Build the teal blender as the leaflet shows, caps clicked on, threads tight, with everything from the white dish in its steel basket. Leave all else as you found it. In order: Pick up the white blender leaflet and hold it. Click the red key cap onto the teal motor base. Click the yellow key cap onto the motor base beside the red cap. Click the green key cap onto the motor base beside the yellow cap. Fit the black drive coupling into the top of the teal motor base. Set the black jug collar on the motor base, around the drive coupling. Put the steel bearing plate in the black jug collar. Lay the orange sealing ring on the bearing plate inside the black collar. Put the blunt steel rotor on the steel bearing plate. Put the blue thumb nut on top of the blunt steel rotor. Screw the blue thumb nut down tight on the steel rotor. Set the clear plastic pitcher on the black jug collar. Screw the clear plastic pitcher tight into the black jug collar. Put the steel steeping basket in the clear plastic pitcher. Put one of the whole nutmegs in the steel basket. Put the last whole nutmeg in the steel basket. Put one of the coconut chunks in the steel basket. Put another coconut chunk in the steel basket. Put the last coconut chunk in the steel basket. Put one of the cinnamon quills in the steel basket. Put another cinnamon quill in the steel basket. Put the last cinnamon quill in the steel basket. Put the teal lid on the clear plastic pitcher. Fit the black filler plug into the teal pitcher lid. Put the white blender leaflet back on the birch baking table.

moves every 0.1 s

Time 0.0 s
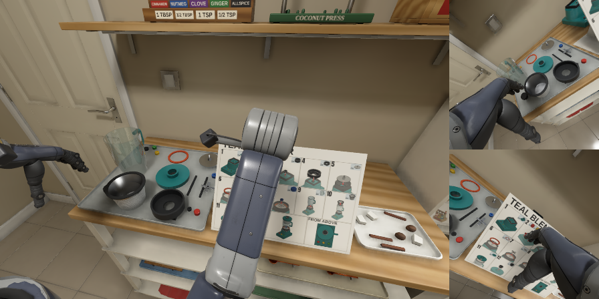C536 R521587336500600500522500598096t515488623i521606624m504606625r487607622l472604602e493588261 L402584331500600500478500403096t515512623i521394624m504394625r487393622l472396602e383590257 E513535

R501499499 L501499499
hold
R502496501501500501500
R502492505503500502500e503499506
R503487509505500502500e506500511
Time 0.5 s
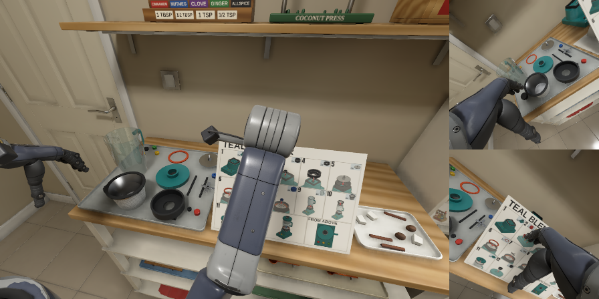C536 R521585338499600502522499598096t515488623i521606624m504606625r487607622l472604602e493588262 L402585331500600500478500403096t515512623i521394624m504394625r487393622l472396602e383590257 E513535

R505482512507500503500e508498515
R506477515509499504500e510497518
R507472517510499503500e513497521
R510467518511499503500e516495524
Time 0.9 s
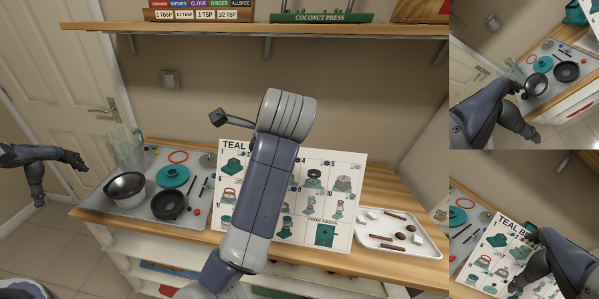C536 R523575345495599514521488597096t515488623i521606624m504606625r487607622l472604602e498586270 L402584331500600500478500403096t515512623i521394624m504394625r487393622l472396602e383590257 E513535

R512462519513498504500e520495527
R513459519514498503500e525496529
R514457518514497502500e529495530 L501499498
R515456516514497501500e534493531
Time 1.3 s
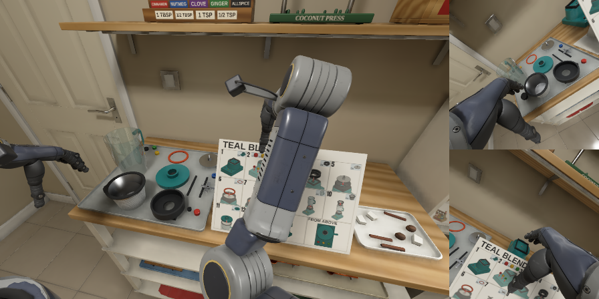C536 R528557355490594533519469593096t515488623i521606624m504606625r487607622l472604602e509584283 L402585331500600500478500403096t515512623i521394624m504394625r487393622l472396602e383590257 E513535

R517456514514496499500e536493529
R517457512513496498500e541492528
R517460510512496497500e546492526
R518466508510495495500e551492523
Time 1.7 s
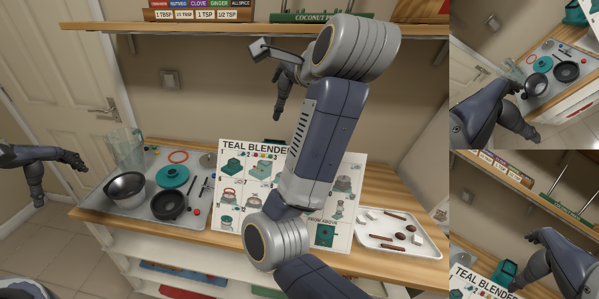C536 R535538362491586550512451587096t515488623i521606624m504606625r487607622l472604602e527580296 L402584331500600500478500403096t515512623i521394624m504394625r487393622l472396602e383590257 E513535

R518472506508495493500e554491519
R519479505505496492500e555492514
R519485504503496492500e559489510
R518491502500496493500e560488505
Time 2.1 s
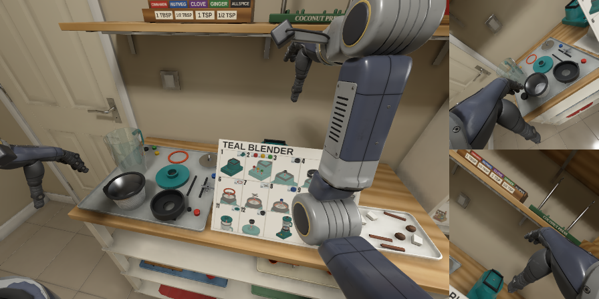C536 R543528365498583556500444583096t515488623i521606624m504606625r487607622l472604602e552576302 L402585331500600500478500403096t515512623i521394624m504394625r487393622l472396602e383590257 E513535

R516497500498497494500e560487499
R510502498497497495500e557485494
R505508497496498496500e553483490
R502515496493499498500e547484487
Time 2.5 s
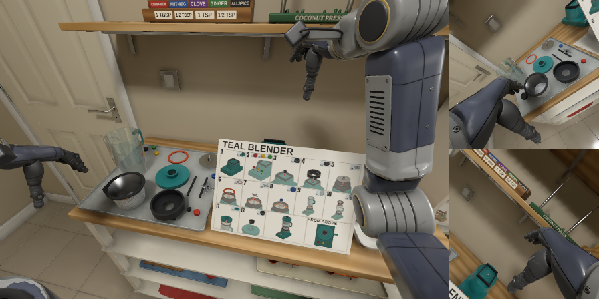C536 R547529365504585552492449585096t515488623i521606624m504606625r487607622l472604602e577569300 L402584331500600500478500403096t515512623i521394624m504394625r487393622l472396602e383590257 E513535

R503522495491500500500e542484485
R507528495489502501500e539483482
R512533495487504502500e535484481
R516535494487505502500e530485481
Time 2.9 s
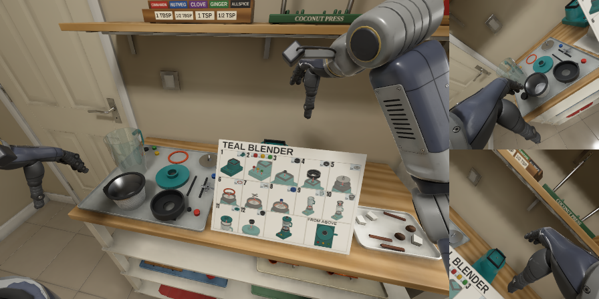C536 R550542363506593536495464593096t515488623i521606624m504606625r487607622l472604602e595561292 L402585331500600500478500403096t515512623i521394624m504394625r487393622l472396602e383591257 E513535

R519535492487507503500e529486479
R521533491487508503500e524484480
R522532490487508503500e520486481
R522529490488508504500e517490483
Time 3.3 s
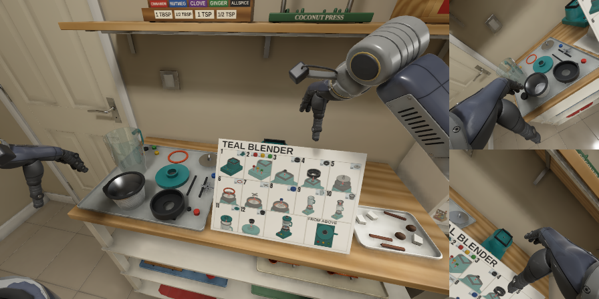C536 R558556360505598519506481598096t515488623i521606624m504606625r487607622l472604602e606555283 L402584331500600500478500403096t515512623i521394624m504394625r487393622l472396602e383590257 E513535

R521525490490508504500e514491485
R518521490492508503500e511492487
R514516491493506502500e507495491
R511511493495504501500e505495493
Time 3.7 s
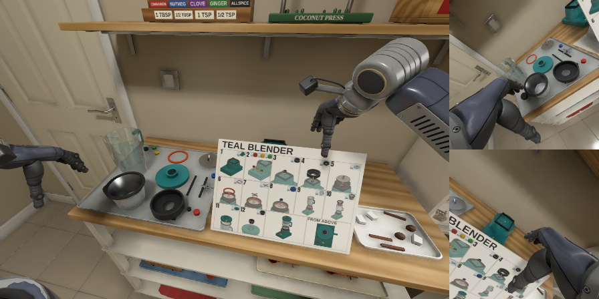C536 R567568355501600503520497598096t515488623i521606624m504606625r487607622l472604602e611552277 L402584331500600500478500403096t515512623i521394624m504394625r487393622l472396602e383590257 E513535

R507507495497503501500e503495495
R503503497e501500499
Re500500500
hold
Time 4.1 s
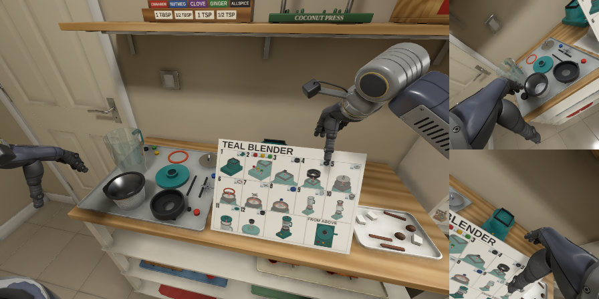C536 R568570354500600500522500597096t515488623i521606624m504606625r487607622l472604602e612551276 L402584331500600500478500403096t515512623i521394624m504394625r487393622l472396602e383590257 E513535

R501499499
hold
R501497499 L501497499
R501491498e499493501 L501491499e500491501
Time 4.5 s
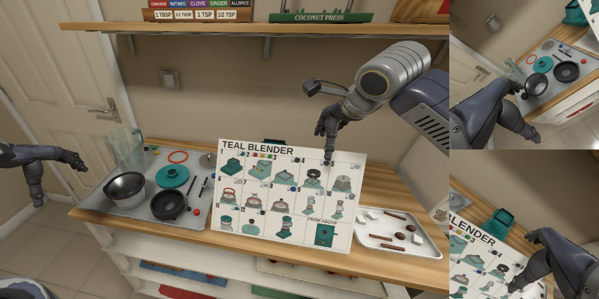C536 R568569354500600500522500598096t515488623i521606624m504606625r487607622l472604602e612551276 L402584331500600500478500403096t515512623i521394624m504394625r487393622l472396602e383590257 E513535

R501483498e499485501 L500483499e500483500
R500477498e499479502 L500477498e500478501
R500473498e498477502 L501473498e499476503
R501476499e499478501 L501476499e499477502
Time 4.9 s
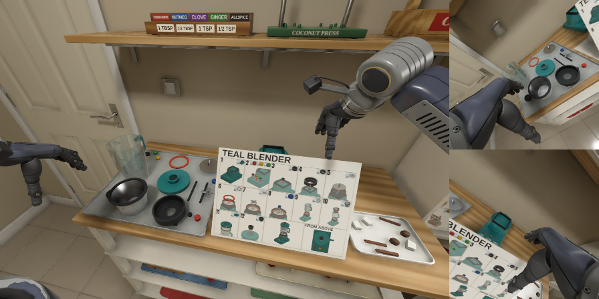C536 R568568354500600500522500598096t515488623i521606624m504606625r487607622l472604602e612551276 L402582331500600500478500403096t515512623i521394624m504394625r487393622l472396602e383590257 E513535

R501480499e499480501 L501479499e500480501
R501481499e500481501 L501480498e500481501
R500481499e499481501 L501481498e500482500
R500481498e499482501 L501481498e500482500
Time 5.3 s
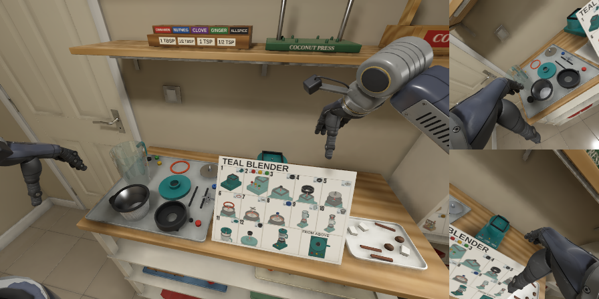C536 R568568354500600500522500598096t515488623i521606624m504606625r487607622l472604602e612551276 L402583331500600500478500403096t515512623i521394624m504394625r487393622l472396602e382590257 E513535

R501483498e500483501 L501483499e501483500
R501490498e501487500 L500489499e502488499
R501497499
hold
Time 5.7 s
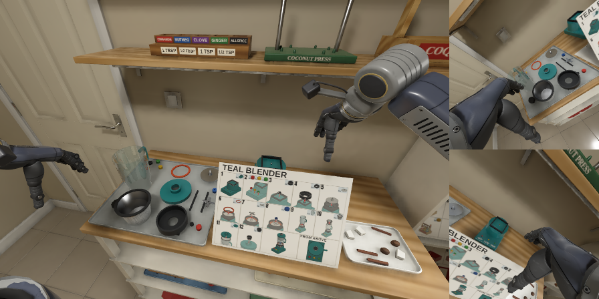C536 R568570354500600500522500598096t515488623i521606624m504606625r487607622l472604602e612551276 L402585331500600500478500403096t515512623i521394624m504394625r487393622l472396602e383591257 E513535

L501499499
hold
hold
B503501501
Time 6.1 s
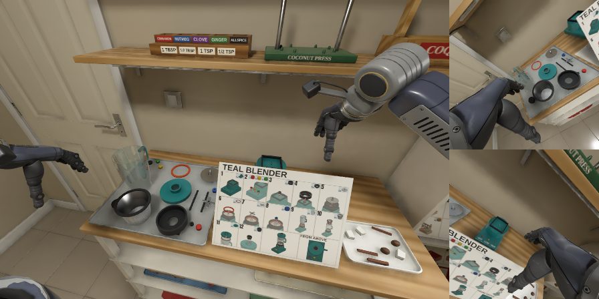C536 R568570354500600500522500598096t515488623i521606624m504606625r487607622l472604602e612551276 L402585331500600500478500403096t515512623i521394624m504394625r487393622l472396602e383590257 E513535

B513506503
B525513505
B533517507
B535517508
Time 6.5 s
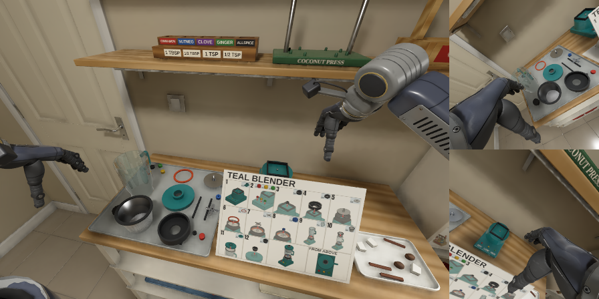C536 R568570355500600500522500598096t515488623i521606624m504606625r487607622l472604602e612551274 L402584332500600500478500403096t515512623i521394624m504394625r487393622l472396602e383590256 E513535

B529514507
B516508504
hold
hold
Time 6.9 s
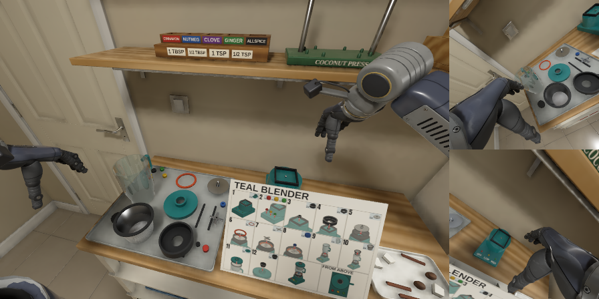C536 R569570353500600500522500598096t515488623i521606624m504606625r487607622l472604602e613551273 L402584330500600499478500403096t515512623i521394624m504394625r487393622l472396602e383590254 E513535

hold
hold
hold
hold
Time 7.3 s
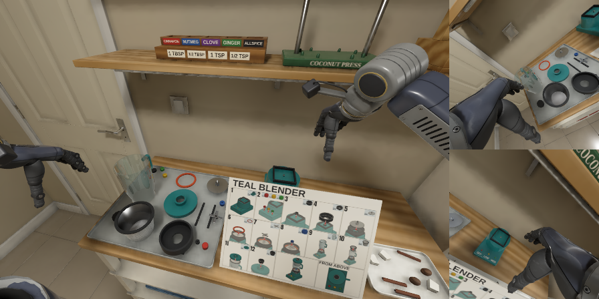C536 R568570355500600500522500598096t515488623i521606624m504606625r487607622l472604602e612551277 L402584331500600500478500403096t515512623i521394624m504394625r487393622l472396602e383591257 E513535

hold
hold
hold
hold
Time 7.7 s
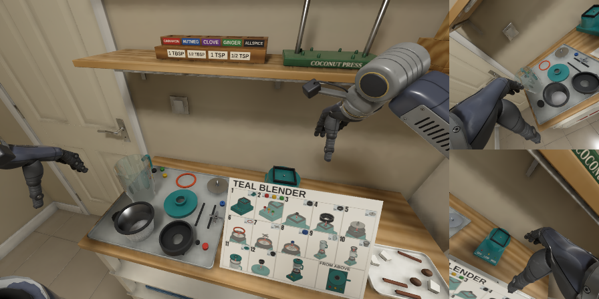C536 R568570354500600500522500598096t515488623i521606624m504606625r487607622l472604602e612551276 L402584331500600500478500403096t515512623i521394624m504394625r487393622l472396602e383590257 E513535

hold
R500501501i501500500r500489501l500498501
Ri502500500m501500500r500458494l502476507
Ri502500500m502500500r502437467l506446496
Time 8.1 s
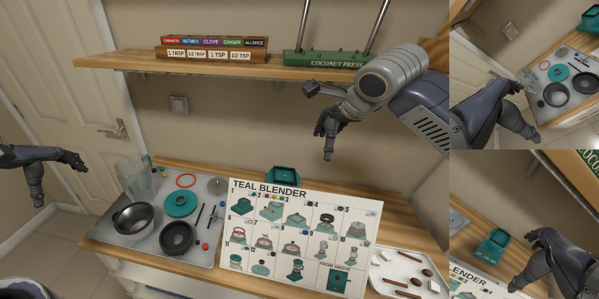C536 R568570354500600500522500598096t515488623i522605624m504606625r487589622l472597606e612551276 L402585331500600500478500403096t515512623i521394624m504394625r487393622l472396602e383590256 E513535

Rm502500500r503451448l507440468
Rl505463455
Rl501490466
Rl500500486
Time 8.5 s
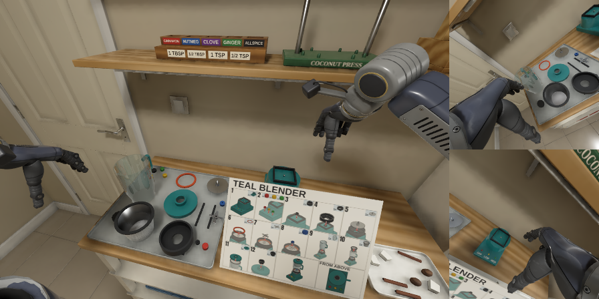C536 R568570354500600500522500598096t515488623i523606624m506606625r490540571l478538564e612551276 L402584331500600500478500403096t515512623i521394624m504394625r487393622l472396602e383590257 E513535

Rt500501500i501498501m500499500r500500495l500501494
R497501496496500501500t500509501i500488501m500491500
R492504493489500503500t500511501i500486501m500488500
R485520490485500504500t500514501i500489500m500488500
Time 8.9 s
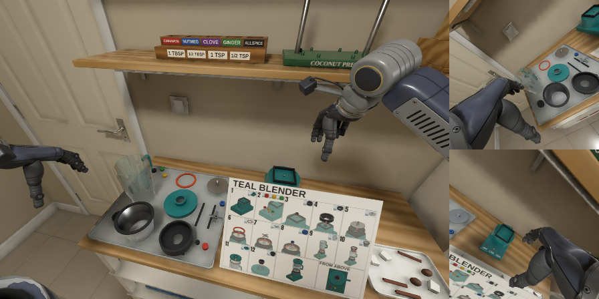C536 R566572352497599489522511597082t515498624i523592626m506596625r490540566l479539560e610551278 L402584331500600500478500403096t515512623i521394624m504394625r487393622l472396602e383590257 E513535

R480542486484499503500t500512500i500490500m500488500
R483549487484499503500t500512500i500489500m500488500e493520511
R490540493484500504500t500513500i500489500m500488500e490515512
R496524496488500503500t500512500i500489500m500488500e492509508
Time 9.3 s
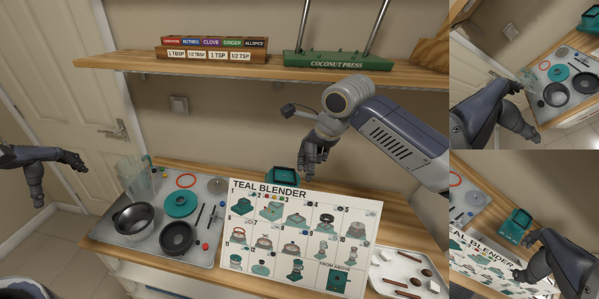C536 R559591347492593465520536591052t515513624i523579626m506581625r490540566l479539560e606558283 L402585331500600500478500403096t515512623i521394624m504394625r487393622l472396602e383590256 E513535

R500510497t500510500i500488500m500488500
Rt500509500i500494500m500493500
R501498498t500502500i500496500m500495500
Rt500503500m500497500
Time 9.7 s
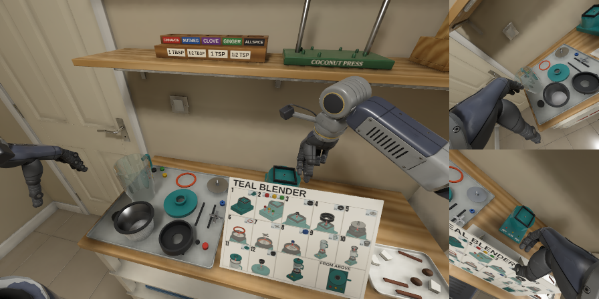C536 R559591347492593463520537591034t515522625i523571626m506572625r490540566l479539560e606558284 L402584331500600500478500403096t515512623i521394624m504394625r487393622l472396602e383590257 E513535

Rt500503499i500496499m500498499
Rt501514497i499492498m500493498r500501498l500500498
Rt500504499i500498499m500498499r500500499l500500499
Rt501509498i500496499m500495499r500500498l500500498
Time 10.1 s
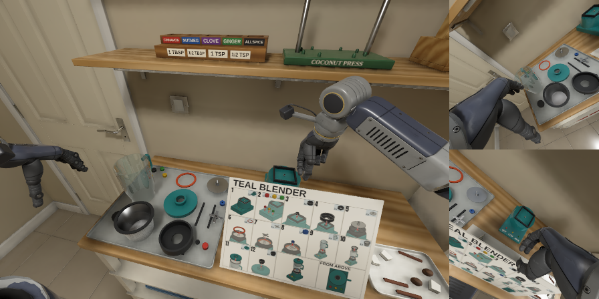C536 R559591347492593464520537591021t516530623i523565624m506566624r490540565l478539559e606558284 L402584331500600500478500403096t515512623i521394624m504394625r487393622l472396602e383590257 E513535

Rt499494501i501505501m500503501r500500501l500500501
hold
Rt499493502
hold
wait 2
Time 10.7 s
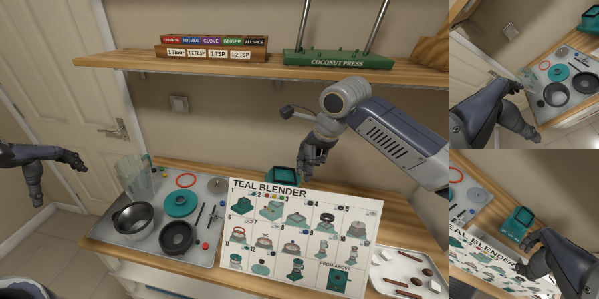C536 R559591347492593464520537591030t515524625i524569625m506569625r490540566l478539560e606558284 L402584331500600500478500403096t515512623i521394624m504394625r487393622l472396602e383590257 E513535

R501499498
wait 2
R500501498
R496508495
R493515491500501501500
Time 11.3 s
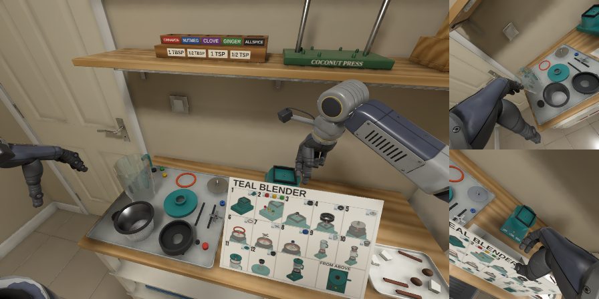C536 R557594346492593464520537591030t515524625i524569625m506569625r490540566l478539560e606559284 L402584331500600500478500403096t515512623i521394624m504394625r487393622l472396602e383590257 E513535

R494518489
R497518489500500500500
R499517489
R500514490
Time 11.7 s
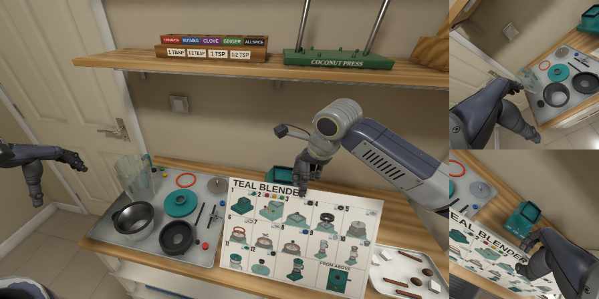C536 R556602342492593463520537590030t515524625i524569625m506569625r490540566l478539560e608565282 L402584331500600500478500403096t515512623i521394624m504394625r487393622l472396602e383590257 E513535

R500508493
hold
hold
Rt500505500i500496500m500497500
R501500499t500506500m500496500
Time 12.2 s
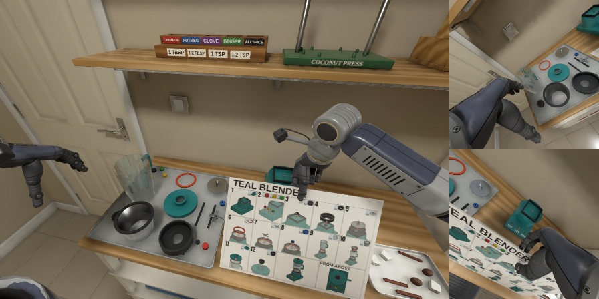C536 R556603341492593463520538590028t515525625i524569625m506568625r490540566l478539560e609566281 L402584331500600500478500403096t515512623i521394624m504394625r487393622l472396602e383590257 E513535

Rt500506500i500495500m500496500
Rt500505500i500495500m500496500
Rt500504500i500495500m500496500
Rt500505500i500495500m500496500
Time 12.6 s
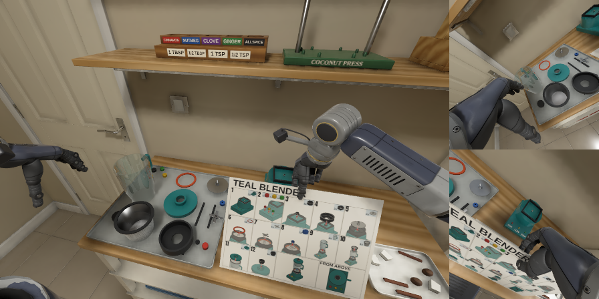C536 R556603341492593463520538590015t515532625i524562625m506563625r490540566l478539560e609566281 L402584331500600500478500403096t515512623i521394624m504394625r487393622l472396602e383590257 E513535

Rt500505500i500495500m500496500
Rt500505500i500495500m500496500
Rt500505500i500495500m500496500
Rt500505500i500495500m500496500
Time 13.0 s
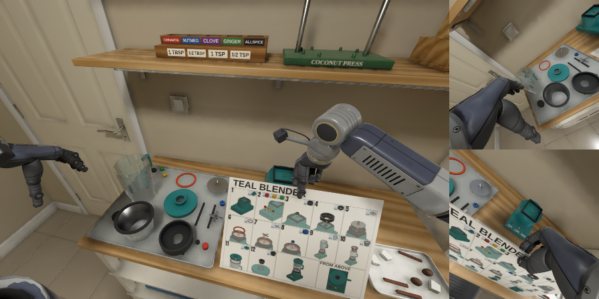C536 R556603341492593463520538590004t515538625i524556626m506558625r490540566l478539560e609566281 L402584331500600500478500403096t515512623i521394624m504394625r487393622l472396602e383590257 E513535

Rt500505500i500495500m500496500
Rt500501499i499499499m500496500
Rt500501499i499500499m500498500
R500500498t502517494i498491497m500494497r500500499l501500499
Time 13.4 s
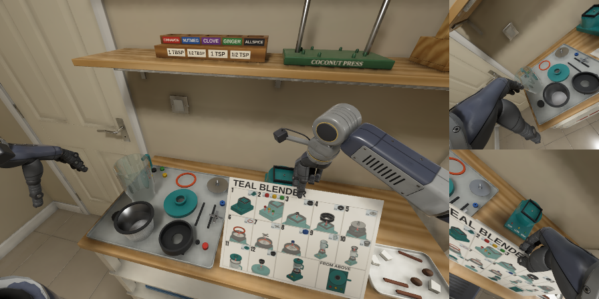C536 R556603341492593463520538590001t515539625i524555626m506555626r490540566l478539560e609566281 L402584331500600500478500403096t515512623i521394624m504394625r487393622l472396602e383590257 E513535

Rt504531486i496483494m499488493r500500497l501500497
Rt506540477i495478490m499483489
Rm499483489r500500497l501500497
Rt506538478i495478489m500482489r500500497l501501498
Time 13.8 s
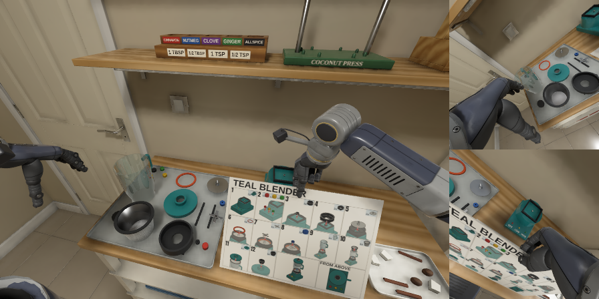C536 R555603341492593463520538590000t514542624i522554626m505554625r490540563l479539556e609566281 L402584331500600500478500403096t515512623i521394624m504394625r487393622l472396602e383590257 E513535

Ri496478489r500500497l501500498
Rr500500497l500500498
hold
Rr500501497l500500498
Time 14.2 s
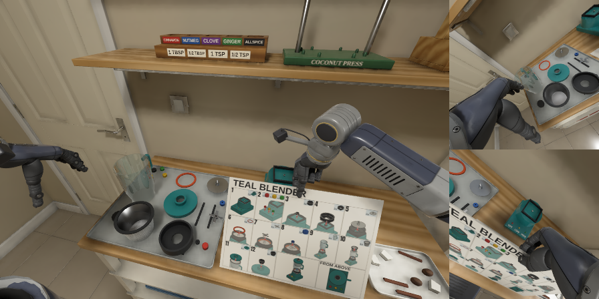C536 R555603341492593463520538590000t514542624i523553626m504554625r491540559l479539554e609566281 L402584331500600500478500403096t515512623i521394624m504394625r487393622l472396602e383590257 E513535

hold
R501499497
R499495488504500499500r499501499l500501499
R496490478509500498500e512496487
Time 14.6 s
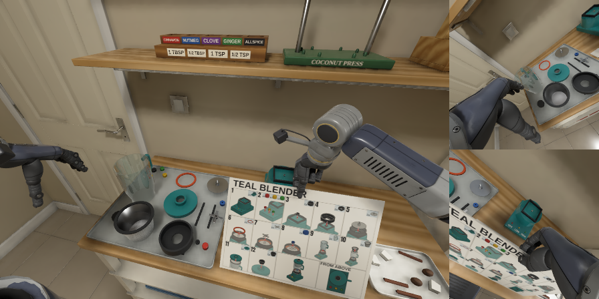C536 R555602339492594466520535591000t514542624i523553626m504554625r490541557l479540552e610566280 L402584331500600500478500403096t515512623i521394624m504394625r487393622l472396602e383590256 E513535

R495488472511500497500e514493486
R495488471511500497500t505538478r500501499l500501499
R495489471510500498500
R495491472509500498500
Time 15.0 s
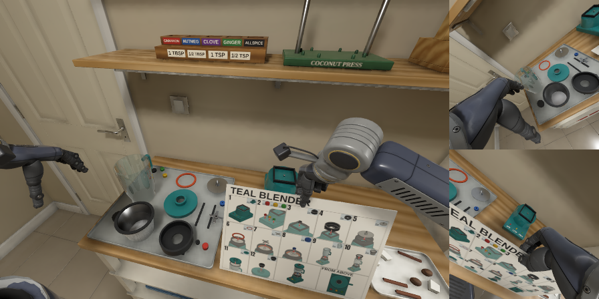C536 R553598328496598482522518596000t514542624i523553626m504554625r490542556l478541551e615565274 L402584331500600500478500403096t515512623i521394624m504394625r487393622l472396602e383590257 E513535

R495493474509500498500
R496491477508500498500
R502482484505499499500e505484491
R512474490e508472483
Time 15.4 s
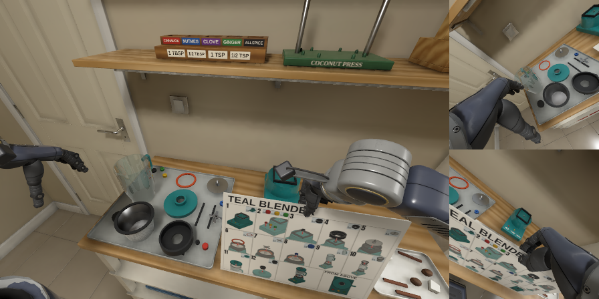C536 R551593319499600494522506597000t514542624i523553626m504554625r490542556l478541551e618562270 L402584331500600500478500403096t515512623i521394624m504394625r487393622l472396602e383590257 E513535

R530480487500500500500e517484467
R547491481e525508451
R557497476e525521440
R561498475e519525436
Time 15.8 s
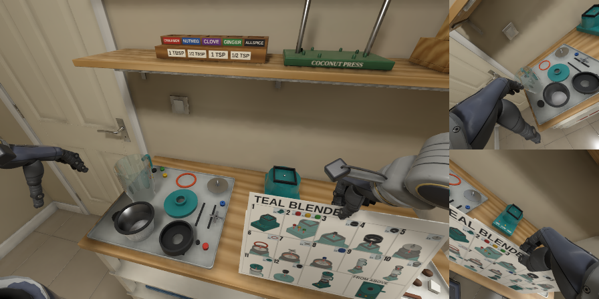C536 R570588312498600494522506597000t514542624i523553626m504554625r490542556l478541551e628562249 L402584331500600500478500403096t515512623i521394624m504394625r487393622l472396602e383590257 E513535

R560499475e511525437
R558499475e504524440
R558498476e498523446
R559498476e493520454
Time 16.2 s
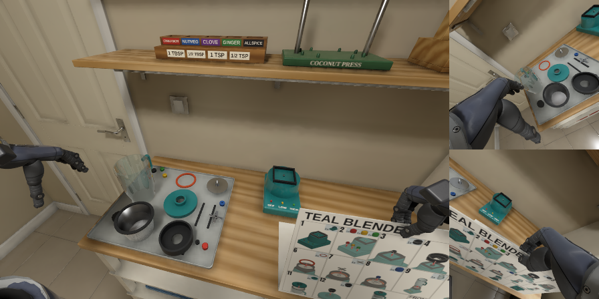C536 R596588301498600494522506597000t514542624i523553626m504554625r490542556l478541551e630574222 L402584331500600500478500403096t515512623i521394624m504394625r487393622l472396602e383590257 E513535

R559499476e491517460
R555499477499500499500e491512469
R544499481e493508478
R531500487e495505486
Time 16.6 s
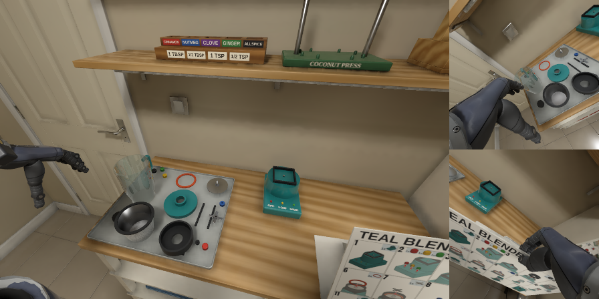C536 R617588293498600494522507597000t514542624i523553626m504554625r490542556l478541551e626581208 L402585331500600500478500403096t515512623i521394624m504394625r487393622l472396602e383591257 E513535

R515499493
hold
R499499499
hold
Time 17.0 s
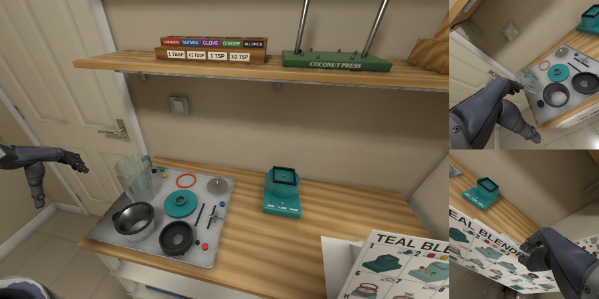C536 R624589290499600493522507597000t514542624i523553626m504554625r490542556l478541551e625582206 L402585331500600500478500403096t515512623i521394624m504394625r487393622l472396602e383591257 E513535

hold
hold
R499498499
hold
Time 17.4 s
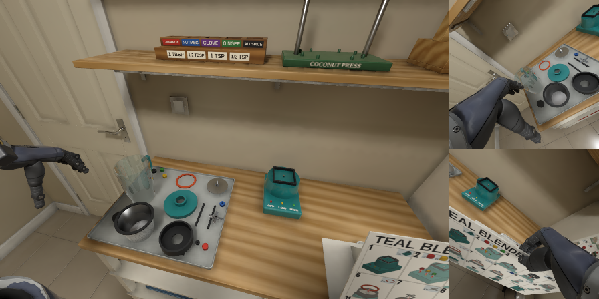C536 R624589290499600493522507597000t514542624i523553626m504554625r490542556l478541551e625582206 L402585331500600500478500403096t515512623i521394624m504394625r487393622l472396602e383591257 E513535

hold
Rt505537479m500482489r500501500l500501500
R499499499
hold
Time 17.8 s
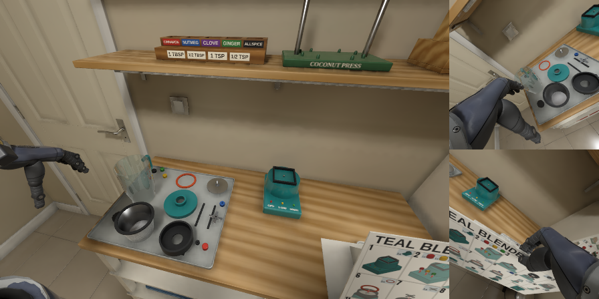C536 R623589290499600493522507597000t514542624i523553626m506554625r490543556l478542551e625581206 L402585331500600500478500403096t515512623i521394624m504394625r487393622l472396602e383591257 E513535

Lm500501500
Li498500500m500515500r500508501l500501501
Li496500500m500547485r500538496l502520507
Li495500500m501554465r502563471l505552498
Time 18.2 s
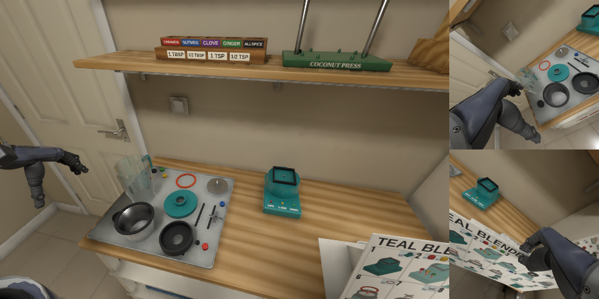C536 R623589291499600493522507597000t514542624i523553626m507554625r490543556l478542551e625582206 L402585331500600500478500403092t515512623i519394624m504416623r487408623l472401605e383591257 E513535

Lm502540454r502552450l507562471
Li498500500m502516466r502524452l505539452
Lr501504474l501512463
Lm501501494l500499484
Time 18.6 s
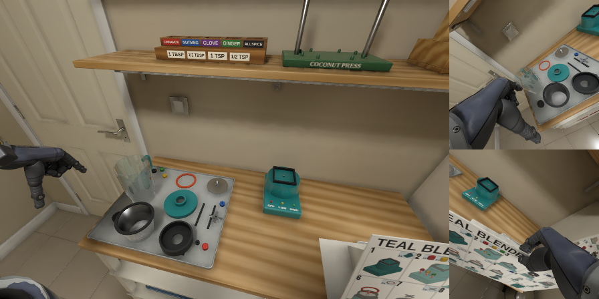C536 R623589291499600493522507597000t514542624i523553626m507554625r490543556l478542551e625582206 L402585331500600500478500403072t515512623i515395624m506456576r490460569l478462565e383591257 E513535

Lm500501498
L505498499500499500500t500492501i500508501r500500499l501500498
L515496499500497500500t500488502i500511502
L528505500500495500500t500487501i500512501
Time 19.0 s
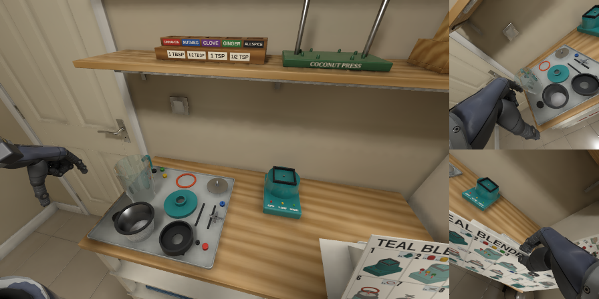C536 R623589291499600493522507597000t514542624i523553626m507554625r490543556l478542551e626582206 L405584331500600500480500402060t515505624i515402625m506457574r490460566l479461560e383590258 E513535

L539525500500495500500t500488500i500513500
L546539500500495500500t500490500i500511500e510527502
L548543500500495500500t500489500i500511500e512527503
L547543499501495500500t500489500i500512500e516527506
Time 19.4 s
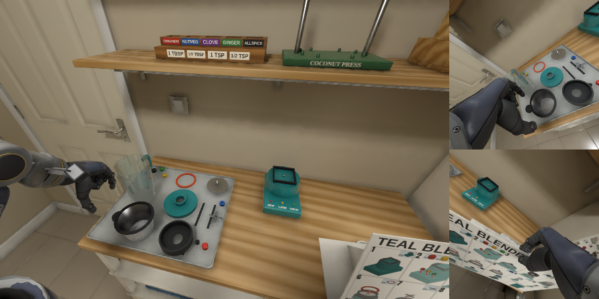C536 R623588291499600493522507597000t514542624i523553626m507554625r490543556l478542551e625581206 L424599332500600499488499401039t515491625i515417626m506457574r490460566l479461560e387599260 E513535

L547542499501495500500t500490500i500512500e517527508
L548542500500495499500t500491500i500510500e518525511
L548542500500495499500t500491500
L547542500500495500500t500498499i500506499l500500499
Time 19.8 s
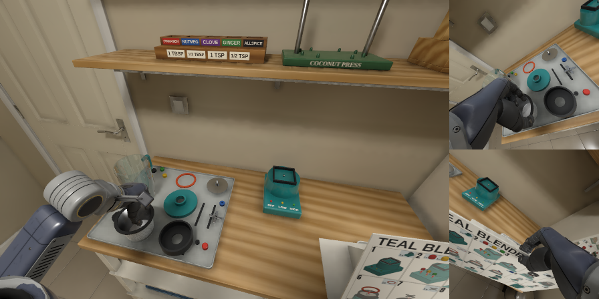C536 R623588291499600493522507597000t514542624i523553626m507554625r490543556l478542551e625581206 L446618332500600499496499400020t515479625i516430626m506457574r490460566l479461560e395611264 E513535

Rt506537479m498481488 L547542500501495500500t501485496i502518495m500500498r500499498l500500498
L547543500501495500500t500497499i500504499m500499500r500499500l500500499e525521514
L546543500501495500500t501486497i501510497m500500498r500499498l500499499e526518516
R499498499 L546542500500495500500t499505502i498490503m500500501r500500501l500500501e529518515
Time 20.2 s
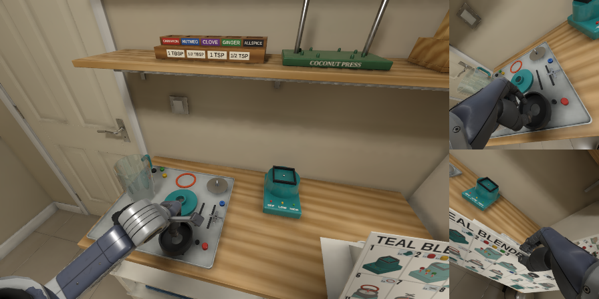C536 R623588290499600493522507597000t514542624i523553626m506554625r490543556l478542551e625581206 L467637333500600500503500400006t516469623i516440623m506456573r490459565l479461559e406621271 E513535

L546541500500495500500e532518514
L537538500501495500500e528515509
L523532500501495500500i500497500
L510521499
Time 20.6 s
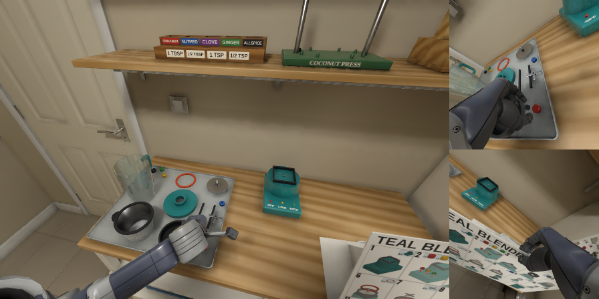C536 R623588290499600493522507597000t514542624i523553626m506554625r490543556l478542551e625581206 L483652333500600500510500401015t515474624i515432626m506457574r490460566l478461560e418627275 E513535

L502509499
hold
L498499500500499500500
hold
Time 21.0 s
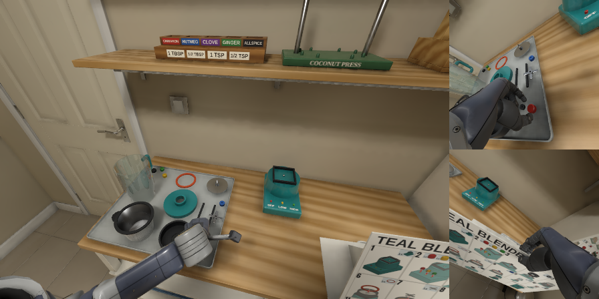C536 R623588290499600493522507597000t514542624i523553626m506554625r490543556l478542551e625581206 L485656333500600500512500401016t515475625i515432625m506457574r490460566l478461560e419628274 E513535

hold
Le494494506
Le487485518
Le484479526
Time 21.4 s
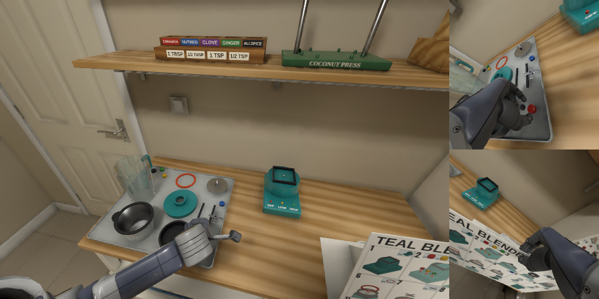C536 R623589291499600493522507597000t514542624i523553626m506554625r490543556l478542551e625581206 L484657333500600500512500401016t515475625i515432625m506457574r490460566l478461560e416625278 E513535

Le484476528
Le487474528
Le489472527
Le491471527
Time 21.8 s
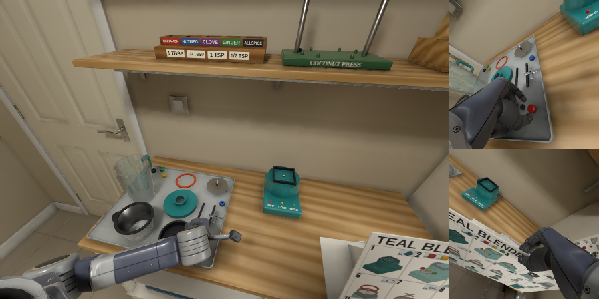C536 R623588290499600493522507597000t514542624i523553626m506554625r490543556l478542551e625581206 L484656333500600500513500401016t515475625i515432625m506457574r490460566l478461560e411614290 E513535

Le494470527
Le496470525
Le498479516
hold
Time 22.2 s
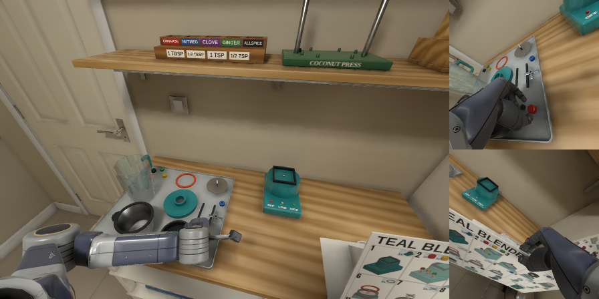C536 R623588290499600493522507597000t514542624i523553626m506554625r490543556l478542551e625581206 L484656333500600500513500401016t515475625i515432625m506457574r490460566l478461560e409602300 E513535

L499500499
hold
hold
L498506499500503499500
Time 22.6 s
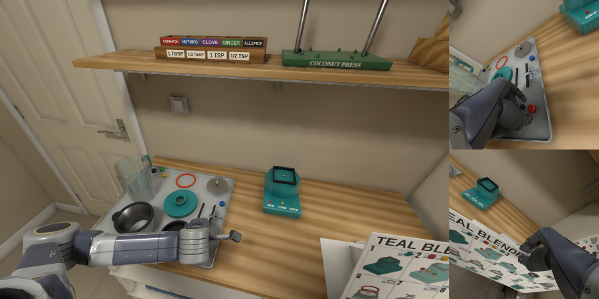C536 R623588290499600493522507597000t514542624i523553626m506554625r490543556l478542551e625581206 L484657333500600500513500401016t515475625i515432625m506457574r490460566l478461560e409602300 E513535

L497512499500505499500
L497513499
L499510499t501494500i500504500
L499506500
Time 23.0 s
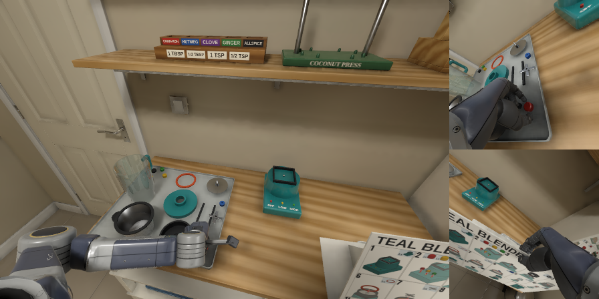C536 R623588290499600493522507597000t514542624i523553626m506554625r490543556l478542551e625581206 L484662333500600500508500400014t515474625i515432625m506457574r490460566l478461560e408603298 E513535

Lt500494500i500504500
L499500499t500495500i500505500
Lt500499500i500501500
Lt501486495i502514495m500500499r500500499l501499499
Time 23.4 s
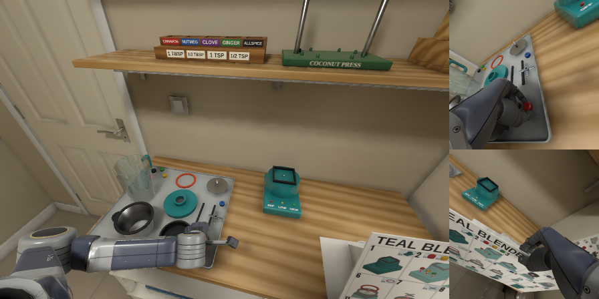C536 R623588290499600493522507597000t514542624i523553626m506554625r490543556l478542551e625581206 L484662333500600500508500400008t515469625i515435626m506457574r490460566l478461560e407603298 E513535

Lt503474489i505526489m500500497r500500497l501500497
Rt506536480i495480490m499481487 Lt504465483i506533483l501500497
Lm500500497r500500497l501500497
Lt510470486i497532483m500500497r500500497l501500497
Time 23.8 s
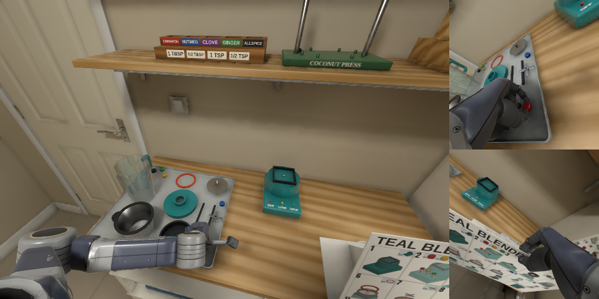C536 R623588290499600493522507597000t515542624i524553626m506554625r490543556l478542551e625581206 L484662333500600500508500400002t507464622i519438625m506457571r490460563l479461556e407603298 E513535

Lt515473488i502530486m500500497r500500497
Lt516479492i502522491m500500497r500500497l500500498
L498499499t511481493i502517494m500500497r500500497l500500498
Lt503481493m500500497l500499498e499496503
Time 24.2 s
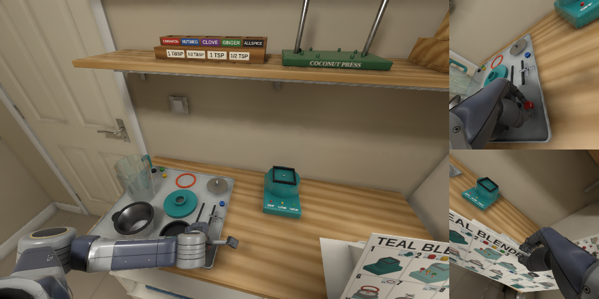C536 R623588290499600493522507597000t515542624i524553626m506554625r490543556l478542551e625581206 L484662333500600500508500400005t521467624i515438625m506456567r490460559l479461553e407603298 E513535

Lt497480493i503518493m500500497r500499498
Li503520493l500499499
Lt497480492i504521492m500499498l500499499
L500490499t499478492i504522492r499499499
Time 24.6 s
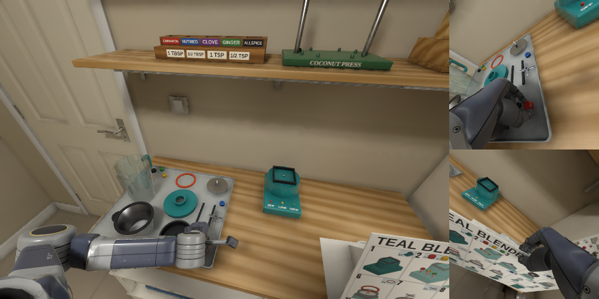C536 R623588290499600493522507597000t515542624i524553626m506554625r490543556l478542551e625581206 L484662333501600500508500400005t519467624i515437625m507456564r491459557l479459552e407602299 E513535

L501473500t499478491i504523491m500499499l500499499
L512467508t500477491
L533473521i504524490r500499499e534496530
L548481530500499501500t501475490i505526489e550496537
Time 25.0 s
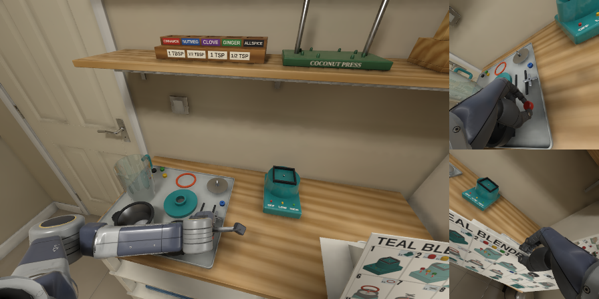C536 R623588290499600493522507597000t515542624i524553626m506554625r490543556l478542551e626581206 L491650338501600500508500400006t517467624i515437625m507455563r490458556l478459551e414600306 E513535

L553485533t501474489i505527488r500499499e556495534
L553487533501498500500t501472488i506529487e555492528
L552489532t501469486i506532485e555489522
L552492532501499499500t502468485i506532484r500499500e555487516
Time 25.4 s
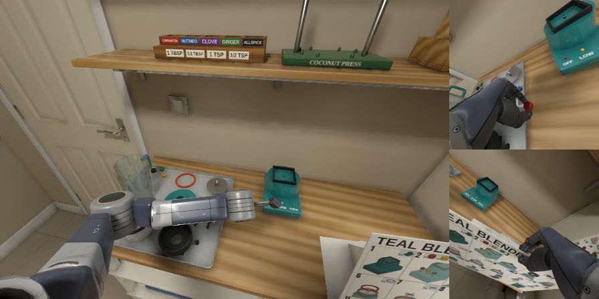C536 R623588290499600493522507597000t515542624i524553626m506554625r490543556l478542551e625581206 L512645350499600500510500401005t517467624i515437625m507455563r490457556l478458551e439596318 E513535

L552496533501499499500e557487511
L552500534i506532484e559488506
L552503534501499499500e560489499
L545503530e557489494
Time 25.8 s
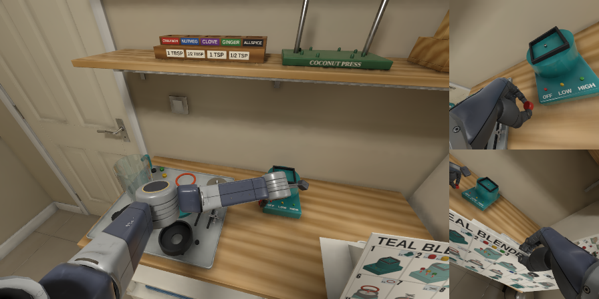C536 R623588290499600493522507597000t515542624i524553626m506554625r490543556l478542551e625581206 L539645367500600499512499401005t516466624i516437625m507455563r490457556l478458551e465590321 E513535

L533503522502499500500e546490491
L519502514502499500500
L506500506
hold
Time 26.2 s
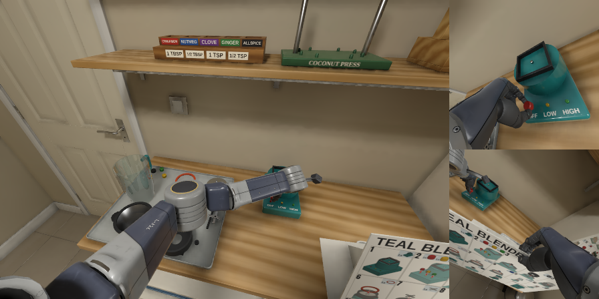C536 R623588290499600493522507597000t515542624i524553626m506554625r490543556l478542551e624581206 L549646373499600499513500401005t516466624i516437625m507455563r490457556l478458551e479588318 E513535

hold
L497500501501500499500
hold
hold
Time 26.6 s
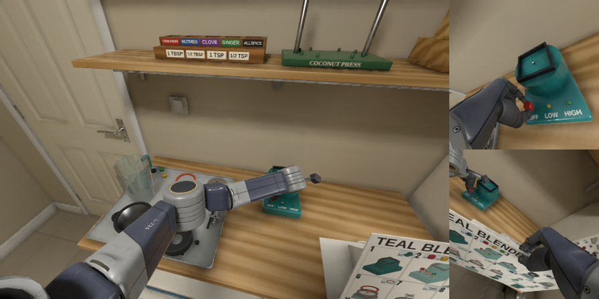C536 R623588290499600493522507597000t515542624i524553626m506554625r490543556l478542551e625581206 L549646374500600500513500401005t516466624i516437625m507455563r490457556l478458551e478588318 E513535

L497506499500500502500
L495513500501500504500
L496514500
L498512500
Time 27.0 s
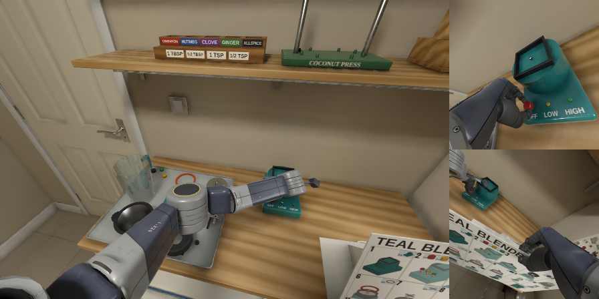C536 R623588290499600493522507597000t515542624i524553626m506554625r490543556l478542551e625581206 L548650374496600501513502401005t516466624i516437625m507455563r490457556l478458551e480589317 E513535

L499511499
L498514498
L498513498
hold
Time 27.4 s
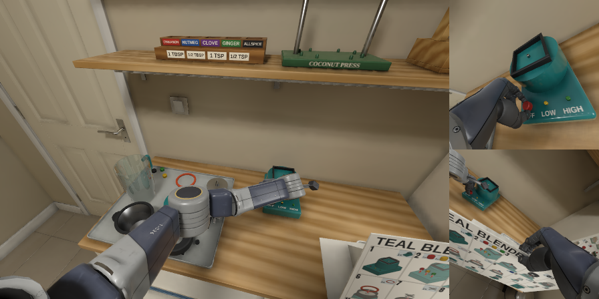C536 R623588291499600493522507597000t515542624i524553626m506554625r490543556l478542551e625581207 L549653375497600502513502401004t513466623i516437625m507455563r490457556l478458551e481590317 E513535

hold
hold
L497511500
L497513500
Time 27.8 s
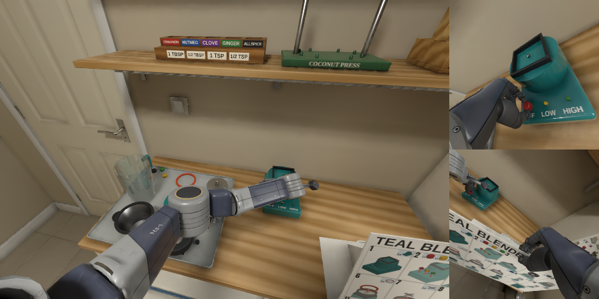C536 R623588291499600493522507597000t515542624i524553626m506554625r490543556l478542551e625581207 L549653375497600502513502401005t512466623i516438625m507455563r490457556l478458551e481590317 E513535

L497514500
hold
hold
hold
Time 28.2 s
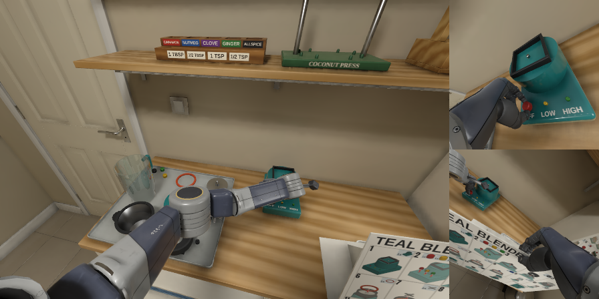C535 R623588291499600494522507597000t515542624i524553626m506554625r490543556l478542551e625581208 L549653376497600502513502401005t512466623i516438625m507455563r490457556l478458551e482591317 E513535

L497507499499499501500t503483494i502517494
L496501499t500499500i500500501
L497500499t500502500i500499500
L496499499t500502500i500497500
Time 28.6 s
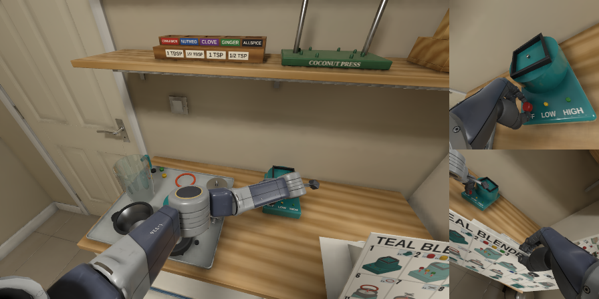C536 R623589291498600493522507597000t515542624i524553626m506554625r490543556l478542551e625581206 L548652374496600501514501401008t511469624i516437625m507455563r490457556l478458551e481590316 E513535

L496496498t500502500i500496500
L497491499t500503500i500496500
L499488499t501505500i500498500m500500502r500501501l500501501
L500490499t503496501i499503501m500501512r500503510l501502509
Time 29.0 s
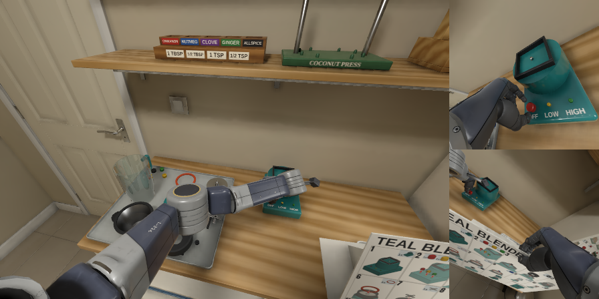C536 R623588290499600493522507597000t515542624i524553626m506554625r490543556l478542551e625581206 L548649374496600501514502401014t512473624i516433625m507455564r490458557l478459552e480589317 E513535

L500494498t503496501i499503501
L501497498i500505500
Lt501495500i501507500l500500502
Lt501495500i501507500
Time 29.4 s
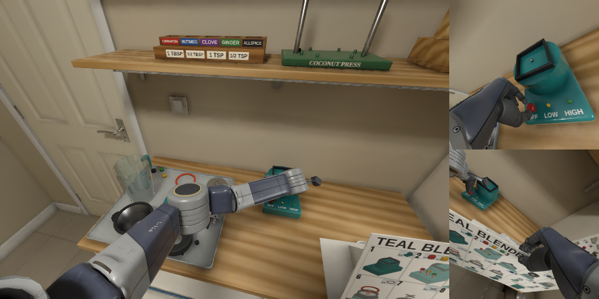C536 R623588290499600493522507597000t515542624i524553626m506554625r490543556l478542551e625581206 L549648374496600501514501401003t515466625i516439626m507456574r490460566l479461560e481589317 E513535

Lt501495500i501506500
Lt500495500i501507500
Lt500495500i501507500
Lt500495500
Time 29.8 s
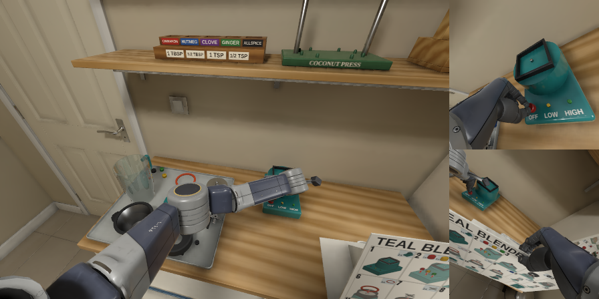C536 R623588290499600493522507597000t515542624i524553626m506554625r490543556l478542551e625581206 L549648374496600501514501401000t515461625i517447626m507456575r490460566l479461560e481589317 E513535

Lt500497499i500506498
L499504499t501486494i502516494m500500498r500500498l500500498
L499509499t500493497i501509497m500500497r500500497l501500497
L499512499t500496499i501505499m500500497r500500497
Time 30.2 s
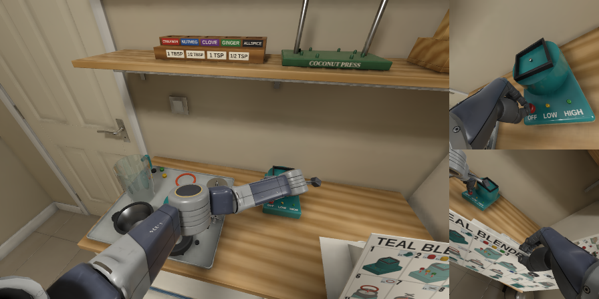C536 R623588290499600493522507597000t515542624i524553626m506554625r490543556l478542551e625581206 L549649375496600502514502401000t515460624i517450625m507456572r490460564l479461558e481589317 E513535

L498515498t501493498i501508497m500500497r500500497l500500497e504502498
L499515498m500500497r500499498l500499498e503502498
L499515499m500500499r500499499
Li501506498r500500501l500500501
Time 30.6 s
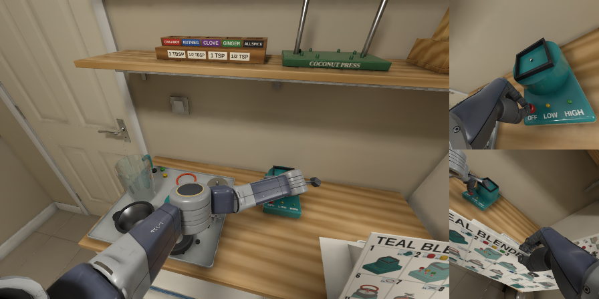C535 R623588291499600493522507597000t515542624i524553626m506554625r490543556l478542551e626581208 L550649376497600502514503401000t514461625i517452625m507456570r490459561l479460555e483588318 E513535

L499515498
L499514498
L499507498
L499499498
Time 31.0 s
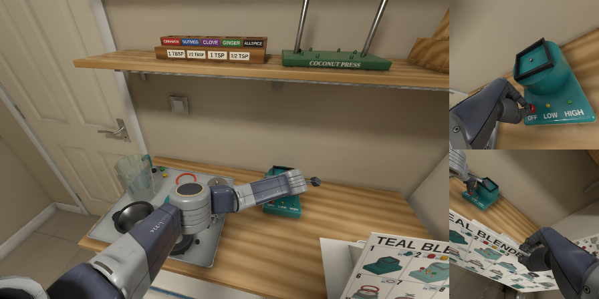C536 R623588291499600493522507597000t515542624i524553626m506554625r490543556l478542551e625581207 L549649375496600501514502401000t514461625i517451625m507456570r490460563l479460557e482588317 E513535

L499486498t501494499i500501500m500500501
L498473494t501493499m500500502r500500501l500500501
L493471479t501492498i501503499
L490481466t501491497i501506498r500500501
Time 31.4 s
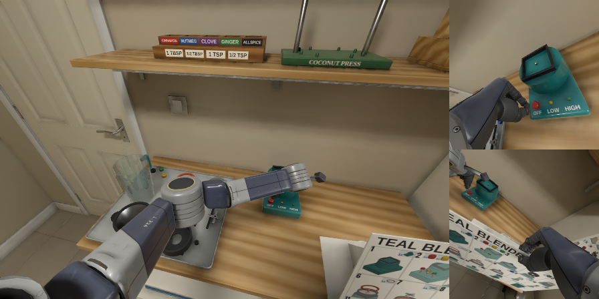C536 R623588290499600493522507597000t515542624i524553626m506554625r490543556l478542551e625581206 L548640368496600501514502401000t515460625i517450625m507456572r490460563l478460557e477586319 E513535

L491496471t501491497i501507498e488503503
L495508482t501493498i501505498e495504500
L498509491t502488496i502510496
Lt502486495i502512495m500500497r500500497l501499498
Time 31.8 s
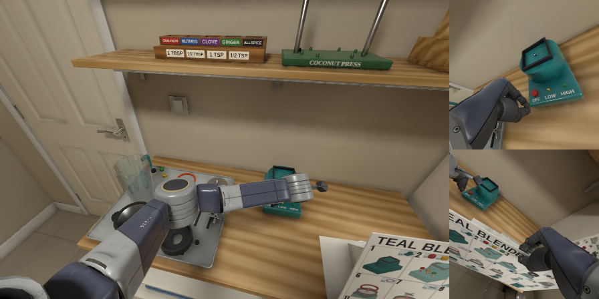C536 R623588290499600493522507597000t515542624i524553626m506554625r490543556l478542551e625581206 L546642362496600501514502401000t515459625i518449625m507456572r490460564l478460557e474588320 E513535

Lt501495498i500504498
Li500504499m500500497r500500497l500500498
Lm500500498r500499498l500500498
Ll500500499
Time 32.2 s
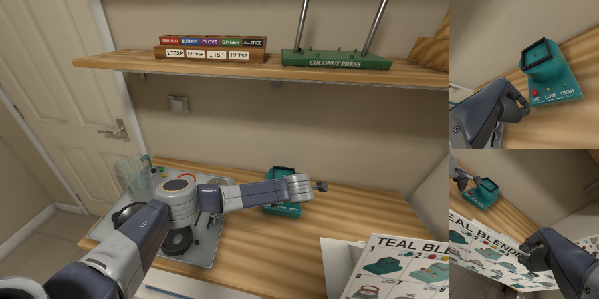C536 R623588290499600493522507597000t515542624i524553626m506554625r490543556l478542551e625581206 L546642362496600501514502401000t514459624i517448626m507456568r490459560l479460554e474588320 E513535

Lt501496498i501505498r500499500 B500501497
B499504490
Li501503499 B497507479
Lt500496499i500499500m500500502r500500501l500501501 B496511467
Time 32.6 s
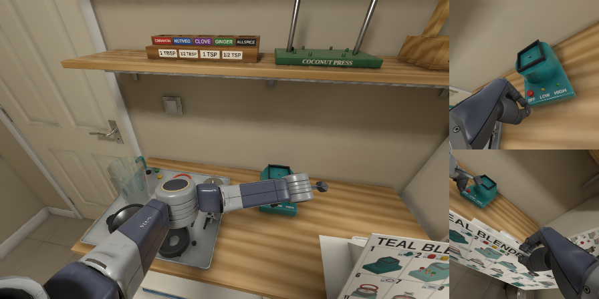C536 R623588290499600493522507597000t515542624i524553626m506554625r490543556l478542551e625581207 L546642362496600501514501401000t514462624i518451625m507456568r490459560l479460554e472588319 E513535

Li500499500r500500502l500501502 B495515456
Lt501496499m500500502 B494518447
B493520439
Li500499500m500500501r500501501l501500501 B492522433
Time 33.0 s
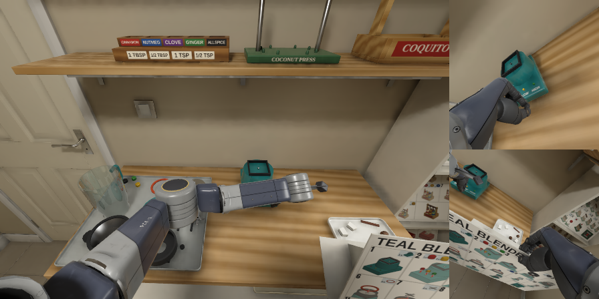C536 R623588290499600493522507597000t515542624i524553626m506554625r490543556l478542551e625581206 L546642362496600501514501401000t514462624i518451625m507456570r490459562l478461556e473588320 E513535

Lm500500501 B492524428
Rt507536481i494480490m499480487 B492525425
Lm500500501 B492526424
B491526424
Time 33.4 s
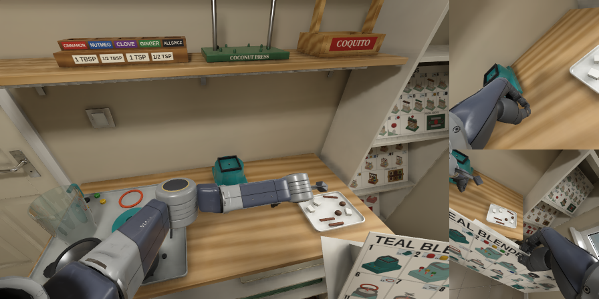C536 R623588290499600493522507597000t515542625i524553626m505554624r490543556l478542551e626581210 L546642362496600501514501401000t514462624i518451625m507456571r491460563l479461557e472588319 E513535

Lt500496498i500498500 B492525426
B492523430
Li500499500 B493521436
Lt501495499i501500500m500500499l500500499 B494519443
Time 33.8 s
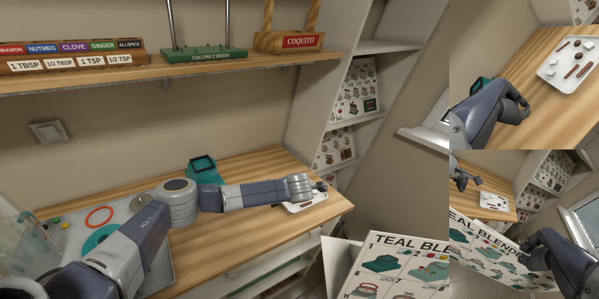C536 R623588290499600493522507597000t515542625i524553626m505554624r490543556l478542551e626581209 L546642362496600501514502401000t514462624i518451625m507456571r491460563l479461557e473588320 E513535

Lm500500498r499499499 B495516451
Lm500500498r499499498l500499499 B495513461
Li499499500 B496509472
Lt500496498i499499500 B498506483
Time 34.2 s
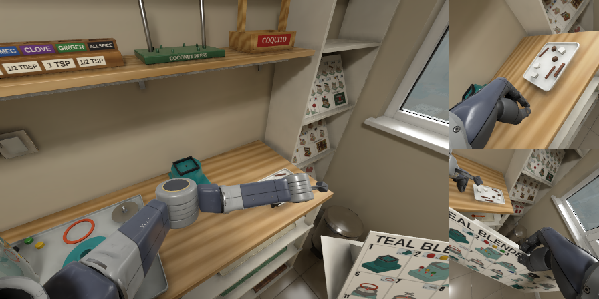C536 R623588290499600493522507597000t515542625i524553626m505554624r490543556l478542551e625581206 L546642362496600501514501401000t514462624i518451625m507456569r490459561l479460556e474588320 E513535

Lr500500501
Li500499500
Lr501500500
Lr500500499
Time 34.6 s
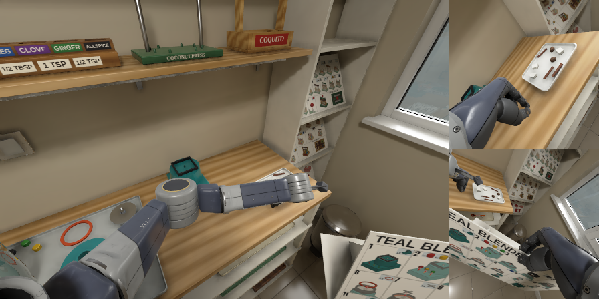C536 R623588290498600493522507597000t515542625i524553626m505554624r490543556l478542551e625581206 L546642362496600501514501401000t514462624i518451625m507456569r490459562l479460556e474588319 E513535

Lm500500499l500500499
hold
hold
hold
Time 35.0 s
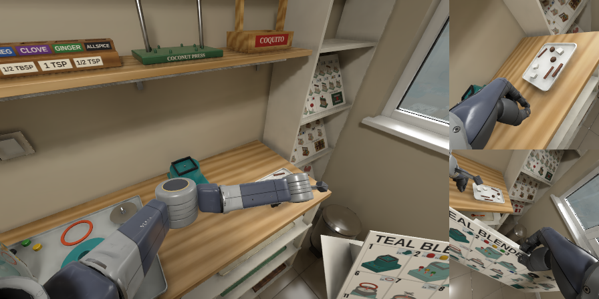C536 R623588290499600493522507597000t515542625i524553626m505554624r490543556l478542551e625581206 L546642362496600501514502401000t514462624i518451625m507456568r490459561l478460555e474588320 E513535

hold
E510503
E535512
Rt506536480m499481488 E568523
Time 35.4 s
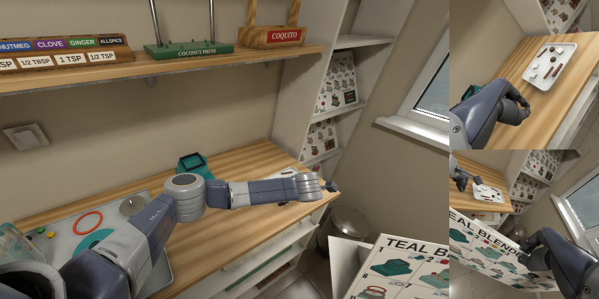C537 R627588280498600493530507595000t515542625i524553626m505554624r490543556l478542551e623580196 L557641358496600501506501400000t514462624i518451625m507456568r490459561l478460555e481587322 E518537

E597532
E611537
E605535
E580526
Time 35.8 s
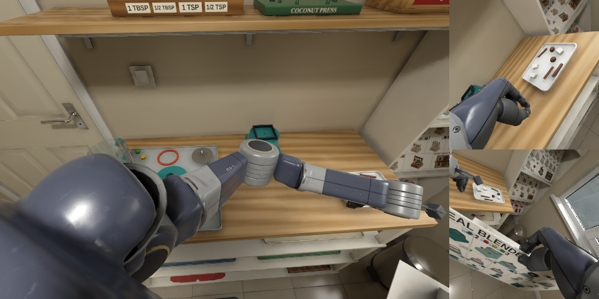C546 R637584221495600495569507572000t515542625i524553626m506554625r490543556l478542551e596577148 L608638322497600503461501408000t514462624i518451625m507456568r490459561l478460555e524584323 E544546

Lt500496499
Li500498500
R498498500
hold
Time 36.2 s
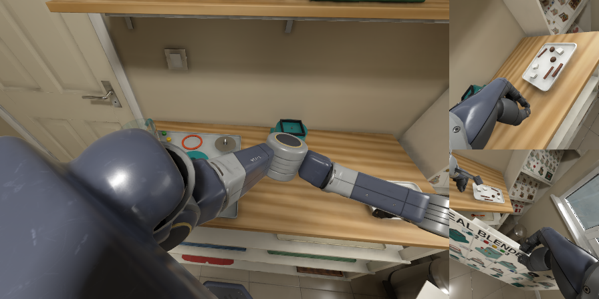C548 R636584207495600495576507565000t515542625i524553626m506554625r490543556l478542551e586577138 L618637310497600503451501413000t514462624i518451625m507456568r490459561l478460555e534584320 E550548

hold
hold
hold
L483498509500497501500t501498498i501497500
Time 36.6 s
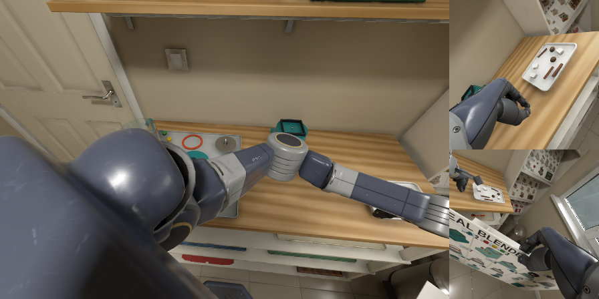C548 R636584207495600495576507564000t515542625i524553626m506554625r490543556l478542551e586577138 L617637310497600503452501413000t514462624i518451625m507456568r490459561l478460555e534584320 E550548

L466497518500494502500t500504500i500490502m500500502r500500501l501500501
L453498526500493502500t500513500i499479502m500500505r500501503l501502503e471506529
L446498530500493503500t500516500i498477501m500500506r500501505e464506532
L443497531500493503500t500512500i497484499r500501503l500501503e460507530
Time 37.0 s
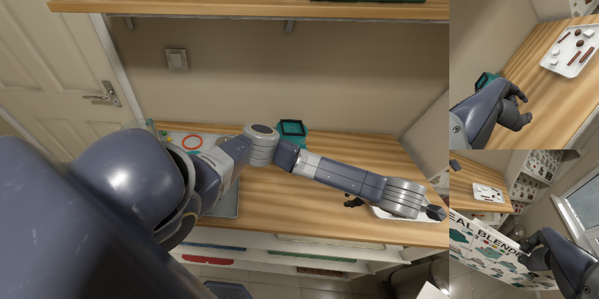C548 R636584207495600495576507565000t515542625i524553626m506554625r490543556l478542551e586576138 L596636322494600503461500408017t514475623i517431627m507456574r490460565l479462558e522586332 E550548

L442497531500493503500t500505501i498494499r500500502e457507527
L443497531500493503500i499500499e455505524
L443498531500493504500t501499500e454504520
L442498531500493504500t501498500i500501500e451503517
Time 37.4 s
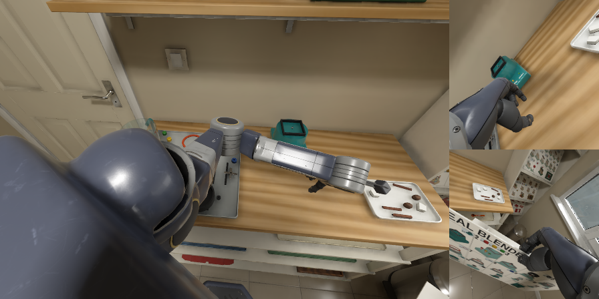C548 R636584207495600496576507564000t515542625i524553626m506554625r490543556l478542551e586577138 L572635336489599502471499404020t515477624i516429626m507456575r490460566l479461559e502589343 E550548

L442499532500493503500i500501500e450502513
L443499532500493503500e447501510
L443500531500493503500e447499505
L443501531500493504500i499501500e446498501
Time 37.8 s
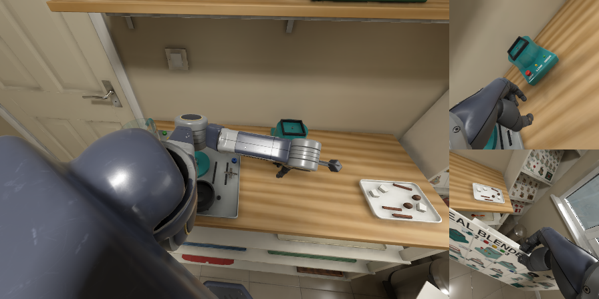C548 R636584207495600495576507565000t515542625i524553626m506554625r490543556l478542551e587577138 L547635349486599501481498402018t515476624i516430626m507456575r490460566l479461559e478590348 E550548

L443501531500493504500t500499500e446497497
L444502531500493503500e447495493
L444503531500493503500i500501500e448494489
L444504531500493503500e451492486
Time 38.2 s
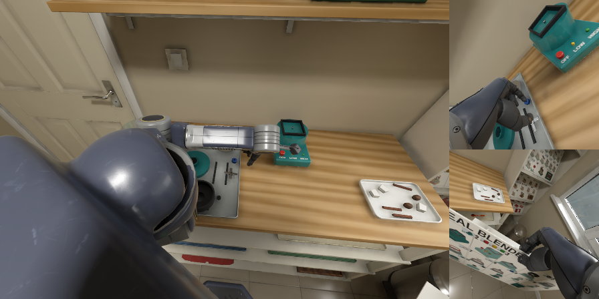C548 R636584207495600495576507565000t515542625i524553626m506554625r490543556l478542551e587577138 L525636362481598499491497400017t515476624i515430626m507456575r490460566l479461559e453588344 E550548

L444505530500494503500e454492482
L444505530501494503500e458492480
L444505531501493503500e463493479
L445506530500493502500e468494478
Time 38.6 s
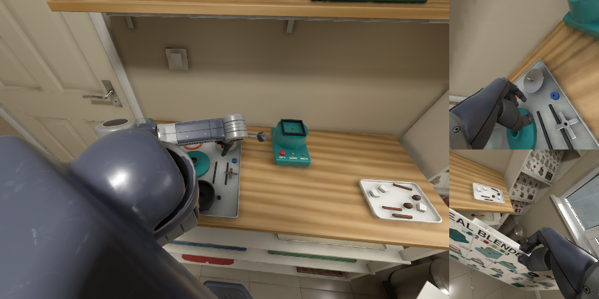C548 R636584207495600495576507565000t515542625i524553626m506554625r490543556l478542551e587577138 L497639377477597497502497400017t515476624i515431626m507456575r490460566l479461559e434584336 E550548

L445507530500493502500e472493479
L444507531501493503500e476493481
L444508530501493503500e481494483
L445508530500493502500e485495486
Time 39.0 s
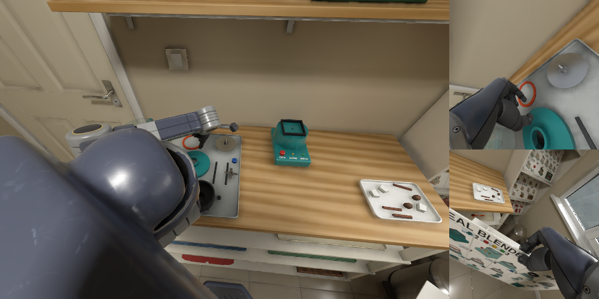C548 R636584207495600495576507564000t515542625i524553626m506554625r490543556l478542551e587577138 L473643391474596494513497401017t515476624i515431626m507456575r490460566l479461559e424582327 E550548

L444507530500493502500e489496489
L444507530501493503500e492496492
L445507530501493503500
L446508530501494503500
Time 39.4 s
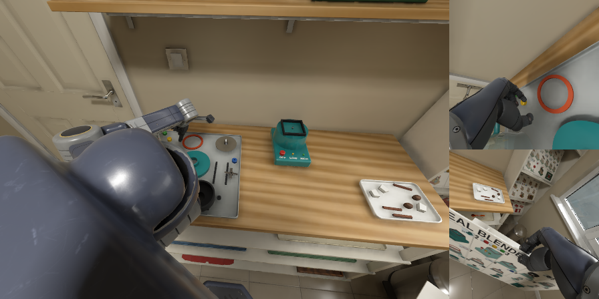C548 R636584207495600495576507564000t515542625i524553626m506554625r490543556l478542551e587577138 L448646405471595491524498403017t515476624i515431626m507456575r490460566l479461559e420580323 E550548

L449508528501494503500e503500504
L463512520501493502500
L479515511501494502500
L492510504501496502500
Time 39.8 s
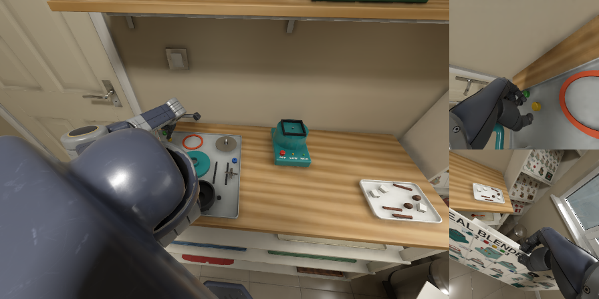C548 R636584207495600495576507564000t515542625i524553626m506554625r490543556l478542551e587577138 L434652412468594488533499406017t515476624i515431626m507456575r490460566l479461559e422581325 E550548

L499503501
hold
hold
hold
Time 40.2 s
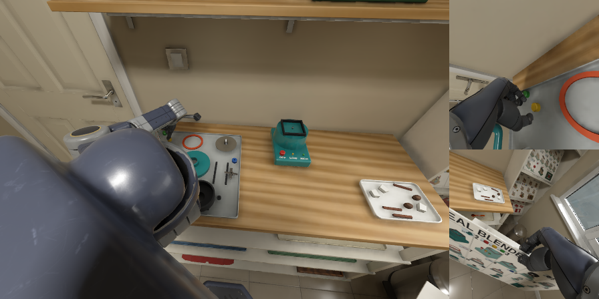C548 R636584207495600495576507564000t515542625i524553626m506554625r490543556l478542551e587577138 L434652412468594489533500406017t515476624i515431626m507456575r490460566l479461559e423582326 E550548

hold
hold
L501499499
hold
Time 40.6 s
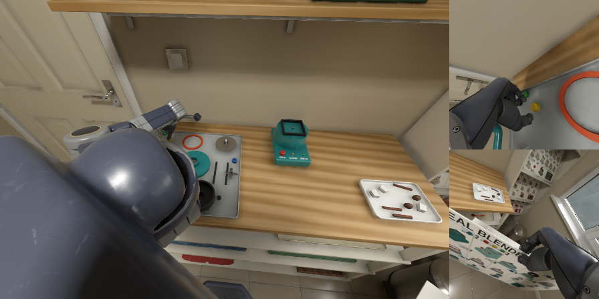C548 R636584207495600495576507564000t515542625i524553626m506554625r490543556l478542551e587577138 L434652412468594489533500406017t515476624i515431626m507456575r490460566l479461559e423582326 E550548

hold
L499500499
hold
L499503499
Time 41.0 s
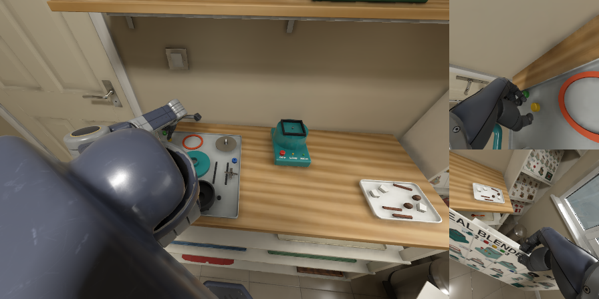C548 R636584207495600495576507564000t515542625i524553626m506554625r490543556l478542551e587577138 L434652412468594489533500406017t515476624i515431626m507456575r490460566l479461559e423582326 E550548

L500509498
L500513498
L500512499
L499508499t500496500i500506500
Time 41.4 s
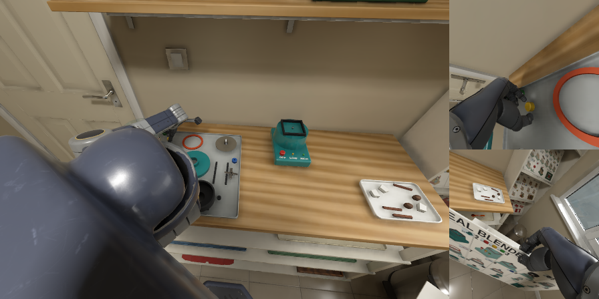C548 R636584207495600495576507564000t515542625i524553626m506554625r490543556l478542551e587577138 L434657412468594489534500406017t515475624i515431626m507456575r490460566l479461559e424585326 E550548

L500504499
L500501499t500496500i500507500
Lt500496500i501507500
Lt500496500i501505500
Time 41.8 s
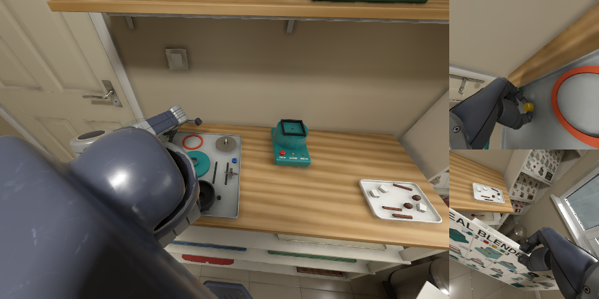C548 R636584207495600495576507564000t515542625i524553626m506554625r490543556l478542551e587577138 L434658412468594489533500406009t515472625i515438626m507456575r490460566l479461559e424585326 E550548

Lt501489497i502513496m500500498r500500499l500499499
Lt502477492i504523490m500500497r500500497l501499498
Lt504468487i506531484m500500497l501500497
Lt504468486m500500497r500500497l501500497
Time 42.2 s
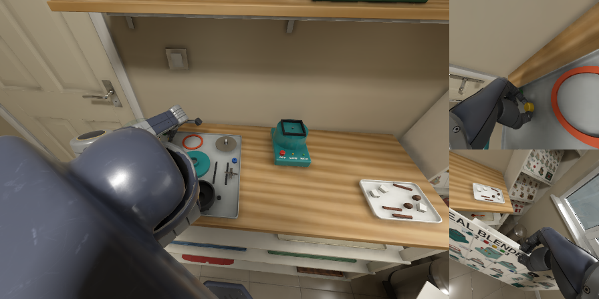C548 R636584207495600495576507564000t515542625i524553626m506554625r490543556l478542551e587577138 L435658412468594489533500406007t515470624i516441625m507456572r490460564l479461557e424585326 E550548

L500490499500502500500t504466485i506532484m500500497r500500497
L501473498500506500500t504465484i506532483m500500497r500500497l500500498e490483497
L514469492500510500500i507533482m500500497r500500497l500500498
L536479481500515500500t504465484i507535481m500500497l500499498
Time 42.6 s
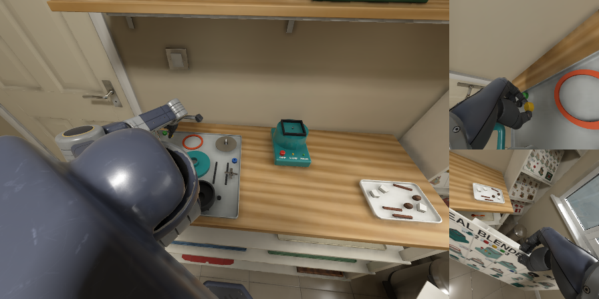C548 R636584207495600495576507564000t515542625i524553626m506554625r490543556l478542551e587577138 L440648410467594493522500402006t515469624i516440626m507456568r490460560l479460554e421580324 E550548

L553490474500518500500t505465484m500500497r500499497l500499498e494497494
L558495472499518500500m500500497l500499498e498497499
L558496473499518500500e502499503
L558496473500518499500m500500497r500499499l500499499e505501506
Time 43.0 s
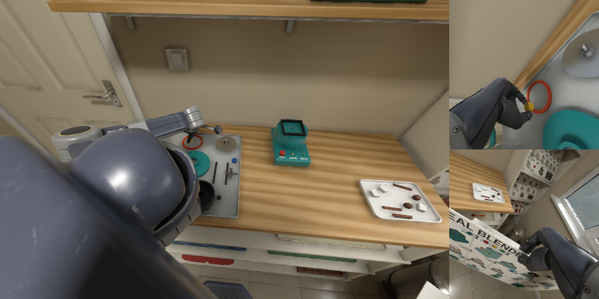C548 R636584207495600495576507564000t515542625i524553626m506554625r490543556l478542551e587576138 L462646400466594501497500400006t515469624i516440626m507456565r490459557l478459552e420579323 E550548

L557496473500518499500e508501509
L558495474499519500500e512501514
L559495477499519500500m500499500r499499499e517502518
L560496479500518500500e522502522
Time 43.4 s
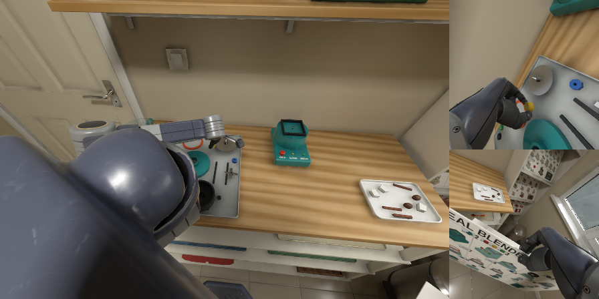C548 R636584207495600495576507564000t515542625i524553626m506554625r490543556l478542551e587577138 L492644388468594512466500406006t515469624i516440626m507455563r490458556l478459551e425580329 E550548

L560496482500518500500e526501524
L560496484500518499500e530501524
L561495486500519499500
L561495489500519500500
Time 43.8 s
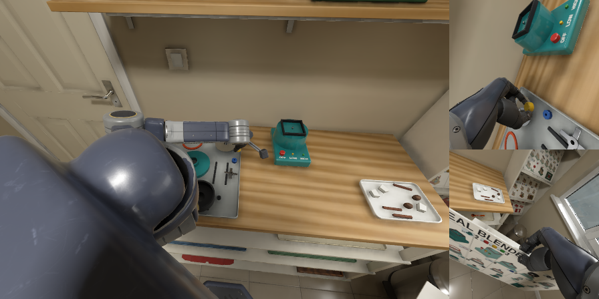C548 R636584207495600495576507564000t515542625i524553626m506554625r490543556l478542551e587577138 L519642381472594521440500420007t515469624i516440626m507455563r490458556l478458551e438580339 E550548

Rt505536481i495481491m498480487 L561495492499518500500
L562495495499518499500e542496520
L562494497500518499500e543492518
Ri495479489 L561494498501519499500e544493514
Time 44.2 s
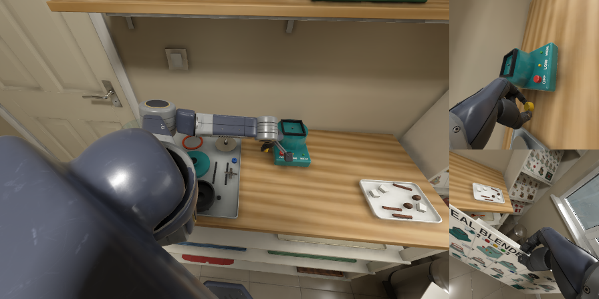C548 R636584207495600495576507564000t515542625i523553626m506554624r490543556l478542551e587577138 L544640380478594526423499436007t515469624i516440626m507455563r490458556l478458551e457579348 E550548

L561495498500519499500e545493511
L560495498500518499500
Rt505536480i495482491m499481487 L550499499500518499500
L532507500500519499500
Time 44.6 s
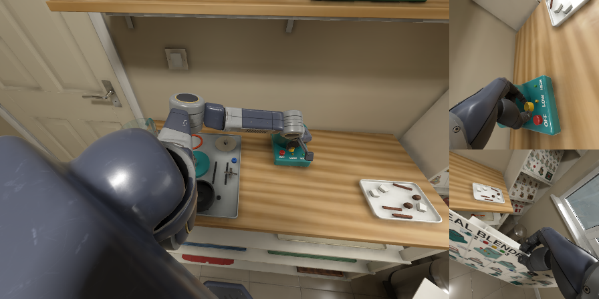C548 R636584207495600495576507565000t514541625i523552625m505554625r490543556l478542551e586576138 L572639379487594531407499464007t515469624i516440626m507455563r490458556l478458551e475576352 E550548

L515509500501514499500
Rt506536480i496479489m500482488 L503504501501506499500
hold
L497499501500500499500
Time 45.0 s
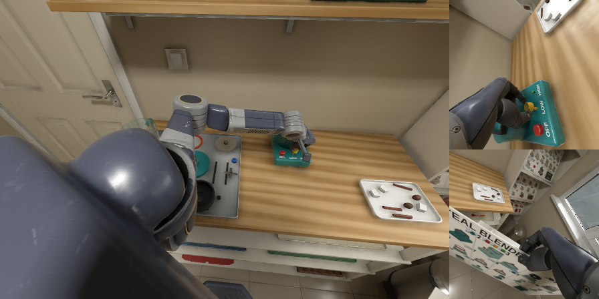C548 R636583206495600495576507564000t514542625i524553626m505553624r490543556l478542551e587577138 L575641379490594533404500473007t515469624i516440626m507455563r490458556l478458551e478577352 E550548

Ri495480490m500483489 L498500500
hold
hold
Ri495481491m499481488
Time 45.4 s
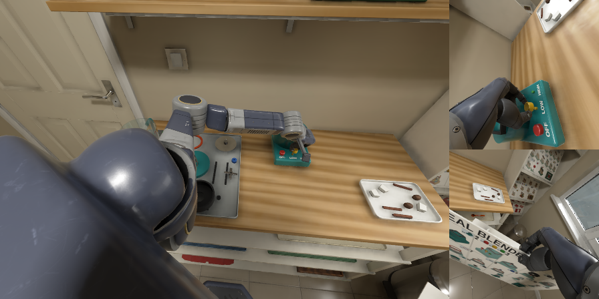C548 R636584207495600495576507565000t515542624i524553626m506554624r490543556l478542551e587576138 L575642379491594533404500473007t515469624i516440626m507455563r490458556l478458551e477578351 E550548

L497499500
hold
Rt505535481i495479490 L498500500
hold
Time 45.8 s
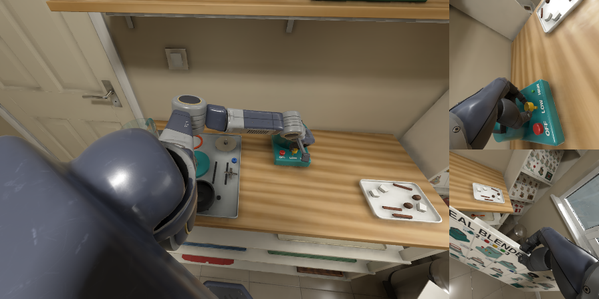C548 R636584207495600495576507564000t515542624i523553626m506554624r490543556l478542551e587576138 L575642379491594533404500473007t515469624i516440626m507455563r490458556l478458551e477578351 E550548

Lt506465484i507534482r500499499
Ri495482491 L499500500
L498506501
L498512502500500499500
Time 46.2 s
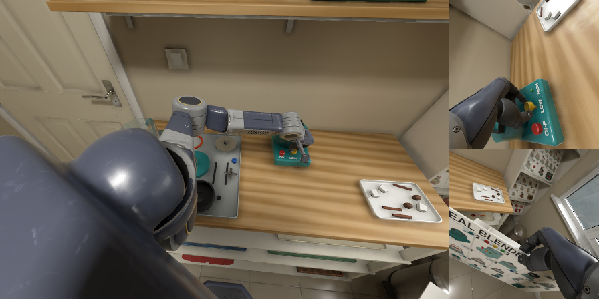C548 R636584207495600495576507565000t515542624i523553626m506554624r490543556l478542551e587576138 L574643380491594533404500473007t517469624i516440625m507455563r490457556l478458551e477578351 E550548

Ri495480490 L498513502e501507498
L498511501500500499500e502504499
L499510500
Ri494483492 L499509499
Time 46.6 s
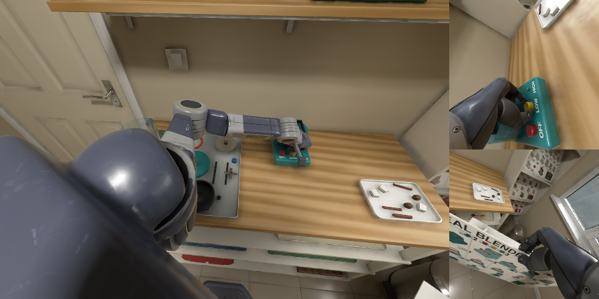C548 R636584207495600495576507565000t515542625i526552625m506554625r490543556l478542551e587577138 L575648380492594533404501473007t516469624i516440625m507455563r490457556l478458551e477581351 E550548

L499508499
Ri494484493m499480487
Rt505536480i493486494
Ri492488494m499480487
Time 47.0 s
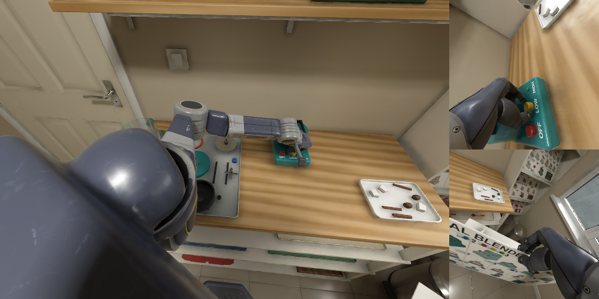C548 R636584207495600496576507565000t514542624i526552626m505554625r490543556l478542551e587577139 L575648381492594533404502473007t515469624i516441625m507455563r490457556l478458551e478581351 E550548

L498508499
Ri494481491m500481488 L498510499
Rt506535481i495478489 L498512499
Lt504465484i507535481
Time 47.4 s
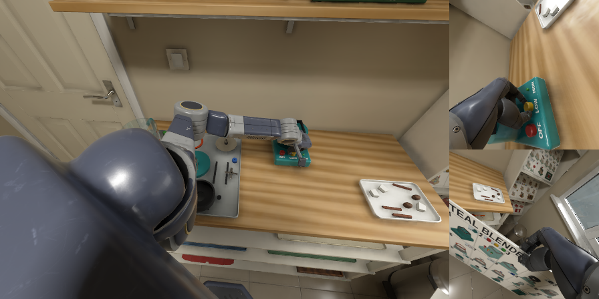C548 R636584207495600496576507564000t515542624i524554626m505553624r490543556l478542551e588577139 L575648381492594534404502473006t515469624i516440625m507455563r490457556l478458551e478582352 E550548

hold
hold
L498506500t502481494i503519493
L498497500t501500500i500500501
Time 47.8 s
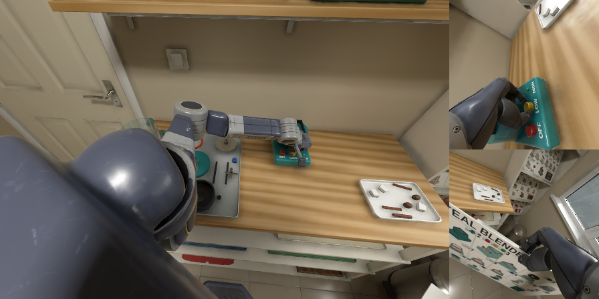C548 R636584207495600496576507565000t514542624i524553626m505554624r490543556l478542551e587577139 L575648381492594533404502473007t515470624i515440626m507455563r490457556l478458551e478581351 E550548

L499481500499496500500t500501500i500499500
L498462500500490498500t500502499i500498499e499483504
L491447501500483497500t500504500i500495499m500500501r500500501l500500501e497476505
L481444504500478496500t500506500i499492500m500502504r500502504e492478504
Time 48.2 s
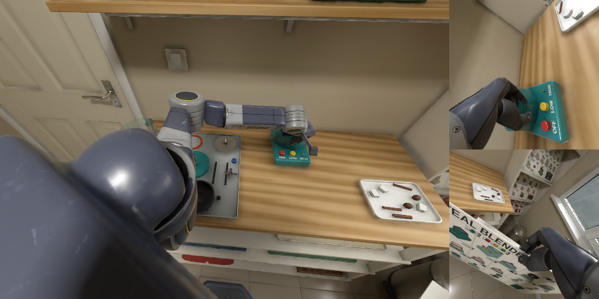C548 R636584206495600495576507564000t514542624i524553626m505554624r490543556l478542551e586577138 L572631381489594531411504455012t515473624i515436625m507455564r490457556l478458552e476575352 E550548

L462461510500475495500t500504500m500503505r500501504l501502505e479488501
L445483516500474495500t500502500m499500505r500502506l500501503e464498497
L436496520499474496500i500499500m499500503l501503504e460502494
L434500520499474496500m500500502r500500503l501502503e460504491
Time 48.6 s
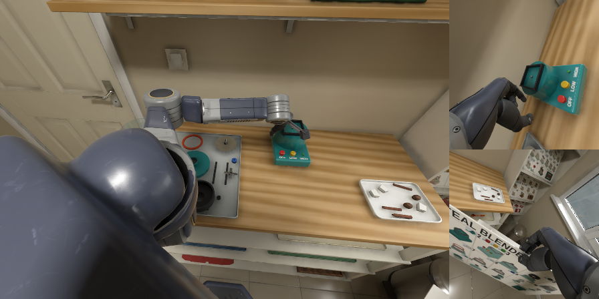C548 R636584207495600495576507565000t514542624i524553626m505554624r490543556l478542551e587577138 L549623388485596525435510424017t515476624i515431626m506457569r490460563l478461556e462572351 E550548

L434500519500474496500m500500502r500500502l501501503e461507488
L434500518500474496500m500500502r500500502e464507486
L435500519500474496500m500500502r500500502e467506485
L435500519500475496500m500500502l500499501e468506483
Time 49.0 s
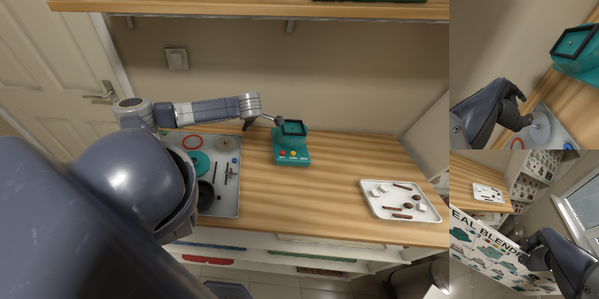C548 R636583207495600495576507564000t514542624i524553626m505553624r490543556l478542551e587576138 L520623396483597519471514405017t515476624i515431626m506457571r490460565l479461559e445575345 E550548

L435500519500475496500m500500502r500500501e470505482
L435500519500474496500m500500502e474503483
L435501519499474496500e478503484
L435500518500475495500m500499502e481504484
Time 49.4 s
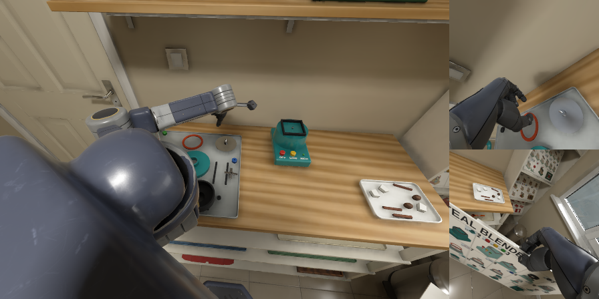C548 R636584207495600495576507565000t514542624i524553626m505554624r490543556l478542551e587577138 L491623404484598512510514401017t515476624i515431626m507457573r490460566l479461559e433577337 E550548

L435499518500475495500e483503485
L435500518500475496500e487502488
L435500518500474496500e491501491
L435499519500474496500e494500494
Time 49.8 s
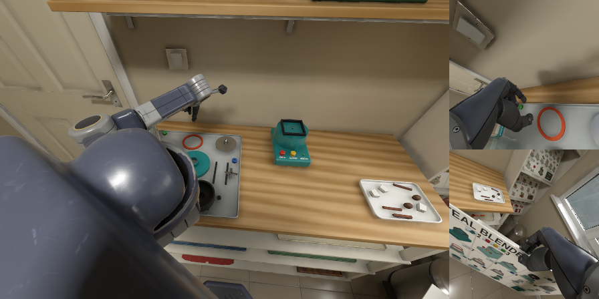C548 R636584207495600495576507564000t514542624i524553626m505554624r490543556l478542551e587577138 L463623413488599506549511413017t515476624i515431626m507456574r490460566l479461559e426578331 E550548

L435500519500475496500e497499497
L436504518500475496500e500499500
L439514517501475496500e505503504
L445527515501475496500e511508508
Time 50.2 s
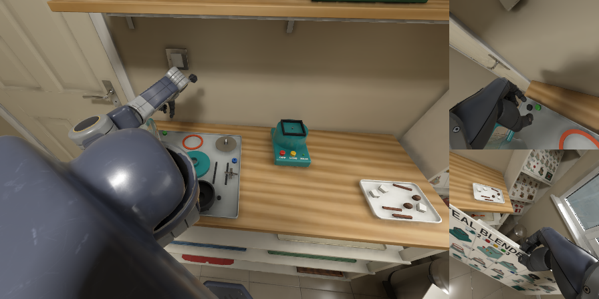C548 R636584207495600495576507565000t514542624i524553626m505553624r490543556l478542551e587577138 L435628421493600502579507438017t515476624i515431626m507456575r490460566l479461559e426579330 E550548

L459542511500475496500e520514513
L474553507500474496500e529517517
L488548504501474496500
L496536501501477497500
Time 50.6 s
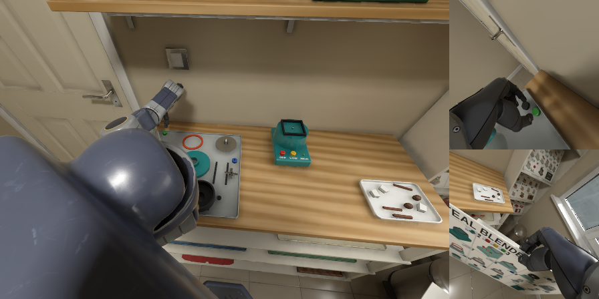C548 R636584207495600495576507564000t514542624i524553626m505554624r490543556l478542551e587577138 L425646423499600500595501469017t515476624i515431626m507456575r490460566l479461559e438585337 E550548

L500519499501486498500
L501505499
hold
hold
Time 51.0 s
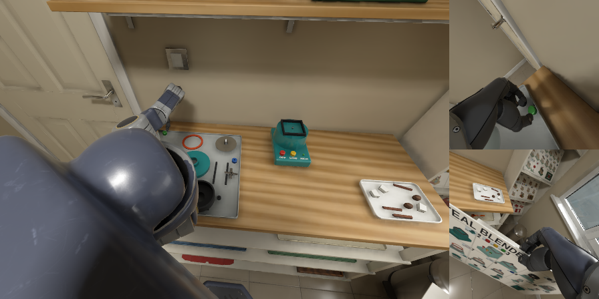C548 R636584207495600495576507564000t514542624i524553626m505554624r490543556l478542551e587577138 L425651423501600501598499481017t515476624i515431626m507456575r490460566l479461559e443586340 E550548

hold
hold
hold
L501499499
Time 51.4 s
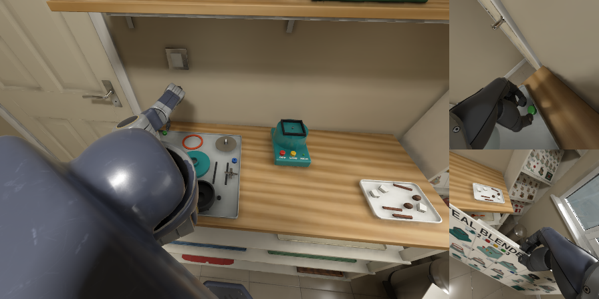C548 R636584207495600495576507564000t514542624i524553626m505554624r490543556l478542551e587577138 L426652423501600501598499481017t515476624i515431626m507456575r490460566l479461559e443586340 E550548

hold
hold
hold
L500507498499499501500
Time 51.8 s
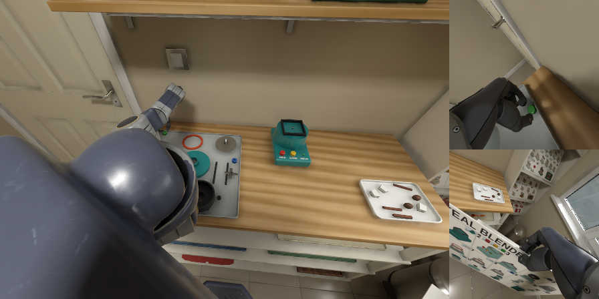C548 R636584207495600495576507564000t514542624i524553626m505554624r490543556l478542551e587577138 L426651423501600501598499481017t515476624i515431626m507456575r490460566l479461559e443586340 E550548

L501513497
L501514498
Ri494478489m500483489 L499511499t500497501i500505500
L500506499t500496501i500506500
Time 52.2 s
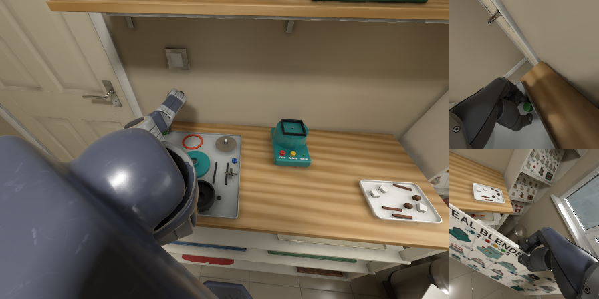C548 R636584207495600495576507564000t514542624i524553626m505554624r490543556l478542551e587577138 L426658423500600500598500482015t515475624i515434626m507456575r490460566l479461559e446588341 E550548

L500502499t500496500i500506500
Lt500494500i501506500
Rt506535481i494480490m500482489 Lt500494500i501506500
Lt501494498i501507498m500500499
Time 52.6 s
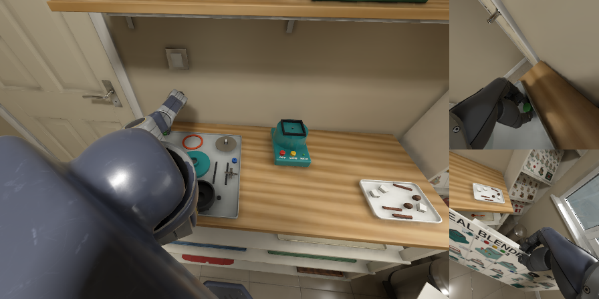C548 R636584207495600495576507564000t514542624i524553626m505554625r490543556l478542551e587577138 L426658423500600500598500482009t515471625i515438626m507456575r490460566l479461559e446588341 E550548

Lt502481493i503520492m500500497r500500498l500500498
Ri494479489 Lt504468486i506531484r500500497
Lt504464484i507533482m500500497r500500497l501500497
Lt504464484i507533482m500500497r500500497
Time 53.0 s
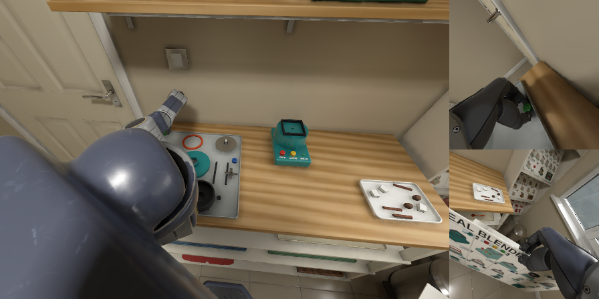C548 R636584207495600495576507564000t514542624i525553626m505554625r490543556l478542551e587577138 L426658423500600500598500482007t515470624i516440625m507456571r490460563l479461557e446588341 E550548

Lm500500497r500500497l501499498
Lm500500497r500500497l501499498
L499499498m500500497r500500497l500500498
Lm500500497l500500498
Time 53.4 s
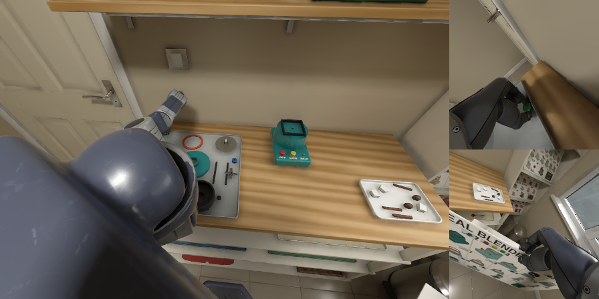C548 R636584207495600495576507564000t514542624i525553626m505554625r490543556l478542551e587577138 L426658423500600500598500482007t514470624i516440625m507456567r490460559l479460554e446588341 E550548

Lm500500497r500499497l500500498
hold
Lt505464484m500500497l500499498
L500489499500503500500
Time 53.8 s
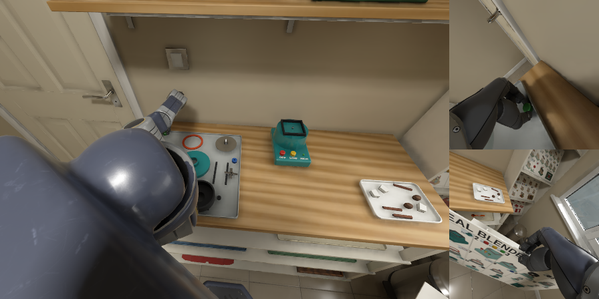C548 R636584207495600495576507564000t514542624i525553626m505554625r490543556l478542551e587577138 L426657423500600500598500481007t515470624i516440625m507456564r490459557l478459552e446588341 E550548

L499470499500509500500m500499498r500499499
L504455498500517500500e466486485
L514447495500525500500e463483482
L531456489500529500500i507533483r499499499l500499500e469489481
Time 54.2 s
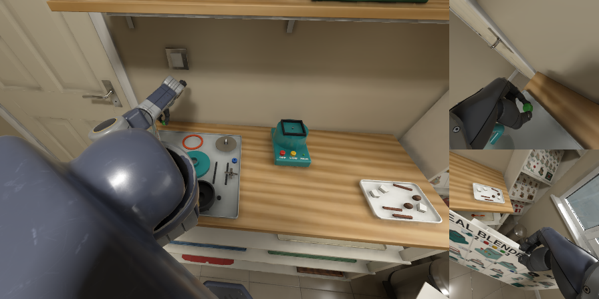C548 R636584207495600495576507564000t514542624i525552626m505554625r490543556l478542551e587577138 L429640422500600500591500458007t515470624i516440625m507455563r490458556l478459551e433583334 E550548

L550476484500530499500e480500483
L562491483499530499500e489505487
L565496483499530500500e495504493
L565496482500530500500e498503497
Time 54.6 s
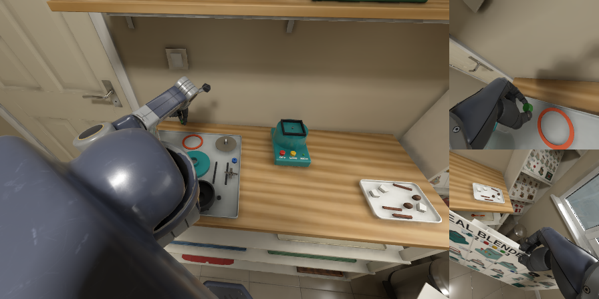C548 R636584207495600495576507564000t514542624i525553626m505554625r490543556l478542551e587576138 L458633414499600500558501419007t515470624i516440625m507455563r490457556l478458551e426584329 E550548

L564496481500530499500e501502500
L564496481499530499500e504501503
L564496482499530499500e507500507
L564496482500530499500e510499510
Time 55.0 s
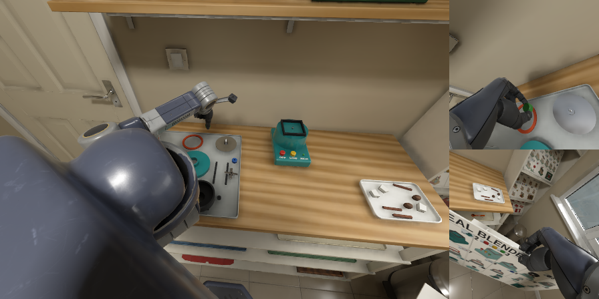C548 R636584207495600495576507564000t514542624i525553626m505554625r490543556l478542551e587577138 L483632407499600500521500402007t515470624i516440625m507455563r490457556l478458551e428584330 E550548

L564496482500530499500e513499512
L564495482500530499500e517497515
L563495482500530500500t506464484e520496517
L563495482500530500500e524495519
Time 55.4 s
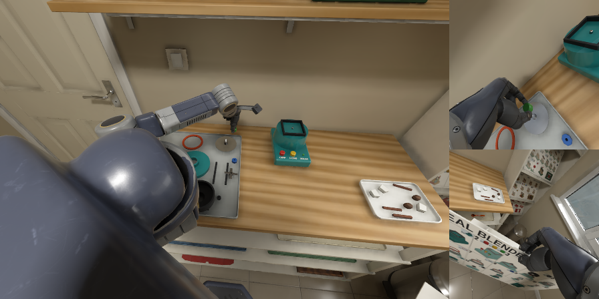C548 R636584207495600495576507564000t514542624i525552626m505554625r490543556l478542551e587577138 L515630398499600500469500405007t515470624i516440625m507455563r490457556l478458551e435583337 E550548

L563495482500530499500e527496519
L563495482500530499500e531496519
L563495482500530499500e535496518
L563495483500529499500e539496517
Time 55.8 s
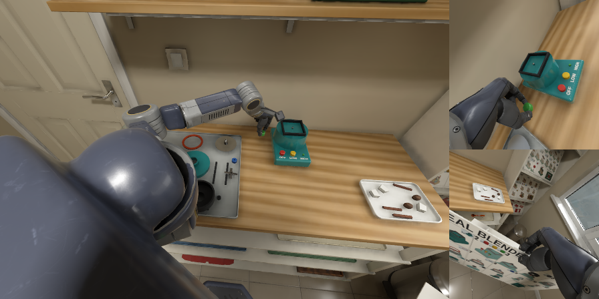C548 R636584207495600495576507564000t514542624i525553626m505554625r490543556l478542551e587577138 L544628390499600500430500429007t515470624i516440625m507455563r490457556l478458551e449581345 E550548

L563496483500529499500e544496516
L563496482500530499500e549497513
L563495482500530500500
L559504483500530500500
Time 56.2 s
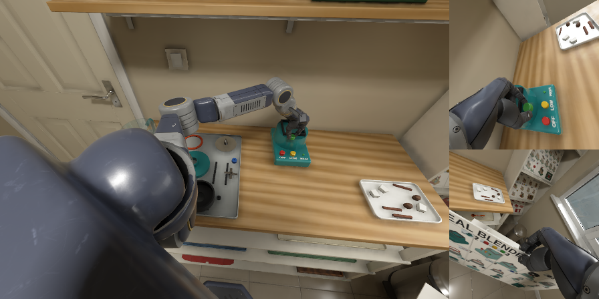C548 R636584207495600495576507564000t514542624i525553626m505554625r490543556l478542551e587577138 L569626383499600500407499462007t515470624i516440625m507455563r490457556l478458551e471579351 E550548

L552521485500530499500
Rt508535481i493478489m500481488 L536533490500529499500
L516535495500529499500
L502526499500523499500
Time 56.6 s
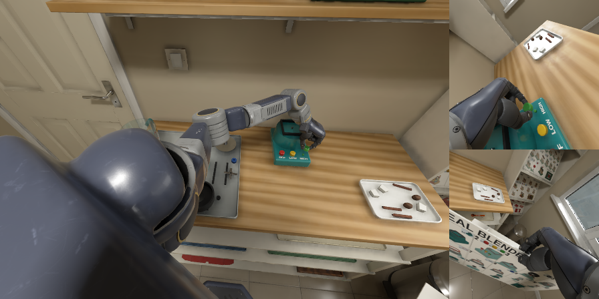C548 R636584207495600495576507564000t514542624i525553626m505554625r490543556l478542551e586577138 L586638379499600500400499507007t515470624i516440625m507455563r490457556l478458551e491585348 E550548

L498512500500511499500
hold
hold
hold
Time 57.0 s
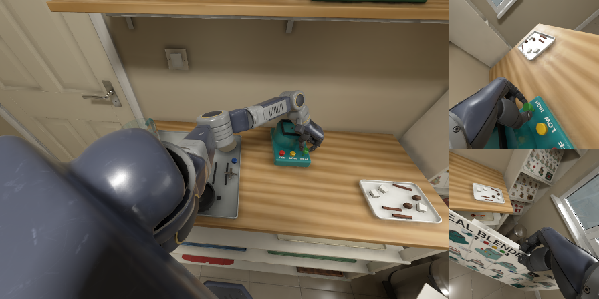C548 R636584206495600495576507564000t515542624i525553626m505554625r490543556l478542551e586577138 L586642379500600500401500517007t515470624i516440625m507455563r490457556l478458551e495586347 E550548

hold
hold
L497500501
hold
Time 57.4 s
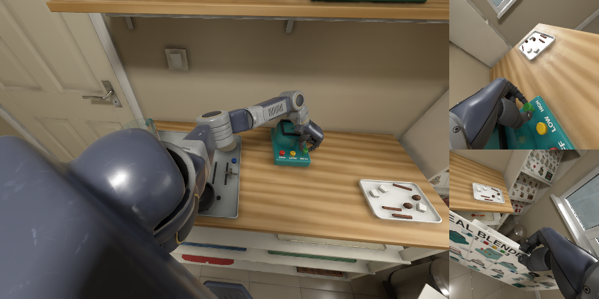C548 R636584206495600495576507564000t515542624i525553626m505554625r490543556l478542551e586577138 L586642379500600500401500516007t515470624i516440625m507455563r490457556l478458551e494586347 E550548

L498499500
hold
hold
L499506499501500500500
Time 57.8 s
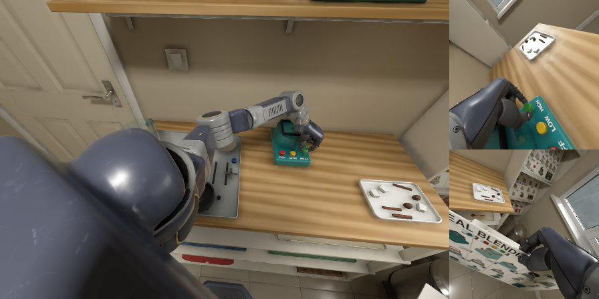C548 R636584206495600495576507564000t515542624i525553626m505554625r490543556l478542551e586577138 L586642379500600500401500516007t515470624i516440625m507455563r490457556l478458551e494586347 E550548

L499513499
L499514499
L499511499
L498509499
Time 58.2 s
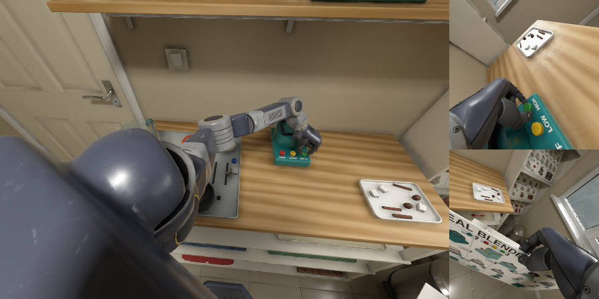C548 R636584206495600495576507564000t515542624i525552626m505554625r490543556l478542551e586577138 L586648379500600501401500516007t515470624i516440625m507455563r490457556l478458551e495589345 E550548

L498508500500500500500e504500499
L498508500
hold
hold
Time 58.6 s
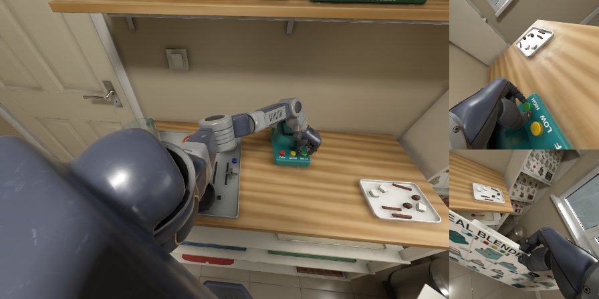C548 R636584207495600496576507565000t515542624i525553626m505554625r490543556l478542551e587577139 L587648380500600501401500516007t515470624i516440625m507455563r490457556l478458551e497589346 E550548

L498509500
L498511500
Lt504464484i507533482
L498512500
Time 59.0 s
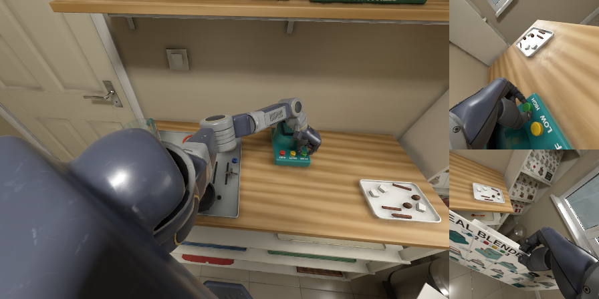C548 R636584207495600496576507565000t515542624i525553626m505554625r490543556l478542551e587577139 L587648380500600501401500516007t516470624i516441625m507455563r490457556l478458551e497589346 E550548

hold
hold
L497505500t501481494i503518493
L497500500t500499500i500500501
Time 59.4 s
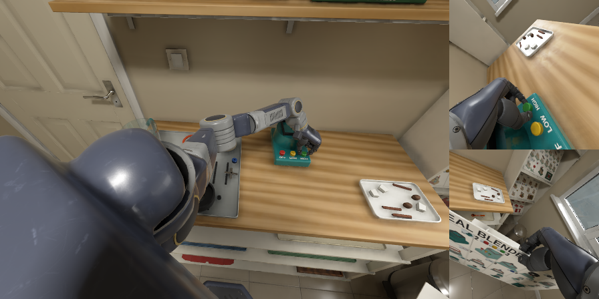C548 R636584207495600495576507565000t515542624i525553626m505554625r490543556l478542551e587577139 L586648379500600501401500516008t515471624i516440625m507455563r490457556l478458551e497588346 E550548

L498499500t500502500i500499500
L498499499t500503500i500498500
L497496499t500503499i500497499
L497491499t500505500i500494500m500500502r500501502l500501501
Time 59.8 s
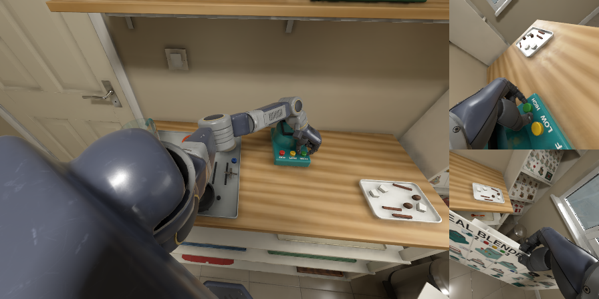C548 R636584206495600495576507564000t515542624i525552626m505554625r490543556l478542551e586577138 L586647379499600501401499517014t515474624i516437625m507455563r490457556l478458551e495588346 E550548

L498489500t500503500i500494500m500503504r501503503l501502505
Ri493477488 L499490500t500495500i500504500m499502511r500502510l501503508
L499493500i500504500l501502507
L498496500t500494500i500505500
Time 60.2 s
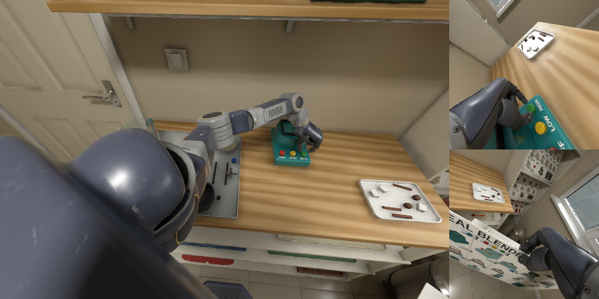C548 R636584206495600495576507564000t514542624i524552626m505554625r490543556l478542551e586577138 L586643379500600501401499516009t515471624i516437625m506457573r490460565l479461559e495587346 E550548

L498498500t499495500i500505500m500499502
Li500505500
Lt500496500i501505500
Lt500496500i500505500
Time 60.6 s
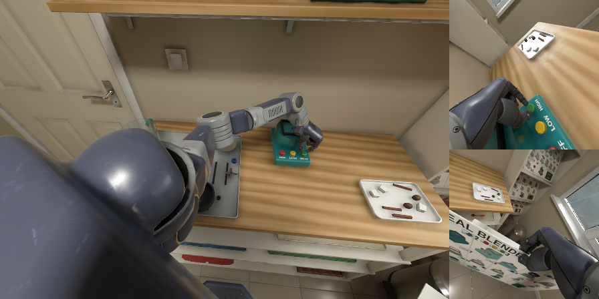C548 R636584206495600495576507564000t514542624i524552626m505554625r490543556l478542551e586577138 L586643379500600501401499516002t515467624i516443626m506456574r490460566l479461560e495587346 E550548

Lt500496500i500505500
Lt500496500i500505500
L498500500t500495500i501504500
L498505499t500495500
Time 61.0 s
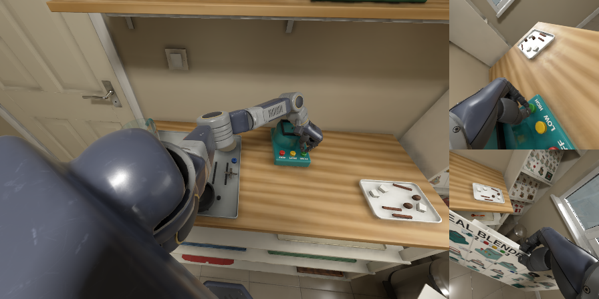C548 R636584206495600495576507564000t514542624i524552626m505554625r490543556l478542551e586577138 L586643379500600501401499516000t515462624i517448626m506456574r490460566l479461560e495587346 E550548

L497510498t500495500
L498512498t500496499i500505499
L497515499t501493497i501510496m500500499r500500499l500500499
L497515499m500500498r500500498l500499498
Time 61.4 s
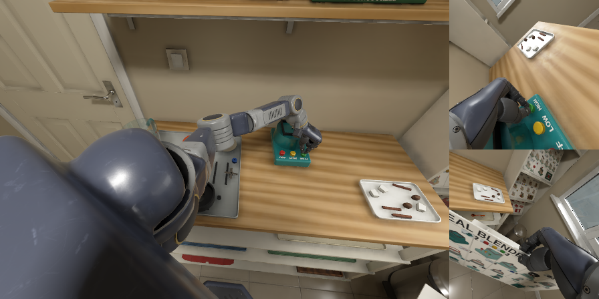C548 R636584207495600496576507565000t514542624i524552626m505554625r490543556l478542551e587577139 L586645380501600501401501516000t514461624i517448626m506456574r490460565l478461559e496588347 E550548

Lm500500497
Lr500499498
hold
L496513500
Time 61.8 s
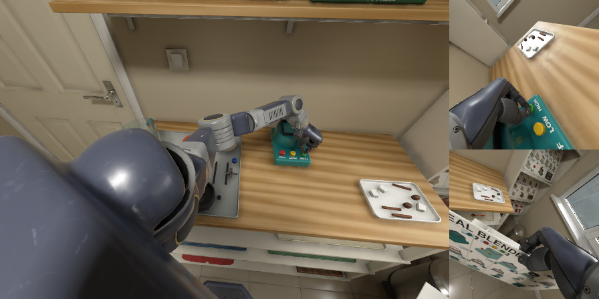C548 R636584207495600496576507565000t514542624i524552626m505554625r490543556l478542551e587577139 L587645380500600501401500516000t514463624i517450625m506456571r490459563l478460558e496588347 E550548

L496507500
L496498500499499501500i501507498l501500499e496496503
L496482500499495501500t501496499i500501500l501500500e489490506
L495463500500489500500t501508500i499487501m500500502r500500502l500501501e483485509
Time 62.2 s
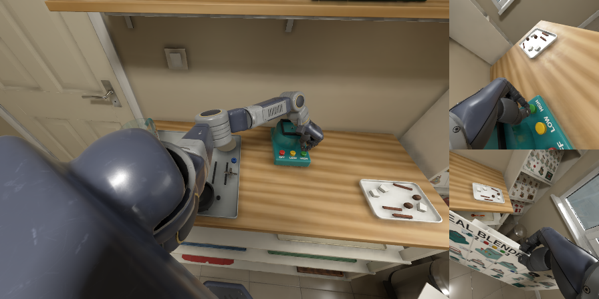C548 R636584207495600495576507564000t514542624i524552626m505554625r490543556l478542551e586576137 L585640379499600500401499511000t514462624i517450625m506456571r490459563l479460557e493585347 E550548

L489449501501483501500t501515500i498480501m500500503l500500502e476477511
L479447503501478502500t500515500i498480500l500500502e471474511
L461465508500476502500r500501501e459481508
L445486513500476502500t500504500r500501501e449490503
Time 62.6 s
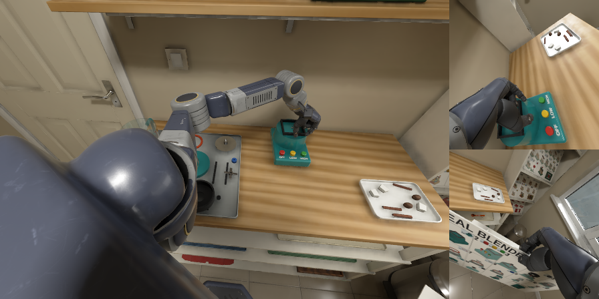C548 R636584206495600496576507564000t514542624i524552626m505554625r490543556l478542551e586576138 L573622382496600501403496478019t515477624i515429626m506456574r490460566l478460560e479576352 E550548

L438497516500477502500e446496497
L437500515500477501500e449497493
L436501514500476502500e451497489
L437500514500476502500e457497487
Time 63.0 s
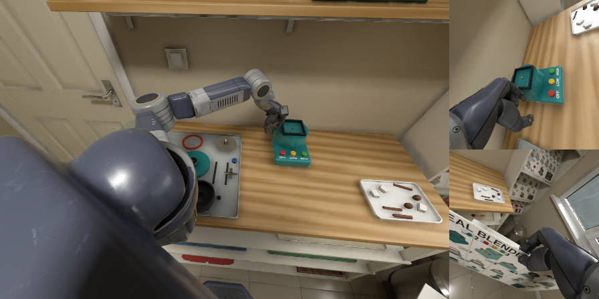C548 R636583207495600495576507565000t514542624i524552626m505554625r490543556l478542551e587577138 L545622388494600500417495444021t515478624i515429626m506456574r490460566l479460560e455575349 E550548

L438499515500477502500e461498485
L438500515500477502500e465498484
L437500515500477503500e466497482
L437500514500477503500e470496482
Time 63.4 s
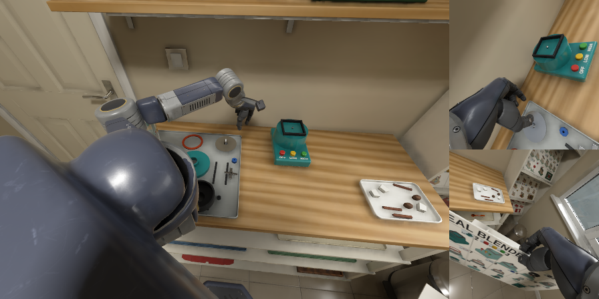C548 R636584207495600495576507565000t514542624i524552626m505554625r490543556l478542551e587577138 L521622395491600498439493421021t515478624i515428626m506456574r490460566l479460560e438574341 E550548

L437500514500476502500e472496481
L437499515500476502500e476497482
L437499515500477502500e480498483
L438500515501477502500e482496484
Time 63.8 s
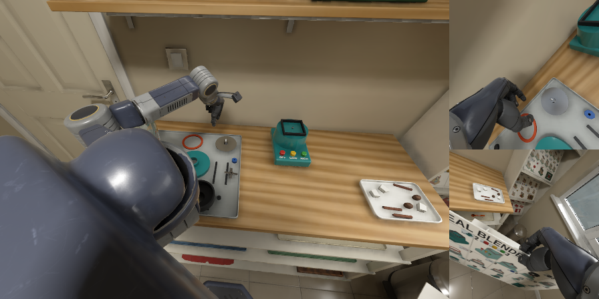C548 R636583207495600495576507564000t514542624i524552626m505554625r490543556l478542551e587577138 L490622402490599494476492403021t515478624i515428626m506456574r490460566l479460560e426573332 E550548

L438500514501477503500
L437500514501477503500
L437499515500476502500
L438500515500476502500e492495491
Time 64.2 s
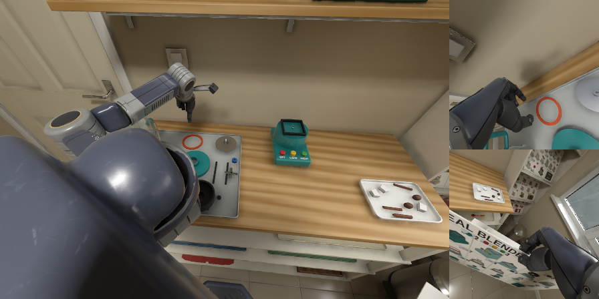C548 R636583207495600495576507564000t514542624i524552626m505554625r490543556l478542551e587576138 L462622409490599491512492401021t515478624i515428626m506456574r490460566l479460560e420572326 E550548

L438500514501477502500e495494495
L437500514501477502500e497496497
L437502514501477503500e501498502
L439507514501477503500e505500507
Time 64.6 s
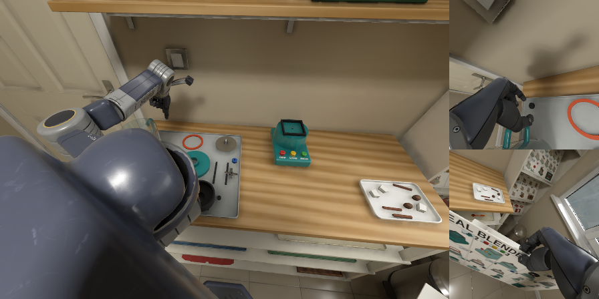C548 R636584207495600495576507565000t514542624i524552626m505554625r490543556l478542551e587577138 L434623415490599488547494412021t515478624i515428626m506456574r490460566l479460560e419570325 E550548

L445521513501477502500e509506510
L452535511501477502500
L467548508501477502500
L482555504501476503500
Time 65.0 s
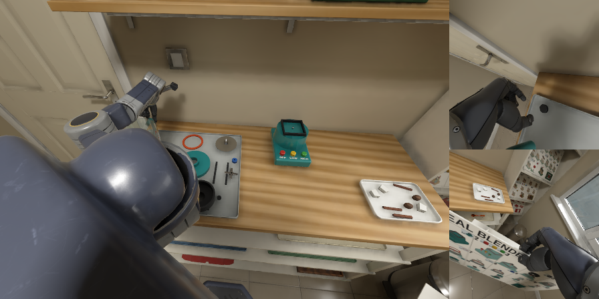C548 R636584207495600495576507564000t514542624i524552626m505554625r490543556l478542551e588577138 L416640420493599486575496434021t515478624i515428626m506456574r490460566l479460560e425576330 E550548

L493548502501477503500
Ri493476487 L499534500501479502500
L501518499501487502500
hold
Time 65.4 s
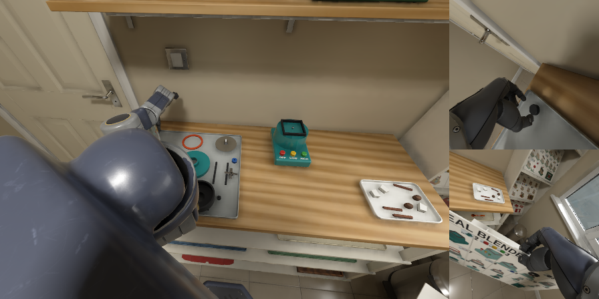C548 R636584207495600495576507564000t514542624i524552626m505554625r490543556l478542551e587577138 L415652420494599485589499455021t515478624i515428626m506456574r490460566l479460560e437583338 E550548

hold
L500499499500500500500
hold
hold
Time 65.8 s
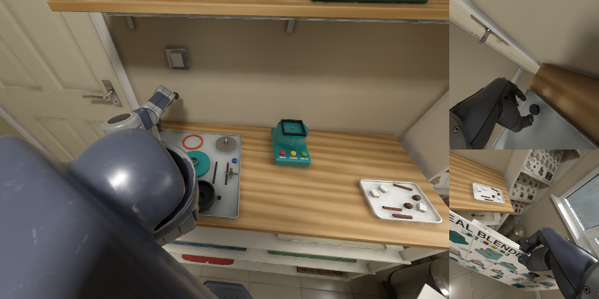C548 R636584207495600495576507564000t514542624i524552626m505554625r490543556l478542551e587577138 L415653420493599485589499455021t515478624i515428626m506456574r490460566l479460560e438583339 E550548

hold
hold
L500499498
hold
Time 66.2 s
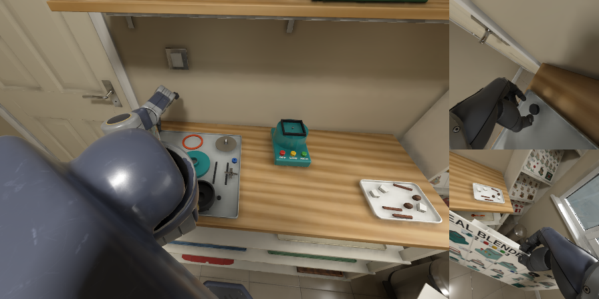C548 R636584207495600495576507564000t514542624i524552626m505554625r490543556l478542551e587577138 L415652420493599485589499455021t515478624i515428626m506456574r490460566l479460560e438583338 E550548

hold
hold
L502506499500498500500
L504511499500497501500
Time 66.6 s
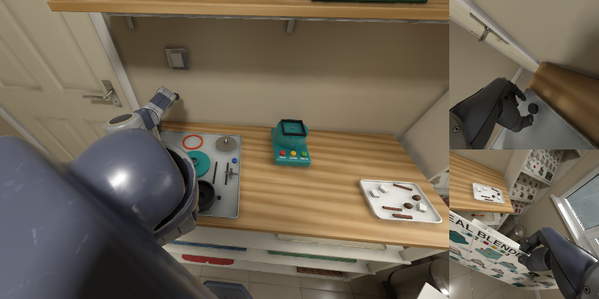C548 R636584207495600495576507564000t514542624i524552626m505554625r490543556l478542551e587577138 L416654420493599485590499457021t515478624i515428626m506456574r490460566l479460560e439583339 E550548

L503512499500498501500
L501509499500499500500t500495500i500505500
L500505499i500506500
L500502499t500495500i500506500
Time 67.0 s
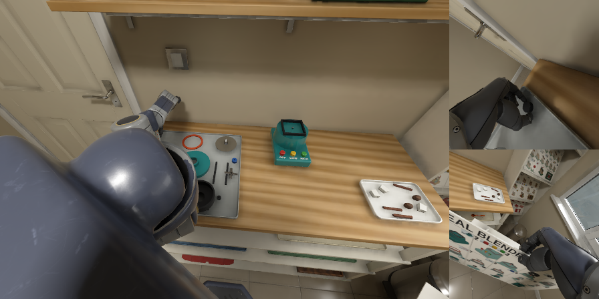C548 R636584207495600495576507564000t514542624i524552626m505554625r490543556l478542551e587577138 L416658420493599484591500458014t515474624i515433626m506456574r490460566l479460560e442585340 E550548

Lt500496500i500506500
Lt500496500i501506500
Lt500495499i501507498
Lt501484495i503518494m500500498r500499498l500500498
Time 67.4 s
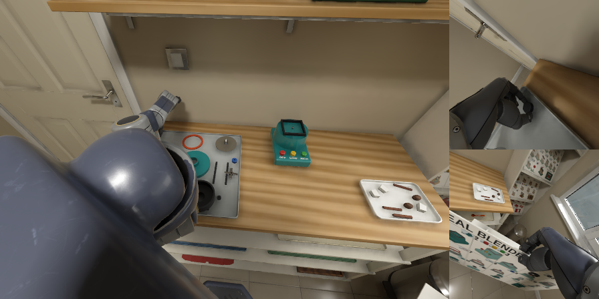C548 R636584207495600495576507564000t514542624i524552626m505554625r490543556l478542551e587577138 L417658420493599484591500458011t515472625i515436626m506456574r490460566l479460560e442585340 E550548

Lt503473490i505527489m500500497r500500497
Lt503470488i505528487m500500497r500500497l501500497
L499497499t504470488i506529487m500500497r500500497
L499482499500502500500t503471488m500500497r500500497l501499498e488489496
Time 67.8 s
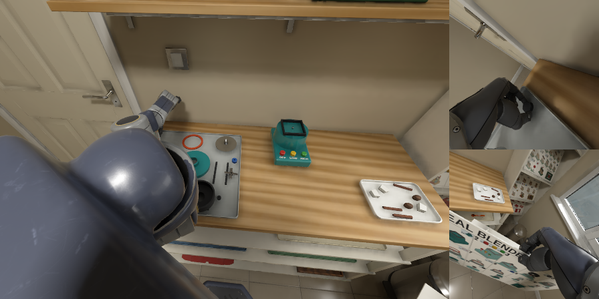C548 R636584207495600495576507564000t514542624i524552626m505554625r490543556l478542551e587577138 L417657419493599484591500458008t515470624i515438625m506456570r490460562l479460556e442585340 E550548

L502465499500505500500m500500497r500500497l501500498e478482492
L516460497500508500500m500500497r500500497l500500498e477481490
L532462495500511500500
L547473494500512500500m500500497r500499497l500500498
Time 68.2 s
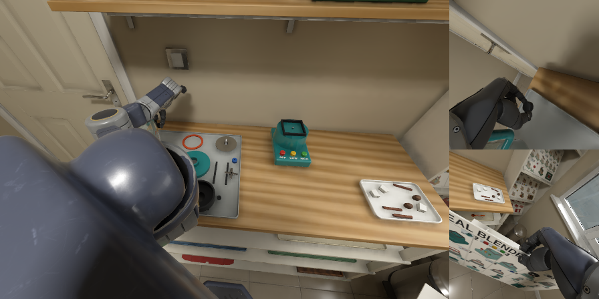C548 R636583207495600495576507564000t514542624i524552626m505554625r490543556l478542551e587577138 L424642419491599486585500448007t515469624i515438625m506456567r490460559l479460554e433578336 E550548

L558484494500511499500
L563490494499511499500m500500497l500499498
L563490494499512500500e512496510
L562490493500512500500m500499498r500499499l500499499e514495511
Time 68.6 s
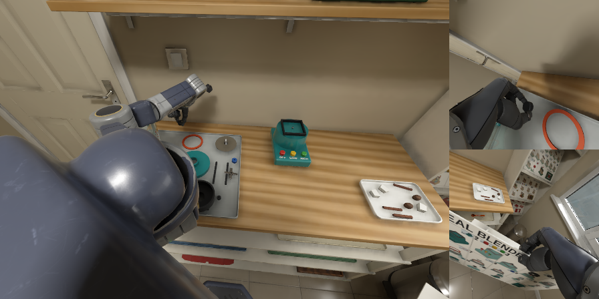C548 R636584207495600495576507564000t514542624i524552626m505554625r490543556l478542551e587576138 L454636416488598488573501431007t515469624i515438625m507456563r490459557l478459552e434576338 E550548

L560490493500512499500e518494514
L560490493499511499500
L561490493499511500500r499498499l500499499
L562490494500512500500
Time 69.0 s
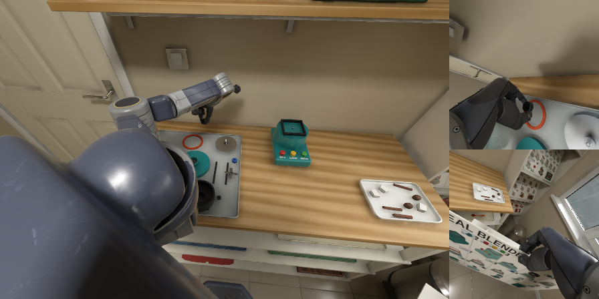C548 R636583207495600495576507564000t514542624i524552626m505554625r490543556l478542551e587577138 L482631413486598490559500420008t515469624i515438625m507455563r490457556l478458551e444574344 E550548

L561489494500512500500
L561489493500512500500e534493514
L561490493500511499500e537493513
L560490493500511499500e539494511
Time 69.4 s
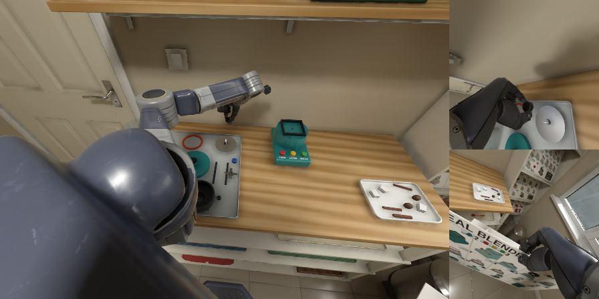C548 R636584207495600495576507564000t514542624i524552626m505554625r490543556l478542551e587577138 L509627411484598492544500410008t515469624i515438625m507455563r489457556l478458551e458572350 E550548

L560490493500512500500e542495509
L561489494500512500500e543493506
L561489494500512499500e546493504
L560489493500512499500e545495500
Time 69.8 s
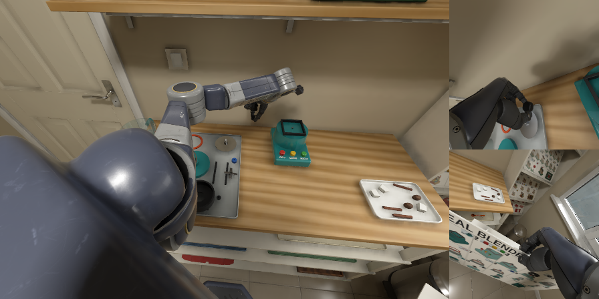C548 R636584207495600495576507564000t514542624i524552626m505554625r490543556l478542551e587577138 L533623409483598495529500404008t515469624i515438625m507455563r489457556l478458551e477569353 E550548

L560490493500512500500e547494496
L560489494501511500500e552491493
L560490494501511499500
L558496493500512499500
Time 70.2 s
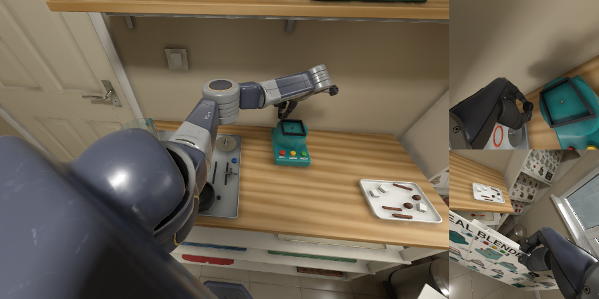C548 R636584206495600495576507564000t514542624i524552626m505554625r490543556l478542551e586577138 L564619406483598498509499400008t515469624i515438625m507455563r489457556l478458551e499566350 E550548

L552504494500512499500
L533516496501512500500
L513523498501511500500
L500516500501506499500
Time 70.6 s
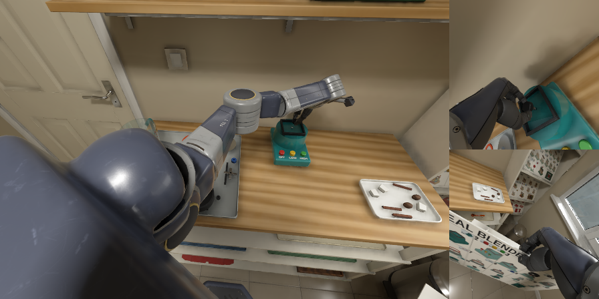C548 R636584206495600495576507564000t514542624i524552626m505554625r490543556l478542551e586577138 L576626404482598501493500400008t515469624i515438625m507455563r489457556l478458551e511569344 E550548

L496505501500502499500
hold
hold
L499500499
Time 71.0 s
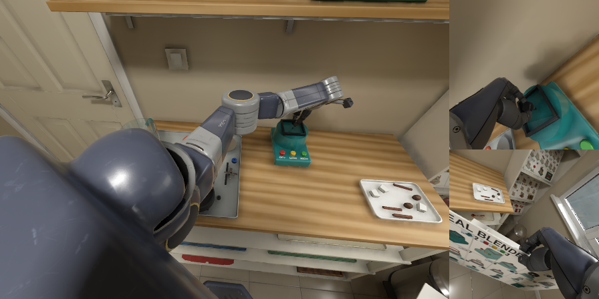C548 R636584206495600495576507564000t514542624i524552626m505554625r490543556l478542551e586577138 L577626404483598501492500400008t515469624i515438625m507455563r489457556l478458551e510570345 E550548

hold
hold
L497500501
hold
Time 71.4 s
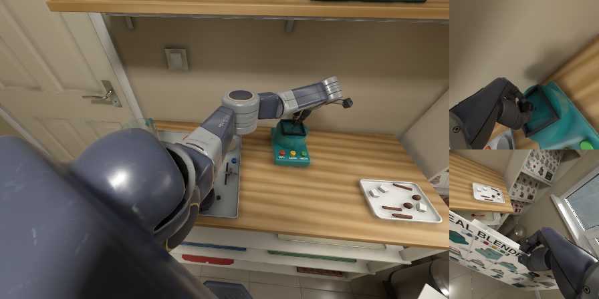C548 R636584206495600495576507564000t514542624i524552626m505554625r490543556l478542551e586577138 L576626405483598501492500400008t515469624i515438625m507455563r489457556l478458551e510570345 E550548

hold
hold
L497507499
L495515499
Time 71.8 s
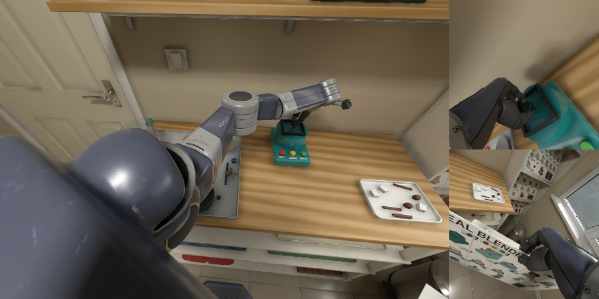C548 R636584206495600495576507564000t514542624i524552626m505554625r490543556l478542551e586577138 L576629405482598501492500400008t515469624i515438625m507455563r489457556l478458551e510571345 E550548

L496515499
L498510500t502478492i504522492
L498504500t501492498i501508498
L498500499t500501500i500499500
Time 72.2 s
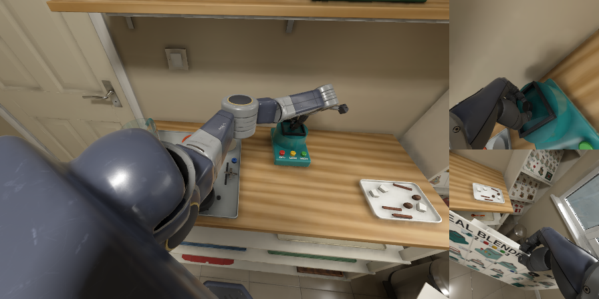C548 R636584207495600495576507564000t514542624i524552626m505554625r490543556l478542551e587577138 L576632405483598501492500400009t515470624i515436625m507455563r489457556l478458551e510573345 E550548

Lt501502500i500498500
L498499500t500503500i500498500
L498495499t500504500i500497500
L498491499t500506500i500495500m500501505r500502504l501502503
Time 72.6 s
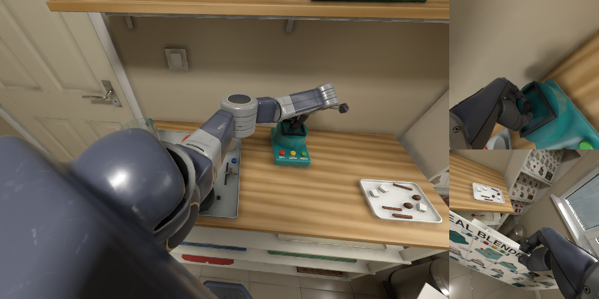C548 R636584206495600495576507564000t514542624i524552626m505554625r490543556l478542551e586577138 L575631404482598501492500400014t515473624i515434625m507455563r489457556l478458551e510573344 E550548

L498490500t500504501m500501506l501503505e500493500
L499491500t500496501i500505500m500501511r500502510l501503508e501493499
L499492500t500495500i500505500e501495499
L499493499t500493500i500506500
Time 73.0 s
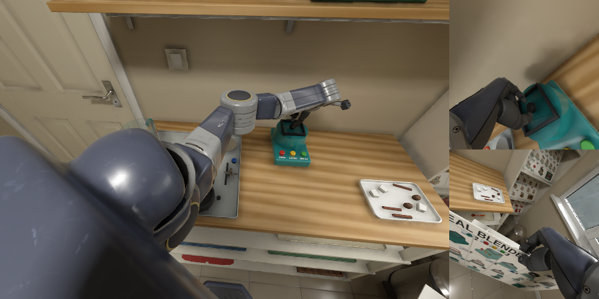C548 R636584206495600495576507564000t514542624i524552626m505554625r490543556l478542551e586577138 L576627405483598501492500400012t515473624i515435626m507457574r490460566l479462559e509570345 E550548

L499495499t500494500i500506500
hold
Lt500495500i501506500
Lt500495500i501506500
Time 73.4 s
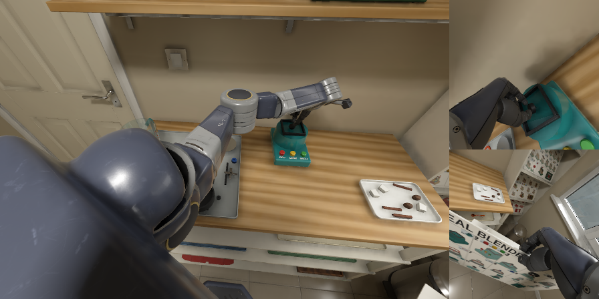C548 R636584206495600495576507564000t514542624i524552626m505554625r490543556l478542551e586577138 L576627404483598501492500400002t515466625i516441626m507456575r490459566l479461559e509570345 E550548

Lt500495500i501506500
Lt500495500i501506500
Lt500495500i501505500
Lt500495499i500504499
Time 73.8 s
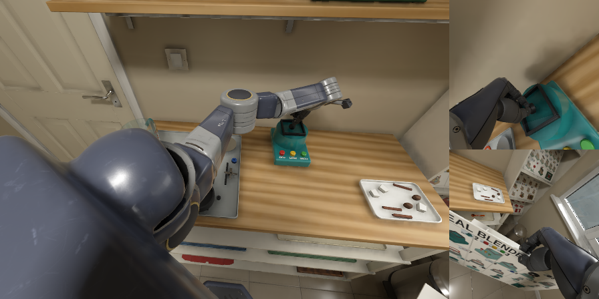C548 R636584206495600495576507564000t514542624i524552626m505554625r490543556l478542551e586577138 L576627404483598501492500400000t515461625i517447626m507456575r490459566l479461559e509570345 E550548

Lt500495498i500507498m500500499r500500499
Lt501485494i502516494m500500497r500500497l500499498
Lt501493498i502509497l501499497
Lt501496499i501505499m500500497r500500497
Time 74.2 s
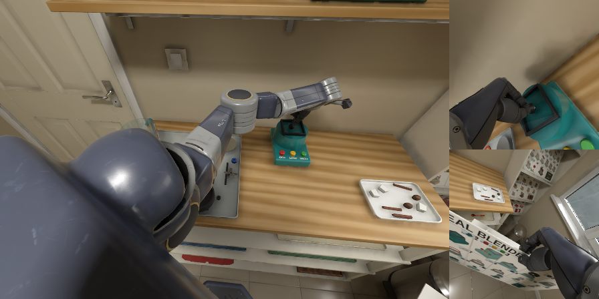C548 R636584206495600495576507564000t514542624i524552626m505554625r490543556l478542551e586577138 L576627404483598501492500400000t515461625i517450625m507456572r490459564l479461557e509570345 E550548

Lt501497499i501501499m500500497r500500497l501499498
Lt500495498i500502499r500500498
Rt508535481i493475486 Lt500494498
L498498500t500499499i500501500
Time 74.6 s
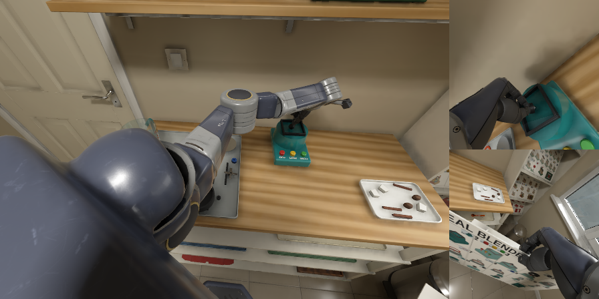C548 R636584206495600495576507564000t514542624i524552626m505554625r490543556l478542551e586577138 L576627404482598501492500400000t515459624i517448626m507456569r490459562l479460556e509570345 E550548

L498497500t500509500i499491501m500500502r500500502l500500502
L496497500500501491500t500517500i499482500m500500505r500499503
L492499500498503480500t500517501i498481500
L488501501497504474500r500500502l500500502
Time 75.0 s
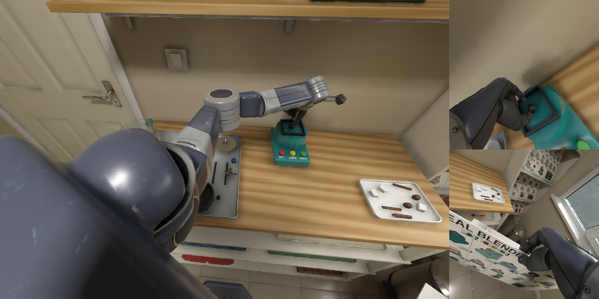C548 R636584206495600496576507565000t514542624i524552626m505554625r490543556l478542551e586577138 L575626404496600500490500401014t515474624i515433626m507456574r490459564l479460557e499572349 E550548

L489501502497504472500
L493500501498503480500l500501501
L497499500499501492500r500501501
Ll500501501
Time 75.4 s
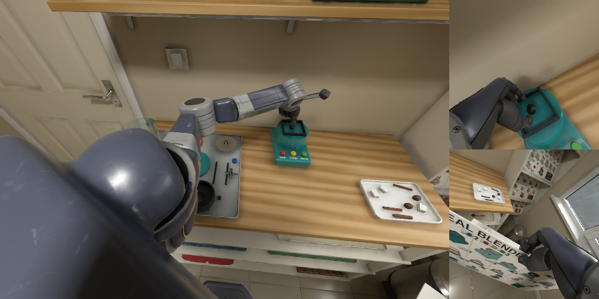C548 R636584206495600495576507564000t514542624i524552626m505554625r490543556l478542551e587577138 L574626405524597497486500401021t514478625i515428626m507456574r490460566l478461559e484579351 E550548

hold
hold
hold
L497498500l501500500
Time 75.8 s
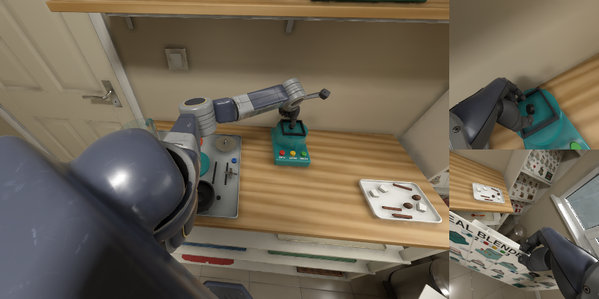C548 R636584206495600495576507564000t514542624i524552626m505554625r490543556l478542551e586577138 L574626405524597497486500401021t514478625i515428626m507456574r490460566l478461560e483579351 E550548

L497498500
hold
hold
L500505499e502499500
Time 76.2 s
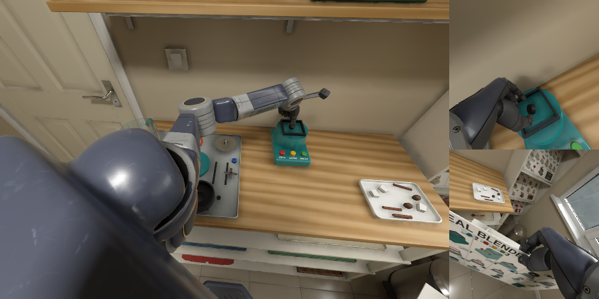C548 R636584207495600495576507564000t514542624i524552626m505554625r490543556l478542551e587577138 L574626405524597497486500401021t514478625i515428626m507456574r490460566l479461560e483579351 E550548

L500511499500499500500
L499512499
L499510499t500495500i500506500
L499506499t500494500i500507500
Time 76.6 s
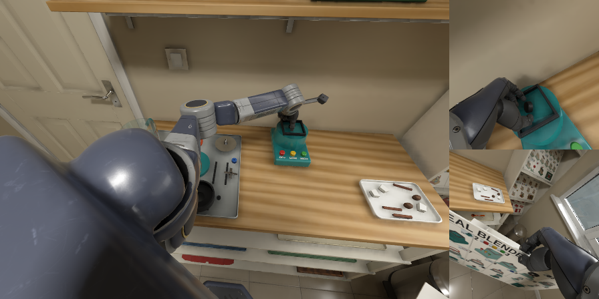C548 R636584206495600495576507564000t514542624i524552626m505554625r490543556l478542551e587577138 L574631404524597497487500401017t515476625i515430626m507456574r490460566l479461560e484580350 E550548

Lt500494500i500507500
Lt501494500i501507500
Lt500495500i501507500
Lt500495500i501507500
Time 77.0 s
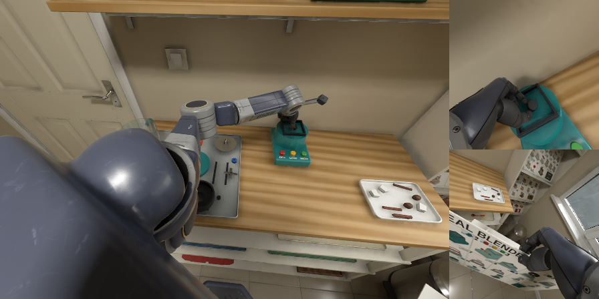C548 R636584206495600495576507564000t514541624i524552626m505554625r490543556l478542551e587577138 L574631404524597497487500401006t515469625i516439626m507456574r490460566l479461560e484581350 E550548

Lt500495500i501507500
Lt500495500i501507500
Lt500494500i501507499
Lt500494500
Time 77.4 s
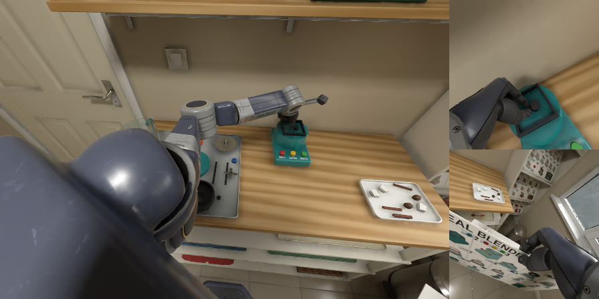C548 R636584206495600495576507564000t514541624i524552626m505554625r490543556l478542551e587577138 L574631404524597497487500401000t515464625i517446626m507456574r490460566l479461560e484580350 E550548

Lt500494499
L500500500t501494498i501507498
Lt502483493i503518493m500500498r500500498l500500498
Lt503473487i505529485m500500497r500500497
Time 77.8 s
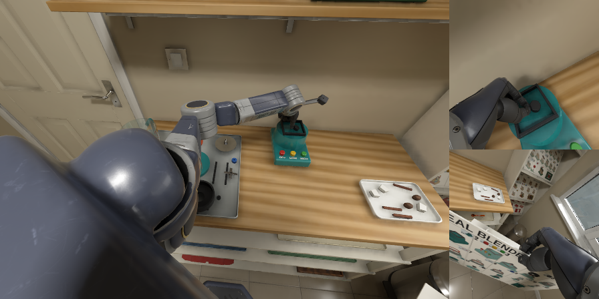C548 R636584206495600495576507564000t514541624i524552626m505554625r490543556l478542551e587577138 L574632405524597497487500401000t515460624i517450625m507456573r490460565l479461559e484581350 E550548

Lt504469485i506530483m500500497r500500497l501500497
L499499499t503475489i504523488m500500497r500500497
Lt505474488i505524487m500500497r500500497l501499497
Lt506470485i506529484m500500497r500500497
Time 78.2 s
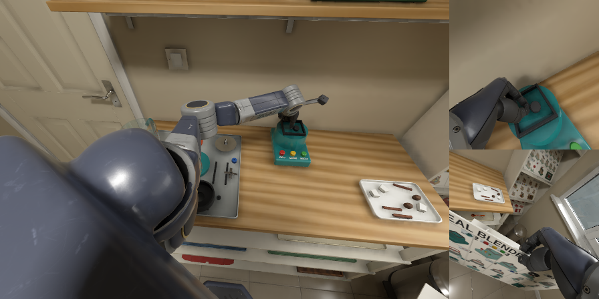C548 R636584206495600495576507564000t514542624i524552626m505554625r490543556l478542551e587577138 L574631404524597497487500401000t513459624i517451625m507456569r490460561l479461555e484581350 E550548

Lm500500497r500500497l500500498
Lm500500497r500499497l500500498
Lt504490497i502508497m500500497l500500498
Lt503496499i501501499m500500497r500499497l500499498
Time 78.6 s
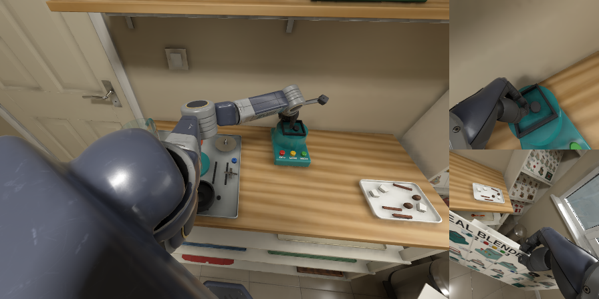C548 R636584206495600495576507564000t514541624i524552626m505554625r490543556l478542551e587577138 L574631404524597497487500401000t513459624i518450625m507456565r490459558l479460553e484580350 E550548

Lt502498499i501500500m500499499r500498499l500499499
Lt501497498i500502499m500500502r500499501l500499501
Lr500500502l500500502
Lm500500502r500500502
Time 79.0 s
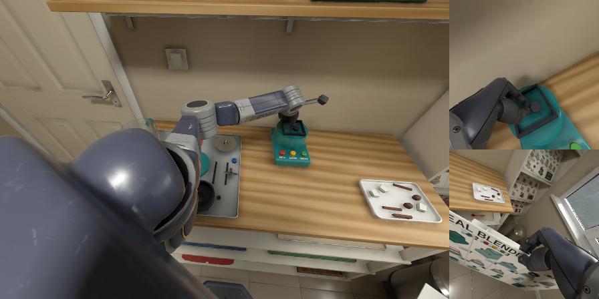C548 R636584206495600495576507564000t514541624i524552626m505554625r490543556l478542551e587577138 L574631404524597497487500401000t513459623i518449625m507456566r490458558l478459553e484580350 E550548

L499491499m500500502
L498474499r500500501l501500501
L498476500
L498497500
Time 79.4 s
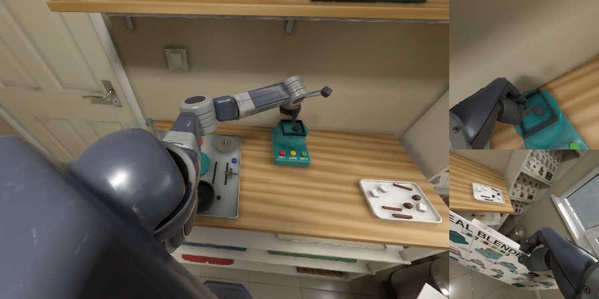C548 R636584206495600495576507564000t514542624i524552626m505554625r490543556l478542551e587577138 L574624404524597497487500401000t513459623i518449625m507456568r490458560l479460554e484578351 E550548

L499510500
hold
L499501500
Li501503499
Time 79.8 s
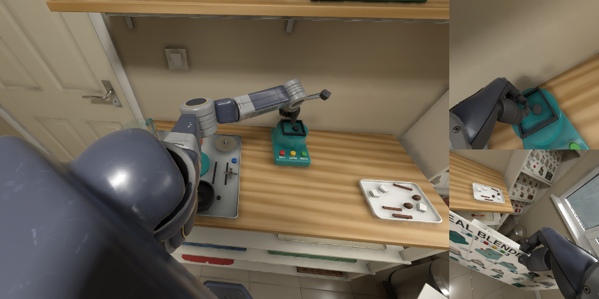C548 R636584206495600495576507564000t514541624i524552626m505554625r490543556l478542551e587577138 L574627404524597497487500401000t513459623i518449625m507456568r490458560l479460555e484579351 E550548

hold
Lt501498500i501500500m500500501
Lt500510502i499485503m499501511r500500501
Lt500527504i501471504m498494534r500500502l500500501
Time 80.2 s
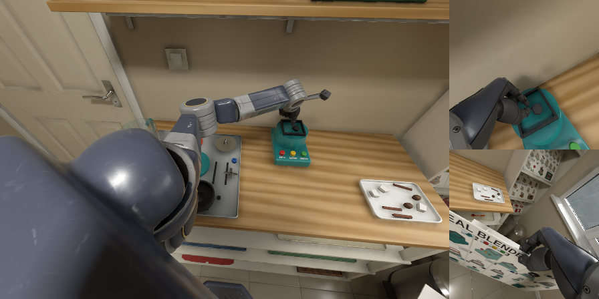C548 R636584206495600495576507564000t514541624i524552626m505554625r490543556l478542551e587577138 L574627404524597497487500401001t514464625i518440628m506458576r490458561l479460555e484579351 E550548

Lt501544502i505453499m499458553l500501502
Lt502539498m500444542r499500502l500501504
Lt501526496m500454519r499500502l500501504
Lt500514497i502490497m502478502r500500502
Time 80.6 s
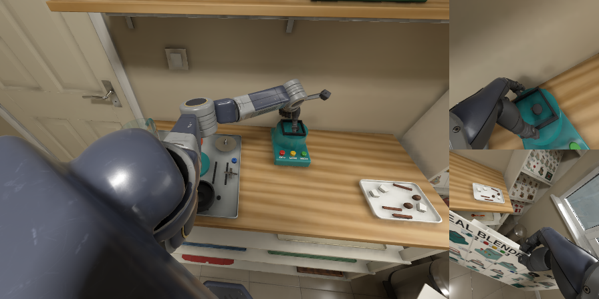C548 R636584206495600495576507564000t514541624i524552626m505554625r490543556l478542551e587577138 L574627404524597497487500401092t515509624i523398626m505404626r490459563l479461559e484579351 E550548

Lm501487500r500500502
hold
Lr500501501
L500496499502504504500t500492501i500511501m500511499r500501501e504492501
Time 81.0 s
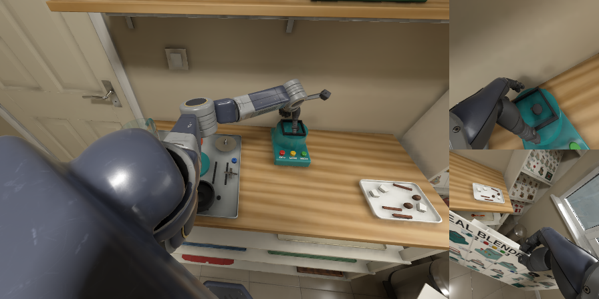C548 R636584206495600495576507564000t514541624i524552626m505554625r490543556l478542551e587577138 L574627404523597497486500401096t515513623i524394624m506394626r490459565l479461560e484579351 E550548

L501490499505513511500t500483502i500515502m500512500r500501501e507485502
L504487497508520516500t500484501i500514500m500512500e512483502
L508487493509522518500t500487500i500511500m500512500e517483501
L511493491509522518500t500489500i500511500m500512500e519487499
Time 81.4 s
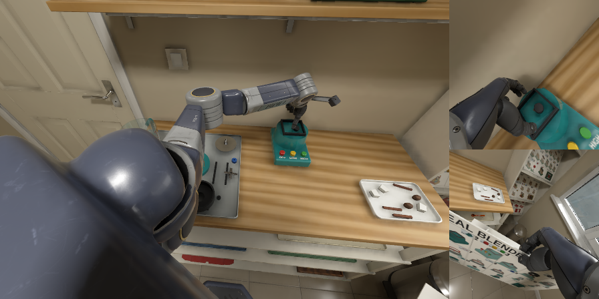C548 R636584206495600495576507564000t514541624i524552626m505554625r490543556l478542551e587577138 L577622403499600506457505410065t515493624i524413625m506412625r490460566l479461560e488572352 E550548

L511502491509522517500t500486500i500512500m500512500e519492498
L509508492509522517500t500489500i500511500m500512500
L505510495510521517500t501493499i499502499m500503499r500500499l500500499
L501507497508516513500t500501500i500503500m500502500r500500501l501500500
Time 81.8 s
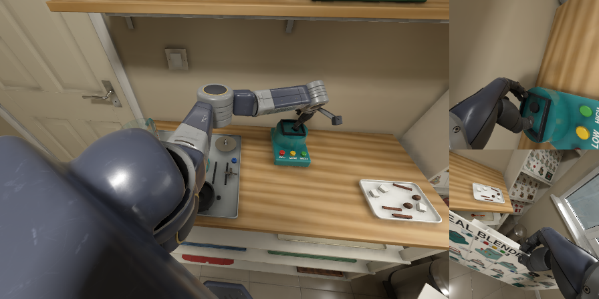C548 R636584206495600495576507564000t514541624i524552626m505554625r490543556l478542551e586577138 L579625401478595524430501429043t515481624i523423625m506423625r490460565l478461559e495570351 E550548

L498503499503508506500t500498500i500504500m500504500r500500501
L498500500t500497500m500504500
Lt500498500i500501500m500501500
Lt501487498i499506499m500506499r500500498l500500498
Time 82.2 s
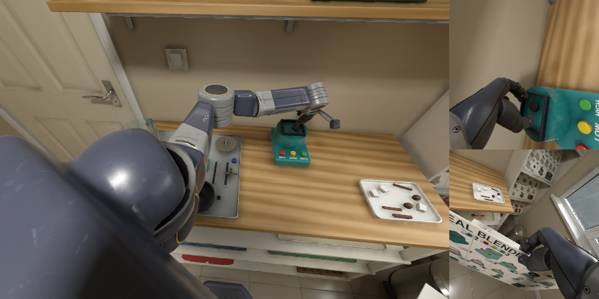C548 R636584206495600495576507564000t514541624i524552626m505554625r490543556l478542551e586577138 L579626401476594526427500432037t515479624i524428625m506426625r490460566l479461560e495570350 E550548

Lt500499500i500501500m500502500r500500499l499500500
Lt500492499i500505499m500505499r500500499l500500499
Lt499505501i500497501m500498501r500500501l500500501
hold
Lt500505501
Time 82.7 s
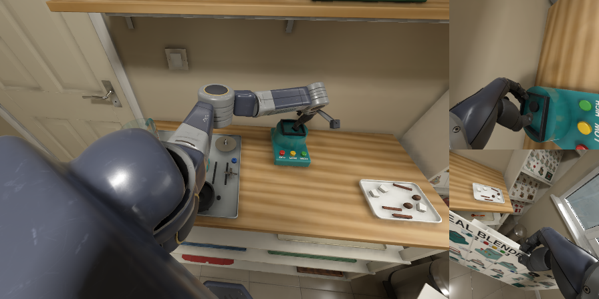C548 R636584206495600495576507564000t514541624i524552626m505554625r490543556l478542551e586577138 L579626401476594526427500432032t515476624i523429626m506429625r490460566l479461559e495570350 E550548

hold
hold
L498503501496491494500t500496499i500503499m500502499
L497507502493483488500t501487497i500507498m500506498r500500498l500500498
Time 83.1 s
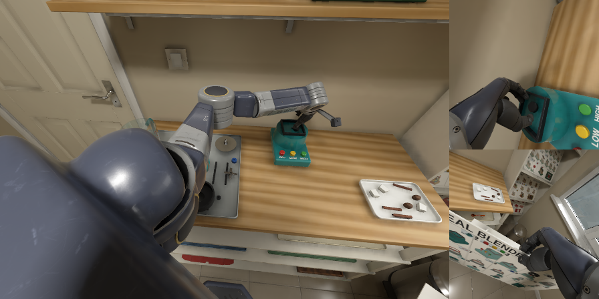C548 R636584206495600495576507564000t514541624i524552626m505554625r490543556l478542551e586577138 L579627401480596520433502425031t515476624i523430625m506429625r490460566l479461560e495570350 E550548

L497509502495486490500t500495499i500503499m500502499r500500499l501500500
L497508501497492494500t501489498i500506499m500505499r500500498l501500499
L498508500t499505502i500499501m500500501r500500501l500500501
L498506500t500498500i500501500m500502500r500499500l500500499
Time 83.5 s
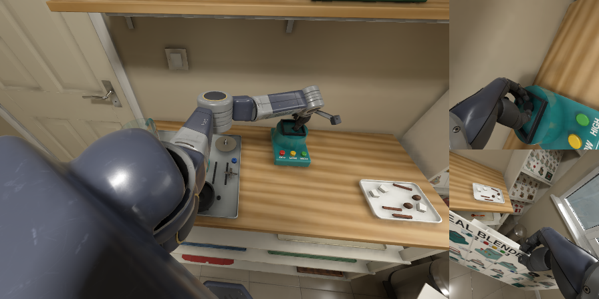C548 R636584206495600495576507564000t514541624i524552626m505554625r490543556l478542551e587577138 L579631401486598514442503419021t515470624i523434625m506433625r490460565l479461559e495574350 E550548

L498505500r500499498
Lt501496499i500502500m500503500l500499498
L499501500m500502500
Li500502500
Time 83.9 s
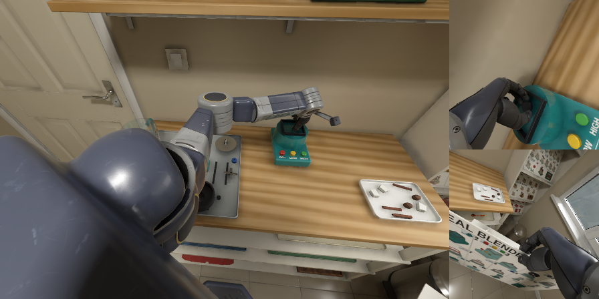C548 R636584207495600495576507564000t514541624i524552626m505554625r490543556l478542551e587577138 L579631401486598514442503419019t515469623i523434625m506435625r490459563l478460557e495574350 E550548

Lt500496500i500502500m500502500
hold
Lt501496499
Lm500501499
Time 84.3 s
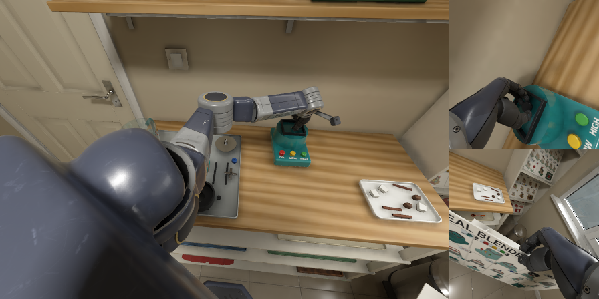C548 R636584207495600495576507565000t514541624i524552626m505554625r490543556l478542551e587577138 L579631401486598514442503419019t515469624i524435625m506435625r490459563l478460557e495574350 E550548

L498501501i500502499
L496495502498500499500e497495501
L494488504494500496500
L490487508487500492500t500497500m500501500r500500499
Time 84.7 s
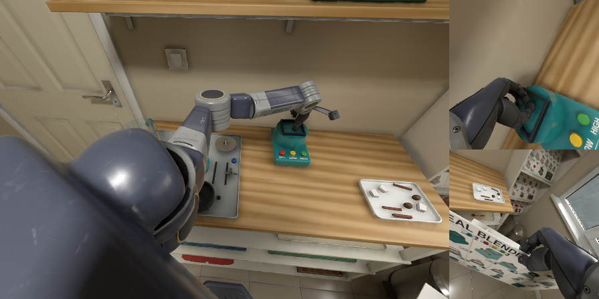C548 R636584207495600495576507564000t514541624i524552626m505554625r490543556l478542551e586577138 L578629402488599510442501418015t516466623i524436624m506436624r490459563l478460557e493573350 E550548

L487490510481500489500t500497500i500501500m500501500l501500499
L491494507486500491500t499503502i500500501m500500501r500501503l501501503
Lt499501501i500502501m500502501r500501504
L499499499t500499501m500503501
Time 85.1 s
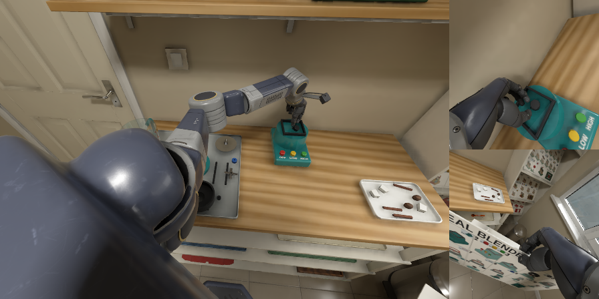C548 R636584206495600495576507564000t514541624i524552626m505554625r490543556l478542551e587577138 L576627404500600491442493419014t515466624i524438625m506438625r490460566l479461559e490574351 E550548

Lt500497500i500504500m500504500
Lt500497500i500505500m500505500
Lt500496500i500505500m500505500
Li500505500m500504500
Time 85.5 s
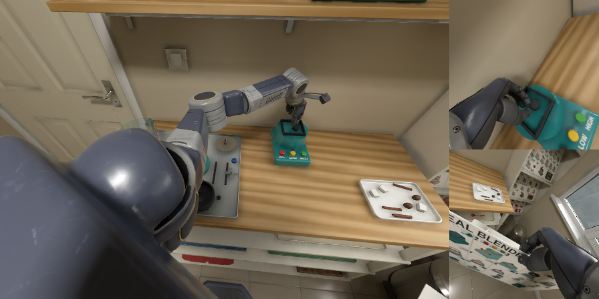C548 R636584206495600495576507564000t514541624i524552626m505554625r490543556l478542551e586577138 L576627404500600491442493419005t515463624i524443625m506443625r490460566l479461560e490574351 E550548

Lt500497500i500505500m500505500
L500500499502500500500t500508500i500493500m500493500
L502501496507500502500t500515500i500485500m500485500
L504502493512501503500i500486500
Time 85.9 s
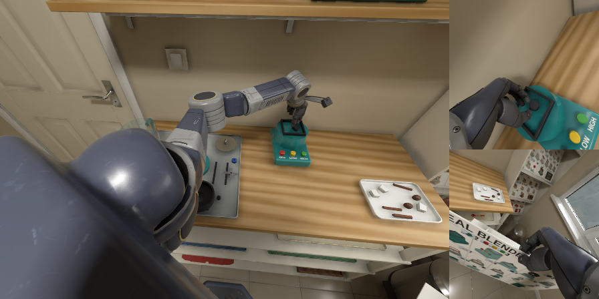C548 R636584206495600495576507564000t514541624i524552626m505554625r490543556l478542551e587577138 L576627404498600496442496419015t515468624i524438625m506438625r490460566l479461560e490574351 E550548

L506501493514501503500
L505501494512501503500
L502501496
L500501498502500500500
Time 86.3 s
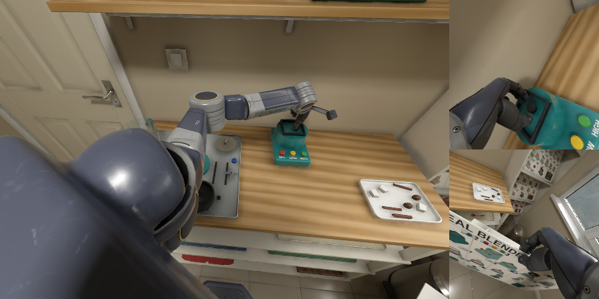C548 R636584207495600495576507564000t514541624i524552626m505554625r490543556l478542551e586577138 L579628402494599512441507420030t515476624i524431626m506430625r490460566l479461560e490574351 E550548

hold
hold
L498504500
L498509500
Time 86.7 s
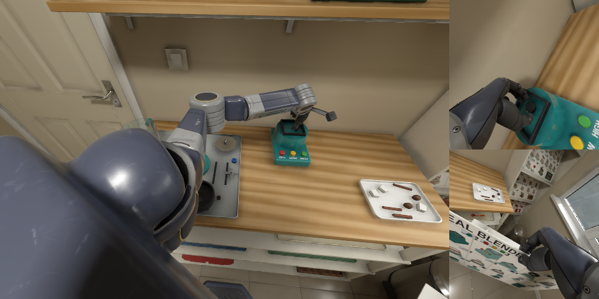C548 R636584206495600495576507564000t514541624i524552626m505554625r490543556l478542551e587577138 L579629402495599513441507420030t515476624i524431626m506430625r490460566l479461560e490575351 E550548

L498510500
L498508500t500496500i500505500m500504500
L498505500t500495500i500506500m500505500
Li500506500m500505500
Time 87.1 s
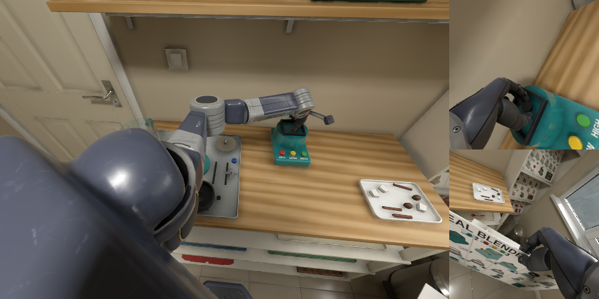C548 R636584206495600495576507564000t514541624i524552626m505554625r490543556l478542551e586577138 L578632402495599513441507420024t515473624i524435626m506434625r490460566l479461560e490577350 E550548

Lt500496500i500506500m500505500
Lt500501500i500501500m500505500
L499501500m500505500
Lm500505500
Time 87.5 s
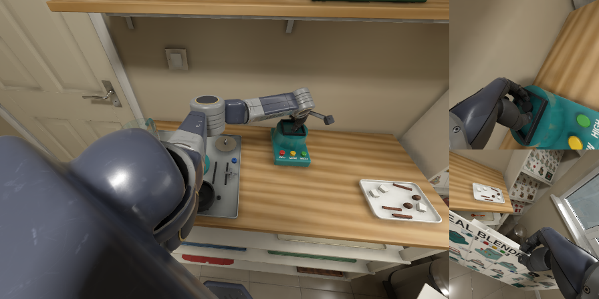C548 R636584207495600495576507564000t514541624i524552626m505554625r490543556l478542551e587577138 L579632402495599513441507420020t515473624i524436626m506440626r490460566l479461560e490577350 E550548

Lt501489498i499508498m500503498r500500499l500500499
Lt502478494i498513496m500507496r500500497l500500497
Lt503470489i498516495m500511494
Lr500500497l501500497
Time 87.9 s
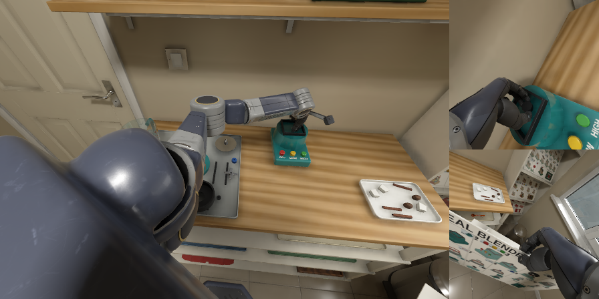C548 R636584207495600495576507564000t514541624i524552626m505554625r490543556l478542551e587577138 L579633402494599513441507420015t514470624i525438626m507440625r490460563l479461557e490577350 E550548

L498499500499501500500i497516494m499512494r500500497l501499497
L497493502495504499500t504473490r500500497
L496488504491508498500i496517494r500500497l500500498
L494489507485514497500r500500497l500500498
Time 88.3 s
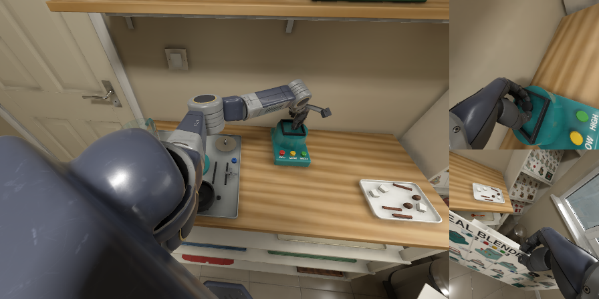C548 R636584207495600495576507565000t514541624i524552626m505554625r490543556l478542551e586577138 L578630403496600503434500425015t514470624i524438626m506441625r490460560l479460554e489577351 E550548

L493493508480518495500
L495496507482516494500
L498497504487512496500t505473490r500499498l500499498
L498498502491509497500
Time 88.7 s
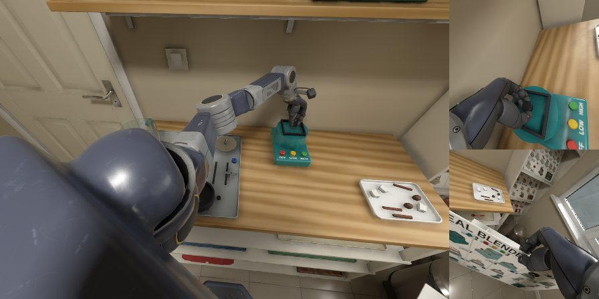C548 R636584206495600495576507564000t514541624i524552626m505554625r490543556l478542551e587577138 L577628405501598480420489441015t514470624i524438626m506441625r491460558l479460552e496576349 E550548

L497498502492508498500
L497499500494506498500r499498499l500499499
L498499497497503499500
hold
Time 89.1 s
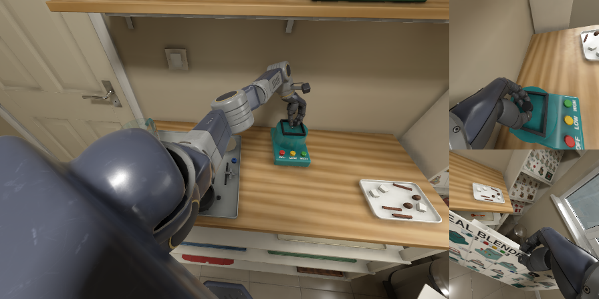C548 R636584206495600495576507564000t514541624i524552626m505554625r490543556l478542551e586577138 L576628405501596471415486450015t515470624i524438626m506441624r490458556l478458551e506572346 E550548

hold
hold
hold
hold
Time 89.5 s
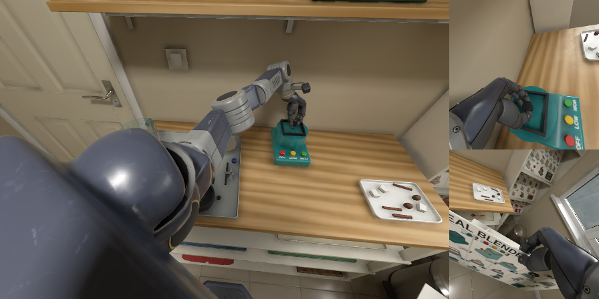C548 R636584206495600495576507564000t514541624i524552626m505554625r490543556l478542551e586577138 L576628405501596471415486450015t515470624i524438626m506441624r490458556l478458551e506571346 E550548

hold
hold
L497500498
hold
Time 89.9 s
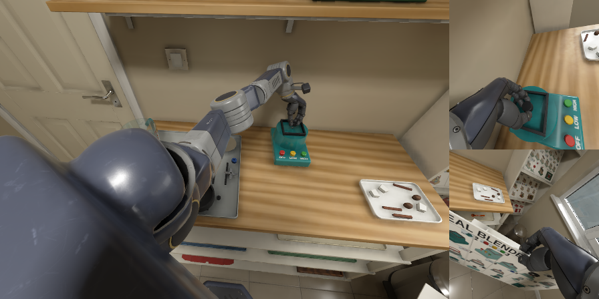C548 R636584206495600495576507564000t514541624i524552626m505554625r490543556l478542551e586577138 L576628405501596471415486450015t515470624i524438626m506441624r490458556l478458551e506572347 E550548

L498499498
Lt505472489m500511495r500499500
hold
L498501499502500497500
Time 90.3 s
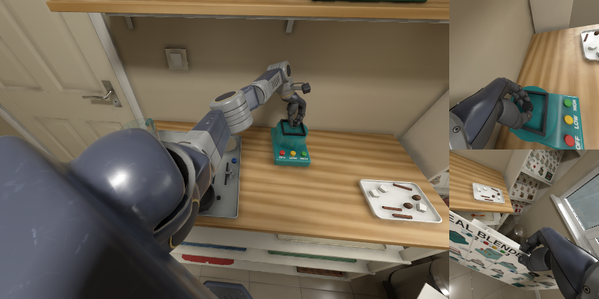C548 R636584206495600495576507564000t514541624i524552626m505554625r490543556l478542551e586577138 L576628405502596472415487450015t515470624i524438626m507441625r490457556l478458551e505572347 E550548

L497503499504500493500
L495504499506500490500
L496502499505500490500e470518502
L497501499503500494500
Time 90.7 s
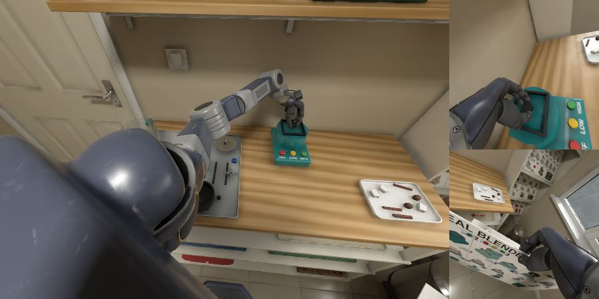C548 R636584206495600495576507565000t514541624i524552626m505554625r490543556l478542551e587577138 L576630405514597479414501449015t515470624i524438626m507441625r490457556l478458551e492581349 E550548

hold
hold
hold
hold
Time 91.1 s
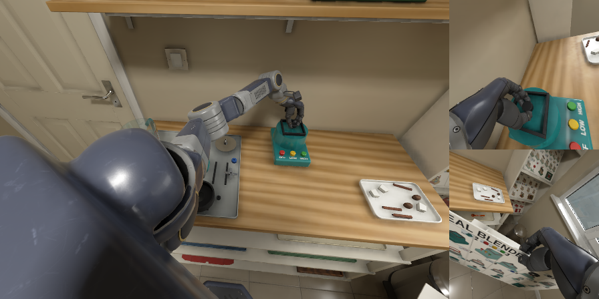C548 R636584207495600495576507564000t514541624i524552626m505554625r490543556l478542551e586577138 L576630405515597479414502449015t515470624i524438626m507441625r490457556l478458551e490581349 E550548

Lt505473489i496518493
L498498500
hold
hold
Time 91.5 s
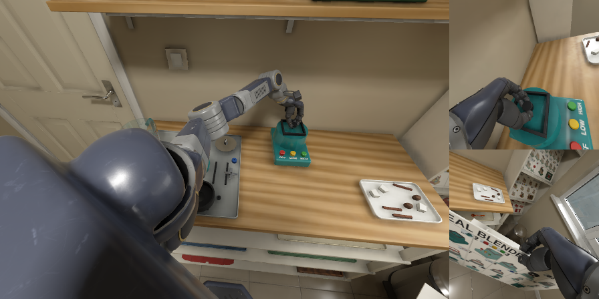C548 R636584206495600495576507564000t514541624i524552626m505554625r490543556l478542551e587577138 L576630405515597479414502449015t517470624i523438626m507442624r490457556l478458551e490581349 E550548

Lm499509496
hold
Lt502473490i498519493
Ri493476486m499481487 L498503500501500498500
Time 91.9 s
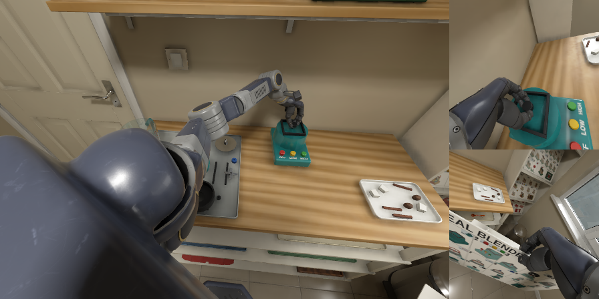C548 R636584206495600495576507564000t514541624i524552626m505554625r490543556l478542551e587577138 L576630405515597479414502449015t518470624i523437626m506442624r490457556l478458551e490581349 E550548

L498507500502500497500
L498508500t501473490
Ri493478487 L498507500501500499500
L499505499
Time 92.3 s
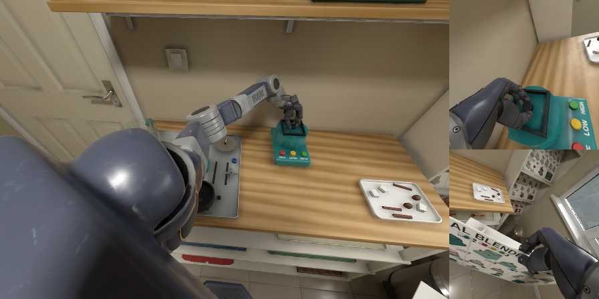C548 R636584207495600495576507565000t514541625i524551625m506554624r490543556l478542551e587577138 L576632406518597481414506449015t516470624i524438626m506441624r490457556l478458551e489584349 E550548

hold
L499504500
hold
Lt501476491i498515494m499507497
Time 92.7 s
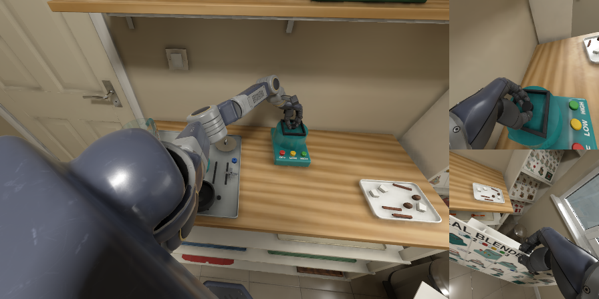C548 R636584207495600495576507565000t514541625i524551625m506554624r490543556l478542551e587577138 L576633406518597481414506449015t516470624i524438626m506441624r490457556l478458551e489584349 E550548

L498503499t500490497i499507498m500503499
L498501499t500501500i500499500m500499500
Lt500502500i499498500m500498500
Lt500503500i499497500m500497500
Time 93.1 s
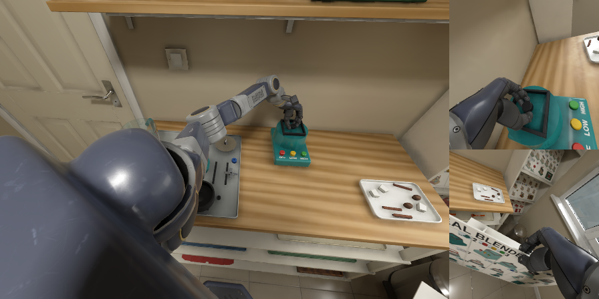C548 R636584207495600495576507564000t514541625i524551625m506554624r490543556l478542551e587577138 L576633406518597481414506449020t516472624i523436626m506440625r490457556l478458551e489584349 E550548

L498497499t500503500i500496500m500496500
L498493499t500506500i500493499m500491500r500502503l500501503
L499489499t500504500i500495499m500492500r500503504
L499488499t499497501i500505500m500502501r500502509l501502508
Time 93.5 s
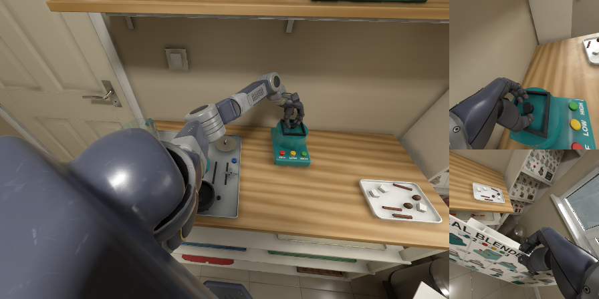C548 R636584206495600495576507564000t514541625i524551625m506554624r490543556l478542551e587577138 L576630405517597481414506449031t516477624i523430625m506432625r490459559l478459553e488583349 E550548

L499490498503495504500t499495500i500504500m500503500
L499494496508489510500t499494500i500505500m500504500r500500505
L500497495511487513500t500494500i500506500m500505500e496485505
L501498495511486513500i500505500e502481504
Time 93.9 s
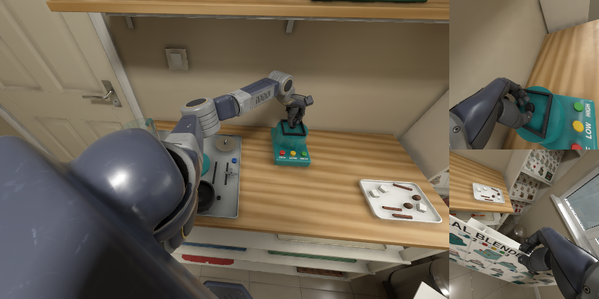C548 R636584206495600495576507564000t514541625i524551625m506554624r490543556l478542551e587577138 L575628405504600495423500437017t515470625i523438626m506438625r490460566l479461559e485579350 E550548

L501499497507490508500t500496500i500506500m500505500
L500499498t500495500i500506500m500505500
Lt500495500i500506500m500505500
Lt500495500i500500499m500505500
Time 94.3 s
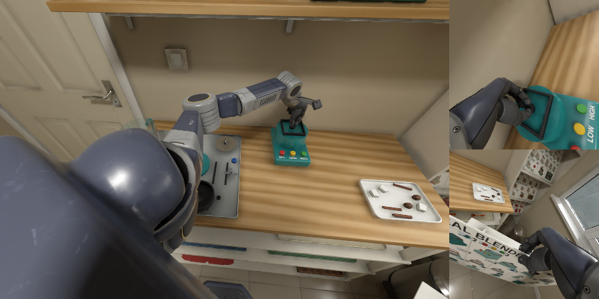C548 R636584206495600495576507564000t514541625i524551625m506554624r490543556l478542551e586577138 L576627404500600500427500432005t515464625i524445626m506444625r490460566l479461559e486576351 E550548

Lt500495500m500505500
Lt500495500i500497500m500505500
Lt500495500
Rt509536481i493478489m498480487 Lt500494498i500503500m500503499
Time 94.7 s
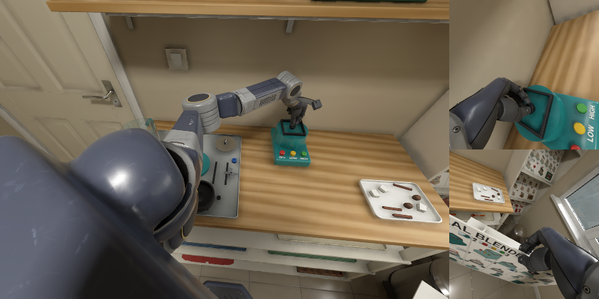C548 R636584206495600495576507564000t514541625i524551625m506554624r490543556l478542551e587577138 L575628404500600499427499432000t515459625i524442625m506449626r490460566l479461559e486576351 E550548

Lt501484493i499510497m499507496r500500497l500500498
L500500500t503475488i498514495m499513493
Lt502480491i498510496m499511494r500500497l501500497
Lt502480490i498509496m500510494r500500497
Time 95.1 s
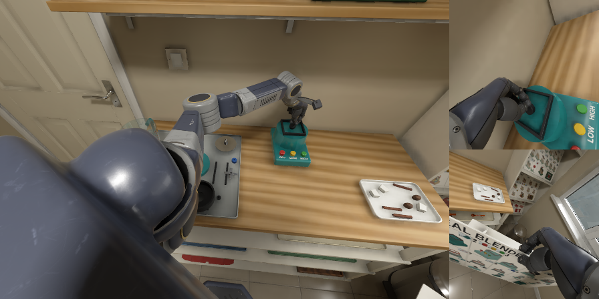C548 R636584206495600495576507564000t515541625i525551626m506554624r490543556l478542551e587577138 L576628404500600499427500432000t516448620i524448624m505456622r490460563l479461556e486576351 E550548

Lt502487493i498508496m501504497r500500497l501499498
Lt500495498i498505498m500501500r500500497l500500498
Lt500494497i497506498r500500497l500500498
L498499499t501491496i497508497m500500501l500500498
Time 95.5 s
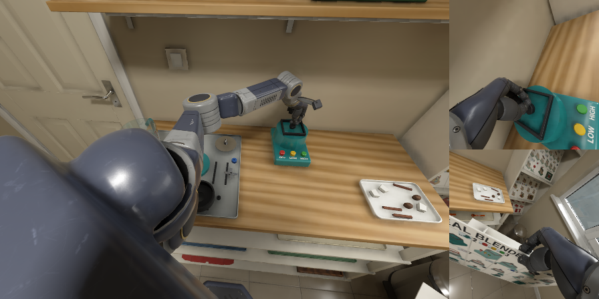C548 R636584206495600495576507564000t515541625i525551626m506554624r490543556l478542551e587577138 L576628404500600499427500432000t516448621i524445625m505459620r490460559l479460554e486576351 E550548

Lt501488494i497511496m500501500r500499497l500499498
Lt502485492i497512495m500502499l500499498
Lt502483490i496513494m500503498
Lt502481489i496514494m499504498r500499499l500499499
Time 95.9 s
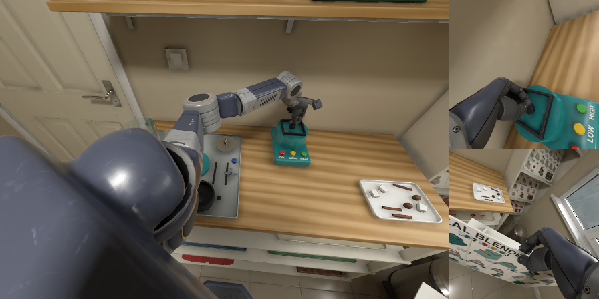C548 R636584206495600495576507564000t515541625i525551626m506554624r490543556l478542551e587577138 L576628404500600499427499432000t515447620i524446625m505459619r490459557l479459552e486576351 E550548

Lt501488493i497510496m499501500r500499498l500499498
Lt500497498i499505499m500497503r500499497
L499496500500495500500t499506501i500501500m500493505l500499498
L499491500500488500500t499509502i500499501m500492505r499498500l500499500
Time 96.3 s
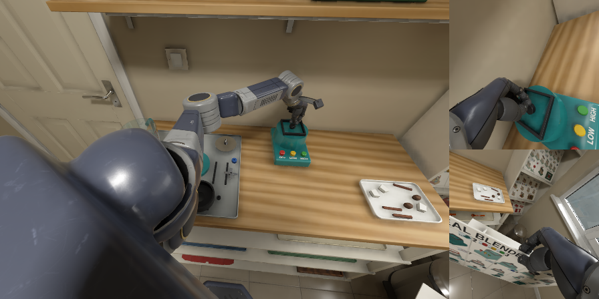C548 R636584206495600495576507564000t515541625i525551626m506554624r490543556l478542551e587577138 L576627404500600499431499428000t516448620i525445626m505459620r490458554l478458549e486576351 E550548

L499490500500480500500t498508502r499499503l501500502
L499493500500473500500i500500501r500500504l501501504
L499495500500470500500i500501500r500501504l501502504e520489499
L499496500500469500500t497506502e524489497
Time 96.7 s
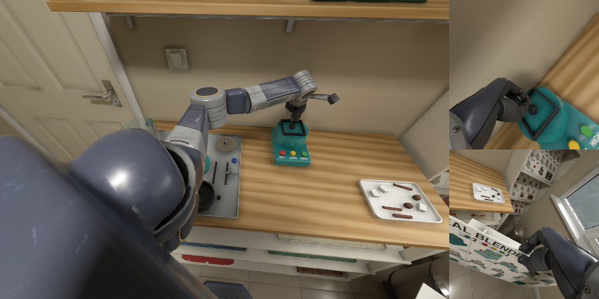C548 R636584206495600495576507564000t515541625i525551626m506554624r490543556l478542551e587577138 L576624405500600499465499406000t517450620i525444627m505458621r490458559l479459554e491571351 E550548

Rt509537480i493479488 L499496500501469500500r500501502e528490495
L499497500501469501500l500500501
L498498500500478500500
L498498499500491500500
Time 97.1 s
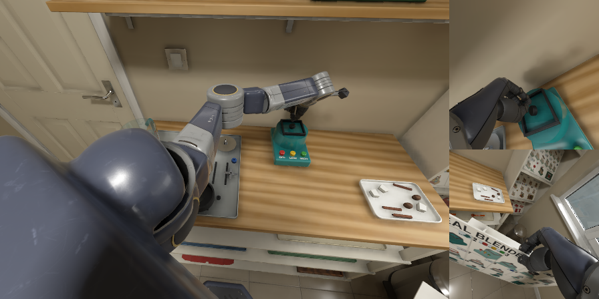C548 R636584206495600495576507564000t515541625i524551625m506554624r490543556l478542551e586577138 L576623405500600500501500400000t517450620i525444626m505458621r490459560l478460555e501569349 E550548

L498499500
hold
Lt498505501m499495504
Lt497509503i500497501m499496503
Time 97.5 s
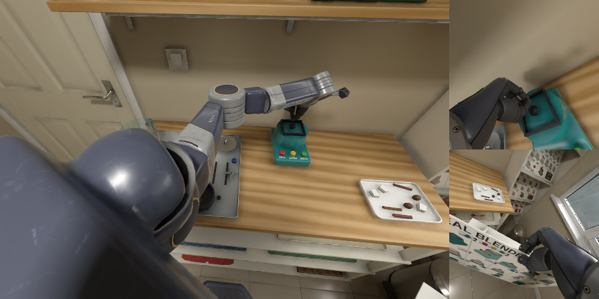C548 R636584206495600495576507564000t515541625i524552625m506554624r490543556l478542551e587577138 L576623405500600500502500400000t516451620i525444626m505457622r490459560l478460555e502568348 E550548

Lt497521505i501484503m499500494r500500501
Lt497538506i498467502m499506475r500500502l501501501
Lt496548502i493460497m501503461r500500503l500500502
Lt499541498i492469495m500497465r500499503l500500502
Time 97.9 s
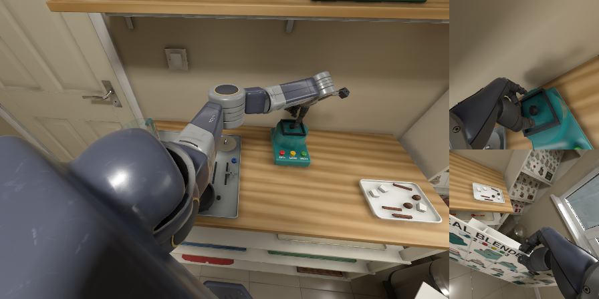C548 R636584206495600495576507564000t515541625i524552625m506554624r490543556l478542551e586577138 L576623405500600500502500400034t513487626i523412629m505463596r490459562l479460556e502568348 E550548

Lt501524497i494481495m500495482r500500502l500500502
Li496490497r500500502l500500502
Lt501505498m500498497
Lt500498500i498501500m500498497r500501502l501501502
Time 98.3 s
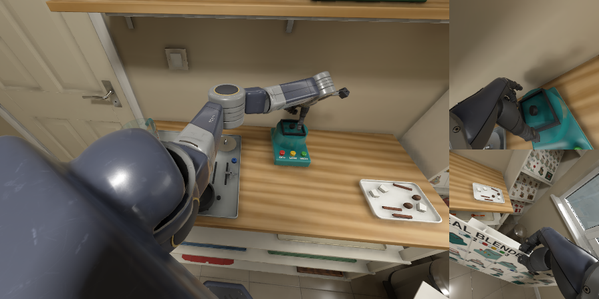C548 R636584206495600495576507564000t515541625i524551625m506554624r490543556l478542551e586577138 L576623405500600500502500400070t514511623i516394624m505458577r490459565l478460558e502568348 E550548

Lt500487501i499510502
Lt500482502i499517502m501500499
Lt501485501i500515501
Lt501488500i500511500
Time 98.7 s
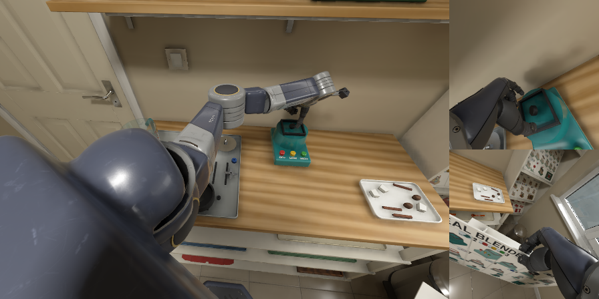C548 R636584206495600495576507564000t515541625i524551625m506554624r490543556l478542551e586577138 L576623405500600500502500400044t515493625i515412626m506457575r490460566l479461560e502568348 E550548

Lt500490500i500510500
Lt500490500i500511500
Lt500490500i500511500
Lt500491500i500512500
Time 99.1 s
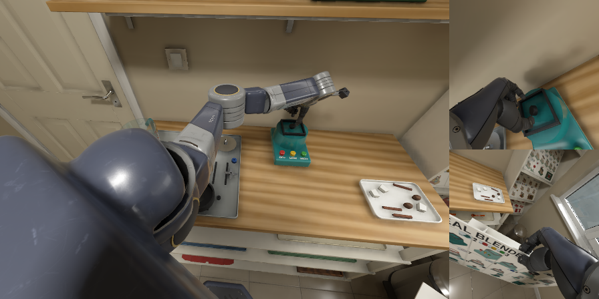C548 R636584206495600495576507564000t515541625i524552625m506554624r490543556l478542551e586577138 L576623405500600500502500400027t515482625i515423626m506457574r490460566l479461560e502568348 E550548

Lt500491500i500512500
Lt500491500i500507500
Lt500496500i500505500
Lt500500499i500503499
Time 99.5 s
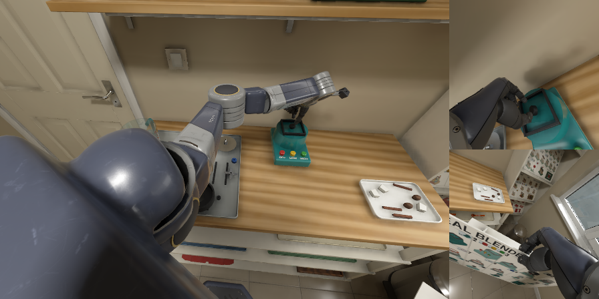C548 R636584206495600495576507564000t515541625i524552625m506554624r490543556l478542551e586577138 L576623405500600500502500400012t515473625i515435626m506457574r490460566l479461560e502568348 E550548

Lt500498500i500502500
Lt500499500i500503500
Lt500496500i500505500
Rt510537479i493479489m498480487 Lt500495500i501506500
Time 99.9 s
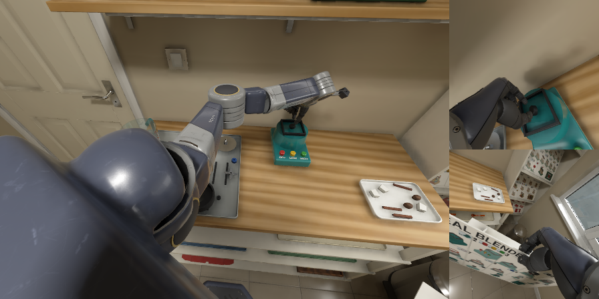C548 R636584206495600495576507564000t515541625i524551625m506554624r490543556l478542551e586577138 L576623405500600500502500400007t515471624i515439626m506457574r490460566l479461560e502568348 E550548

Lt500495500i501506500
Lt500495500i501506500
Lt500495500i500506500
Lt500495500i501506500
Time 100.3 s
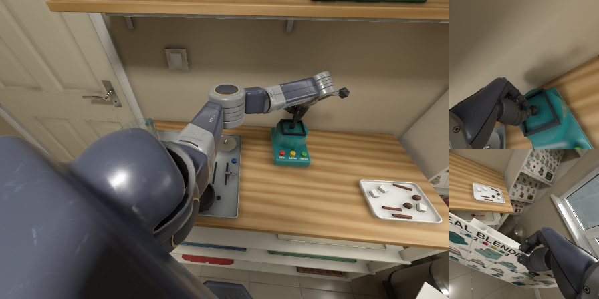C548 R636584206495600495576507564000t515541625i525552625m506554624r490543556l478542551e586577138 L576623405500600500502500400000t515464625i516446626m506457574r490460566l479461560e502568348 E550548

Lt500495500
Lt500495500
L498504499t500495500i500501500
L498509498t500494498i500506498m500500499r500500499l500500499
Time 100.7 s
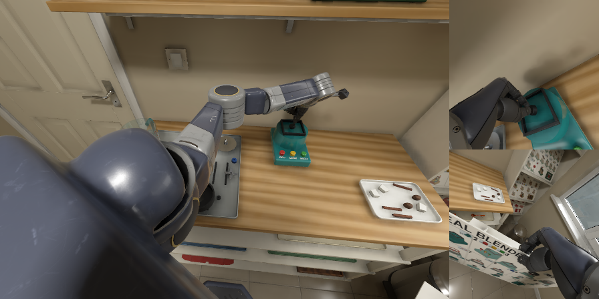C548 R636584206495600495576507564000t515541625i525552625m506554624r490543556l478542551e586577138 L576624405500600500502500400000t515460625i517448626m506457574r490460566l479461560e502569348 E550548

L498508499t501486494i502515494m500500497r500500497l500500498
L498503500t501495498i501506498l501500497
Lt501496499m500500497r500500497
Lm500500497r500500497l500500497
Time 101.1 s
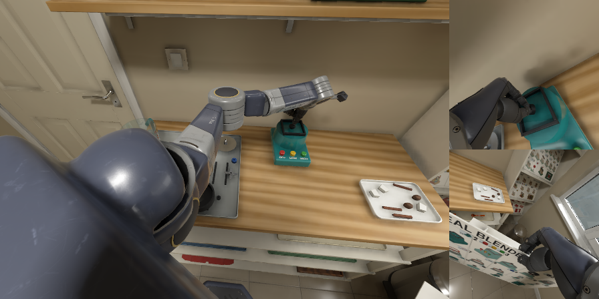C548 R636584206495600495576507564000t515541625i525552625m506554624r490543556l478542551e586577138 L576626405500600500502500400000t515460624i517449625m506457571r490460563l480461557e502570348 E550548

Li501504499m500500497
L498502499r500499498l500499499
L497506499t500496498
L498508500l500499500
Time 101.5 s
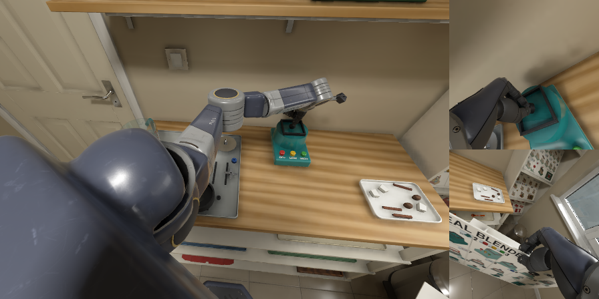C548 R636584206495600495576507564000t515541625i525552625m506554624r490543556l478542551e586577138 L575628404500600500502500400000t515461624i517449625m506457568r491459561l479460555e502571348 E550548

L499506500
L499509500t501492497i501507497r499500500
L499513500t501491497i501508497m500500501r499500501l500500501
L498518500t502489497i501509497
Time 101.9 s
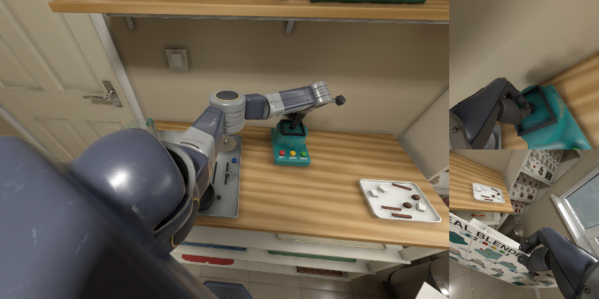C548 R636584207495600496576507565000t515541625i525552625m506554624r490543556l478542551e587577139 L576629405500600501502501400000t514462624i518451625m506457569r490459561l478460555e503572349 E550548

L498522500t502487496i501510496
L496521501t502486496i501510496
L497519500t502484495i501510496m500500499r500500499l501500499
Lt503482494i502511495
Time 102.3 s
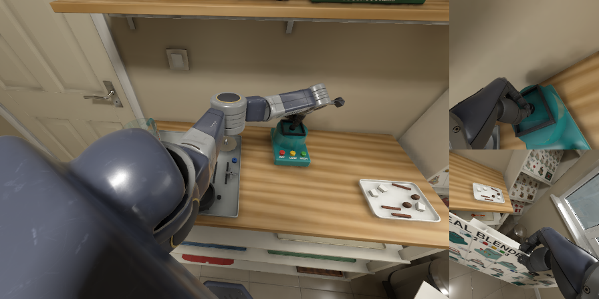C548 R636584207495600496576507565000t515541625i525552625m506554624r490543556l478542551e588577140 L577631406501600501502501400000t513463625i517454624m506457569r490459561l479460555e504573349 E550548

Lt503481494i502511495
Lt503480493i502512494m500499499
Rm499481488 L497512500t503479492i502514493r500499499l500500499
L498503500t502478492i501515493m500500499
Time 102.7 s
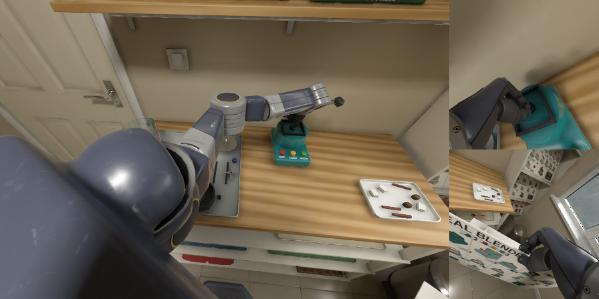C548 R636584207495600496576507565000t515541625i525552625m505554624r490543556l478542551e587577139 L577630406501600501502501400000t514462625i518453624m506456568r490459560l479460554e503573349 E550548

L498497500t502477491i501516492m500500499r500499499
L496492500t504477491i503517492r500500499
Rm500482489 L496491500t504475490i503518491m500500499l500499499
L497494499t503489497i500504498
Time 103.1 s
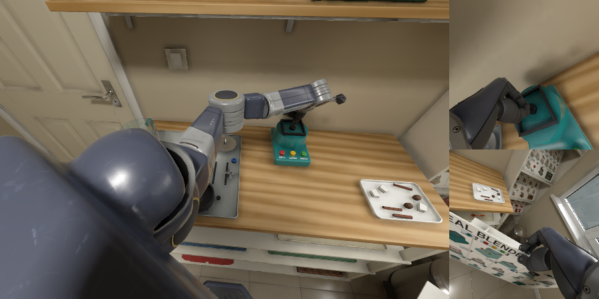C548 R636583206495600495576507564000t515541625i525552626m505554624r490543556l478542551e587576138 L575628404500600500502500400000t512460624i518453624m506456566r490459559l478459553e502572348 E550548

Lm500500501r500500501l501500501
Lt505480493i503515493m500500502r500500502l501501502
Lt506473488i505524488m500500501r500499500l501500500
Lt505472487i505525487m500500498r500499498
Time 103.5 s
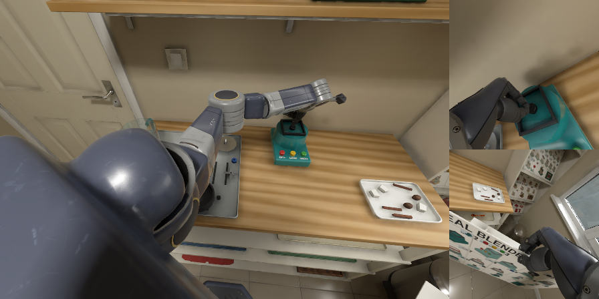C548 R636584206495600495576507564000t515541625i525552626m505554625r490543556l478542551e586577138 L575628405500600500502500400000t512458624i517451625m506456568r490458560l479460555e502572348 E550548

Lt505478490i504520490l500500498
Lt505489496i501503498m500500505r500501501l500500499
Lt504523504i499471504m498488531r499501520l501503507
Lt502556498i500441497m497452548r497477549l501497533
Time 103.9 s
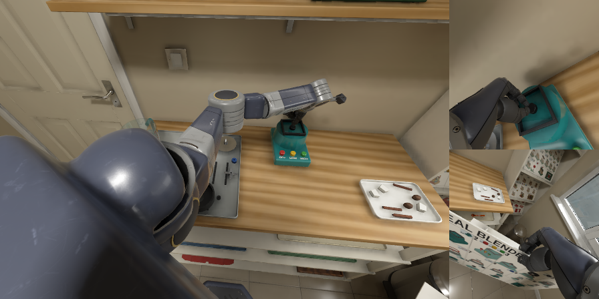C548 R636584206495600495576507564000t515541625i525552626m505554625r490543556l478542551e586577138 L575628404500600500502500400000t513460624i517445626m506456577r490460564l479460555e502572348 E550548

Lt502570488i504427484m498426535r496431549l496463551
Lt500555481i505449481m500429509r497415523l486423528
Li504477487r500440498l489424500
Lt501511492i501493495m500483494r502476492l499454481
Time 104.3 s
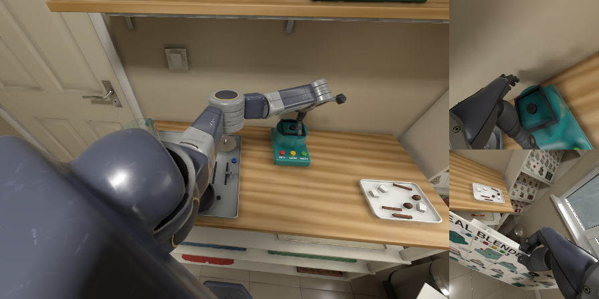C548 R636584206495600495576507564000t515541625i525552626m505554625r490543556l478542551e586577138 L575628404500600500502500400096t514534610i521372610m504374610r487377609l468386594e502572348 E550548

Lt501504495i500497496r501490494l502486488
Ll502493492
hold
L497496499500504500500t500496505i500506505m500505504r500504504l502502503e495495502
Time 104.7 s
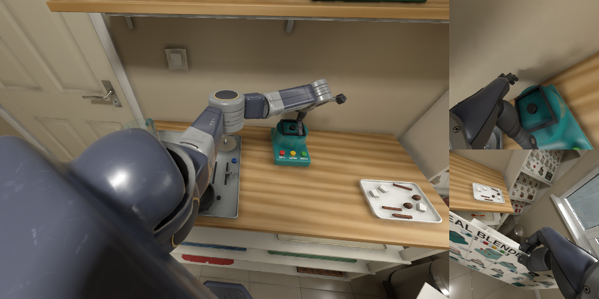C548 R636584206495600495576507564000t515541625i525552626m505554625r490543556l478542551e586577138 L575628404500600500502500400096t515536606i521370607m504370609r487370604l469376584e502572348 E550548

L493486496500518500500i500505504l501504504
L485479490500531500500i500506505m500505504l501504504
L471485481499535499500t500496503i500504504m500504504r500504504l501502503
L459495473499536499500i500503503e427506504
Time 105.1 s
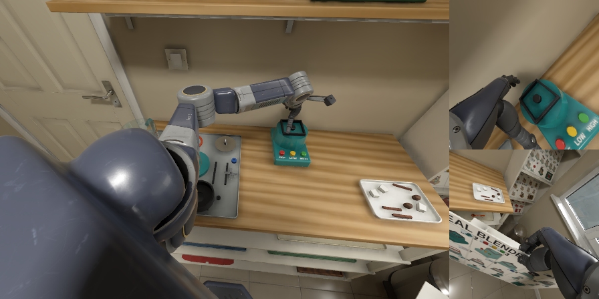C548 R636584206495600495576507565000t515541625i525552626m505554625r490543556l478542551e586577138 L569622400499600500464500407096t515532612i521377613m504376614r488375610l471380589e483571352 E550548

Rt509537480i492478488 L455499468500536500500i500501501m501500500e428508496
L456499467500536500500t500494503i500505502m500502501e435510489
L457500467499536500500t500499501i500501500m500501501e442511484
L456500468498536500500t500497501i500503501m500503501e449511481
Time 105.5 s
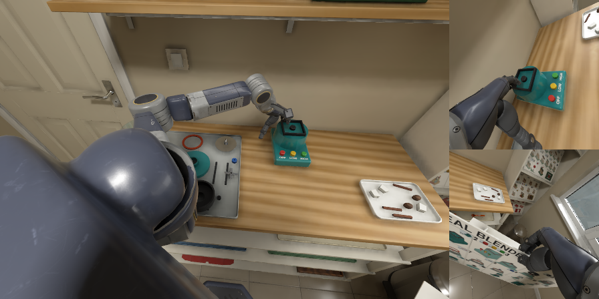C548 R636584207495600495576507565000t515541625i525552625m505554625r490543556l478542551e587577138 L548622384499600501417500445096t515527615i521381615m504378616r487377612l471381591e454575348 E550548

L456500468498537500500t500502499i500498499m500499500e457512479
L456499468499537500500m500499500e462513477
L456499468499536500500e469512478
L456500468499536500500e475512479
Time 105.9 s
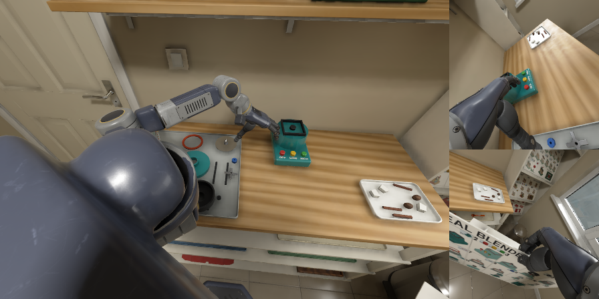C548 R636584207495600495576507565000t515541625i525552625m505554625r490543556l478542551e587577138 L529622370499600501400500497096t515528614i521379614m504378616r487377612l471381591e436580338 E550548

L456500467499536500500e480510481
L456500467499536500500e483506484
L456500468499537500500e486502487
L456499468499537501500e488500489
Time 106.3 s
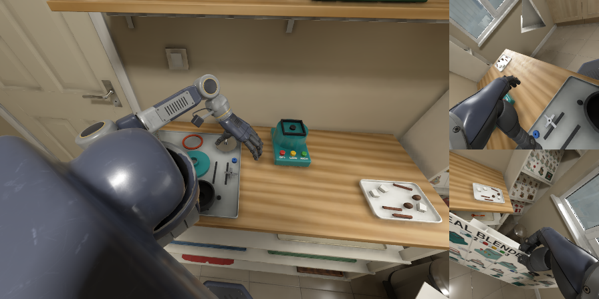C548 R636584207495600495576507565000t515541625i525552625m505554625r490543556l478542551e587577138 L512622358500600501410500544096t515528614i521379614m504378616r487377612l471381591e427583330 E550548

L456499468499536501500e489499489
L456500468498536501500e488496489
L455500467499537501500e487491489
L455501468499536501500e482475489
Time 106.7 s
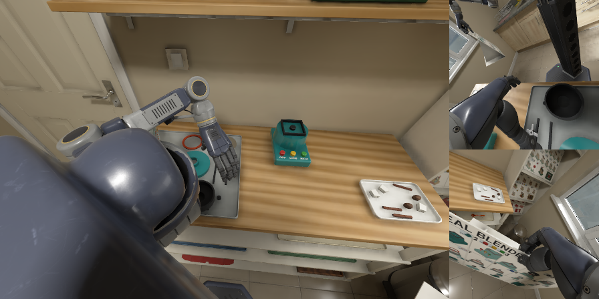C548 R636584207495600495576507564000t515541625i525552625m505554625r490543556l478542551e587577138 L493622344500600501447499585096t515528614i521379614m504378616r487377612l471381591e421581324 E550548

L456505468499533501500e481464488
L461515472499528501500e483462488
Ri492477488 L476537482499516501500e492470496
L489552492e501491503
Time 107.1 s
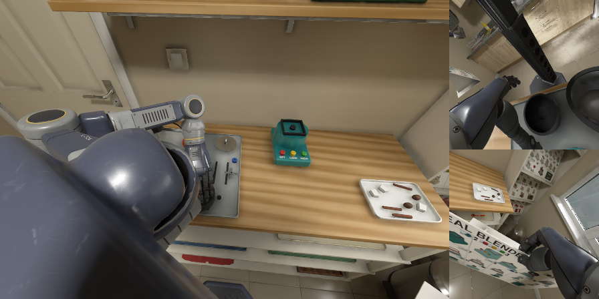C548 R636584207495600495576507564000t515541625i525552626m505554625r490543556l478542551e588577139 L478633333500600501484499599096t515528614i521379614m504378616r487377612l471381591e415567321 E550548

L495547498e504509504
L498533500e504514503
L499516500e501507501
hold
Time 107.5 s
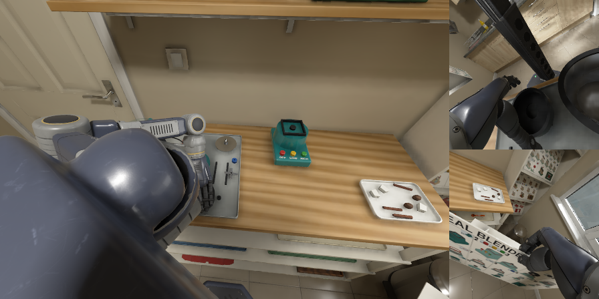C548 R636584207495600495576507565000t515541625i524552626m505554625r490543556l478542551e587576138 L477646332499600500484500599096t515528614i521379614m504378616r487377612l471381591e416570321 E550548

hold
L499499499
L500502500500502500500
L501510500500509499500
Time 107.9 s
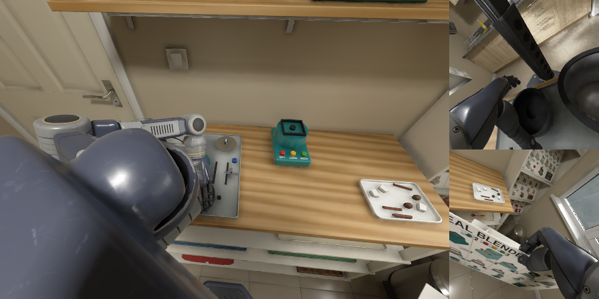C548 R636584207495600495576507564000t515541625i524552626m505554625r490543556l478542551e587576138 L477646333500600500487500599096t515528614i521379614m504378616r487377612l471381591e417570322 E550548

L501517500500512499500
Ri493476487 L500517500500508500500
L499514500t500496502i500506504m500507504r500507505l500504504
L499508499t500488507i500512508m500513508r500513508l500510509
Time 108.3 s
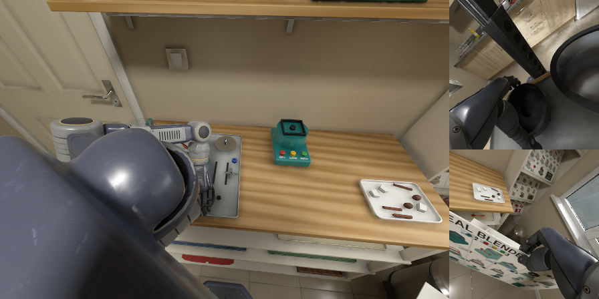C548 R636584207495600495576507564000t515541625i524552626m505554625r490543556l478542551e587576138 L478653333500600500497500600096t515526615i521382617m504382618r488381615l471384593e420574325 E550548

Li500512508m500513508r500513508l500511509
Li500511506m500511505r500511505l501511508
Lt501497501i500504501m500498498r500502501l501503502
Lt501490502i499510502m500499497
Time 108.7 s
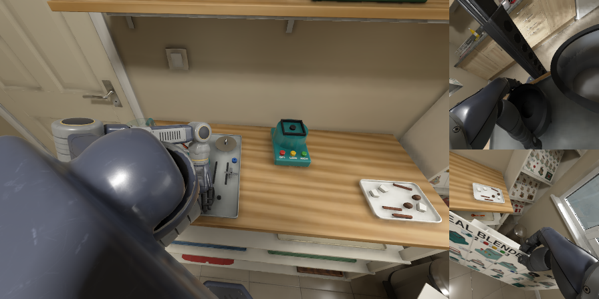C548 R636584207495600495576507564000t515541625i524552626m505554625r490543556l478542551e587577138 L478653333500600500497500600096t515521619i521388621m504390623r488392621l472395602e420575325 E550548

Lt501479505i499513503m500502498
Lt500480505i499512503m500504500
Lt500480505i499517506m500508503r500504501l499502501
L499494499500499500500t499481504i499519506
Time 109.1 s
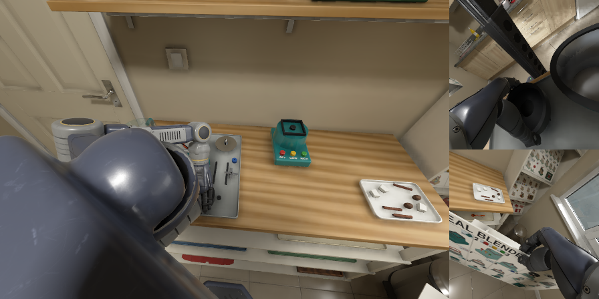C548 R636584207495600495576507564000t515541625i524552626m505554624r490543556l478542551e587576138 L478653333500600500496500600096t516515621i521388620m504391622r488393621l472397603e420575325 E550548

L500478500500494500500m500509503e495487497
L507465506500489500500m500508502e496483499
L525464519500484500500r500505501e507489511
L542470530500480500500e519495523
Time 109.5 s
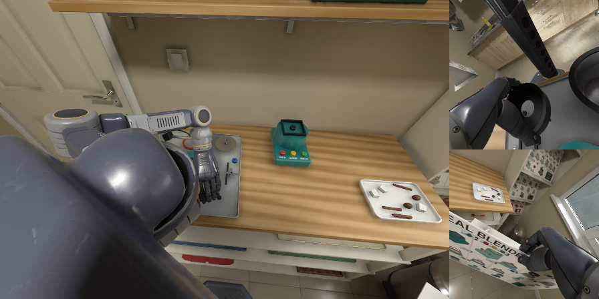C548 R636584207495600495576507564000t515541625i524552626m505554624r490543556l478542551e588577139 L486640339500600500477500597096t516514621i521388621m504391623r487395621l472400604e420570327 E550548

L549474535500479500500e525497527
L549476536500479500500t498481503r501502501e528496527
L549476536501478499500e529495525
L549476536501478499500e530494523
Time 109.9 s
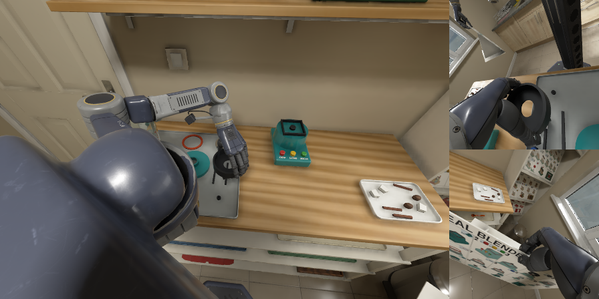C548 R636584207495600495576507565000t515541625i524552626m505554625r490543556l478542551e587577138 L508629355500600500446500584096t516514621i521388621m504391623r487395622l472400604e432568338 E550548

Rt508537479i493476486m500483489 L549478536501478499500t497482503m501509501r501505501e532493522
L550482537501478499500e535494521
L552485538501478500500e539494520
L552488538501478500500e541493518
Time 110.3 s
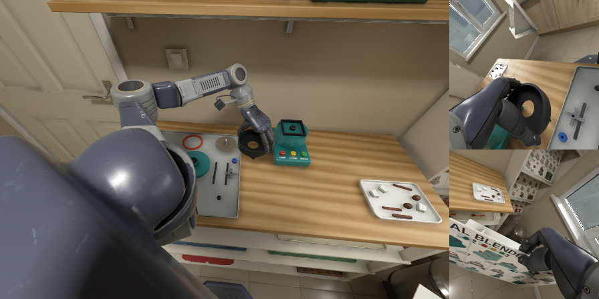C548 R636584207495600495576507564000t514541625i524551625m506554625r490543556l478542551e587577138 L531621371499600500422500562096t515515621i521389621m504391623r488395622l472400604e447565347 E550548

L552491538501478499500e542493515
L552493539501478499500e547497513
L552497539501478500500e550499509
L552501538501478500500t497483503e555500506
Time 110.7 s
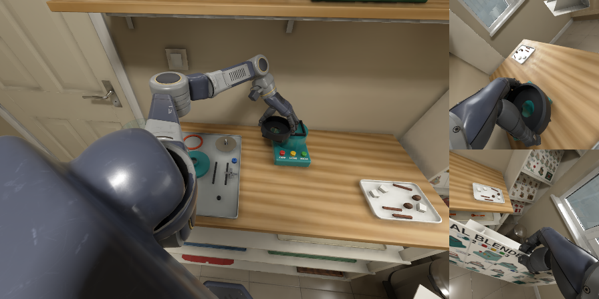C548 R636584206495600495576507564000t514541625i524551625m506554625r490543556l478542551e587577138 L555619388500600499405500533096t515515621i521389621m504391623r488395622l472399604e468563353 E550548

L552502539502479500500e561501501
L548503536502479500500e560502495
L537503528501478500500e548501493
L524502520502481500500
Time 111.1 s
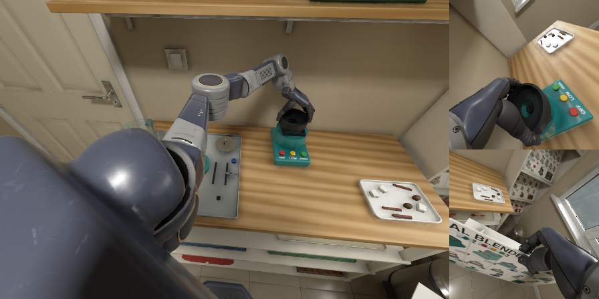C548 R636584206495600495576507564000t514541625i524551625m506554625r490543556l478542551e586577138 L574621402500600499400500501096t515515621i521389621m504391623r488395622l472399604e492564351 E550548

L510501510502489500500
L500500503
Lt497484503r500506501
hold
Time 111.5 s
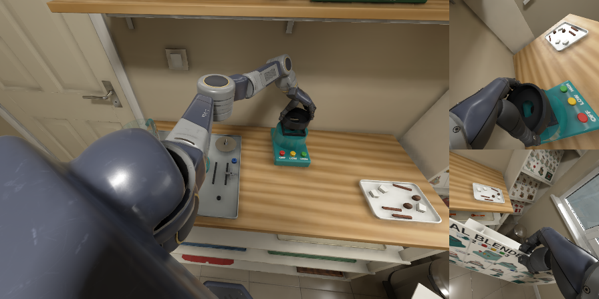C548 R636584206495600495576507564000t514541625i524551625m506554625r490543556l478542551e586577138 L576621404500600500400500495096t515515621i521389621m504391623r487396622l472399604e496564351 E550548

hold
Rt510537479i493478487m499482488 L500506499500502498500m501508501r501504501
L500512499500503497500
L499512499500502498500
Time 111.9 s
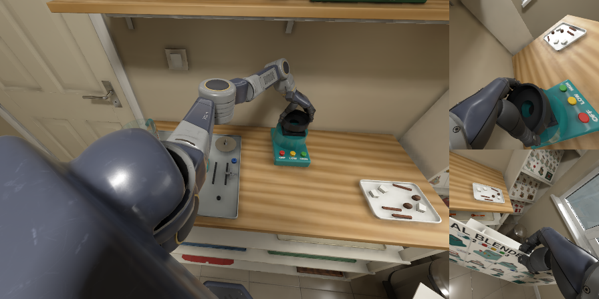C548 R636584206495600495576507564000t514541625i524551625m506554624r490543556l478542551e586577138 L576625404502600500400502497096t514515621i521389621m504391623r487395622l472399604e496566350 E550548

L499509499500501499500
L499509498
L498510499
L498509500t498484503i497518505r501506502l500498499
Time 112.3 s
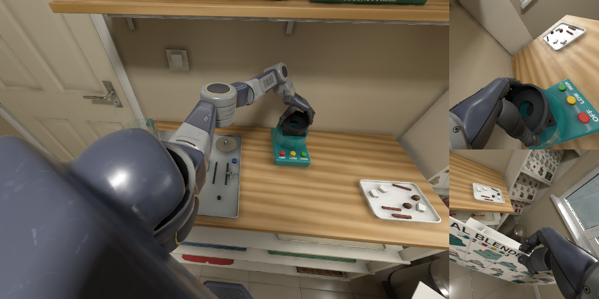C548 R636584207495600496576507564000t515541625i524551625m506554625r490543556l478542551e587577139 L577627404504600500400504498096t514515621i523390621m504391623r487395621l472399604e497569351 E550548

hold
hold
hold
L498503501
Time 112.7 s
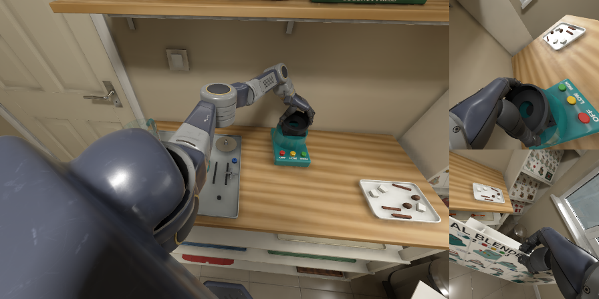C548 R636584207495600496576507565000t515541625i524551625m506554625r490543556l478542551e587577139 L577627404504600501400504498096t515516621i523390621m504391623r487395622l472397603e498569351 E550548

L498500501
L498494501t498485503i495518505
L498489500
L498486499
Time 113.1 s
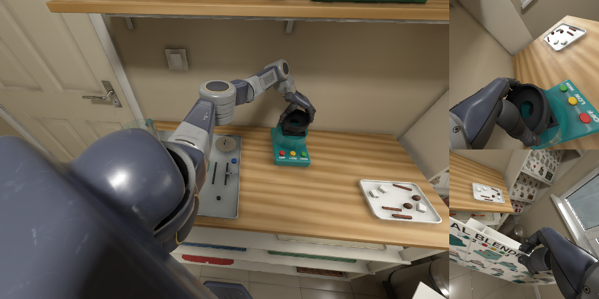C548 R636584207495600495576507564000t515541625i524551625m506554624r490543556l478542551e586577138 L576624404503600500400503498096t515515621i521389621m504391623r487396622l472397603e496567350 E550548

L497485498
L497490498
hold
hold
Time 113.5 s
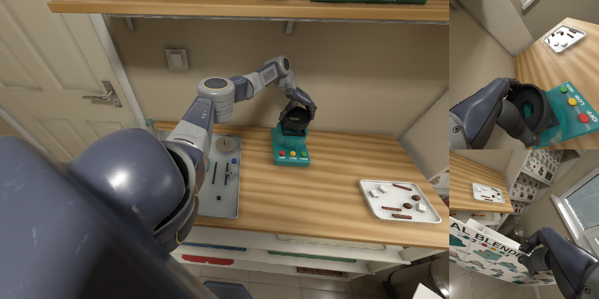C548 R636584206495600495576507564000t515541625i524551625m506554624r490543556l478542551e586577138 L576621404503600500400503498096t515515621i521389621m504391623r487396622l472397603e496565351 E550548

hold
L499499499
L499499499499500500500
L499504499495500500500
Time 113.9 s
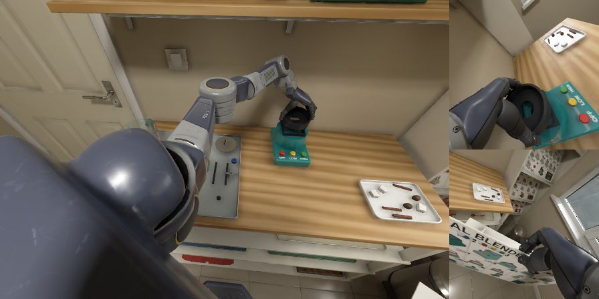C548 R636584206495600495576507564000t515541625i524551625m506554625r490543556l478542551e586577138 L576621404502600499400502498096t515516621i521389621m504391623r487396622l472397603e497566350 E550548

L499509498493500499500
L499510497495500499500
L498509498
L497508498t497485503m502508502r503505501
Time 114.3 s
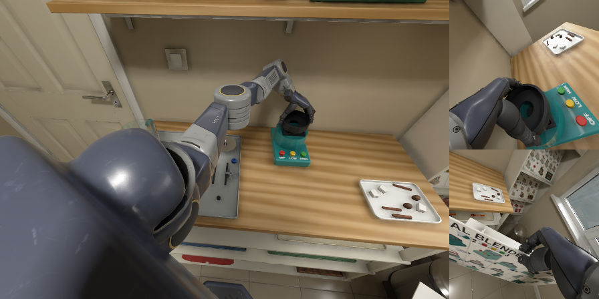C548 R636584206495600495576507564000t515541625i524551625m506554625r490543556l478542551e586577138 L576626403504600492400503498096t515516621i521389621m504392623r487396622l472397603e505568347 E550548

L496508498
L497508499
L498506500500499501500
hold
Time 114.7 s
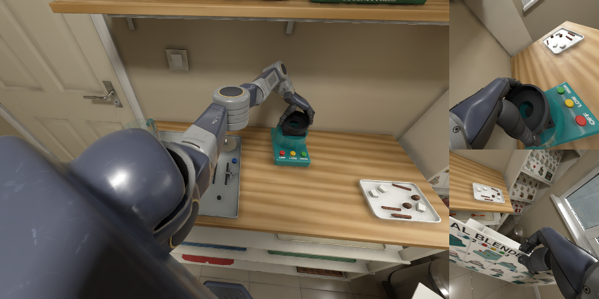C548 R636584207495600496576507565000t515541625i524551625m506554625r490543556l478542551e587577139 L577627404504600493400504497096t515516621i522389621m504392624r488395622l472397603e506569348 E550548

L497505500
Li495518505m502508501r502507502
hold
L497504500
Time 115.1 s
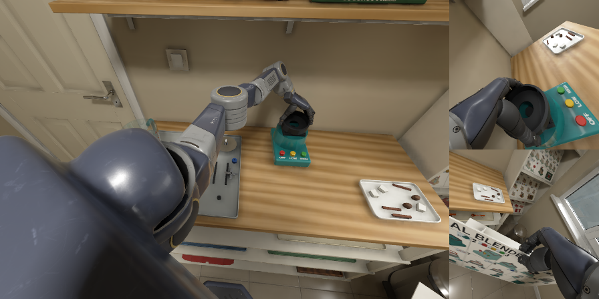C548 R636584207495600496576507565000t515541625i524551625m506554625r490543556l478542551e587577139 L577627404504600493400504497096t515516621i522389622m505392624r488395622l472397603e504569348 E550548

Rt510537479i493478488m498481488 L497501501
L498496501
L498492500499500501500
L497488499
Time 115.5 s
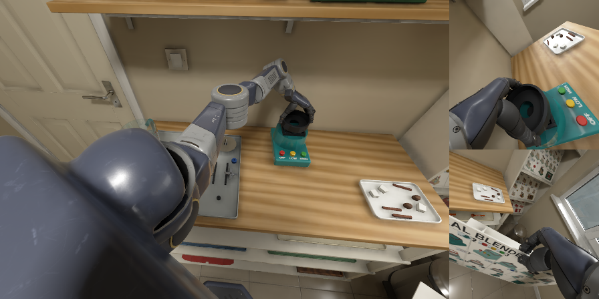C548 R636584207495600495576507564000t515541625i525552625m507554625r490543556l478542551e586577138 L576625403503600492400503497096t515516621i521389621m505392624r488396623l472397603e504568347 E550548

L497485498
L497486498
L498491498
hold
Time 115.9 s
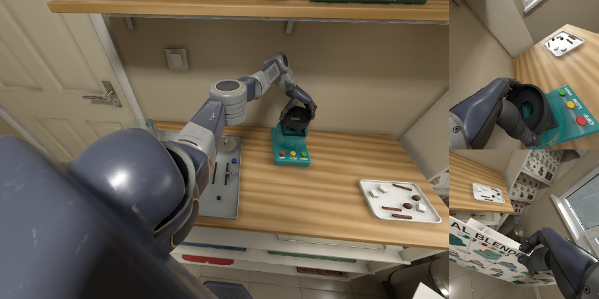C548 R636584206495600495576507564000t515541625i525551625m507554625r490543556l478542551e586577138 L576620404503600492400503497096t515516621i521389621m505392624r488396623l472397603e503566348 E550548

hold
hold
hold
hold
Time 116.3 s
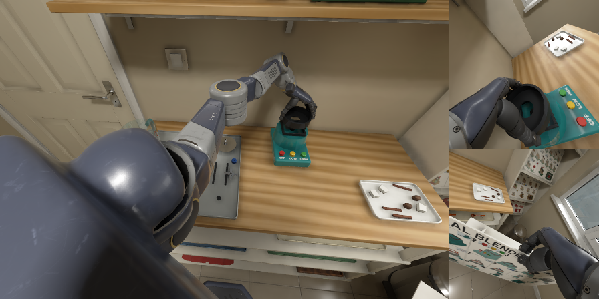C548 R636584206495600495576507564000t515541625i525551625m507554625r490543556l478542551e586577138 L576620404503600492400503497096t515516621i521389621m505392624r488396623l472397603e503566348 E550548

L497499497
L496499497
hold
hold
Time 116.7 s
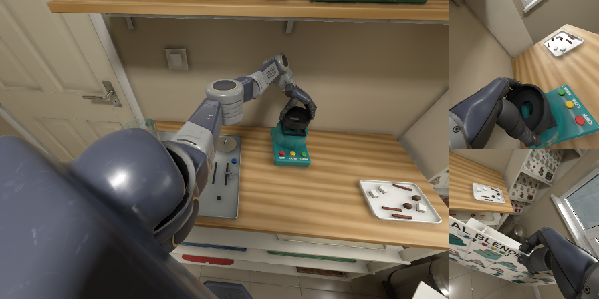C548 R636584206495600495576507564000t515541625i525552625m507554624r490543556l478542551e586577138 L576620403503600492400503497096t515516621i521389621m505392624r488396623l472397603e501566349 E550548

hold
Rt510538479m498480487
L499502498501500500500
L500507498503500499500
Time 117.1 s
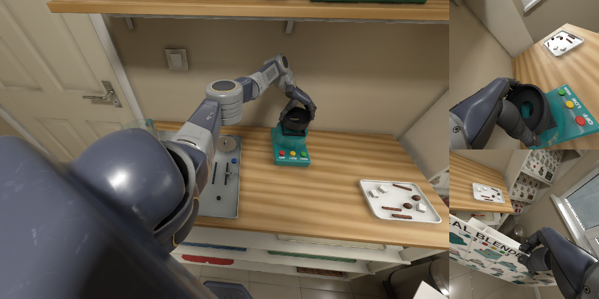C548 R636584206495600495576507564000t515541625i525552625m506554624r490543556l478542551e586577138 L576622403503600493400503497096t515516621i521389621m505392624r488396623l472397603e501566349 E550548

Ri493478488m499481488 L500510498503500499500e492503502
L499508498e498501500
L498504498
L498501496
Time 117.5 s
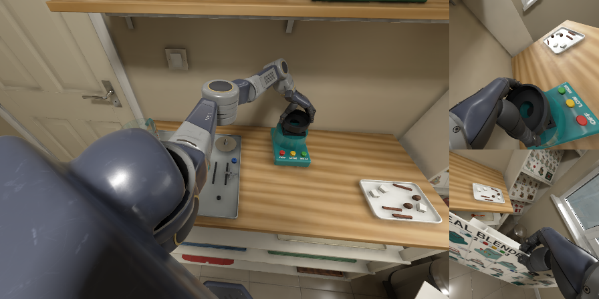C548 R636584206495600495576507564000t515541625i524552625m506554624r490543556l478542551e587577138 L576624403504600495400504497096t515516621i521389621m505392624r488396623l472397603e498567350 E550548

L498502495
L498503498
L498505499499500500500
L499505500498500500500
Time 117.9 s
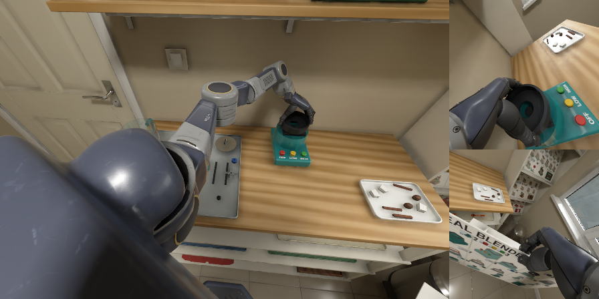C548 R636584206495600495576507564000t515541625i524552625m506554624r490543556l478542551e587577138 L576626402504600495400504497096t515516621i521389621m504392624r487396623l472397603e498568350 E550548

L499504500497500500500
L499503499
L499501498499500500500
L498500498
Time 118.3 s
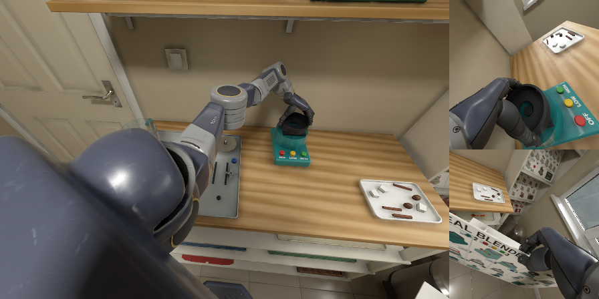C548 R636584206495600495576507564000t515541625i524552625m506554624r490543556l478542551e586577138 L576628403504600491400503497096t514516621i521389621m505392624r487396623l472397603e503569348 E550548

hold
hold
hold
L498499498t499488503i497514504m501506501r502505501
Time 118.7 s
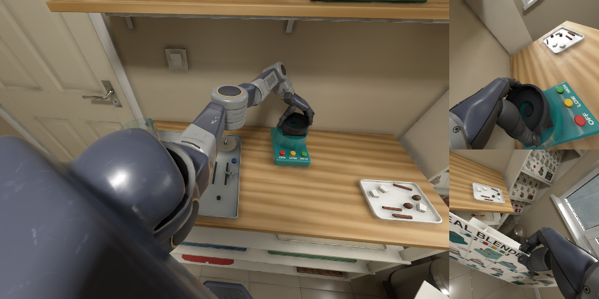C548 R636584206495600495576507564000t515541625i524552625m506554624r490543556l478542551e586577138 L576628403503600491400503497096t514516621i521389621m504392624r487396623l472397603e503569348 E550548

Lt500496501i499505502m500502501r501502500
Lt500501500i500499500m500499500r500499500
Lt500502499i500498499m500498499r500498499l500498499
Lt500503497i500498498m501497497r500497498l500497498
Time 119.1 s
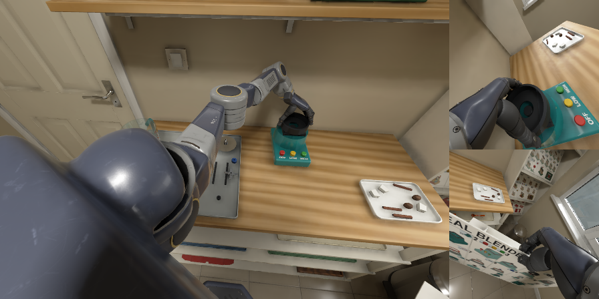C548 R636584206495600495576507564000t515541625i524552625m506554624r490543556l478542551e586577138 L576628403503600491400503497096t514518620i521386620m504389623r487394622l472396602e503569348 E550548

Lt501504498i500498498m501496497r500496497l500496497
Lt498506497i500495497m500493496r501489493l500489492
Lt498504498i500497498
hold
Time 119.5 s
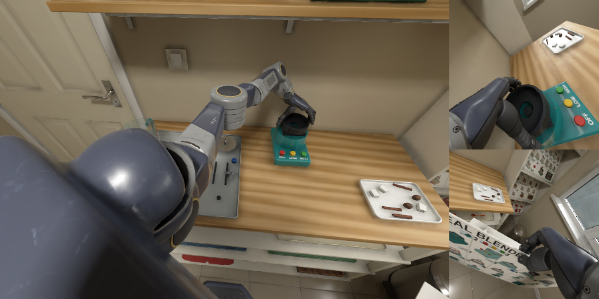C548 R636584206495600495576507564000t515541625i524552625m506554624r490543556l478542551e586577138 L576628403504600491400503497096t513524617i521382617m504383619r488384616l472387596e503569348 E550548

Lt502501499r500497499
L499497499
L499485499r500499500
L496473499
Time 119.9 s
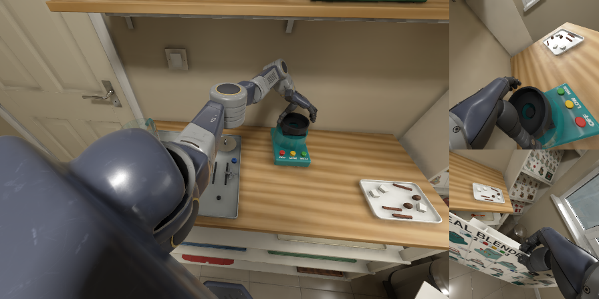C548 R636584206495600495576507564000t515541625i524552625m506554624r490543556l478542551e586577138 L576623403504600491400503497096t515524616i521382617m504382619r488381615l472385594e503568348 E550548

L486470499500498500500
L476476498501497500500
L476493498501497500500
L483508499500498500500e482500503
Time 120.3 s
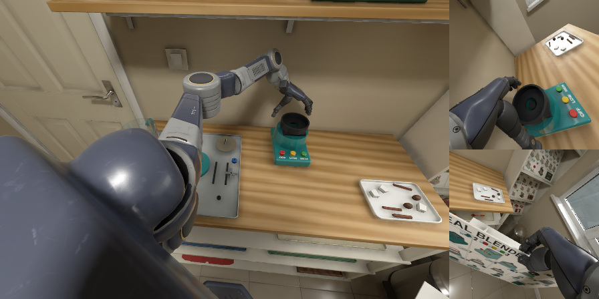C548 R636583206495600495576507564000t515541625i524552625m506554624r490543556l478542551e587577138 L569617403504600493400503493096t515524616i521382617m504382619r488381615l472385594e488563353 E550548

L492510499e494501500
L498502500500499500500e501501501
hold
hold
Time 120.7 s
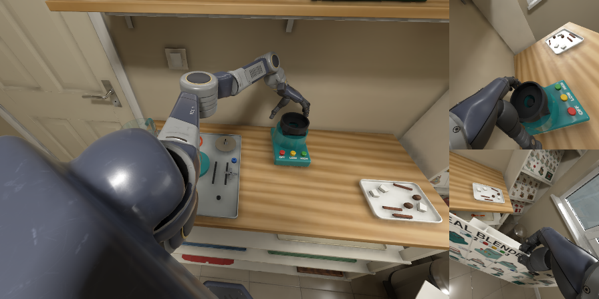C548 R636584207495600495576507565000t515541625i524552625m506554624r490543556l478542551e586576138 L567619403503600493400503492096t515524616i521382617m504382619r488381615l472385594e485563353 E550548

L498499498
hold
Lt500499500i500501500m500501500
Lt500497502i498503502m499516502r500509502l500501501
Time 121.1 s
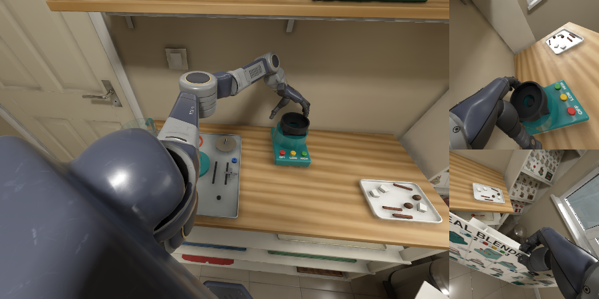C548 R636583206495600495576507564000t515541625i524552625m506554624r490543556l478542551e587576138 L568619403504600493400503492096t515524616i521383617m504383619r488381615l472385594e485563353 E550548

Lt501494505i496507505m500553492r500541502l501520511
Lt500490506i495510506m501567469r501572477l504556507
Lt502491505i497510505m502550456r502562456l507571479
Lt499494502i498506502m501521470r501533456l505549457
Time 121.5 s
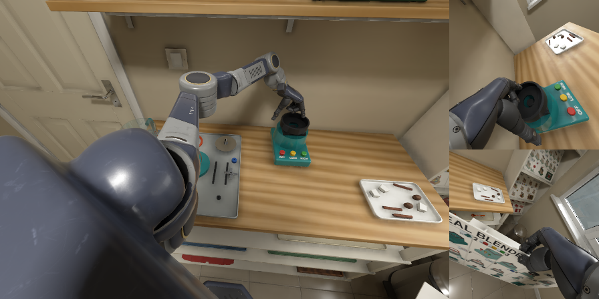C548 R636583206495600495576507564000t515541625i524552625m506554624r490543556l478542551e587576138 L568619403504600493400503492075t516514622i516393623m505454583r489457584l478454589e485563353 E550548

Lt499497501r501508477l502518463
Lm501501494r501501493l500502484
Lr501500498l501500496
Lr500500495l501500496
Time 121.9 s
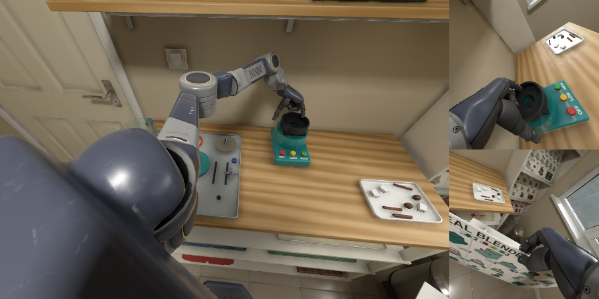C548 R636583206495600495576507564000t515541625i524552625m506554624r490543556l478542551e587576138 L568619403504600493400503492072t515512623i515394623m506456575r490460570l478461563e485563353 E550548

Lr500500496
Lr500500498l500500498
Lr500500499
hold
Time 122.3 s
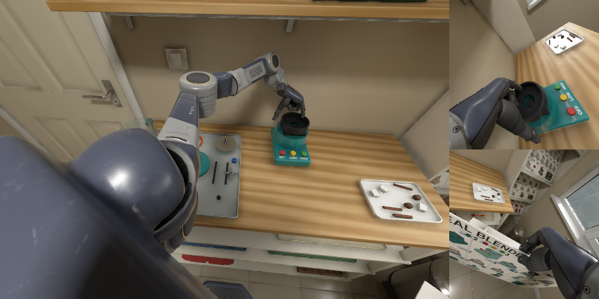C548 R636583206495600495576507564000t515541625i524552625m506554624r490543556l478542551e587576138 L568619403504600493400503492072t515512623i515394623m506456574r490460567l479461560e485563353 E550548

hold
hold
hold
L484497494501497500500t500487502i500515502
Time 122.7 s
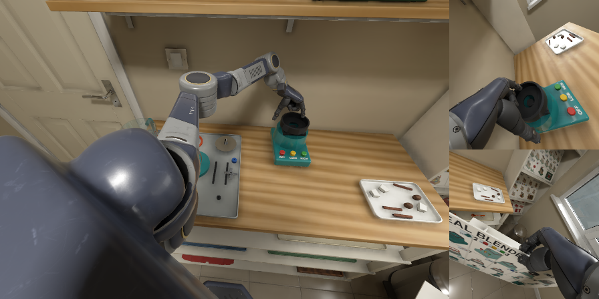C548 R636583206495600495576507564000t515541625i524552625m506554624r490543556l478542551e587576138 L567619402503600493400503492071t515512623i515395624m506456574r490460566l479461560e485563353 E550548

L468496487501495501500t500483502i500518502
L454495481501494501500i500515501e440489498
L447496478501493500500t500490500i500512500e437487491
L444501482501493500500t500491499i500512500e442489486
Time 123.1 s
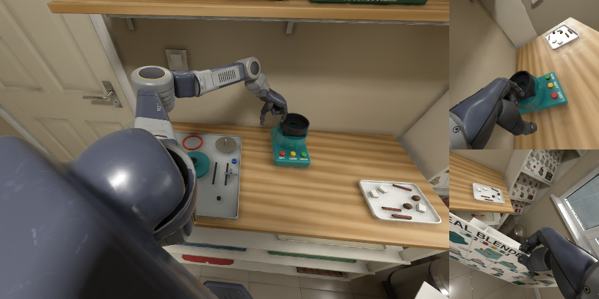C548 R636584206495600495576507565000t515541625i524552625m506554624r490543556l478542551e587577138 L547618395503600496402502481042t515493625i515417625m506456574r490460566l479461560e459559351 E550548

L444508487500494501500t500489500i500512500e450497483
L446516496500494501500t500489500i500512500e459505483
L448523504501494501500t500490500i500505500e465511483
L450529511501494501500t500491500i500505500e475516486
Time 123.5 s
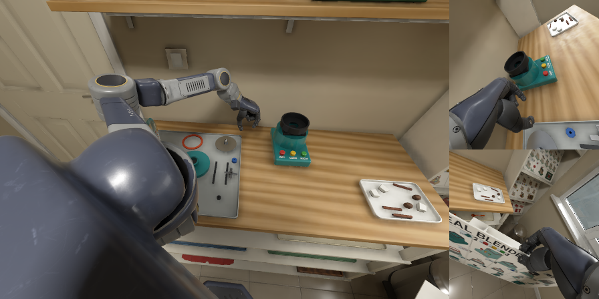C548 R636584207495600495576507564000t515541625i524552625m506554624r490543556l478542551e587577138 L526624394502600497404501473024t515482625i515429626m506456574r490460566l479461560e439560343 E550548

L453531516501494501500t500499499i500505499e482519488
L456534517501494501500t501491498i502515497m500500498r500499498l500500498e487522490
L461533516501494501500t500499500i500502500m499500500r500499500l501500500e491520492
Rt509538479i494479489 L473528511501494501500t501489498i501508498m500500499r500500499l500500499
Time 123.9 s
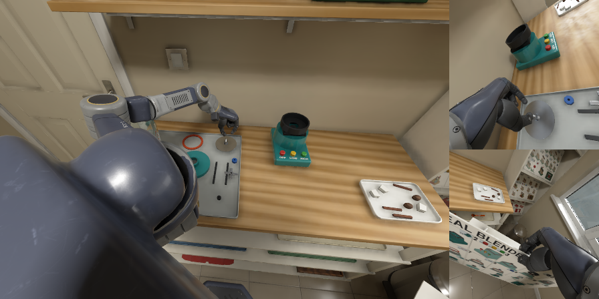C548 R636584207495600495576507564000t515541625i524552625m506554624r490543556l478542551e587577138 L505640402501600499407501463013t515475624i516437624m506456573r490459565l479461559e432569338 E550548

L485522506501494501500t500501501i499493502m500500501r500500501l500500501
L494513502501496501500t500501501i499494501m500500501
hold
hold
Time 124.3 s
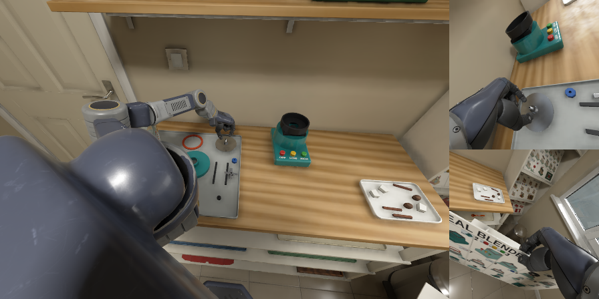C548 R636584207495600495576507564000t515541625i524552626m506554624r490543556l478542551e587577138 L503645403500600499409500459015t515474624i515432625m506456574r490460566l479461560e432572337 E550548

hold
hold
hold
L500499500
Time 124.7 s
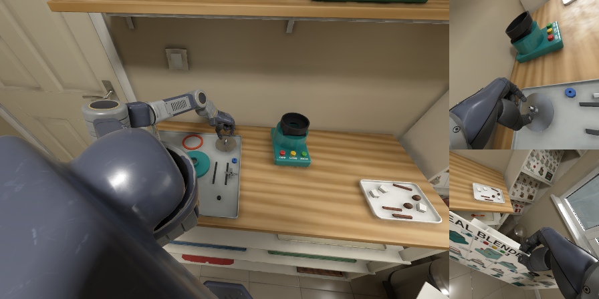C548 R636584207495600495576507564000t515541625i524552625m506554624r490543556l478542551e587577138 L503645403500600500409500459016t515475625i515432625m506456574r490460566l479461560e432572337 E550548

L501500500
hold
hold
L499499500
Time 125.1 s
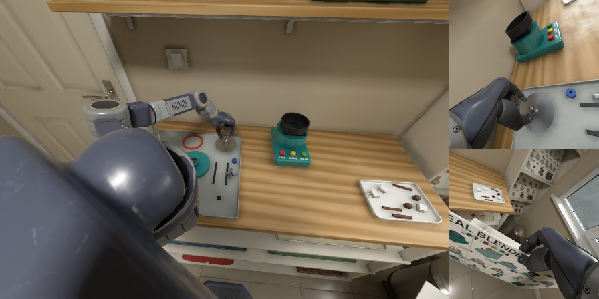C548 R636584207495600495576507564000t515541625i524552625m506554624r490543556l478542551e587577138 L503645403500600500409500459016t515475625i515432625m506456574r490460566l479461560e432572337 E550548

hold
L499503499
L499512499
L499519499
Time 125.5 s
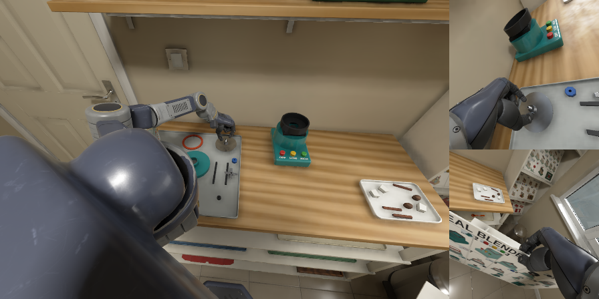C548 R636584207495600495576507564000t515541625i524552625m506554624r490543556l478542551e587577138 L503649403500600500409500459016t515475625i515432625m506456574r490460566l479461560e432574337 E550548

L499519499
L499513499t500493500i500505500e503505501
L499506499
L499501499t500494500i500505500
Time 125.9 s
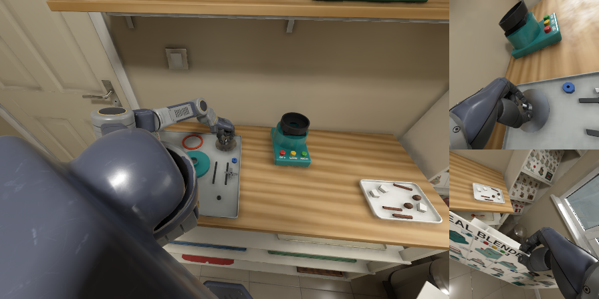C548 R636583207495600495576507564000t515541625i524552625m506554624r490543556l478542551e587577138 L503654403500600500409500459008t515469625i515436625m506456574r490460566l479461560e434577337 E550548

Lt500495500i500505500
Lt500495500i500505500
Lt500496499i500504499
Lt501486495i502514495m500500498r500500498l500500498
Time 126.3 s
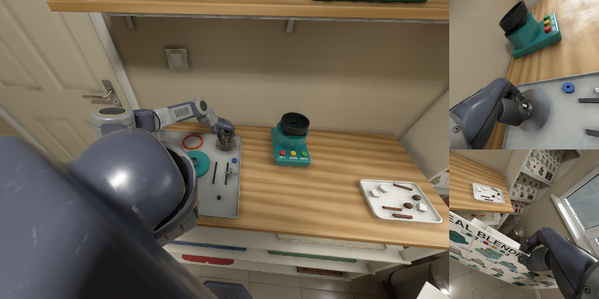C548 R636584207495600495576507564000t515541625i524552625m506554624r490543556l478542551e587577138 L503654403500600500409500459005t515467625i515438626m506456574r490460566l479461560e434577337 E550548

Lt502476490i504523490m500500497r500500497l501500497
Lt503472488i505526488m500500497r500500497
L499491499t503472488i505527488m500500497r500500497l501499497
L500475499m500500497r500500497
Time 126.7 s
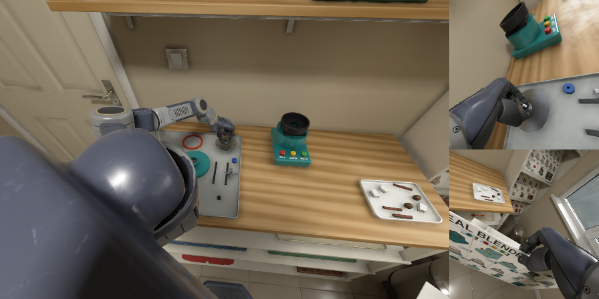C548 R636583207495600495576507564000t515541625i524552625m506554624r490543556l478542551e587577138 L503653403500600500409500459003t515465624i516439625m506456571r490460563l479461556e433576337 E550548

L508462500501499500500m500500497r500500497l500500498
L525456499m500500497r500500497l500500498e508469511
L539455499e519466517
L544456500m500500497r500499497l500499498e523469518
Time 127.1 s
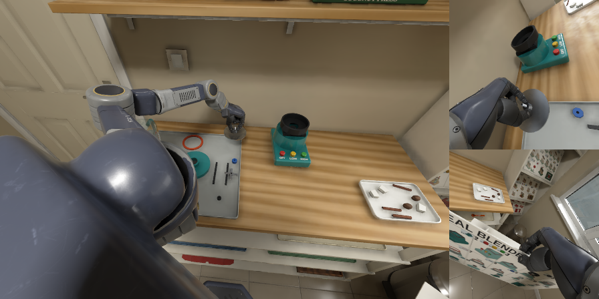C548 R636585207495600495576507564000t515541625i524552625m506554624r490543556l478542551e587577138 L516634403500600500409500458003t515465624i516439625m506456567r490460559l479460553e436565341 E550548

L545458500e527473516
L546459500m500500497l500499498e531474515
L547462500r499499499
L551468500500499500500
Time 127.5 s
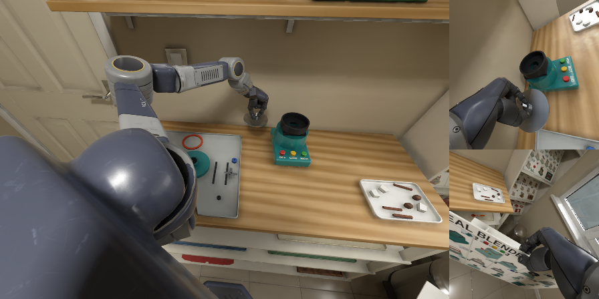C548 R636583207495600495576507564000t515541625i524552625m506554624r490543556l478542551e587577138 L537616404500600500409500458003t515465624i516439625m506456564r490459557l478459551e449552347 E550548

L555477500
L558485501m500499499r500498499l500499500e551494511
L559492500e555497508
L559496500501499499500e555502504
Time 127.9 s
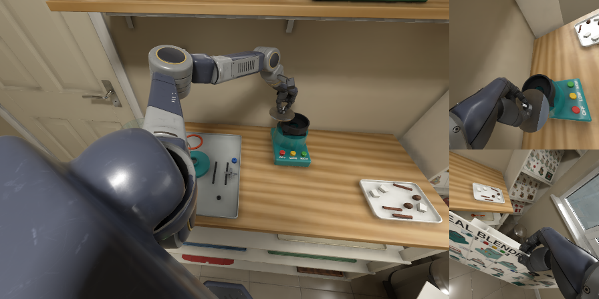C548 R636584207495600495576507564000t515541625i524552625m506554624r490543556l478542551e587577138 L560610404499600500410499457003t515465624i516439625m506455563r490457556l478458551e471549352 E550548

L549501500
L532509500
L515511500
L504506500
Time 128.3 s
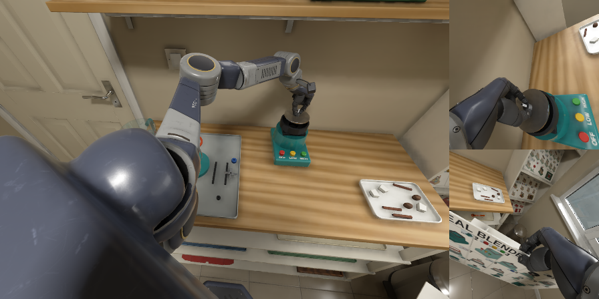C548 R636584206495600495576507564000t515541625i524552625m506554624r490543556l478542551e586577138 L576614404500600500410500457003t515465624i516439625m506455563r490457556l478458551e486553352 E550548

hold
hold
Lt504473488
L498502499
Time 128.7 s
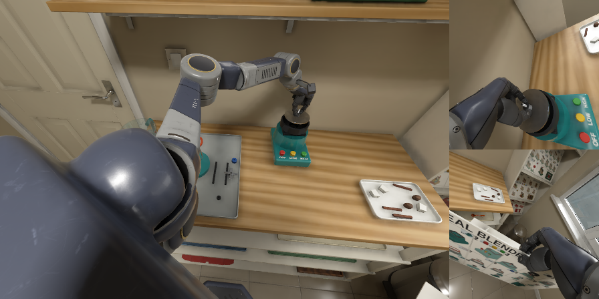C548 R636584206495600495576507564000t515541625i524552625m506554624r490543556l478542551e586577138 L576614404500600501410500457003t515465624i516439625m506455563r490457556l478458551e486554352 E550548

L498510499501500499500
L497514499
L497514499501500499500
L498511500
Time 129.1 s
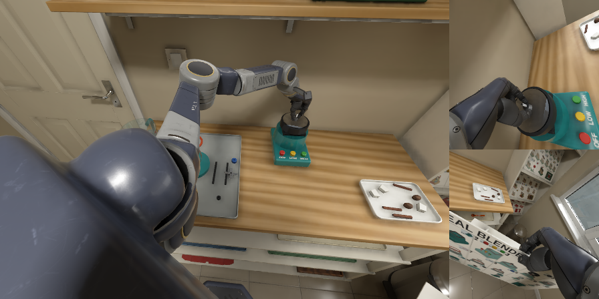C548 R636584206495600495576507564000t515541625i524552625m506554624r490543556l478542551e587577138 L576620404501600502410502457003t515465624i516439625m506455563r490457556l478458551e485557353 E550548

L499510499
L499509499
Rt508537479 L499509499e505504500
L499507499e505502500
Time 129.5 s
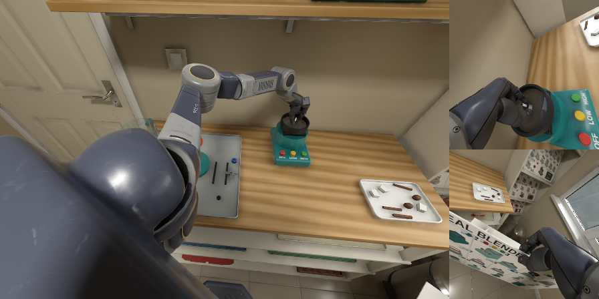C548 R636584206495600495576507564000t514541624i524552625m506554624r490543556l478542551e586577138 L576625404501600502410502457003t515465624i516439625m506455563r490457556l478458551e486559353 E550548

hold
hold
Lt505473488
hold
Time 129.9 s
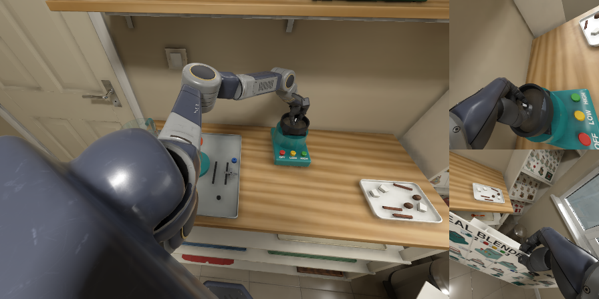C548 R636583206495600495576507564000t514541624i524552625m506554624r490543556l478542551e587576138 L576625404501600502410502457003t516465624i516439625m506455563r490457556l478458551e486559353 E550548

hold
L498499499
hold
L498499500
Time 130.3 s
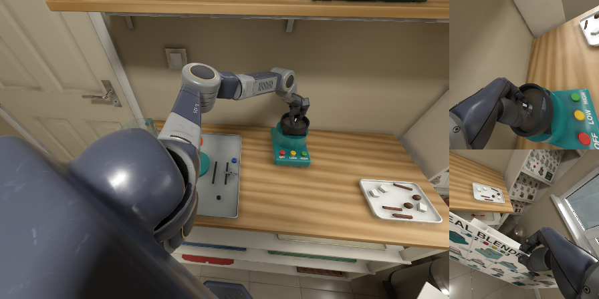C548 R636583206495600495576507564000t514541624i524552625m506554624r490543556l478542551e587576138 L576625404501600502410502457003t516465624i516439625m506455563r490457556l478458551e486559353 E550548

hold
hold
L499500499t502484495i502516495
Lt500499500i500502500
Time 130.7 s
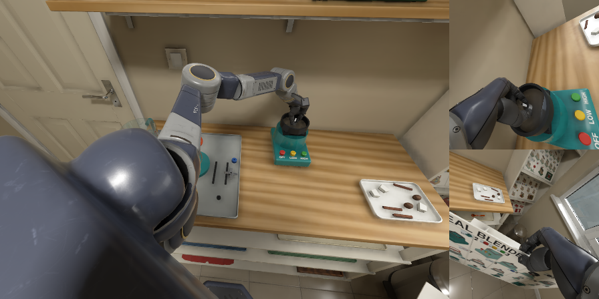C548 R636583206495600495576507564000t514541624i524552625m506554624r490543556l478542551e587576138 L576625404501600502410502457003t516465624i516439625m506455563r490457556l478458551e486559353 E550548

Lt500501500i500499500
Lt500502500i500498500
Lt500503499i500497499
Lt500506500i500496500m500500502r500501502l500501501
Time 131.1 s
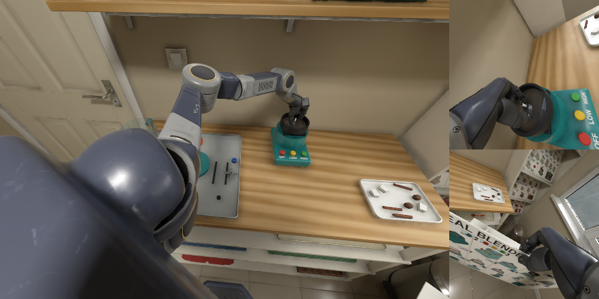C548 R636583206495600495576507564000t514541624i524552625m506554624r490543556l478542551e587576138 L576625404501600502410502457008t516468624i516436626m506455563r490457556l478458551e486559353 E550548

Li499497500m500501506r500502503l501502503
Lt499503500i499499500m500502507r500502507l501502506
L498493499m500501507r500500504l500501504
L498482499m500500505r500500503l500500502
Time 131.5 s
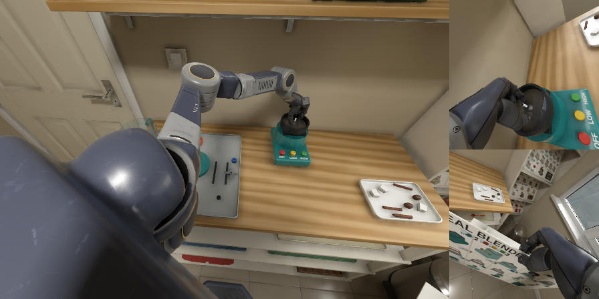C548 R636583206495600495576507564000t514541624i524552625m506554624r490543556l478542551e587576138 L576625404501600502410502457013t515473624i515433625m506457570r490459562l478460556e486558353 E550548

L496472500500498500500m500500502r500500502l500500502
L492467500500494500500m500500502
L482474500499491500500m500500502r500500502e485476498
L466491502499490500500l501500501e474479498
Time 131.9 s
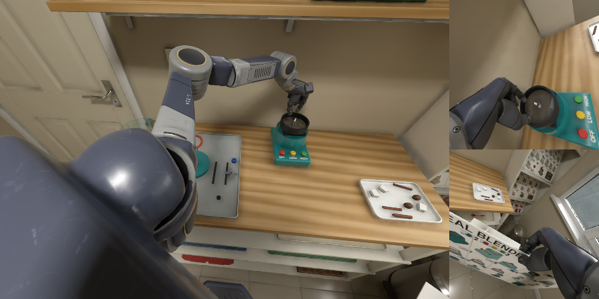C548 R636584206495600495576507565000t514541624i524552625m506554624r490543556l478542551e586577138 L570612405501600502415502448013t515473624i515433625m507457574r490459564l478460558e481550353 E550548

L463506503500489500500r500501501e473487498
L475514502500489500500r500501501e486493498
L488513500500491500500r500501501l500501501
L496506500500495500500
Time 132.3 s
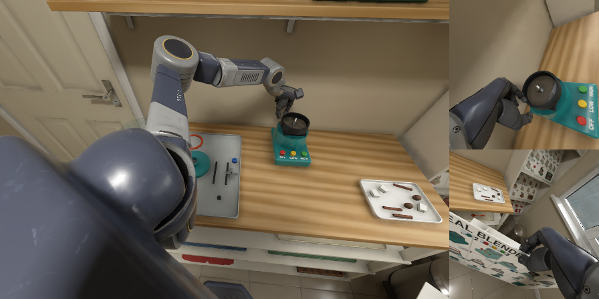C548 R636583207495600495576507564000t514541624i524552625m506554624r490543556l478542551e587577138 L561617405501600502423502436013t515473624i515433625m507457574r490460565l479461559e474545351 E550548

hold
hold
hold
Lt500501500i500499500
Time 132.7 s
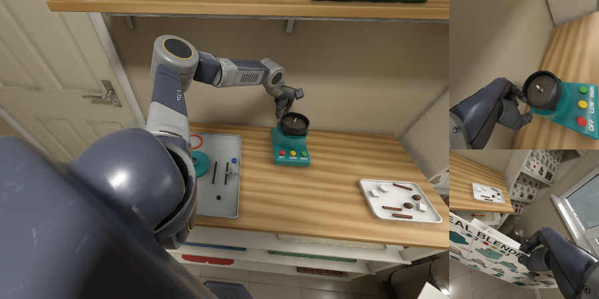C548 R636583206495600495576507564000t514541624i524552625m506554624r490543556l478542551e587577138 L561617405501600502424502435013t515473624i515433625m507457574r490460566l478461560e474545352 E550548

Lt500508502i499490502
Lt500522503i499476502
Lt500532500i500469499
Lt500530497i501473496
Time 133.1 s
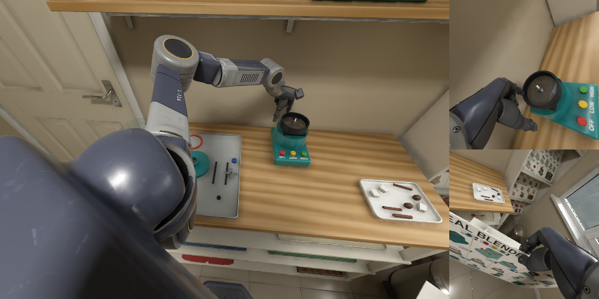C548 R636584207495600495576507564000t514541624i524552625m506554624r490543556l478542551e587577138 L561617405501600502424502436054t515499626i515405627m506456574r490460566l478461560e473545352 E550548

hold
hold
hold
Lt500501500
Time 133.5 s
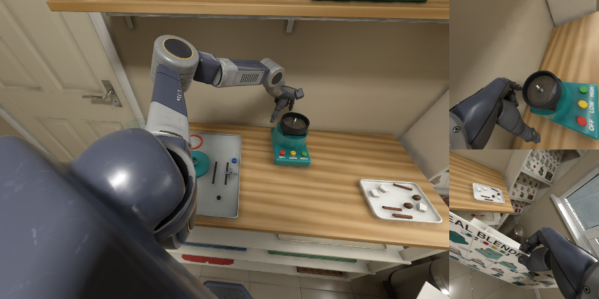C548 R636584206495600495576507564000t514541624i524552625m506554624r490543556l478542551e587577138 L561617405501600502424502436071t515512623i515394624m506456574r490460566l478461560e474545352 E550548

hold
hold
L481499501t500487502i499507502e483506500
L460499502t500484501i499511502e464508498
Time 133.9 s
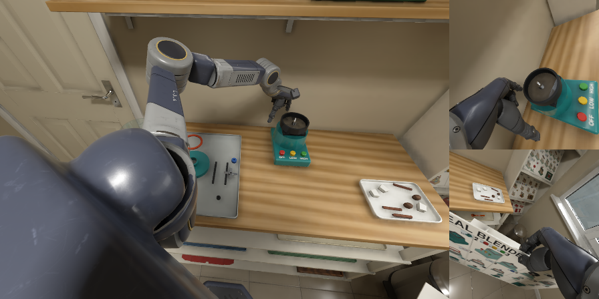C548 R636584207495600495576507564000t514541624i524552625m506554624r490543556l478542551e586577138 L555617406501600502424502435062t515505625i515399625m506456574r490460566l478461560e470546352 E550548

L444499504t500486499i500511501e453505493
L436499505t500491494i500511496e451505489
L433499505t500490487i500510491e450505484
L433499505t501490485i501513483e454507482
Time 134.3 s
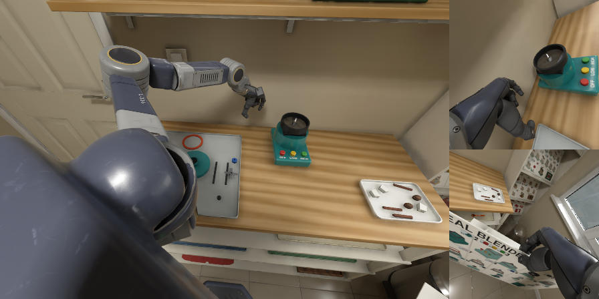C548 R636584206495600495576507564000t514541624i524552625m506554624r490543556l478542551e587577138 L528617408501600502424502435037t515488615i515416619m506456574r490460566l478461560e449547346 E550548

L434500505t501490488i501511486e457511480
L434500505t501488494i501510492e461511478
L434500504t501488498i501510498e465512477
L433499504i501508500e469514477
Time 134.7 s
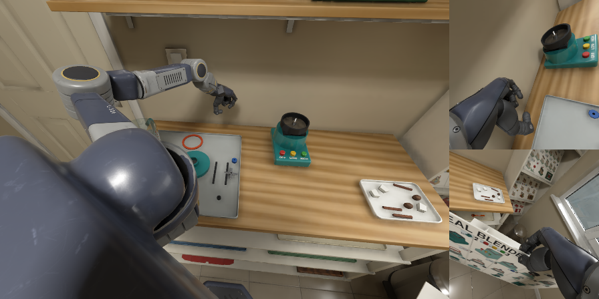C548 R636584207495600495576507565000t514541624i524552625m506554624r490543556l478542551e587577138 L498617410501600502424502436016t517475607i517430608m506456574r490460566l478461560e430552336 E550548

L433499505t500499499i500502499m500500499l500500499e474513478
L433500505t499505500i500503500m499500500l501500500e478513479
Ri495480490 L434500505t500501500i500504500e483515483
L436503505500499500500t501498500m500500501e487513485
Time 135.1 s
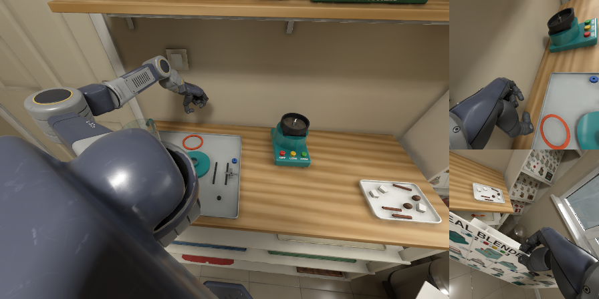C548 R636584207495600495576507565000t514541624i524552626m506554624r490543556l478542551e587577138 L473618413501600502424502435016t516476607i517433608m506457574r490460566l479461559e420559327 E550548

L446511504500491500500t501496500i500502500e489508486
L459520502499481501500t500497499i500503499e490503487
L474526501499472501500t501492497i502509496m500500497r500500498l500499498e492494488
L486528501500467500500t500500499i500502499m500500499r500500501l500499500e497486496
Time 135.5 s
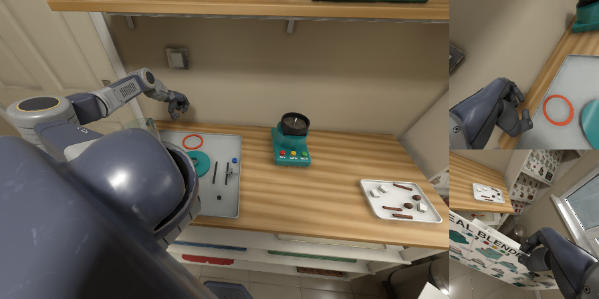C548 R636583207495600495576507564000t514542624i523553626m506554624r490543556l478542551e588577138 L454625414501600501443501418008t517470605i518438607m506457574r490460565l479461559e416560321 E550548

L495526500500469500500t500500501i499497501m500500501r500500501l500500501e503478502
L499524499500473500500i499495502e510473510
L501522499500476500500
L500521499500477500500
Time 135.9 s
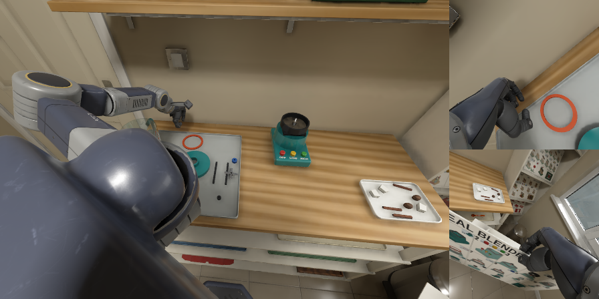C548 R636584207495600495576507564000t514542624i523553626m506554624r490543556l478542551e587577138 L453638414500600500487500401009t517470606i518436607m506457575r490460566l479461560e419550325 E550548

L500520499500477500500e518490518
L500520499500477500500e508511511
L500524499500472500500e505526510
L499527500501466500500e511530515
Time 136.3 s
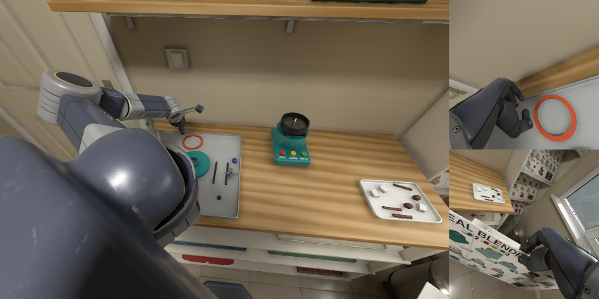C548 R636584207495600495576507564000t514542624i523553626m506554624r490543556l478542551e587577138 L453649414500600500527500404009t517470606i518436607m506457575r490460566l479461560e424553331 E550548

L499526501501464500500e518528519
Re501500501 L499523500500464500500e523525520
L500517500500464500500e526521520
L500512499500466500500e527519519
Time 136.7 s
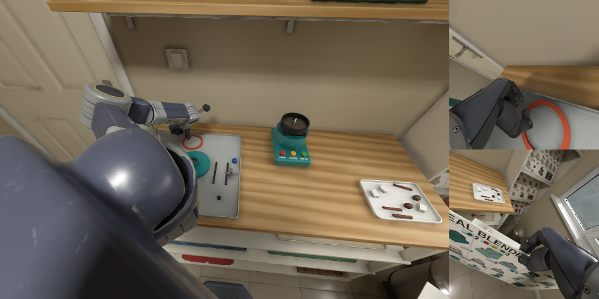C548 R636584207495600495576507565000t514542624i523553626m506554624r490543556l478542551e587577138 L453658414500600501573500431009t517470606i518436607m506457575r490460566l479461560e433563339 E550548

L500507498499478500500
L499501498499492500500
hold
L499499499
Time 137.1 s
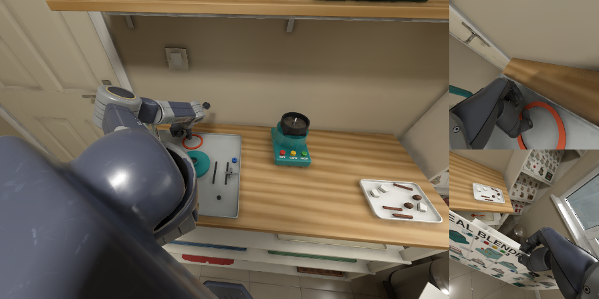C548 R636583207495600495576507564000t514542624i523553626m506554624r490543556l478542551e587577138 L453658414500600500581500442009t517470606i518436607m506457575r490460566l479461560e438566342 E550548

hold
hold
L501500500
L501500500
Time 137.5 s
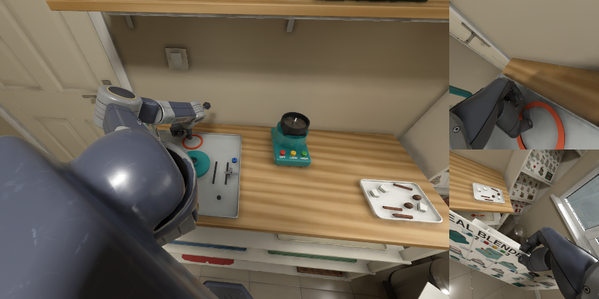C548 R636583207495600495576507564000t514542624i523553626m506554624r490543556l478542551e587577138 L453659414500600500581500442009t517470606i518436607m506457575r490460566l479461560e438566342 E550548

hold
hold
L500507499501499500500
L500514499t500496500i500504500
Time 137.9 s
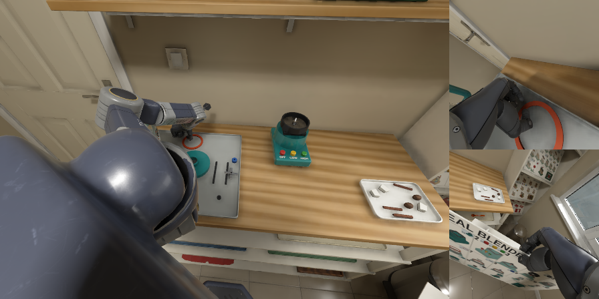C548 R636583207495600495576507564000t514542624i523553626m506554624r490543556l478542551e587577138 L453661414500600500582500442009t517470606i518436607m506457575r490460566l479461560e438567342 E550548

L500511499t500495500
L500503500i500505500
L500501499i500504501
Li500504500
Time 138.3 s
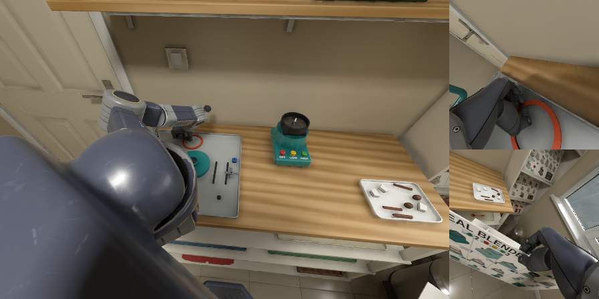C548 R636583207495600495576507564000t514542624i523553626m506554624r490543556l478542551e587577138 L453662415500600501582501442001t517465606i518441608m506457575r490460566l479461560e439569343 E550548

Lt500499500i500505500
Lt500498500i500505500
Lt500497500
Lt500501500i500501500
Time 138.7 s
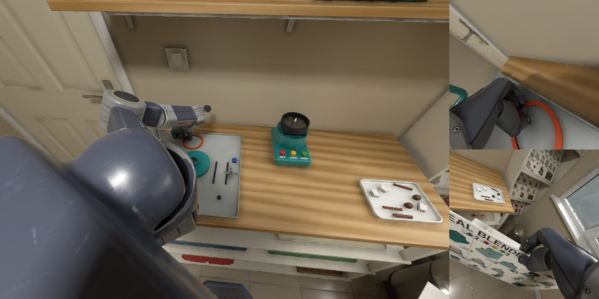C548 R636583207495600495576507564000t514542624i523553626m506554624r490543556l478542551e587577138 L453662415500600501582501442000t517464607i519445608m506457574r490460566l479461560e439569343 E550548

Lt501498498i501502498m500500499r500500499l500500499
Lt501496497i501504497m500500497r500500497l500500497
Lt501495497i501505497l501500497
Lt501494498i501506498m500500497r500500497
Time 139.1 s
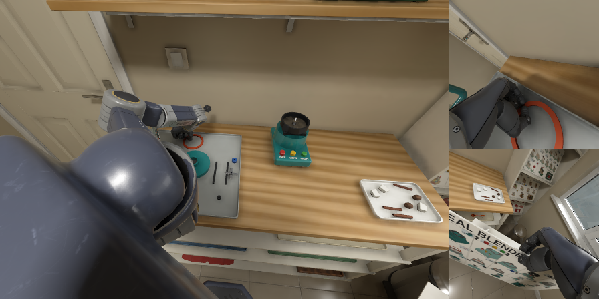C548 R636583207495600495576507564000t514542624i523553626m506554624r490543556l478542551e587577138 L453663415500600501582501442000t518464606i519445607m506457572r490460564l479461557e439569343 E550548

L500498499m500500497r500500497l501499497
L501482499500503499500m500500497r500500497
L505465499500506500500t500494497m500500497r500500497l500500498e491473496
L522456499500509500500m500500497r500500497l500500498e498469501
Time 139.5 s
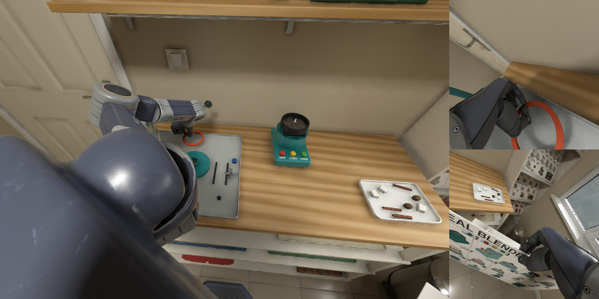C548 R636584207495600495576507564000t514542624i523553626m506554624r490543556l478542551e587578138 L456654414500600501578501437000t518465607i519445608m506457568r490460560l479460554e437565341 E550548

L541456499500511500500e507472504
L550458500500512500500m500500497r500499498l500499498e513477507
L552458501499513500500e516476507
L552459500499513500500
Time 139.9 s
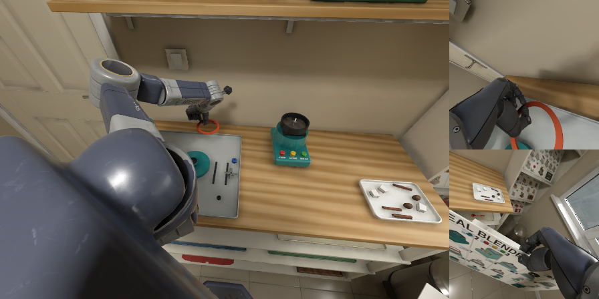C548 R636584207495600495576507565000t514542624i523553626m506554624r490543556l478542551e587577138 L478634415500600500564500424000t518464607i519445608m506456565r490459558l479459552e441552344 E550548

L551460499500513500500m500499498r499499499l500499499
L552460500500513499500
L553462500500512499500
L556466500500512500500m500499499r500499499e527495509
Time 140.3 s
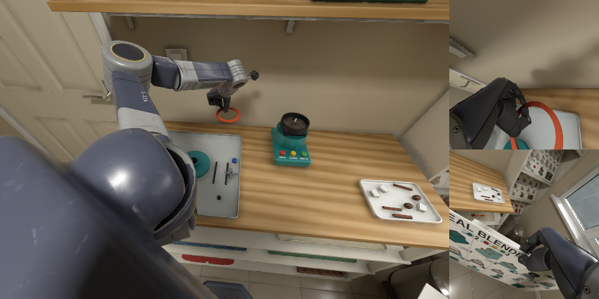C548 R636584207495600495576507564000t514542624i523553626m506554624r490543556l478542551e587577138 L502617415500600501549500413000t518464607i519445608m506455563r490459557l478458551e450545347 E550548

L558470500500513500500e529506511
L560476500500513500500e533510511
L561481500500513500500e540506510
L563486500500513500500e545503507
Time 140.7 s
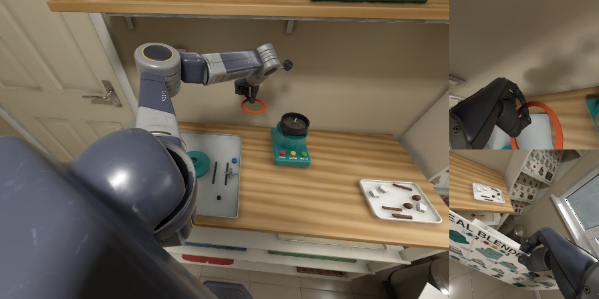C548 R636584207495600495576507564000t514542624i523553626m506554624r490543556l478542551e587577138 L529607415500600500530500405000t518464607i519445608m506455562r490458556l478458551e465548351 E550548

L564491500500513499500e550504505
L565495500500512499500e552508501
L564498500500512499500e554509497
L564500500501513500500e559509492
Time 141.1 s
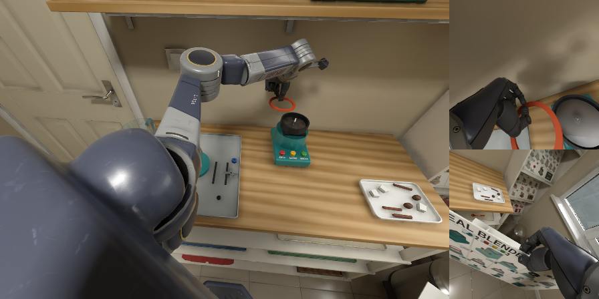C548 R636584207495600495576507564000t514542624i523553626m506554624r490543556l478542551e587577138 L559606415500600499511499401000t518464607i519445608m506455562r490458556l478458551e488550352 E550548

L560501500501513500500
L544506500501513499500
L525512500501511499500
L509509501501507499500
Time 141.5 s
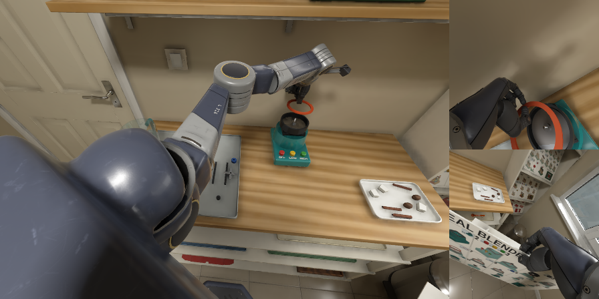C548 R636584206495600495576507564000t514542624i523553626m506554624r490543556l478542551e586577138 L576609415500600499493499400000t518464607i519445608m506455562r490458556l478458551e505555347 E550548

hold
L497499501
hold
L499501500501500500500
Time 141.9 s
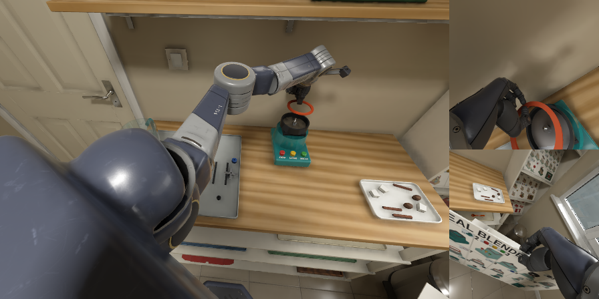C548 R636584206495600495576507564000t514542624i523553626m506554624r490543556l478542551e587577138 L576610416500600500492500400000t518464607i519445608m506455562r490458556l478458551e506556347 E550548

L499510500505500498500
L498519499510500496500
L497523499512500495500
L497523499512500496500e491508504
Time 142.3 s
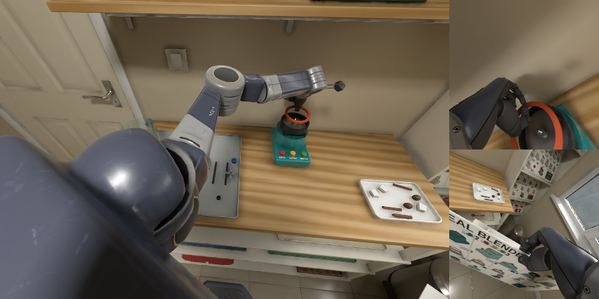C548 R636584206495600495576507565000t514542624i523553626m506554624r490543556l478542551e587577138 L576618416505599515492515401000t518464607i519445608m506455562r490458556l478458551e500559350 E550548

L498519499507500497500e497506501
L499516499e503506500
L499513499e504509499
L499511499t500495497i500504497r500499499e503509499
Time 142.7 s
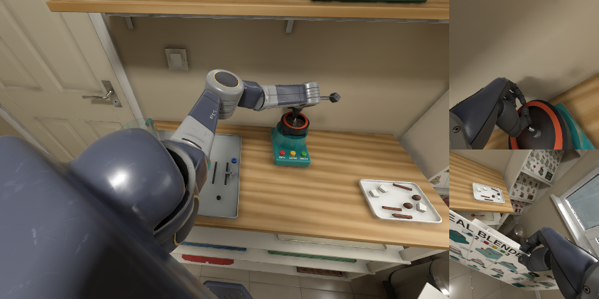C548 R636584206495600495576507564000t514542624i523553626m506554624r490543556l478542551e586577138 L576625416507598519493519402000t518464607i519445608m506455562r490458556l478458551e499561350 E550548

Rm499482489 L498507499t500498499i500502499r500499500e502505499
Lt500501500i500499500r500501500
Lt500503500i500498500r500501500
Lt500504500i500497500
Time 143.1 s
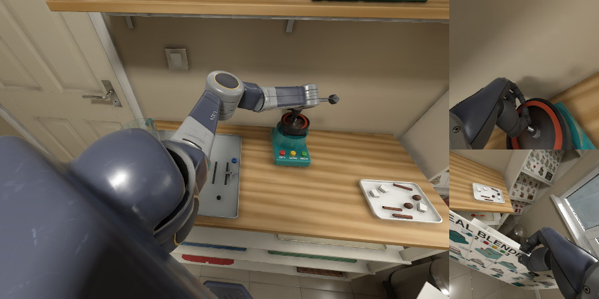C548 R636583206495600495576507564000t514542624i523553626m506554625r490543556l478542551e587577138 L576626416507598518493519402001t517465606i519443608m506455562r490458556l478458551e499562350 E550548

Lt500505501i500497500
hold
Lt501504501
Lt501504501
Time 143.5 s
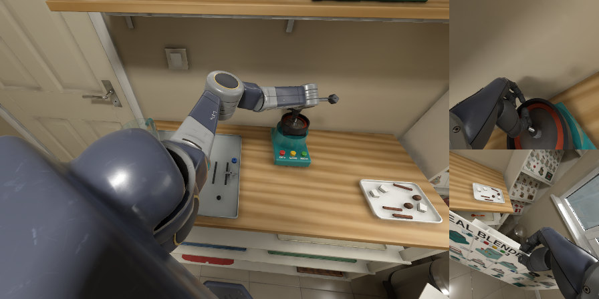C548 R636583206495600495576507564000t514542624i523553626m506554625r490543556l478542551e587577138 L576626416507598518493519402004t517467606i519441608m506455562r490458556l478458551e499562350 E550548

L500500500
L500500501t501504501
hold
hold
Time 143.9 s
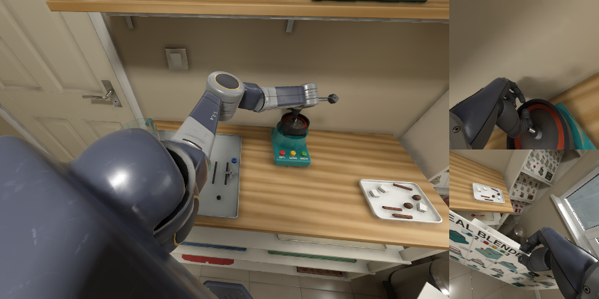C548 R636583206495600495576507564000t514542624i523553626m506554625r490543556l478542551e587577138 L576626417507598518493519402007t517470607i519441608m506455562r490458556l478458551e499562350 E550548

L500484498
L499468495
L497461482t501500500i500499500m500500501r500500501e490475502
L495465469t500496500i500498500m500501505r500501504l501502503
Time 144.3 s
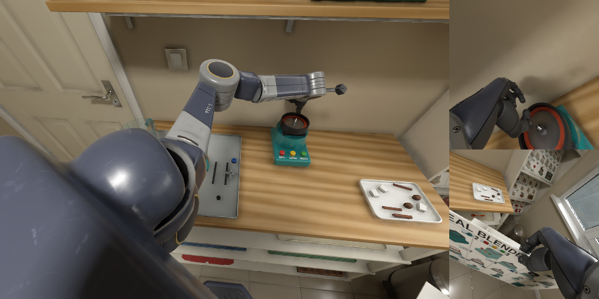C548 R636584206495600495576507565000t514542624i523553626m506554625r490543556l478542551e586577138 L576613411507598519493519402008t518471607i519440608m506455563r490459557l478459551e496556350 E550548

L495481472t499496499m500501506l501502506
L496497481i499499499m500500506r500501506l500501504
L498503491i499500500m500500506l500500502
Lm500501505r500500504l500500502
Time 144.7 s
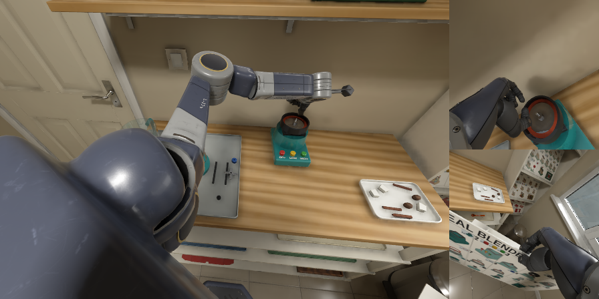C548 R636584207495600495576507564000t514542624i523553626m506554625r490543556l478542551e587577138 L575611404507598519493519402005t517467606i518439608m506456571r490460563l479460556e493552351 E550548

L498500500m500500502r500500502
Lm500500502r500500502l500500502
Ll500500502
Lr500500501
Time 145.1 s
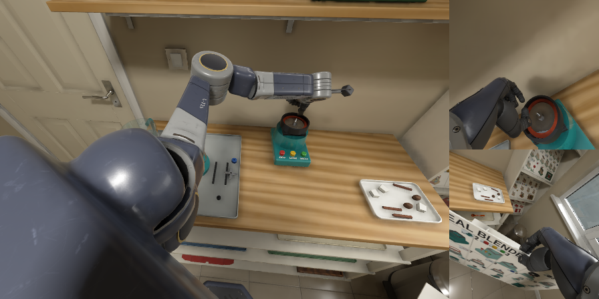C548 R636584206495600495576507564000t514542624i523553626m506554625r490543556l478542551e587577138 L575611404507598519493519402004t517467606i518439608m507456574r490460566l478461559e493552351 E550548

L498499500
L497499500
hold
hold
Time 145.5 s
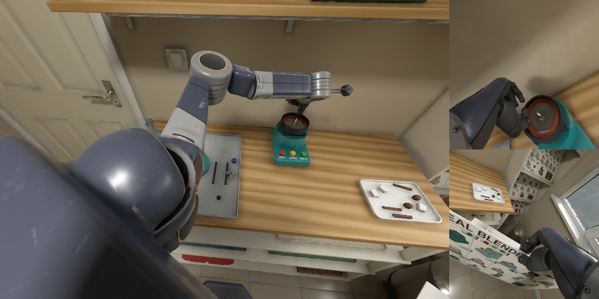C548 R636584206495600495576507565000t514542624i523553626m506554625r490543556l478542551e587577138 L575611404507598519493519402004t517467606i518439608m507456574r490460566l478461559e492552351 E550548

hold
B502498502
B507491507
B515480514
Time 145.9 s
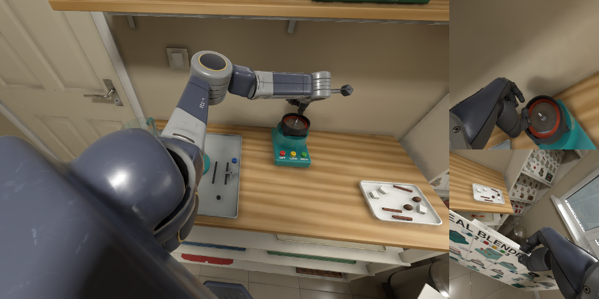C548 R636583206495600495576507564000t514542624i523553626m506554625r490543556l478542551e587577137 L576611404508598518493519402004t517467606i518439608m507456574r490460566l478461559e494552351 E550548

B524470521
B530463527
B535458531
B538454534
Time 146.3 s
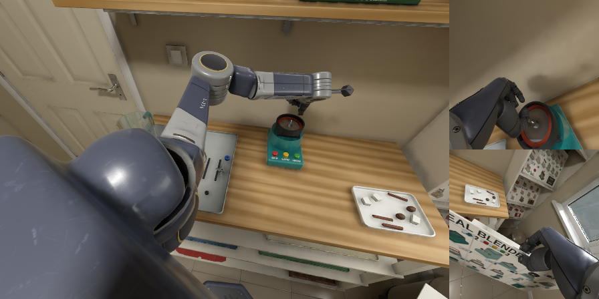C548 R636584207495600495576507564000t514542624i523553626m506554625r490543556l478542551e582577138 L575611405507598519493519402004t517467606i518439608m507456574r490460566l478461559e491552352 E550548

B540452535
B539453535
B536457533
B531462529
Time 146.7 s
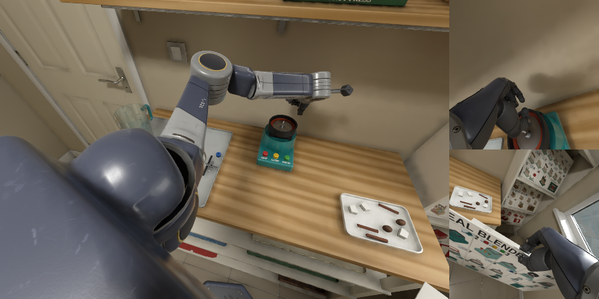C548 R636584207495600496576507565000t515542624i523553626m506554625r490543556l478542551e582577138 L574611405507598519493519402004t517467606i518439608m507456574r490460566l478461559e490552352 E550548

B525469523
B519477517
B511487510
L496499500
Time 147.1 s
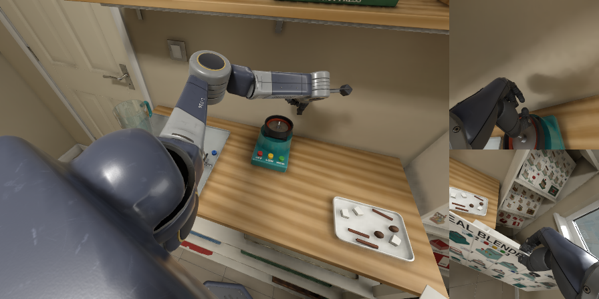C548 R635584207495600495576507565000t514542624i523553626m506554625r490543556l478542551e585577138 L574611405507598519493519402004t517467606i518439608m507456574r490460566l478461559e490552352 E550548

hold
hold
hold
hold
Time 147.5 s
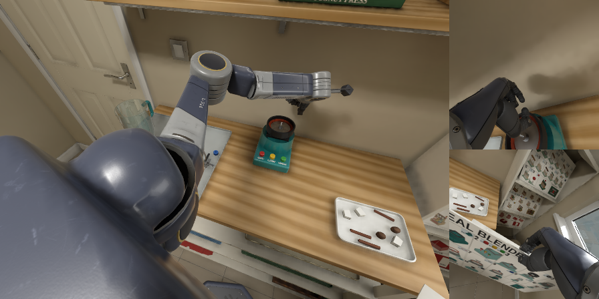C548 R636583206495600495576507564000t515542624i523553626m506554625r490543556l478542551e587577138 L575611404507598519493519402004t517467606i518439608m507456574r490460566l478461559e493552351 E550548

hold
hold
hold
hold
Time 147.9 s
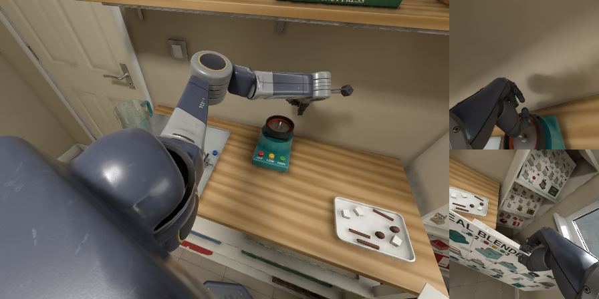C548 R636584206495600495576507565000t515542624i523553626m506554625r490543556l478542551e586577138 L575611404507598519493519402004t517467606i518439608m507456574r490460566l478461559e492552351 E550548

Rt508536480i495481490m499481488
Lt500500501i500499501
Lt500505506i498493508
Ri494483492m500483489 Lt501517516i497477517
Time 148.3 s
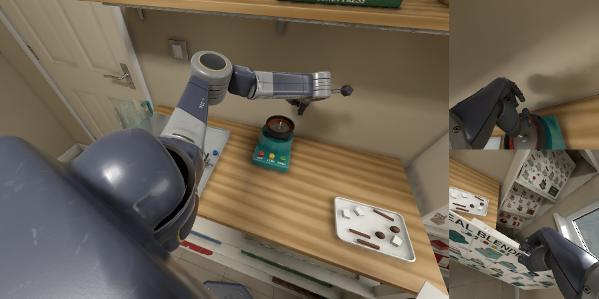C548 R636584207495600495576507564000t515542624i526552625m505554625r490543556l478542551e587577138 L575611404507598519493519402010t517470610i517434615m506456574r490460566l478461559e492552351 E550548

Lt502532517i497464514
Lt500536510i499467505
Lt498526501i501483499
Lt497514497i501492498
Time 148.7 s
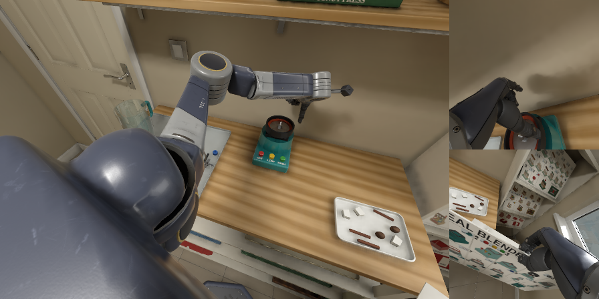C548 R636584206495600495576507564000t515542624i526553626m505554625r490543556l478542551e587577138 L575611404507598519493519402065t518507625i515398625m506456574r490460566l478461559e492552351 E550548

Lt497505498
hold
hold
hold
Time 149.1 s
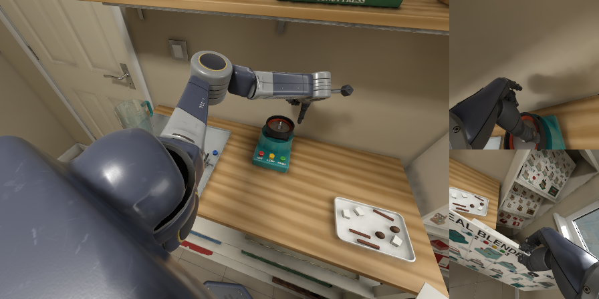C548 R636584206495600495576507564000t515542624i526553626m505554625r490543556l478542551e587577138 L575611404507598519493519402071t515512623i515394624m506456574r490460566l478461559e492552351 E550548

hold
hold
hold
hold
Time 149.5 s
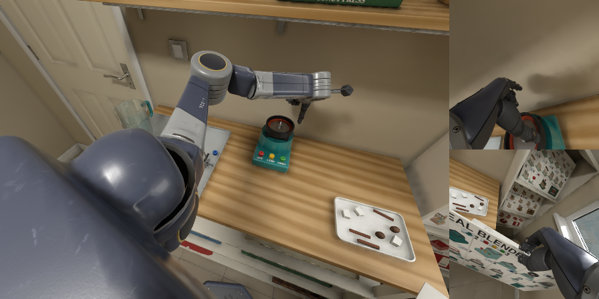C548 R636584206495600495576507564000t515542624i526553626m505554625r490543556l478542551e587577138 L575611404507598519493519402072t515512623i515394624m506456574r490460566l478461559e492552351 E550548

hold
hold
L482498494499502502500t501486502i500513502
L465497489499503503500t501482502i500518502
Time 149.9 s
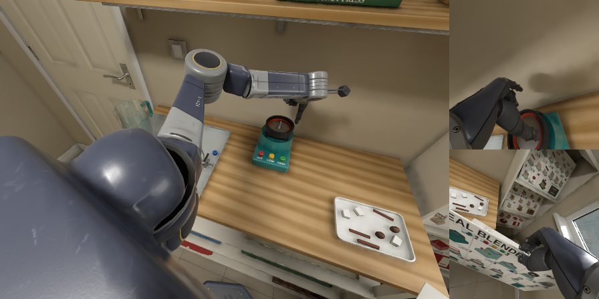C548 R636584206495600495576507564000t515542624i526553626m505554625r490543556l478542551e586577138 L570611403505598518491518402060t515504624i515402625m506456574r490460566l478461559e489551352 E550548

L451496485498503503500t500487501i500513501e455486502
L442498482498504504500e448487499
L439503481498504504500t500498500i500502500e443502497
Ri493482491m499482489 L440507481498503504500t500495500i500503500e444506493
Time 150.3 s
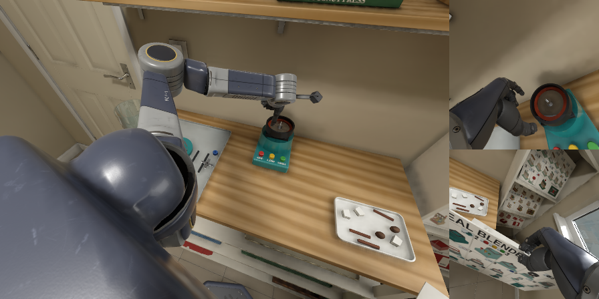C548 R636584206495600495576507564000t515542624i526553626m506554625r490543556l478542551e587577138 L546611395501599515484515402046t515495624i515412626m506456574r490460566l478461559e467548352 E550548

L442513481498503504500t500490500i500507500m500500498r500500498l501500498e448501488
L443518482497504504500t500498500i500501500m500501500r499500500l501500500e451500484
Ri492484493m498481488 L444523482497504504500t500503500i500498500m500500501r500500501e453501481
L446527482498504504500e459506480
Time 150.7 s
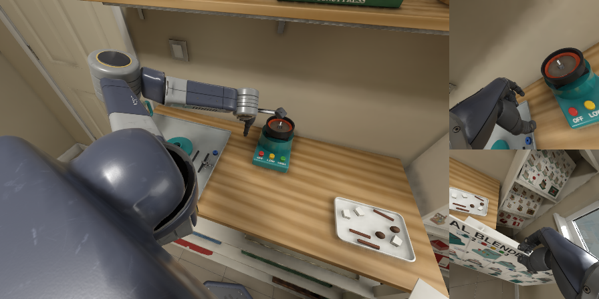C548 R636584207495600495576507565000t516541625i528551625m507554625r490543556l478542551e587577138 L521620387496599513478511403042t515492625i515413626m506456574r490460566l479461559e444548345 E550548

L449532483498504504500e462509479
L452535484498503504500e467511479
L453537485498503504500e472508479
L453538485498504504500e474506478
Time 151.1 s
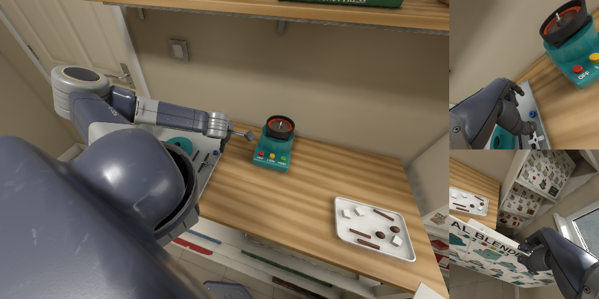C548 R636584207495600495576507564000t516541625i528551626m506554625r490543556l478542551e587577138 L499636380491599510472507404044t515493625i515413626m506456574r490460566l479461559e428552335 E550548

L454538485498504504500e475510477
L457537485498503504500e477512478
L470532489498503503500
L483525494498503503500
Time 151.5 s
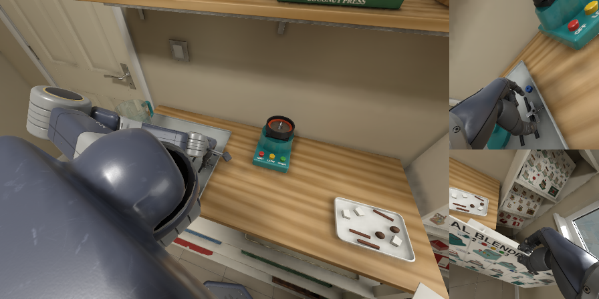C548 R636584207495600495576507565000t516541625i528551626m506554625r490543556l478542551e588577138 L485650375486599508467503406044t515493625i515413626m506456574r490460566l479461559e419558326 E550548

Rt508537480i491484492 L493515498499502503500
L498504500500501501500
hold
Ri491483491
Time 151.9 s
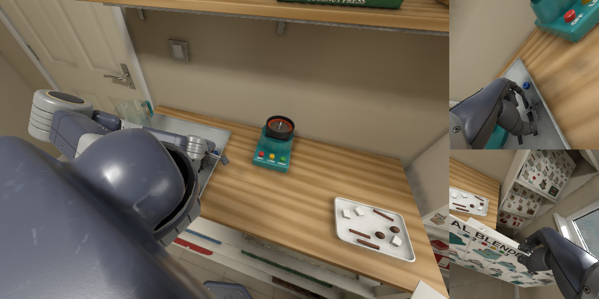C548 R636584207495600495576507565000t516541625i528551625m506554625r490543556l478542551e587577138 L483654374484598508465502406044t515493625i515413626m506456574r490460566l479461559e419560326 E550548

L499501499
L500509499500502500500
L500515499500505500500t500496500i500503500
Ri492481490 L500511499t500489500i500511500
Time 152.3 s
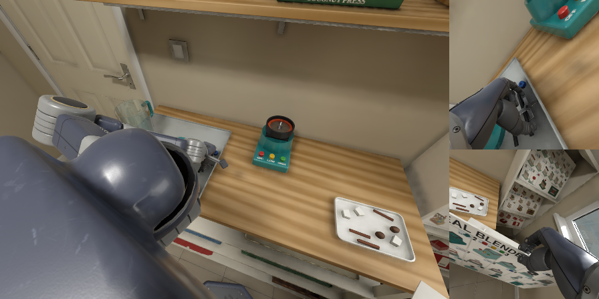C548 R636584207495600495576507564000t515541625i526552625m506554625r490543556l478542551e587577138 L483658374485598508461502408041t515492625i515415626m506456574r490460566l479461559e419562326 E550548

L499504500t500489500i500511500
Lt501498500i500501500
Rt509536480i494479489 Lt501494500i500503500m500500499r500500499l500500499
Lt501489499i501508499m500500497r500500497l500500497
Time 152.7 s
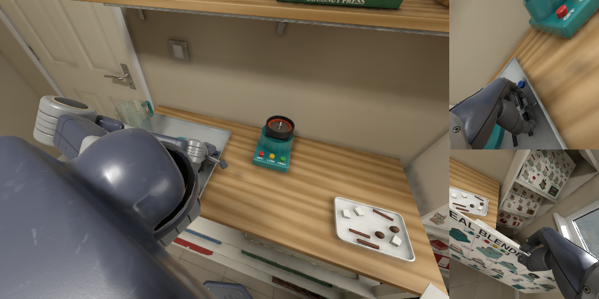C548 R636584207495600495576507564000t515542625i524553626m506554624r490543556l478542551e587577139 L483658374484598508461501408036t514489625i515420626m506456574r490460566l479461559e419563326 E550548

Lt501486499i501511499
Lm500500497r500500497l501500497
Lt502484498i501513498m500500497r500500497
L499501500m500500497r500500497l501499498
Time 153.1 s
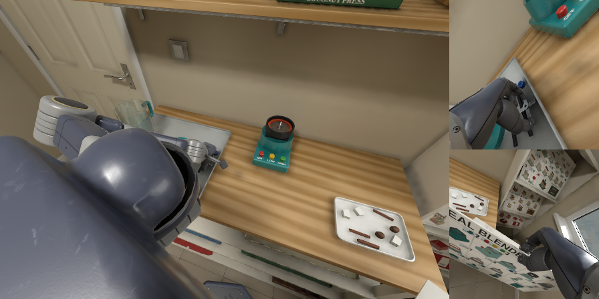C548 R636584207495600495576507565000t515541625i524553626m506554625r490543556l478542551e587577139 L483658374484598508461501408030t514485624i516424625m506456570r490460562l479460556e419563326 E550548

L499499500t502485498i501512498m500500497r500500497l500500498
L499495500t500493499i500507499m500500497r500500497l500500498
L499490499t500499500i500501500m500500497l500500498
L499487499t499503501i499497501m500500497r499499498l500499499e501486501
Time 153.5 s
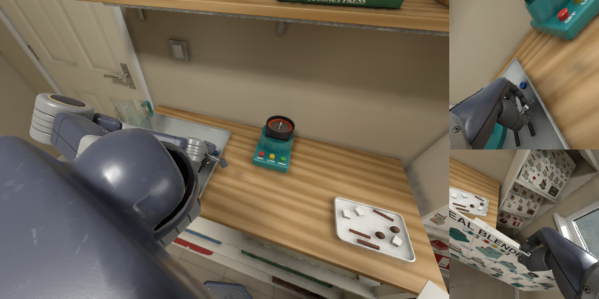C548 R636584207495600495576507565000t515541625i524553626m506554625r490543556l478542551e587577138 L483656374485598508461502408011t516471623i516436624m507456566r491460558l479460553e418561325 E550548

L499491499t500510502i499490502m500500504r500500505l500501504
Lt500509502i499491502m500500506r500500505
Lt500506501m500500506
Li500498500m500500505r500500502l500500502
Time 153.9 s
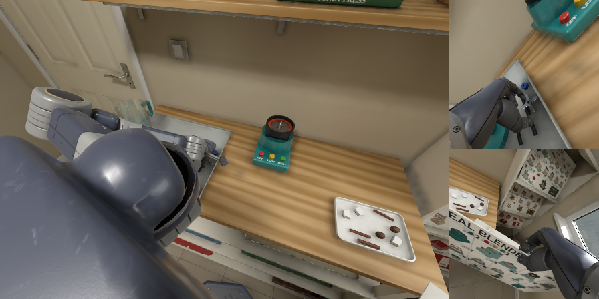C548 R636584207495600495576507564000t515541625i524553626m506554624r490543556l478542551e587577138 L483654374485598508461502408024t515480625i515426626m507456572r490460563l479461557e419558326 E550548

L499500500r500500502l500500502
L498499501r500500502
L493497506499498499500l500500502
L489495512498496498500r500500501
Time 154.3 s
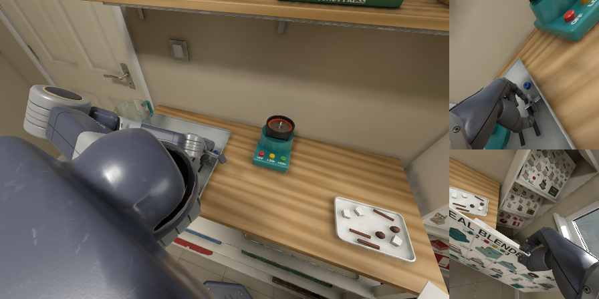C548 R636584207495600495576507564000t515541625i524553626m506554625r490543556l478542551e587577138 L481653376485599507463501407025t515481625i515426625m507456574r490460565l479461559e419557326 E550548

L489495512498495498500
L491496510499496498500
L495497505
L498499501500499500500
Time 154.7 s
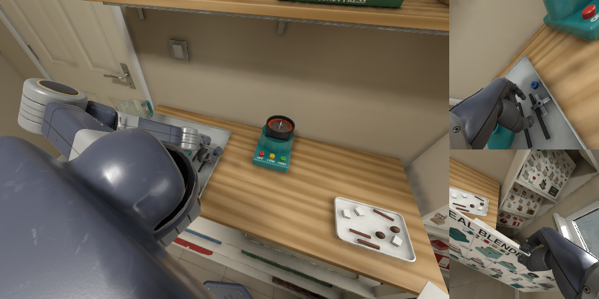C548 R636584207495600495576507564000t515541625i524553626m506554625r490543556l478542551e587577138 L479652380487599505468500405025t515481625i515426625m507456574r490460566l478461560e419554325 E550548

hold
hold
hold
hold
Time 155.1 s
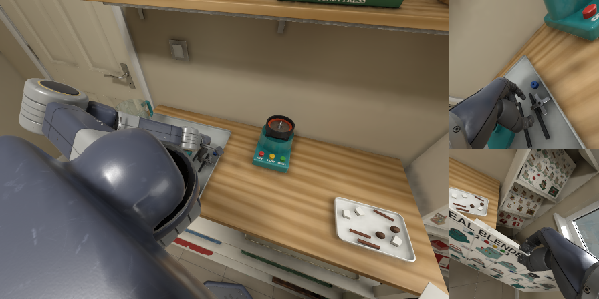C548 R636584207495600495576507564000t515541625i524553626m506554624r490543556l478542551e587577138 L479652380487599505468500405025t515481625i515426625m507456574r490460566l478461560e419554326 E550548

L500500499
hold
L500500499
hold
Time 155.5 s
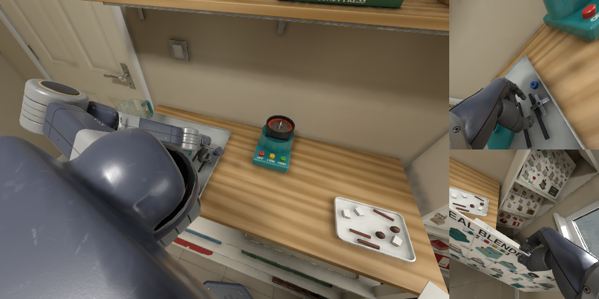C548 R636584207495600495576507564000t515541625i524553626m506554625r490543556l478542551e587577138 L479652380487599505468500405025t515481625i515426625m507456574r490460566l478461560e419554326 E550548

hold
hold
Lt500502500i500497500
Lt500509501i500489501
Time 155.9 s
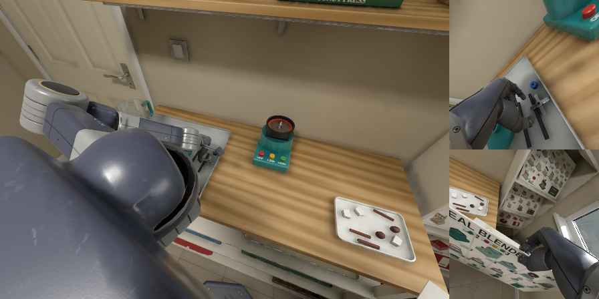C548 R636584207495600495576507564000t515541625i524553626m506554625r490543556l478542551e587577138 L479652380487599505468500405027t515482625i515424626m507456574r490460566l478461560e419554326 E550548

Lt500520501i500480501
Lt500524499i500478499
Li500481497
Lt500513497
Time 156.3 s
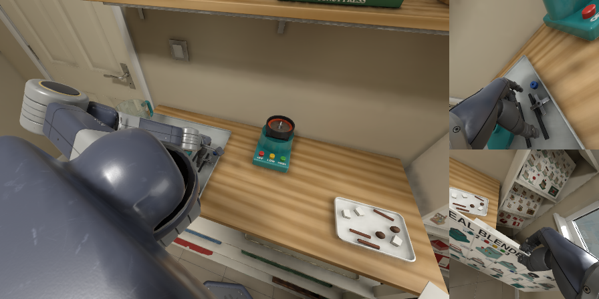C548 R636584207495600495576507564000t515541625i524553626m506554625r490543556l478542551e587577138 L479652380487599505468500405065t515506624i515397624m507456574r490460566l478461560e419554326 E550548

hold
hold
hold
Rt507536480m499482489
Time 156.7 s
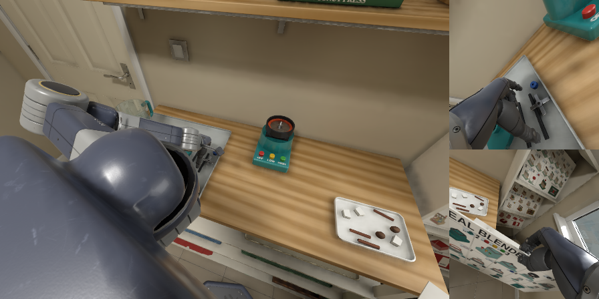C548 R636584207495600495576507564000t515541625i524553626m506554625r490543556l478542551e587577138 L479652380487599505468500405071t515512623i515395624m507456574r490460566l478461560e419554326 E550548

hold
hold
hold
Lt500490502i500509502
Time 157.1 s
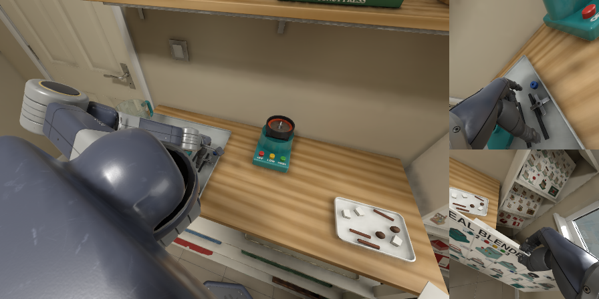C548 R636584207495600495576507564000t515542624i524553626m505554625r490543556l478542551e587577138 L479652380487599505468500405071t515512623i515395624m507456574r490460566l478461560e419554326 E550548

Lt500484501i500516500
Lt500483496i500515497
Lt500487491i500512490
Lt501488484i501512484
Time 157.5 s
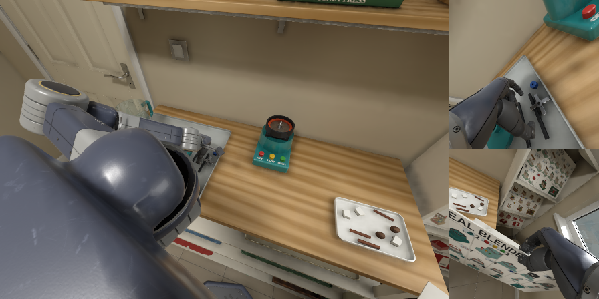C548 R636584207495600495576507564000t515542624i524553626m505554625r490543556l478542551e587577138 L479652380487599505468500405040t515491618i515416618m507456574r490460566l478461560e419554326 E550548

Lt501490487i501511487
Lt500497497i500500499
Lt500497498i500501500m500500499r500499499l501500499
Lt500497498i500502498m499500500r499500500l501500500
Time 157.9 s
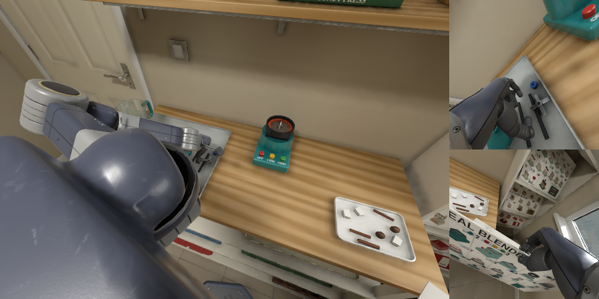C548 R636584207495600495576507564000t515542624i524553626m505554625r490543556l478542551e587577138 L479652380487599505468500405031t516484610i516421612m507456574r490460565l479461560e419554326 E550548

Lt500498497i501502496r500500501
Lt500498498i500501498m500500501r500500501
Li500501499
L499500499t501496500i501504500
L499503499t501496500i501505500
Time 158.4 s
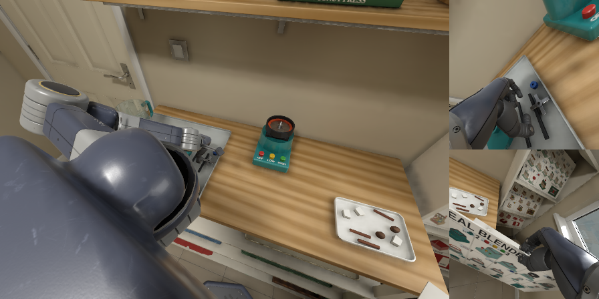C548 R636584207495600495576507564000t515542624i524553626m505554625r490543556l478542551e587577138 L479652379487599505468500405023t517479607i517427608m506456575r490460566l479461560e419555326 E550548

L499507499i501505500
L499510500i500505500
L498511500t500499500i500504500
L498507499t500497500
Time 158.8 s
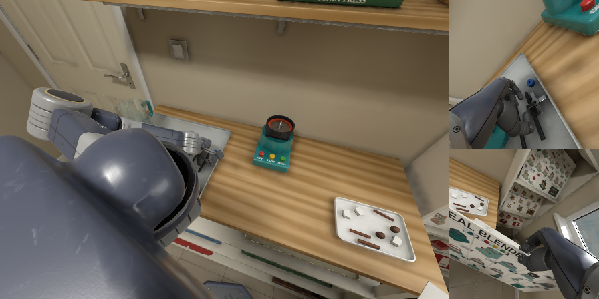C548 R636584207495600495576507564000t515542624i524553626m505554625r490543556l478542551e587577138 L479657379487599504468500405017t517476606i517432608m506456575r490460566l479461560e419559326 E550548

Lt500497500
Lt500500499i500501500
Lt500498499i501504499m500500498r500500498l500500498
L500500500t500499500i500501500m500500499r499500500l499500500
Lt500498500i500502499r500500499l500500499
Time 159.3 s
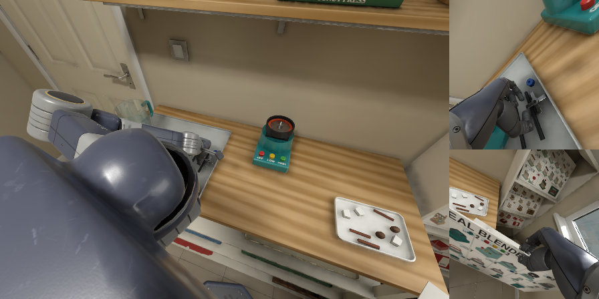C548 R636584207495600495576507564000t515542624i524553626m505554625r490543556l478542551e587577138 L479657380487599505468500405013t517473606i518435607m506456573r490460565l479461559e419559326 E550548

Lt501498501i500500501m500500501r500500501l500500501
Lt500499500i500502500
Lt501496499i501505499m500500498r500500499l500500499
Lt500499500i500501500m500500501r500500501l501500500
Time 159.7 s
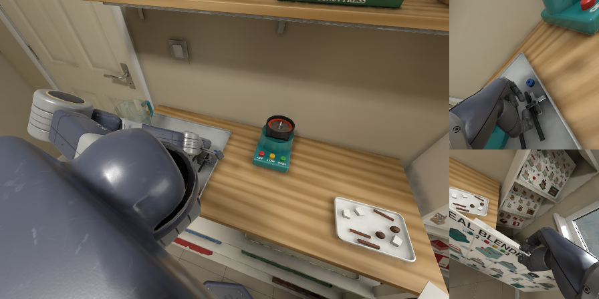C548 R636584207495600495576507564000t515542624i524553626m505554625r490543556l478542551e587577138 L479657380487599505468500405008t518470606i518438607m506456573r490460565l478461559e419559326 E550548

Li500498500m500500501r500500501
Lr500500501l500500501
hold
hold
L499508499e502504503
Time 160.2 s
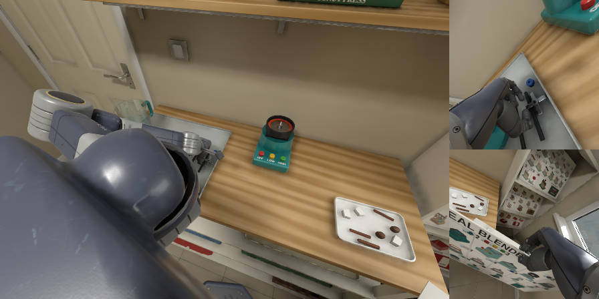C548 R636584207495600495576507564000t515542624i524553626m505554625r490543556l478542551e587577138 L479657380487599505468500405010t517471606i518435607m506456574r490460566l479461560e419559326 E550548

L500515499500501500500e503512503
L500511499
hold
hold
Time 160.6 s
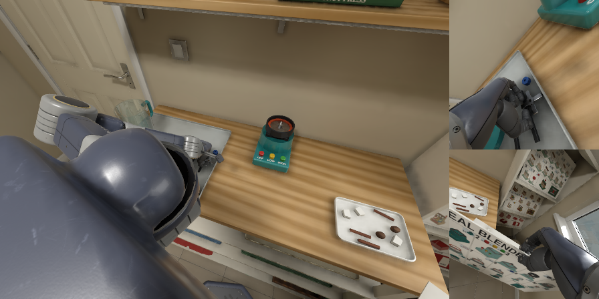C548 R636583207495600495576507564000t515542624i524553626m505554625r490543556l478542551e587577138 L479661379487599505467500406010t517471606i518435607m506456574r490460566l478461560e419562326 E550548

L499501499t500496500i500503501
Lt500495500i500504501
Li500504501
Li500504501
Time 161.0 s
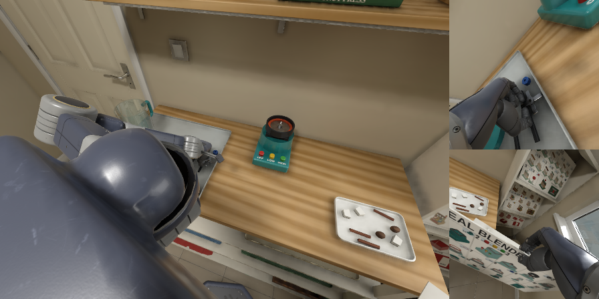C548 R636583207495600495576507564000t515542624i524553626m505554625r490543556l478542551e587577138 L479661380487599505467500406004t517467606i518439607m506456574r490460566l478461560e419563326 E550548

Li500504501
Lt500499500i500504501
Lt500498500i500504501
Lt500497500i500504500
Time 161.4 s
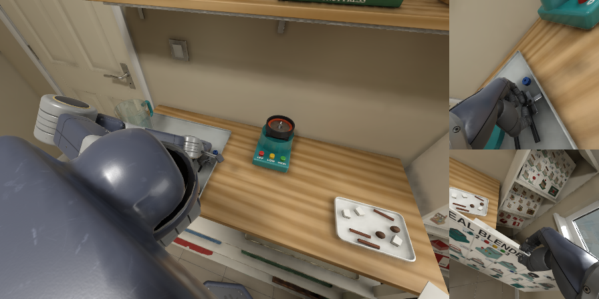C548 R636583207495600495576507564000t515542624i524553626m505554625r490543556l478542551e587577138 L479661380487599505467501406001t517465606i518442608m506456574r490460566l478461560e419563326 E550548

Lt500497500i500505500
Lt500500499i500501499
Lt501498498i501504498m500500498r500500498l501500498
Lm500500497r500500497l501500497
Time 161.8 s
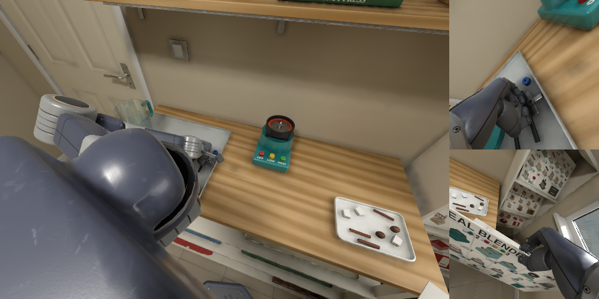C548 R636583207495600495576507564000t515542624i524553626m505554625r490543556l478542551e587577138 L479661380487599505467500406000t517465606i519444607m506456574r490460566l479461559e419563326 E550548

Lt501496498m500500497r500500497
Lt500495498m500500497r500500497l500500498
Li500505498m500500497r500500497l500500498
Lt501494497i501505498m500500497r500500497l500500498
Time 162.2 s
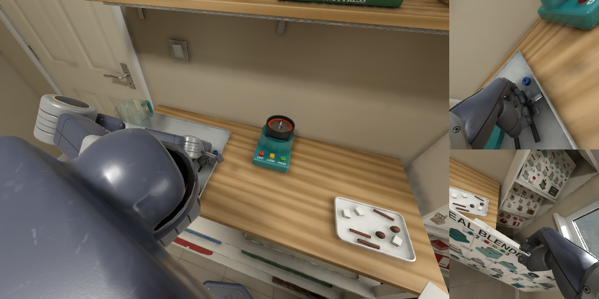C548 R636583207495600495576507564000t515542624i524553626m505554625r490543556l478542551e587577138 L479661380487599505467500406000t518465606i519444607m507456570r490460562l479461556e419563326 E550548

Lt501493497i501506498m500500497l501499498
Li501507497m500500497r500499498l501499498
Lt500492496m500500497r500499498l500499498
hold
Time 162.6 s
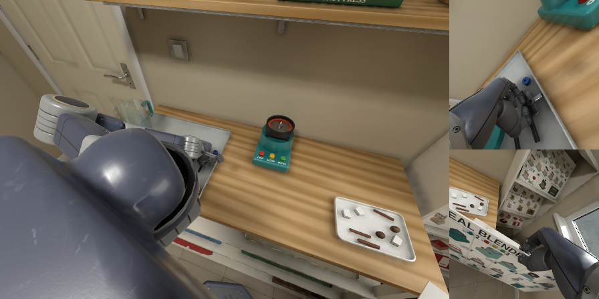C548 R636583207495600495576507564000t515542624i524553626m505554625r490543556l478542551e587577139 L479661380487599505467500406000t518465606i519444607m507456566r490460559l479460554e419563326 E550548

Lt501492496m500499498r500499498l500499498
hold
hold
L498498499m500500499r499499499l500499499
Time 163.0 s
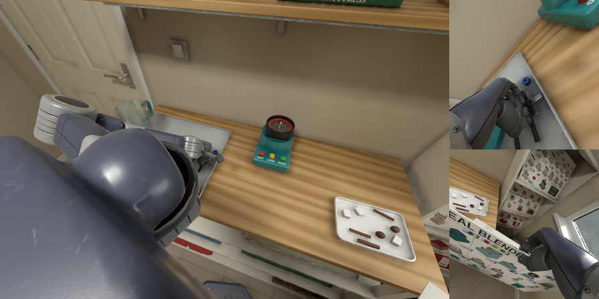C548 R636583207495600495576507564000t515542624i524553626m505554625r490543556l478542551e587577138 L479661379487599505467500406000t518465606i519444608m507455564r491459557l479459552e419562326 E550548

L498494499
L499491500
L500491500
L499494500
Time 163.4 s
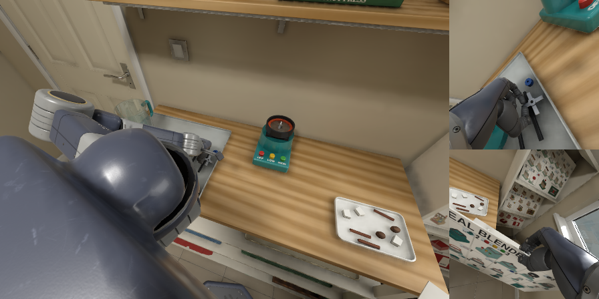C548 R636583207495600495576507564000t515542624i524553626m505554625r490543556l478542551e588577138 L479657379487599505467500406000t518465606i519444608m507455563r490458557l478458551e419560326 E550548

L499497499
hold
hold
L499500497500493500500
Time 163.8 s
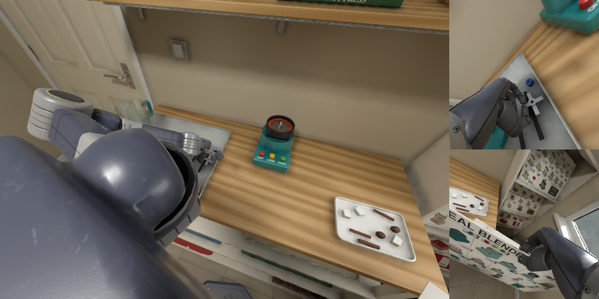C548 R636583207495600495576507564000t515542624i524553626m505554625r490543556l478542551e588577138 L479657379487599505469500405000t518464606i519444608m507455563r490458557l478458551e419559326 E550548

L499500494500486500500
L499501493500481499500i502508495r500499499e503515503
L499501493500476500500
L501502492500475500500
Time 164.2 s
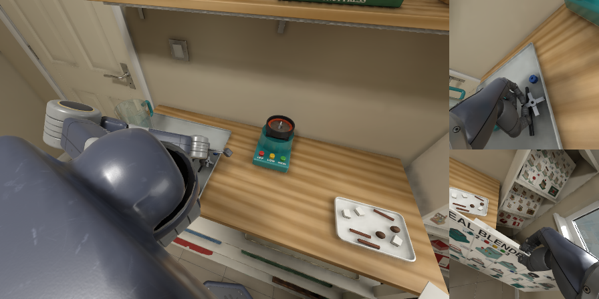C548 R636583207495600495576507564000t515542624i524553626m505554625r490543556l478542551e588577138 L479658376486599500500500400000t518465606i520444608m507455563r490457556l478458551e420566327 E550548

L501504492500475500500
L501505493500475500500e514523510
L500505493500477500500e515519510
L501504494500482501500
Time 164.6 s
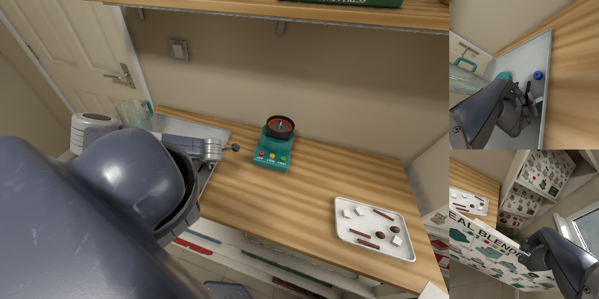C548 R636584207495600495576507564000t515542624i524553626m505554625r490543556l478542551e587577138 L479660373488599495535500406000t518465606i520444608m507455563r490457556l478458551e425576330 E550548

L500503496500487501500t500494497i500506497
L500502498500493500500t500498499i500502499
Lt500501500i500499500
Lt500502500i500498500
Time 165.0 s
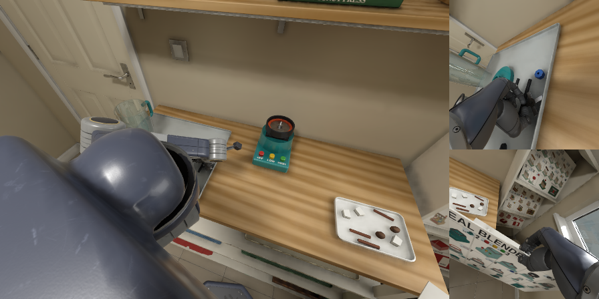C548 R636584207495600495576507564000t515542624i524553626m505554625r490543556l478542551e587577138 L480661372488599494544500410000t517465606i519444608m507455563r490457556l478458551e427580332 E550548

Lt500504501i500496500
Lt500508500i499490500m500501503r500501502l500501502
Lt500508500i499490500m500500506r500501504l500501503
Lm500500506r500503505l501502506
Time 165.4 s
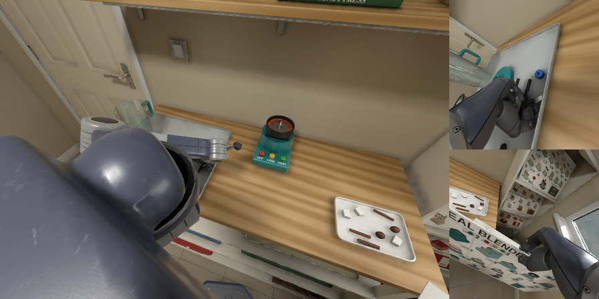C548 R636584207495600495576507564000t515542624i524553626m505554625r490543556l478542551e587577138 L480661372488599494544500410013t517473606i518434608m507456568r490458559l478459553e428580332 E550548

Li499497500m500500506r500501506l500501504
Lm500501505l500500503
L499499499r500499503l500500502
L499496499m500500502r500500502
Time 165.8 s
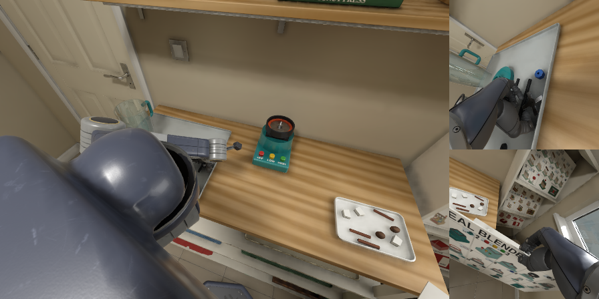C548 R636584207495600495576507564000t515542624i524553626m505554625r490543556l478542551e587577138 L480660372488599494544500410015t517474607i518432608m507457573r490459564l478460558e427579332 E550548

L499493500500501500500r500500502
L501492501500508498500l500500501
Rt506536480 L504493502500516497500r500500501
L504496502500522496500e486481491
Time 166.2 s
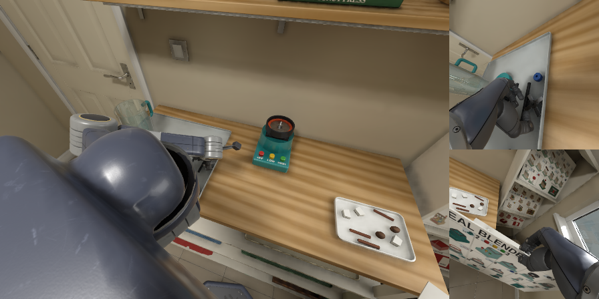C548 R636584207495600495576507564000t514542624i524553626m505554625r490543556l478542551e587577138 L481658373490599496528499404015t517474607i518432608m507456574r490459566l478460559e424576330 E550548

L504499502500526495500l501501501e483480487
L503499502500528494500e483479485
L502500501500528494500
L501500501501528494500
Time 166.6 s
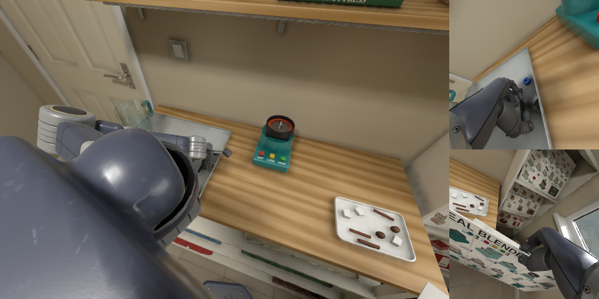C548 R636583207495600495576507564000t514542624i524553626m505554625r490543556l478542551e587577138 L483658374496600499486498401015t517474607i518432608m507456574r490459566l479461560e418567324 E550548

L501499501501526495500
L500499501500516497500
hold
L500500500500501499500
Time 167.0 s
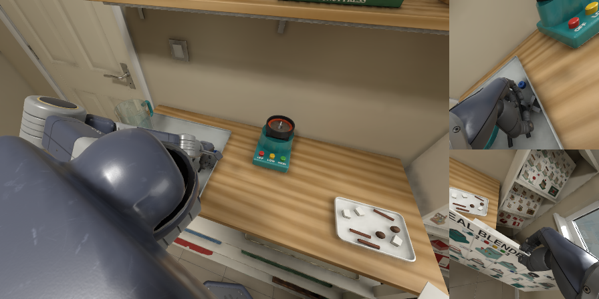C548 R636583207495600495576507564000t514542624i524553626m505554625r490543556l478542551e588577138 L484657374500600499466499406015t517474607i518432608m507456574r490459566l479461560e416561322 E550548

hold
L498499499
L499500499
L500506498500503500500
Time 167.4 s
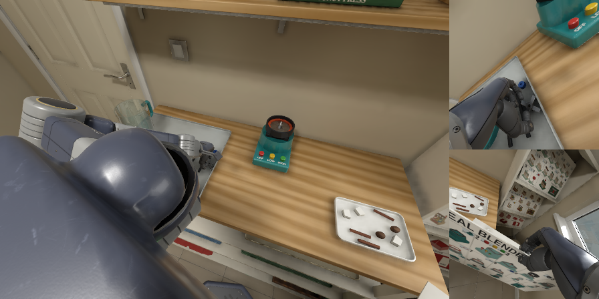C548 R636583207495600495576507564000t514542624i524553626m505554625r490543556l478542551e588577138 L484658374500600500466500406015t517474607i518432608m507456574r490459566l479461560e416561322 E550548

L501511498501506500500
L501512498
L500511499500501500500e501506502
L499506499e501502502
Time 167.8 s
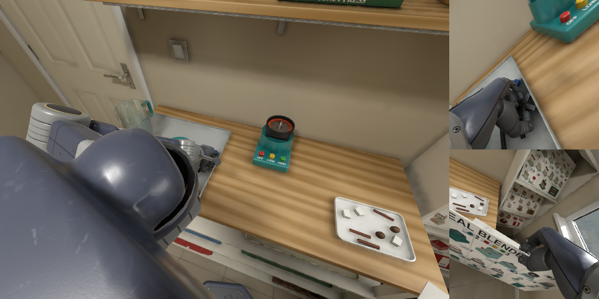C548 R636584207495600495576507564000t514542624i524553626m505554625r490543556l478542551e588577138 L484663374500600500461500408015t517474607i518432607m507456574r490459566l479461560e416565322 E550548

hold
hold
hold
Lt500495500i500505500
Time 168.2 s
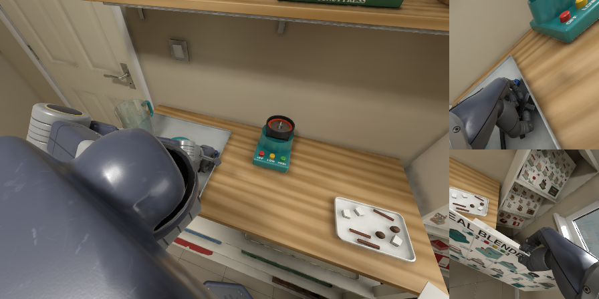C548 R636584207495600495576507564000t514542624i524553626m505554625r490543556l478542551e587577138 L484663374500600500461500408015t517474607i518432607m507456574r490459566l479461560e416565322 E550548

hold
hold
Lt500498500i500505501
Lt500502500i500501500
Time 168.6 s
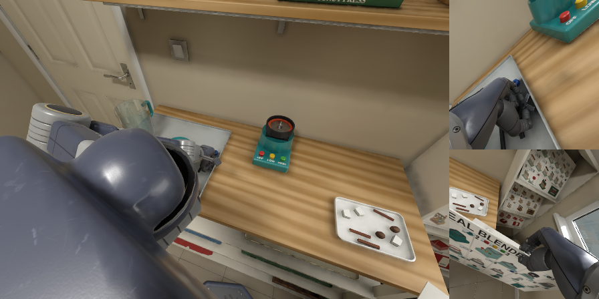C548 R636584207495600495576507564000t514542624i524553626m505554625r490543556l478542551e587577138 L484663374500600500461500408008t517470607i518438608m507456574r490459566l479461560e416565322 E550548

L499501500t500499498i500503498m500500499r500500499l500500499
Lt500495497i501505497m500500497r500500497l500500497
Lt501493497l501500497
Lt501494498i501507498m500500497r500500497
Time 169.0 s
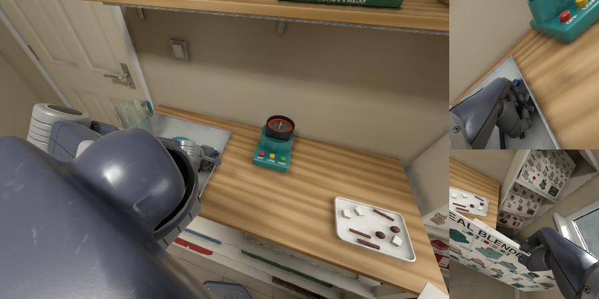C548 R636584207495600495576507564000t514542624i524553626m505554625r490543556l478542551e587577138 L484663374500600500461500408006t518469605i518439606m507456571r490460563l479461557e416565322 E550548

Lt501494498m500500497r500500497l501499497
Li501507498m500500497
Lt500494498m500500497r500500497l500500498
Lm500500497r500500497l500500498
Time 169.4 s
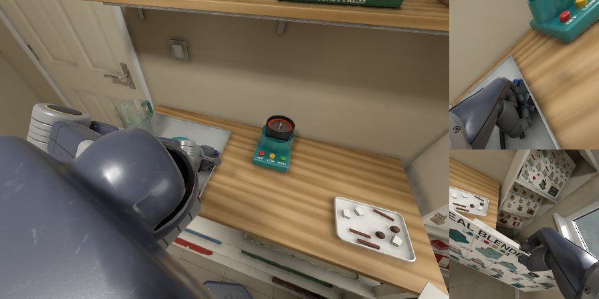C548 R636584207495600495576507564000t514542624i524553626m505554625r490543556l478542551e587577138 L484663374500600500461500408005t518468606i518439607m507456568r490460560l479460554e416565322 E550548

Rt507535481
Li501508497m500500497r500499497l500499498
hold
hold
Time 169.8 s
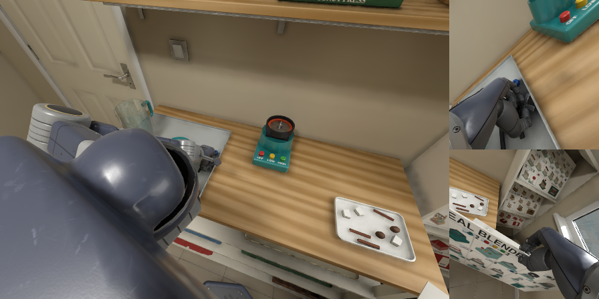C548 R636584207495600495576507564000t514542624i524553626m505554625r490543556l478542551e588577138 L484663374500600500461500408005t518468606i518439607m507456564r490459557l479459552e416565322 E550548

L499496500m500499499r499499499l500499499
L499491500
L499479500500501500500
L500467499500502500500r500498499
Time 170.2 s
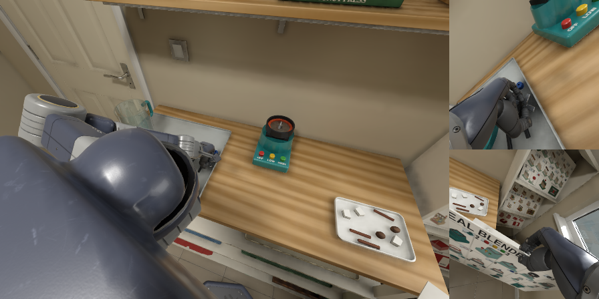C548 R636583207495600495576507564000t514542624i524553626m505554625r490543556l478542551e588577138 L484656374500600500460500408006t518468606i518439608m507455563r490458556l478459551e416560322 E550548

L507456495500504500500
L516451490500506500500e513445503
L530458481500506500500e512463504
L542469475500506499500e510488508
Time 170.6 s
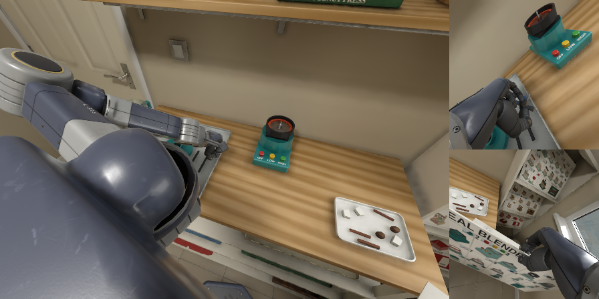C548 R636584207495600495576507564000t514542624i524553626m505554625r490543556l478542551e587577138 L494637368500600500453500412006t518468606i518439608m507455563r490457556l478459551e420541324 E550548

L547474475500506500500e512499515
L549474481500507500500e518501521
L551474493499507500500e524507526
L552474506499506500500e531504529
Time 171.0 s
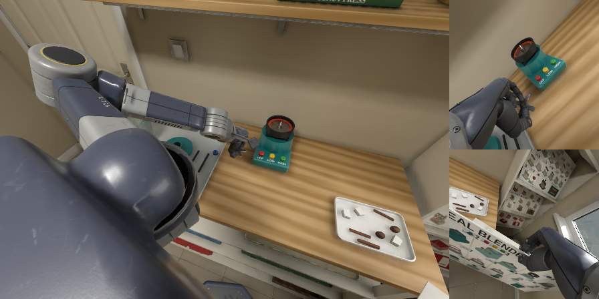C548 R636584207495600495576507564000t514542624i524553626m505554625r490543556l478542551e587577138 L517626362500600500444500417006t518468606i518439608m507455563r490457556l478459551e428542332 E550548

L549477520500506499500e532507527
L545479532500506499500e532509524
L541482538500506500500e533504521
L539482542500507500500e537501519
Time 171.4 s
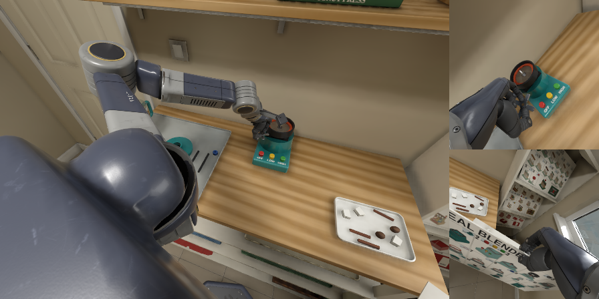C548 R636584207495600495576507564000t514542624i524553626m505554625r490543556l478542551e587577138 L535618374500600499438499422006t518468606i518439608m507455563r490457556l478459551e443544343 E550548

L539482543501507499500e537504517
L539483542501506499500e538509516
L537490541501506499500e540515515
L533499538501506499500e538519512
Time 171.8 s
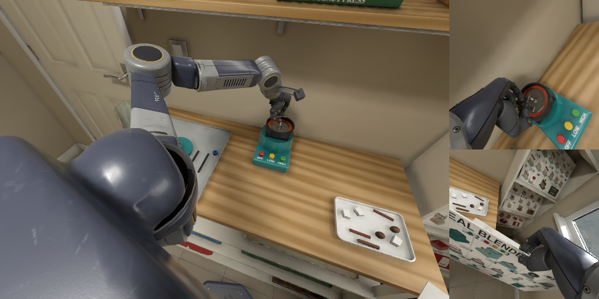C548 R636584207495600495576507564000t514542624i524553626m505554625r490543556l478542551e587577138 L555612395500600499429500429006t518468606i518439608m507455563r490457556l478459551e460548350 E550548

L520512525501506500500e527521508
L507521510501506500500e512518504
L500515503e504513502
Le502506501
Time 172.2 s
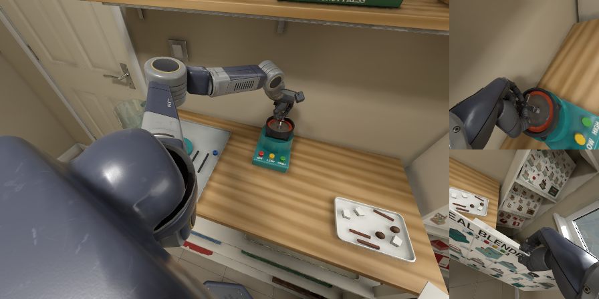C548 R636584206495600495576507564000t514542624i524553626m505554625r490543556l478542551e587577138 L559618400500600500425500434006t518468606i518439608m507455563r490457556l478459551e467555352 E550548

L497500499
hold
L499501499500500498500
L499507498499500492500
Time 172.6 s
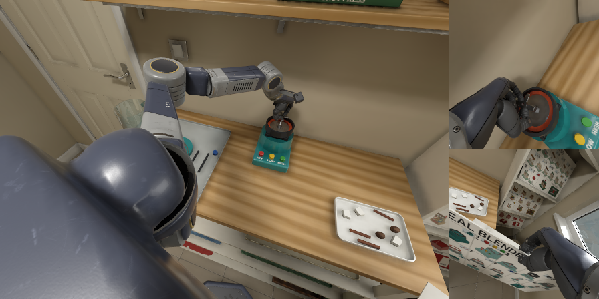C548 R636584207495600495576507564000t514542624i524553626m505554625r490543556l478542551e587577138 L559619400503600500425502434006t518468606i518439608m507455563r490457556l478459551e466555352 E550548

L498513496499500487500
L498514497499500490500
L498513498
L499512499e502505500
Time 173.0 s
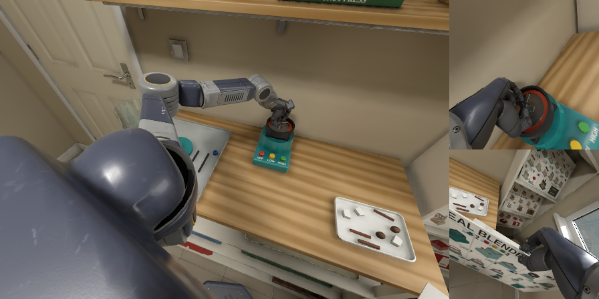C548 R636583206495600495576507564000t514542624i524553626m505554625r490543556l478542551e587577138 L559624399514599498425509434006t518468606i518439608m507455563r490457556l478459551e461563352 E550548

L500511499e502503500
L500506499
hold
hold
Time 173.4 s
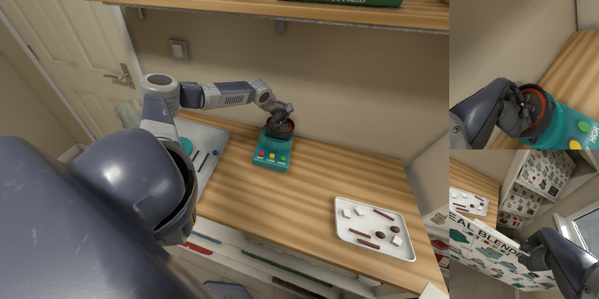C548 R636583207495600495576507564000t514542624i524553626m505554625r490543556l478542551e587577138 L559627399514599498425509434006t518468606i518439608m507455563r490457556l478459551e461564352 E550548

hold
Lt500496499i501506497
Lt500499499i500502499
Lt500501500i500499500
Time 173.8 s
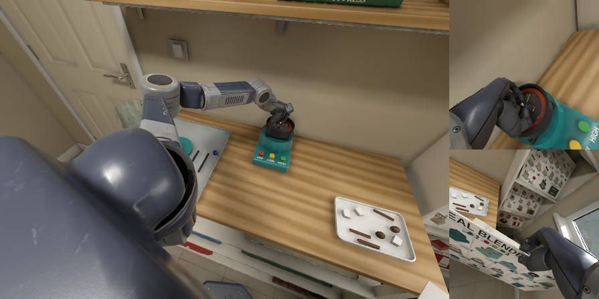C548 R636583207495600495576507564000t514542624i524553626m505554625r490543556l478542551e587577138 L559627399514599498425509434006t518468606i518438608m507455563r490457556l478459551e462564352 E550548

Lt500502500i500498500
Lt500504502i500497500
Lt500505501i500496500
Lt499505501i499495500m500501505r500502504l500500503
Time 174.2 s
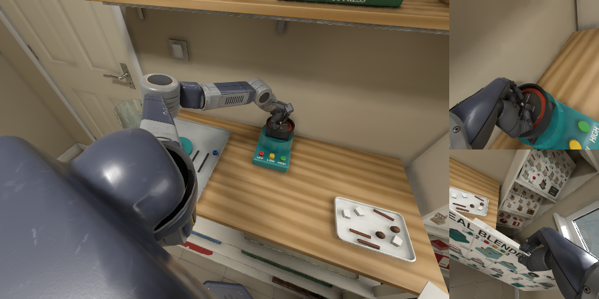C548 R636583207495600495576507564000t514542624i524553626m505554625r490543556l478542551e587577138 L559627399514599498425509434013t518473607i518434608m507455563r490457556l478458551e461564352 E550548

Lt499502499i499497500m500500506r500501503l500501503
L498498499m500500506r500502507l501502506
L498487499m499500506r500501504l500501503
L496475499500498500500r500500504l500500503
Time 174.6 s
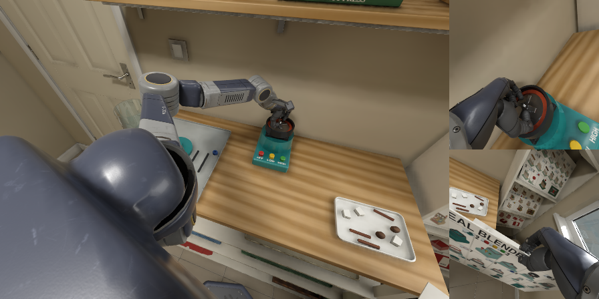C548 R636583206495600495576507564000t514542624i524553626m505554625r490543556l478542551e587577138 L559625399514599498425509434014t517474606i517432608m506456571r490459562l478460556e461563352 E550548

L488471498500496500500m500501503r500500502l500500502e489480497
L479475497500495500500r500500502e485480496
L480490497499495501500m500500501
L486504498499495501500r500500501l501500501
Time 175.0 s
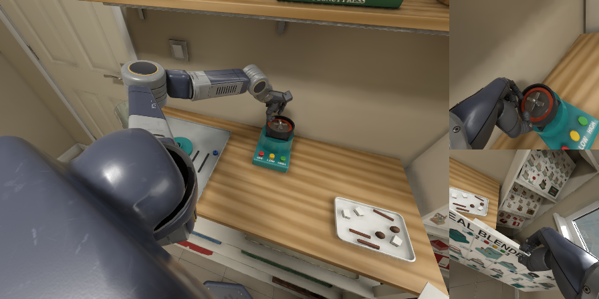C548 R636584207495600495576507564000t514542624i524553626m505554625r490543556l478542551e587577138 L552617398513599499431508428015t517474606i517432608m506457574r490459565l478460558e456556350 E550548

L493507499r500501501
L498503499500499500500
L499500499r500501501l500501501
hold
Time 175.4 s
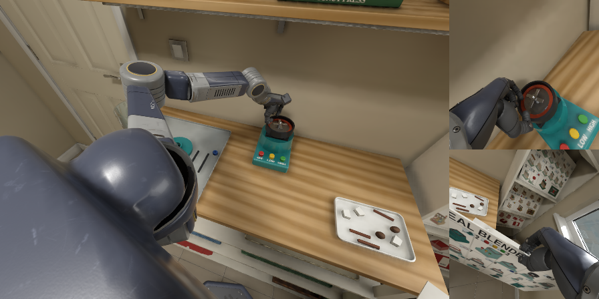C548 R636584207495600495576507565000t514542624i524553626m505554625r490543556l478542551e587577138 L551618398513599499432508427015t517474606i517432608m506457574r490460566l479461560e454556350 E550548

hold
hold
hold
L499499500
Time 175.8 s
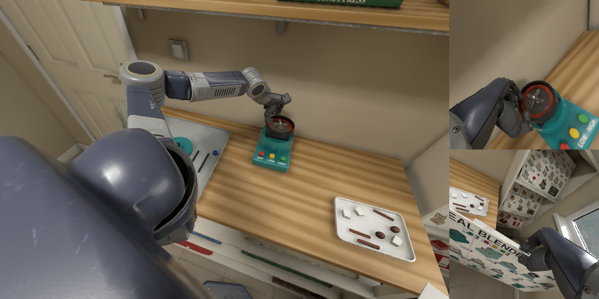C548 R636584207495600495576507564000t514542624i524553626m505554625r490543556l478542551e587577138 L551618398513599499432508427015t517474606i517432608m506457574r490460566l479461560e454556350 E550548

hold
hold
hold
Lt501502504i500497506m500500504
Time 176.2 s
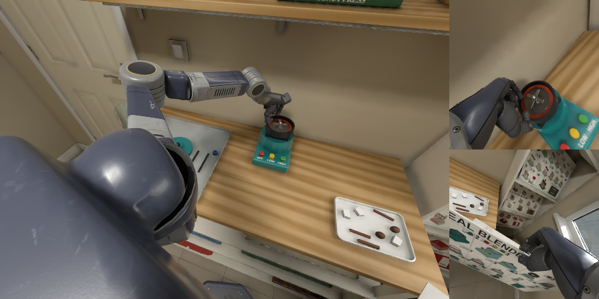C548 R636584207495600495576507564000t514542624i524553626m505554625r490543556l478542551e587577138 L551618398513599499432508427015t517474607i517432608m506457574r490460566l479461560e454556350 E550548

Lt501512514i500485515m499496521
Lt500526517i503472516m499475542
Lt500531512i505470509m500451543
Lt499525503i503481501m501444527
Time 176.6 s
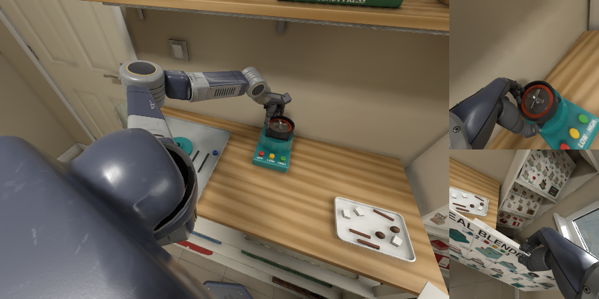C548 R636584207495600495576507564000t514542624i524553626m505554625r490543556l478542551e587577138 L551618398513599499432508427078t517504625i520399625m505421623r490460566l479461560e454556350 E550548

Lt498513499i504493500m501465508
Li503497499m501482500
Lt499502499
L495499499500499500500t499495501i501504501m500505500
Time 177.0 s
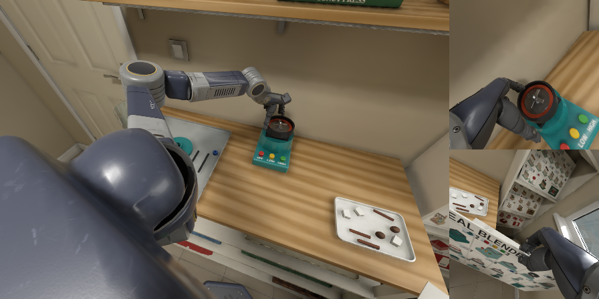C548 R636584207495600495576507564000t514542624i524553626m505554625r490543556l478542551e587577138 L551618398513599499432508427096t516511623i523397625m506395625r490460566l479461560e454556350 E550548

L480497497500493501500t499487501i501510500m500512500
L462496495500486502500t500484501m500512500e478482490
L447500492499484503500t500488500i500506498m500512500e468481484
L438507491499484503500t500489500i500508499m500512500e463489480
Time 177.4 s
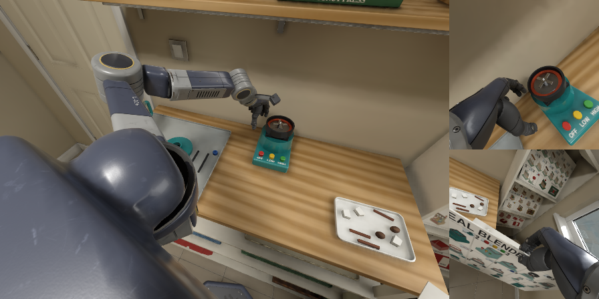C548 R636584207495600495576507565000t514542624i524553626m505554625r490543556l478542551e587577138 L533618396509600501448505415070t515495624i524409625m506411625r490460566l479461560e445550345 E550548

L437518491499484503500t500487500i500512500m500512500e463500479
L441528492499484503500t500487500i500513500m500512500e469506481
L447537493499484503500t500490500i500512500m500511500e475513484
L451543493498484503500t500499500i500501500m500502500
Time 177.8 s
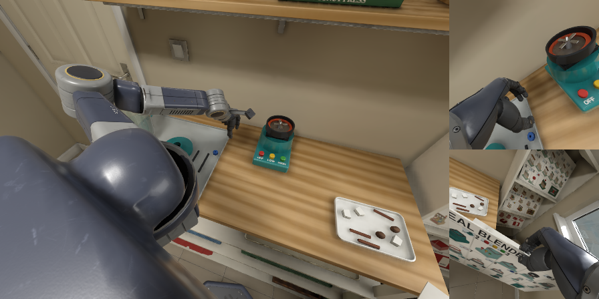C548 R636583207495600495576507564000t514542624i524553626m505554625r490543556l478542551e587577138 L508631392505600501471503404041t515481625i524425625m506426625r490460566l479461560e430552337 E550548

L453545493499483503500t500494499i500503500m500503499r500499498l500499498
L457544494499483503500t500501500i500501500m500501500r500499500l500499500
L470538495499484503500t500497499i500504499m500504499r500500499l501500500e494528494
L483530497500485503500t500499500i500503500m500502500r500500501e503524501
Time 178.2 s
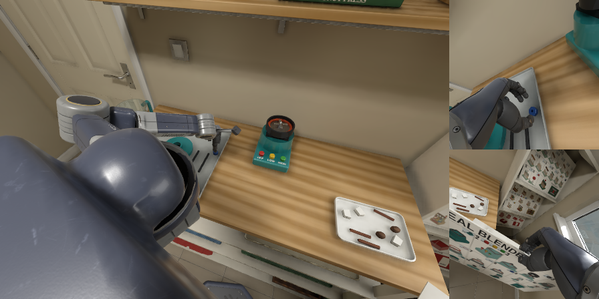C548 R636583207495600495576507565000t514542624i524553626m505554625r490543556l478542551e588577138 L493648390501600500493500400038t515480624i524426625m506427625r490459565l479461559e424565332 E550548

L493516499500491502500i500501500m500501500e505514503
L498505500t500494499i499502500m500502500r500500499l500500499
Lt500501500i499500500m500499500r500500501l499500500
Lt500496500i500503500m500502500r500500499l500500499
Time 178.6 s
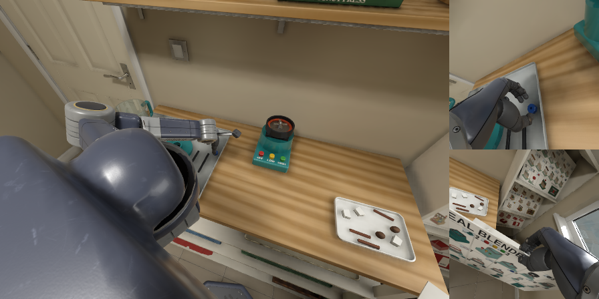C548 R636584207495600495576507565000t514542624i524553626m505554625r490543556l478542551e587577138 L490653390500600500501500400033t515476624i523428625m506428625r490460566l478461559e425569332 E550548

Lt500501501r500500501l500500501
L499499499t500497500i500501500l501500500
Lt500501500i500499500m500499500l500500501
Lt500501500i500500501m500500501
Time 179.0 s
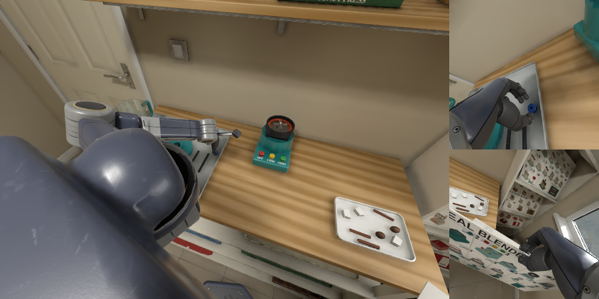C548 R636584207495600495576507564000t514542624i524553626m505554625r490543556l478542551e587577138 L491653390500600500501500400030t515475624i523429625m506430625r490460566l479461559e425569332 E550548

Li500501500
Lm500501500
hold
hold
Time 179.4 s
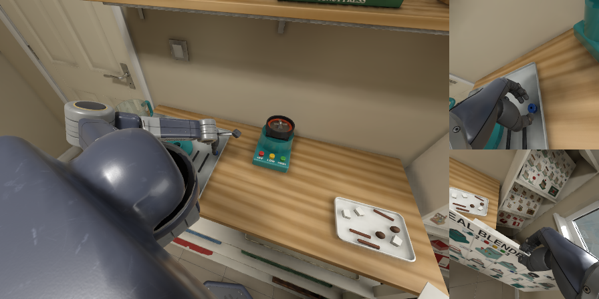C548 R636584207495600495576507564000t514542624i524553626m505554625r490543556l478542551e587577138 L491653390500600500501500400030t515476624i523431625m506431625r490460566l478461560e425569332 E550548

L500506499
L500512498500501499500
L500513498
L499510499
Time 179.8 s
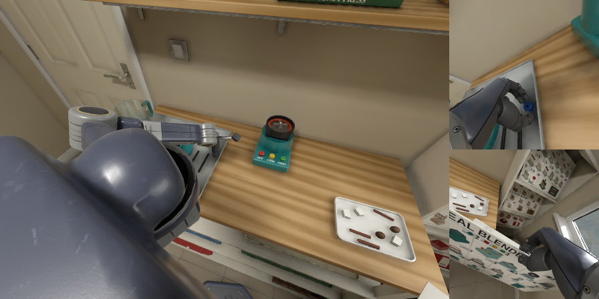C548 R636584207495600495576507564000t514542624i524553626m505554625r490543556l478542551e587577138 L491657390500600500500500400030t515476624i523431625m506431625r490460566l478461560e425572332 E550548

L499505500
hold
L500500499
Lt500497500i500503500m500504500
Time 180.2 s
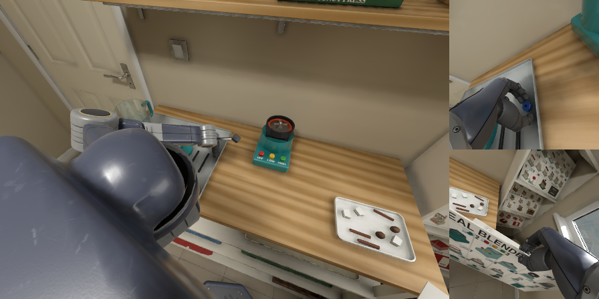C548 R636584207495600495576507564000t514542624i524553626m505554625r490543556l478542551e587577138 L491658390500600500500500400030t515476624i523431625m506431625r490460566l478461560e426574332 E550548

Lt500496500i500504500m500505500
Lt500496500i500504500
L499500500t500496500i500504500m500505500
Lt500496500i500504500m500505500
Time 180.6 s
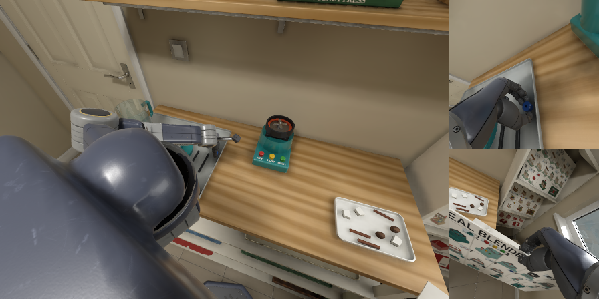C548 R636584207495600495576507564000t514542624i524553626m505554625r490543556l478542551e587577138 L491658390500600500500500400021t515472624i523436625m506437625r490460566l478461560e426574332 E550548

Lt500496500i500504500m500505500
Lt500501500i500504500m500501500
Lt500499500i501500500m500501500
Lt501487496i499505498m500506497r500500498l500500499
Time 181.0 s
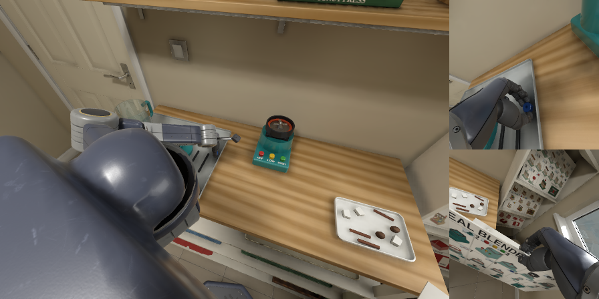C548 R636584207495600495576507564000t514542624i524553626m505554625r490543556l478542551e587577138 L491658390500600500500500400019t515473625i524438625m506439626r490460566l478461560e426574332 E550548

Rt508535481i494478489 Lt502475492i498510496m500511495r500500497l501500497
Lt503468488i498514495m499514493r500500497
Lt503471488i498514495r500500497l501499497
Lt502478492i498512496m499510495r500500497
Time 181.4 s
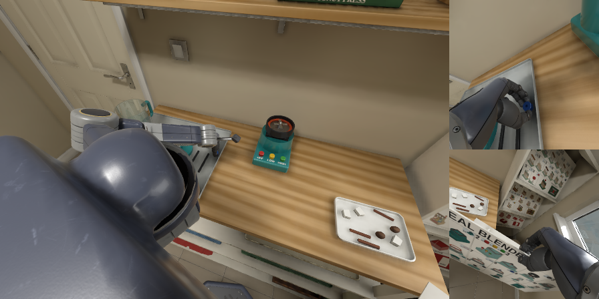C548 R636584207495600495576507564000t515541624i524553626m505554625r490543556l478542551e587577138 L491658390500600500500500400014t516468624i524438625m506441625r490460563l479461557e426574332 E550548

Lt501481493i498511496m500509496r500500497l500500498
Lr500500497l500500498
Ll500500498
Lr500499497l500499498
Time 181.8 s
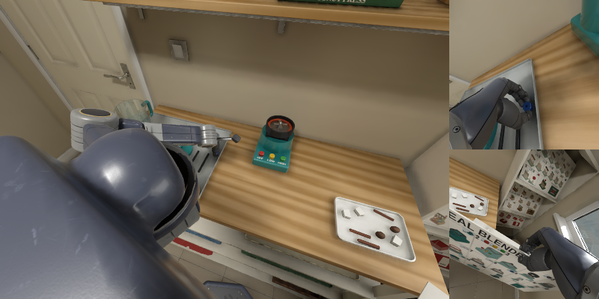C548 R636584207495600495576507564000t515541624i524553626m505554625r490543556l478542551e587577138 L491658390500600500500500400014t515469624i524438625m506441625r490460559l479460554e426574332 E550548

L499496499
L500481500500497500500e500486503
L504463501500494500500t501480493r499499499l500499498e503476507
L520454502500490500500e514478516
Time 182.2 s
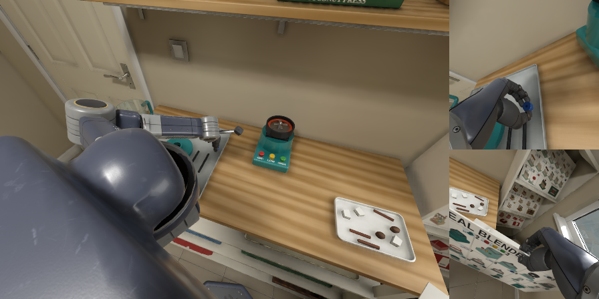C548 R636584207495600495576507564000t515541624i524553626m505554625r490543556l478542551e587577138 L493647390500600500506500400014t515469624i524438625m506441625r490459557l478459552e426568333 E550548

L536452504500487500500t502478492i498512496e531482527
L545451505499486500500t502475491i497513495m500511495r500499499
L548452506499485500500t502473489i497515494m500512494
Re500498500 L550456506500485500500t503471488m499513494r500499499e555484528
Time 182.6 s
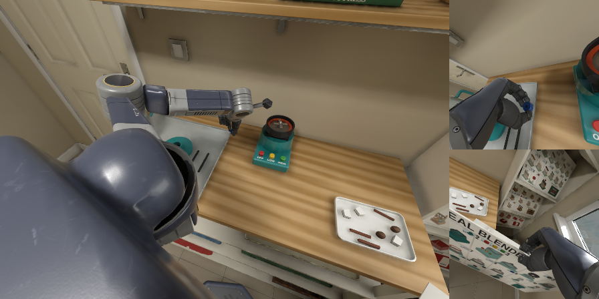C548 R636583207495600495576507564000t515541624i524553626m505554625r490543556l478542551e587577138 L513626393501600500528500404014t515469624i523439625m507441625r490458556l478459551e442561345 E550548

L552461506500486500500e562484524
L556468507500486500500e568491519
L560476508500486500500e575496513
L561486508500486500500e578499505
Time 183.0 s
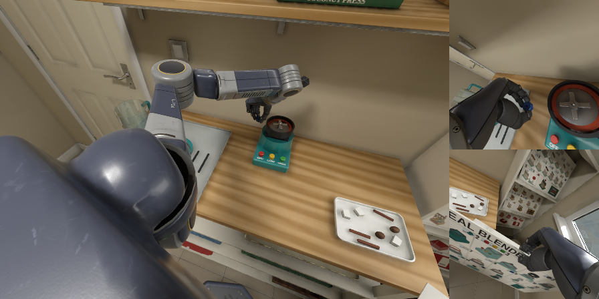C548 R636584207495600495576507564000t515541624i524553626m505554625r490543556l478542551e587577138 L535615396501600500546499411014t516468624i524438625m505441624r490457556l478458551e471556353 E550548

L559494507500487500500e577501496
L549499506501487500500
L536500504501486500500
L518501502501491500500
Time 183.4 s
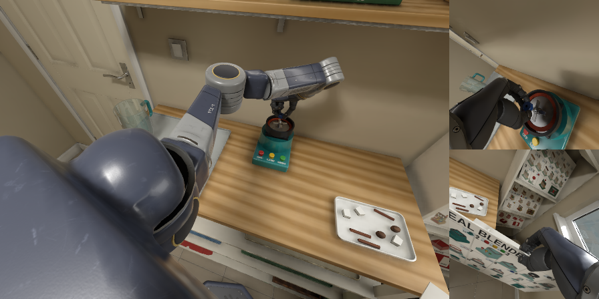C548 R636583206495600495576507564000t515541624i524553626m505554625r490543556l478542551e587576138 L557612398500600499564499423014t516468624i524438625m505441624r490457556l478459551e501557349 E550548

hold
Lt502474490i498515495m500511495
Lt500481493i498512496m500508497
hold
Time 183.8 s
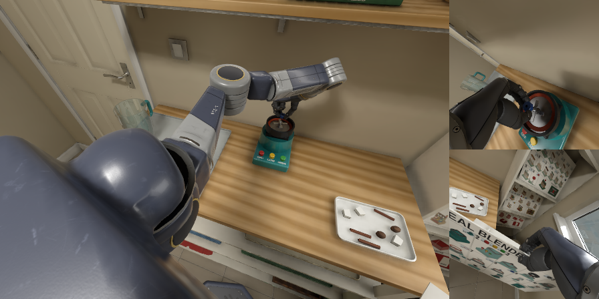C548 R636583206495600495576507564000t515541624i524553626m505554625r490543556l478542551e587576138 L559613399500600500566500425014t515469624i524438625m505441625r490457556l478459551e504557348 E550548

hold
L500500500
hold
hold
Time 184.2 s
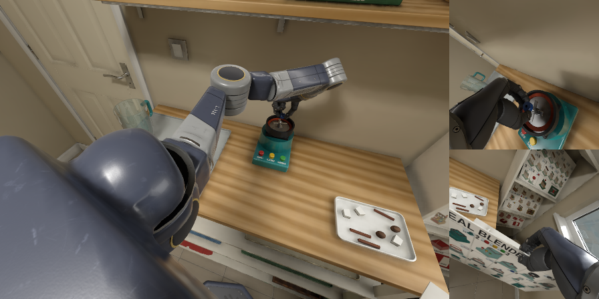C548 R636583206495600495576507564000t515541624i524553626m505554625r490543556l478542551e587576138 L559613399500600500566500424014t515469624i523438625m505440625r490457556l478459551e504557348 E550548

hold
L497507499
L496513498
L497514498
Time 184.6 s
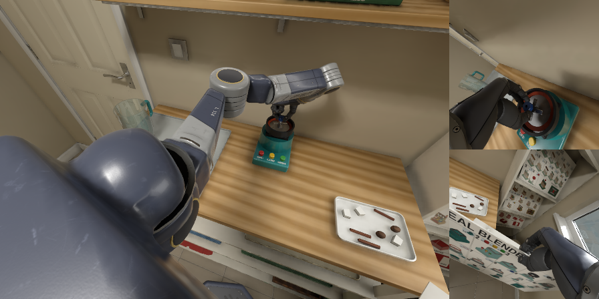C548 R636583206495600495576507564000t515541624i524553626m505554625r490543556l478542551e587576138 L559616398500600500566500425014t515469624i523438625m505440625r490457556l478459551e503559349 E550548

L499510500500503499500
L499507501500522500500e478499507
L498504501500542500500e455494512
L497504501499552500500t502477492i498513495m500510495e446497511
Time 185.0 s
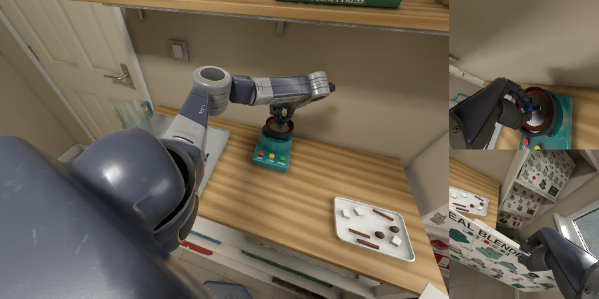C548 R636584207495600496576507565000t515541624i524553626m505554625r490543556l478542551e586577138 L559620399500600500528500404014t515469624i523439625m505441625r490457556l478459551e493560352 E550548

L497503501499555500500t503474491i498514495m500511495e447500507
L498503501499553500500t503471489i498516494m500512494
L498503501499550500500e459505500
L498503500500546499500e469505499
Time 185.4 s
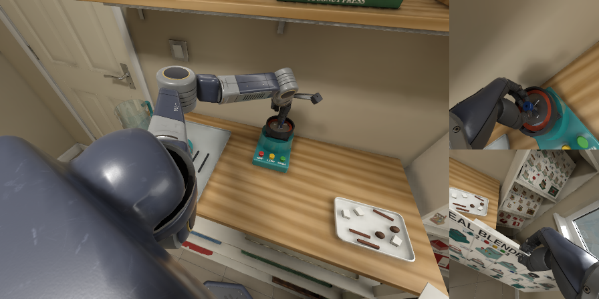C548 R636584207495600495576507565000t515541624i524553626m505554625r490543556l478542551e587577138 L559620399499600499452499412014t515469624i524439625m506441624r490457556l478459551e473560353 E550548

L498503500500541499500
L498503500500538500500
L498503500500537500500
L498503500499537500500
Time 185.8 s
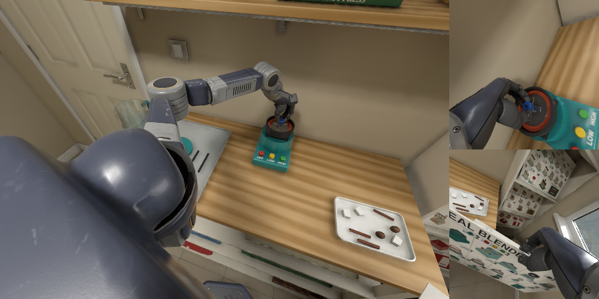C548 R636583207495600495576507565000t515541624i524553626m505554625r490543556l478542551e587577138 L559619400500600500412500452013t515468624i525439625m506441624r490457556l478459551e466566353 E550548

L498503499499537500500e513516500
L498503499500538500500
L498503499500539500500
L498503500500538500500
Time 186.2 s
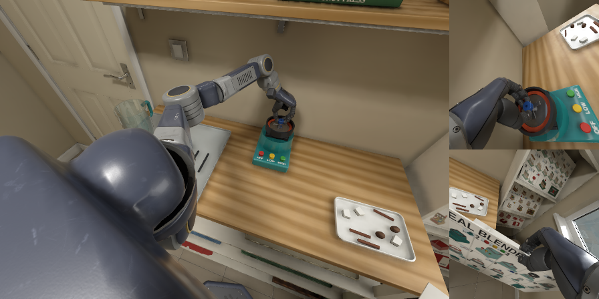C548 R636584207495600495576507564000t515541624i524553626m505554625r490543556l478542551e587577138 L559620400500600500400500508013t515468624i525439625m506441624r490457556l478459551e475571353 E550548

L498503499500526500500
Rt506535481i494478488 L498503499500511500500
hold
hold
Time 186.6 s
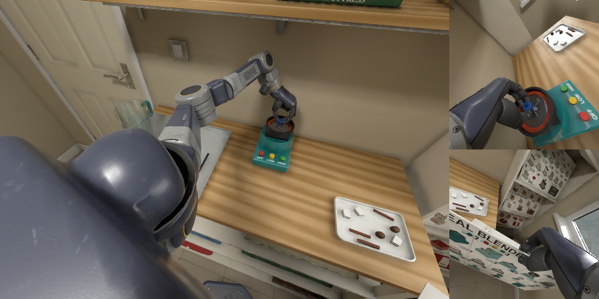C548 R636584207495600495576507564000t514541624i524552626m505554625r490543556l478542551e587577138 L559620400500600501403500524013t515468624i525439625m506441624r490457556l478459551e483571353 E550548

L497502499t502476491i497514495m500510496
L497501499499497501500t501490497i498506498m500504498
L497501500499483501500t500501500i500499500m500499500e480501500
L497501500500468500500t500502500i500498500m500499500
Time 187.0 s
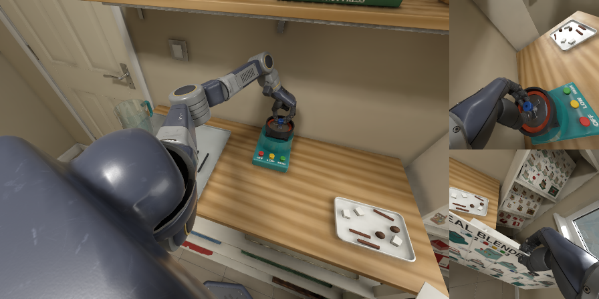C548 R636584207495600495576507565000t514541624i524552625m505554625r490543556l478542551e586577138 L559620399499600500400499506017t515470624i524437625m506439625r490457556l478459551e479571353 E550548

L497500500500461500500t500502500i500497500m500497500
L498500500500461499500t500503500i500497500m500497500e473489499
L499499500500462499500t500505500i500495500m500493500r500500503l500501503
L499499499500463500500t500503500i500495500r500501504
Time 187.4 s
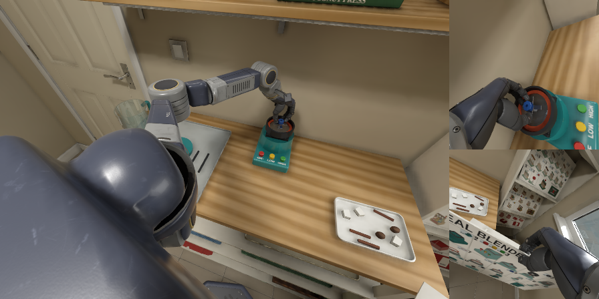C548 R636584206495600495576507564000t514541624i524552625m505554625r490543556l478542551e587577138 L559620400499600499413499450026t515474624i525432625m506434625r490458558l478459552e467567352 E550548

L499499498500464500500i499498500r500502507l501502506e501490501
L499499498500463499500l500501504e508506501
L499499499500458499500r500499503l500500503e518515501
L499499500500452500500r500500502l500500502
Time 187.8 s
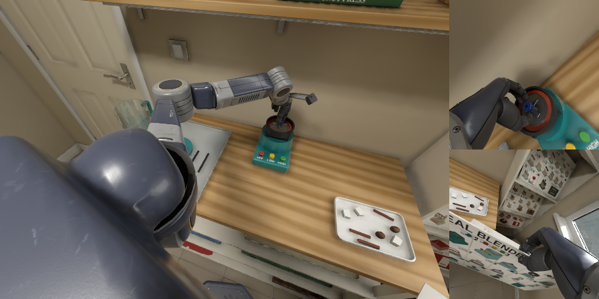C548 R636584207495600495576507564000t514541624i524552625m505554625r490543556l478542551e587577138 L559620399500600499458500409029t515475624i524431625m506431625r490459563l478460557e469568353 E550548

L499499500500449500500r500500502l501501502
L499499499500449500500r500501502l501500501
L500499498500449500500l501500501e554495496
L499500498500450501500
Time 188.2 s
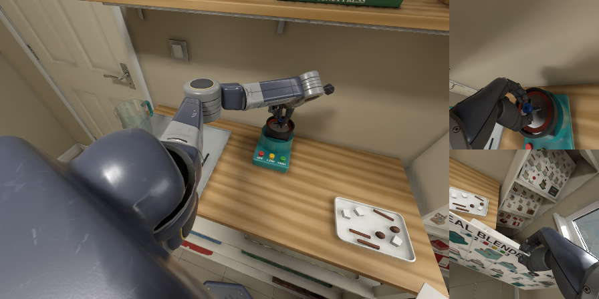C548 R636584207495600495576507564000t514541624i524552625m505554625r490543556l478542551e587577138 L559619399501600501533500406029t515475624i524431625m506431625r490459565l479461559e487567352 E550548

L499499498500453501500l500500501e557494487
L499500498499457500500
L498499498499468500500t500496500i500504500m500505500
L498500498499485501500
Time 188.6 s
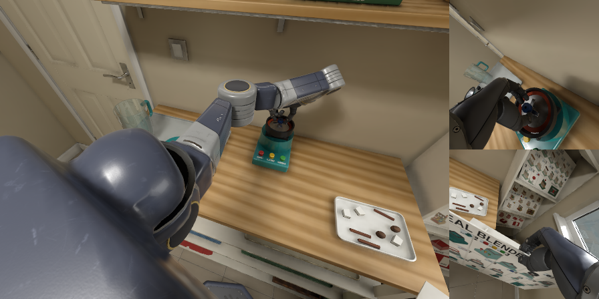C548 R636583206495600495576507564000t514541624i524552625m505554625r490543556l478542551e587576138 L559619399501600500576500435027t515474624i524432625m506432625r490459566l479461560e508565346 E550548

Rt508535481 Lt500496500i500504500m500505500
L497500499t500497500i500504500m500505500
Lt500501500i500504500m500505500
Li500504500m500505500
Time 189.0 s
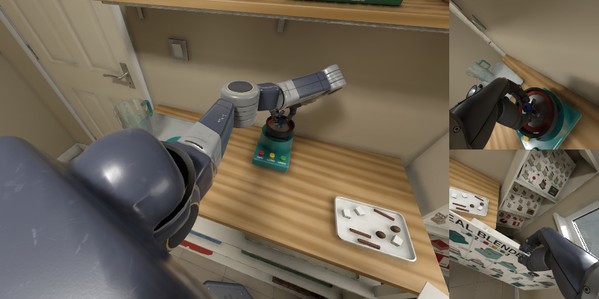C548 R636583206495600495576507564000t514541625i524552625m505554625r490543556l478542551e587576138 L559619399500600500578500437019t515473624i524438625m506439626r490459566l479461560e510565346 E550548

Li500504500m500499500
Li500505500
Lt500497500i500501500m500503499
L499500499t501491498i499503498m500506498r500500499l500500498
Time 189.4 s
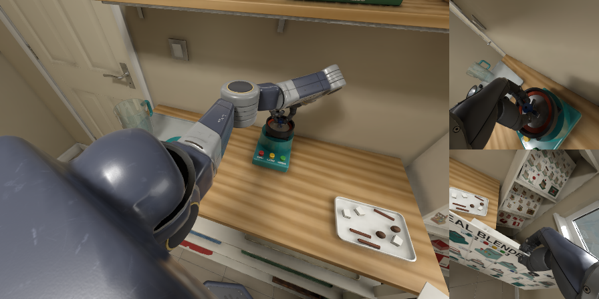C548 R636583206495600495576507564000t514541625i524552625m505554625r490543556l478542551e587576138 L559619399500600500578500437018t515473624i524440626m506439625r490459566l479461560e510565346 E550548

Lt501490498m500506498r500500497l501500497
Lt501490497i499504498
L499500500500510499500t501489497i499505498m500507497r500500497l501499497
L498502500500527499500t501488497i499506498r500500497
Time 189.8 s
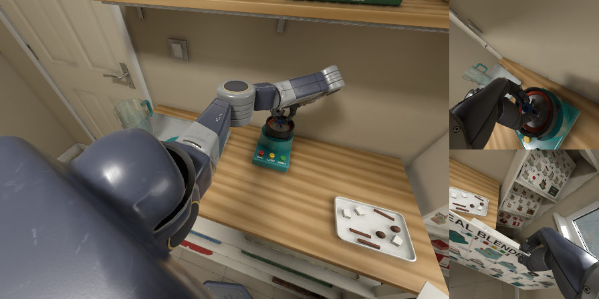C548 R636583206495600495576507564000t514541625i524552625m505554625r490543556l478542551e586576138 L559619399500600500570500428016t516471624i523440625m507440625r490460562l479460556e507565347 E550548

L497502500501539500500t500488497l500500498e454500516
L497502500500545500500t500487497m499507498r500500497l500500498
L497502501499549500500t499485496i499507498m499507497l500500498e449499510
L497502501500550500500t499483495i499508498m499508497r500499497l500499498
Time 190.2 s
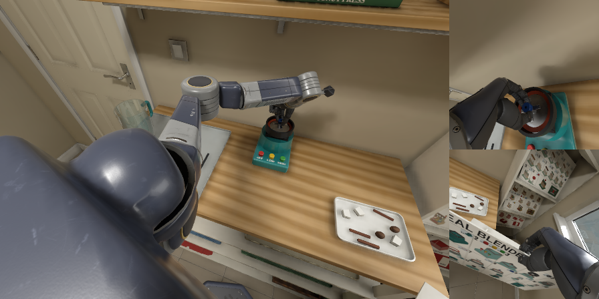C548 R636584207495600495576507565000t514541625i524552625m505554625r490543556l478542551e587577138 L559620399500600500507500400016t516471624i524440625m506441625r490460559l479460553e486565353 E550548

L497502500500550500500l500499498
L497502500499550500500e460506499
L497502500499548499500m500509496r500499499l500499499e469503498
L497502500500543499500
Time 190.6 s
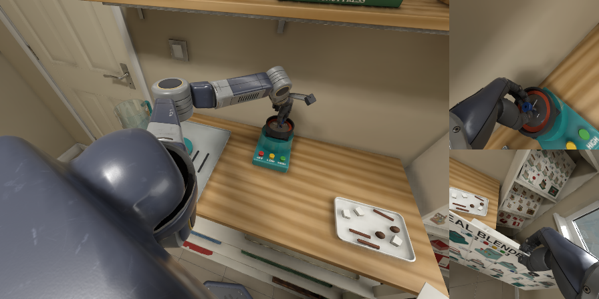C548 R636584207495600495576507565000t514541625i524552625m505554625r490543556l478542551e587577138 L559620399500600499445499417015t516470624i524440625m506440625r490459557l478459552e469567353 E550548

L496502501500539499500e488513497
L496502501500538500500i498509497r499499499e498514498
L497502501500538500500e508515499
L498502501500539500500
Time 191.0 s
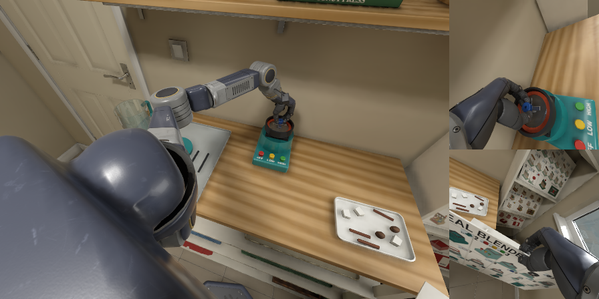C548 R636584207495600495576507565000t514541625i524552625m505554625r490543556l478542551e587577138 L559620399500600500408500462015t516470624i524440625m507440625r490457556l478458551e467572352 E550548

L497502501500539500500
L497502501499539500500
L498502501499535500500
L498502501500521500500
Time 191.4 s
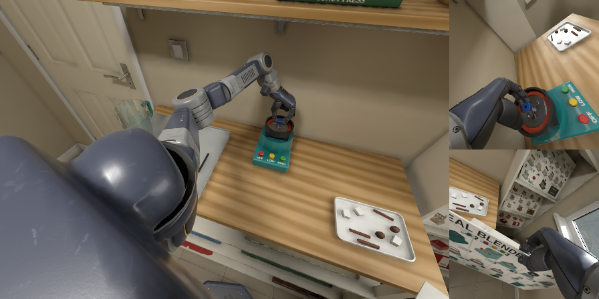C548 R636584207495600495576507564000t514541625i524552625m505554625r490543556l478542551e587577138 L559620399500600500402500521015t516471624i524441625m507440625r490457556l478458551e481573352 E550548

L498502500500507500500
L497502500
hold
Lt499488497i499506498m499507498
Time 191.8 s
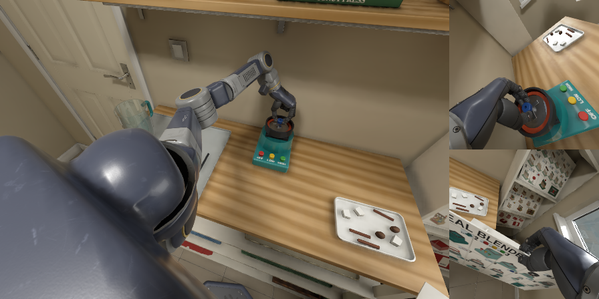C548 R636584207495600495576507564000t514541625i524552625m505554625r490543556l478542551e587577138 L559620399500600500403500524015t516471624i524441625m507440625r490457556l478458551e483573352 E550548

L497501500t500497499i500502499m500502499
L497500501500496501500t500501500i500499500m500499500
L497500501500482501500t500502500i500498500m500498500e479501501
L498500500500468500500t500503500i500497500m500497500
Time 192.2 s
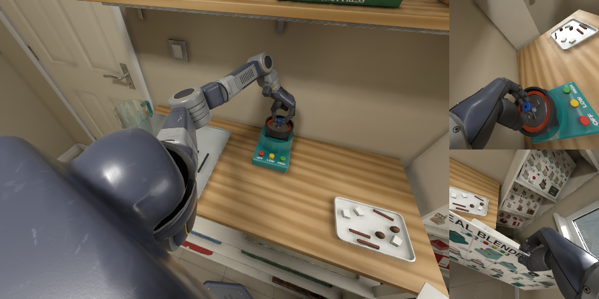C548 R636584207495600495576507564000t514541625i524552625m505554625r490543556l478542551e586577138 L558620400499600500401499512019t515472624i524439625m507438626r490457556l478458551e478573352 E550548

L497500499499462499500t500504500i500495500m500495500r500500501
L498499499500461499500t500502500i499493500m500494499r500502503l500500503e473493499
L499499499500461499500i499493500m500495499r500502506l501502505
L500499498500462499500i500496500m500498500r500501504l500501503e491491500
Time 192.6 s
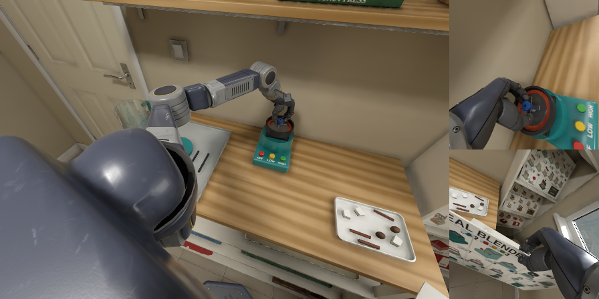C548 R636584207495600495576507564000t514541625i524552625m505554625r490543556l478542551e587577138 L558620399500600500414500449030t515475624i523430625m507431625r490459561l478460555e466571352 E550548

L501499498500462499500i500499500l501502504e503504500
L501499499500461500500i500501500r500500502e513516499
L500499499499457500500l501501503
L499500499499453500500r500500502
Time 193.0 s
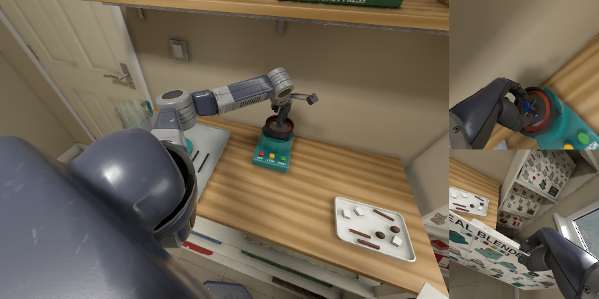C548 R636584207495600495576507564000t514541625i524552625m505554625r490543556l478542551e587577138 L559620399501600499460500408029t515475624i523431625m507431625r490460563l479461558e470574352 E550548

L499499500500450500500r500500502l500500502
L500499500500449500500r500500502l500500501
L500499499500449501500r500500502e554494495
L499499499500450501500e556488492
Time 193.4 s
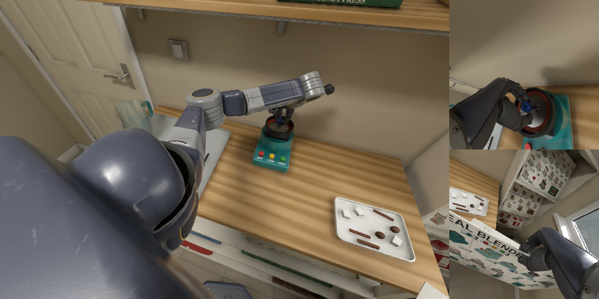C548 R636584207495600495576507564000t514541625i524552625m505554625r490543556l478542551e587577138 L559620399501600501535500406029t515475624i523431625m507431625r490460566l479461560e489573351 E550548

L499499499500454501500
L499499499499459500500
L498500498499470500500t500496500i500504500m500505500
L498500498500486501500
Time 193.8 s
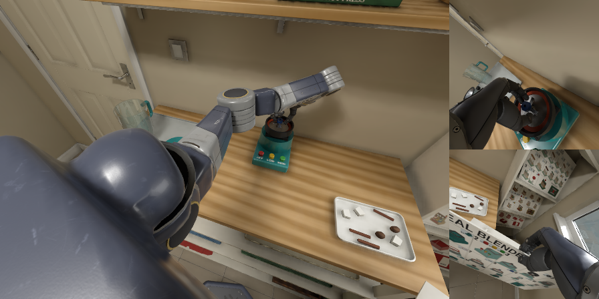C548 R636584206495600495576507564000t514541625i524552625m505554625r490543556l478542551e586577138 L559620399501600501577500437025t515473624i523433625m507433625r490460566l479461560e508569346 E550548

Li500504500m500505500
Lt500497500i500504500m500499500
Lt500497500i500504500
L498500500t500497500i500505500
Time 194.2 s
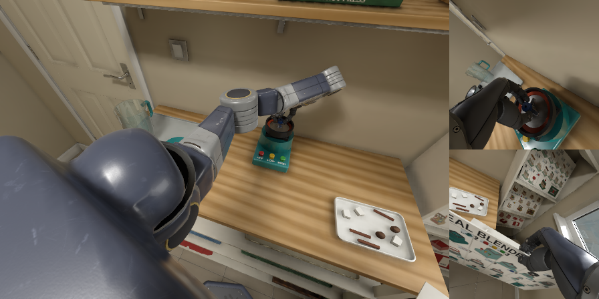C548 R636583206495600495576507564000t514541625i524552625m505554625r490543556l478542551e587577138 L559619399500600501578500437020t515470624i524437626m507433626r490460566l479461560e510569345 E550548

Lt500499500i500501500m500502500
Lt500495499i499503499m499505499r500500498l500500499
Lt500493498m499505498r500500497l501500497
Lt501491498i499505499m500505499
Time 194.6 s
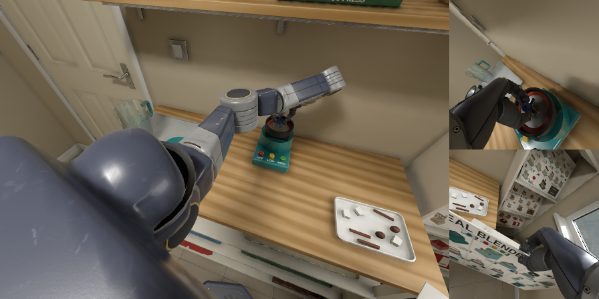C548 R636584206495600495576507564000t514541625i524552625m505554625r490543556l478542551e587577138 L559619399500600501578501437017t515469624i523437625m506436625r490460564l479461558e510569345 E550548

L498500500500509500500t501491498m500504499r500500497l501499497
L498501500500525500500t501489497i499506498m500505498r500500497e470501513
L497503500499537499500t501488497i499507498m500506498l500500498
L497503500499544499500t501486496i499508498m500506498r500500497l500500498
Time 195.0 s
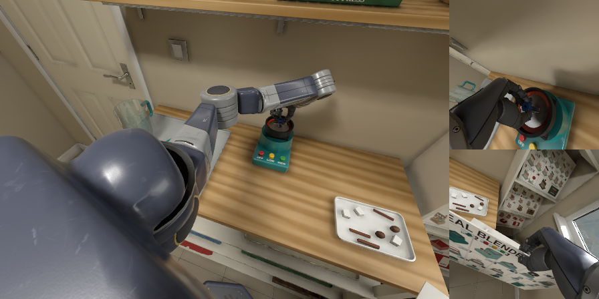C548 R636583207495600496576507565000t514541625i524552625m505554625r490543556l478542551e586577138 L559620400501600501553500415016t516469624i523438625m506437625r490460561l479460555e498570350 E550548

L497502500499548500500t501484495i499508497m500506498l500500498
L497502500500550500500t501483494i499509497m500507497r500499497l500499498e451504506
L498503500500551500500t500483494l500499498
L498502501499550500500r500499498
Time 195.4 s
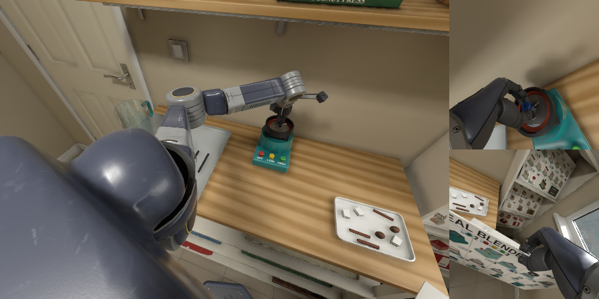C548 R636584207495600495576507565000t514541625i524552625m505554625r490543556l478542551e587577138 L559620399500600500480500402015t516468624i524439625m506438625r490459558l478459552e476572353 E550548

L497502501499548500500e470503498
L497502501500544499500r500499499l500499499
L498502501500541499500e488507497
L498502501500539499500
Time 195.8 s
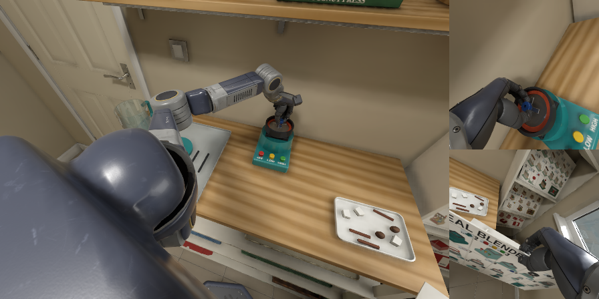C548 R636584207495600495576507565000t514541625i524552625m505554625r490543556l478542551e587577138 L559620399500600500418500443015t516468624i524438625m506438625r490458556l478458551e467574352 E550548

L498502501500539500500
L498502501499540500500
L499502501499540500500
L499502501500539500500
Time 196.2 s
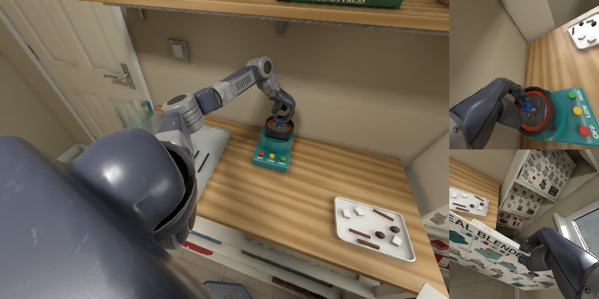C548 R636584207495600495576507564000t514541625i524552625m505554625r490543556l478542551e587577138 L559620400500600500400500499015t516468624i524438625m506438625r490458556l478458551e474577352 E550548

L499502501500534500500
L499502500499520500500
hold
hold
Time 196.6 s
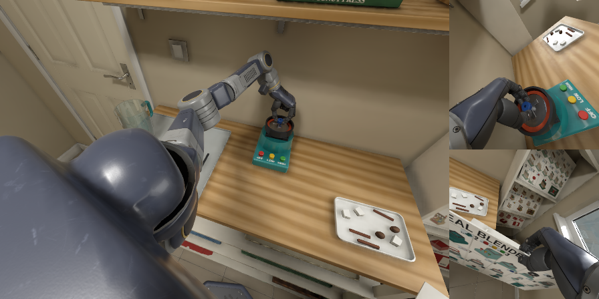C548 R636584207495600495576507565000t514541625i524552625m505554625r490543556l478542551e587577138 L559620400500600500403500524015t516468624i524438625m506438625r490458556l478458551e484574352 E550548

Lt500484495m500506498r500499499
L499501499t500493498i499504499m500503499r500499500
L499500499500497500500t500501500i500499500m500500499r500501500
L498500500500484500500t500502500i500498500m500499500r500501500e479504501
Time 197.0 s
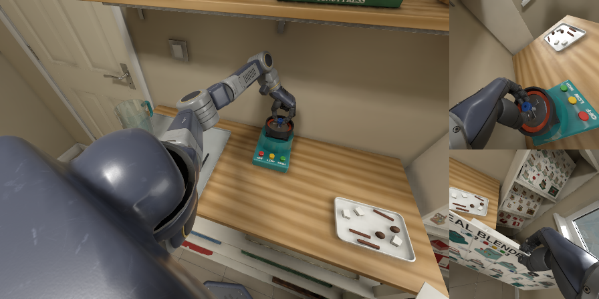C548 R636584207495600495576507564000t514541625i524552625m505554625r490543556l478542551e587577138 L559620400500600500402500519018t516470624i524438625m506437624r490458556l478458551e484574352 E550548

L498500500499469500500t500502500i500497500m500497500
L498500499499462500500t500503500i500496500m500496500
L499499498500460499500t500503500i500497500
L500499498500460499500i500498500
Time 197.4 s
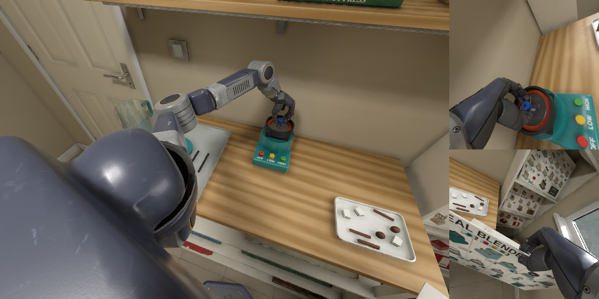C548 R636583206495600495576507564000t514541625i524552625m505554625r490543556l478542551e587577138 L559620400500600499407500462025t515473624i524433625m506433624r490458556l478458551e469577351 E550548

L501499498500460500500t500502500i500498500r500501502l501502504e493499499
L501499499500458500500m500499501r500501506l500501503e507512498
L500499499500456500500r500501505l500502505e517516498
L499499500500454500500t500501500l500501504
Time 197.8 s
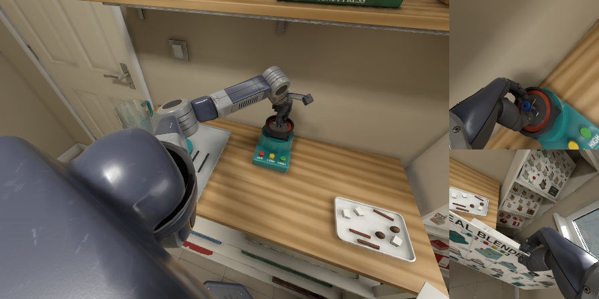C548 R636584207495600495576507564000t514541625i524552625m505554625r490543556l478542551e587577138 L559620399501600499449500414027t515474624i524432625m506431625r490460561l478460556e470580350 E550548

L499499500500452500500r499499504l500500503
L499499500500450500500l501500502
L500499499499449500500r500500502l501500502e549491499
L500500499499449501500r500500501e553484496
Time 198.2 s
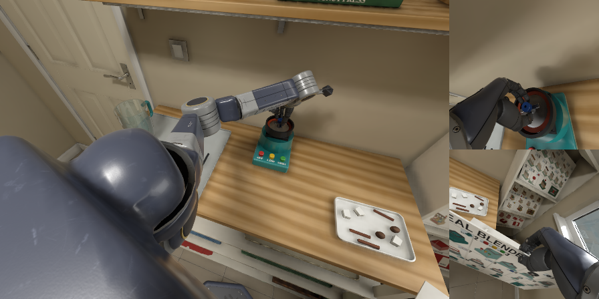C548 R636584207495600495576507564000t514541625i524552625m505554625r490543556l478542551e587577138 L559620400502600500522499402028t515475624i524432625m506431625r490459565l479461559e486578351 E550548

L499499499499451501500r500501501
L498498499500456501500
L498499498500460501500t500499501i500503500m500503500
L498500498499474500500t500496501i500505500m500505500
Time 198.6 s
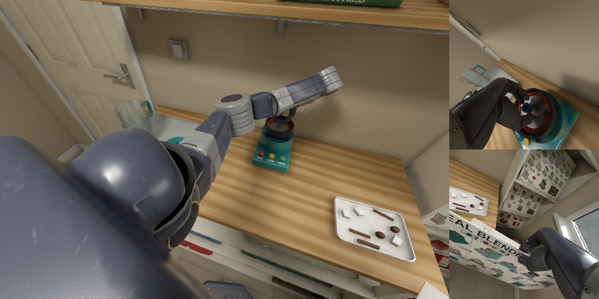C548 R636584206495600495576507564000t514541625i524552625m505554625r490543556l478542551e587577138 L559619400501600501572500431027t515475624i524432625m506432625r490460566l479461559e507573346 E550548

L498501498499490500500t500496500i500505500m500505500
Lt500494500i499505500m500506500
Lt500495500i499506500m500506500
Lt500499499i500502499m500501499
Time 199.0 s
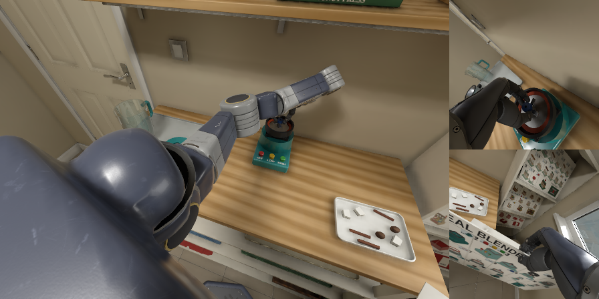C548 R636584206495600495576507564000t514541625i524552625m505554625r490543556l478542551e587577138 L559620400501600500578499438018t515471625i524438626m507438626r490460566l479461559e511572344 E550548

Lt501491497i499504498m500503498r500500499l500500499
Lt501484494i499507497m499506496r500500497l500500497
L499499499500502500500t502481494i498509497m499509496
L498500500500514500500r500500497l501499497e484501508
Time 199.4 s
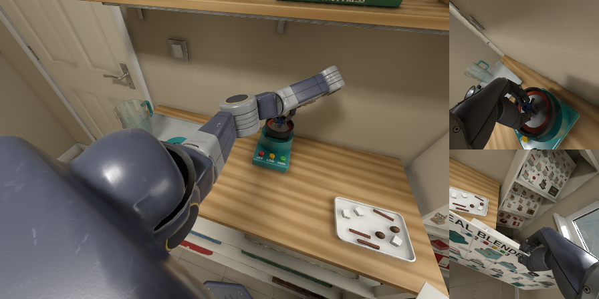C548 R636584206495600495576507564000t514541625i524552625m505554625r490543556l478542551e586577138 L559620400501600500577499437016t515469624i524438625m506438625r490460563l478461557e510572344 E550548

L497501500500530500500t502483495r500500497
L497502499500540500500m500507497l501499498
L497502499500546499500i499510497r500499497l500500498
L498502498499549500500e449508508
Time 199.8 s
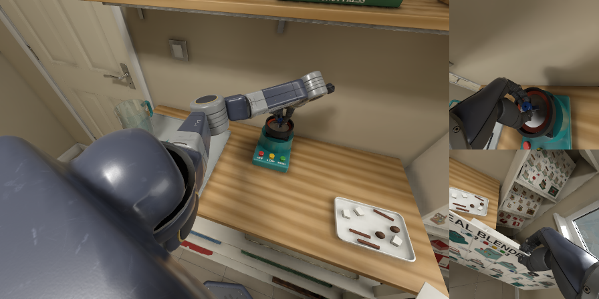C548 R636584206495600495576507564000t514541625i524552625m505554625r490543556l478542551e587577138 L559620400501600500522500402015t517468624i524437625m506439625r490459559l479460554e491577350 E550548

L498502498499550500500t499484494r500499497l500500498
L499501499499550500500e456507500
L499502499500549500500
L499502499500547499500t500484495r500499499l500499499e473503498
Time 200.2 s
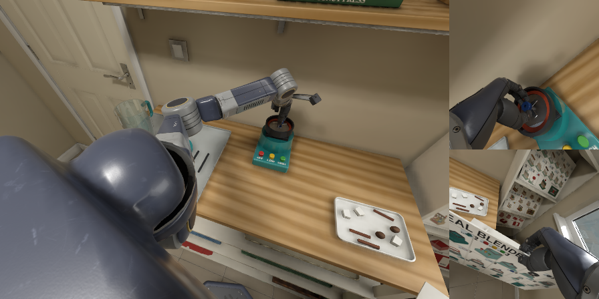C548 R636584207495600495576507564000t514541625i524552625m505554625r490543556l478542551e587577138 L559620399500600499457499410015t516468623i524438625m506439625r490459557l478460552e473579351 E550548

L498501500499545499500
L498501501499543500500e494501499
L499501501500542500500t500484495r500499499l500499499
L498501501500542499500
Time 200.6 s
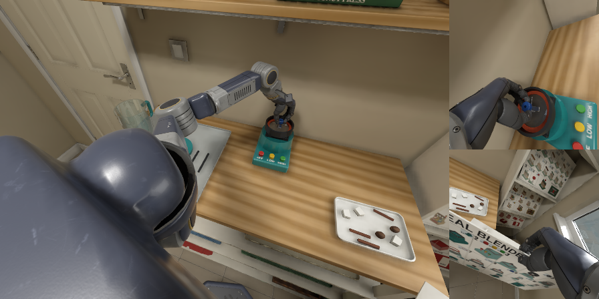C548 R636584207495600495576507565000t514541625i524552625m505554625r490543556l478542551e587577138 L559620399499600499410499456015t515469624i524438625m506439625r490458556l478458551e469579351 E550548

L498501501499541499500
L499502501499540500500
L499501501500538500500
L499501500500526500500
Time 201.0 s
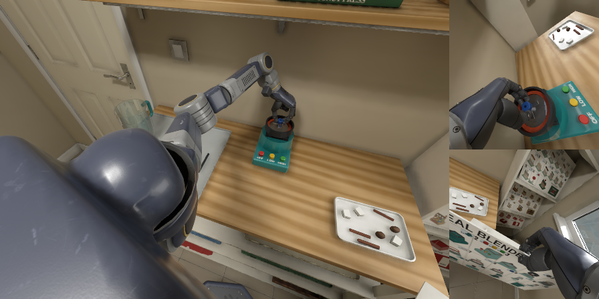C548 R636584207495600495576507564000t514541625i524552625m505554625r490543556l478542551e587577138 L559620400499600500402499520015t515469624i524438625m506439625r490457556l478458551e482577351 E550548

L499501499499510500500
L499501499
hold
Lt500486496i498508498m500505498
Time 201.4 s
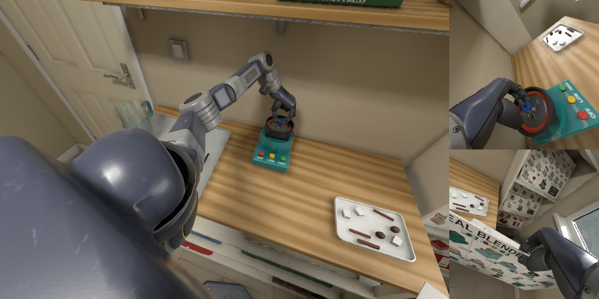C548 R636584207495600495576507564000t514541625i524552625m505554625r490543556l478542551e587577138 L559620400499600499403500524015t515469624i524438625m506439624r490457556l478458551e486576351 E550548

Lt500494498i499503499m500502499
L499500499500499500500t500501500i500499500m500499500
L499500500500486500500t500502500i500498500m500498500e484505501
L499500500500470500500t500502500i500497500m500497500
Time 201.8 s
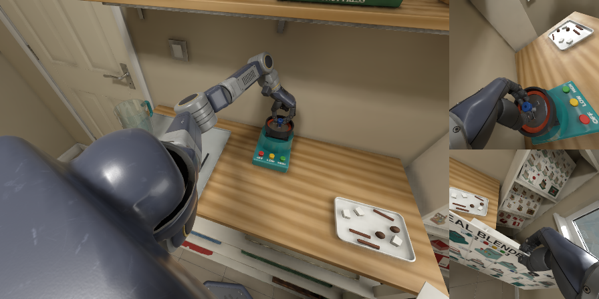C548 R636584207495600495576507564000t514541625i524552625m505554625r490543556l478542551e587577138 L559620400499600500400499509020t515471624i524436625m506437625r490457556l478458551e482577351 E550548

L498500499500463500500t500503500i500496500m500496500
L499498498500460500500t500503500e472504498
L500499498499458499500t500502500i500497500m500497500r500500501l500501501e482506497
L501499498500457499500r500500503l501502503e497519494
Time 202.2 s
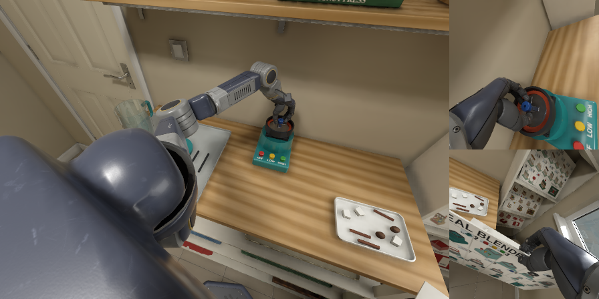C548 R636583206495600495576507564000t514541625i524552625m505554625r490543556l478542551e587577138 L559620399499600499410499457026t515474624i524433625m506434625r490457556l478458551e470581350 E550548

L501499499500455500500m500498500r500501503l501502506e508518495
L500499500500453500500t500501500r500502506l500501503
L499499500500451500500r500501504l500500502
L499499500500449500500r499500504l500500502
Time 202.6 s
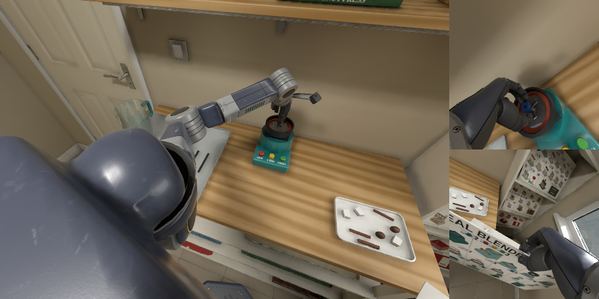C548 R636584207495600495576507564000t514541625i524552625m505554625r490543556l478542551e587577138 L559620399501600499459499409028t515475624i524432625m506432625r490459562l478460555e475585349 E550548

Rm499481488 L499499500500449501500r500500502e542489502
L499499500499449501500r500500502
L499499499499449501500r500500502l500500502
L499499498500452501500e553485490
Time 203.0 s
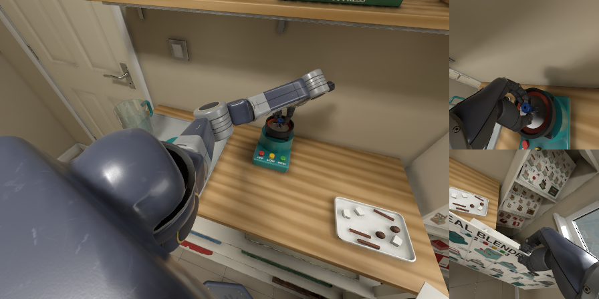C548 R636583207495600495576507564000t515541625i524552625m506554625r490543556l478542551e587577138 L559620400502600499535499406028t515475624i524432625m506432625r490459565l478460558e494581349 E550548

L498499498500457501500r500501501
L498499499499463501500t500497500i500504500m500503500r500501501l501501501
L498500498499478501500i500505500
L498500498500492500500t500497500i500505500m500504500
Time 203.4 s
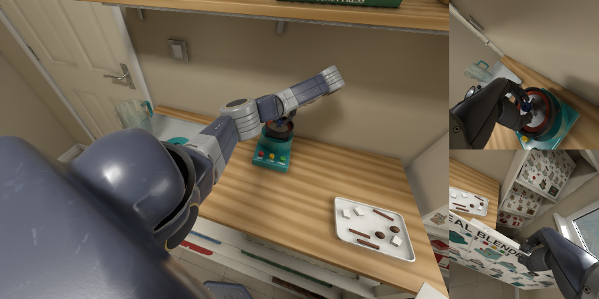C548 R636584206495600495576507564000t515541625i524552625m506554625r490543556l478542551e586577138 L559620400501600500577499436024t515473624i524435625m506434625r490460566l479461560e511575343 E550548

Lt500497501i500505500m500504501
Li500505500
Lt500496500i500505500m500499500
Lt500497499i500501499m500501499
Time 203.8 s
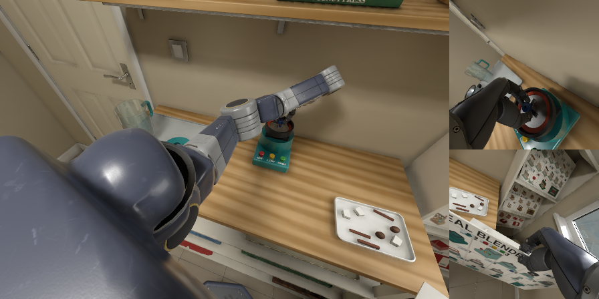C548 R636584206495600495576507564000t515541625i524552625m506554625r490543556l478542551e587577138 L559620400501600500578499438018t515471625i524439626m506436625r490460566l479461560e512575343 E550548

Lt501491497i499504498m500505498r500500498l500500499
Lt501486496i498507498m500508498r500500497l501500497
Li498507498r500500497
L498499500500503500500i499507498r500500497l501500497
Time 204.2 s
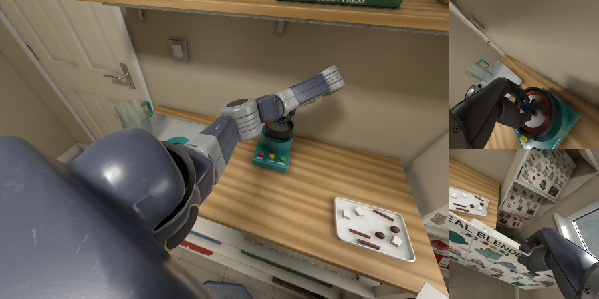C548 R636584206495600495576507564000t515541625i524552625m506554625r490543556l478542551e587577138 L559620399501600500578499437015t515469624i523439625m506438625r490460563l479461557e512575343 E550548

L498500500500517500500r500500497
L498502499500533500500t501487496m500506497r500500497l500500498e463514514
L497502499500542500500t501486496i499507498m500507497r500500497l500500498
L497502499499546500500t501484495i498508497l500499498
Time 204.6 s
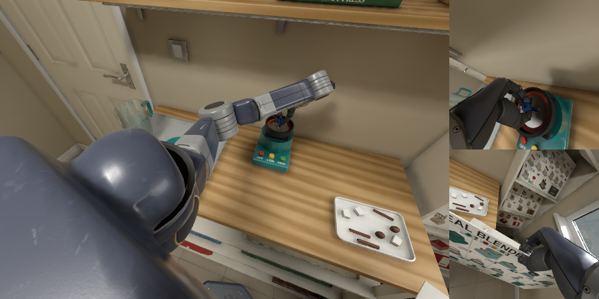C548 R636584206495600495576507565000t515541625i524552625m506554625r490543556l478542551e587577138 L559620399500600500536500407015t516469624i524440625m506438625r490460560l479461554e497580348 E550548

L498502499499549500500t501482494i498509497m499508497r500499497l500499498e452510507
L498502499499550500500l500499498
L498502499499551500500
L498502499499551499500m500508497r500499499l500499499e465508498
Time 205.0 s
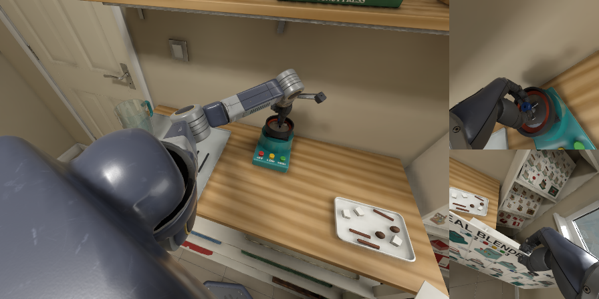C548 R636584207495600495576507565000t515541625i524552625m506554625r490543556l478542551e587577138 L559620399499600499461498408015t515468624i524440625m505438625r490459557l479460552e478584350 E550548

L498502500500549499500e473501499
L498502500500546499500
Rt509536481i494479489m498481487 L498502501499544500500t500483495r499499499l500499499
L498502501499544500500e507497501
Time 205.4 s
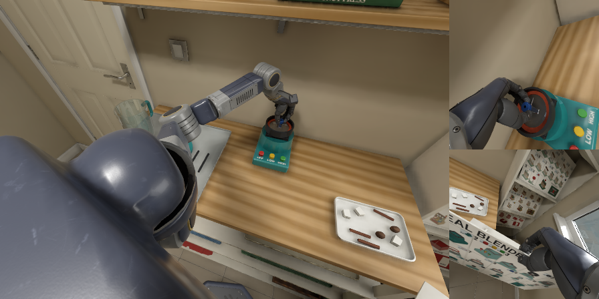C548 R636583207495600495576507565000t515541625i524552625m506554624r490543556l478542551e587577138 L559620399498600499411498454015t515469624i524440625m506438625r490458556l478458551e471584350 E550548

L498502501500544499500
L498502501500542499500
L498502502499540500500
L499502501499533500500
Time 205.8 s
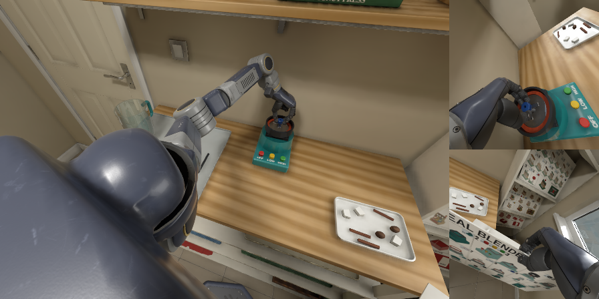C548 R636584207495600495576507564000t515541625i524552625m506553624r490543556l478542551e587577138 L559620400499600500401499515015t515469624i524440625m506438625r490458556l478458551e481580351 E550548

L500501500499518500500
L499501499
L498502499500500500500
hold
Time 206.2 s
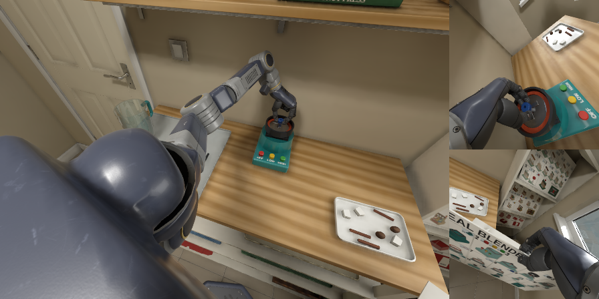C548 R636584207495600495576507564000t515541625i524552625m506553624r490543556l478542551e587577138 L559620399499600500403499524015t515469624i524440625m506438625r490458556l478458551e486577351 E550548

hold
L499501499t500489497i499505498m500505498r500499500
L499500500499497500500t500498500i500501500m500501500r500499500
L498500500499483500500t500501500i500499500m500499500r500501500
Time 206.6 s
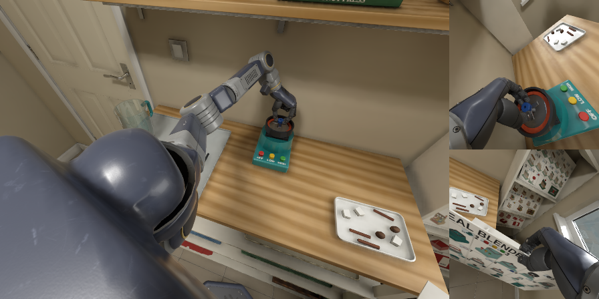C548 R636584207495600495576507564000t515541625i524552625m506553624r490543556l478542551e587577138 L559620400499600500402499519017t514470625i524440625m506437625r490457556l478458551e486577351 E550548

L498500499500469500500t500502500i500497500m500497500r500501500e467514499
L498500499500462500500t501503500i500496500m500497500
L498500499500458500500t501505500i500493500m500495500r500500501l500501501
L499500498500456500500t500504500i500494500m500496500r500502503e490521492
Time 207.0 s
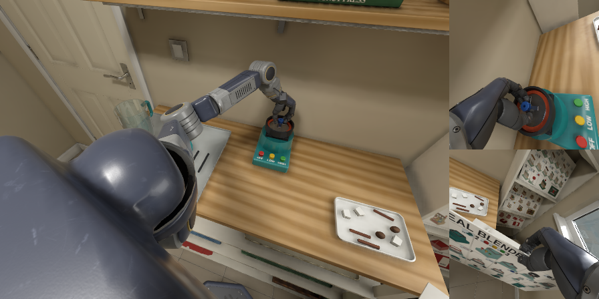C548 R636583206495600495576507564000t515541625i524552625m506553624r490543556l478542551e587577138 L559620399498600499408498461026t515474625i524434625m506432625r490459557l478459551e472583350 E550548

L500499498500454499500t500502500m500498500r500501506l501502505e507531489
L501498499500452499500r500501504l501501503
L500499500500451500500r500500503l501501506
L500499500500450501500r500500502
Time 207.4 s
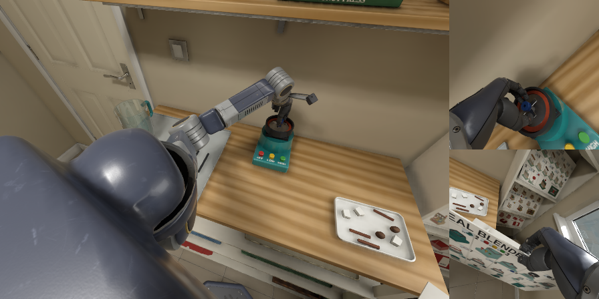C548 R636584207495600495576507565000t515541625i524552625m506553624r490543556l478542551e587577138 L559620399500600499458499409029t515476625i524431625m506431625r490460562l479460557e476591347 E550548

L500499499500449501500r500500502l500501504
L500499499500449501500r500500502e543488500
L499499499500449501500r500500502e545479500
L499499499500450501500r500500502
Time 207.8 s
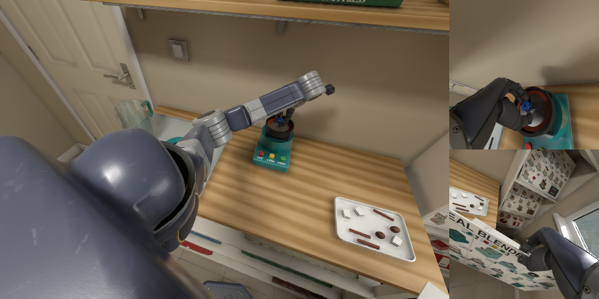C548 R636584207495600495576507564000t515541625i524552625m506553624r490543556l478542551e587577138 L559620399501600499524499403029t515476625i524431625m506431625r490460564l478461559e493586347 E550548

L499499499500455500500
Rt508536480i494480489m498482488 L499499499499460500500
L498499499499468501500t500494500i500505500m500505500
L498500498500483501500
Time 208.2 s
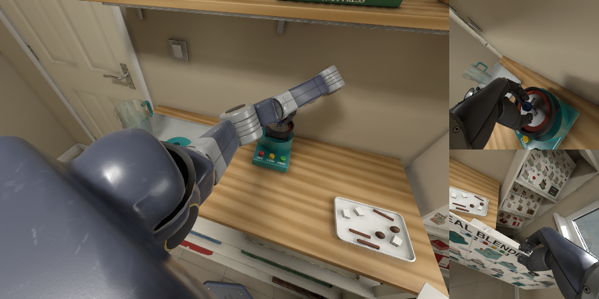C548 R636584206495600495576507564000t515541625i526552625m507553624r490543556l478542551e586577138 L559620399501600500577499436024t515473625i524433625m506434625r490460566l478461560e511578342 E550548

Rt507536480i493481491m498481488 Lt500494500i500505500m500505500
Lt500495500i500499500m500505500
Lt500495500m500505500
Lt500497499i499502500m500501499
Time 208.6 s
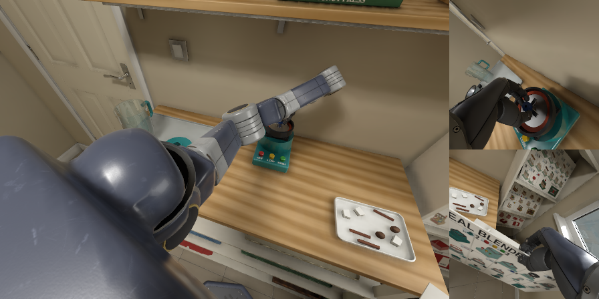C548 R636584206495600495576507564000t515541625i525553626m506553624r490543556l478542551e587577138 L559620399501600500578500437018t515469625i524434625m506438626r490460566l478461560e513578342 E550548

L499500499t501490497i499506499m500504498r500499499l501500499
Lt501489496i499507498m500505497r500500497l501500497
L499500500500506500500t501488496i499507498m500506497
L498501500500521500500t501488496m500507497r500500497l501500497
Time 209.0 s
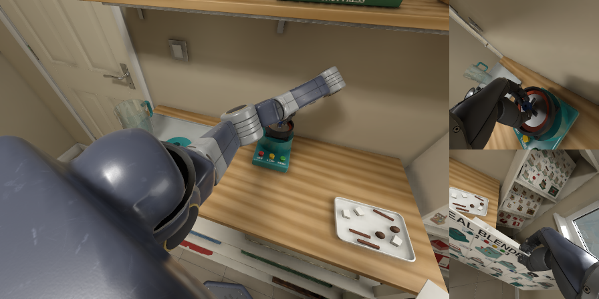C548 R636584206495600495576507564000t515541625i525553626m506554624r490543556l478542551e586577138 L560620399500600500575500434016t515467624i524436625m506438625r490460563l479461557e512578342 E550548

L497502500500534500500r500500497l501499497e460518513
Ri493480489m499482488 L496502500499542500500t501487496i499507498
L497502500499547500500t501484495i499508498m500507497r500500497l500500498
L497502500499550500500t500483494i499509497l500500498e452515505
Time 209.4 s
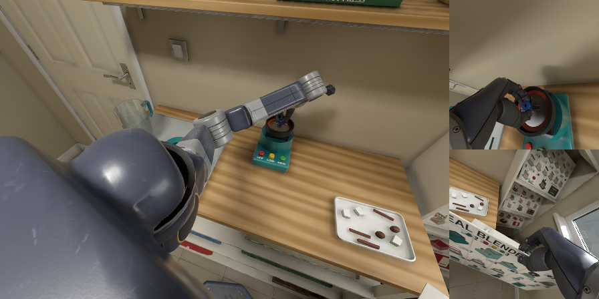C548 R636583206495600495576507564000t515541625i526552625m506554624r490543556l478542551e587577138 L559620399500600500515500401015t516467624i524436625m506438625r490460559l479461554e493586347 E550548

L497502500499551500500m500508497r500499497l500500498
Ri493481490 L497502500499551499500l500499498
L498502499499550499500e467505499
L498502499500549500500
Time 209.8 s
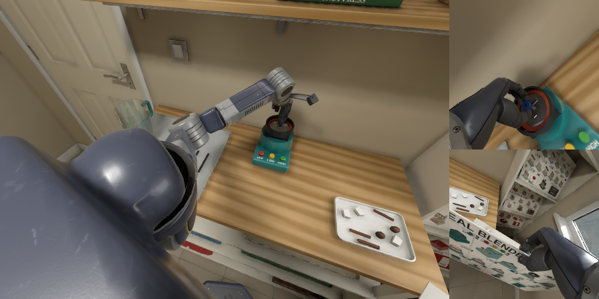C548 R636584207495600495576507565000t515541625i524553625m506553624r490543556l478542551e587577138 L559620399499600499442499419014t516467624i524436625m506438625r490459557l479460552e476590347 E550548

Ri494479489 L498501500500547500500r499499499l500499499e486495501
L498501500499546499500
L498501501499546499500
L498501501500545499500r500498499l500499500
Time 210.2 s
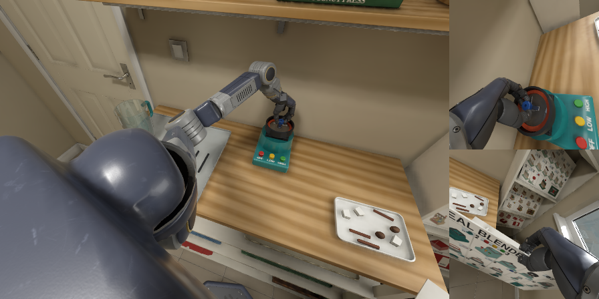C548 R636584207495600495576507565000t515541625i525552625m506553624r490543556l478542551e587577138 L559621399499600500403499476014t516467624i524436625m506438625r490458556l478459551e474588348 E550548

L499502500500543500500
L499502500499540500500
L499501500499527500500
L498501499500511500500
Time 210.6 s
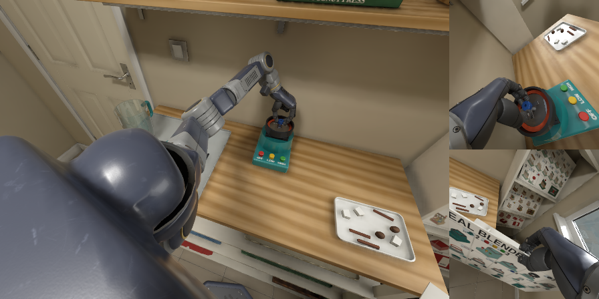C548 R636584207495600495576507564000t515541625i525553625m506553624r490543556l478542551e587577138 L559621400499600500402499522014t516467624i524437625m506438625r490457556l478458551e487580350 E550548

L498501499
hold
Lt500486495i498507498m500507497
Lt500494498i499503499m500503499
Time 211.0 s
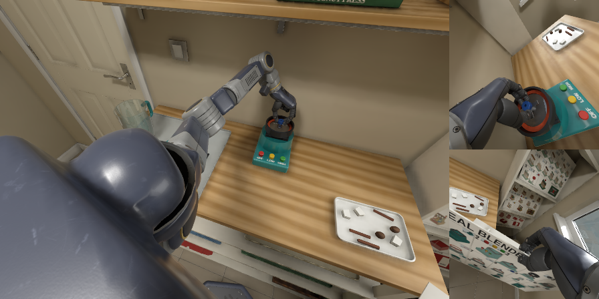C548 R636584206495600495576507564000t515541625i525552625m506553624r490543556l478542551e587577138 L559621399499600501403499524015t515467624i524436625m506438625r490457556l478458551e487580350 E550548

L498500500499499500500t500501500i500499500m500499500
L498500500499486500500t500502500i500498500m500498500e485507500
L498500499500469500500t500503500i500497500m500497500
L497500499500461500500t500503500i500496500m500496500
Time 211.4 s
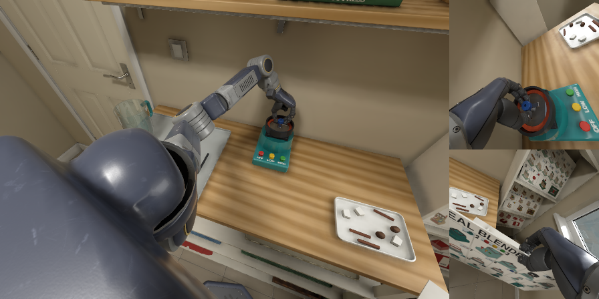C548 R636583206495600495576507565000t515541625i525552625m506553624r490543556l478542551e587577138 L559620399498600500400498494021t515470624i524433625m506435625r490457556l478458551e480583350 E550548

L499499498500457500500t500503500e482525490
L500498498500455500500i501500500e500533486
L500498499500453499500i500502500
L500499500500452500500t500502500i500501500m500499500r500502502l500501502e511513493
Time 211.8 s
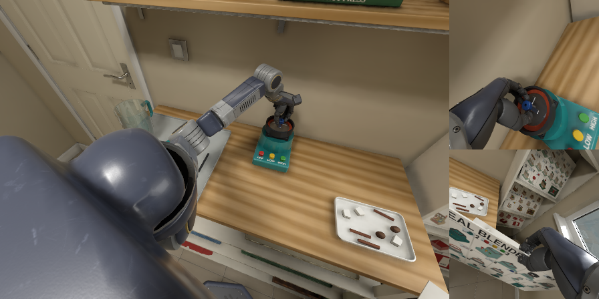C548 R636583207495600495576507564000t515541625i525552625m506553624r490543556l478542551e587577138 L559620399499600499428499431025t515473624i525433625m506433625r490457556l478458551e476595345 E550548

L500499500501451501500r500501504l500501503
L500499499500450501500t500502500i499499500m500499500r500503504l501502505
L500499499500449500500m500499500r500501506l501501503
L500499500500449501500r500500504l501502503e540486501
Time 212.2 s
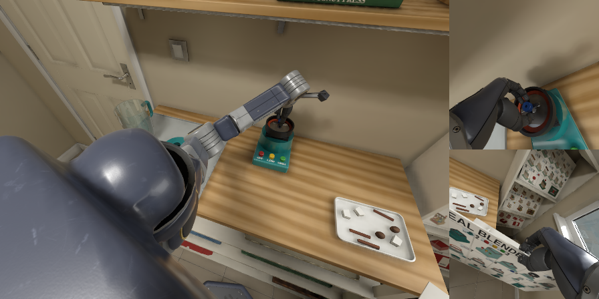C548 R636584207495600495576507564000t515541625i525552625m506553624r490543556l478542551e587577138 L559620399500600499495499400028t515475624i524432625m506432625r490460562l478460556e486596344 E550548

L499499500500449501500r500500504l501501503
L499499499500450501500
L499499498500454501500r500500502l500500502
L499499499500459501500
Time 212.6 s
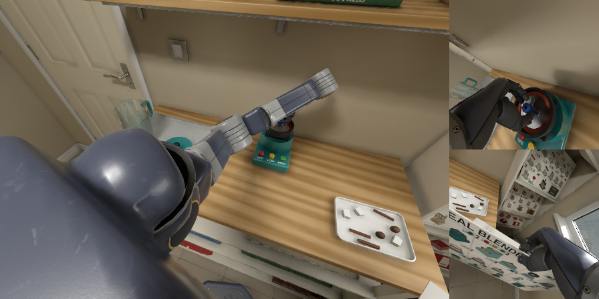C548 R636583207495600495576507564000t515541625i525552625m506553624r490543556l478542551e587577138 L559620400501600500557499418028t515475624i523432625m506431625r490460565l479461559e505587342 E550548

L499499499500468501500t500497500i500504500m500505500r500500501l500500501
L499499498500484500500
L498500498t500497500i500504500m500505500
Rm499483489 Lt500497500i500504500m500505500
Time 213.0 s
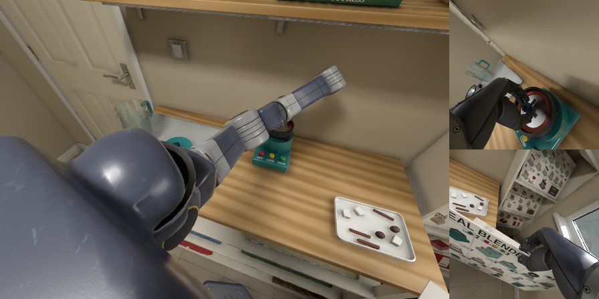C548 R636584206495600495576507564000t515541625i525552625m506553624r490543556l478542551e586577138 L559620399500600500578500438021t515472624i523436625m506436625r490460566l479461559e515581340 E550548

Li500504500m500505500
Lt500502500i500504500m500505500
Lt499500500i500499500m500501500
Lt500492498i500502499m500503498r500500499l500500499
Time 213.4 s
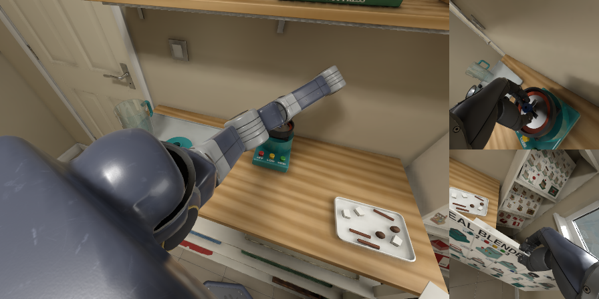C548 R636583206495600495576507564000t515541625i525552625m505553624r490543556l478542551e587577138 L559620399500600500578500437019t515473624i524438625m507439626r490460566l479461559e515581340 E550548

Lt501484496i499505498m499505497r500500497l501500497
Lt502481494i499508497m499508496
L498500500500508500500t502482495r500500497l501499497
L497501500500523500500m500509496r500500497l501500497e475516509
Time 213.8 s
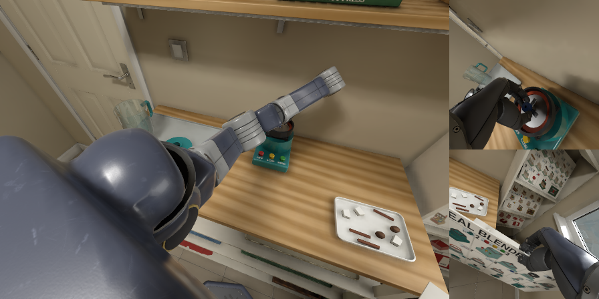C548 R636584206495600495576507564000t515541625i525552625m505553624r490543556l478542551e586577138 L559620399500600500571500430015t515470624i524439625m506440625r490460562l479460556e513582340 E550548

L497502500500534500500l500500498
L497502500499542500500i498509498m500508497r500500497l500500498
L497502500499548500500t500484495l500500498
L497502500500550500500r500499497l500499498e454518504
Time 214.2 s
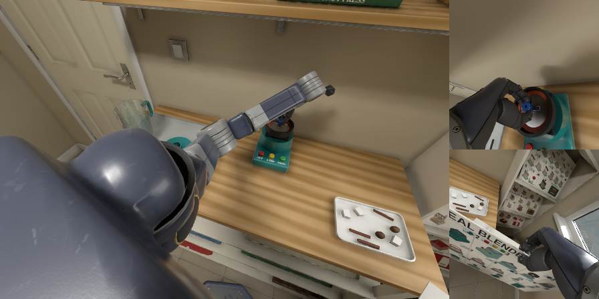C548 R636584206495600495576507564000t515541625i525552625m505553624r490543556l478542551e587577138 L559620399500600500512500401015t517470624i523438625m506440625r490460559l479461553e496593344 E550548

L497502499500550500500
L497502499499550500500
L497502500499551500500t499484495r499499498l500499499e470505500
L498502500499550500500
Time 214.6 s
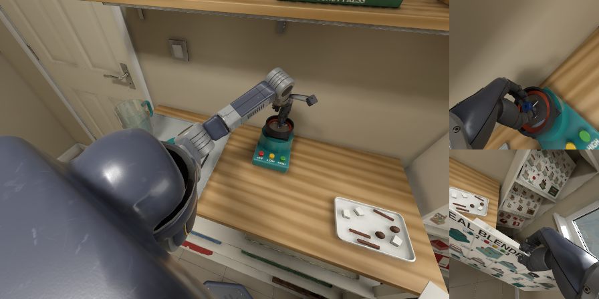C548 R636584207495600495576507565000t515541625i525552625m505553624r490543556l478542551e587577138 L559620399499600500440499420015t517469624i523438625m506440625r490458557l478459552e479597344 E550548

L497502501500548500500
L497502501500548499500t499484495r500498499l500499499
Rm500483490 L497502501499548499500
L498502501499546500500
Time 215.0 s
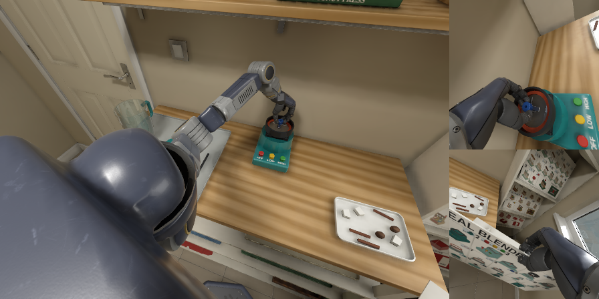C548 R636584207495600495576507565000t515541625i525552625m505553624r490543556l478542551e587577138 L559620399499600501404499472015t516469624i523438625m506440625r490457556l478458551e478593346 E550548

L498502501499543500500
L498502501499537500500
L498502501500522500500
hold
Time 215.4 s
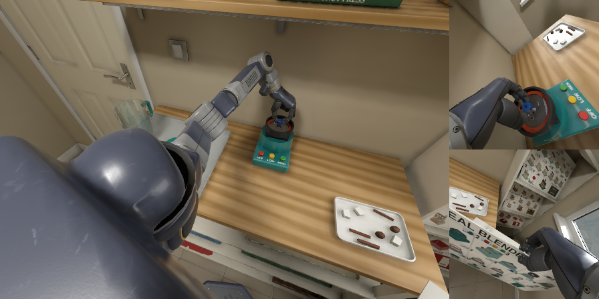C548 R636584207495600495576507564000t515541624i524552625m504554624r490543556l478542551e587577138 L559620400500600501403499524015t516470624i523438625m506440625r490457556l478458550e488582349 E550548

L498502500
Lt498484495i499509497m500507497
Lt498489497i499507498m500505498
L498501500t500497499i500502499m500502499
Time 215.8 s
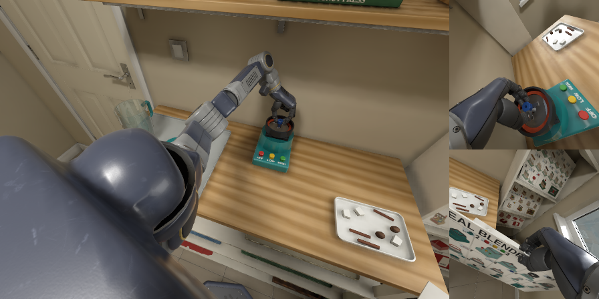C548 R636584207495600495576507564000t515541624i524552625m504554624r490543556l478542551e587577138 L559620400500600501403499524015t516470624i523439625m507440625r490457556l478458550e489582349 E550548

L498500500499496500500t501501500i500499500m500499500
L498500501499481500500t501502500i500497500m500498500e483514497
L498500500500466500500t500503500i499496500m500497500
L498500499500458500500t500504500i499495500m500495500
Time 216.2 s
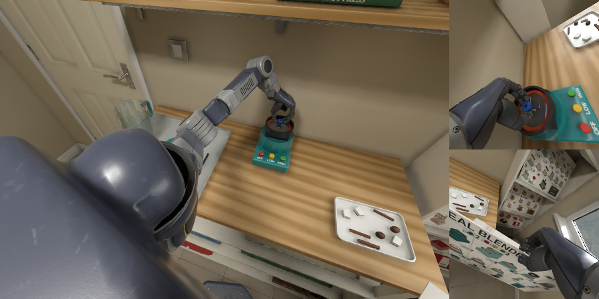C548 R636584206495600495576507565000t515541624i524552625m504554624r490543556l478542551e587577138 L558621399499600500401499489023t516473624i523435625m507436625r490457556l478458550e482588348 E550548

L499499499500455499500t499503500i500496500m500493500r500501502l500501501
L500498499501453499500t499501500m500495500r500502506l500501504e488513494
L501498499500452500500m500498500r500502504l501502507
L501499499500451500500r500502506
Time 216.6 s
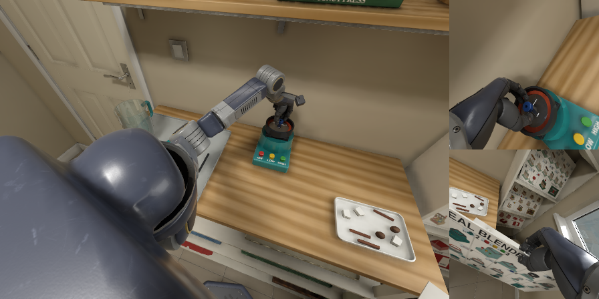C548 R636584207495600495576507564000t515541624i524552625m504554624r490543556l478542551e587577138 L559620400499600500433499426029t515475624i523431625m507431625r490459560l478460556e476595345 E550548

L500500499500450500500r500501505l500500502
L499499500500450500500r500501505l500500502e528493502
L499499500500450500500r500500502
L499499500500449500500r500500501
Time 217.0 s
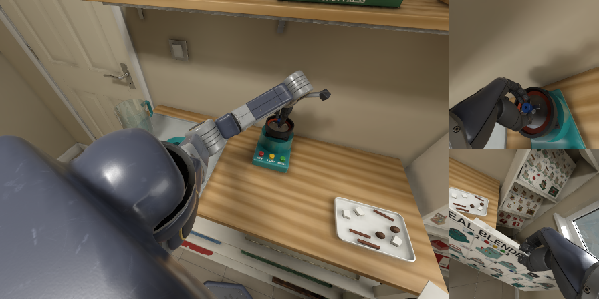C548 R636584207495600495576507564000t515541624i524552625m504554624r490543556l478542551e587577138 L559620400500600500503500400029t515475624i523431625m507431625r490460566l478460558e487594345 E550548

L499499499500449501500
L499499499500451501500l501501501e549475495
L499499498500456501500
L498499498500461500500t500499500i500502500m500502500
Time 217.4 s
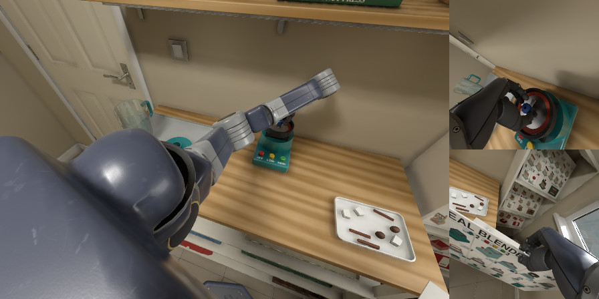C548 R636584207495600495576507564000t515541624i524552625m504554624r490543556l478542551e587577138 L559620400500600500567500426029t515475624i523431625m507431625r490460566l479461559e507585343 E550548

L498499498500475500500t500496500i500505500m500505500
L498499499500490500500m500505500
Lt500496500i500505500m500505500
Rt507536480i493478488m501484490 Lt500497500i500505500m500505500
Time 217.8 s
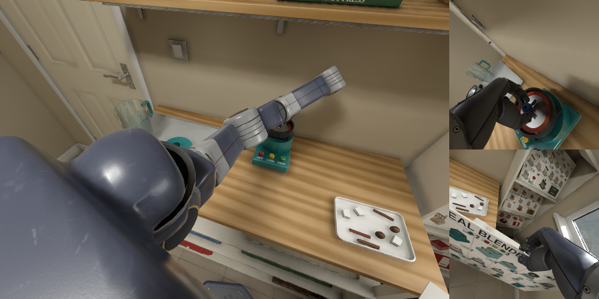C548 R636584206495600495576507564000t515541624i524552625m504554624r490543556l478542551e587577138 L559620400500600500578500438019t515471624i523437625m507437626r490460566l479461559e514580340 E550548

Lt500497500i500505500m500501500
Lt500501500i500505500
Lt500498500i500501500m500503499
Lt500490497i499504498m499507497r500500498l500500499
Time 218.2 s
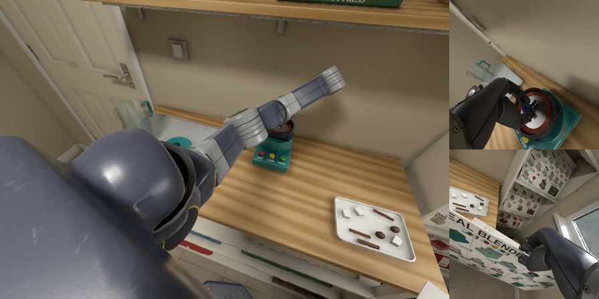C548 R636584206495600495576507564000t514541624i525552625m504554624r490543556l478542551e587577138 L559620400500600500578501437018t515472624i524440626m507437626r490460566l479461559e514580340 E550548

Lt501486496i499505497m499508497r500500497l500500497
L498500499499501500500l501500497
L498501500500513500500t501487496i499506498r500500497
L498502500500529500500m500508497r500500497l501499497
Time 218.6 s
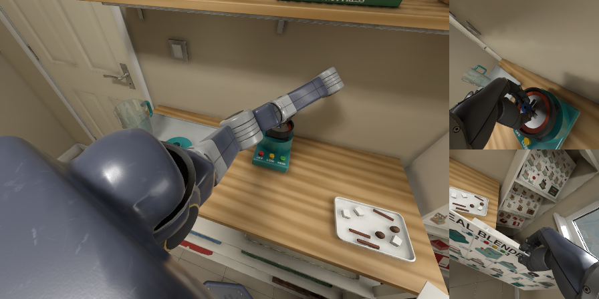C548 R636584206495600495576507564000t514541624i525552625m504554625r490543556l478542551e586577138 L559620400499600500572500431015t516469624i523440625m506438625r490460563l479461556e512582341 E550548

L497502499500538500500t500486496i499507498
L497503500500545500500t500484495i499508498m500509497r500500497l500500498e455523508
L498503500499550500500t500483495r500499497l500500498
L498503500499553500500l500500498
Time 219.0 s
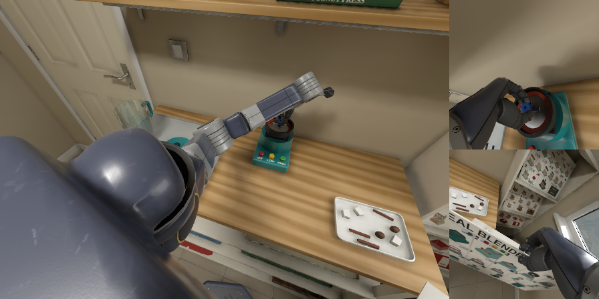C548 R636584207495600495576507564000t514541624i525552625m504554624r490543556l478542551e587577138 L559620400499600500504500400014t517469624i524441625m506439625r490460559l479460553e493592345 E550548

L497503500500554500500t500482494r500499498l500499498e456513501
L497503500500553500500
L498503500499552500500t496482494i498509497m500507497r499499499l500499499
L498503500499550499500
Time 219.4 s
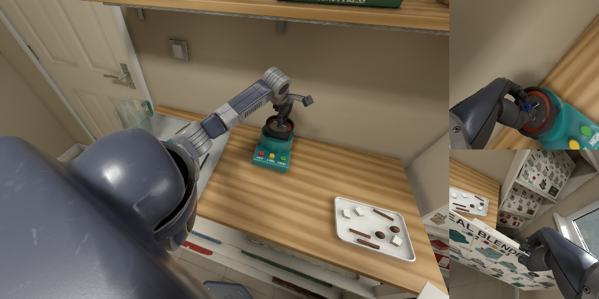C548 R636584207495600495576507565000t514541624i525552625m504554624r490543556l478542551e587577138 L559620399499600500432499427014t519469624i524440626m506440625r490459557l478459551e478596345 E550548

L497503501500548499500t494483494r500499499l500499499e490491505
L497503501500547500500
L497502501500547500500
L498502501499540499500t494483494r499499499
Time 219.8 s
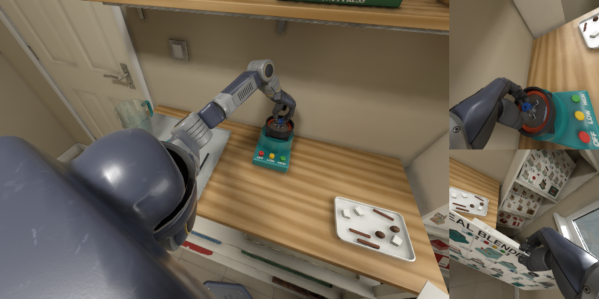C548 R636584207495600495576507564000t514541624i525552625m504554624r490543556l478542551e587577138 L559620400500600501401500488014t518469624i523440625m506439625r490458556l478458551e478590348 E550548

L498502501499522499500
hold
hold
Lt496486495i499508497m500507497
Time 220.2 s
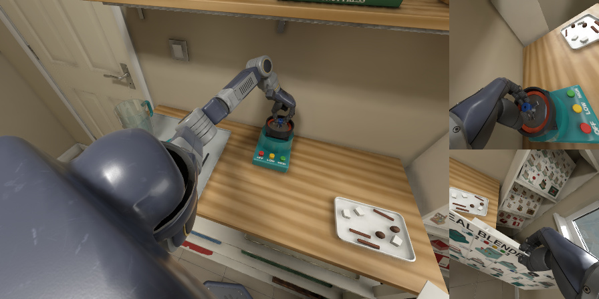C548 R636583207495600495576507564000t514541624i525552625m504554624r490543556l478542551e587577138 L559620400501600500400501500014t517469624i523440625m506439625r489458556l478458551e481587349 E550548

L498500501500497500500t498494499i500503499m500503499
L498500500500479500500t500501500i500499500m500499500
L498501500500461501500t500502500i500498500m500498500e488525489
L498500499500453500500t501503500i499496500m500497500e497528486
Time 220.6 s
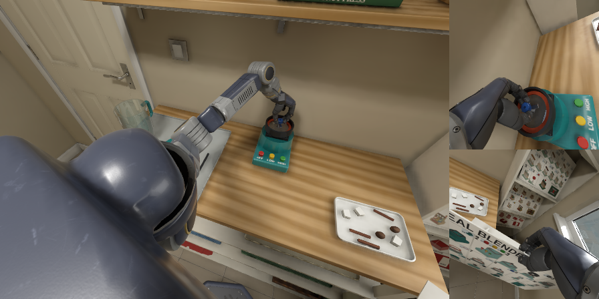C548 R636584207495600495576507564000t514541624i525552625m504554624r490543556l478542551e587577138 L559621399500600500408500461019t517471624i524439625m507436626r489458556l478458551e478593346 E550548

Ri493477488m500483490 L498499500500451500500t501504500i500496500m500497500
L499499500500450500500t499504500i500492500m500496499r500500503l500501503
L500499499500449500500t498502501i500493500r500501503
L500499499500449500500t498501500i500496500r500502507l501502506
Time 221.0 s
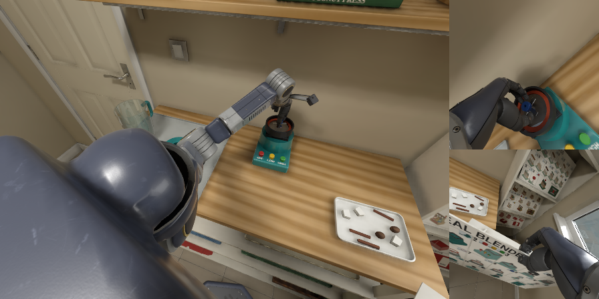C548 R636584207495600495576507564000t515541625i524552625m507554625r490543556l478542551e587577138 L559621399500600500452500412029t516475624i523431625m507432625r490458558l478459553e481599343 E550548

L500499500500450500500t499497500i500503500m500502500r500502508l501502507
L500499500501466500500t499494500i500505500m500504501
L500499499501487500500i500505500
Lt500496500i500505500m500505500
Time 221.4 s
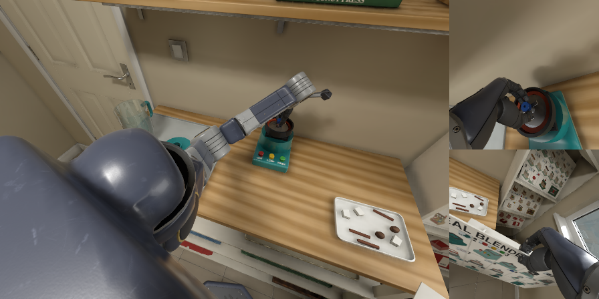C548 R636584207495600495576507564000t515541625i524552625m508554625r490543556l478542551e586577138 L559620399500600501500501400021t515471624i523434626m507434626r490460566l479461560e490597342 E550548

Lt500496500i500505500m500501500
Lt500498500i500506500
Lt500498499i500502499m499503499
Lt501491497i499504498m499507497r500500498l500499498
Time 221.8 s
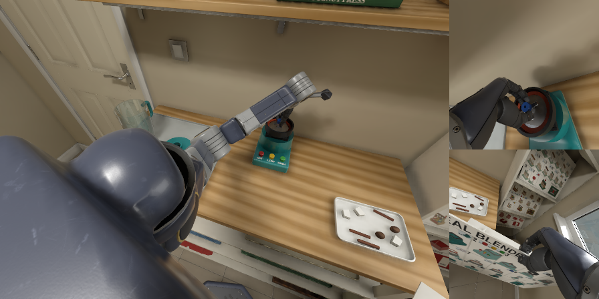C548 R636584206495600495576507564000t515541625i524552625m508554625r490543556l478542551e587577138 L559620399500600501500501400018t515470625i524438626m506436626r490460566l479461560e491597342 E550548

Lt501486496i499506498m499508497r500500497l501500497
Li499506498l501499497
L498499500500501500500m500506498r500500497l501499497
L498500500500513500500r500500497e489501502
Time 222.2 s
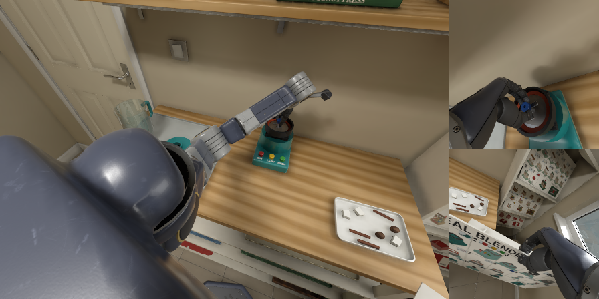C548 R636584206495600495576507564000t515541625i524552625m508554625r490543556l478542551e587577138 L559620399500600500496500400016t515468624i524438625m506437625r490460562l479460556e491597342 E550548

L498502500500529500500l500500498
L497502500499538500500t500487496i499506498m500507498r500499497l500500498
L497502500499540500500t499485495i499508498l500500498
Ri494478488m497482489 L498502500500540500500t498483494i499509497m500507497r500499497l500499498e481500501
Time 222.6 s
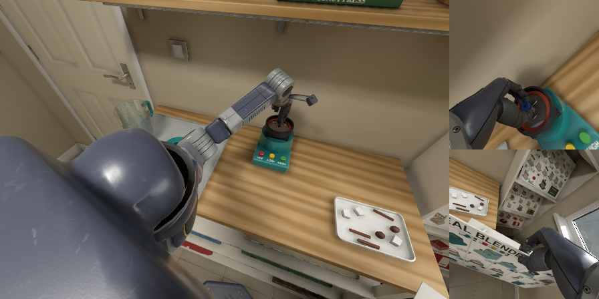C548 R636584207495600495576507564000t515541625i524552625m508554625r490543556l478542551e587577138 L559621399500600500444500417015t518468624i524438625m506438625r490459559l478460553e482599343 E550548

L498502500500538500500t497483494m500508497l500499498
L498501501500526499500i498509497r500499498
L498501501l500499499
hold
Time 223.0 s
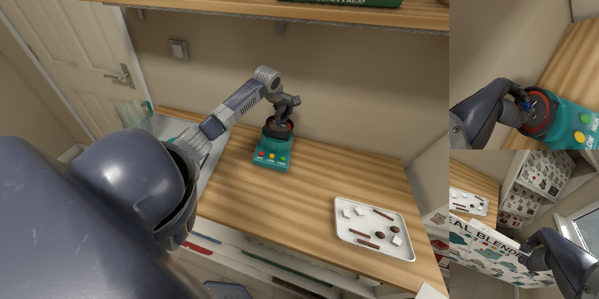C548 R636584207495600495576507564000t514541624i524552625m506554625r490543556l478542551e587577138 L559621400500600500422501438015t517468624i524439625m506438625r490458557l478458551e478598343 E550548

Lt496483494r500499499
Lt496481493i498509497m500509496
Lt498471488i497515495m500514494r500499500
L498502500t500467484i497517493m500516492
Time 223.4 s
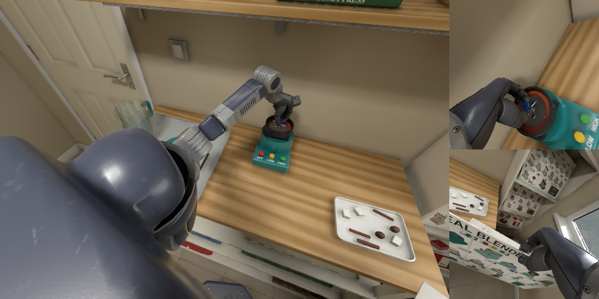C548 R636584207495600495576507564000t514541624i524552625m506554625r490543556l478542551e587577138 L559621400501600500422501438014t517467624i524439625m506438625r490457556l478458551e478598343 E550548

L499504500
L499507499500501501500t499467484
L499508499499510501500t498468485i497516494r500500499
L498508499499522501500
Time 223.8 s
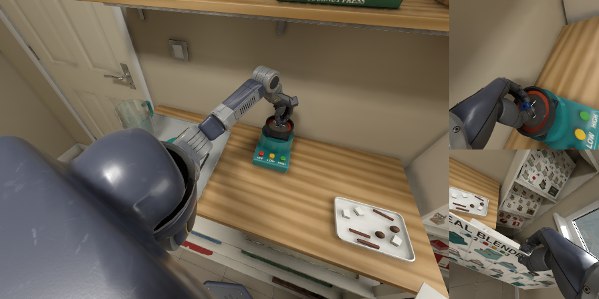C548 R636584207495600496576507564000t514541624i524552625m506554625r490543556l478542551e587577139 L559621400500600501418501443012t518466624i524440625m506437625r490457556l478458551e478598344 E550548

L498508499499528501500
L498508499499529501500
L499508499499529500500t495468485
L498508499499529500500
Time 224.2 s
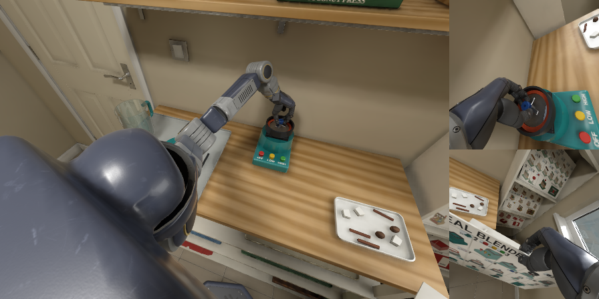C548 R636584207495600495576507565000t514541624i524552625m506554625r490543556l478542551e587577139 L559621400501600501402501481013t519466624i524438625m506439624r490457556l478458551e481594346 E550548

L498508499499530501500t494468485i497518493m500514495
L498508499499529501500
L498508499500520501500
hold
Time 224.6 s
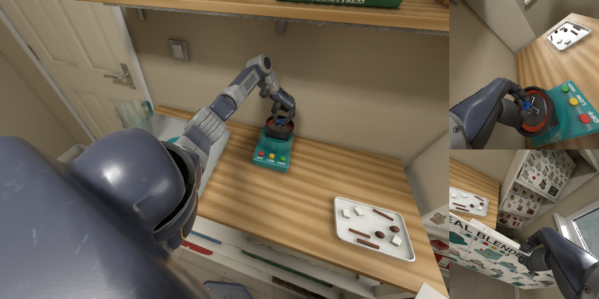C548 R636584207495600496576507564000t514541624i524552625m506554625r490543556l478542551e587577139 L559621400501600501402501520012t520466624i524438625m506440624r490457556l478458551e488585349 E550548

Lt492468485
L497508499499501501500
hold
Lt493472487i498516494m500510495
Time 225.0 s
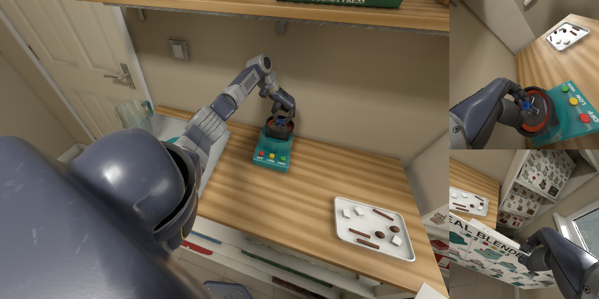C548 R636584207495600495576507565000t514541624i524552625m506554625r490543556l478542551e587577139 L559621400502600501402502520012t519466624i524438625m506440624r490457556l478458551e488585349 E550548

L497505499t496488496i499507498m500505498
Rt509536480i494479489m498482488 L497500499t500501500i500499500m500499500
L498487499t500502500i499498500m500498500
L498472499t500502500i499497500m500497500e500484505
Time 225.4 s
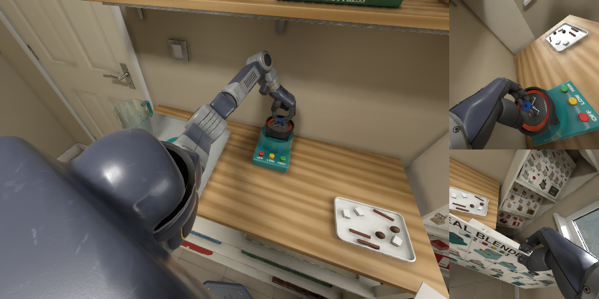C548 R636584207495600495576507564000t515541625i525552625m507554625r490543556l478542551e587577138 L558619399500600500402500520017t519469624i524436626m506438625r490457556l478458551e488584349 E550548

L499480498t500503500i499497500m500497500
L498503498t498507500i500495500m500494500r500500503l501502502
L498512498t497506500m501495501r500501504l500501503
Lt497504500m501496501r500502507l501502505
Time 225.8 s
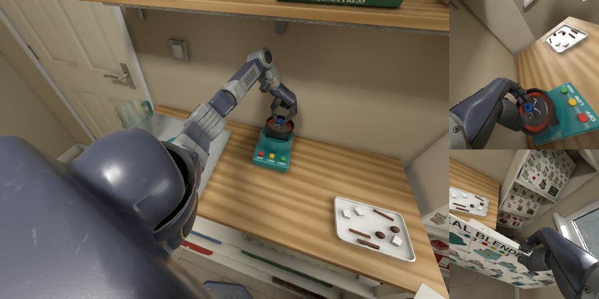C548 R636584206495600495576507564000t515541625i525552625m507554625r490543556l478542551e587577138 L558617399500600500402500521028t518475624i524431625m506432625r490458558l478460553e488583349 E550548

L499501500t498501500l500500504
Lr500500503l500500502
L499499499t499500500r500500502l500500502
Lr500500502
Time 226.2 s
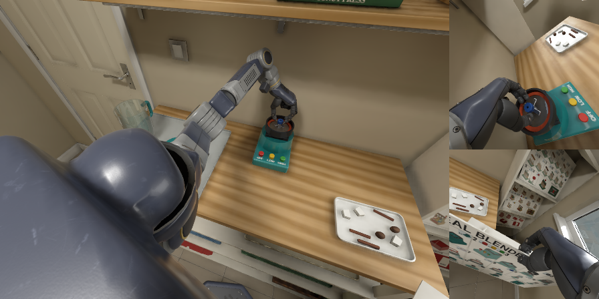C548 R636584206495600495576507564000t515541625i525552625m507554625r490543556l478542551e587577138 L558617399500600500402500521030t516476624i524431625m506431625r490459564l478460557e488583349 E550548

hold
L499499499r500500502l500500501
hold
L498499499
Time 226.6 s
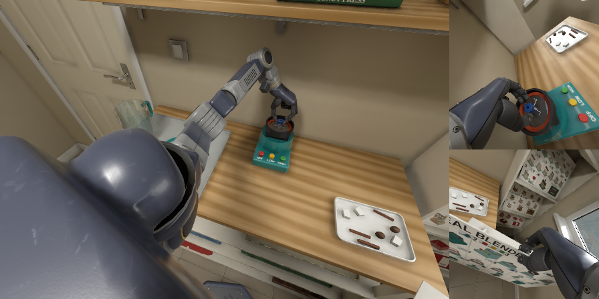C548 R636584206495600495576507564000t515541625i525552625m507554625r490543556l478542551e587577138 L559617399500600500402500521030t515476624i524431625m506431625r490459566l478460559e488583349 E550548

L498499499
Ll501501501
Lt500501501i500498500
Ri493480490m497481488 Lt499512502i500485500m500492500r500501503
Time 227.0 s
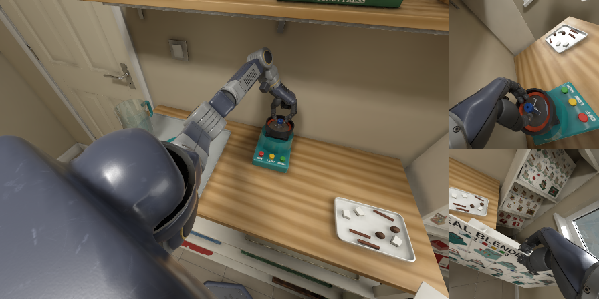C548 R636584206495600495576507564000t515541625i525552625m507554625r490543556l478542551e587577138 L558617399500600500402500521032t515477625i524429625m507430625r490459566l479461560e487583349 E550548

Lt498532499i500466496m500476499r499495523l500501511
Lt499547490i498451486m499459493r497465545l498487536
Lt499545483i497458483m498454487r493424538l493447542
Lt499529484m498464484r498418512l490420515
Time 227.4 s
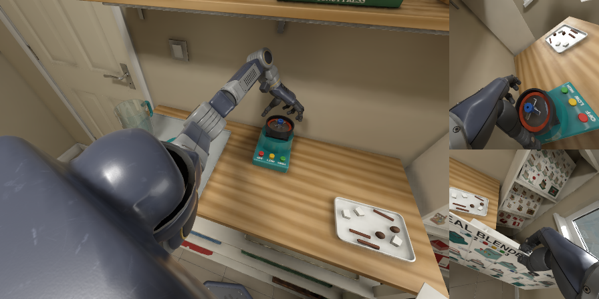C548 R636584206495600495576507564000t515541625i525552626m507554625r490543556l478542551e587577138 L558617399500600500402500521096t514528614i522377612m505382617r485406616l474429605e487583349 E550548

Lt501513489i499489493r501447492l492431488
Li500496497l498468483
Lr501493496l501490491
Lt501501499l500495494
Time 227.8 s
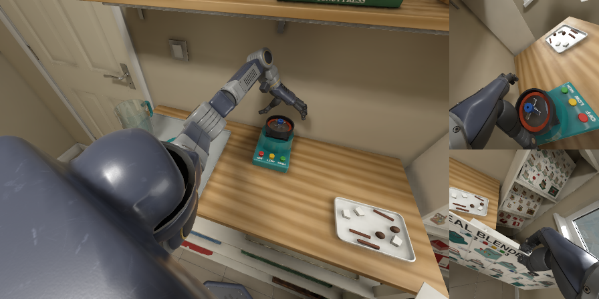C548 R636584206495600495576507564000t515541625i525552626m507554625r490543556l478542551e587577138 L558617399500600500402500521096t515536607i521370607m504370608r487370605l470377586e487583349 E550548

Le496492504
Le492488505
Le492487505
L499499499500500500500e493486504
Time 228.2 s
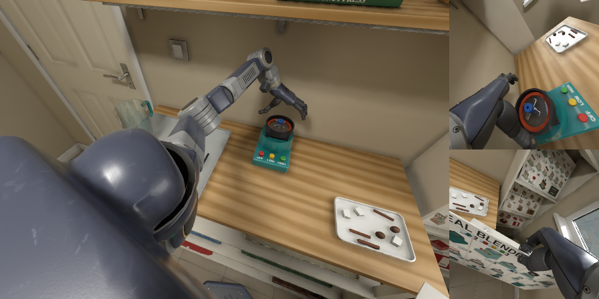C548 R636584206495600495576507564000t515541625i525552626m507554625r490543556l478542551e587577138 L558617399500600500402500521096t515536606i521370607m504370608r487369605l469375583e484579351 E550548

Le494485504
Le495486503
Le496486503
Le498486503
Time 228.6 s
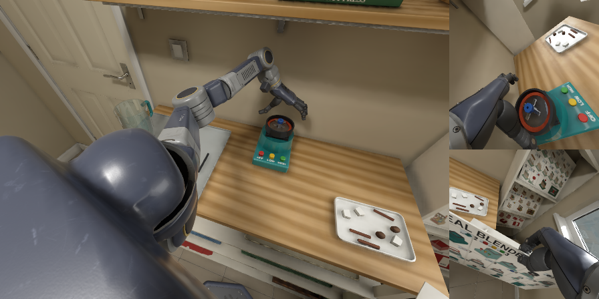C548 R636583206495600495576507564000t515541625i525552626m507554625r490543556l478542551e587577138 L558617399500600500402500521096t515537606i521370607m504370608r487369605l469375583e481572352 E550548

hold
hold
hold
L490487500504492503500t500498501i500502501r500502502l501502502
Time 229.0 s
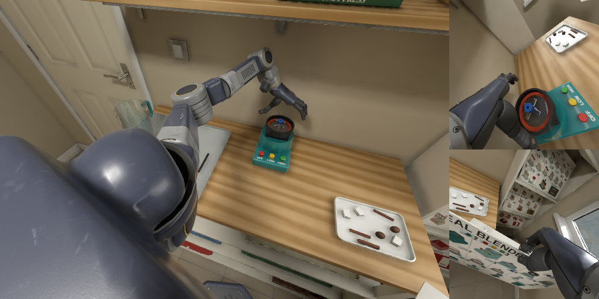C548 R636584206495600495576507564000t515541625i525552626m507554625r490543556l478542551e587577138 L558616399499600500402499519096t515536606i521370607m504370608r487369605l469375583e480571352 E550548

L478476500507483507500t500493505i500504503m500502501e464484501
L458479501508480508500t500497502i500502501m500501500e451480498
L443490502508481507500t500493505i500504502m500503501
L437495503508481507500t500488507i499507503m500504502
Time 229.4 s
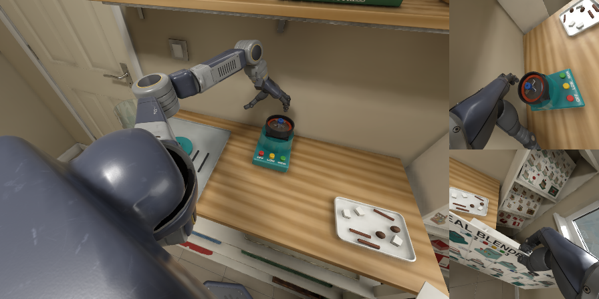C548 R636583206495600495576507564000t515541625i525552626m507554625r490543556l478542551e587577138 L538609401486598511402487488096t515530611i521375610m504372609r487371606l471379588e459564351 E550548

L437495504508481508500t500488507i499507504
L438496505508481508500t500507495i500496498m500498500e457483482
L438496504507481508500t500512493
L437495504507481508500
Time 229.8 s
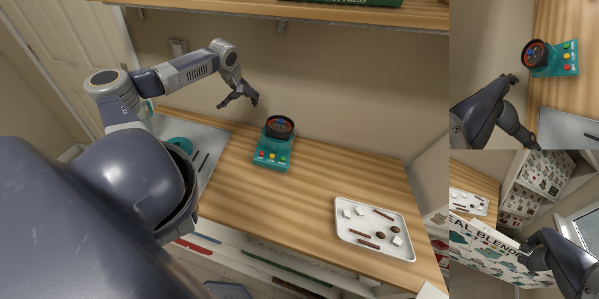C548 R636583207495600495576507564000t515541625i525552626m507554625r490543556l478542551e587577138 L513607403472595516410480462096t515531610i521374609m504372610r487371606l471379588e439557343 E550548

L437496504508481508500
L437497505508481509500e474484479
L438498505508481509500e477485479
L438499505508481508500e480489480
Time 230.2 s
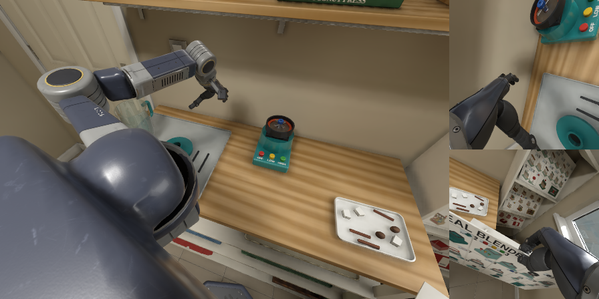C548 R636584207495600495576507564000t515541625i525552626m507554625r490543556l478542551e587577138 L481606406454587517431476432096t515534608i521373608m504371610r487371606l471379588e427552333 E550548

L437500505508480508500e483490481
L437500505508480508500
L437501505508481508500
L437501506508481509500
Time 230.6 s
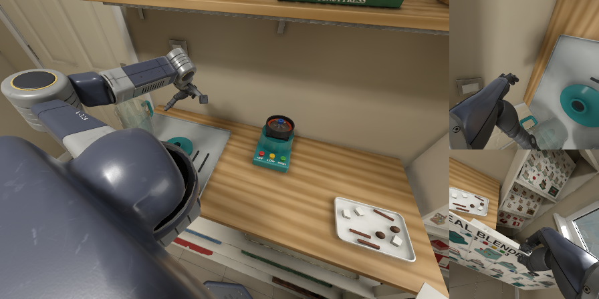C548 R636584207495600495576507565000t515541625i525552626m507554625r490543556l478542551e587577138 L456606408441580511454479414096t515534608i521373608m504371610r487371606l471379588e419549325 E550548

L437502506508481509500e492498489
L437503506508481508500e494501492
L437503506508481508500e495504494
L438504505508481508500e497505497
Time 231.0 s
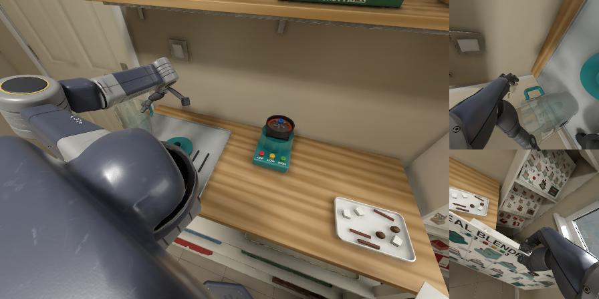C548 R636583207495600495576507564000t515541625i525552626m507554625r490543556l478542551e588577138 L428607410430571501485486402096t515534608i521373608m504371610r487371606l471379588e416550321 E550548

L441504505509481508500e500508502
L452504505509481509500e504511508
L467503504508483508500e508510513
L484501502504490505500
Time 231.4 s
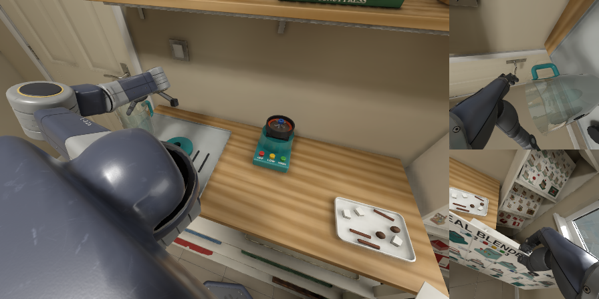C548 R636583207495600495576507564000t515541625i525552626m507554625r490543556l478542551e588577138 L406608412423562487516500401096t515534608i521373608m504371610r487371606l471379588e418554323 E550548

L495499500501497502500
hold
hold
hold
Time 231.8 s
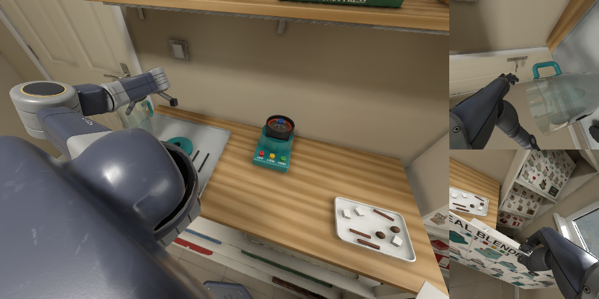C548 R636583207495600495576507564000t515541625i525552626m507554625r490543556l478542551e587577138 L405608412422561486517500401096t515534608i521373608m504371610r487371606l471379588e418554324 E550548

L500500499
L501501500
hold
L500500499
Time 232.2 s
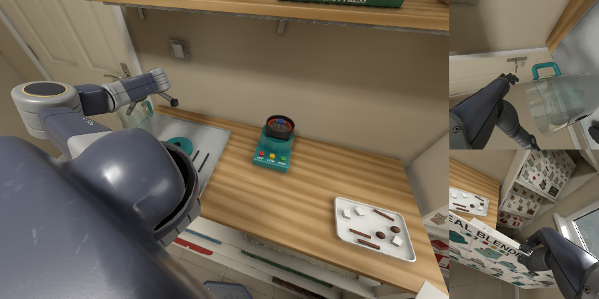C548 R636583207495600495576507564000t515541625i525552626m507554625r490543556l478542551e588577138 L406608412422561486517500401096t515534608i521373608m504371610r487371606l471379588e418554324 E550548

hold
hold
L499510498501499500500
L499520498
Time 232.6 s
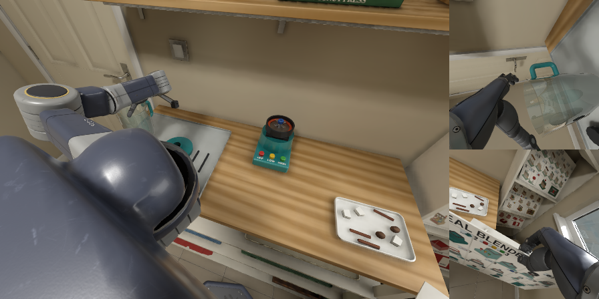C548 R636583207495600495576507564000t515541625i525552626m507554625r490543556l478542551e588577138 L406612412422561486518500402096t515534608i521373608m504371610r487371606l471379588e418556325 E550548

L499521499
L500517500500500499500t500497503i500502502m500504503r500505504l501505505
L500510501t500490508i500510508m500512509r500513510l501512511
L499504501t500491508i500510509m500512509r500513510l501511510
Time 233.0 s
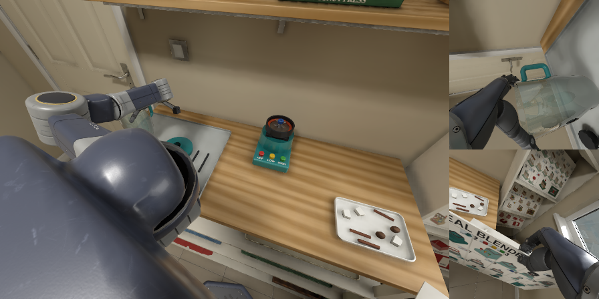C548 R636584207495600495576507564000t515541625i525552626m507554625r490543556l478542551e587577138 L406618413423562486518500402096t512532611i521378613m504378615r487379613l472388597e419560326 E550548

Lt502500500i500511509m500512509r500513508l500505504
Lt503497501i500501500m500501500r500501500l500496497
Lt503486506i500507501m500502498
Lt502473512i500511503m501504498
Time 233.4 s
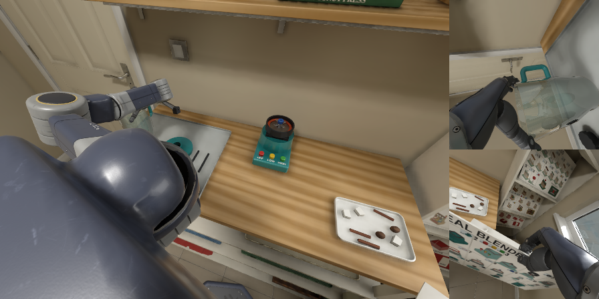C548 R636584207495600495576507564000t515541625i525552626m507554625r490543556l478542551e587577138 L406618413423562486518500402096t513526615i521382615m504380616r487383616l472387596e419560326 E550548

Lt501483508i500507503
Rt509537480i494480490m498481488 L499501500t501484506i500511505m501511504r500503502l500503502
Lt501483506i500513506m501513505r500504503l500504503
Lt501482506i500514506
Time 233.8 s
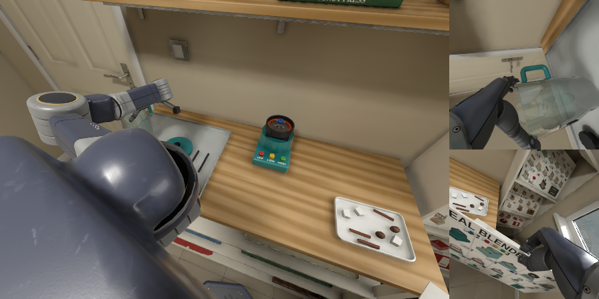C548 R636584207495600495576507565000t515541625i523553626m505554624r490543556l478542551e587577138 L406618413423562486518501402096t513522617i521383616m504381617r487385617l472389597e419560326 E550548

Ri495478489m499483490 Lt501480506m501513504r500503502
Lt501479507i499514506
hold
Rm498483489 Lt501478507i499516506m501514504
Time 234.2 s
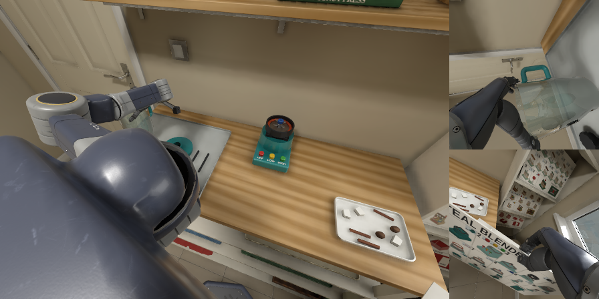C548 R636584207495600495576507564000t516541625i524553626m507553625r490543556l478542551e587577138 L406618413423562487518501402096t512521617i521384617m504382618r487388619l472390598e419560326 E550548

hold
Lt501476507
hold
hold
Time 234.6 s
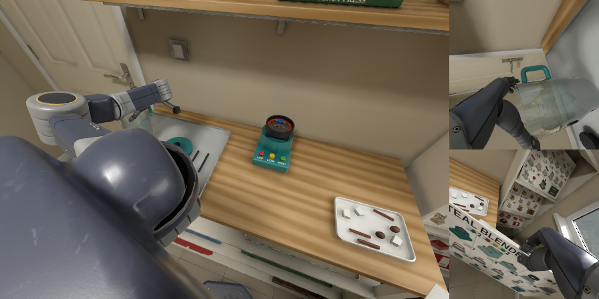C548 R636584207495600495576507564000t516541625i524553626m507553624r490543556l478542551e587577138 L406618413423562487518501402096t512522617i521384618m504382619r487388619l472390598e419560326 E550548

hold
L498485498e500489500
L501469498499501500500e498479496
Rt507537480i494479489 L516461494500505501500e497477494
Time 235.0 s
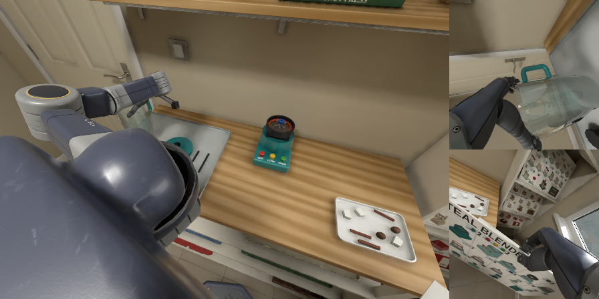C548 R636583207495600495576507565000t516541625i524553626m507553624r490543556l478542551e588577138 L407610412423562487516500401096t515522618i522385618m505383619r487388619l472390598e419556324 E550548

L536463487500507500500e498478494
L551471483501508500500t497475507i498516505m501514503e501480497
Ri493480490 L560480481501509500500e506485504
L563485480500509500500e510488509
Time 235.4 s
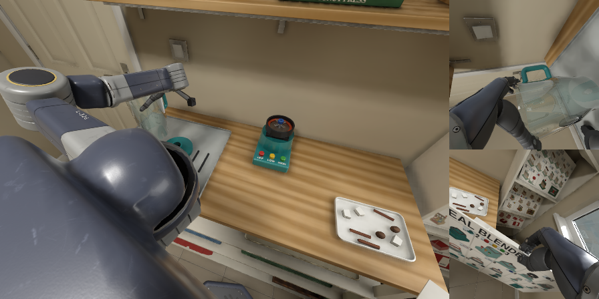C548 R636583207495600495576507564000t516541625i526552626m507553624r490543556l478542551e588577138 L430599406421562499502501400096t514522617i522385618m505383619r487388619l472390598e419548324 E550548

L563485481500509500500e513490513
Ri493482491 L562485481500509500500e516492516
L563484481500509500500t496475507e521492520
L564485482500508500500e527493524
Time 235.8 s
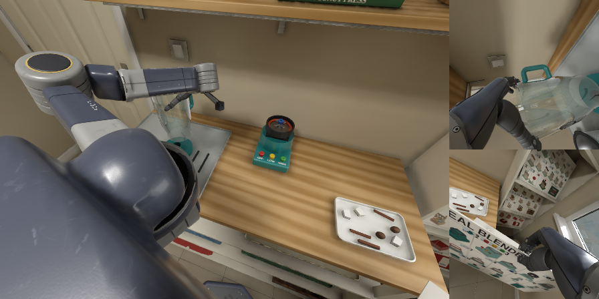C548 R636584207495600495576507564000t516541625i526552626m507553624r490543556l478542551e587577138 L454594399422562508490500401096t514522617i522385618m505383619r487388619l472390598e425544330 E550548

L564484484500508500500e531496526
L564484487500509500500e535501527
L564484490500509500500e537506527
L564485492500509500500e543509527
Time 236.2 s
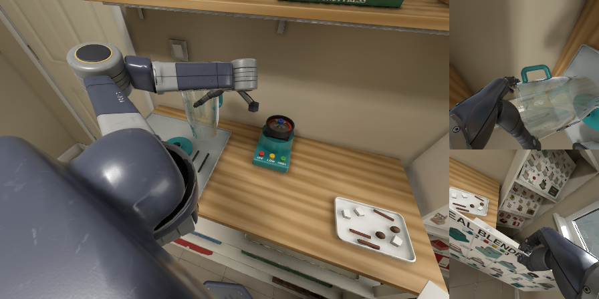C548 R636584207495600495576507564000t516541625i526552626m507553624r490543556l478542551e587577138 L486587394424562520475500403096t513522617i522385618m505383619r487388619l472390598e440544341 E550548

L564485494500509500500t497476507e546508524
L563484496500509500500e549511521
L563484498500509500500e550507516
L563485501500509500500
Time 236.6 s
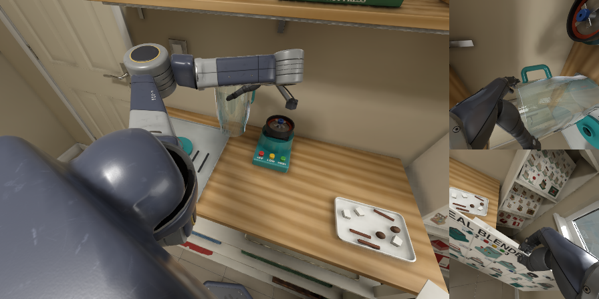C548 R636583207495600495576507564000t516541625i526552626m507553625r490543556l478542551e587577138 L512582393427562529463499407096t513523617i522385618m505383619r487388619l472390598e461548350 E550548

L563484503500509500500
L562484503501510500500
L562484504501510500500e550493497
L561485504500509500500e551493493
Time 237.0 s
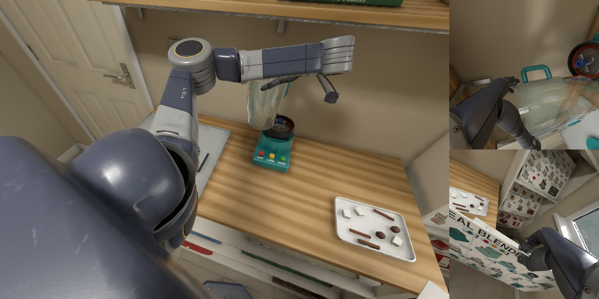C548 R636583206495600495576507564000t516541625i526552626m507553625r490543556l478542551e587577138 L544574396431561539449499414096t513523617i522385618m505383619r487388619l472390598e484545351 E550548

L558486504500509499500t497477506m501514503e547495490
L543496503501510499500
L525505502501509499500
L509505501501506500500
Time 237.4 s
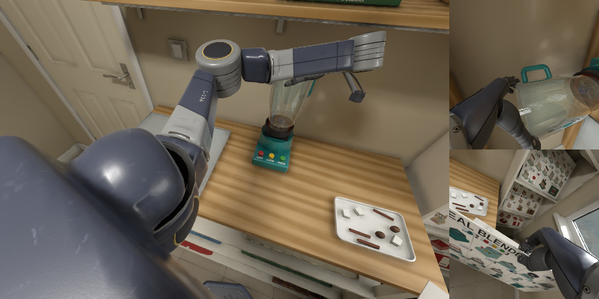C548 R636583206495600495576507564000t516541625i526552626m507553624r490543556l478542551e586577138 L561574397437561548439499421096t513522617i522385618m506383619r487388619l472390598e498545348 E550548

L500501501
hold
L498499500500500499500t498479506i497516505m500516503
hold
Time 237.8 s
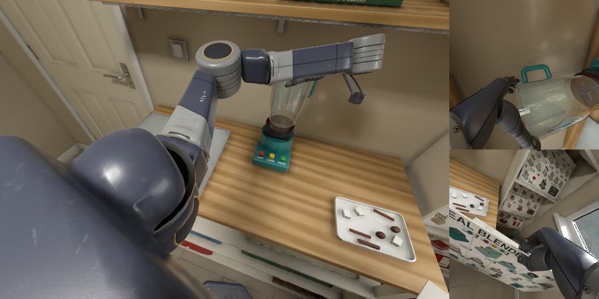C548 R636583206495600495576507564000t516541625i526552626m507553625r490543556l478542551e587577138 L561574397438561549438499422096t513522617i522385618m506383619r487388619l472390598e498546348 E550548

hold
L498498499
hold
hold
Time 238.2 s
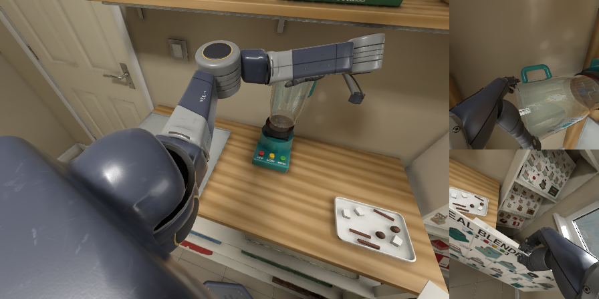C548 R636583206495600495576507564000t516541625i526552626m507553625r490543556l478542551e587577138 L561574397438561549438499422096t514522617i522385618m505383619r487388619l472390598e498546348 E550548

hold
hold
hold
L498498500
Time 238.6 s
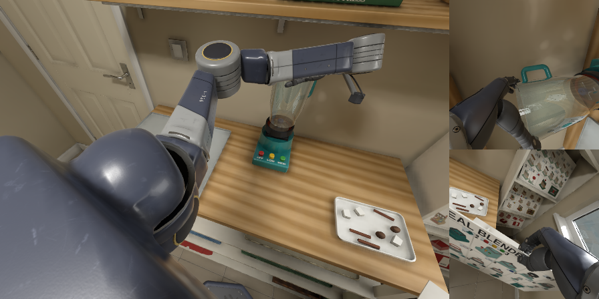C548 R636583206495600495576507564000t516541625i526552626m507553624r490543556l478542551e587577138 L561574397438561549438499422096t514522617i522385618m505383619r487388619l472390598e498546348 E550548

L497497500
Lt497480505i497517505
hold
Rt507537479i492481490
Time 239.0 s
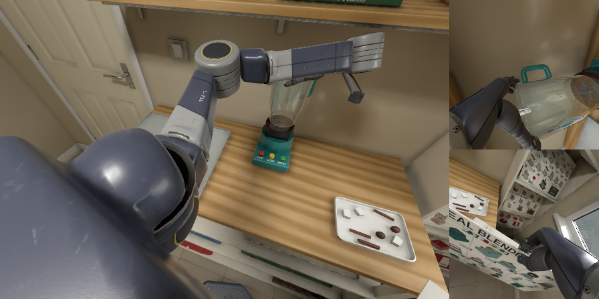C548 R636583206495600495576507564000t516541625i526552626m507553625r490543556l478542551e587577138 L561574398438561549438499422096t514521617i522385618m505383619r487388619l472390598e498546349 E550548

hold
L497501498502500499500
L495505495505500497500
L493508493508500496500
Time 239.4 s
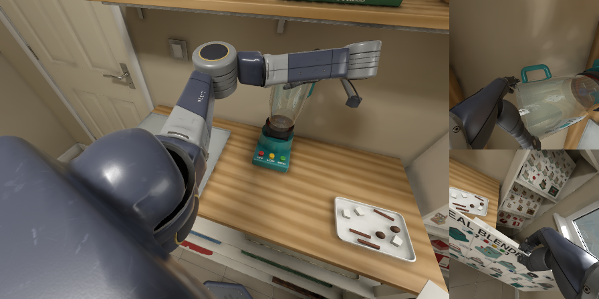C548 R636583206495600495576507564000t516541625i526552626m507553625r490543556l478542551e586577138 L560575397439561551438503422096t514521617i522385618m505383619r487388619l472390598e496546349 E550548

L492508493508500495500
L494507494506500496500t496481506m501517504
L496506496
L497505497
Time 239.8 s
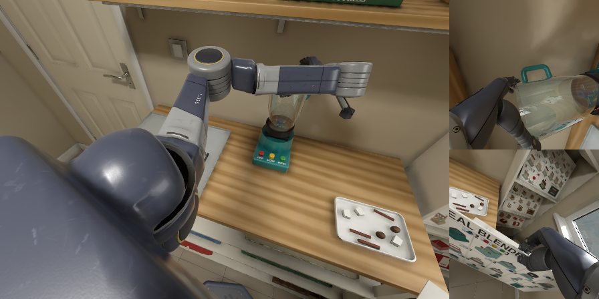C548 R636583206495600495576507564000t516541625i526552626m507553625r490543556l478542551e587577138 L559579395442559556438513423096t513523617i522385618m506383620r487388619l472390598e493549350 E550548

L497502496
L496500496
L495499496
hold
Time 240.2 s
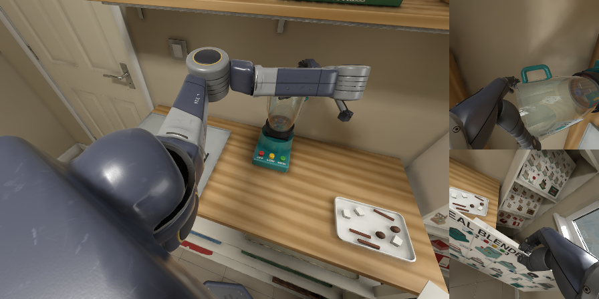C548 R636583206495600495576507564000t516541625i526552626m507553625r490543556l478542551e587577138 L557580393442559556438513422096t513523617i522385618m506383620r487388619l472390598e492550351 E550548

L499499500498500501500
L502500503497500502500
L504500505496500503500e508498498
L505500507495500504500e511497497
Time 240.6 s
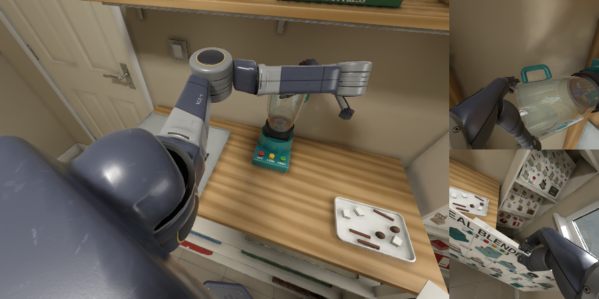C548 R636584206495600495576507564000t516541625i526552626m507553625r490543556l478542551e587577138 L559581395440560553438507422096t513523617i522385618m505383620r487388619l472390598e494550350 E550548

L506500507495500504500e512498496
L504501506496500503500
L502501503
L499500501
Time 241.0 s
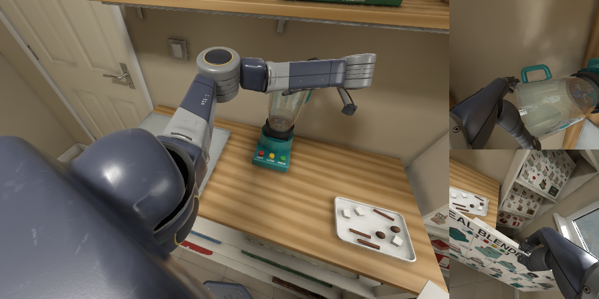C548 R636583206495600495576507564000t516541625i526552626m507553625r490543556l478542551e586577138 L561581398437559550438501422096t513523617i522386618m505383620r487388619l472390598e498549349 E550548

L498500500
hold
hold
L496500498500517500500
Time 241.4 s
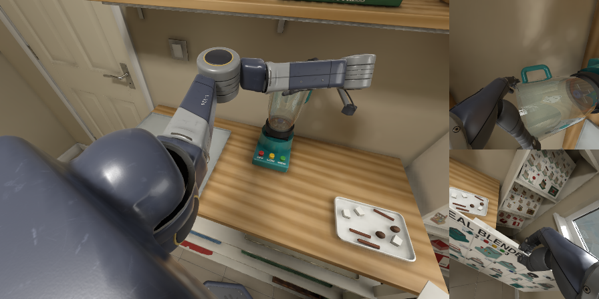C548 R636583206495600495576507564000t516541625i526552626m507553625r490543556l478542551e586577138 L561582398439559553435501424096t512523617i521386618m505383620r487388619l472390598e498549349 E550548

L493500496500535500500
L489500495499541500500e429503508
L489500496499541500500e430505501
L489501497499541500500t497480506i499517506e433508494
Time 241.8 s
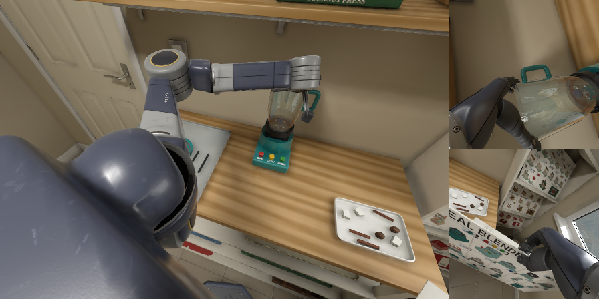C548 R636584206495600495576507565000t516541625i526552626m507553625r490543556l478542551e587577138 L560583397480560578403501475096t513523617i521385618m505383620r487388619l472390598e470551352 E550548

L490501498499540500500e438505488
L491500499500533500500
L492500500500525500500
L493500501499522501500
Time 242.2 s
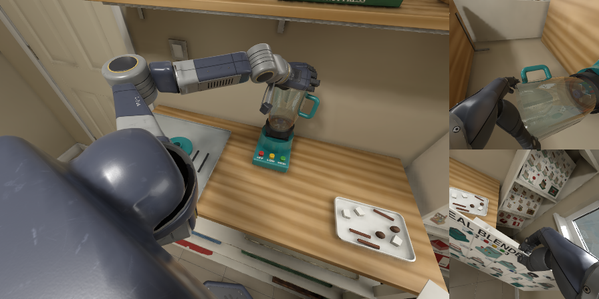C548 R636583207495600495576507565000t516541625i526552626m507553625r490543556l478542551e587577138 L559582397515560579402501517096t512523617i521385618m505383620r487388619l472390598e449552348 E550548

L493500502500522501500
L493500503500522500500e493534500
Ri492480490m498483490 L493499503500522500500e501547501
L493500503500522500500e511547502
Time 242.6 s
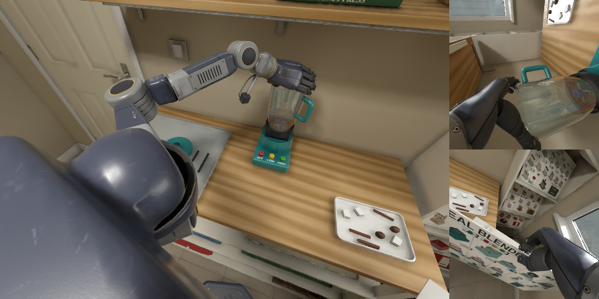C548 R636584207495600495576507565000t516541625i526552626m506553625r490543556l478542551e587577138 L558582397543560568415502552096t513523617i521385618m505383620r487388619l472390598e446564347 E550548

L493500504500527501500e522535505
L493501505500535502500e532516509
Rt508537479i493478489m499484490 L494501505501535501500e537500512
L495500505501530500500e539488513
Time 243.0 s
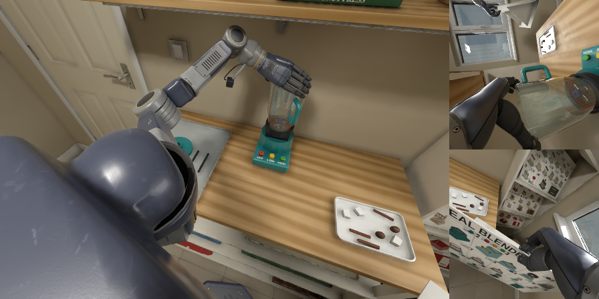C548 R636584207495600495576507564000t515542625i524553626m505553625r490543556l478542551e587577138 L557582398570560540449502586096t513523617i521385618m504383620r487388619l472390598e457574350 E550548

L496500505500527501500
Ri494477488 L497500504501520501500
L498499501501510500500
hold
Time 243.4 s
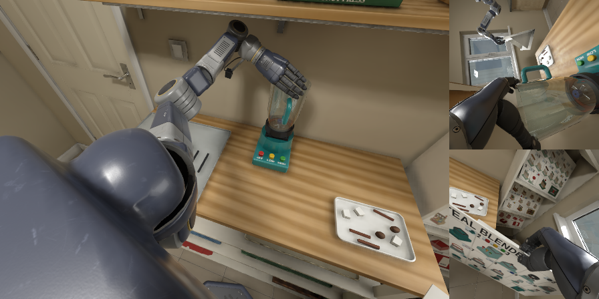C548 R636584207495600495576507564000t515541625i524553626m505553625r490543556l478542551e587577138 L556582399578559521472502596096t512523617i521385618m505383620r487388619l472390598e471568353 E550548

hold
L497499501t498482506i499514504m501514503
Lt498494502i499505502m501505501
L499498501t500501500i500499500m500499500r500499500l500499500
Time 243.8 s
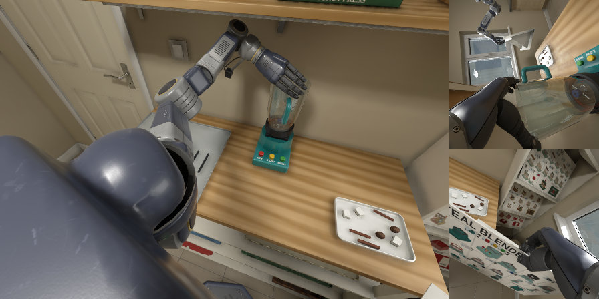C548 R636584206495600495576507564000t515541625i524553626m505553625r490543556l478542551e587577138 L556582399577560522472502596096t513523617i522384618m505382620r487388619l472390598e472567353 E550548

L499497501t500502499i500498499m500498499r500498499l500498498
Rt507537480m500485491 L498490500502500496500t500504498i500498498m500498498r500496498l500497497
L497483499503500492500t503504497i499498498m500497497r500495497
L496481498503500490500t499508493i499490491m500491491r500489491l498489490
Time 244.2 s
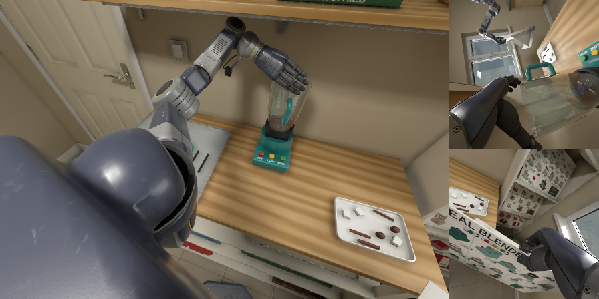C548 R636584206495600495576507564000t516541625i524553626m507554625r490543556l478542551e587577138 L556577399582553524472501596096t515528614i522380615m505379617r487383616l472389598e470568353 E550548

Rm498483489 L498482498501498490500t499506494i499489491m499492493
L500485498496488490500t499504496i500494496m499495496r501493494e479516496
L501488497490479490500t501501498m499499499r500495496e467526490
L500489497487475490500i500502502l499496496e468529487
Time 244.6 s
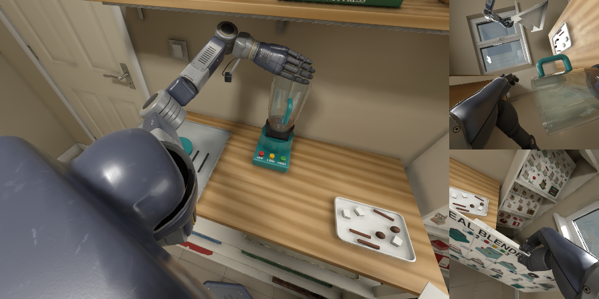C548 R636584207495600495576507565000t515541625i524552626m505554625r490543556l478542551e587577138 L557571399582544538452514587096t514534609i521372609m504372611r487373608l471381590e461575350 E550548

Rm499484490 L500488496486474489500t501500500m500501500e470526485
L501489496486474489500
L501492497487476490500
Ri493478489m497483490 L501495497493485493500l500499499
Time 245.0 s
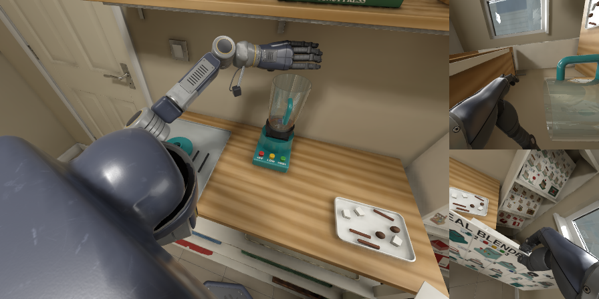C548 R636584207495600495576507565000t515541625i525552626m508554625r490543556l478542551e587577138 L557567399570542558428538559096t515534609i521373610m504373611r487372607l470378587e449584344 E550548

L500498498498495497500
hold
hold
Rt507537479i493480489m497482489
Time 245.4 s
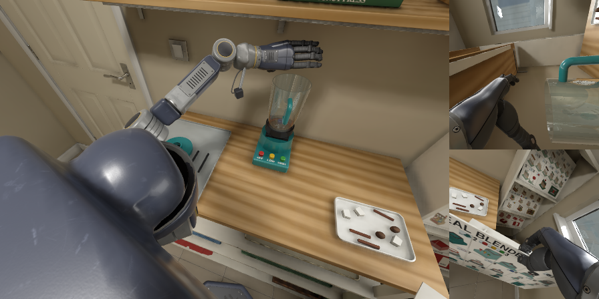C548 R636584207495600495576507564000t515541625i525552626m508554625r490543556l478542551e587577138 L557566399569542559428539557096t515534609i521373610m504373611r487372607l470377586e448585343 E550548

Lt516489506i501497498m500498500
Lt548461508i502493495m500495500r500497499
Lt564428495i504488491m500483497r498492497l497500500
Lt547406473i504490492m501479493r496486493l493500500
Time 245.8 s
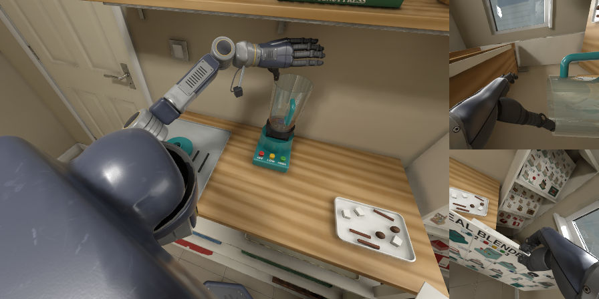C548 R636583207495600495576507564000t515541625i525552626m506554625r490543556l478542551e587577138 L556564400569540561427538557096t557498620i524363603m504359609r486366605l468377587e448585344 E550548

Lt516396457i503491492m501483492r496488492l492501500
Lt502417454l494500500
Lt474460478r499497497l497499498
Lt482487496l498498497
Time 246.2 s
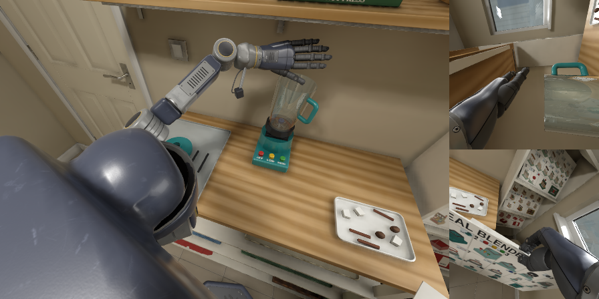C548 R636584207495600495576507564000t515541625i525552626m506554625r490543556l478542551e587577138 L557567399569542559428538557035t567402575i526357597m505347602r483356598l461379588e448585343 E550548

Lt488494500
Lt495498500
hold
hold
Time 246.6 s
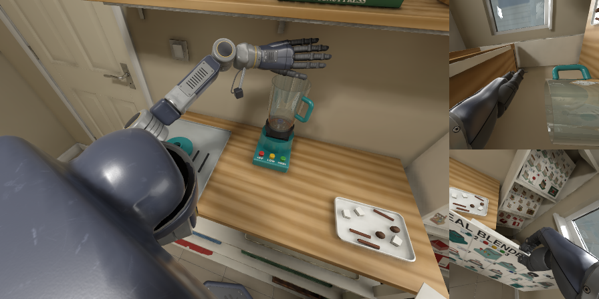C548 R636583207495600495576507564000t515541625i525552626m506554625r490543556l478542551e587577138 L557566399569541559428539557029t555396575i526356597m505347602r483355597l460379587e448585343 E550548

Le508508500
Le516518499
Le520522498
Lt500500499e522522498
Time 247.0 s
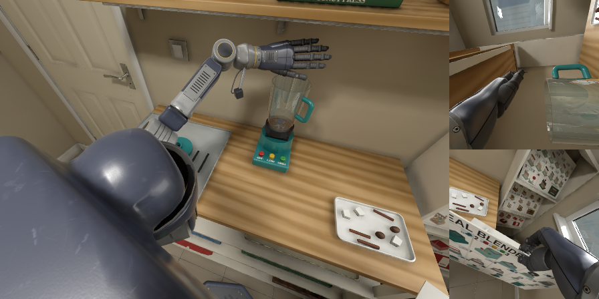C548 R636584207495600495576507565000t515541625i525552626m506554625r490543556l478542551e587577138 L557567399569542559428539558030t555396575i526356597m505347602r483355597l460379587e453592342 E550548

Le523520497
Le525518497
Le526517496
Le527515496
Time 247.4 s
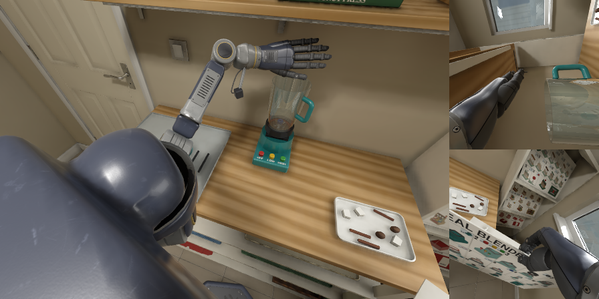C548 R636584207495600495576507564000t515541625i524552626m506554625r490543556l478542551e587577138 L557566399569541559428539558030t555396574i526356597m505347602r483355597l460378587e464600341 E550548

Lt500499500e527512496
Ll500500499e527510496
Le528509495
Le528507495
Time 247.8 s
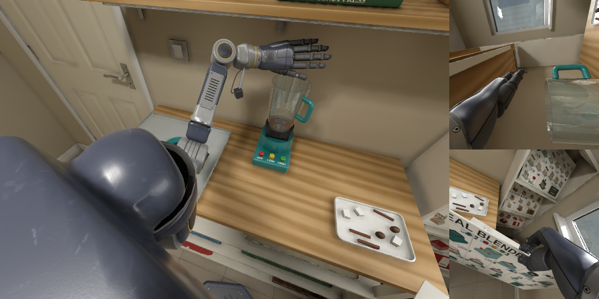C548 R636584207495600495576507564000t515541625i524552626m506554625r490543556l478542551e587577138 L557567399570541559428539558029t555396574i526356597m505347602r483355597l461380589e476605339 E550548

Lt501501500l500500499e528505495
Ll499497496e528503495
L499501500497499501500t500500501e526500496
L499507500486498505500e516494502
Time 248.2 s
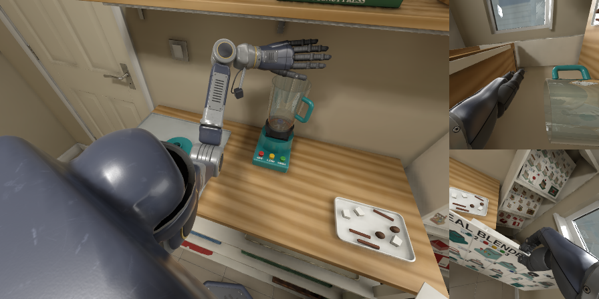C548 R636584207495600495576507564000t515541625i525552626m506554625r490543556l478542551e587577138 L557567399569543558428540557030t556396574i526356597m505347602r483355597l461380589e488607336 E550548

L500513501474497508500
L501520502470497509500
L502526501469497510500
L502526501469497510500
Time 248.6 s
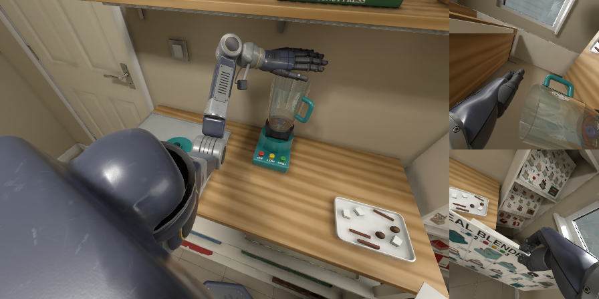C548 R636584207495600495576507564000t515541625i525552626m506554625r490543556l478542551e587577138 L558577399559573536419549534029t555396575i526356597m505347602r483355597l460380589e490602340 E550548

L502523502470497509500
L501518503470497509500
L501512502473493508500
L500507500484481504500
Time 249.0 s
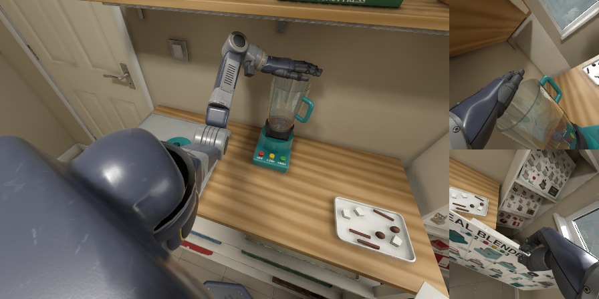C548 R636584206495600495576507564000t515541625i525552626m506554625r490543556l478542551e587577138 L559586399546589502412546506029t555396575i526356597m505347602r483355597l460380589e491595343 E550548

L500504498495469501500
L500502496500462500500
L501501495500457500500
L502501496500455500500
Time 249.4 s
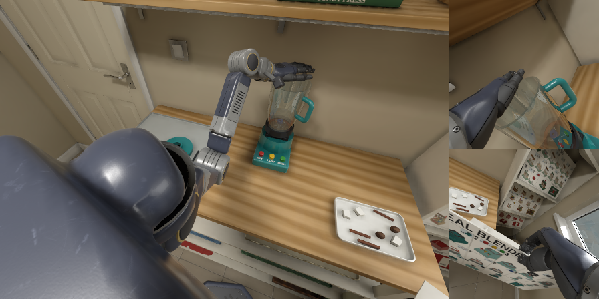C548 R636584207495600495576507564000t515541625i525552626m506554625r490543556l478542551e587577138 L559588399537590525426544449029t555396575i526356597m505347602r482355597l460380589e492610333 E550548

L503501498501455500500e511515482
L503502499501456500500
L502502500501456500500
L502502500500454501500
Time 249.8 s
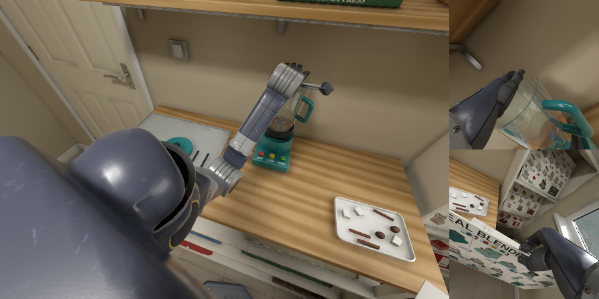C548 R636584207495600495576507564000t515541625i525552626m506554625r490543556l478542551e587577138 L559589399513589543475545414029t555396575i526356597m505347602r482355597l460380589e500614326 E550548

L503502501500453501500
L503502501501454501500e540470504
L501505501501460501500
L499515500500477501500
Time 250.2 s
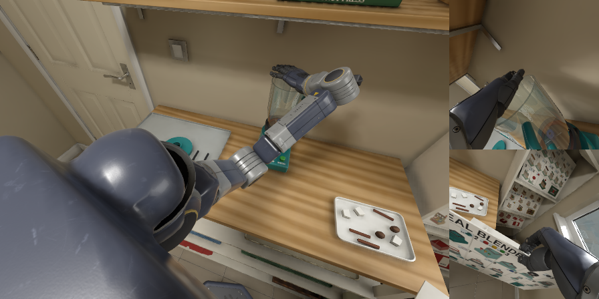C548 R636584207495600495576507564000t515541625i525552626m506554625r490543556l478542551e586577138 L560591400486589543530545416029t555396575i526356597m505347602r482355597l460380589e515603327 E550548

L498522500500499501500
L495516500499524501500
L494511499498541500500l500499499
L493511501498547500500
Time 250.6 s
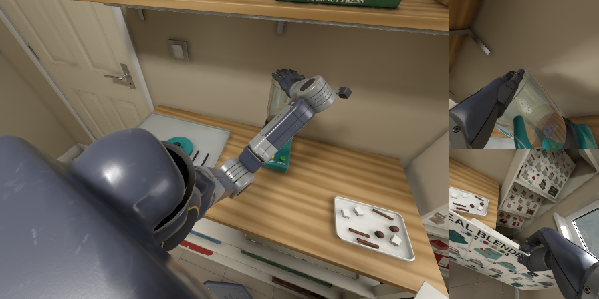C548 R636584207495600496576507564000t515541625i524552626m506554625r490543556l478542551e587577139 L560595400499589545502545411029t555396575i527356596m505347602r482355597l460377585e507612325 E550548

L494510502499547500500t501500499l500500499e457523496
L495509502500544500500i500501502l501502502e460514501
L495509503500542500500l501503502
L495510503500542499500l501503503
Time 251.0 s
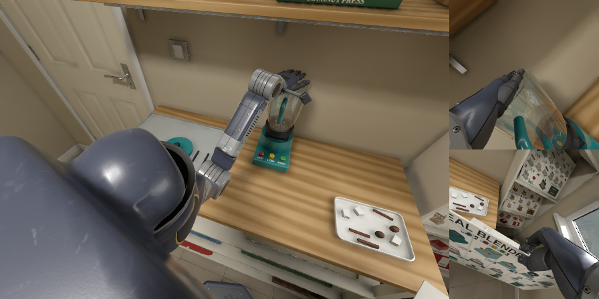C548 R636584207495600496576507565000t515541625i525552626m506554625r490543556l478542551e587577139 L560595399526589536446545429030t556396574i527355595m505347602r482355597l460377586e492617327 E550548

L495510503499542499500i500503503l500500498
L496510504498543500500t499500501i500504504l500500497
L497510504498545500500i500503503
L497509504499542499500i500502502l500501498
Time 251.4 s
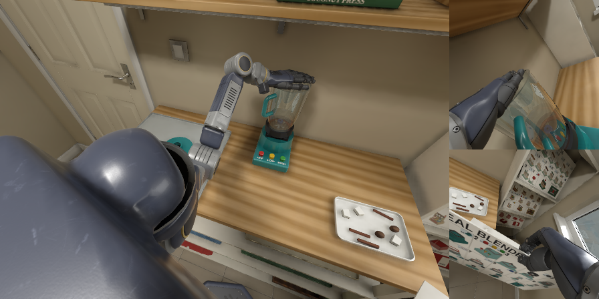C548 R636584207495600496576507565000t515541625i525552626m506554625r490543556l478542551e588577139 L559595399543590509412544482030t555396574i527355595m505346602r482355597l460378584e486608337 E550548

L497508504499535498500i500503503
L498508504499530499500l500500501
L499508503500526499500l500500502
L499508502500516498500m499500500
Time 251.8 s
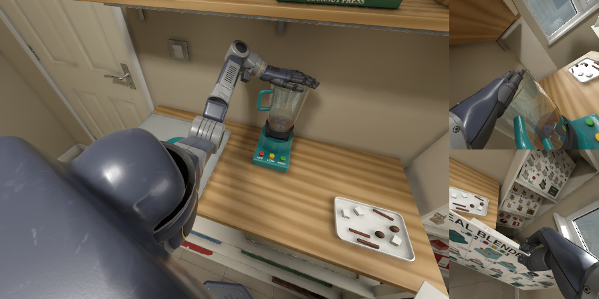C548 R636584207495600496576507564000t515541625i524552626m506554625r490543556l478542551e587577139 L559595399543590492412544517030t555396575i527356596m505346602r482355597l460377584e489591347 E550548

Li500503504l500501502
L498508501499501499500l500500501
Lt501500500l500501501
L499505501l500500501
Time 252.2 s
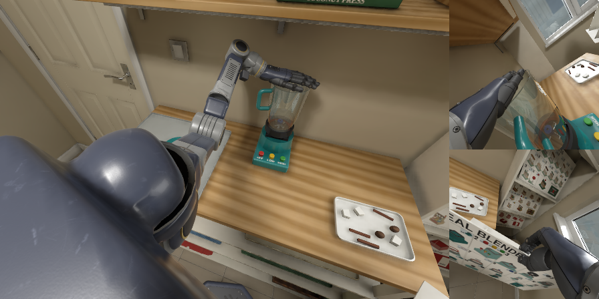C548 R636584207495600496576507564000t515541625i524552626m506554625r490543556l478542551e587577139 L559595399543590490413544521030t555396575i527356596m504346602r482355597l460377585e489589348 E550548

L499495501i499504504
L499486501500498499500t502501500
L499486500500488499500t501500500e491515495
L498493497500477499500t499500500i500498499
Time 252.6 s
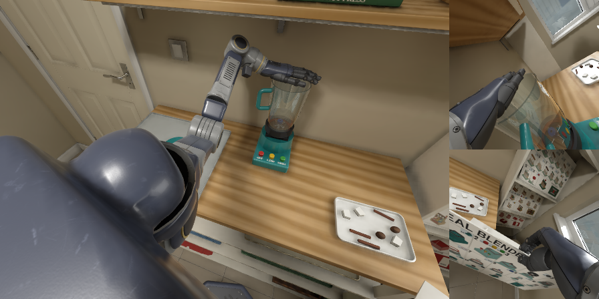C548 R636584207495600495576507565000t515541625i525552626m506554625r490543556l478542551e587577138 L559592399544590493411544513029t557397574i526360600m504346602r482355597l460377586e487590346 E550548

L498497495501473499500i501497497l500500499
L499498496501469499500t498499500
L502500497500462500500t500499500l500501500
L503500497500458500500t499500500i500501500l500501501
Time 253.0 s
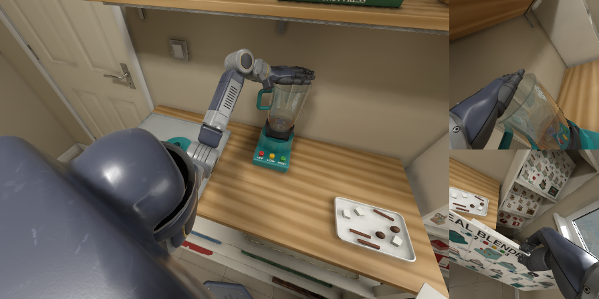C548 R636583207495600495576507564000t515541625i525552626m506554625r490543556l478542551e587577138 L559592399540590519418544462028t556396574i527359601m504346602r482355597l461380589e484607337 E550548

L503499497501458499500t501500500i500501500l500498497
L503498497501458500500t499500500i500497496
L503498498501457500500t500499500i500495494
L502499500501457500500l499497496
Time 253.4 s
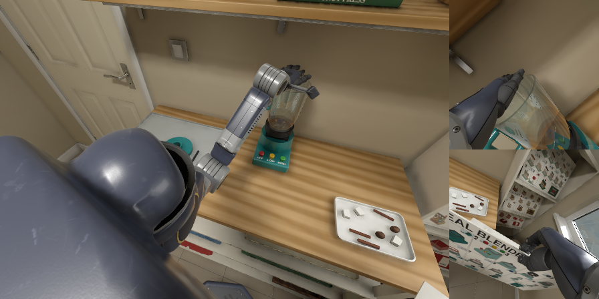C548 R636583207495600495576507564000t515541625i525552626m506554625r490543556l478542551e587577138 L560591399521589540458545421028t556396574i526360601m504346602r482355597l461380589e491614329 E550548

L503500501500455501500
L503500502500452501500t501500500
L502499502501454501500i500501500e544469505
L501498501501458501500i501497496
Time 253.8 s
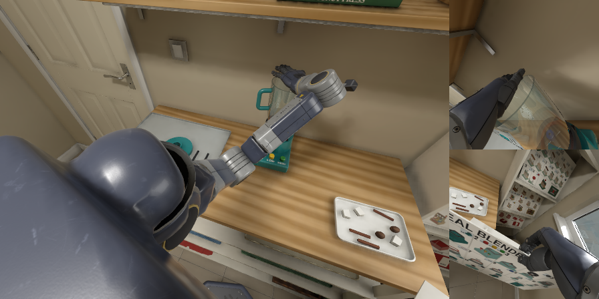C548 R636584207495600495576507564000t515541625i524552626m506554625r490543556l478542551e587577138 L560591400491589545518546413027t557396574i526361602m504346602r482355597l461379588e508606329 E550548

L500501501500464501500t501500500
L499513500500480501500t499500500
L498520500500499501500
L496515500499521500500t497499500
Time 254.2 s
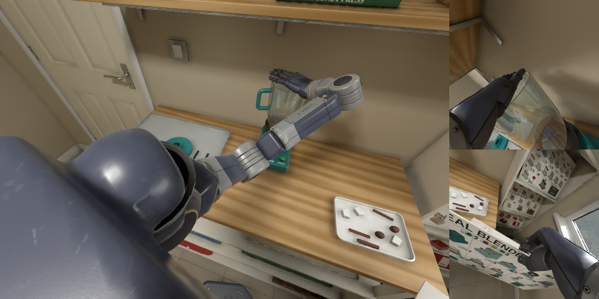C548 R636584207495600496576507565000t515541625i525552626m506554625r490543556l478542551e586577139 L560595400482588544534547419030t557396574i526357598m504346602r482355597l460378587e516600329 E550548

L495511499498536500500t500500501
L494511500498543501500t499500500m501500500l500499498e452537494
L494511501498546501500t502501500i500500498l499499498e451531494
L494511501499545501500t498500500l499499497e455524494
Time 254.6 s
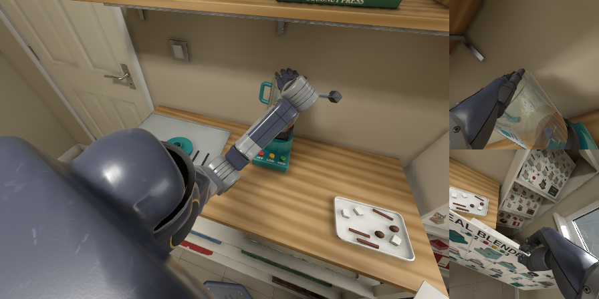C548 R636584207495600496576507565000t515541625i524552626m506554625r490543556l478542551e587577139 L560595400511589545477546415030t557396574i527356597m505346602r482355597l461378586e498613328 E550548

L494511502499543501500t499500501i500503502l499499497e461515497
L495511502498542500500t500501501i500500498l499499497
L495511502498541500500t499501501i500500498l499499496
L495511503499540500500t500501501
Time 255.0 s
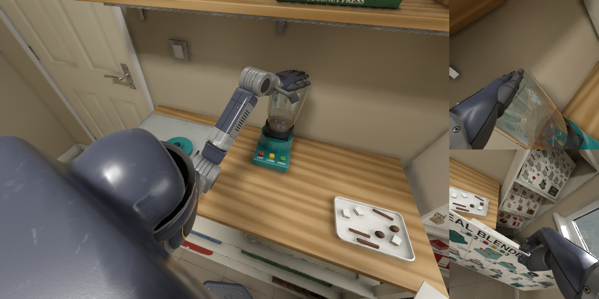C548 R636584207495600496576507565000t515541625i524552626m506554625r490543556l478542551e587577139 L560595400532589532436545439029t555395573i527355596m505346602r482355597l460377585e485615331 E550548

L495511504500542500500t499501502i500502499l500500498
L495510505500543500500t501502502i501500500l500501501
L495509506500539499500t501502503i500501503
L496509506501535498500t500502504l501501503
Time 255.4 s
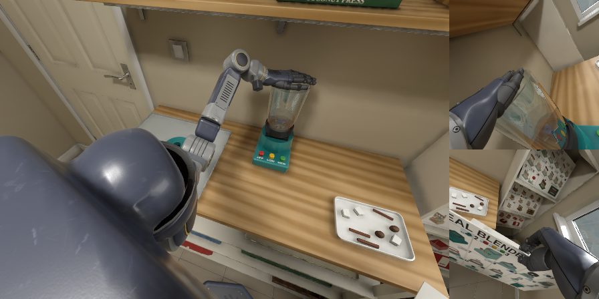C548 R636584207495600496576507565000t515541625i525552626m506554625r490543556l478542551e587577139 L559596400544590504411544492029t556396572i527356596m505346602r482355597l460378585e481603341 E550548

L497509505501531498500t499502505i499501501l501501502
L497508503500518498500t498501505i499500501l500499500
L497508503500506499500t499502505
hold
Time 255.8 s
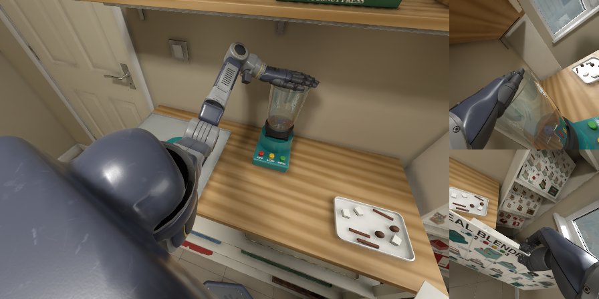C548 R636584207495600496576507565000t515541625i525552626m506554625r490543556l478542551e587577139 L559595400545589494412545512030t556396573i527355596m505346602r482355597l460377585e484593347 E550548

Li499503503
L498506503
L498496503t499503505i499504504
L498488502501497500500i500501500
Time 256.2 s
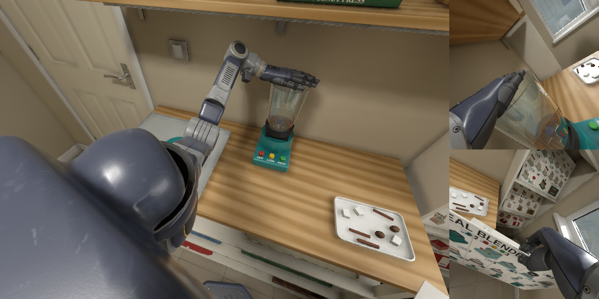C548 R636584207495600495576507564000t515541625i524552626m506554625r490543556l478542551e587577139 L559594400545589494412545511030t555398578i527359600m505346602r482355597l460377585e484592346 E550548

L498489500501485500500t500500499i499499498
L498494498500473500500t500498497
L499496496500468499500
Rt508536480i494480490m499481488 L501498495501463499500t500499498i501497496
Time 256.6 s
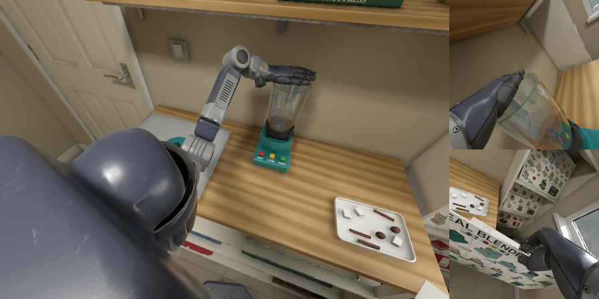C548 R636583206495600495576507564000t515541625i524552626m506554625r490543556l478542551e587577138 L559592400543589513414545474029t555396575i526359601m505346602r482355597l460377585e481603340 E550548

L502499496501458500500
L503499497500458500500
L503499498500459500500
L503499499501459500500
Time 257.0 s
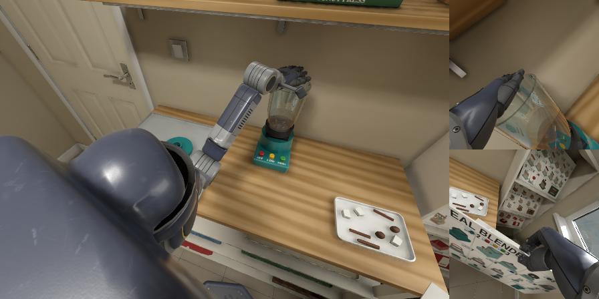C548 R636584207495600495576507564000t515541625i524553626m505553625r490543556l478542551e587577138 L560592399527589536447545428028t555396574i527359601m505346602r482355597l460377585e484613332 E550548

Ri494479489m500483489 L503499500501458500500
L503499500500456501500e538486503
L502499501500453501500
Rt507536480i493480490 L502499502500453501500
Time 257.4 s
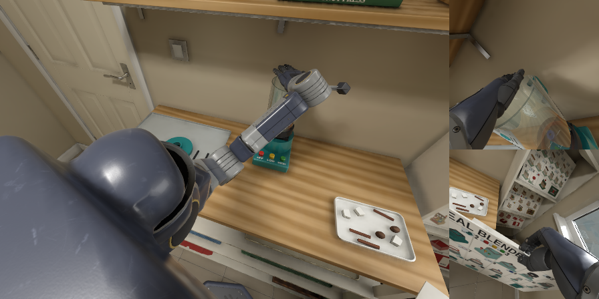C548 R636583207495600495576507564000t515541625i525552626m505554625r490543556l478542551e587577138 L560592400502589545496545411028t555396574i527359601m505346602r482355597l460377585e500608332 E550548

L502499501500457501500
L500499501500461501500
L499507500500473501500
L498518499
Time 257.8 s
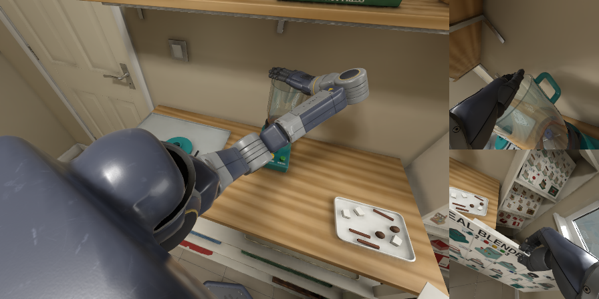C548 R636584206495600495576507564000t515541625i526552626m505553625r490543556l478542551e586577138 L560594401477589540545546423029t555396574i527359600m505346602r482355597l460377585e518594331 E550548

L496518500500509501500
L496511499499527500500t502500500e466532501
L494511499498536501500i500500499e455537499
L494511500498541502500t499499500i500500499e452536495
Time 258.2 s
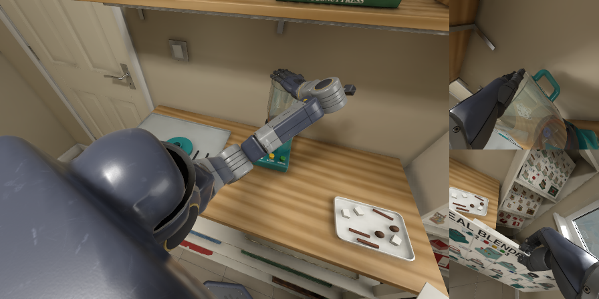C548 R636584207495600496576507565000t515541625i526552626m505554625r490543556l478542551e587577139 L560595401494589546511547412030t557396574i527356597m505346602r482355597l460377585e507605332 E550548

L494511500498543501500i499503503e452531493
L493511501499543501500t500500501i500500499
L493511502499542501500t501501501i499504503
L493511503499541500500t499500501i500501499
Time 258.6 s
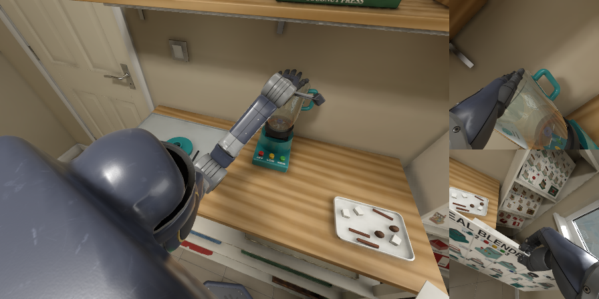C548 R636584207495600496576507565000t515541625i526552626m505553625r490543556l478542551e587577139 L560596400522589540455546423029t556396573i527356597m505346602r482355597l460377585e488615330 E550548

L493511504499541500500t497500501i499504502e480506497
L493511505499542501500t499501501i499501498e491499502
L493511506499543500500t500501502i499501498e492489513
L494510506499543499500t499501503i500497495
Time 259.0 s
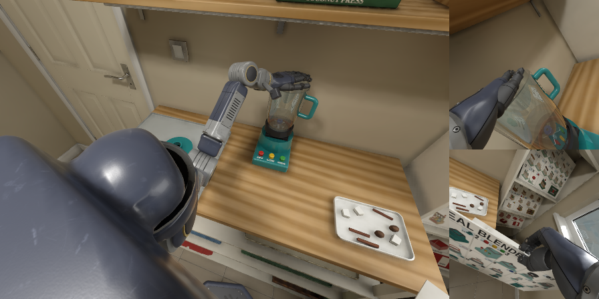C548 R636584207495600496576507565000t515541625i526552626m505554625r490543556l478542551e587577140 L559596400540590518418544464029t558395572i526357595m505346602r482355597l460377585e482612334 E550548

L495510507500541499500t499501504i500498500l500499499
L495509507500537499500t497501504i500498500
L496509506500533499500i500501502l500501500
L497509504500524498500t495501505i500502502l500501501
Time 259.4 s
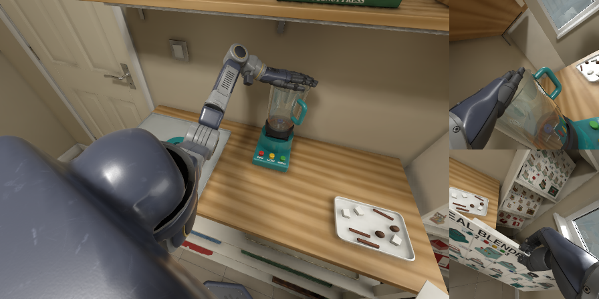C548 R636584207495600496576507565000t515541625i526552626m505554625r490543556l478542551e587577139 L559596400544590495411544510030t559396572i526356595m505346602r482355597l460377585e485596345 E550548

L498508503500511498500
Lt496502505
Lt495502506
hold
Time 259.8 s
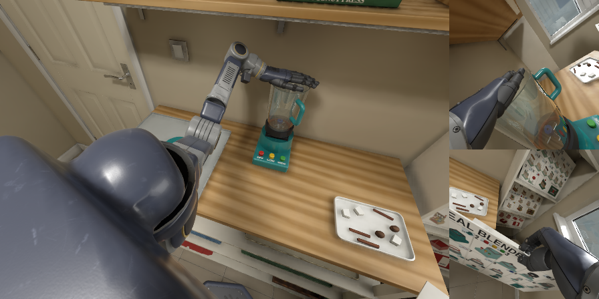C548 R636584207495600496576507564000t515541625i526552626m505554625r490543556l478542551e587577139 L559596400545589493412545515030t558396573i526357596m505346602r482355597l460377585e486591347 E550548

L497503503t495502506
L497491503t495502506
L497487503501493499500t495501505
Ri492479489 L499489500501481499500t499499500
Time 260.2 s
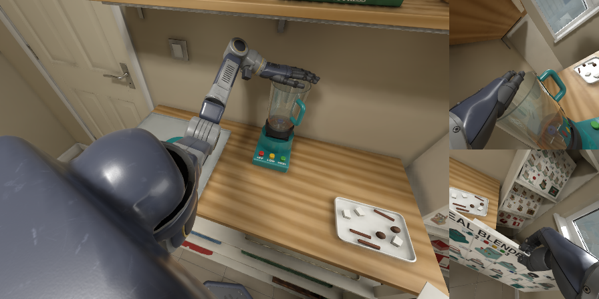C548 R636583207495600495576507565000t515541625i526552626m505554625r490543556l478542551e587577138 L558593400545589497411545507031t553398579i526357596m505346602r482355597l460377585e485592345 E550548

L499495496501472499500t502498497
L499497494501469499500t502498496
L500499495500464500500
L502500497500459500500t502500499
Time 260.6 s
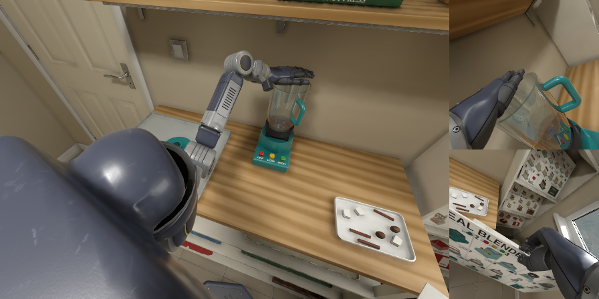C548 R636583207495600495576507564000t515541625i525552626m505553625r490543556l478542551e587577138 L559592400540590520419545461029t555396575i526357596m505346602r482355597l460377585e482607337 E550548

L503499498501458499500
L503499498501458500500
L503499498500458500500t501500500
L503499499500457500500
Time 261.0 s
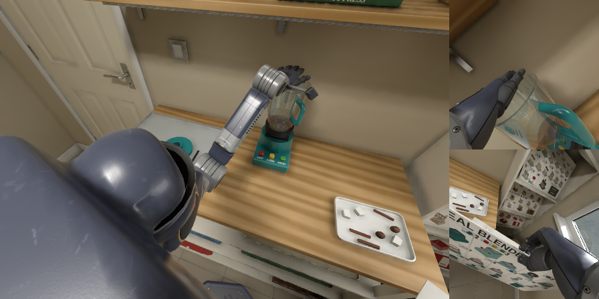C548 R636583207495600495576507565000t515541625i525552626m505554625r490543556l478542551e587577138 L559592400521589540459545421030t557397575i526357596m505346602r482355597l460377585e489614330 E550548

L503499500501455501500t498499500e538486501
L503499501501452501500t497499500
L502500502500452501500t497499500
L501508500500467501500t499500500
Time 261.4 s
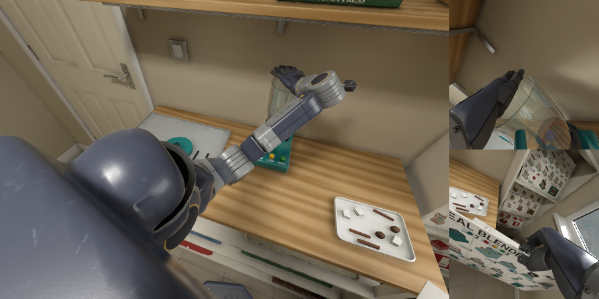C548 R636584207495600495576507564000t515541625i525552626m505554625r490543556l478542551e587577138 L560593401491589545519546413029t554396575i526357596m505346602r482355597l460377585e507605330 E550548

L499519499t501500500
L496518500500511501500
L494510499499530501500e465525496
L494511500499538502500e457527495
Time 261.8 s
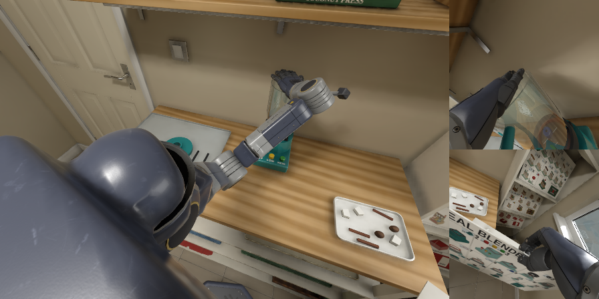C548 R636584207495600496576507564000t515541625i525552626m505553625r490543556l478542551e587577139 L560596401498589546504546411029t556396573i526357596m505346602r482355597l460377585e503610330 E550548

L494511502500539502500t500501501e458523494
L494517502500540501500t500501502
L494525502500540501500t499501502
Rt506536480i492478488 L494527503500535501500t498501503
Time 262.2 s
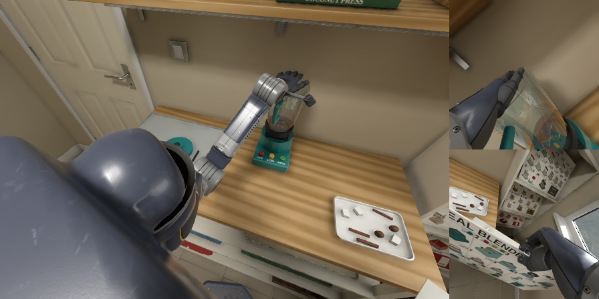C548 R636584207495600496576507565000t515541625i525552626m505553625r490543556l478542551e587577140 L560597400524589539453546425029t557395572i526357596m505346602r482355597l460377585e487616330 E550548

L495527506500529501500i500499500
L496526508500526501500
L496526508500526500500t498502505i500501502r500501501
L495526508501527500500i501503503m500501501
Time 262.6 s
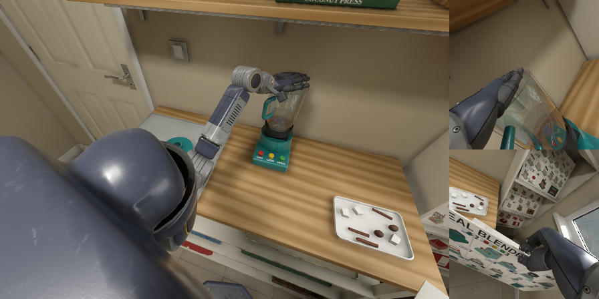C548 R636584208495600496576507565000t515541625i525552625m505553625r490543556l478542551e587577140 L560597400537589526427545449029t556395571i526354594m505346601r482355597l460376584e479613334 E550548

L495526507501527499500t498503506i501503504
L495526507501528499500i502503504r500501501
L495526506501529499500
L496526506501529499500t502505507i503503503r501501501
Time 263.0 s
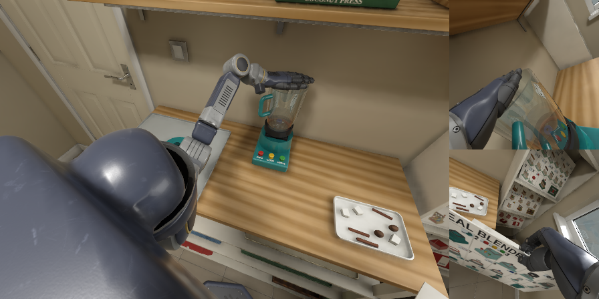C548 R636584208495600496576507565000t515541625i525552625m505553625r490543556l478542551e587577140 L559597401544589508412545483031t551395574i524352591m504346601r482355597l459376584e478605341 E550548

L495525504501529499500t503505508i504504504r501501502l501501501
L495523501501521499500t506504505i505505507r501500501
L495521498500512499500t507504503i505508509
Lt506503501i506509511m503502503r502503504l501502502
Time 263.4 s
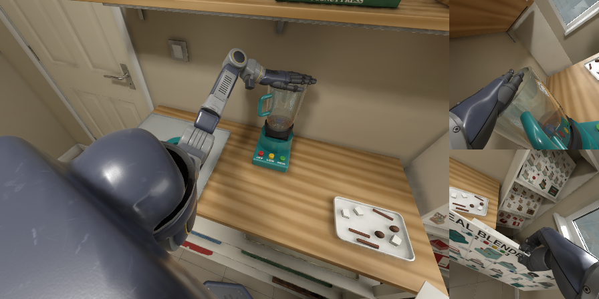C548 R636584207495600496576507564000t515541625i525552625m505553625r490543556l478542551e587577139 L559598401547588500412547500035t551397579i524350588m502345600r481353595l460377585e480598344 E550548

Lt507503500i506512514m503502503
Lt507502499i506513515m503503504r503503504
Lt506502500i506514515r503503504l501501502
Lt506502499i506514515m503504504
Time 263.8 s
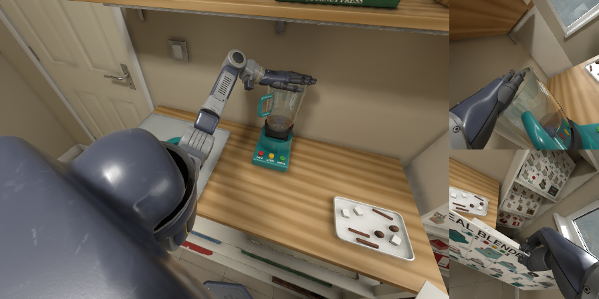C548 R636584207495600496576507564000t515541625i525552625m505553625r490543556l478542551e587577139 L559597401549587500413549500035t555399579i526352591m504346601r482354596l461378586e480599344 E550548

L494514499t505500497i506515515m503503504l500500501
L494503499t504499496r502502503l500501500e498493504
L494489499t502498496i505514512
L495477498t499498498m502503503r501503503l499501500
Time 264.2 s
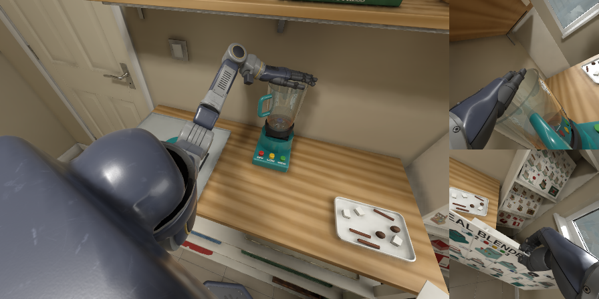C548 R636583207495600495576507565000t515541625i525552625m505553625r490543556l478542551e587576138 L558593400546589498411546502027t560398575i531364603m506348604r484356599l461380589e480595345 E550548

L492473485t497498499i502505504m499500500r499499499
L488477469t496499500i498495497m498498498
L489493469t497499500i496491493m498498497r498499498
L493508479i496492494m499499498r499499498
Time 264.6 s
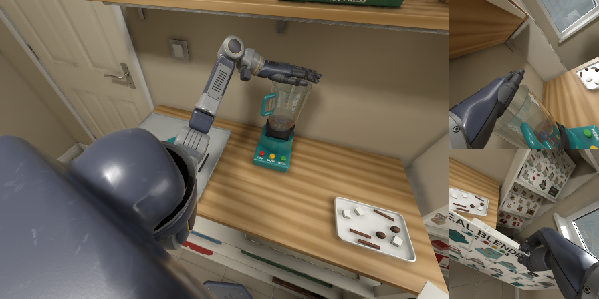C548 R636583207495600495576507564000t515541625i525552625m505553625r490543556l478542551e587577138 L555587390546589499411546504028t556396574i529359599m505348604r483355598l461380589e477599343 E550548

L495510490i497496496r499500499
L498505497m500501500
Lm500501500r500501501
Lm500496495
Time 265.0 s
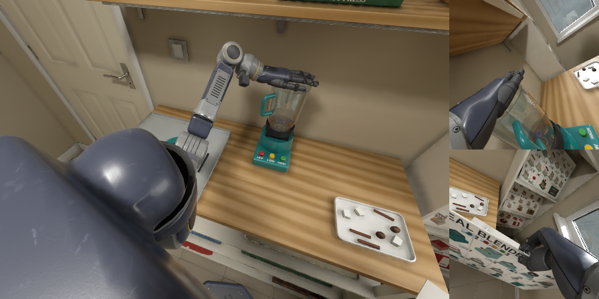C548 R636583207495600495576507565000t515541625i525552625m505553625r490543556l478542551e587577138 L554590388546589498411546504026t556396574i526357597m504352609r482355597l461380589e476602341 E550548

L498499499
B503494506
B508482519
Lm500501500 B514468535
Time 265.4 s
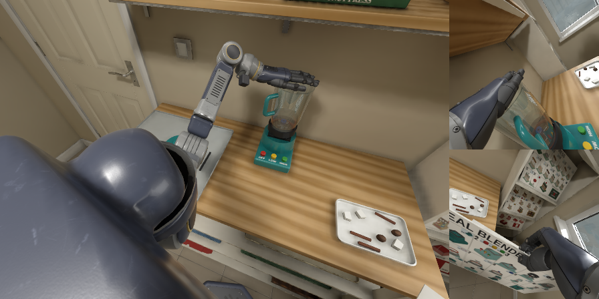C548 R636582206495600495576507564000t515541625i525552625m505553625r490543556l478542551e589577137 L555589388546589498412546504028t556396574i526357597m504349605r482355597l461380589e478602340 E550548

B519458546
Lm500497496 B522452552
L502499497501500500500m500494493 B523452552
Rt507537480i493477488 B521456548
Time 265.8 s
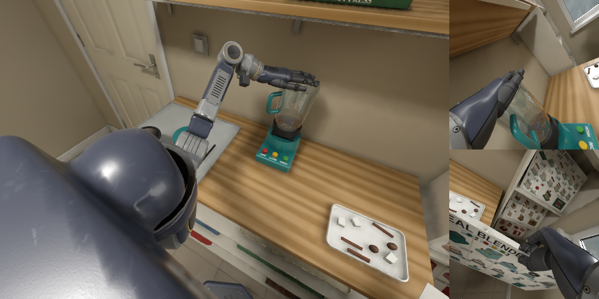C548 R636584207494600496576507565000t514541625i525552625m505553625r490543556l478542551e582577139 L554589388546589499411546505028t556396574i526357597m504350606r482355597l461380589e475602344 E550548

Lm500496495 B516465540
Lm500501500 B510477527
B504490511
Lm500496495
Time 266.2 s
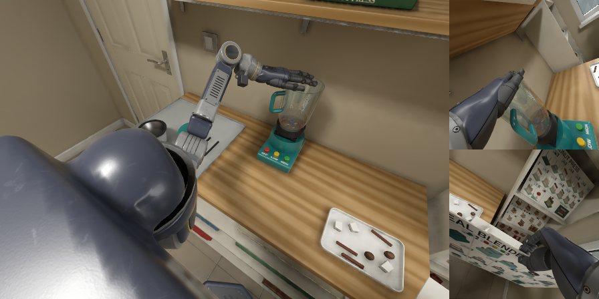C548 R635584207495600495576507565000t514541625i523552626m505553625r490543556l478542551e585576139 L553589388546589499411546505026t556396574i526357597m504352609r482355597l461380589e474602341 E550548

hold
hold
hold
L503500499m500501500
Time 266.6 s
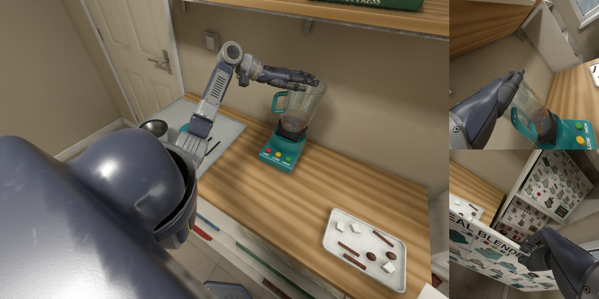C548 R636583207495600495576507564000t514541625i523552626m505553625r490543556l478542551e587577138 L554589388546589498411546504028t556396574i526357597m504350606r482355597l461380588e476602341 E550548

Lm500497496
hold
hold
L493487500499494500500
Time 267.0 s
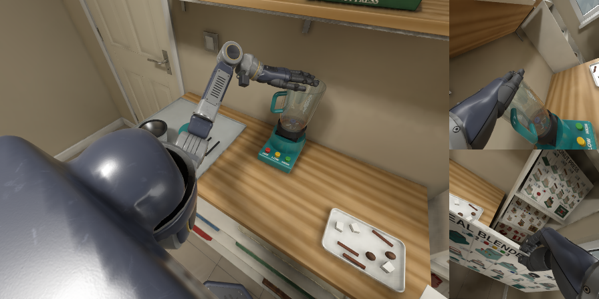C548 R636583206495600495576507564000t514541625i523552626m505553625r490543556l478542551e587577138 L554589388546589499411546503028t556396574i526357597m504350606r482355597l460380588e476602341 E550548

L488476500498488500500
L475475501498486500500
L465481502498486500500m500501500
L469494502498486500500m500497496
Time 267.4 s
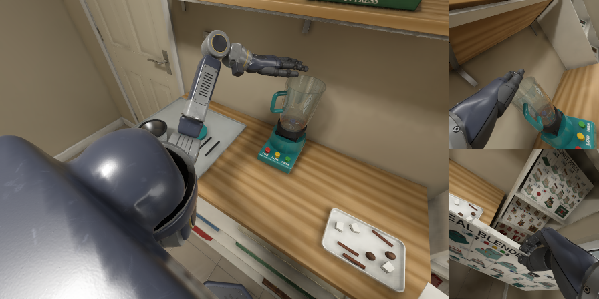C548 R636583207495600495576507565000t514541625i523552626m505553624r490543556l478542551e587577138 L543580389545589506413546483027t556396574i526357597m504352608r482355597l460380588e470602341 E550548

L481506501499487501500
L492507500499492501500
hold
L499500500
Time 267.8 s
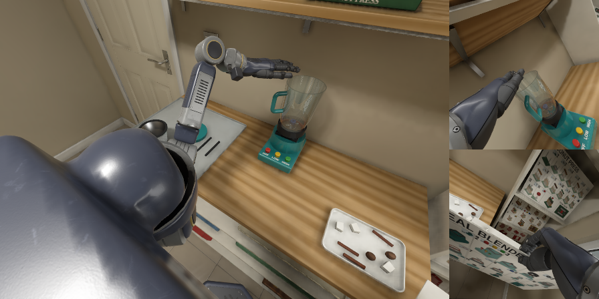C548 R636583207495600495576507564000t514541625i523552626m505553625r490543556l478542551e587577138 L540582390544589509415545474028t556396574i526357597m504350606r482355597l460380588e468606338 E550548

hold
hold
Lt511508504i500504505m500499498r500501502
Lt523533521i499513514m501507506r501519514l500505505
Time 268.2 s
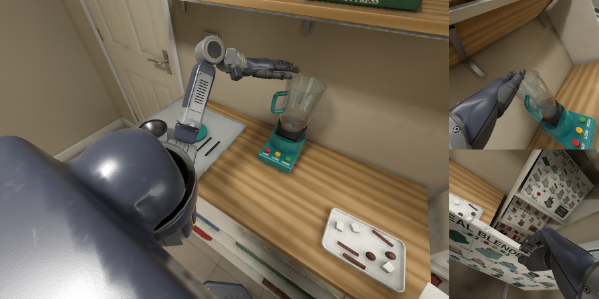C548 R636583207495600495576507564000t514541625i523552626m505553625r490543556l478542551e587577138 L540582390544589509414545474029t558398575i526358598m504350607r482355598l460380588e468605338 E550548

Lt514562538i498528522m501526515r504571520l506540517
Lt479585545i498530520m502533515r507597485l515573499
Lt441584529i499519511m501531509r506576451l517570465
Lt446554511i499511505m501518502l504538457
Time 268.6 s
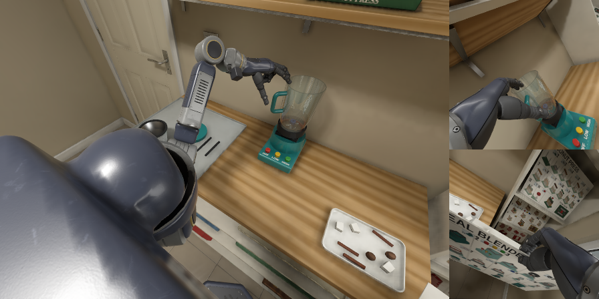C548 R636583207495600495576507564000t514541625i523552626m505553624r490543556l478542551e587577138 L540582390544589509414545474082t549485625i524389622m506386625r489456589l472454588e468605338 E550548

Lt468528498l506508475
Lr500500494l503499492
Lt496504499i500501501l502499496
hold
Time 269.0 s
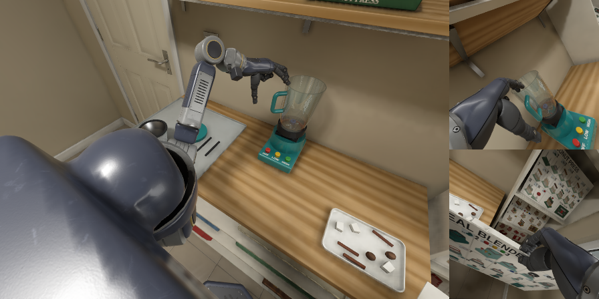C548 R636583207495600495576507564000t514541625i523552626m505553625r490543556l478542551e587577138 L540582390544589509414545474096t516512623i524393624m507394625r490460566l478461560e468605338 E550548

hold
Le492497501
Le479492502
Rt506537480m500483489 Le470486503
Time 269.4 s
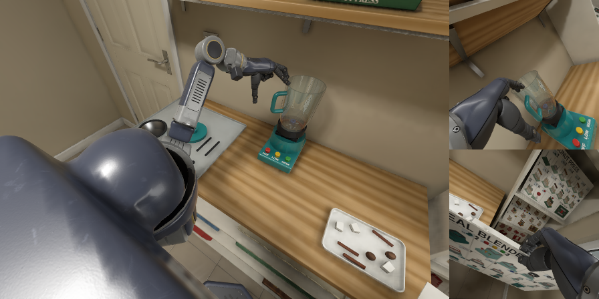C548 R636583207495600495576507565000t514541625i523552626m505553625r490543556l478542551e587577138 L540582390544590509414544474096t516512623i524394624m507394625r490460566l479461560e463604338 E550548

Le468483502
Le469480502
Le470478501
Le471474501
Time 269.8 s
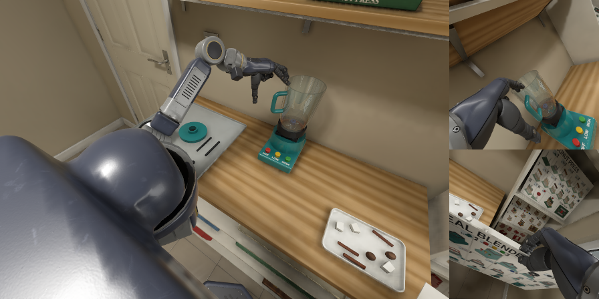C548 R636583207495600495576507564000t514541625i523552626m506553625r490543556l478542551e587577138 L540582390544590509414544474096t516512623i524394624m507394625r490460566l479461560e450595339 E550548

L500499499e474472501
Le475470500
Le477467499
Le480467498
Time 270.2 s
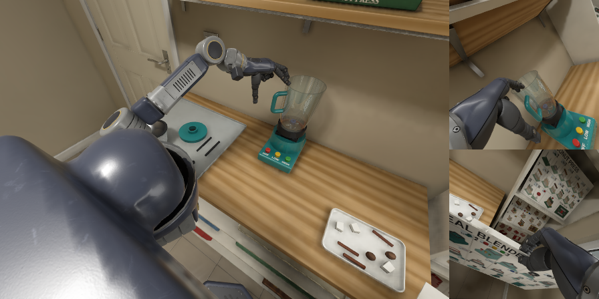C548 R636583207495600495576507564000t514541625i523552626m506554625r490543556l478542551e587577138 L540582390544590509414544474096t516512623i524394624m507394625r490460566l479461560e438581339 E550548

Le483464498
L499500499e487464498
Le490471497
hold
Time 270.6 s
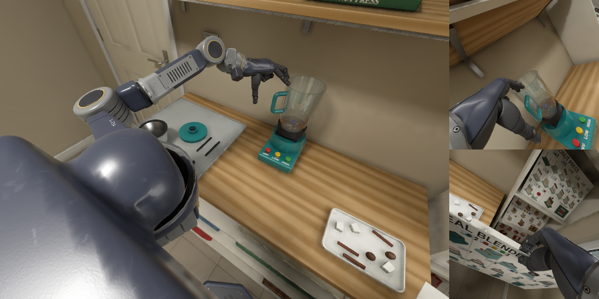C548 R636583207495600495576507565000t514541625i523552626m506554625r490543556l478542551e587577138 L540582390544589509414545474096t516512623i524394624m507394625r490460566l479461560e432566338 E550548

hold
hold
hold
Le504509502
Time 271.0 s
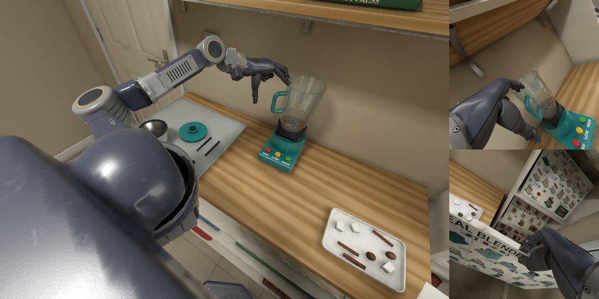C548 R636583207495600495576507564000t514541625i523552626m506554625r490543556l478542551e587577138 L540582390544589509414545474096t516512623i524394624m507394625r490460566l479461560e432565338 E550548

Le507523502
Le512532503
Le515536502
Le518534502
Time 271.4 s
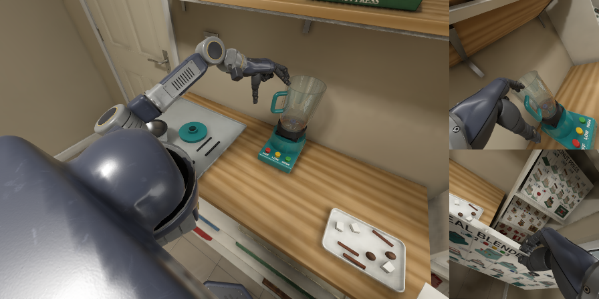C548 R636583207495600495576507564000t514541625i523552626m506554625r490543556l478542551e587577138 L540582390544589509415545474096t516512623i524394624m507394625r490460566l479461560e437578339 E550548

Le519531501
Le523530501
Le526530500
Le527526500
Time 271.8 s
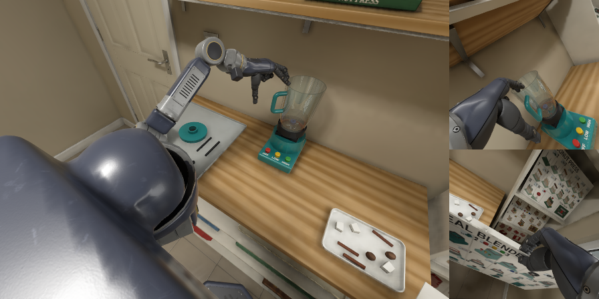C548 R636583207495600495576507564000t514541625i523552626m506554625r490543556l478542551e587577138 L540582390544589509415545474096t516512623i524394624m507394625r490460566l479461560e446592339 E550548

Le528523500
L499499500e530521499
Le531519498
Le531516498
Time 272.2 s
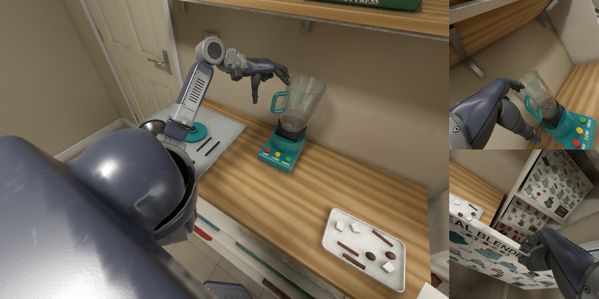C548 R636583207495600495576507564000t514541625i523552626m506554625r490543556l478542551e587577138 L540582390544589509415545474096t516512623i524394624m507394625r490460566l479461560e459602339 E550548

Le531514498
Le532511497
Le532509497
Le532507497
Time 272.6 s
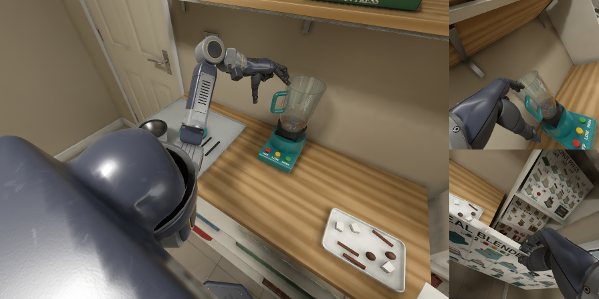C548 R636583207495600495576507564000t514541625i523552626m506554625r490543556l478542551e587577138 L540582390544589509415545474096t516512623i524394624m507394625r490460566l479461560e473607337 E550548

Le532505496
Le532502496
L498499499e532500495
Le532498495
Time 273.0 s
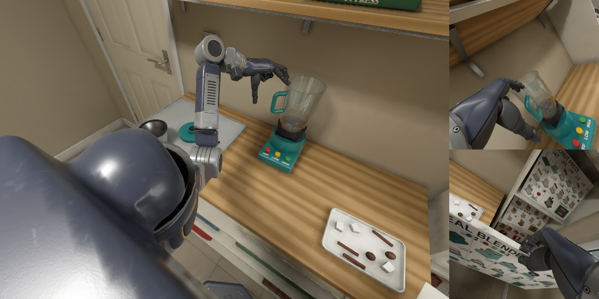C548 R636584207495600495576507564000t514541625i523552626m506554625r490543556l478542551e587577138 L540582390544589509415545474096t516512623i524394624m507394625r490460566l479461560e487608335 E550548

Le532496495
Le531494495
L499499500e531492495
L494500500500494500500t499494501i500507501m500508500e522497494
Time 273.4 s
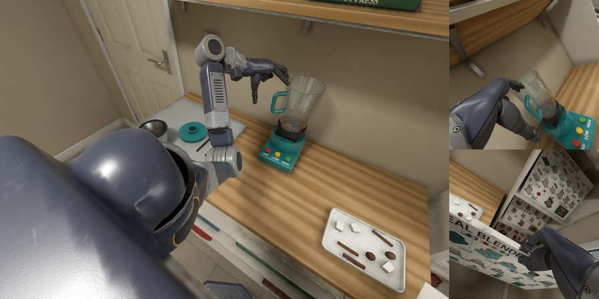C548 R636584207495600495576507564000t514541625i523552626m506554625r490543556l478542551e587577138 L540582390544589509415545474096t516512623i524394624m507394625r490460566l479461560e501606333 E550548

L481500501497481501500t499489501i500512501m500513500
L466499502496470501500t500485501i500514501m500513501
L454498503496466501500t500488500i500512500m500513500
L448499504495465501500t500488500i500512500m500512500
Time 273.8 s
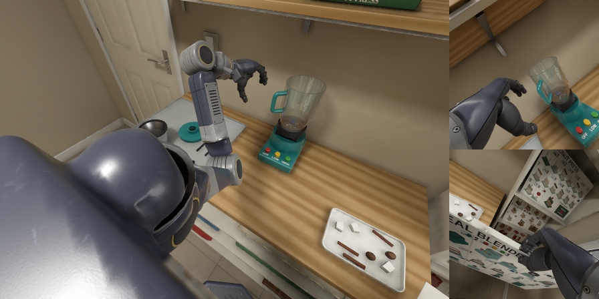C548 R636583207495600495576507564000t514541625i523552626m506554625r490543556l478542551e587577138 L526582391537590521431542441072t515497625i524410626m507409625r490460566l479461560e501610329 E550548

L446500505495465501500t500487500i500511500m500512500
L446500506495465501500t500487500i500511500m500512500
L446500506495466502500t500489500i500512500m500512500
Rt507537479i494478488 L446499506495466502500t500491500i500511500m500511500e498497503
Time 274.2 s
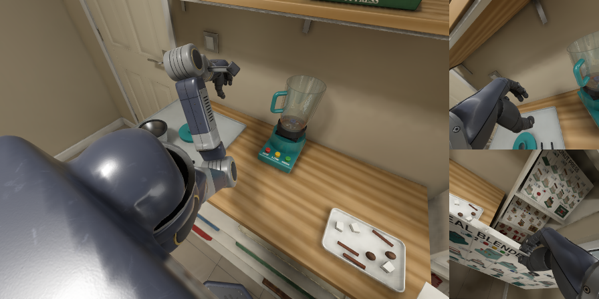C548 R636583207495600495576507564000t514541625i523552626m506554625r490543556l478542551e587577138 L499582394520593530477534409038t515480625i524427626m507427625r490460566l479461560e497612329 E550548

L446499506495465502500t500492500i500506500m500505500e501495504
L446499506495465502500t500497500i500504500m500503500
L446499507495466502500t500500499
L446499508495465502500t501493498i500505499m500505499r500500499l500500499
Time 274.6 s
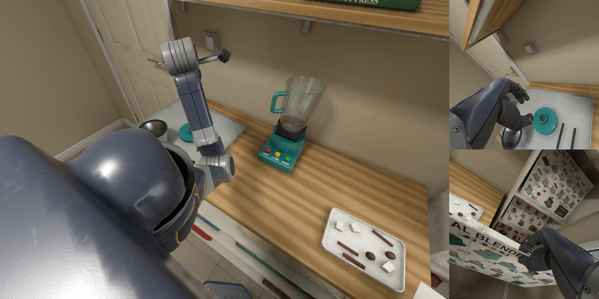C548 R636584207495600495576507565000t514541625i524551625m506554625r490543556l478542551e587577138 L475582397502596529527527408029t515476624i524433626m507432625r490460566l479461560e496610331 E550548

L446499508496465502500t500497500i500501500m500501500r501500500
L446499508496466502500t500492499i499504499m499503499r500500498l501500498
L446500508495466502500t499502501i500498500m500498500r500500501l501500500
L445501508495465502500r500500501
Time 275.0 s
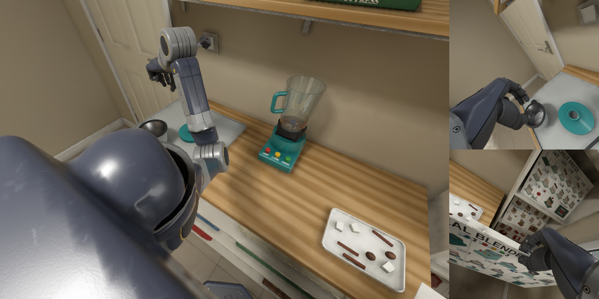C548 R636583207495600495576507564000t514541625i524551625m506554625r490543556l478542551e587577138 L451582400487597519570522433022t515471624i523434625m506433625r490460565l479461559e492606337 E550548

L446503508495465502500l500500501
L453515508496471501500t500502500
L470538505498485501500
L486557502
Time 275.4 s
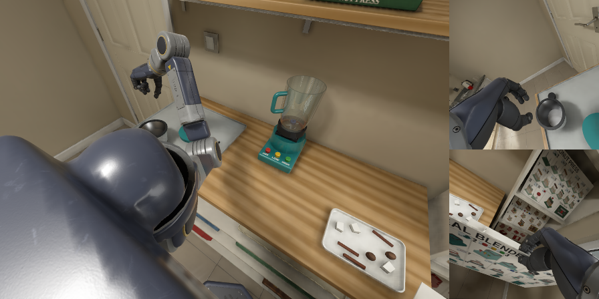C548 R636583207495600495576507564000t514541625i524551625m506554625r490543556l478542551e587577138 L434594402481598509589521459026t515474624i524433625m507432625r490460566l479461559e487604339 E550548

L495564500
L499564500
L500564500500500500500
L499558499
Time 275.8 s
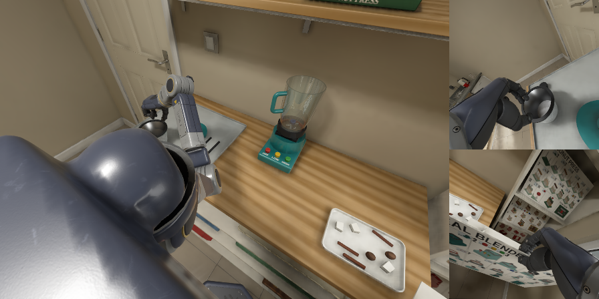C548 R636583207495600495576507564000t514541625i524551625m506554625r490543556l478542551e587577138 L434622402481598509589521459027t515474624i524433625m507432625r490460566l479461559e486619325 E550548

L499545499
L499530500
L499514500
hold
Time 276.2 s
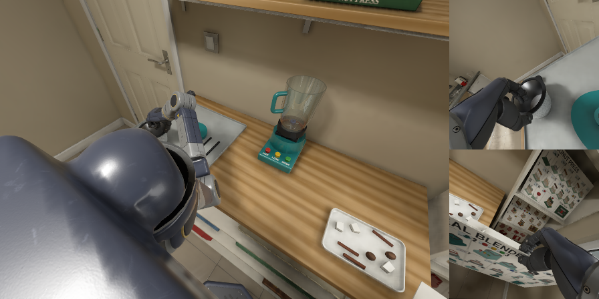C548 R636583207495600495576507564000t514541625i524551625m506554625r490543556l478542551e587577138 L434633402481598509589521459027t515474624i524433625m507432625r490460566l479461559e486623319 E550548

hold
hold
Rt508537480
L499503499
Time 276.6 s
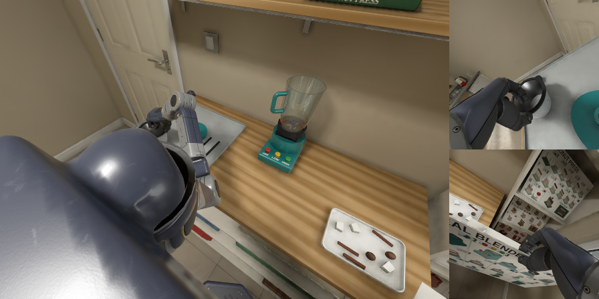C548 R636583207495600495576507564000t514541625i524551625m506554625r490543556l478542551e587577138 L434633402481598509589521459027t515474624i524433625m507432625r490460566l479461559e486623319 E550548

L500511498
L500518498
L500518499
L499514500t500496500i500504500m500504500
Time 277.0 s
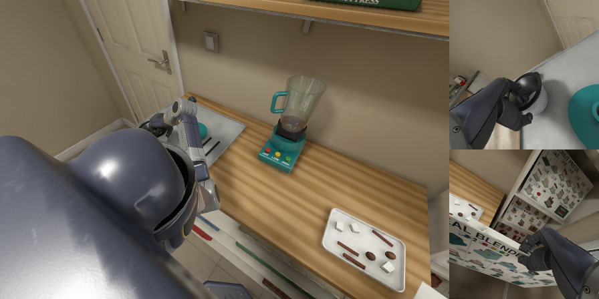C548 R636583207495600495576507564000t514541625i524551625m506554625r490543556l478542551e587577138 L434639402481598509589521459027t515474624i524433625m507432625r490460566l479461559e485625316 E550548

L496508501
L495502501t500496500i500504500m500504500
Lt500496500i500504500m500504500
Li500504500m500504500
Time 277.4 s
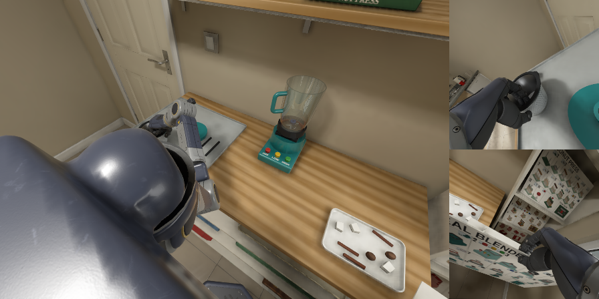C548 R636583207495600495576507564000t514541625i524551625m506554625r490543556l478542551e587577138 L433642402481598509589521459015t515469624i524438625m507438625r490460566l479461559e485625316 E550548

Lt500497500i500505500m500504500
Lt500496500i500505500m500504500
Li500505500m500504500
Lt500496500i500505500m500505500
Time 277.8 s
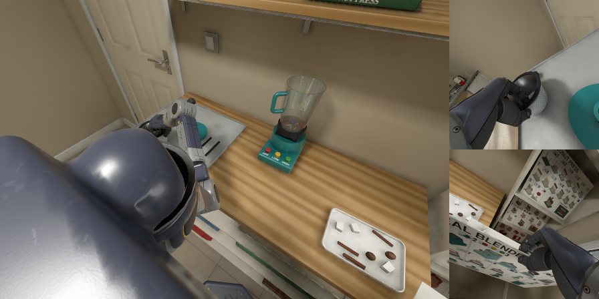C548 R636583207495600495576507564000t514541625i524551625m506554625r490543556l478542551e587577138 L433641402481598509589521459006t515465624i524444625m507443625r490460566l479461559e485625316 E550548

Lt500496500i500505500m500505500
Lt500496500i500502500m500505500
Lt500497499i499503499m500502499
Lt502481492i497510495m499508495r500499498l500500499
L500501500t504468484i496516492m498514491r500500497l501500497
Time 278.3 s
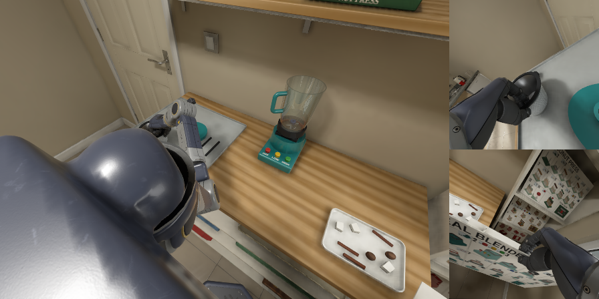C548 R636583207495600495576507564000t514541625i524551625m506554625r490543556l478542551e587577138 L433641402481598509589521459001t515462624i523447625m507446625r490460566l479461559e485625316 E550548

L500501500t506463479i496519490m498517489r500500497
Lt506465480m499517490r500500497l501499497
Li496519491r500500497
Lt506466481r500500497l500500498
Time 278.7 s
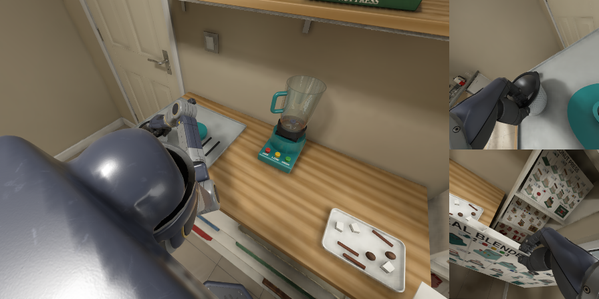C548 R636583207495600495576507564000t514541625i524551625m506554625r490543556l478542551e587577138 L433642403481598509589521459000t514460623i521447625m506446624r490460562l479460556e485625315 E550548

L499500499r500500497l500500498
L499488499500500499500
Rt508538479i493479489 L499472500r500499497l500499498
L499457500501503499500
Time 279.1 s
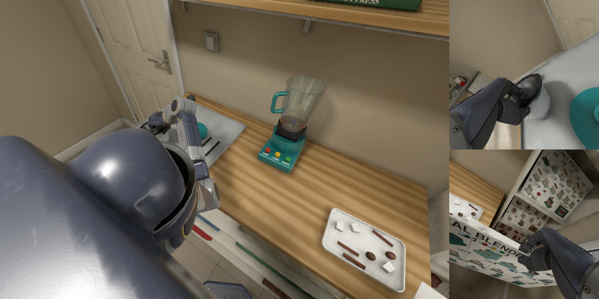C548 R636583207495600495576507564000t514541625i524551625m506554625r490543556l478542551e587577138 L433638402481598509589521459000t515460623i524448625m507446625r491460559l479460553e485624317 E550548

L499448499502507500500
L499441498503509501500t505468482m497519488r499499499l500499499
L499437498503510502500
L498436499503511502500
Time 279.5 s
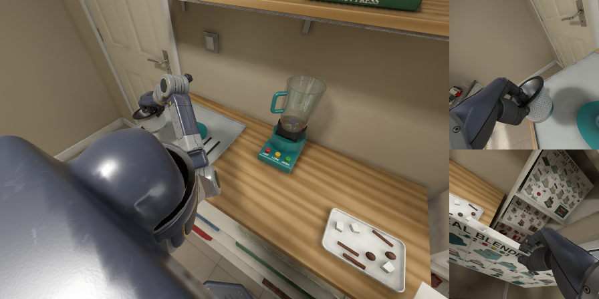C548 R636583207495600495576507564000t515541625i525552625m506554625r490543556l478542551e587577138 L433614402482597514583523450000t515459623i524448625m507446625r490459557l478459552e485618326 E550548

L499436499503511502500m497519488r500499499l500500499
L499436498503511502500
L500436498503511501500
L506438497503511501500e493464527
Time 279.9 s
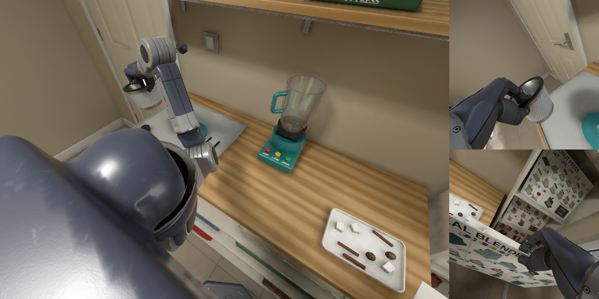C548 R636583207495600495576507564000t515541625i525552625m506554625r490543556l478542551e587577138 L434586402482596522573528438000t515459623i524448625m507446625r490458556l478458551e484605338 E550548

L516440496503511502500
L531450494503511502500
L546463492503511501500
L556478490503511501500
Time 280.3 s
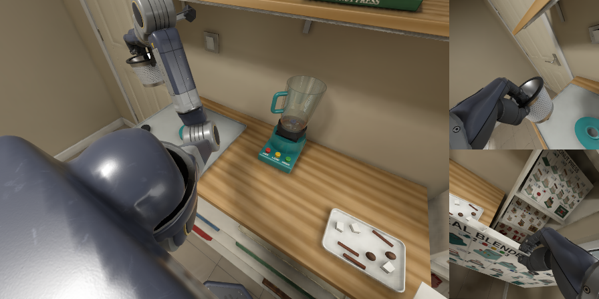C548 R636583207495600495576507564000t515541625i525552625m506554625r490543556l478542551e587577138 L447561400484594529559533426000t515459623i524448625m506446625r490458556l478458551e487593346 E550548

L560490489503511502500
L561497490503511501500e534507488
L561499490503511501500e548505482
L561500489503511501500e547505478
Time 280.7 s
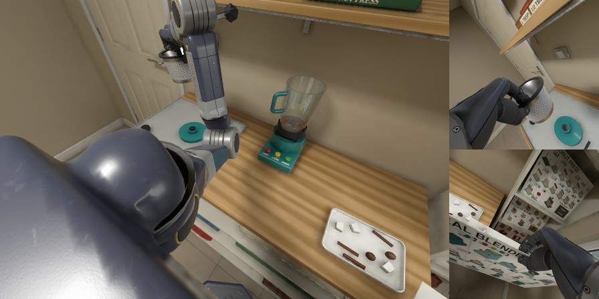C548 R636583207495600495576507565000t515541625i525552625m506554625r490543556l478542551e587577138 L475558396488592536545538419000t515459623i524448625m506446625r490458556l478458551e503594340 E550548

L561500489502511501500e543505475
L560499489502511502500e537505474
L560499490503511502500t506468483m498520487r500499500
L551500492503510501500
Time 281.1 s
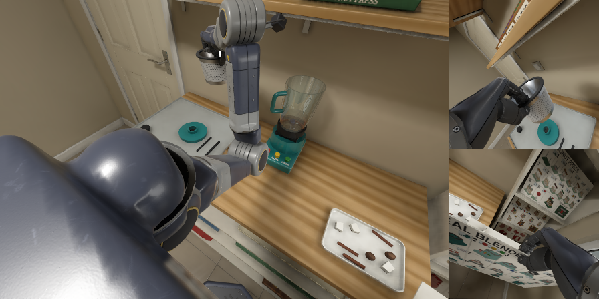C548 R636584207495600495576507564000t515541625i525552625m506554625r490543556l478542551e587577138 L503558392492591542530542414000t515459623i524448625m506446625r490457556l478458551e518597330 E550548

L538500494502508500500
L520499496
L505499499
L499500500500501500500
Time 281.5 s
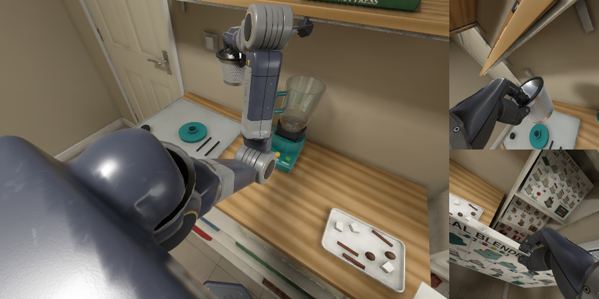C548 R636584207495600495576507564000t515541625i525552625m506554625r490543556l478542551e587577138 L514558390494590544524544413000t515459623i524448625m507446625r490457556l478458551e521598326 E550548

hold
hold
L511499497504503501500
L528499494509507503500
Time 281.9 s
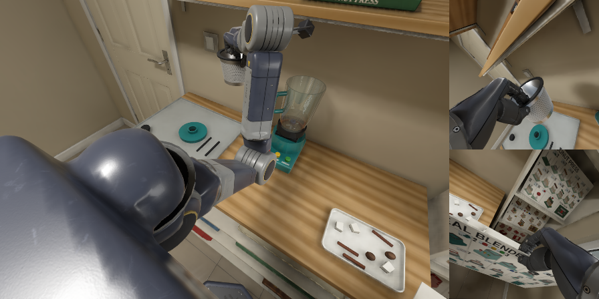C548 R636584207495600495576507564000t515541625i525552625m506554625r490543556l478542551e587577138 L517558390495589546521546413000t515459623i524448625m507446625r490457556l478458551e521599325 E550548

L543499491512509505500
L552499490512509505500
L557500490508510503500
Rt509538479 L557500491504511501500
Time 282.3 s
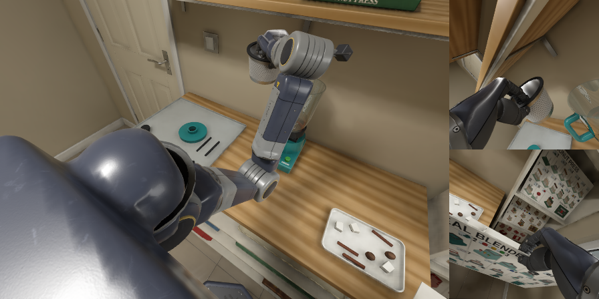C548 R636584207495600495576507564000t515541625i525552625m506554625r490543556l478542551e587577138 L539558386497580559505559420000t515459623i524448625m507446625r490457556l478458551e523605317 E550548

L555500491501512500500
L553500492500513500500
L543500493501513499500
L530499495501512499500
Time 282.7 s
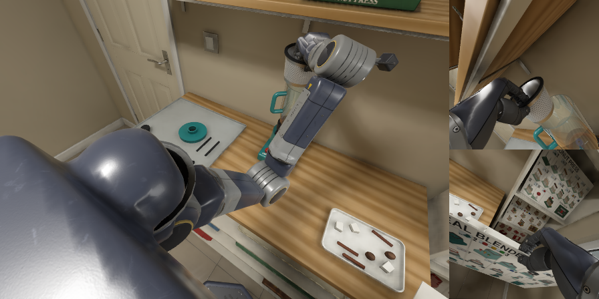C548 R636584207495600495576507564000t515541625i525552626m506554625r490543556l478542551e586577138 L563558383507580560490560421000t515459623i524448625m507446625r490457556l478458551e527603314 E550548

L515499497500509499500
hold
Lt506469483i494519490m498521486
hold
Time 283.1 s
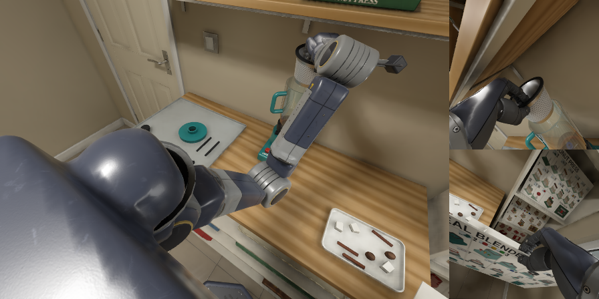C548 R636584207495600495576507564000t515541625i525552626m506554625r490543556l478542551e587577138 L568558382513580559484560422000t515459623i524448625m506446625r490457556l478458551e528603313 E550548

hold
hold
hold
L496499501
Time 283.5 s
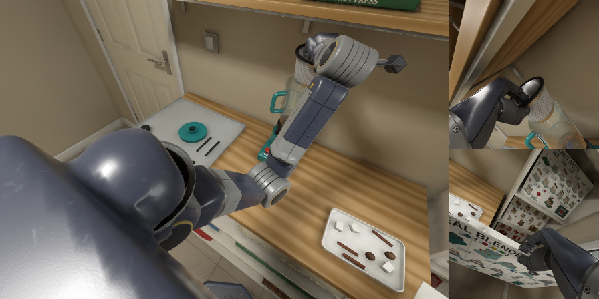C548 R636584207495600495576507564000t515541625i525552626m506554625r490543556l478542551e587577138 L568558382513580559484560422000t515459623i525448625m506446625r490457556l478458551e528603313 E550548

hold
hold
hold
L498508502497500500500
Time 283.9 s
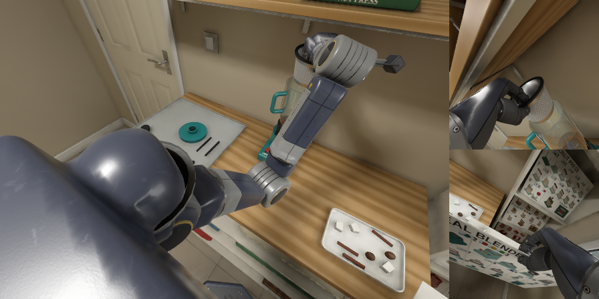C548 R636584207495600495576507564000t515541625i525552626m506554625r490543556l478542551e587577138 L567558382513580559484560422000t515459623i525448625m506446625r490457556l478458551e528603313 E550548

L499518506493500500500
L499523508489500502500
L499522507487500503500
L499519505488500503500
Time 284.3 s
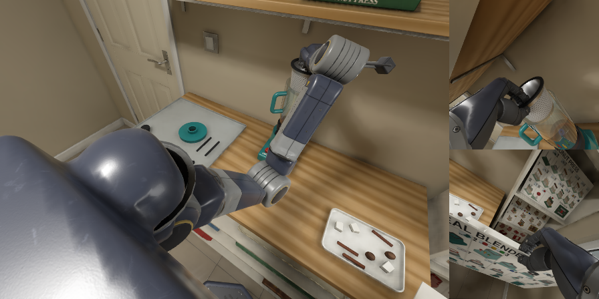C548 R636584207495600495576507564000t515541625i525552626m506554625r490543556l478542551e587577138 L568568385510588546483547413000t515459623i525448625m506446625r490457556l478458551e528602314 E550548

L499517503490500502500
L499515502492500501500
L499513501494500501500t505476489i495515493m499516490
L498506500497500501500t502492497i498505498m500506497
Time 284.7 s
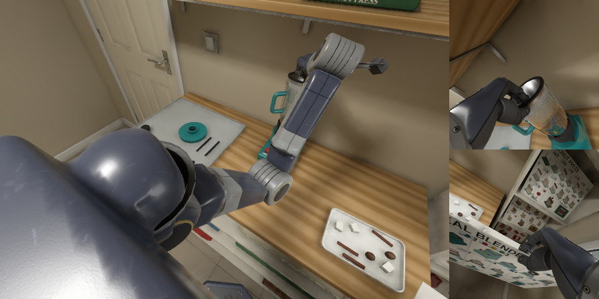C548 R636584207495600495576507564000t515541625i525552626m506554625r490543556l478542551e587577138 L568575385508593535482535408000t515459623i525448625m506446625r490457556l478458551e528601314 E550548

L498499500t500501500i499499500m501499500
L498496500t499501500i499497500m501498500
Lt499502500i500497500m500497500
L497499499t499503500i500497500m500496500
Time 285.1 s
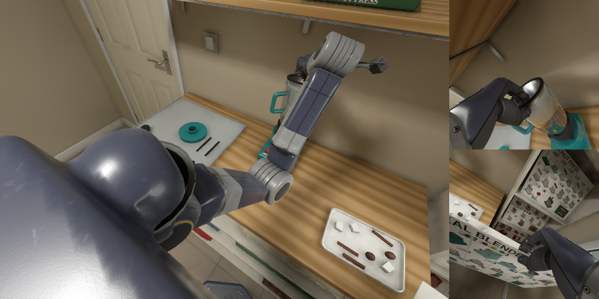C548 R636584207495600495576507564000t515541625i525552626m506554625r490543556l478542551e587577138 L568575385507594533481534408004t515463623i526445625m506443626r490457556l478458551e529601314 E550548

L497499498t499513500i499486500m500488500r500502503l500501504
Lt500514500i499488500m500490500l500501503
Lt500513500i498492500r500502507l501502505
Lt500503501r500500504l500500503
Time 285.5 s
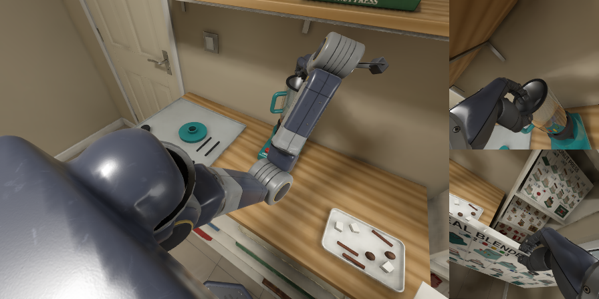C548 R636584207495600495576507564000t515541625i525552626m506554625r490543556l478542551e587577138 L568575385507594533481534408029t515477624i525433625m506432626r490459560l478460554e529601314 E550548

Lt500498501r500500503l500500503
L498499500r500500502l500500502
L498497499t500497500
L498492498r500500502l501500501
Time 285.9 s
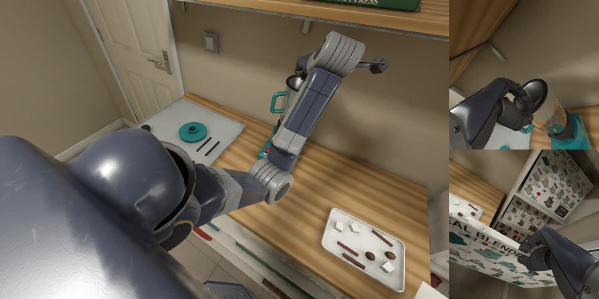C548 R636584207495600495576507565000t515541625i525552626m506554625r490543556l478542551e587577138 L568575385507594533481534408028t515475625i524432625m506432626r490459564l478460558e529601314 E550548

L498478498r500500502l501500501
L498469499
L497486500l500501501
L497507501
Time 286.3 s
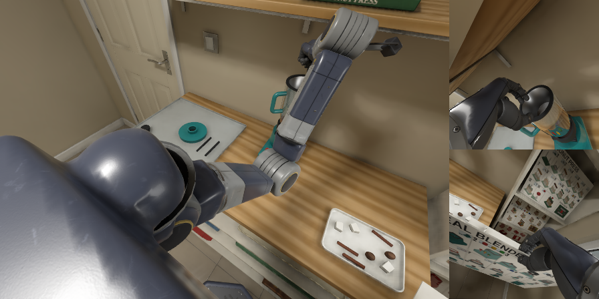C548 R636584207495600495576507564000t515541625i525552626m506554625r490543556l478542551e587577138 L568566384507594533481534408027t515474624i524432625m506432626r490459566l479460559e532595317 E550548

L498510501
hold
hold
hold
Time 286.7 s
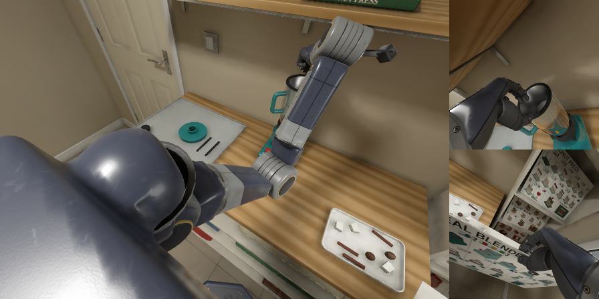C548 R636584207495600495576507565000t515541625i525552626m506554625r490543556l478542551e587577138 L568569384507594533481534408027t515474624i524432625m506432626r490459566l478461559e531597316 E550548

L498500500
Li500499500
Lt500504501i499494501m499504497
Lt500515502i498482502m499516486
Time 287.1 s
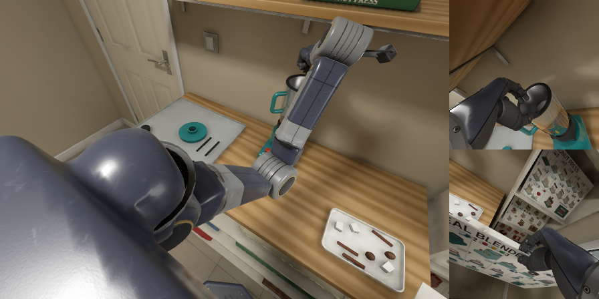C548 R636584207495600495576507564000t515541625i525552626m506554625r490543556l478542551e587577138 L568569384507594533481534408027t515474625i524432626m506432625r490459566l478461559e531597316 E550548

Lt500528501i497473501m499521470
Lt500532497i495470497m500518460
Lt500523496i494480496m501508467
Li495491497m501503484
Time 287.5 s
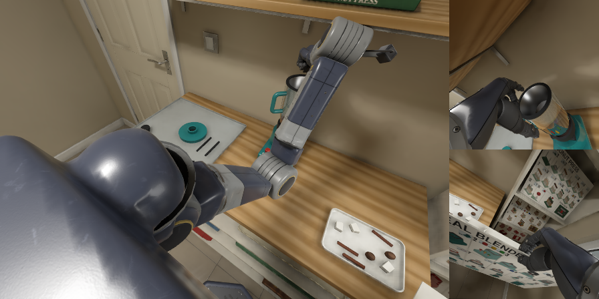C548 R636584207495600495576507564000t515541625i525552626m506554625r490543556l478542551e587577138 L568569384507594533481534408066t515508624i518397625m506456582r490459566l478461559e531597316 E550548

Lm501501494
Lm500500496
Lm500499497
hold
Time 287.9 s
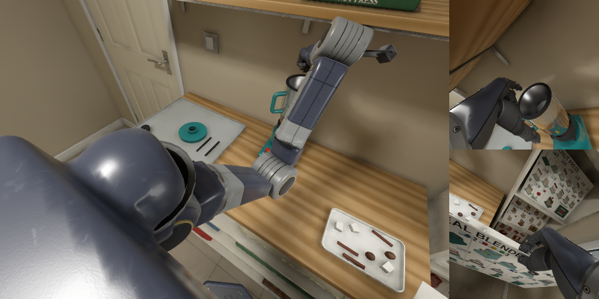C548 R636584207495600495576507564000t515541625i525552626m506554625r490543556l478542551e587577138 L568569384507594533481534408071t515512623i516395624m506457575r490459566l478461559e531597316 E550548

hold
hold
hold
hold
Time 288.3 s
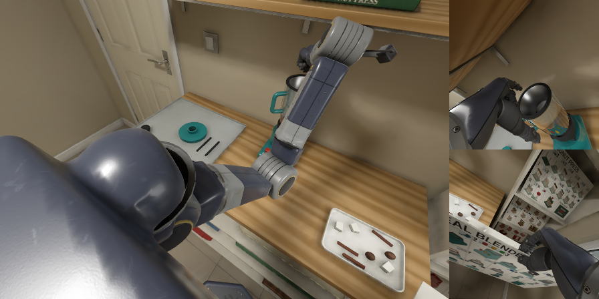C548 R636584207495600495576507564000t515541625i525552626m506554625r490543556l478542551e587577138 L568569384507594533481534408072t515512623i516395624m506456574r490459566l478461559e531597316 E550548

L502495491498503501500t500487502i499513502
L507494480497506502500t500483502i499518502
L513509468496507502500t500485501i500515501
L517528458496508502500t500490500i500510500
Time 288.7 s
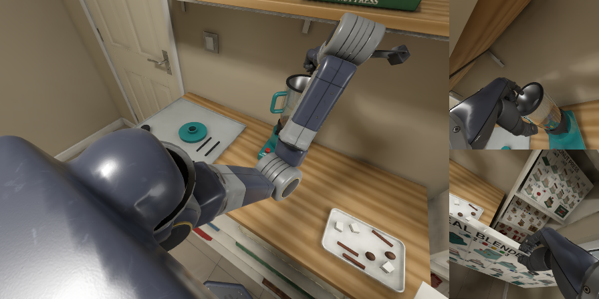C548 R636584207495600495576507565000t515541625i525552626m506554625r490543556l478542551e587577138 L571570376507595529474530408048t515497625i515411626m506456574r490459566l478461559e533597313 E550548

L519537455496508502500t500490500i500510500
L518538455496507502500t500487500i500511500
L518537455496507502500i500511500
Ri493478488 L518537455496508502500t500491500i500505500
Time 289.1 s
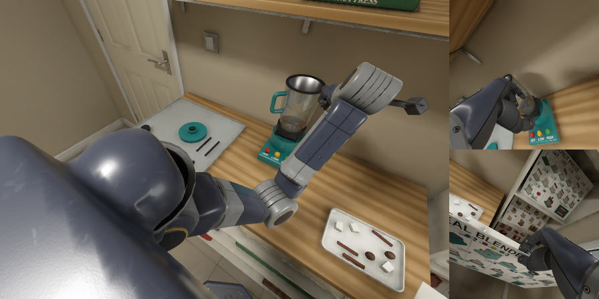C548 R636584207495600495576507564000t515541625i525552626m506554625r490543556l478542551e587577138 L580587355507597523462524410028t515484625i515424626m506456574r490459566l478461559e530609301 E550548

L519537455496508502500t500492500i500506500
L519537455496507502500t501497499i501507499
L519537455496507502500t501485496i502521495m500500497r500500498l501499498
L519537455496508502500t500495499i500506499m500500499r500501500l501500500
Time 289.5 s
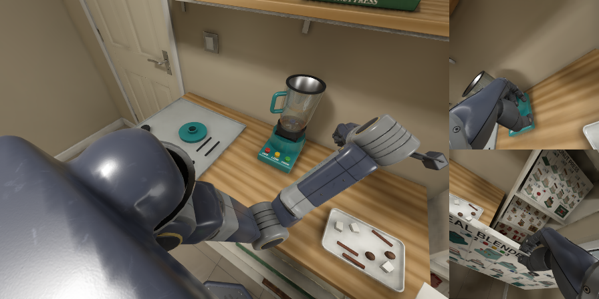C548 R636584207495600495576507565000t515541625i524552626m506554625r490543556l478542551e587577138 L589604335506598517452518414013t515475624i516436624m506456574r490459565l479461559e524617291 E550548

L519537455496508502500t501485497i501511497m500500498r500500498l500500499
L519537455496507501500t500506502i499490503m500500502r500500501l500500501
L519536455496507501500i499491502l500500501
L519536455496508502500t499509502
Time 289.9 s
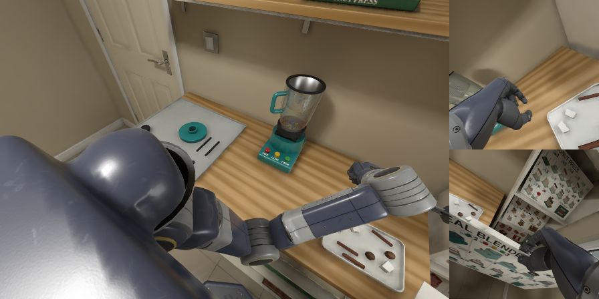C548 R636584207495600495576507565000t515541625i524552626m506554625r490543556l478542551e587577139 L599621314505599511442511420011t516472624i515434625m506456574r490460565l479461559e520622284 E550548

L519537455496508502500
L519537455496508502500
L518537456496508502500
L517535459496507501500
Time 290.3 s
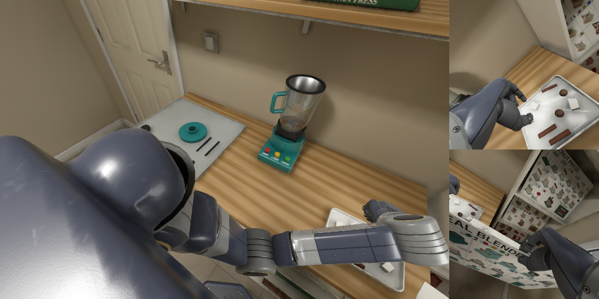C548 R636584207495600495576507564000t515541625i524552626m506554625r490543556l478542551e587577139 L608638294501600504432504427016t515475624i515431625m506456574r490460566l479461559e518623279 E550548

L512530471496507501500
L506524485497507501500
L501514494498505500500
L499504499
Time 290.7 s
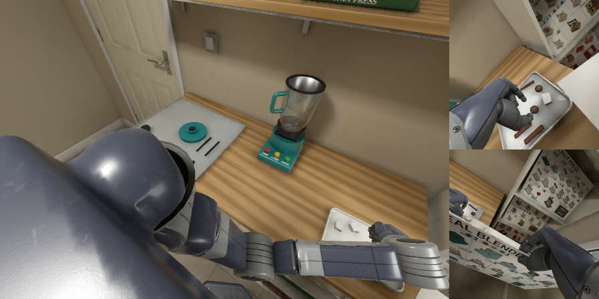C548 R636584207495600495576507564000t515541625i524552626m506554625r490543556l478542551e587577139 L611648285500600500426500433016t515475624i515431625m506456574r490460566l479461559e517624277 E550548

hold
hold
hold
hold
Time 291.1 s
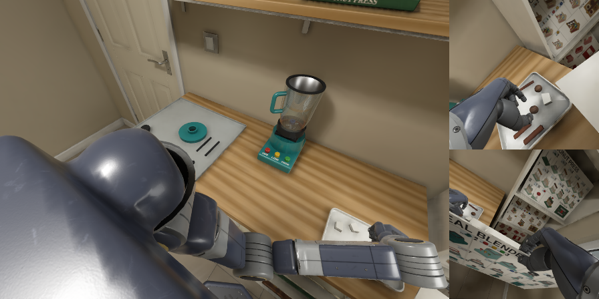C548 R636584207495600495576507565000t515541625i524552626m506554625r490543556l478542551e587577139 L611649285500600500425500434016t515475624i515431625m506456574r490460566l479461559e517624277 E550548

L499498500
hold
L499499500
hold
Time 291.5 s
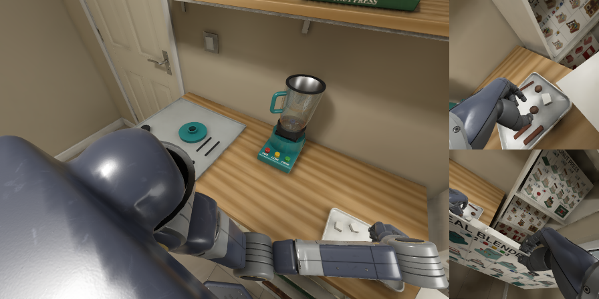C548 R636584207495600495576507564000t515541625i524552626m506554625r490543556l478542551e587577139 L612649285500600500425500434016t515475624i515431625m506456574r490460566l479461559e517624277 E550548

hold
L498508500500499500500
L498518500500498500500
L498521500
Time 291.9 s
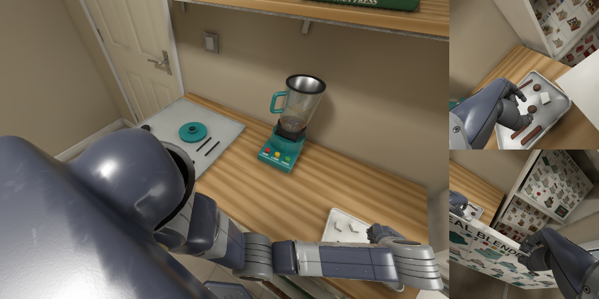C548 R636584207495600495576507564000t515541625i524552626m506554625r490543556l478542551e587577139 L612653285500600500426500433016t515475624i515431625m506456574r490460566l479461559e517624277 E550548

L498517500
L498509500
L498502500500500500500
hold
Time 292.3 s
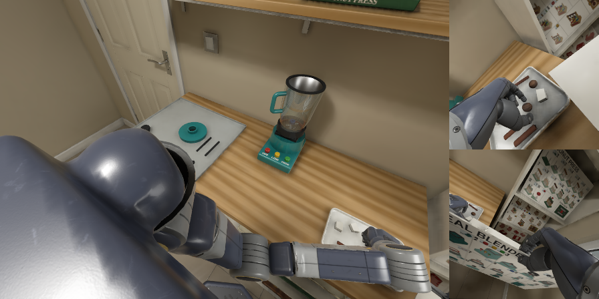C548 R636584207495600495576507564000t515541625i524552626m506554625r490543556l478542551e587577139 L612657285500600500426500432016t515475624i515431625m506456574r490460566l479461559e515625277 E550548

Lt500495500i500504500
Lt500494500i500505500
Lt500494500i500505500
Lt500495500i500505500
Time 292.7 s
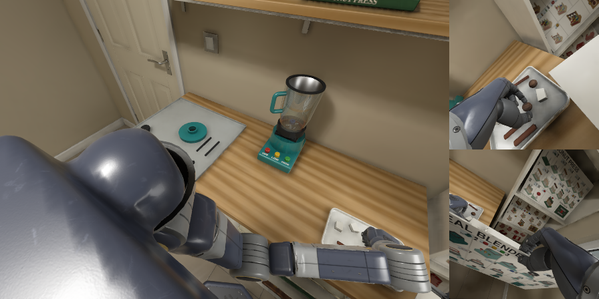C548 R636584207495600495576507564000t515541625i524552626m506554625r490543556l478542551e587577139 L611658285500600500426500432010t515471625i515435625m506456574r490460566l479461559e515625277 E550548

Lt500495500i500505500
Lt500497499i500504499
Rt508538479i494479489 Lt500493497i501508497m500500498r500500498l500500498
Lt501489496i502512496m500500497r500500497
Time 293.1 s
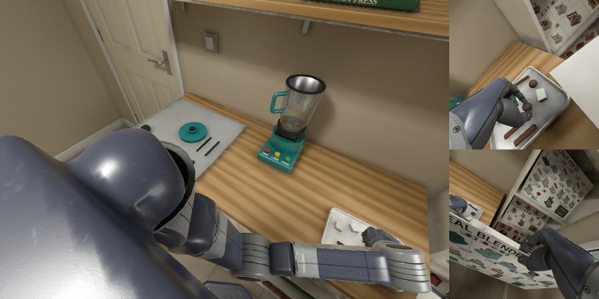C548 R636584207495600495576507564000t515541625i524552626m506554625r490543556l478542551e587577139 L611657285500600500426500432007t515469625i515437626m506456574r490460566l479461559e515625277 E550548

Li502510497m500500497l501500497
L499495500t501488497m500500497r500500497
L499490500i501510497m500500497r500500497l501499497
L499481500i501510497m500500497
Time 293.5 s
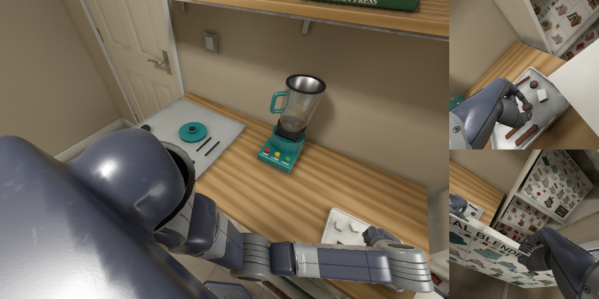C548 R636584207495600495576507565000t515541625i525552626m506554625r490543556l478542551e587577139 L611656285500600500426500432006t515469624i516438625m507456570r490460561l479461556e516625277 E550548

L498475500m500500497r500500497l500500498
L498483500m500500497l500500498
Lm500500497r500499497l500500498
L499499501
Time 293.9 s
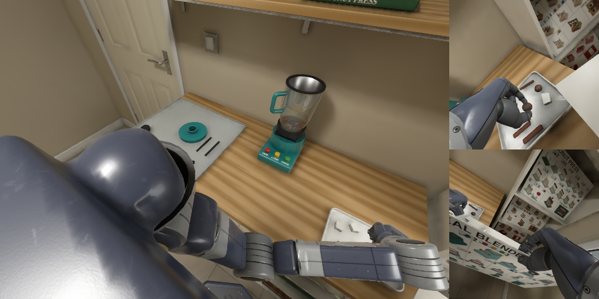C548 R636584207495600495576507564000t515541625i525552626m506554625r490543556l478542551e587577139 L611649285500600500426500432006t515469624i515438625m507456566r491459558l479460553e517624277 E550548

Lm500500497l500499499
L498496501500499500500r499499499l500499499
L496481504502497499500
L494464511505494497500
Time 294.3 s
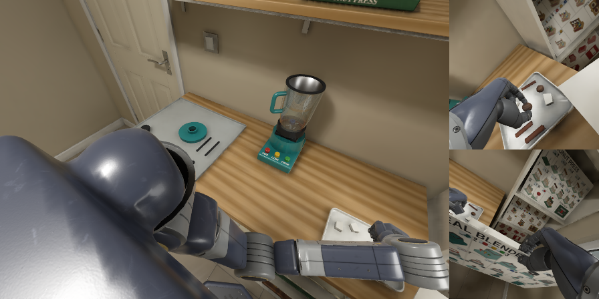C548 R636584207495600495576507564000t515541625i525552626m506554625r490543556l478542551e587577139 L611646286500600501428501431006t515469624i515438625m507456563r490458557l479459552e518623277 E550548

L490453523506492497500m500499499r500499499l500499499
L486450535506492497500
L485449541506492497500
L484449541506492498500
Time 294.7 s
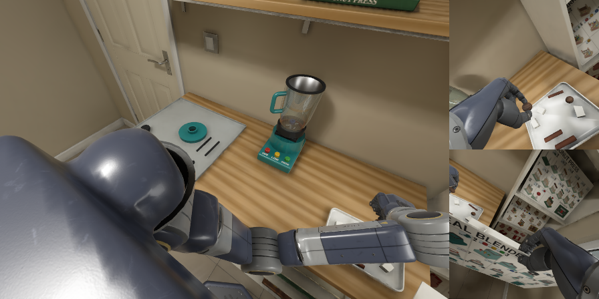C548 R636584207495600495576507564000t515541625i525552626m506554625r490543556l478542551e587577139 L606624300505599511437511423007t515469624i515438625m507455562r490457556l478458551e522620280 E550548

L484448541506492498500
L485448541506492497500
L485449540506492497500
L484449540506492497500
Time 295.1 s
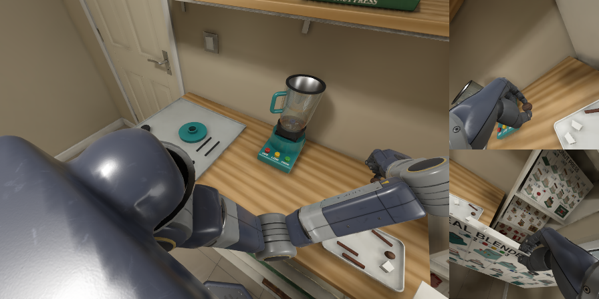C548 R636584207495600495576507565000t515541625i525552626m506554625r490543556l478542551e587577139 L600601318507598520447521417007t515469624i515438625m507455562r490457556l478458551e529614286 E550548

L483450542506492497500
L483453544506492497500
L482458548506492497500
L481463551506492497500
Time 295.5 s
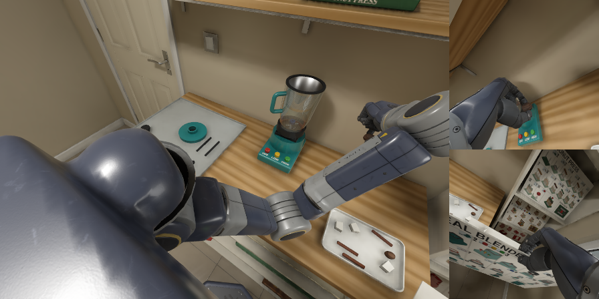C548 R636584207495600495576507564000t515541625i525552626m506554625r490543556l478542551e587577139 L594581338508595529459530414007t515469624i515438625m507455562r490457556l478458551e535604295 E550548

L479470555506492497500
L478477558506492497500
L478485561506492497500
L478491562506492497500
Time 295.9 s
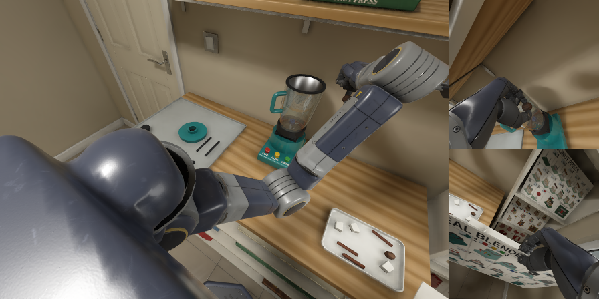C548 R636584207495600495576507564000t515541625i525552626m506554625r490543556l478542551e587577138 L585570364508592538471539413007t515469624i515438625m507455562r490457556l478458551e535599306 E550548

L477496562507492497500
L477498562507493497500
L477500562506493496500
L478504559506492496500
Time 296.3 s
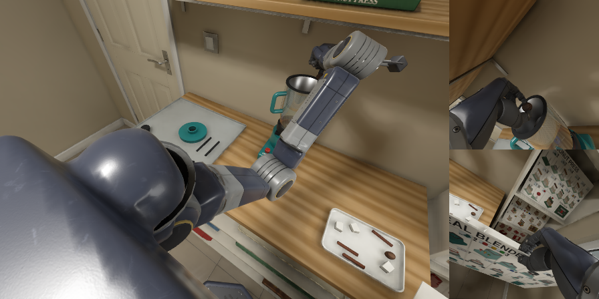C548 R636584207495600495576507565000t515541625i525552626m506554625r490543556l478542551e587577138 L577569389507588546481547414007t515469624i515438625m507455562r490457556l478458551e529598317 E550548

L485521539505494497500
L492537518504496498500t501491498i501508498
L497541505t500497499i500503499
L499533500t500501500i500499500
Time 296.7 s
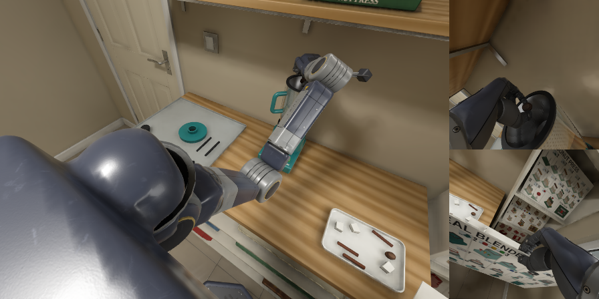C548 R636584206495600495576507564000t515541625i525552626m506554625r490543556l478542551e587577138 L572582404506585552490552415008t515469624i515438625m507455562r490457556l478458551e523606317 E550548

L499519499t500502500i500498500
Lt500503500i500497500
Lt500504500i500497500
L498500500m500500502r500501502l500501501
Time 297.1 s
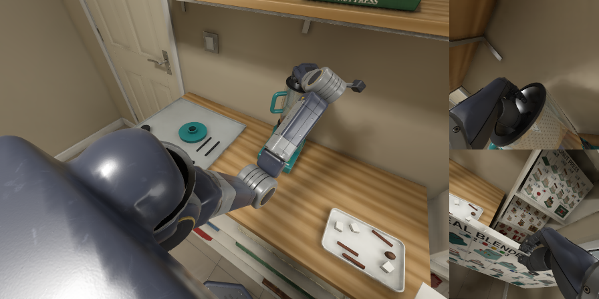C548 R636584207495600495576507564000t515541625i525552626m506554625r490543556l478542551e587577138 L572587404506585553490553416013t515473624i515434625m507455562r490457556l478458551e521608315 E550548

Li500498500m500501506r500501504l500501504
Ll500501503
Lr500501506l501501505
L498500500m500502504l500500503
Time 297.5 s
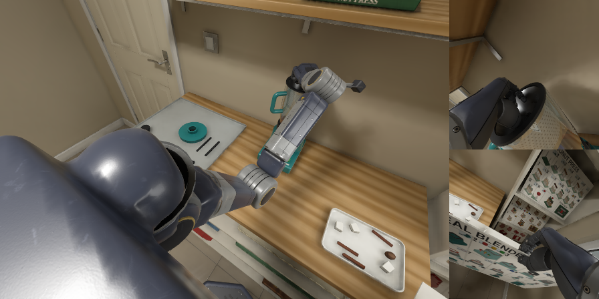C548 R636584207495600495576507564000t515541625i525552626m506554625r490543556l478542551e587577138 L572587404506585552490553416015t515474624i515432625m507456568r490458560l478460554e521609315 E550548

Lm500502504r500501505l500500503
Lr500500502
L498500500m499500502r500500502l500500501
Ll501500501
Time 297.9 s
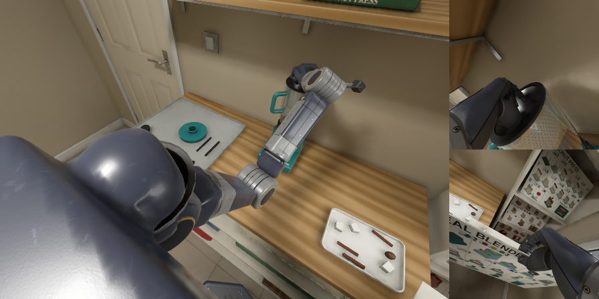C548 R636584207495600495576507564000t515541625i525552626m506554625r490543556l478542551e587577138 L572587404506585552490553416014t515474624i515432625m507458572r490460565l478460558e521609315 E550548

Lm500499501
L498491500m500499501
L498475500m500499501l500501501
L498462500500501500500t500503500i499497500m500499501
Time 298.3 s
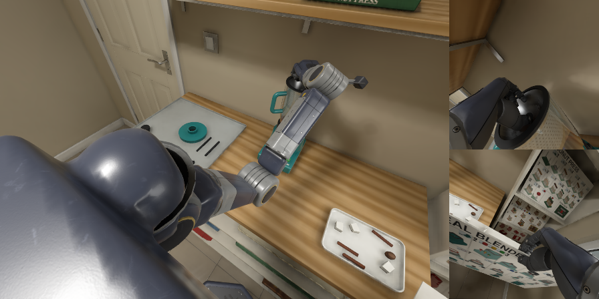C548 R636584207495600495576507564000t515541625i525552626m506554625r490543556l478542551e587577138 L572584404506585552490553416014t515474624i515432625m506457573r490460566l479460558e523606317 E550548

L498455499499503501500m500499501
L504462486498507502500i500497500
L514480464497511503500i500499500
L523493448496514504500
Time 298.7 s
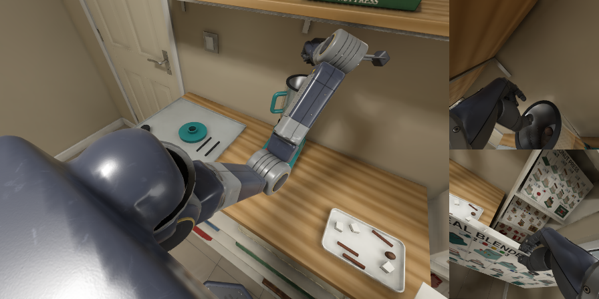C548 R636584206495600495576507564000t515541625i525552626m506554625r490543556l478542551e587577138 L575568396508587549480550416019t515477624i515429625m506456574r490460566l478461559e528598318 E550548

L526499442495514505500
L526502442495514505500
L525504442495514504500
L524507443495514504500
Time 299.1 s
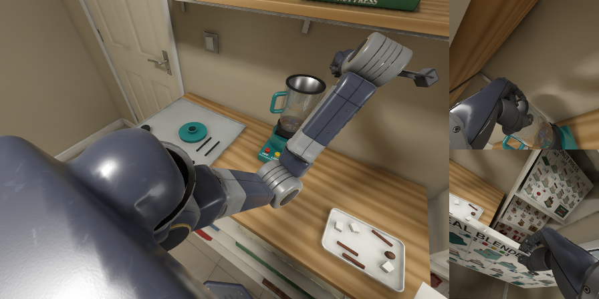C548 R636584207495600495576507564000t515541625i525552626m506554625r490543556l478542551e586577138 L586568373512590542461543419019t515477624i515429625m506456574r490460566l478461559e533599310 E550548

L524512444495514505500
L524518446495514505500
L524523448495514504500
L523530450495514504500
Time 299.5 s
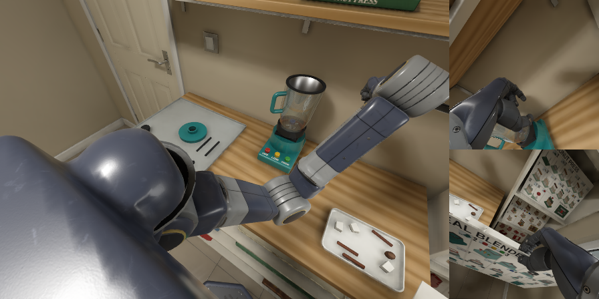C548 R636584207495600495576507565000t515541625i525552626m506554625r490543556l478542551e587577138 L597575348513593533441534427019t515477624i515429625m506456574r490460566l478461559e535602300 E550548

L520536453495514504500
L519540456495514504500
L518543459496514504500
L517547462496514504500
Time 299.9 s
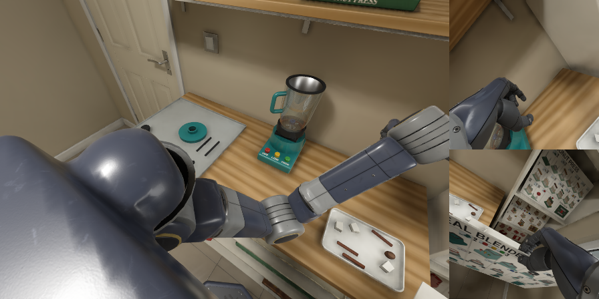C548 R636584207495600495576507564000t515541625i525552626m506554625r490543556l478542551e587577138 L608594325513597523423524441019t515477624i515429625m506456574r490460566l478461559e531610292 E550548

L516548463495514504500
L516548463495514504500
L517548463495514504500
L517548463495514504500
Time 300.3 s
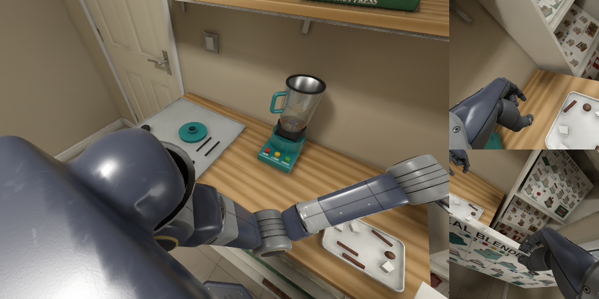C548 R636584207495600495576507565000t515541625i525552626m506554625r490543556l478542551e587577139 L616616308509599513411514458019t515477624i515429625m506456574r490460566l478461559e526617287 E550548

L516548462495514504500
L516548463496514504500
L517546464496514504500
L514542471495514504500
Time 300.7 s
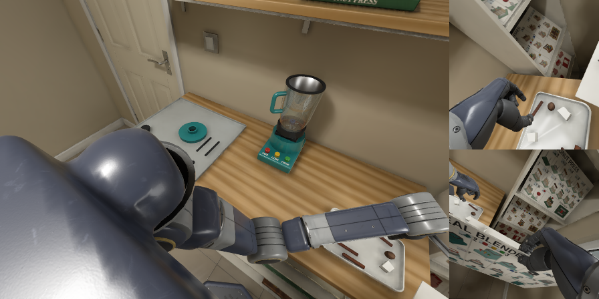C548 R636584207495600495576507564000t515541625i525552626m506554625r490543556l478542551e587577139 L623636293505600506403506475019t515477624i515429625m506456574r490460566l478461559e524618284 E550548

L508534482495514503500
L503522492496511502500
hold
L499499501
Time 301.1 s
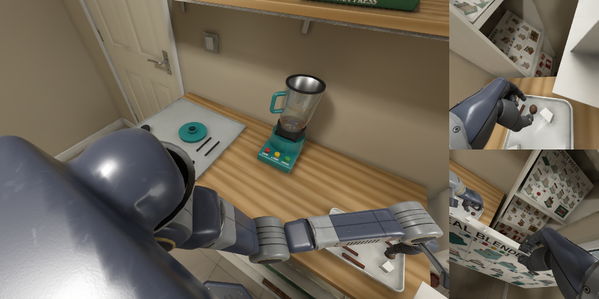C548 R636584207495600495576507564000t515541625i525552626m506554625r490543556l478542551e587577139 L627649285500600500400500492019t515477624i515429625m506456574r490460566l478461559e525618284 E550548

hold
L499499500
L499504500500498500500
L499513501501493500500
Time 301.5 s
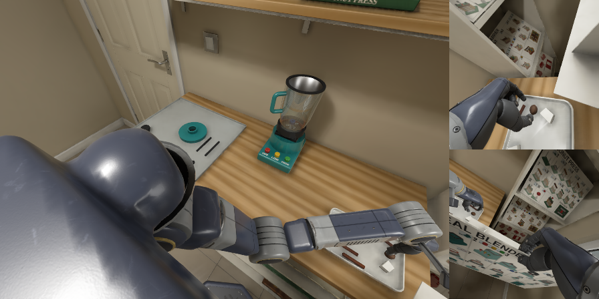C548 R636584207495600495576507564000t515541625i525552626m506554625r490543556l478542551e587577139 L627650285500600500400500491019t515477624i515429625m506456574r490460566l478461559e525618284 E550548

Rt509538478i493478488 L499519501501492500500
L498519500
L498513500
hold
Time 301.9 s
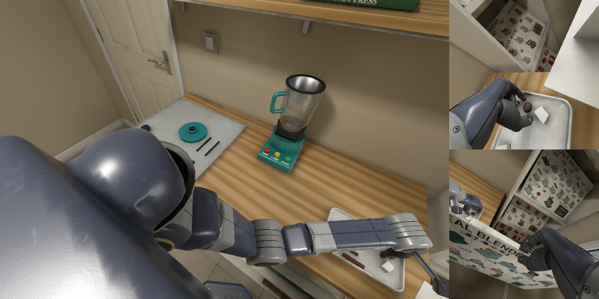C548 R636584207495600495576507564000t515541625i524552626m506554625r490543556l478542551e587577139 L627657285500600500401500484019t515477624i515429625m506456574r490460566l478461559e524619283 E550548

hold
Lt500495500i500504500
Li500505500
Lt500495500i500505500
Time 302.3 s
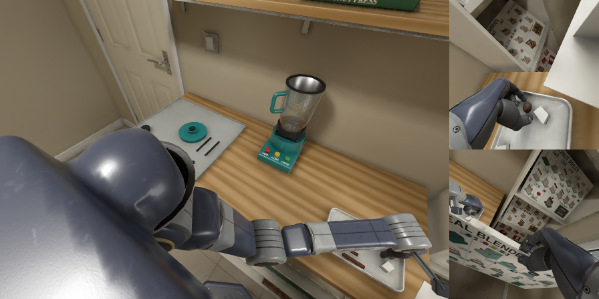C548 R636584207495600495576507564000t515541625i524552626m506554625r490543556l478542551e587577139 L627657285500600500401500484015t515474624i515432626m506456574r490460566l478461559e524619283 E550548

Lt500495500i500506500
Lt500496500i500505500
Lt500496500i500506500
Lt501497499i501504499
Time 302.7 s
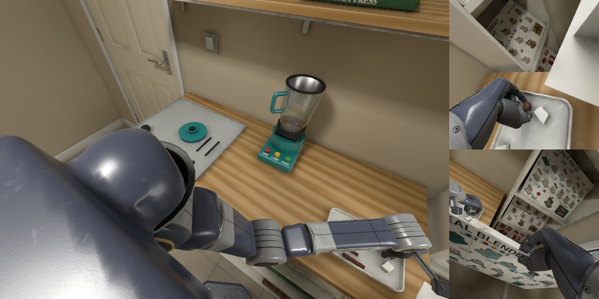C548 R636584207495600495576507564000t515541625i524552626m506554625r490543556l478542551e587577139 L627657285500600500401500484010t515471625i515435626m506456574r490460566l478461559e524619283 E550548

Lt501493497i501508497m500500498r500500498l501500499
Lt501488496i502512496m500500497r500500497l501500497
Li501510497m500500497r500500497
Lm500500497r500500497l501500497
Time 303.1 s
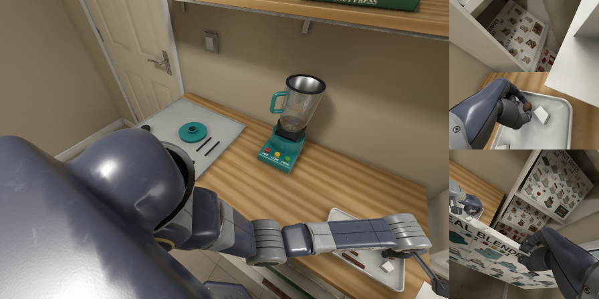C548 R636584207495600495576507564000t515541625i524552626m506554625r490543556l478542551e587577139 L627657285500600500401500484008t515470624i515438625m506456572r490460563l479461557e524619283 E550548

L499496500m500500497r500500497
L499490501m500500497r500500497l500500498
L498481501
L498476500m500500497r500500497l500500498
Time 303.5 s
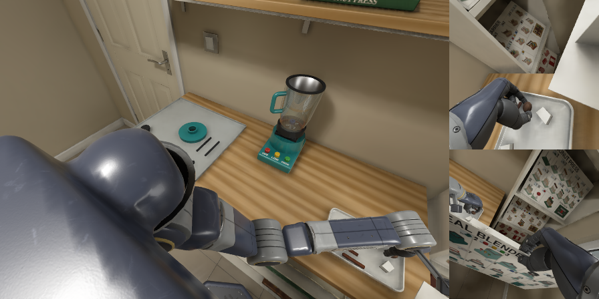C548 R636584207495600495576507564000t515541625i524552626m506554625r490543556l478542551e587577139 L627653286500600501401500484008t514470624i515438625m507456568r490460560l479461554e524618283 E550548

L498483500
L499493500
L499498500t502488497m500500497r500499498l500499499
hold
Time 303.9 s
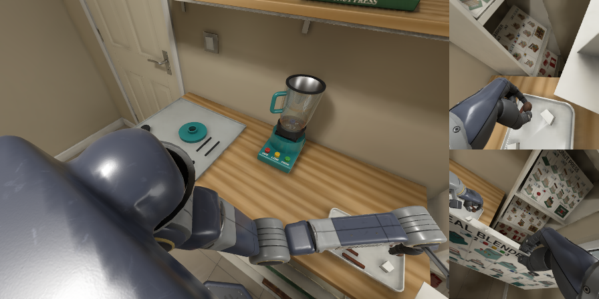C548 R636584207495600495576507564000t515541625i524552626m506554625r490543556l478542551e587577139 L627649286500600501401500484008t514470624i515438625m507456565r491460558l479460553e525618283 E550548

L498497501500499500500
L496483504502494498500t502489497m500499499r499499499l500499499
L493466509504490496500
R498498500 L487457520504488496500
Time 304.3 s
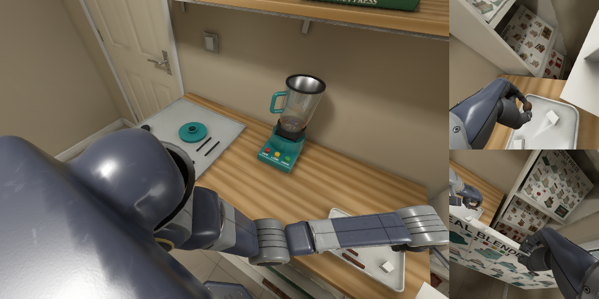C548 R636584207495600495576507565000t515541625i524552626m506554625r490543556l478542551e586577139 L626642288503600504403504476008t515470624i515438625m507455563r490458556l478459551e525618283 E550548

L482453532504487496500r500498499l500499499
L480452537504486496500
Rt508538479i494479489 L480452538505487496500
L480451538505487496500
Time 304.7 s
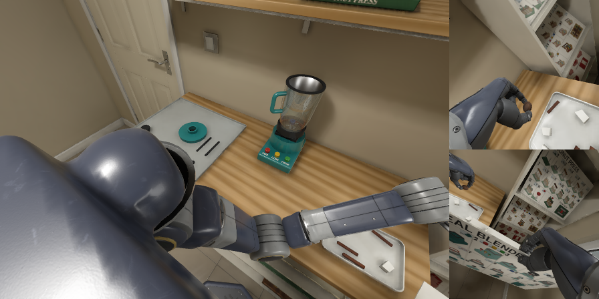C548 R636584207495600495576507565000t515541625i524552626m506554625r490543556l478542551e587577139 L619621303508599511410512458008t515470624i515438625m507455563r490457556l478458550e526617286 E550548

L480451538504487496500
L479452538504487496500
L479452538505487496500
L480452538505486496500
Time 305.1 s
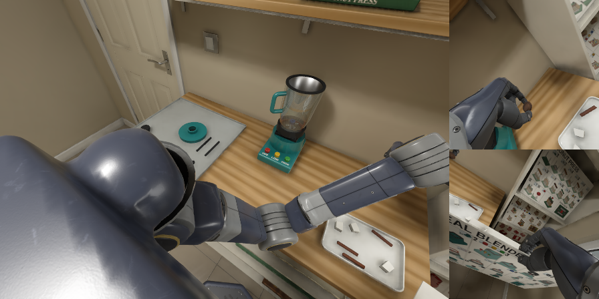C548 R636584207495600495576507564000t515541625i524552626m506554625r490543556l478542551e587577139 L610599320512597520422521442008t515470624i515438625m507455563r490457556l478458550e530612291 E550548

L479454538505487496500
L478457541505487496500
L477461544505487496500
L475466547504487496500
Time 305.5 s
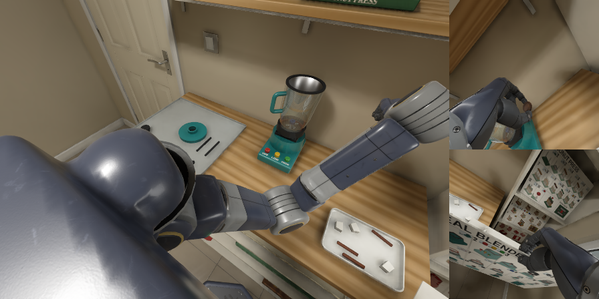C548 R636584207495600495576507564000t515541625i525552626m506554625r490543556l478542551e587577139 L601580339513595529437531429008t515470624i515438625m507455563r490457556l478458550e535604298 E550548

L473472550504487496500
L473478552505487496500
L472483554505487496500
L471490555505487496500
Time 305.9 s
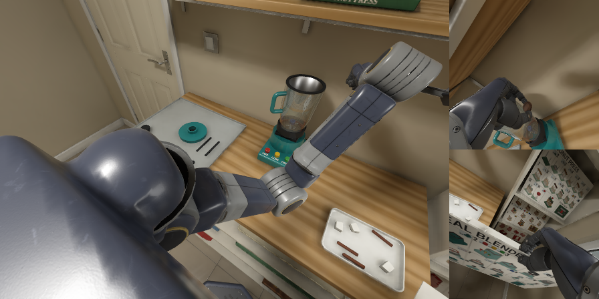C548 R636584207495600495576507565000t515541625i525552626m506554625r490543556l478542551e587577138 L590570362512592538454539420008t515470624i515438625m507455563r490457556l478458550e534599307 E550548

L471495556505487495500
L471498556505486495500
L471500556505486496500
L471500556505487496500
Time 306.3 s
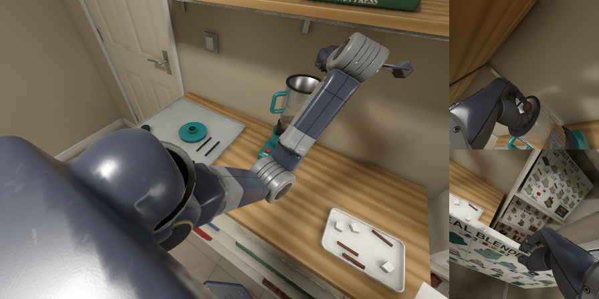C548 R636584207495600495576507564000t515541625i525552626m506554625r490543556l478542551e587577138 L580569384510589545472546416008t515470624i515438625m507455563r490457556l478458550e529599316 E550548

L473503552505488495500
L481519534504490496500
L491537515503493498500t501492498i501508498
L497539504t500497499i500503499
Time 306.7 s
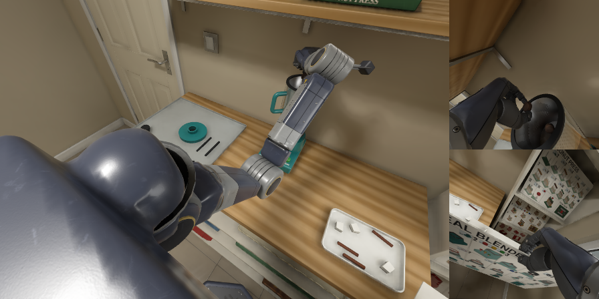C548 R636584206495600495576507564000t515541625i525552626m506554625r490543556l478542551e587577138 L570577403506585552489552415008t515470624i515438625m507455563r490457556l478458550e524604318 E550548

L499531499501499499500t500501500i500499500
L499516499t500502500i500498500
L498505499t500503500i500497500
Lt500504500i500496500
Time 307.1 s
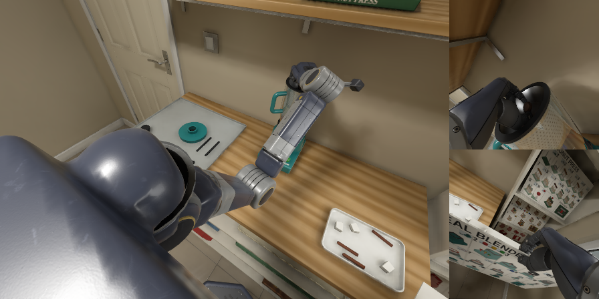C548 R636584207495600495576507564000t515541625i525552626m506554625r490543556l478542551e587577138 L570586403506585553491553416012t515472624i515435625m507455563r490457556l478458550e520609316 E550548

Li500496500m500501503r500502502l500501502
Lm500501506r500501504l500501503
Lm500500506r500502507l501502506
Lm500500506l501501503
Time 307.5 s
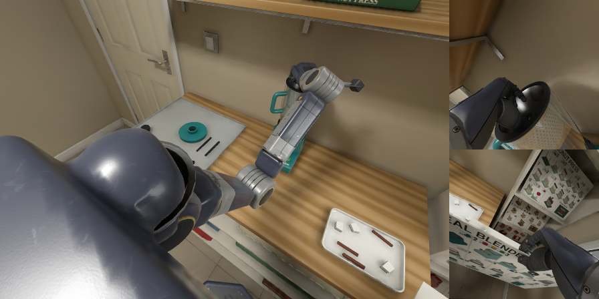C548 R636584207495600495576507564000t515541625i525552626m506554625r490543556l478542551e587577138 L570586403506585553491553416017t515475624i515431625m507456568r490458560l478460554e520609315 E550548

Lm499500505r500500504
Lm499501504r500500502l500500502
Lm500500502r500500502
Lm500500501r500500502
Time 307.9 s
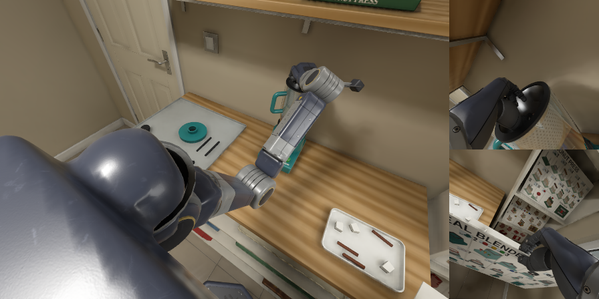C548 R636584207495600495576507564000t515541625i525552626m506554625r490543556l478542551e587577138 L570586403506585553491553416016t515475624i515431625m506457573r490459564l478460557e520609315 E550548

L499490501m500500501r500500502l500500502
L499474501r500501501l501501502
L498463499499502501500l501500501
L498457498498505502500l501500501
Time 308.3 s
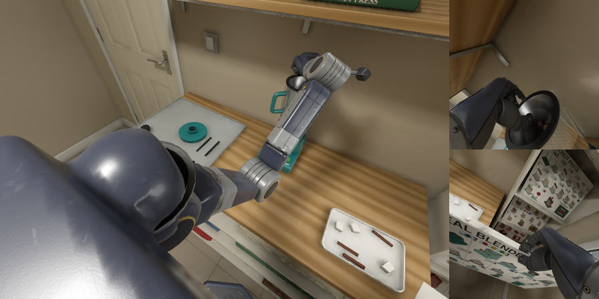C548 R636584207495600495576507564000t515541625i525552626m506554625r490543556l478542551e587577138 L570576403506585552489553416016t515475624i515431625m506457574r490460566l479461559e524603318 E550548

L504465485497509503500
L513483462496513504500
L519495447496516504500
L521500443496516505500
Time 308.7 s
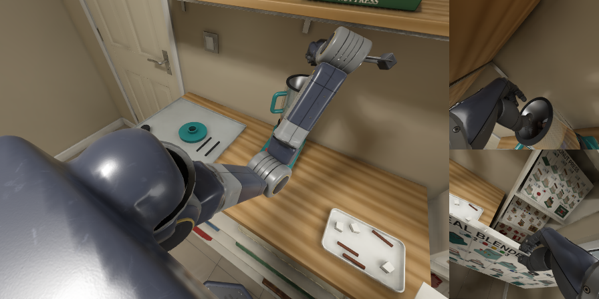C548 R636584206495600495576507564000t515541625i525552626m506554625r490543556l478542551e587577138 L576567389511588546471547417016t515475624i515431625m506457574r490460566l479461560e529599317 E550548

L522505443495516505500
L522509444495516505500
L521515446495516505500
L520522449495517505500
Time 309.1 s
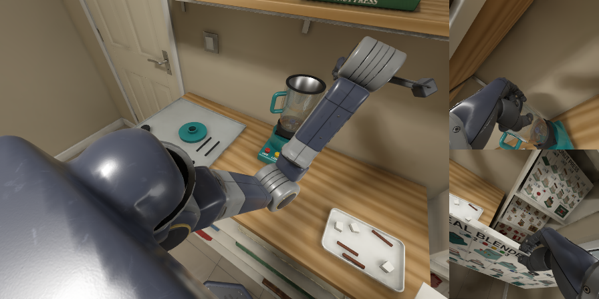C548 R636584207495600495576507564000t515541625i525552626m506554625r490543556l478542551e587577138 L585570367514591539450540423016t515475624i515431625m506457574r490460566l479461560e532602309 E550548

L518530452495517506500
L516537456495516506500
L515543461495516505500
L514547465494516505500
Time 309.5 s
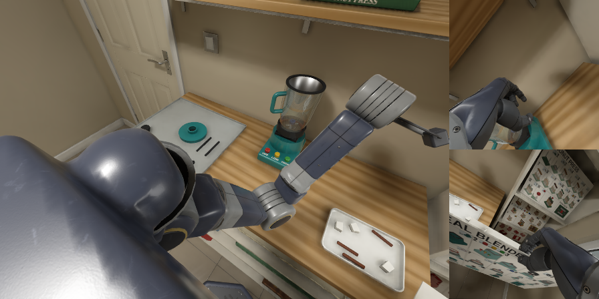C548 R636584207495600495576507565000t515541625i525552626m506554625r490543556l478542551e587577138 L595587343514595527427528438016t515475624i515431625m506457574r490460566l479461560e528610301 E550548

L512550468494516505500
L512550468495516505500
L512550468495516505500
L512551468495516504500
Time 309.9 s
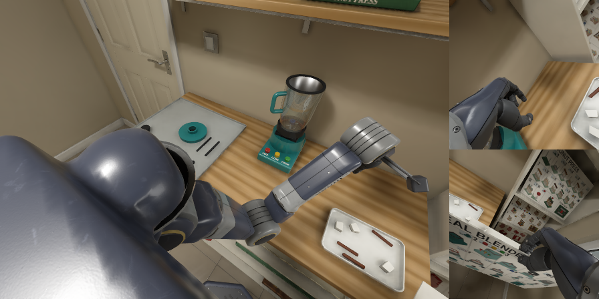C548 R636584207495600495576507565000t515541625i525552626m506554625r490543556l478542551e587577138 L601610328511598516412517456016t515475624i515431625m506457574r490460566l479461560e520620294 E550548

L512551469495516504500
L512550469495516505500
L512549469495516505500
L512549469495516504500
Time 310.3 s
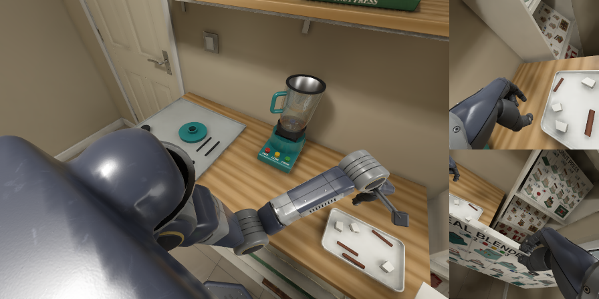C548 R636584207495600495576507564000t515541625i525552626m506554625r490543556l478542551e587577139 L607633314506600507403507479016t515475624i515431625m506457574r490460566l479461560e514624291 E550548

L509543476495516504500
L505534486496516505500
L502520494497512503500
L500507499
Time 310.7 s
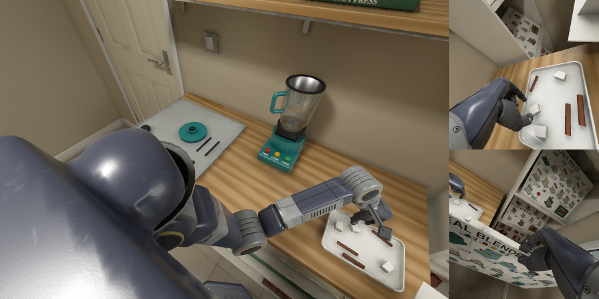C548 R636584207495600495576507564000t515541625i525552626m506554625r490543556l478542551e587577139 L610648306500600501400500499016t515475624i515431625m506457574r490460566l479461560e514625291 E550548

hold
hold
L498498500500500500500
hold
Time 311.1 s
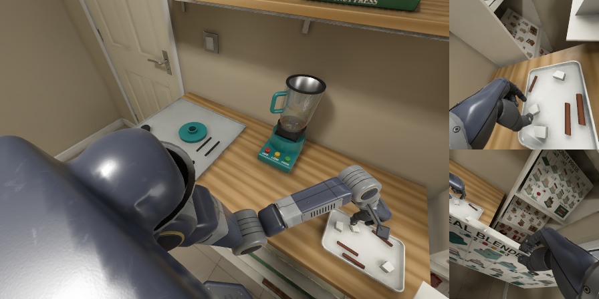C548 R636584207495600495576507565000t515541625i525552626m506554625r490543556l478542551e587577139 L610649306500600500400500502016t515475624i515431625m506457574r490460566l479461560e514625291 E550548

L499501501
L499510501500496500500
L499518501500494500500
L499519500500496500500
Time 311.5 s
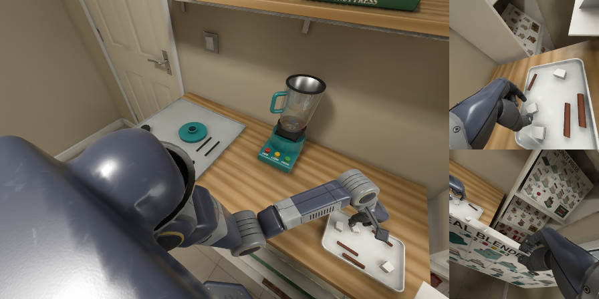C548 R636584207495600495576507564000t515541625i525552626m506554625r490543556l478542551e587577138 L610653306499600500400499497016t515475624i515431625m506457574r490460566l479461560e513625290 E550548

L498516500
L498509500
L499502500500500499500
hold
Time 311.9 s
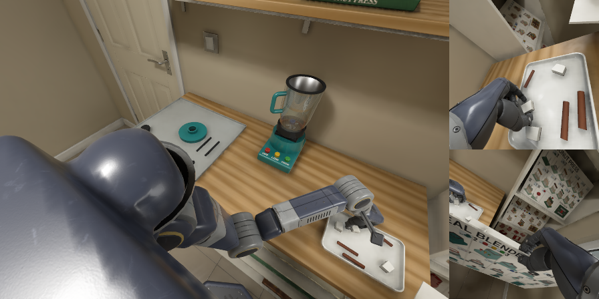C548 R636584207495600495576507564000t515541625i525552626m506554625r490543556l478542551e587577138 L610658306500600500400500495016t515475624i515431625m506457574r490460566l479461560e511626290 E550548

Lt501496500i500505500
L498499500
Lt500496500i500505500
Lt500497500i500505500
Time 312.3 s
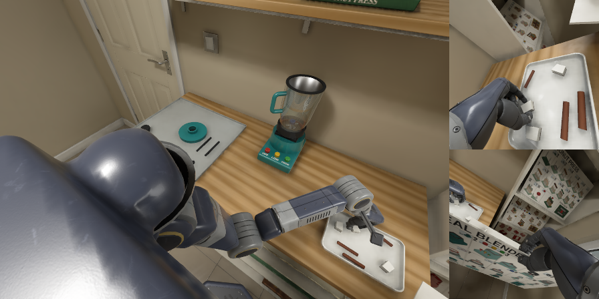C548 R636584207495600495576507564000t515541625i525552626m506554625r490543556l478542551e587577139 L610658306500600500400500495010t515472624i515435625m506457574r490460566l479461560e511626290 E550548

Lt500497500i500505500
Lt500497500i500505500
Li500504499
Lt500493498i501507497m500500498r500499498l500500498
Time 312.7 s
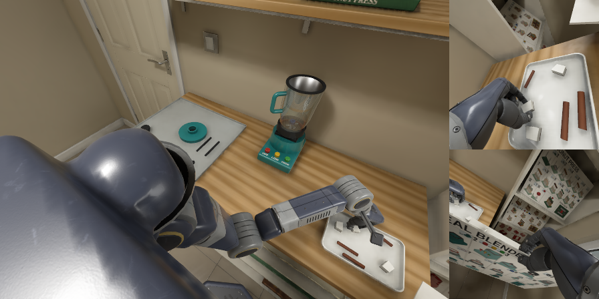C548 R636584207495600495576507564000t515541625i525552626m506554625r490543556l478542551e587577139 L610658306500600500400500495008t515471625i515438626m506457574r490460566l479461560e511626290 E550548

Lt501489497i502511496m500500497r500500497
Lm500500497r500500497l500500497
L498498500t501488497i502511497m500500497r500500497
L498495500m500500497r500500497l501500498
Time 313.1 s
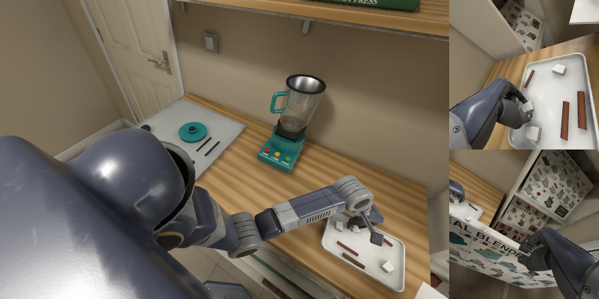C548 R636584207495600495576507564000t515541625i525552626m506554625r490543556l478542551e587577138 L610658306500600500400500496007t515470624i516439625m506456571r490460562l479460557e511626290 E550548

L499490500m500500497r500500497l501499498
L499480500
L499475500m500500497r500500497l500500498
L499484500
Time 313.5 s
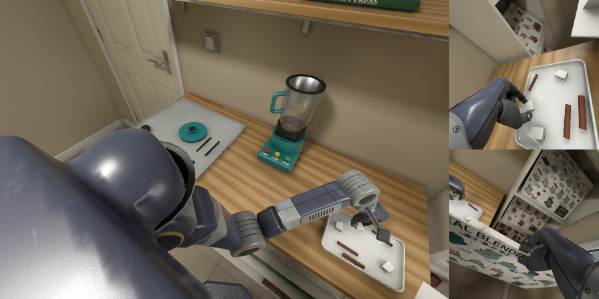C548 R636584207495600495576507564000t515541625i525552626m506554625r490543556l478542551e587577138 L610651306500600500400500495007t515470624i516439625m506456568r490460560l479460554e513625290 E550548

L498495500m500500497r500499498l500500498
hold
Lm500499497r499499499l500499498
L498495501500498500500
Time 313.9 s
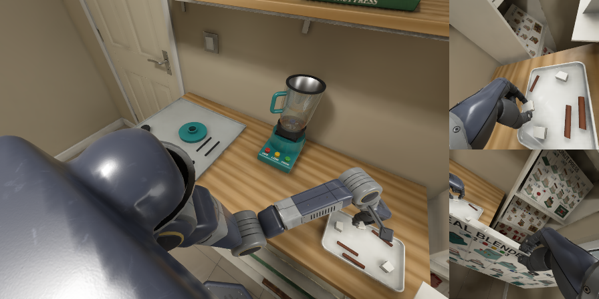C548 R636584207495600495576507564000t515541625i525552626m506554625r490543556l478542551e587577138 L610649306500600500400500495007t515470624i516439625m506456564r490459557l479460552e513625291 E550548

L496480504502492497500r499499499l500499499
L492464508505486495500e501502493
L484453516505483495500
L478448525505483495500r500498499
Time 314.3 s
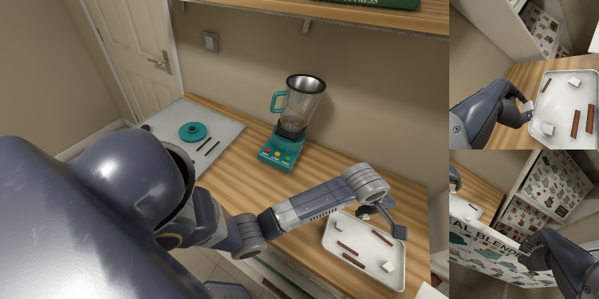C548 R636583207495600495576507564000t515541625i525552626m506554625r490543556l478542551e587577139 L607635310505600506403506477007t515470624i516439625m506455563r490458557l478459551e513625289 E550548

L476446530505483494500
L476446531505482494500
L476446530506482495500
L476446529506483496500
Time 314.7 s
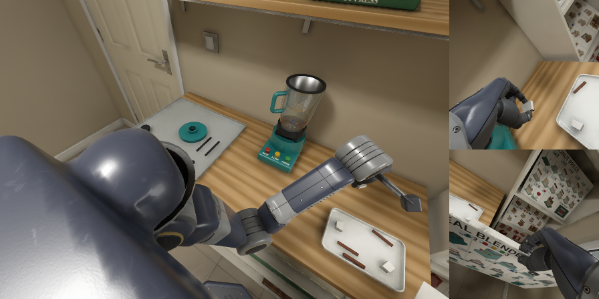C548 R636583207495600495576507565000t515541625i525552626m506554625r490543556l478542551e587576138 L597611324512598516413518454007t515470624i516439625m506455563r490457556l478458551e517622291 E550548

L477446529505483495500
L476447530505482495500
L476448533506482495500
L477451537506483495500
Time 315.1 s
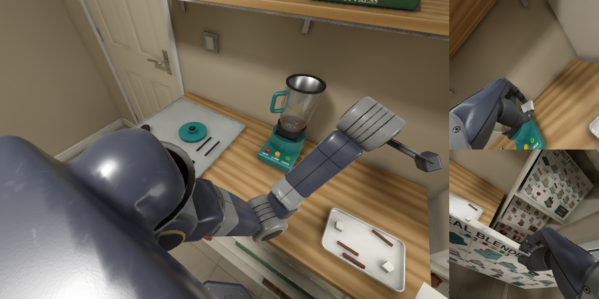C548 R636583207495600495576507564000t515541625i525552626m506554625r490543556l478542551e587577139 L588588338514595527430529434007t515470624i516439625m506455563r490457556l478458551e526614297 E550548

L478458543505483495500
L479466549505482495500
L481475555506482494500
L482484559506483494500
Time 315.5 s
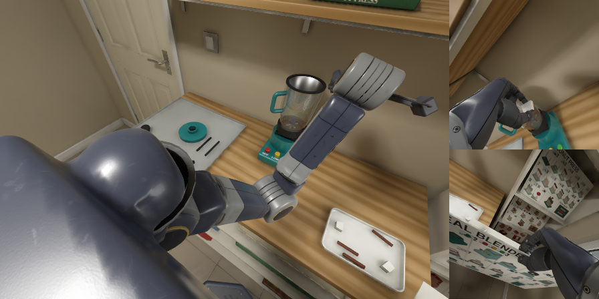C548 R636583207495600495576507564000t515541625i525552626m506554625r490543556l478542551e587577138 L579573360513592538453539421007t515470624i516439625m506455563r490457556l478458551e530605306 E550548

L485493561506483494500
L487500562506483494500
L488504562506483494500
L490508559506484495500
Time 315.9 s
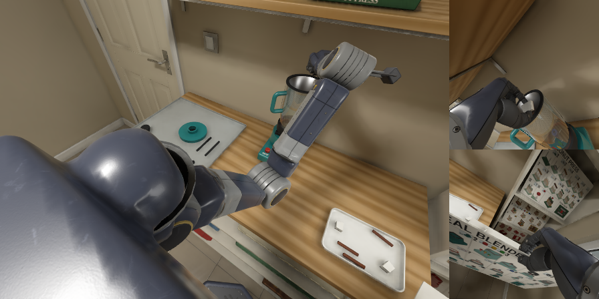C548 R636583207495600495576507565000t515541625i525552626m506554625r490543556l478542551e587577138 L574571387509587548478549415007t515470624i516439625m506455563r490457556l478458551e527603314 E550548

L492519549504489496500
L493529535503494497500t502492498i501508498
L495533519t500498499i500502499
L498529507501499499500t500501500i500499500
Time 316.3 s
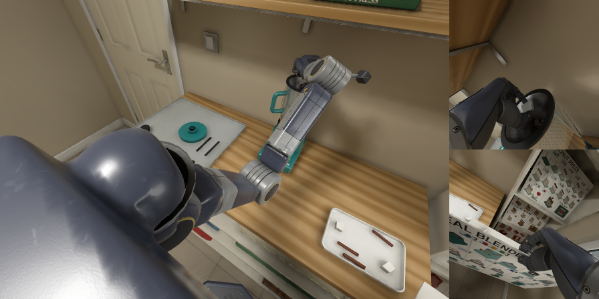C548 R636583207495600495576507564000t515541625i525552626m506554625r490543556l478542551e587577138 L571580403506585552490553416008t516470624i516439626m506455563r490457556l478458551e523606316 E550548

L498517501t500502500i500498500
Lt500503500i500497500
Lt500504500i500497500
Lt500502500i500496500m500500502r500501502l500501501
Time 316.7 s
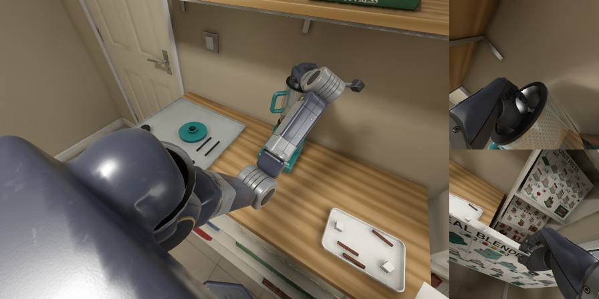C548 R636583207495600495576507564000t515541625i525552626m506554625r490543556l478542551e587577138 L571586404506585553491553416013t515474624i516435626m506455563r490457556l478458551e521609315 E550548

Lm500501506r500502503l500501503
Lm500502507r500502507l500501503
Lt500499500i499500500m500501507r500500504l501501505
Lm500500505r500500503
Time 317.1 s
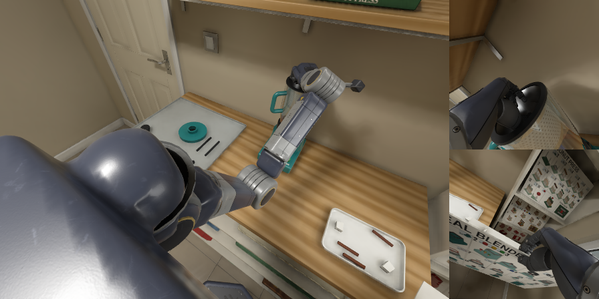C548 R636583207495600495576507564000t515541625i525552626m506554625r490543556l478542551e587577138 L571586404506585553491553416014t515474624i516432626m506457570r490459562l478460555e521609315 E550548

Lm500499503r500500502l500500503
Lm500500502r500500502l500500502
Lr500500502l500500502
Lm500500501
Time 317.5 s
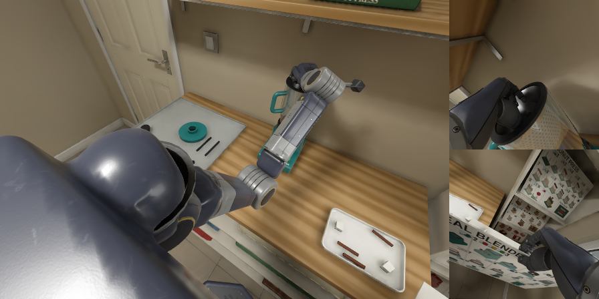C548 R636583207495600495576507564000t515541625i525552626m506554625r490543556l478542551e587577138 L571586404506585553491553416014t515474624i515433626m507457573r490459564l478460558e521609315 E550548

Lr500501501
L498488500r500501501l501501501
L498471500t500501500i500499500
L499459499499502501500t500505500i500496500
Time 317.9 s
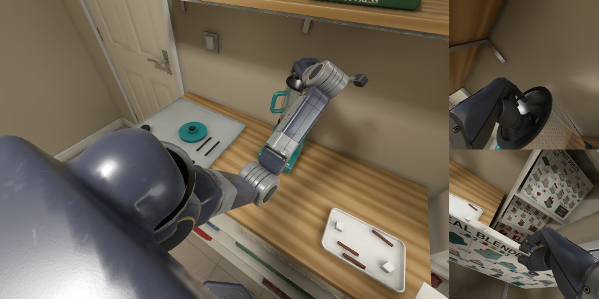C548 R636583207495600495576507564000t515541625i525552626m506554625r490543556l478542551e587577138 L571580404506585553491553416014t515474624i515432626m507457574r490460566l479461560e523605317 E550548

L499454498498504501500
L505466481497506502500
L515485456496508503500
L522496441495510503500
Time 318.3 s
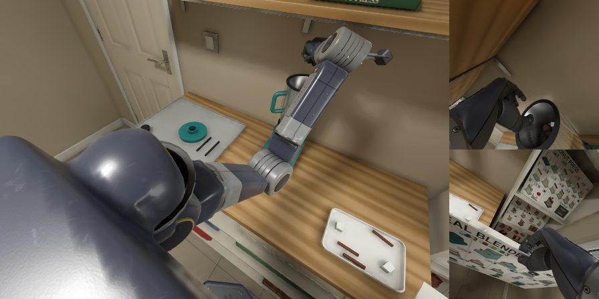C548 R636583206495600495576507564000t515541625i525552626m506554625r490543556l478542551e587577138 L575567394508587548481549415020t515478624i515429626m507457574r490460566l479461560e529597317 E550548

L523500438495510504500
L522502439495510504500
L522504440495510503500
L521509441494511503500
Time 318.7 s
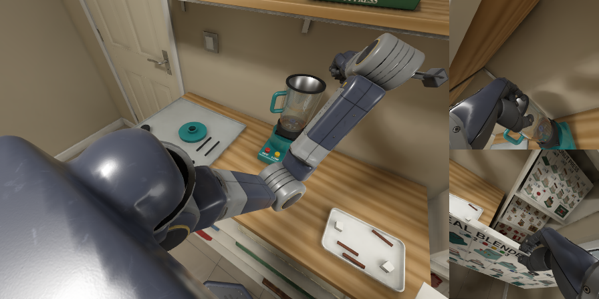C548 R636583207495600495576507564000t515541625i525552626m506554625r490543556l478542551e587577138 L586568367510591541466542416021t515478624i515429626m507457574r490460566l479461560e534599308 E550548

L521514441494511504500
L521519443495510504500
L521524445495510504500
L520531447494510503500
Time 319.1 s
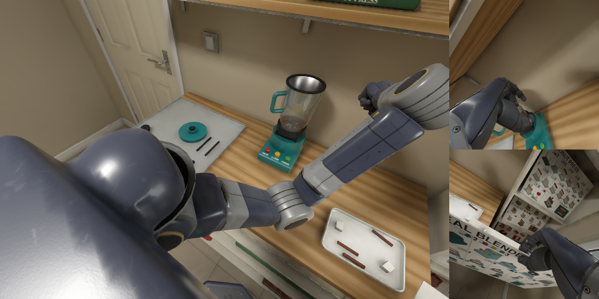C548 R636583207495600495576507565000t515541625i525552626m506554625r490543556l478542551e587577138 L596577341510594532450533420021t515478624i515429626m507457574r490460566l479461560e536602297 E550548

L518536450494510503500
L516541454495511503500
L515545458495511503500
L515547459495510504500
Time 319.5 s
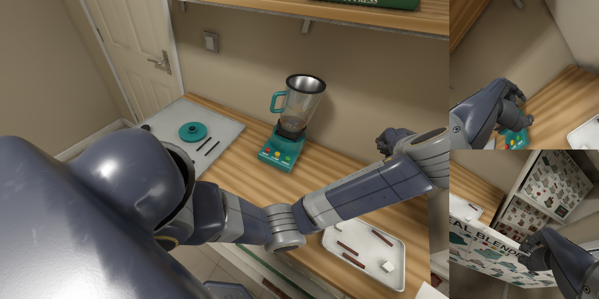C548 R636583207495600495576507564000t515541625i525552626m506554625r490543556l478542551e587576139 L604595319510597523436524427021t515478624i515429626m507457574r490460566l479461560e532611288 E550548

L515548460495510504500
L515548460494511503500
L515548460494511503500
L514548461495510503500
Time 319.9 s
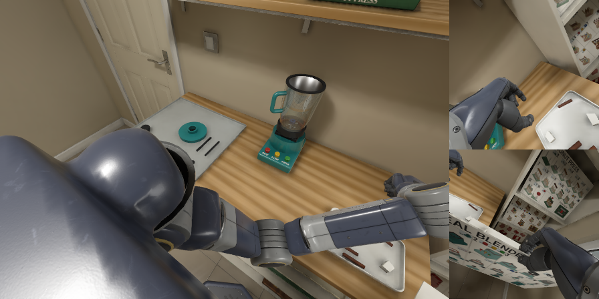C548 R636583207495600495576507565000t515541625i525552626m506554625r490543556l478542551e587576139 L612617301507599514424514437021t515478624i515429626m507457574r490460566l479461560e526617282 E550548

L514548461495510503500
L515548460495510503500
L515547461495510503500
L511541470494511503500
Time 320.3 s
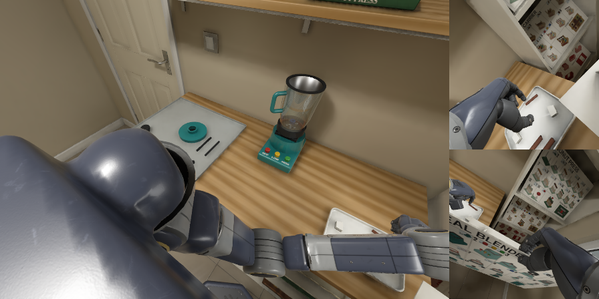C548 R636583207495600495576507564000t515541625i525552626m506554625r490543556l478542551e587576139 L619639283502600506414505448021t515478624i515429626m507457574r490460566l479461560e523620278 E550548

L506533483494511502500
L502520493496507501500
hold
hold
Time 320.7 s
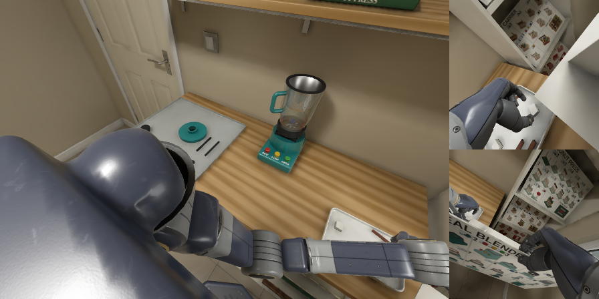C548 R636583207495600495576507564000t515541625i525552626m506554625r490543556l478542551e587576139 L620649278500600500409500458021t515478624i515429626m507457574r490460566l479461560e522621278 E550548

hold
hold
hold
hold
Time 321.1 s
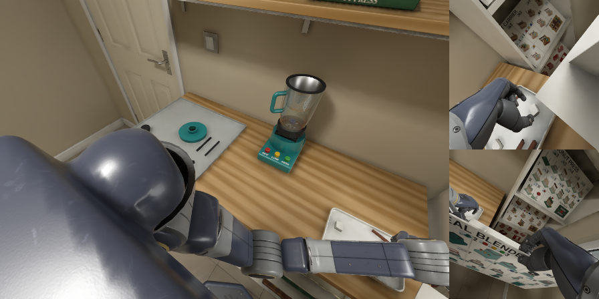C548 R636583207495600495576507564000t515541625i525552626m506554625r490543556l478542551e587576139 L620649278500600500409500458021t515478624i515429626m507457574r490460566l479461560e522621278 E550548

L499499501
hold
hold
L498508500
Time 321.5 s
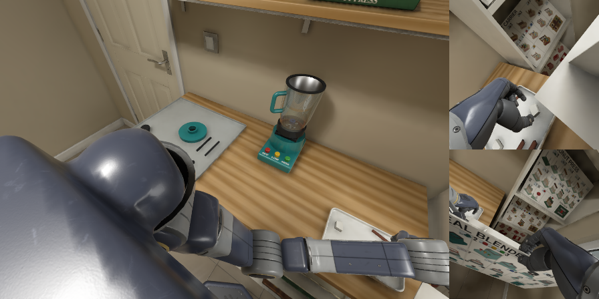C548 R636583207495600495576507564000t515541625i525552626m506554625r490543556l478542551e587576139 L621649278500600500409500458021t515478624i515429626m507457574r490460566l479461560e522621278 E550548

L498517499
L498520499501499500500
L498517500
L498509500500500500500
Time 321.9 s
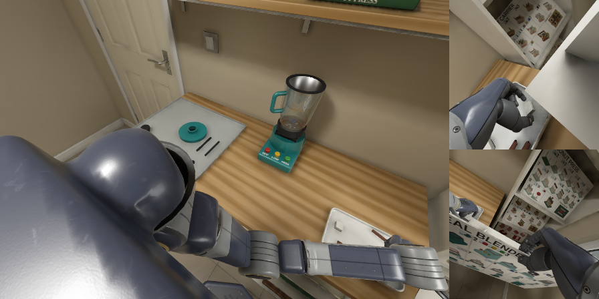C548 R636583207495600495576507564000t515541625i525552626m506554625r490543556l478542551e587576139 L620657278500600500410500457021t515478624i515429626m507457574r490460566l479461560e520622278 E550548

hold
hold
Lt500495500i500505500
Lt500494500i500506500
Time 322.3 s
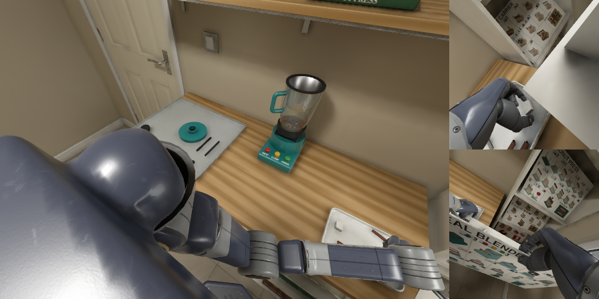C548 R636583207495600495576507564000t515541625i525552626m506554625r490543556l478542551e587576139 L620657278500600500410500457019t515477624i515430626m507457574r490460566l479461560e520622278 E550548

Li500506500
Lt499495500i500507500
Lt500498500i500504499
Lt500493498i501508497m500500498r500500498l500499498
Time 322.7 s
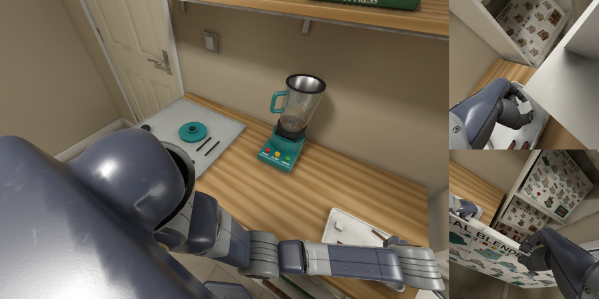C548 R636583207495600495576507564000t515541625i525552626m506554625r490543556l478542551e587576139 L620657278500600500410500457013t515474625i515434626m507457574r490460566l479461560e520622278 E550548

Lt501490497i502510496m500500497r500500497l501500497
L498496500t501489497m500500497r500500497l501500497
L498490500t501488497i501510497m500500497r500500497l501500497
L499481500m500500497r500500497
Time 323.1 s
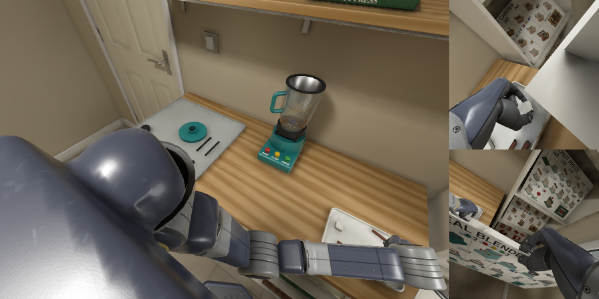C548 R636583207495600495576507565000t515541625i525552626m506554625r490543556l478542551e587576139 L620656278500600500410500457012t515473624i516435625m507457571r490460563l479461557e520622278 E550548

L499476500i501511497m500500497r500500497l500500498
L499483500t501488497m500500497r500500497l500500498
Lm500500497l500500498
Lm500500497r500499498l500499498
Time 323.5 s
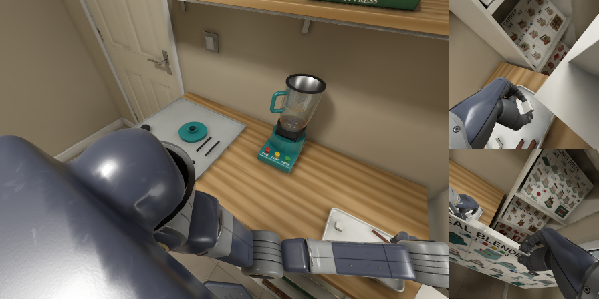C548 R636583207495600495576507564000t515541625i525552626m506554625r490543556l478542551e587577139 L620649278500600500410500457012t515473624i515435625m507456567r490460559l479461553e522621278 E550548

L498499501
L498496501m500499498r500499498l500499499
L496482504502496498500
Rt509538478 L494466510504491497500
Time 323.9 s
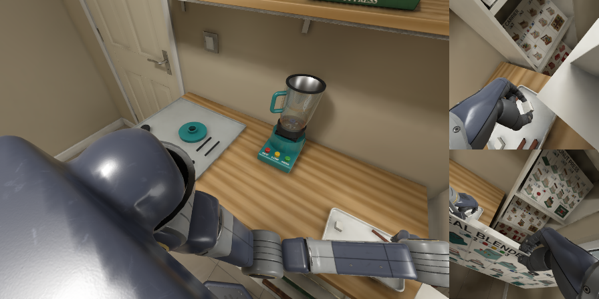C548 R636583207495600495576507564000t515541625i525552626m506554625r490543556l478542551e587576139 L620646279501600501411501455012t515473624i515435625m507456564r490459557l478460552e522620277 E550548

L489456522505490496500m500499499r499499499l500499499
L485453534505490496500
L482452540505490497500
L482451541505490497500
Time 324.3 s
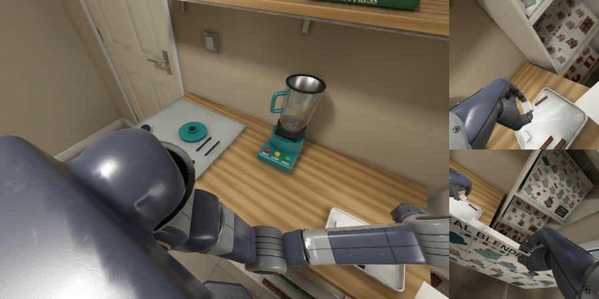C548 R636583207495600495576507564000t515541625i525552626m506554625r490543556l478542551e587576139 L615625292506599509419510442013t515473624i515435625m507455563r490458556l478459551e524619280 E550548

L482451540505489497500
L482452540505489497500
L483452540505490497500
L483452540505490497500
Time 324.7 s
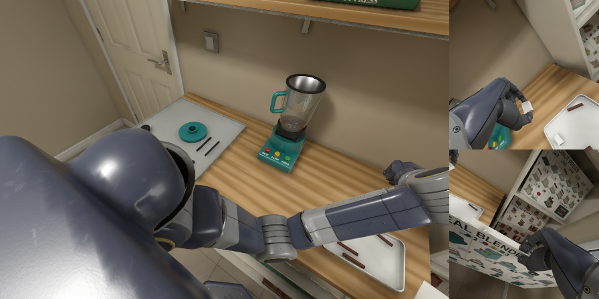C548 R636583207495600495576507565000t515541625i525552626m506554625r490543556l478542551e587577139 L608604310509598518430519431013t515473624i515435625m507455563r490458556l478459551e529614285 E550548

L482452540506490497500
L481454541506490497500
L481457544505490496500
L480460546505490496500
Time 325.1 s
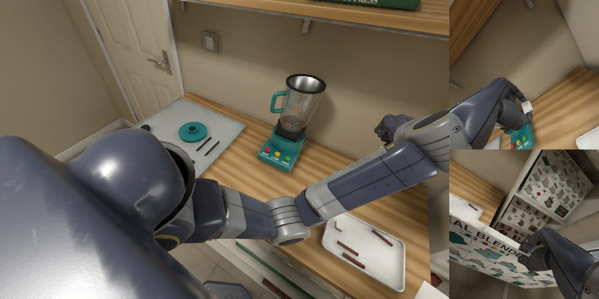C548 R636583207495600495576507564000t515541625i525552626m506554625r490543556l478542551e587577139 L601584329511596527443528423013t515473624i515435625m507455563r490458556l478459551e535606292 E550548

L478466549505490497500
L477472553505489497500
L477478555505489496500
L476483557505490496500
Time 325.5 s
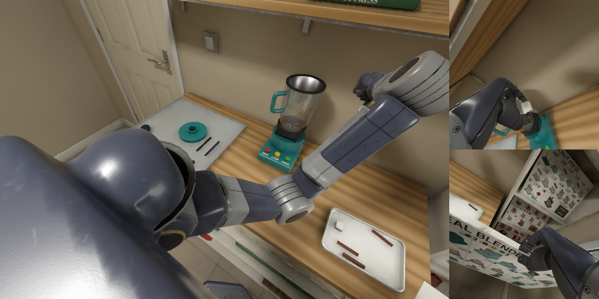C548 R636583207495600495576507564000t515541625i525552626m506554625r490543556l478542551e587577139 L593572349510593534456535418013t515473624i515435625m507455563r490458556l478459551e536599302 E550548

L475489558506490496500
L475494558506490496500
L475498558505490496500
L475499559505490496500
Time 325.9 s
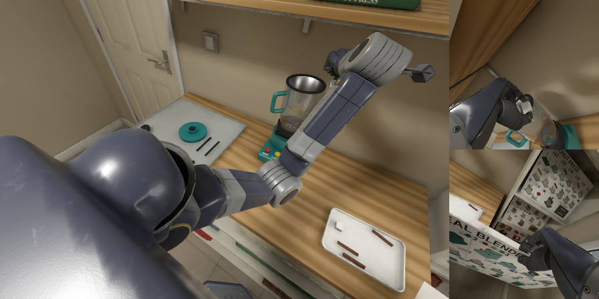C548 R636583207495600495576507565000t515541625i525552626m506554625r490543556l478542551e587577138 L582568376509590543471544415012t515472624i515436625m507455563r490458556l478459551e532598312 E550548

L475500559506490496500
L476503555506490497500
L483518538504492497500
L491534519503494497500t501491498i501508498r500499500
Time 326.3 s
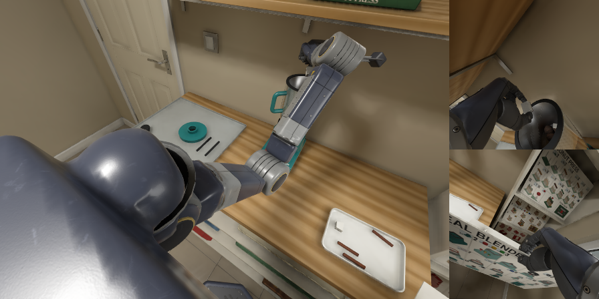C548 R636583207495600495576507564000t515541625i525552626m506554625r490543556l478542551e587577138 L572571402506586551487551415012t515472624i515436625m507455563r490458556l478459551e526599319 E550548

L496538506t500497499i500503499
L498531501t500501500i500499500r500501500
L499517500t500502500i500498500r500501500
Lt500503500i500497500
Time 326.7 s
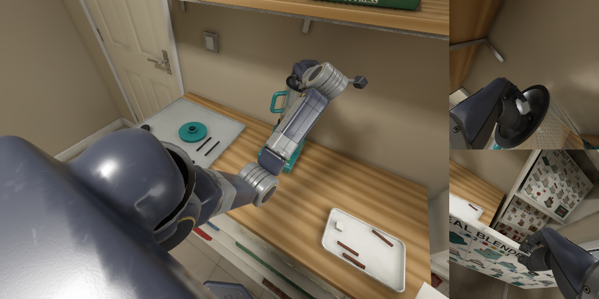C548 R636583207495600495576507564000t515541625i525552626m506554625r490543556l478542551e587577138 L572584404506585553490553416015t515474624i515434625m507455563r490458556l478459551e522607316 E550548

Lt500504500i500496500
Li500496500m500501502r500500501l500501501
Li500497500m500501505r500502503l501502503
Li500498500m500500506r500501506l501502505
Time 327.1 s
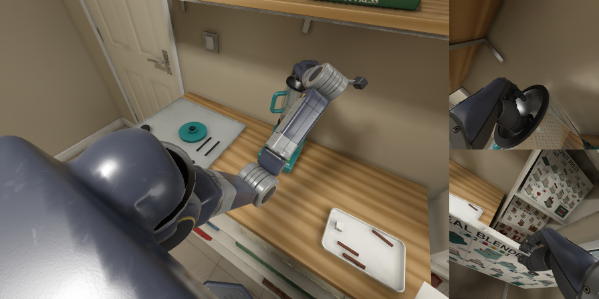C548 R636583207495600495576507564000t515541625i525552626m506554625r490543556l478542551e587577138 L572584404506585553490553416020t515478624i515430625m507455564r490459557l478459552e522607316 E550548

Lm499500506r500501504
Lm499500505r500500503
Lt500501500m500501504r500500502l500500502
L498493500m500501503r500500502
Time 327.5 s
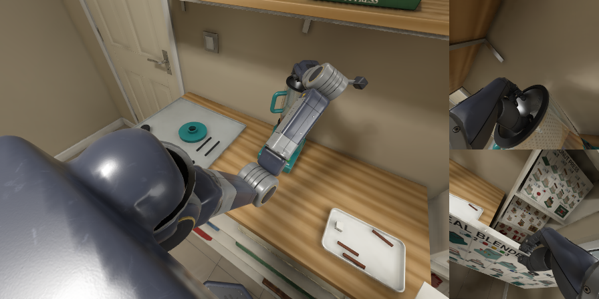C548 R636583207495600495576507564000t515541625i525552626m506554625r490543556l478542551e587577138 L572584404506585553490553416021t515478624i515428625m506456572r490460562l479461557e522607316 E550548

L498478500m500500502r500500502l500500502
L498465499500502500500t500499500m500500501r500500503l501500502
L498457497499506502500t501495499i501505499m500500499r500500501l501500501
L498463485498511504500t501500500i500500501m500500501r500500502l500500501
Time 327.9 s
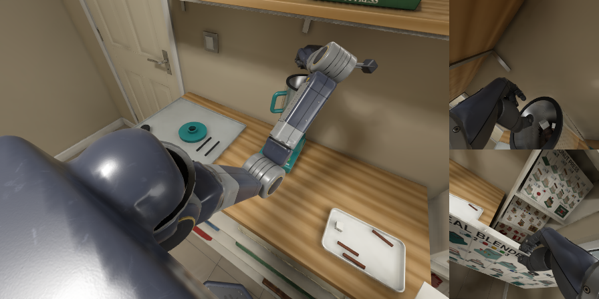C548 R636583207495600495576507564000t515541625i525552626m506554625r490543556l478542551e587577138 L572571403507585552486552416019t515477624i515429625m506457574r490460565l479461559e526600320 E550548

L500481462497517505500t500496500i500504500m499500500r500499500
L502495444497520506500t500500501i500500501m500500501r500500501
L503500439497521506500t500498500i500504499
L504503438496521506500t500500501i500501500
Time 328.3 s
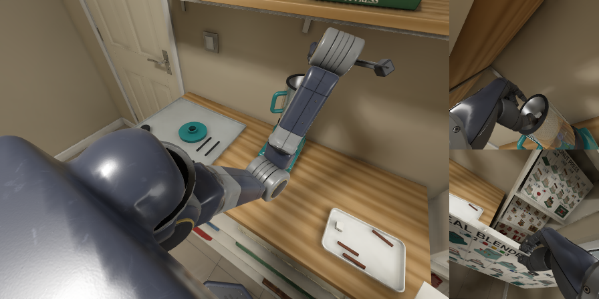C548 R636583207495600495576507565000t515541625i525552626m506554625r490543556l478542551e587577138 L573566381514588546458547422017t515475624i516431626m506457574r490460566l478461559e527601316 E550548

L504506438495521507500
L505511440495521507500
L506518442495521507500
L508525445496521506500
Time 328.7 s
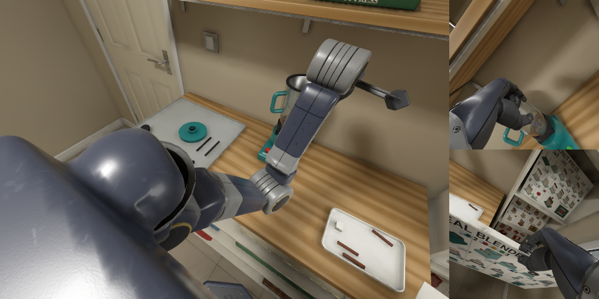C548 R636583207495600495576507564000t515541625i525552626m506554625r490543556l478542551e587577138 L576571354517592535431537438016t515475625i515431626m506457574r490460566l478461559e529606309 E550548

L510533450496521506500t500500499
L512541456495521507500
L513546463495521507500
L514550469496521507500
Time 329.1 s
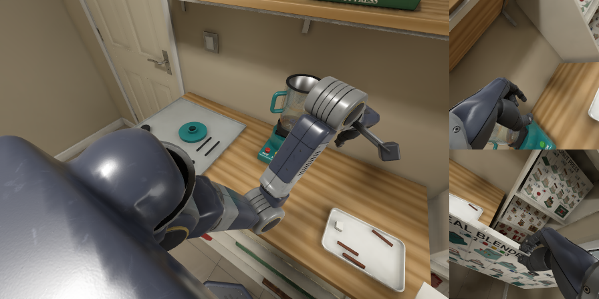C548 R636583207495600495576507564000t515541625i525552626m506554625r490543556l478542551e587577139 L582588334517595524411526462016t515475624i515431626m506457574r490460566l478461559e523616300 E550548

L514553472496521506500
L514554474495521506500
L514555476496521506500
L515555476496521506500
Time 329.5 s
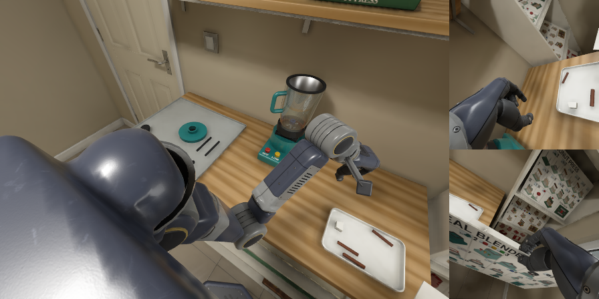C548 R636583207495600495576507565000t515541625i525552626m506554625r490543556l478542551e587577138 L588609323514598515402516487016t515475624i515431626m506457574r490460566l478461559e512625294 E550548

L515555475496521506500
L515554475496521506500
L514553476496521506500
L512547480496521505500
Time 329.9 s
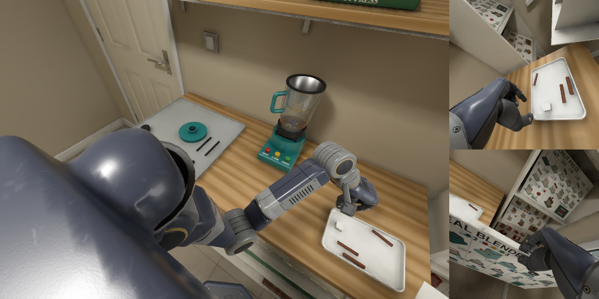C548 R636583207495600495576507564000t515541625i525552626m506554625r490543556l478542551e587577139 L596637310506600505403505523016t515475624i515431626m506457574r490460566l478461559e508627292 E550548

L507538488496521505500
L503525495497516504500
L500510499499508502500
hold
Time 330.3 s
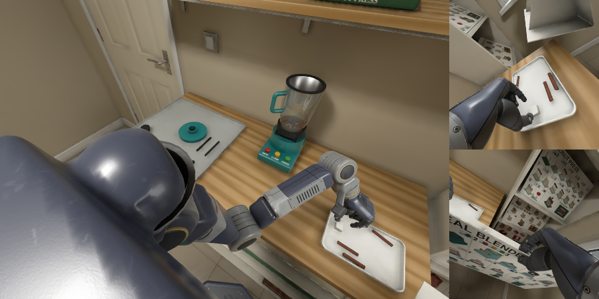C548 R636583207495600495576507564000t515541625i525552626m506554625r490543556l478542551e587577138 L598649307500600499410500544016t515475624i515431626m506457574r490460566l478461559e510626294 E550548

hold
hold
L500509501500498500500
L501519502500497500500
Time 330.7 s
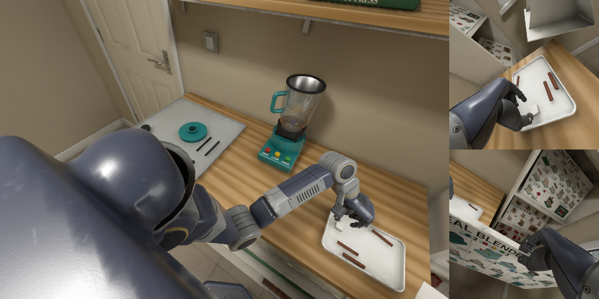C548 R636583207495600495576507564000t515541625i525552626m506554625r490543556l478542551e587577139 L598650307500600500410500544016t515475624i515431626m506457574r490460566l478461559e510626294 E550548

L500520501
L499516500
Rt508538478 L498509500
hold
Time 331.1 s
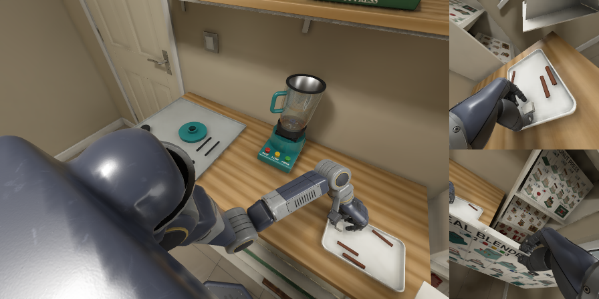C548 R636583207495600495576507564000t515541625i525552626m506554625r490543556l478542551e587577138 L599657307500600500410500543016t515475624i515431626m506457574r490460566l478461559e508627293 E550548

L499500500
Lt500497500i500504500
Lt500496500i500505500
Li500505500
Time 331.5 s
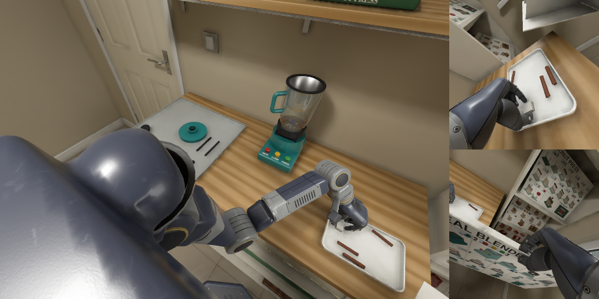C548 R636583207495600495576507564000t515541625i525552626m506554625r490543556l478542551e587577138 L599658307500600500409500543012t515473624i516434626m506457574r490460566l478461559e508627293 E550548

Lt500497500i500505500
Lt499497500i500506500
Lt499497500i500506500
Lt500498500i500503499
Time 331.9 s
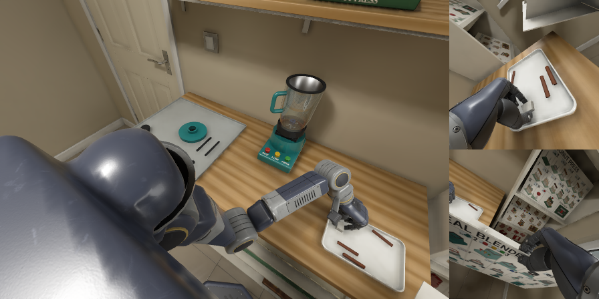C548 R636583207495600495576507564000t515541625i525552626m506554625r490543556l478542551e587577138 L599657307500600500409500543009t515471624i515438626m506457574r490460566l478461559e508627293 E550548

Lt501493498i501507497m500500498r500500498l501500499
Lt502489497i502510496m500500497r500500497l501500497
Lt502489497m500500497r500500497
L498499500t501488497i502511497m500500497r500500497l501500497
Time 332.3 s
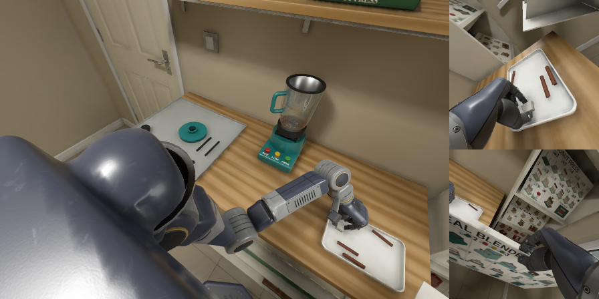C548 R636583207495600495576507564000t515541625i525552626m506554625r490543556l478542551e587577138 L599657307500600500409500543007t516470624i516440625m506456572r490460563l479461557e508627293 E550548

L498495500m500500497r500500497
L499490500m500500497r500500497l501499498
L499481501m500500497r500500497l500500498
L499476501e509495500
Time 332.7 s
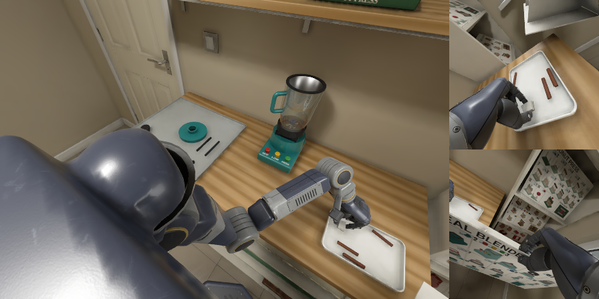C548 R636583207495600495576507564000t515541625i525552626m506554625r490543556l478542551e587577138 L599653307500600500409500542007t515470624i516439626m507456568r490460560l479460554e509627294 E550548

L498483500m500500497r500499497l500500498
hold
Lm500500497
Lr500499499l500499499
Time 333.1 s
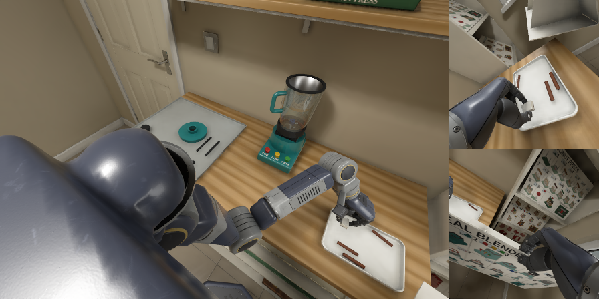C548 R636583207495600495576507564000t515541625i525552626m506554625r490543556l478542551e587577139 L599649307500600500409500542007t515470624i516439626m507456565r490459557l479460552e511626293 E550548

L498496501500498500500
L497481504502490497500m500499499r499499499l500499499
L495465509504482494500
L492453519504478493500
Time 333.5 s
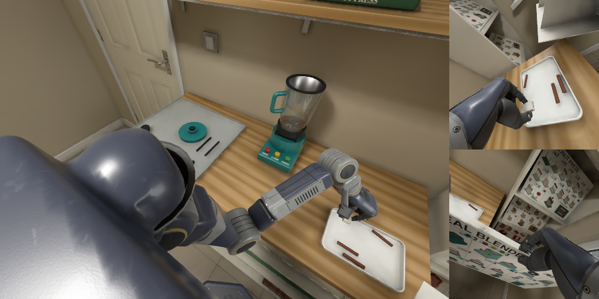C548 R636584207495600495576507565000t515541625i525552626m506554625r490543556l478542551e587577138 L598643309503600502406502533007t515470624i516439626m507456563r490459557l478459551e509627292 E550548

L489448529504477493500r500498499l500499500
L488446534504477493500
L487446535503477494500
L488446535504478493500
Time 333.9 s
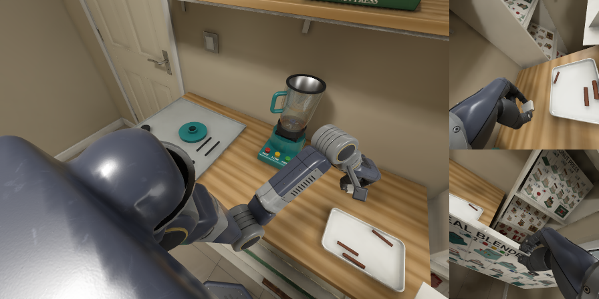C548 R636583207495600495576507564000t515541625i525552626m506554625r490543556l478542551e587577138 L594617324512599512401513494008t515470624i516439626m507455563r490457556l478458551e513624295 E550548

L488446534504478493500
L488445534504477493500
L488446534504477493500
L488448536504477494500
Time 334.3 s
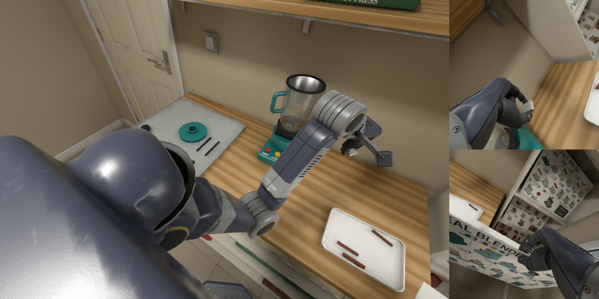C548 R636583207495600495576507564000t515541625i525552626m506554625r490543556l478542551e587577138 L590596338517596521409524465008t515470624i516439626m507455563r490457556l478458551e522616301 E550548

L487450539504477494500
L485456544505477493500
L484464549505478493500
L483473555504478493500
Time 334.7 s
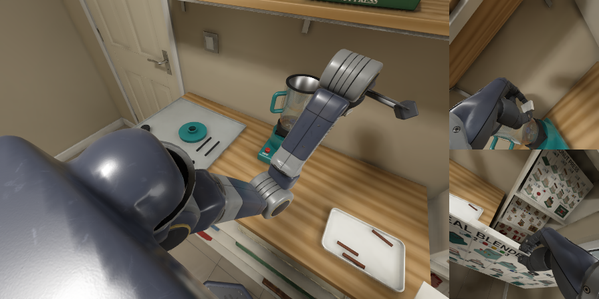C548 R636583207495600495576507564000t515541625i525552626m506554625r490543556l478542551e587577138 L584574359517592534432536436008t515470624i516439626m507455563r490457556l478458551e529605309 E550548

L481482559504477493500
L481491560505477493500
L481497561505477493500
L481499562505477493500t502489497
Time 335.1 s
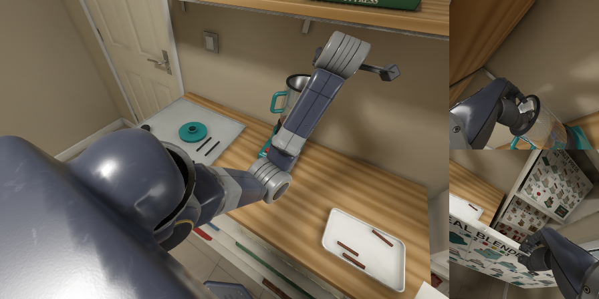C548 R636583207495600495576507565000t515541625i525552626m506554625r490543556l478542551e587577138 L577569383513589544459545421008t515470624i516439626m507455563r490457556l478458551e528601316 E550548

L482504558505478493500
L488522537504483494500
L495539515503489496500t501492498i501508498
L498541504502494498500t500497499i500503499
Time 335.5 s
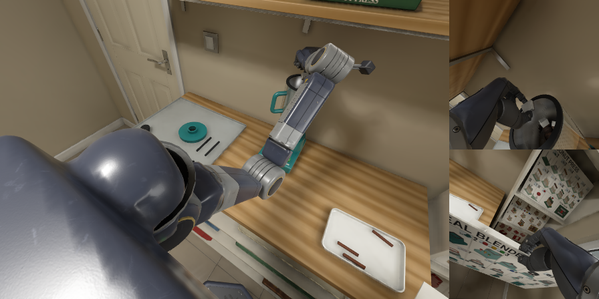C548 R636583206495600495576507564000t515541625i525552626m506554625r490543556l478542551e587577138 L571575403507586551488552415007t516470624i516440626m507455563r490457556l478458551e524603317 E550548

L499533500t500501500i500499500
L499519499t500502500i500498500
Lt500503500i500497500
L498501500t500504500i500497500
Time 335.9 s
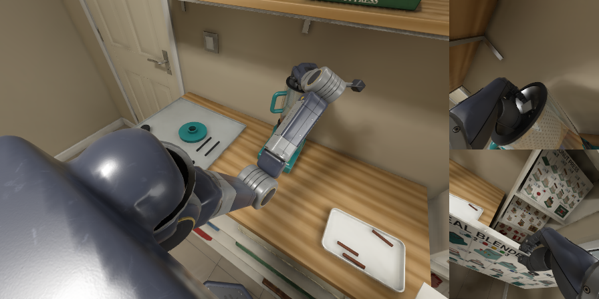C548 R636583207495600495576507564000t515541625i525552626m506554625r490543556l478542551e587577138 L571586404506585553491553416011t516472624i516437626m507455563r490457556l478458551e521609315 E550548

Lt500503500i500496500m500500501r500501501l500500501
Lt499500500m500502504r500502504l501502503
Li499498499m500502507r500501503l500501503
Lm500501507r500501506l501502505
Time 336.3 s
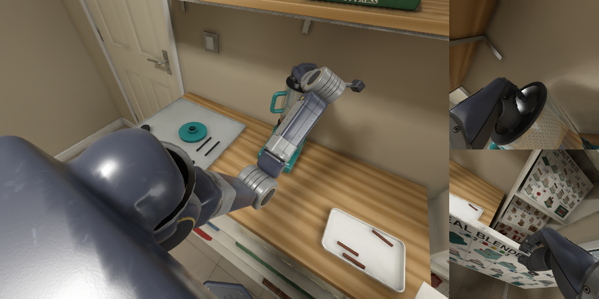C548 R636583207495600495576507564000t515541625i525552626m506554625r490543556l478542551e587577138 L571587404506585553491553416014t515474624i516433626m507457567r490458559l478460554e521609315 E550548

L497500500m500500503
Lm500500502l500500503
L498500500m500500502r500500502l500500502
Lr500500502
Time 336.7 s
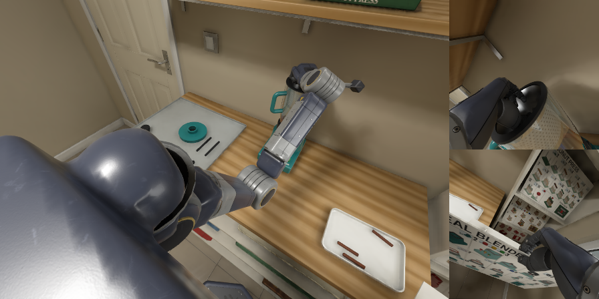C548 R636583207495600495576507564000t515541625i525552626m506554625r490543556l478542551e587577138 L571587404506585553491553416014t515474624i515432625m507457571r490459563l478461558e521609315 E550548

Lm499500502l501500501
Lm499499502r500501501l501500501
Lr500501501
L498490500
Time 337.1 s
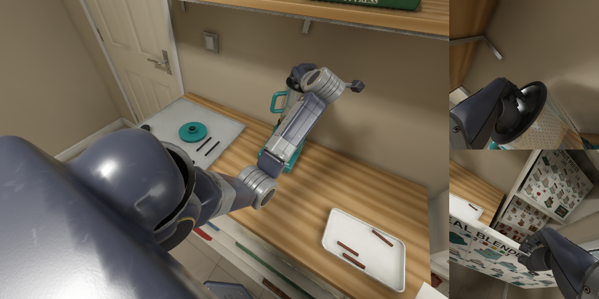C548 R636583207495600495576507564000t515541625i525552626m506554625r490543556l478542551e587577138 L571587404506585553491553416014t515474624i515432625m506457574r490460565l479461559e521609315 E550548

L498474500
L498462499499503501500t500510500i500491500
L498455498499507502500t500518500i500483500
L501462484499512504500t500519500i500481500
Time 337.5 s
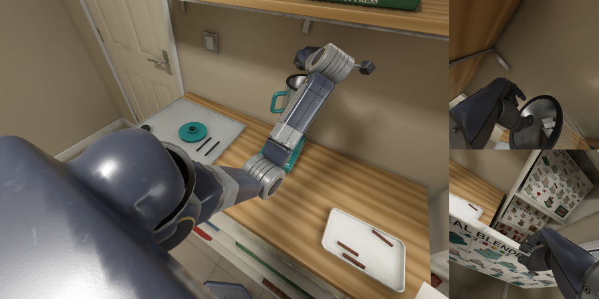C548 R636583207495600495576507564000t515541625i525552626m506554625r490543556l478542551e587577138 L571572403507585552486552416027t515483624i515423625m506456574r490460566l479461559e526600319 E550548

L507481459498519506500
L511495442497523506500t500506500
L512501437497523507500
L513504436497523507500
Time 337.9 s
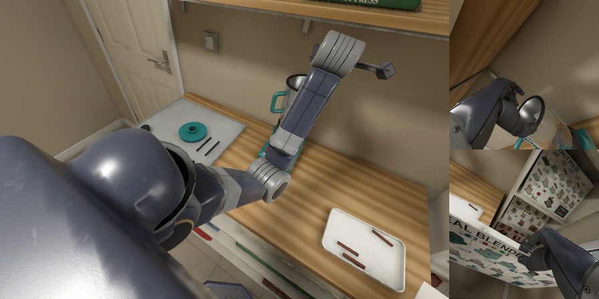C548 R636583207495600495576507565000t515541625i525552626m506554625r490543556l478542551e587577138 L576567381514588545455547424046t515495624i515411625m506456574r490460566l479461559e528602315 E550548

L513508437496523507500
L513513439496523507500
L513520440496524507500
L512528443496524507500
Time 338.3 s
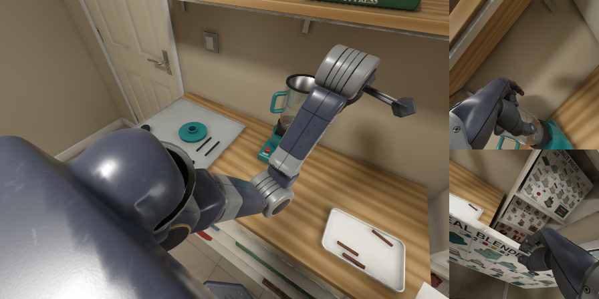C548 R636583207495600495576507564000t515541625i525552626m506554625r490543556l478542551e587577138 L583573353519592535426537443046t515495624i515411625m506456574r490460566l479461559e529606307 E550548

L511535447496524508500
L510542452496523508500
L509547456496523507500
L508550459496523507500
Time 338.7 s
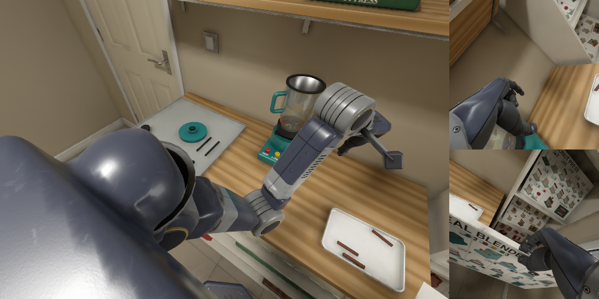C548 R636583207495600495576507565000t515541625i525552626m506554625r490543556l478542551e587577139 L588591331519595524407525472046t515495624i515411625m506456574r490460566l479461559e522616299 E550548

L508551462496523507500
L508552462496524507500
L508552462496524507500
L508552462497523506500
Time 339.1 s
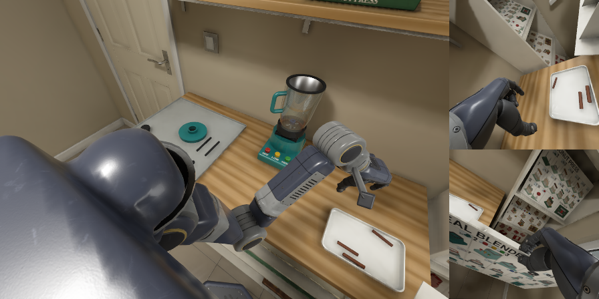C548 R636583207495600495576507565000t515541625i525552626m506554625r490543556l478542551e587577138 L592614313514598513401513507046t515495624i515411625m506456574r490460566l479461559e513625293 E550548

L508552462497523506500
L508552463496523507500
L508551463496523507500
L507545469497523506500e502500495
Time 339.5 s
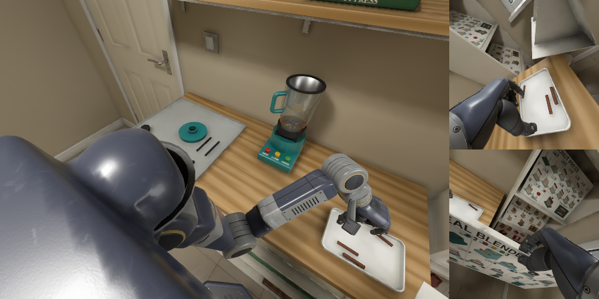C548 R636583207495600495576507564000t515541625i525552626m506554625r490543556l478542551e587577139 L596638296506600504409504541046t515495624i515411625m506456574r490460566l479461559e508628290 E550548

L504536481497523506500
L502523491497518505500
L499509498
hold
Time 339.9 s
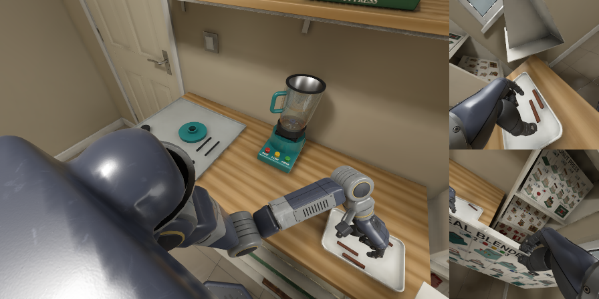C548 R636584207495600495576507564000t515541625i525552626m506554625r490543556l478542551e587577138 L597649290499600500422500562046t515495624i515411625m506456574r490460566l479461559e511626291 E550548

L498499501
hold
hold
L499499500
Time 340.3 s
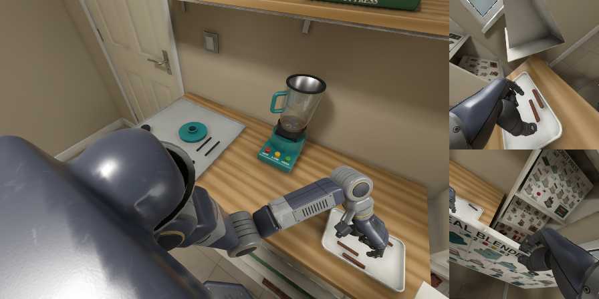C548 R636583207495600495576507564000t515541625i525552626m506554625r490543556l478542551e587577139 L598649290500600500421500562046t515495624i515411625m506456574r490460566l479461559e511626291 E550548

hold
L499499500
L499499500
hold
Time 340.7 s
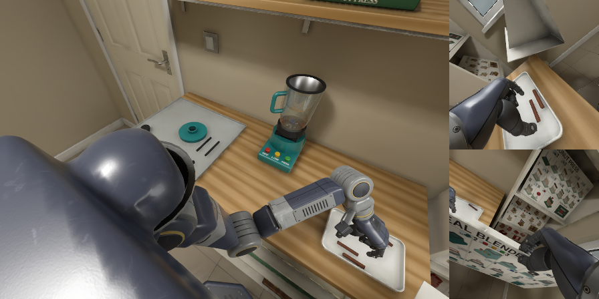C548 R636583207495600495576507564000t515541625i525552626m506554625r490543556l478542551e587577139 L598649290500600500421500562046t515495624i515411625m506456574r490460566l479461559e511626291 E550548

hold
L499509500
L499519500501501500500
L499521500
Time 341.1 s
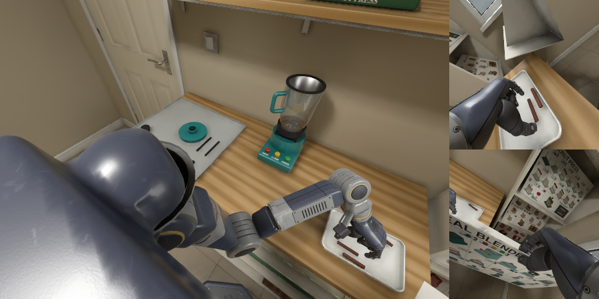C548 R636583207495600495576507564000t515541625i525552626m506554625r490543556l478542551e587577139 L598653290500600500422499562046t515495624i515411625m506456574r490460566l479461559e510627290 E550548

L499517501
L498509501
L498502500
hold
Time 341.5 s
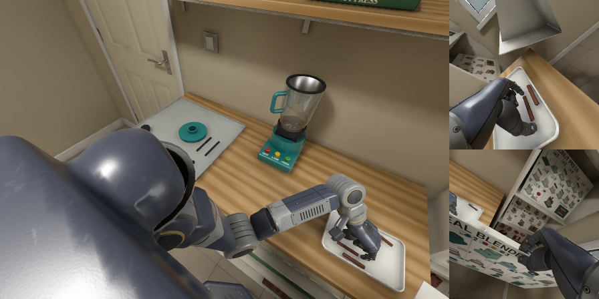C548 R636583207495600495576507564000t515541625i525552626m506554625r490543556l478542551e587577139 L598658290500600501422499562046t515495624i515411625m506456574r490460566l479461559e509628290 E550548

Lt500496500i500506500
Lt500488500i500513500
Lt500488500i500514500
Lt500490500i500506500
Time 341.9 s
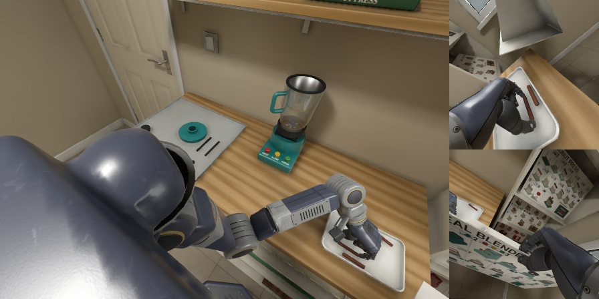C548 R636583207495600495576507564000t515541625i525552626m506554625r490543556l478542551e587577139 L598658290500600500422500562037t515489625i515417625m506456574r490460566l479461559e509628290 E550548

Lt501499500i501503500
Lt501494500i501508500m500500497r500499498l500500498
Li501510500r500500497
L498497500t500492499m501500497r500500497l501500497
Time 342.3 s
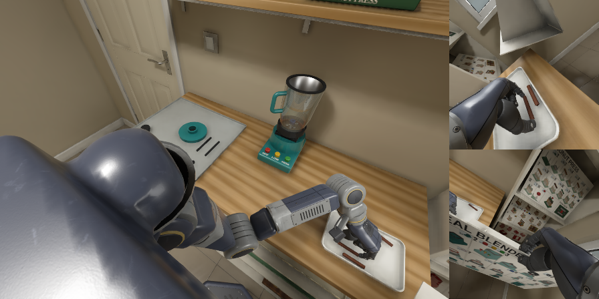C548 R636583207495600495576507565000t515541625i525552626m506554625r490543556l478542551e587577139 L598658290500600501422500562037t515489625i515418625m506456572r490459564l479461558e509628290 E550548

L498492500m501500497r500500497
L499481500t500491499m500500497r500500497l501499498
L499475500m500500497r500500497l500500498
L499482501
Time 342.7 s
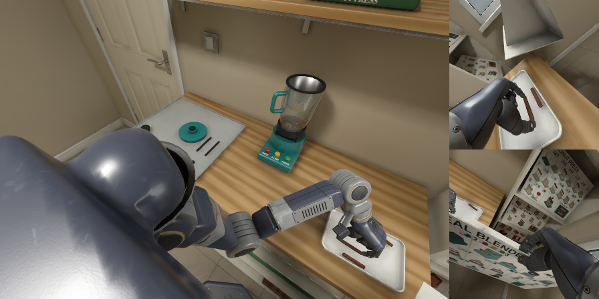C548 R636583207495600495576507564000t515541625i525552626m506554625r490543556l478542551e587577139 L598651290500600501422499562037t515489624i515418626m506456568r490460560l479460555e510627291 E550548

Lm500500497r500499497l500500498
L498499500
Lm500500497r500499498l500499498
L498497500500498499500
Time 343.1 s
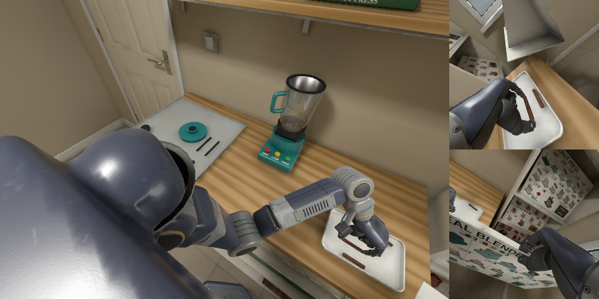C548 R636583207495600495576507564000t515541625i525552626m506554625r490543556l478542551e587577139 L598650290500600501422499562037t515489624i515418626m506456565r490459558l479460553e511626291 E550548

L497482502500492497500m500499498r499499498l500499499
L495466506501485494500
L489456517502481493500
L483452529502481493500r500499499l500499499
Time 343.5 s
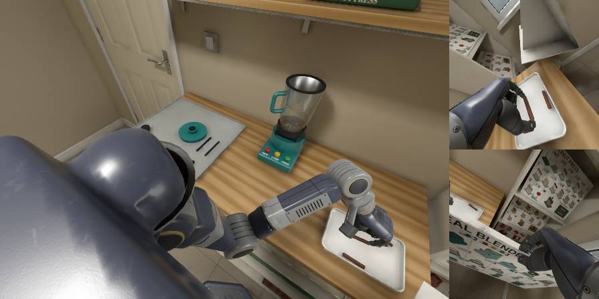C548 R636583207495600495576507565000t515541625i525552626m506554625r490543556l478542551e587577139 L596637294507600503411505546037t515489624i515418626m506455563r490458556l478459552e508628290 E550548

L479455538501481493500
L477460543501481493500
L477462545501481494500
L478461545502481494500
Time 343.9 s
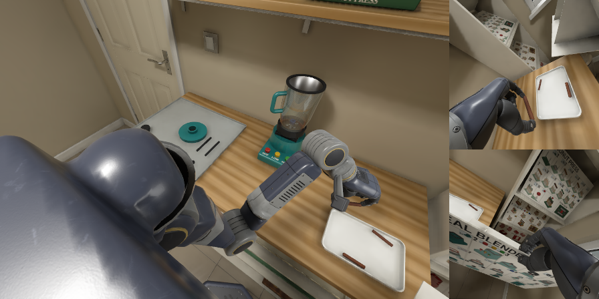C548 R636583207495600495576507565000t515541625i525552626m506554625r490543556l478542551e587577138 L587618312516598508403515518037t515489624i515418626m506455563r490457556l478458551e508627293 E550548

L479461546502481494500
L480462546502481493500
L483464548502481493500e514488514
L485465549501481493500
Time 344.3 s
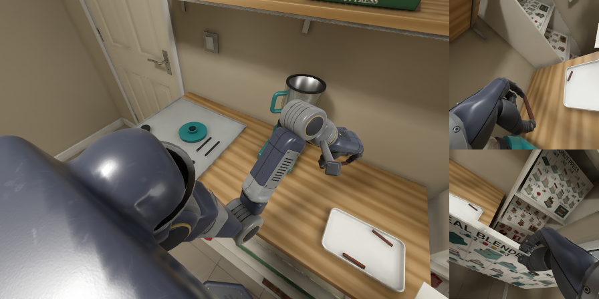C548 R636583207495600495576507564000t515541625i525552626m506554625r490543556l478542551e587577138 L580603331522596515403524493037t515489624i515418626m506455563r490457556l478458551e513623299 E550548

L487466551501481493500
L489466552502481494500
L492467552502481493500
L494468553502481493500
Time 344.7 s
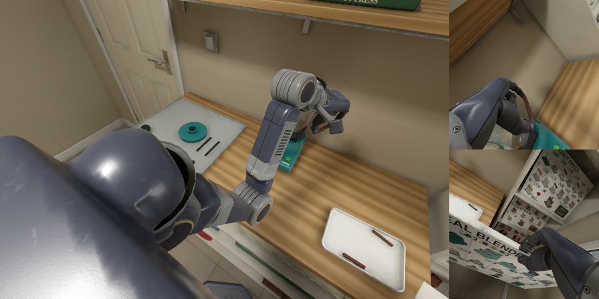C548 R636583207495600495576507564000t515541625i525552626m506554625r490543556l478542551e587577138 L576588354526593524412533466037t515489624i515418626m506455563r490457556l478458551e519615308 E550548

L494469553502481493500
L495469553502481493500
L496469554503480493500
L496470554503480493500
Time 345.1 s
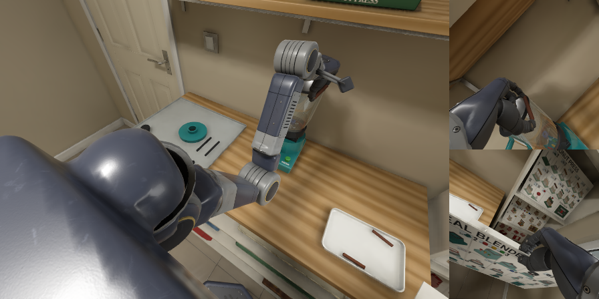C548 R636583207495600495576507564000t515541625i525552626m506554625r490543556l478542551e587577138 L574572381527590535432544441037t515489624i515418626m506455563r490457556l478458551e523605317 E550548

L496471554502481493500
L496478551502481493500
L497508533503483493500
L499537513503486494500t500494500i501507500
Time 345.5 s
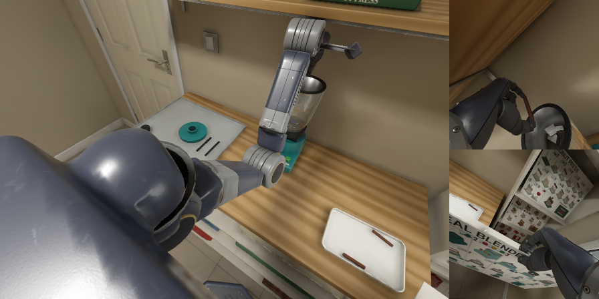C548 R636583207495600495576507564000t515541625i525552626m506554625r490543556l478542551e587577138 L573566402525586545456551426037t515489624i515418626m506455563r490457556l478458551e525598322 E550548

L500543502502492497500t500498500i500502500
L499533499t500501500i500499500
L498518500t500502500i500498500
Lt500503500i500497500
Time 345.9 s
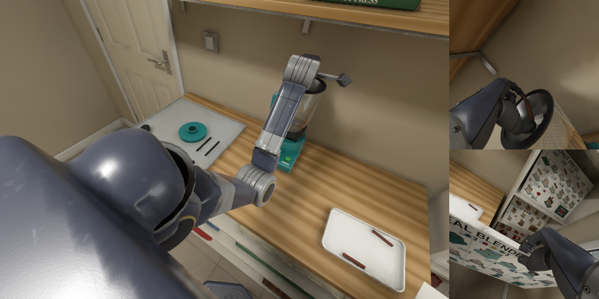C548 R636583207495600495576507564000t515541625i525552626m506554625r490543556l478542551e587577138 L573580403524585548462553424040t515491624i515417626m506455563r490457556l478458551e521608316 E550548

hold
Li500498500m500501502r500501502l500501501
Lm500501506r500501504l501502503
Lm500502507r500502507l501502506
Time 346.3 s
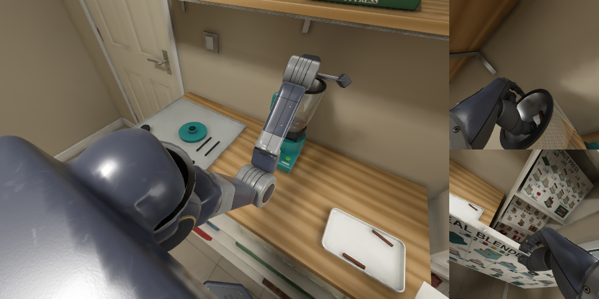C548 R636583207495600495576507564000t515541625i525552626m506554625r490543556l478542551e587577138 L573580403524585548462553424042t515493624i515414626m506456566r490458558l478459552e521608316 E550548

Lm500500506r500501506l500500504
Lm500500505l500500502
L498491500m500499504r500500502l500500502
L498475500r500500502
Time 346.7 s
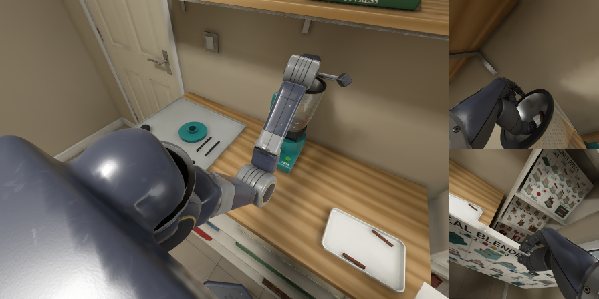C548 R636583207495600495576507564000t515541625i525552626m506554625r490543556l478542551e587577138 L573579403524585548462553424043t515493624i515414626m506457573r490460564l478460557e521608316 E550548

L500464494499503501500t500502500i500497500r500500502
L502463482499510503500r500500502l500500501
L505473466499515505500
L508489449498517507500
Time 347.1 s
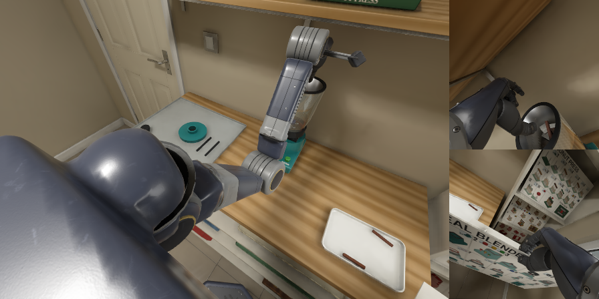C548 R636583207495600495576507564000t515541625i525552626m506554625r490543556l478542551e587577138 L575565394526586543450550429046t515495624i515412626m506456574r490460566l478460558e526599320 E550548

L511499439498519507500l501501501
L512503435498519506500e509505483
L512506435498519507500e510505481
L513510436497519507500
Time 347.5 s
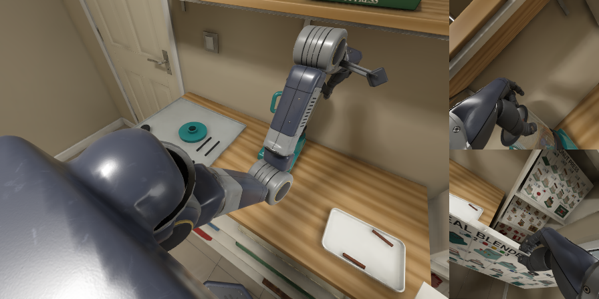C548 R636583207495600495576507564000t515541625i525552626m506554625r490543556l478542551e587577138 L581566366527590534428543446046t515495624i515411626m506456574r490460566l479461559e529601313 E550548

L512516439497519507500
L511523441498518507500
L511531444498518507500
L510538447497519507500
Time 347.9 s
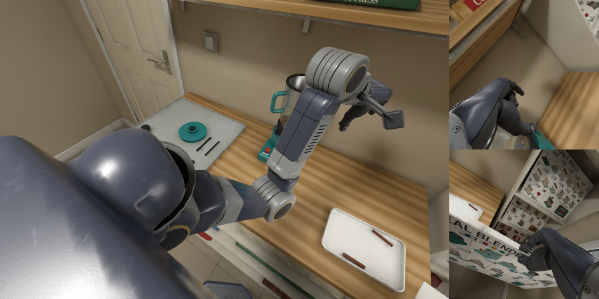C548 R636583207495600495576507564000t515541625i525552626m506554625r490543556l478542551e587577138 L587576340526593524411533468046t515495624i515411626m506456574r490460566l479461559e529608304 E550548

L509543452497519507500
L508547456498519507500
L508550459498519507500
L507551461497518506500
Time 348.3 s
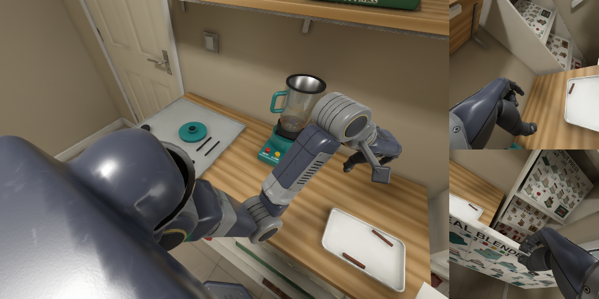C548 R636583207495600495576507565000t515541625i525552626m506554625r490543556l478542551e587576139 L591597319521597515403522494046t515495624i515411626m506456574r490460566l479461559e521619296 E550548

L507552461497518506500
L508552461498518507500
L508552461498518507500
L508551460498519506500
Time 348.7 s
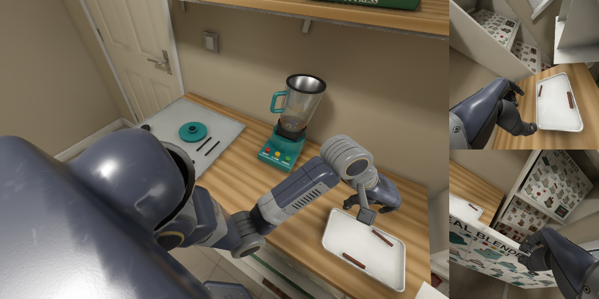C548 R636583207495600495576507565000t515541625i525552626m506554625r490543556l478542551e587576139 L595620301513599507403511521046t515495624i515411626m506456574r490460566l479461559e512626290 E550548

L508551461498519506500
L507550462498518506500
L506545468498518506500
L504537480498518506500
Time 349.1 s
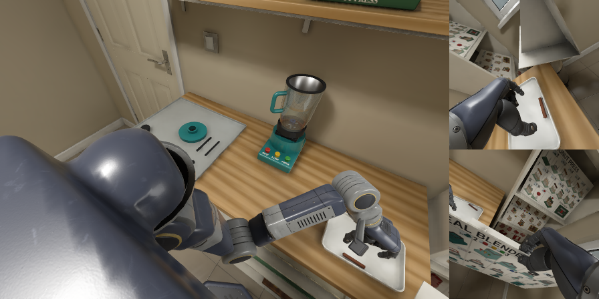C548 R636583207495600495576507564000t515541625i525552626m506554625r490543556l478542551e587577139 L598643284504600501412502548046t515495624i515411626m506456574r490460566l479461559e508628287 E550548

L501524491498514504500
L499509498
L499500500500501500500
L498498501500500500500
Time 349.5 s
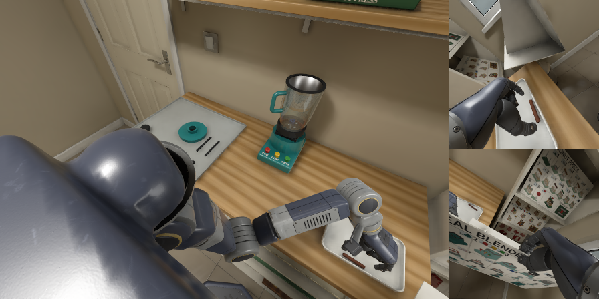C548 R636583207495600495576507565000t515541625i525552626m506554625r490543556l478542551e587576139 L598649282500600500419500559046t515495624i515411626m506456574r490460566l479461559e510627288 E550548

L498499500
L499505501
L499514502
L499519502
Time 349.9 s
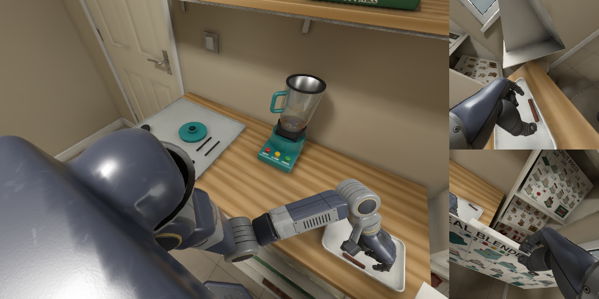C548 R636583207495600495576507564000t515541625i525552626m506554625r490543556l478542551e587576139 L599651282500600500419500559046t515495624i515411626m506456574r490460566l479461559e509628288 E550548

L499518501
L499512500
L498505500
hold
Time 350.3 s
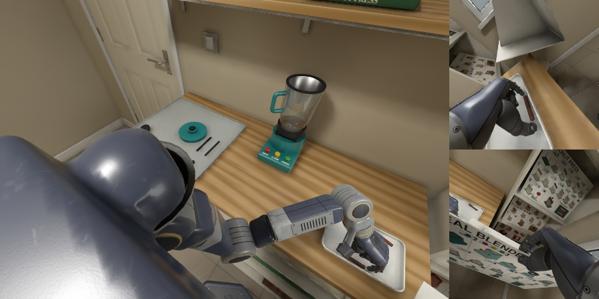C548 R636583207495600495576507564000t515541625i525552626m506554625r490543556l478542551e587576139 L599658282500600500419500559046t515495624i515411626m506456574r490460566l479461559e507629287 E550548

hold
Lt500492500i500507500
Lt500488500i500511500
Lt500489500i500511500
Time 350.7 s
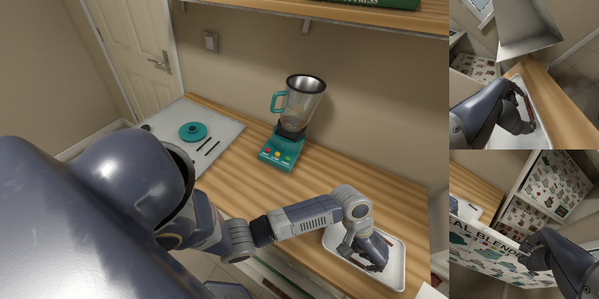C548 R636583207495600495576507564000t515541625i525552626m506554625r490543556l478542551e587576139 L599658282500600499419500559038t515489624i515416626m506456574r490460566l479461559e507629287 E550548

Lt500501500i500502500
Lt501498500i501504500m500500499r500500499l500500499
Lt501493499i501508499m500500497r500500497l500500497
L499498500i501507500l501500497
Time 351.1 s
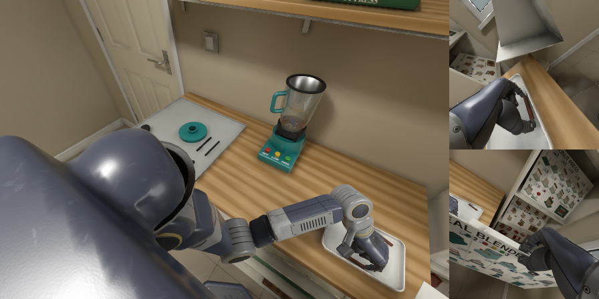C548 R636583207495600495576507564000t515541625i525552626m506554625r490543556l478542551e587577139 L599658282500600499419500559038t515489625i515417626m506456573r490460566l479461559e507629287 E550548

L498494500t500491499i501509499m500500497r500500497
L499486500t500490500m500500497r500500497l501499498
L499477500m500500497l500500498
L499478500m500500497r500500497l500500498
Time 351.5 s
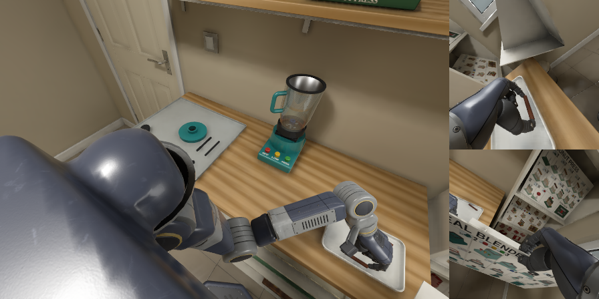C548 R636583207495600495576507564000t515541625i525552626m506554625r490543556l478542551e587576139 L599654282500600500419500559036t515488624i515418625m506456569r490460562l479460555e509628288 E550548

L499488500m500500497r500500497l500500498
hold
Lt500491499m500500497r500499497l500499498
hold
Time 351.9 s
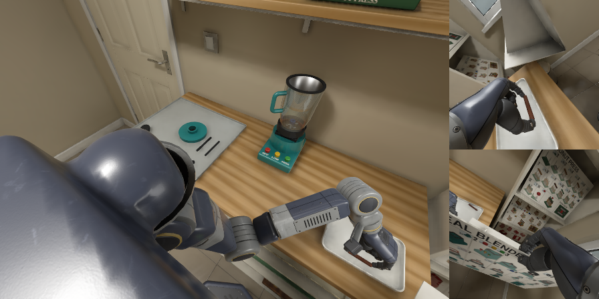C548 R636583207495600495576507564000t515541625i525552626m506554625r490543556l478542551e587576139 L599649282500600500419500559036t515488625i515417625m506456565r490459558l479460552e510627288 E550548

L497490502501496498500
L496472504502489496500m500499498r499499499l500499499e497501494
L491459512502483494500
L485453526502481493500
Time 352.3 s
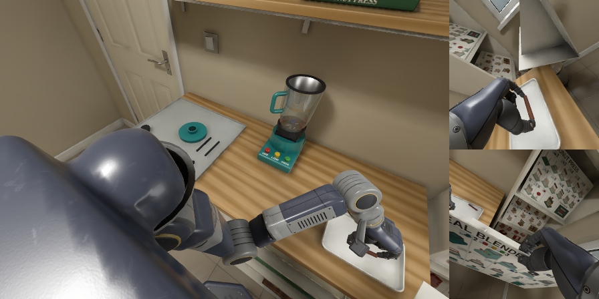C548 R636584207495600495576507565000t515541625i525552626m506554625r490543556l478542551e587577139 L596637287507600503410505542037t515488624i515417625m506455563r490458557l478459551e508628286 E550548

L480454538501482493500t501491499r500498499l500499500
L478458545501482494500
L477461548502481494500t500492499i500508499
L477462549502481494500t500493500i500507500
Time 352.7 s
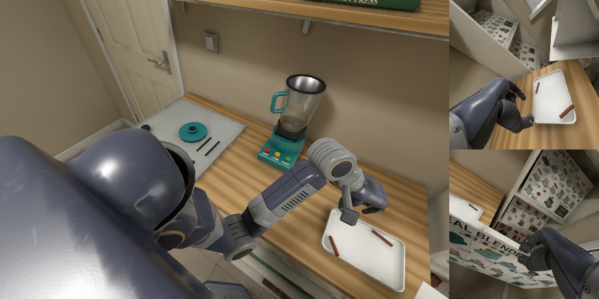C548 R636584207495600495576507565000t515541625i525552626m506554625r490543556l478542551e587577138 L588618307515598508402514515021t516477623i516429624m506455562r490457556l478458551e508628289 E550548

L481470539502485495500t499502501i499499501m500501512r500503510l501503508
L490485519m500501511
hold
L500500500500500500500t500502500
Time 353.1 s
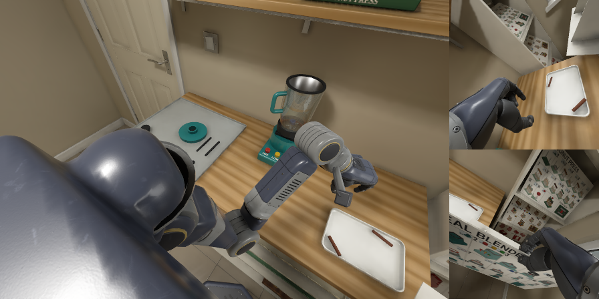C548 R636584207495600495576507564000t515541625i525552626m506554625r490543556l478542551e587577138 L585612314518598511402517506024t515480624i515426625m506456573r490460566l479461559e509627292 E550548

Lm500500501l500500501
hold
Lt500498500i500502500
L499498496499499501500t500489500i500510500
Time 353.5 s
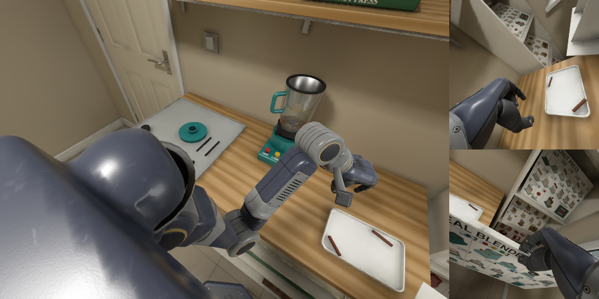C548 R636584207495600495576507564000t515541625i525552626m506554625r490543556l478542551e587577138 L585612314518598511402517506024t515480624i515426625m507456574r490460566l478461560e509627292 E550548

Ri493478488 L500497490498497503500t500497500i500503500
L501512483497497504500i500501500
L502534477497497504500t500496500i500505500
L502546473497497505500t500496500i500505500
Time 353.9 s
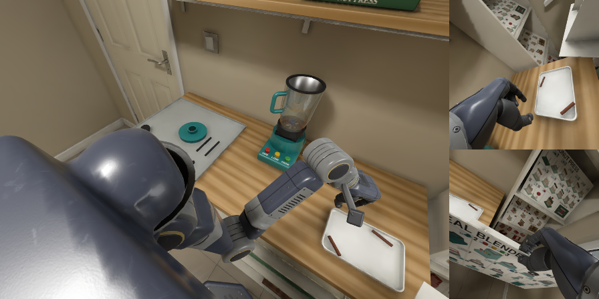C548 R636584207495600495576507565000t515541625i524552626m506554625r490543556l478542551e587577139 L586622305511599507401511500014t515474624i515433626m507456574r490460566l478461560e506629289 E550548

L502548473497497504500t500495500i500506500
L502547474497496504500i500504499
L502545475497496504500t501500500i500502500
L502538482497497504500t500498499i500503499
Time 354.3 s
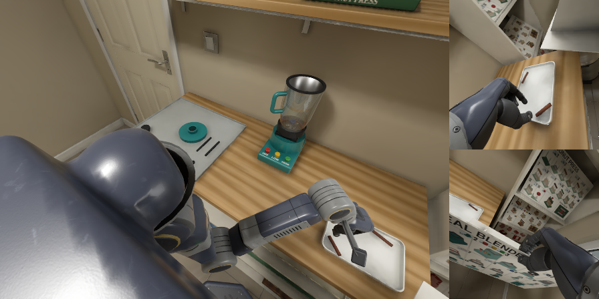C548 R636584207495600495576507564000t515541625i524552626m506554625r490543556l478542551e587577139 L587640295504600503400504495009t515471624i515438625m507456574r490460566l478461560e496633283 E550548

L501529490497497504500t500499500i500499500
L499517496497498502500t500499500i500499500
L498506499499499501500
hold
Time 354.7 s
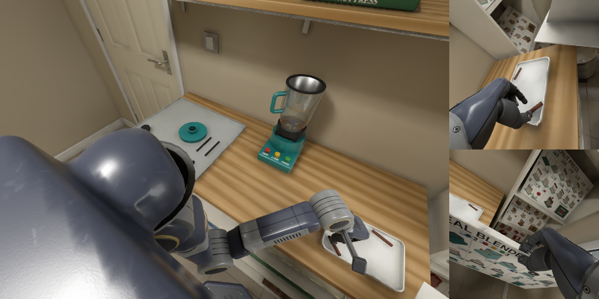C548 R636584207495600495576507564000t515541625i524552626m506554625r490543556l478542551e587577139 L587649292500600500400500492008t515470624i515438625m507456574r490460566l478461560e494634282 E550548

hold
L500508501500500499500
L500518501
L499520501
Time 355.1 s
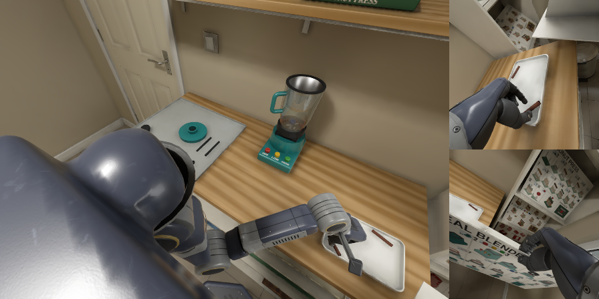C548 R636584207495600495576507565000t515541625i524552626m506554625r490543556l478542551e587577139 L588653292500600500400500492008t515470624i515438625m507456574r490460566l478461560e492634282 E550548

L498516500
L498509500
hold
L499499500
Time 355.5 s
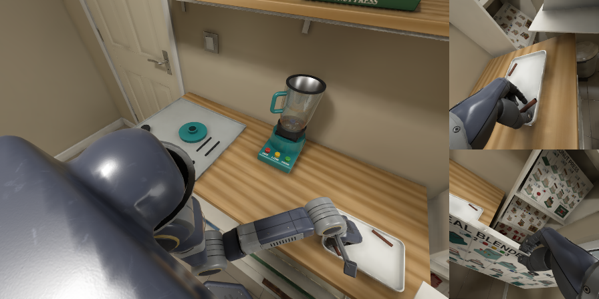C548 R636584207495600495576507564000t515541625i524552626m506554625r490543556l478542551e587577139 L588658292500600500400500492008t515470624i515438625m507456574r490460566l478461560e490635281 E550548

Lt500496500i500503500
Li500504500
Lt500496500
Lt500496500i501504500
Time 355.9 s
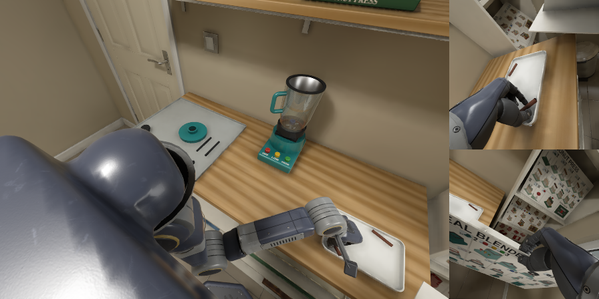C548 R636584207495600495576507564000t515541625i524552626m506554625r490543556l478542551e587577139 L588658292500600500400500492002t515466624i516441625m507456574r490460566l478461560e490635281 E550548

Lt500496500i501504500
Lt499500500i500503500
Lt500497499i500503499
Lt501492497i501507497m500500497r500500498l501499498
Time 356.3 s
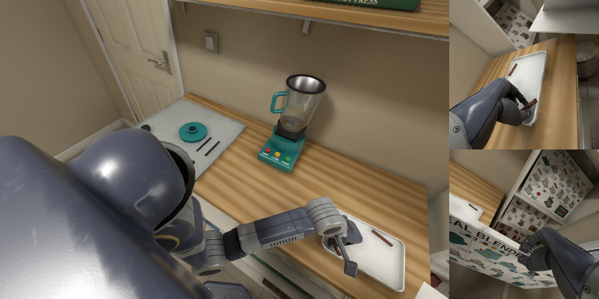C548 R636584207495600495576507564000t515541625i524552626m506554625r490543556l478542551e587577139 L588658292500600500400500492000t515465624i516443625m507456574r490460566l478461560e490635281 E550548

Lt502488496i502510496r500500497
L499496500t501489496m500500497r500500497l501500497
L498491500m500500497r500500497l500500498
L498484500m500500497r500500497l500500498
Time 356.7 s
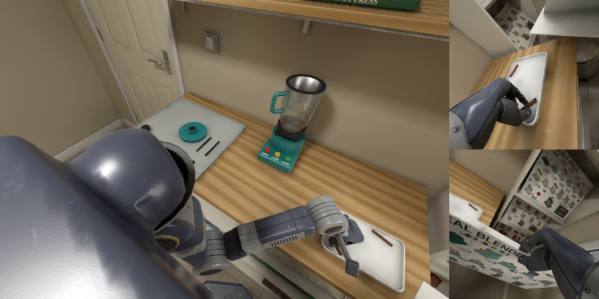C548 R636584207495600495576507564000t515541625i524552626m506554625r490543556l478542551e587577139 L588656292500600500400500492000t515463624i516444625m507456570r490460562l479460557e491634282 E550548

L499481500m500500497r500500497l500500498
L499487500
L499495500m500500497r500499497l501499498
hold
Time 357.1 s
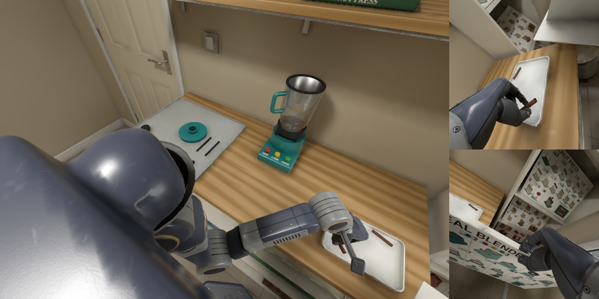C548 R636584207495600495576507564000t515541625i524552626m506554625r490543556l478542551e587577139 L588651292500600500400500492000t515463624i516444625m507456566r490459559l479460554e493634282 E550548

Lm500500497r500499498l500499498
L498497501500499499500
L497483503502493497500m500499498r500499498l500499498
L495467508504488496500
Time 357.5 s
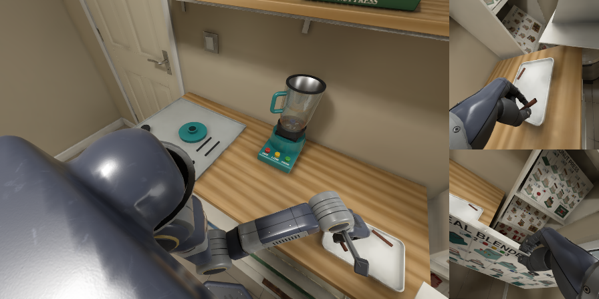C548 R636584207495600495576507564000t515541625i524552626m506554625r490543556l478542551e587577139 L587648293502600502401502487000t515463624i516444625m507455564r490459557l479459552e493634282 E550548

L491456518504485495500
L488451527504484495500m500500499r499498499
L486449532505485496500
L486448533505485496500
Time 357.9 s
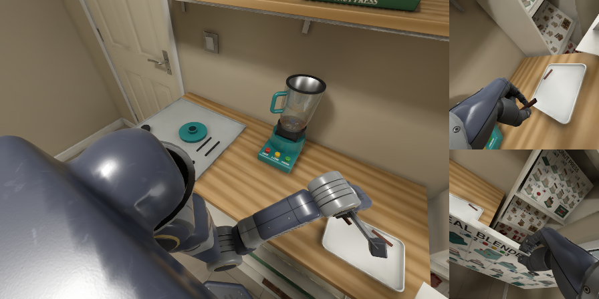C548 R636584207495600495576507564000t515541625i524552626m506554625r490543556l478542551e587577139 L584627304508599510407511465000t515463624i516444625m507455563r490457556l478458551e499632283 E550548

L486449533505484495500
L485449533505484495500
L485449533505485495500
L486449533505485496500e535479511
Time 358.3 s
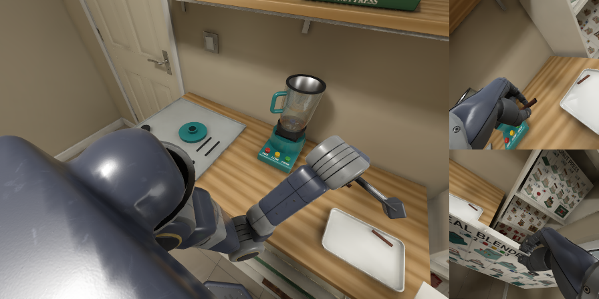C548 R636584207495600495576507564000t515541625i524552626m506554625r490543556l478542551e587577139 L577601321513597521421523443000t515463624i516444625m507455563r490457556l478458551e512626288 E550548

L487450535505485496500
L487452536505485495500
L487457541505484495500
L489462546505484496500t502490497
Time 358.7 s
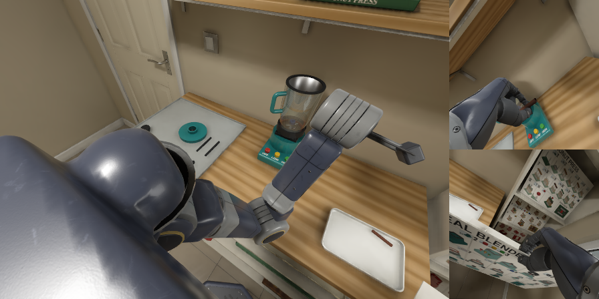C548 R636584207495600495576507564000t515541625i524552626m506554625r490543556l478542551e587577139 L572581338514594530438532428000t515463624i516444625m507455563r490457556l478458551e525615295 E550548

L491469552506485495500
L492476556506485495500
L494484558505485495500
L496491560505485495500
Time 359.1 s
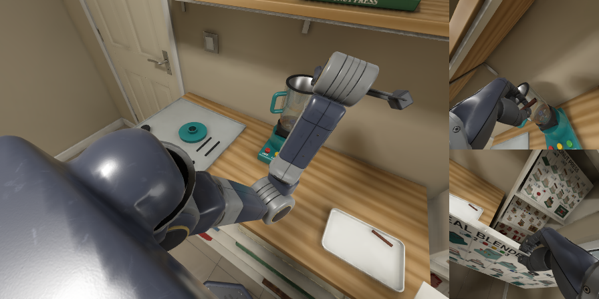C548 R636584207495600495576507564000t515541625i524552626m506554625r490543556l478542551e587577138 L570572360512591539456540420000t516463624i516444625m507455563r490457556l478458551e529607305 E550548

L498498561506484494500
L499503561506484494500
L499506560506485495500
L500508558506486495500
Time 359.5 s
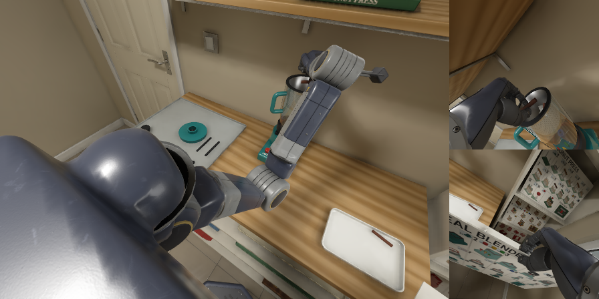C548 R636584207495600495576507564000t515541625i524552626m506554625r490543556l478542551e587577138 L570573391507587549482550415000t516463624i516444625m507455563r490457556l478458551e527605312 E550548

L500518548504490496500
L500528534503495497500t501492498i501507498
L499532519502498498500t500497499i500503499
L499529507t500501500i500499500
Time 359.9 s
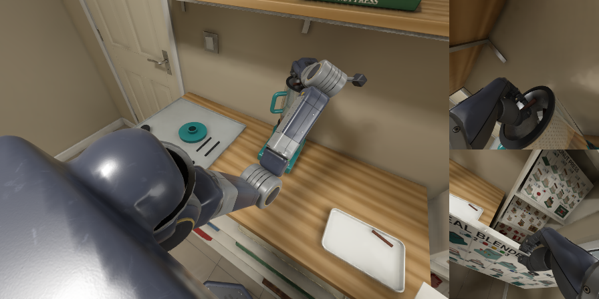C548 R636584206495600495576507564000t515541625i524552626m506554625r490543556l478542551e587577138 L570584404506585553490553416000t516464624i516443625m507455563r490457556l478458551e524607314 E550548

L498517502t500502500i500498500
Lt500503500i500497500
Lt500504500i499496500
Li499496500m500500502r500501501l500501501
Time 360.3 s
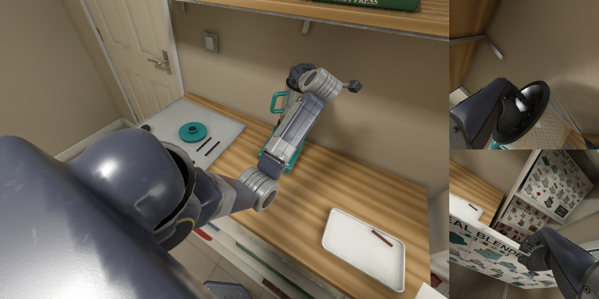C548 R636584207495600495576507564000t515541625i524552626m506554625r490543556l478542551e587577138 L570587404506585553490553416006t516468624i516439625m507455563r490457556l478458551e522609313 E550548

Lt500503500i499497500r500501502
Li500498500m500501507r500502506l501502505
Lm500503506r500501504l500501504
Li500499500m499501506r500501507l501502504
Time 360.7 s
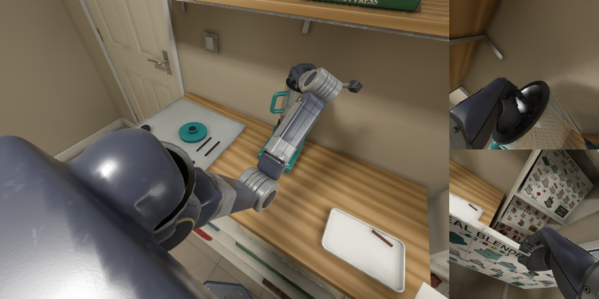C548 R636584207495600495576507564000t515541625i524552626m506554625r490543556l478542551e587577138 L570587404506585553490553416008t516470624i516436625m507457569r490459561l478460555e522609313 E550548

L498493500m499500505r500501505l501501503
L498478500t499501500r500501503
L499465500500502501500t499509500i499492500r500500502l500500502
L499458499500505502500t499517500i499484500
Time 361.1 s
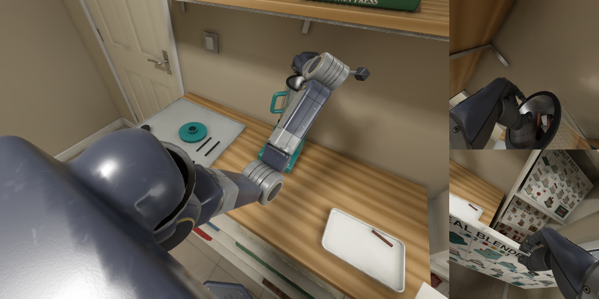C548 R636584207495600495576507564000t515541625i524552626m506554625r490543556l478542551e587577138 L570578404506585553489553416012t515472624i515434625m506457573r490460565l479461558e525604316 E550548

L503463489500510503500t500523500i500477500m500500501
L514478469501517506500
L524491452501522507500
L527499446501523508500i500498500
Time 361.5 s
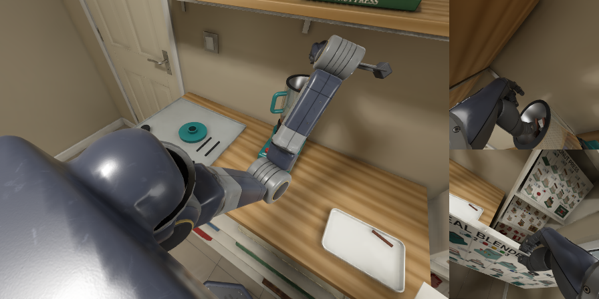C548 R636584206495600495576507564000t515541625i524552626m506554625r490543556l478542551e587577138 L577568392512585552466552422045t515494624i515411625m506457574r490460566l478461559e528601315 E550548

L528503445501523508500
Rt507538478i494479489 L528504446501523508500
L527508447500522508500
L526513448500522507500
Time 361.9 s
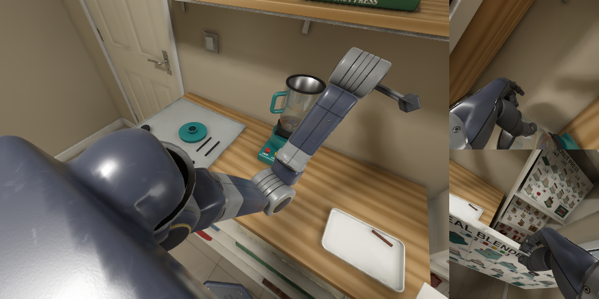C548 R636584207495600495576507564000t514541624i524552626m506554625r490543556l478542551e587577138 L590570368518586548435547441046t515495624i515411626m506457574r490460566l478461559e529604309 E550548

L526519449500523507500
L525525451500523508500
L523530454501523508500
L521536457501523507500
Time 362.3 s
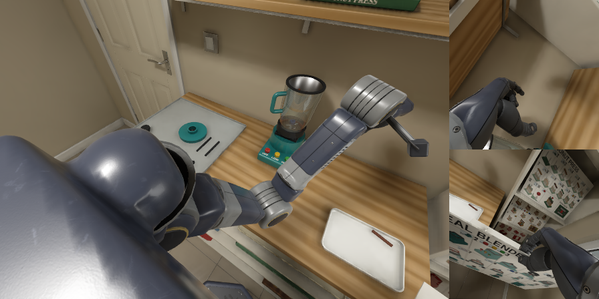C548 R636584207495600495576507565000t514541624i523552626m506554625r490543556l478542551e587577138 L604583343524588541411537472046t515495624i515411626m506457574r490460566l478461559e528610303 E550548

L520541461500522507500
L518545465500522508500
L517547466501523508500
L517548467501523507500
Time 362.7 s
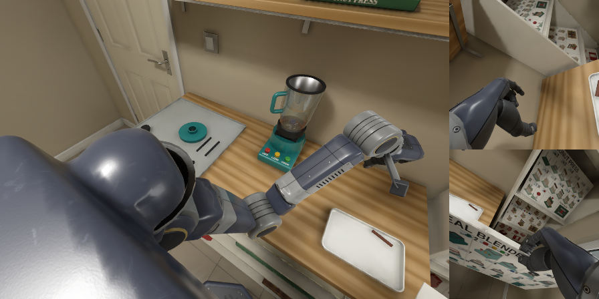C548 R636584207495600495576507565000t514541624i523552626m506554625r490543556l478542551e587577138 L613604327526591533403526505046t515495624i515411626m506457574r490460566l478461559e522617299 E550548

L517548467500522507500
L517548467500522508500
L517547467501523507500
L518547466501523507500
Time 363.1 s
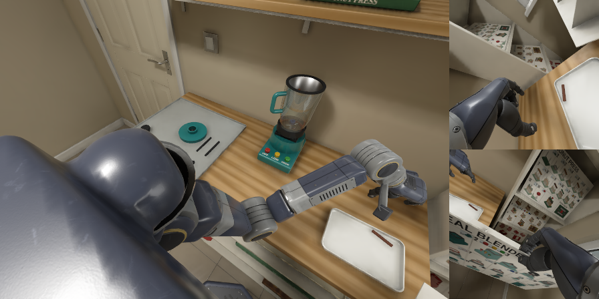C548 R636584207495600495576507564000t514541624i523552626m506554625r490543556l478542551e587577138 L621625311525593526409514539046t515495624i515411626m506457574r490460566l478461559e520619297 E550548

L518547467501522507500
L517546468501522507500
L514542473501523507500
L509534483501523507500
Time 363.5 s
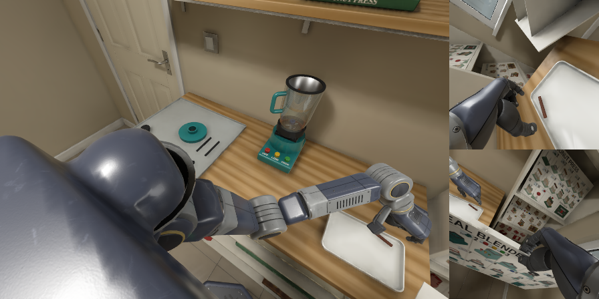C548 R636584207495600495576507564000t514541624i523552626m506554625r490543556l478542551e587577139 L628646298521596519427503568046t515495624i515411626m506457574r490460566l478461559e525615297 E550548

L504522493500518506500
L500509498500509503500
hold
hold
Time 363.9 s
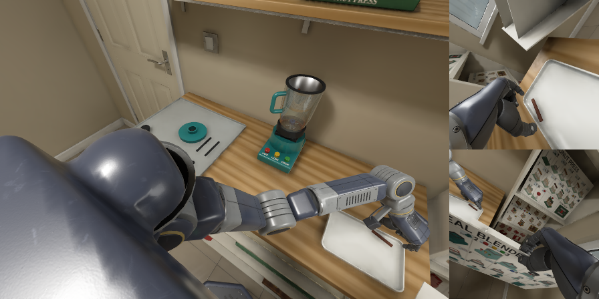C548 R636584207495600495576507565000t514541624i523552626m506554625r490543556l478542551e586577138 L629650297519597517436499576046t515495624i515411626m506457574r490460566l478461559e529610298 E550548

hold
hold
L499509501499500499500
L499518501498500498500
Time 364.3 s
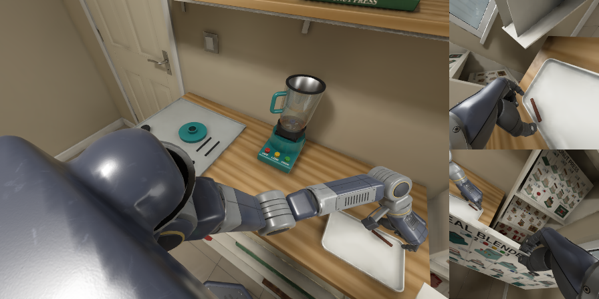C548 R636584207495600495576507564000t514541624i523552626m506554625r490543556l478542551e587577139 L629653297520597516436501576046t515495624i515411626m506457574r490460566l478461559e529611298 E550548

L498520500
L498516500
L498510500
Lt501493501i500504500
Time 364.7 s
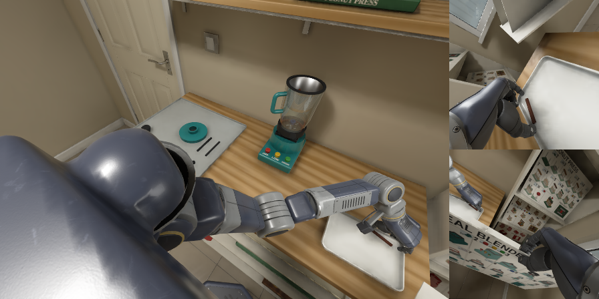C548 R636584207495600496576507564000t514541624i523552626m506554625r490543556l478542551e588577139 L630656297521596517435501576048t513497624i515411626m506457574r490460566l478461559e530612298 E550548

L498509503t502485501i500511500
Li500511500
L498509503t502486501i500510500
Li500505500
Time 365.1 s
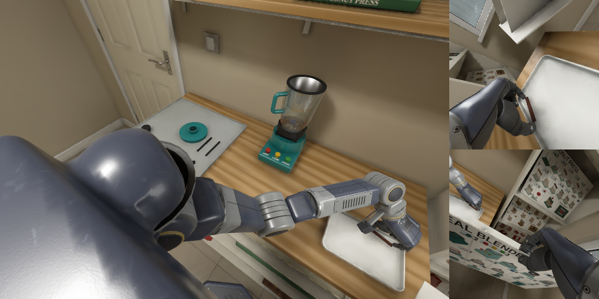C548 R636584207495600495576507565000t514541624i523552626m506554625r490543556l478542551e588577139 L630656297521596517435500576039t514494624i515423626m506457574r490460566l478461559e530611298 E550548

hold
L499509501t501498500i500503500
L498507501t501493500i500507499m500500498r500500498l500499499
L496503500t502490500i501509499m500500497r500500497l501500497
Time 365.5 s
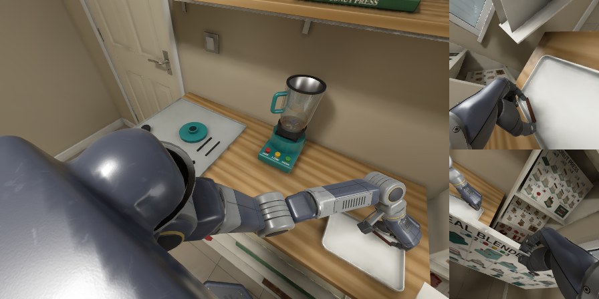C548 R636584207495600496576507564000t514541624i523552626m506554625r490543556l478542551e587577139 L629656297520596517435500576036t513494624i515430625m506457573r490459565l478461558e529611298 E550548

L493495498t502488500i501507499m500500497r500500497l501499497
L491488495t501489499i500504499m500500497r500500497
L493488495i500501499m500500497r500500497l501499498
Lt500497500i499492501m500500502r500500502l500500503
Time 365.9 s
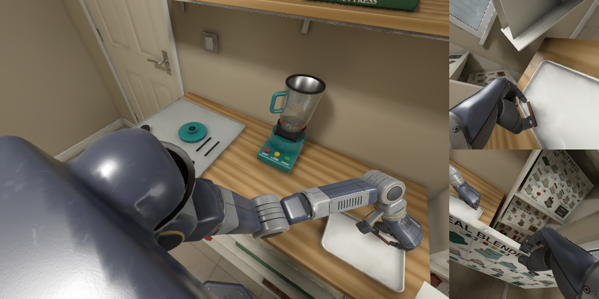C548 R636584207495600495576507565000t514541624i523552626m506554625r490543556l478542551e587577138 L626653295521597516435502576020t515481624i516434624m506457569r490460562l479460555e526614297 E550548

Lm500499504r500501503l500500503
Lt500500501
L499499501499498500500t500496500i500504500m500500502r500500502l500501502
L500499500497488501500t500494500i500505500
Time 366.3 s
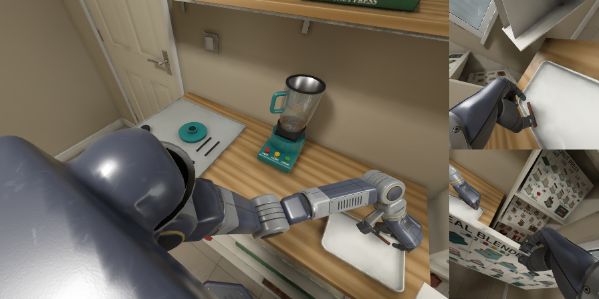C548 R636584207495600495576507564000t514541624i523552626m506554625r490543556l478542551e586577138 L626653295520597515432502574021t515479624i515429625m506457574r490460565l479461559e526614297 E550548

L502500499494477501500i500505500m500500501
L504500498493473501500t500496499i500503499
L504500499493472501500t500499500i500501500
L504499499493472501500t500498500i500503500l500500499
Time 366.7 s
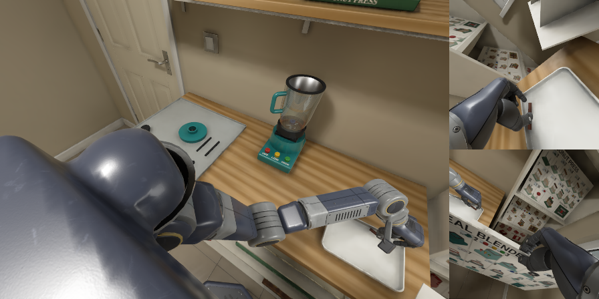C548 R636584207495600495576507564000t514541624i523552626m506554625r490543556l478542551e587577139 L628654295513598512411506545015t515474624i516432625m506456574r490460566l479461560e524617293 E550548

L503500499493472501500t500494499i500507499m500500497r500500497l501499498
L503500499493471501500t500501500i499500500m500500501r500499500l501500500
L502499499493471501500t500502500m500500501r500500501l500500501
L502499499493472501500t500503501
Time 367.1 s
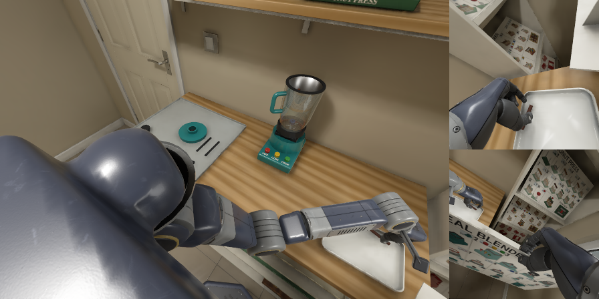C548 R636584207495600495576507564000t514541624i523552626m506554625r490543556l478542551e587577139 L630654294507600504400507497014t515474624i515433625m506457574r490460566l479461560e524618288 E550548

L501500500494474501500
L500503500497484501500
L499507500499494500500
L498509500
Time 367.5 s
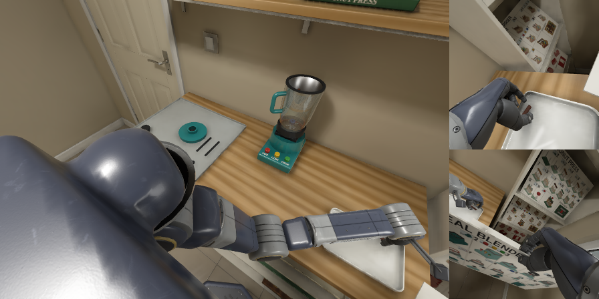C548 R636584207495600495576507564000t514541624i523552626m506554625r490543556l478542551e587577139 L630656294505600501403505476014t515474624i515433625m506456574r490460566l478461560e525618286 E550548

Ri495480489m499482488 L497509501
L496505502
L494501503
L492501503t499501500
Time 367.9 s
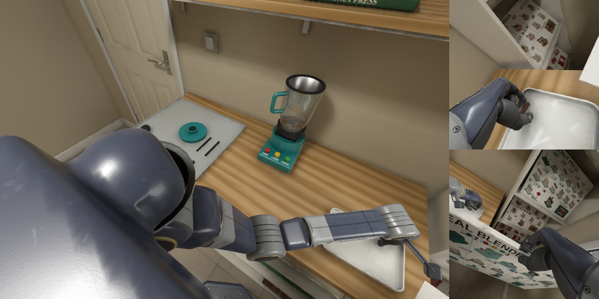C548 R636584207495600495576507565000t514542624i524552625m506554624r490543556l478542551e587577139 L630658295505600501403506476014t516473624i515433625m506456574r490460566l478461560e524619286 E550548

L492501503
L491501501
L490501499t498503500
L490501497
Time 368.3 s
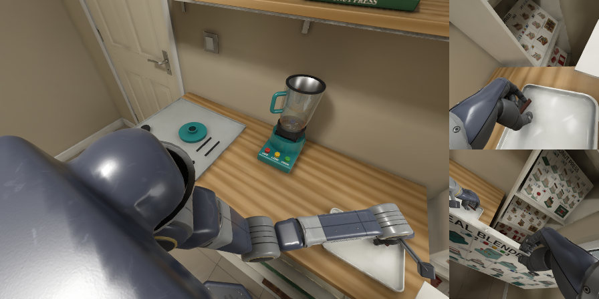C548 R636584207495600495576507565000t514542624i524552625m506554624r490543556l478542551e587577139 L626658295505600501403506476013t515472624i515433625m506456574r490460566l478461560e521621286 E550548

L491501497t499504501
L492501497
L493501498
L495501499t500504501
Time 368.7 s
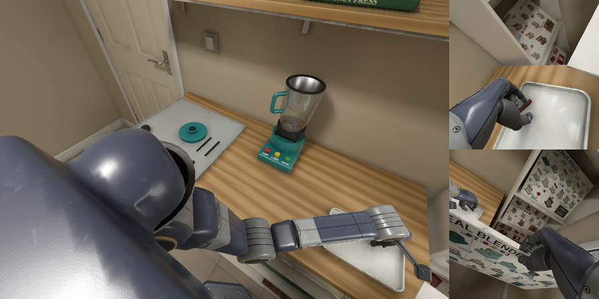C548 R636584207495600495576507564000t514542624i524552625m506554624r490543556l478542551e587577139 L624658294505600501403506476014t514473624i515433625m506456574r490460566l478461560e519623285 E550548

hold
hold
hold
L499499500t501504500
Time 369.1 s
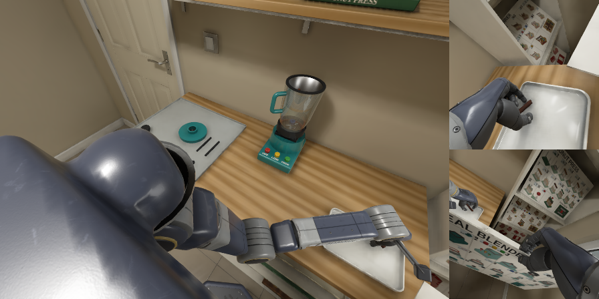C548 R636584207495600495576507564000t514542624i524552625m506554624r490543556l478542551e587577139 L624658294505600501403505476015t514474625i515433625m506456574r490460566l478461560e518623285 E550548

L500497501
L501497505500496500500
L501497509500491501500t500495500i500504500
L499498509500490501500t500494500
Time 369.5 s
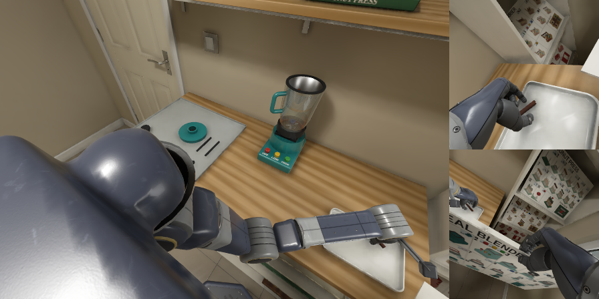C548 R636584207495600495576507564000t514542624i524552625m506554624r490543556l478542551e587577139 L624657297504600501405504468015t515475625i515434625m506456574r490460566l478461560e520622285 E550548

L498499508500490500500t500494500
L498501505500494500500t500497499i500503499
L498502501t500494498i501507498m500500498r500500498l501500498
L498502500t500499500i500502500m499500500r500499500l501500500
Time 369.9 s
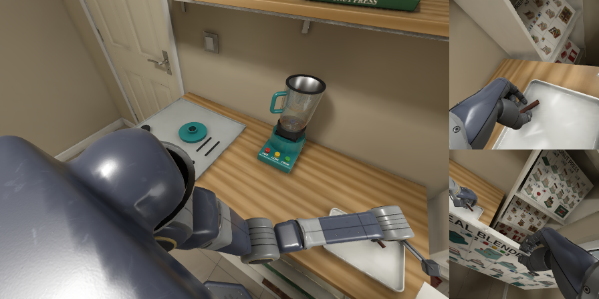C548 R636584207495600495576507564000t514542624i524552625m506554624r490543556l478542551e587577139 L624658298503600502408504461005t515468623i516440624m506456573r490460565l479461559e520621285 E550548

L498502500t500496499i500504499m500500499r500500499l500500499
Lt501493498i501506498m500500497r500500497l500500497
Lt500495499i500504499r500500497l501500497
Lt500496499i500503499m500500497r500500497l501499497
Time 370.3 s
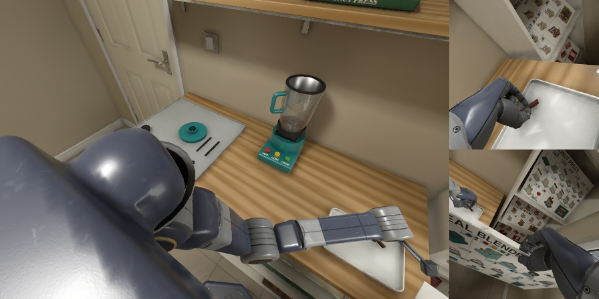C548 R636584207495600495576507565000t514542624i524552625m506554624r490543556l478542551e587577139 L624658298503600502408504462000t516464622i516444623m506456570r490460563l479461556e520621285 E550548

L499499500t500500501i500500501m500500497r500500497l501499498
Lt500499500i500501500m500500497l500500498
Lt500498500m500500497r500499498l500499498
L499497500t500497500i500502500
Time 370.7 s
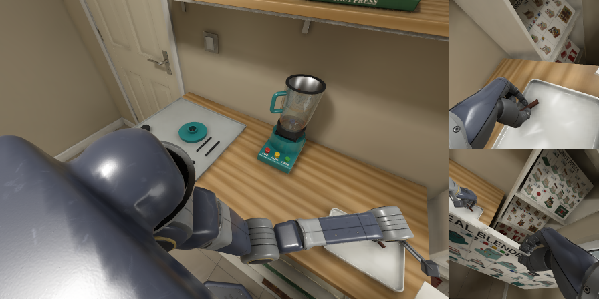C548 R636584207495600495576507564000t514542624i524552625m506554624r490543556l478542551e587577139 L624658298503600502408504462000t516464623i516444624m506456567r490459560l479460554e520621285 E550548

L499493500
L498489500i500503499r499499499
L498488500t500497499i501503499
L499491500t500496499i501504499m500499499r500499499
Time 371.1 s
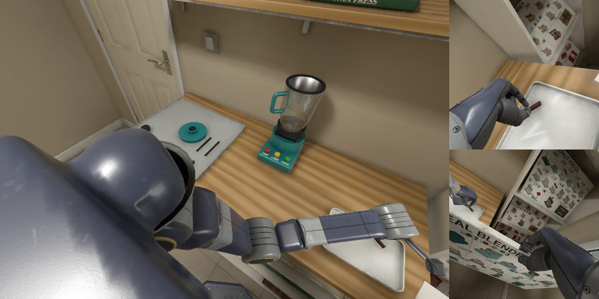C548 R636584207495600495576507564000t514542624i524552625m506554624r490543556l478542551e587577139 L624654298504600502408504462000t516461623i517447623m506456566r490459559l479459553e521621285 E550548

Lt499500501i499498502m500500508r500501507l500502506
Lt499501502i499498502
Lt499499502i499500502l500501505
Lt500501501i500500501
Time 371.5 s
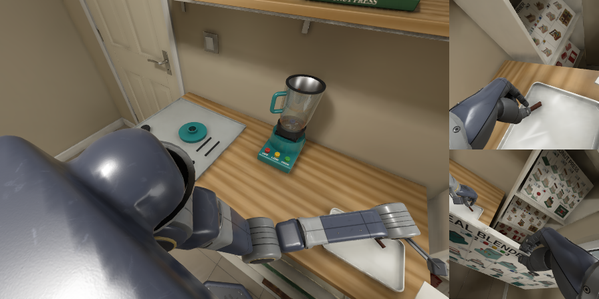C548 R636584207495600495576507564000t514542624i524552625m506554624r490543556l478542551e587577139 L624654298503600502408504462000t515461625i516445626m506456574r490460566l478461559e521621285 E550548

L498499501500501501500t500509500i499491500
L497499501499501502500i499490499
L496499501498501503500
Ri495480490m499481488 L496499502498502503500t500503500
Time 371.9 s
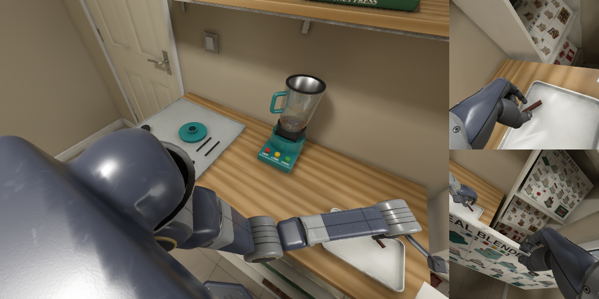C548 R636584207495600495576507564000t514542624i524552625m506554624r490543556l478542551e587577139 L623654298500600500407500463008t515470625i515437625m506456574r490460566l478461560e522620285 E550548

L496500502
L497501501500500501500
L498504500
L499506499
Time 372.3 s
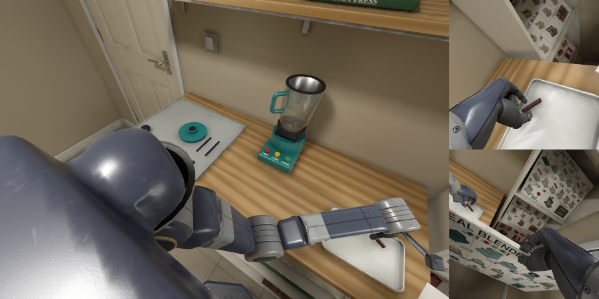C548 R636584207495600495576507564000t514542624i523553626m506554624r490543556l478542551e587577139 L623655299498600499407498464009t515470625i515436625m506456574r490460566l478461560e522620286 E550548

L499507500
L498506500
L497504500
hold
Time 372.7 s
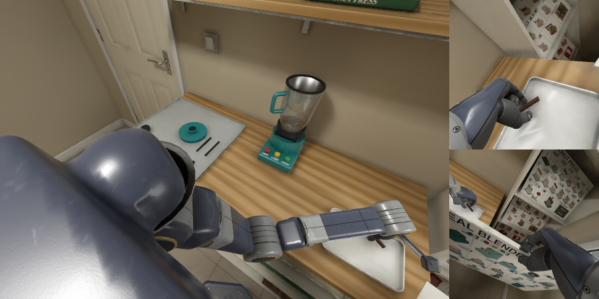C548 R636584207495600495576507564000t514542624i523553626m506554624r490543556l478542551e587577139 L623658299498600499407498464009t515470625i515436625m506456574r490460566l478461560e522620286 E550548

L496499499
L493499498
L491499497
L491499497
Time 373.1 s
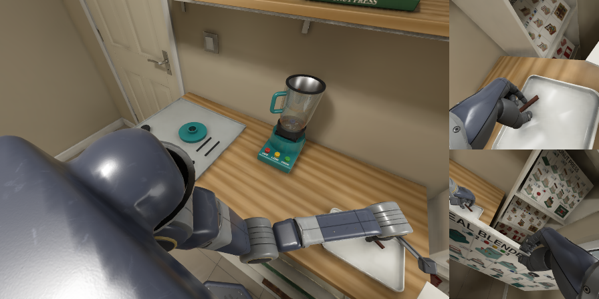C548 R636584207495600495576507565000t514542624i523553626m506554624r490543556l478542551e587577139 L621658298498600499407498464009t515470625i515436625m506456574r490460566l478461560e520622285 E550548

L491500497
L492499497
L493499498
L495499499t500501500i500499500
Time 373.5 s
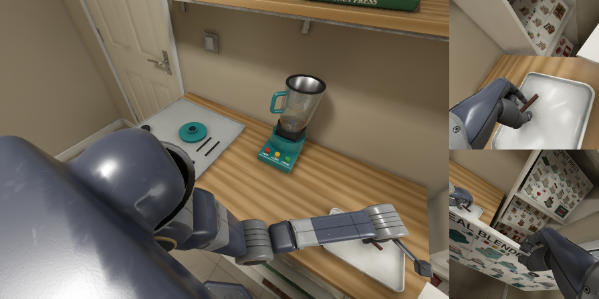C548 R636584207495600495576507565000t514542624i523553626m506554624r490543556l478542551e587577139 L617658297498600499407498464009t515470625i515436625m506456574r490460566l478461560e517623285 E550548

L497495499t500510500i500490500
L499490500500501500500t500518500i500482500
L500489500501510499500t500522500i499478500
L500493500501523499500i500485500
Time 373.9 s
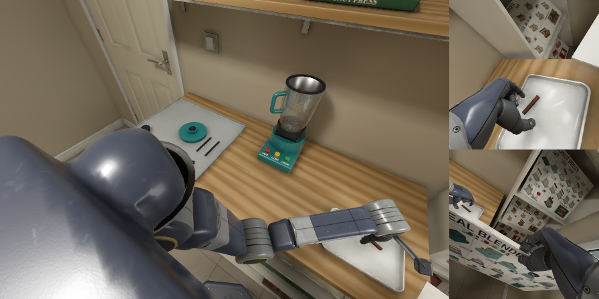C548 R636584207495600495576507564000t514542624i523553626m506554624r490543556l478542551e587577139 L618655296499600501403499475039t515490625i515415625m506456574r490460566l478461560e517623285 E550548

L500495500502531499500
L500495500502533499500
L500496499502533499500
L499496499502533499500t500501500
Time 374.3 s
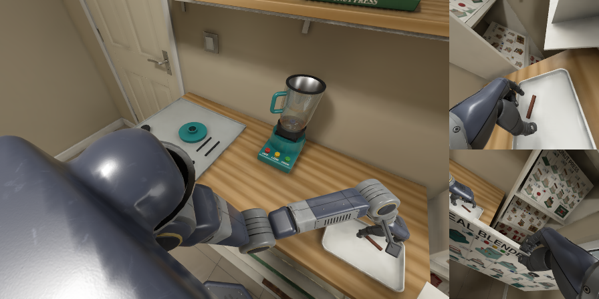C548 R636584207495600495576507565000t514542624i523553626m506554624r490543556l478542551e587577138 L618653296501600504403500524046t515495625i515412625m506456574r490460566l478461560e519622291 E550548

L499496499502533498500
L499496500502533498500
L499497500502533499500
L499497500502532499500
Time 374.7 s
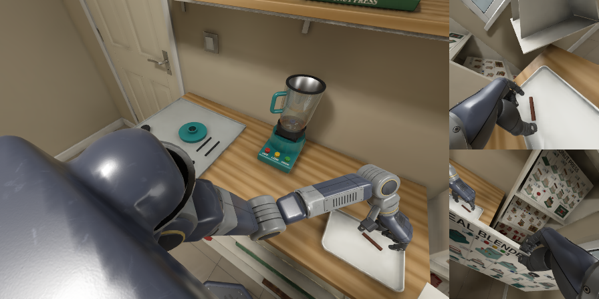C548 R636584207495600495576507564000t514542624i523553626m506554624r490543556l478542551e587577138 L619652296505600506427500569047t515496625i515412625m506456574r490460566l478461560e524616297 E550548

L499498500501523499500
hold
hold
hold
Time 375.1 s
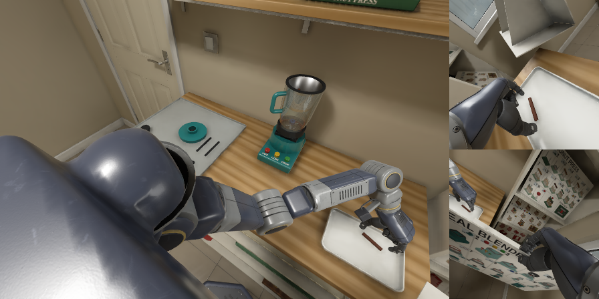C548 R636584207495600495576507564000t514542624i523553626m506554624r490543556l478542551e586577138 L619652296507600505438500578047t515496625i515412625m506456574r490460566l478461560e528611299 E550548

hold
L498499500
hold
hold
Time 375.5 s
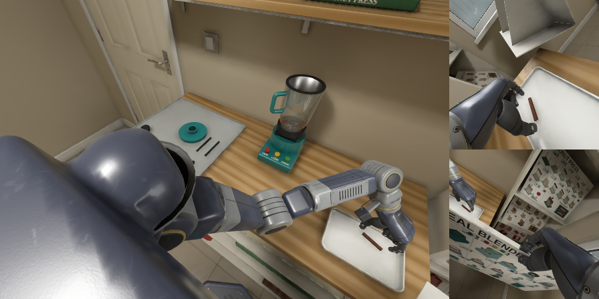C548 R636584207495600495576507564000t514542624i523553626m506554624r490543556l478542551e587577138 L619652296507600505437500578047t515496625i515412625m506456574r490460566l478461560e528612299 E550548

hold
hold
hold
L498499500
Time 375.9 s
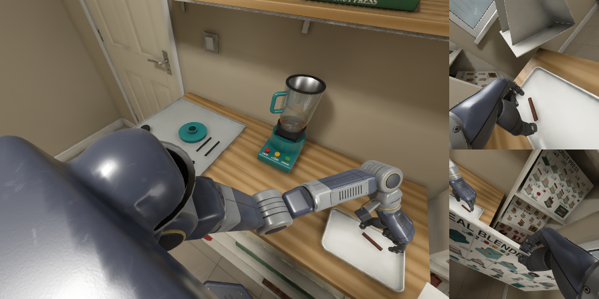C548 R636584207495600495576507564000t514542624i523553626m506554624r490543556l478542551e587577138 L619652296507600505437500578047t515496625i515412625m506456574r490460566l478461560e528612299 E550548

hold
hold
L499507500500505502500
L500514500499510503500
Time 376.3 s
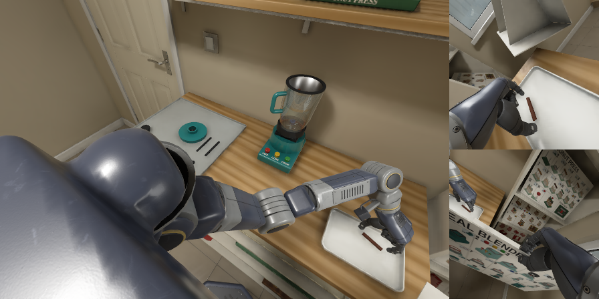C548 R636584207495600495576507564000t514542624i523553626m506554624r490543556l478542551e587577139 L619654296505600505442499581047t515496625i515412625m506456574r490460566l478461560e529610299 E550548

L500514500499507502500
L499511500
L498506500
hold
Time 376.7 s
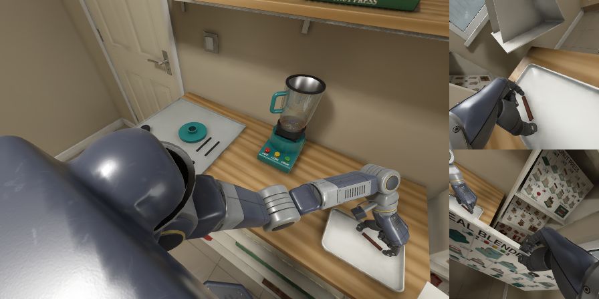C548 R636584207495600495576507565000t514542624i523553626m506554624r490543556l478542551e587577138 L619658295504600504445499583047t515496625i515412625m506456574r490460566l478461560e531608299 E550548

hold
hold
Lt500493500i500509500
Lt500490500i500512500
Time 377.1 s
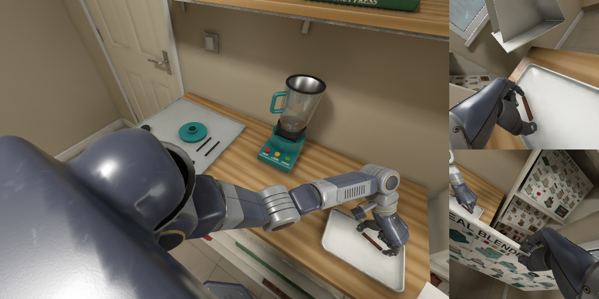C548 R636584207495600495576507564000t514542624i523553626m506554624r490543556l478542551e587577138 L619658295504600504445499583041t515492625i515415625m506456574r490460566l478461560e531608299 E550548

Lt500490500i500512500
Lt500502500i500501500
Lt501498500i501504500m500500499r500500499
Lt501493499i501508499m500500497r500500497l501500497
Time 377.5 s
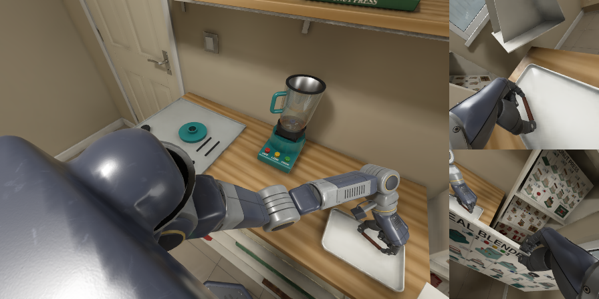C548 R636584207495600495576507564000t514542624i523553626m506554624r490543556l478542551e587577139 L619658296504600504445499583039t515491625i515418625m506456574r490460566l478461560e531608299 E550548

hold
Lt500491499i501510499m500500497r500500497
L498497500m500500497r500500497l501499497
L498494500i501510500m500500497
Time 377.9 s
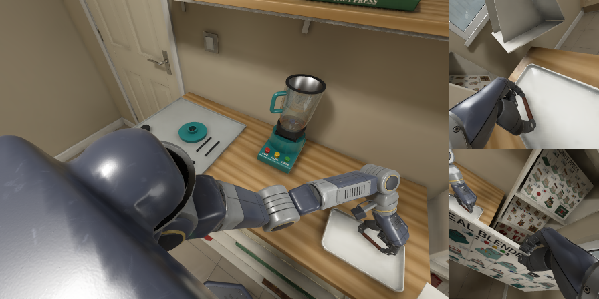C548 R636584207495600495576507564000t514542624i523553626m506554624r490543556l478542551e587577138 L619658295504600504445499583037t515489624i515419625m506456569r490460561l479460555e531608299 E550548

Rt507537479i495481490 L499489500m500500497r500500497l500500498
L499484500m500500497r500499497l500500498
L499485500
Ri493483492 L498492500t500491500m500500497r500499498l500499498
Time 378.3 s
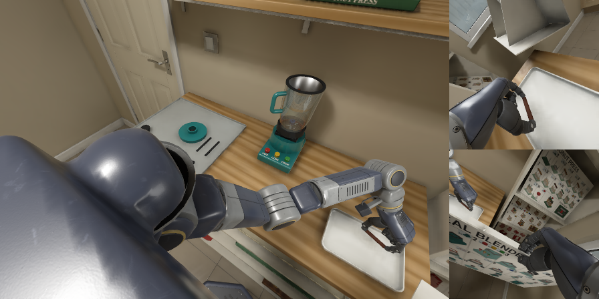C548 R636584207495600495576507564000t515541624i526552625m506554625r490543556l478542551e587577138 L619652296504600504445499583037t515490624i515419626m506456566r490459558l479460553e531607300 E550548

hold
Ri493485493 Lm500499497r500499498
hold
L498490502500495498500l500499499
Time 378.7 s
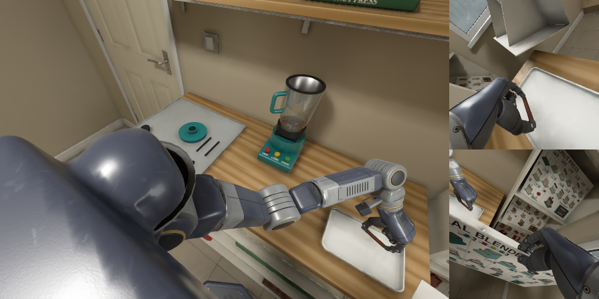C548 R636584207495600495576507564000t515541625i528551625m506554625r490543556l478542551e586577138 L619652296504600504444499583037t515490625i515419626m506455563r490458556l478459552e531607300 E550548

L496473506500486495500
L491459514499480493500
L486452525499478492500
Ri491484493 L483449533500478493500
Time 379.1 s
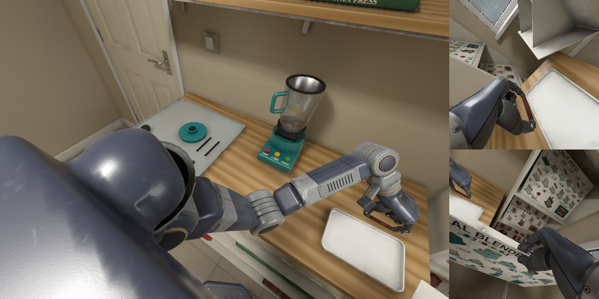C548 R636584207495600495576507565000t515541625i528551625m506554625r490543556l478542551e587577139 L615634304513599506422507562037t515490625i515419626m506455563r490458556l478458551e524615300 E550548

L482448535500478493500
L483448535500478493500
L483448534500478493500
L483447534500478492500
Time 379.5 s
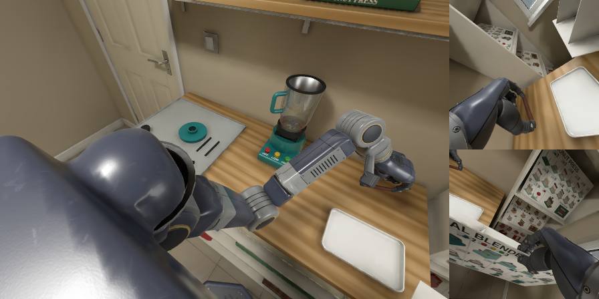C548 R636584207495600495576507565000t515541625i528551625m506554625r490543556l478542551e587577138 L609610320522597512407517532037t515490625i515419626m506455563r490458556l478458551e521616303 E550548

Rt507538479i491484492 L483448534500478493500
L483449535500478493500
Ri492482491 L483449535500478493500e512484509
Ri495479489 L482451537500478493500
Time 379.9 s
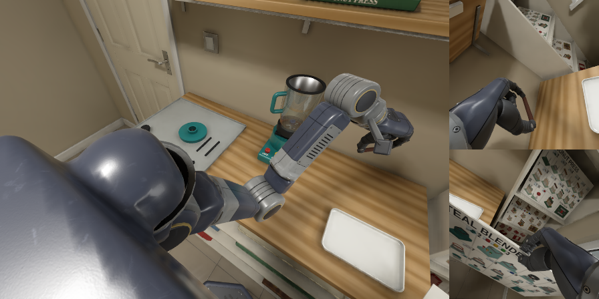C548 R636584207495600495576507564000t515542624i524554626m506553624r490543556l478542551e587577138 L602588336527594520404528499037t515490625i515419626m506455563r490458556l478458551e525611307 E550548

L481454539500478492500
L479460544500478492500
L477466549500478493500
L475474553500478493500
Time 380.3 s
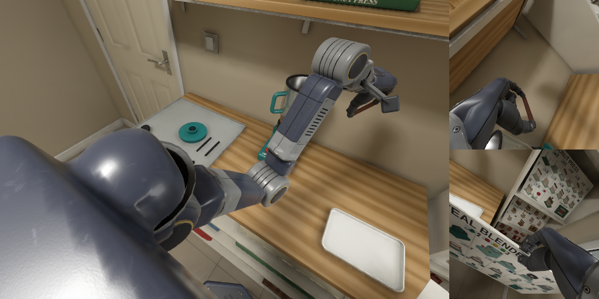C548 R636584207495600496576507564000t515542624i524553626m506553624r490543556l478542551e587577138 L593571356530591529414538468037t515490625i515419626m506455563r490458556l478458551e527603314 E550548

L474481555500478492500
L474489556500478492500
L474495557501478493500
L474499558501478493500
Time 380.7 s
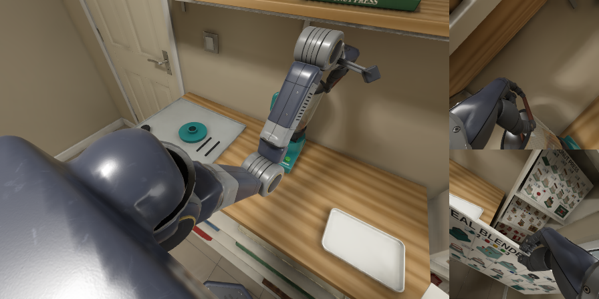C548 R636584207495600495576507564000t515542624i524553626m506553624r490543556l478542551e587577138 L582567382528588539434547441037t515490625i515419626m506455563r490458556l478458551e525601320 E550548

L474500558500478492500
L477508550500479493500
L482521536501481494500
L490530520501487496500t501495500i500505500
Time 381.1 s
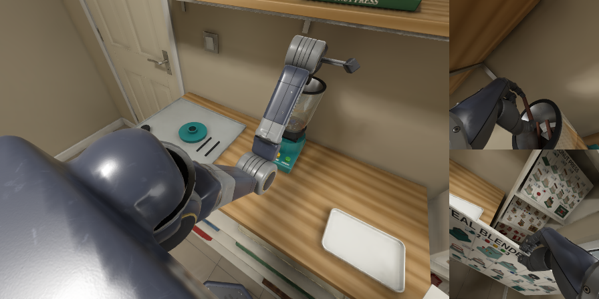C548 R636584206495600495576507564000t515542624i524553626m506553624r490543556l478542551e587577138 L574573402524585546459552425037t515490625i515419626m506455563r490458556l478458551e521603322 E550548

L496532507501494498500t501500500i500501500
L498524501t500502500i500499500
L499511499t499503500i500497500
L499502499t499503500i500497500
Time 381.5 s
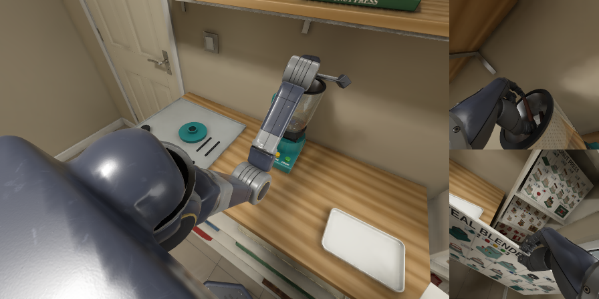C548 R636584207495600495576507564000t515542624i524553626m506553624r490543556l478542551e587577138 L573581403524585548462553424041t515492625i515417626m506455563r490458556l478458551e518609318 E550548

Lt500502500
Lt500500499i500498500m500501505r500500503l500502504
Rt507537479m499483489 Lt500499500i500498500m500501506r500501504l500501503
Lm500500506r500502507l501502506
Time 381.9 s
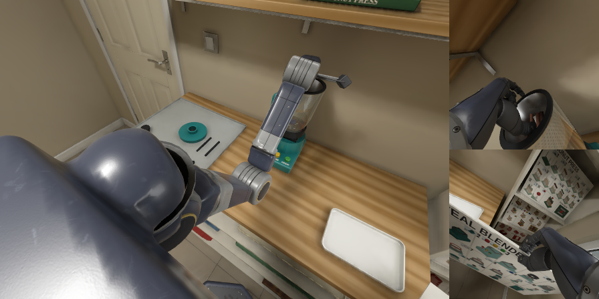C548 R636584207495600495576507564000t515542624i524553626m506553624r490543556l478542551e587577138 L573581403523585548462553424043t515493624i515414626m506456568r490459560l478460554e518609318 E550548

Lm500500506
Lm500500505r500501504l501501504
hold
Lm500500502r500500502
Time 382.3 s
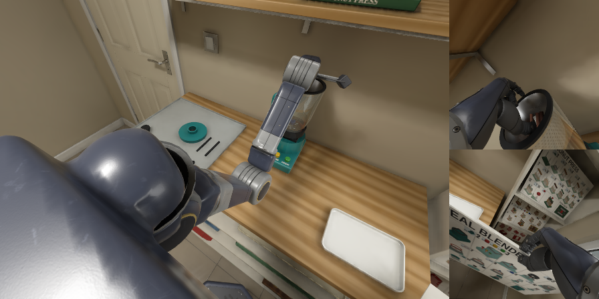C548 R636584207495600495576507564000t515542624i524553626m506553624r490543556l478542551e587577138 L573581403523585548462553424043t515493625i515414626m506456573r490460564l479461559e518609318 E550548

L498496500l500500501
L498481500
L496467499499499501500
L486463496498496504500t500496500i500504500m500500499r500500499l500500499
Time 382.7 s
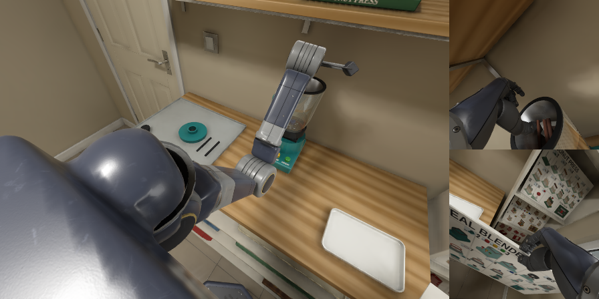C548 R636584207495600495576507564000t515542624i524553626m506553624r490543556l478542551e587577138 L572571402522586547462552423042t515493625i515414626m506456574r490460566l479461559e521604321 E550548

L473468491497494507500t500501500i500499500m500501500r499500500l500499500
L456482485496492509500t500496500i500504500m500500499
L442495480496491511500t500501500i500499500m500500501r500500501l500500501
L437502479495490511500
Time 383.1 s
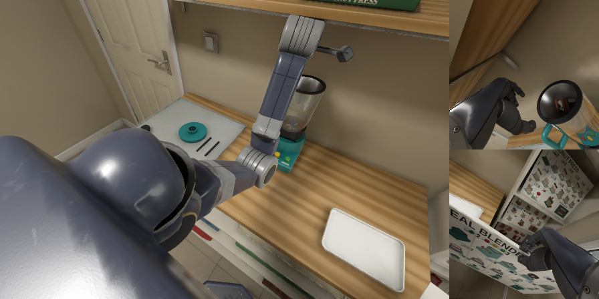C548 R636584207495600495576507565000t515542624i524553626m506553624r490543556l478542551e586577138 L555565396506589545465544417039t515490625i515417626m506456574r490460566l478461560e521599325 E550548

L437505480495490511500
L436509483495491511500
L437515487495491511500
L439523495494491511500
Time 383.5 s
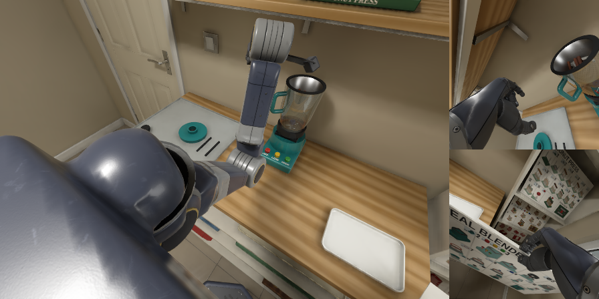C548 R636584207495600495576507565000t515542624i524553626m506553624r490543556l478542551e587577138 L524570388483591537472532409041t515492625i515415626m506456575r490460566l478461560e515603327 E550548

L441530502494490511500
L446538511495490511500
L452543518495491511500
L459547523495491511500
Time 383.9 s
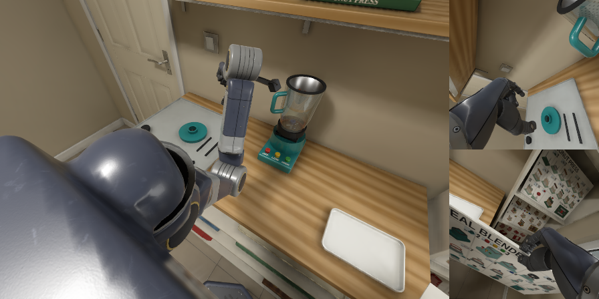C548 R636584207495600495576507565000t515542624i524553626m506553624r490543556l478542551e587577138 L501587393464589526481520404041t515492625i515415626m506456575r490460566l478461560e504613325 E550548

L464550527496491511500
L466551529496491511500
L467551529496491511500
L467551529497491511500
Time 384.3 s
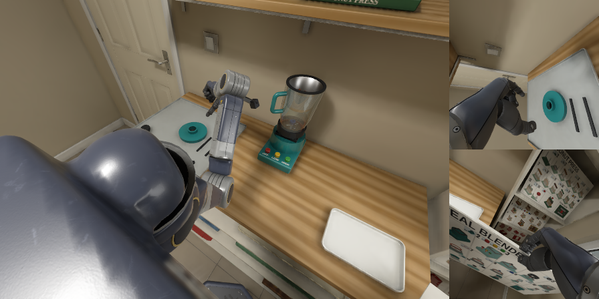C548 R636584207495600495576507565000t515542624i524553626m506553624r490543556l478542551e587577138 L486610405446583513492511401041t515492625i515415626m506456575r490460566l478461560e495621320 E550548

L467552529497491511500
L467552530496491511500
L467551530496491510500
L467550530497491510500
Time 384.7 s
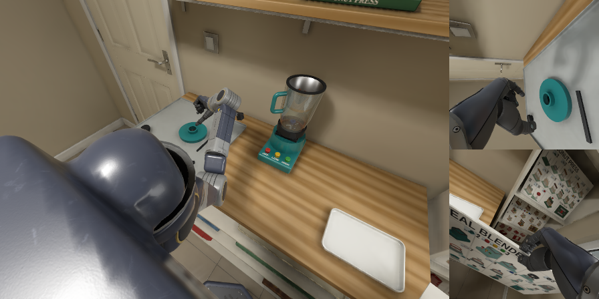C548 R636584207495600495576507564000t515542624i524553626m506553624r490543556l478542551e587577138 L470632418432574498506503400041t515492625i515415626m506456575r490460566l478461560e491621321 E550548

L470549527497492511500
L480542520497492511500
L490531512497492509500
L496515505499496505500
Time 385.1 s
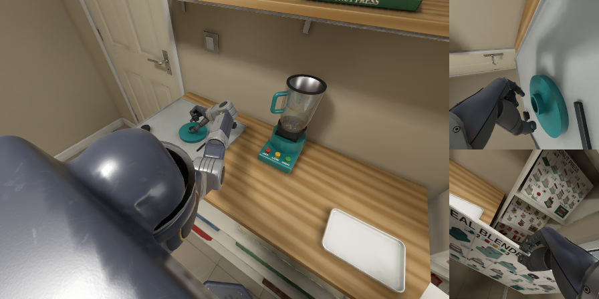C548 R636584207495600495576507564000t515542624i524553626m506553624r490543556l478542551e587577138 L463649425423562485518499402041t515492625i515415626m506456575r490460566l478461560e489614329 E550548

L499503501
hold
hold
hold
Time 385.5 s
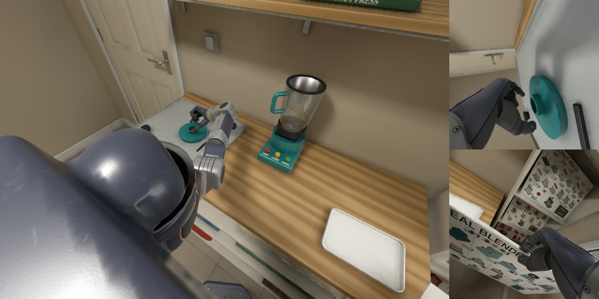C548 R636584207495600495576507564000t515542624i524553626m506553624r490543556l478542551e587577138 L462649425423562486518500402041t515492625i515415626m506456575r490460566l478461560e489614330 E550548

hold
L500500500
L500500499
Rt506537479
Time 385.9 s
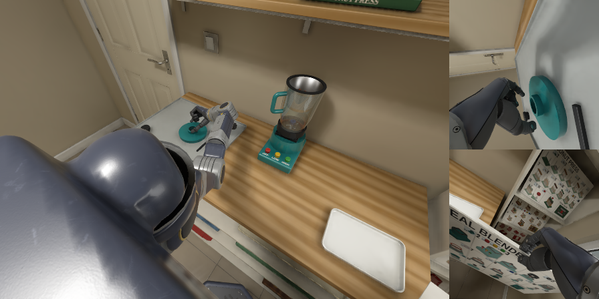C548 R636584207495600495576507564000t515542624i524553626m506553624r490543556l478542551e587577138 L463649425423562486518500402041t515492625i515415626m506456575r490460566l478461560e489614330 E550548

hold
hold
L500496498500512500500
L500492497500525500500
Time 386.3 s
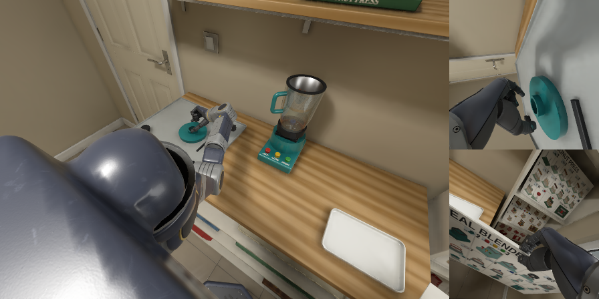C548 R636584206495600495576507564000t515542624i524553626m506553624r490543556l478542551e587577138 L463648425422562496505500400041t515492625i515415626m506456575r490460566l478461560e488617327 E550548

L498489494500531500500
L496488493500533500500
L496496493500534500500
L496507494501534500500
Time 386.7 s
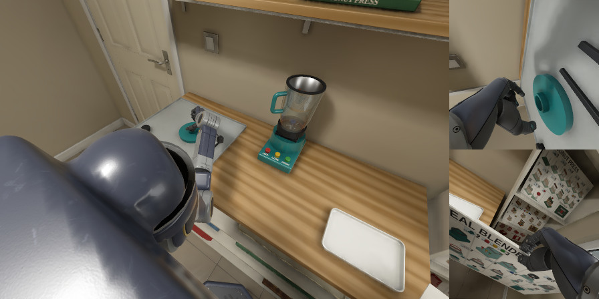C548 R636584207495600495576507564000t515542624i524553626m506554624r490543556l478542551e587577138 L463645424430562535455500410041t515492625i515415626m506456575r490460566l478461560e481628311 E550548

L496510495501532500500
L496508496500529500500
L497505498500524500500
L498503499500513500500
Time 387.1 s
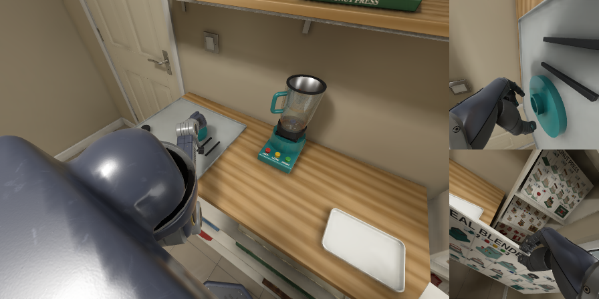C548 R636584207495600495576507565000t515542624i524553626m506554624r490543556l478542551e587577138 L463648423448561559425500434041t515492625i515415626m506456575r490460566l478461560e473632303 E550548

L498502500500504500500
hold
L499500500
L499502500
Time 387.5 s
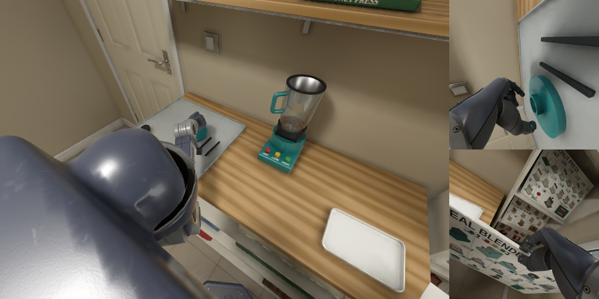C548 R636584207495600495576507564000t515542624i524553626m506554624r490543556l478542551e587577138 L463649423449561560424500435041t515492625i515415626m506456575r490460566l478461560e472632303 E550548

L499508500500500499500
L499513500
L498513500
L499510500
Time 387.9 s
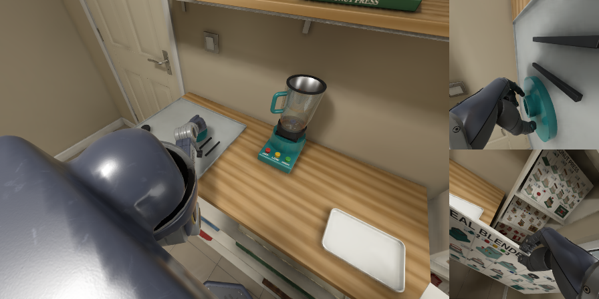C548 R636584207495600495576507564000t515542624i524553626m506554624r490543556l478542551e587577138 L462654424449562560424501435041t515492625i515415626m506456575r490460566l478461560e473632302 E550548

hold
L499501499
Lt500499500i500501500
Lt500490500i500510500
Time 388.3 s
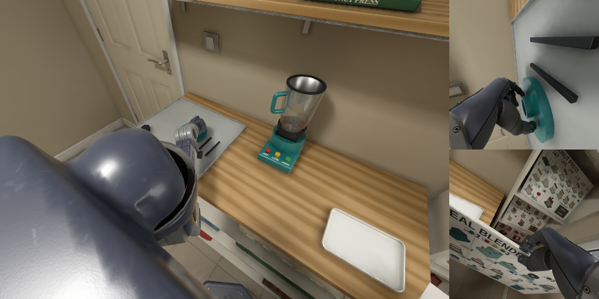C548 R636584207495600495576507564000t515542624i524553626m506554624r490543556l478542551e587577138 L463655423449562560424501435040t515491625i515416626m506456575r490460566l478461560e473632302 E550548

Lt500489500i500511500
Lt500490500i500511500
Rm499483490 Li500501500
Lt501491499i501512498m500500498r500500499l501500499
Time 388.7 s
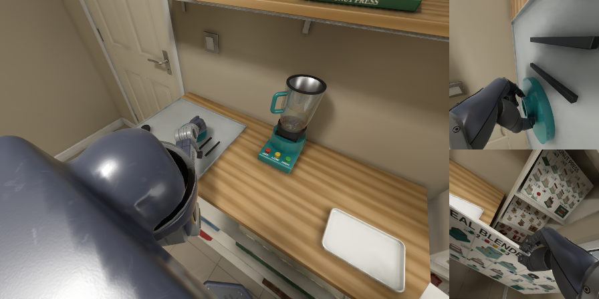C548 R636584207495600495576507564000t515542624i524553626m505554624r490543556l478542551e587577138 L463655423449562560424501435028t515483625i515423626m506456575r490460566l478461560e472632302 E550548

Lt502477494i503525493m500500497r500500497l501500497
Lt503466489i505537487m500500497
Lt503466489m500500497r500500497l501500497
Lt503463488i504537486m500500497r500500497l501500497
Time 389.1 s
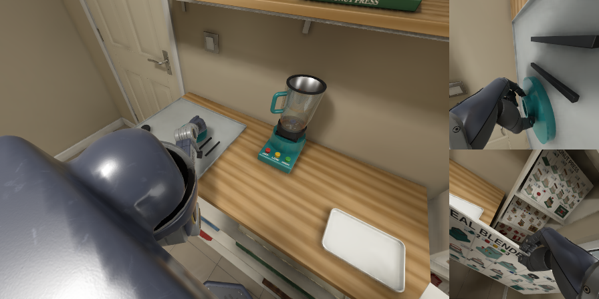C548 R636584207495600495576507564000t515542624i524553626m505554625r490543556l478542551e587577138 L462654424449562560424501435026t516482624i518425625m506456571r490460563l479461556e473632302 E550548

Lm500500497r500500497
Lm500500497r500500497l500500498
Lm500500497r500500497l500500498
hold
Lm500500497r500499498l500499498
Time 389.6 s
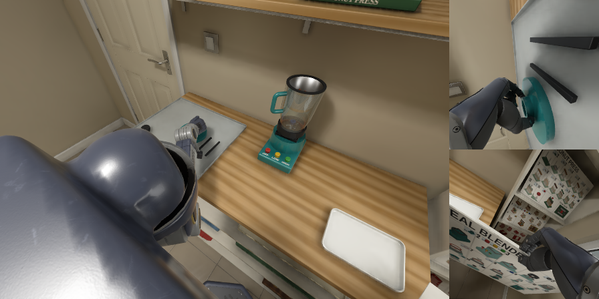C548 R636584207495600495576507564000t515542624i524553626m505554625r490543556l478542551e587577138 L463655423449562560424500435026t515482624i515425625m506456566r491460558l479460553e473632302 E550548

hold
hold
L500481500500502500500m500499498r499499499l500499499
L503461499500504500500
L514450495500505500500
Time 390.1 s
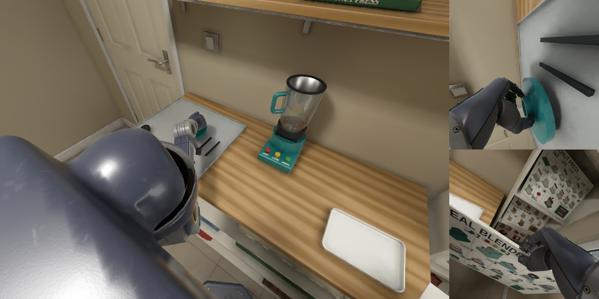C548 R636584207495600495576507564000t515542624i524553626m505554625r490543556l478542551e587577138 L463649423450562561422500437026t515482624i515426625m506456563r490459557l479459552e472631303 E550548

L526447492500507500500i505537487r500498499l500499499
L534445491500508500500
L535446490500507499500
Rt506536480i494478489m500484491 L535447490500507499500
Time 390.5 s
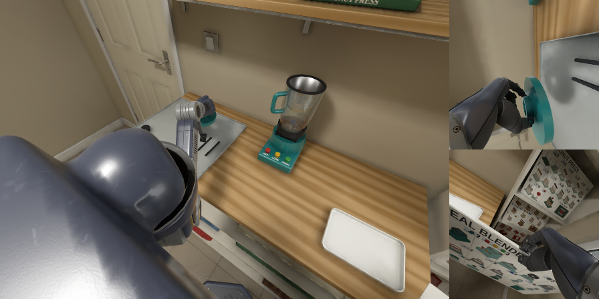C548 R636584207495600495576507564000t515542624i524553626m505554625r490543556l478542551e587577138 L477623420458561567416501446026t514482624i519425626m506455563r490457556l478458551e473629309 E550548

L535447491500508500500
L535446491500508500500t506464488
Rm498483490 L535446490499508500500e503479533
L535447490499508500500e504475535
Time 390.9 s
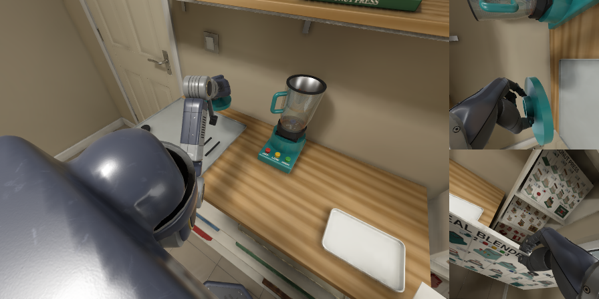C548 R636584207495600495576507564000t515542624i524552626m507554625r490543556l478542551e587577138 L492602416465561571410500456026t514482624i519425626m506455563r490457556l478458551e474622321 E550548

L536447490500507500500t507464488
L539450490500507499500
L542453489500508499500
L547460487500508500500
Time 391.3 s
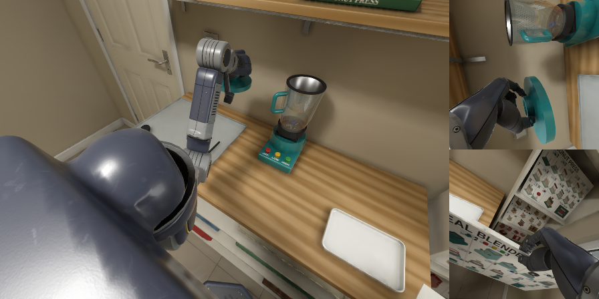C548 R636584207495600495576507564000t514542624i524552626m506554625r490543556l478542551e587577138 L509580412474562574406500466026t517482624i519425626m506455563r490457556l478458551e480609336 E550548

L552467486500508500500
L556476486500508500500
L558484485500508500500
L560491484501507499500
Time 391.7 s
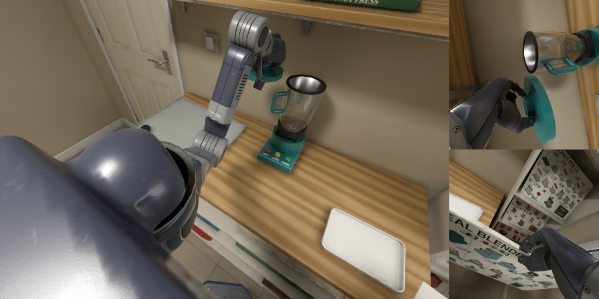C548 R636584207495600495576507564000t514542624i524552626m506554625r490543556l478542551e587577138 L537566405484562577402499480026t518482624i519425626m506455563r490457556l478458551e492599341 E550548

L560496484501507499500
L560499484500508500500
L556501485500508500500
Rm498482489 L541506489501508499500
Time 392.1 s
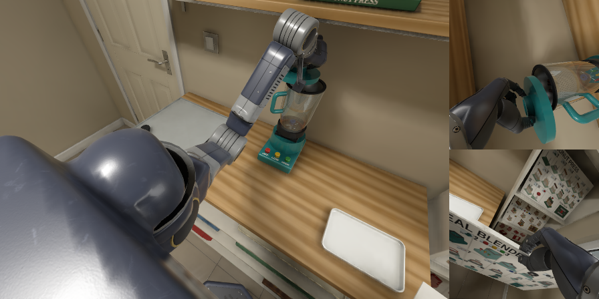C548 R636584207495600495576507564000t514542624i524552626m506554625r490543556l478542551e587577138 L565566399492562578400499491026t518482624i519425626m506455563r490457556l478458551e504594340 E550548

L523512493500508499500
L508509497
hold
hold
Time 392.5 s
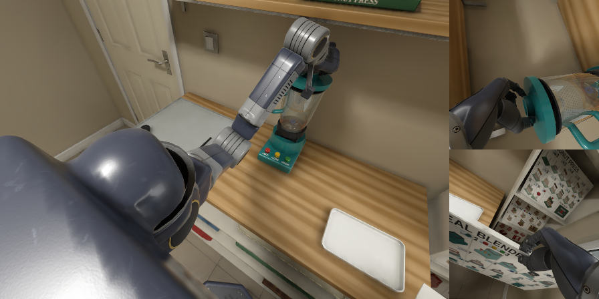C548 R636584206495600495576507564000t514542624i524552626m507554625r490543556l478542551e587577138 L572569397498562579400500497026t518482624i519425626m506455563r490457556l478458551e505596338 E550548

hold
Lt505463488
hold
hold
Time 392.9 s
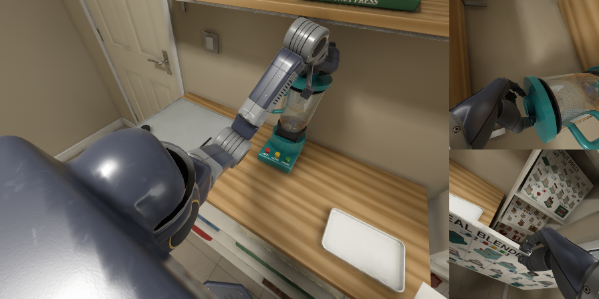C548 R636584207495600495576507564000t514542624i524552626m507554625r490543556l478542551e587577138 L572569397498562579400500498026t519482625i519426626m506455563r490457556l478458551e505596338 E550548

L497499500
hold
hold
hold
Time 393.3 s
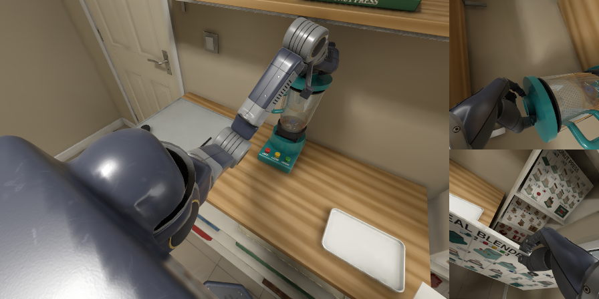C548 R636584207495600495576507564000t514542624i524552626m507554625r490543556l478542551e587577138 L571569397498562579400500498027t520482625i519426626m506455563r490457556l478458551e505596338 E550548

Rt507536480i494480490m498481488 L499504503503500501500
L499509505505500502500
L498510503504500501500
Ri493481491m499482489 L498507500
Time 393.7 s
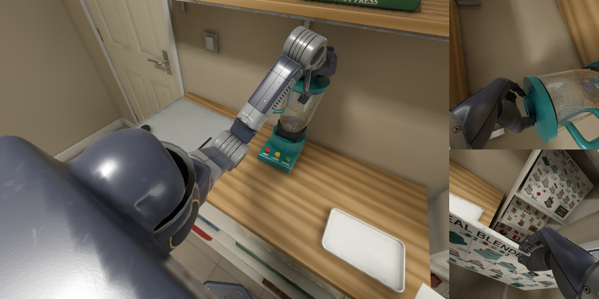C548 R636584207495600495576507564000t515541624i526552626m505554625r490543556l478542551e587577138 L571572398497558582400499497027t520482625i519426626m506455563r490457556l478458551e503599337 E550548

L498505499
L499502498
L500501499t501463488
L501501501
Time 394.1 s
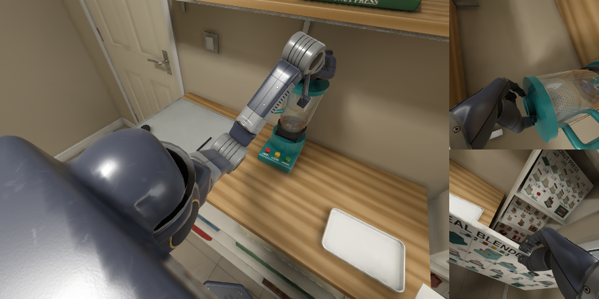C548 R636584207495600495576507564000t515542624i525552626m506554625r490543556l478542551e587577138 L572574398497557582400499497027t521482625i519426626m506455563r490457556l478458551e503600337 E550548

L499501502
L497501501
L497503500
L498504500
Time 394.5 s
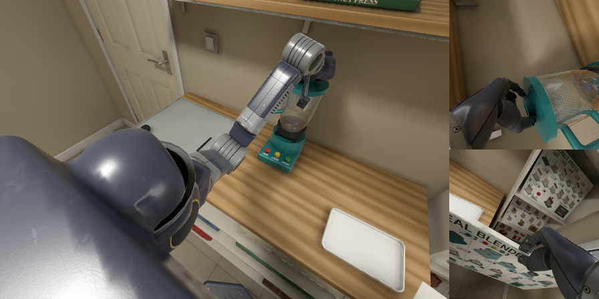C548 R636584207495600495576507565000t515542624i525552626m506554625r490543556l478542551e587577138 L572574398497557582400499498027t520482625i519426626m506455563r490457556l478458551e503601336 E550548

L498506500
L498508501
L498510501
L498512502
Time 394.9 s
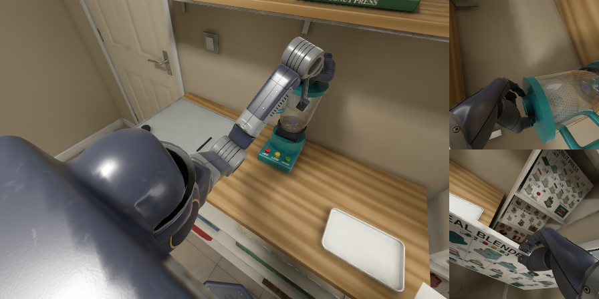C548 R636584207495600496576507564000t515542624i525552626m506554625r490543556l478542551e587577139 L572575398498556583400500497026t517482624i518425626m506455563r490457556l478458551e503602336 E550548

hold
hold
L498511503498501502500
hold
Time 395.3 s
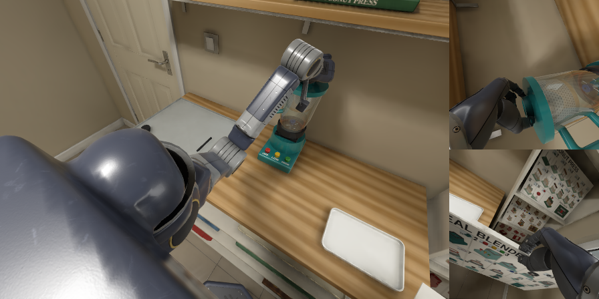C548 R636584207495600496576507565000t515542624i525552626m506554625r490543556l478542551e587577139 L572576399498556583400500498026t516482624i517425626m506455563r490457556l478458551e503602336 E550548

hold
Rt507536480i493480490m498481488
hold
hold
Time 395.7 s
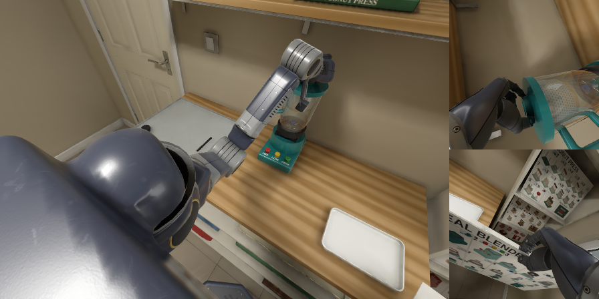C548 R636584207495600496576507565000t515542624i525552626m507554625r490543556l478542551e587577139 L572576399498556583400500498026t516482624i517425626m506455563r490457556l478458551e502602336 E550548

L498513502
L498515502
L498515503
Lt503464488i504538486
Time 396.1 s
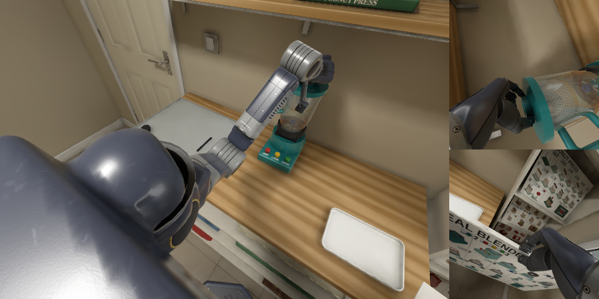C548 R636584207495600496576507565000t515542624i525552626m507554625r490543556l478542551e587577139 L572576398498556583400500498026t516482624i517425625m506455563r490457556l478458551e502603336 E550548

hold
hold
L498505504t504472493i505529492
L498497504t502490499i502510499
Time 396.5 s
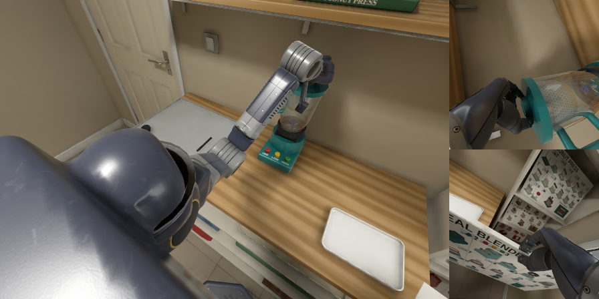C548 R636584207495600496576507564000t515542624i525552626m507554625r490543556l478542551e587577139 L572576398498556583400499498027t514482624i514426625m506455563r490457556l478458551e502603336 E550548

L498485504t499501500i500499500
L496473500t499502500i500498500
L486470483t497502499i499497499
L475480466t500508500i500492500m500501503r500501502l500501502
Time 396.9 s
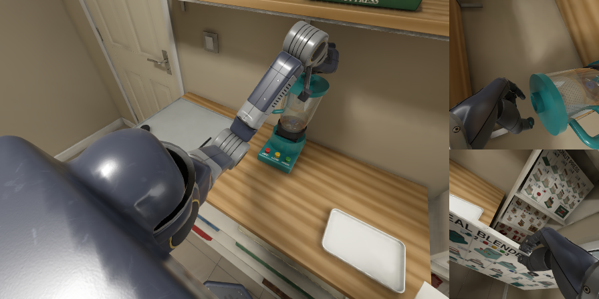C548 R636584206495600495576507564000t515542624i525552626m507554625r490543556l478542551e586577137 L570568395498557582400498498030t513484624i514423625m506455563r490457556l478458551e504597337 E550548

L470489459t501509500i501491500m500501507r500501504l500501503
L471498460t501506500m500501508r500503505l501502506
L478508472t501502500m500500506r500501506l500501503
L486513485m500500504
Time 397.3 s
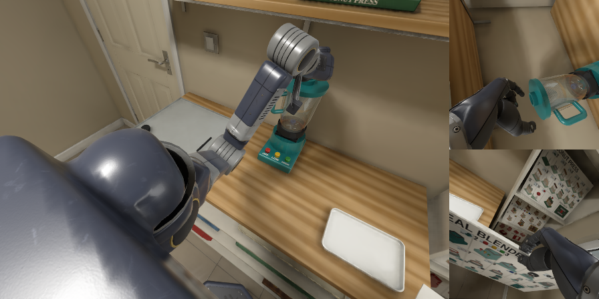C548 R636584207495600495576507565000t515542624i525552626m507554625r490543556l478542551e587577138 L559566380498557582400499499041t514492624i515415625m506457571r490460562l478460556e501602336 E550548

L493510493m500500503r500499503l500500502
Lr500500502
Lr500500502
Ll500500502
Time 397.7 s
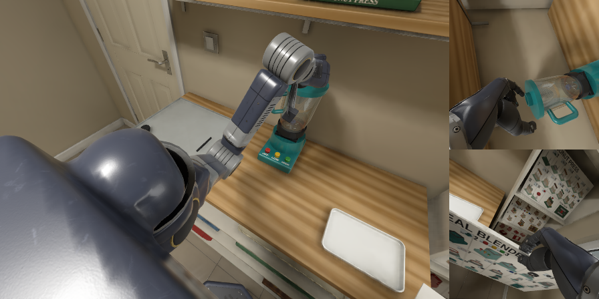C548 R636584207495600495576507565000t515542624i525552626m507554625r490543556l478542551e587577138 L557569378498557582400498498042t515492624i515415625m506457574r490459565l478460557e500604335 E550548

B500501500
B498508500
Ll501501501 B494522500
B490536500
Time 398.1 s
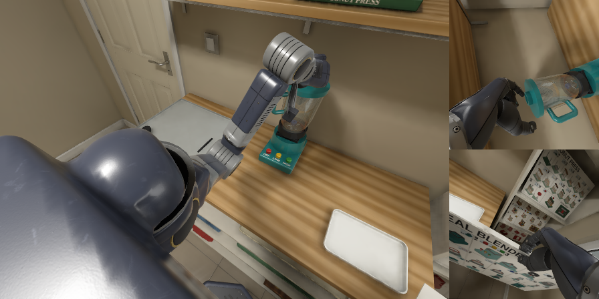C548 R635585207494600496576507564000t515542624i525552626m507554625r490543556l478542551e584577140 L557568378497557582400497498042t515492624i515415625m506457574r490459566l478461559e498604337 E550548

L491501505 B487547501
B486552501
B486552500
B488546500
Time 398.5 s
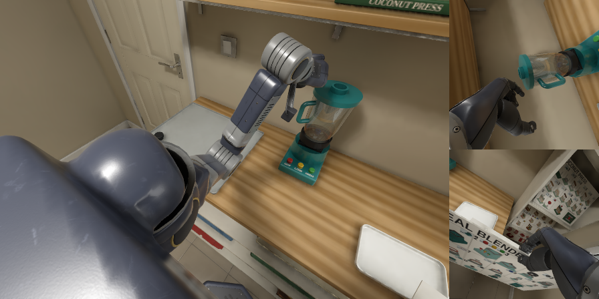C548 R635583207495600495576507565000t515542625i525552626m507554625r490543556l478542551e585577139 L557569378498558582400499498042t515492624i515415625m506457574r490459566l479461560e498604336 E550548

B491536500
B494522500
hold
hold
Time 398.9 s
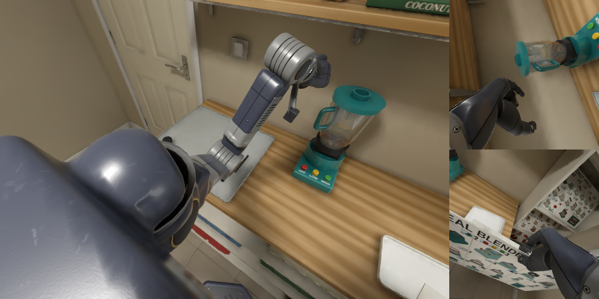C548 R637583206495600495576507564000t515542625i525552626m507554625r490543556l478542551e588577137 L558569377498558582400498498042t515492624i515415625m506457574r490459566l479461560e502604333 E550548

Rt508536480
hold
hold
hold
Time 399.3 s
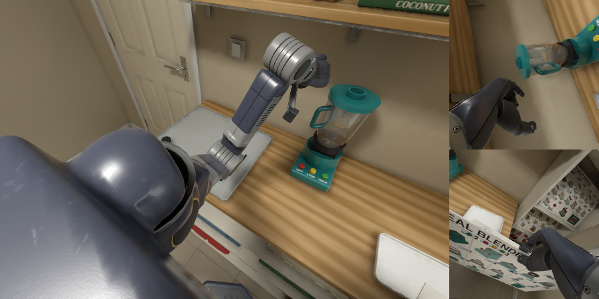C548 R636584207495600496576507565000t515541625i525552626m507554625r490543556l478542551e586577139 L557569378497557582400498498042t515492624i515415625m506457574r490459566l479461560e499604335 E550548

hold
hold
hold
L490494502500492500500i500501500
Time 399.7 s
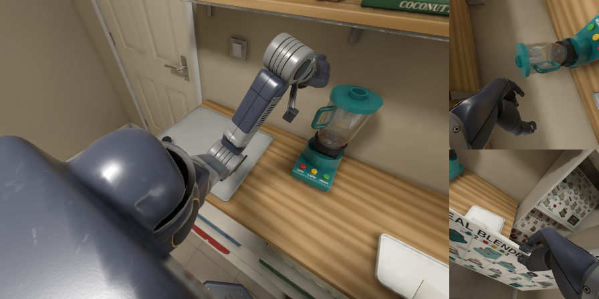C548 R636584207495600495576507564000t515541625i525552626m507554625r490543556l478542551e587577138 L558569378497557582400498498042t515492624i515415625m506457574r490459566l479461560e500604335 E550548

R498498500 L477493506500483499500t501490500i501510500m500500499r500500499l500500499
L463508509500481499500t500497500i500503500m500500501r500501500l500499500
L452526512500481499500t501489499i501511499m500500499r500500499l500500499
L448534513500480499500t500502500i500497500m500500501r500500501l500500501
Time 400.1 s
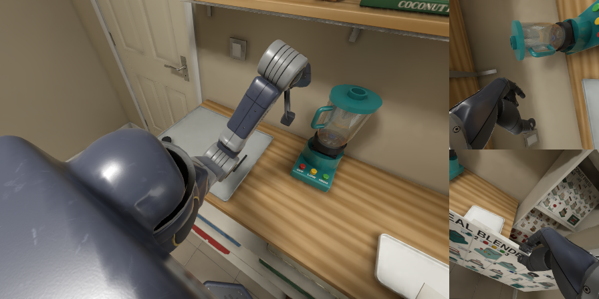C548 R636584207495600495576507565000t515541625i525552626m507554625r490543556l478542551e587577138 L542573382476558578404499472032t515486624i515421625m506457574r490460566l479461559e495608333 E550548

L448535513500480500500
L449535513499480500500
L450534513499481499500
L449534513500481499500
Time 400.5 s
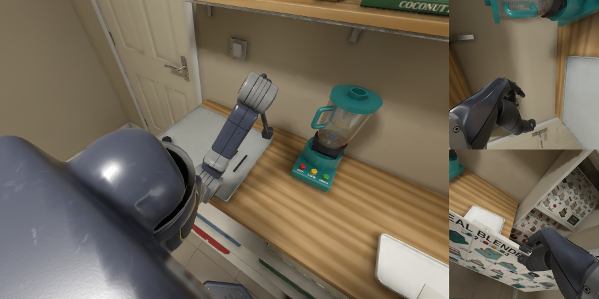C548 R636584207495600495576507564000t515541625i525552626m507554625r490543556l478542551e587577138 L519588387455559567417500444036t515488624i515418625m506457574r490460566l479461560e485621323 E550548

L448535513500480500500
L448535513500480500500
L449535514500481500500
L449535514500481500500
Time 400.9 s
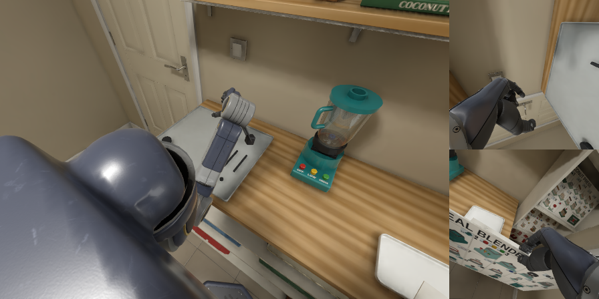C548 R636584207495600495576507565000t515541625i525552626m507554625r490543556l478542551e587577138 L496604393437559551437500422036t515488624i515418625m506457574r490460566l479461560e478629310 E550548

L448535514500481499500
L448534514500481499500
L448534514500481500500
L448535514500481500500
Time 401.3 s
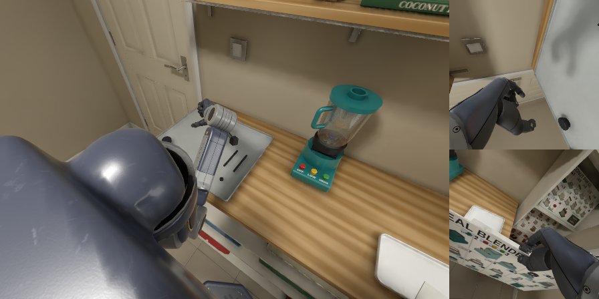C548 R636584207495600495576507564000t515541625i525552626m507554625r490543556l478542551e587577138 L473620398426560530463500407036t515488624i515418625m506457574r490460566l479461560e475632302 E550548

L448535514500481499500
L448535515500481499500e493498506
L448534515500481499500
L448534515500481499500
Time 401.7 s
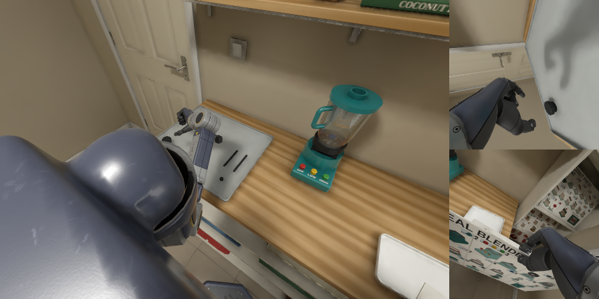C548 R636584207495600495576507565000t515541625i525552626m507554625r490543556l478542551e587577138 L453634403421561509488500401036t515488624i515418625m506457574r490460566l479461560e472631304 E550548

L451533514500481500500
L464529510501481500500
L480524507501482499500
L493513504501489499500
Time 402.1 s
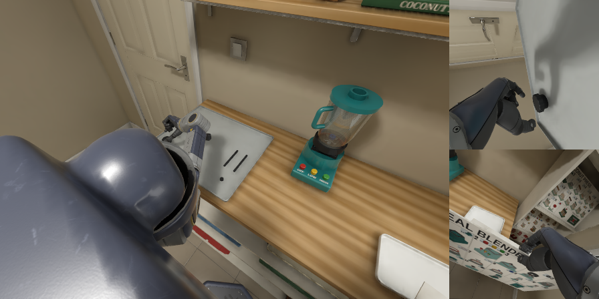C548 R636583207495600495576507565000t515541625i525552626m507554625r490543556l478542551e587577138 L435648407422561486518500402036t515488624i515418625m506457574r490460566l479461560e472627313 E550548

L499503501
L500500499500500500500
L499499499
hold
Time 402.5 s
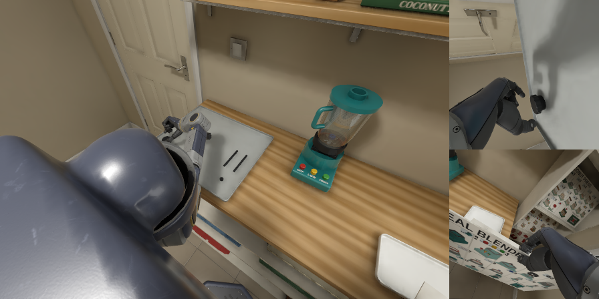C548 R636584207495600495576507564000t515541625i525552626m507554625r490543556l478542551e587577138 L434650407423561481524500403036t515488624i515418625m506457574r490460566l479461560e472626315 E550548

Le490498502
Le481496502
L499500500e479495503
Le480494504
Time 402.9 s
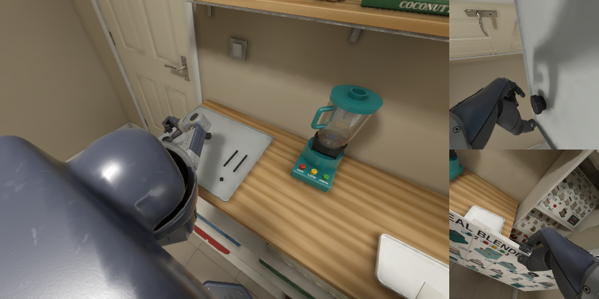C548 R636584207495600495576507564000t515541625i525552626m507554625r490543556l478542551e587577138 L434650407423561481524500403036t515488624i515418625m506457574r490460566l479461560e465625315 E550548

Le480493504
Le480492504
Le480491505
Le479489506
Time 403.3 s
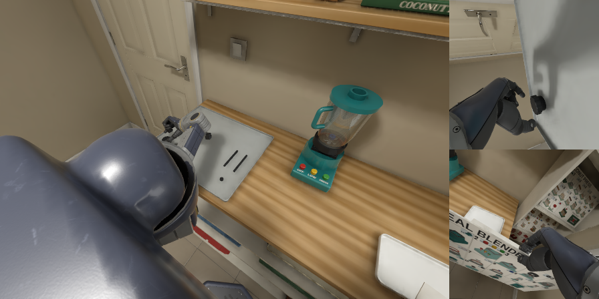C548 R636584207495600495576507564000t515541625i525552626m507554625r490543556l478542551e587577138 L434650407423561481524500403036t515488624i515418625m506457574r490460566l479461560e456622317 E550548

Le479487506
Le480486507
Le481485508
Le481483509
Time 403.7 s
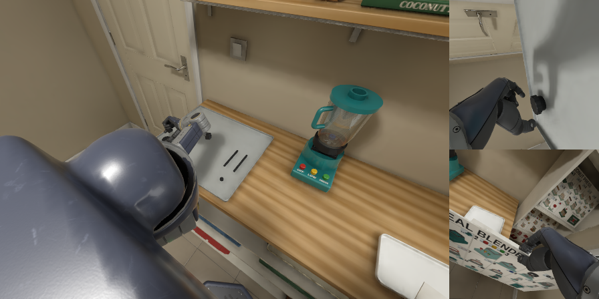C548 R636584207495600495576507565000t515541625i525552626m507554625r490543556l478542551e587577138 L434650407423561481524500403036t515488624i515418625m506457574r490460566l479461560e447616320 E550548

Le482481510
Rm498481487 Le484479510
Le485478511
Le486477512
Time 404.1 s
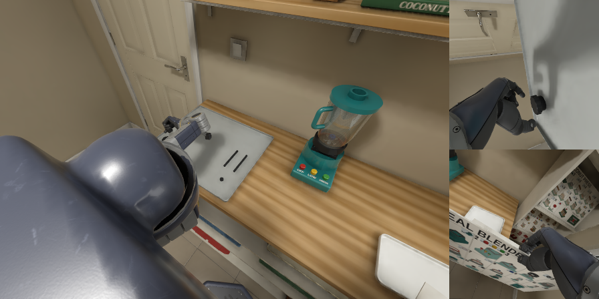C548 R636584207495600495576507565000t515541625i525552626m506554625r490543556l478542551e587577138 L434650407423561481524500403036t515488624i515418625m506457574r490460566l479461560e440607324 E550548

Rm499482489 Le488476512
Le492480510
hold
hold
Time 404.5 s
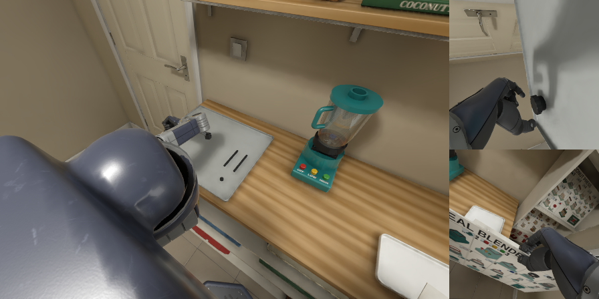C548 R636583207495600495576507564000t515541625i525553626m506554625r490543556l478542551e587577138 L434650407423561481524500403036t515488624i515418625m506457574r490460566l479461560e436599328 E550548

L500501499
L501507499499500505500
L502513499498500509500
L501514499498500507500
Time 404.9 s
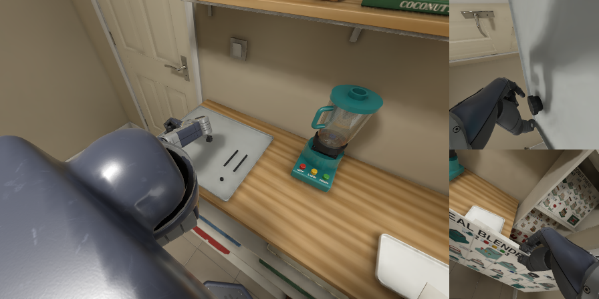C548 R636583207495600495576507564000t515541625i525553626m506554625r490543556l478542551e588577138 L434652407420557480524500403036t515488624i515418625m506457574r490460566l479461560e439600330 E550548

L500511499
L499507499
hold
hold
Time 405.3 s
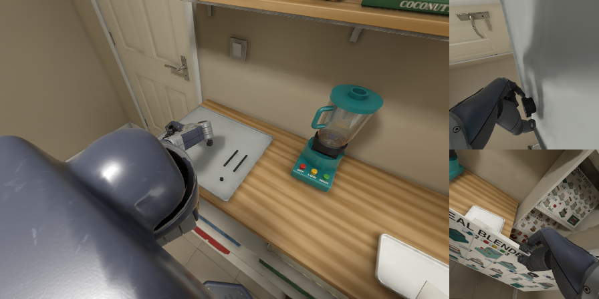C548 R636583207495600495576507564000t515541625i525553626m506554625r490543556l478542551e587577138 L434656407418553480524500403036t515488624i515418625m506457574r490460566l479461560e441601330 E550548

Lt500495500i500504500
Lt500487500i500512500
Li500512500
Lt500489500i500512500
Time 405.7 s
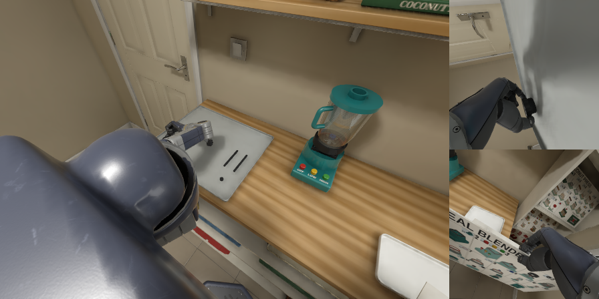C548 R636583207495600495576507564000t515541625i525553626m506554625r490543556l478542551e587577138 L434656407418553480524500403026t515481625i515424625m506457574r490460566l479461560e441601330 E550548

Lt500498499i500504499m500500499r500500499l500500499
Lt501490497i502512497m500500497r500500497l500500497
Lt501482495i502519495l501500497
Lt501480496m500500497r500500497l501499497
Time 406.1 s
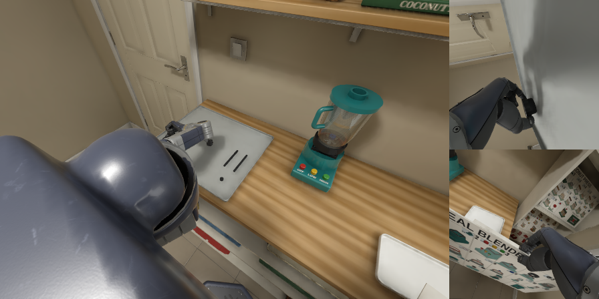C548 R636583207495600495576507564000t515541625i525553626m506554625r490543556l478542551e587577138 L434656407418553480524500403025t515482624i515426625m506457572r490460564l478461558e441601330 E550548

Lt501479496i502520496m500500497r500500497l501499497
Lm500500497r500500497
Lm500500497r500500497l500500498
Li503520495m500500497r500500497l500500498
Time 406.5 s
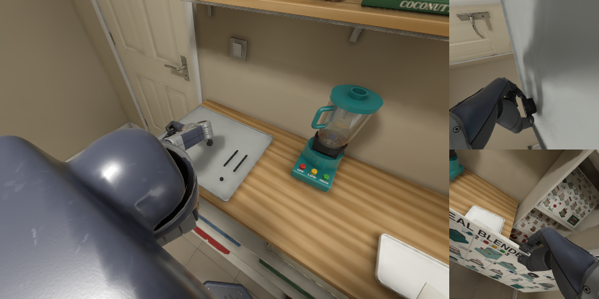C548 R636583207495600495576507564000t515541625i525553626m506554625r490543556l478542551e587577138 L434656407418553480524500403024t515480624i515426626m506457569r490460561l479460555e441601330 E550548

hold
Lm500500497r500499497l500499498
hold
hold
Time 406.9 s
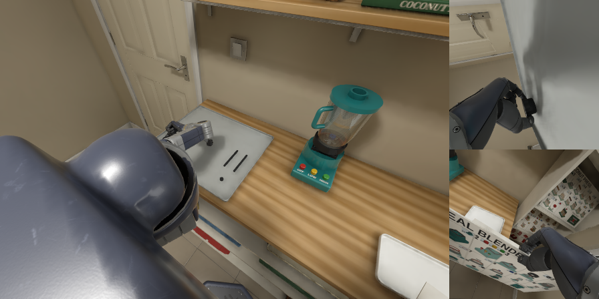C548 R636583207495600495576507564000t515541625i525553626m506554625r490543556l478542551e587577138 L434656407418553480524500403024t515481624i515426625m506456565r491459557l479459552e441601330 E550548

Lm500499498r499499499l500499499
L500499499
hold
Lr500498499
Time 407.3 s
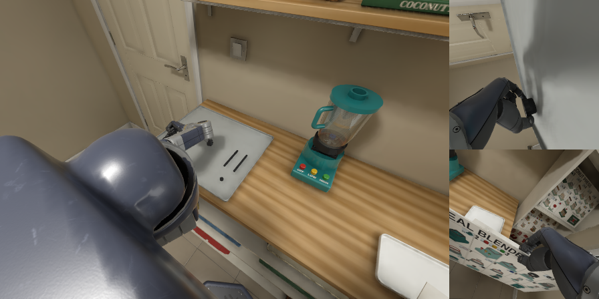C548 R636583207495600495576507564000t515541625i525553626m506554625r490543556l478542551e587577138 L434656407418553480524500403025t515481624i515426625m506456563r490458556l478458551e441601330 E550548

hold
hold
Rt507535481 L501481498500504500500
L505462497500508500500e478485494
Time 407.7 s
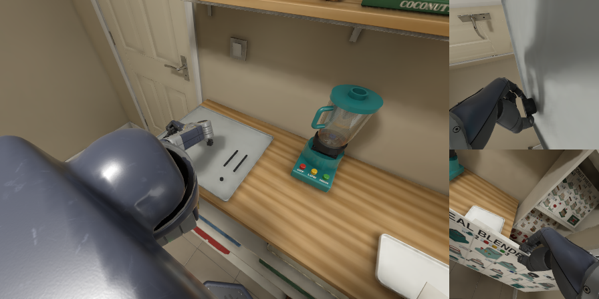C548 R636583207495600495576507564000t515541625i525553626m506554625r490543556l478542551e587577138 L435655407418553480523500403025t515481624i515426625m506455563r490457556l478458551e439601329 E550548

L520454493500512500500e480483496
L538454489500515500500e487486499
L547455488500516500500e493487503
L549456489500516500500e498486508
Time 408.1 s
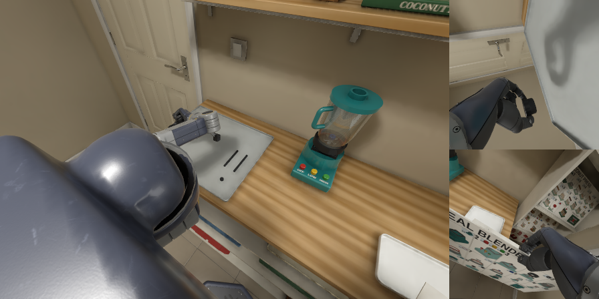C548 R636584207495600495576507564000t515541625i525552626m506554625r490543556l478542551e588577138 L449633404416554500500500400024t515481624i516427625m506456563r490457556l478458551e432594329 E550548

L548456489500516500500e502484511
L548455488499516500500
L548455488499517500500
L547456488500517500500
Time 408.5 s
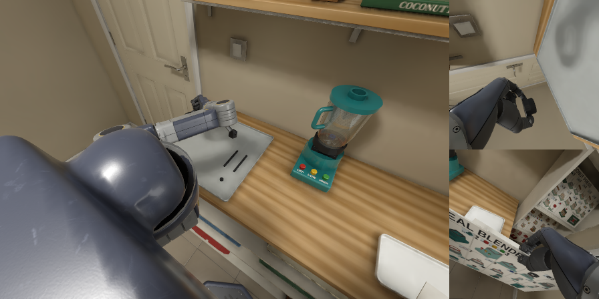C548 R636584207495600495576507564000t515541625i525552626m506554625r490543556l478542551e587577138 L471613400418554522474500403025t515481624i516426625m506456563r490457556l478458551e434587334 E550548

L547456488500516500500e514481519
L548456489500516500500e518477521
L548456489500516500500e521479520
L548457488500517500500e524479519
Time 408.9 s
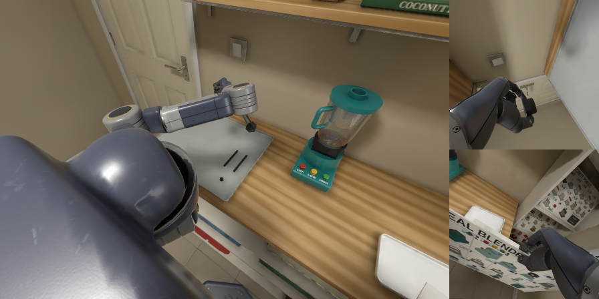C548 R636584207495600495576507564000t515541625i525552626m506554625r490543556l478542551e587577138 L490596396425553540453500412025t515481624i516426625m506456563r490457556l478458551e441578342 E550548

L549460488500517500500t503480495m500499500e526479518
L551463488500516500500e531480517
L553467488500516500500e535480516
L555471487500517500500e537480513
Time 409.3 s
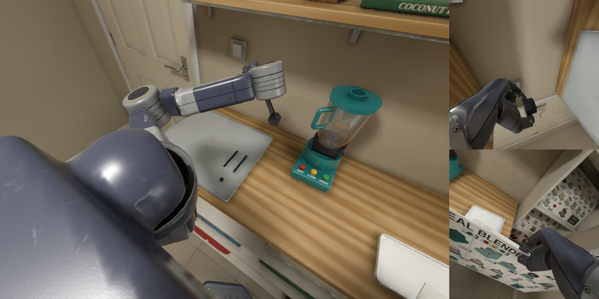C548 R636584207495600495576507564000t515541625i525552626m506554625r490543556l478542551e587577138 L514579392438553557432500426025t516481624i516427625m506455563r490457556l478458551e455569350 E550548

L557474487500517500500
L558477487500517499500
L558482487500517499500
L559485487500517499500e538489503
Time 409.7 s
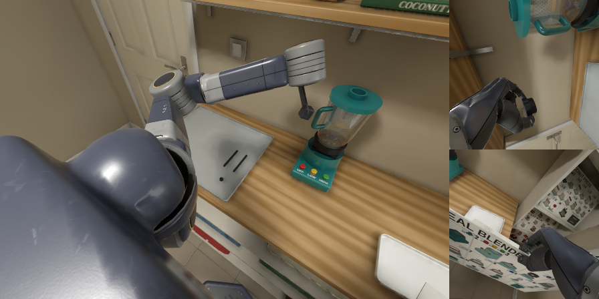C548 R636584207495600495576507564000t515541625i525552626m506554625r490543556l478542551e587577138 L544567386457554573414500449025t516481624i516427625m506455563r490457556l478458551e472563353 E550548

L561490487500517500500e537490500
L561494487501517500500e537496498
L561498487501517499500e536500496
L560501488500517499500e534501494
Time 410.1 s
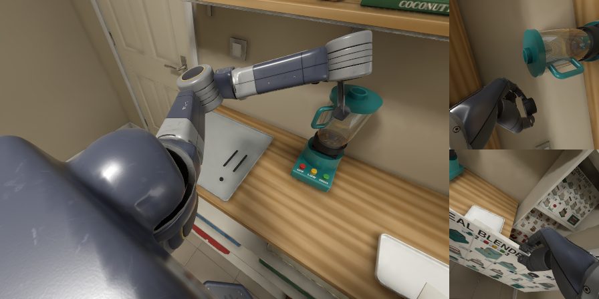C548 R636584207495600495576507564000t515541625i525552626m506554625r490543556l478542551e587577138 L573564380477553581404500472025t516481624i516427625m506455563r490457556l478458551e489559353 E550548

L560503488500517499500e532500493
L557503489500517499500
L545502491501517499500
L531502494501516499500
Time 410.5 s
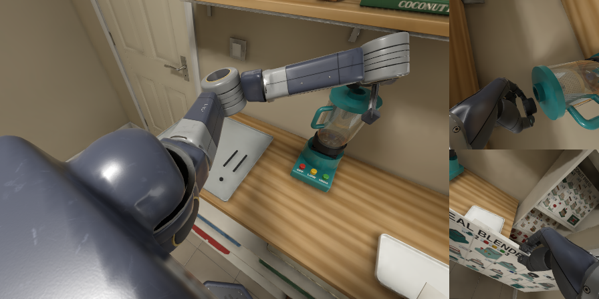C548 R636584207495600495576507564000t515541625i525552626m506554625r490543556l478542551e586577138 L598565375498553585400500497025t516481624i516427625m506455563r490457556l478458551e501560349 E550548

L514501498500511499500t500479495
hold
L497500502
hold
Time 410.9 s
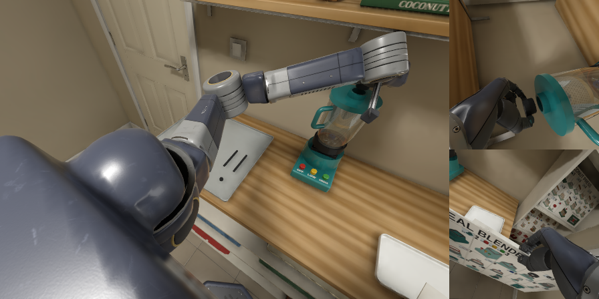C548 R636584207495600495576507564000t515541625i525552626m506554625r490543556l478542551e587577138 L603566375506553584400500507025t515481624i516427625m506455563r490457556l478458551e502561349 E550548

L498501500
L498506502
L497510504
L497511503
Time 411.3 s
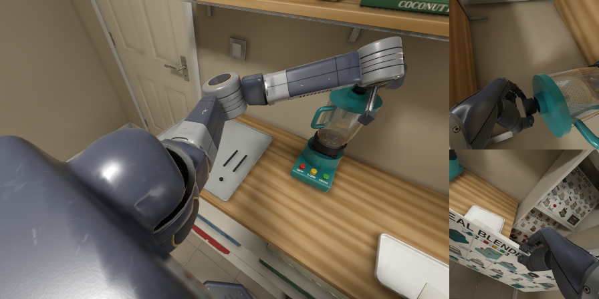C548 R636584207495600495576507565000t515541625i525552626m506554625r490543556l478542551e587577138 L603568376506553584400500507025t515481624i516427625m506455563r490457556l478458551e501562349 E550548

L498510500
L498508500
L498509501t503480496
hold
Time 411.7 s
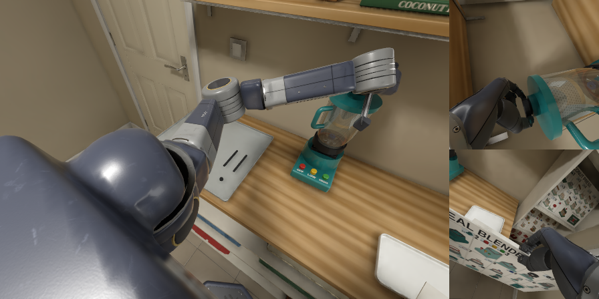C548 R636584207495600495576507564000t515541625i525552626m506554625r490543556l478542551e587577138 L603572376506553584400500507025t515481624i516426625m506455563r490457556l478458551e501565350 E550548

L498501500
hold
hold
Lt501489498i501510498
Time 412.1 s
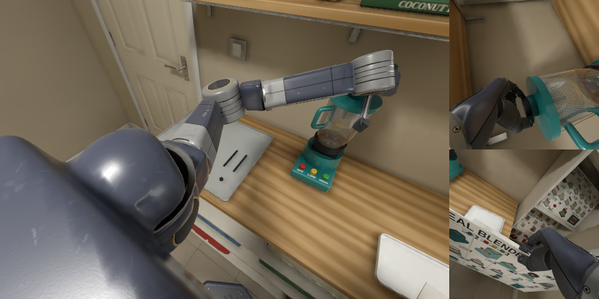C548 R636584207495600495576507564000t515541625i525552626m506554625r490543556l478542551e587577138 L603573376506553584400501507025t515481624i515427625m506455563r490457556l478458551e501565349 E550548

Lt501500500i501500500
Lt500502500i500499500
Lt500503500i500498500
Lt500503500i500497500
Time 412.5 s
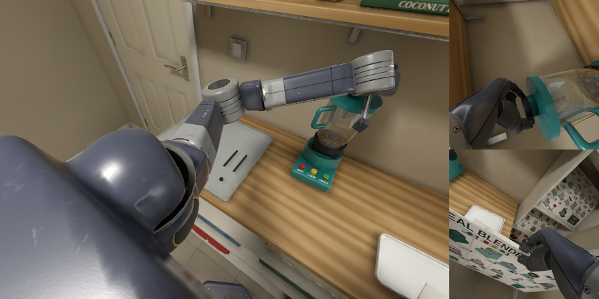C548 R636584207495600495576507564000t515541625i525552626m506554625r490543556l478542551e587577138 L603573376506553584400501507029t515483624i515424625m506455563r490457556l478458551e501565349 E550548

Lt500504500i500496500
L498499500500500500500i500498500m500501502r500501501l500501501
L498498500i500499500m500501505r500501502l500500503
Lm500500506r500502506l501502505
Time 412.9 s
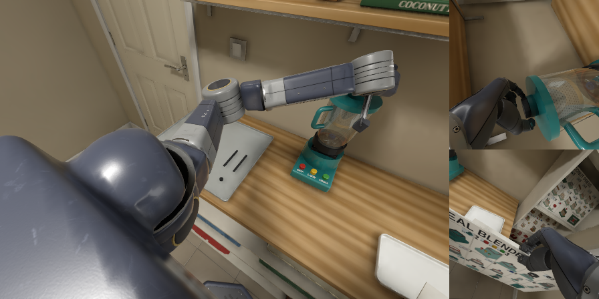C548 R636584207495600495576507564000t515541625i525552626m506554625r490543556l478542551e587577138 L603573376506553584400500507033t515487624i515421625m506455564r490457556l478459551e501565349 E550548

L498499500t500499500m500500506r500501504l500501503
L498497500i500499500m500500505r500501506l501502505
L498493500m500501505r500501505
L498490500r500502503
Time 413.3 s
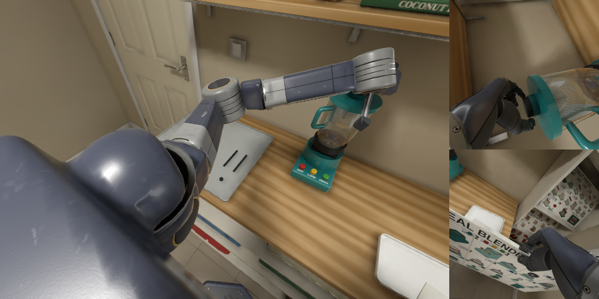C548 R636584207495600495576507564000t515541625i525552626m506554625r490543556l478542551e587577138 L603571376506553584400500507033t515486624i515420625m506456572r490459564l479461558e501565349 E550548

L498490500r500500502l500500501e501492500
L498491500t500492500i500508500r500500501l500500501
L497493501t500488500i500512500
L497496500t500488500i500512500
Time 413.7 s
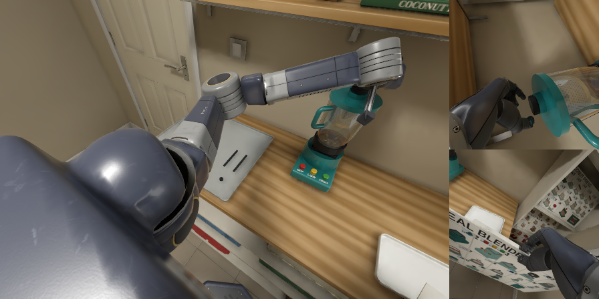C548 R636584207495600495576507565000t515541625i525552626m506554625r490543556l478542551e587577138 L603568376506553584400500507023t515480624i515427625m506456574r490460566l479461559e501562349 E550548

L497498501t500490500i500512500
Lt500491500i500505500
Lt500497500i500505500
Lt500497500i500503500
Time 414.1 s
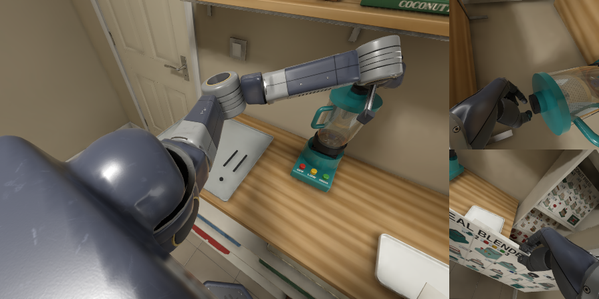C548 R636584207495600495576507564000t515541625i525552626m506554625r490543556l478542551e587577138 L603567376506553584400500507007t515469624i515437625m507456574r490460566l479461560e501562349 E550548

Lt501493498i501509498m500500499l500500499
Lt500498500i500501500m499500500l501500500
Lt500492498i501508498m500500499r500500499l500500499
Lt499502501i499497501m500500501r500500501l500500501
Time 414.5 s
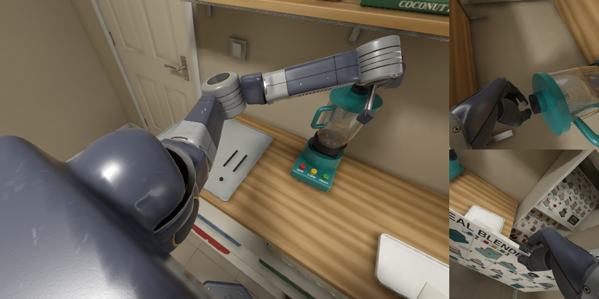C548 R636584207495600495576507564000t515541625i525552626m506554625r490543556l478542551e587577138 L603567376506553584400500507000t515464624i516443625m506456574r490460566l479461559e501562349 E550548

L497499500
Lt500504501i499495501r500500501
hold
hold
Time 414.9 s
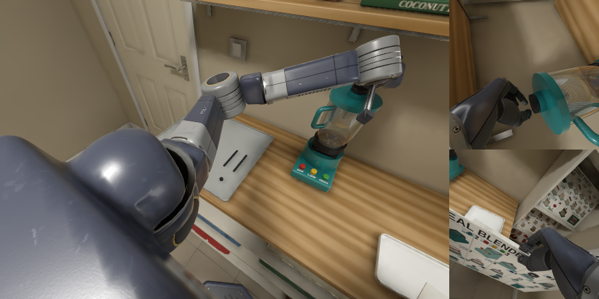C548 R636584207495600495576507564000t515541625i525552626m506554625r490543556l478542551e587577138 L602567376506553584400500507003t515466624i516440625m506456575r490460567l479461560e501562350 E550548

L498505500
Rt506535481i493479489 L498511500
L498514500
L498515500
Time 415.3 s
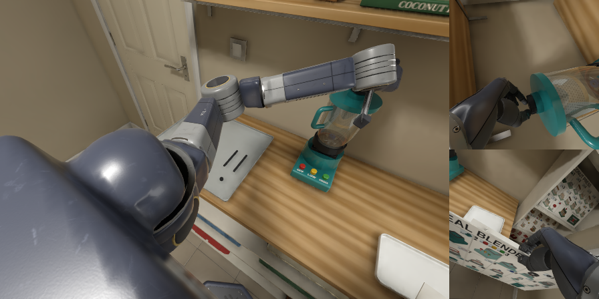C548 R636584207495600496576507564000t515541625i525552626m506554625r490543556l478542551e587577139 L603569376507552585400502507003t514466624i515439625m506456575r490460567l479461560e501564350 E550548

Ri493480490 L499515501
hold
Lt502502501
hold
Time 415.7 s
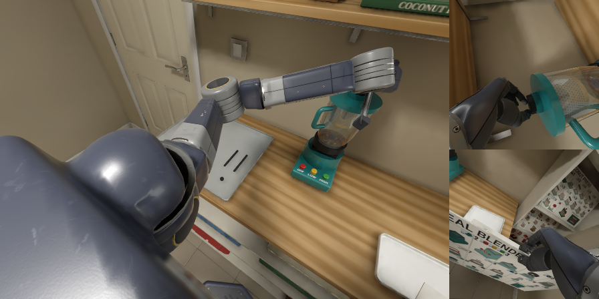C548 R636584207495600496576507565000t515541625i524552626m506554625r490543556l478542551e588577139 L603570377507551586400502507003t514466624i515439625m506456575r490460567l479461560e501565351 E550548

L499513502t503502501i500501500
L499507502
L497499502t504506500i500497500
L489492500494497500500t504516500i500486500
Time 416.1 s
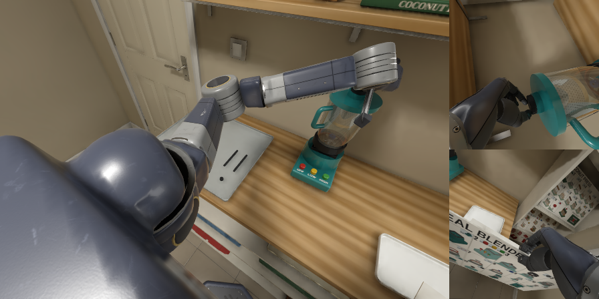C548 R636584207495600495576507565000t515541625i524552626m506554625r490543556l478542551e587577139 L602569376506554584400501506006t515469624i516438625m506456575r490460567l479461560e500564350 E550548

L477486499491493498500t503527499i500475499e491492503
L459484496487489495500t501525499i500479500e480492506
L445488493484486494500t498511500i500489500
L440494494483486494500t497501500
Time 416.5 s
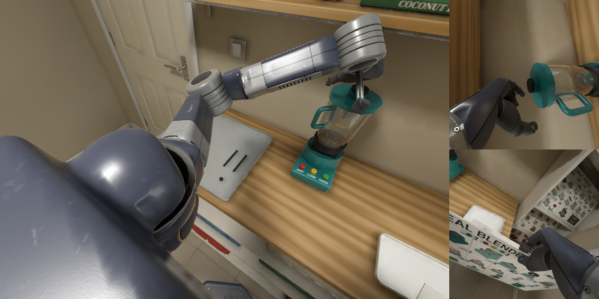C548 R636583206495600496576507565000t515541625i524552626m506554625r490543556l478542551e587577138 L583564373497570572401508488043t516494624i515415625m506456575r490460567l479461560e492562352 E550548

L440499495483485493500t498497500
L442507496482485493500
L443514496482485494500e466518500
L445521496482485494500e464522497
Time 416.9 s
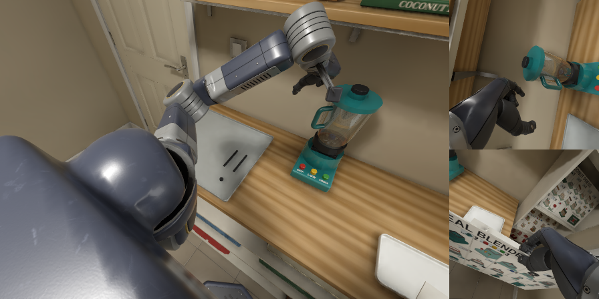C548 R636584207495600495576507565000t515541625i524552626m506554625r490543556l478542551e587577138 L558569370492586550407513464040t515491624i515415625m506456575r490460567l479461560e477569353 E550548

L447527496482485494500
L448530496482485494500
L449531496483485494500
L450531496483485494500
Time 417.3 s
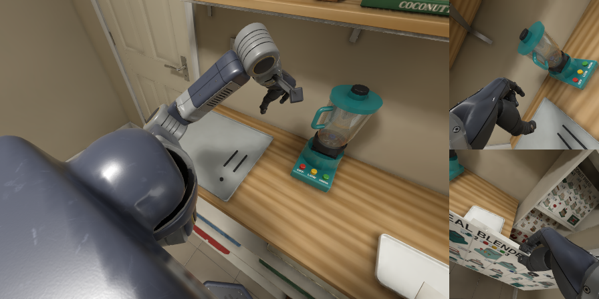C548 R636584207495600495576507564000t515541625i524552626m506554625r490543556l478542551e587577138 L536583368493597524419509442040t515491624i515415625m506456575r490460567l479461560e461584348 E550548

L453531497482485493500e468535476
L467528499482485493500e475524480
L482523500484486494500e482511487
L492513500490492497500e490502494
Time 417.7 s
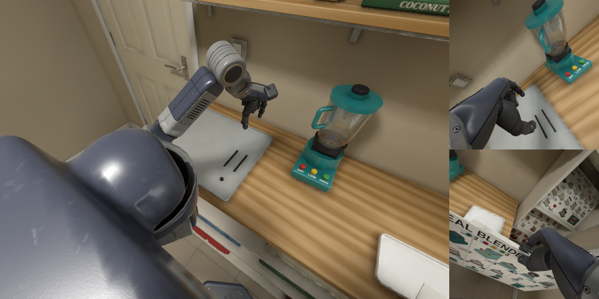C548 R636583207495600495576507564000t515541625i524552626m506554625r490543556l478542551e587577138 L524594367501600499434500425040t515491624i515415625m506456575r490460567l479461560e450595339 E550548

hold
hold
hold
hold
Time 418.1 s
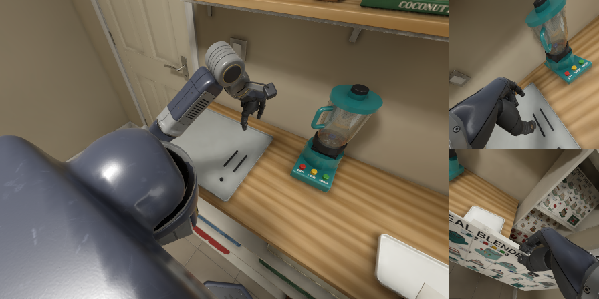C548 R636584207495600495576507565000t515541625i524552626m506554625r490543556l478542551e587577138 L524595366501600497434499425040t515491624i515415625m506456575r490460567l479461560e448595339 E550548

hold
R488497514500499500500 L485501504500496500500
R477496530500498500500 L469502509500492500500
R468495542500497500500e521488514 L456503512501491500500
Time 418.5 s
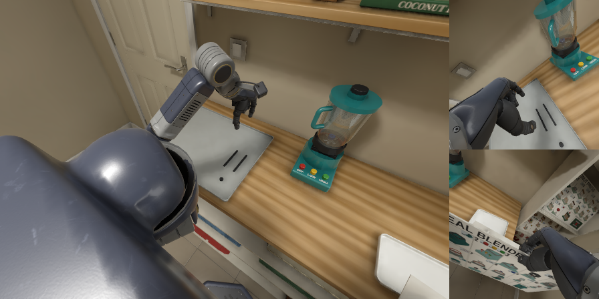C548 R630583216495600495575507566000t515541625i524552626m506554625r490543556l478542551e590576140 L515595369501600498440499420040t515491624i515415625m506456575r490460567l479461560e445597336 E550548

R462495548500497500500e526482519 L449503515501491500500
R460495551500498500500e531477526 L446504516500491500500
R461495551500498500500e534474534 L446504515500491501500
R462496551500498501500e535473542 L448503515501492501500
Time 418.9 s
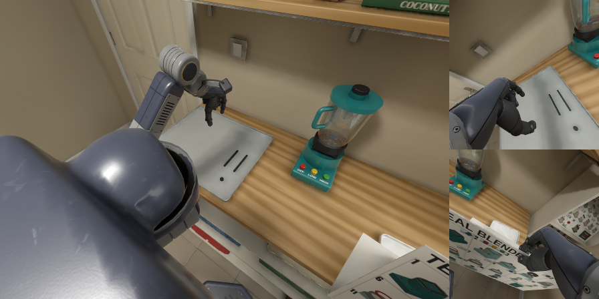C548 R613581238495600494572508569000t515541625i524552626m506554625r490543556l478542551e604566151 L492597376501600499452499412040t515491624i515415625m506456575r490460567l479461560e435601326 E550548

R462497550501497501500 L451503514501492501500
R461497550e528470554 L461503510501491501500e488501484
R461497550500498500500e523468561 L473501507501491501500
R461498550500497501500e516471566 L486500503
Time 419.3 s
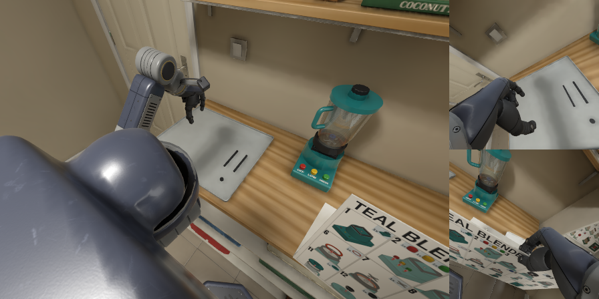C548 R596581261495600494569508572000t515541625i524552626m506554625r490543556l478542551e616553176 L477598381500600500463500407040t515491624i515415625m506456575r490460567l479461560e429602318 E550548

R462498551501497501500e509476568 L495500500
R462498551501498500500e502478569
R462499550501498500500e494482569
R461500549501498500500e488486566
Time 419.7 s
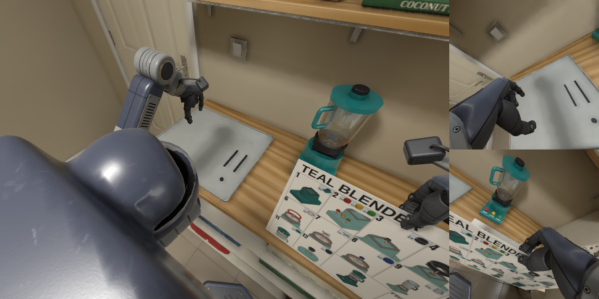C548 R581581281494600494567508574000t515541625i524552626m506554625r490543556l478542551e617543206 L477598381500600500463500407040t515491624i515415625m506456575r490460567l479461560e429602318 E550548

R461500549501497500500e482489563
R461500549501497500500e477493560
R463501548500497501500e473496555
R469505540e476500543
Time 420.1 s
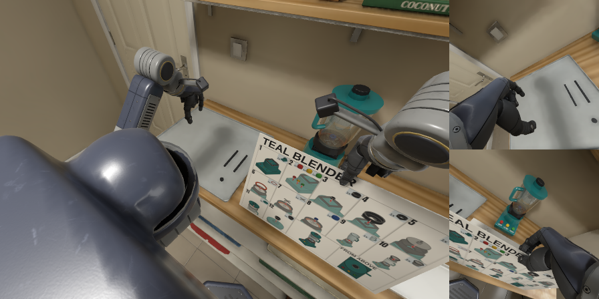C548 R563582306494600493564509576000t515541625i524552626m506554625r490543556l478542551e607539233 L477598380500600500463500407040t515491624i515415625m506456575r490460567l479461560e429602317 E550548

R477510530501498500500e481505531
R488514515500498501500e491509517
R498516503498499502500e499510506
R503516500498499502500
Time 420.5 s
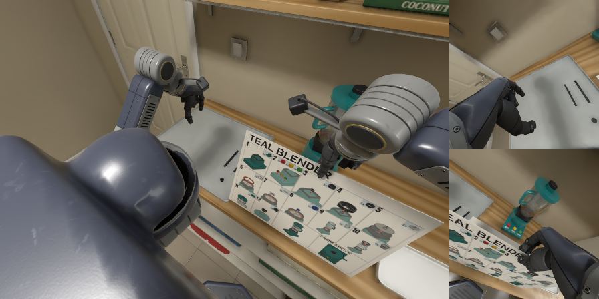C548 R558589313492599491562512577000t515541625i524552626m506554625r490543556l478542551e603542242 L477598380500600500463500407040t515491624i515415625m506456575r490460567l479461560e429602317 E550548

R505514502497499502500
R508510510496500503500
R511507517496500503500
R514507519495500504500
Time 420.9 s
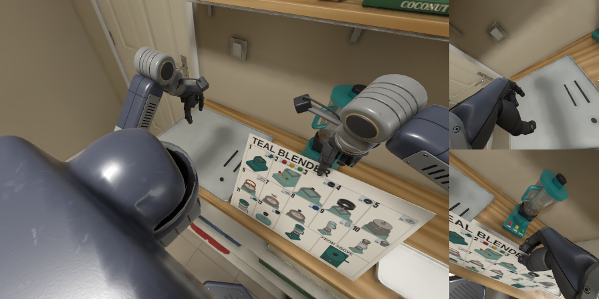C548 R561593317489598485561518577000t515541625i524552626m506554625r490543556l478542551e602546244 L477598380500600500463500407040t515491624i515415625m506456575r490460567l479461560e429602317 E550548

R515508519493500505500
R514509519493500505500t508535481i493479489e490506513
R514509518493500505500e488505514
R513509517493500505500e486508516
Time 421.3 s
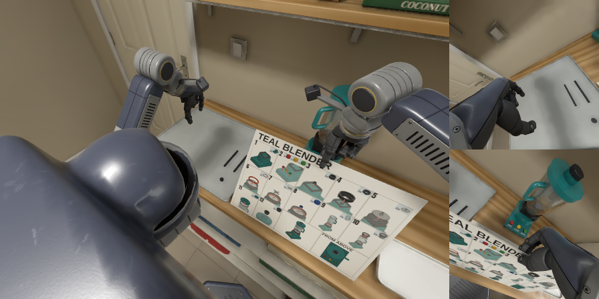C548 R568597326481595474559532574000t515541625i525552626m506554625r490543556l478542551e598550249 L477598380500600500463500407040t515491624i515415625m506456575r490460567l479461560e429602317 E550548

R511509515493500505500t505528487i494485492m499486492e485507515
R507505508t502510497i498495498m500495498
R503502501t501500500i501501500m500501500
Rt501499499i504502500m501503500
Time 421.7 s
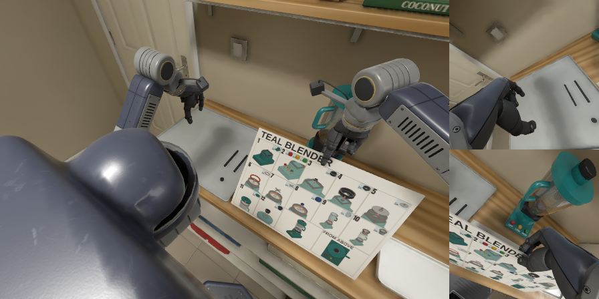C548 R571599330476592468557540572000t514538625i524553626m506554625r490543556l478542551e594551254 L477598380500600500463500407040t515491624i515415625m506456575r490460567l479461560e429602318 E550548

Rt501498499i502504500m500504500
Rt501498499i501505500m500505500
Rt500490499i500512500m500512500r500498503l501498502
Rt500484499i500516500m500516501r500497504l500499503
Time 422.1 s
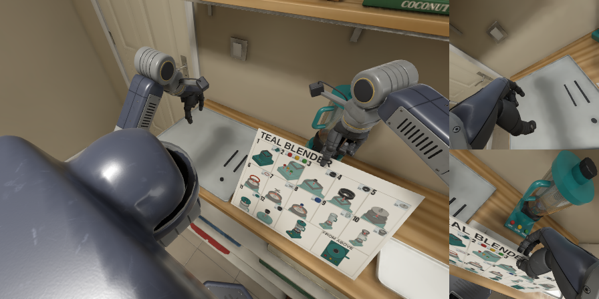C548 R571600330477592468558540572018t515530624i525562625m506564625r490542558l478541552e594551253 L477598380500600500463500407040t515491624i515415625m506456575r490460567l479461560e429602317 E550548

Rt500484499i499513500m500511501r500498507l500499504
Rt500493500l500499503
Rt500501500r500500504l501498504
Rl501499504
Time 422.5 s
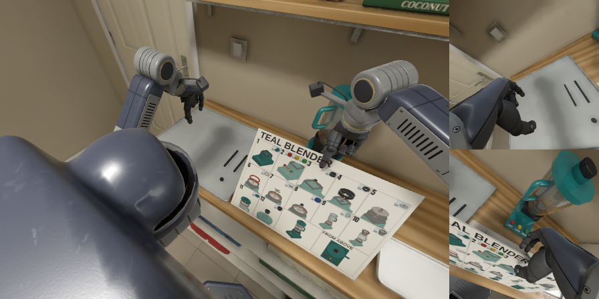C548 R571600330477592468558539572036t515520624i524572625m506572625r490540564l479539557e594551253 L477598380500600500463500407040t515491624i515415625m506456575r490460567l479461560e429602317 E550548

Rr500500502l501499503
Rl500500502
hold
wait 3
R500499497 L501499497
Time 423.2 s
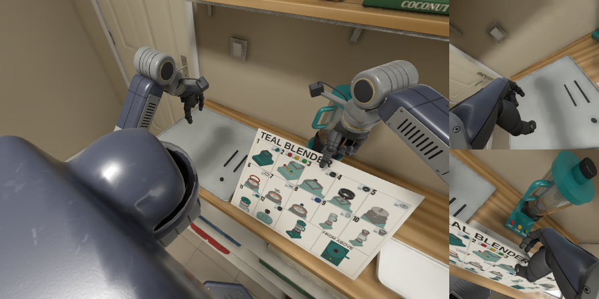C548 R571600330477592468558539572035t515522624i524572625m506572625r490540566l479539560e594551253 L477598380500600500463500407040t515491624i515415625m506456575r490460567l479461560e429602317 E550548

L502498497
hold
R500499498
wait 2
R502491502
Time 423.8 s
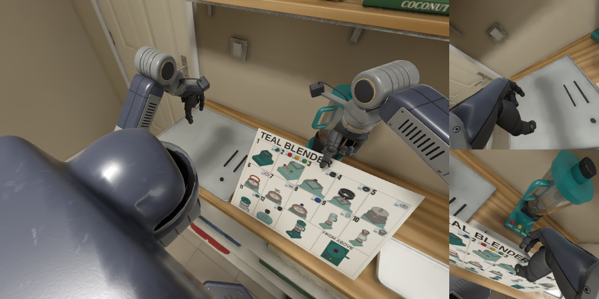C548 R571600330477592468558539572035t515522624i524572625m506572625r490540566l479539560e595551253 L477598380500600500463500407040t515491624i515415625m506456575r490460567l479461560e429602318 E550548

R506480507
R508474508499500500500
R508472506
R503479494503500498500
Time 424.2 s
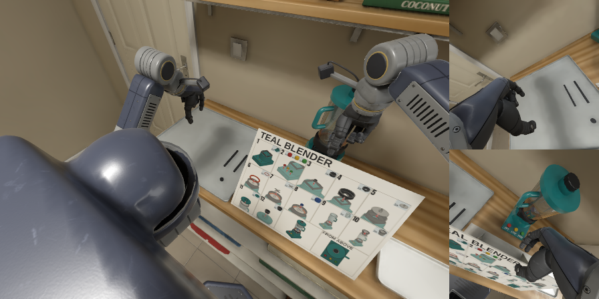C548 R573591333476591467558540571035t515522624i524572625m506572625r490540566l479539560e590547256 L477598380500600500463500407040t515491624i515415625m506456575r490460567l479461560e429602318 E550548

R497489477507499496500
R495494466509499494500e531493468
R492496459511498493500
R489499453511498493500
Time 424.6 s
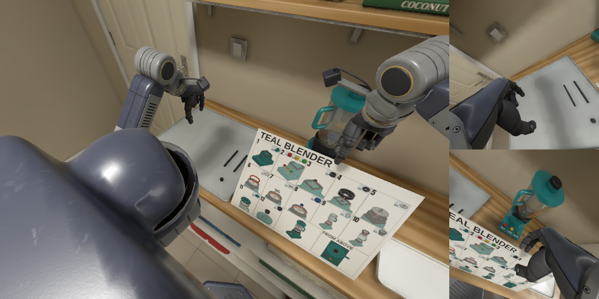C548 R572587321485597480559525577035t515522624i524572625m506572625r490540566l479539560e602544243 L477598380500600500463500407040t515491624i515415625m506456575r490460567l479461560e429602318 E550548

R488499453512498492500 L499500499
R489499459513497491500e517493468
R492499469512497492500e511492475
R496500483506498496500
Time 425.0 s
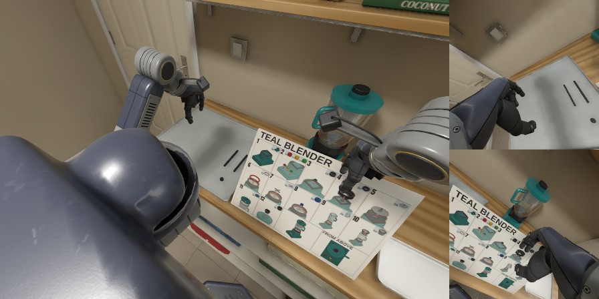C548 R568586306497600497558504581035t515522624i524572625m506572625r490540566l479539560e610541229 L477598380500600500463500407040t515491624i515415625m506456575r490460567l479461560e429602318 E550548

hold
hold
hold
hold
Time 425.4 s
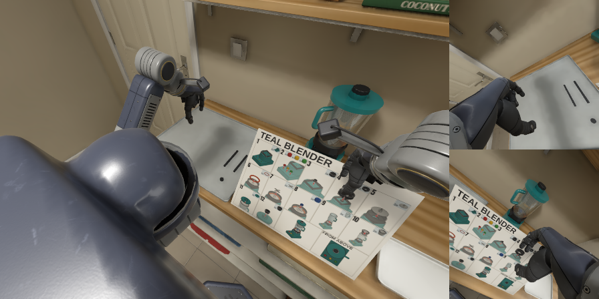C548 R568587304499600500557501582035t515522624i524572625m506572625r490540566l479539560e611541228 L477598380500600500463500407040t515491624i515415625m506456575r490460567l479461560e429602318 E550548

hold
hold
hold
hold
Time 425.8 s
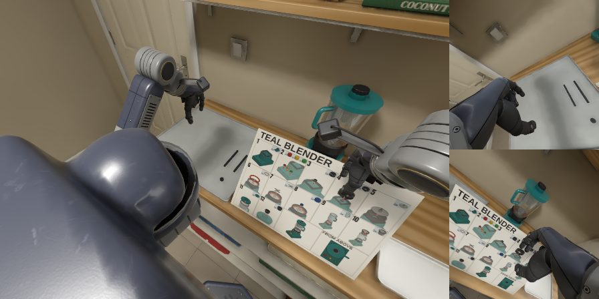C548 R568587304499600500557501582035t515522624i524572625m506572625r490540566l479539560e611541228 L477598380500600500463500407040t515491624i515415625m506456575r490460567l479461560e429602318 E550548

hold
hold
hold
hold
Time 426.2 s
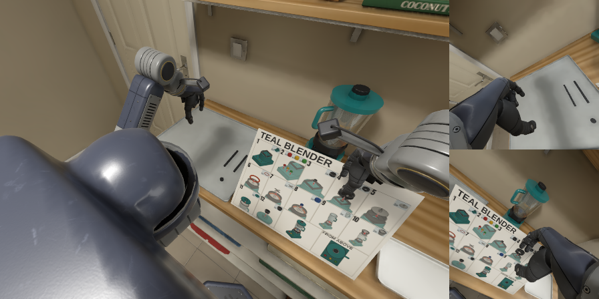C548 R568587304499600499557501582035t515522624i524572625m506572625r490540566l479539560e611541228 L477598380500600500463500407040t515491624i515415625m506456575r490460567l479461560e429602318 E550548

hold
hold
hold
hold
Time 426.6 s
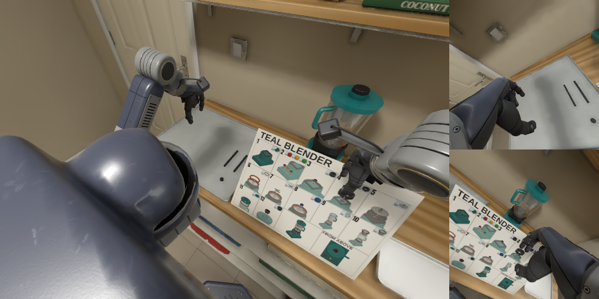C548 R568587304499600499557501582035t515522624i524572625m506572625r490540566l479539560e611541228 L477598380500600500463500407040t515491624i515415625m506456575r490460567l479461560e429602318 E550548

done
